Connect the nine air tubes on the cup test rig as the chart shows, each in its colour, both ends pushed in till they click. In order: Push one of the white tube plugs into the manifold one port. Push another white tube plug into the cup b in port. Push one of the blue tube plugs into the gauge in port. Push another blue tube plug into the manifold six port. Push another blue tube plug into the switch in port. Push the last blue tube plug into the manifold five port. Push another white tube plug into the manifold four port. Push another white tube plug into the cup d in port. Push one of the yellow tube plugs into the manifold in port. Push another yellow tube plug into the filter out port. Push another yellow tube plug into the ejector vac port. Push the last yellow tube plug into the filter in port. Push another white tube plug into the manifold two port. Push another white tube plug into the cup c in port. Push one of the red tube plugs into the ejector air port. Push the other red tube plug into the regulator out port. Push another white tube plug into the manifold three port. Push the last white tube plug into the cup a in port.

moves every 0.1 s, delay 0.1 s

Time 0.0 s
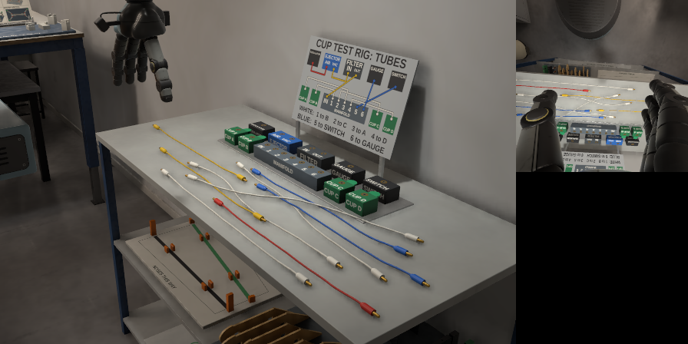C524 R437578555501600500441500581152t500408676i530590678m500590678r470590678e411424481

hold
B504500505
B515500519
B528501536
R501501503 B539502551
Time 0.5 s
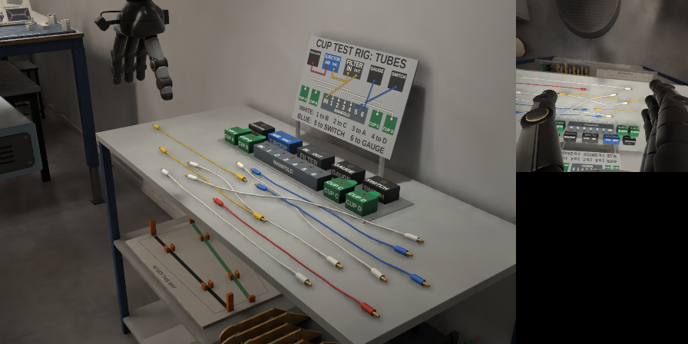C524 R437577560501600501438500579152t500408676i530590678m500590678r470590678e413424483

B546502559
B548503560
R500500500 B544502556
B535501544
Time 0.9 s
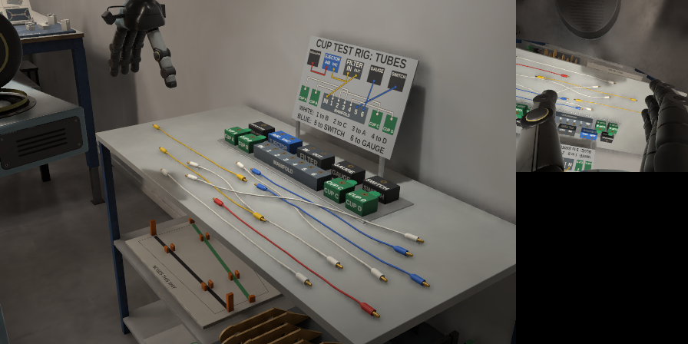C524 R431578584500600501426500567152t500408676i530590678m500590678r470590678e420424503

B522501527
R500499498
R501499498
hold
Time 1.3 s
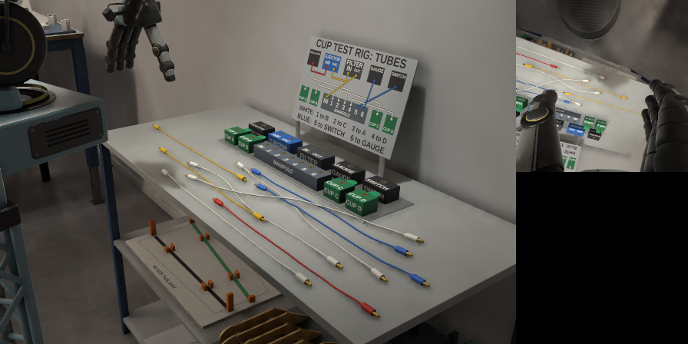C524 R428578593500600500422500562152t500408676i530590678m500590678r470590678e423424515

hold
hold
hold
hold
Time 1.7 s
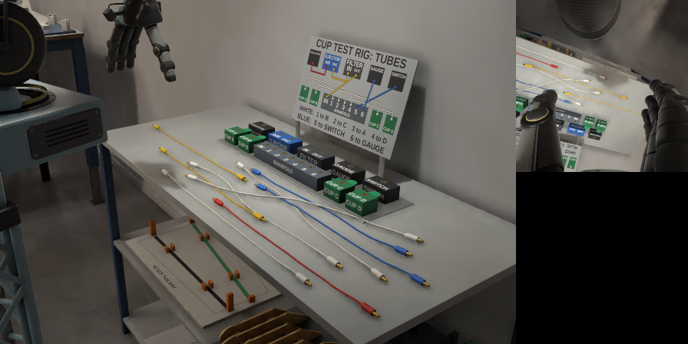C524 R429578593500600501422500562152t500408676i530590678m500590678r470590678e423424514

Ri500504498r500504498
Ri500515493r500515493
Ri500524487r500524487
Ri500528483r500528483
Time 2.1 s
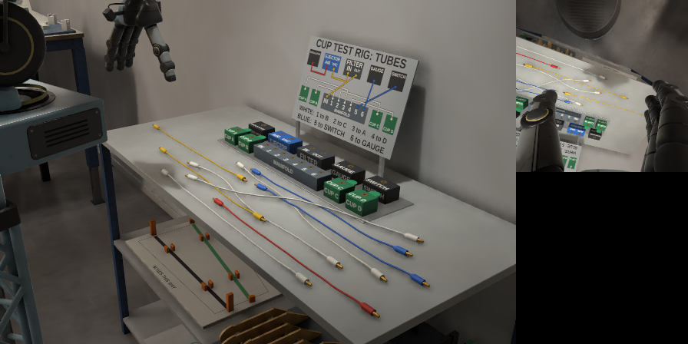C524 R429578593500600501422500562152t500408676i530599674m500590678r470599674e423424514

Ri500521485r500521485
hold
hold
hold
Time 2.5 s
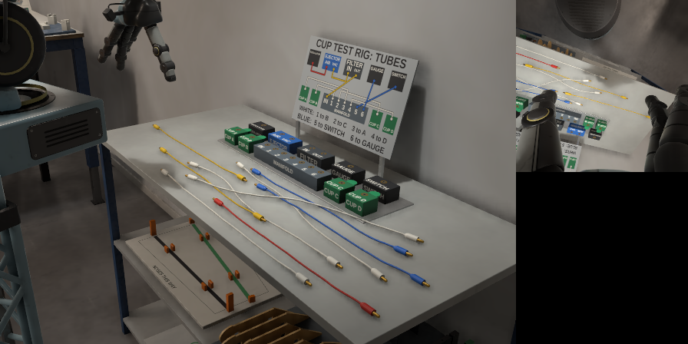C524 R429578593500600501422500562152t500407676i530624658m500590678r470624658e423424514

R501496500500501501500t500501500m500499500
R503494500500503503500t500504500m500496500
R507500501499507506500t500508500m500492500
R511511501498511510500t500510500m500490500
R516524502497516513500t500511500m500490500
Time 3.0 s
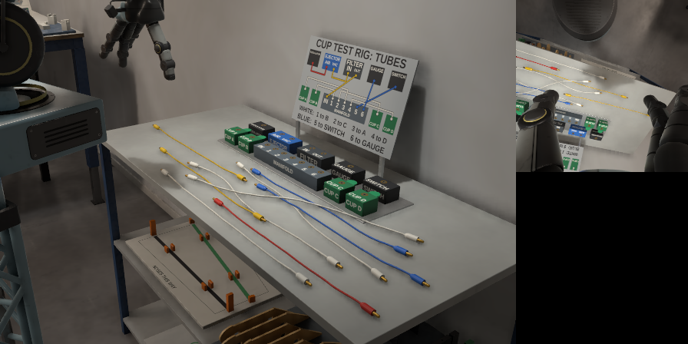C524 R430576593496600500425497566151t500412676i530624657m500585679r470624657e425424513

R519533502498518515500t500509499m500490499
R521540501498519516500t500507499m500490499e551529519
R522543501498519517500t500506500m500490500e545531524
R522546501497520517500t500506500m500490500e541534527
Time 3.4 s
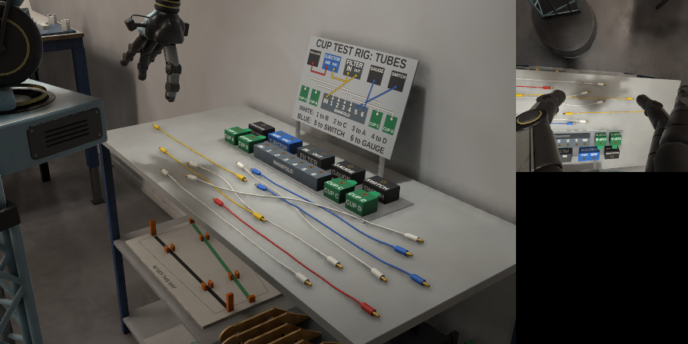C524 R437589594476597500445486583125t500423676i530624657m500572678r470624657e444434520

R523548502498520516500t500507500m500489500e541538526
R523549501498519515500t500508500m500488500e541542525
R522549500498519515500t500508500m500488500e540544523
R520547500498519515500t500508500m500488500e541547517
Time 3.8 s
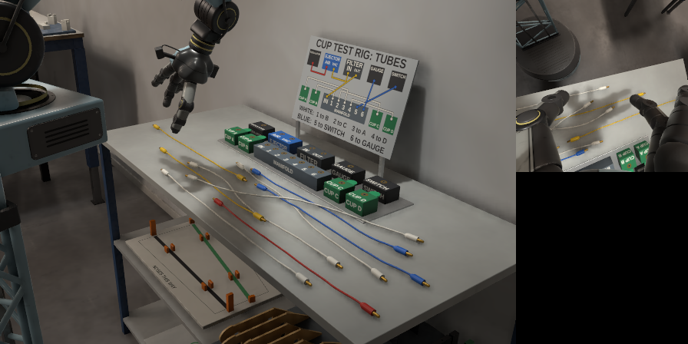C524 R446609594454589506474481595105t500430676i530624657m500559678r470624657e462450531

R519546501498519515500t500509499m500488496e546551506
R518544500498519515500t500509500m500489491e550555495
R516542500498519515500t500509500m500489487e549556488
R512535500499516512500t500510500m500490486e539548487
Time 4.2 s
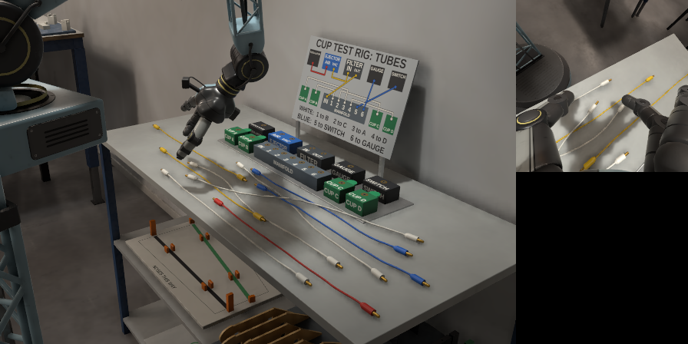C524 R453628595439577517505482598080t500440676i530624657m500543674r470624657e480471535

R507527500500511508500t500510500m500490491
R502517500500505504500t500510495m500490495
R500509500t500510490m500490498
R500503500t500511485m500494499
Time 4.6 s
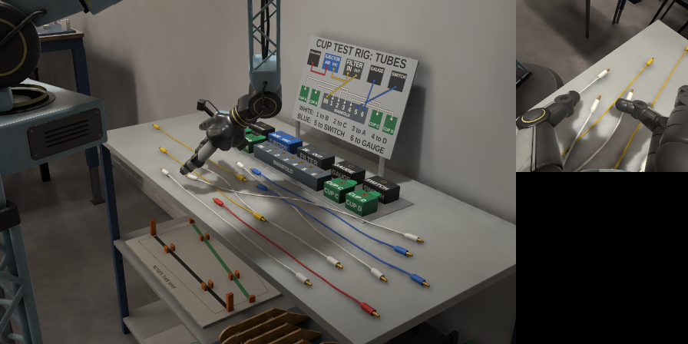C524 R457640595432569527523486596057t500451675i530624657m500531661r470624657e492487532

Rt500510486m500496500
Rt500510490
Rt500508495
Rt500507499
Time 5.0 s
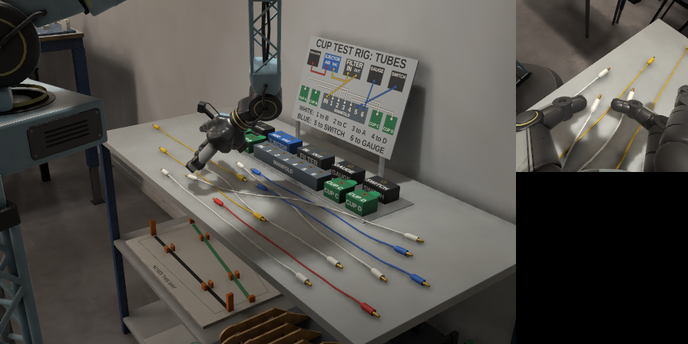C524 R457641595432569527523486596036t500465659i530624657m500524660r470624657e493487532

Rt500506501
Rt500503501
Rt500504499i500499501m500496498r500499501
Rt500501500i500500499m500499500r500500499
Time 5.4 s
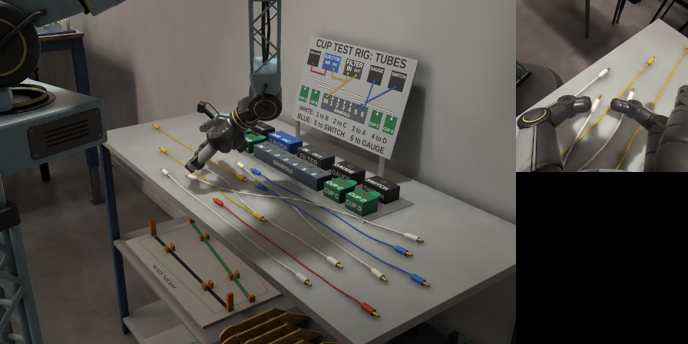C524 R457641595433569527523486596028t500472658i530624657m500524660r470624657e493487532

Rm500499500
Rt500503499i500497503m500495498r500497503
Rt500501500i500501499m500501500r500501499
R500501500t500500501m500503501
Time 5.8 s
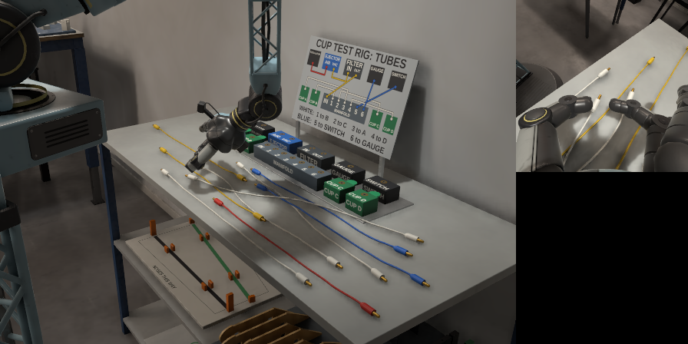C524 R457641595433569527523486596023t500474657i530624658m500520659r470624658e493487532

R499508499500497500500t500499501r500501499
R499514498500493500500i500505496m500503501r500505496
R499518498500491500500i500505496r500505496
R499517499500491500500
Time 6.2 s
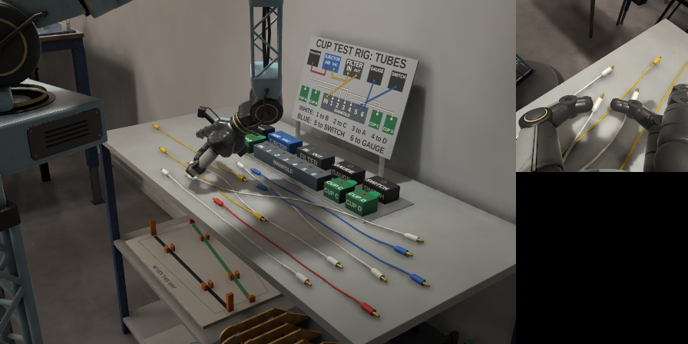C524 R457645594431569522517486597027t500474658i530621660m500524660r470624658e493490534

R498516499500494500500
R499513500
R500510499
R500507499t500502500m500498500r500501499
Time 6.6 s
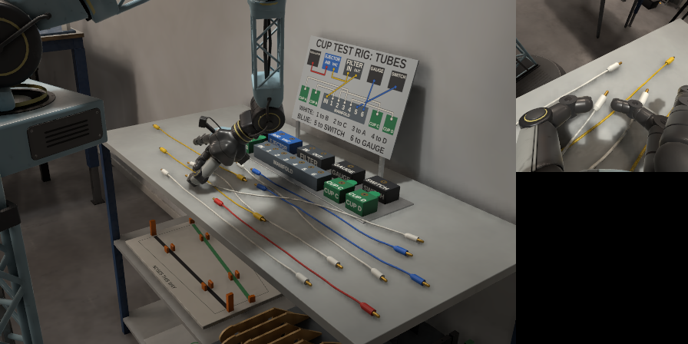C524 R456651594429569517510486598028t500473658i530625657m500524660r470624658e494497538

R500505500t500506500m500495500
R500504500
Rm500495500
R500503500t500503500m500495500
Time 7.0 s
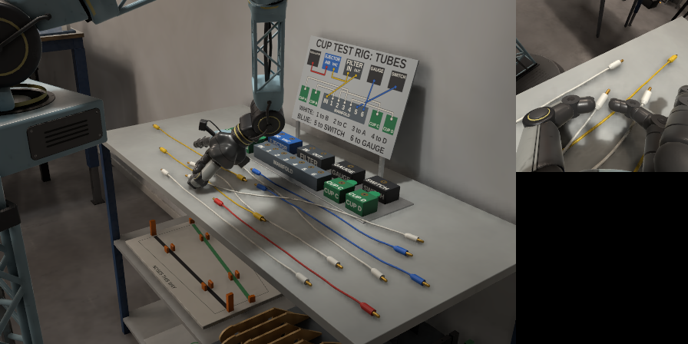C524 R456652594429569518510485598019t500478657i530625657m500520660r470624658e495499538

R500504501m500495500
Rt500503500m500495500
R500504501t500503501m500495500
Rt500503501m500495500
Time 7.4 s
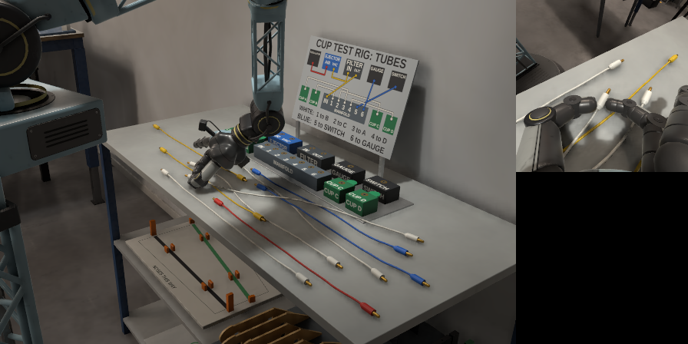C524 R456653594430569518510485598011t500480657i530625657m500515660r470624658e495499538

Rt500503501m500501500
Rt500500501m500502500
Rt500502499i500499501m500494497r500499500
Ri500497502r500498502
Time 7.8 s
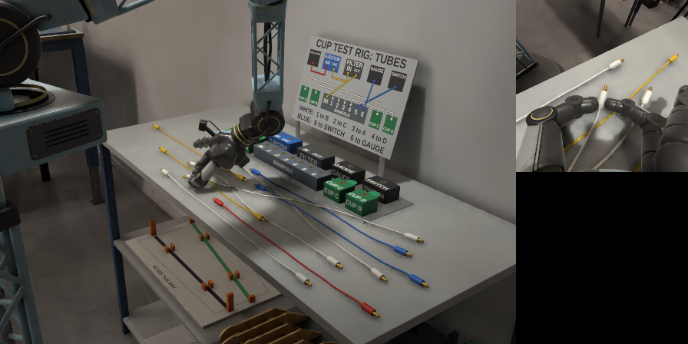C524 R456653594430569518510485598008t500482657i530625657m500514660r470624658e495499538

Rt500502499i500496503m500492497r500497503
Ri500496504r500497503
Rt500503499i500493505m500492497r500496504
Rt500504499i500493506m500492496r500495504
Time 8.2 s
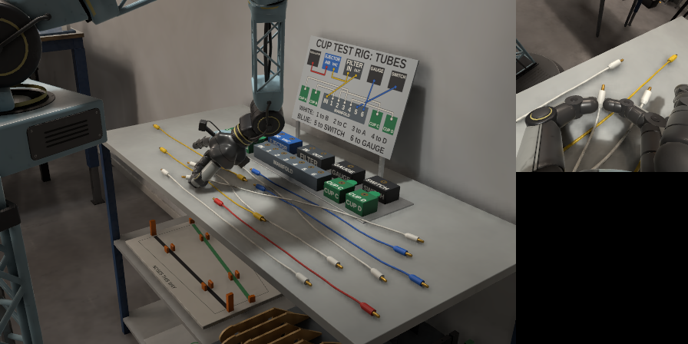C524 R456653594430569518510485598006t500482657i530621661m500511660r470623658e495499538

Rt500505498m500491495r500495504
Rt500506498i500495503m500490495r500494505
Ri500498501m500489494r500492506
hold
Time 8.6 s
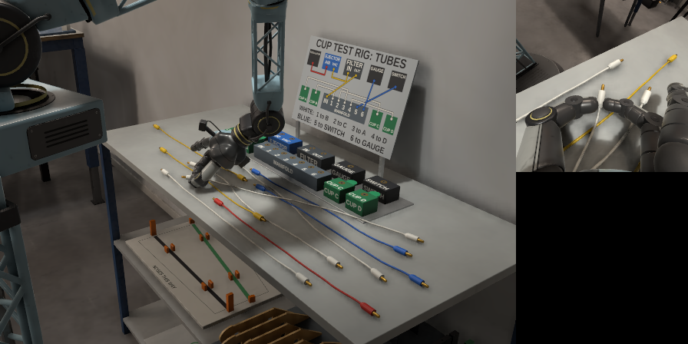C524 R456653594430569518510485598006t500482657i530612667m500511660r470623659e495499538

Rt500507497i500497502m500488493
R500502500t500508497m500487493r500492506
Rt500508496i500495503m500486492
R500500499
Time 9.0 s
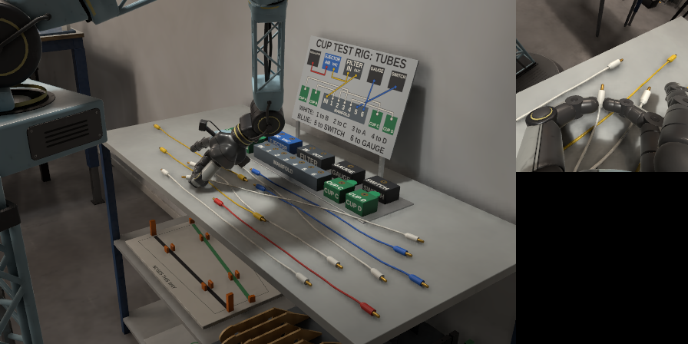C524 R456653594430569518510484598005t500482657i530610668m500511660r470621660e495499538

R500495500t500509496i500497502m500484491r500492506
R502490501499500499500
R505487504501497494500t500511495i500497502m500483490r500492506
R511485507503495489500t500511494i500496502m500482489r500492505
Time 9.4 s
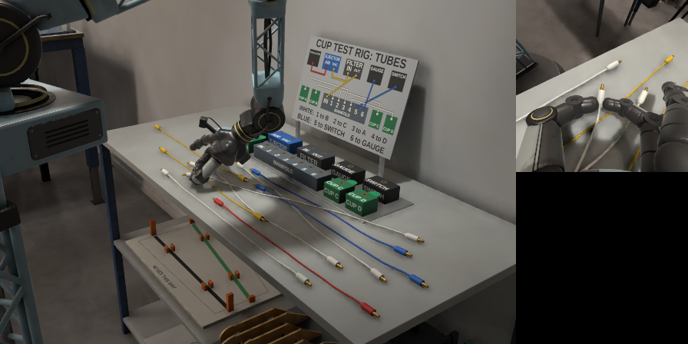C524 R457650594431570518510484598005t500482658i530607670m500511661r470614665e494497538

R517483511506492483500i500494503m500481488r500492505
R524483513507491478500t500508496i500492504m500487492r500492505
R527483516508490476500i500492504m500486491r500492505
R529484518508490475500t500510494m500483489r500492505e471464508
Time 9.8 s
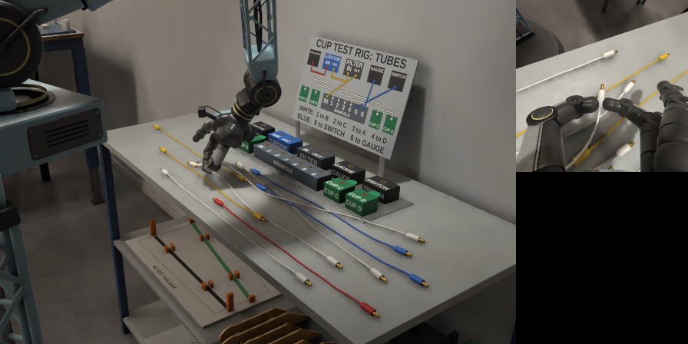C524 R466643599449584518493475597005t500483658i530599674m500511661r470605671e487483539

R531485518508490475500t500511494m500481488r500492504e472468508
R532486518508490475500t500513492m500479486e475473507
R532487518508490475500t500514491m500477484
R533487519508490475500t500515491m500476484r500498501
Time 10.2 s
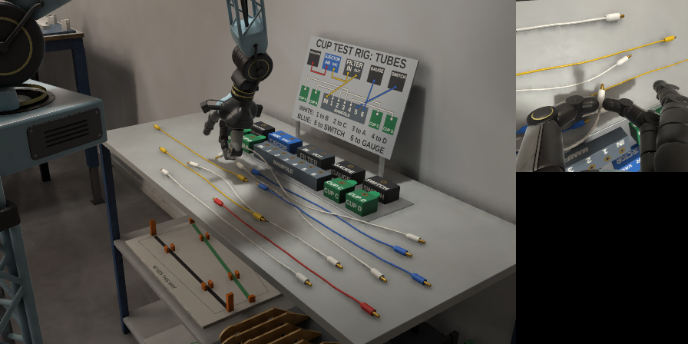C524 R479638607477595523470470591005t500483658i530595676m500511661r470596676e476471541

R532488519508489475500m500476483
R532489518509490475500
R532490518509490475500t500515490
R530492516509490475500
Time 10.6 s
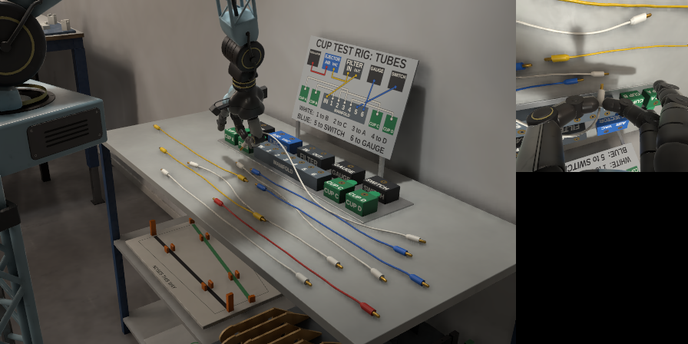C524 R494632615506594534447474581005t500483659i530595676m500511661r470595676e470465543

R528494516508490475500
R527497514508490475500e498508512
R524500513509490475500e503514512
R521503510509491477500e506519514
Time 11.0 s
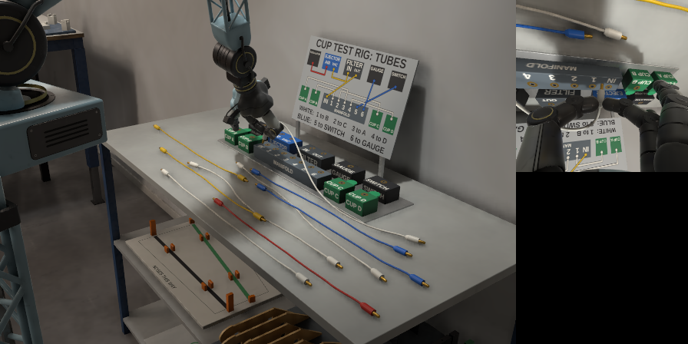C524 R506630622531583546429488569005t500483659i530595676m500511661r470595676e467465547

R514506507507493481500e506520515
R507510504505495487500
R504510501t500516490i500499500m500475483
R502508500
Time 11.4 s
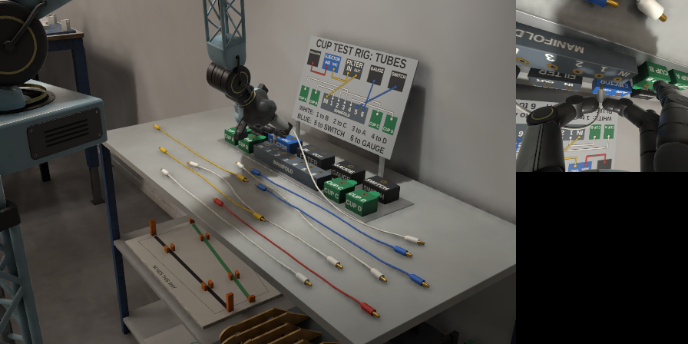C524 R511632625543570557421499561005t500483659i530595676m500511661r470595676e470473552

R500504499500500499500t500514491i500499501m500478485r500499500
Rt500511494i500497501m500483490r500497501
Rt500509495m500486492
Ri500499500r500499500
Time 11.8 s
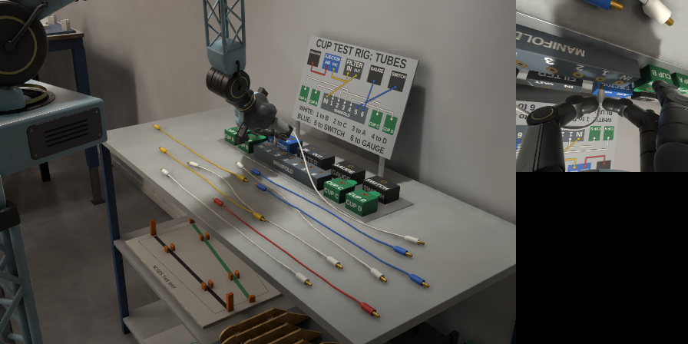C524 R511633625544569557421500561005t500483659i530593677m500510661r470593677e471475553

Rr500501500
R500500499497498499500i500502499
R500500497495495498500
R499500497493494498500i500502500
R499501497494495499500
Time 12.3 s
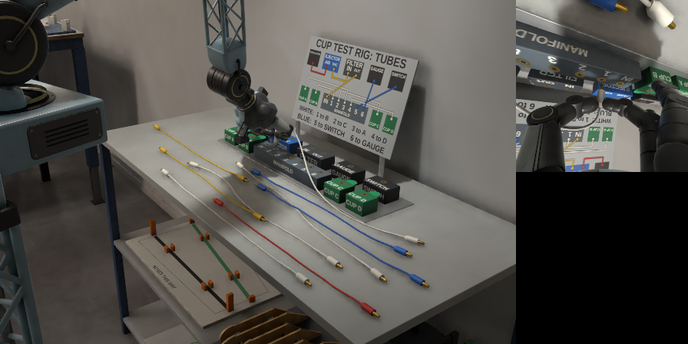C524 R511633624543571556419503559005t500483659i530593676m500510661r470594677e470474553

R500504499t500511494i500501500m500484490r500501499
R500506500t500509495i500499500m500486492r500499500
R500507500r500500499
R500506500
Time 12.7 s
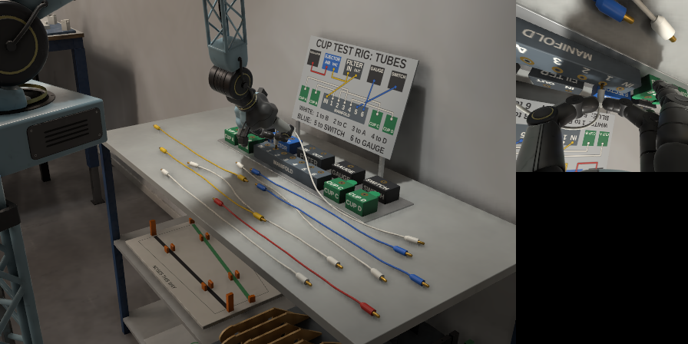C524 R511635624541573554417507555005t500483659i530594676m500510661r470594677e468474555

R500505500r500501500
R500505500499500500500t500511494i500501500m500484490
R500504500t500512493m500481488
Rt500514492m500479487
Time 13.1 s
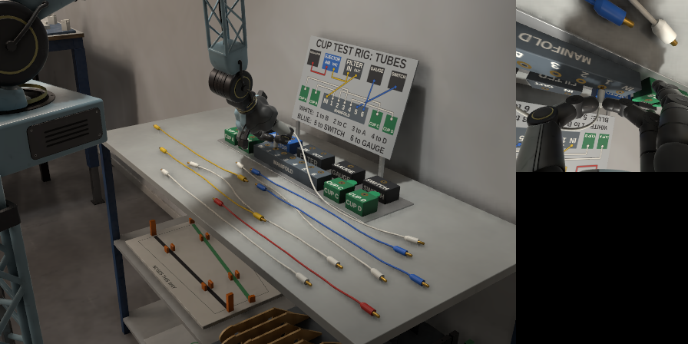C524 R511637624541573554417507555005t500483659i530594676m500510661r470595676e469475556

Rt500515491m500477485
Rt500517490m500475483
R500502500
R500504500
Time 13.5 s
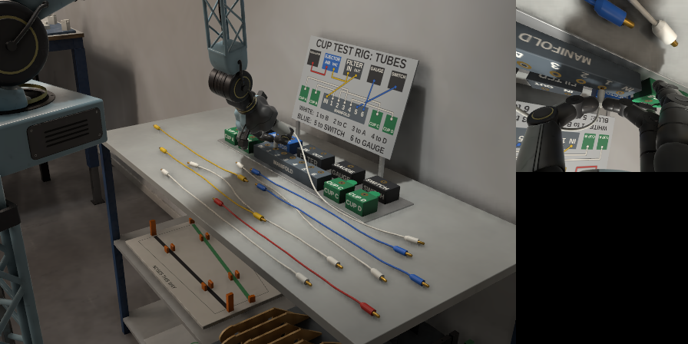C524 R511637624542574554417507555005t500483659i530595676m500510661r470594677e468475556

R500505500
R500507500
R500509500
R500510499
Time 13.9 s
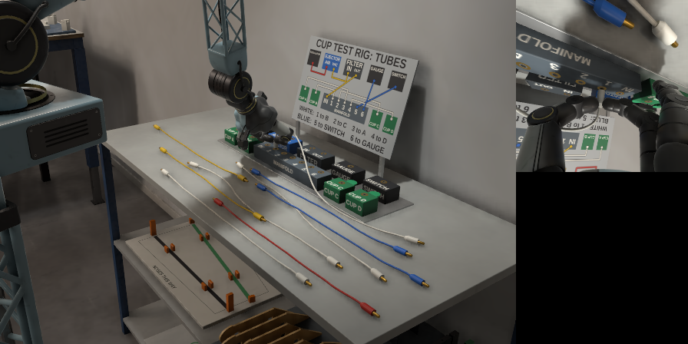C524 R511637624542573554417508555004t500483659i530595676m500511661r470594677e469476556

R500512500
R501510500
R501510500
hold
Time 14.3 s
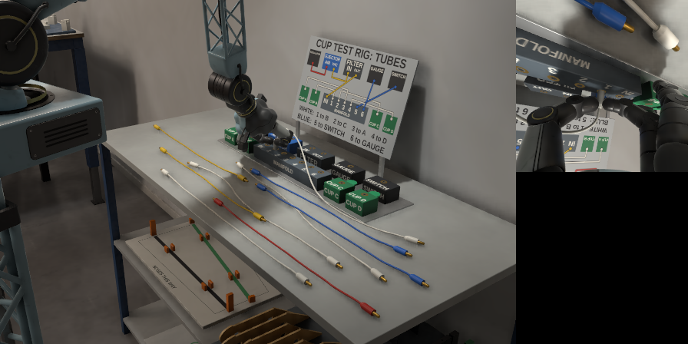C524 R511639624542573554417508555005t500483659i530595676m500511661r470594677e469477557

hold
hold
hold
hold
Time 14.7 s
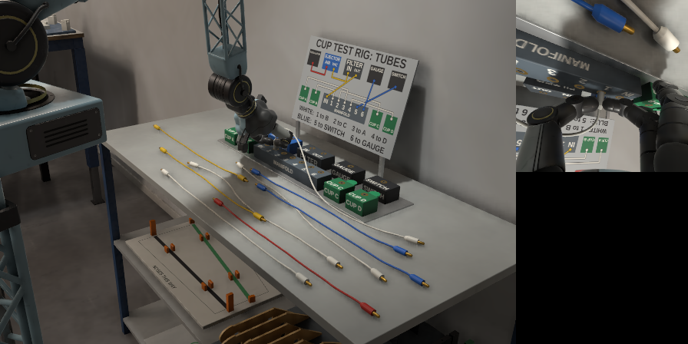C524 R511639624542573554417508555005t500483659i530595676m500511661r470594677e469478557

R501503500t500516490i500501499m500476485r500502499
R501500500t500508494i500511494m500488491r500512494
R501498500t500497499i500520489m500504497r500521488
R501496500t500492499i500521487m500513499r500522486
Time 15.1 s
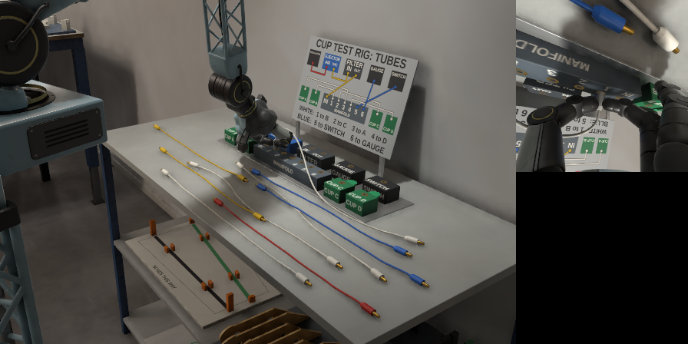C524 R511639624541574554416507554005t500483659i530600673m500510661r470601674e469478557

Rt500491499i500516489m500514500r500519486
Rt500492500i500513490r500512490
Rt500497500m500504501
hold
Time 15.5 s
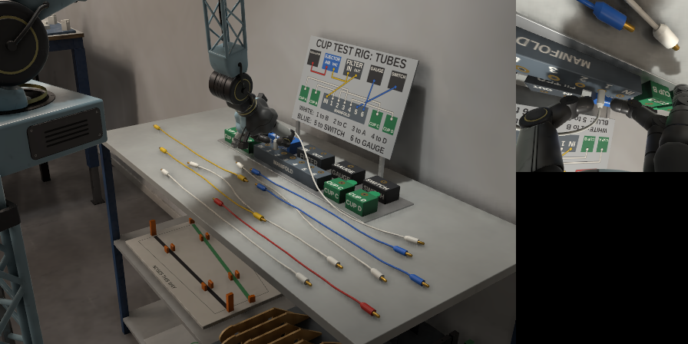C524 R511638624541574553417507555026t500474658i530622659m500524660r470623658e469477557

R499499499
R497494496
R495486491e498487490
R494476482498498500500
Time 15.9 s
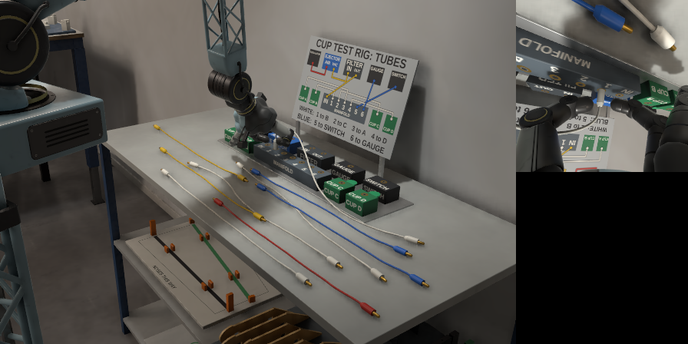C524 R510637623542574553417507555026t500474658i530625657m500524660r470624657e468476557

R494470473495496500500
R499467461489492499500
R506469451482487499500
R515474445478484499500
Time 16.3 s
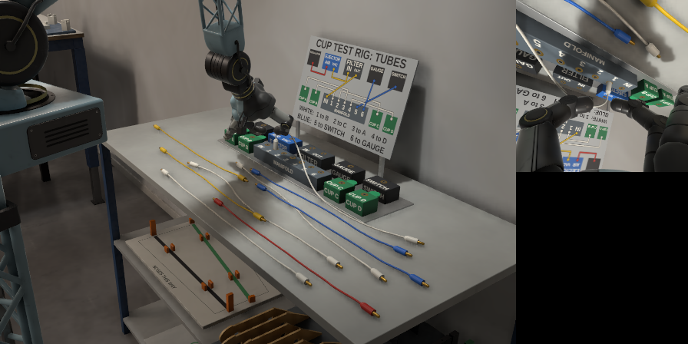C524 R509625610538579549412514546026t500474658i530625657m500524660r470624657e464463548

R523481442477484499500
R528488443477484499500
R532493444477484499500
R534497445477485499500
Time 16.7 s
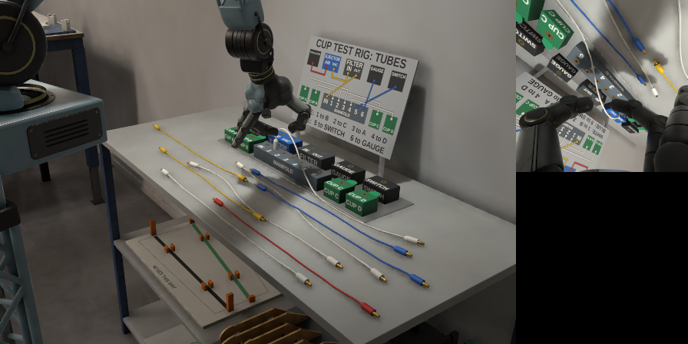C524 R518618586531590530405527518026t500474658i530625657m500524660r470624657e459451536

R536501446477485499500
R537504447477485499500e509507500
R539506447478485498500
R539508450478485498500
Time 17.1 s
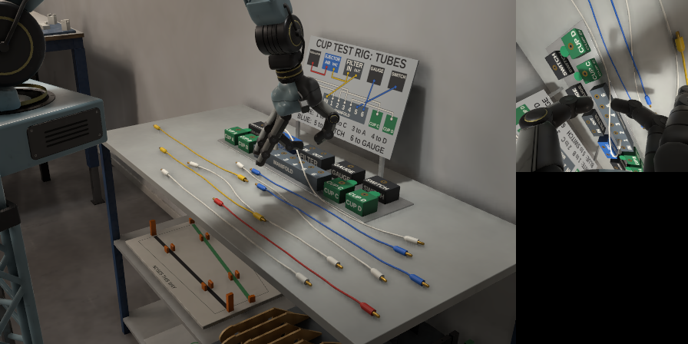C524 R532619563528596507405529487026t500474658i530625657m500524660r470624657e463451531

R540510451478485498500
R541513452477485498500
R542515452477485498500
R543517454477485497500e512535532
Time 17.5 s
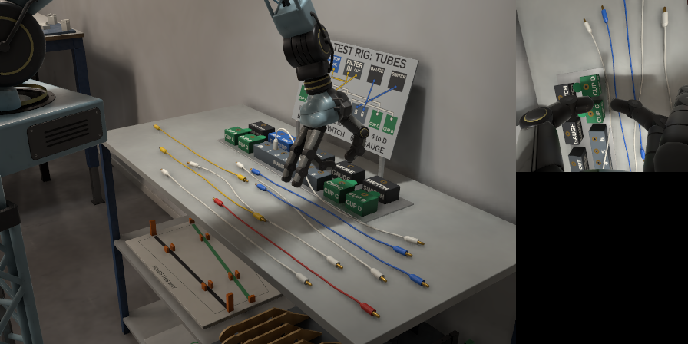C524 R549623542531594485412523458026t500474658i530625657m500524660r470624657e469458534

R543519455477485497500e511541538
R542522460476484497500
R541524462476483497500
R539527467476483497500e510558538
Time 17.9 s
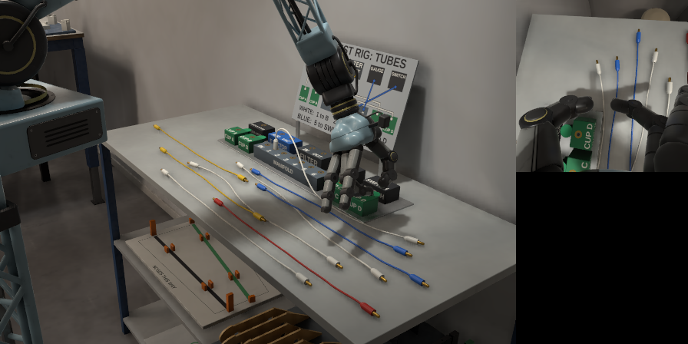C524 R566631524539585464425507435026t500474658i530625657m500524660r470624657e476473545

R535528472477483497500e512557530
R527526481481487497500e508552527
R518523490487491497500e502544525
R509516497e498530519
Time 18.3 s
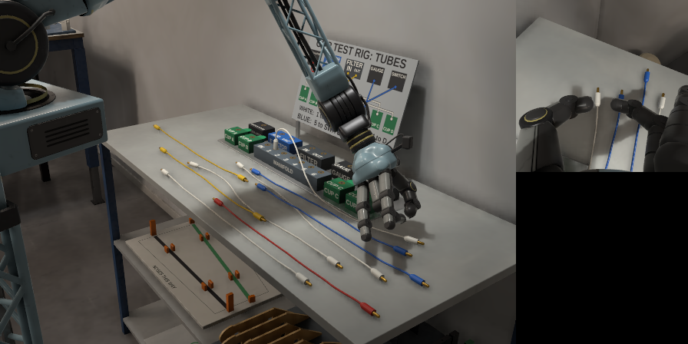C524 R580641513550572451440488421026t500474658i530625657m500524660r470624657e481494556

R504510499e498517511
R501504500e498507506
hold
hold
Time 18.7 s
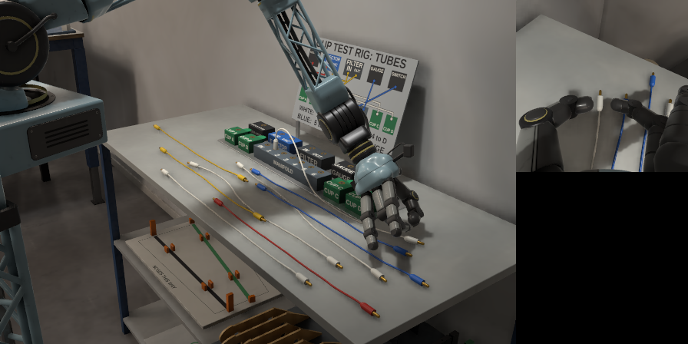C524 R581645513552569450441486420026t500474658i530625657m500524660r470624657e481502560

hold
R499505499499500500500
R498510498499501500500
R498513499
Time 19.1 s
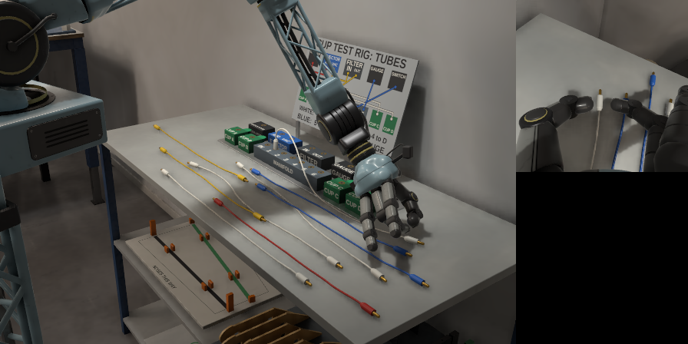C524 R581646513552569449441485420026t500474658i530625657m500524660r470624657e481503561

R500512499
R500510500
R500508500t500504500m500498500
R500505500t500507500m500495500
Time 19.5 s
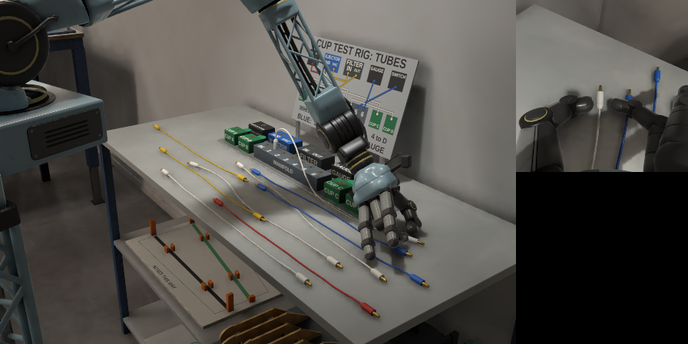C524 R580651512551569449441485421026t500474658i530625657m500524660r470624657e482507562

R500503500m500495500
R500503500m500495500
Rm500495500
R499503499t500502500m500495500
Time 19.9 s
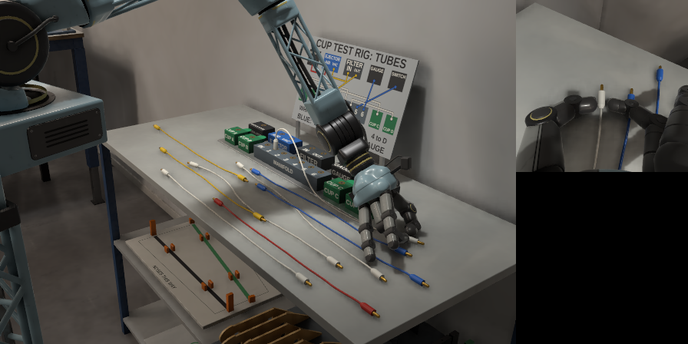C524 R581652513552569449441486421014t500481658i530625657m500518660r470624657e482509562

R499504499t500502500m500495500
Rt500503501m500495500
Rt500503501m500495500
Rt500503501m500495500
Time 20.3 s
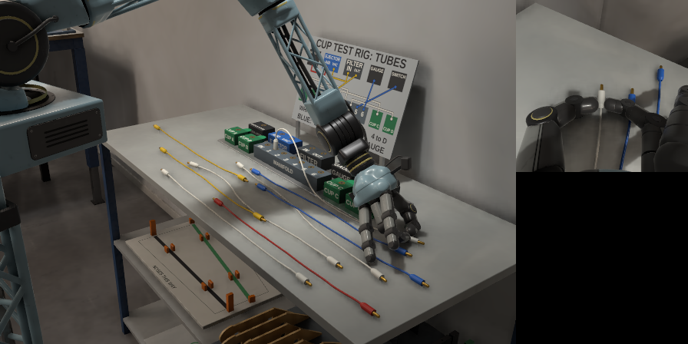C524 R581652513552569449441486421007t500483657i530625657m500513660r470624657e482509562

Rt500501499m500495497r500499501
Rt500506496i500497503m500487492r500496503
R499503498t500511493i500493506m500480486r500494505
Rt500513492i500492506m500478484r500492506
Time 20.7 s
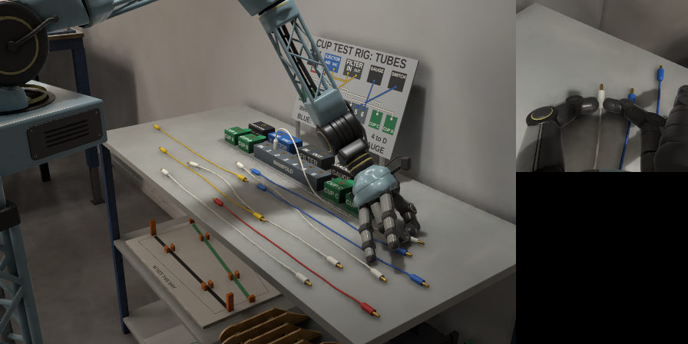C524 R581652513552569449441486421006t500483657i530623658m500512661r470622658e482509562

R499501498t500515492i500492506m500477484r500492506
R499500499i500492506m500476484r500492506
R499495500i500492505r500492506
R498489502i500492505r500492505
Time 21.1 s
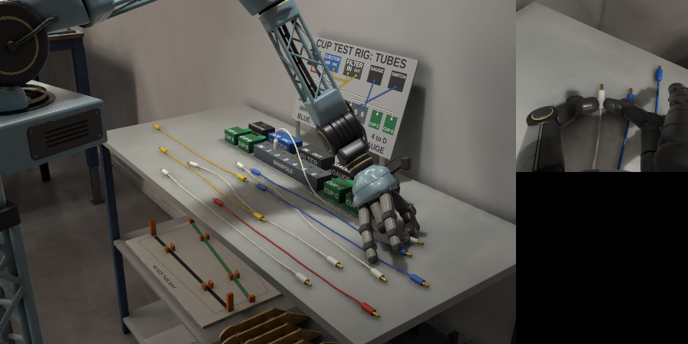C524 R580652512551569449441485421005t500483658i530613666m500512661r470617663e482508562

R496480507501500501500i500492505r500492505
R493472512503500503500t500511493i500492505m500480487r500492505
R489465518505501505500t500508495i500492505m500484490r500493504e497452477
R485462523507502507500t500507496i500491504m500486492r500493504e498446467
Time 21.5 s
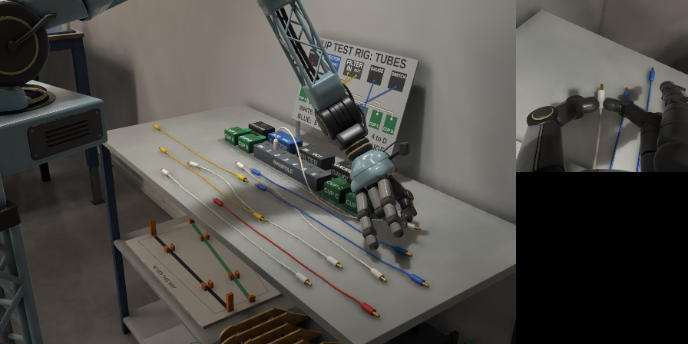C524 R578643516550571450441486421005t500483658i530603672m500512661r470606669e481500559

R482461530509502509500t500509495i500495503m500483490r500494504e499444457
R479460535510503511500t500511494i500496502m500481488r500495503e499445450
R476460541511503512500t500512493i500497501m500479486r500495503
R473462545512502512500t500514492i500499500m500477484r500494503
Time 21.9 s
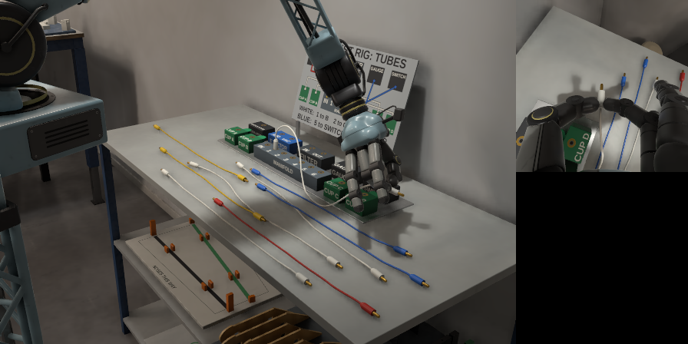C524 R570627529539582459440489421005t500483658i530597676m500512661r470600674e479478545

R471466546512502512500t500514491i500499500m500476483
R471469546511503512500
R471473547511503512500e502483466
R470476550511502512500e509489462
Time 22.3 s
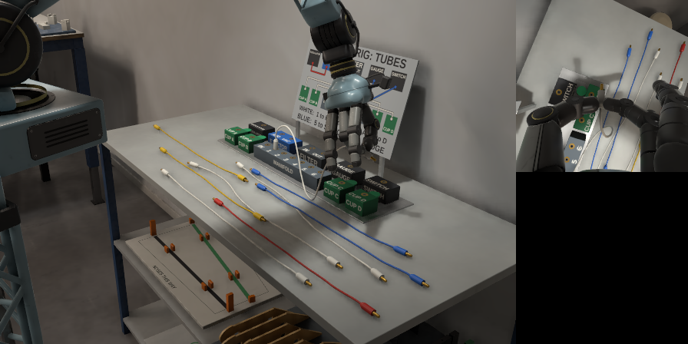C524 R558613548525592471439492421005t500483658i530595676m500512661r470595676e477463530

R470478550512502512500e513495461
R469481551512502512500e514501467
R468484552512502513500e514506474
R467487554512502513500e514509482
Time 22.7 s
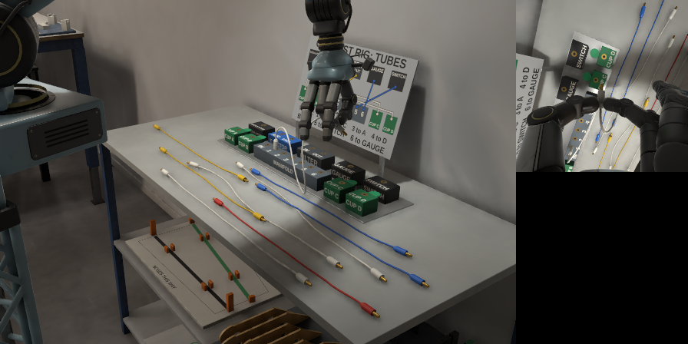C524 R545605569509598485438494422005t500483658i530595676m500512661r470595676e480460516

R467491554512503513500e516513486
R466495554512503512500e524523481
R467497553512503512500e533534473
R468500551513502512500e537543473
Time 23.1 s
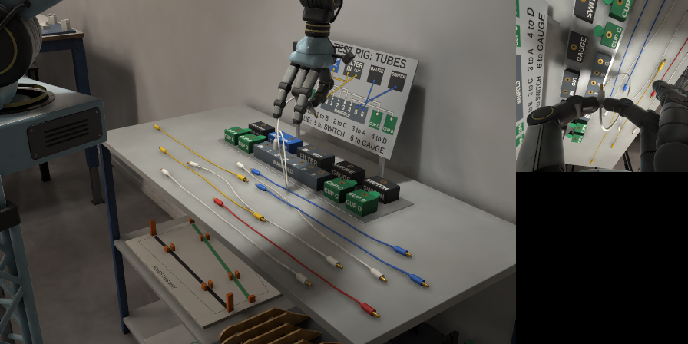C524 R531602592493600501436496424005t500483658i530595676m500512661r470595676e486465510

R470503551513502513500e530541484
R468508552513502513500e523539497
R467512553514503513500
R467517552514503513500
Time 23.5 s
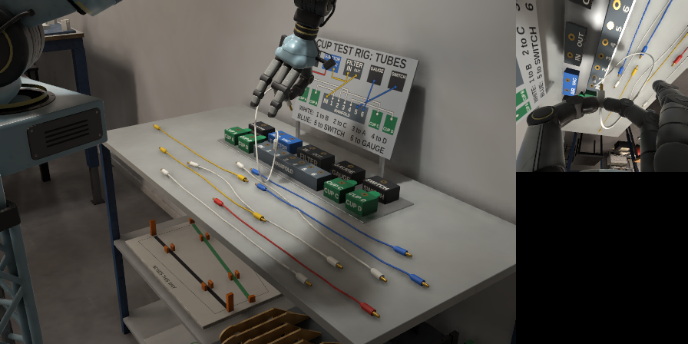C524 R517603613477596518434498425005t500483658i530595676m500512661r470595676e498480505

R469522550514503513500
R470528549514503514500
R471533545514503514500
R477537537514503513500
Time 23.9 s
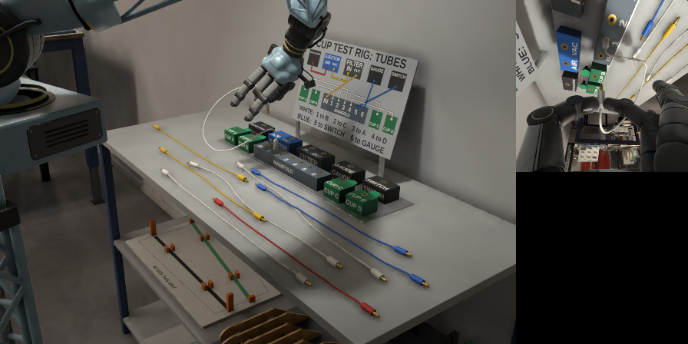C524 R504613634461585535431499427005t500483658i530595676m500512661r470595676e506499509

R480539531513503512500
R485537523511503509500
R490534516508502506500e509561494
R495524508505502503500e506547491
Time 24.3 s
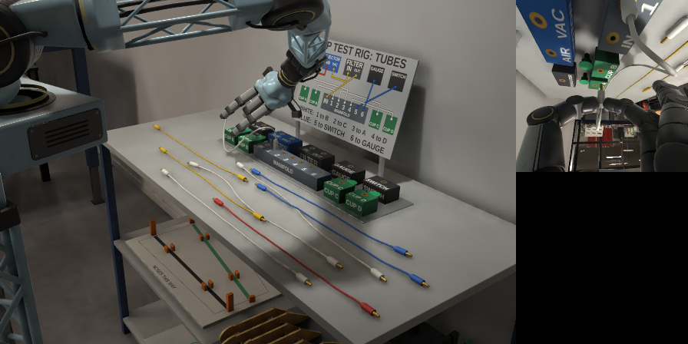C524 R497628646451572548429499429005t500483658i530595676m500512661r470595676e511525511

R498515503502501502500e503532491
R499506501t500512493i500499500m500479486
Rt500509495i500497501m500484490r500497501
Rt500506496m500488492
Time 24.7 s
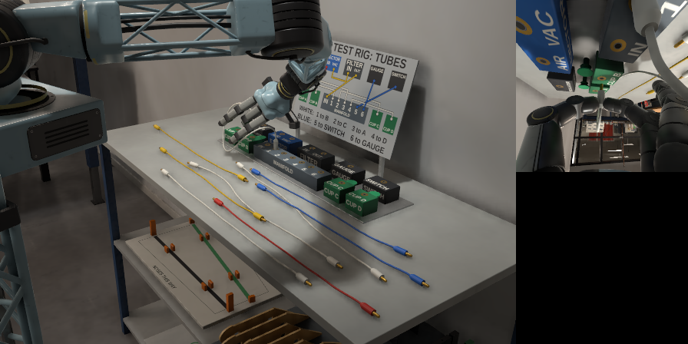C524 R495633648449570551429499430005t500483658i530594676m500512661r470595676e513539508

Ri500499500r500499501
Ri500501500r500501500
R500501500m500488493
R500504500501501499500e502508496
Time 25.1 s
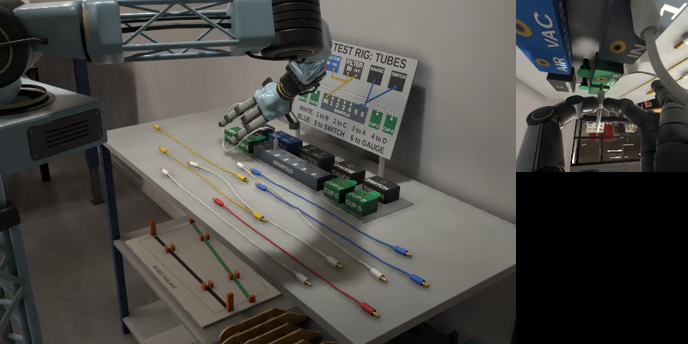C524 R495633648449570551429499430005t500483658i530593677m500511661r470593677e513539508

R500507500
R500508499501500500500
R500507500e500515495
R500506500e501518495
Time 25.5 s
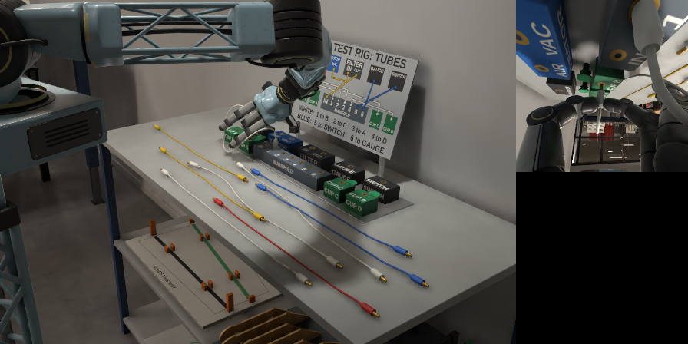C524 R496636648450569552429501430005t500483658i530594677m500511661r470593677e513542507

R500506500e500515496
R499506500t500508496i500501499m500486492r500501499e500513498
Rt500510495m500484491e500509499
Rt500512494m500482489
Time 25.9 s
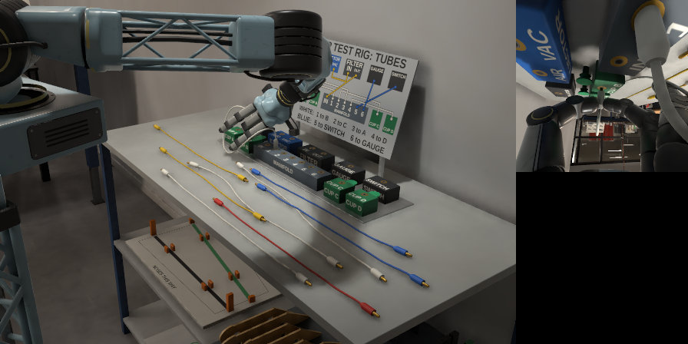C524 R495638648450569552429501430005t500483658i530594677m500511661r470594677e513548505

R500501500t500513493m500480487
Rt500515492m500477485
Rt500515491m500476484
hold
R500503500t500516491
R500504500
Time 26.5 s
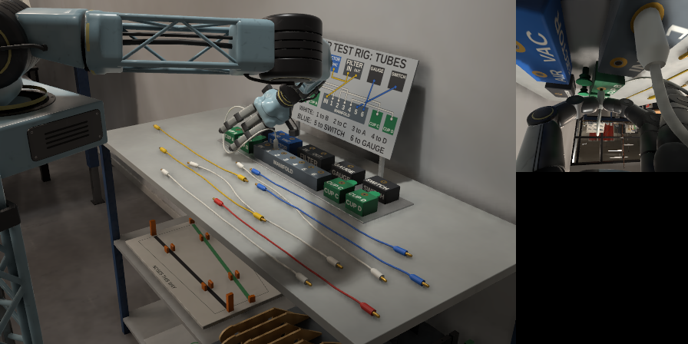C524 R496638648450569552429501430005t500483658i530594676m500511661r470594676e513550505

R500506500
R499508500
R499510500
R499511500e499511500
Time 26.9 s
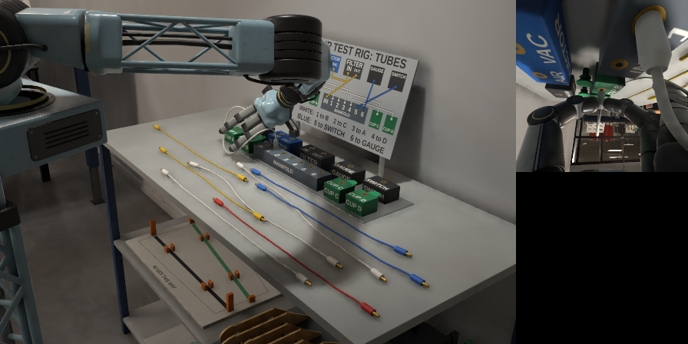C524 R496639648450569552429501430005t500483658i530594676m500512661r470594676e513550505

R499511500e499515499
R500510500e499515499
Re499510499
hold
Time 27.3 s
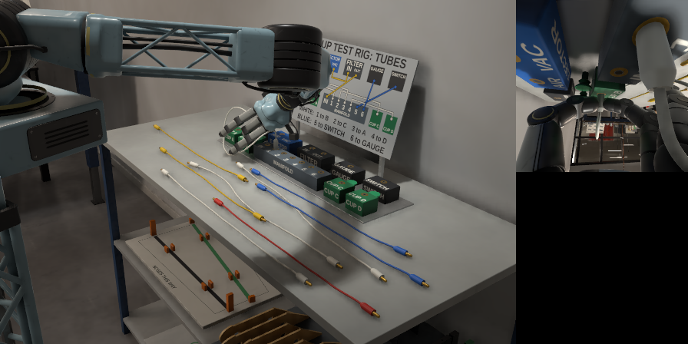C524 R496641648450569552429501430005t500483659i530594676m500511661r470594676e513554504

hold
hold
R500503500t500514491i500502500m500477485r500502500
R500500500t500507494i500511495m500488491r500511495
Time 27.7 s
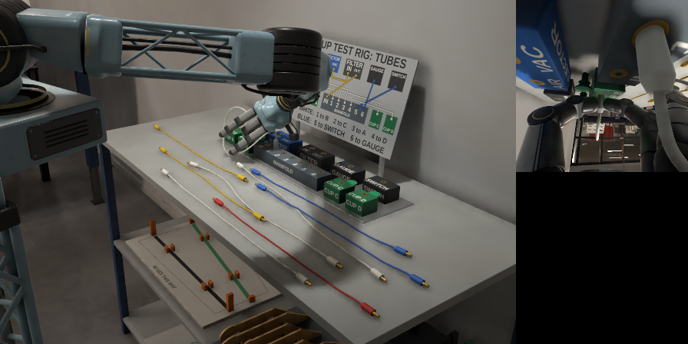C524 R496641647450569552429501430005t500483659i530595676m500511661r470594676e513555504

R500498500t500497498i500520489m500504497r500520489
R500497500t500491500i500526483m500512499r500526483
Rt500490501i500520485m500513500r500520485
Rt500493501m500510502
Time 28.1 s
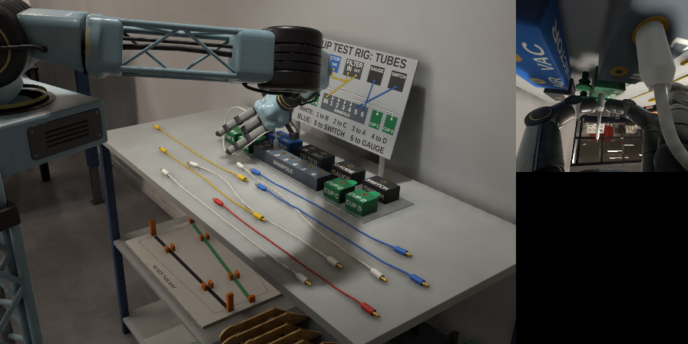C524 R496640648450569552429501430015t500479658i530618663m500517659r470618663e513554504

Rt500497500m500504501
Ri500503497r500505496
R500498499i500503497r500505496
R502493497i500503497
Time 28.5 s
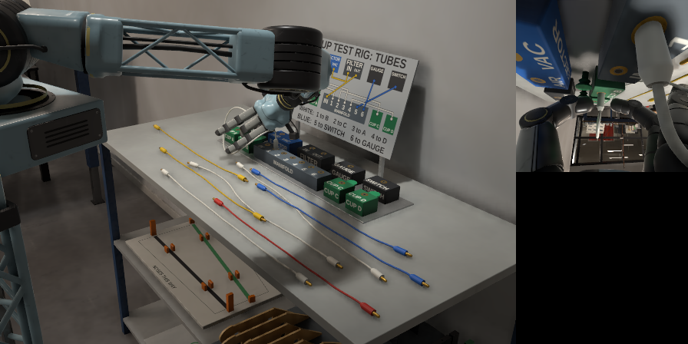C524 R496640647450569552429501430026t500474658i530620661m500524660r470621660e513554504

R505486492i500503497
R505476485500501500500i500506495
R503466478500502500500
R498457470500505501500i500508493
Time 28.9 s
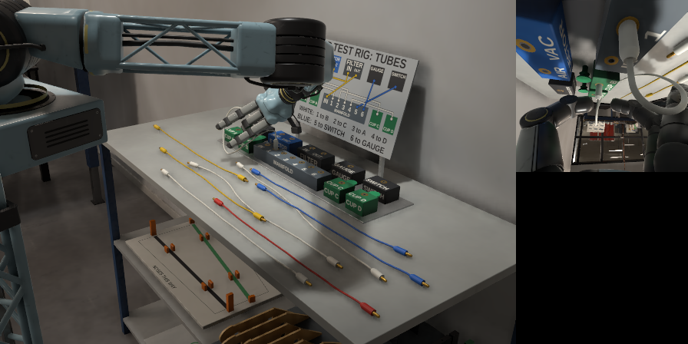C524 R497633643451569552428501431026t500474658i530620661m500524660r470624657e514550500

R492452464499508502500i500503497
R486453458499511502500
R481459455499513503500
R480470454499516504500e491454446
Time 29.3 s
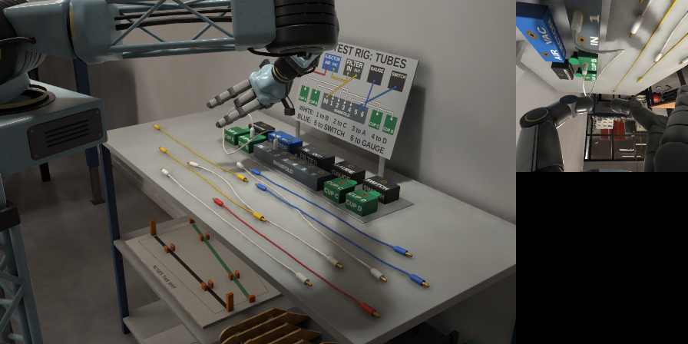C524 R494614628457569558419499441026t500474658i530624657m500524660r470625657e515531482

R481479455499518504500e487456450
R484495457499520504500e484452462
R489515458498523504500e483451479
R499534466498524505500
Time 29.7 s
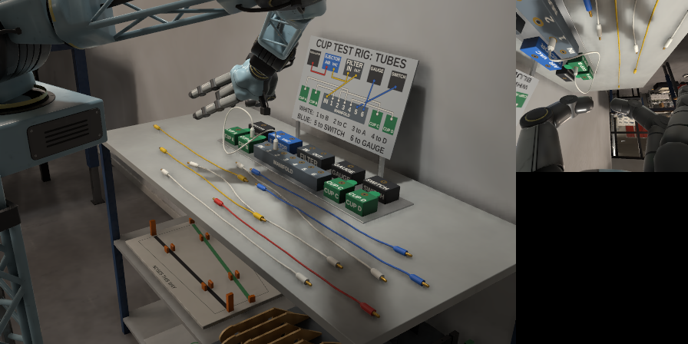C524 R487608609472568567406494466026t500474658i530625657m500524660r470625657e510510462

R509549478499523505500
R518557490499520504500
R522559498499517503500
R522553501498513501500e508515543
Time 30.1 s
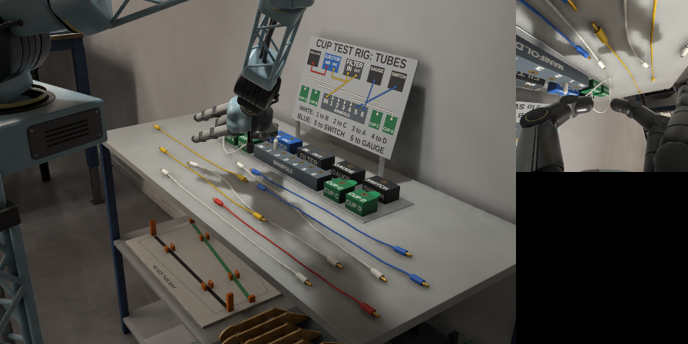C524 R491629602489568573401487497026t500474658i530625657m500524660r470625657e507497470

R517542503498508500500e507517533
R510528504499504500500e505514521
R505515503e502507514
R501508501e501502508
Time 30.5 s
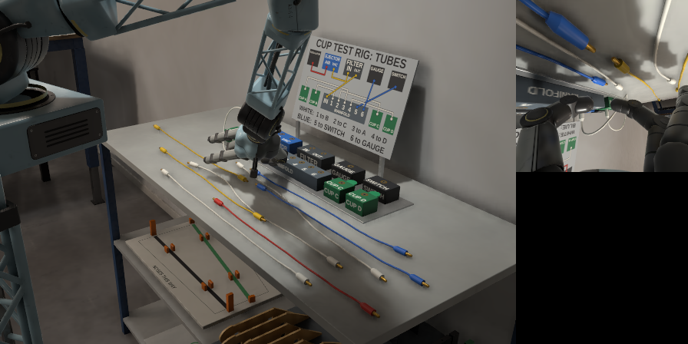C524 R498644602495568573401485508026t500474658i530625657m500524660r470625657e510505482

Re500499505
hold
hold
hold
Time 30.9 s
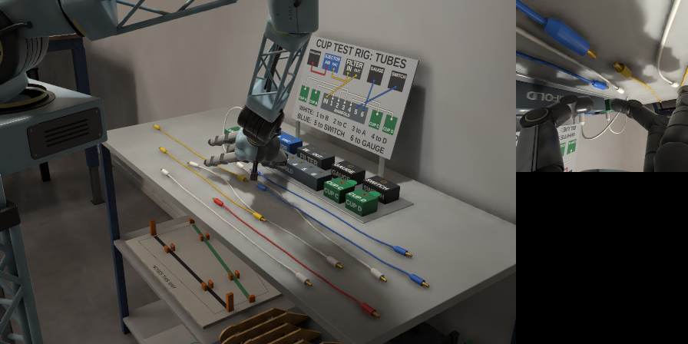C524 R498645603496568573401486508026t500474658i530625657m500524660r470625657e511506484

R501505500t500498500m500501500
R502511500499500500500
R501513500
R500512500m500501500
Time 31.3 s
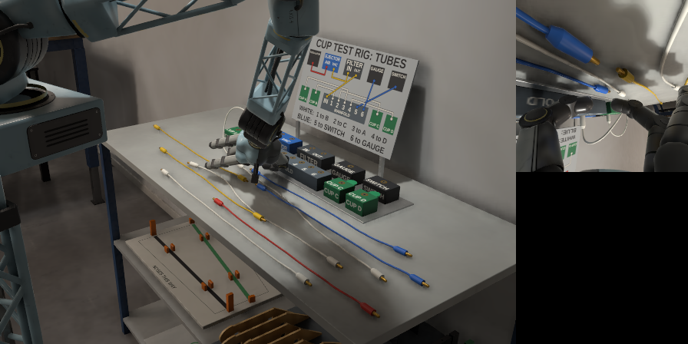C524 R499648603496569572401486508028t500473658i530625657m500524660r470625657e511507484

R500510500
R500508500t500503500m500498500
R500505500t500506500m500495500
R500503500t500505500
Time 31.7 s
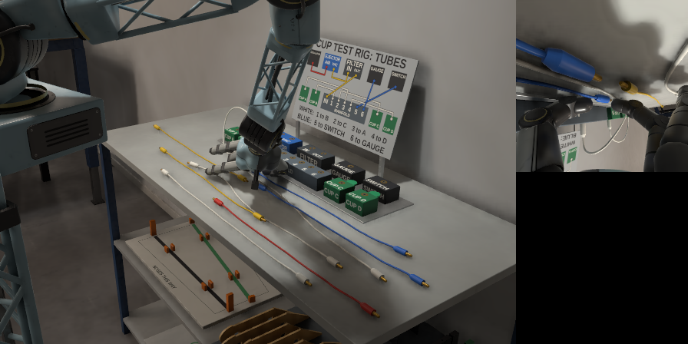C524 R498652603496569572401486508027t500474658i530625657m500524660r470625657e512511486

R500503500t500504500m500495500
Rm500495500
R499503500t500502500m500495500
Rt500503501m500495500
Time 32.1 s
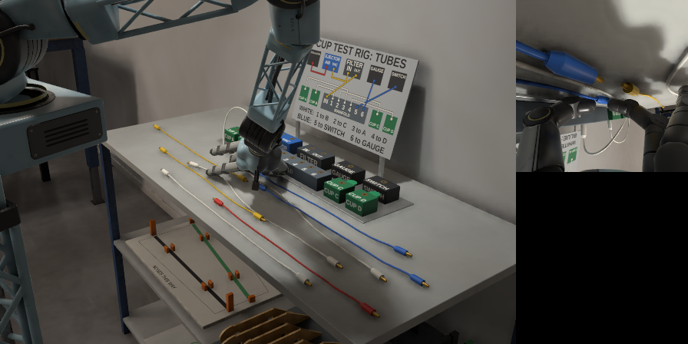C524 R499652603496569572401486508016t500478657i530625657m500518660r470625657e512511486

R498503500m500495500
Rt500503501m500498500
Rt500501499i500499501m500496498
Rt500501499i500496503m500496497r500498502
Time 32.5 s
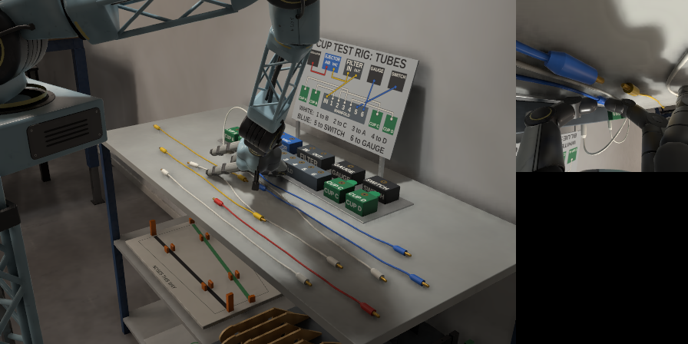C524 R499652603496569572401486508010t500481658i530625657m500514660r470625657e512511487

Rt500502499i500495505m500495497r500497503
Ri500495505m500496499r500496503
Ri500496504
Rt500503499i500498501r500498502
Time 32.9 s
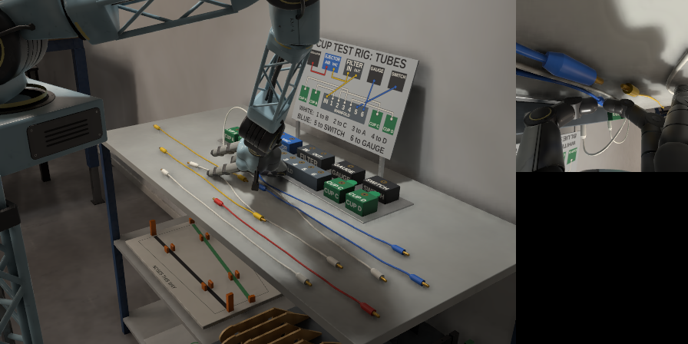C524 R499652603496569572401486508007t500481657i530621661m500512659r470621660e512511487

Rt500504499i500499501m500495498r500495504
R499503500500500500500t500505499i500499501m500494498r500494505
Ri500495503r500496503
Rt500505498i500497502m500492497r500497502
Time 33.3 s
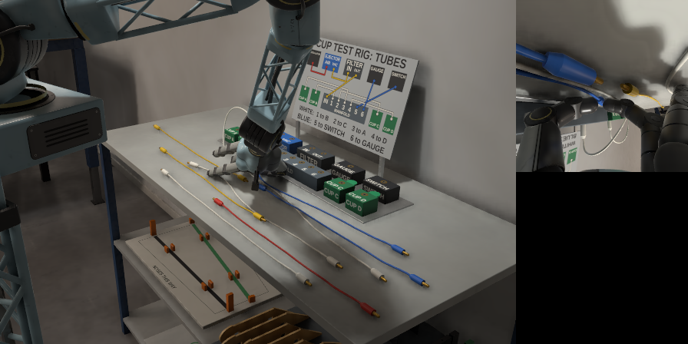C524 R499652603496569572401486508006t500482657i530620661m500512659r470616664e512511486

Rt500506498i500497502m500491496
Rt500507497i500492506m500490495r500497502
R500502500r500496503
R500501500t500508497m500489494r500496503
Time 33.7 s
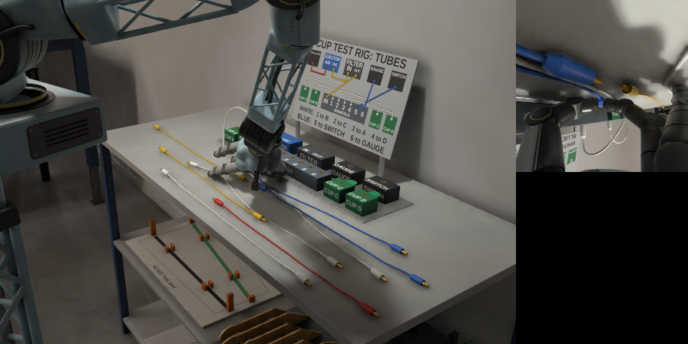C524 R498652603496569572401486508006t500482657i530618662m500511660r470613666e512511486

R500500500i500492506m500487493r500496502
R500499500
R500497500t500509496i500493505m500485492r500498501e499498500
R500494501t500510495m500484491r500497502
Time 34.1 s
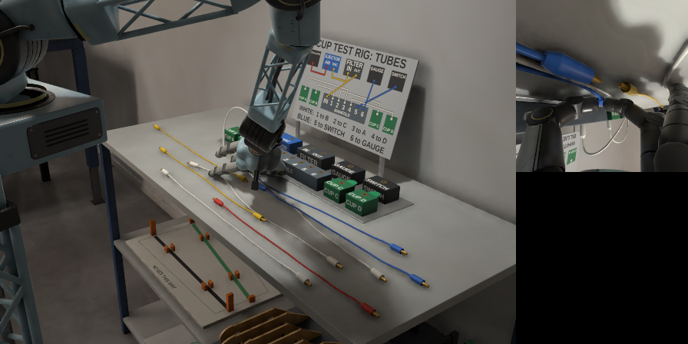C524 R498652603495569572401485508005t500483658i530615665m500511661r470608669e512511485

R500490500i500495503m500483490
R500488501t500511494i500495503m500482489r500496502
R500488500i500494504r500495503
R500491500t500508496i500492505m500487493r500493504
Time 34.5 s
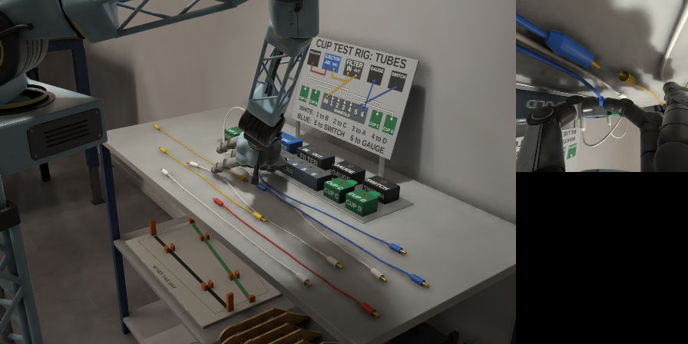C524 R498648603496569572401486508005t500483658i530608669m500511661r470604671e511508485

R500495500i500492504r500492504
R500498500i500495502
Ri500496502r500496502
Ri500495502r500498501
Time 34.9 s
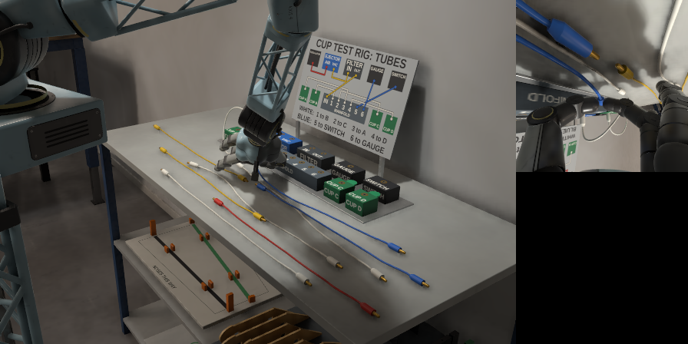C524 R498646603496569572401486508005t500483658i530599674m500511661r470597675e511506485

hold
R500498500
R499496500
R499492498
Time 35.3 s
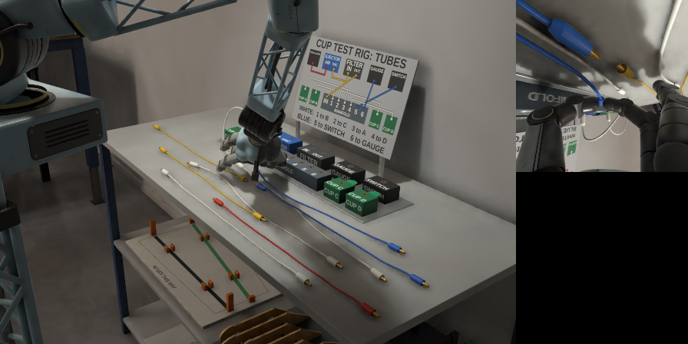C524 R499646603496569572401486508005t500483658i530595676m500511661r470595676e511506484

R498489497500499499500
R498487494497495496500
R497485491495491492500
R499483488492486487500m500486491r500499500
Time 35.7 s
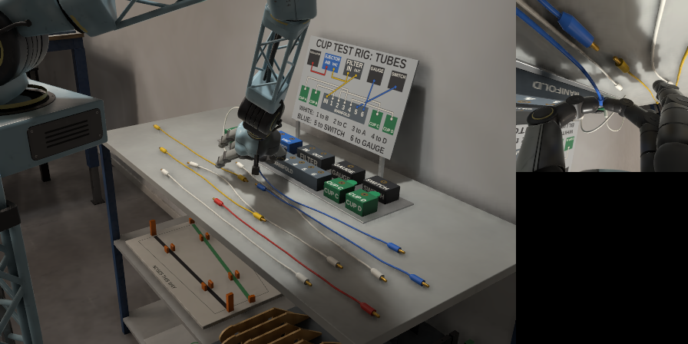C524 R498641601495571570401490504005t500483658i530595676m500511661r470595676e509500484

R502483485489483483500t500510495m500484490
R506484486488482481500t500511493m500482488
R509486487487481481500t500513492m500480486
R514487488487481481500t500514492m500477485
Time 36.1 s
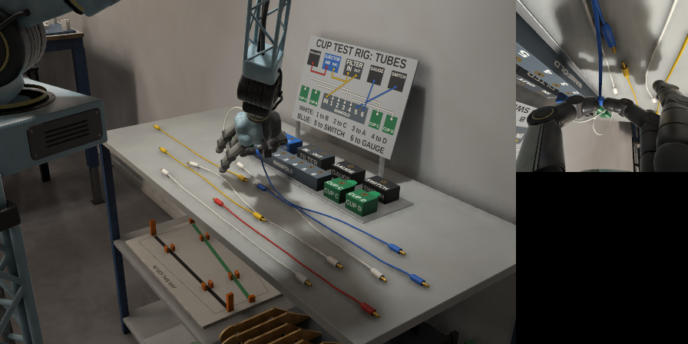C524 R499635595498581559403513480005t500483658i530595676m500511661r470594676e499480495

R518487488488481481500t500515491m500475483
R520489490488481481500
R522490491487482482500
R522492494488484483500
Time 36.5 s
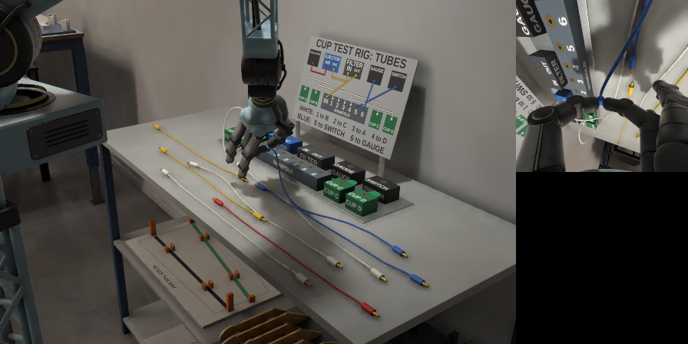C524 R506630590507589545419531451005t500483658i530595676m500511662r470594676e487465509

R522493495489485484500e466482545
R521494496490486485500e467487545
R522495496491487485500e468491545
R522496497491487486500e467495547
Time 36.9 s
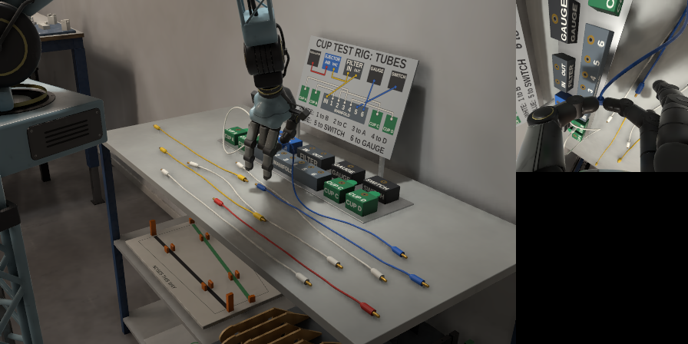C524 R515627587518592535439538430005t500483659i530595676m500511662r470594676e475458525

R522496498491487486500e466498548
R522497499491488487500e467502548
R523497499492488487500e467506549
R525498500491488486500e466511550
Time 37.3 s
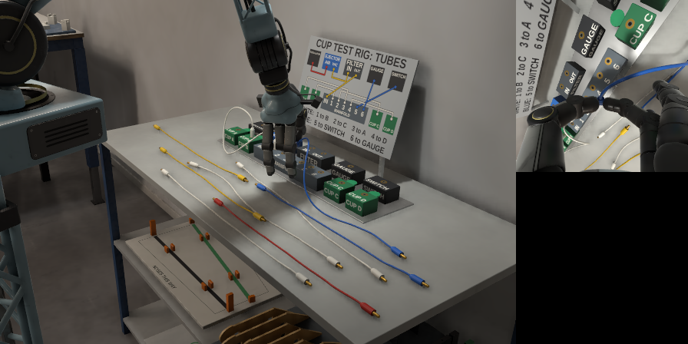C524 R524626586529591529461539416005t500483659i530595676m500511662r470594676e463457542

R525499501491487486500e465516551
R526500502491487486500e465522552
R529500502491486484500e464528555
R532501503490485483500e464536557
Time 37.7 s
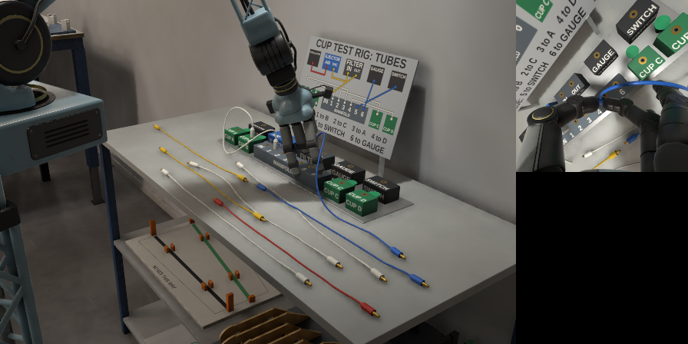C524 R535625586540588525485533407005t500483659i530595676m500511662r470594676e452463559

R531502504490486484500t500516490e464543556
R528503505491487485500e464548553
R525503504493488486500e463554552
R523503505493489487500e463560549
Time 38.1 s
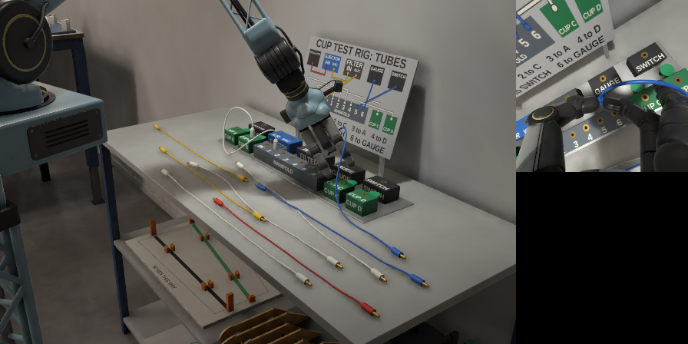C524 R547626588553581524510521403005t500484659i530595676m500511662r470594676e440478579

R520505505494490488500e465563544
R518506505494491489500e469564537
R519505505495492490500e471566532
R518506505495492490500e473569527
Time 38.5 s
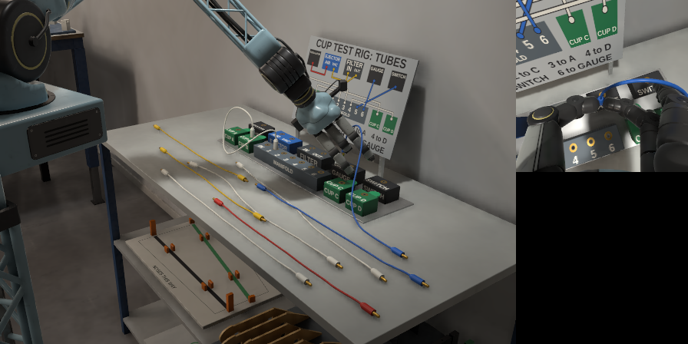C524 R556627590561575525527510404005t500484659i530595676m500511662r470594676e428500596

R518510506495492490500e478568521
R516512506496493492500e483563515
R511511504498496495500e489548509
R505508502e492532505
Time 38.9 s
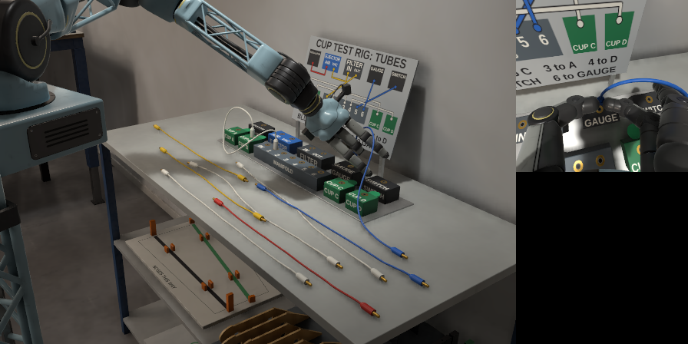C524 R563631592566570527537500407005t500484659i530595676m500511662r470594676e420525604

Rt500514491i500499500m500476484e496515502
R500501499500500499500t500511494i500497501m500482489r500498501
R500500500t500508496m500486492r500497501
Ri500499501r500499501
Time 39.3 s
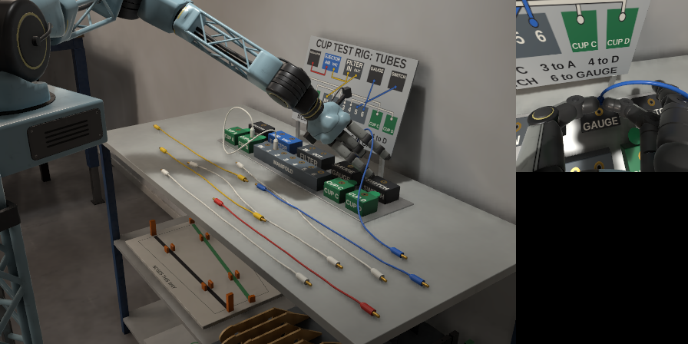C524 R563633593567569527538500407005t500484659i530593677m500511662r470594676e418533605

R498500500i500501500
R492502498502502502500r500501500e492504502
R488504497504503503500e489510503
R491506497503503502500e489517503
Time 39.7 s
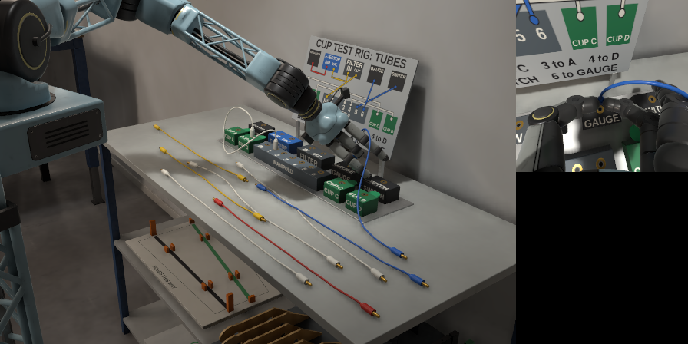C524 R561633592566570527536502407005t500484659i530593677m500511662r470593677e417534605

R497507499t500510494i500501499m500484490r500501499e492520503
R500508500t500509495m500485491e494520501
R500505500i500501500e496519502
R500505500t500511494m500482489e496520500
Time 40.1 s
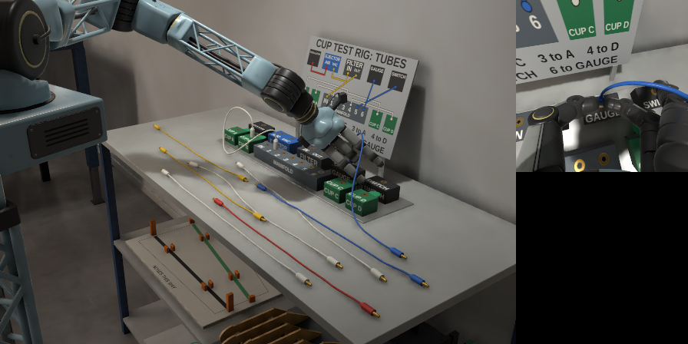C524 R560636592566570527534504406005t500484659i530594676m500511662r470595676e413541606

R501505500t500512493m500480487e496519500
Rt500513492m500478486
Rt500515491m500476484
Rt500516490m500474482
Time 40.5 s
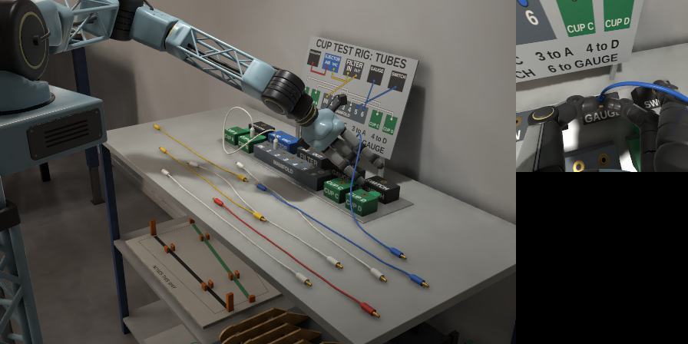C524 R560637592566570527534504406004t500484659i530595677m500511662r470595676e411547606

hold
R500502500
R500503500e498508500
R500505500e498515499
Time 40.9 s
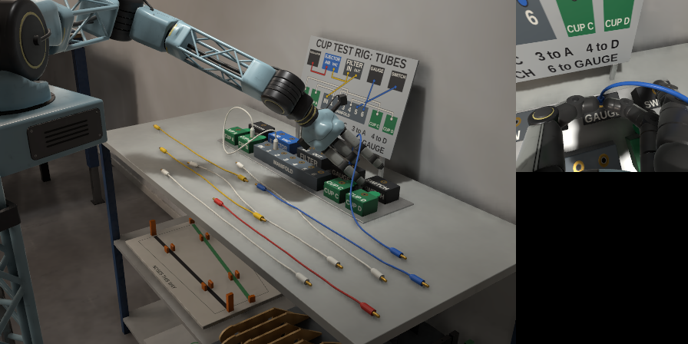C524 R560637592566570527534504406004t500484659i530595677m500511662r470595676e411547606

R500506500e496519499
R501508500e495520499
R500510500e497523498
R500510500e496522498
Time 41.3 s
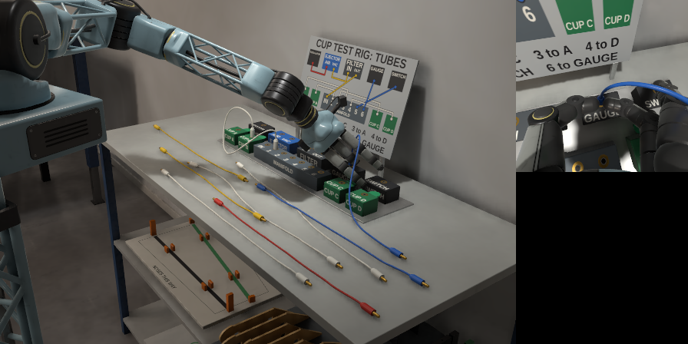C524 R560638592566570527534504406005t500484659i530595677m500511662r470595676e409553606

R501511500e498522497
R501510500e499519497
R500509500e499513498
hold
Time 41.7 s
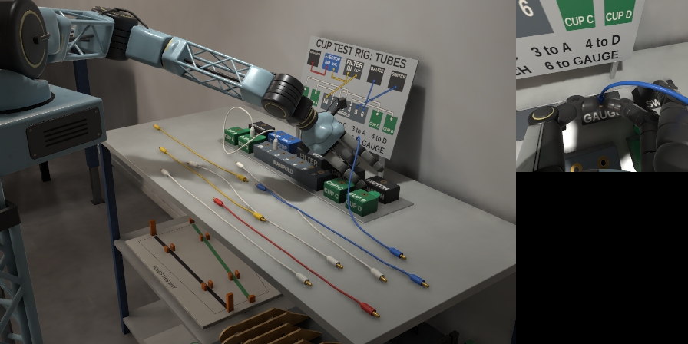C524 R560639592566570527534503406005t500483659i530594677m500511662r470597675e407560606

hold
R500508500
R500505500t500514491i500504498m500478485r500501500
R500501500t500504496i500516491m500492492r500512494
R500499500t500494498i500517491m500507497r500517490
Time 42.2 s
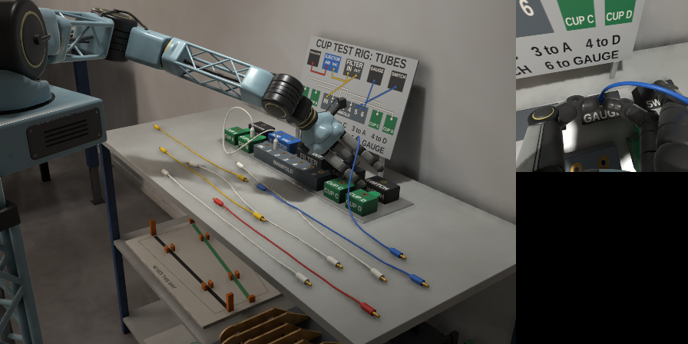C524 R559639592566570527534503406005t500483659i530596676m500511662r470598674e407561606

R500497500t500491500i500521487m500512499r500517489
Rt500490500i500516489m500514500r500516489
Rt500494500i500511491m500508501r500511492
Ri500507494r500508494
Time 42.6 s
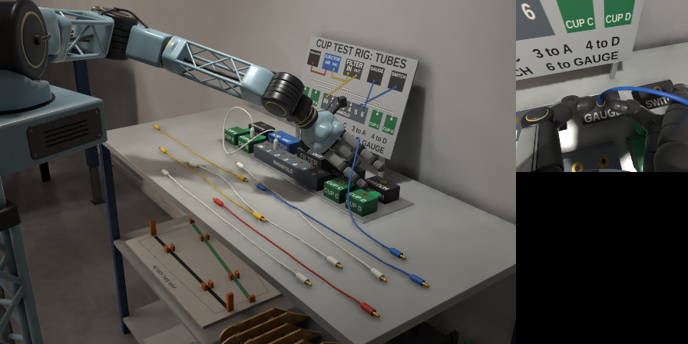C524 R559638592566570527534504406024t500476658i530620661m500523660r470620661e407560606

hold
hold
R496494498t500500501
R492486495
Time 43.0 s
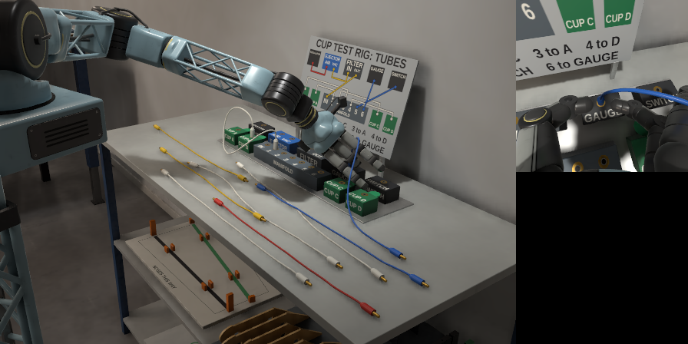C524 R559638592566570527534504406026t500474657i530625657m500524660r470624657e407560606

R487476489500502500500r500502498
R485469481499504500500r500501499
R486465468498510501500
R491466456497516501500
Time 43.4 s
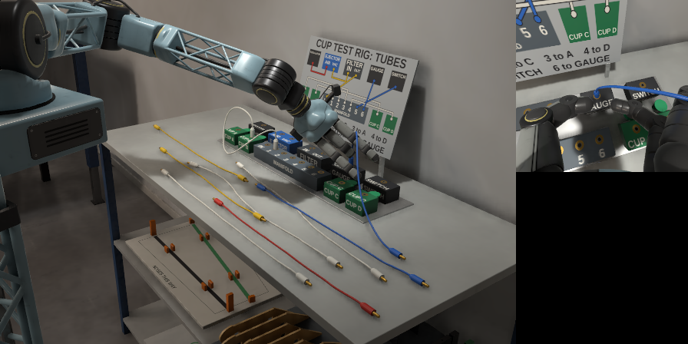C524 R554628586567570524531503405026t500474658i530625657m500524660r470625657e402554607

R499474445496520501500
R506485440496521501500
R511494439496522501500
R513500439496522501500
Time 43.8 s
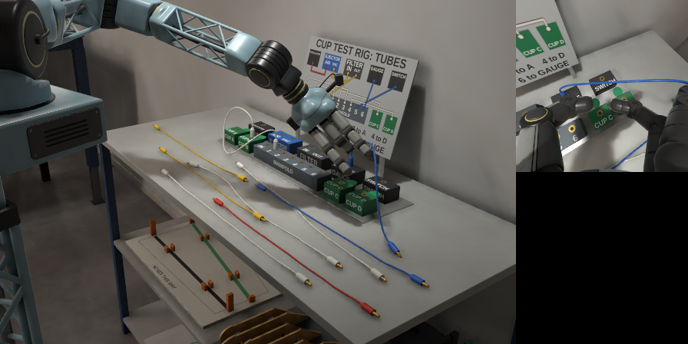C524 R554619563570572502503500400026t500474658i530625657m500524660r470625657e403540608

R515505439495521500500
R516510439495520500500
R516514440496520501500
R516517442496520501500
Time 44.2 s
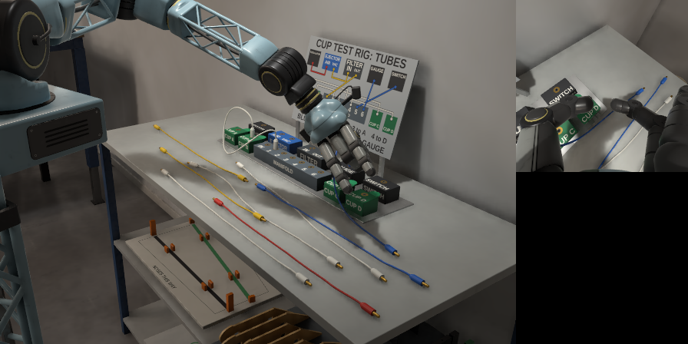C524 R560621538567572478475494403026t500474658i530625657m500524660r470625657e416534605

R515518449496519500500
R514519456497517500500e542493485
R512519462497515500500e535508487
R511521466497514500500e524529492
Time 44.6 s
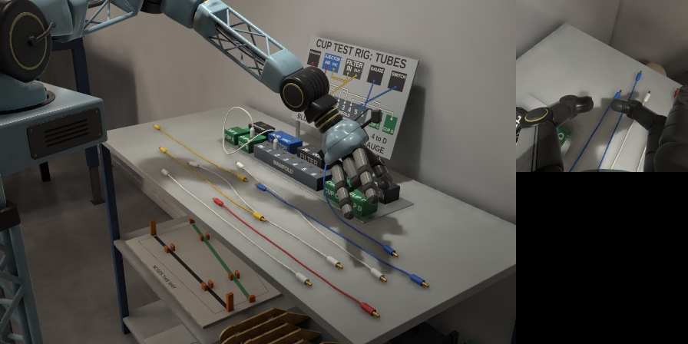C524 R566629517558571460451490413026t500474658i530625657m500524660r470625657e435529600

R509522470497514500500e516545495
R508522472497514501500e515545494
R507524476498512500500
R506526481499510500500
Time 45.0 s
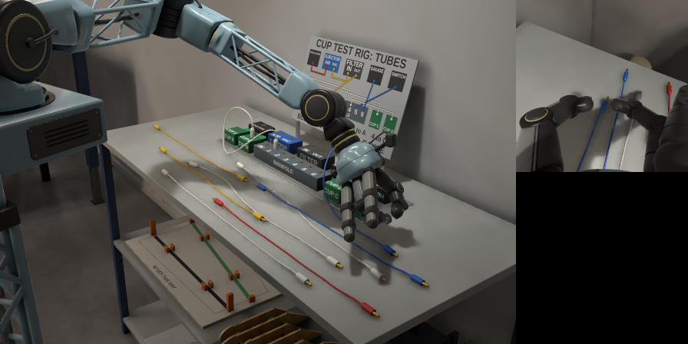C524 R569638504548569446435486425026t500474658i530625657m500524660r470625657e444543597

R503520490499507500500
R501512496
R500505499
hold
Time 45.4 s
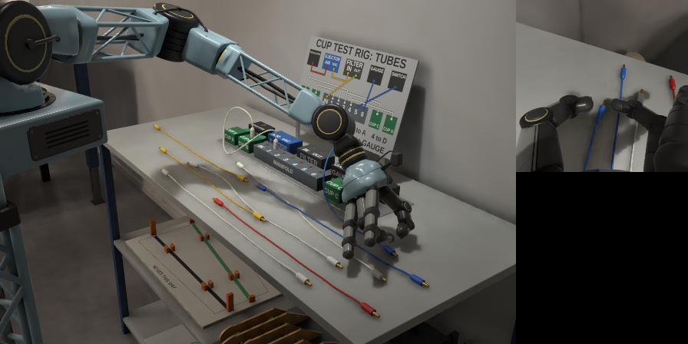C524 R570645500543569442429486431026t500474658i530625657m500524660r470625657e446557594

hold
hold
R498501501500496500500t500499500
R495503503500493500500
R494504503500492500500
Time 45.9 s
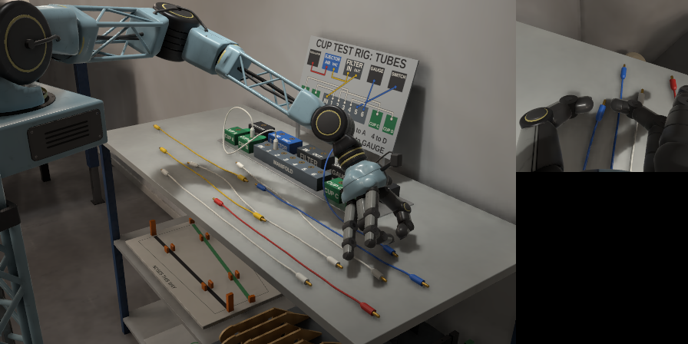C524 R570645500544569443431486429026t500474658i530625657m500524660r470625657e446556594

R494505504500492500500
R494505503500492500500e511466497
R494505503500493500500
R495507501500496500500e506488497
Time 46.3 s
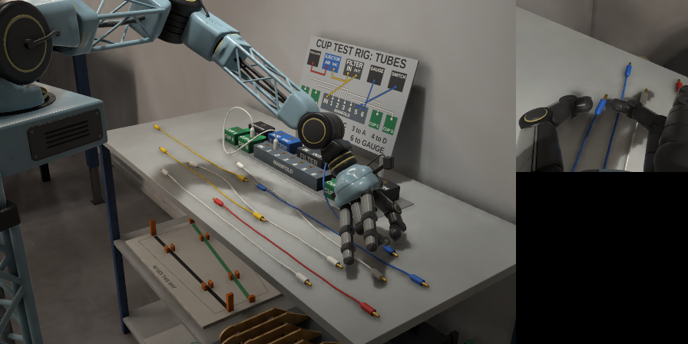C524 R568647502551569448440486422027t500473658i530625657m500524660r470625657e449544594

R498510501
R499510501
R500507500t500502500m500499501e498510501
R500505499t500506500m500496501e498508501
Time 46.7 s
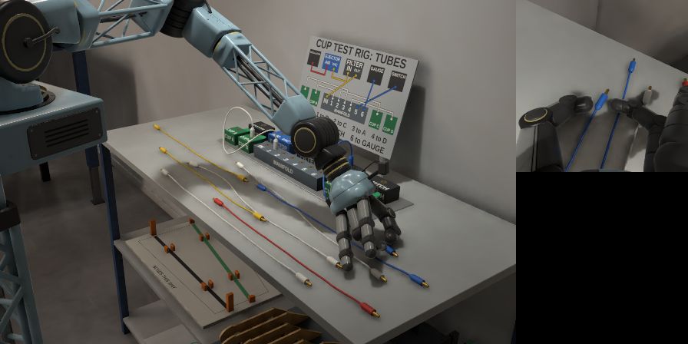C524 R567651503553569450443485419027t500473658i530625657m500524660r470625657e450542593

R500503501m500495500e501504501
R500503500m500495500e500502500
Rt500503500m500495500
R500503500m500495500
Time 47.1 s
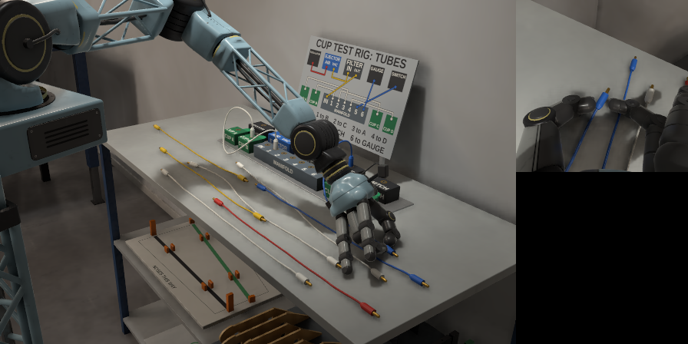C524 R567652503553569450442486419018t500478658i530625657m500519660r470625657e450544593

R500504499t500503500m500495500
Rm500495500
Rt500503501m500495500
Rt500503501m500495500
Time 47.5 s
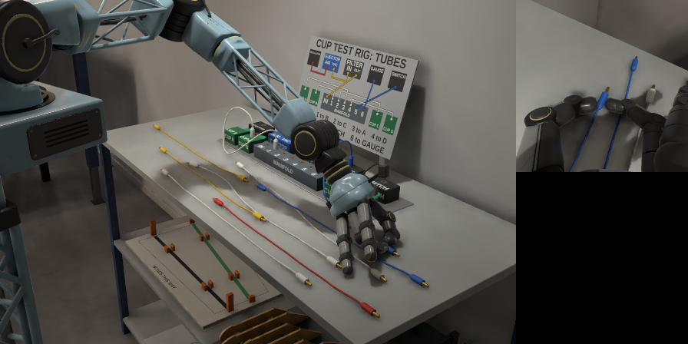C524 R567652503553569450442486419010t500481657i530625657m500514660r470625657e450544593

Rt500500501m500498500
Rt500503498i500498501m500492495r500497502
Rt500508495i500495504m500483489r500494505
Rt500513493i500493506m500477484r500493506
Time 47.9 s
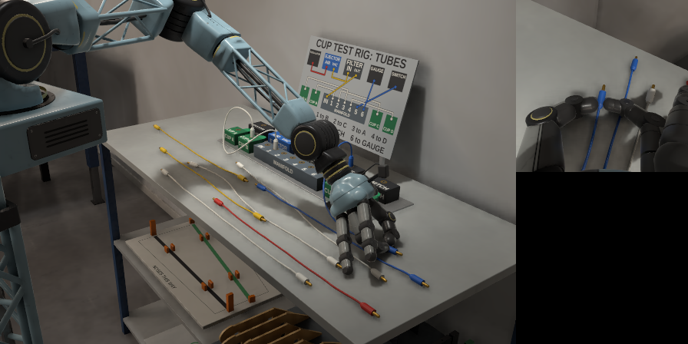C524 R567652503553569450442486419006t500482657i530624658m500512661r470624657e450544593

Ri500492506r500492506
Rt500514493i500492506m500476484r500492506
Ri500492506r500492506
Ri500492505r500492506
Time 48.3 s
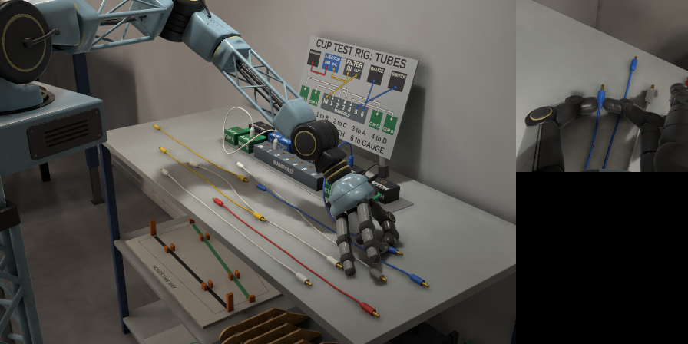C524 R567652502553569450442486420006t500482657i530615665m500511661r470619661e450544593

Ri500492505
Ri500492505r500492506
R501503500i500492505
R501502500i500492505r500492506
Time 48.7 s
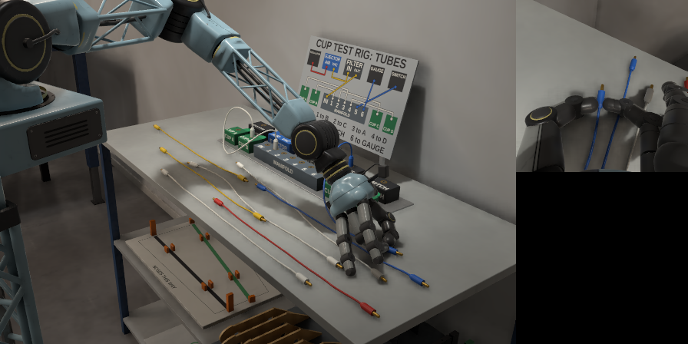C524 R567652502552569450442485420005t500482657i530606671m500511661r470617663e449545594

hold
R501499501
R499495501
R496489502502500500500t500514492i500500499r500492505
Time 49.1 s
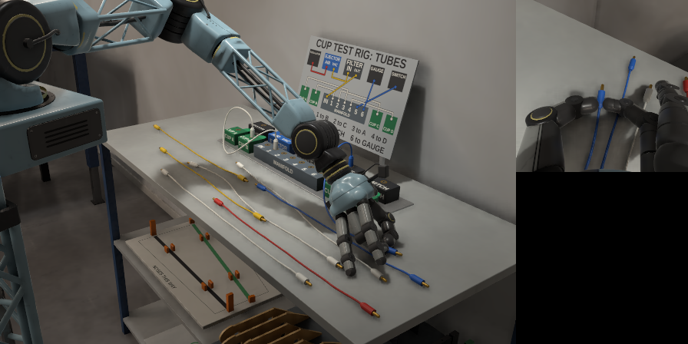C524 R566652502552569449442484420005t500482658i530598675m500511661r470615665e449545594

R488481503505501503500r500492505
R480474506509502508500t500512493i500499500m500479485r500492505
R473470512513503512500t500509495i500495502m500484489r500492505
R469469518516503516500t500510494m500483488r500492504
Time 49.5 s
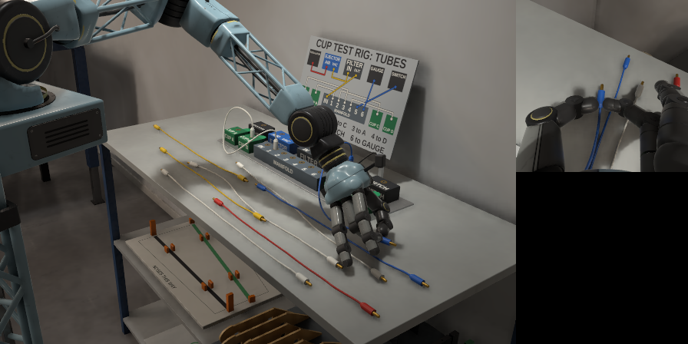C524 R561645504548574453442487419005t500482658i530598675m500511661r470606671e449532593

R466469527518504519500t500511494i500497501m500481487e501441487
R466470534520505521500t500513492m500479485e501446485
R469473542520505522500t500514491i500501500m500477484r500496501
R472477547520505522500
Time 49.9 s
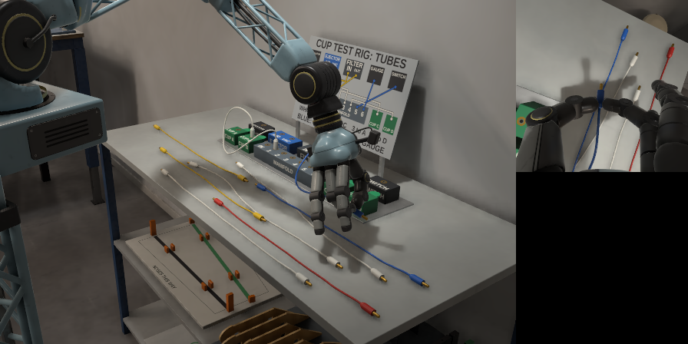C524 R548633515526592472441493420005t500482658i530593677m500510661r470598675e449507589

R477481551521504522500i500501500
R481485554521504523500
R487489557521504523500
R491493559521505523500
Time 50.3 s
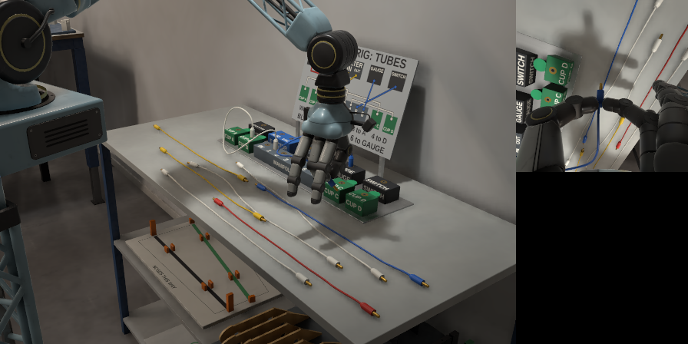C524 R537625536497600499437498422005t500482658i530595677m500510661r470594676e453492580

R496498559521505522500
R501502559522505522500e542517474
R508509558522504522500
R513516555522504522500
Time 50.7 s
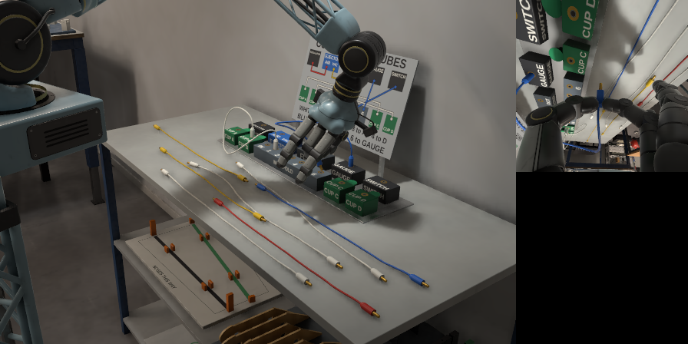C524 R534623561469591528433500426005t500482658i530595677m500510661r470594676e466493571

R515520543518504518500
R513520528513503512500
R507516515507502506500
R503511506
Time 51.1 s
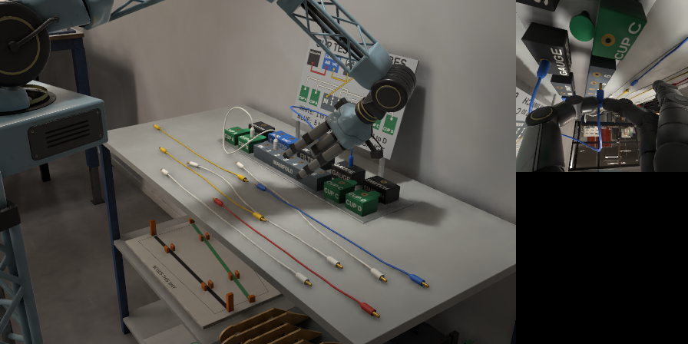C524 R540630580451572549430500429005t500482658i530595677m500510661r470594676e483509561

R501505501m500479485
R500502500501501500500t500511494i500498501m500484490r500498501
Rt500507496i500497501m500489494r500497502
Ri500498500m500490494r500498501
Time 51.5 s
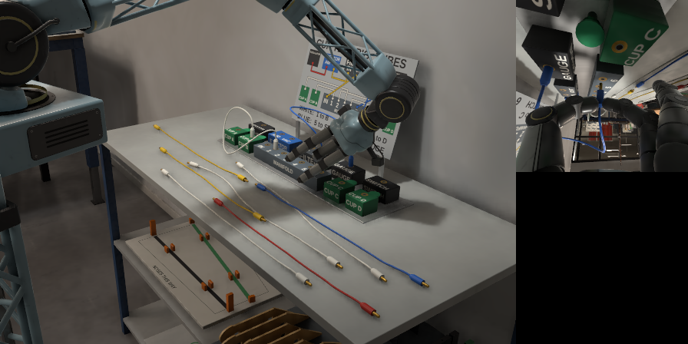C524 R540632582450570551429500430005t500482658i530594677m500510661r470594676e486512559

Rr500501500
Ri500502499
hold
hold
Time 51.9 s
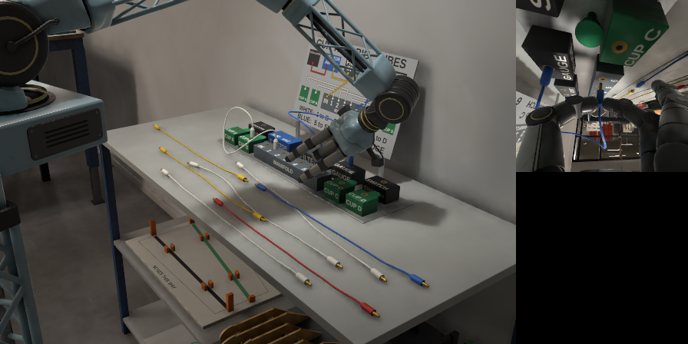C524 R540633582450570551429500430005t500482658i530593677m500510661r470594677e486512559

R499501499502500502500
R498502499504500503500
R498503498504499504500
R498502498504499504500
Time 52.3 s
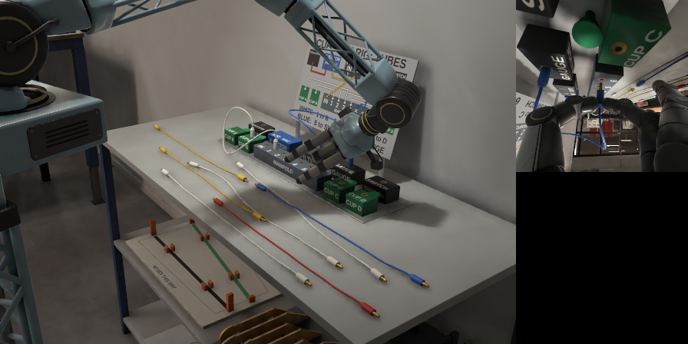C524 R540633582448566554429501430005t500482658i530594676m500510661r470594677e487514558

R498504499503500503500
R500507500
R500508500
R500507500
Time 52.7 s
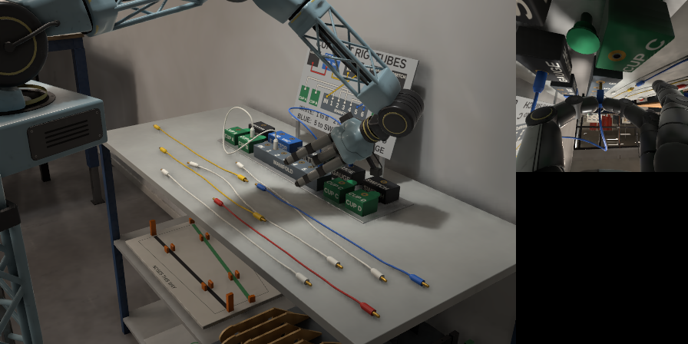C524 R539635581446563555429500430005t500482658i530594676m500510661r470594677e490517556

R500505499
R500505499t500509495i500501500m500487492
Rt500510494m500485491r500501500
Rt500511493m500483489
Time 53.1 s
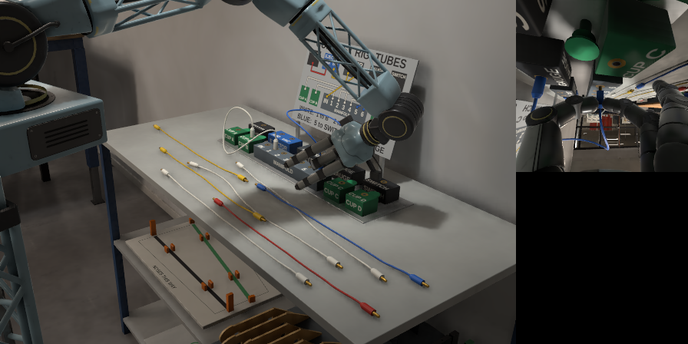C524 R539637581446563556429501430005t500482658i530595676m500511661r470594677e490518555

Rt500513492m500481487
Rt500514491m500479485
Rt500515491m500478485
hold
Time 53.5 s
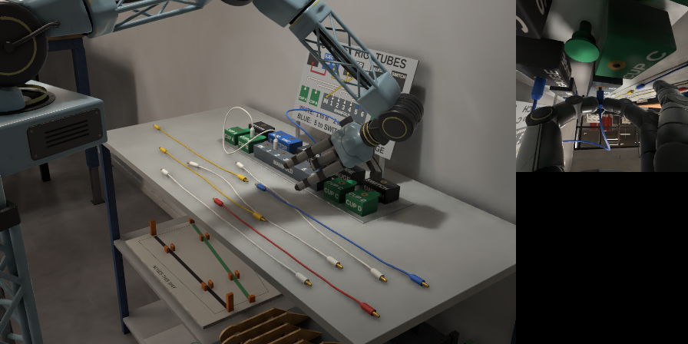C524 R540637581446563556429501430005t500482658i530595676m500511661r470595677e490519555

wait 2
R500502500
R500504500
R499506500
R499508501
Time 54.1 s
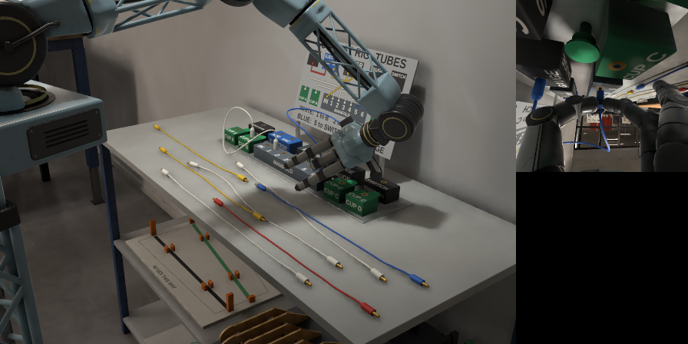C524 R540637581446563556429501430005t500482658i530595676m500511661r470595677e490519555

R499509501
R499510500
R499510500
R499509501
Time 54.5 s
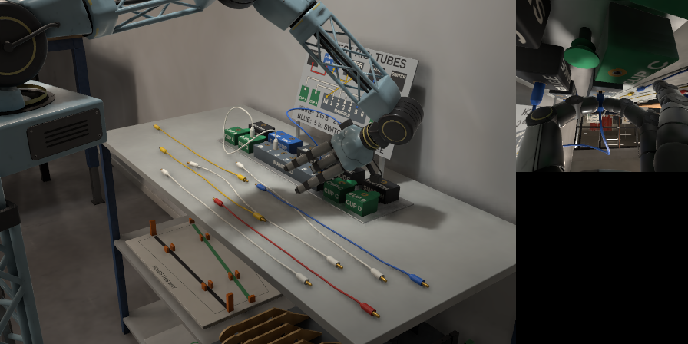C524 R540639581446563556429501430005t500482658i530595676m500511661r470595677e491520555

hold
hold
hold
hold
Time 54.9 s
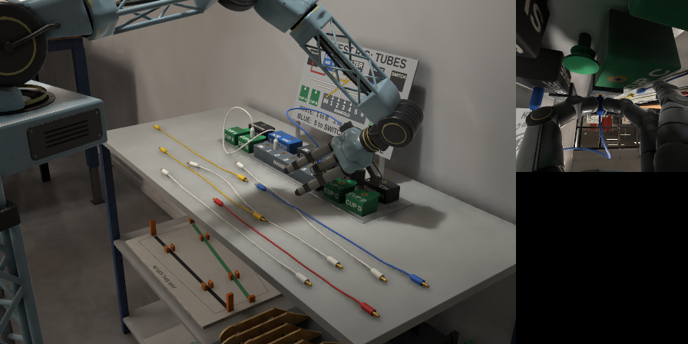C524 R540641581446563556429501430005t500482658i530595676m500511661r470595677e491521555

R499504500
R499505500
hold
hold
hold
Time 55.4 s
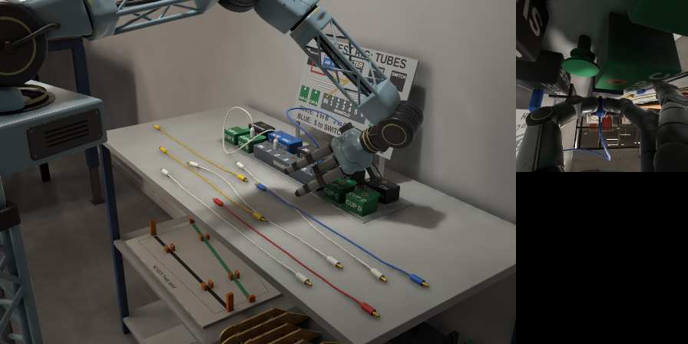C524 R540641581446563556429501430005t500482658i530595676m500511661r470595677e491522555

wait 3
R499501500t500511493m500484490
R499500500t500503498m500495497
Rt500499500m500501500
R499499500
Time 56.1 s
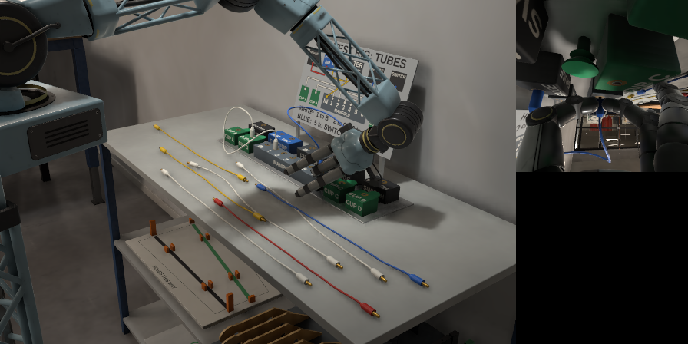C524 R540641581446563556429501430004t500482658i530595676m500510661r470595677e491522555

R498495502498500499500t500499500m500502500
R496491505497500497500t500498500m500502500
R495488507496500496500t500496500m500504500
R496489505495500496500t500492501i500511494m500510500r500511494
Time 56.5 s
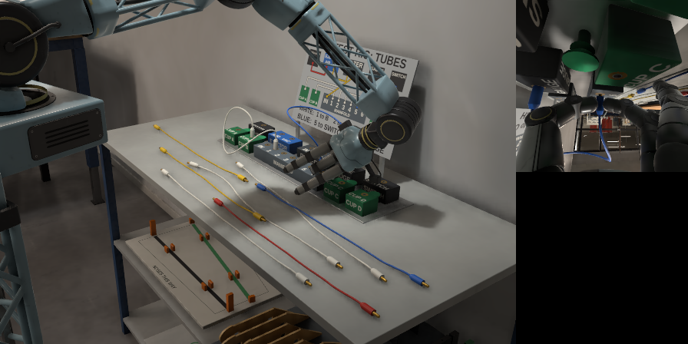C524 R539640582447565554429500430008t500481658i530595676m500512661r470595677e489519557

R498492504t500492500i500517491m500511499r500517491
Rt500496500i500523486m500507500r500522486
R500500500t500500499i500516489m500502500r500518487
Rt500503500i500510492m500499500r500511491
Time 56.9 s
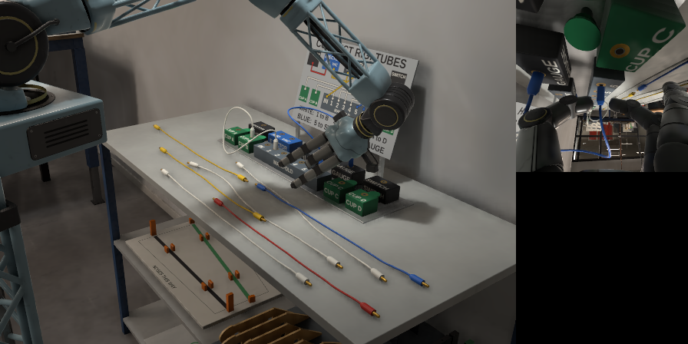C524 R538637583449569551429500430025t500473658i530611668m500522660r470612667e485515560

Rt500505500i500507494m500498500r500510491
Rt500506500m500495500
Rm500495500r500505495
Rt500504500i500503497m500495500
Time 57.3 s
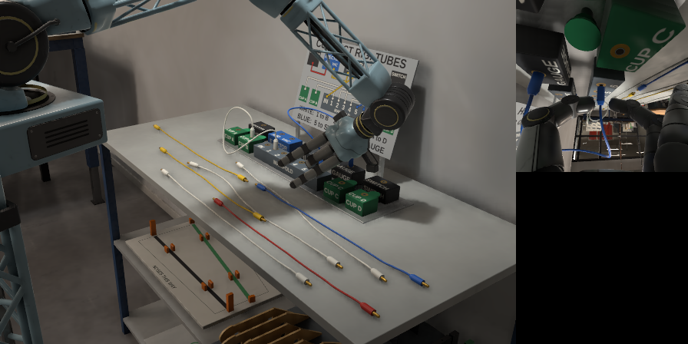C524 R538637583449569551429500430019t500478658i530622660m500520660r470620661e485515560

Rt500503500m500495500
Rt500503500m500495500
Rt500504500m500495500
Rt500499500m500495500
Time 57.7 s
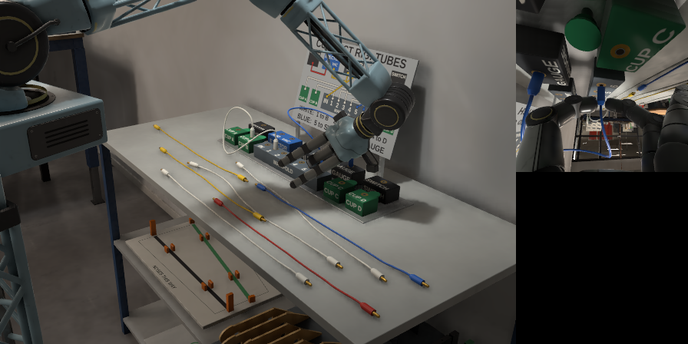C524 R538637583449569551429500430009t500481658i530622660m500514660r470619662e485515560

Rt500501499m500496498r500505496
Rt500506496i500499500m500489493r500502498
Rt500512493i500496503m500483488r500498502
Rt500513492i500493505m500482487r500493505
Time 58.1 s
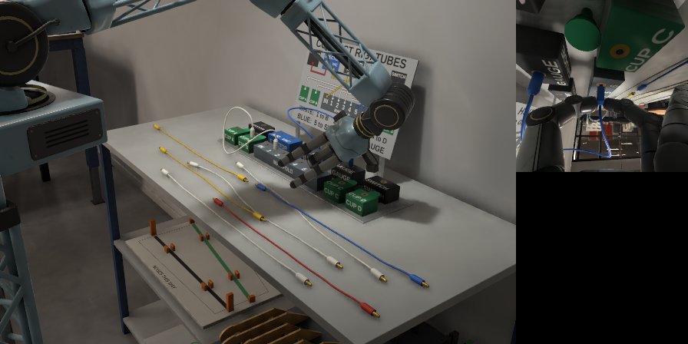C524 R538637583449569551429500430006t500482658i530621661m500511660r470620661e485515560

Rt500513493i500494504m500481488r500493506
Ri500496502m500480488r500493505
Rt500513493r500492505
Ri500502499m500479487r500492505
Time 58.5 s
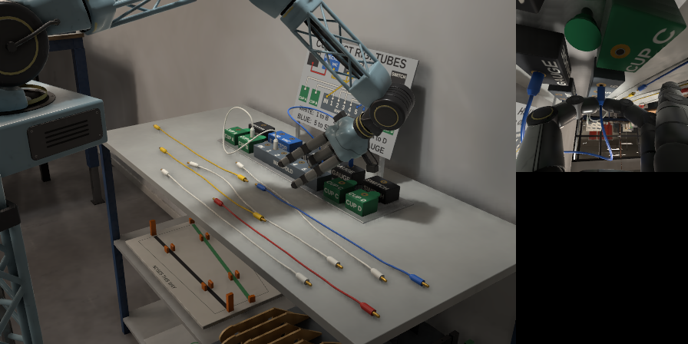C524 R538637583449569551429500430003t500484657i530606671m500510659r470612667e485515560

Rt500514492m500478486r500493504
Rr500493504
hold
R500502500r500495502
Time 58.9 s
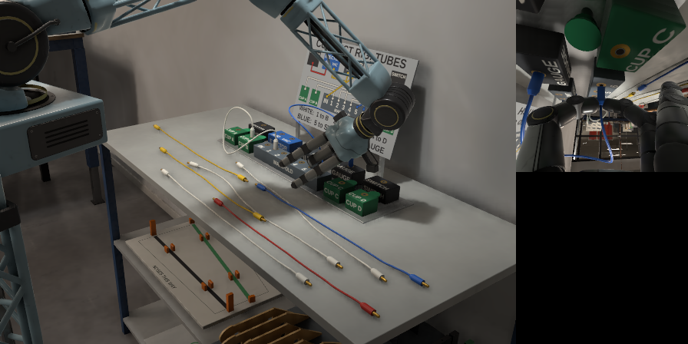C524 R538637583449569551429500430003t500484657i530607671m500510659r470603672e485515560

R500504500
R500505500r500497501
R500507500r500496502
R500509499
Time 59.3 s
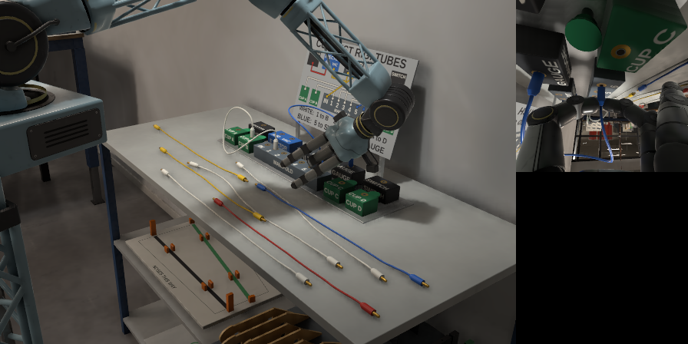C524 R538637584449569551429500430003t500484657i530608670m500511659r470598675e486515560

R499509499
R499508500
R499507499
hold
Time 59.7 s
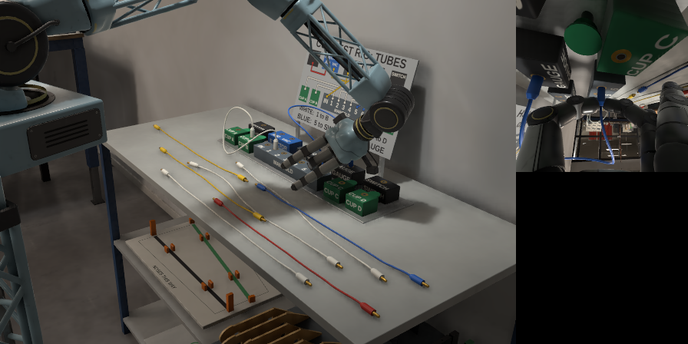C524 R538638584449569551429500430003t500484656i530608670m500511659r470595677e486516560

hold
R499504500t500512494i500501499m500480488r500502499
R499501500t500504497i500505496m500491494r500513493
R499499500t500494501i500510493m500506500r500517491
R499498500t500490502i500519485m500513501r500526483
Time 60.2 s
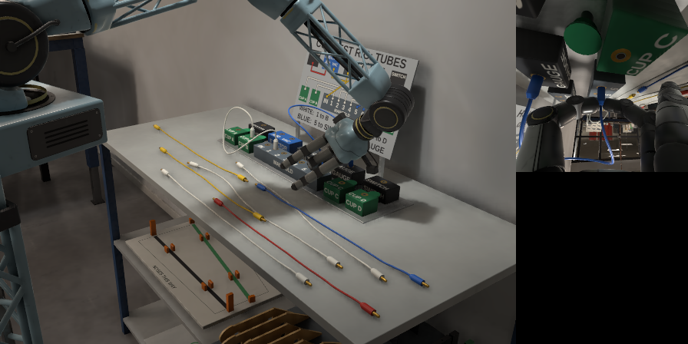C524 R538638583449569551429500430004t500483657i530607671m500511659r470601673e486515560

R500498500500500500500t500490503m500514502r500520485
R500499500t500493501i500511491m500510501r500511491
Rt500497500m500503501r500504496
Rt500500499r500505496
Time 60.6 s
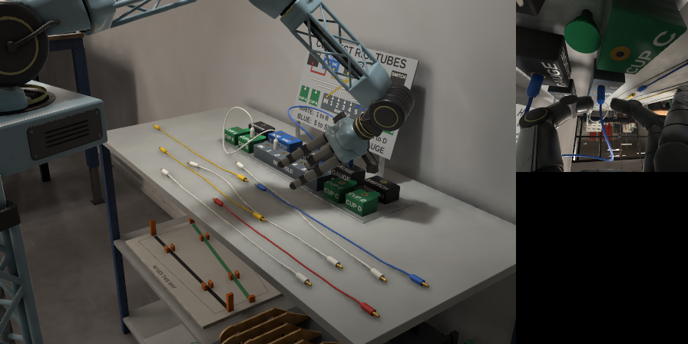C524 R538637583449569551429500430027t500474658i530624658m500524660r470621661e485515560

R500499499m500499500r500505496
R503494496
R505486492r500501499
R505476484500501500500
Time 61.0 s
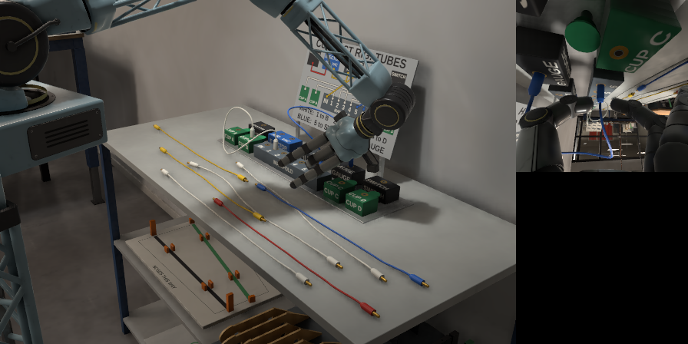C524 R539636583449569551429500430026t500474658i530625657m500524660r470624658e486514560

R498471477499501501500
R477478474498502502500
R454490478497503504500r500502498e480473512
R440505487497504504500
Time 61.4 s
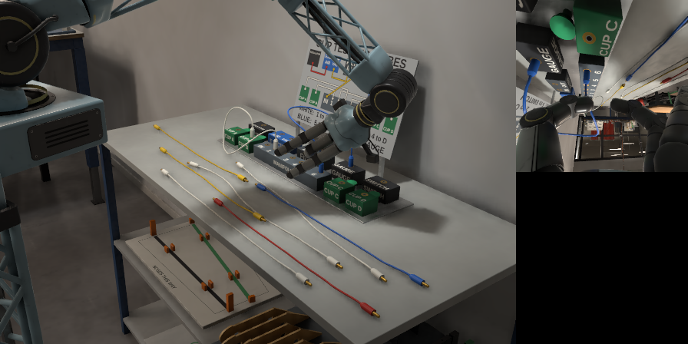C524 R533627573450569552427498432026t500474658i530625657m500523660r470623658e484505558

R438516496496503504500
R441527506496503505500
R447532513496503505500
R464533514496503504500
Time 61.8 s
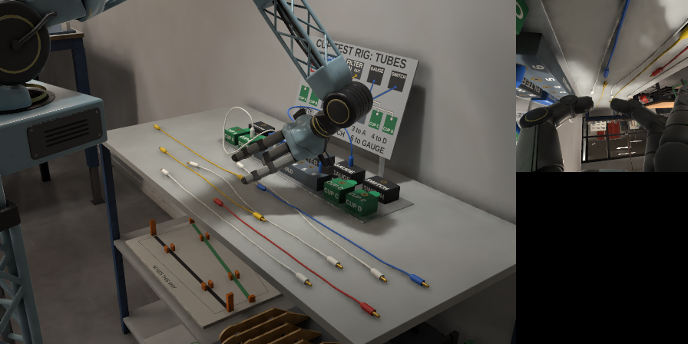C524 R509634573449569552423490437026t500474658i530625657m500524660r470623659e475499566

R483529511497502503500
R495520507e500518507
R499511503
hold
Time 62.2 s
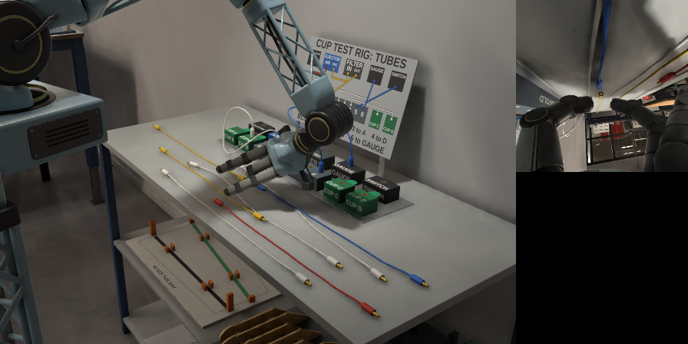C524 R502645577448568551422486439026t500474658i530625657m500523660r470623659e473506571

hold
R501500499
hold
R500501500
R500505500500501500500
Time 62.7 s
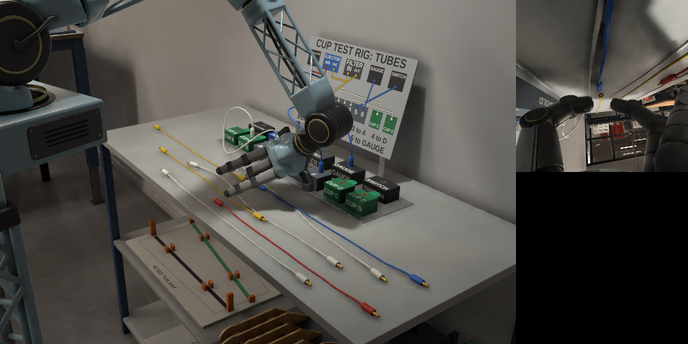C524 R502645577448569551422486439026t500474658i530625657m500523660r470623659e473507571

R501510499499502500500
R501512499
R500512499
R499510500
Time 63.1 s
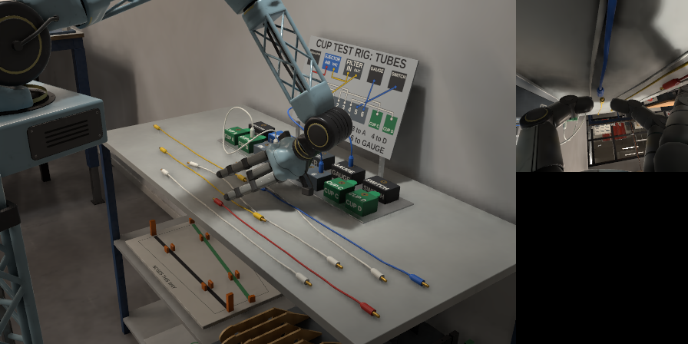C524 R502648577449569551421485441026t500474658i530625657m500523660r470623659e474509571

R500508500t500502500m500498500r500502498
R500505500t500505500m500495500
R500504500m500495500
Rm500495500
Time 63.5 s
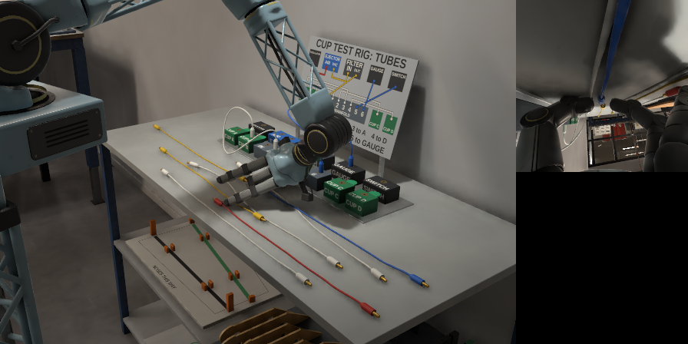C524 R502651577449569551421486440023t500476657i530625657m500522660r470622659e475512571

R499504499t500503501m500495500
Rm500495500
R498504499500500501500t500498501m500495500
Rt500497501m500495500
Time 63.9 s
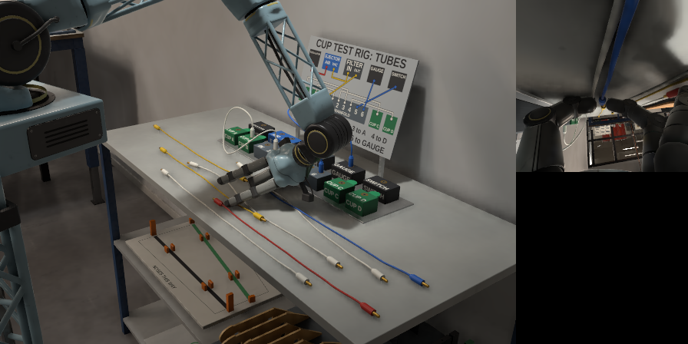C524 R503652577449569551421486440013t500479657i530625657m500516660r470622660e475512571

Rm500495500
Rt500501501m500498499
Rt500503500i500498502m500496497r500501499
Rt500504500i500497503r500499500
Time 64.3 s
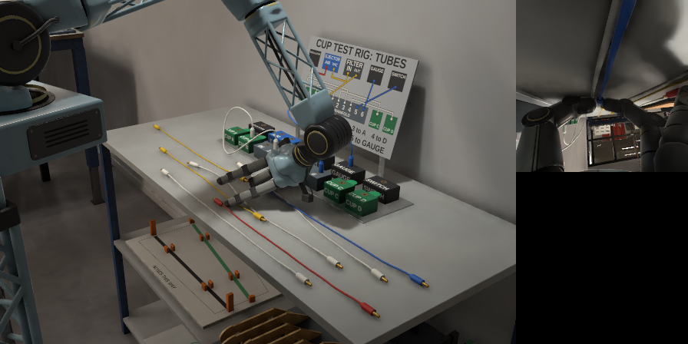C524 R502652577449569552421486440009t500479656i530625657m500511660r470622660e475512571

Ri500496503m500496498r500499501
Rt500504500i500496503m500496498r500499500
Ri500497503m500495498r500501499
Rt500505499i500493505m500494497r500499500
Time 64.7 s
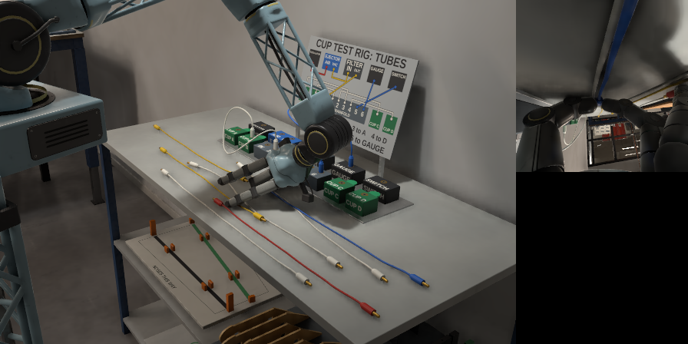C524 R503652577449569552421486440006t500480656i530620661m500510659r470619662e475512571

Rm500493497r500494504
Rt500506499m500492496
Rt500506498i500493505m500491495r500494504
Rt500507498m500490495r500496503
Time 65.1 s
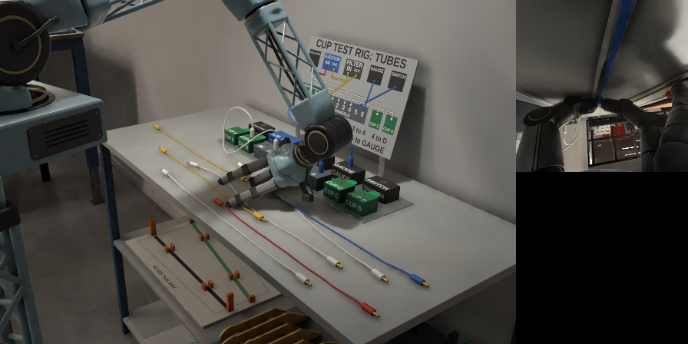C524 R502652577449569551421485440006t500481657i530617663m500510659r470614665e475512571

Rt500508497i500493505m500489494r500496503
R499503500
R499502500t500509497i500492505m500487493r500497502
R498501500
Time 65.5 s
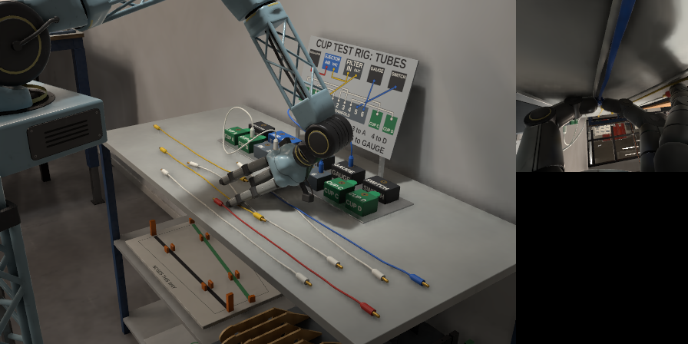C524 R503652577448569551421485440006t500481657i530615664m500510660r470610668e475512571

R498498500t500510496i500492505m500485491r500497502
R499495500
R499492501t500511495i500494504m500483490r500496502
R500489500t500511494i500495504m500482489
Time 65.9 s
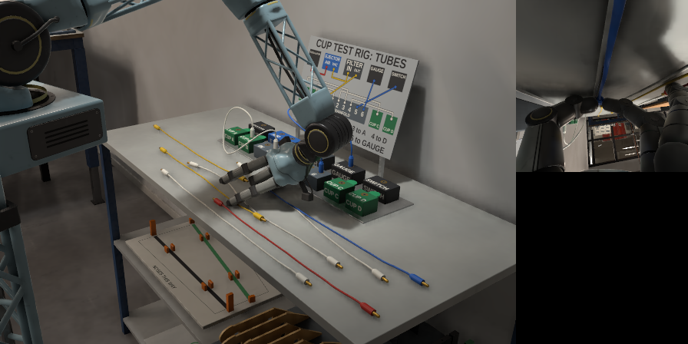C524 R502651577448569551421485440005t500482658i530610668m500510660r470607670e474511571

R500488500t500512493i500495503m500481489r500497502
R500490500
R500494500t500513492i500496502m500480487r500497502
hold
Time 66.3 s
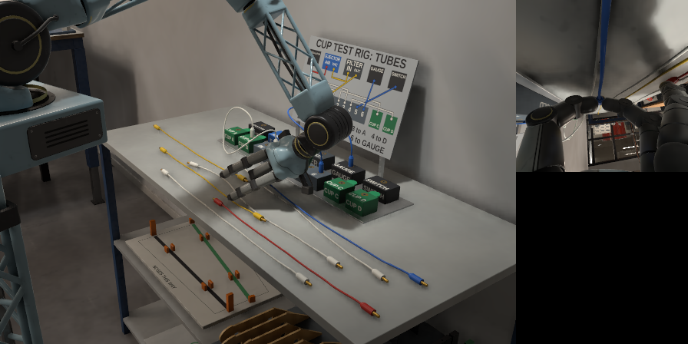C524 R502646577449569551421485440005t500482659i530603672m500510661r470604672e473507571

Rt500514492i500497502m500479486r500497501
Rt500514491i500497502m500478485r500497501
Rt500515491i500496502r500497501
Rm500477484r500497501
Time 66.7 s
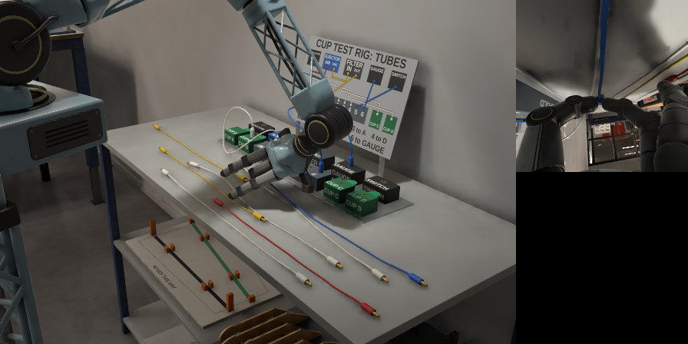C524 R502646577448569551421485440005t500482659i530600674m500510661r470600674e473507571

R500498500
R500496500t500516490i500497501m500476483r500497501
R501492500
R502487500500500499500
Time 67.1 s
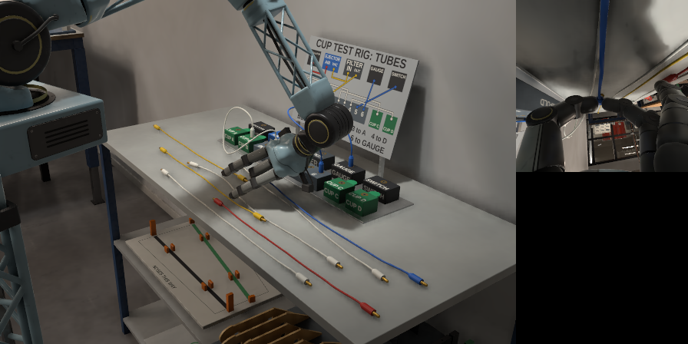C524 R502645577448569551421485440005t500482659i530597675m500510661r470596675e473506571

R506478500499498496500
R511469499497495492500e480473506
R520459498495491486500e470466510
R528454498493487480500
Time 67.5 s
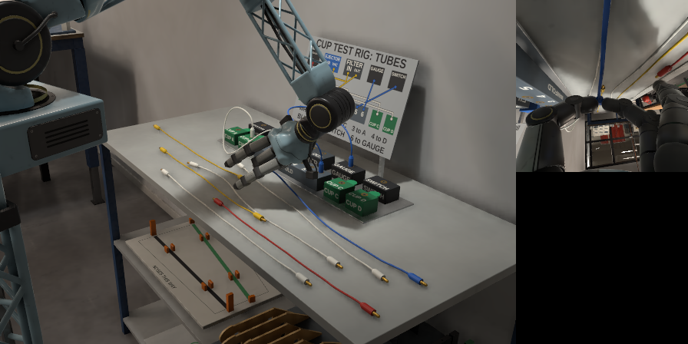C524 R505636577451572549422489438005t500482659i530595676m500510661r470595675e469499571

R535455498493486477500
R538460497492486477500
R541467496492486477500
R542472496492486476500
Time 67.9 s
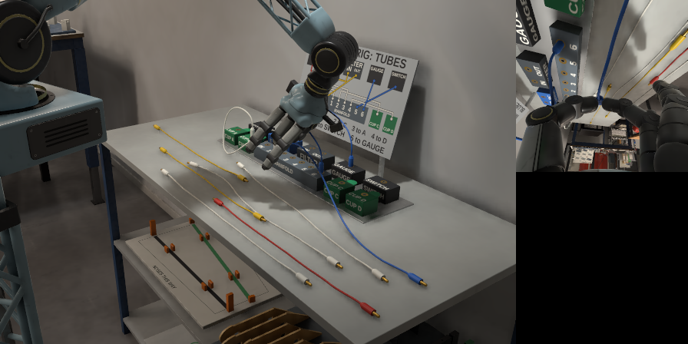C524 R519619575468589534434504425005t500482659i530595676m500510661r470595675e455484575

R542477496492486476500
R543482495492486476500
R544488496492486476500
R544493495492486476500e485505511
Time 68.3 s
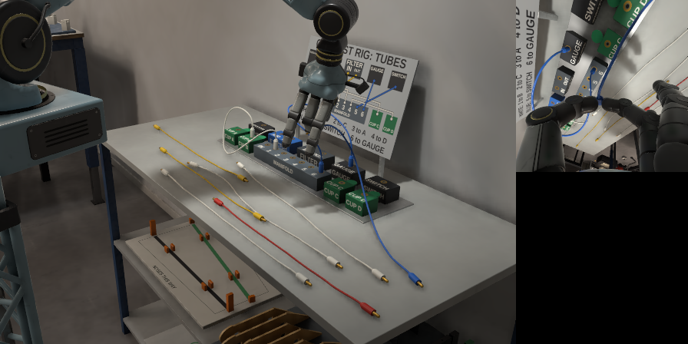C524 R537609573494598520453515413004t500482659i530595676m500510661r470595675e445479577

R543499495492486475500e488508511
R542504495493487475500e493508509
R540510494493487475500
R537515494493487476500
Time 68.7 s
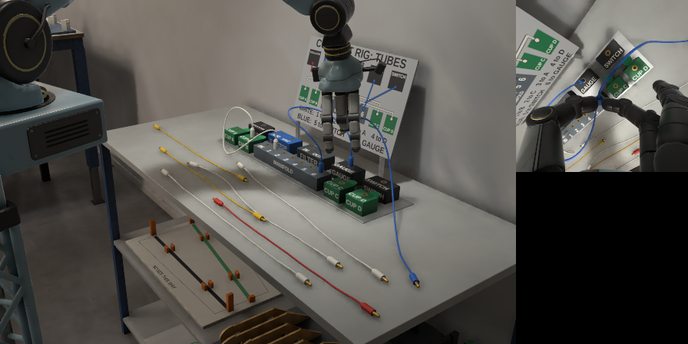C524 R555608571523597512478517404004t500482659i530595676m500510661r470595675e442481581

R530516495493489480500
R522516496495492484500
R518516497496493485500
R516518496496494487500
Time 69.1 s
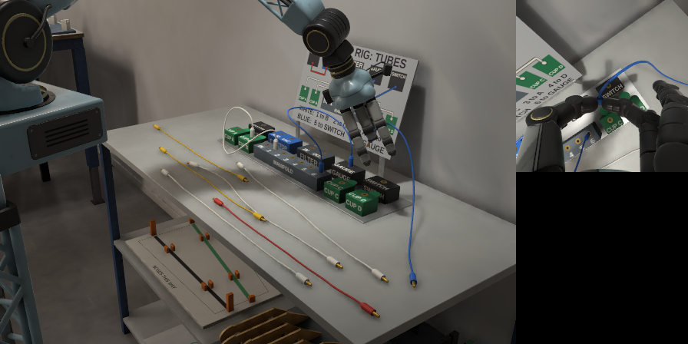C524 R569614569547588510498512401004t500482659i530595676m500510661r470595675e445485581

R513519496496494489500e492542525
R511518497497494489500e484557533
R510518499497494489500e482561532
R510518498497495489500e485560526
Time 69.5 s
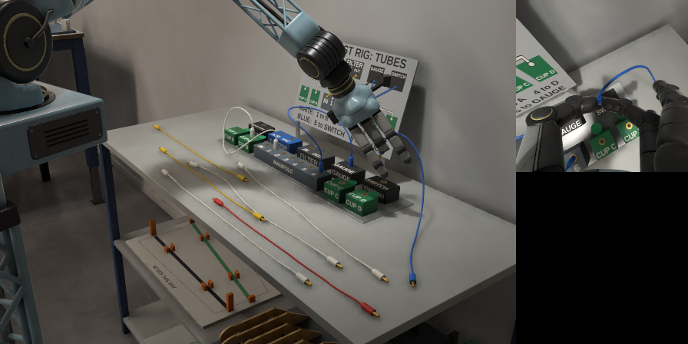C524 R575620568559580510508507401004t500482659i530595676m500510661r470595675e443499589

R510521497497495490500e487562522
R508526498498495491500e488562518
R505523499498496493500e490555513
R503516499e490538509
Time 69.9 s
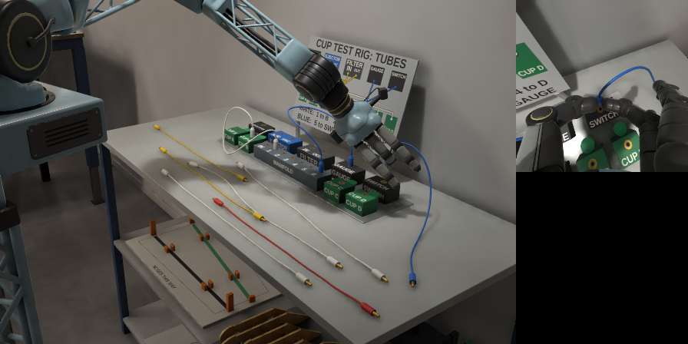C524 R579628567568572512516501401004t500482659i530595676m500510661r470595675e439521597

R501507499500500498500e493521505
hold
hold
R499501500
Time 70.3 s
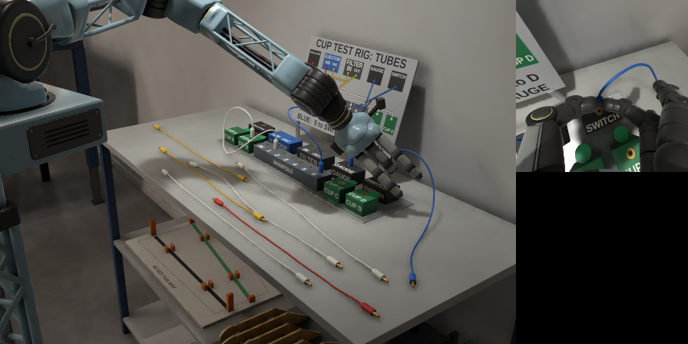C524 R580633567571570512517500402004t500482659i530595676m500510661r470595675e436532599

R496502499502501499500e494508503
R493503499503502499500e489513505
R492504498504503499500e489517507
R493504498504503499500e489518506
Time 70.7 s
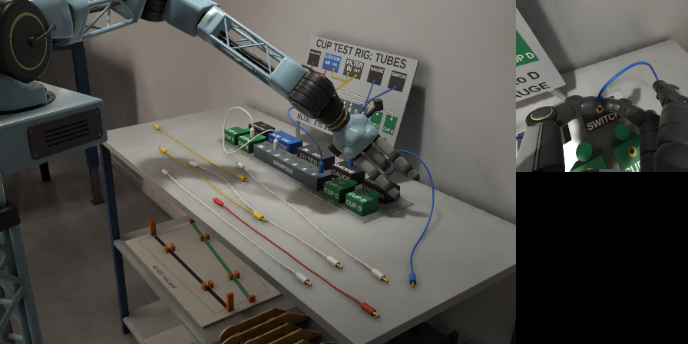C524 R578633567571569513516502401004t500482659i530595676m500510661r470595675e434534600

R496505499e489518505
R498507500e492519503
R500507500
R500507500e495520501
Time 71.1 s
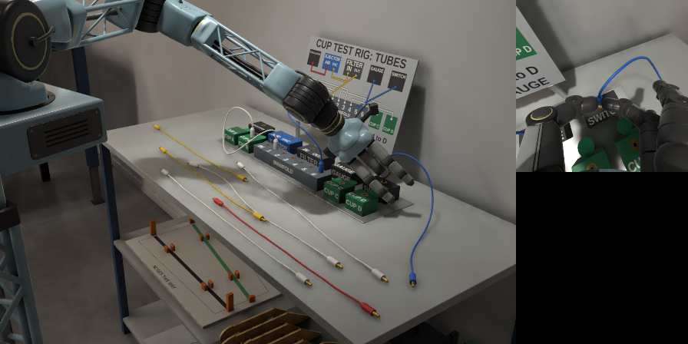C524 R576635567572568513514505401004t500482659i530595676m500510661r470595675e430542602

R500506500e494521501
R500507500e494519501
R500505500e498511500
Re499505500
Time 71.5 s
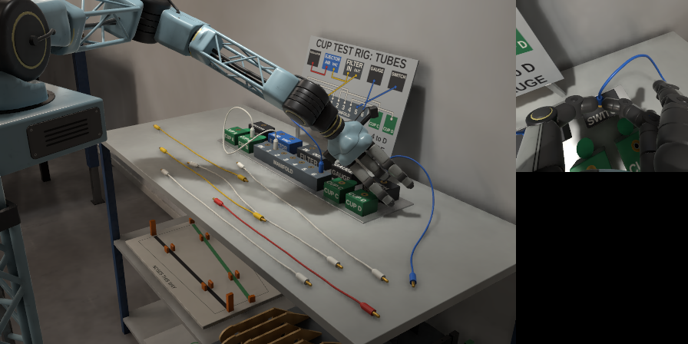C524 R576637567572568514514505401005t500482659i530595676m500510661r470595675e428548602

hold
hold
R501505500e498509500
R501507500e496516500
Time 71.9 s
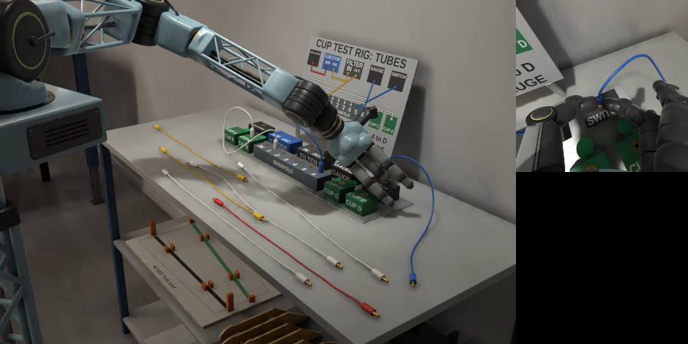C524 R576637567573567514514505401005t500482659i530595676m500510661r470595675e428549602

R500509500e494520500
R500511500e496519499
R501512500e497516499
R501511500
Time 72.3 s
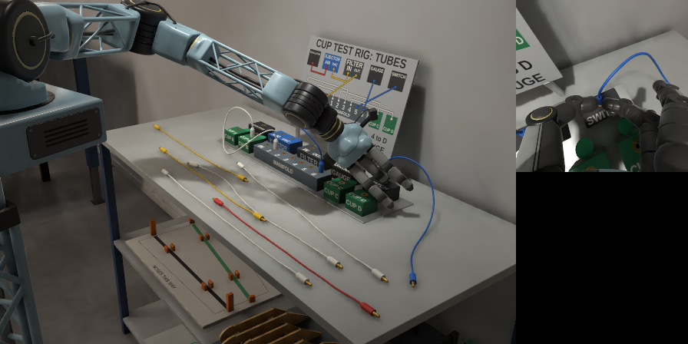C524 R576639567572568514514505401005t500482659i530595676m500509660r470595675e426555602

R500510500
R500511500
hold
hold
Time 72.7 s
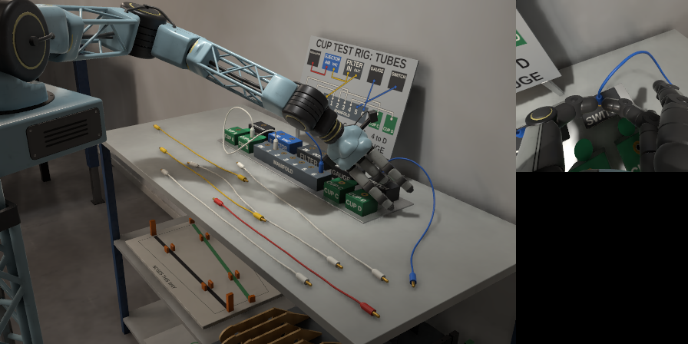C524 R576640567573567514514505401005t500481659i530595676m500509660r470596675e426557602

R500510500
hold
R500509500t500513492m500481489r500499501
R500505500t500505498m500493497
R500501500t500499500m500500501r500499500
R500499501m500501500r500499500
R500497501t500499500
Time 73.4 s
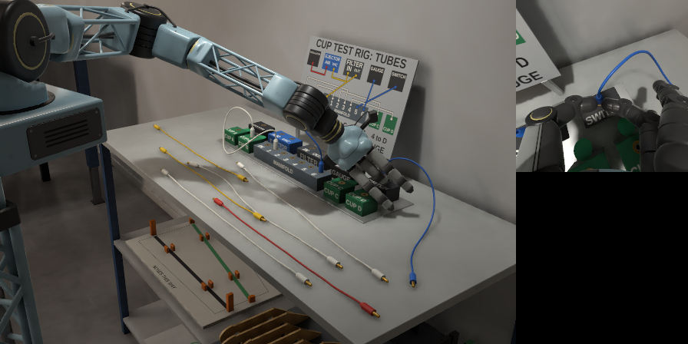C524 R576640566572568513514505401005t500481659i530595676m500509660r470596675e426557602

Rt500498500m500502500
Rt500496500i500502499m500504500r500502499
Rt500494499i500511494m500509500r500511495
Rt500493499i500517491m500512500r500515492
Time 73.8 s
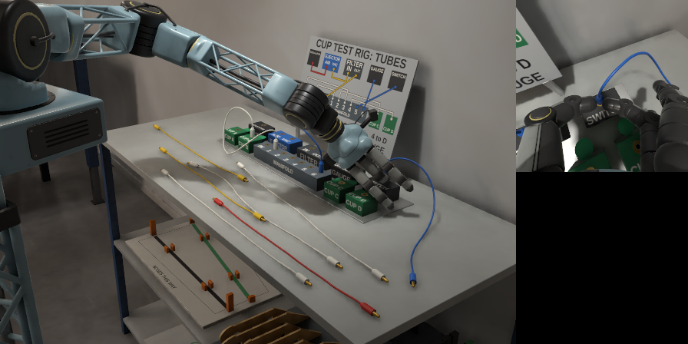C524 R576639567572568514514505401009t500479659i530595676m500511660r470596675e426556602

Rt500495499i500517490r500520488
R499499499t500498499i500515490m500506500
R495493498t500501500i500513490r500511492
R490486497500501500500i500510492r500508494
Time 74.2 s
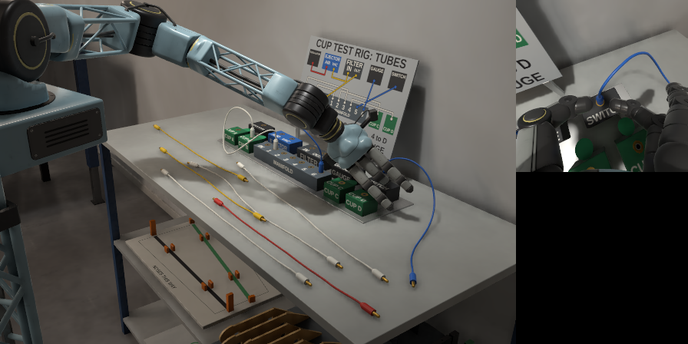C524 R576639567572568514514505401026t500473658i530614665m500522660r470616664e426556602

R484476492500504500500i500507495r500506495
R482470485499508501500
R482468477499515502500e485459506
R486471469498522503500r500501499e487467505
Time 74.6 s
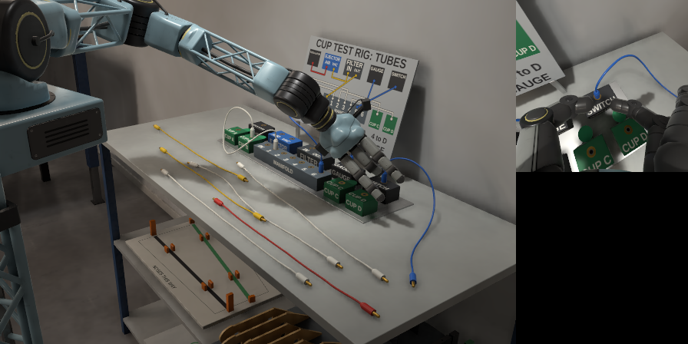C524 R570630563573568510508505400026t500474658i530625657m500523660r470623658e420548604

R491478465498524503500
R496485465497524502500e509457496
R499491466498522502500e518454492
R501495472498518502500
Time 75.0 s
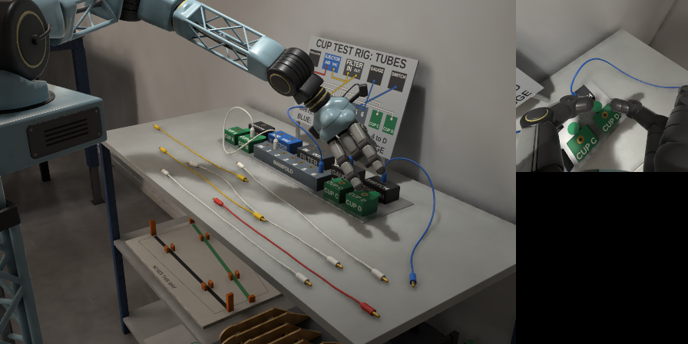C524 R566621549570570486477503403026t500474658i530625657m500523660r470624657e419533605

R502496475498515502500
R503498476498514502500e516490494
R503499474499515502500e509518500
R503502471498517502500e506537503
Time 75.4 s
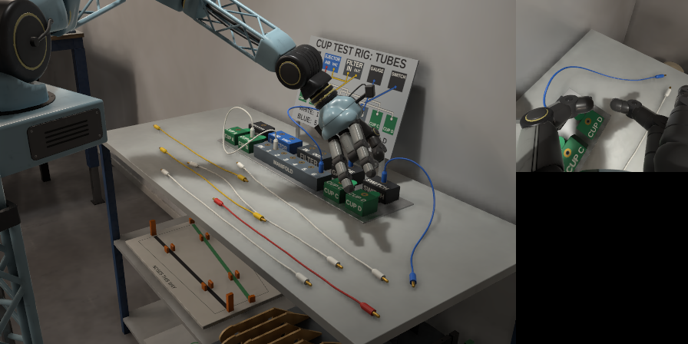C524 R566619538563572469456501410026t500474658i530625657m500523660r470624657e427520601

R504503468498518501500e508545502
R505504464498520501500
R506507458498524502500
R507511452498526503500
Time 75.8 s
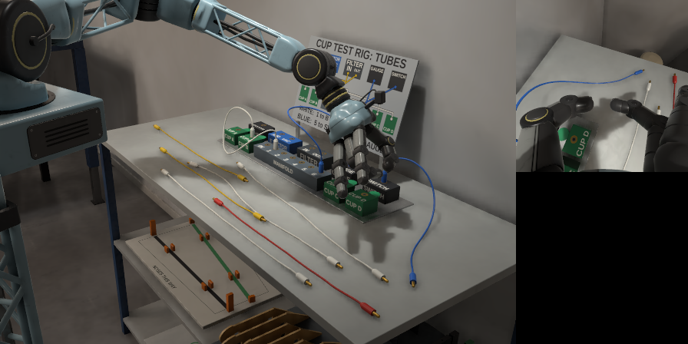C524 R567620525551572453434498425026t500474658i530625657m500523660r470624657e430537602

R509513450498527503500
R509515452498527503500
R509517454498527503500
R509520456498527503500
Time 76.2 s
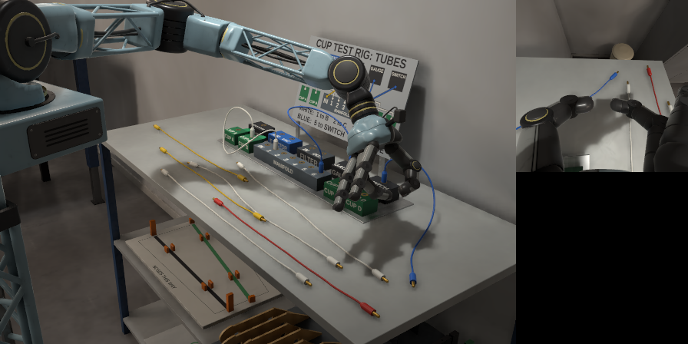C524 R570625504526572436411493455026t500474658i530625657m500523660r470624657e447555594

R508522457498527503500
R507525461498527502500
R507528465498527502500
R506527472499523502500
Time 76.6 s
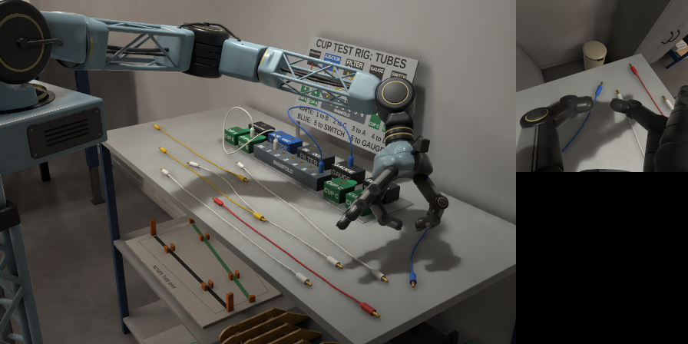C524 R572634487497570429401488493026t500474658i530625657m500523660r470624657e468566578

R504524481500517502500
R501519490500510501500
R500513496
R500506499
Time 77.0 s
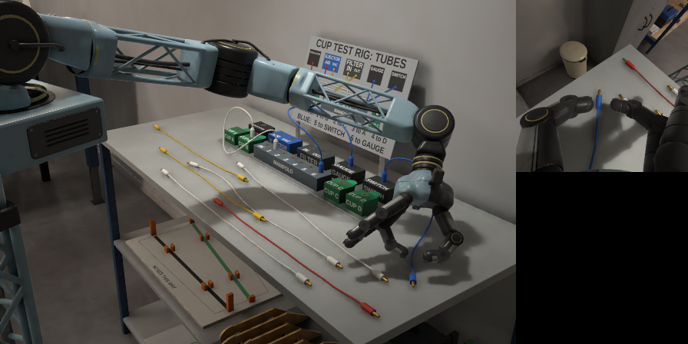C524 R574644478476568431403486520026t500474658i530625657m500523660r470624657e483572562

R500501500
hold
hold
R499505500
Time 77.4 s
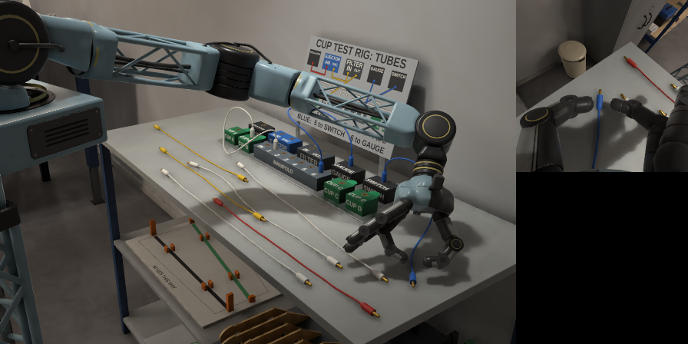C524 R574645478476569431403486520026t500474658i530625657m500523660r470624657e483573561

R498510500501500500500
R499513500
R500512500
R500510499
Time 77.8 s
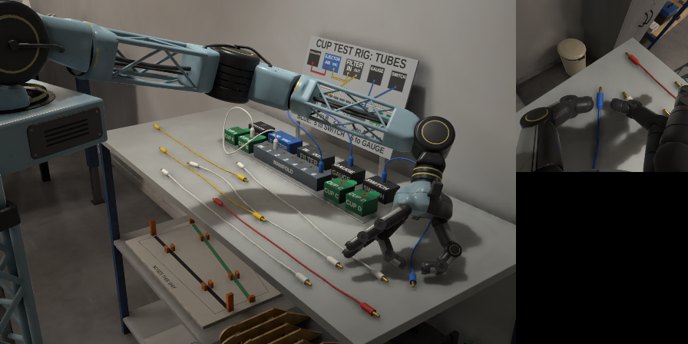C524 R573649478476569432403486520026t500474658i530625657m500523660r470624657e483574560

R500508500t500502500m500498500
R500506500t500505500m500495500
R500504500
R499504500t500504500m500495500
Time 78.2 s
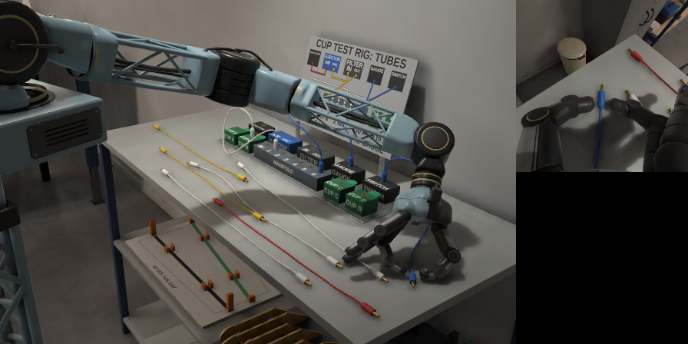C524 R573652478476569432403486520020t500477658i530625657m500521660r470624657e483576559

R499504500t500503500m500495500
Rm500495500
R499505500t500503501m500495500
Rt500503501m500495500
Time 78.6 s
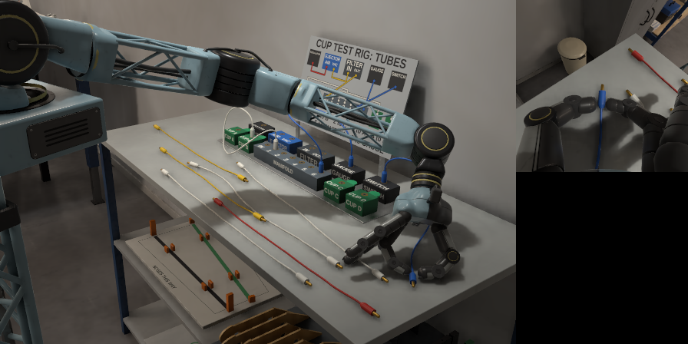C524 R574652478476569432403487520012t500480657i530625657m500515660r470624657e483576559

Rt500503501m500495500
Rt500503501m500495500
Rt500499501m500499500
Rt500504498i500498502m500491495r500497502
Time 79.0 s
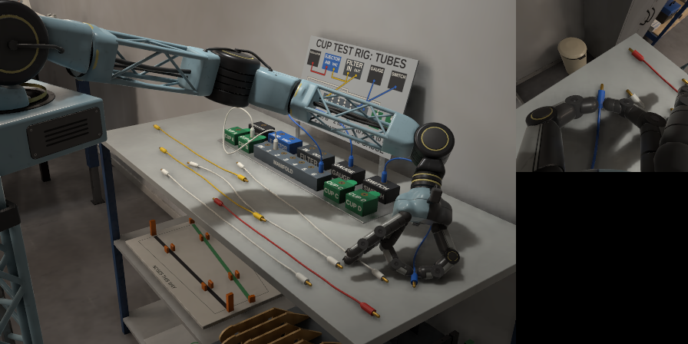C524 R574652478476569432403487520006t500482658i530625657m500511661r470624657e483576559

R498504500t500509495i500494505m500483489r500493506
Rt500513492i500493506m500478484r500492506
R499502500i500492506r500492506
R499501500t500514492i500492506m500476484r500492506
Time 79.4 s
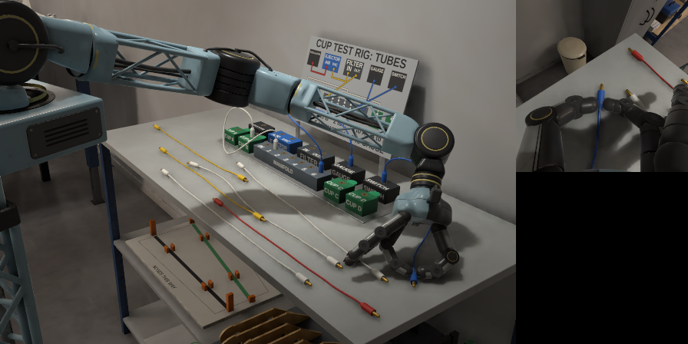C524 R573652478476569432403486520005t500482657i530619662m500511661r470620660e483576559

R499497501i500492506r500492506
R497491502i500492505r500492506
R495480505502499500500i500492505r500492505
R491471510506497501500t500513493i500492505m500478485r500492505
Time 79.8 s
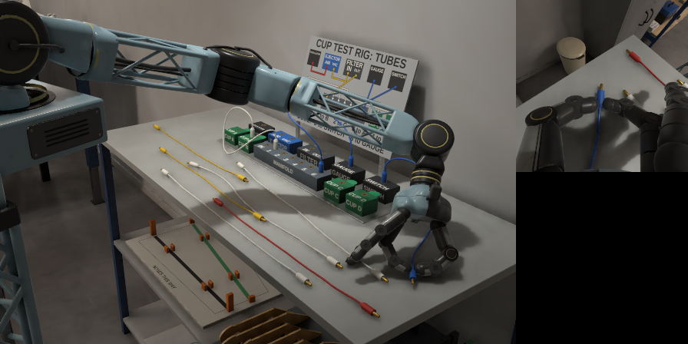C524 R573650478476569432403485520005t500482657i530609669m500511661r470613666e483575560

R485461519512495503500t500511494i500492505m500481487r500492505
R480455528517493504500t500512494i500492504m500479486r500492505e486449529
R477454536519493505500t500514492i500496502m500477484r500492504e483443528
R476459541519493505500i500497501m500476483r500492504e484440523
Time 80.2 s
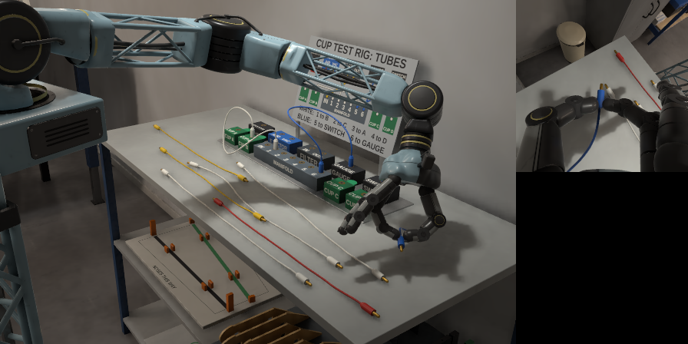C524 R566634487478580445403479508005t500482658i530599675m500511661r470603672e478559570

R477464545520493505500i500497501r500493504
R477467547520493505500
R477472550520492505500i500497501r500497502
R478476552520492505500
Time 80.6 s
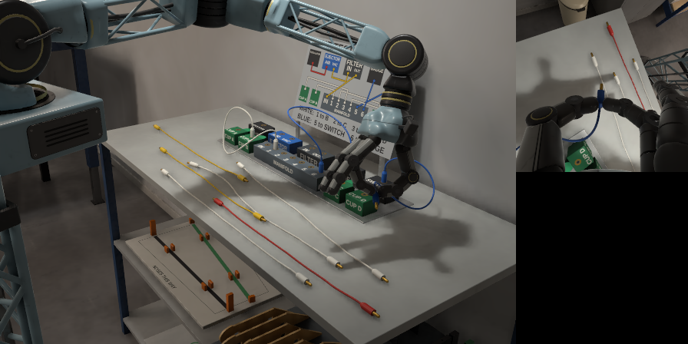C524 R556620506478592466404473491005t500482658i530596676m500511661r470596676e471535579

R479479553520493506500
R480482554520493506500e489461500
R481487556521492506500e490465498
R481491557521492505500e492468496
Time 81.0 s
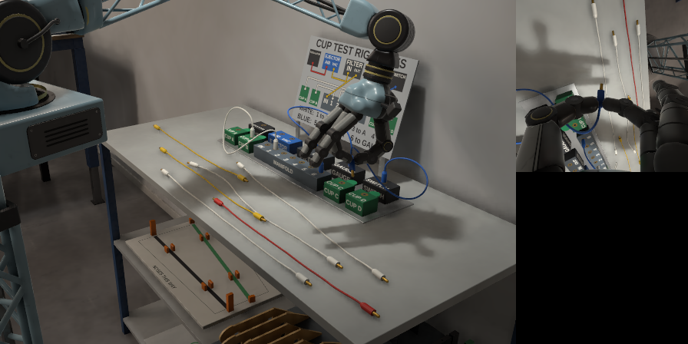C524 R547612529474596490408472472005t500482658i530594676m500511661r470595676e464516581

R482495557522492505500e495472494
R483499558522492505500
R485504558522492506500
R487509558523492506500
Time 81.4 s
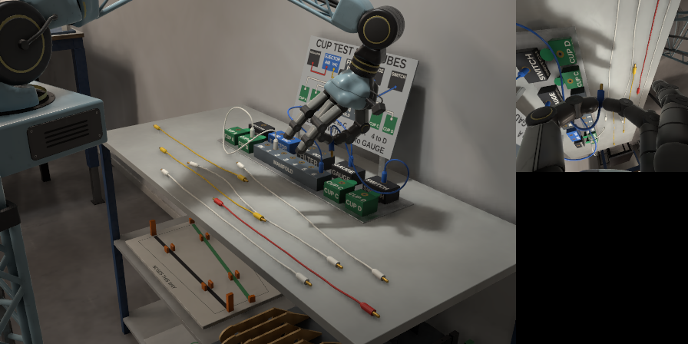C524 R540611553468594515414478454005t500482658i530594676m500511661r470595676e461504580

R489515557524491506500
R491522555524491505500e519509489
R494530552524491505500e525521488
R497537546524492505500e528531487
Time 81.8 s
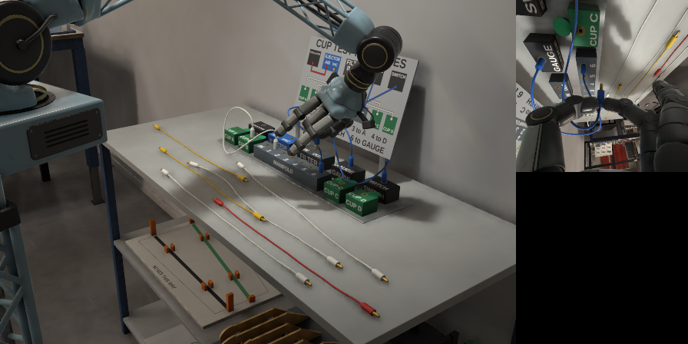C524 R535618577457582538423489437005t500482658i530594676m500511661r470595676e466503576

R499535533519494504500e527532487
R501530520512497503500
R501519509506499501500t500516491m500475483
R501512503
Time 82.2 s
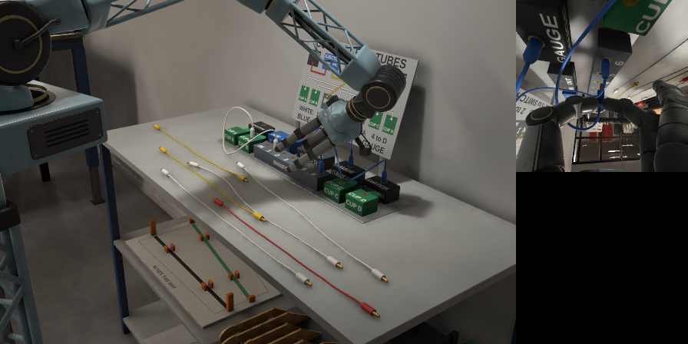C524 R534630590449570551429499430005t500482658i530594676m500511661r470595676e475515572

Rt500514492m500477484r500499500
Rt500511494i500498501m500481488r500497501
Rt500508496i500497501m500486492r500497501
Ri500498501r500499500
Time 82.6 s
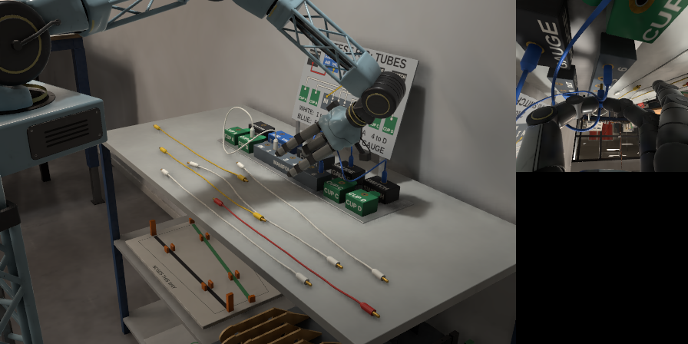C524 R534632590450569551429500430005t500483658i530594677m500511662r470593677e477518571

Ri500501500r500501500
hold
R500502499501499499500
R500504498501498498500
R500506498501498498500
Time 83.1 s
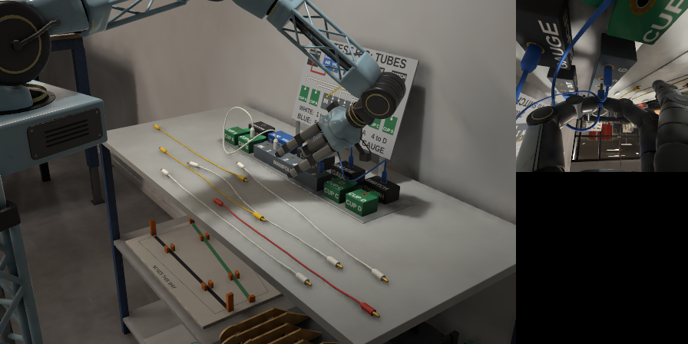C524 R534633590450569552429501429005t500483658i530594677m500511662r470594677e477518571

R499507499
R499507500
R500506500
R500505500
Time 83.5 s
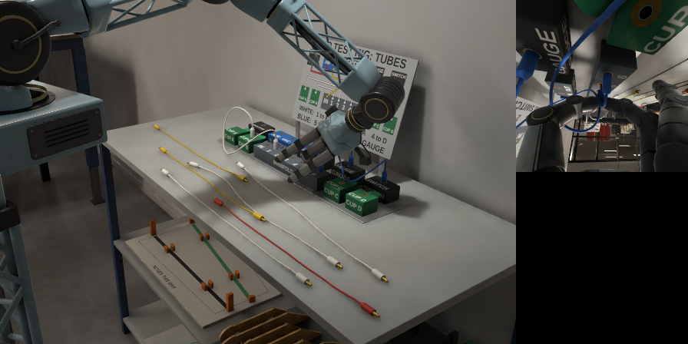C524 R534635590450570551430503428005t500483658i530594677m500511662r470594677e477519571

R500505500t500509495m500485491r500501499
R500504500t500510494m500483489
Rt500512494m500481488
Rt500513493m500478486
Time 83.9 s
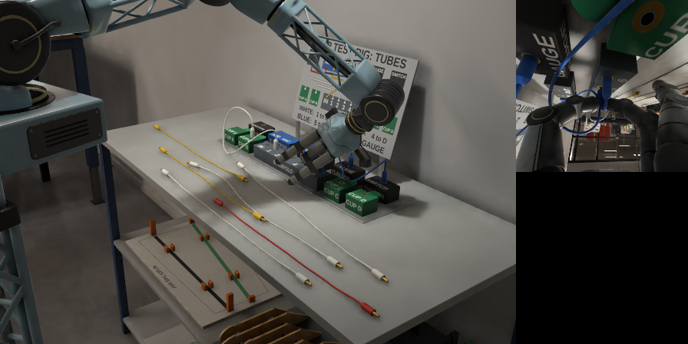C524 R534637590450570551430503428005t500483658i530594677m500511661r470594676e477520571

Rt500514492m500476484
Rt500516490m500474482
R500502500
R500504500
R500506500
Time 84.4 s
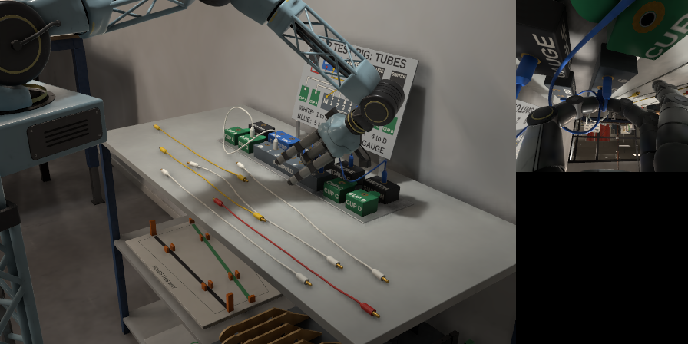C524 R534637590450570551430503428005t500483658i530594677m500511662r470595676e477520571

R500508500
R500509500
R500510500
R500510500
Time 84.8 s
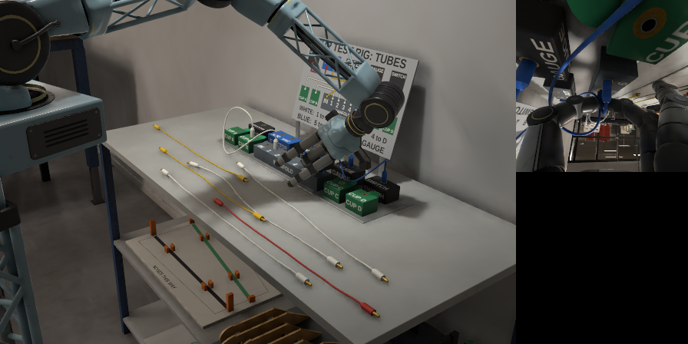C524 R534638589450570551430503428005t500483658i530594677m500511661r470595676e478521571

R500508500
R500507500
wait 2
R500504500t500513492i500503498m500477485r500503499
R500501500t500505496i500515492m500491492r500513493
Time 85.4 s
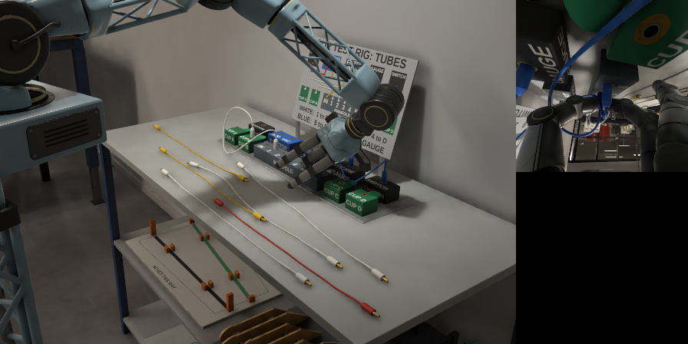C524 R534639590450570552430503428005t500483658i530594677m500511661r470595676e478522571

R500499500t500495500i500521488m500506497r500521488
R500498500t500492500i500522487m500512499r500526483
Rt500490500i500516489m500514500
Ri500511491m500509501r500510492
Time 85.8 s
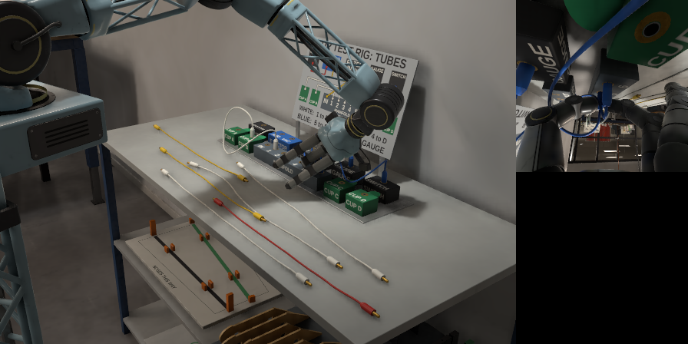C524 R534639590450570551430503428011t500480658i530613666m500515659r470615665e478522571

R500499500t500497500
hold
hold
hold
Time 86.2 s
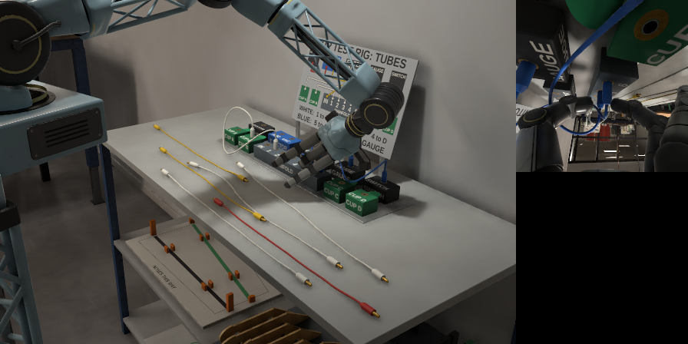C524 R534639590450570551430503428027t500474658i530624657m500524660r470624657e478521571

hold
R502494496
R504487492
R502478486500501500500
R495472482499503501500
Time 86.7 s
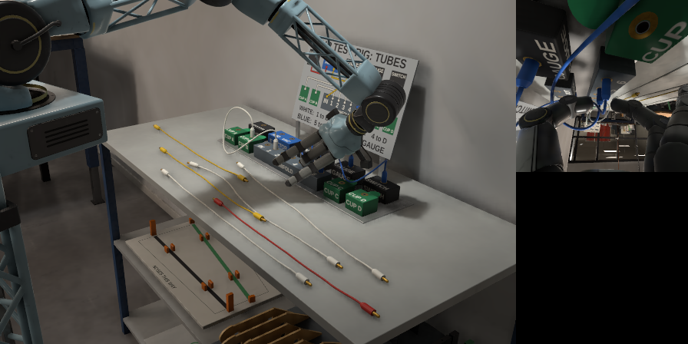C524 R535636588450570551430503428027t500474658i530624657m500524660r470624657e478520570

R478470481499507502500
R462473483499511503500e474462511
R449482492499513503500
R444491501498514504500
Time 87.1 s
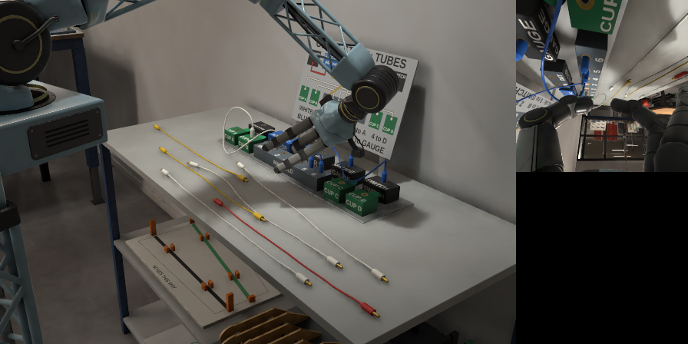C524 R528625581454569556423501436027t500474658i530624657m500524660r470624657e472506572

R443500510498514504500
R444506516498515504500e464480518
R448511523498515504500e464487519
R452515528498515504500e466490517
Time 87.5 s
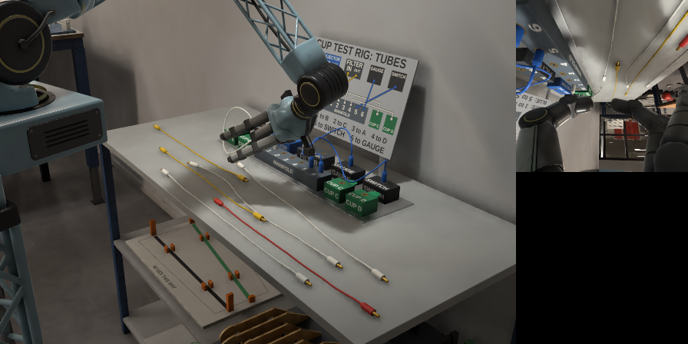C524 R505624584464568564411496454027t500474658i530624657m500524660r470625657e457494578

R459519534498516504500e467496517
R466523539498517504500
R478527543499517504500
R490530542499517504500
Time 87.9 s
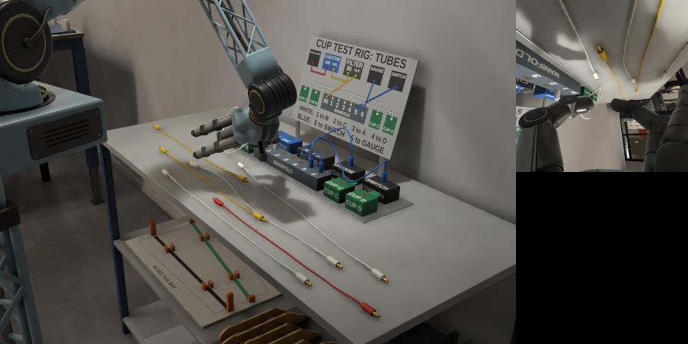C524 R488631598476568569403490476027t500474658i530624657m500524660r470625657e444492586

R501528533499513503500
R505523522499508501500
R506515510
R504508504
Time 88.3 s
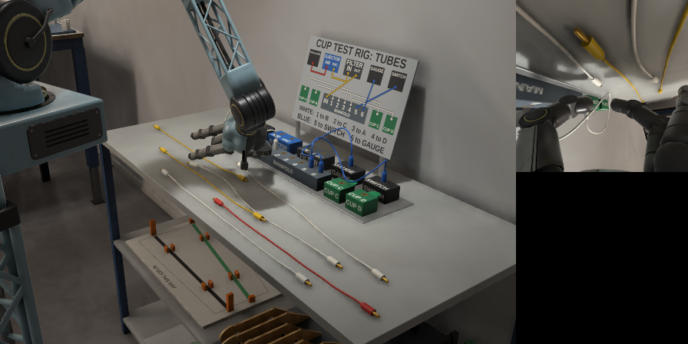C524 R486643612486568572401485495027t500474658i530624657m500524660r470625657e440498590

R502503501
hold
hold
hold
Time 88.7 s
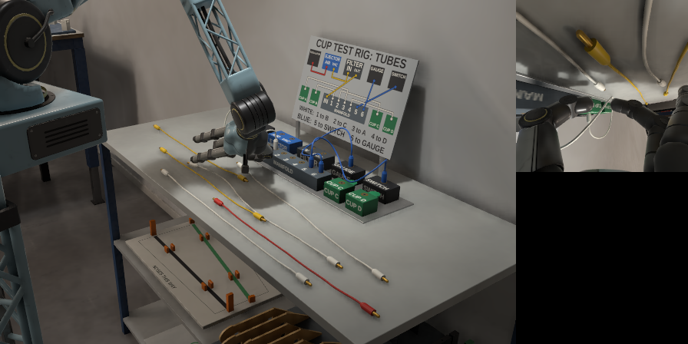C524 R487645613487569572401486495027t500474658i530624657m500524660r470625657e440500590

hold
R501505500500501500500
R502510500
R501513500e500513505
R500512500e501513504
R499510500
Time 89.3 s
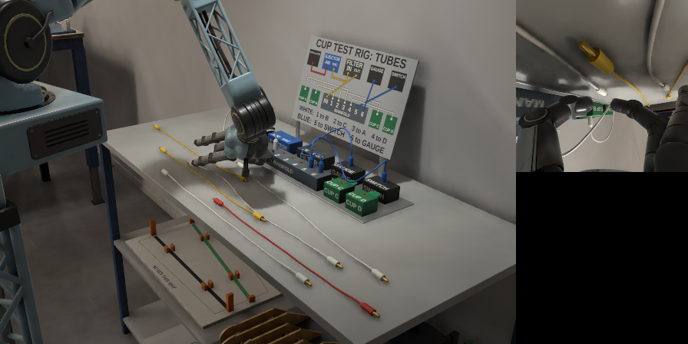C524 R488648613487569572401486496027t500474658i530624657m500524660r470625657e441503591

R501508499t500504500m500499500
R501506499t500507500m500495500
R500503500t500506500
R499502500m500495500
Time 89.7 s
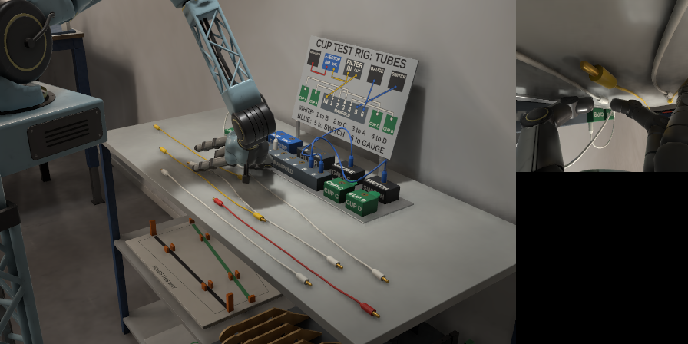C524 R488652613487568572401486496023t500477658i530624657m500523660r470625657e442506592

R499503500t500502500m500495500
Rt500502500m500496500
R498503500t500502500m500495500
R498503500t500503500m500495500
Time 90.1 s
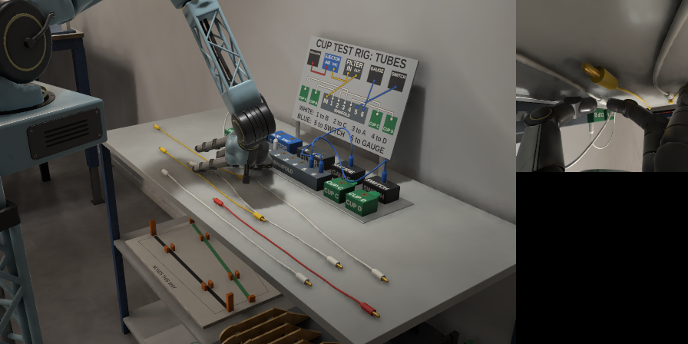C524 R488652613488569572401486496013t500480657i530625656m500517660r470625657e442507592

Rt500503501
Rt500503501m500500501
Rt500501500i500499501m500496498
Rt500502499i500495504m500493497r500498502
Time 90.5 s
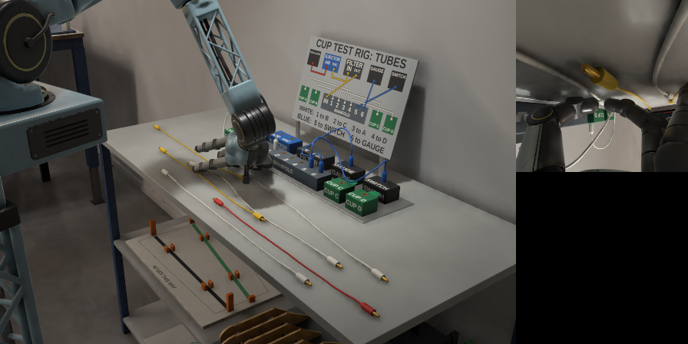C524 R488652613488569572401486496007t500483657i530625656m500513660r470625657e442507592

Rt500502499i500493506m500492496r500496503
Rt500503499i500493506m500492496r500495504
R499503501t500504498i500493506m500492496r500496503
Rt500505498i500492506m500491496r500493505
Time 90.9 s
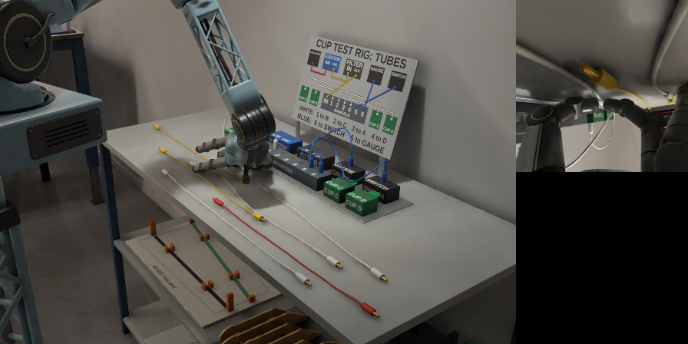C524 R488652613487569572401485496006t500483657i530623658m500512660r470621661e442507592

Rt500506498m500490495r500492506
hold
Rt500507497i500492506m500488494r500495504
hold
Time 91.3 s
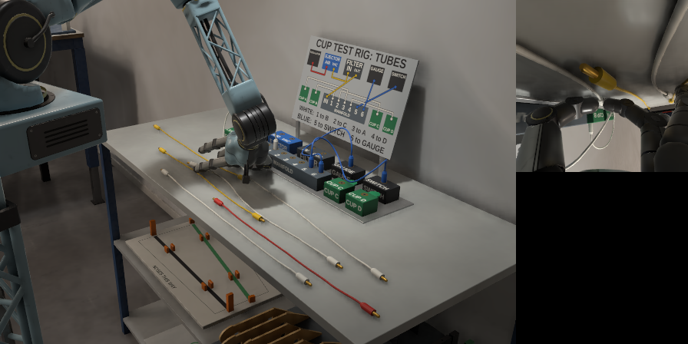C524 R488652613487569571401485496006t500483657i530621660m500512660r470613666e442507592

Rt500508496m500487492r500496502
R499503501
R499502501t500509496i500492506m500485492r500498501
R499501501m500485491r500498501
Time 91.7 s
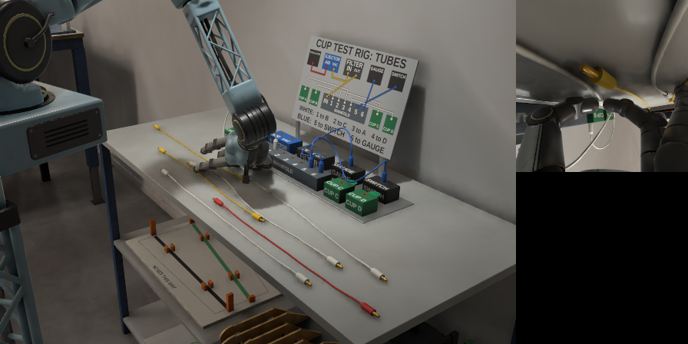C524 R487652613487569571401485496006t500483657i530620660m500512660r470608669e442507592

R500500501t500510495m500484490r500497502
R500497501
R500494501t500511494i500492506m500482489r500497502
R500491501
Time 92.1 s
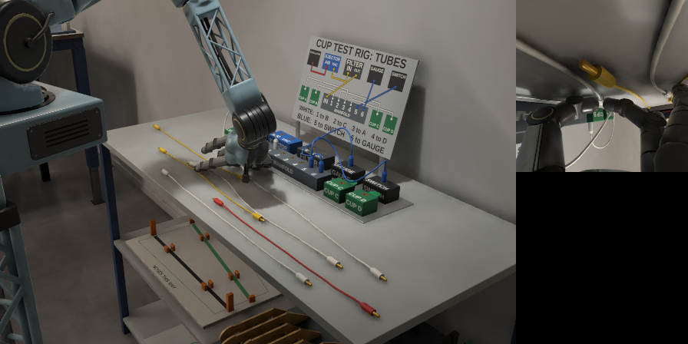C524 R487651613486569571401485496005t500483658i530617663m500511660r470605671e442506592

R500489500t500512493i500492505m500481488r500497502
R500488500t500512494i500492505m500482489r500495503
R500489500t500508496i500492505m500487493r500493503
Ri500492505m500488493
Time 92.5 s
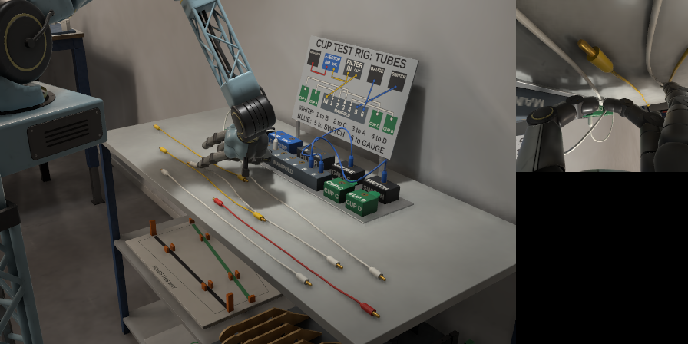C524 R487646613487569572401486496005t500483658i530607669m500511661r470601673e441502591

R500498500i500492504r500495502
Ri500491504
hold
hold
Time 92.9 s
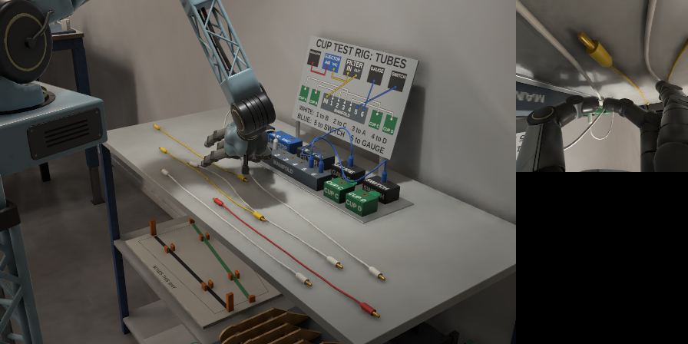C524 R487645613487569572401486496005t500483658i530597675m500511661r470595676e440501591

R500499500
R500497500
R500493500
R501488500
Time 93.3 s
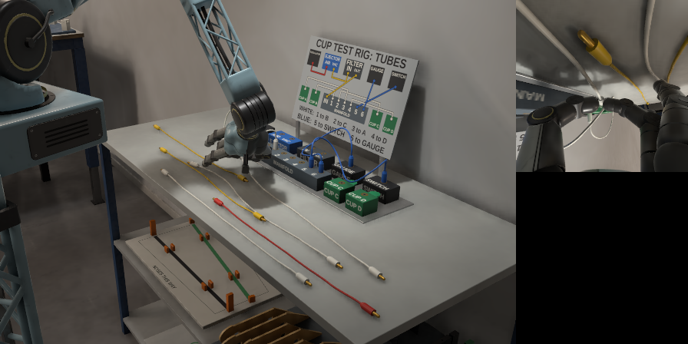C524 R487645613487569572401486496005t500483658i530595675m500511661r470595676e440500591

R501478500
R503469499498499499500e487473494
R508461497490497497500e471462495
R514458496481495495500t500508495i500499501m500487492e459458495
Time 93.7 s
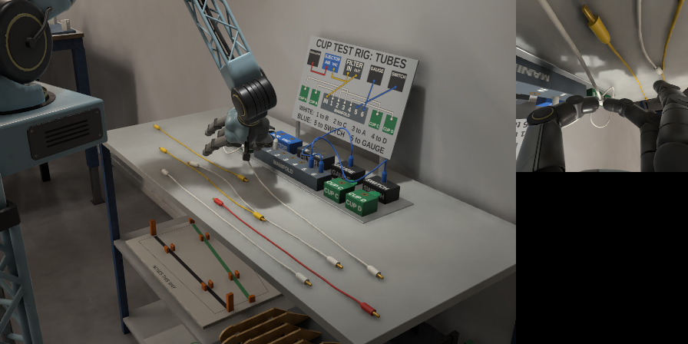C524 R488635613488570570401487496005t500483658i530595675m500511661r470595676e437493589

R519464495476493493500t500510494m500484490e457467498
R523476494474493492500t500511493m500482489
R526487493473493492500t500513492m500480487
R527493493473493491500t500514492m500478486
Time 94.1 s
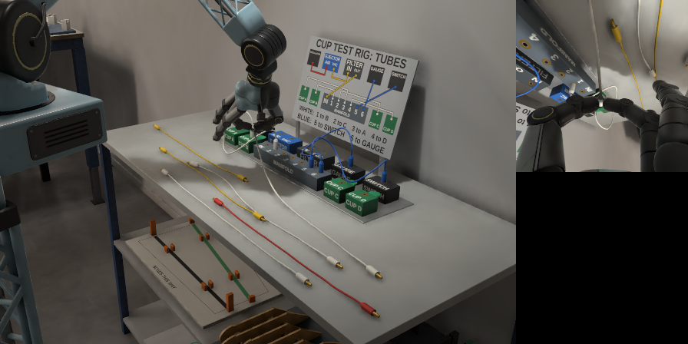C524 R496622610490590542401494490005t500483658i530595676m500511661r470595676e422480588

R528497492473493491500t500515490m500476484
R528501492473494491500
R528503492473494491500
R527505492473493491500
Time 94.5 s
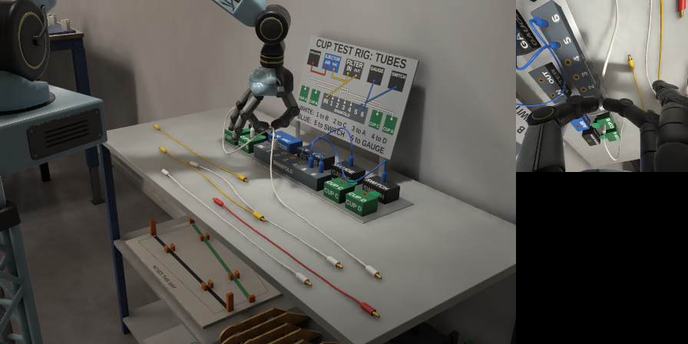C524 R508622605499600506402500481005t500483659i530594676m500511661r470595676e412489595

R527507492473493491500
R526509493473493491500
R525510492474493491500
R522511493474493491500
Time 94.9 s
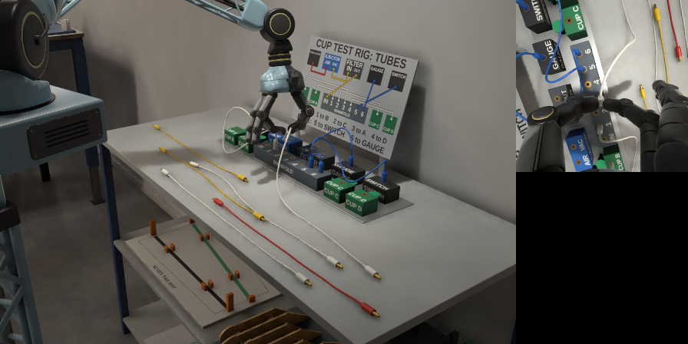C524 R519624601511595470404502471005t500483659i530594676m500511661r470595676e406511604

R520513493473493491500
R518515494474493491500
R513516495479495493500
R508515497486496495500
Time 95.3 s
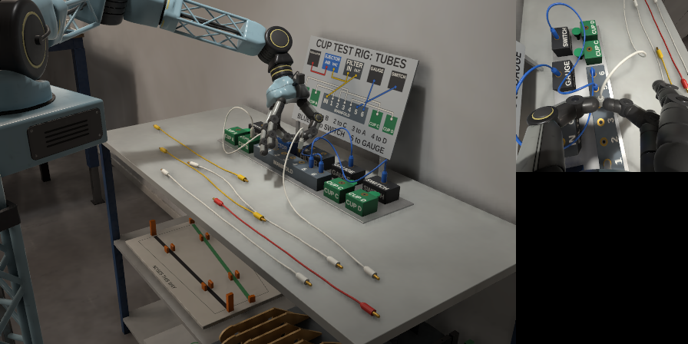C524 R527628598525576441408501461005t500483659i530594676m500511661r470595676e404537608

R504512498492498497500t500514491m500479486r500499501
R501509499t500511493i500498501m500484490r500497501
Rt500508495i500497501m500489493
Ri500499501
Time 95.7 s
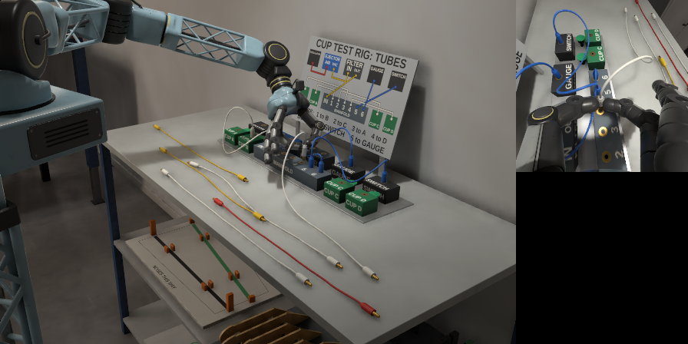C524 R529632597529569434409500460005t500483659i530594677m500511661r470593677e404549607

Rr500501500
Ri500501499
hold
hold
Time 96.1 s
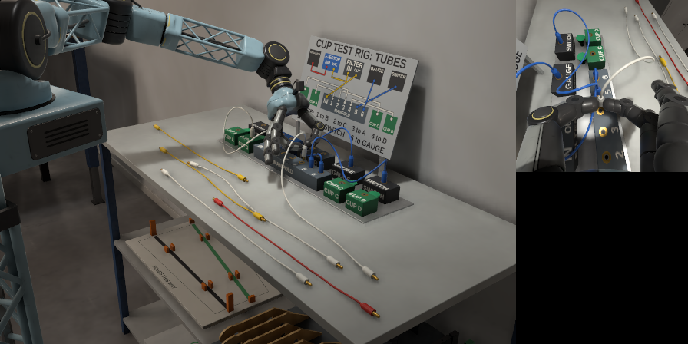C524 R529632597529569434409500459005t500483659i530593677m500511661r470594677e404550607

R499502503497500498500
R497503506494501495500
R496504508493501494500i500501500m500487493r500501499
R496503507493501494500m500488493
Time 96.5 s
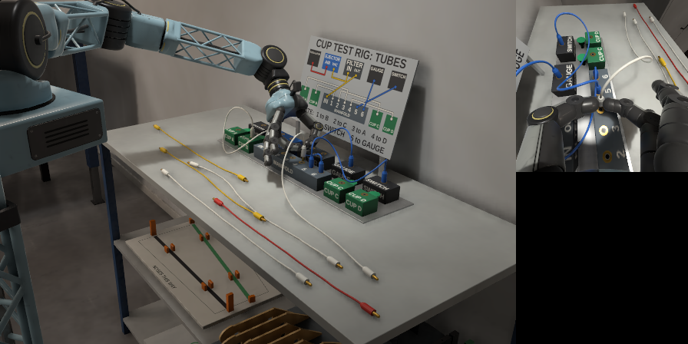C524 R528633599532564430408502460005t500483659i530593676m500511661r470594677e403553607

R498506504
R499508502
R501507500
R500505500500500500500
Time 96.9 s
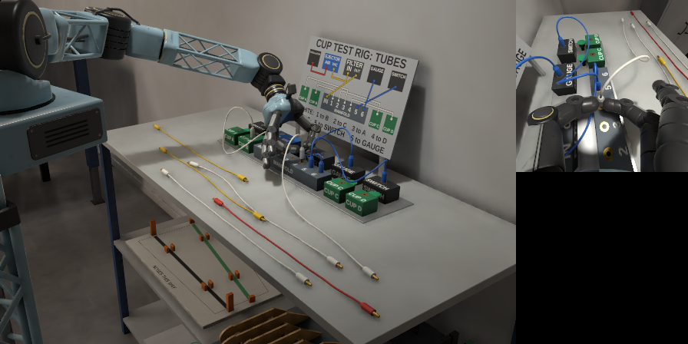C524 R527636600534559427408503461005t500483658i530594676m500511661r470594676e403560606

R500505500t500509495m500486492
R500506500t500510494m500484490
Rt500512493m500482489
Rt500513492m500480487
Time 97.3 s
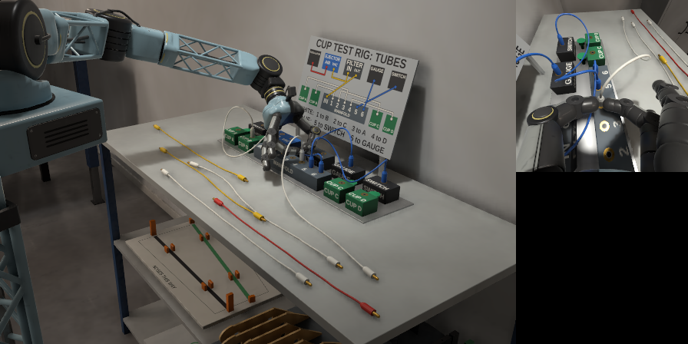C524 R527637600534559427408504461005t500483659i530594676m500511661r470594676e403561606

Rt500515491m500478485
Rt500516490m500476484
hold
R500504499
R500506499
R500508500
R500509500
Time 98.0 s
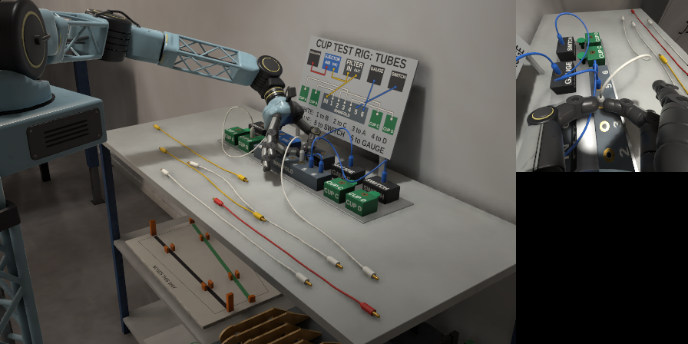C524 R527637600534559427408504460005t500483659i530594676m500511661r470594676e403561606

R500510499
R501511499
R501511499
R500510499
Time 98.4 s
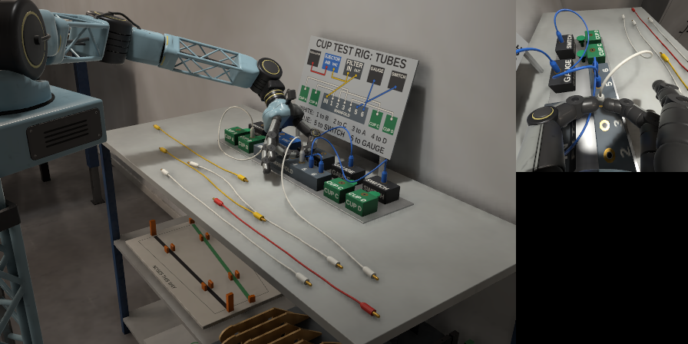C524 R527639600534559427408504460005t500483659i530594676m500511660r470594676e404562606

R500508499
hold
hold
hold
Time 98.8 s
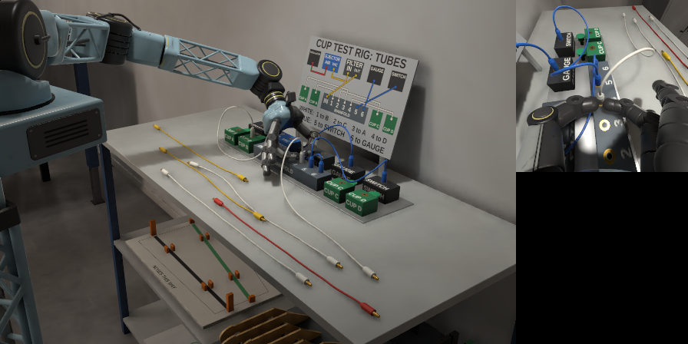C524 R527640600534560427408504460005t500483659i530594676m500511660r470594676e404563606

R500506499
Ri500501500
R501504500t500510493i500508496m500484489r500508496
R501501500t500500497i500517491m500500496r500520489
R501499500t500492500i500522487m500511500r500524486
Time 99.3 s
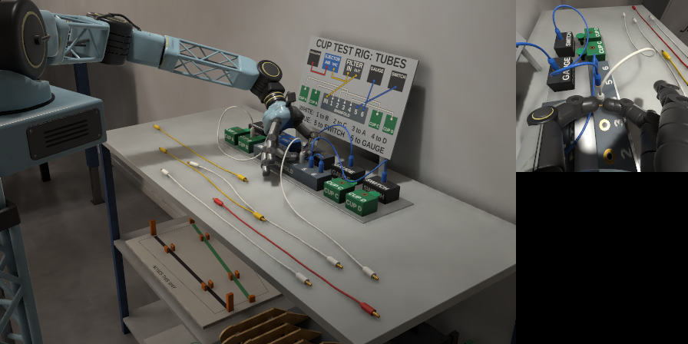C524 R527641600534560427408504460005t500483659i530598675m500511660r470598674e404563606

R500497500t500490501i500520487m500513501r500522485
Rt500491501i500515489m500512502r500517486
R500499500t500496500m500505501r500512489
Rr500509492
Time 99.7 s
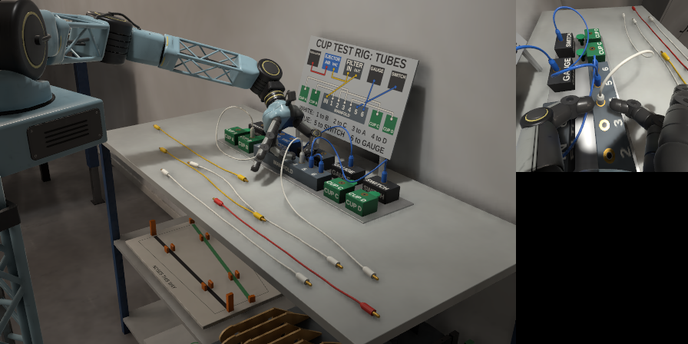C524 R527640600534560427408504460025t500475659i530622660m500523660r470625657e403563606

Ri500503497
R500499500r500502498
R498495504i500503497r500500501
R495488507i500504496r500498502
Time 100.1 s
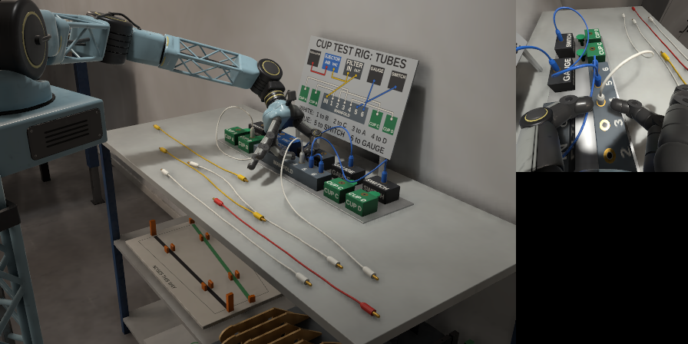C524 R527640601534559427408504460026t500474658i530622660m500524660r470631651e404563606

R491476505500501500500i500504496r500496504
R489468497500502501500r500496504
R492466478501503502500
R496471459501503503500i500504496
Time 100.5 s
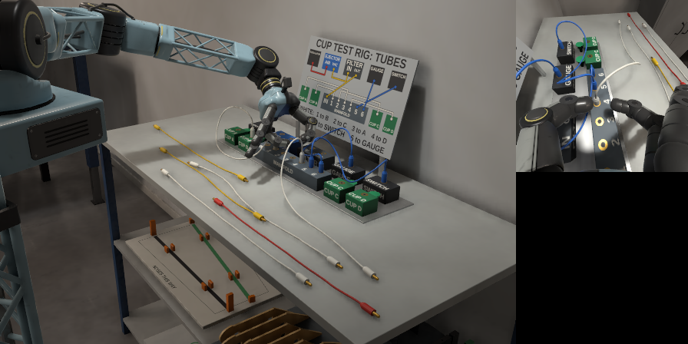C524 R523629601532560427408503462026t500474658i530622659m500524660r470625657e400557607

R501479446501503503500r500501499
R504486441500503503500
R507492440500503503500r500501499
R509495440500503503500
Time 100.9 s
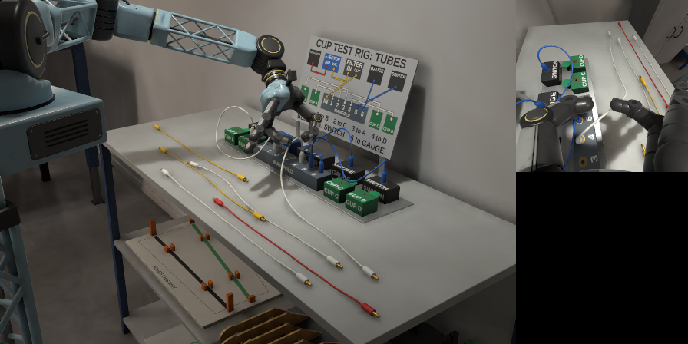C524 R524621579527563427406500465026t500474658i530622659m500524660r470624658e396548608

R511498440500503502500
R512501440500503502500
R512503441500503502500
R513504440501502502500
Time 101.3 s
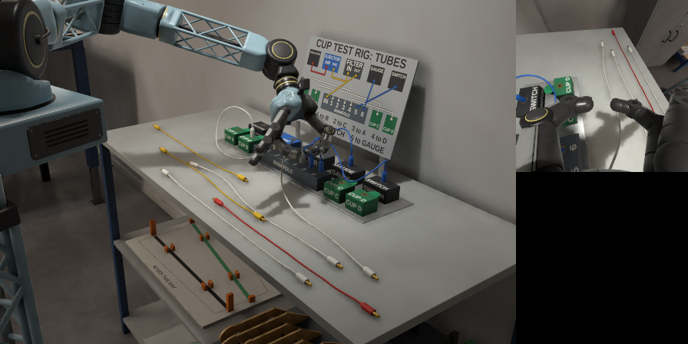C524 R528621554521564426405496469026t500474658i530622659m500524660r470624658e402544608

R514505441501502502500
R515506441501502502500
R516509442500503502500
R516511442500503502500
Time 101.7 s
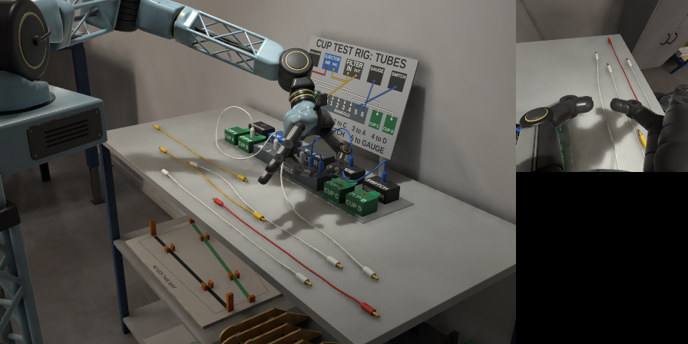C524 R534623529517566427404494472026t500474658i530622659m500524660r470624658e414541606

R517512444501502502500e544497488
R518513444501502502500
R519515445501502502500
R521519447501503503500
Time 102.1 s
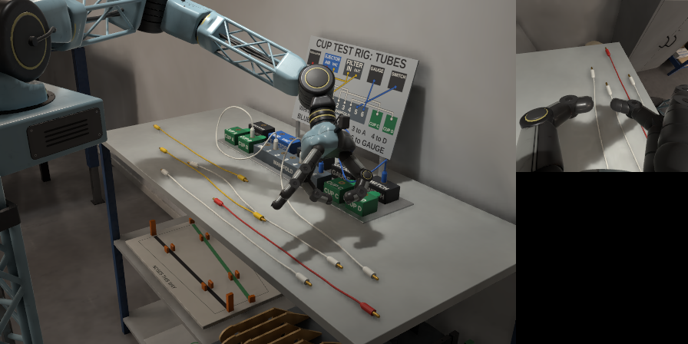C524 R541629506512567427403490476026t500474658i530622659m500524660r470624658e432541601

R522523450501503503500
R522527453501503503500
R518527466501502502500
R513524481501501501500
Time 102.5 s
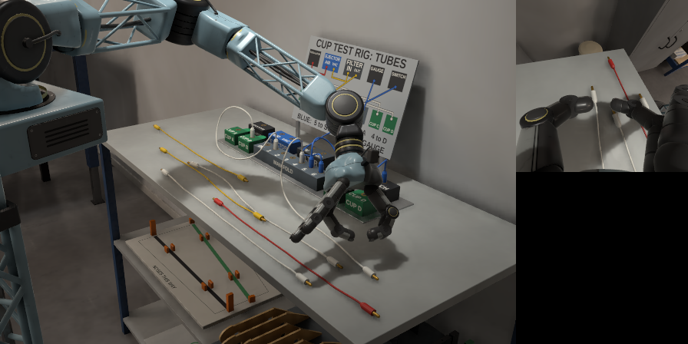C524 R550639486505568427403486481026t500474658i530622659m500524660r470624658e453546592

R507517493501500500500
R502509498
R500504500
hold
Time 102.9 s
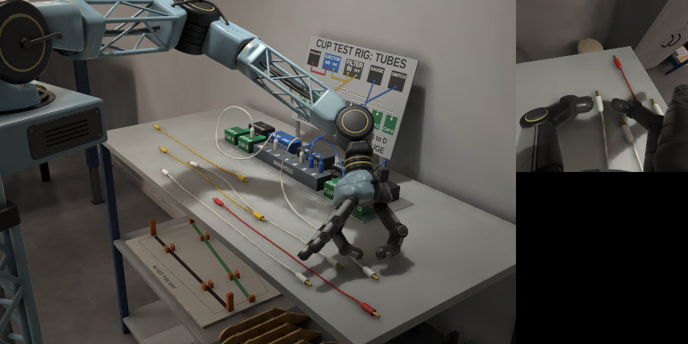C524 R553645482504569427403485481026t500474658i530622659m500524660r470624658e459551587

hold
hold
R499504500
R498509500500501500500
R498512499
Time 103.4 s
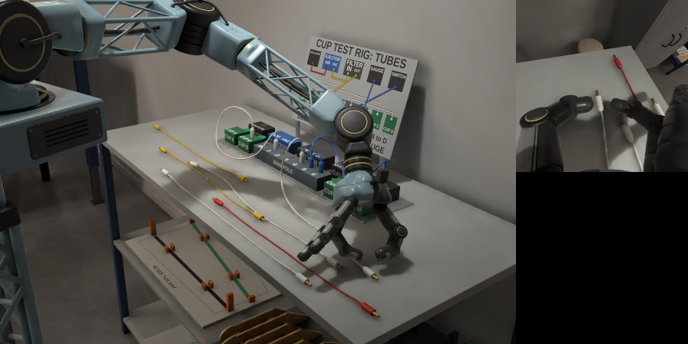C524 R553646482504569428403486481026t500474658i530622659m500524660r470624658e459551587

R499512499
R500510500
R500507500t500502500i500503497m500498500r500501499
R500505500t500505500m500495500
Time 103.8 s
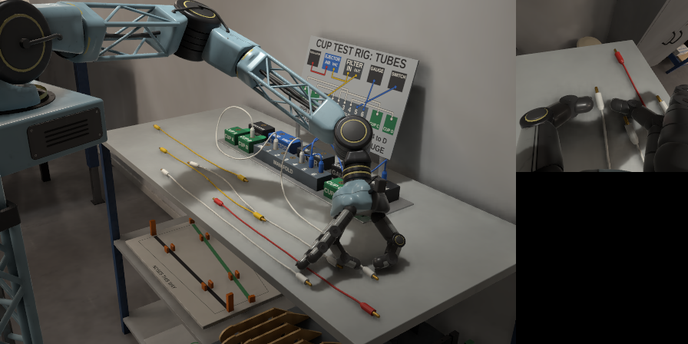C524 R552651482503569427403486482026t500474658i530622659m500524660r470624658e460555586

R500504500m500495500
Rt500504500i500503497m500495500
R500503500t500503500m500495500
Rt500503500m500495500
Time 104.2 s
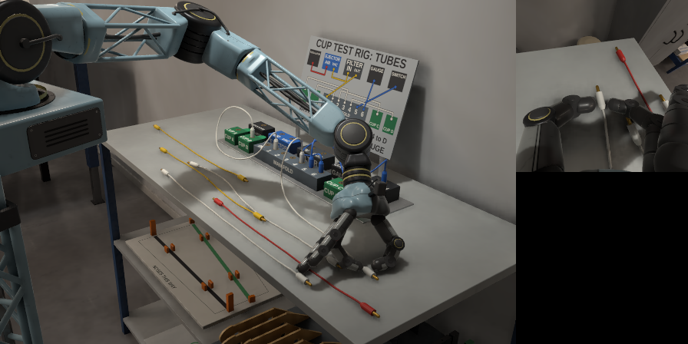C524 R552652482504569427403486482017t500478658i530621660m500519660r470623659e460556586

R499504500t500503500m500495500
Rt500503501m500495500
Rt500503501m500495500
Rt500500501m500500499
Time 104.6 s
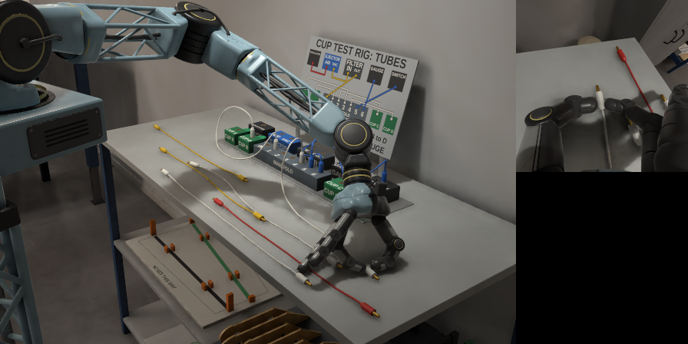C524 R553652482504569428403486482008t500481657i530621661m500513660r470623659e460556586

Rt500503498i500502498m500492495r500500499
Rt500509495i500499501m500484490r500497503
Rt500513492i500495504m500479486r500493506
R499502500t500514492i500493505m500478486r500491507
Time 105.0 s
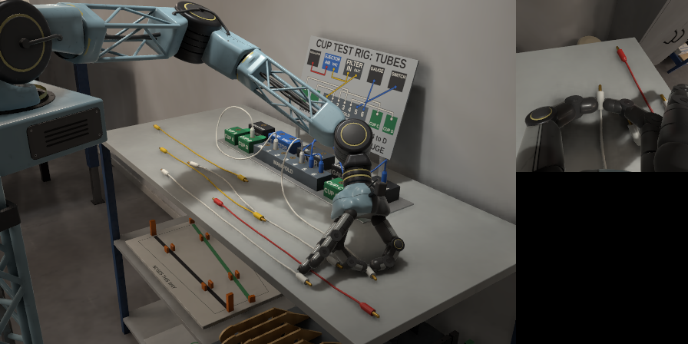C524 R553652482504569428403486482006t500482657i530619662m500511659r470622660e460556586

Ri500492506r500490508
R499501500i500492505m500478486
R500499500t500515492i500492505m500477486r500492506
R499495500i500494504r500490507
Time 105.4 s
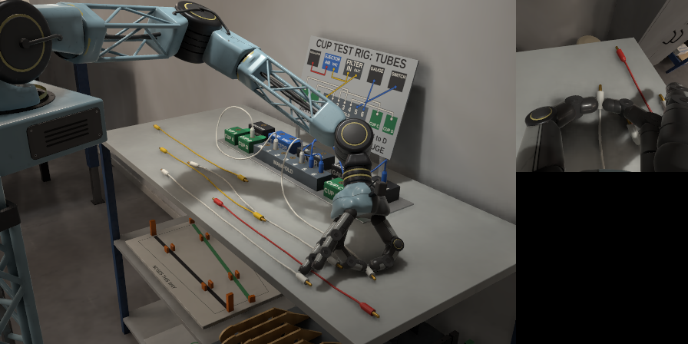C524 R552652482503569428403485482005t500482658i530611668m500510659r470618663e460556586

R499489501501499499500i500493504m500477485e500485502
R497481504506498501500t500516490r500493505
R496473509511497504500i500497502r500493504
R495467517518496508500t500515491i500497501m500478486r500495503e510438493
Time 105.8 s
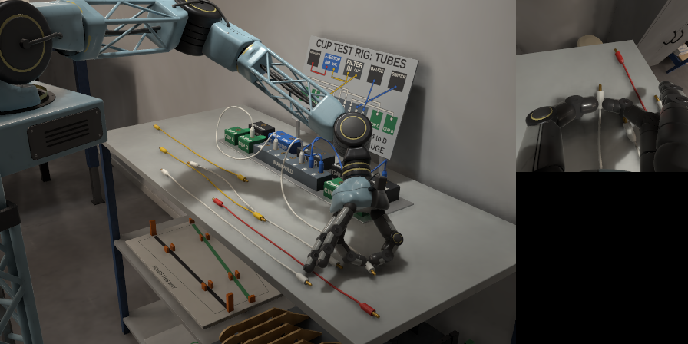C524 R552648483503571430403485480005t500482658i530602673m500510660r470609670e461548587

R496465525523495510500t500516490m500476484r500498501e509442490
R498469529524495511500i500499500r500497501e512444484
R499475531523495511500i500497501e518445476
R502478534524495511500i500496502r500496502e521443469
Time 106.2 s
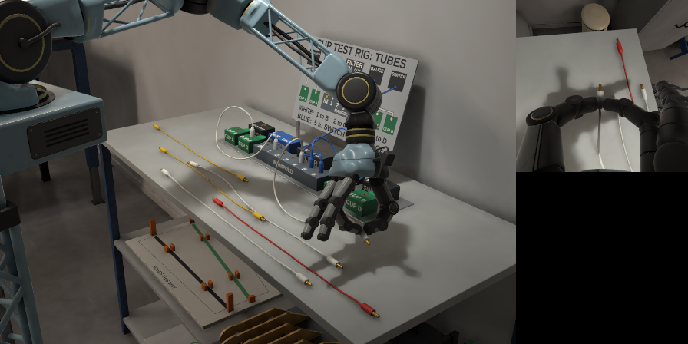C524 R550635493498588453407481468005t500482659i530599674m500510661r470604672e464524583

R504478539526495512500r500495502
R506480543527495512500
R508484545527495512500
R510489546528494512500i500499500r500497501
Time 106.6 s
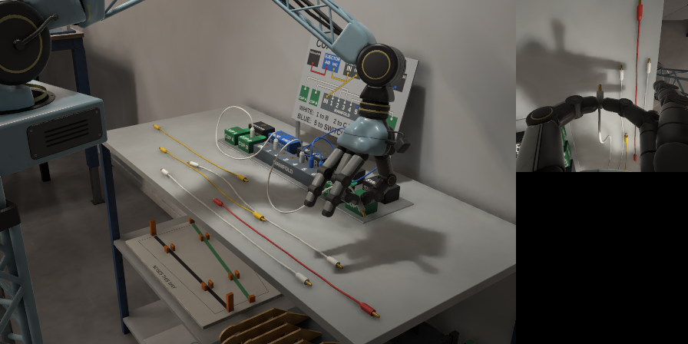C524 R551626509486598484413480454005t500482659i530596676m500510661r470597675e473503570

R512492546528494512500
R514497545528495513500
R515501545528495513500
R516509542528494512500
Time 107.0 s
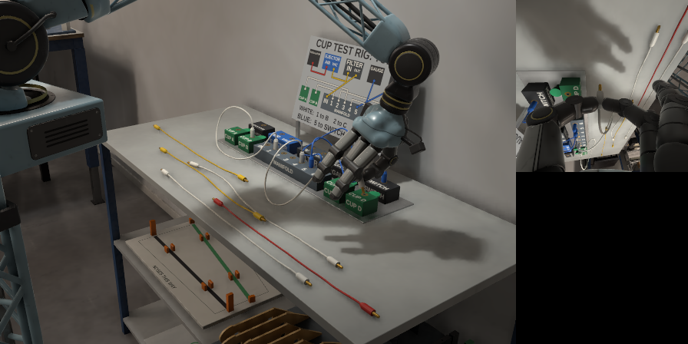C524 R555623529469593518421486441005t500482659i530594676m500510661r470595676e485497553

R517515539528494512500
R514519531524496510500
R511520520518498507500
R506516511511499504500
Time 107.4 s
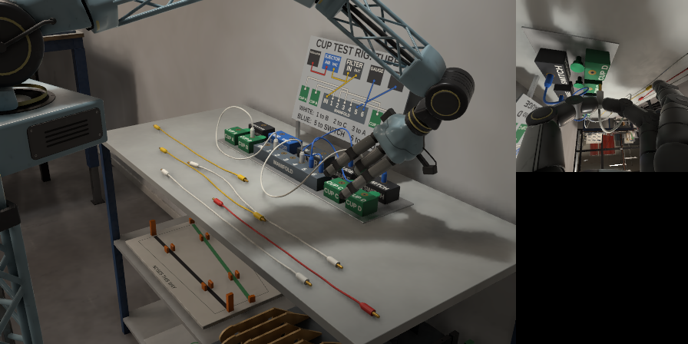C524 R561627545453576545428496431005t500482659i530594676m500510661r470595676e500511536

R502512505
R500507502t500515492i500499500m500478486r500499501
Rt500511494i500497501m500484490r500497502
Rt500509496m500487493r500497501
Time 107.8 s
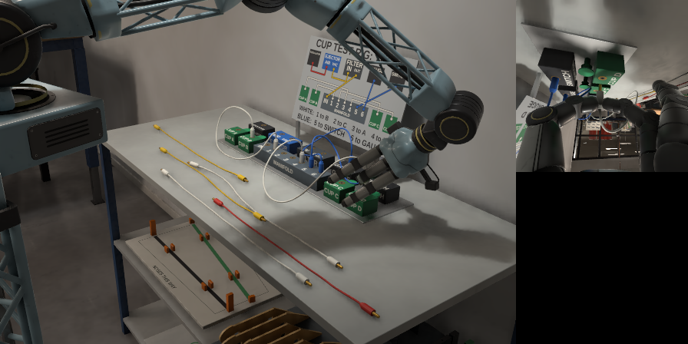C524 R563632549449570551429500430005t500482659i530594676m500510661r470595676e504519531

Rt500509495i500500501r500499500
Ri500501500
R500500500r500502499
hold
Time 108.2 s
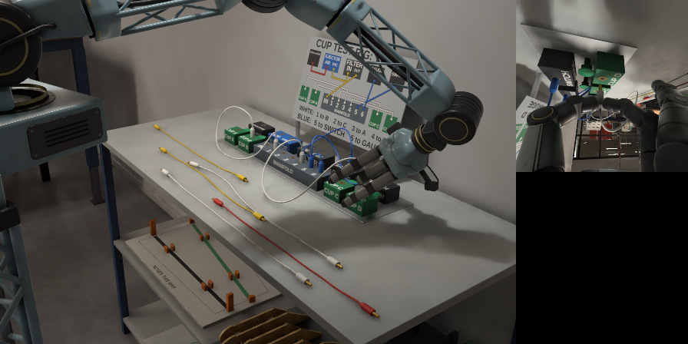C524 R563632549450569551429500430005t500483659i530593677m500510661r470592677e504519531

hold
hold
hold
hold
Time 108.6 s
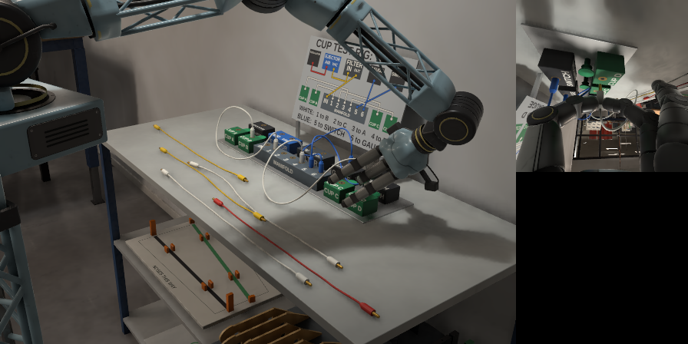C524 R563632549450569551429500430005t500483659i530593677m500510661r470593676e504519531

hold
R499502500501501502500
R498503499501502503500
R498505499501502504500
R498504499501502504500
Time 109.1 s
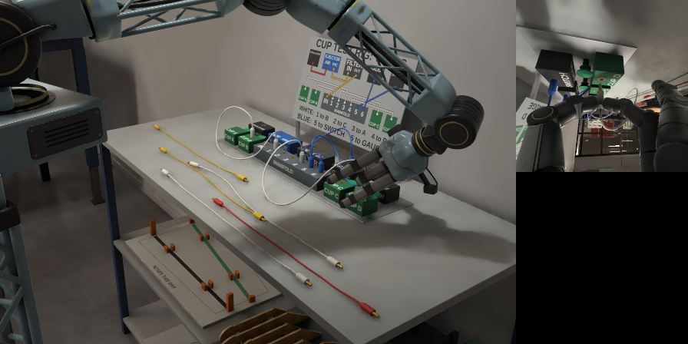C524 R562633548449568553427499431005t500483659i530593677m500510661r470593676e505520530

R498506500
R500507500501501501500
R500507501
R500506500
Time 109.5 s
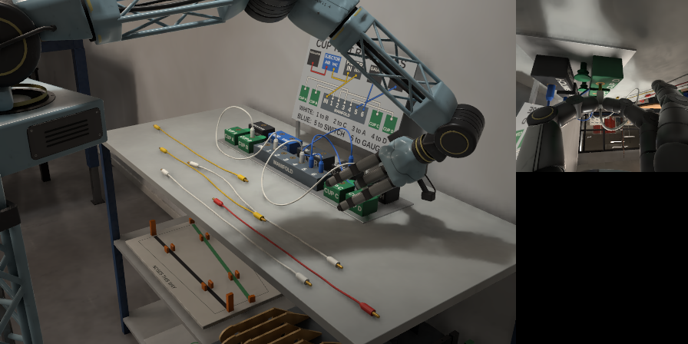C524 R562636548447565554426497433005t500483659i530593677m500510661r470593676e506523529

R499505500
R499505500t500510494i500501499m500484490r500501500
Rt500512493m500482489
Rt500513492m500480487
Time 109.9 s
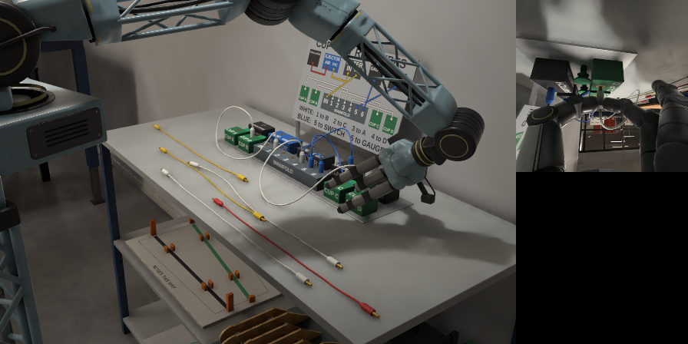C524 R562637548447565555426497433005t500483659i530593677m500510661r470594676e506525528

R499502500t500515491m500478485
Rt500516490m500476483
Rt500517490m500475483
R499503500
R499505500
R499507500
R499510500
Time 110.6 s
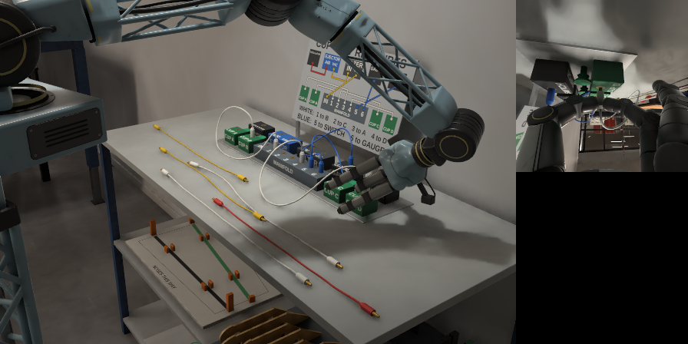C524 R562637548448565555426497433004t500483659i530594676m500511661r470595676e506525528

R499511500
R499511500
R498510500
R498509501
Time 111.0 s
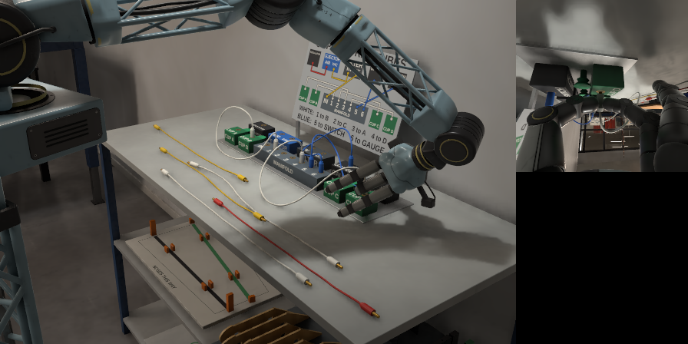C524 R562639548448565555426497433005t500483659i530594676m500511661r470595676e507527528

R498508501
hold
hold
hold
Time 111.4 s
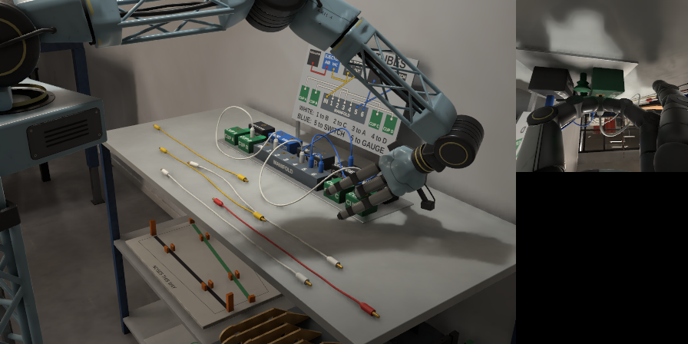C524 R562641548448565555426497433005t500483659i530594676m500511661r470595676e507528528

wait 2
R499501500t500512493m500481489
R500500500500500500500t500504498m500494497
R500499500t500499500m500501500
R500498500
R498495502499500498500t500499500m500501500
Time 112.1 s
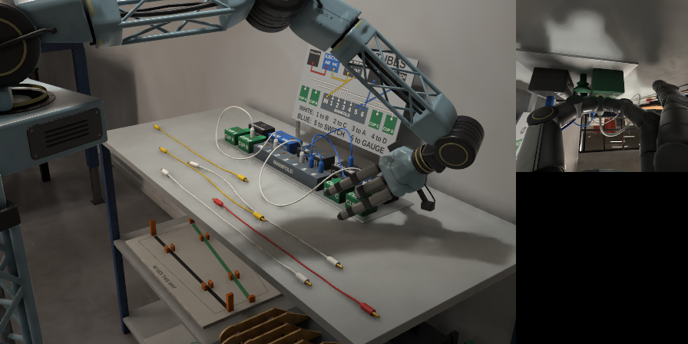C524 R562641548448565555426497433005t500483659i530594676m500511661r470595676e507528528

R495492504499500496500t500498500m500501500
R494490506498500496500t500496500i500502499m500504500r500502499
R495490506498500497500t500492500i500513494m500509499r500512494
R497494504499500498500t500491500i500520489m500511498r500519489
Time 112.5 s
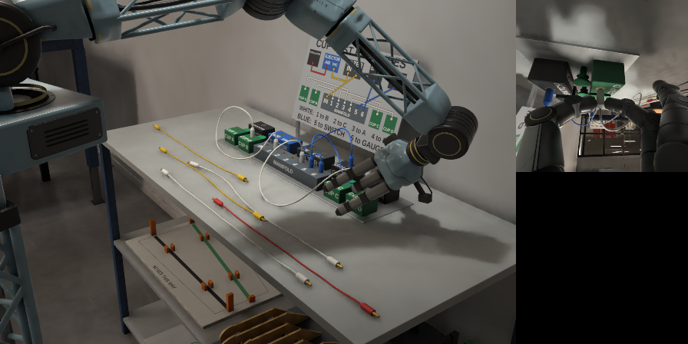C524 R561638550451568554426499433012t500479659i530595676m500514662r470595676e505522531

Rt500495499m500507499r500519488
Rt500500499i500516489m500502500r500516489
Rt500503499i500512491m500499500r500512491
Ri500509493r500509493
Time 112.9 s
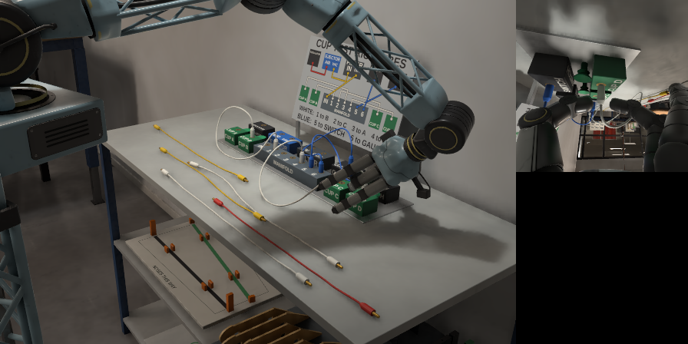C524 R560637550452569554426500433025t500474658i530617663m500522660r470618663e503520533

Rt500502500i500505496
hold
Rt500503500i500501499m500496500
Rt500504500m500495500
Rt500504500m500495500
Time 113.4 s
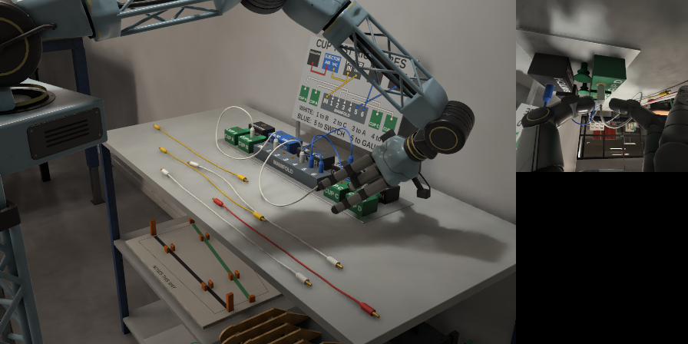C524 R560637550451569554426500433021t500477658i530625657m500521660r470624657e503520533

Rt500504500m500495500
Rt500504500m500495500
Rt500504500m500495500
Rt500504500m500495500
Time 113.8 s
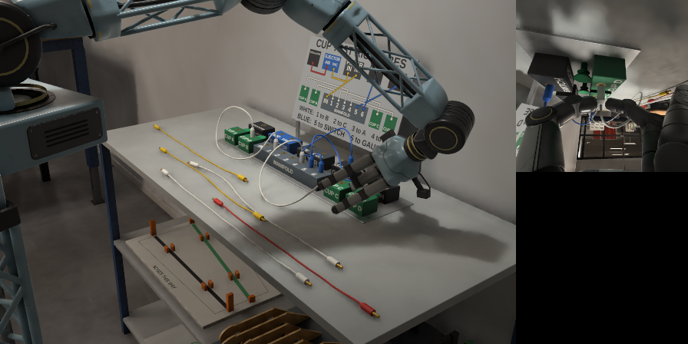C524 R560637550451569554426500433010t500481658i530622659m500514660r470624657e503520533

Rt500499500m500495500
Rt500503498i500502498m500494497
Rt500509494i500499501m500486491r500495504
Rt500515491i500495504m500479485r500493506
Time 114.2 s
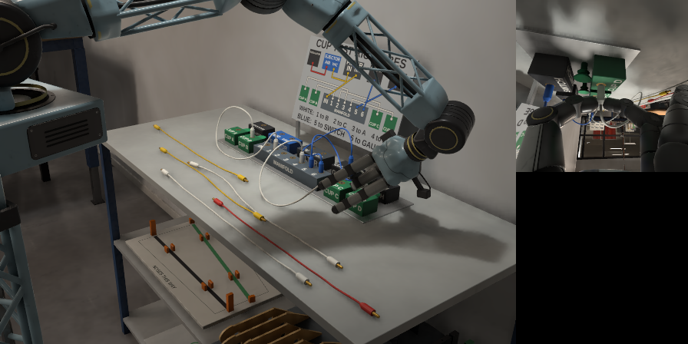C524 R560637550451569554426500433006t500482659i530622660m500511661r470624657e504520533

Rt500516491i500492506m500478485r500492506
Ri500491507r500492506
Rt500514492i500492506r500492506
Ri500492505m500478486r500492505
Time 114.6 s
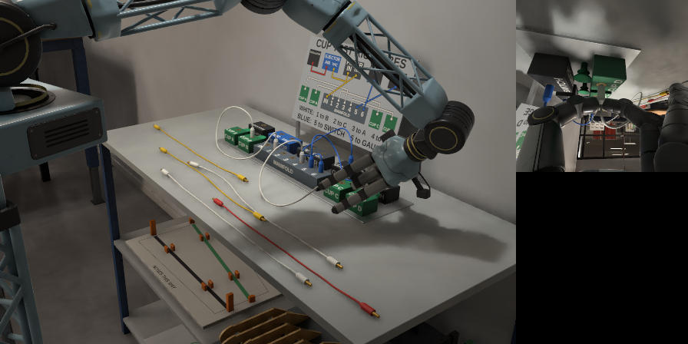C524 R560637550451569554426500433002t500485657i530614666m500510659r470616664e503520533

Ri500495503r500492505
Ri500496502r500492505
Ri500494503r500492505
R500502500t500514492i500494503r500492505
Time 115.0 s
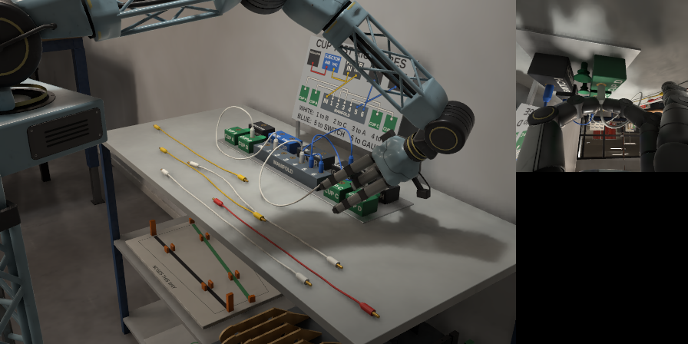C524 R560637550451569554426500433002t500485657i530607671m500510659r470606670e503520533

R500504500i500494503r500493503
R500506500i500494503
R500508500
R500508500i500495502r500498501
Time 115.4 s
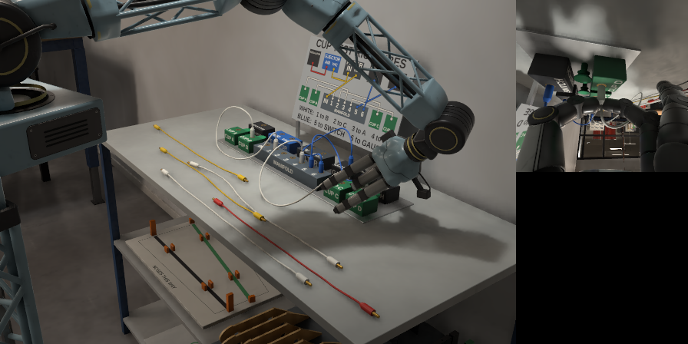C524 R560637550452569554426500433002t500485657i530600674m500510659r470597675e504520533

R500507500
R500508500
R499509499
hold
hold
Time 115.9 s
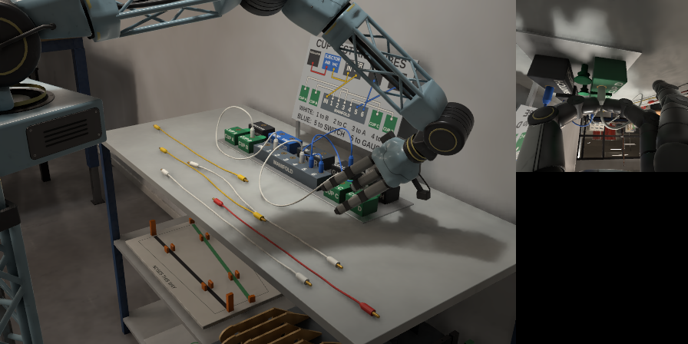C524 R560638551452569554426501433002t500485657i530594676m500510659r470595676e504521533

R500505500
R500502500t500508495i500508496m500486491r500507496
R500500500500500500500t500498500i500520489m500501498r500519489
R500499500t500491501i500519489m500512501r500522486
R500498500t500490501i500520487m500514501r500517489
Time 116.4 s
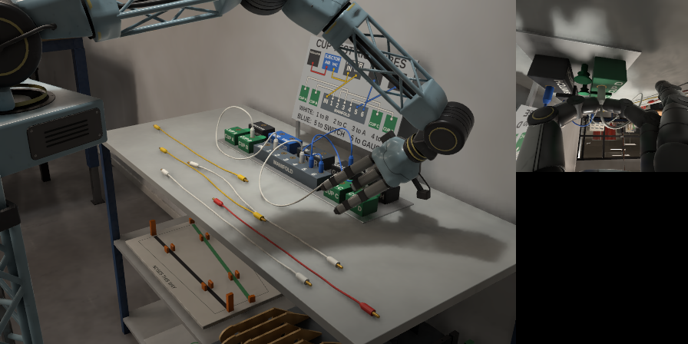C524 R560638551452570553426500433003t500484657i530602673m500511659r470602673e503520533

Rt500490501i500514489m500513501r500512491
Rt500495501m500506501r500508494
Rt500498500m500501500r500506495
Ri500503497
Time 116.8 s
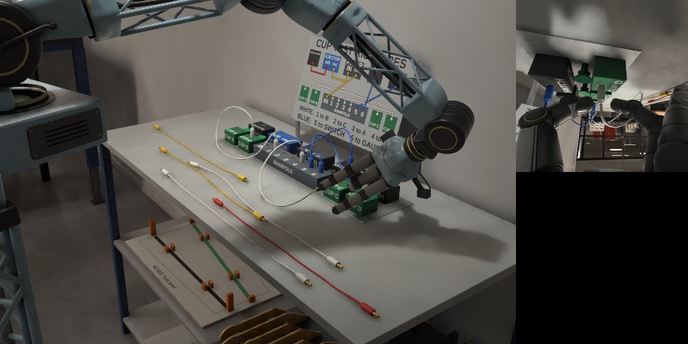C524 R561637550452570553426500433027t500474658i530621660m500524660r470621660e503520533

Rt500501500i500503497m500499500
R501497498i500503497
R504491495i500503497
R506481492498500499500i500503497
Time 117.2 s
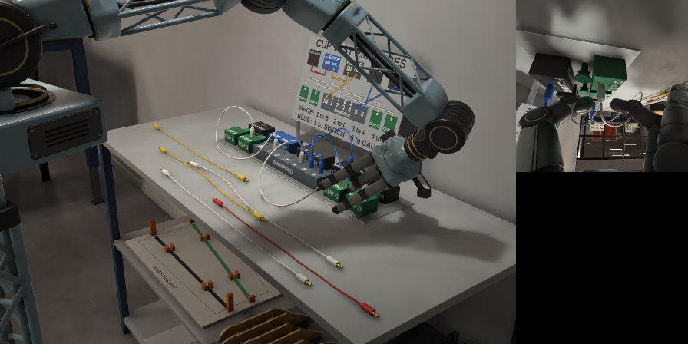C524 R561636550452569553426500433026t500474658i530619662m500524660r470624657e503520533

R505470491496500497500i500503497
R497465496492500494500i500503497
R486468504487499491500
R478473511483499489500i500505496
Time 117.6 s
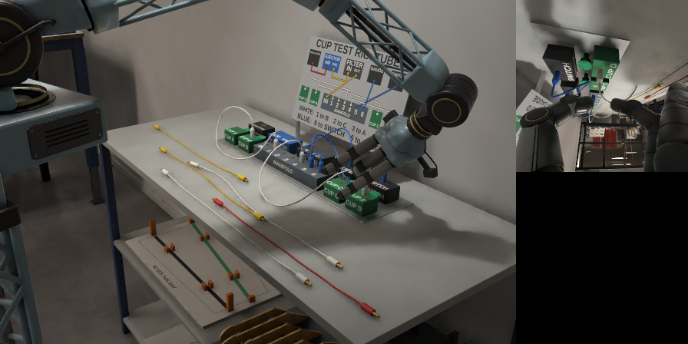C524 R561625547457576548426500433026t500475658i530616664m500524660r470624657e500510535

R473480516483499489500e452454546
R470487518484499490500e451462544
R468493519484499490500i500505496e449470544
R467496521484499490500i500505496e447478545
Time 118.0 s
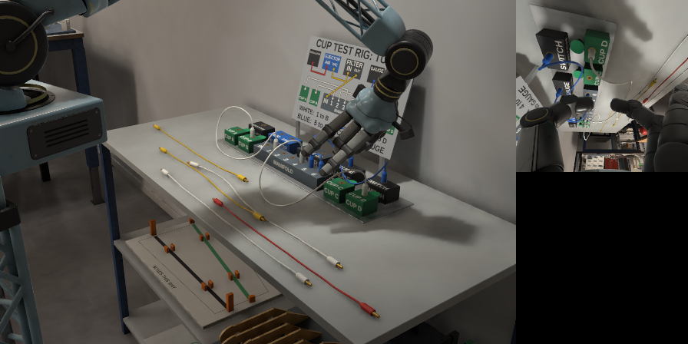C524 R551618553469590530426496433026t500475658i530621661m500524660r470624657e482491553

R466499522485499491500
R467500522485499491500
R467503522485500491500
R466503523486500490500i500502498
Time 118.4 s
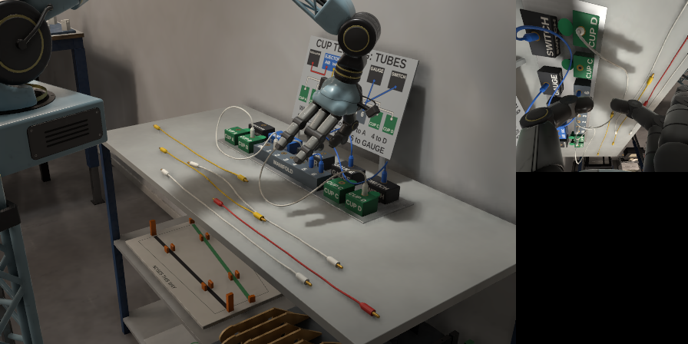C524 R538618561482598510425493434026t500475658i530623659m500524660r470624657e460483570

R465505522486499490500
R466507522486499491500
R466509523485500491500
R466510524485500491500i500503497
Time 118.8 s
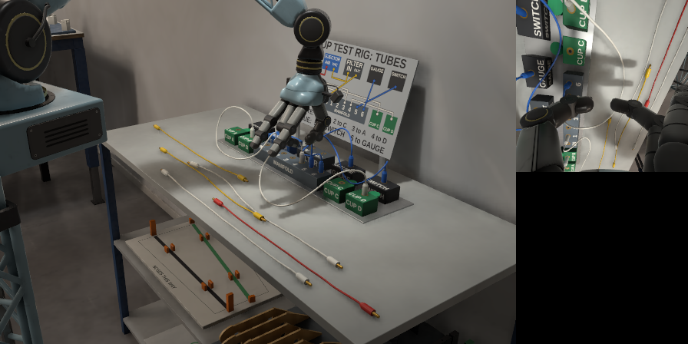C524 R524620570495600492424491435026t500475658i530623659m500524660r470624657e437483584

R465512524486499490500
R465513523486499490500
R465514523485500490500
R465517524484500490500
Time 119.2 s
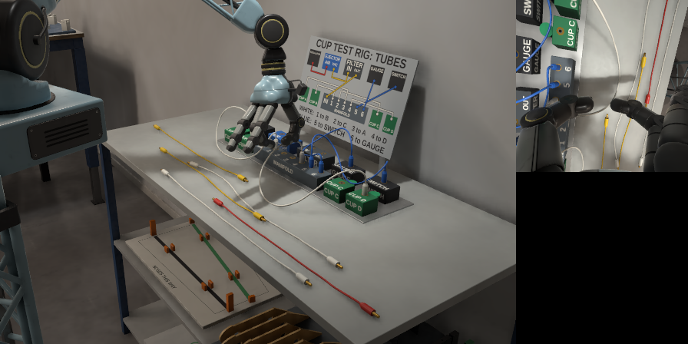C524 R510624579508596472423489437026t500475658i530622659m500524660r470624657e410494598

R465520524484499489500
R466522523483499488500
R468524521483499488500
R471526519483500489500
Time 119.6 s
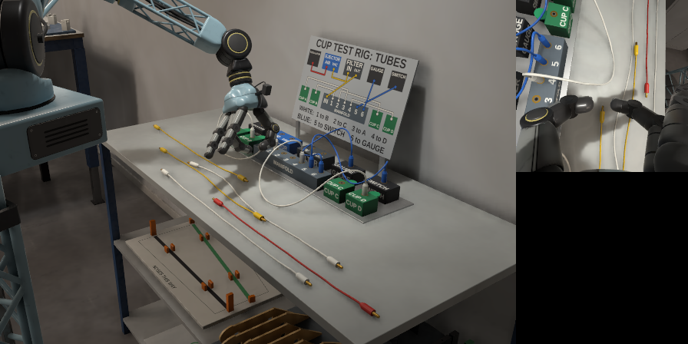C524 R496632589523584452421487440026t500475658i530622659m500524660r470624657e382517606

R477526515485500490500
R484526510489500492500
R491522505493500495500
R497514501
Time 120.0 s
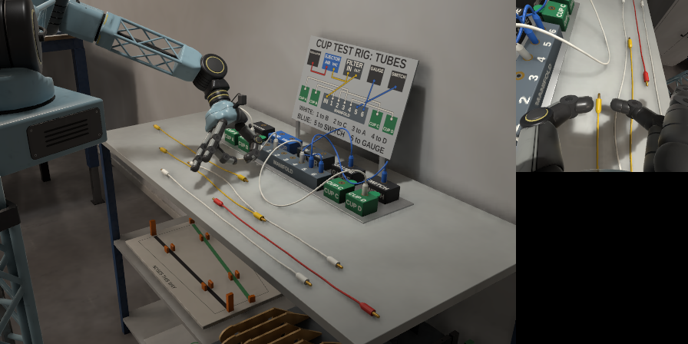C524 R487642594534570437420486442026t500475658i530622659m500524660r470624657e365543606

R500506500
R500502500
hold
hold
hold
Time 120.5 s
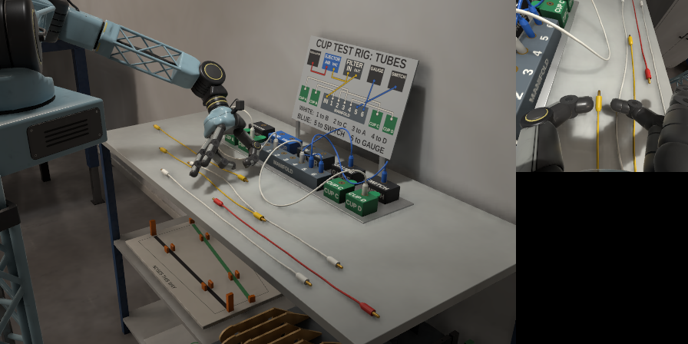C524 R487645594534569436420486442026t500475658i530622659m500524660r470624657e364548605

R500506500500499501500
R499512501
R499514501
R500512501
R500509500
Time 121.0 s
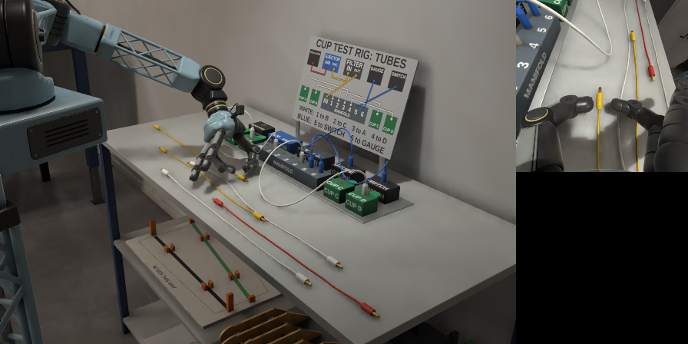C524 R486649595534569436420485442026t500475658i530622659m500524660r470624657e365550605

R500507499t500502500i500502498m500499500
R500505499t500505500m500495500
R501504500
R500503500t500504500i500503497m500495500
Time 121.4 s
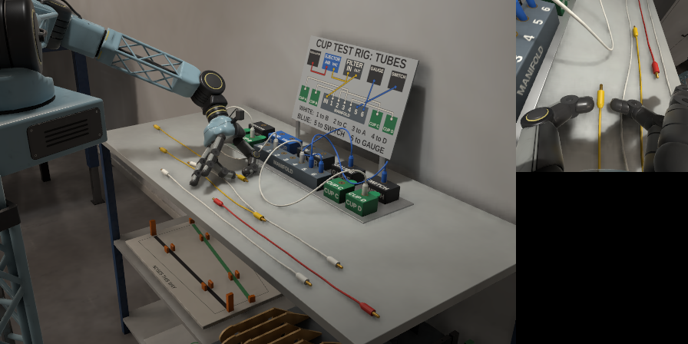C524 R487652595534569436420485442023t500476658i530622660m500522660r470624657e365552605

R499503499t500503500m500495500
R499504499m500495500
Rt500503500m500495500
Rt500503501m500495500
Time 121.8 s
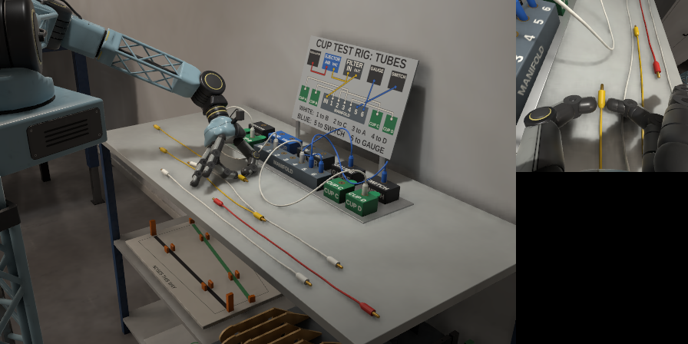C524 R487652595534569436420486442013t500480657i530621660m500516660r470624657e366552605

Rt500503501m500495500
Rt500503501m500495500
Rt500499501m500499500
Rt500504498i500502498m500492495r500497503
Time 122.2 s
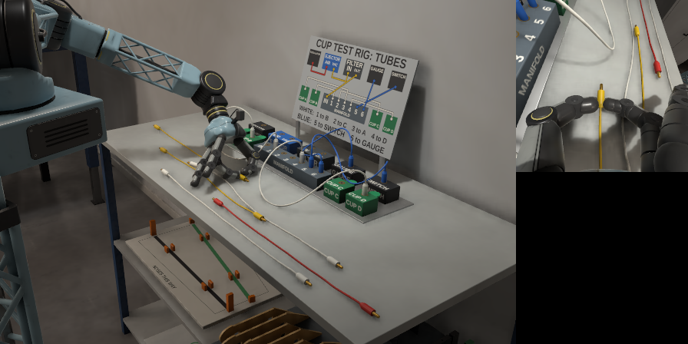C524 R487652595534569437420486442006t500482657i530621661m500512661r470624657e366552605

Rt500509495i500499501m500484489r500494505
R499502499t500513493i500495504m500478485r500493506
Ri500493505r500492506
R499500499t500514492i500492506m500477485r500492506
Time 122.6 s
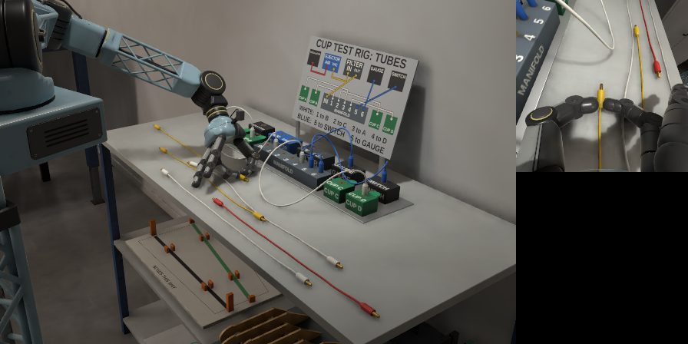C524 R487652595534569436420486442005t500482657i530617664m500511660r470620660e366552605

R499496499t500515492i500492506r500492506
R498490498i500492505r500492506
R495480497502500501500i500495503r500492505
R492470496505500504500t500511493m500481488r500492505
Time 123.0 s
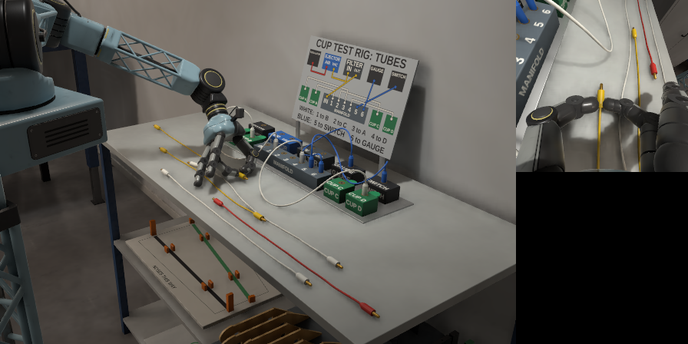C524 R486650594534569436420485442005t500483658i530607671m500511661r470612666e365550605

R488456497512500508500t500509495i500495503m500485491r500492505e489451498
R487447498517500512500t500510494m500483489r500492505e486447495
R488446502520500515500t500512493m500481487r500492505e494451495
R493451506521501516500t500513492m500479486r500491504e504456496
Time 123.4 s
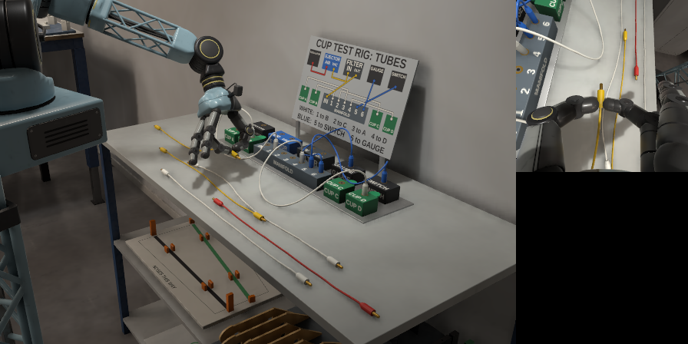C524 R481631594524584451422486439005t500483658i530602674m500511661r470603672e360532604

R498459510521501516500t500514491m500477484e518459498
R501466512520500516500r500495502e532450497
R506473516520500517500e546444495
R511479519521500517500e556447493
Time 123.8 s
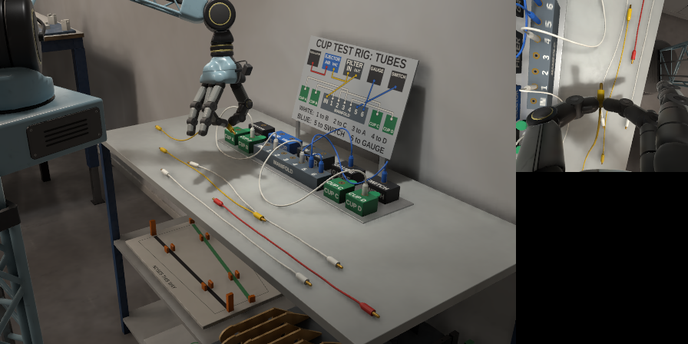C524 R479615599504597478425488435005t500483658i530601674m500511661r470595676e366513603

R515486523522501517500e563456492
R518492525522501517500e568466491
R521500526522500516500e572479491
R524506527521500515500e572491491
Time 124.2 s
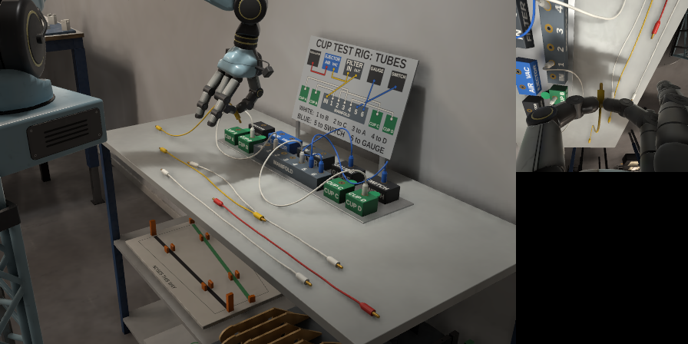C524 R485610609481598507427491432005t500483658i530601674m500511661r470594676e389495600

R525512527520500515500e572503492
R527519527520500515500e573515492
R528525526520501514500
R529532525519501513500
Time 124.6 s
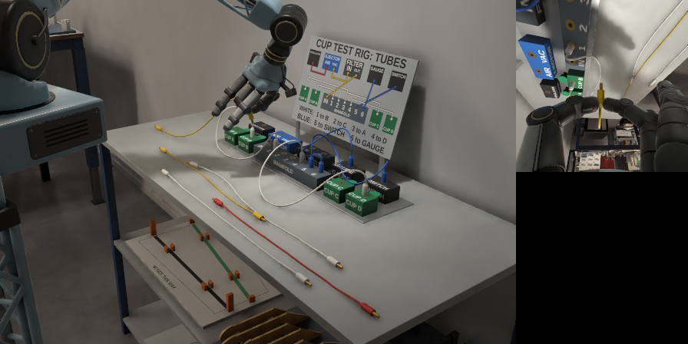C524 R495616621462587533429495430005t500483658i530601674m500511661r470594676e418496597

R528535524518501513500
R523534519514501510500
R516529513509501506500
R507519507
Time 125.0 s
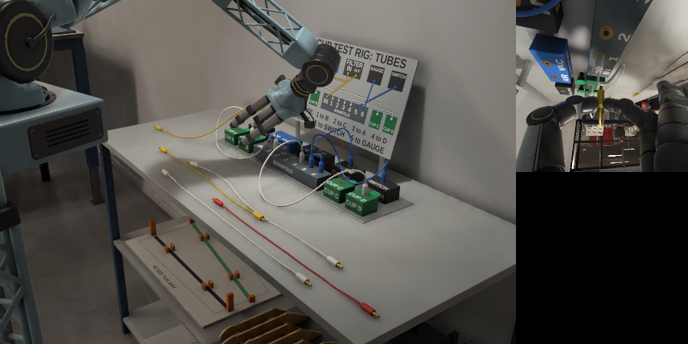C524 R505628630450571549429499430005t500483658i530601674m500511661r470594676e444510592

R502511503
R501505500501500500500t500513492m500479486
Rt500510494i500499500m500484490r500498501
Rt500507496m500489494r500497501
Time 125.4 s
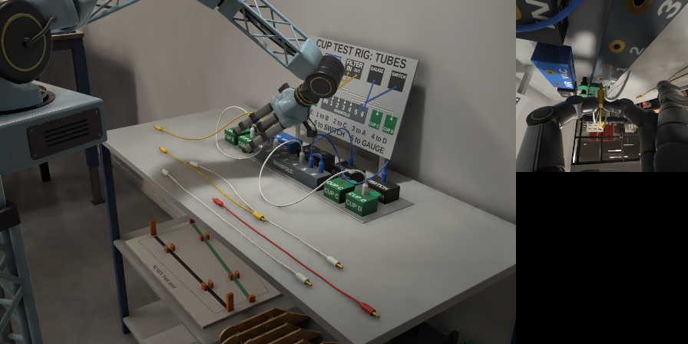C524 R506632631449569551429500430005t500483658i530601674m500511661r470594676e449515591

Ri500499500r500499501
Ri500498501
R500501500502501502500i500497501r500502499
R500502500504501504500
R500504500505501505500
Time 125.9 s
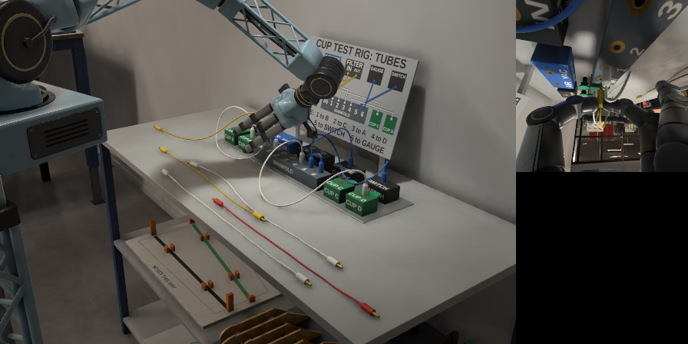C524 R506633631449568552429500430005t500483658i530598675m500511661r470593677e450516591

R500504500505501505500i500498501
R499505500
R500506499
R500507500
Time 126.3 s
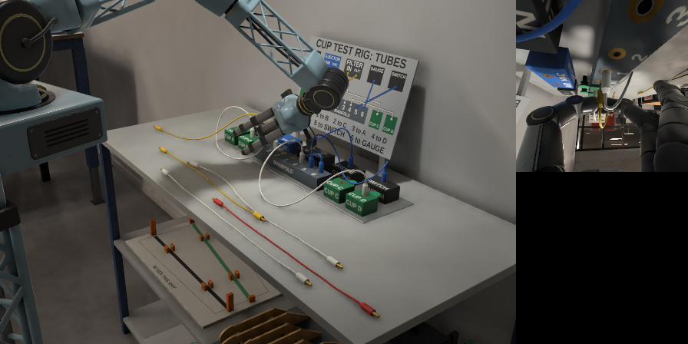C524 R506634631445562556428499431005t500483658i530595676m500511661r470594676e454518588

R500506500
R500505500
R500505500t500508495m500487492
R500505500t500510494m500484491
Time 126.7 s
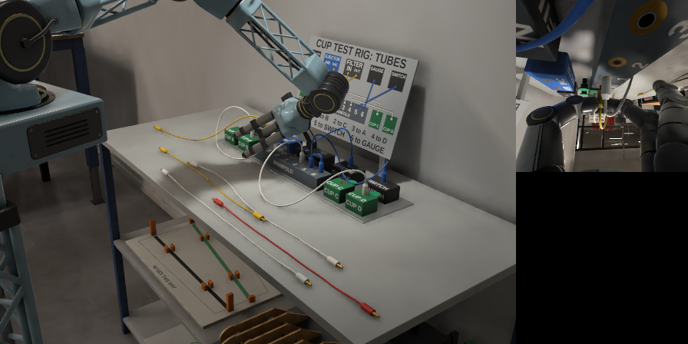C524 R506636631445562557428500431005t500483658i530595676m500511661r470594676e455520588

Rt500511493m500482489
Rt500513492m500480487
Rt500514491m500478486
Rt500515491m500477485
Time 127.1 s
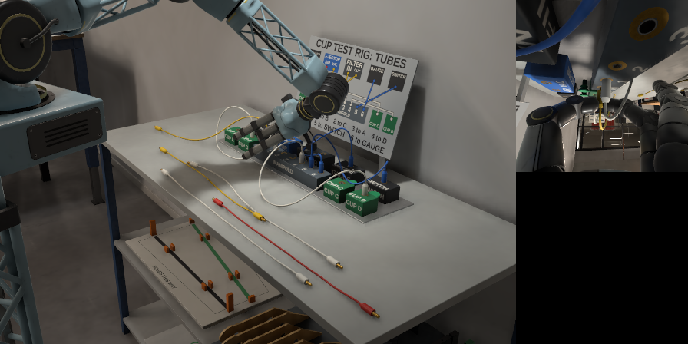C524 R506637631445562557428500431005t500483658i530595677m500511661r470594676e455521588

R499503500
R499505500
R500507500
R500509500
R499510500
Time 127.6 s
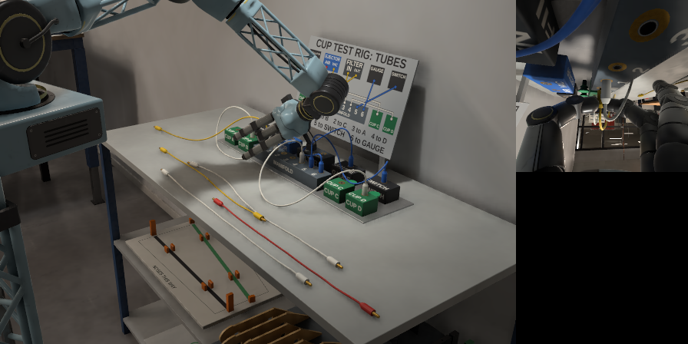C524 R506638631445562557428500431005t500483658i530595677m500511661r470594676e455521588

R499510500
R499510500
R500509500
hold
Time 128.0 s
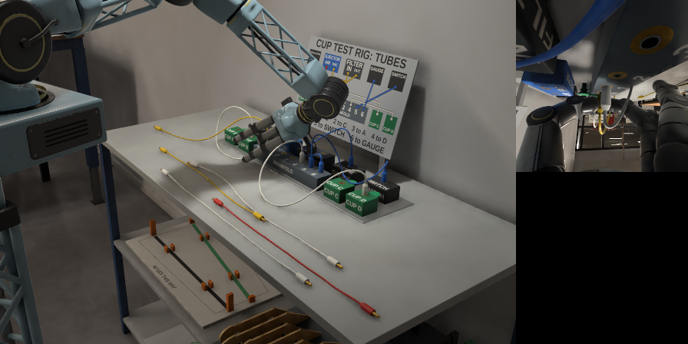C524 R506640631445562557428500431005t500483658i530595677m500511661r470594676e456523588

Rm500475484
hold
R499504500
hold
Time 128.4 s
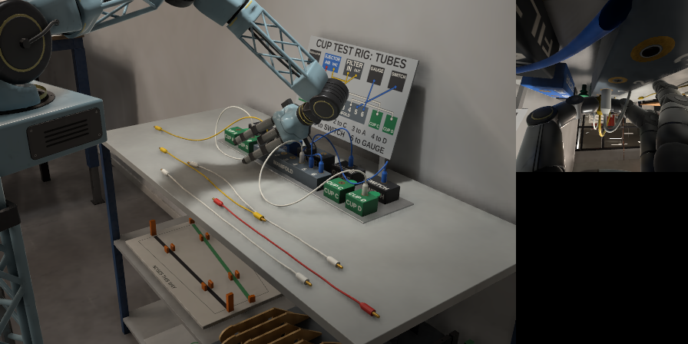C524 R506641631445562557428500431005t500483658i530595677m500511661r470594676e456523588

R499505500
R499506500
hold
hold
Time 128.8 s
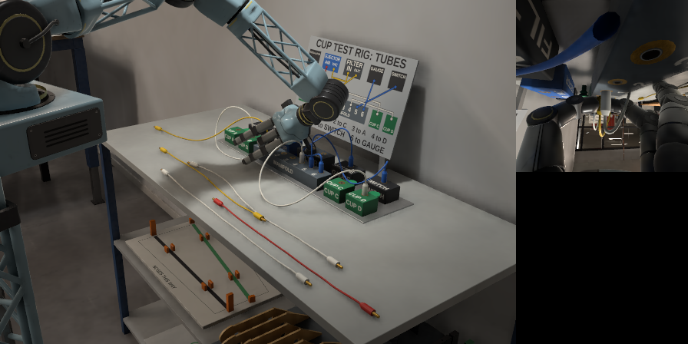C524 R506641631445562557428500431005t500483658i530595677m500511661r470594676e456523588

hold
R500505500
R500506500m500476484r500501500
R499503500t500510494i500508496m500484489r500508496e499505502
R499500500t500500498i500517491m500499496r500517491
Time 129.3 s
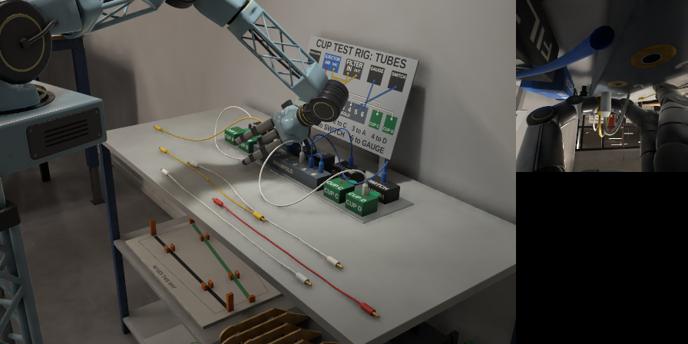C524 R506641631445562557428500431005t500483658i530595676m500511661r470595676e456524588

R499498501t500492500i500528482m500511499r500526484
R499496500t500491501i500521485m500513500r500521486
Rt500491501i500513489m500513502r500514489
Rt500496500i500505496m500505501
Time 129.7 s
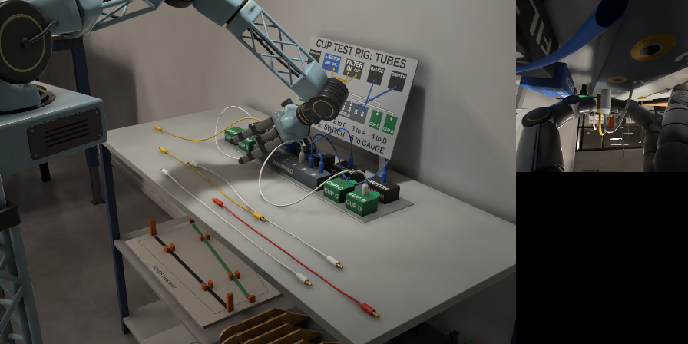C524 R506640631446562557428500431021t500477658i530620661m500521660r470620661e455523589

R500501500500500501500i500503497
Ri500505496
hold
R501498500
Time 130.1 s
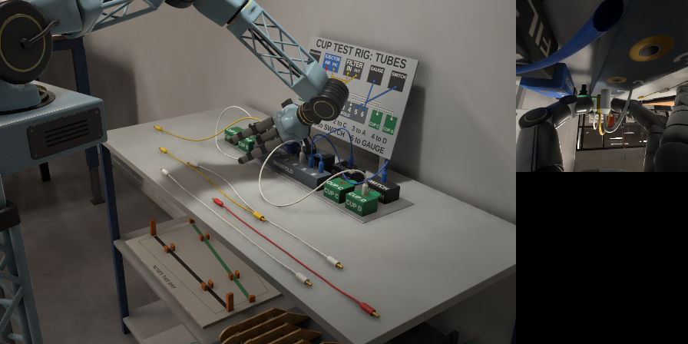C524 R506640631445561557428499431026t500474657i530624658m500524660r470624657e456524589

R503493497
R506486493499501500500
R506475491498503502500
R504465493495506505500
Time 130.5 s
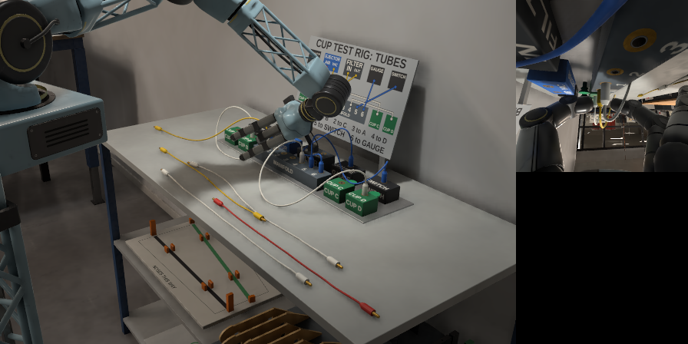C524 R508637629445562557427498432026t500474658i530625657m500523660r470625657e456522588

R498460498491511509500
R490461504487515513500
R481466511485517515500e475470505
R477471515484518515500
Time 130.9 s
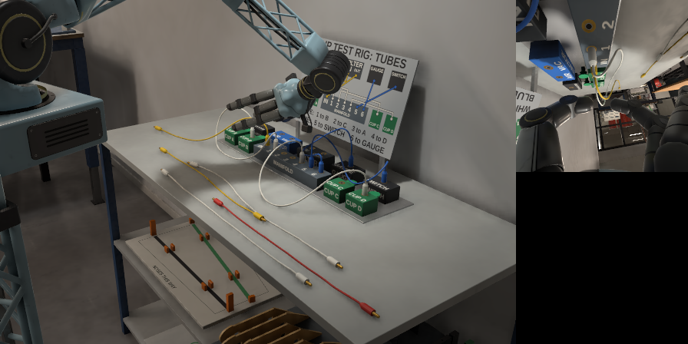C524 R505621629447562558418478447026t500474658i530625657m500523660r470625657e452509587

R473476518484518515500
R471479520485519515500
R469484522485519515500
R467487524486519516500
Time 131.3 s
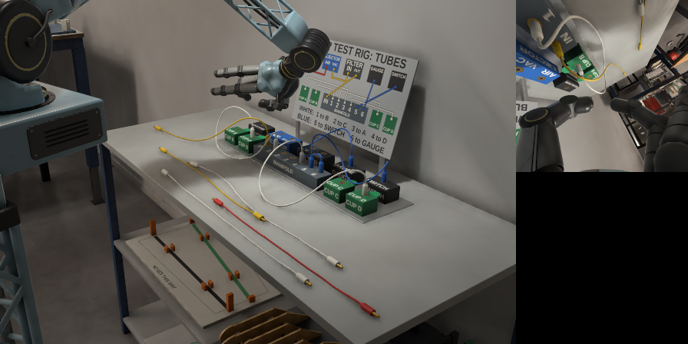C524 R494611637449564558415451479026t500474658i530625657m500523660r470625657e440498590

R466490524486518516500e469486506
R465492525486519515500
R463496526485519515500
R462498527486519515500
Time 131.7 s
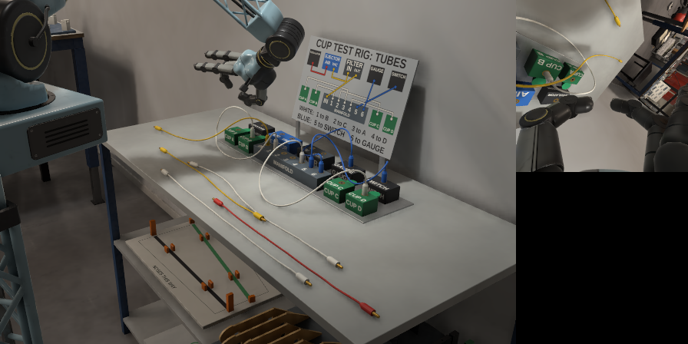C524 R480607648451565558428432514026t500474658i530625657m500523660r470625657e427491592

R463500527486519515500
R463502527486519516500
R462504527487520516500e473496504
R462507527487520515500
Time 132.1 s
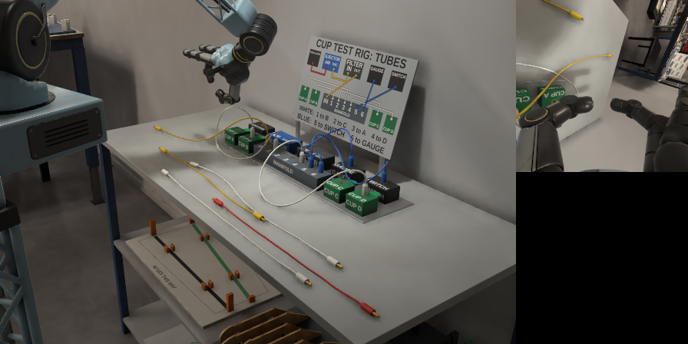C524 R464608659452566558453425546026t500474658i530625657m500523660r470625657e416486593

R462510527487520515500
R463511526487520515500
R465514526487520515500
R464515526487520515500e479506505
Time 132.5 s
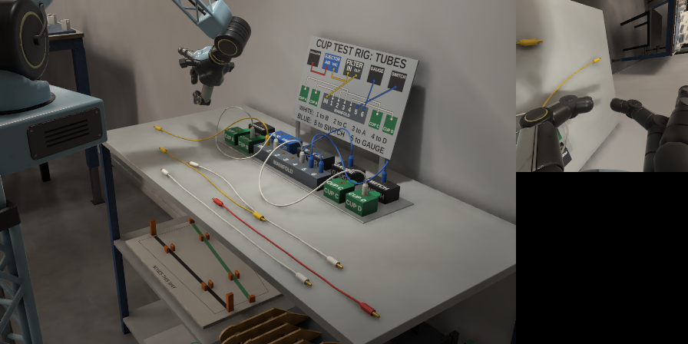C524 R449612670454567559487429569026t500474658i530625657m500523660r470625657e406486595

R465518525488520515500e481508506
R466520524488520515500e483509506
R469522523488520515500e487511506
R470524522488520515500e488513506
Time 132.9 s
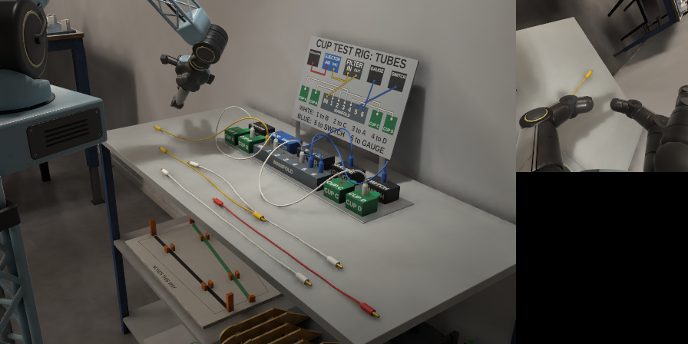C524 R434620681456568559523445580026t500474658i530625657m500523660r470625657e398489597

R472526520488521516500e490515507
R473528518489521516500
R477531516489521515500
R480534514489520514500
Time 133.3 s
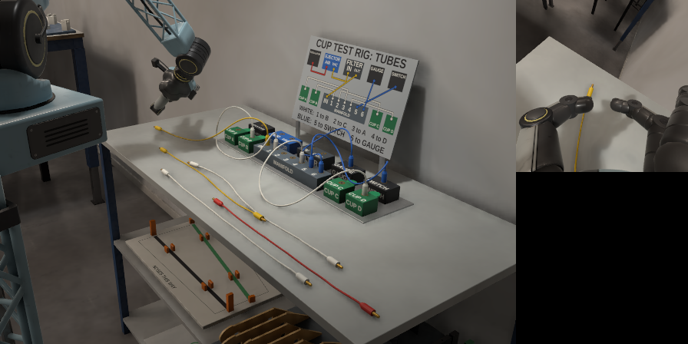C524 R423631689458568560557468576026t500474658i530625657m500523660r470625657e394495600

R486530510492515511500
R491526505495509507500
R496517503498505503500
R498510501
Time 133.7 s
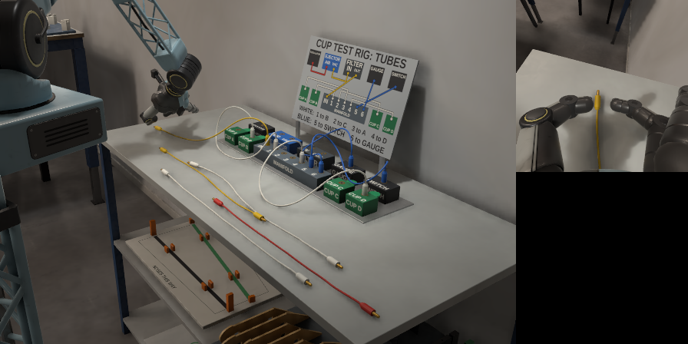C524 R417643693460569560574486566026t500474658i530625657m500523660r470625657e395503602

hold
hold
hold
hold
R501506500500498500500e500508502
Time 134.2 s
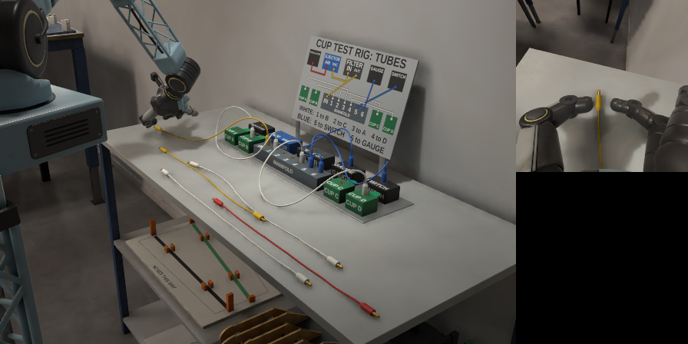C524 R417645693460569561574486565026t500474658i530625657m500523660r470625657e395505603

R502511500500497500500e502512503
R501514500e503514504
R500511500e503511503
R500509499e502508502
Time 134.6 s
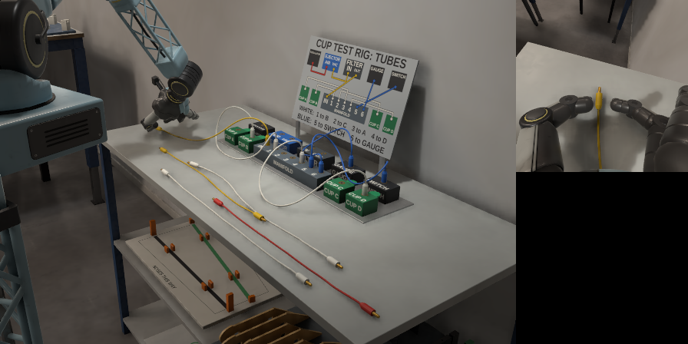C524 R417648694459569559573486567026t500474658i530625657m500523660r470625657e396509604

R500507499t500502500m500498500e501507502
R500505500t500505500m500495500
R500503500m500495500
R501503500m500495500
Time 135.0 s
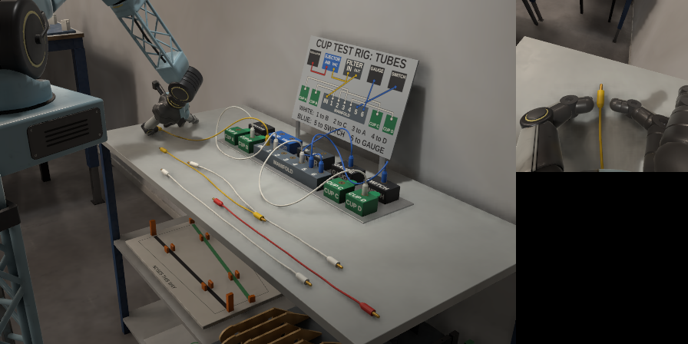C524 R417652693458569559573486567023t500476657i530625657m500522660r470625657e396511605

R501503500t500503501m500495500
Rm500495500
R501504500t500503501m500495500
R501504500501500500500t500503501m500495500
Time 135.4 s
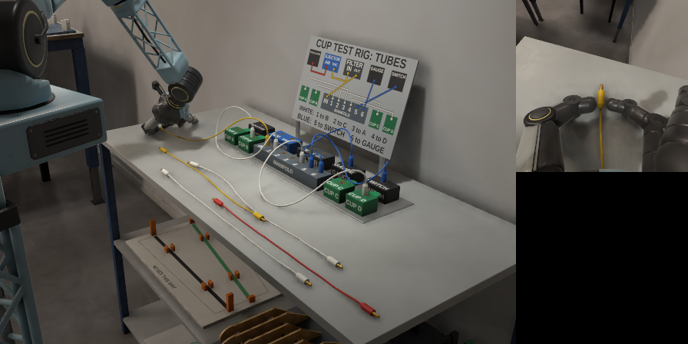C524 R417652693458569559573486567013t500480657i530625657m500516660r470625657e396512605

Rt500503501m500495500
Rt500504501m500495500
Rt500499500m500499499
Rt500504498i500497503m500491495r500497503
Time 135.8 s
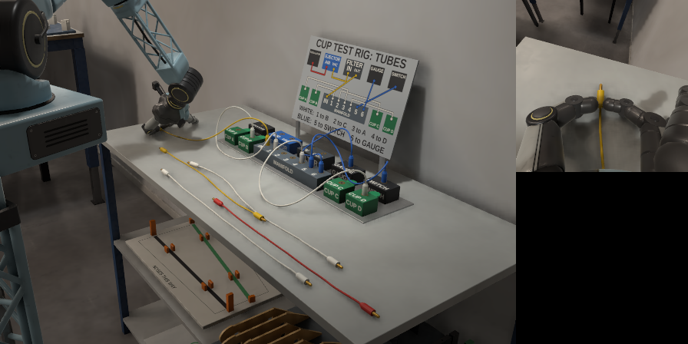C524 R417652693458568560573486567006t500482658i530625657m500511661r470625657e396512605

Rt500509495i500493506m500483489r500493506
R501502500t500514493m500478485r500493506
Ri500492506r500492506
R501500500t500515492i500492506m500477485r500492506
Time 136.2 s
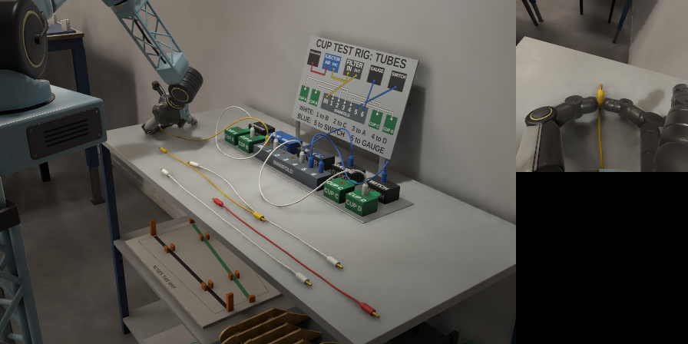C524 R417652693458568560573485567005t500482658i530619662m500511660r470620661e396512605

R501496500i500492506r500492506
R502491498i500492505r500492506
R507481495499498498500i500492505m500476484r500492506
R515473492499496494500t500513492i500492505m500478486r500492505
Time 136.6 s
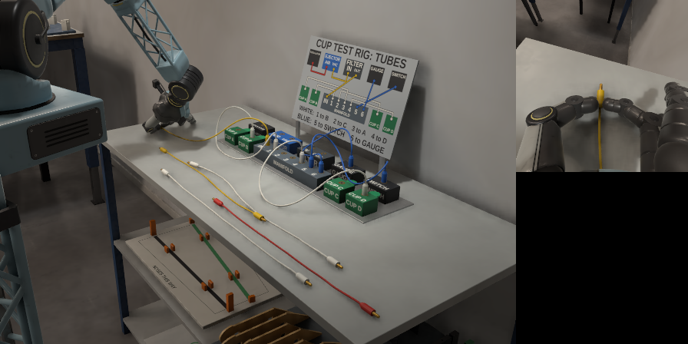C524 R418649693459569560572485567005t500482658i530609669m500511661r470612667e396510604

R525465486499493489500t500511493i500492505m500481488r500492505e491470491
R533460480498490484500t500510494i500492504m500484490r500492505e488466489
R539460476498488482500t500511493i500495502m500482488r500492504e489466488
R542463474498488482500t500513492i500497501m500479486r500495503e492471489
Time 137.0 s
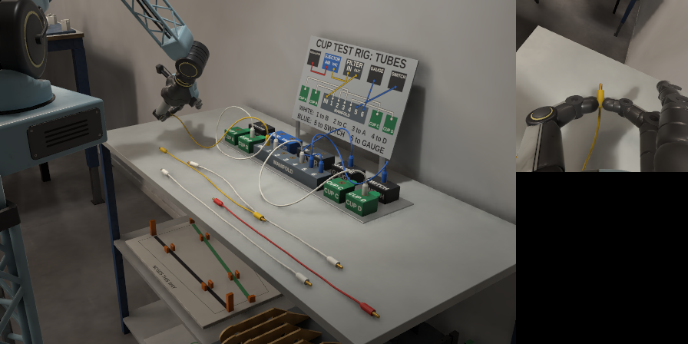C524 R429635686465576555561474575005t500482658i530599675m500511661r470603673e393498601

R546469472497488482500t500514491i500496501m500477484
R547471471497488482500t500515491r500497501
R548474471498489482500r500499500
R549477470498489482500r500499500
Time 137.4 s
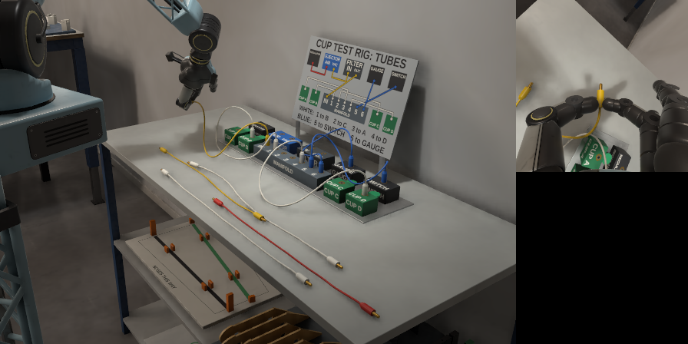C524 R448622674477585548539463584005t500482658i530594676m500511661r470598675e391487596

R549481469497489482500r500497501e499490495
R550483469497489482500e500493496
R551486469498489483500e503495497
R552488468498489483500e506495497
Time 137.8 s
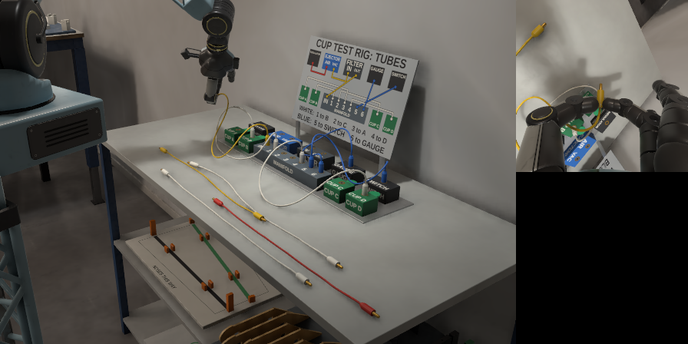C524 R469614662492590543515458589005t500482658i530594676m500511661r470595676e392481593

R552490468498489482500
R551492468497489481500
R551495468498489482500
R552498467498489482500
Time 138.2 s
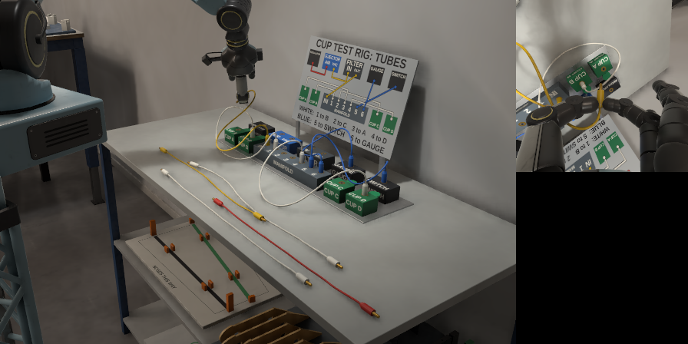C524 R491610649508591541490460591005t500482658i530594676m500511661r470595676e396479592

R552501466498489481500e513507503
R551504467498489481500t500516491m500475483e512513506
R550508468498488480500e514519508
R550512468498488480500e515526511
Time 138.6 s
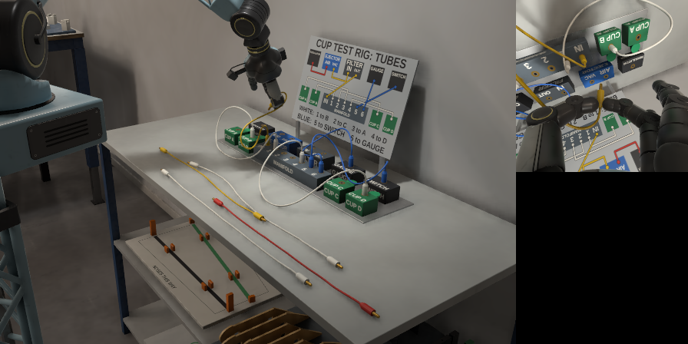C524 R512611635524588542465468588005t500483658i530594676m500511661r470595676e402482593

R548516469498488480500e513536515
R544520471498488480500e511546518
R540525475499488480500e511552518
R534528478499488480500e514548514
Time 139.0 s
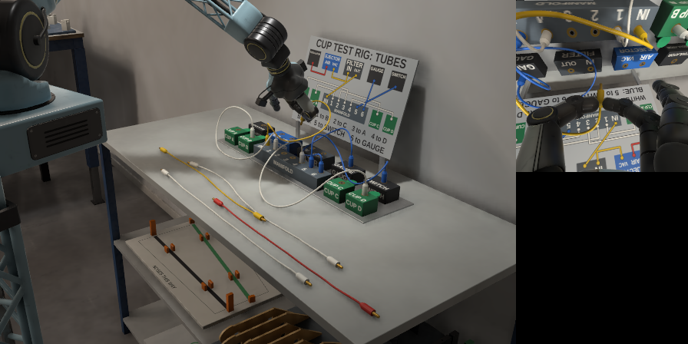C524 R532618623540580545443483580004t500483659i530594676m500511661r470595676e409495598

R528530481499490482500e520540508
R520529486500493486500e518533505
R512525492500495491500
R505516496
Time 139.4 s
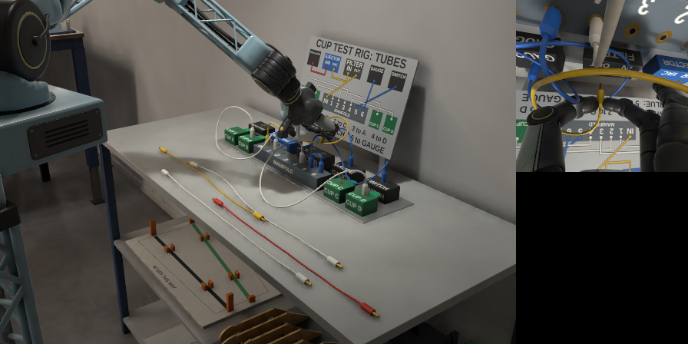C524 R543630616550571550431498572004t500483659i530594676m500511661r470595676e416512602

R500509499t500514492i500499501m500478486r500499501
Rt500511494i500497502m500483490r500497501
Rt500508495i500498501m500486492
Ri500499500r500499500
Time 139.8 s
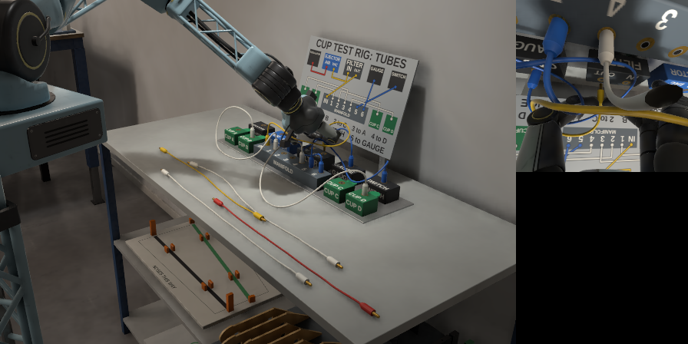C524 R544633615551569551430500571004t500483659i530593677m500511662r470593677e418517603

Ri500501499
R500500500501501500500
R500502501502502500500
R499504501502502500500i500501500r500502499
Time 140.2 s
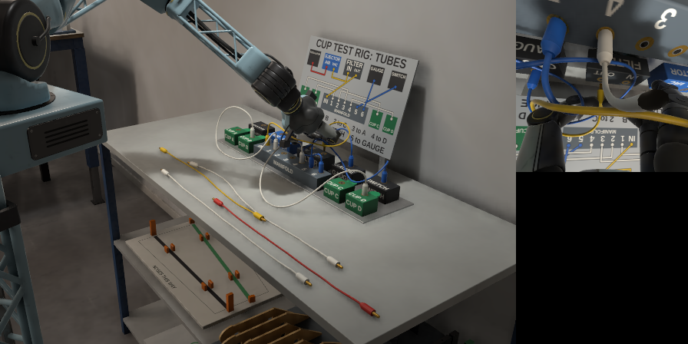C524 R544633615552569551430499572004t500483659i530593676m500511662r470592677e417518603

R499506501
R500507500
R500507500
R500505500
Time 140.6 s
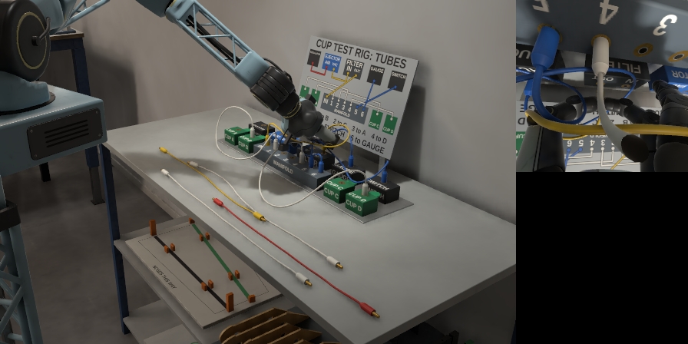C524 R544635616552568551431498573004t500483659i530594676m500511662r470594676e417520604

R500505500t500509495m500485491
R500505500t500511494i500501500m500482489
Rt500512493m500480487
Rt500514492m500478486
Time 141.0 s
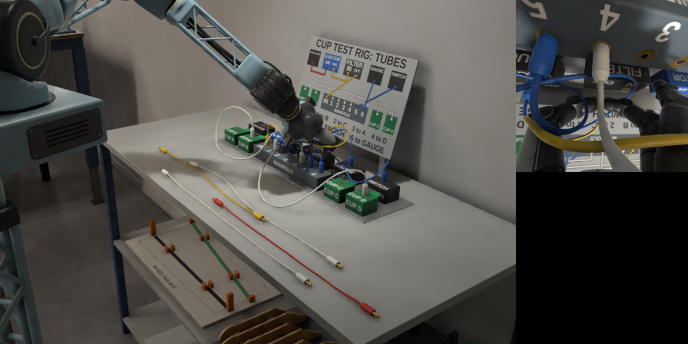C524 R544637616552568551431498573004t500483659i530595676m500511662r470594676e418521604

Rt500515491m500476484
Rt500516490m500474482
R500502501
R500504501
R500506501
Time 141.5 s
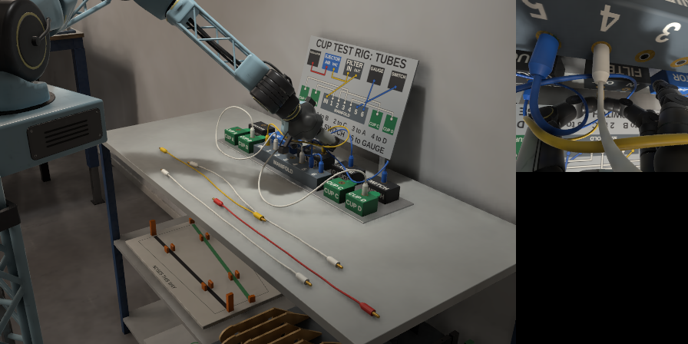C524 R544637615552568551431498573004t500483659i530595676m500511662r470594676e418521604

R500508500
R500510500
R500511501
R500512501
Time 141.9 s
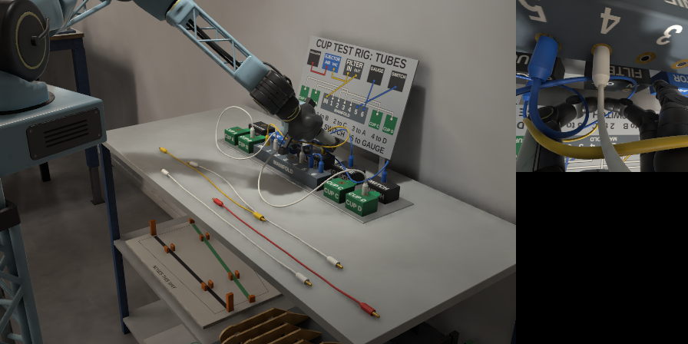C524 R544637615553568551431498573005t500483659i530595676m500511662r470594676e418522604

R500511501
R500510501
hold
R500507501
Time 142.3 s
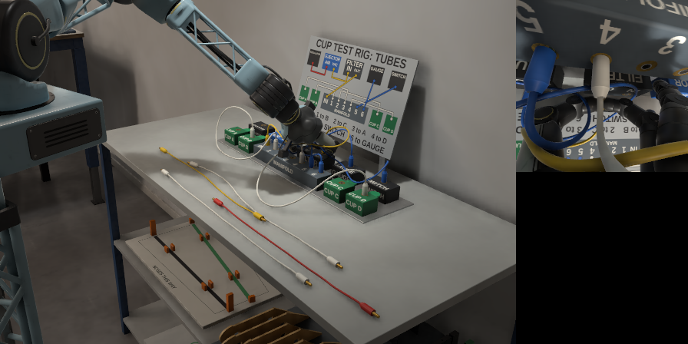C524 R544640615553568551431498573005t500483659i530595676m500511662r470594676e418523604

hold
hold
hold
R501505501
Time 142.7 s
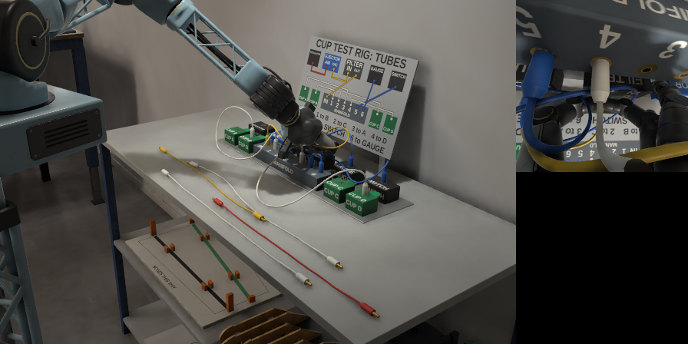C524 R544640615553568551431498573004t500483659i530595676m500510661r470594676e418524604

R501506501
hold
hold
hold
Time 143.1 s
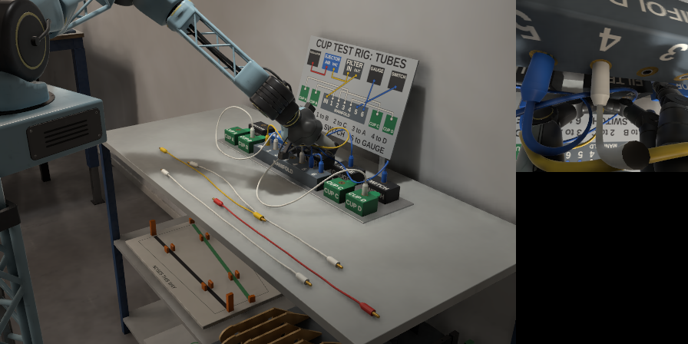C524 R544641615553568551431498573004t500483659i530595676m500510661r470594676e418524604

R500506501
R500507501
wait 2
Ri500499500
R500503501t500514491i500503498m500478485r500504498
R500500501t500505495i500516491m500493492r500516492
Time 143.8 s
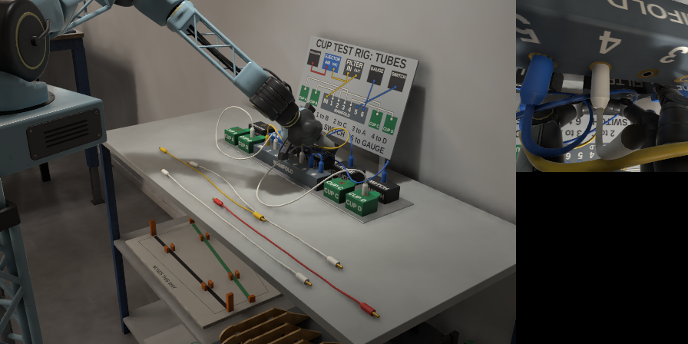C524 R544641615553568551431499573004t500483659i530595676m500510661r470594676e418525604

R500499501t500495499i500524486m500508498r500520489
R500497500t500492501i500521487m500513499r500522486
Rt500490501i500513492m500515500r500517488
Rt500494500i500515489m500509501r500511491
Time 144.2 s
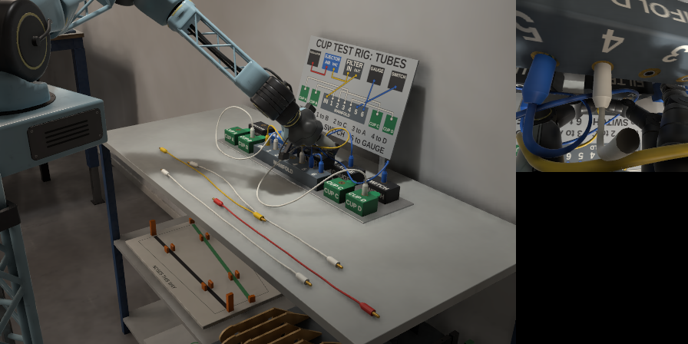C524 R544641615553568550432499573012t500480658i530607671m500516659r470614666e418524604

Ri500517487m500503500
R498499503501500501500i500520484
Ri500522482m500499500
R497498503i500523481
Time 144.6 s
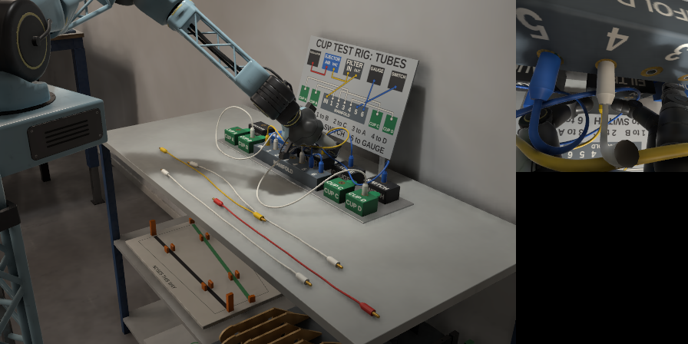C524 R544641615553569550432499573027t500474657i530608670m500524660r470624657e418524604

R494493501i500524479
R490485498i500525478e492487500
R485474494501499501500e488478499
R482466490501498501500i500500499e486470497
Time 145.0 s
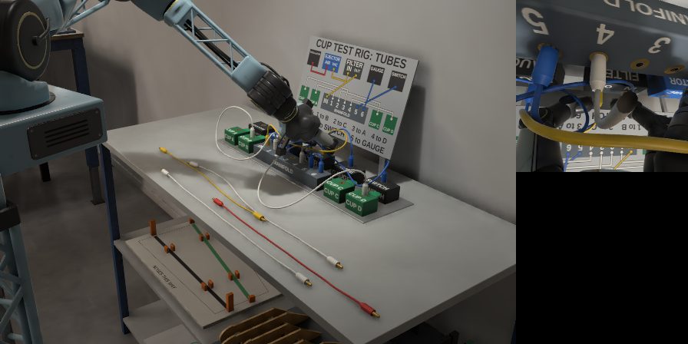C524 R542636614553568551431499573026t500474658i530630652m500523660r470624657e416522604

R475458492501493501500i500497503e486460494
R468452495500489502500i500496504e485455491
R463451499500486502500i500497503e483453489
R459455502500484502500i500498502e481456488
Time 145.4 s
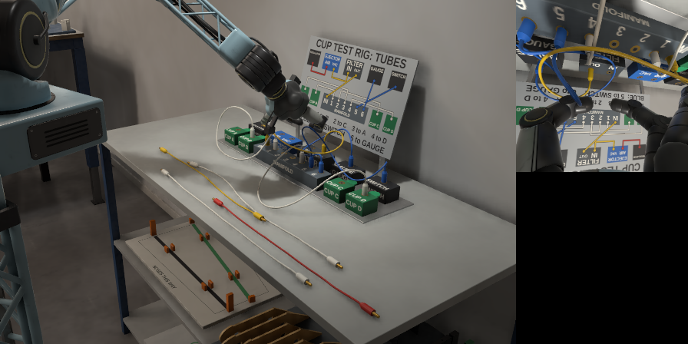C524 R530619612546569556424498565026t500474658i530627655m500523660r470624657e409507602

R455460507500483502500i500498502e480460487
R452465511500482503500e479463487
R449471514500481503500e479468488
R447477515500480503500e479473489
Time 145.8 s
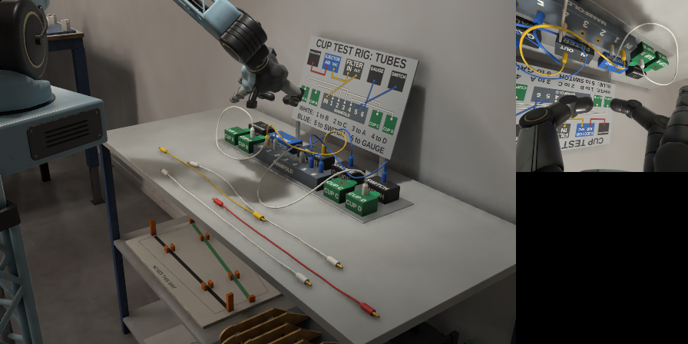C524 R511603615530570565411496546026t500474658i530625657m500523660r470624657e400490597

R445485517500480502500e479480491
R444491518500480502500e480485492
R443498520500480503500e481491495
R443504520500479503500e483497498
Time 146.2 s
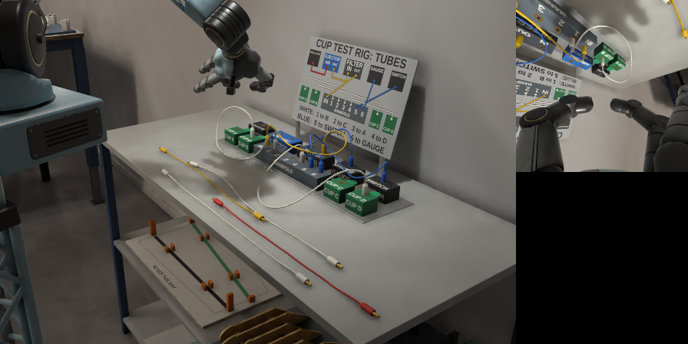C524 R487597622510570571402494520026t500474658i530625657m500523660r470624657e390481593

R444511521500479503500e485503501
R446516520500480503500e487508504
R447522520500480503500e489514507
R449528519500480502500e491519509
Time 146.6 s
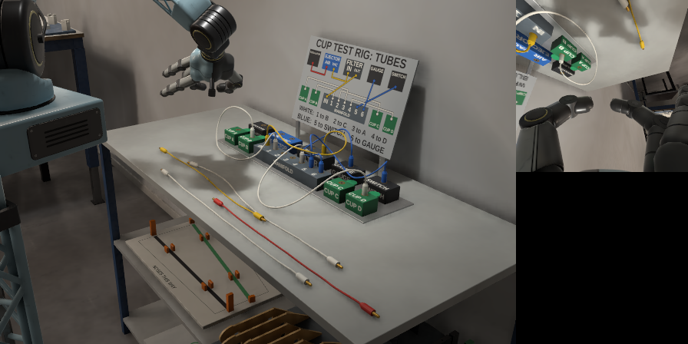C524 R464602630488570570401491492026t500474658i530625657m500523660r470624657e383481593

R452534519500480502500e493525511
R455538518500481502500e495530513
R459542516500481502500e496536515
R462546514500482503500
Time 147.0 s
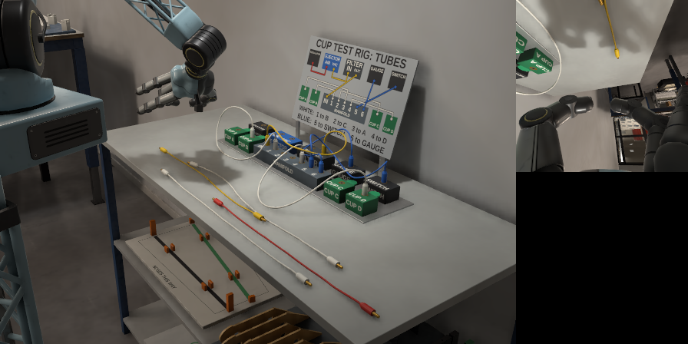C524 R444616637468570564407489465026t500474658i530625657m500523660r470624657e379491597

R467550513500482503500
R474552510500484502500e506545514
R482545507500488501500e504540511
R489535503500493501500e504531508
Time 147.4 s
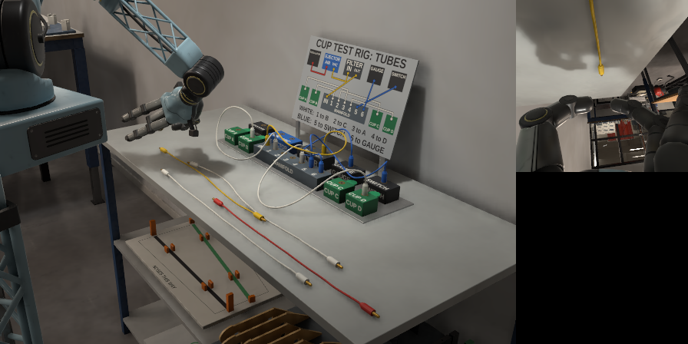C524 R430637642451569553419486444026t500474658i530625657m500523660r470624657e379508603

R496520501
R499511499
hold
hold
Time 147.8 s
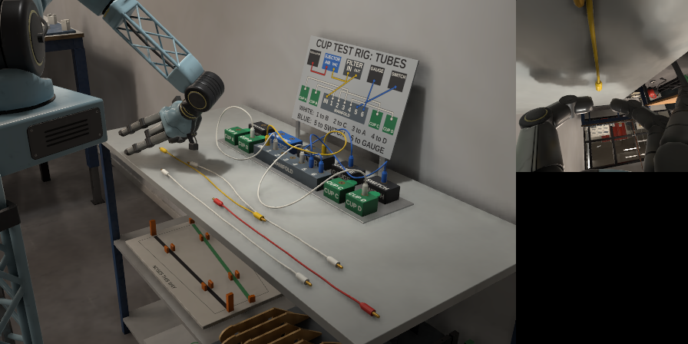C524 R428645642448569551421485440026t500474658i530625657m500523660r470624657e381517606

hold
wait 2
R500506502500499500500
R501511503500498499500
R501514502
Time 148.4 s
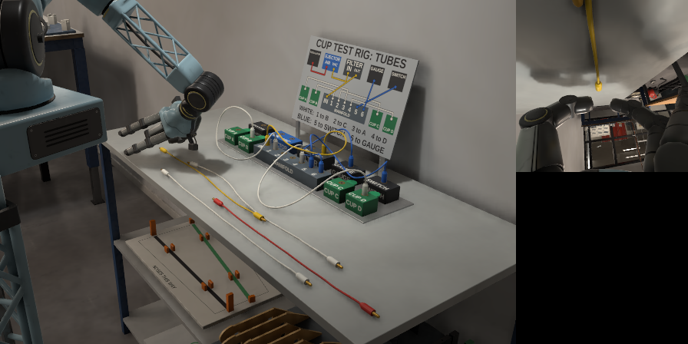C524 R428645643448569551421485440026t500474658i530625657m500523660r470624657e381518606

R500512500
R500510500
R500507500t500502500m500499500
R500505500t500505500m500495500
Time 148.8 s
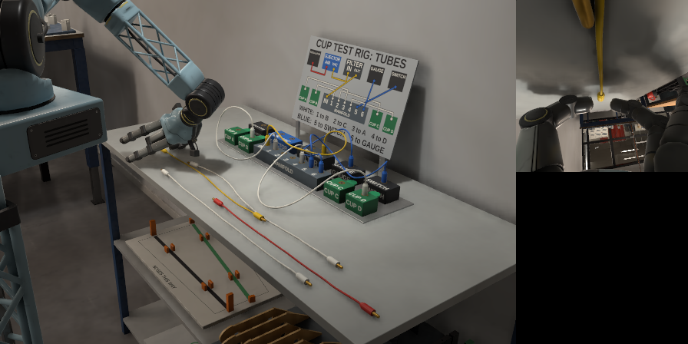C524 R428650643448569551422486439026t500474658i530625657m500523660r470624657e382522607

R500504499
Rt500504500m500495500
R500503499t500503500m500495500
Rt500503500m500495500
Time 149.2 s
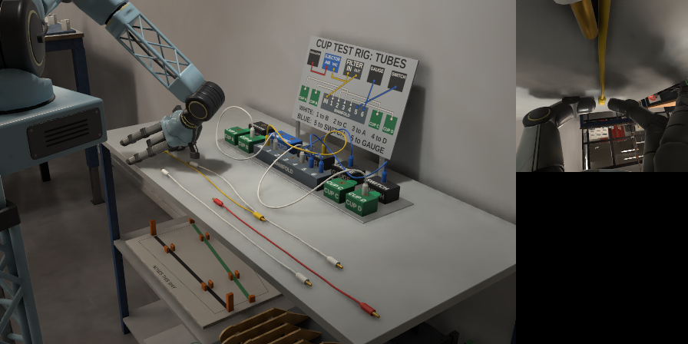C524 R428652644448569551422486439017t500478657i530625657m500519660r470624657e382523607

R500503499m500495500
Rt500503500m500495500
Rt500503501m500495500
Rt500504501m500501500
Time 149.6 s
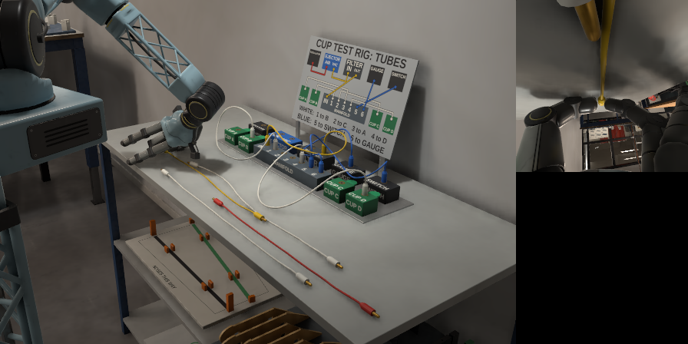C524 R429652644449569551422487439009t500481657i530625657m500513660r470624657e382523607

R499503499500500501500
Rt500503498i500497502m500492495r500497502
Rt500507496i500493506m500482490r500494505
Rt500511493i500493506m500475485r500492506
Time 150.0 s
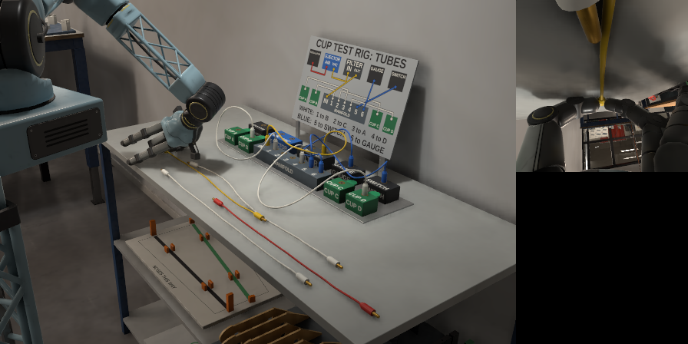C524 R429652644448569551422487439006t500484657i530624658m500513660r470624657e383523607

R499502499i500492506m500476485r500492506
R499501499t500513493i500492506r500492506
Ri500492506r500492505
R500499500t500513492i500492506r500492505
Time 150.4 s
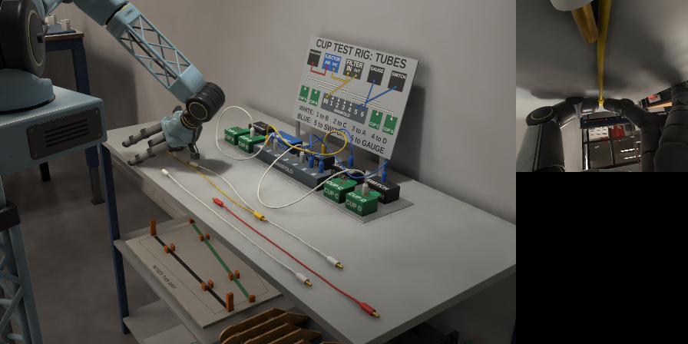C524 R428652643448569551422486439005t500483657i530617663m500512660r470615664e383523607

R500496501r500492505
R498492504i500492505r500493504e493496499
R493488511i500492505r500494504
R486487520i500492505r500494504
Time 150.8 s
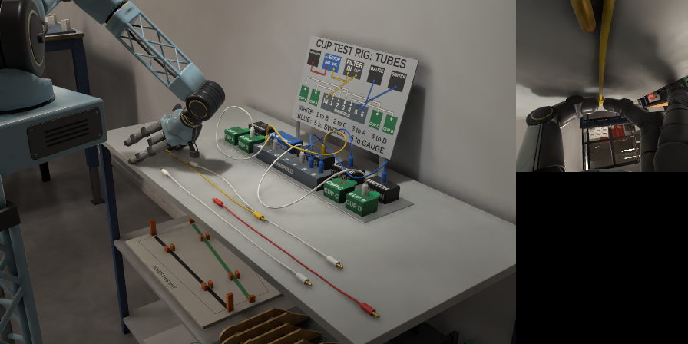C524 R428650644448569551422486439005t500483658i530611667m500511660r470605670e382522607

R479487531t500510494i500492505m500481488r500494503
R474489538t500506496i500492505m500487492r500491504
R471492542t500505497i500492504m500488494r500492504e478494496
R470493543t500506496i500495502m500487492r500496502e478497496
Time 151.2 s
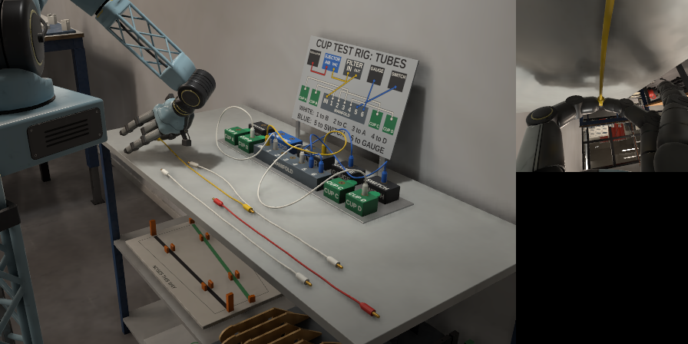C524 R420645656448569551422486439005t500483658i530602673m500511660r470597675e375517605

R470494543t500508495m500485491r500499501e480497496
R471495542t500510494i500497501m500483489r500501500e484499497
R475496537t500511494m500481488e487501498
R479494530t500512493m500479486e487498497
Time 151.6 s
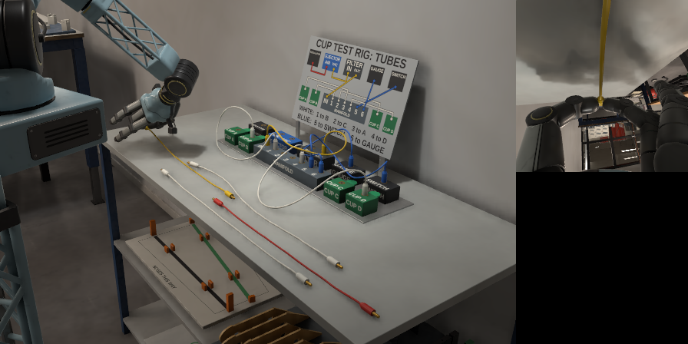C524 R408643673448569550422485439005t500483658i530596676m500511660r470594677e368516604

R485486520501501498500t500514492m500477485
R490479510502501494500m500477484
R494476501503501485500t500510494i500499501m500482489r500499500
R497477496504502476500t500507496i500496501m500487492r500497501
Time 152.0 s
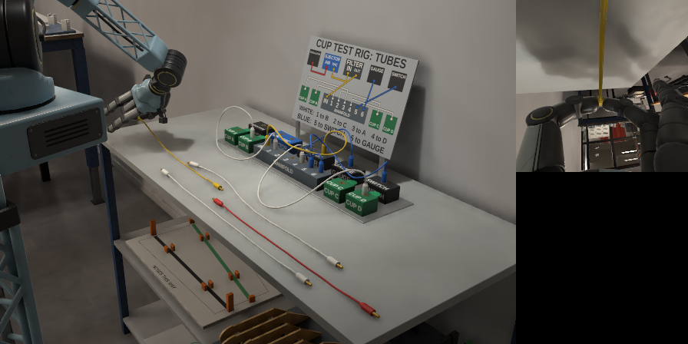C524 R401638683450570551421489439005t500483658i530595676m500511661r470594677e362513602

R499477493504502472500i500498501r500498500
R502477492504503471500t500509495i500500499m500485490r500501500e433487467
R505478491503503471500t500510494i500502499m500483489e434497466
R506479491502504471500t500512493i500502499m500480487e436503464
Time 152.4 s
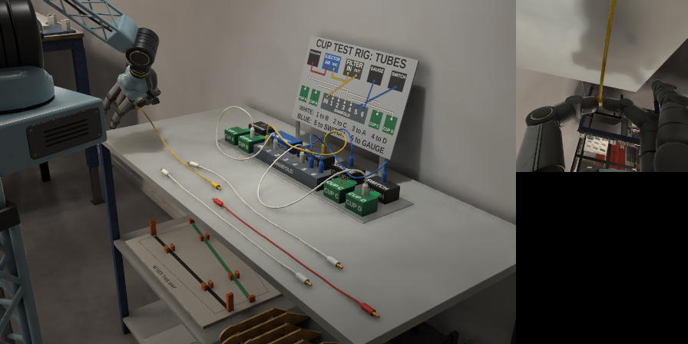C524 R401629681479580557422521441005t500482658i530592677m500511661r470592677e338504591

R508480490502505470500t500513492m500479485e439510463
R510481489502505470500t500514491m500478484e442518463
R511481489502505470500t500516491m500476484e446525464
R512482489501506471500r500500499e454527467
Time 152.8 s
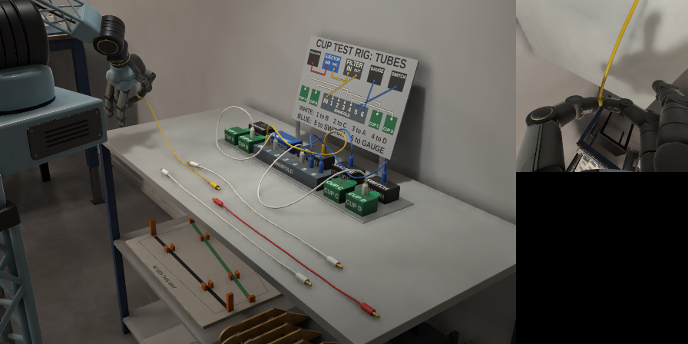C524 R405620677514579559434552446005t500482658i530594676m500511661r470594677e314508577

R514484489500507471500
R516484488500507471500
R516486489500507473500
R517488489500507476500
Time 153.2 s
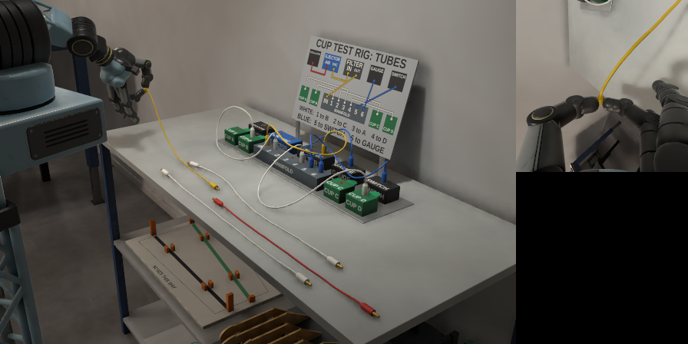C524 R411613672548567557455574451005t500483658i530594676m500511661r470594676e299517565

R517490490499507478500e512473505
R516491491499507480500e526459515
R515491494499506482500e528464517
R518492492498506482500
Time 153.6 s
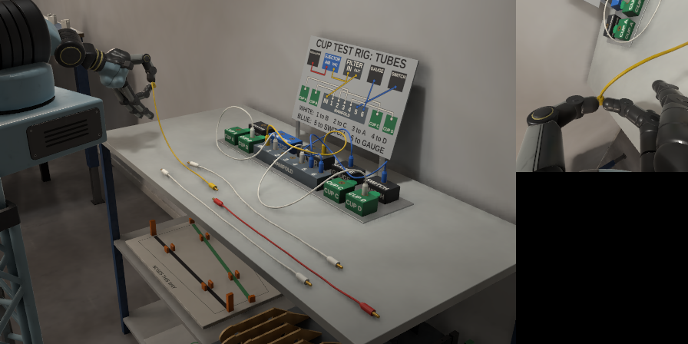C524 R418608668571549551476585453004t500483658i530594676m500511661r470594676e301510565

R524491488497508479500
R531490485495511476500
R539490484494512474500
R545491483492513475500
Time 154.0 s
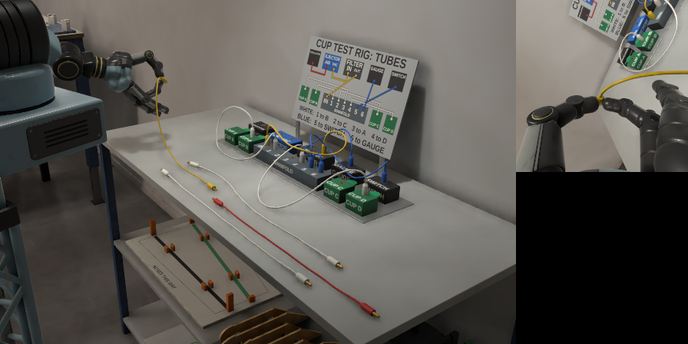C524 R428604664587527541496587450005t500483658i530594676m500511661r470594676e308509572

R552493481490513477500
R559495481488512481500
R563498482486510486500m500474482
R563501483483508492500
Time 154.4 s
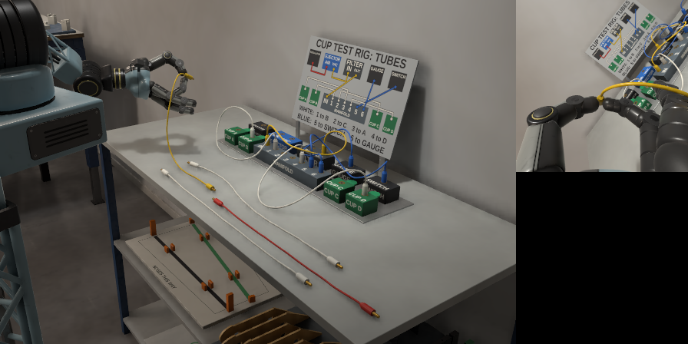C524 R449600656597502523513577438005t500483658i530594676m500511661r470594676e316522582

R563504484481505498500
R563508484480502503500
R562511486478499508500
R559514489477496512500
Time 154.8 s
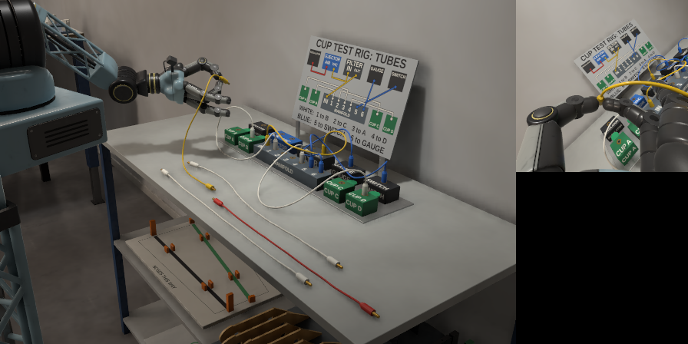C524 R475601649599501514511557419004t500483659i530594676m500511661r470594676e332526593

R556516491477493514500
R549517493479491515500
R537515495483491513500
R526512496488492511500
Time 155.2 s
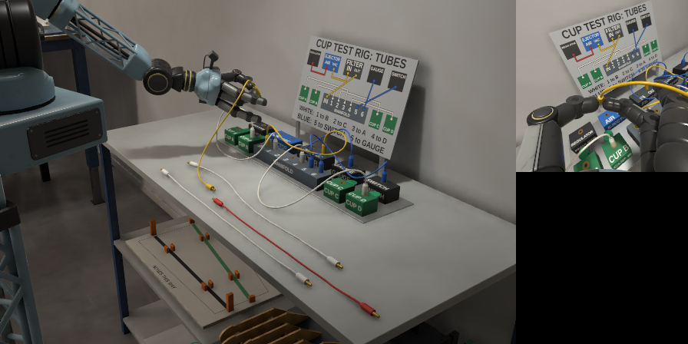C524 R498608646596522518511531405004t500483659i530594676m500511661r470594676e347521599

R521512497490493510500
R521512498490494510500
R520513499491493510500
R519512500492492510500
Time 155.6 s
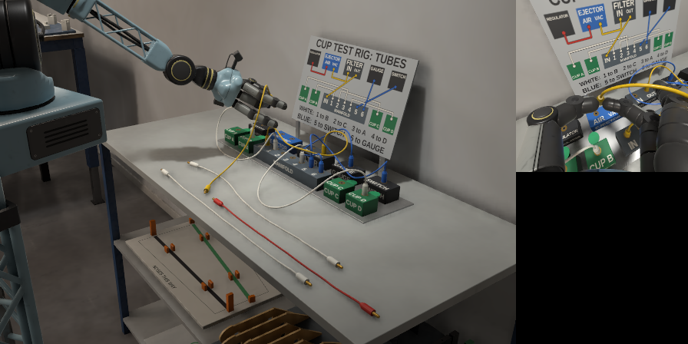C524 R508614645589539522517516403004t500483659i530594676m500511661r470594676e358518602

R518512500492492510500
R519513500492492510500
R518515501491490510500
R519516502492489511500
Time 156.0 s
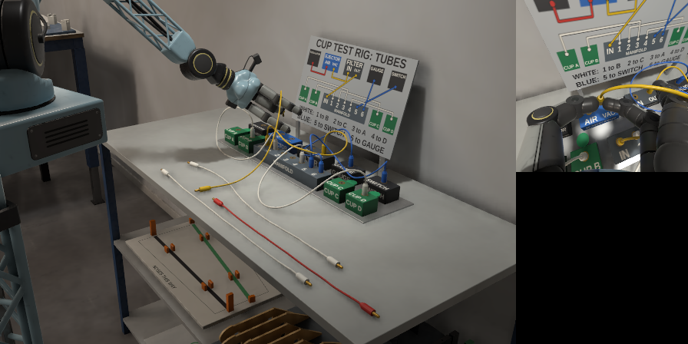C524 R516620644581552526526507404004t500483659i530594676m500511661r470594676e381503602

R519516502492489511500
R518518502494491510500
R515520503496494508500e556490487
R510517502498496505500e540496491
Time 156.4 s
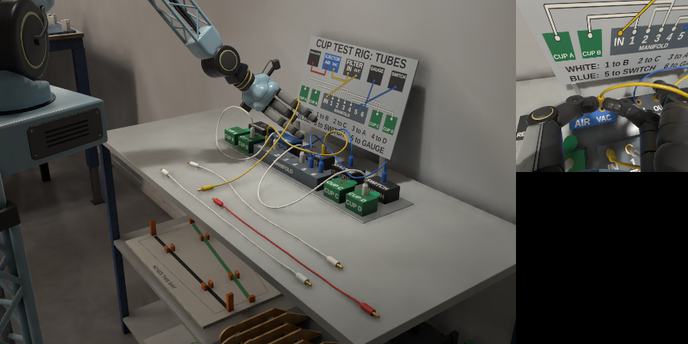C524 R524627645570565529538500408004t500483659i530594676m500511661r470594676e407493598

R504510501e523498494
R500504500m500475483e511499497
Rt500514491m500477485r500500501e506499498
R501500500t500511494i500498501m500483490r500498501
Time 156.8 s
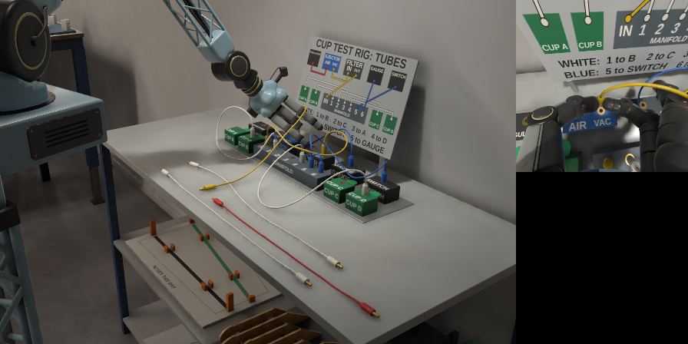C524 R526632646566569530542500409004t500483659i530594676m500511661r470594676e417493596

Rt500509495m500486492
Ri500499501r500499500
R499501500i500501500
R495503496500502498500
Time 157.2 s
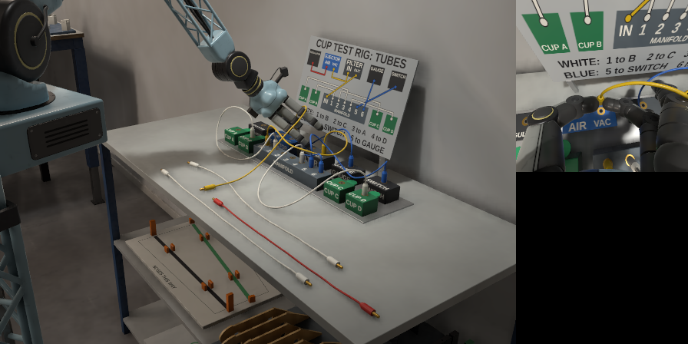C524 R527632646566569530542500409004t500483659i530593677m500511662r470592677e418492595

R491506493501504496500
R491507495m500485491r500501500
R496509497i500501499
R500509498500501500500t500511494m500483489r500501500
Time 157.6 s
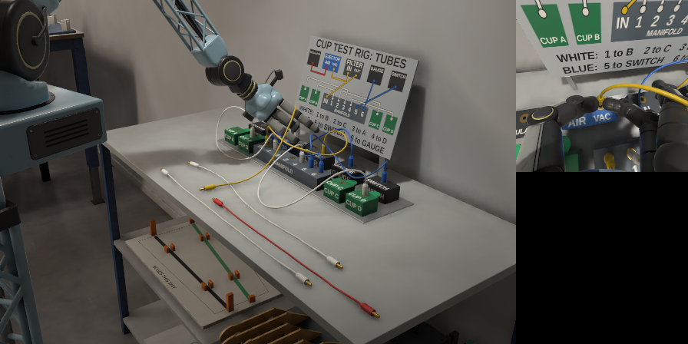C524 R524634644569566529539500408004t500483659i530594677m500511662r470594676e412496598

R500510499501501500500t500512493m500480488
R500511499t500514492m500478486
R501510498t500515491m500476484
Rt500517490m500474482
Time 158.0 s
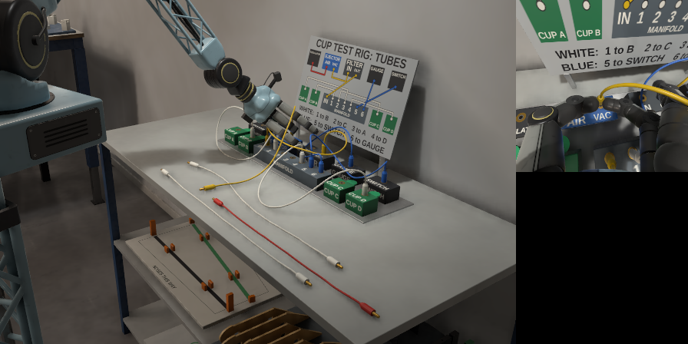C524 R524635644570566527538498408004t500483659i530594676m500511662r470595676e409499600

hold
R501509498
Rt500517489
R501508498
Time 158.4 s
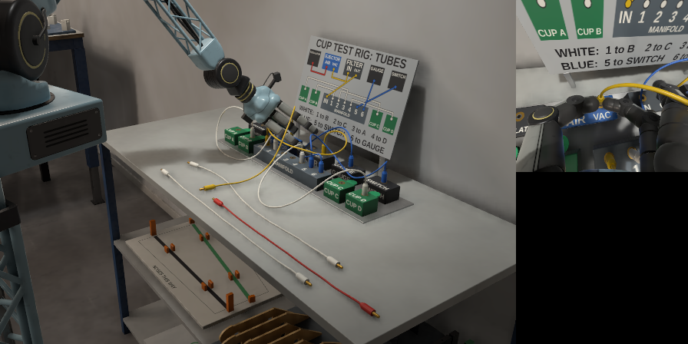C524 R524635644570566527538496408004t500483659i530595676m500511662r470595676e408500600

R501505498
R501502498
R502498498
R502495498
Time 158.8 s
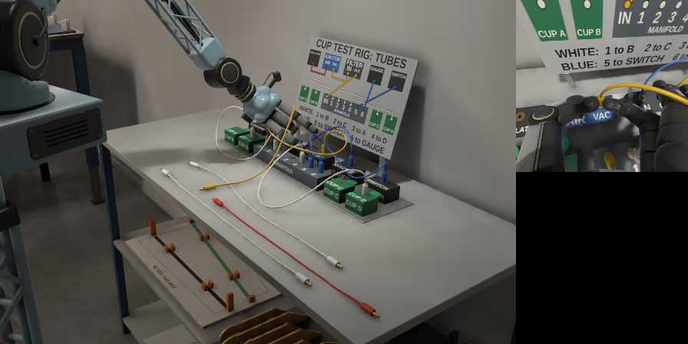C524 R524635644570566527538497408004t500483659i530595676m500511662r470595676e408499600

R504491500
R507489503
R507493504t500514491i500499501m500478485r500498501
R505500503t500510494i500496502m500483490r500496502
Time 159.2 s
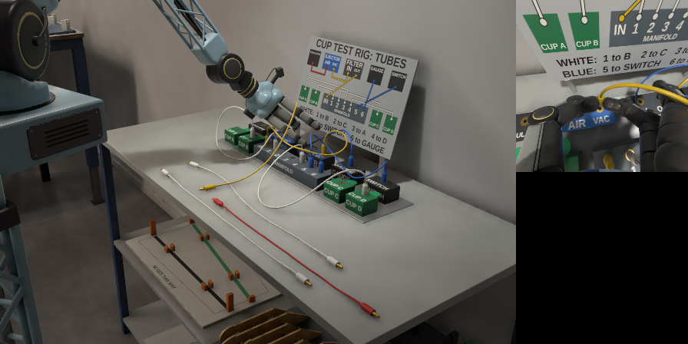C524 R526631645570566528538500407004t500483659i530595676m500511662r470595676e411495598

R503504501t500509494i500498501m500485491r500497501
Rr500499500
R500501500t500509495i500501499r500501499
hold
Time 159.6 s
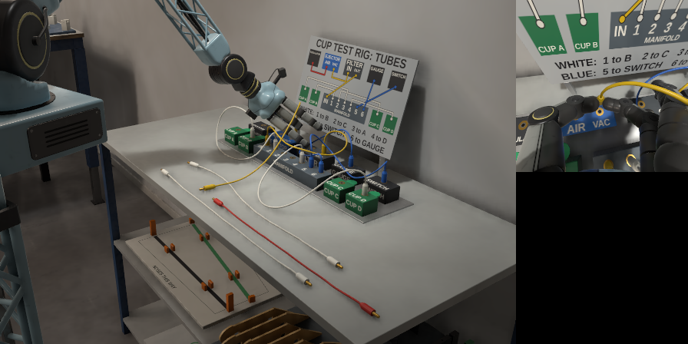C524 R527632645570566529538500407004t500483659i530592677m500511662r470592677e413496598

hold
hold
R493502498499499500500
R488505496499499499500
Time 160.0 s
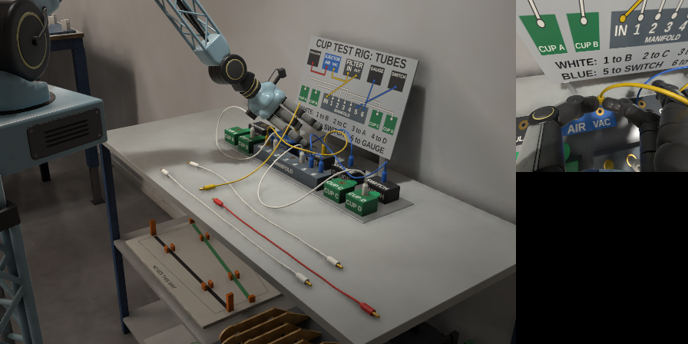C524 R526632645570566529538500407004t500483659i530593676m500511662r470593677e413496598

R490507496
R497508498
R501508500t500511493i500501500m500483489r500501500
R500508500t500512493m500481488
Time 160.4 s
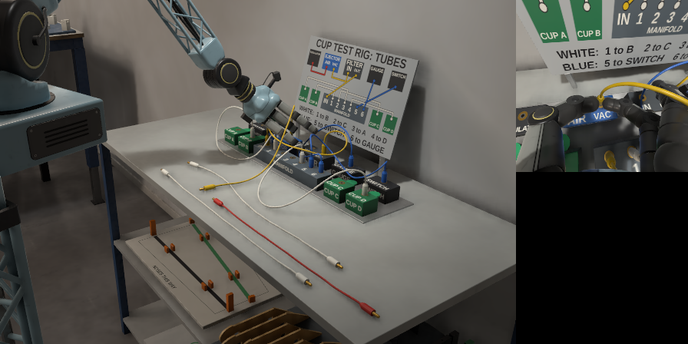C524 R523635644570566528539499408004t500483659i530593676m500511662r470593676e410497599

R500508500t500514492i500501500m500478486
R501507500t500515491m500476484
R501507499t500516489m500474482
Rt500517489m500474481
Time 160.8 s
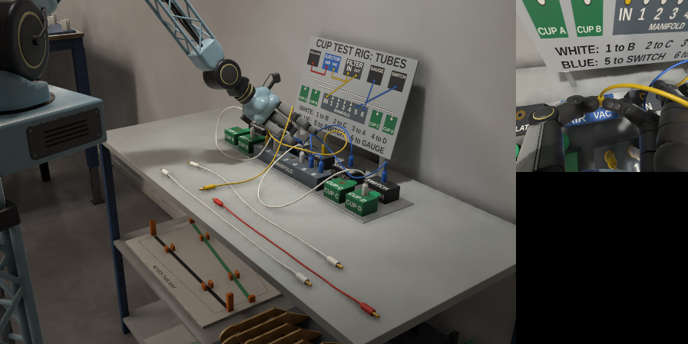C524 R523636644570566527538497408004t500483660i530595676m500511662r470596675e409499600

hold
hold
hold
R502506500
R502508500
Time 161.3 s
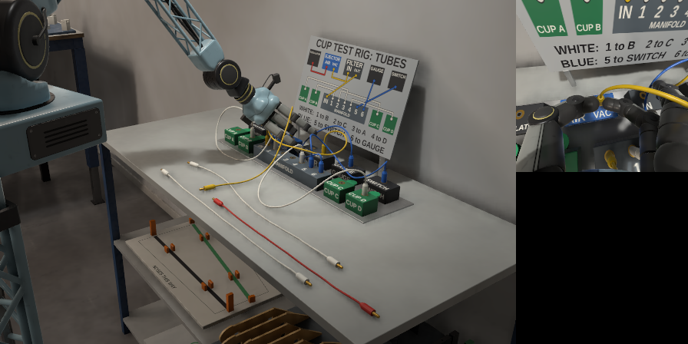C524 R523636644570566527538498408004t500483660i530595676m500511662r470597675e409499600

R502510500
R502511500
R502512500
R501513500
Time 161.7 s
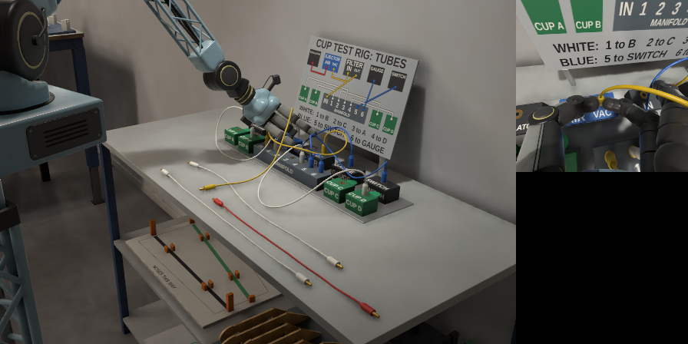C524 R523637644570566527538497408004t500483660i530595676m500511662r470598675e409500600

R501515501
R502516501
hold
hold
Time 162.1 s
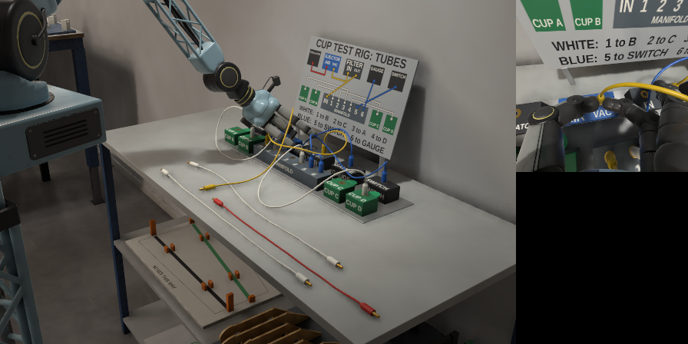C524 R523638644570567527538497408004t500483660i530595676m500511662r470599674e409501600

hold
R502512501
R501513501
R501513501
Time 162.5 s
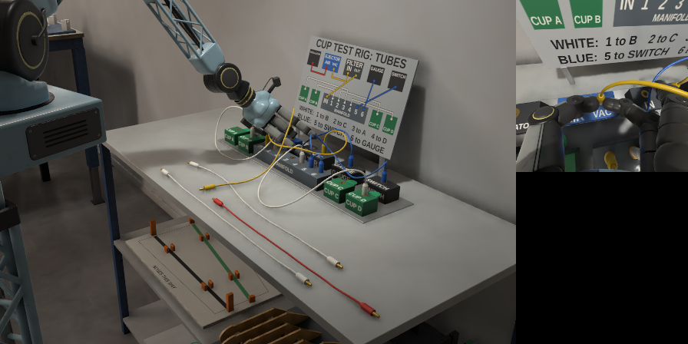C524 R523639644570567527538497408004t500483660i530595676m500511662r470599674e410501600

hold
hold
hold
R501506501501500500500
R500501500500500500500t500514491i500505498m500478485r500501500
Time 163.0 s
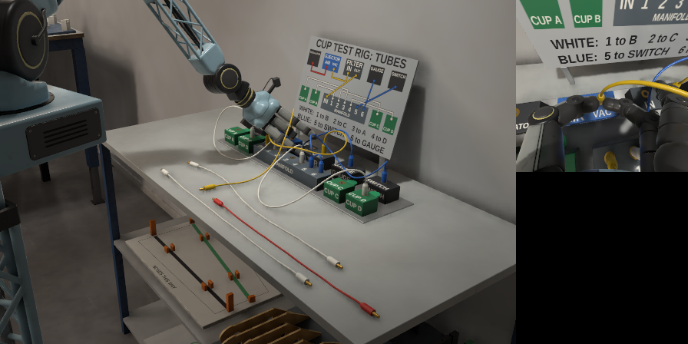C524 R523639644570566527539498408004t500483660i530595676m500511662r470599674e410501600

R500500500t500505495i500516492m500493492r500512493
R500499501501500500500t500496499i500527483m500507497r500520488
R503498502500502504500t500493500m500511498r500520487
R506497503499504508500t500492500m500512500r500517486
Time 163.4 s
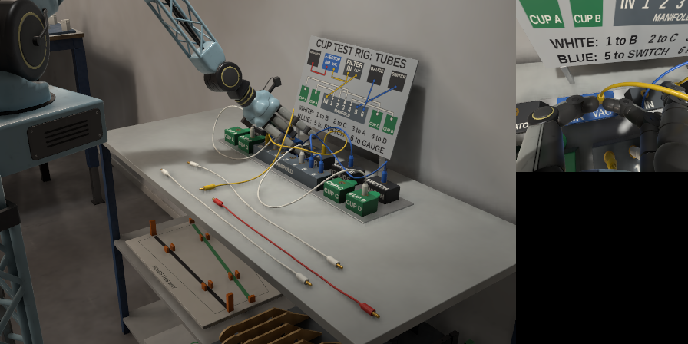C524 R523639644569568526538497408005t500483659i530610669m500511660r470611668e410500600

R509497504499506511500t500495499i500507494m500507501r500511490
R508497503498506511500t500498499m500502500r500509491
R505497502498503508500t500500499r500504496
Rr500499501
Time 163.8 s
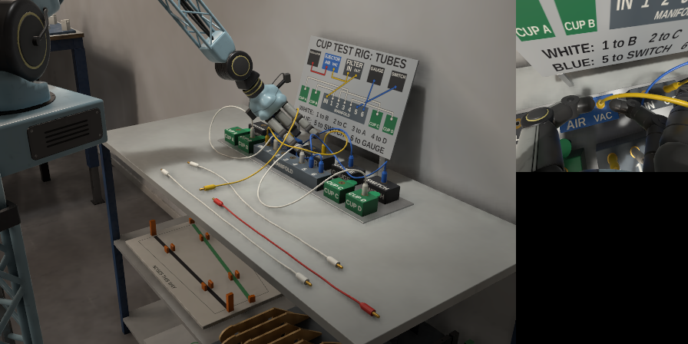C524 R525638645560577520532499405022t500476658i530624658m500522660r470627655e413499599

hold
hold
Rt500502500m500499500r500499500
Rt500505500m500495500
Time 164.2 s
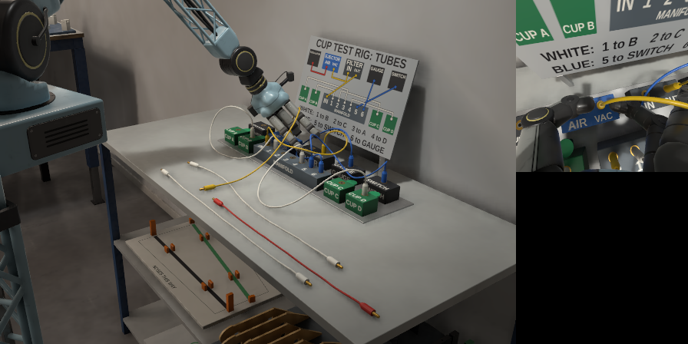C524 R526637645558579519532499405022t500476658i530625657m500522660r470625657e414498598

hold
Rt500504500m500495500
Rt500503500m500495500
Rt500503500m500495500
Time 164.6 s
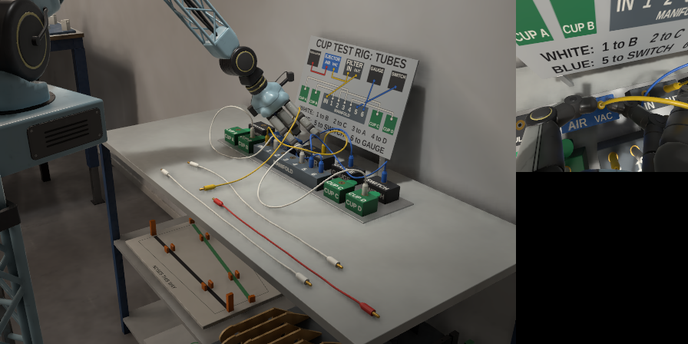C524 R526637645558579519532499405012t500481658i530625657m500516660r470619662e414498598

Rt500503500m500495500
Rt500502499m500496498r500505496
Rt500508496i500497503m500487493r500502498
Rt500513492i500493506m500479487r500498502
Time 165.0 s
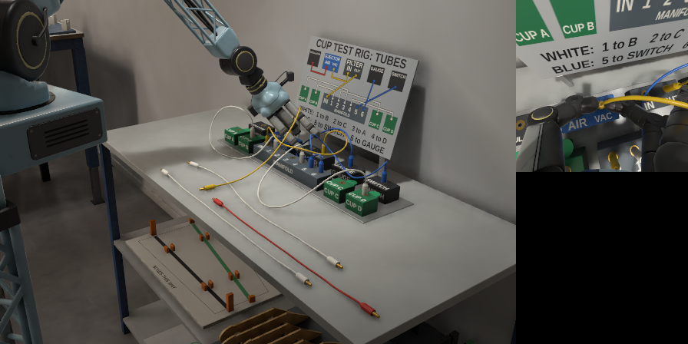C524 R526637645558579519532499405008t500482658i530625657m500514660r470620661e414498598

Rt500514491i500492506m500477485r500493505
Rt500514492i500492506r500493505
Ri500492506r500493505
Ri500492505r500492505
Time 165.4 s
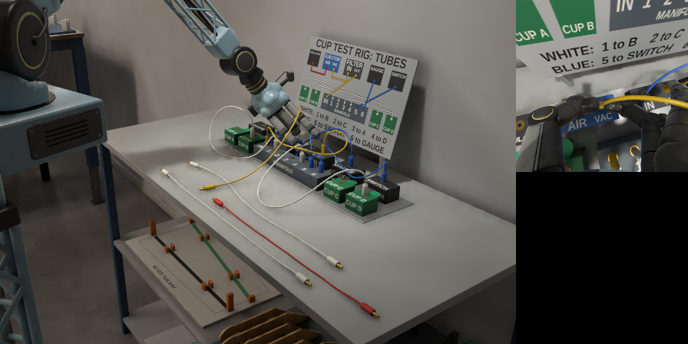C524 R526637645558579519532499405006t500484658i530616664m500512660r470613666e414498598

Ri500492505r500492505
Ri500492505m500477486r500493504
Ri500492505r500493504
R500502500i500492505r500494503
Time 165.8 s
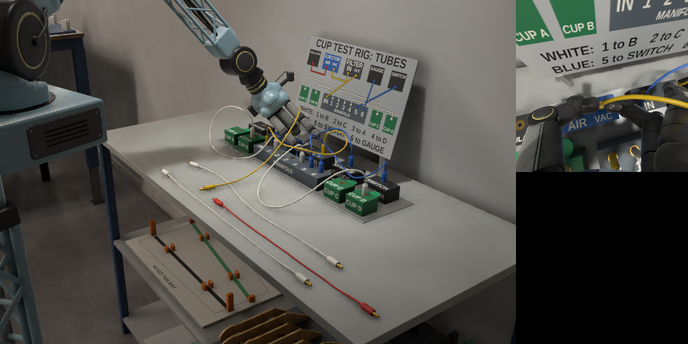C524 R526637645558579519532499405005t500484658i530606671m500512660r470604672e414498598

R500504500t500515491i500493504m500477485r500495503
R500506500
R500508500i500497501r500496501
R500509500r500498501
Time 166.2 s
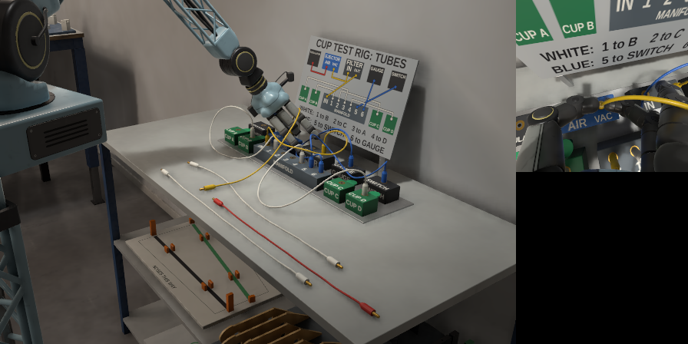C524 R526637645558579519532500405005t500484657i530598675m500513660r470600674e414498599

R500510500i500498501r500498501
R500510500i500498501r500495502
R500508500r500497501
R499507499
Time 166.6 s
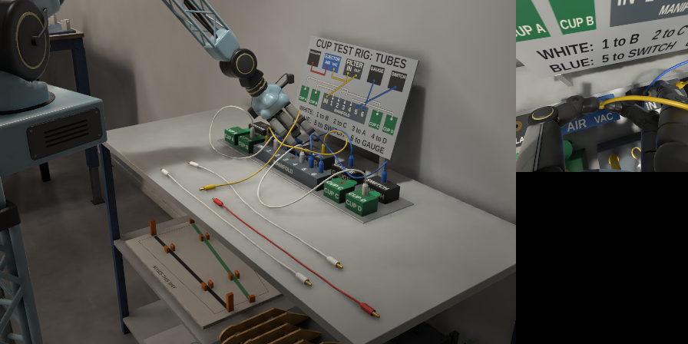C524 R526639645558579519531499405006t500484657i530596676m500513660r470599674e414500599

Ri500499500r500495502
hold
R499507499500500500500
R499506499t500514492i500501500m500477486r500497502
R500503500t500508495i500509496m500485491r500504498
R500501500t500498499i500517491m500500497r500510495
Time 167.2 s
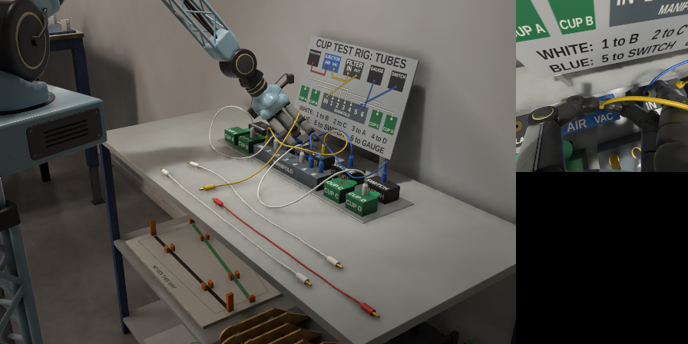C524 R526639645558579519531500405006t500484657i530595676m500513660r470598674e414500599

R500499500t500491502i500522486m500510500r500516490
R500497500t500490502i500520486m500512501r500516490
Rt500490502i500514489m500512501r500516489
Rt500496500i500508493m500505501r500512490
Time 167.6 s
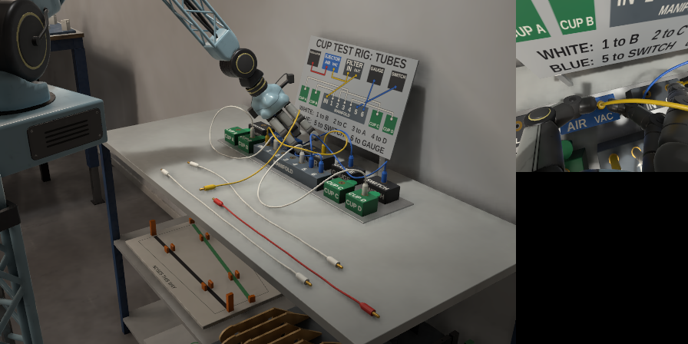C524 R526638645558579519531499405018t500478658i530617664m500520659r470613666e414499599

Rt500499499m500501500
Ri500502498m500498500r500504497
R499499499i500502499
R496495499
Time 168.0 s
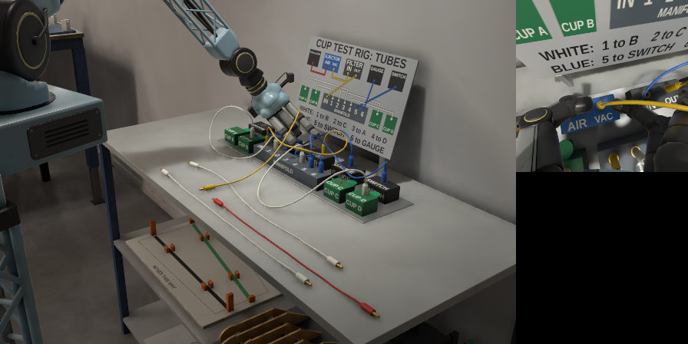C524 R526638645558579519531500405027t500474658i530624657m500524660r470624657e414499599

R492490499
R487484501i500499501
R483481503
R480478508
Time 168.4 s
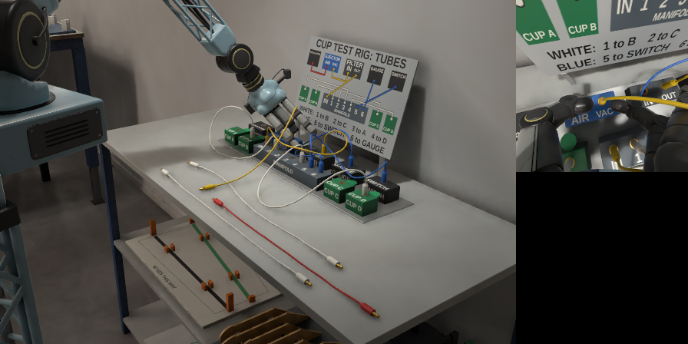C524 R523634645558579519531500405026t500474658i530625656m500523660r470625657e411495598

R477477513
R475476516
R473475515
R469474505499500502500
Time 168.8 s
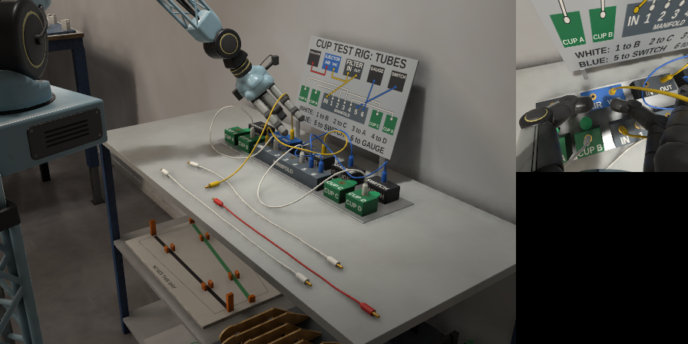C524 R513625650558579519531500405026t500474658i530625657m500523660r470625657e398491598

R466475491497500505500
R462482475494500510500
R460491465492500515500
R461499458491500518500e510463479
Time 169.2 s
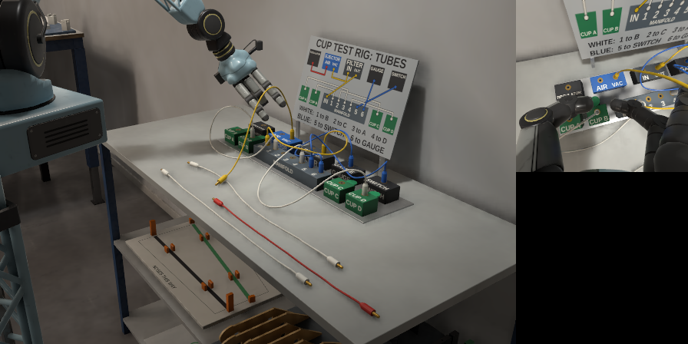C524 R499615647552584516532499405026t500474658i530624657m500523660r470625657e387482593

R464504454490500518500e517468480
R466508452490500519500e521475483
R468511451489500520500e524481486
R471513450489500521500
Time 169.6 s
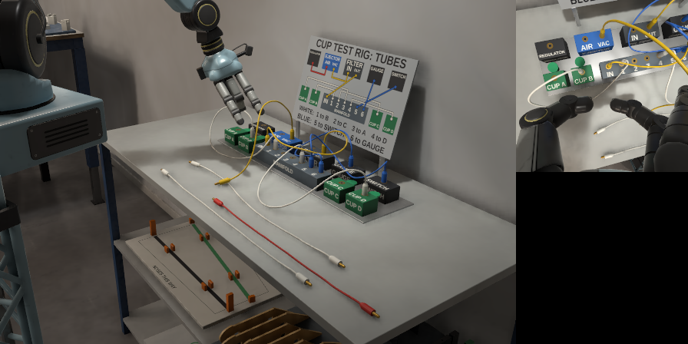C524 R483616629531595506533495406026t500474658i530624657m500523660r470625657e392468585

R473515449489500521500
R476517449488500522500
R478519449488500523500
R483522450488500525500
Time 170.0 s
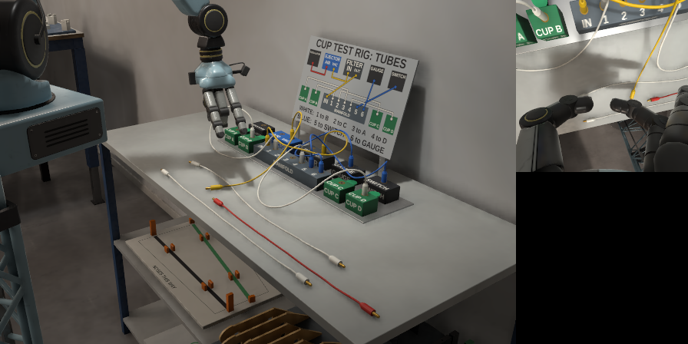C524 R471622608503600491535490407026t500474658i530624657m500523660r470625657e403464581

R487523452487500526500
R493524456487500526500
R499524463487500526500
R506525472488500525500
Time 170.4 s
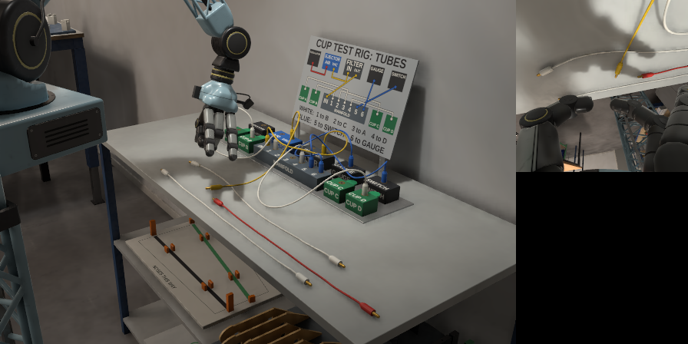C524 R464631588471592474539487409026t500474658i530624657m500523660r470625657e421473584

R511525480488500524500
R512524488491500519500
R512521495494500513500
R507514499497500507500e516530504
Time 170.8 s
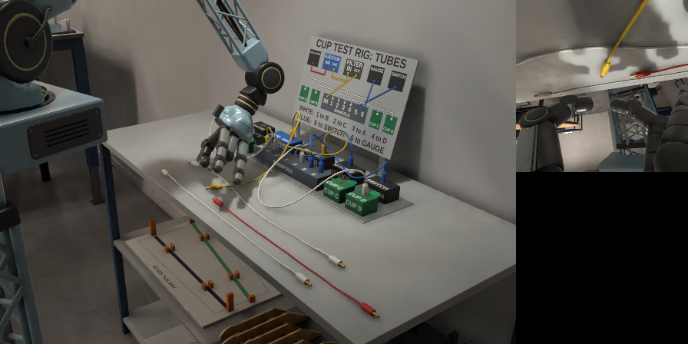C524 R467640579445573461544485411026t500474658i530624657m500523660r470625657e441495588

R503509500e502519506
R501504500
hold
hold
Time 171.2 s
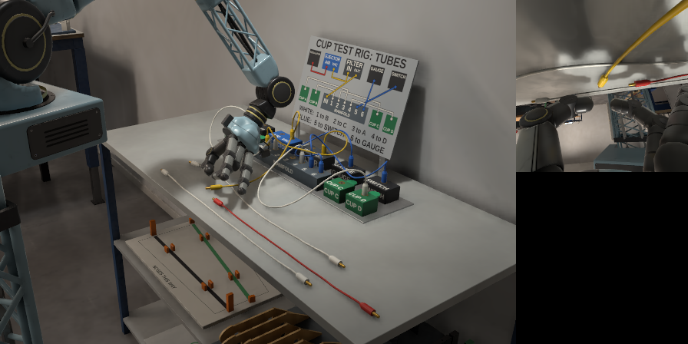C524 R469644579440568458545485412026t500474658i530624657m500523660r470625657e444504590

hold
R503503500500497500500m500501500e496506504
R508507500500493500500e492515509
R510509500500491500500e490517510
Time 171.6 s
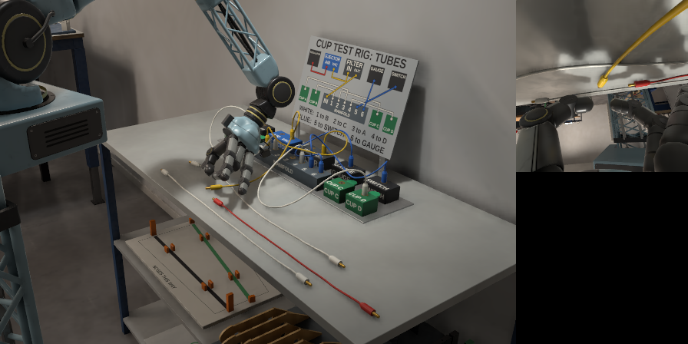C524 R469645579441569458546486412026t500474658i530624657m500523660r470625657e444504590

R509509500500492500500e491516509
R505509500500495500500e494512506
R501511500
R500510500
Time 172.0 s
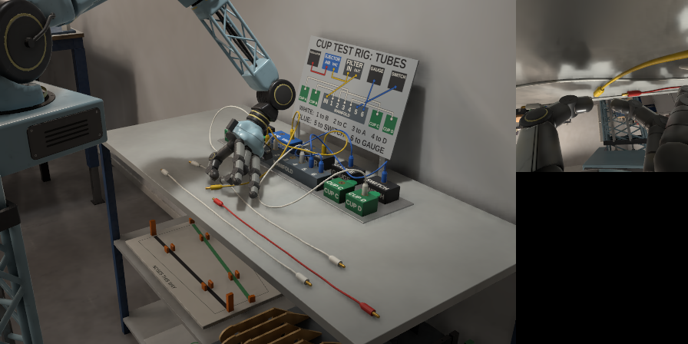C524 R473648579445568452555486418027t500474658i530624657m500524660r470625657e441511594

R501507499t500502500m500498500
R500505499t500505500m500495500
R500504500
R500503500t500504500m500495500
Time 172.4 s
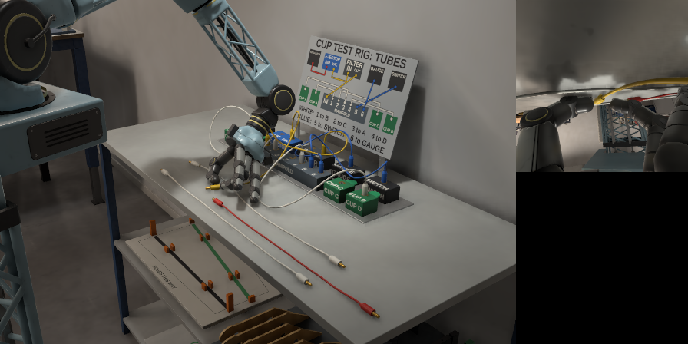C524 R473652579445568452555486418023t500476658i530624657m500522660r470625657e441514594

Rt500503500m500495500
R500503499m500495500
R500503499t500503501m500495500
Rt500503501m500495500
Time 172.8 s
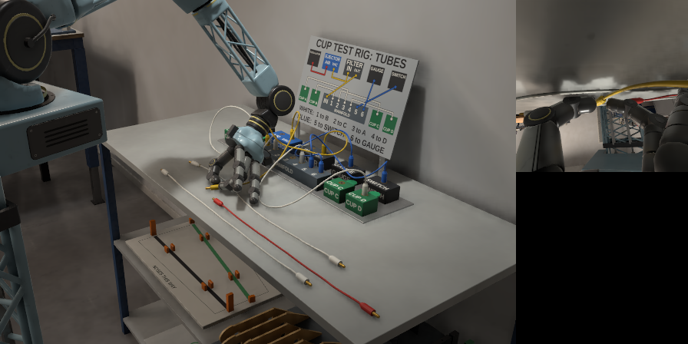C524 R473652579445569452555486418014t500479657i530624657m500516660r470625657e441514594

Rt500503501m500495500
Rt500503501m500495500
Rt500501499i500499501m500496497r500499501
Rt500506496i500495504m500488492r500496504
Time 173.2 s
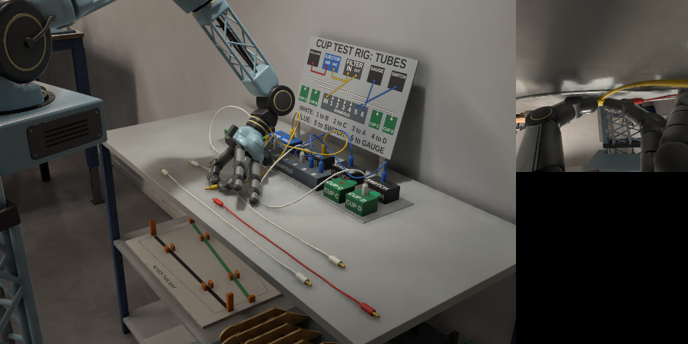C524 R473652579445569452555486418007t500482658i530624657m500512660r470625657e442514594

Rt500512493i500493506m500481487r500493506
Rt500513492i500493506m500481487r500491507
Rt500515492i500492506m500479487r500490507
R500503499i500492506m500478486r500493505
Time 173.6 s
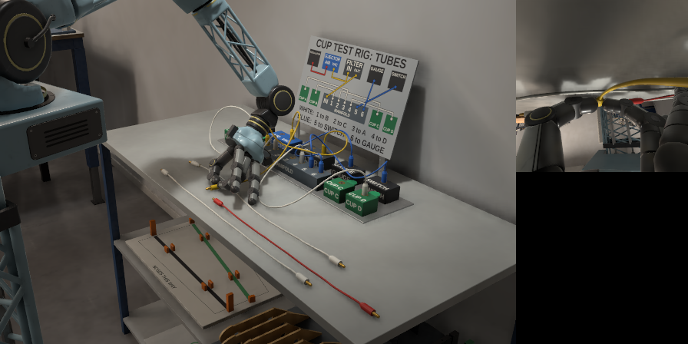C524 R473652579446569452555486418006t500481657i530621660m500510659r470616664e441514594

Ri500492506
Rt500515492i500492506r500501499
hold
hold
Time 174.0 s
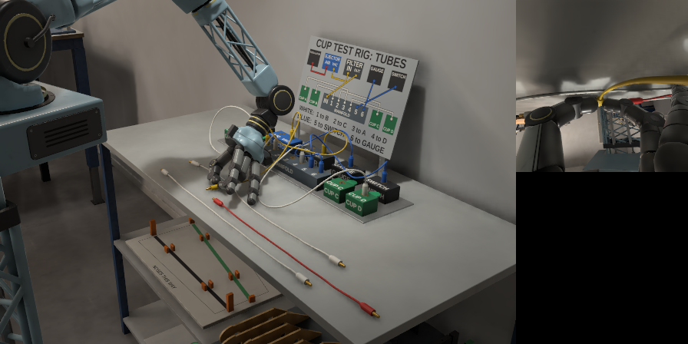C524 R473652579446569451555485418005t500482657i530618663m500510659r470605672e441514594

hold
R500502499i500492506r500504497
hold
R499500499
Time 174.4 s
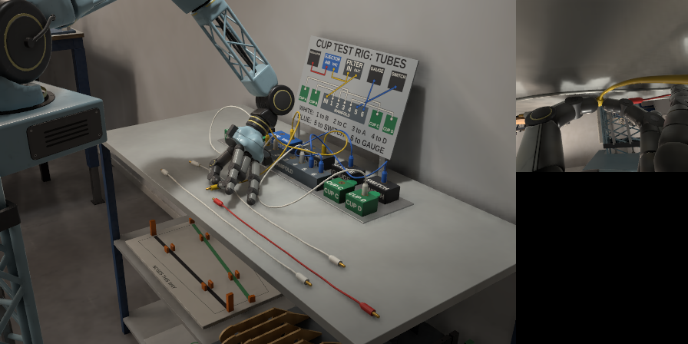C524 R473652579446569451555485418005t500482658i530617663m500510660r470603673e441514595

R498496499e496498501
R498489498501500500500t500516491i500492506m500477485e491492502
R497478498503500498500i500492505e487478500
R497468499505500494500t500514492i500494504m500478487
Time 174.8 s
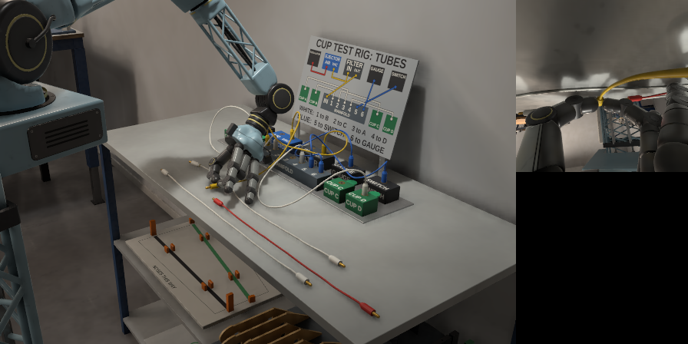C524 R473650578446569451555485418005t500482658i530611668m500511660r470601674e439513595

R500461500507500490500t500511494m500483490r500505497
R503457502509500486500t500508496i500494503m500488494
R506456505510500484500t500509495i500497502m500486492
R512455509512499481500i500498501m500487492r500504497
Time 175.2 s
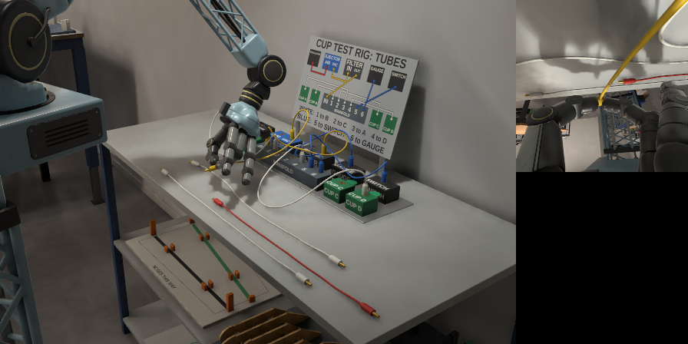C524 R473635579456580459553486416005t500482659i530605672m500510661r470603674e429493592

R519456514514499479500t500511494i500498501m500484490r500504497
R527461520515499477500t500512492i500499500m500482488
R533467524515500477500t500514491i500499500m500480486
R539475528515500476500t500515491i500498500m500477485
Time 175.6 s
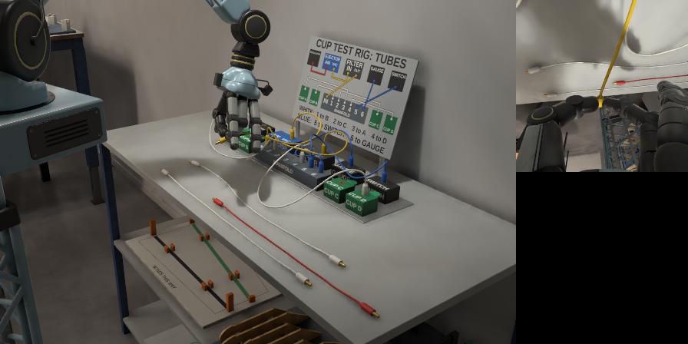C524 R481618584482595476550488414005t500482659i530601674m500510661r470602674e416469582

R543483531515500476500t500516490i500497501m500476484
R547491533516499476500i500496502
R548498534515499477500i500495502
R544504531513500479500
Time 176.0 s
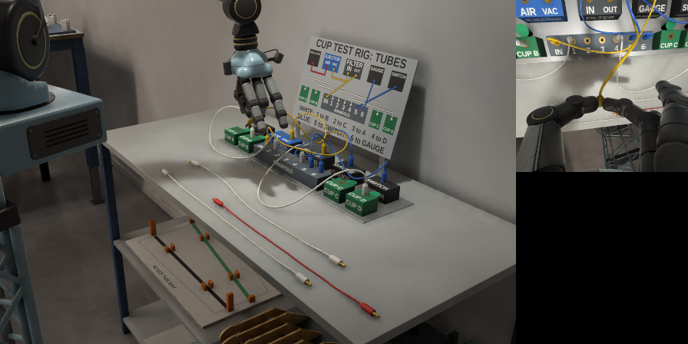C524 R499610597514599498547492412004t500482659i530598675m500510661r470602674e411460576

R538509528512500482500
R534512524511500485500
R530513519509500487500
R525513517507500489500
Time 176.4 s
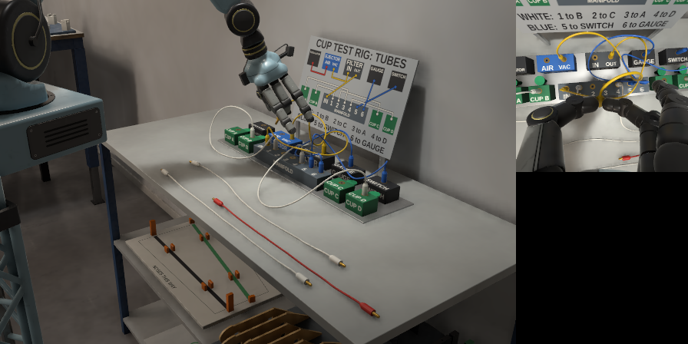C524 R516613609538591514545495411004t500482659i530594676m500510661r470602674e421460574

R521513517507499490500
R521514517507499491500e553508479
R525518517508500490500e554516483
R525523520509500489500e553525488
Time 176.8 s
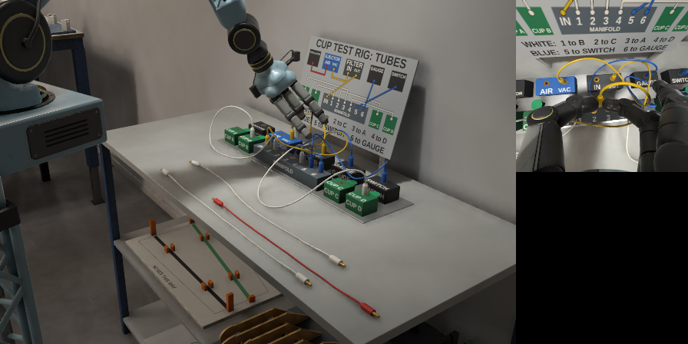C524 R526617616551583522544496411004t500482659i530594676m500510661r470602674e438462568

R525525520509499489500e550531491
R522527516508499491500e541533496
R518527514506499494500e532532500
R511522509504500496500e522525502
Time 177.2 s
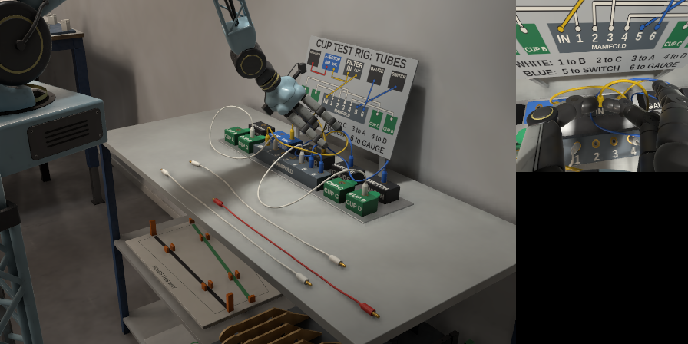C524 R537626623562572530544499410004t500482659i530594676m500510661r470602674e455474566

R505514504
R501506501
hold
hold
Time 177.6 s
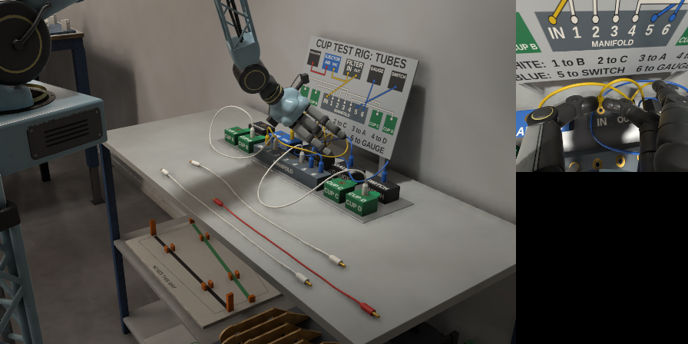C524 R540632626565569531544500410004t500482659i530594676m500510661r470602674e461480568

Rt500513492i500498501m500481488r500505497
Rt500510495i500497501m500487493r500504497
R499503498t500509495i500499501r500504497
R498506496r500504497
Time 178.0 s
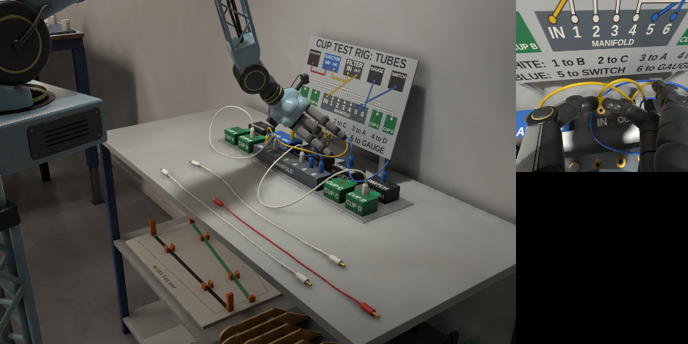C524 R540632626565569532544500410004t500482659i530593677m500510661r470603673e461481567

R498507496i500501500
R499507498t500510494i500501499m500486492
R499507500t500511493m500483490
R499506500t500513492m500481488
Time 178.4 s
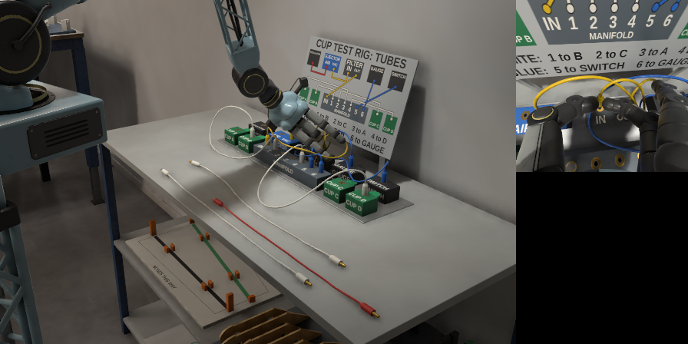C524 R539635625565569532544500410004t500483659i530593677m500510661r470601674e462482567

R499503500499500502500t500514491i500501500m500479486
R499502499498500505500t500516490m500477484
R498502499497501506500t500517489m500475483
R497503499497501507500
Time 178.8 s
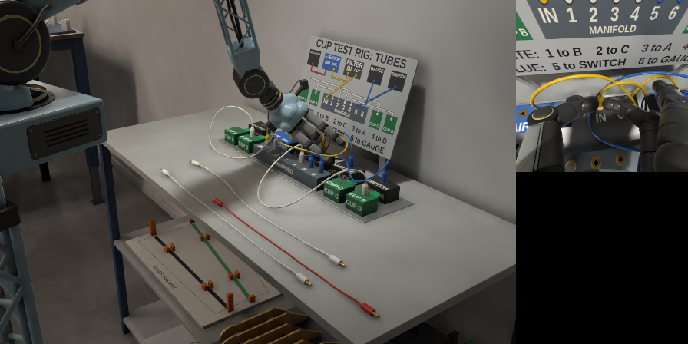C524 R539636625563571530544500410004t500483659i530595676m500510661r470601674e462482568

R497503499497501506500
R498504499498501505500
hold
hold
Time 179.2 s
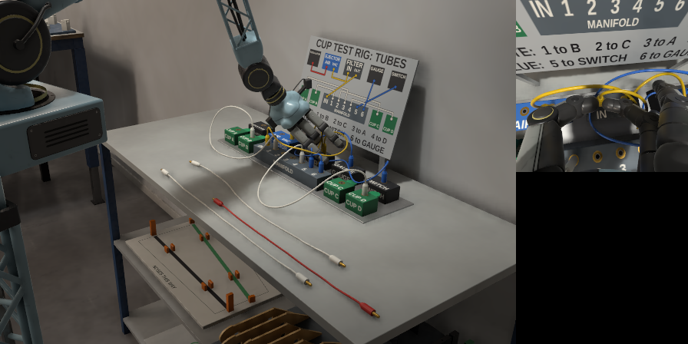C524 R538637624558577527542500409004t500483659i530594677m500510661r470601674e458481570

hold
hold
R499503499
R499505499
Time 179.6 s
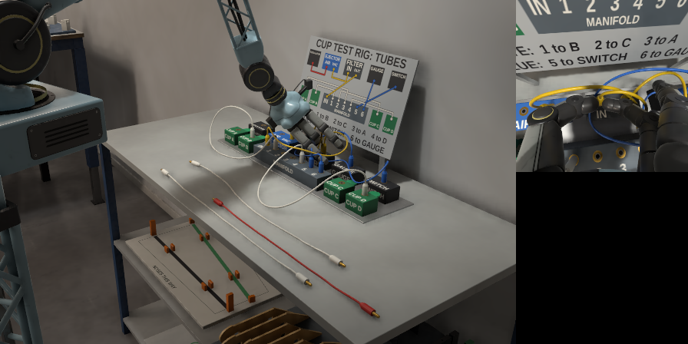C524 R538637624557578527542500409004t500483659i530594677m500510661r470601674e458481570

R499507499
R499509500
R499511499
R500512499
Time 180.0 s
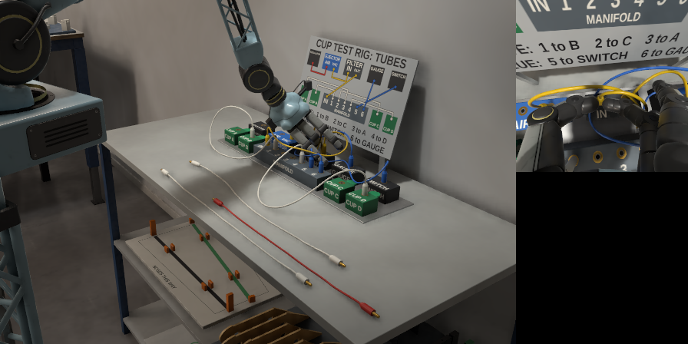C524 R538638624557577527542500409004t500483659i530594677m500511661r470601674e459482570

R500512499
R500509500
hold
R501508500
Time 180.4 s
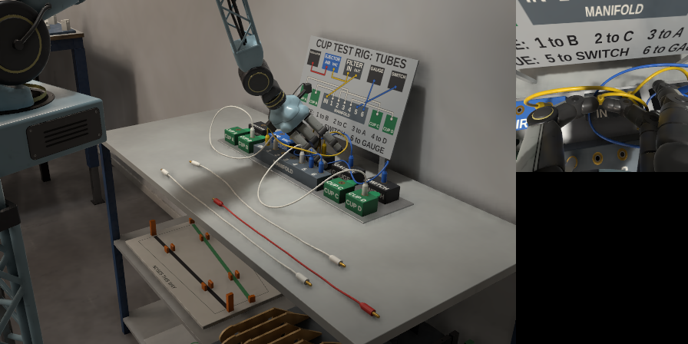C524 R537640624557577527542500409005t500483659i530594677m500511661r470601674e460483570

hold
hold
R501504500m500475483r500506497
R500502500t500511493i500508496m500483489
R500500500t500500498i500519490m500499496r500512492
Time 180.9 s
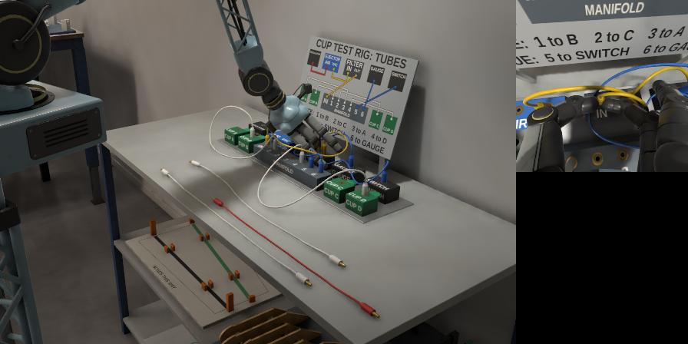C524 R537640624557578527542500409005t500483659i530594677m500511661r470602674e460483570

R500498500t500493499i500521487m500511499r500515489
Rt500491499i500516489m500514499r500514489
Rt500491500i500508494m500513501r500510491
Rt500495500m500506500r500511491
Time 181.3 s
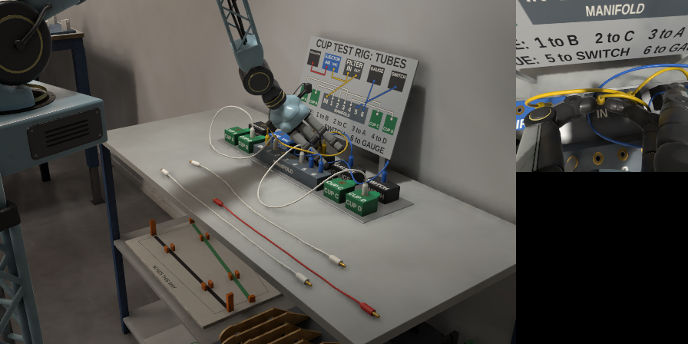C524 R537640624557578527542500409016t500479658i530613667m500518660r470615665e459483570

R501500500t500499500i500507494m500501500r500512489
Ri500505496r500512489
R499498499i500505496r500512487
R497492498r500512487
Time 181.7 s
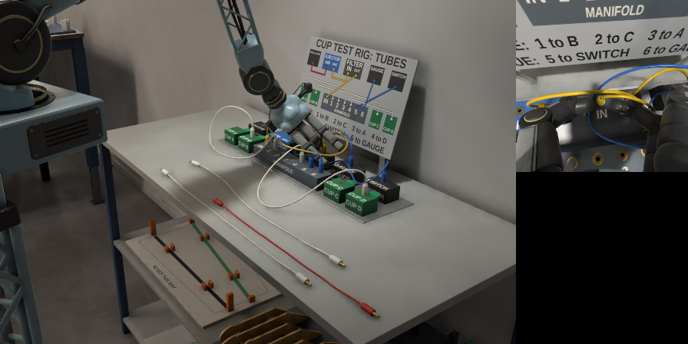C524 R538640624557578527542500409026t500474658i530617663m500523660r470623659e459483570

R493484496i500505496
R486475493i500504496r500507492
R478469490499501501500r500504493
R468464487500504506500r500503494
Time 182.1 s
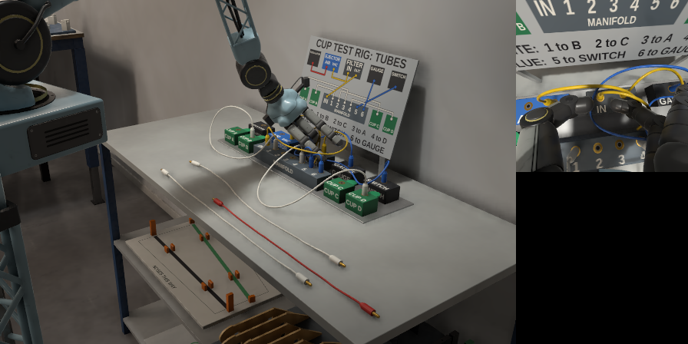C524 R535634623557578527542500409025t500475658i530623659m500523660r470629653e456477568

R461465485500507511500r500503494
R463472486500508512500r500501498
R467482489500508512500r500498501
R471489490500508511500r500498502
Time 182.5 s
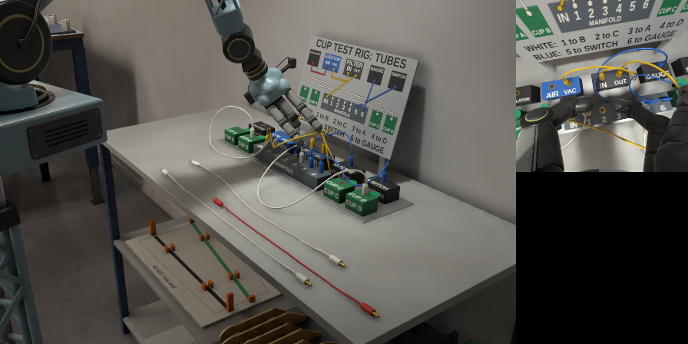C524 R520620617549584524535506407025t500475658i530625657m500523660r470627655e442462565

R469490490500508512500
R464492490500509514500e451495517
R460494490500510516500r500505495e457495513
R456498487500513518500r500506494
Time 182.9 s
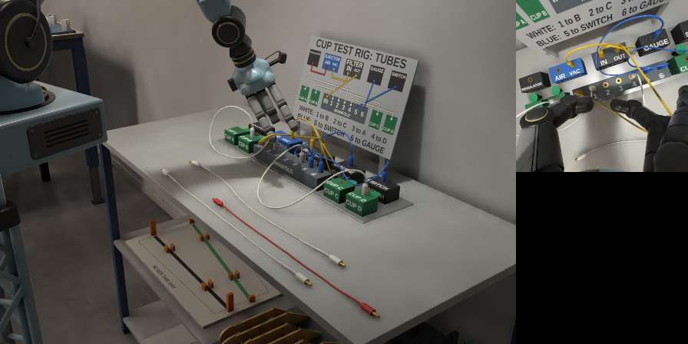C524 R506616613537591520523512403025t500475658i530625657m500523660r470621661e426456568

R451502486500515521500r500507493
R447506487500517523500r500518484
R444509486499519525500r500528476
R440513487498521527500r500540468
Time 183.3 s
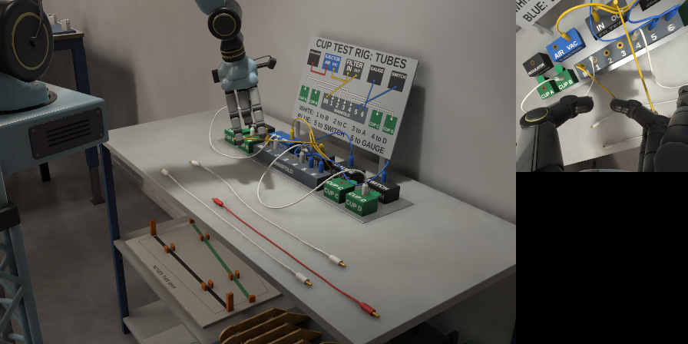C524 R491616611516597520506519402025t500475658i530625657m500523660r470593679e420453568

R434516488497523530500r500552460
R500494499500498496500r500563452 B500500500
R511488499499493488500r500569448
R521485502r500519481
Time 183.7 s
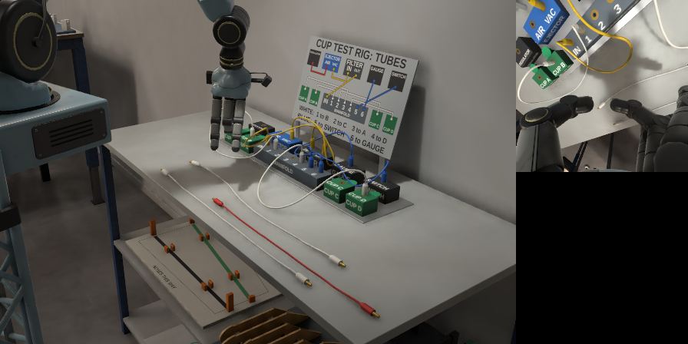C524 R481620609500597522496522403025t500475658i530625657m500523660r470615665e424454567

R508504499r500498502
R502504500r500493508
R501499498r500496505
R502499498r500498502
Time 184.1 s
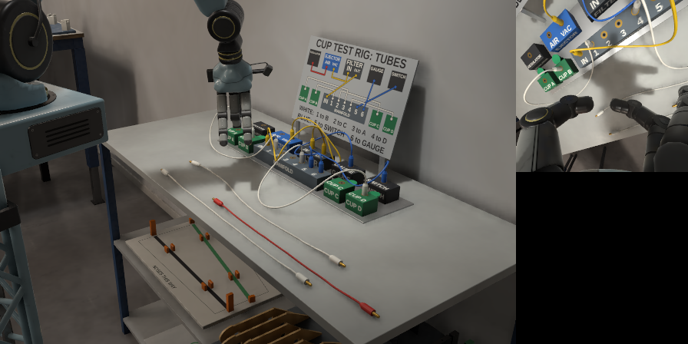C524 R486617610508597522499522403025t500475658i530625657m500523660r470628654e422453567

Rr500498502
hold
R496497500
R492492498500501501500
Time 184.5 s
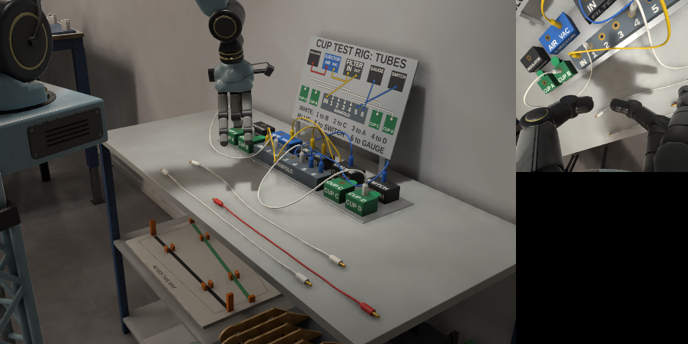C524 R487617609509597522497522403025t500475658i530625657m500523660r470626656e422453567

R483491495500503504500
R472494490500506510500
R463503487500510515500
R455510488500513519500
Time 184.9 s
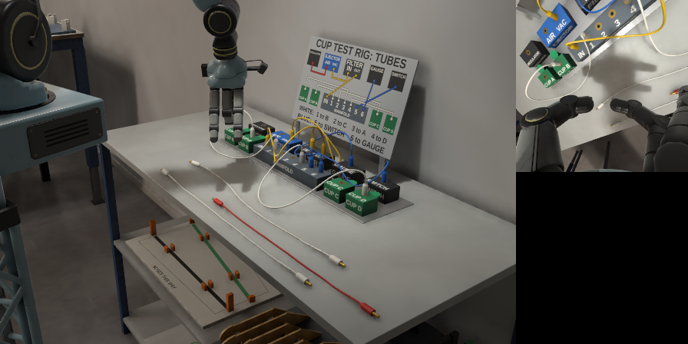C524 R479614607503598522491522403025t500475658i530625657m500523660r470625657e419450565

R453517491500515522500
R457521496501515523500
R466524500501515523500
R472527504501515524500
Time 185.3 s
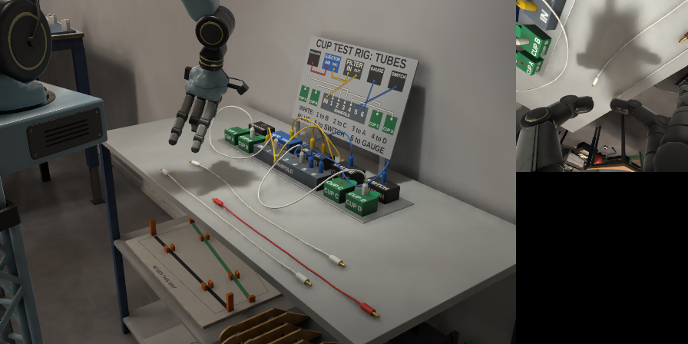C524 R461620604480595524466516407025t500475658i530625657m500523660r470625657e423453566

R479528510501515524500
R488529514501515523500
R498529518501515523500
R507530522502515523500
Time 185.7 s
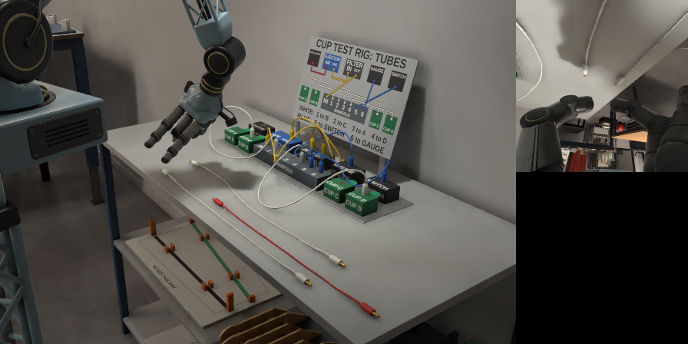C524 R451631607457585531443502418025t500475658i530625657m500523660r470625657e437466573

R514529522502513520500
R516526518502510515500
R512519512502506509500
R507512505
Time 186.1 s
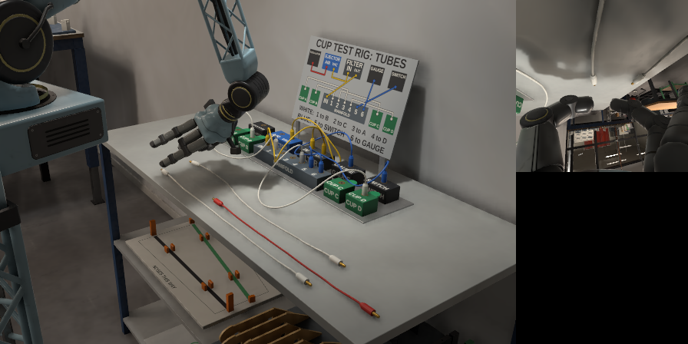C524 R455642616442571541431485429025t500475658i530625657m500523660r470625657e454486576

R503506501
R500502501
hold
hold
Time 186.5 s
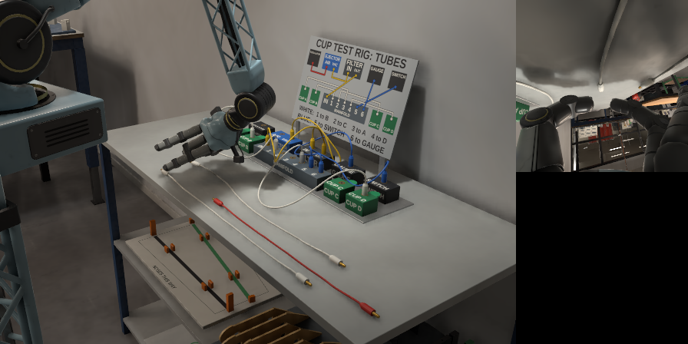C524 R456645617441568543430483430025t500475658i530625657m500523660r470625657e457490577

hold
R499505499501498499500
R498509499501496498500
R498512499501496499500
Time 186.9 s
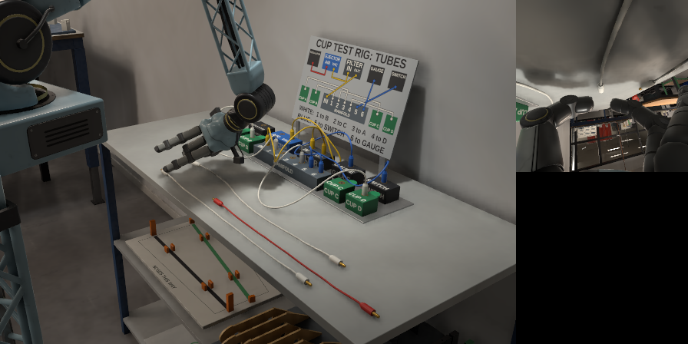C524 R456647617441568543431485429025t500475658i530625657m500523660r470625657e457491577

R499512500
R500510499
R500507500t500502500m500499500
R500505500t500505500m500495500
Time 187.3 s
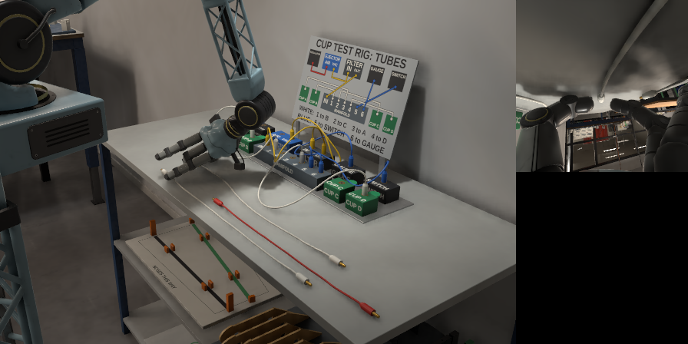C524 R456651617440568541433486427025t500475658i530625657m500523660r470625657e458495578

R500504500
Rt500504500m500495500
R500503499t500503500m500495500
Rm500495500
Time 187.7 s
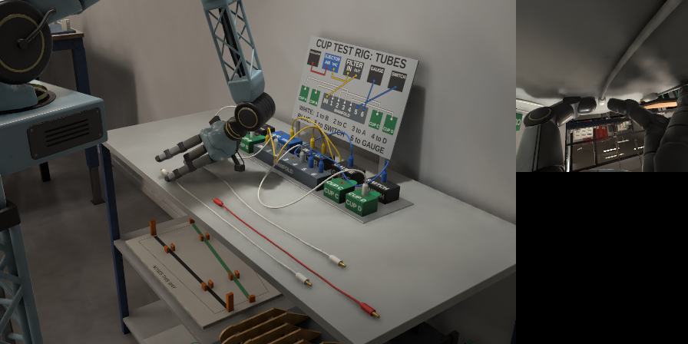C524 R456652617440568542433486427016t500479657i530625657m500518660r470625657e459496579

R500504499t500503500m500495500
Rt500503501m500495500
Rt500503501m500495500
R499503498t500503501m500495500
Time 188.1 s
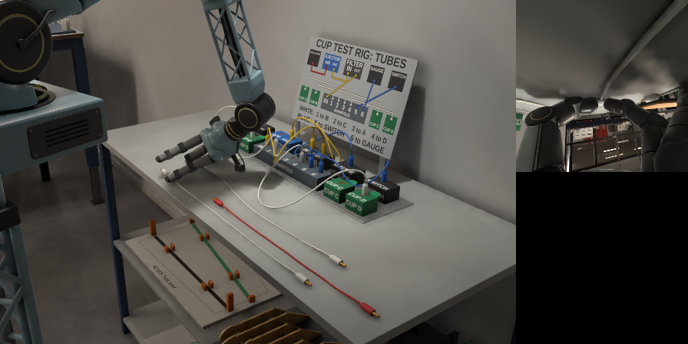C524 R456652618440568542433487427007t500482657i530625657m500512660r470625657e459497579

Rt500499501m500499500
Rt500504498i500497503m500492495r500498502
R499503499t500509495i500493506m500484489r500494505
R499502499t500513492i500493506m500479485r500491508
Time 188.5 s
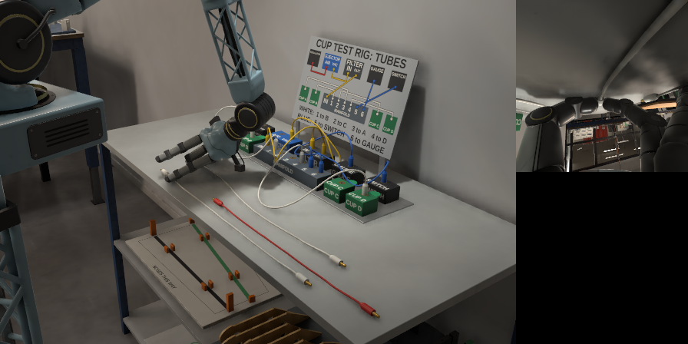C524 R456652617440569542433486427006t500482657i530624658m500511660r470624658e459496579

R499501499t500514493i500492506m500477485r500492507
R499500499i500492506r500492506
R499496499t500515492i500492506r500492506
R499490498i500492506m500476484r500494504
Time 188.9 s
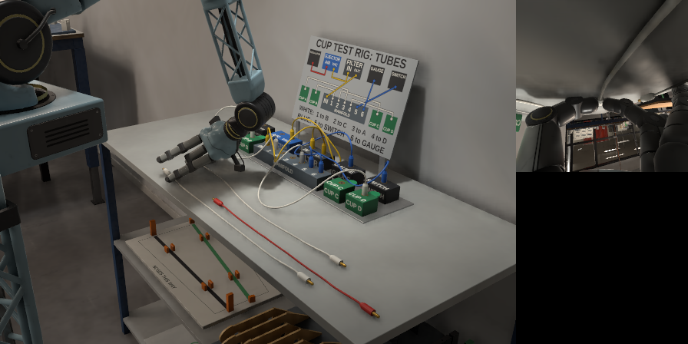C524 R456652617440569541433485427005t500482658i530618663m500511660r470612667e459496579

R498480497499500498500t500516491i500492505r500498501
R497470494497500496500t500513493i500492505m500480487r500499500
R497460491493500493500t500510495i500492505m500484491r500501499
R498454489490500491500t500508496i500492505m500486492
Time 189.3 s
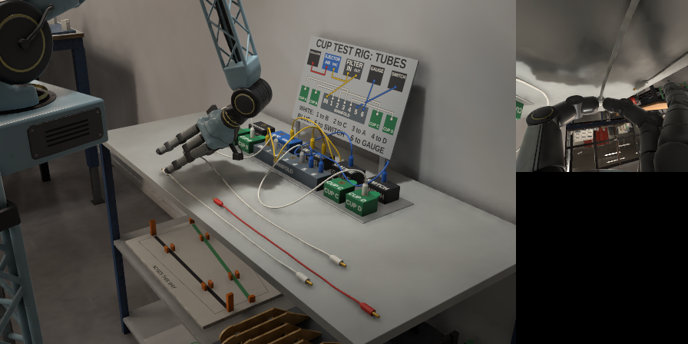C524 R455643615443572539433486428005t500483658i530607670m500511661r470603673e455488577

R501449489488500488500t500510494i500492505m500484490
R505448488486500486500t500511493i500493504m500482488r500506496
R510449489485500485500t500513492m500479486e444450484
R514455490485500485500t500515491i500498501m500477484e449461486
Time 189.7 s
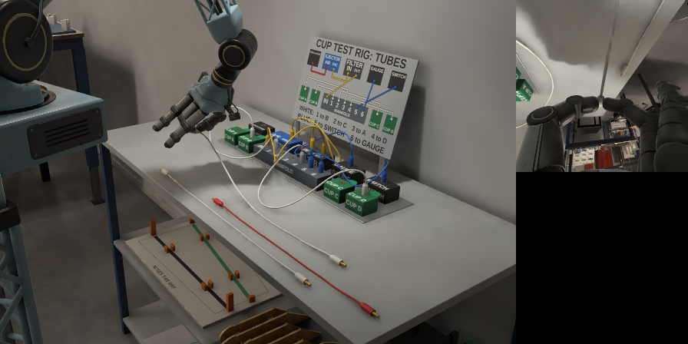C524 R456622610457586526429486431005t500483658i530598675m500511661r470602674e435465573

R519460492484500485500m500476483e449473493
R524466494483500483500
R528471496482500482500t500515490i500499500
R534478497481500481500
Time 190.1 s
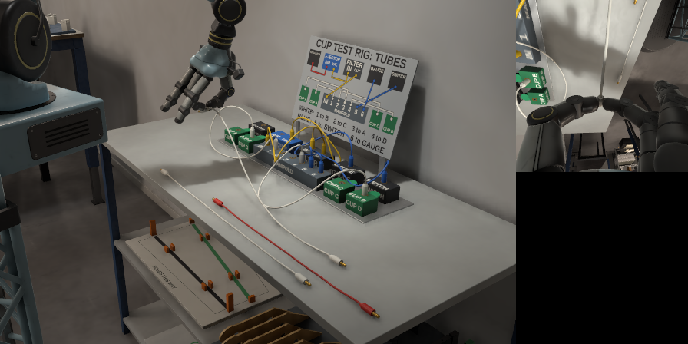C524 R465606606478597507426488434005t500483659i530597676m500511661r470603674e415452569

R539485499480501481500
R542494503480501480500i500498500
R543503505481500481500
R542510506483500482500
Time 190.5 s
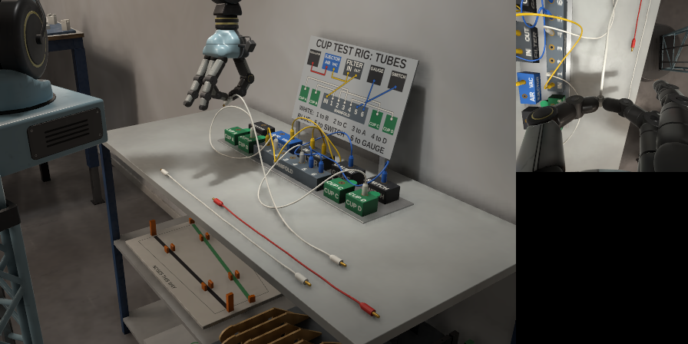C524 R481601605503598481422490438005t500483659i530595676m500511661r470603674e398460579

R539516507485500484500
R536520507486500485500
R535524508487500486500
R533528509488500486500
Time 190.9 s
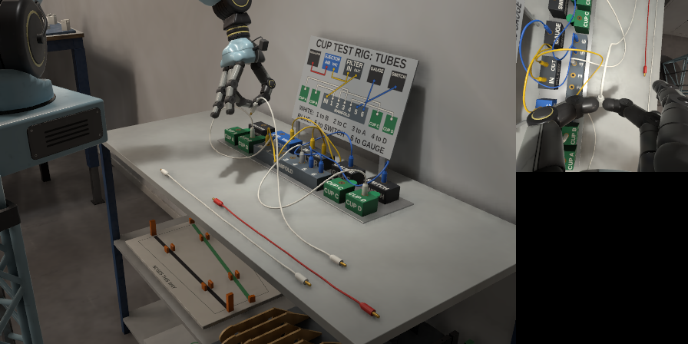C524 R497607607522589461420494440005t500483659i530594676m500511661r470603674e392482594

R532530509488500487500
R529533509489500488500e504564520
R528536510490500489500t500514491i500500501m500478485e509564516
R524536509491499490500t500516490m500476484e511559512
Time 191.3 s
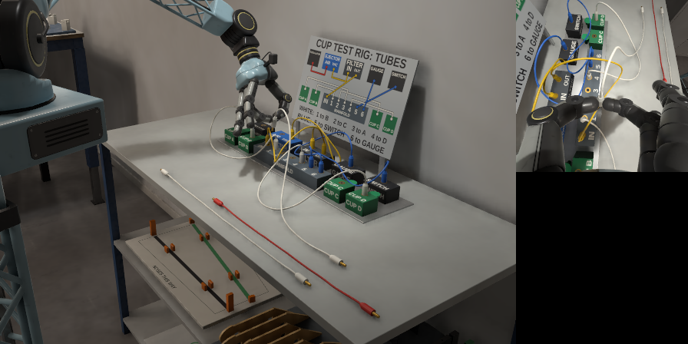C524 R510619611536577447419497441005t500483659i530594676m500511661r470603674e392509604

R519533507494499493500e507553508
R512526505497499496500e502543505
R507516502e498531503
R503508500t500515490m500477484e496515501
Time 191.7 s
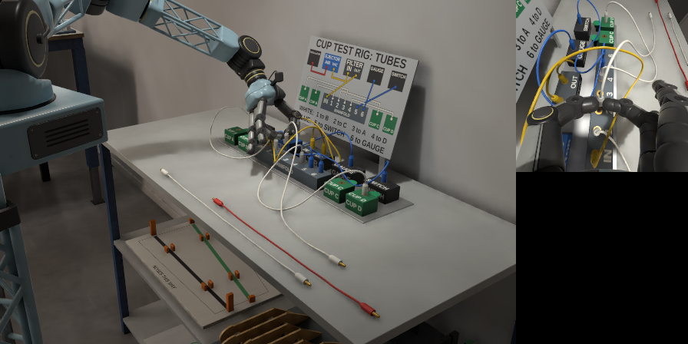C524 R518631614542569441419499441005t500483659i530594677m500511661r470603674e396531608

Rt500511493i500499500m500482489r500504497
R500500500t500508495i500498501m500487493r500503498
Ri500498500m500488493r500504497
Ri500500499
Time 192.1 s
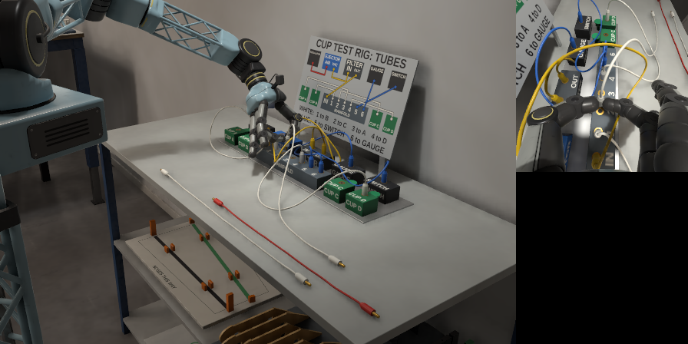C524 R518633614542569442419500441005t500483659i530593677m500511661r470601674e395534608

Ri500501499r500506496
hold
hold
hold
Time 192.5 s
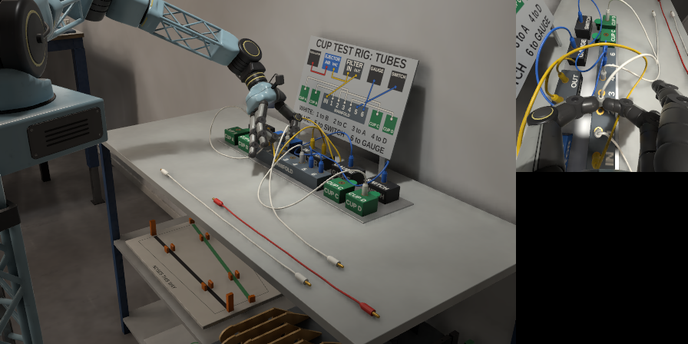C524 R518633614542569442419500441005t500483659i530593676m500511661r470602674e395534608

hold
hold
R500500500500500499500
R499501501498500498500e496512501
R497502503495500497500e490524501
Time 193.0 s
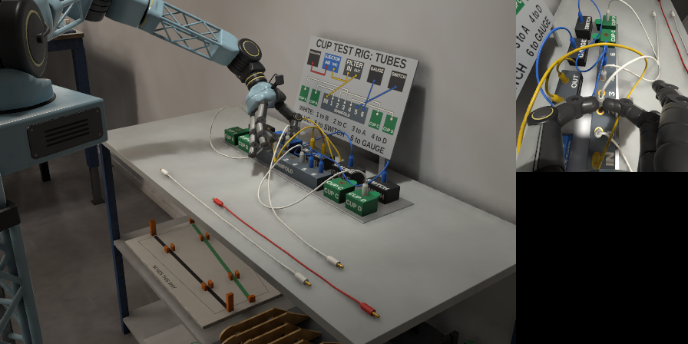C524 R518632614543569442419500441005t500483659i530594676m500511661r470602674e395535608

R496504504493499496500
R497503504493499496500e489529499
R497503504494499496500e491529499
R497504503494499496500e491527498
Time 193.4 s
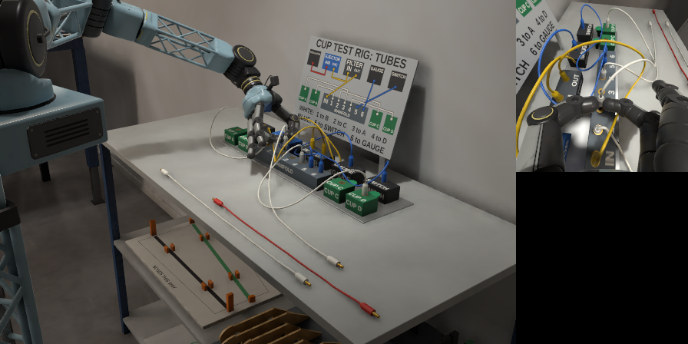C524 R517633615547561436420499440005t500483659i530594676m500511661r470602674e391545608

R498506502i500501500e496523499
R500507500498500499500m500487492e497518498
R501506500e498515498
R500506500e498513498
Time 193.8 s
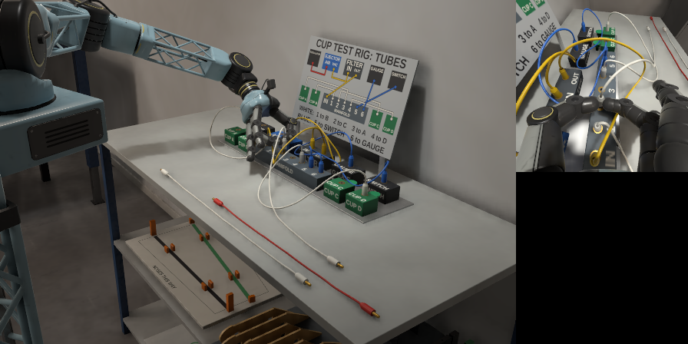C524 R516636616549557434420499440005t500483659i530595676m500511661r470602674e389554608

R500505500e498512498
R500505500t500509495m500485491e497510498
Rt500511494m500483490r500506496e499507499
Rt500512493m500481488
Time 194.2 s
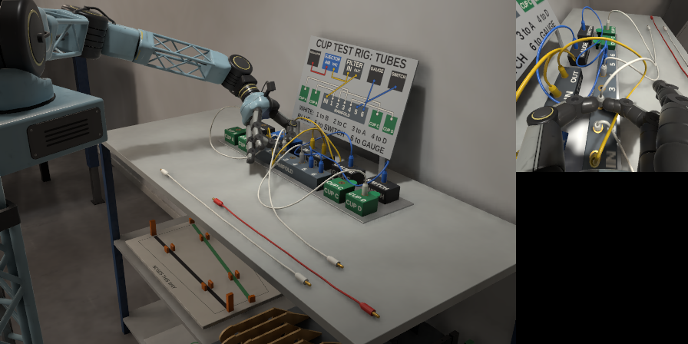C524 R516637616549557434420499440005t500483659i530595676m500511661r470602674e388559607

Rt500513492m500479486
Rt500515491m500477485
Rt500516490m500475483
R500503500e499505499
R500504500e500510499
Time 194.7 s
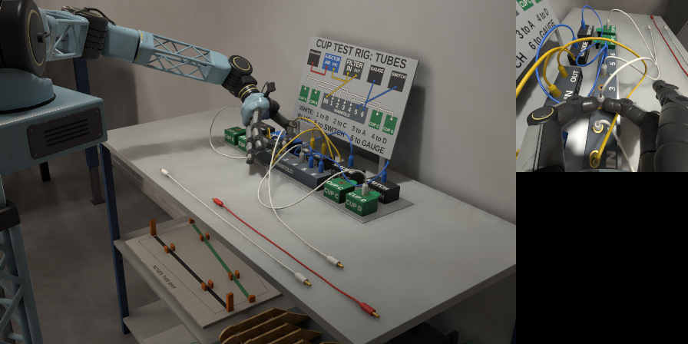C524 R516638616549557434420499440005t500483659i530595676m500511661r470603673e388560607

R500506500e498512498
R500508499e499512498
R500510499e500510498
R501510499e500507498
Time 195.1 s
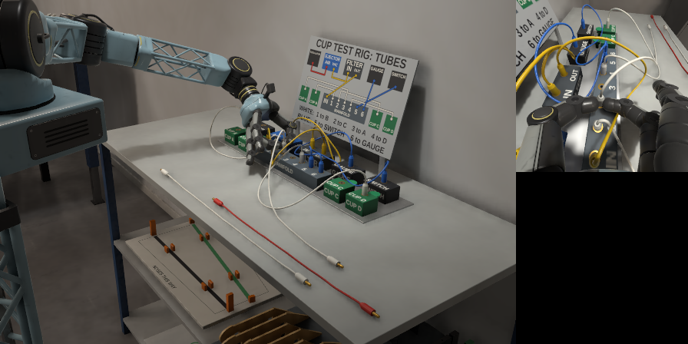C524 R516639616549556434420499440005t500483659i530595676m500511661r470603673e387564606

R501510499
R501509499
hold
R501506499
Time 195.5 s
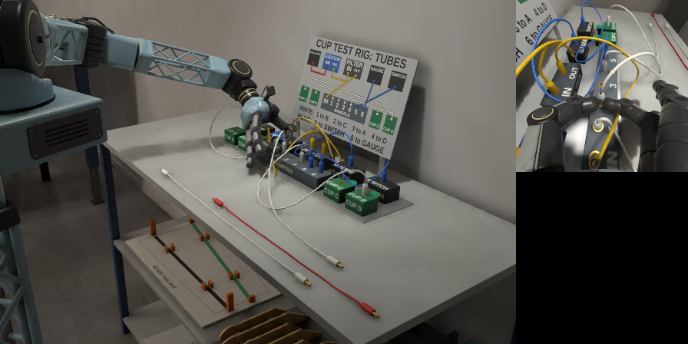C524 R516641616549556434420499440005t500483659i530595676m500511661r470603673e387566606

hold
hold
R500504499
R500505499
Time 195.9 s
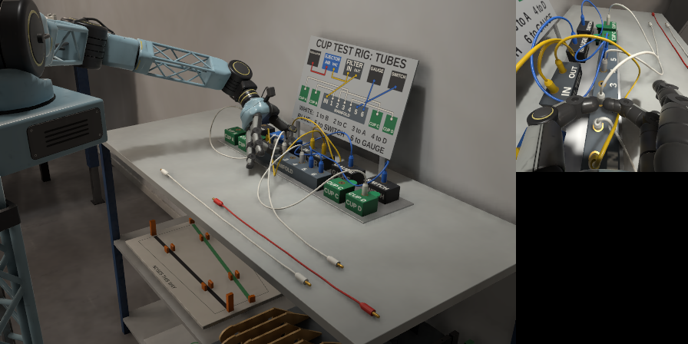C524 R516641616549557434420499440005t500483659i530595676m500511661r470603673e388566606

hold
R501505499
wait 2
R500502500t500514491i500503499m500478485r500503498
R500500500t500505496i500514492m500491492r500513491
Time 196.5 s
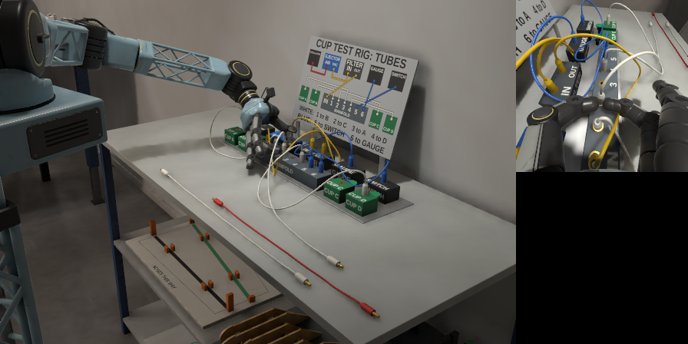C524 R516641616549556434420499440005t500483659i530595676m500511661r470603673e388566606

R500499500t500495500i500517491m500507498r500520485
R500497500t500492499i500521487m500512499r500518487
Rt500490500i500518487m500514500
Rt500494500i500511491m500509501r500505496
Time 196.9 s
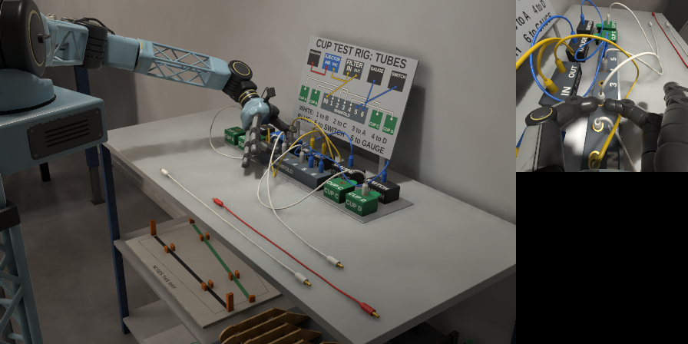C524 R516641616549557434420498440012t500480658i530613667m500515659r470616664e387566606

Rr500505495
Ri500505496
R500499500m500499500
R498493502r500503497e495502499
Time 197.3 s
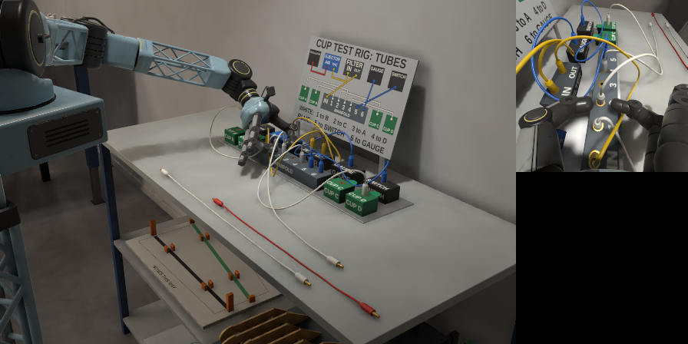C524 R516641617549557434420498440026t500474658i530621660m500524660r470621660e387565606

R494486505r500503497e491504499
R487476504r500503497e483495500
R482467499r500503497e475485501
R478462484501500501500r500503497e467475502
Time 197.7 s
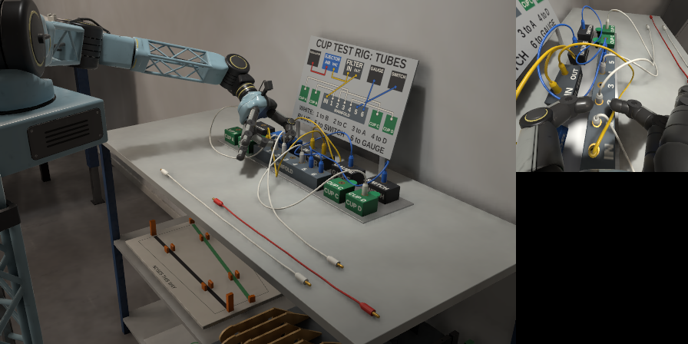C524 R513635618549557434420498440026t500474658i530625657m500523660r470619662e384565606

R477464468501501502500m500501500r500503497e460474499
R481470454500501502500r500506494e464477498
R486478446500501502500
R492486440500501502500
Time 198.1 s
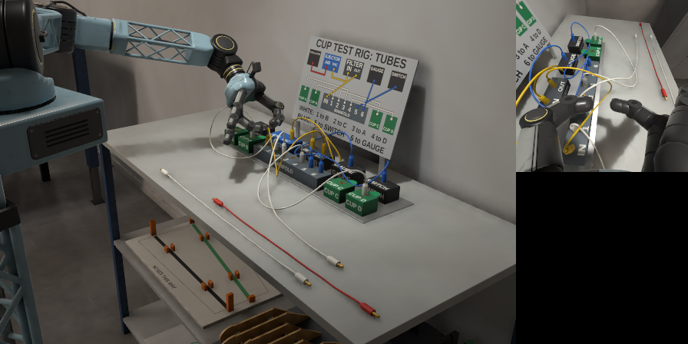C524 R504621607548559435420498440026t500474658i530625657m500523660r470617663e368555606

R496491438500501502500
R499496438499501502500
R501498439499501502500
R504500438500501502500
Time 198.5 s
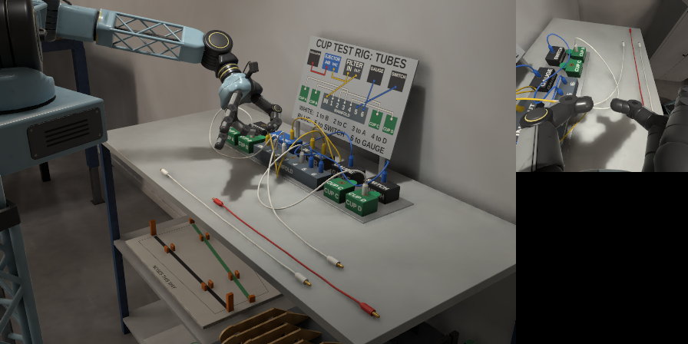C524 R502617582546561435420496440026t500474658i530625657m500524660r470619662e360548605

R507502438500501502500
R509505438500501502500
R511507440500501502500
R513508439500501502500
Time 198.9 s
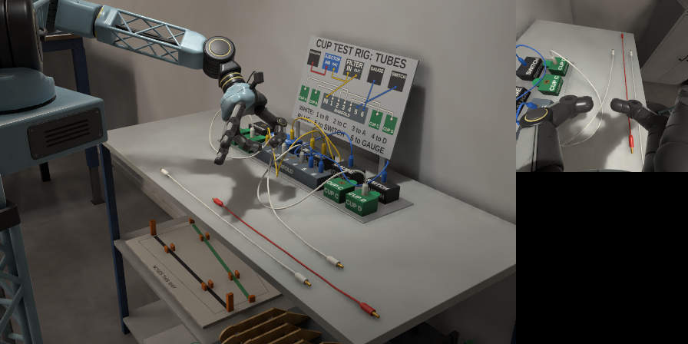C524 R504618556543563435420494440026t500474658i530625657m500524660r470619662e363542606

R515510440500500502500
R517512441500500502500
R519513442500501502500
R521515444501501503500
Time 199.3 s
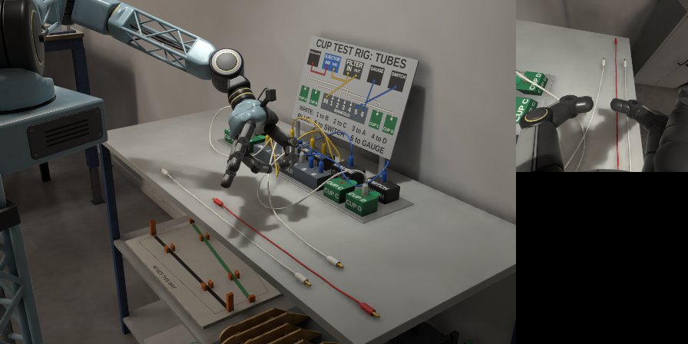C524 R510622532541564435420491441026t500474658i530625657m500524660r470619662e378537608

R523517445
R526519448501500502500
R528521451501500502500e564504493
R532525456501500503500e564517489
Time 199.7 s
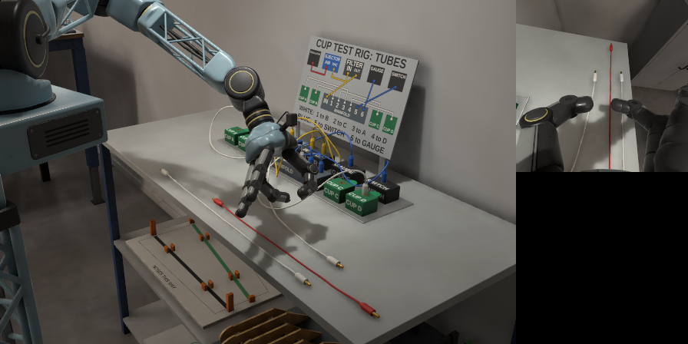C524 R519629509538566435420489441026t500474658i530625657m500524660r470619662e405531607

R534529461501500503500
R530528474501500502500
R523525485501500501500
R512518496
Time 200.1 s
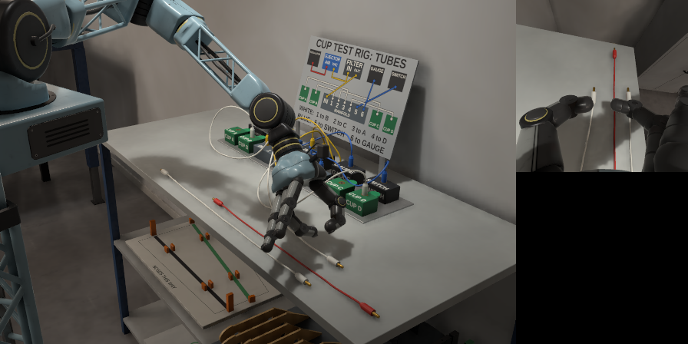C524 R532640493535568436420486442026t500474658i530625657m500524660r470619662e430537602

R505510499
R502504500
R500501500
hold
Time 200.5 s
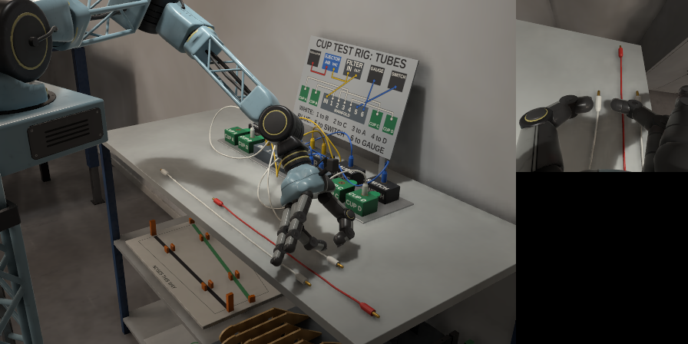C524 R536645492535569436420486442026t500474658i530625657m500524660r470619662e434541601

hold
R500507500500501501500
R500513501
R500514501
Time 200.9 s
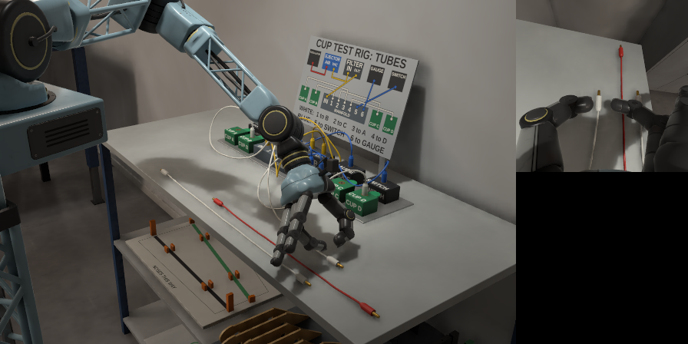C524 R536646492534569436420486442026t500474658i530625657m500524660r470619662e434541601

R500512501
R500510500
R500507500t500502500m500499500
R500504500t500505500m500495500
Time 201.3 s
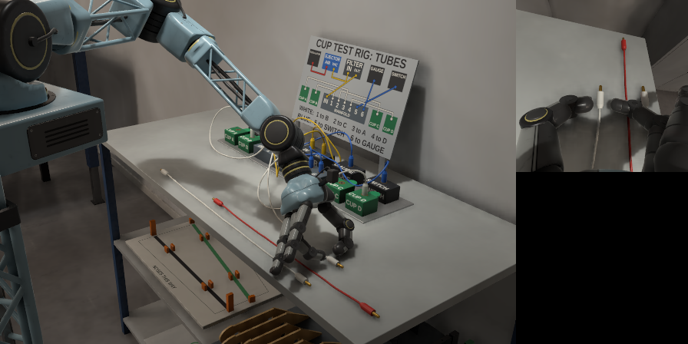C524 R536651492534569436420485442026t500474658i530625657m500524660r470619662e434546600

R500503500t500505500
R500503500t500504500m500495500
R500503500t500503500m500495500
R499504499m500495500
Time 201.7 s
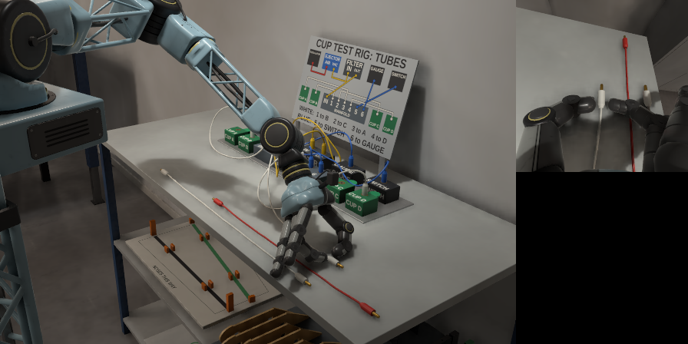C524 R536652493534569436420486442018t500478658i530625657m500519660r470619662e435547600

Rt500503500m500495500
R499504499t500503500m500495500
Rt500503500m500495500
Rt500503501m500495500
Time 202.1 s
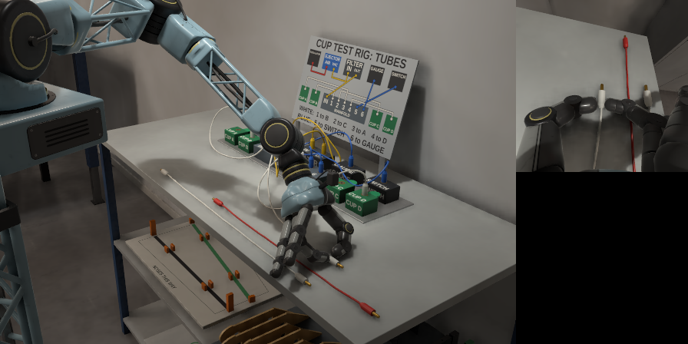C524 R536652493534569436420486442009t500481657i530625657m500513660r470620661e435547600

Rt500503501m500499500
Rt500502499i500499501m500495497r500504496
R499503499t500506496i500495504m500487491r500501499
R499502499t500511493i500493506m500479486r500497502
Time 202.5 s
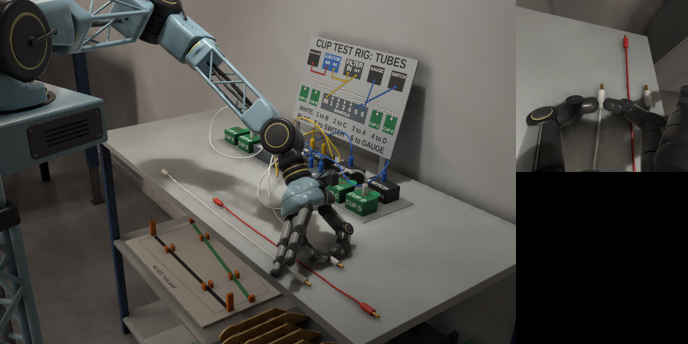C524 R536652493534569436420486442006t500482657i530625657m500512660r470620661e435547600

Rt500513493i500493506m500478485r500494505
R500500500t500514493i500492506m500477485r500492506
R500496500i500492506r500492506
R500490501t500514492i500492506r500492506
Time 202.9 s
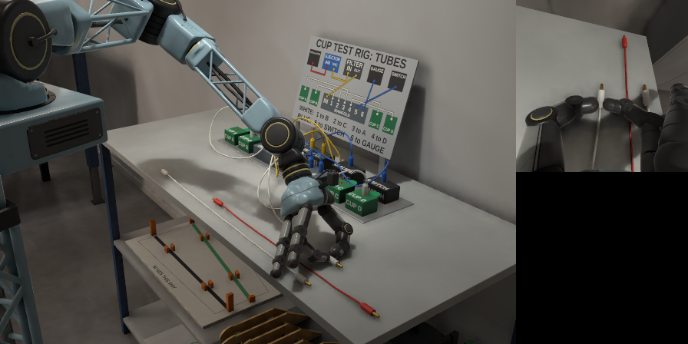C524 R535652493533569436420485442005t500483657i530615665m500511660r470617664e435547600

R499480503503500501500i500492505m500476484r500492505
R498470506506500503500t500513493i500492505m500478486r500495503
R498461510510500507500t500510494i500493504m500481488r500496502e512438492
R498457515513500510500t500512493i500493504m500480486r500494503e506444492
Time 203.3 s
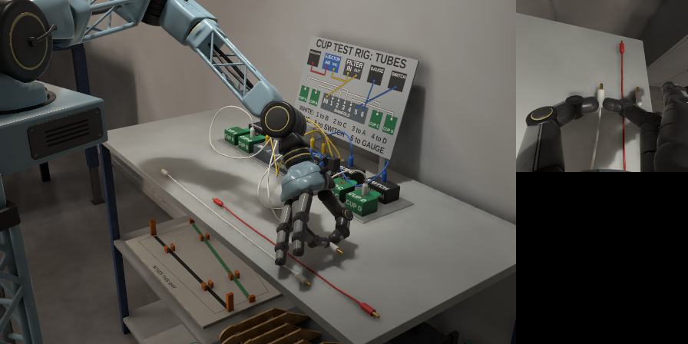C524 R535643494531573440420486441005t500483658i530606671m500511661r470607670e436536600

R500456523516500512500t500514492i500494503m500478485r500494503e504453491
R501458528518500513500t500514491i500495502m500477484r500494503e508449486
R503460532519501514500t500516491i500496502m500475483r500494503e516443478
R506463536521501516500i500496502r500495502e523442471
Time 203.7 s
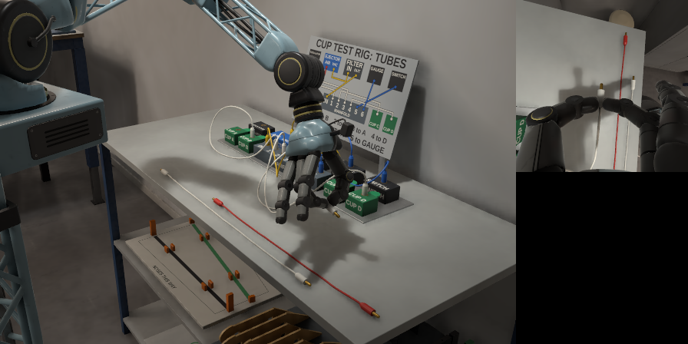C524 R534625505518589459423487438005t500483658i530598675m500511661r470600674e439514596

R508467541522500517500i500496501r500496502
R510473544522500517500
R511480546522500517500
R513488547523500517500
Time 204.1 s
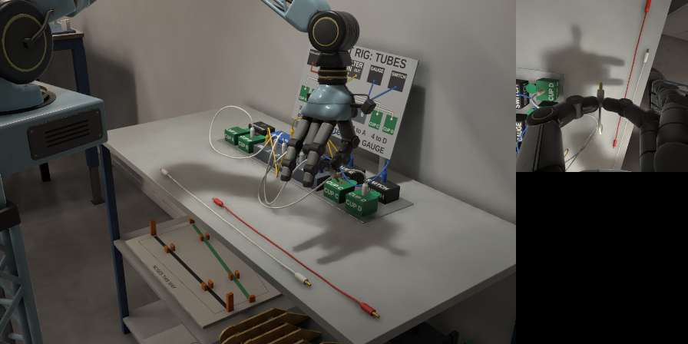C524 R537613522497599486425489435004t500483659i530594676m500511661r470596676e448493584

R514494547523500516500
R515501547523501516500
R516509547523500517500e549515467
R518518545524500517500e552527466
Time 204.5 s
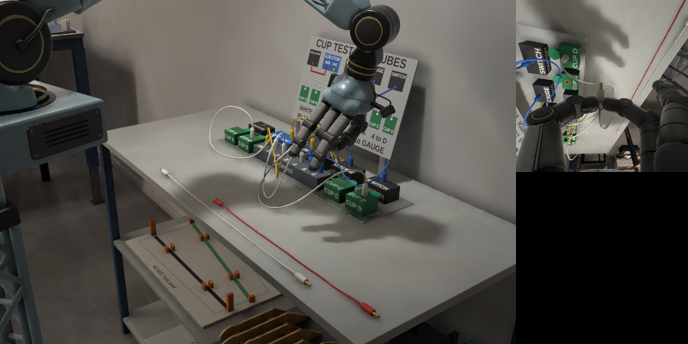C524 R542611543475595516427492432004t500483659i530594676m500510661r470596676e464487570

R518528543524500516500
R518537539523501516500
R516540532521501514500
R512538521515501510500
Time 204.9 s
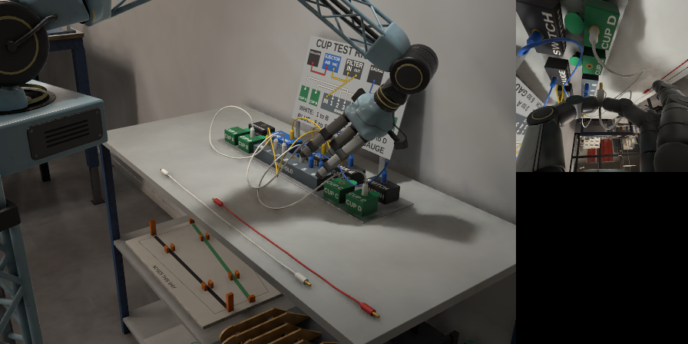C524 R549622560455578543429497430004t500483659i530594676m500510661r470596676e484502557

R506529512510501505500
R502518506505501502500
R500509503m500476484r500498500
R500504500t500514491i500500501m500478485
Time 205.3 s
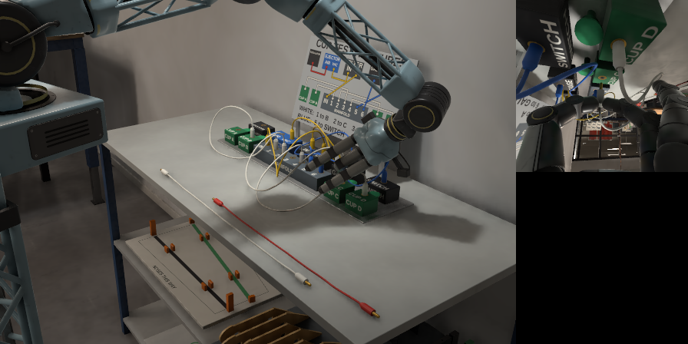C524 R552632565449569551429500430005t500483659i530594676m500510661r470596676e495516549

Rt500511494i500498501m500483490r500497501
Rt500509495m500486492
Ri500499501
Ri500501500r500501500
hold
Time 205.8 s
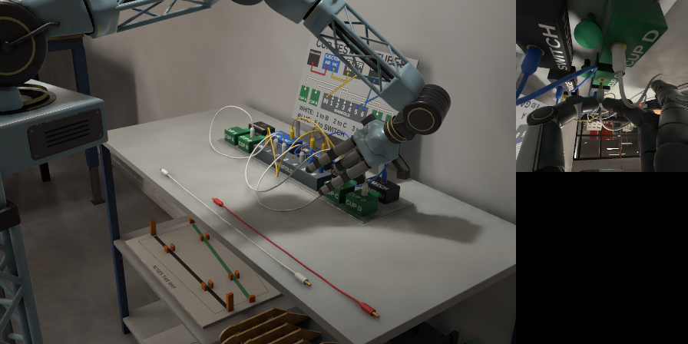C524 R552633565450569552428500430005t500483659i530593677m500510661r470592677e495517548

hold
R498501500503500502500
R496503500506499504500
R497506499i500501499m500485492r500501500
R499507500m500486492
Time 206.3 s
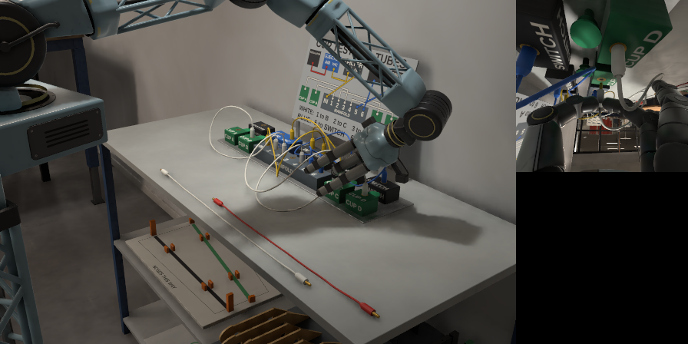C524 R551634565447565554429501430005t500483659i530594677m500510661r470594677e496519547

R499507501
R500506500
R500506499
R500505500t500510494m500484490r500500499
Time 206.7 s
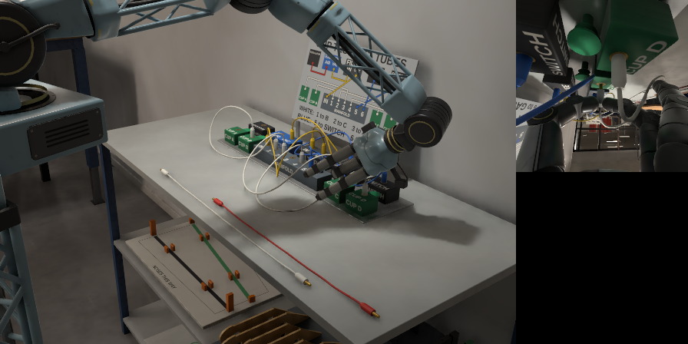C524 R551636565447565555429501430005t500483659i530594676m500510661r470595677e497521546

Rt500512493m500482489
R500503500t500513492m500480487
Rt500515491m500477485
Rt500516490m500475483
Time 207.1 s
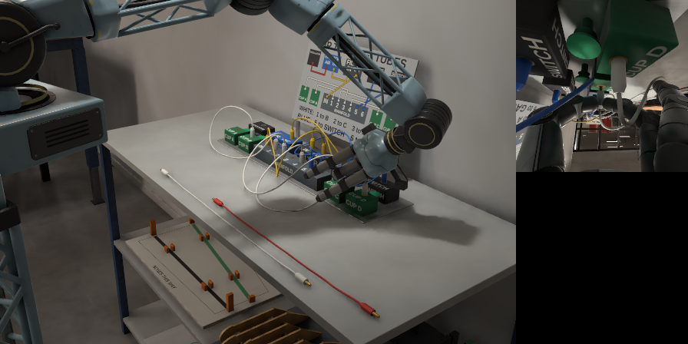C524 R551637565447565555429501430005t500483659i530595676m500510661r470595676e498522546

Rm500475482
hold
Rt500517489
hold
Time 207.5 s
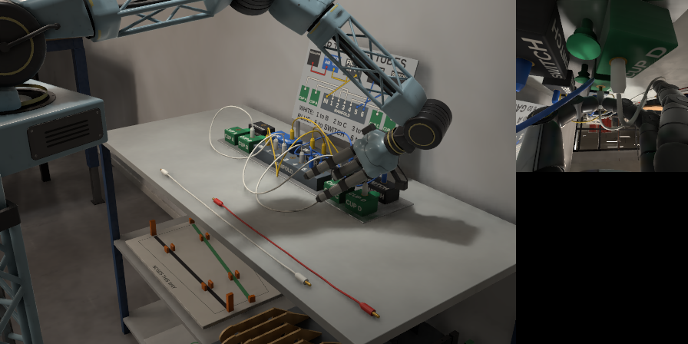C524 R551637565447565555429501430004t500483659i530595676m500510661r470595676e498522546

hold
R500502501
R500504501
R500506500
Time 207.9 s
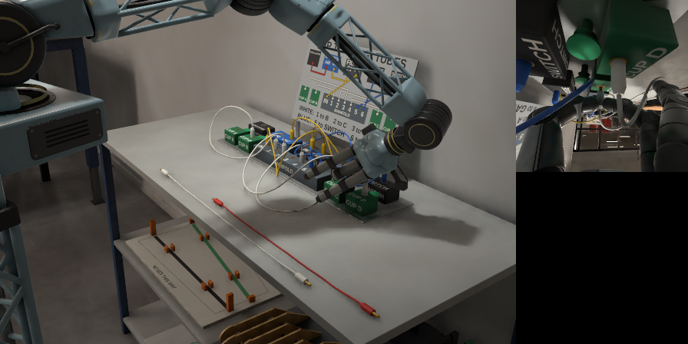C524 R551637565447565555429501430004t500483659i530595676m500510661r470595676e498522546

R499508500
R499509501
R499509501
R499510501
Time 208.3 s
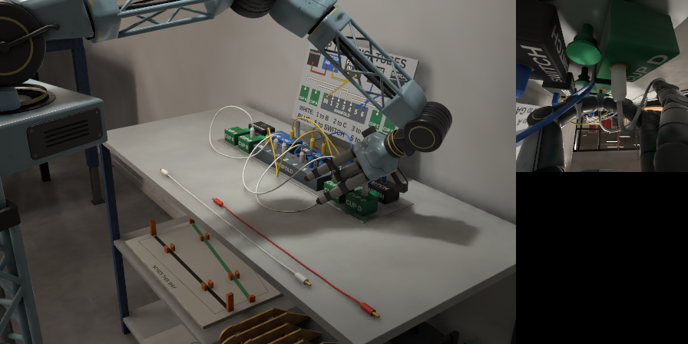C524 R551638565447565555429501430005t500483659i530595676m500511661r470595676e498523545

R498509501
R498508501
hold
hold
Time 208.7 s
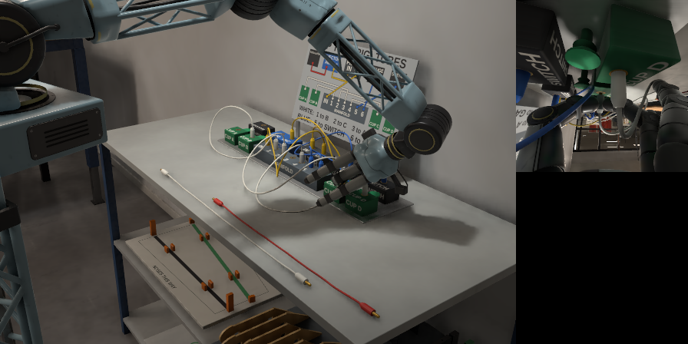C524 R551640565447564555429501430005t500483659i530595676m500511661r470595676e498524545

hold
hold
R498505501
R498506501
hold
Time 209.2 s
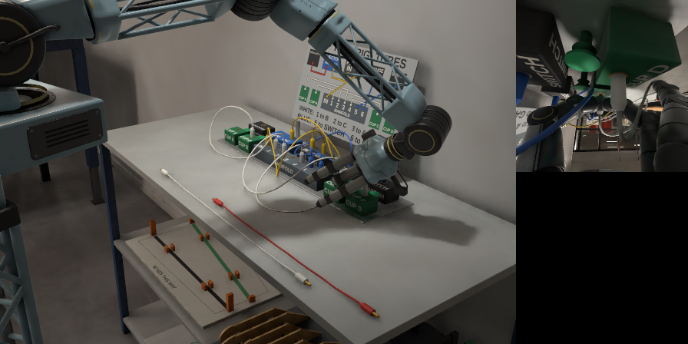C524 R551640565447565555429501430004t500483659i530595676m500510661r470595676e498525545

hold
hold
hold
R499505501
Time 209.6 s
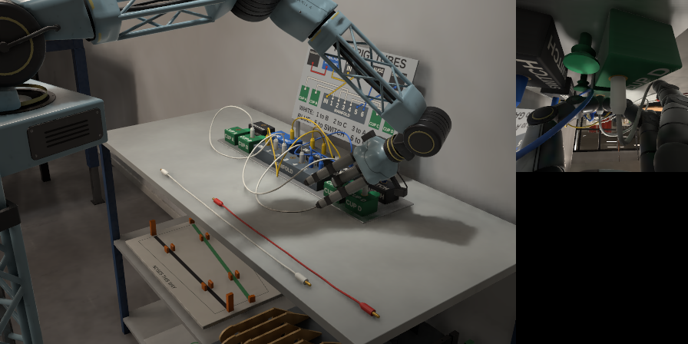C524 R551641565447565555429501430004t500483659i530595676m500510661r470595676e498525545

R499506501t500516490m500475483
R499503501t500511493i500508497m500483488r500508497
R500499500t500500497i500520489m500499496r500520489
R500498500t500492500i500523487m500511499r500523486
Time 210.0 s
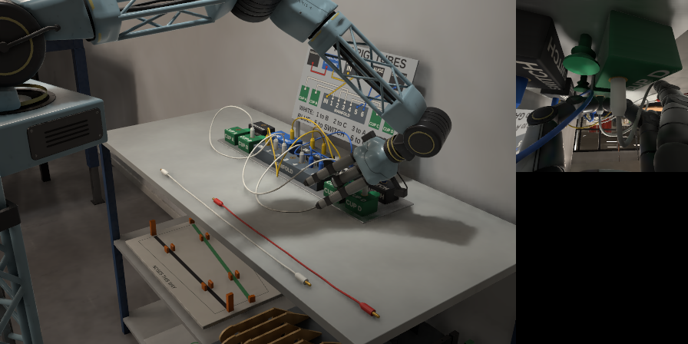C524 R551641565447565555429501430004t500483659i530599674m500511661r470599674e499525545

R500496500t500491500i500518488m500514499r500518488
Rt500491500i500513489m500513501r500513490
Rt500496500m500506501r500507494
Rm500501500
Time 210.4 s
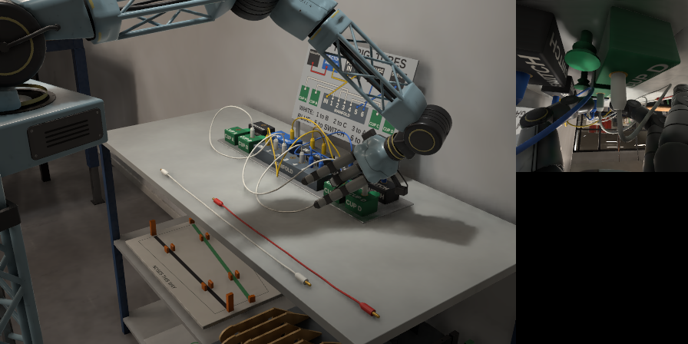C524 R551640565447565555429501430025t500475658i530621660m500523660r470622659e498524545

Ri500503498
R500498500r500503497
R502493497
R504486493
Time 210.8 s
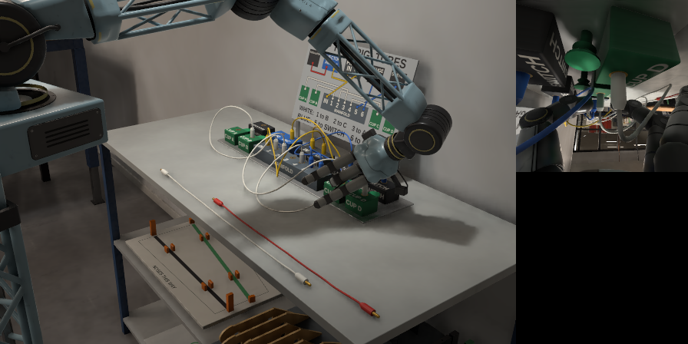C524 R551640565447565555429501430026t500474658i530626656m500524660r470622659e498524545

R505476488
R502467484
R488460479499501501500
R472461477498502502500
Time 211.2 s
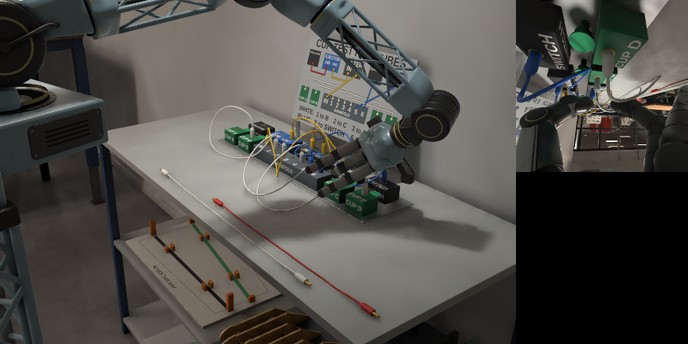C524 R552629559447565555429501430026t500474658i530625657m500523660r470622659e498518543

R456469482498503502500
R447479486497503502500e473460520
R441490491497502502500
R439497494497502502500
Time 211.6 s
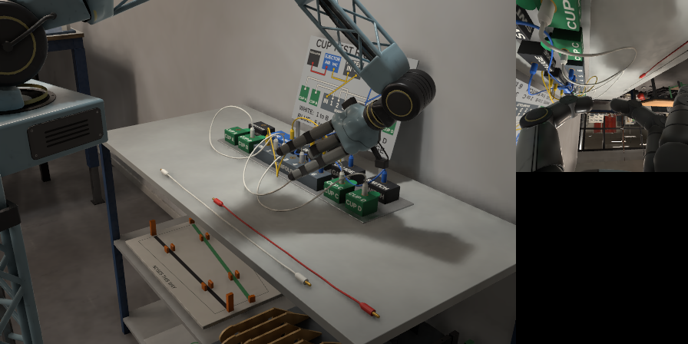C524 R534617552449566556425498434026t500474658i530625657m500523660r470622659e489499548

R439504496497502502500
R439508498496502502500
R440514501496502503500e478491520
R440518503497502503500e480497521
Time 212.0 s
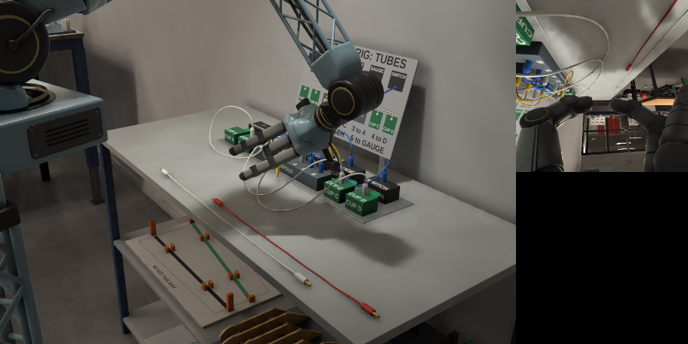C524 R509619551451567556422494438026t500474658i530625657m500523660r470622659e479489555

R442522504497502502500
R445526505496502502500
R451533507496503502500
R458538509496503502500
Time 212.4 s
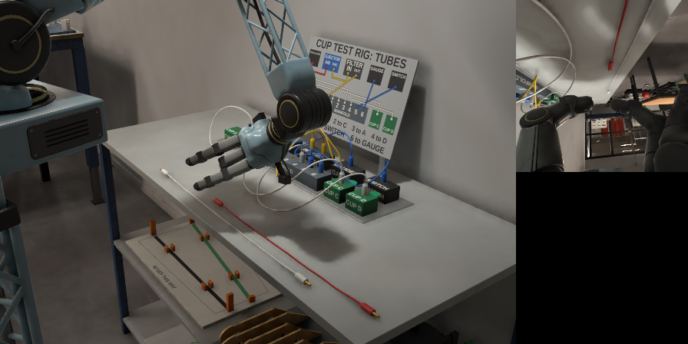C524 R485629553451568555420489441026t500474658i530625657m500523660r470622659e472489563

R472536507497502502500e498526517
R485529506498501501500
R495520503
R499511501
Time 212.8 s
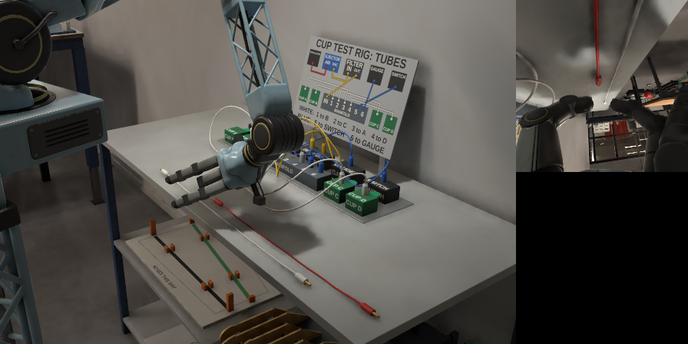C524 R475643556451568554418486444026t500474658i530625657m500523660r470622659e471498569

hold
hold
hold
R501506500
R502512500499499500500
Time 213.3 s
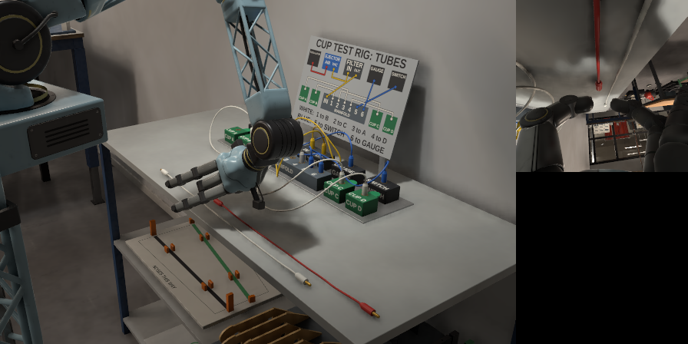C524 R475645556451569554418486444026t500474658i530625657m500523660r470622659e472500570

R501514500
R500512500
R499510499
R500508499t500502500m500498500r500503498
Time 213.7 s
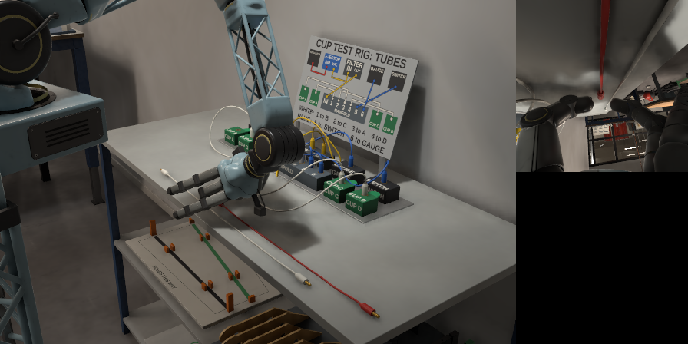C524 R476650556451569553419485444026t500474658i530625657m500523660r470622659e473505570

R500505500t500505500m500495500
R500503500
R500503500t500504500m500495500
R500503500t500503500m500495500
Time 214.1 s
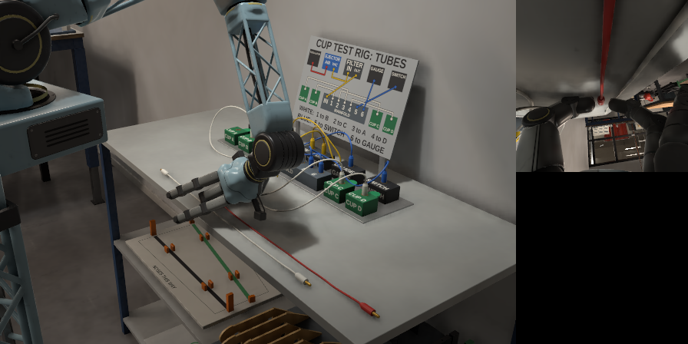C524 R476652556451569553419486444019t500477658i530625657m500520660r470624657e474507570

R499504500m500495500
R499504499t500503500m500495500
Rt500503501m500495500
Rt500503501m500495500
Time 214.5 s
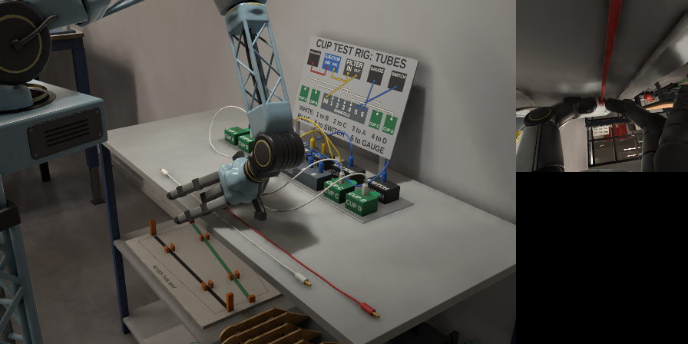C524 R476652556451569553419486443011t500480657i530625657m500514660r470625657e474507570

Rt500503501m500495500
Rt500500501m500501500
Rt500503498i500498502m500492495r500497503
Rt500509495i500495505m500484489r500493506
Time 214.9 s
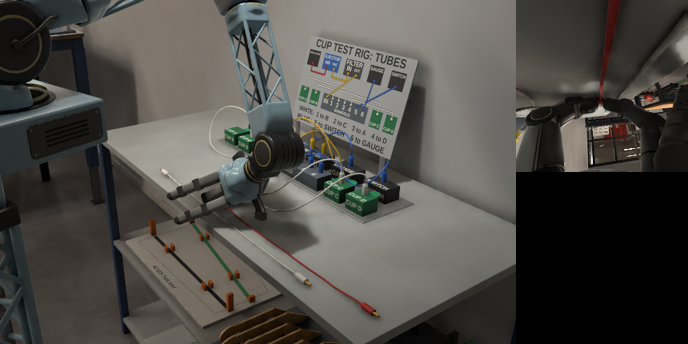C524 R476652556451569553419486443006t500482657i530625657m500511661r470625657e474507570

R499502499t500513493i500491508m500478485r500493506
R499501499i500491507r500492506
R499500500i500492506m500477485r500492506
R497497502t500514493i500492506r500492506
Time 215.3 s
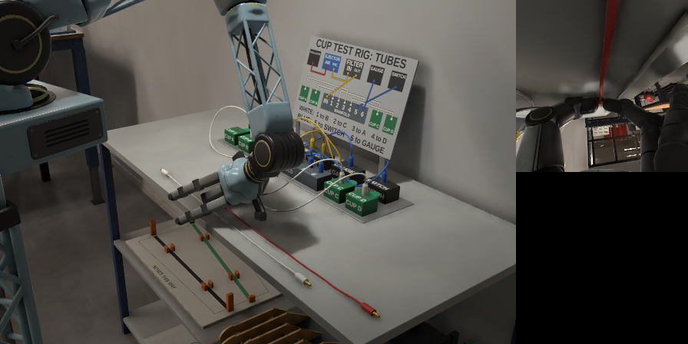C524 R476652556451569553419486443006t500482657i530617664m500511660r470617663e474507570

R495493507i500492505r500492505
R491491516t500511495i500492505m500481488r500492505
R485491525t500507496i500493505m500486492r500492505e480488513
R477492537t500506497i500492504m500489493r500492505e472486518
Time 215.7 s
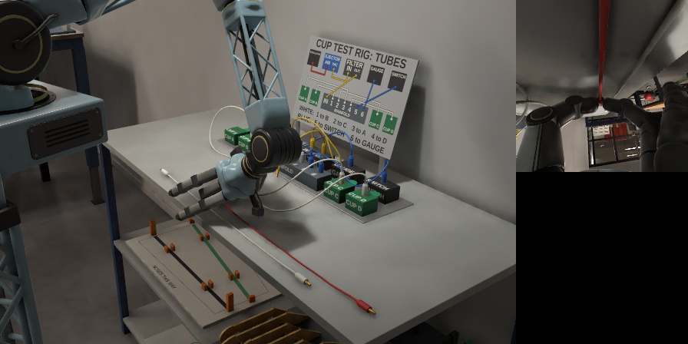C524 R474650559451569553419486444005t500482657i530607670m500511661r470607670e472504571

R470492547i500495503r500492505e466484520
R467493552i500499500r500495503e463483520
R467495552t500507496i500498501m500488492r500498501e462483519
R468496552t500506496i500498501m500489493e463486517
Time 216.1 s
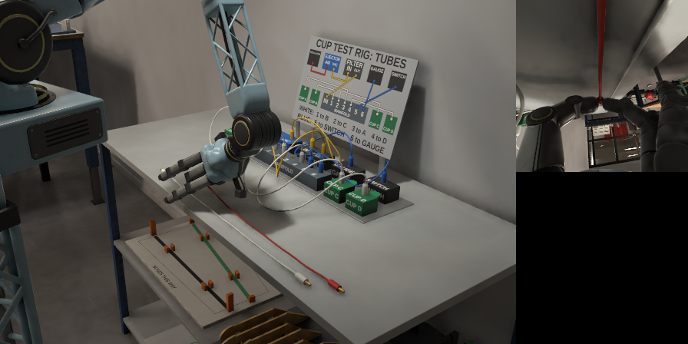C524 R463647577451569553419485444005t500482658i530601674m500511661r470599675e458497579

R468496552t500508496m500487492e464487515
R468497552t500509495m500484490e465488514
R467497552t500510494i500499500m500482489r500499500e465490513
R468498552t500512493m500480487
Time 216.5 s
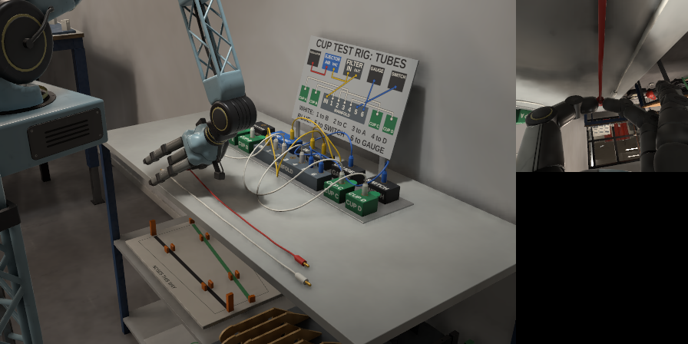C524 R449646599451569553419485444005t500482658i530599675m500511661r470598675e443492586

R468498552t500513492i500499500m500478485r500499500
R468498552t500514491i500497501m500477484r500498501
R467498552t500515491m500476484r500497501
R467498552i500497501e468497509
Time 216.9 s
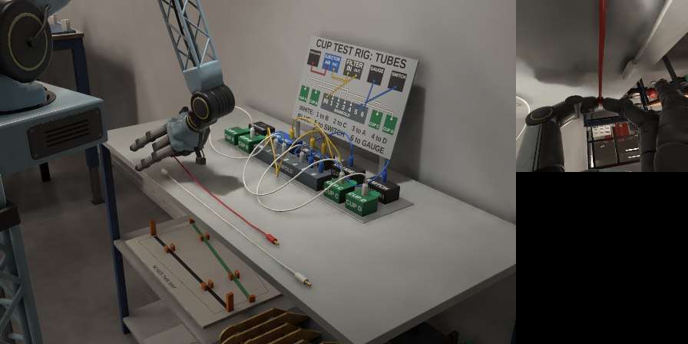C524 R435645620450569553419485443005t500482658i530597675m500511661r470597676e430489590

R468498552e468499509
R468498552
R468498552
R467498552
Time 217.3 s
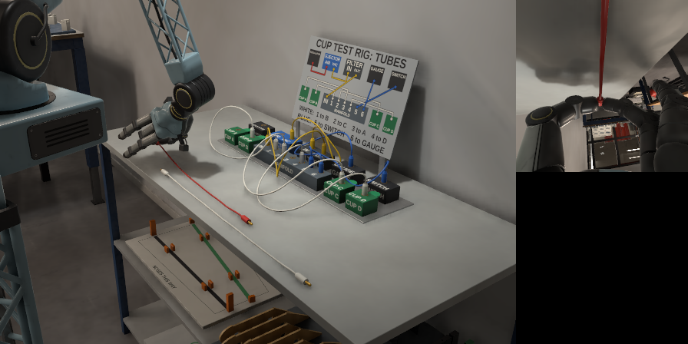C524 R422644643450569553419485443005t500482658i530594676m500510661r470594677e417488594

R468498552
R468498552
R469498551
R472498546e478509507
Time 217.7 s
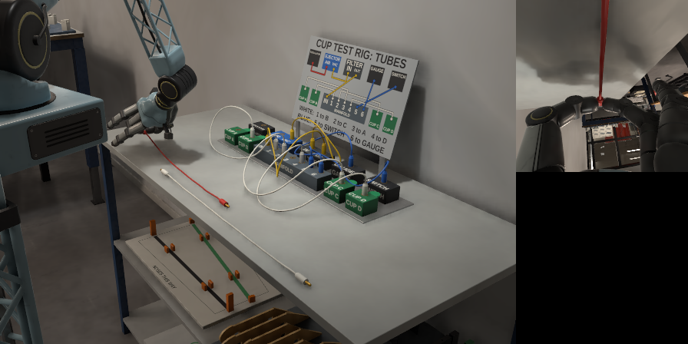C524 R408643664450569553419485443005t500482658i530594676m500510661r470594677e408490597

R477497538
R487490527500500498500
R500479518500498496500
R516467510499493489500
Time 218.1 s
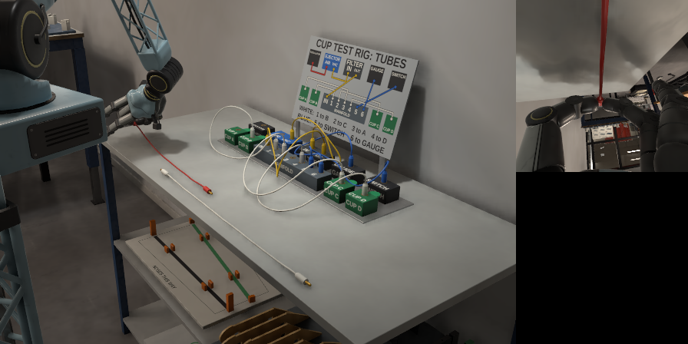C524 R398642681451570552419485443005t500482658i530594676m500510661r470594677e400493599

R529460503497488482500t500513493i500499501m500481488r500499500
R540458499496485479500t500510495i500498501m500485491r500498501
R546462494496485479500t500511494i500499500m500482489r500499500
R552468492496486479500t500513492m500480487r500501500
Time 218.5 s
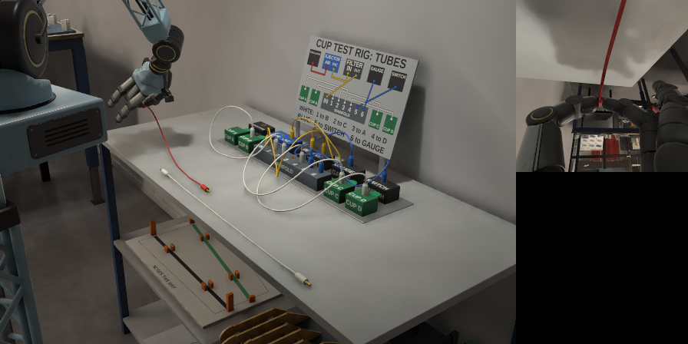C524 R408627683460581543427500432005t500482658i530594677m500510661r470593677e394482594

R553472490496486479500t500514491i500501499m500478485
R555476488495486479500t500515490m500476483
R556480487495486479500i500501500
R557484486496487479500i500501500
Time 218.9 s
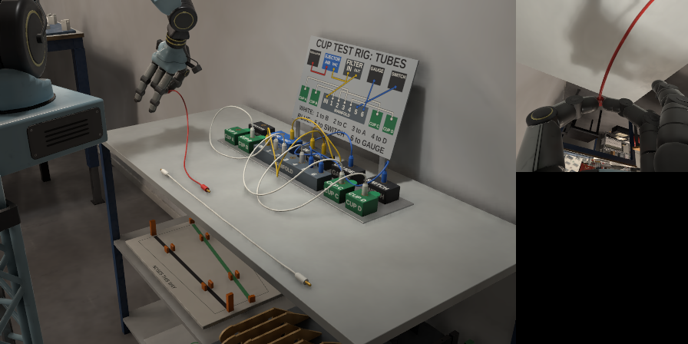C524 R430615679477592533445515418005t500482658i530593676m500510661r470594677e390475590

R557486486496487480500
R558489485496487480500
R559493485495486479500
R558497484495486479500
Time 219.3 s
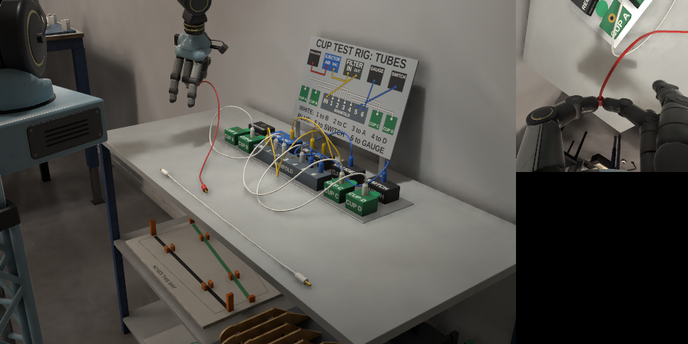C524 R454609673498597525467523409005t500482658i530594676m500510661r470594677e388475590

R558499484496487479500
R559503483496487479500
R559507482496486478500
R557512483496485478500
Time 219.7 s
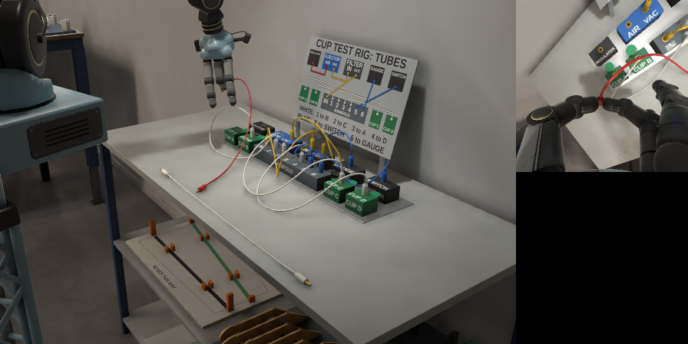C524 R479608667521595522493524403005t500482658i530594676m500510661r470594677e389478592

R556516483496485477500
R554521483496485477500
R550526484496485477500
R544533485496486477500
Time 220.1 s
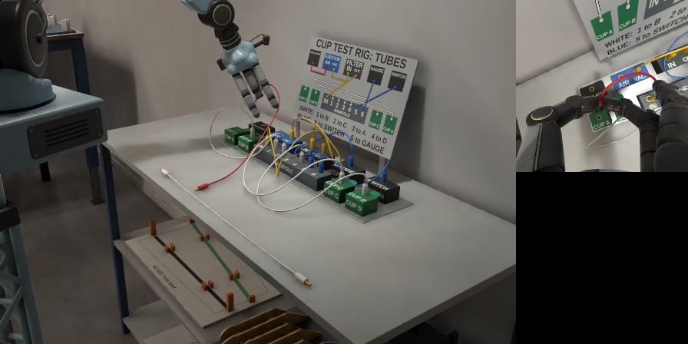C524 R502614661545586524521516404005t500482658i530594676m500510661r470594677e396483594

R537537486496486478500
R525535490497489483500
R515529494499493489500
R507520496
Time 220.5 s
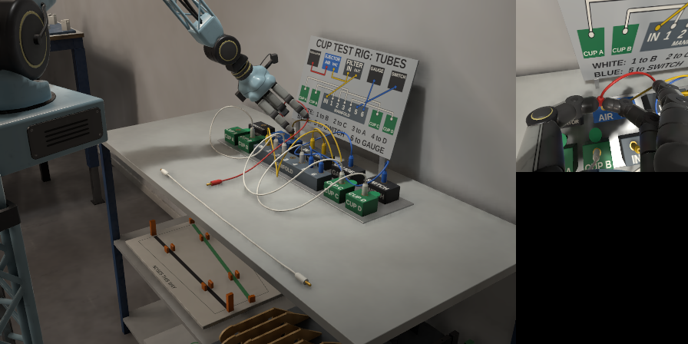C524 R518627656562572530541502409005t500482658i530594676m500510661r470594677e409490596

R503512498500499498500
R501505499
Rt500513493i500499501m500479487r500499500
Rt500509495i500497501m500485491r500497501
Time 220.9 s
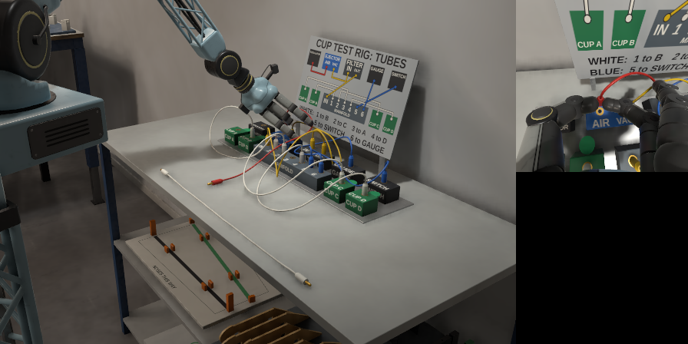C524 R520633656565569532544500410005t500482658i530594676m500510661r470594677e413494597

Rt500508496i500498501m500487492r500498501
Ri500499500r500501500
Ri500501499
hold
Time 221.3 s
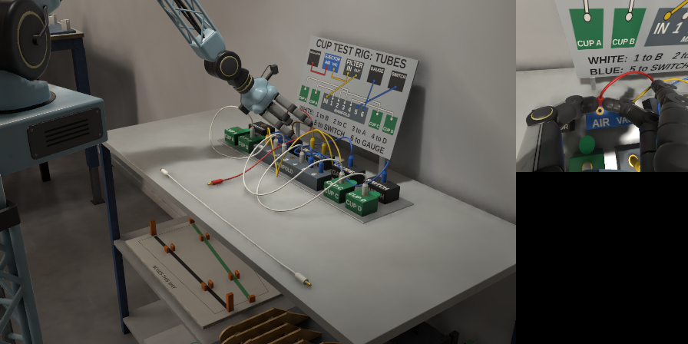C524 R520633656565569532544500410005t500482659i530593677m500510661r470593677e413494597

hold
R496501497
R493502495
R494504496
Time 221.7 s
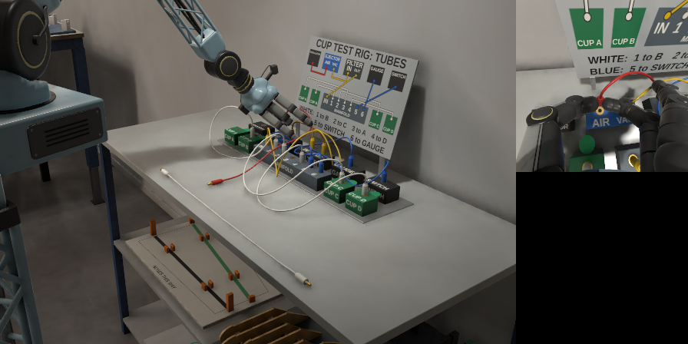C524 R519633655565569532544500410005t500482659i530593676m500510661r470594677e413494597

R497505498
R500506499
R500504500499500501500
R500503500498501503500
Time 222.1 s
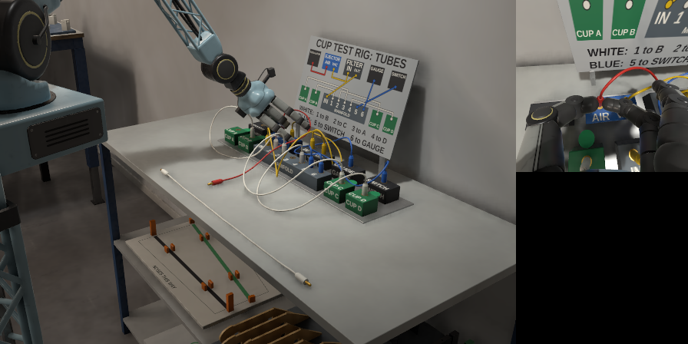C524 R518635654565569532544500410005t500482659i530594676m500510661r470594677e413494598

R499502500497502506500t500510495i500501500m500484491r500501499
R499501500497502507500t500508495m500487492
R499501500497502507500
R499502500497501506500
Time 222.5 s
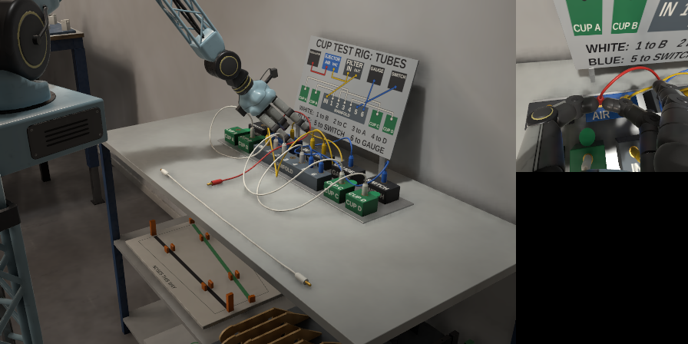C524 R517636654561574528542499409005t500482659i530595676m500510661r470594676e412495598

R499503499497501504500t500509495m500485491
Rt500511494m500483490
Rt500512493m500481488
R500502500500500501500t500513492m500479486
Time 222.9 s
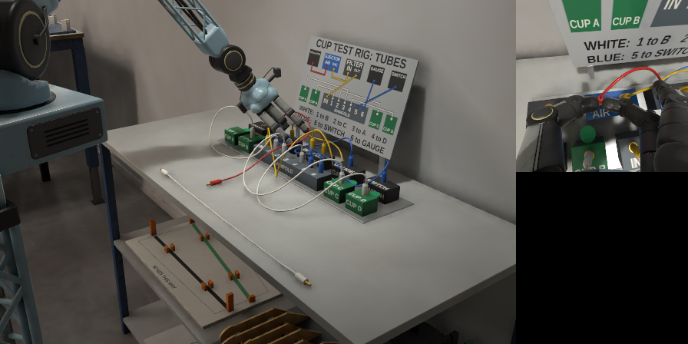C524 R517636654557579524541499409005t500482659i530595676m500510661r470595676e410497599

Rt500515491m500477484
Rt500516490m500475482
hold
hold
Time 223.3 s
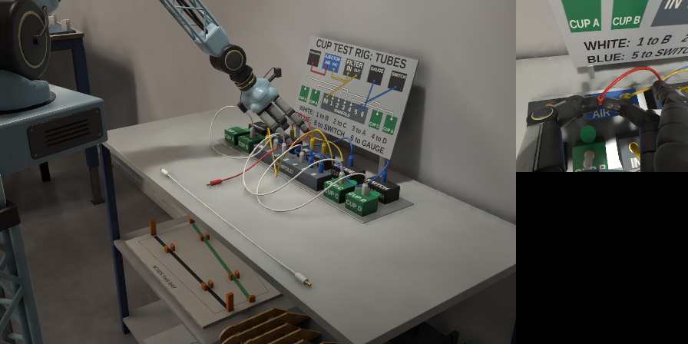C524 R517636654556579524541499409005t500482659i530595676m500510661r470595676e410496599

R500504500
R500505500
R500507500
R500507499
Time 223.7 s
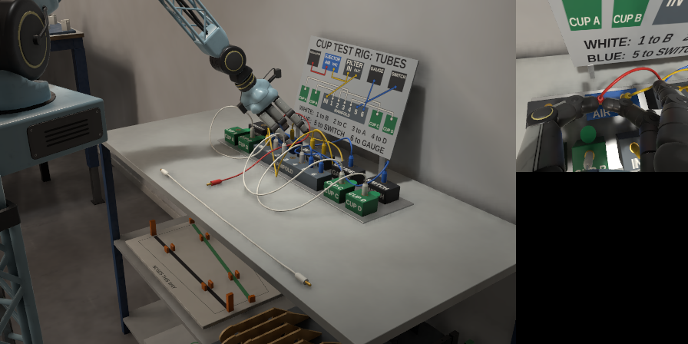C524 R517637654556579524541499409005t500482659i530595676m500510661r470595676e411497599

R500509499
R500510499
R500511499
R500512499
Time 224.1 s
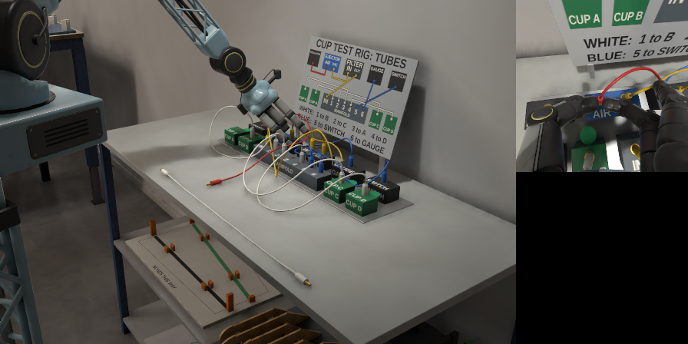C524 R517638654556579525541499409005t500482659i530595676m500510661r470595676e411497599

hold
hold
hold
R500504499m500475483
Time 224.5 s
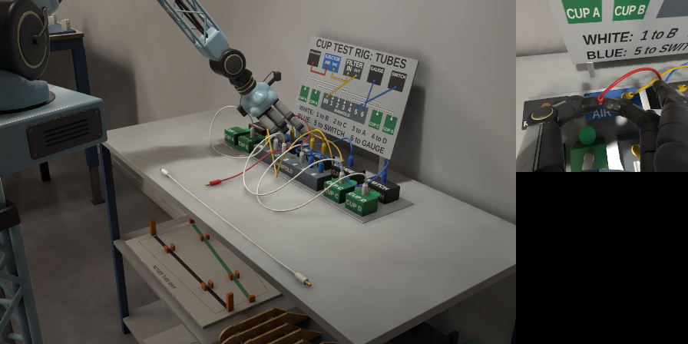C524 R517639654556579524541499409005t500483659i530595676m500510661r470595676e411498599

R500501499t500513492i500504498m500480486r500504498
R501499499t500503496i500517491m500495494r500517491
R501498499t500494499i500522487m500509498r500521487
Rt500492500i500517490m500513499r500522486
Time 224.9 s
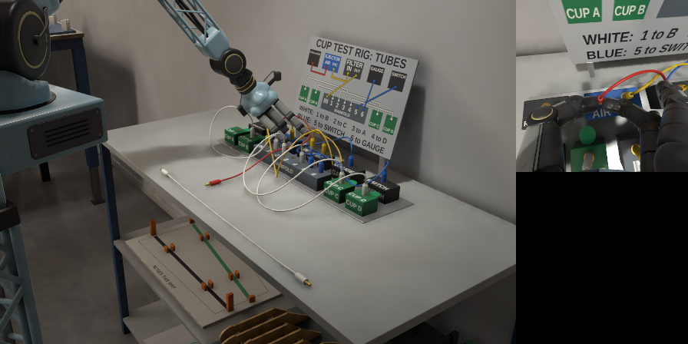C524 R517639654556579524541499409005t500482658i530605671m500510660r470605671e411498599

Rt500491501i500515489m500515501r500520485
R500499500t500495500i500510492m500508501r500512490
Ri500507494r500504497
hold
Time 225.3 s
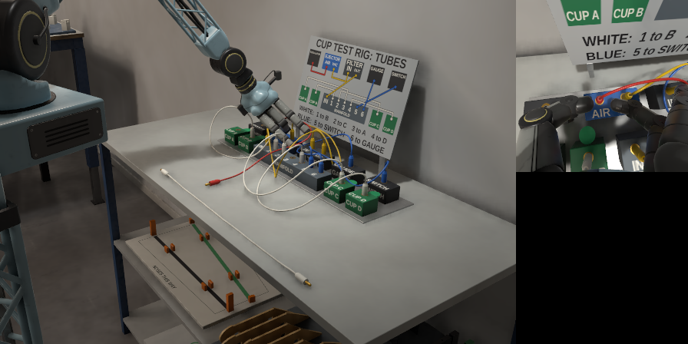C524 R517638654556579524541499409026t500474658i530622659m500524660r470625657e411498599

Ri500503497
Rr500500499
R498498499r500500501
R495493498
R490487498t500501500
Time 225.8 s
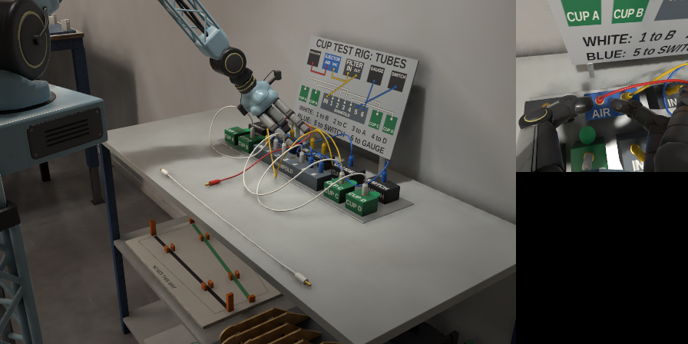C524 R517638654556579524541499409027t500474657i530625656m500524660r470624657e411497599

R486483500i500500501
R481480504
R478478508
R474476513
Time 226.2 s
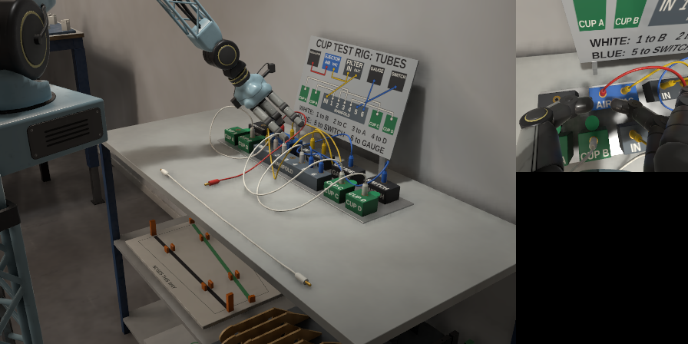C524 R511632654556579525541499409026t500475657i530626656m500524660r470624657e405492598

R472475515
R471474510500502501500
R470473499501505503500
R470475488503510507500
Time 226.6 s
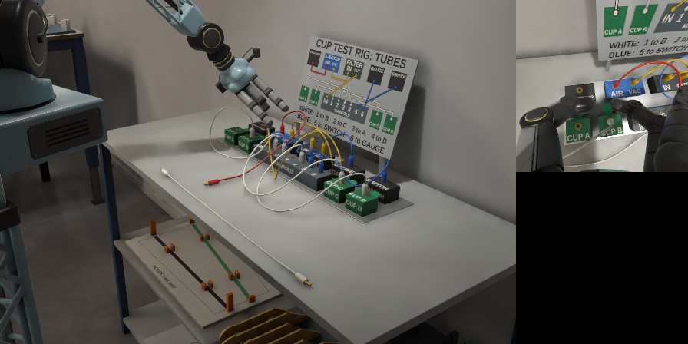C524 R500621659555580524540500408026t500475657i530624658m500524660r470624657e388489598

R472481479506516513500e484475486
R474488475507520516500e493476486
R477493472506522517500e495481489
R478497471505523517500e495487492
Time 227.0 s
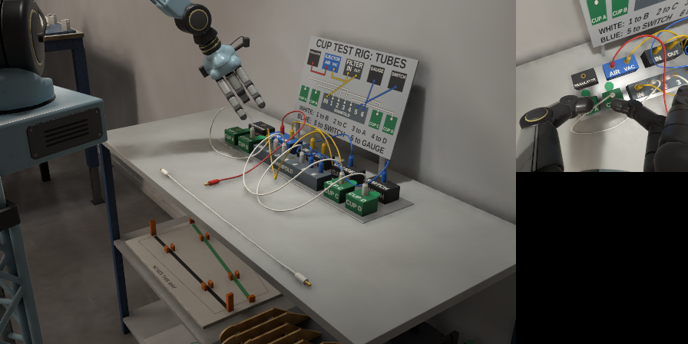C524 R488613652547586520520512403026t500475657i530624658m500524660r470624657e379480592

R480499470504524517500e497490494
R482501470503524516500e498493495
R483502470502524516500e501495497
R484504469500525515500e503498499
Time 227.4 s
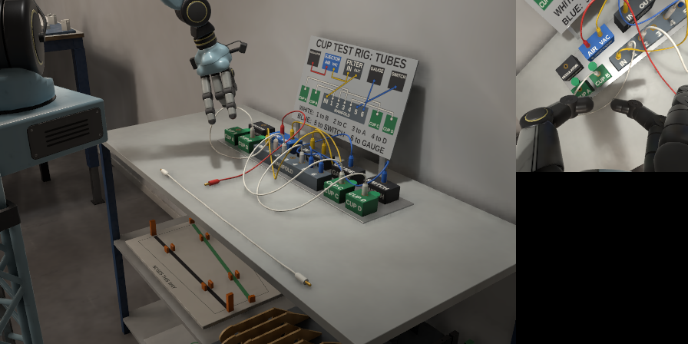C524 R478613640532594514484520403026t500475657i530624658m500524660r470624657e377474589

R486505469499525515500e505500500
R487507469499526514500
R489507470498526514500
R490508471497526514500
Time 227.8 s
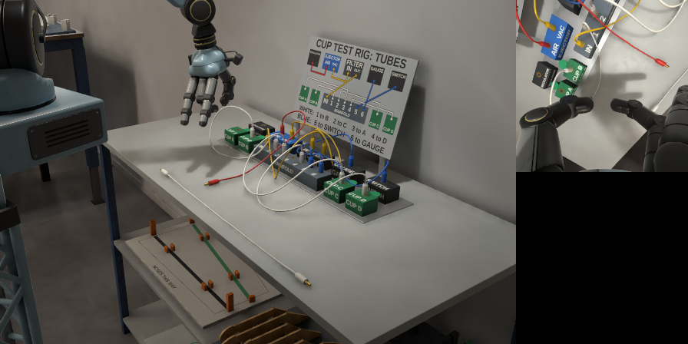C524 R472614627516599506447513416026t500475657i530624658m500524660r470624657e378474588

R491509471495525513500
R492510471494525512500
R493511473493526512500
R495511474492526511500
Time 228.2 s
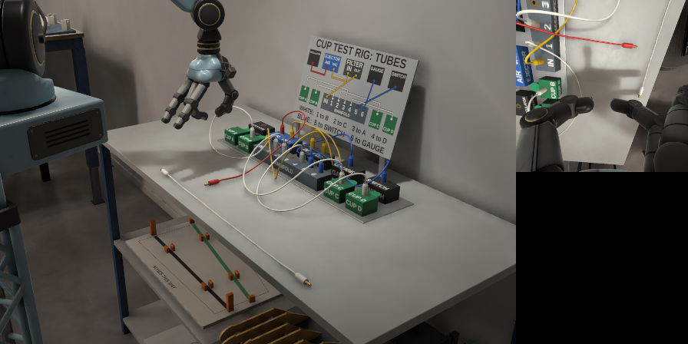C524 R467618615499600498419498441026t500475657i530624658m500524660r470624657e382476590

R497512474491526511500
R497512475491525510500
R498512477490525510500
R500513478488525510500
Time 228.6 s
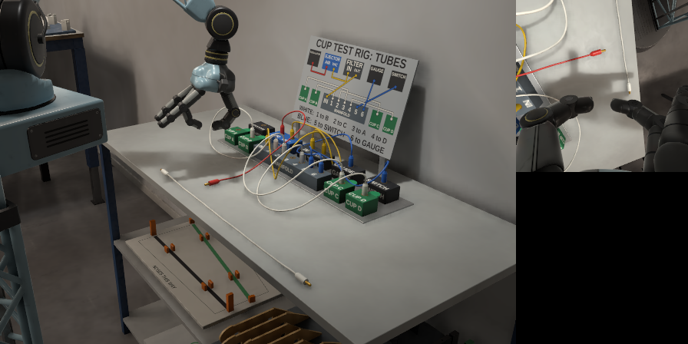C524 R464622604482598490405480476026t500475657i530624658m500524660r470624657e388483594

R501514479487524509500
R502514480486524508500
R502513481485523508500
R504514484485523507500
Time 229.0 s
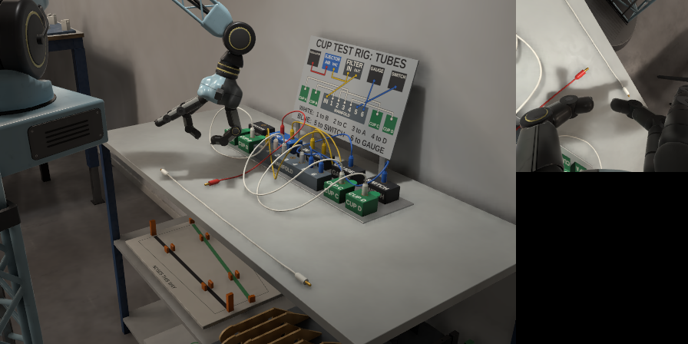C524 R464627596465592483407467515026t500475657i530624658m500524660r470624657e397493599

R506515486484522507500
R507516488483522506500
R509516489482521506500
R510517492481520506500
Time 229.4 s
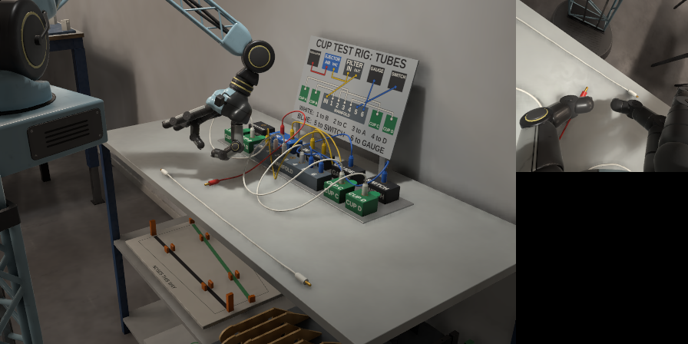C524 R466633590450583476421467552026t500475657i530624658m500524660r470624657e408506602

R511517494480519505500
R511517497482517504500
R509516499487512503500
R507514500492507502500
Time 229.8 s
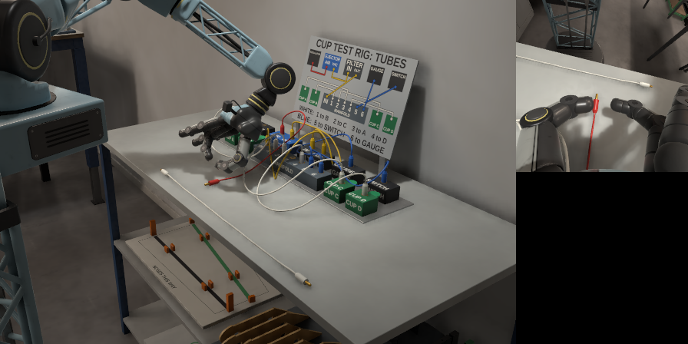C524 R470640587437572470441481578026t500475657i530624658m500524660r470624657e419523604

R504510500
R501506500500501500500
hold
hold
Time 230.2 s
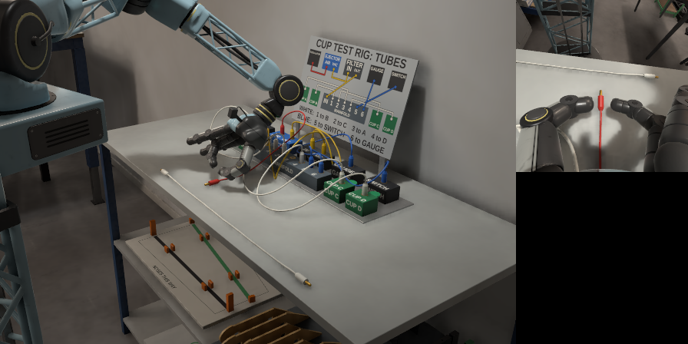C524 R472644587434568469446486583026t500475657i530624658m500524660r470624657e424529603

hold
R499506502501498500500
R498512503501497499500
R498514503
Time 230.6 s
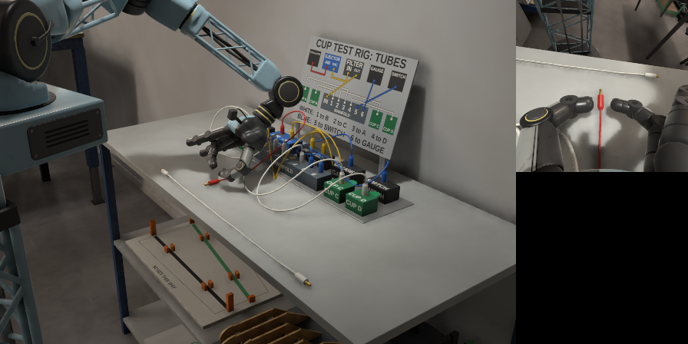C524 R471646587434569468445485582026t500475657i530624658m500524660r470624657e424530603

R499512501
R500509499500500500500
R500507500t500501500m500499500
R500505500t500504500m500495500
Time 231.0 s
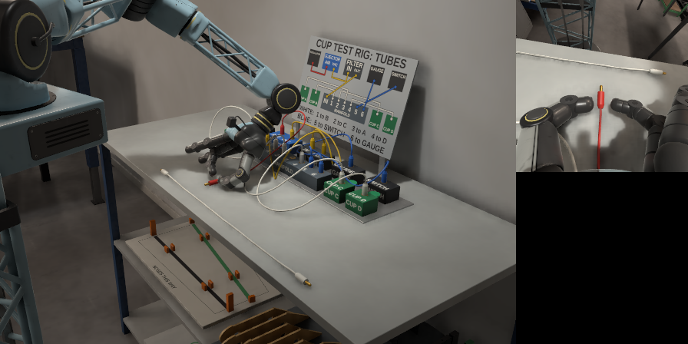C524 R471651588435569468444486582026t500475657i530624658m500524660r470624657e424533604

R501504500
R501503499t500504500m500495500
R500502500t500503500m500495500
R499502500m500495500
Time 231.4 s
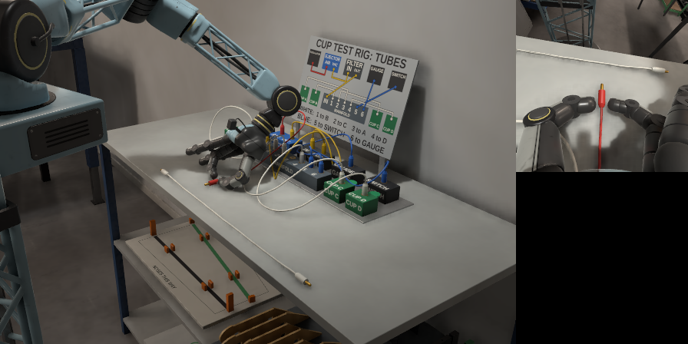C524 R471652588435569468444486582017t500479657i530624658m500519660r470624657e424534604

R499503500t500503500m500495500
Rt500503501m500495500
Rt500503501m500495500
Rt500503501m500495500
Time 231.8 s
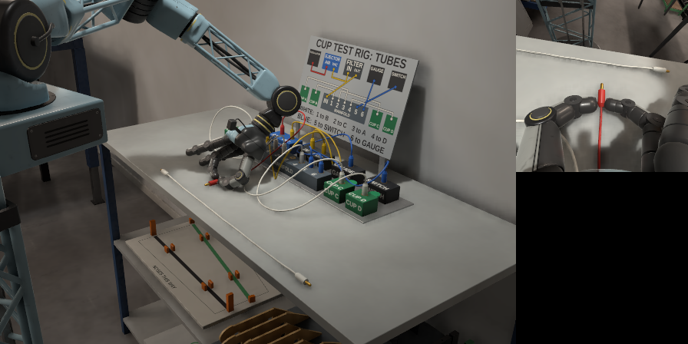C524 R471652588435569468444486582008t500481657i530624658m500513660r470624657e424534604

Rt500503501m500495500
Rt500502499i500500499m500496497r500499501
R498502501t500507496i500497503m500487492r500495505
R498501501t500512493i500493505m500480486r500493506
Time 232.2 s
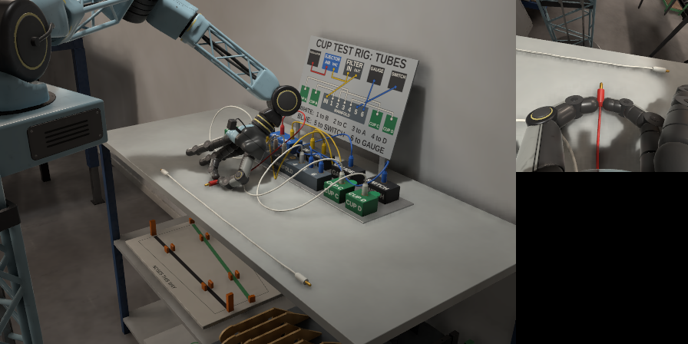C524 R471652588436569468444486582006t500482657i530622659m500511660r470624657e424534604

R499500500t500513492i500492506m500479485r500493506
R499499500t500515492i500492506m500477485r500492506
R499496499i500492505r500492506
R500493500i500492505r500492506
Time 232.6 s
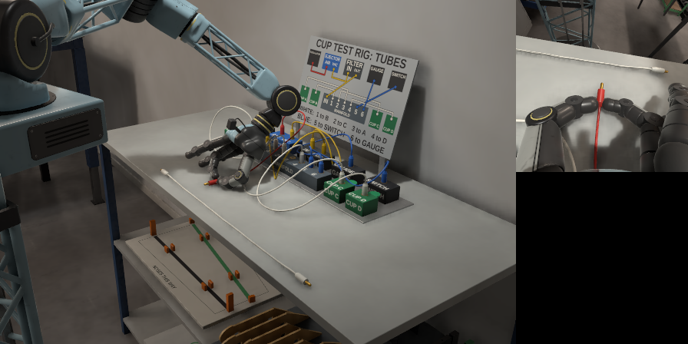C524 R471652588435569468444485582005t500482658i530613666m500510660r470618663e424534604

R500490500t500515491i500492505r500492506
R500488500t500512492i500492505m500481488r500492505
R500488500t500509495i500492505m500487492r500492505e495495501
R500490500t500507496i500491504m500489494r500492505
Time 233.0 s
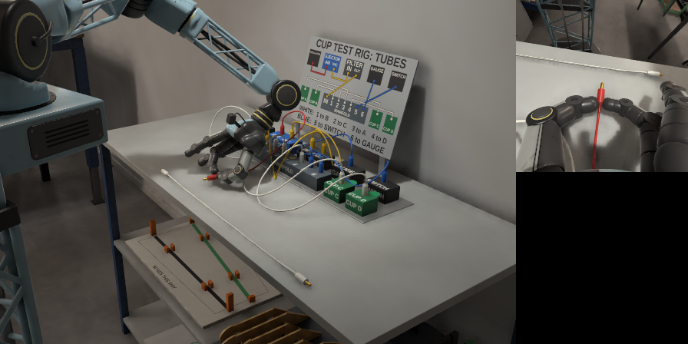C524 R471647588435569468444485582005t500482658i530604672m500510660r470608670e423531604

R500495500i500494503r500492504
Ri500496502
Ri500497501
Rr500496502
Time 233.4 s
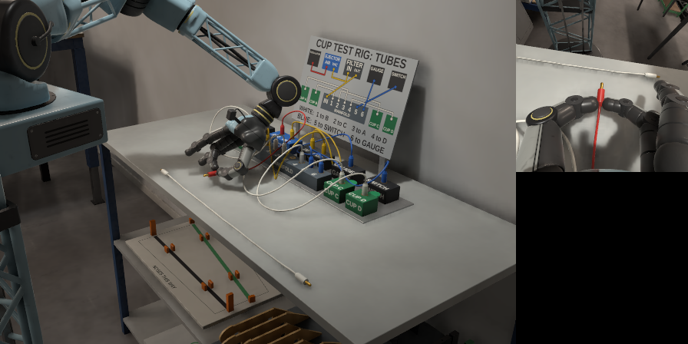C524 R471646588435569468444486582005t500482658i530596676m500510661r470598675e422530604

hold
R500498500
R500496500
R500492500
R500488500
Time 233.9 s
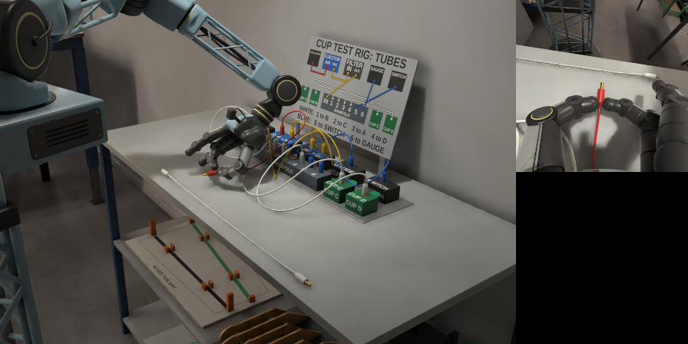C524 R471645588435569468444486582005t500482658i530594676m500510661r470595676e422530604

R501479501
R501468504
R503454509504499497500
R505445515508497493500
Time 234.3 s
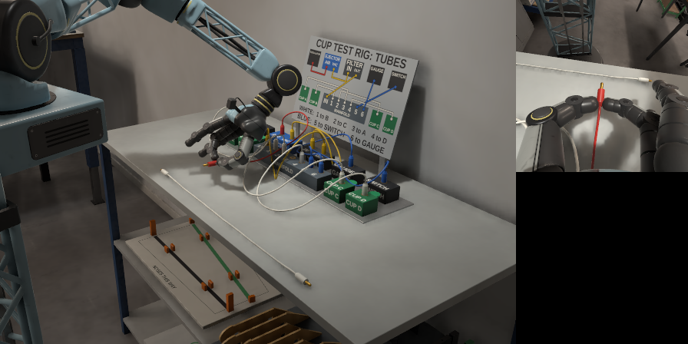C524 R471636589435569468444485582005t500482658i530594676m500510661r470595676e420524604

R508441523511496489500t500509494i500501500m500487492r500499500
R510445531513495488500t500509495m500488493
R512452539516495486500t500508495m500489494
R515459544518494485500e472461490
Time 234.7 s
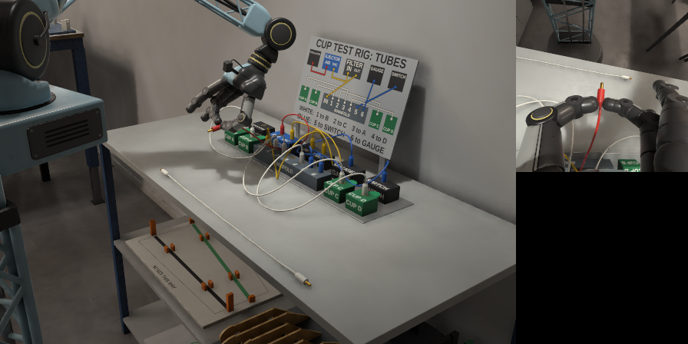C524 R474614598447581476438482576005t500482658i530595676m500511661r470594677e410502601

R517468549518494483500m500488493
R518477553519494483500t500510494m500486492
R519486556520494482500t500511493m500483490
R520493556521494482500t500513492m500481488
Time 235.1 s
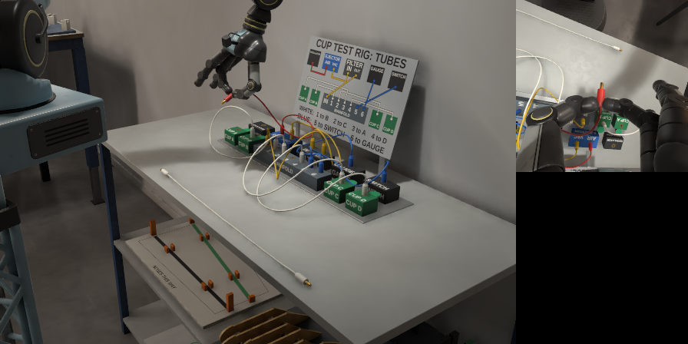C524 R482600618468595496427478565005t500482658i530595676m500511661r470594676e400489597

R519502557521494481500t500514491m500479486
R520510557521494481500t500515490m500477485
R519518555521494481500e490508504
R518524552521494481500e494513506
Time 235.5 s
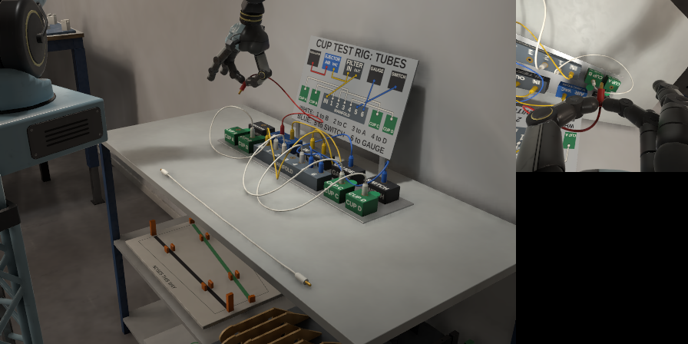C524 R490600642492597522417481552005t500482658i530595676m500511661r470594676e395486596

R516530546520495482500e498516507
R514532540519495484500e506514506
R512534532517496485500e509518507
R510536526515496487500e506526510
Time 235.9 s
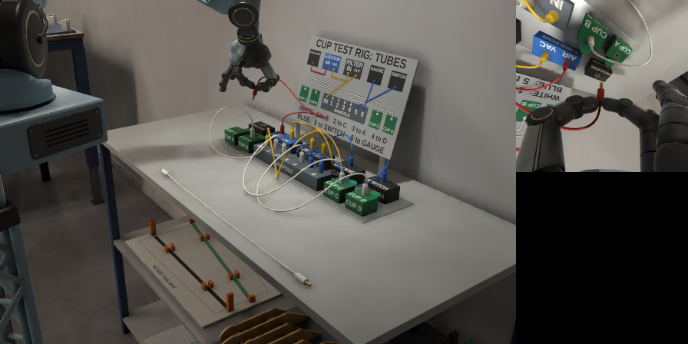C524 R497610663511588547409489541005t500482658i530595676m500510661r470594676e395492599

R508538522514496487500e508531511
R507537517513497489500t500516490m500476483e514526508
R506536511510498492500e511528508
R503528506506499495500e504528508
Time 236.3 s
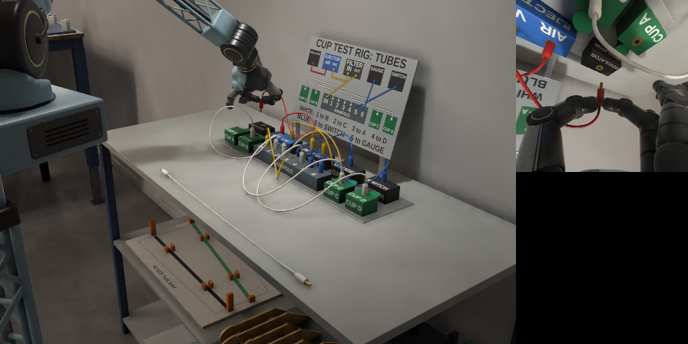C524 R501624674521574563406497535005t500482658i530595676m500510661r470594676e399502602

R500519502503499497500e500521506
R500509501t500515491i500499500m500477485e500508502
R501503499t500512493i500497501m500482489r500498501e501504501
Rt500509496i500497501m500487493r500497501e500501500
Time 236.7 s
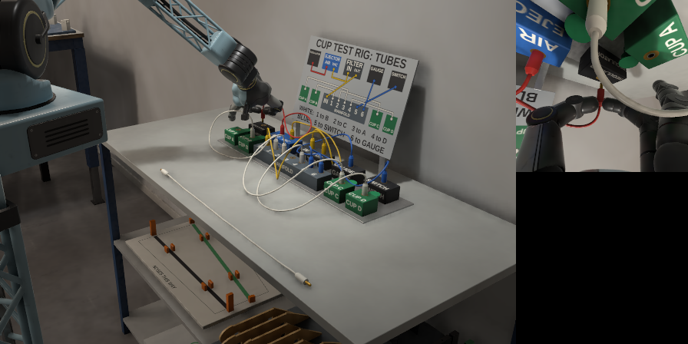C524 R502632676524569568406500533005t500482659i530595676m500510661r470594676e401509604

Ri500499500r500499500
Rt500509495i500501500
Rr500502499
hold
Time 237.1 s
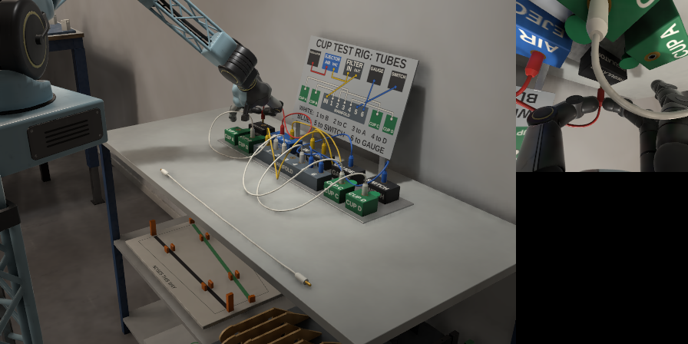C524 R502632676524569568406500533005t500483659i530593677m500510661r470592677e401510604

hold
hold
hold
hold
R500501500499499499500
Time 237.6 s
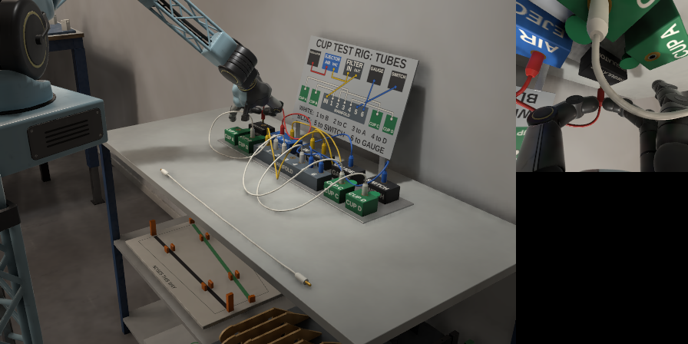C524 R502632676524569568406500533005t500483659i530594677m500510661r470594676e401510604

R501501501498497498500
R501502501497497497500
R502502501497497498500
R500504500
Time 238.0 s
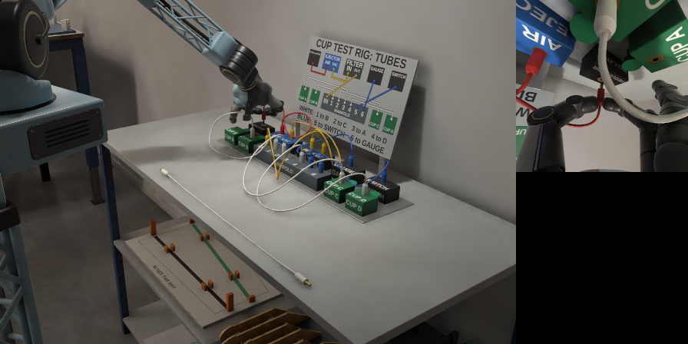C524 R502633676524571566405504530005t500483659i530594677m500510661r470594676e400510604

R501506500
R500507500
R500506500
R500506499t500510494i500501499m500485491r500501500
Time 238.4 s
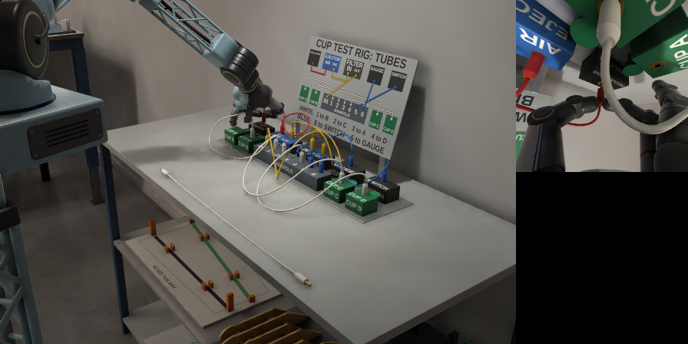C524 R502635676523571566404504529005t500483659i530594677m500510661r470594676e401512605

R500506500t500511494m500483490
R500505500t500512492m500481488
Rt500514491m500479486
Rt500515491m500477485
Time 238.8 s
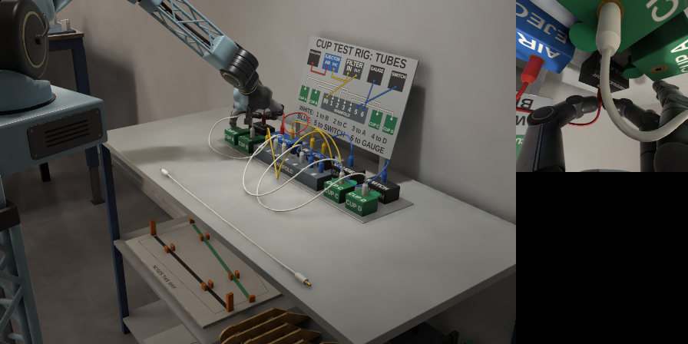C524 R503636676523571566404504529005t500483659i530595676m500510661r470595676e401513605

Rt500517490m500475483
hold
hold
R500504500t500517489
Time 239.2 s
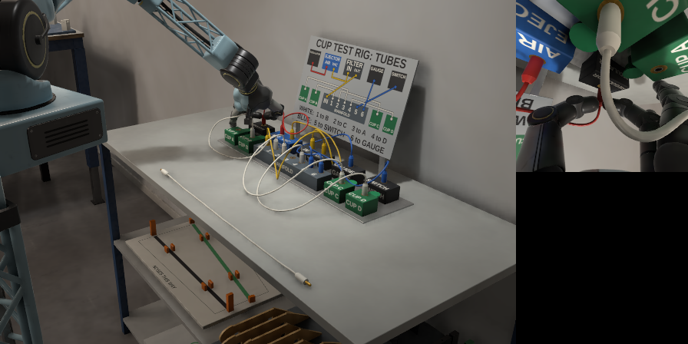C524 R503636676524571566404504529004t500483659i530595676m500511661r470595676e401513605

R500506500
R499508500
R499510500
R500511500
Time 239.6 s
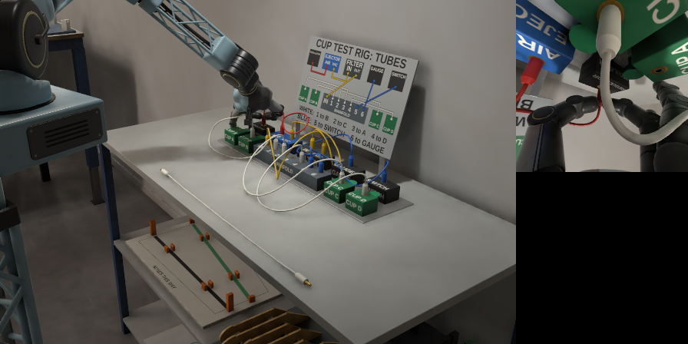C524 R502637676524571566404505529004t500483659i530595676m500511661r470595676e401513605

R500512500
R500511501500500500500
R500511500
hold
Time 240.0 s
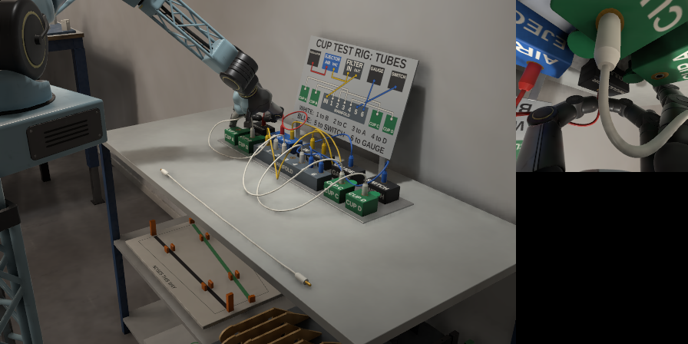C524 R502638676524571567404505529004t500483659i530595676m500511661r470595676e401515605

hold
R500510501
hold
R500508501t500515491i500503499m500478486r500503499
R500503500t500506495i500513493m500491493r500514492
R500500500t500496498i500521488m500507498r500517491
R500498500t500491500i500525483m500513499r500520487
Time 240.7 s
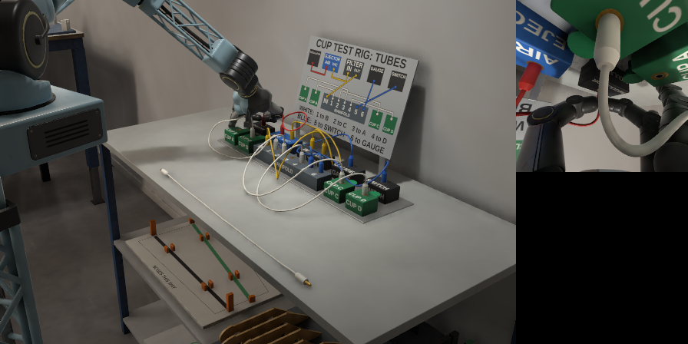C524 R502638676524571566404505529005t500483659i530602672m500511660r470602673e401515605

R500497500t500490501i500518487m500514500r500518487
Rt500492500i500510492m500509501r500513490
R500499500t500495500m500503501
Rt500497499
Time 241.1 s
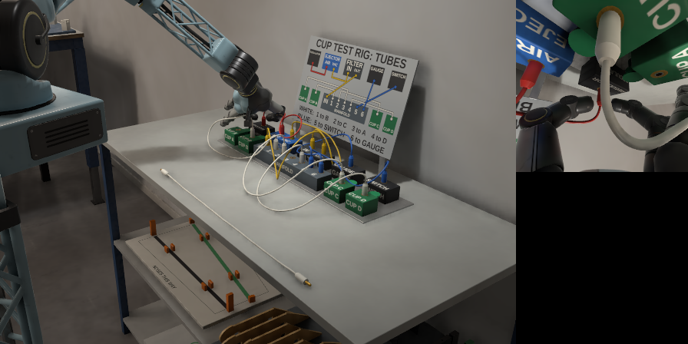C524 R502638676524571566404505529027t500474658i530624658m500524660r470623658e401514605

hold
hold
hold
R499494496t500500501
R497486492
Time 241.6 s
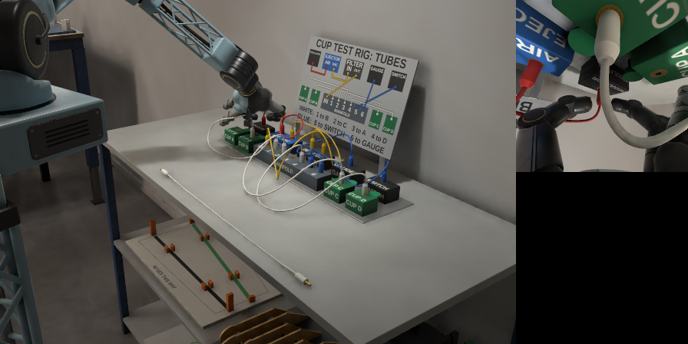C524 R502637676524571566404505529028t500472657i530624657m500524660r470625657e401514605

R493476486t500501501e488480496
R489471479500499500500
R481467471500496501500t500502500
R474468465499492502500
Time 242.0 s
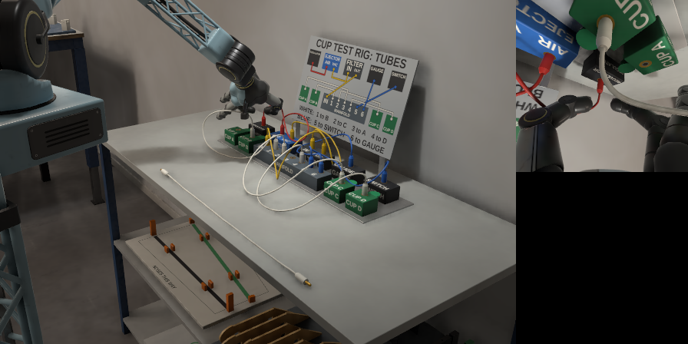C524 R500629670524571566404505529028t500473658i530624657m500524660r470625657e397506603

R468473460499490502500e487466488
R464481458500489503500e489472489
R460490457500488504500e493478491
R460495457500487504500e497482492
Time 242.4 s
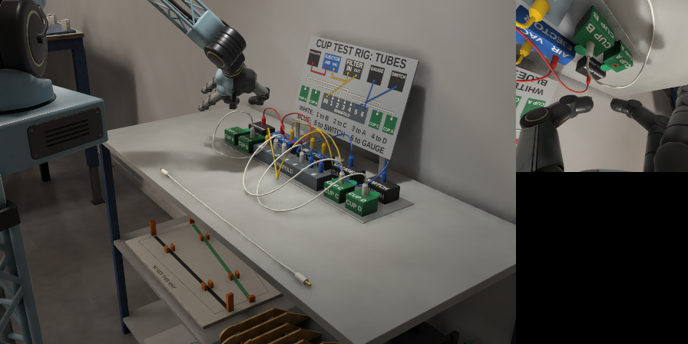C524 R487618655514571569401503517026t500474658i530624657m500524660r470625657e391492599

R459501457499486504500e499488494
R459506458499486504500e501494497
R459510458499486504500e502501500
R460513459500485504500
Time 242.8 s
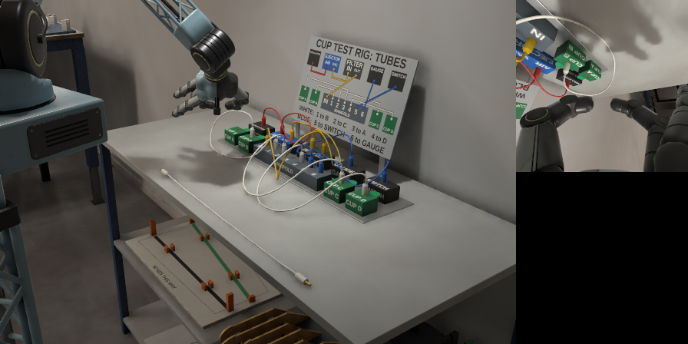C524 R470617637498572569400498499026t500474658i530624657m500524660r470625657e389486596

R460517459500485504500
R461520460500484504500
R462523460499484505500e512522509
R463526461499483505500e514529511
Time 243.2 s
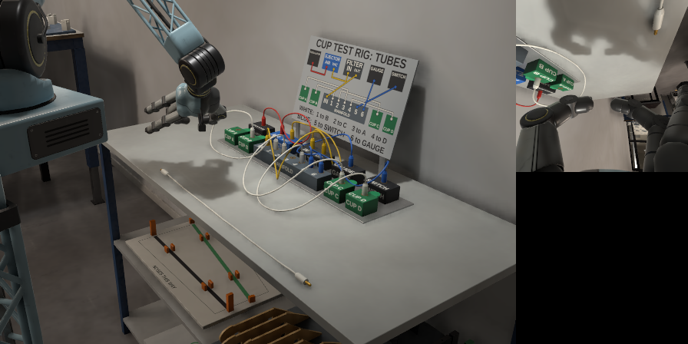C524 R453623620481571567402495479026t500474658i530624657m500524660r470625657e391489597

R466531463500481505500e516537514
R470535466500480506500e518544515
R480535476499483505500
R490530486500487504500
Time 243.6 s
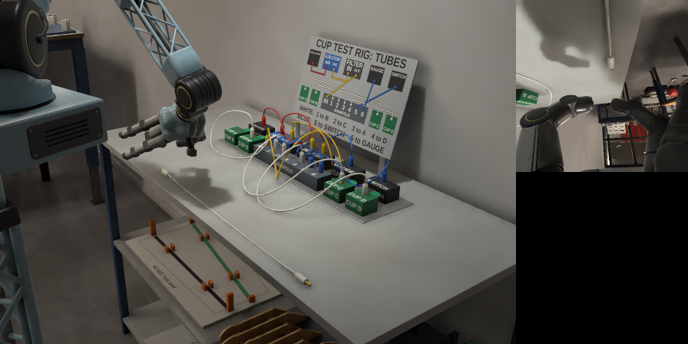C524 R438635605461570560411489455026t500474658i530624657m500524660r470625657e396503603

R496520494
R500512497
hold
hold
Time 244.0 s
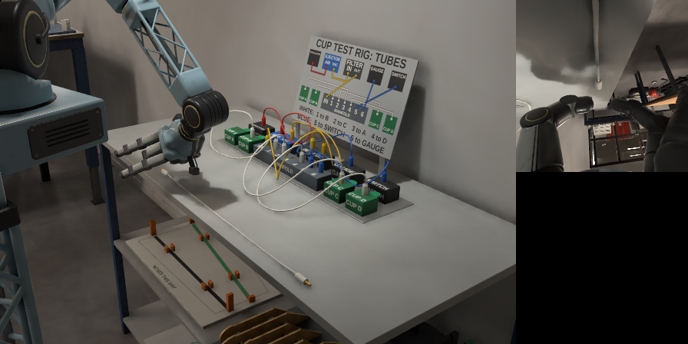C524 R435644601452568555417486445026t500474658i530624657m500524660r470625657e401513605

hold
R500506500499499500500
R501513501499498500500
R501515501
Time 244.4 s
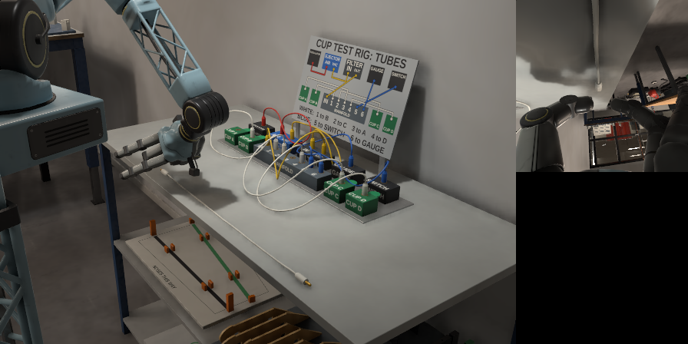C524 R435645601452569554418486445026t500474658i530624657m500524660r470625657e401514605

R501513500
R500509499
R500507499t500501500m500498500
R500505500t500504500m500495500
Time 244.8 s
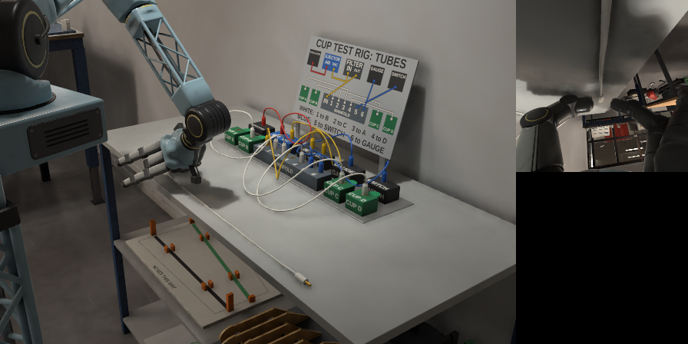C524 R436651601451569553418485444026t500474658i530624657m500524660r470625657e403519606

R500504500m500495500
R499504499t500504500m500495500
R499504499m500495500
Rt500503501m500495500e498506501
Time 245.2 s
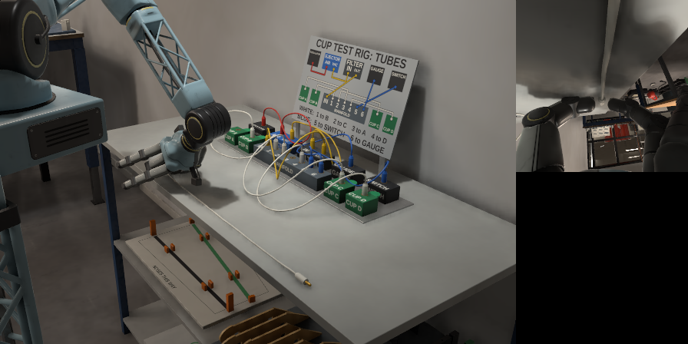C524 R436652602451569554418486444018t500477657i530624657m500519660r470625657e403519606

R499505499t500503501m500495500
Rt500503501m500495500
Rt500503501m500495500
Rt500503501m500495500
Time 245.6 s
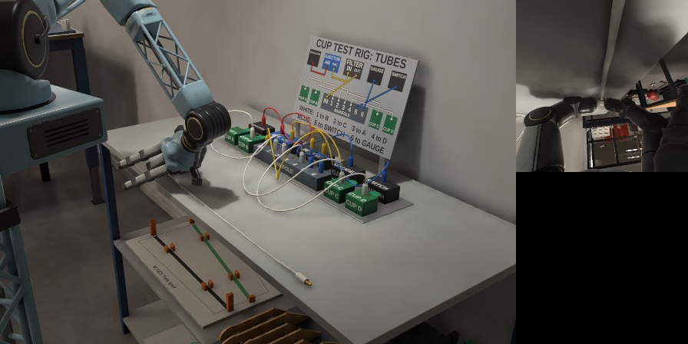C524 R436652602452569554418487444010t500480657i530624657m500513660r470625657e402520606

Rt500503501m500498500
Rt500501500m500495497
R498504499t500507497i500494505m500487492r500497503
R497503499t500511494i500493506m500479486r500493506
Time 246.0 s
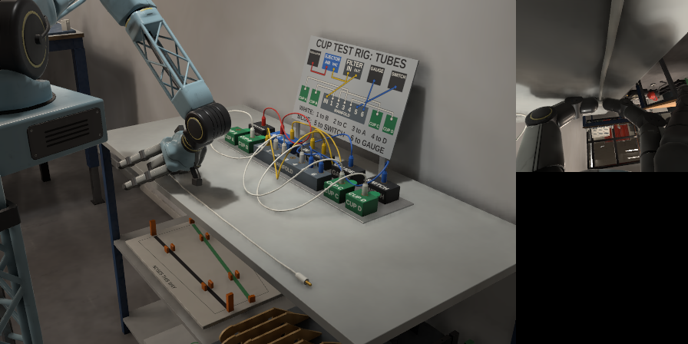C524 R436652602452569554418487444006t500482657i530624657m500511661r470625657e402520606

R498502499t500513493i500492506m500477484r500491507
R498500499t500514493i500492506m500476484r500492506
R499496499i500492506r500492506
R501491500499500500500i500492505r500492505
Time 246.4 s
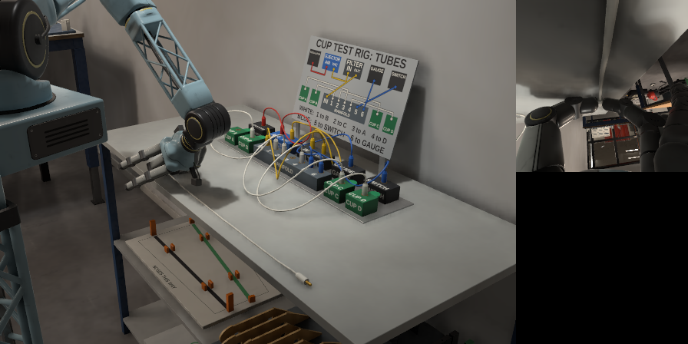C524 R436652601452569554418486444005t500482657i530616664m500510661r470616664e402520606

R504484500498500496500t500511494i500492505m500481487r500492505
R506480500497500491500t500508496i500492505m500486491r500492505
R506477501495500484500i500492505m500487492r500492505
R507478502493500479500t500509495i500492505m500484490r500492505e445462490
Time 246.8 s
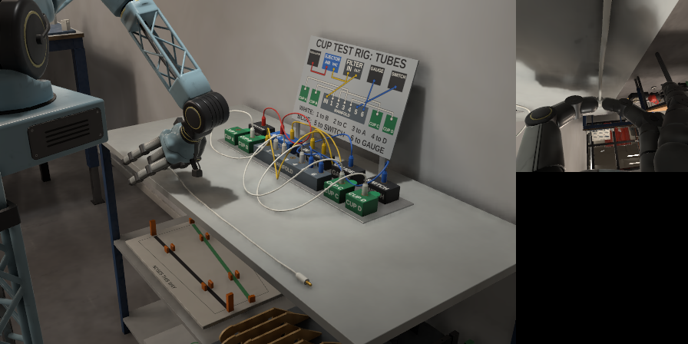C524 R437647601456573552418489444005t500482658i530606670m500510661r470607670e398513605

R507479502492500476500t500511494i500493504m500482488r500494503
R509480501492501476500t500512493m500480487
R510481501492501476500t500514491i500498501m500478484
R510481502493502476500t500515491i500499500m500477484r500497501
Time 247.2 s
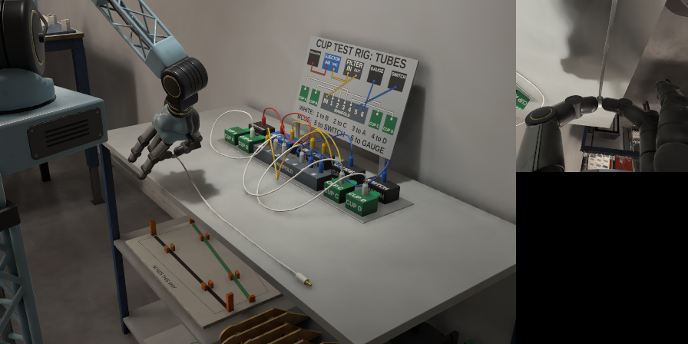C524 R441638601481588544417510445005t500482658i530598675m500510661r470598675e374500601

R511482502493503476500
R512483501493503475500i500499500r500497501e428505477
R514483502492503474500i500498501e428513475
R515483502492504473500
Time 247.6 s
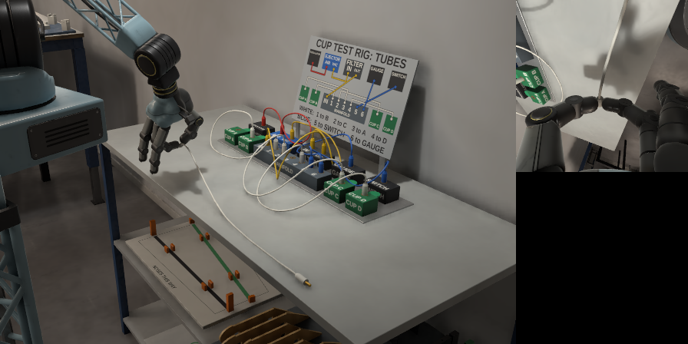C524 R447631602512593535423531445005t500482658i530596676m500510661r470595676e347497592

R517483502492505472500
R518483502493506471500
R520483503493507471500
R521485503493508471500
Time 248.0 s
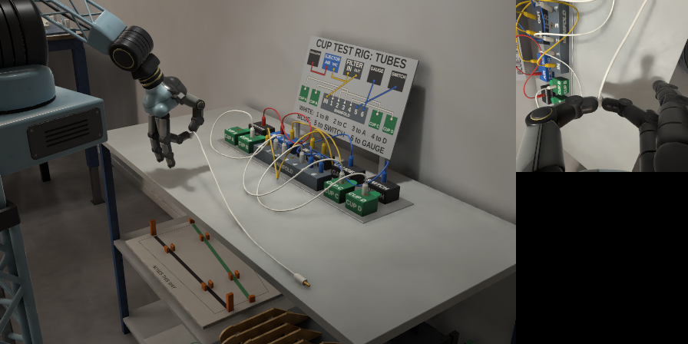C524 R454624602547585523435551444005t500482658i530595677m500510661r470594676e323505582

R523486502493508473500e480520491
R522488503494507476500
R520491503496506480500
R519493503497506484500
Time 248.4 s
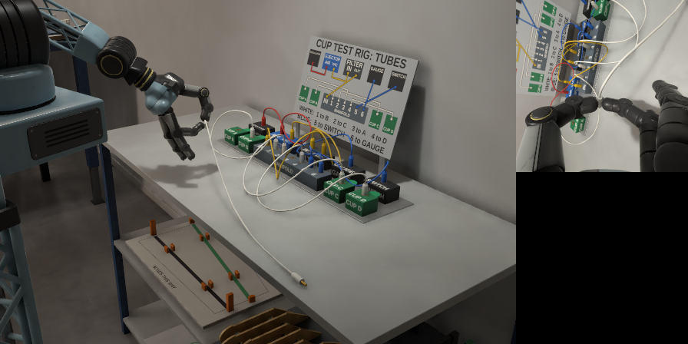C524 R464618603576564509451567445005t500482658i530594677m500510661r470594676e315511579

R518494502497506486500e541471518
R523492503496508486500t500514491m500479486
R533492503495511485500m500478485
R541492503494513485500t500515490m500477484
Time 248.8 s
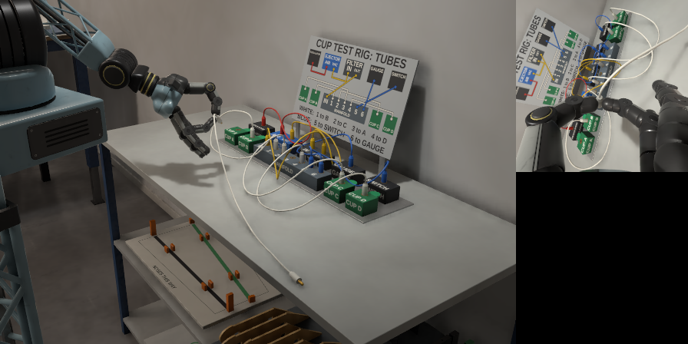C524 R472614604589547499461574445005t500482658i530594677m500510661r470594676e331501586

R548494503493516490500e552514528
R553496504493518497500e556514526
R552501504493517506500m500478485e563504521
R545506503493514513500t500511493i500498500m500483489r500498501e568492514
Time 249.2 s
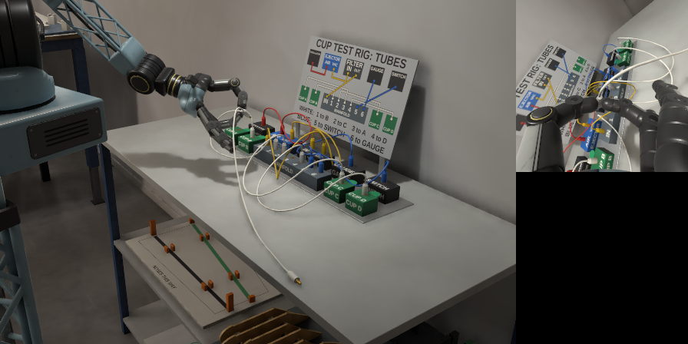C524 R492611605591533475459574447005t500482658i530594677m500510661r470594676e353504597

R538507503493512516500t500508495i500497501m500488493r500497501e570485508
R534510503493510519500t500509494i500499500m500487492r500498501e571485504
R531512503493509522500t500511493m500484490r500501500e571487500
R529515502493508525500t500512492i500502499m500481488e571493498
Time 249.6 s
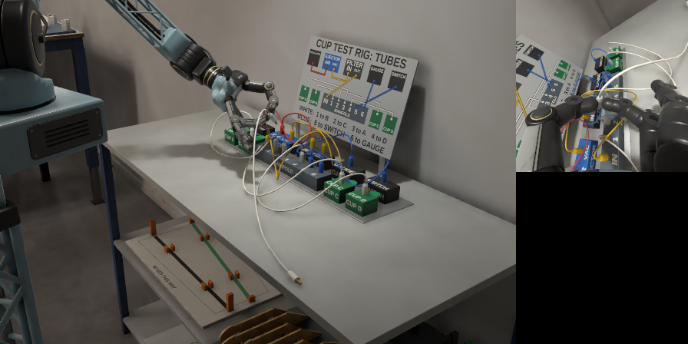C524 R508614606576546455436557449005t500482658i530592677m500510661r470592677e382500601

R527518502492506526500t500514492m500477485e570501496
R523521502492504526500t500516491m500475483e570507494
R519523501492503525500e569511491
R515522500494502522500m500475482e559514491
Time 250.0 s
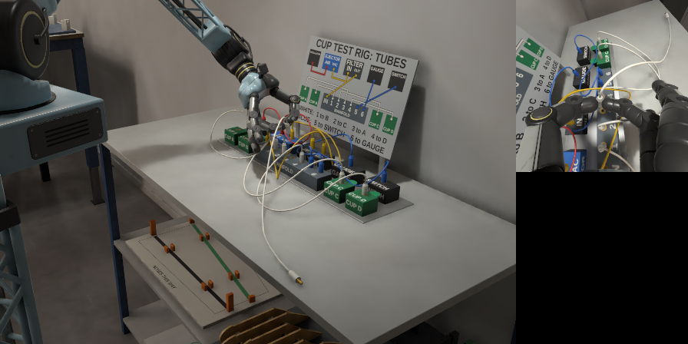C524 R518622606552563442416524451005t500482658i530594676m500510661r470594677e410501600

R511522500496501516500t500517490
R506519500498500509500
R502514500
R501507500t500514492i500499500m500478486r500499500
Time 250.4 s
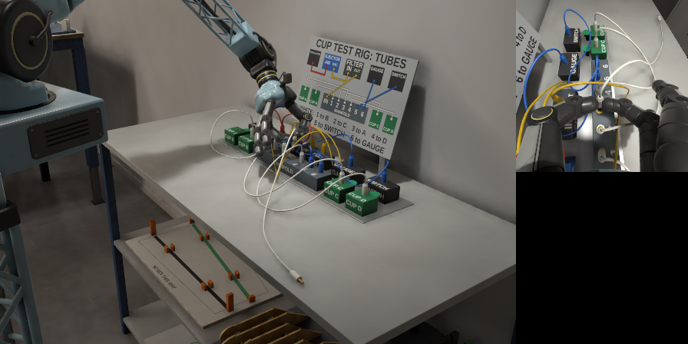C524 R523631606535569436412500452004t500482659i530594676m500510662r470594677e429507598

Rt500510494i500497501m500483490r500497501
Rt500509495i500498501m500486491r500498500
Ri500501500r500500499
Rr500502499
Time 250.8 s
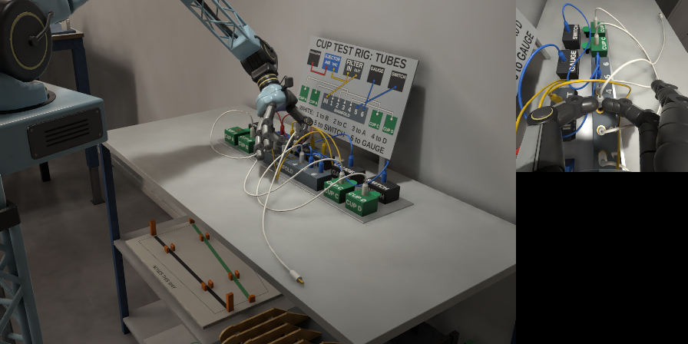C524 R523632606535569436412500452004t500482659i530592677m500510662r470592677e430509598

R499501500
R499503500
R499505500
R499505501
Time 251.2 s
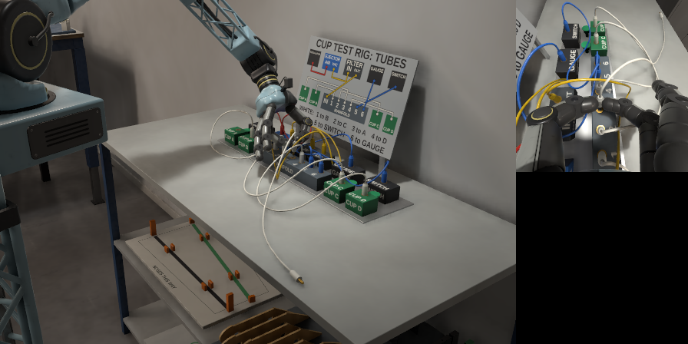C524 R523633606535569437412500452004t500482659i530594677m500510662r470594676e430509598

R499505501
R499505501
R500504501500500501500
R499502501501500501500
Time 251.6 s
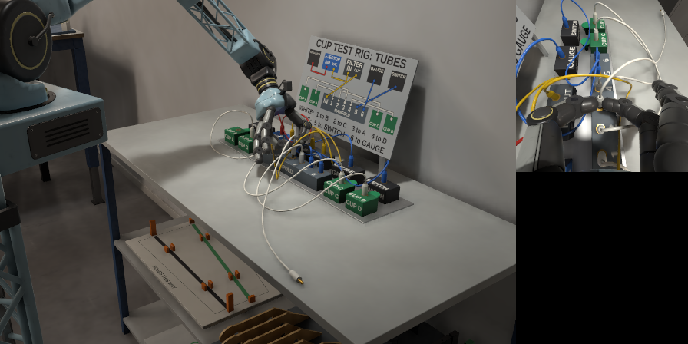C524 R523635607535569436412500452004t500482659i530594677m500510662r470594676e430511598

R499501502502500501500
R498502503502500501500t500511494i500501500m500483490
R499503503502500502500t500510495i500501500m500484491
R499503502t500511494m500483490
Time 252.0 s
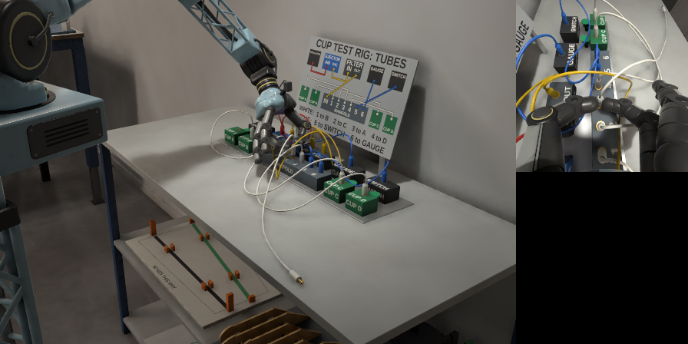C524 R522636608534571438412500452004t500482659i530594677m500510662r470594676e431510598

R499503501501500501500t500512493m500481488
Rt500514492m500479486
R500503500t500515491m500477484
Rt500516490m500475483
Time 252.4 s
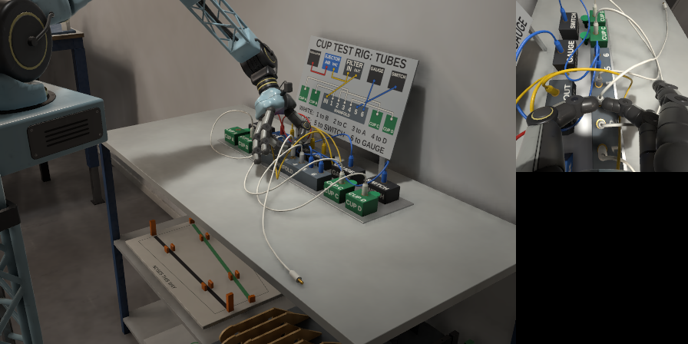C524 R522637608533572439412499452004t500482659i530595677m500510662r470594676e432510598

Rt500517489m500474481
hold
R500502500
R500503500
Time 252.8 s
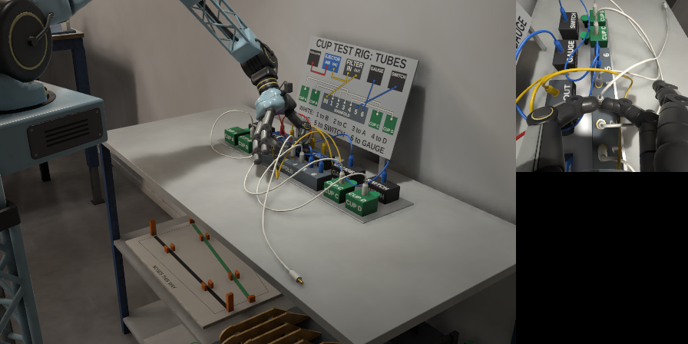C524 R522637608533572439412499452004t500482659i530595677m500510662r470594676e432510597

R500505500
R499507500
R499509500
R500510500
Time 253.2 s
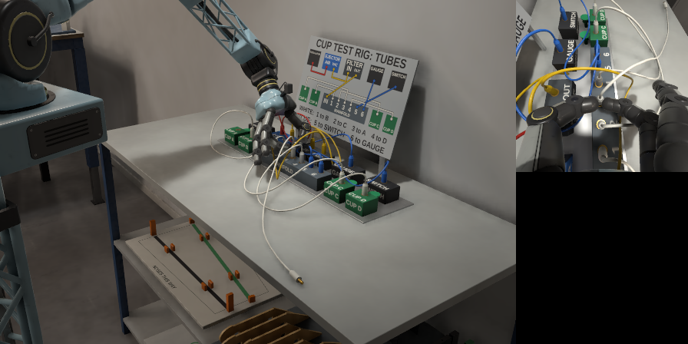C524 R522637608533572439412499452004t500482659i530595677m500510662r470594676e432511598

R500510500
R500510500
hold
R500505499
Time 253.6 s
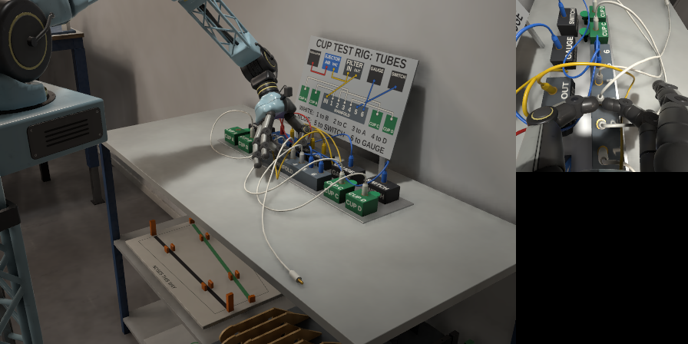C524 R522640609533572439412499452004t500482659i530595677m500510662r470594676e432512598

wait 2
R500503500t500516490i500501499m500475483r500501500
R500501500t500510493i500509495m500484488r500510496
R500499500t500499499i500517491m500501496r500520489
R500497500t500493499i500522487m500513498r500518489
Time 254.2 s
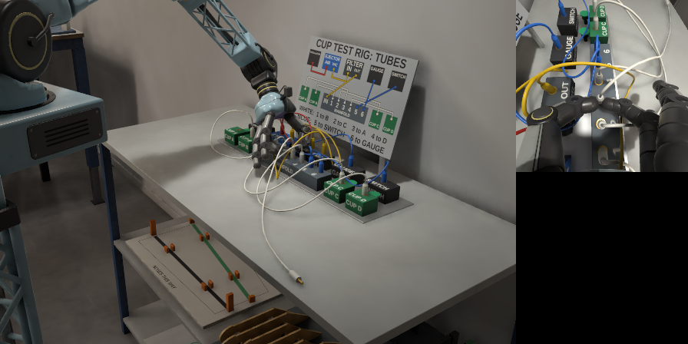C524 R522640609533572439412499452004t500482659i530596675m500510662r470597675e432512598

Rt500492499i500519487m500515499r500516489
Rt500492500i500513490r500514489
Rt500496500i500509493m500505501
Rt500499500r500506495
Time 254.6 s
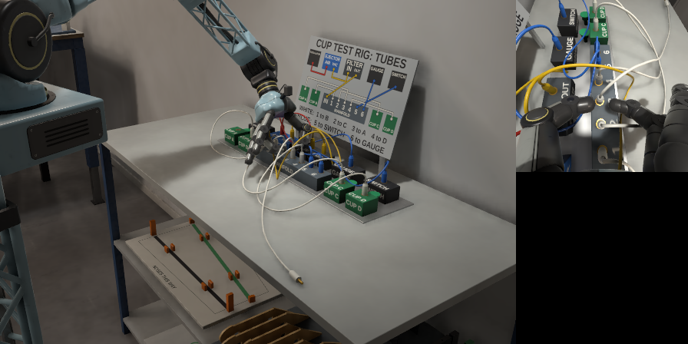C524 R522639608533572439412499452024t500476658i530620661m500523660r470619662e432511598

hold
R500499500
R498493502
R496484505
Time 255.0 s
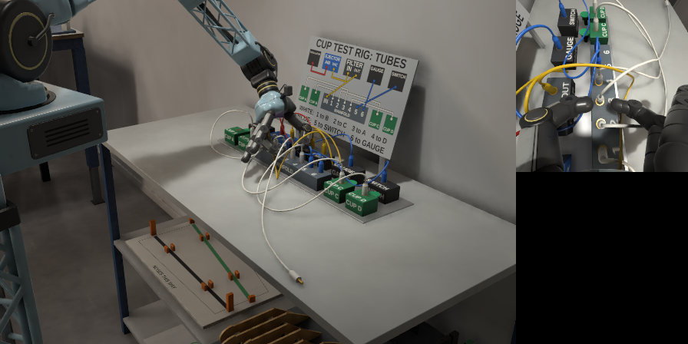C524 R522639609533572439412499452026t500474658i530624658m500524660r470625657e432511598

R492471505e489480498
R488463500e485471496
R484459483499501501500e483459491
R483461465
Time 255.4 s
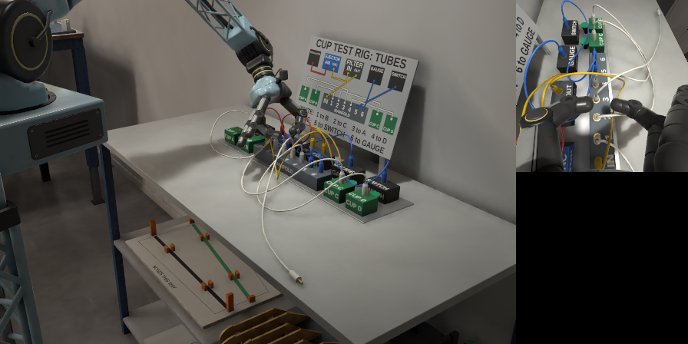C524 R518626609533572439412499452026t500474658i530624658m500524660r470625657e428503597

R485471449498501502500
R487483441
R490493436498501502500e493471487
R492498435
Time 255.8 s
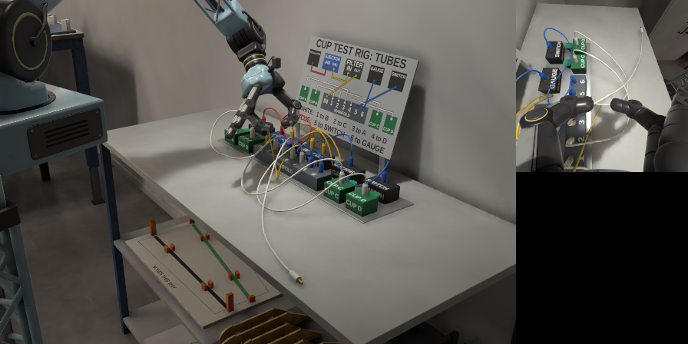C524 R512616588531572438412497452026t500474658i530624658m500524660r470625657e423484590

R494502435498501501500
R496505435498501501500
R498507435498501502500e506493494
R498508436
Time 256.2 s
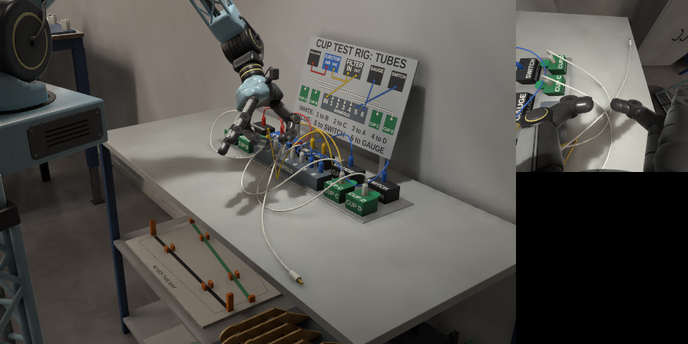C524 R510617561530571436412494453026t500474658i530624658m500524660r470625657e422476586

R498510437499500501500
R500511436499500501500
R501513436498501502500
R502514437e518513501
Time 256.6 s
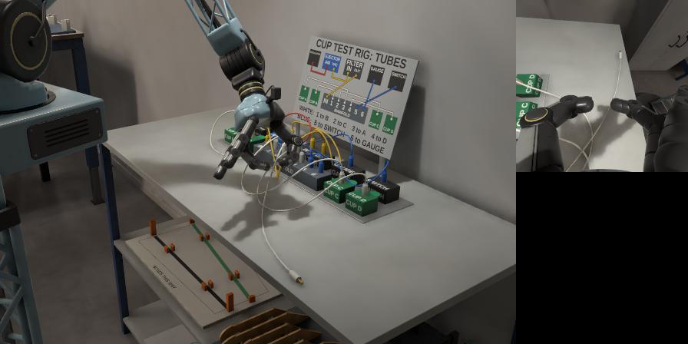C524 R509622534528571435412492453026t500474658i530624658m500524660r470625657e426475584

R502515437499500501500e519518503
R503515438499500501500e521521504
R504518438499500501500
R506520439498500501500
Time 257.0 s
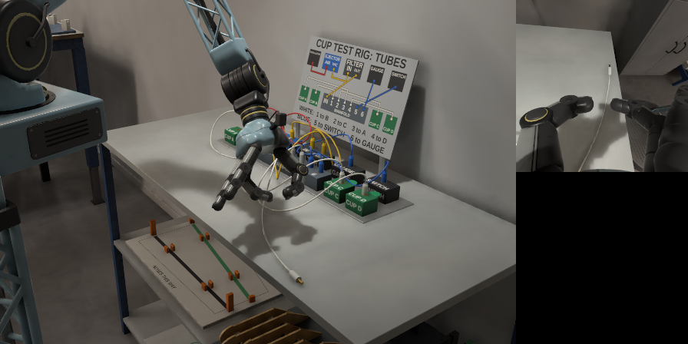C524 R510628508526570434412489454026t500474658i530624658m500524660r470625657e435482585

R508523441498500502500
R510525445
R510526458499501501500
R507523474499500501500
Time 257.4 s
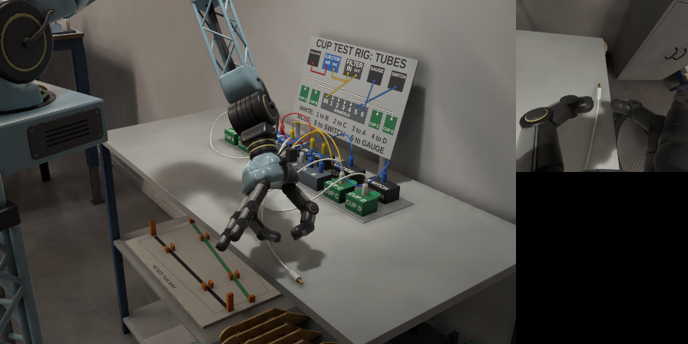C524 R514638484524569432412486455026t500474658i530624658m500524660r470625657e449497585

R504516489
R502510496
hold
hold
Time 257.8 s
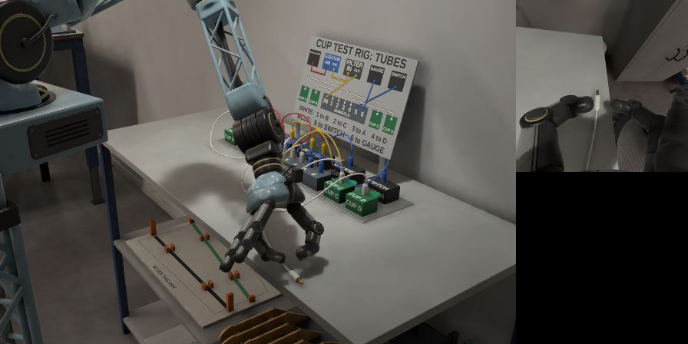C524 R515645479524569431412485455026t500474658i530624658m500524660r470625657e455507585

hold
hold
R501507500
R502513501
R502515501
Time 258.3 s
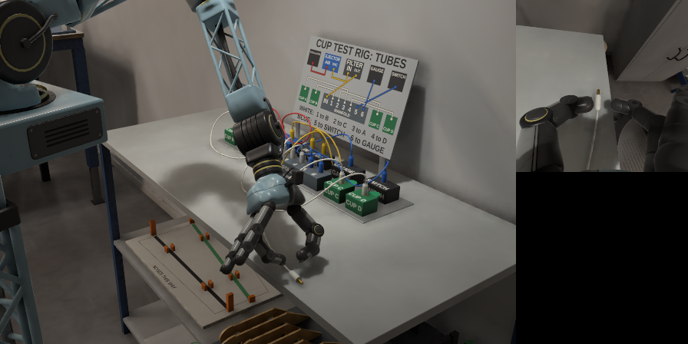C524 R516646479524569432412485455026t500474658i530624658m500524660r470625657e455508585

R500512500
R499510499
R500507500t500502500m500498500
R501505501t500506500m500495500
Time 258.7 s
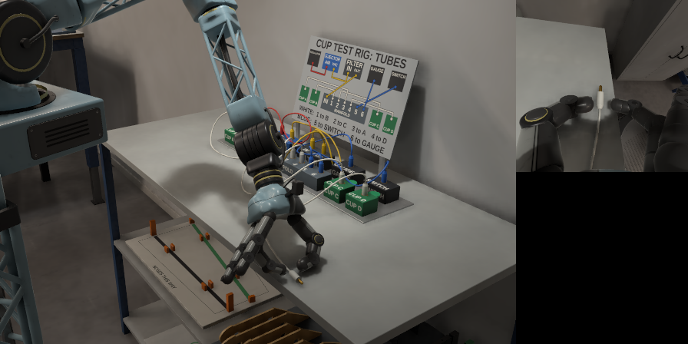C524 R516651479524569431412485455026t500475658i530624658m500524660r470625657e457514586

R500503500t500505500m500495500
R500502499t500504500m500495500
R499502499t500503500m500495500
R499503499m500495500
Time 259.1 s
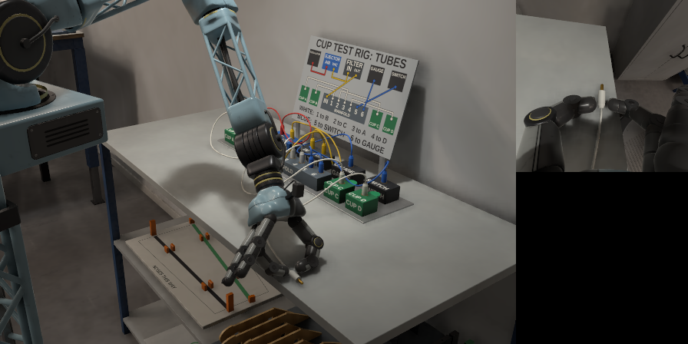C524 R516652480524569432412486455015t500479658i530624658m500518660r470625657e457515586

R499503499500500500500t500503500m500495500
Rt500503501m500495500
Rt500503501m500495500
Rt500503501m500495500
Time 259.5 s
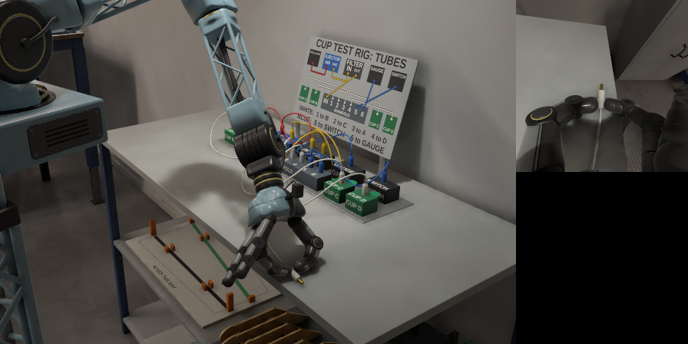C524 R516652480525569432412486455007t500482657i530624658m500512660r470625657e457516587

Rt500501499i500501499m500496497
Rt500502499i500499501m500494496r500496503
Rt500504498i500497502m500492495r500495504
R500501500t500505498i500496503r500493505
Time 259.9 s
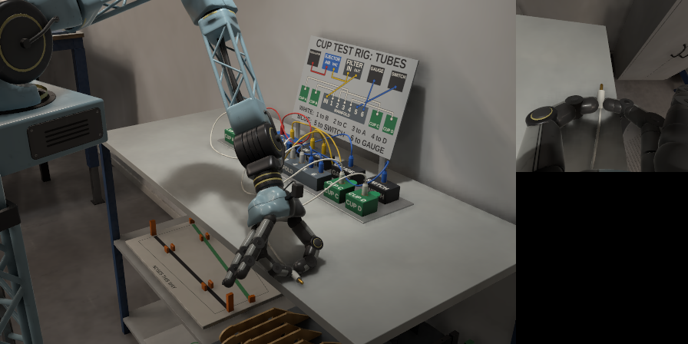C524 R516652480524569432412486455006t500482657i530623659m500511660r470622659e457516587

Ri500497503m500491495r500493505
R500499500t500506498i500493505m500490495r500494505
R499495500
R498489502t500507497m500489494r500495504
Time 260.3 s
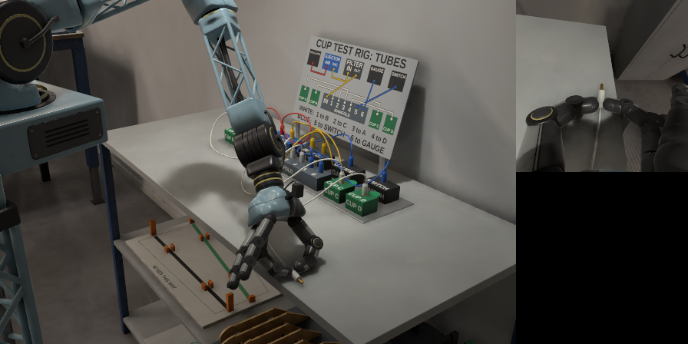C524 R516652480524569432412486455005t500483658i530616664m500511660r470615664e457515586

R496480507501500501500i500493505m500488493r500493505
R494472513503500502500t500507496i500492505r500492505e494457490
R492469518505500503500t500508496i500492505m500486493r500492505e494446483
R492470522507500504500t500509495i500492505m500485491r500493504e497440475
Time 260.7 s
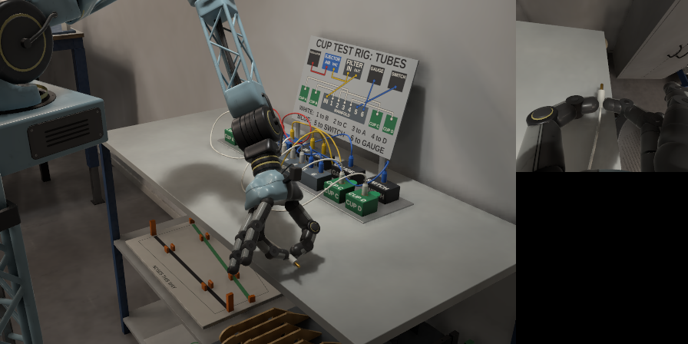C524 R514643483523571434412486454005t500483658i530608670m500511661r470608670e455505585

R492471524508500505500i500492504m500484491r500494503e499437468
R492472526508500506500t500510494i500494503m500484490
R491473529508500506500i500498501m500483489
R491474532508499505500t500511494i500502499m500482489
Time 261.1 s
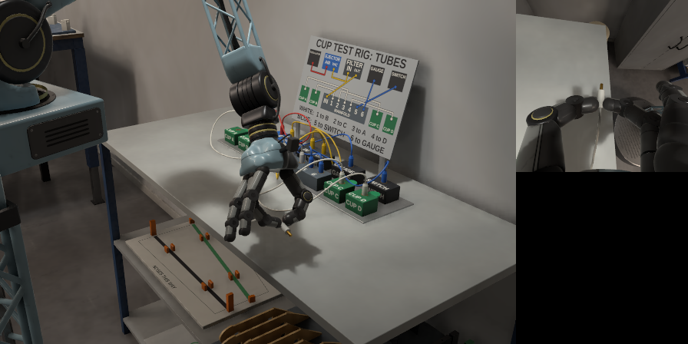C524 R510631494519579442414485452005t500483658i530599674m500511661r470601673e453480573

R490474536509499506500r500501499
R489474540509500506500t500512493m500481488
R489473545510500507500m500480487r500501500
R488473551511500508500e493460454
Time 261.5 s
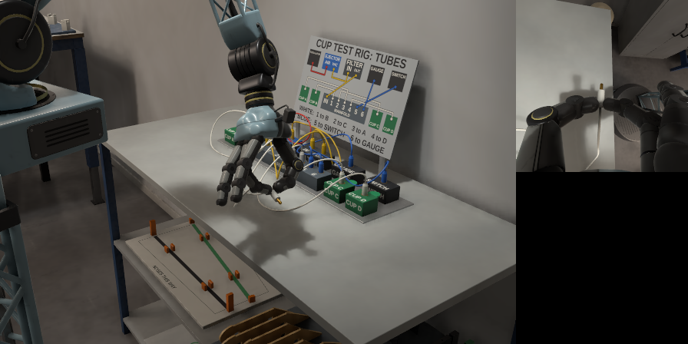C524 R506621510513587452415485449005t500483658i530601673m500511661r470601673e450458557

R488474555512499508500t500513492i500499501m500479486r500498501
R488477557513499508500
R488479558513500508500t500514491i500497501m500478485r500497501
R488481559512500508500
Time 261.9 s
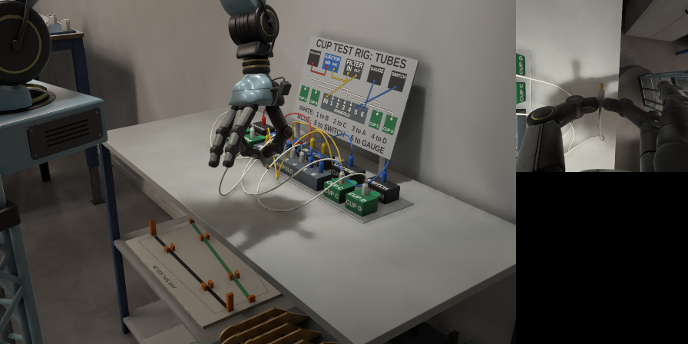C524 R501610533505594467418485445005t500483658i530601674m500511661r470599674e446444540

R488484561512499508500t500515491i500497501m500476484r500498501
R489486562512499508500i500497501m500476483r500497502
R490489562513499508500e514500483
R490491562513499508500e521504482
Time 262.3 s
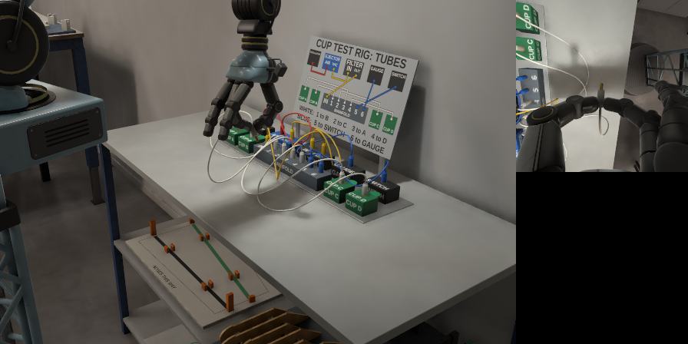C524 R496603558496598482420486442005t500483658i530597675m500511661r470597675e446440532

R490493562513499508500e526508484
R490496562513500509500e529512487
R491498563513500509500i500499501r500499500e531517490
R491501563513499508500e538523489
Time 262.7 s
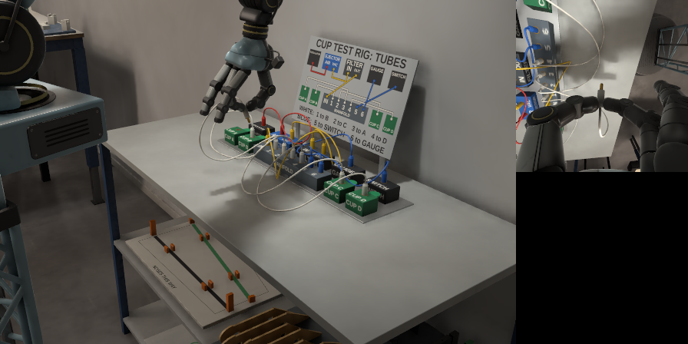C524 R491601583485599498422487438005t500483658i530596675m500511661r470596676e455442527

R492503563513499508500e547530484
R493506561514500508500e554538481
R494508560514500508500e550542487
R494510561514500508500e542543498
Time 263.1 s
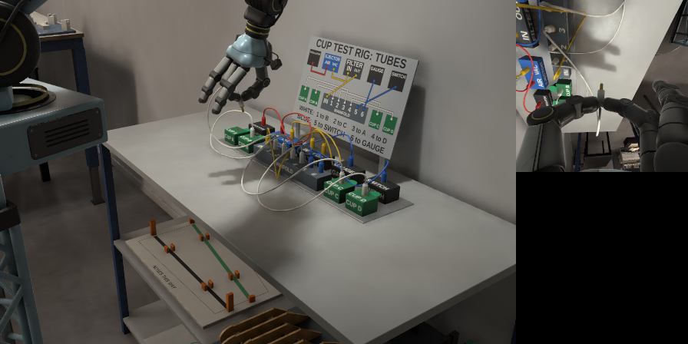C524 R487602609475596514424490435005t500483658i530595676m500511661r470595676e471454523

R493514562514499508500
R494519562514499508500
R496522558514500508500
R497522550513500508500
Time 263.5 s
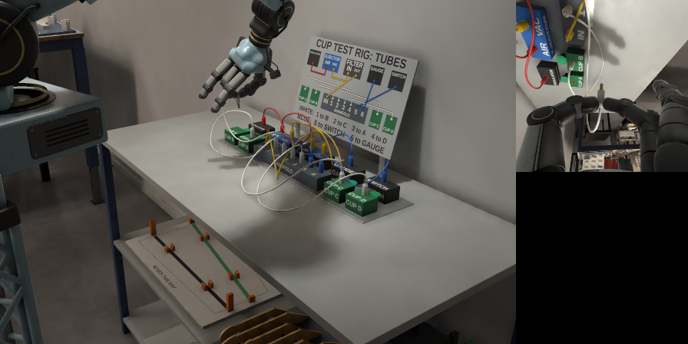C524 R485608635464589529427493432005t500483658i530595676m500511661r470595676e486472526

R498522543512500507500e531558501
R499522537511500506500e530560497
R501524531511500506500e528562494
R501525527510501505500e525563493
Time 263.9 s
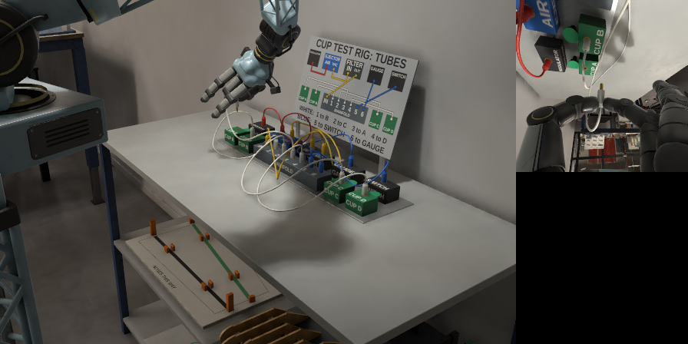C524 R484617652456580541428496431005t500483658i530595676m500511661r470595676e498494529

R501525526509501505500e521564493
R501526523508501505500e516561496
R502528519507500504500e511557499
R501524513e507545497
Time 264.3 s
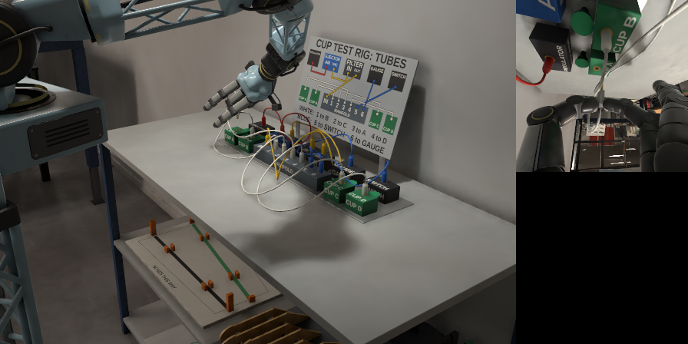C524 R484627662450572549428499430005t500483658i530595676m500511661r470595676e506519527

R500515506e504528498
R500506502501501500500
R500502500t500512493i500498501m500480487r500498501
Rt500509495i500496502m500485491r500496502
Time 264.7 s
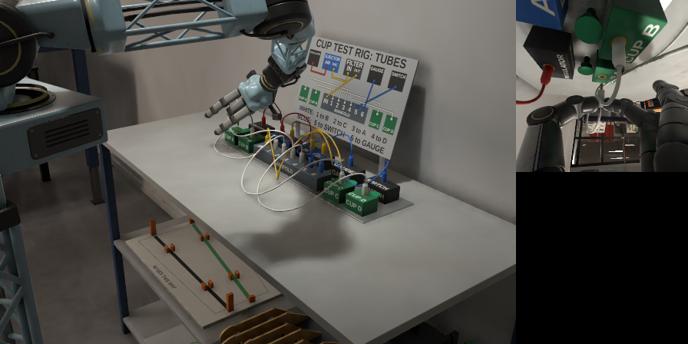C524 R484632665450570551429500430005t500483658i530595676m500511661r470595676e508532527

Rt500508496i500498501m500487493r500498501
hold
R499502500501499500500i500502499r500501499
R499507500503498500500e503517495
R499509499503498500500e504522492
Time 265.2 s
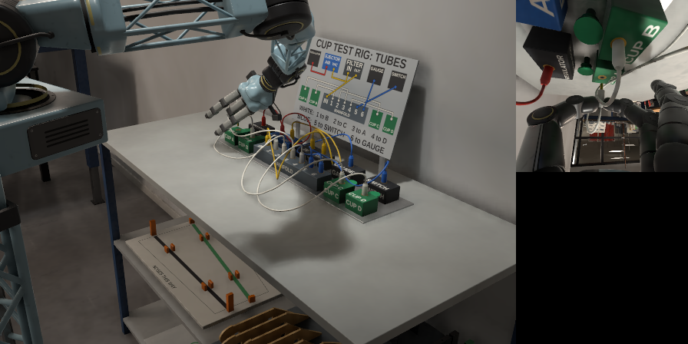C524 R484633665450569551429500430005t500483659i530593677m500511661r470592677e508532527

R500509499502499500500e503519494
R499507500r500501500e502514496
R499506501e502512498
R500506500r500501500
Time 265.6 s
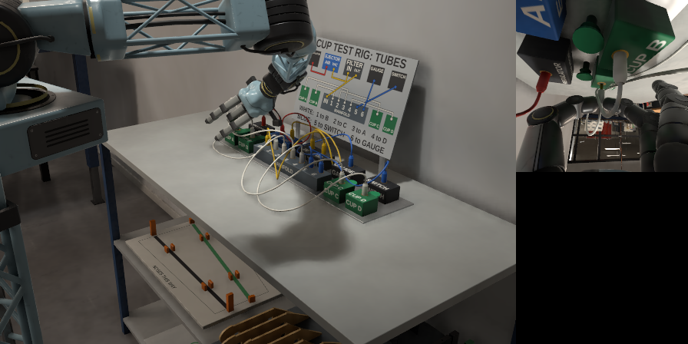C524 R484636664449568552430503428005t500483659i530594677m500511661r470593676e509540524

R501506500t500509495m500485491
R500505500t500510494m500483490
Rt500512493m500481488
Rt500513492m500479486
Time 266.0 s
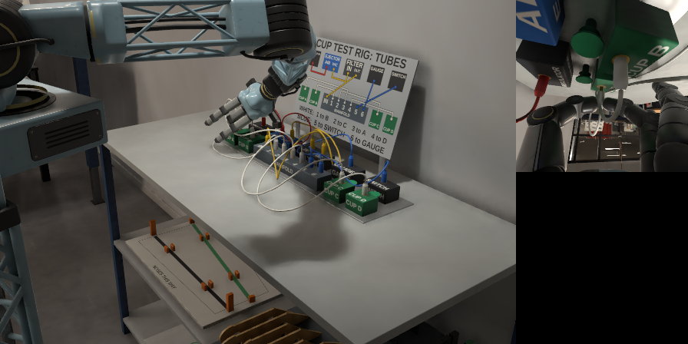C524 R484638665449568553430503429005t500483659i530594677m500511661r470594676e509542524

Rt500515491m500477484
Rt500516490m500475483
hold
hold
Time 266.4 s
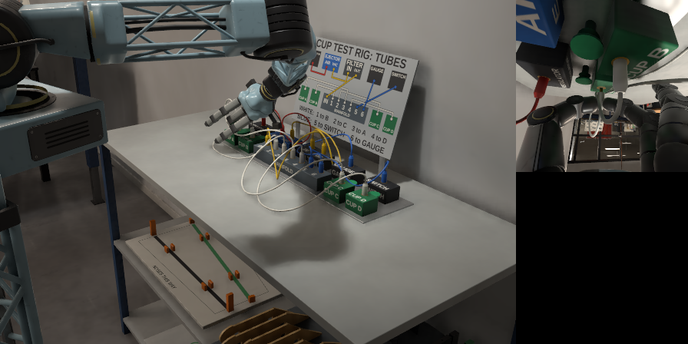C524 R484638664449568553430503429005t500483659i530594677m500511661r470594676e509542524

hold
hold
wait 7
R500502501
R500503501e501516495
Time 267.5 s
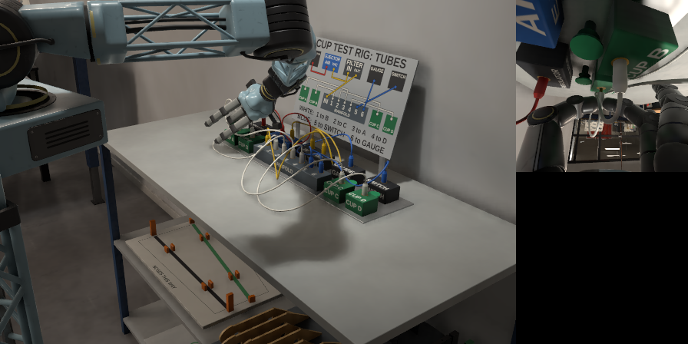C524 R484638664449568553430503429004t500483659i530594677m500511661r470594676e509542524

R500506500e502522492
R500508500e501519494
R499509500e500514498
R499509501e499512499
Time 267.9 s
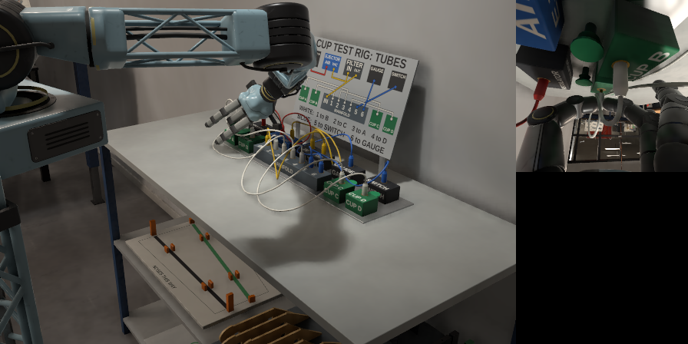C524 R484639664449568553430503429004t500483659i530594677m500511661r470594676e510548522

R499510501e499514499
R499510501e499514499
Re499511499
R499507501
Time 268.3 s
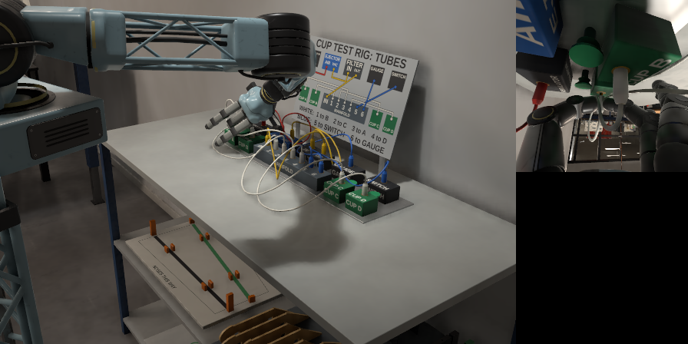C524 R484640664449568553430503429005t500483659i530594677m500511661r470594676e510552521

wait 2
R499508501
R499509501
hold
R499509501
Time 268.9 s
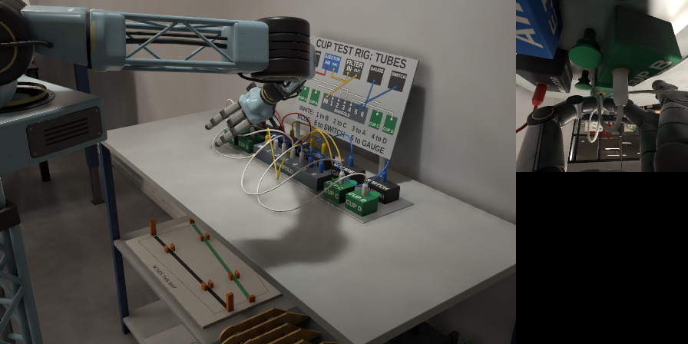C524 R484641664449568553430503429005t500483659i530594677m500511661r470594676e510553520

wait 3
R499506501
R499507501
hold
hold
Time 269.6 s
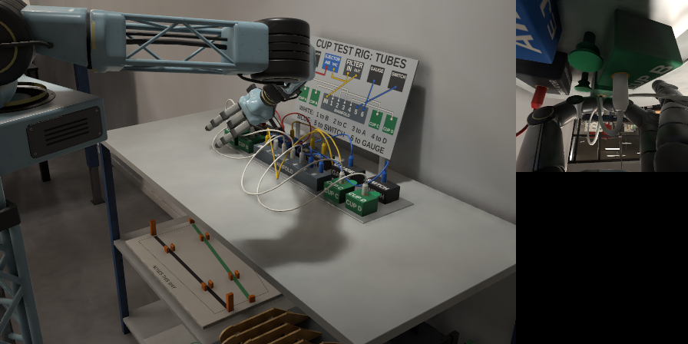C524 R484642664449568553430503429005t500483659i530594677m500511661r470594676e509554520

R499504500t500514491i500504498m500477485r500503499
R500501500500500500500t500506495i500515492m500490492r500514492
R500499500t500497499i500521488m500504497r500521488
Rt500493500m500510499r500521487
R498495502499500500500t500493501i500516489m500511500r500518487
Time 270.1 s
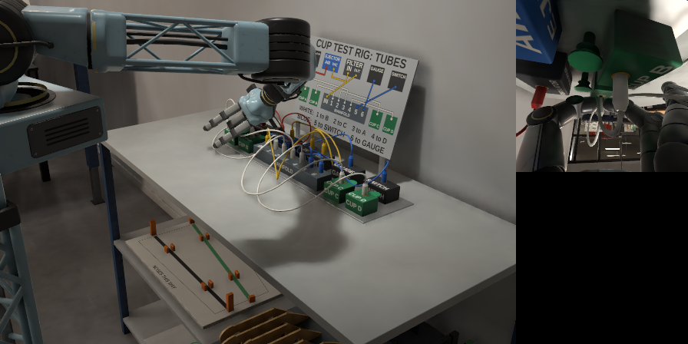C524 R484641664449568553430503429006t500482658i530610668m500512659r470611668e510554520

R496493504498499500500t500493500i500512490m500508501r500511491
R495491505498499500500
R495492505498499500500t500499499m500500501
R498494503t500501500i500505496m500499500
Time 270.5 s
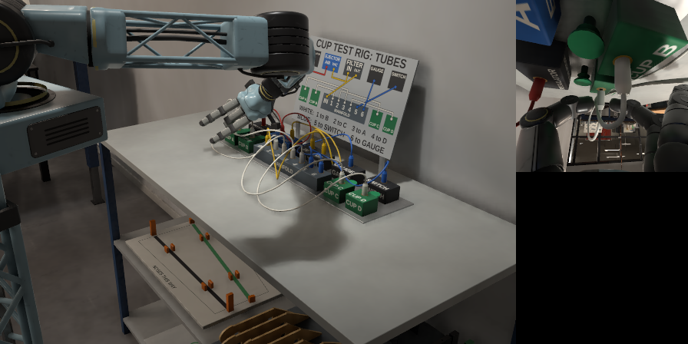C524 R483639666448569551431501428023t500475658i530620661m500522660r470624657e509551522

Ri500505496
hold
hold
Rt500503500m500497500
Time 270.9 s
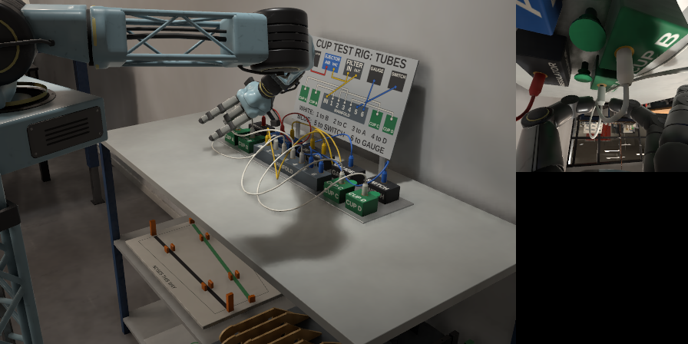C524 R482638666448569550431501428021t500476658i530624657m500521660r470625657e509550524

Rt500505500m500495500
hold
Rt500504500m500495500
Rt500504500m500495500
Rm500495500
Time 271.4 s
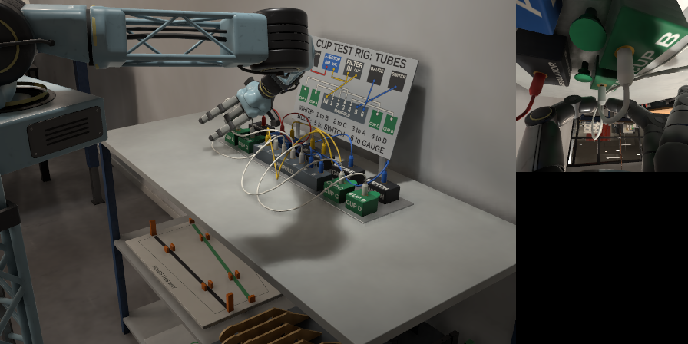C524 R482638666448569550431501428012t500481658i530625657m500516660r470625657e509550524

Rt500504500m500501500
Rt500505499m500501499
hold
Rt500504497i500499501m500491496r500498502
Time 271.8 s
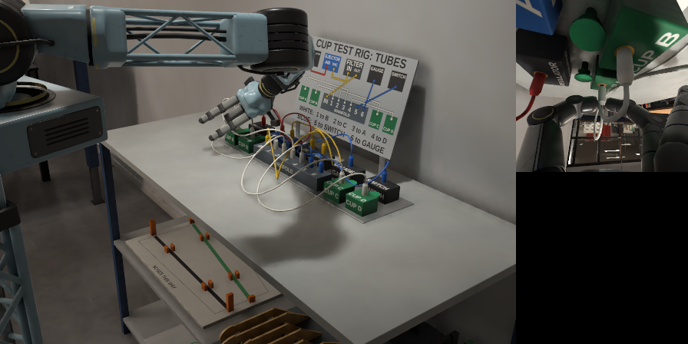C524 R482637666448569550431501428009t500483659i530625657m500515660r470625657e509550524

Rt500508494i500495504m500483491r500494505
Rt500513491i500492507m500476486r500493506
Ri500493506m500477486r500493506
Ri500492506r500492506
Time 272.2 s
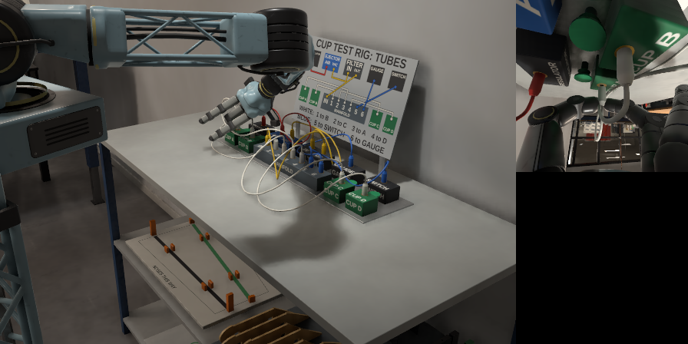C524 R482638666448569550431500428004t500485657i530620661m500512659r470620661e509550524

Ri500492506r500492506
Rt500512493i500493505r500492506
Ri500492505r500492505
R500502500
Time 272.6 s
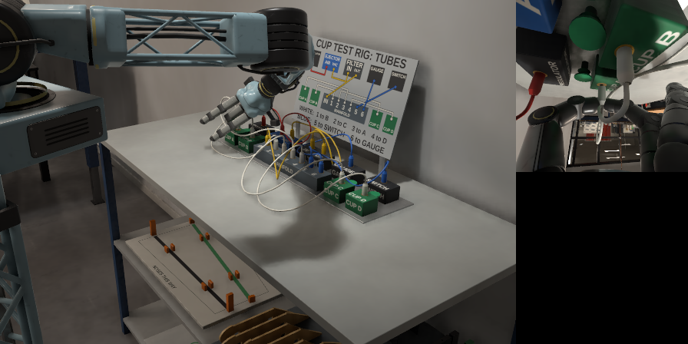C524 R482637666448569550431501428002t500485656i530611668m500511659r470611668e509549524

R500504500i500495503r500497502
R500506499i500494503r500496502
R500507499
R500509499
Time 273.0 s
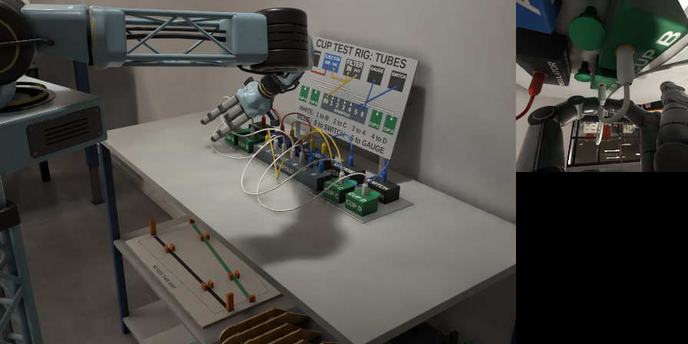C524 R482638666448569550431501428002t500486656i530604672m500511658r470606672e509550524

R500510500i500495502r500497501
R500511499t500512494i500495502m500479488r500496502
R500512499
Ri500497501r500496502
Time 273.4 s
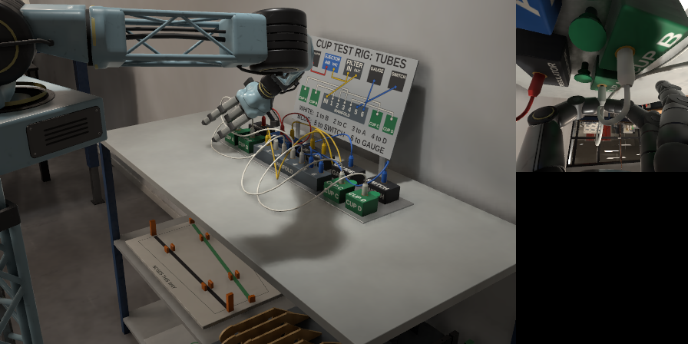C524 R482638666448569550431501428002t500485656i530598675m500511658r470600674e509550524

hold
hold
R500504499t500510495i500502499m500482490r500502499
R500501499t500502499i500513493m500493496r500513492
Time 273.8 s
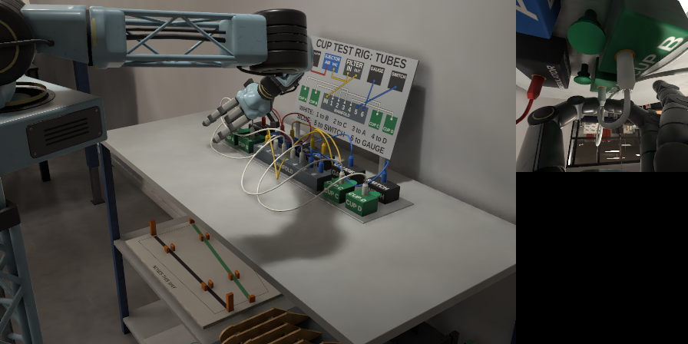C524 R482639666448570550431501428002t500485656i530595676m500511658r470596676e509550524

R500499500500500501500t500492502i500522487m500507501r500521487
R500498500t500489503i500521487m500512502
Rt500489503i500515490m500513502r500515489
Rt500493501i500510493r500511492
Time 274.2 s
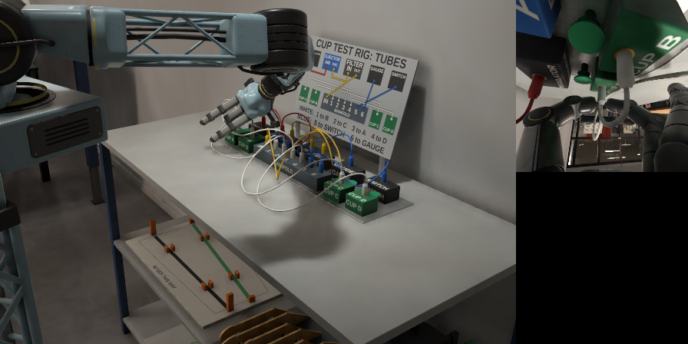C524 R482638666448569550431500428017t500478658i530616664m500519660r470616664e509550524

Rt500498500i500507494m500503500
hold
R500498500
R503492496t500497500i500501499m500503500
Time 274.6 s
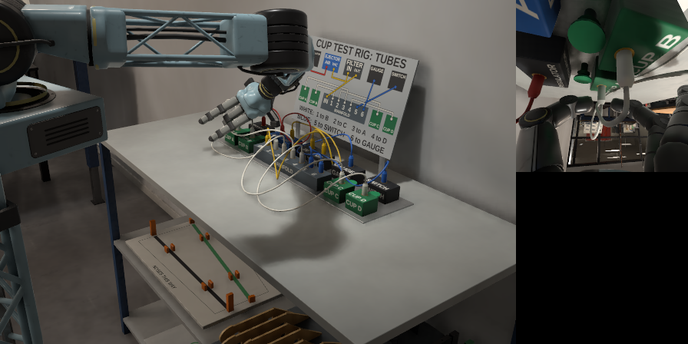C524 R482638666448569550431500428027t500474658i530624657m500524660r470624657e509550524

R508484492t500493500m500507500
R514471485499500499500t500492500m500507500
R514460481497500497500
R503450481494500494500t500497500e505461482
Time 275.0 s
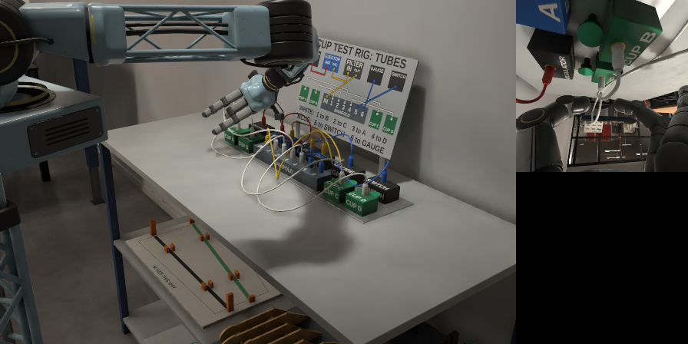C524 R486630662449570550431500428038t500468658i530625657m500530660r470624657e510545520

R488448483492499492500e503467485
R469455490490499491500e496457500
R455465497490500490500e488442518
R442476503490499491500
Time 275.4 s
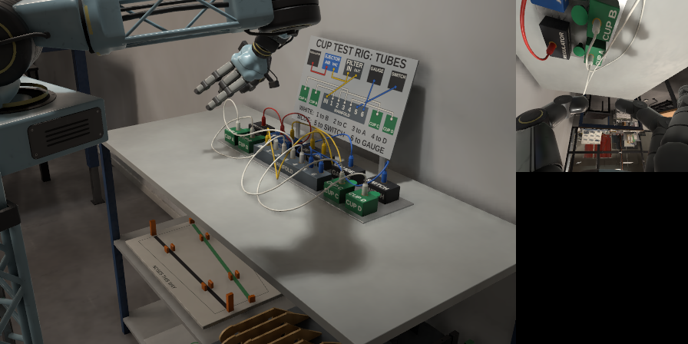C524 R479610656458581541431500428042t500466658i530625657m500531660r470624657e511528515

R438481505491499491500
R436486506492500492500
R435488507493500492500
R435491508493499493500e465463543
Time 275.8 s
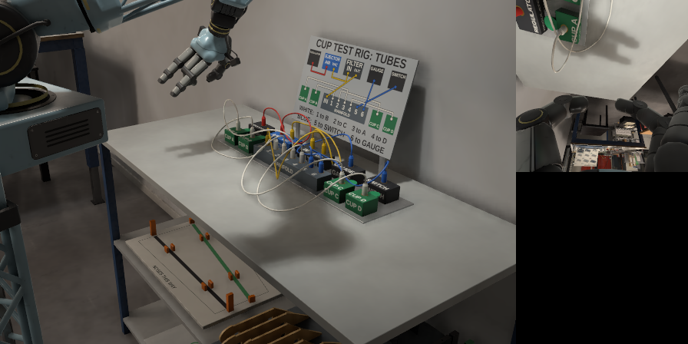C524 R454603658468589531430500428042t500466658i530625657m500531660r470624657e502504528

R436493509493499494500e464470543
R446495508494500495500e468478537
R458496506496500496500
R477498502
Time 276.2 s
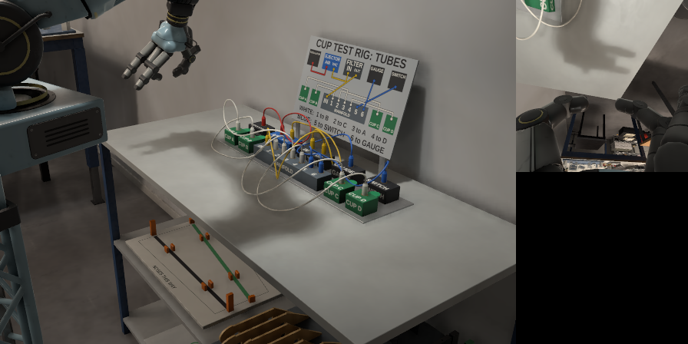C524 R430601661476594523430500428042t500466658i530625657m500531660r470624657e487490545

R492499501499499499500
R499499500
hold
hold
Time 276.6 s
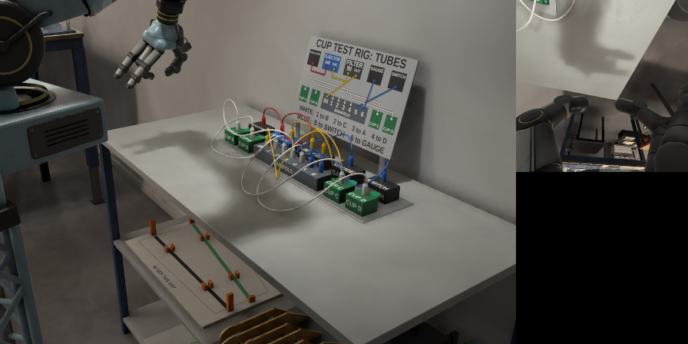C524 R426600662477595522431500428042t500466658i530625657m500531660r470624657e483488549

hold
R502500500
hold
hold
hold
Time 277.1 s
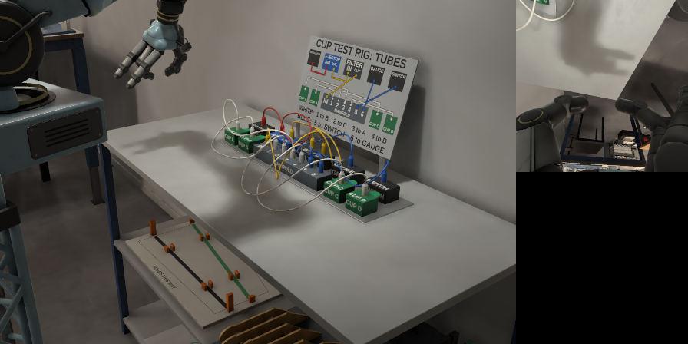C524 R426600662477595522431500428042t500466658i530625657m500531660r470624657e483488549

hold
hold
hold
hold
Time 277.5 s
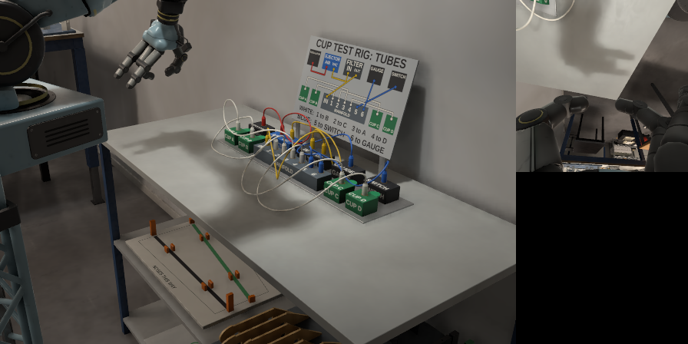C524 R426600662477595522431500428042t500466658i530625657m500531660r470624657e483488549

hold
hold
hold
hold
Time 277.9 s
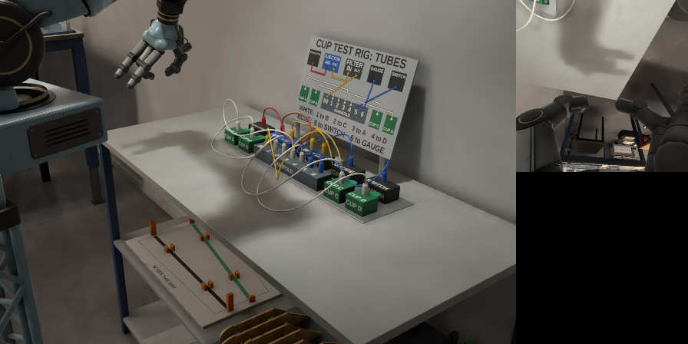C524 R426600662477595522431500428042t500466658i530625657m500531660r470624657e483488549

done
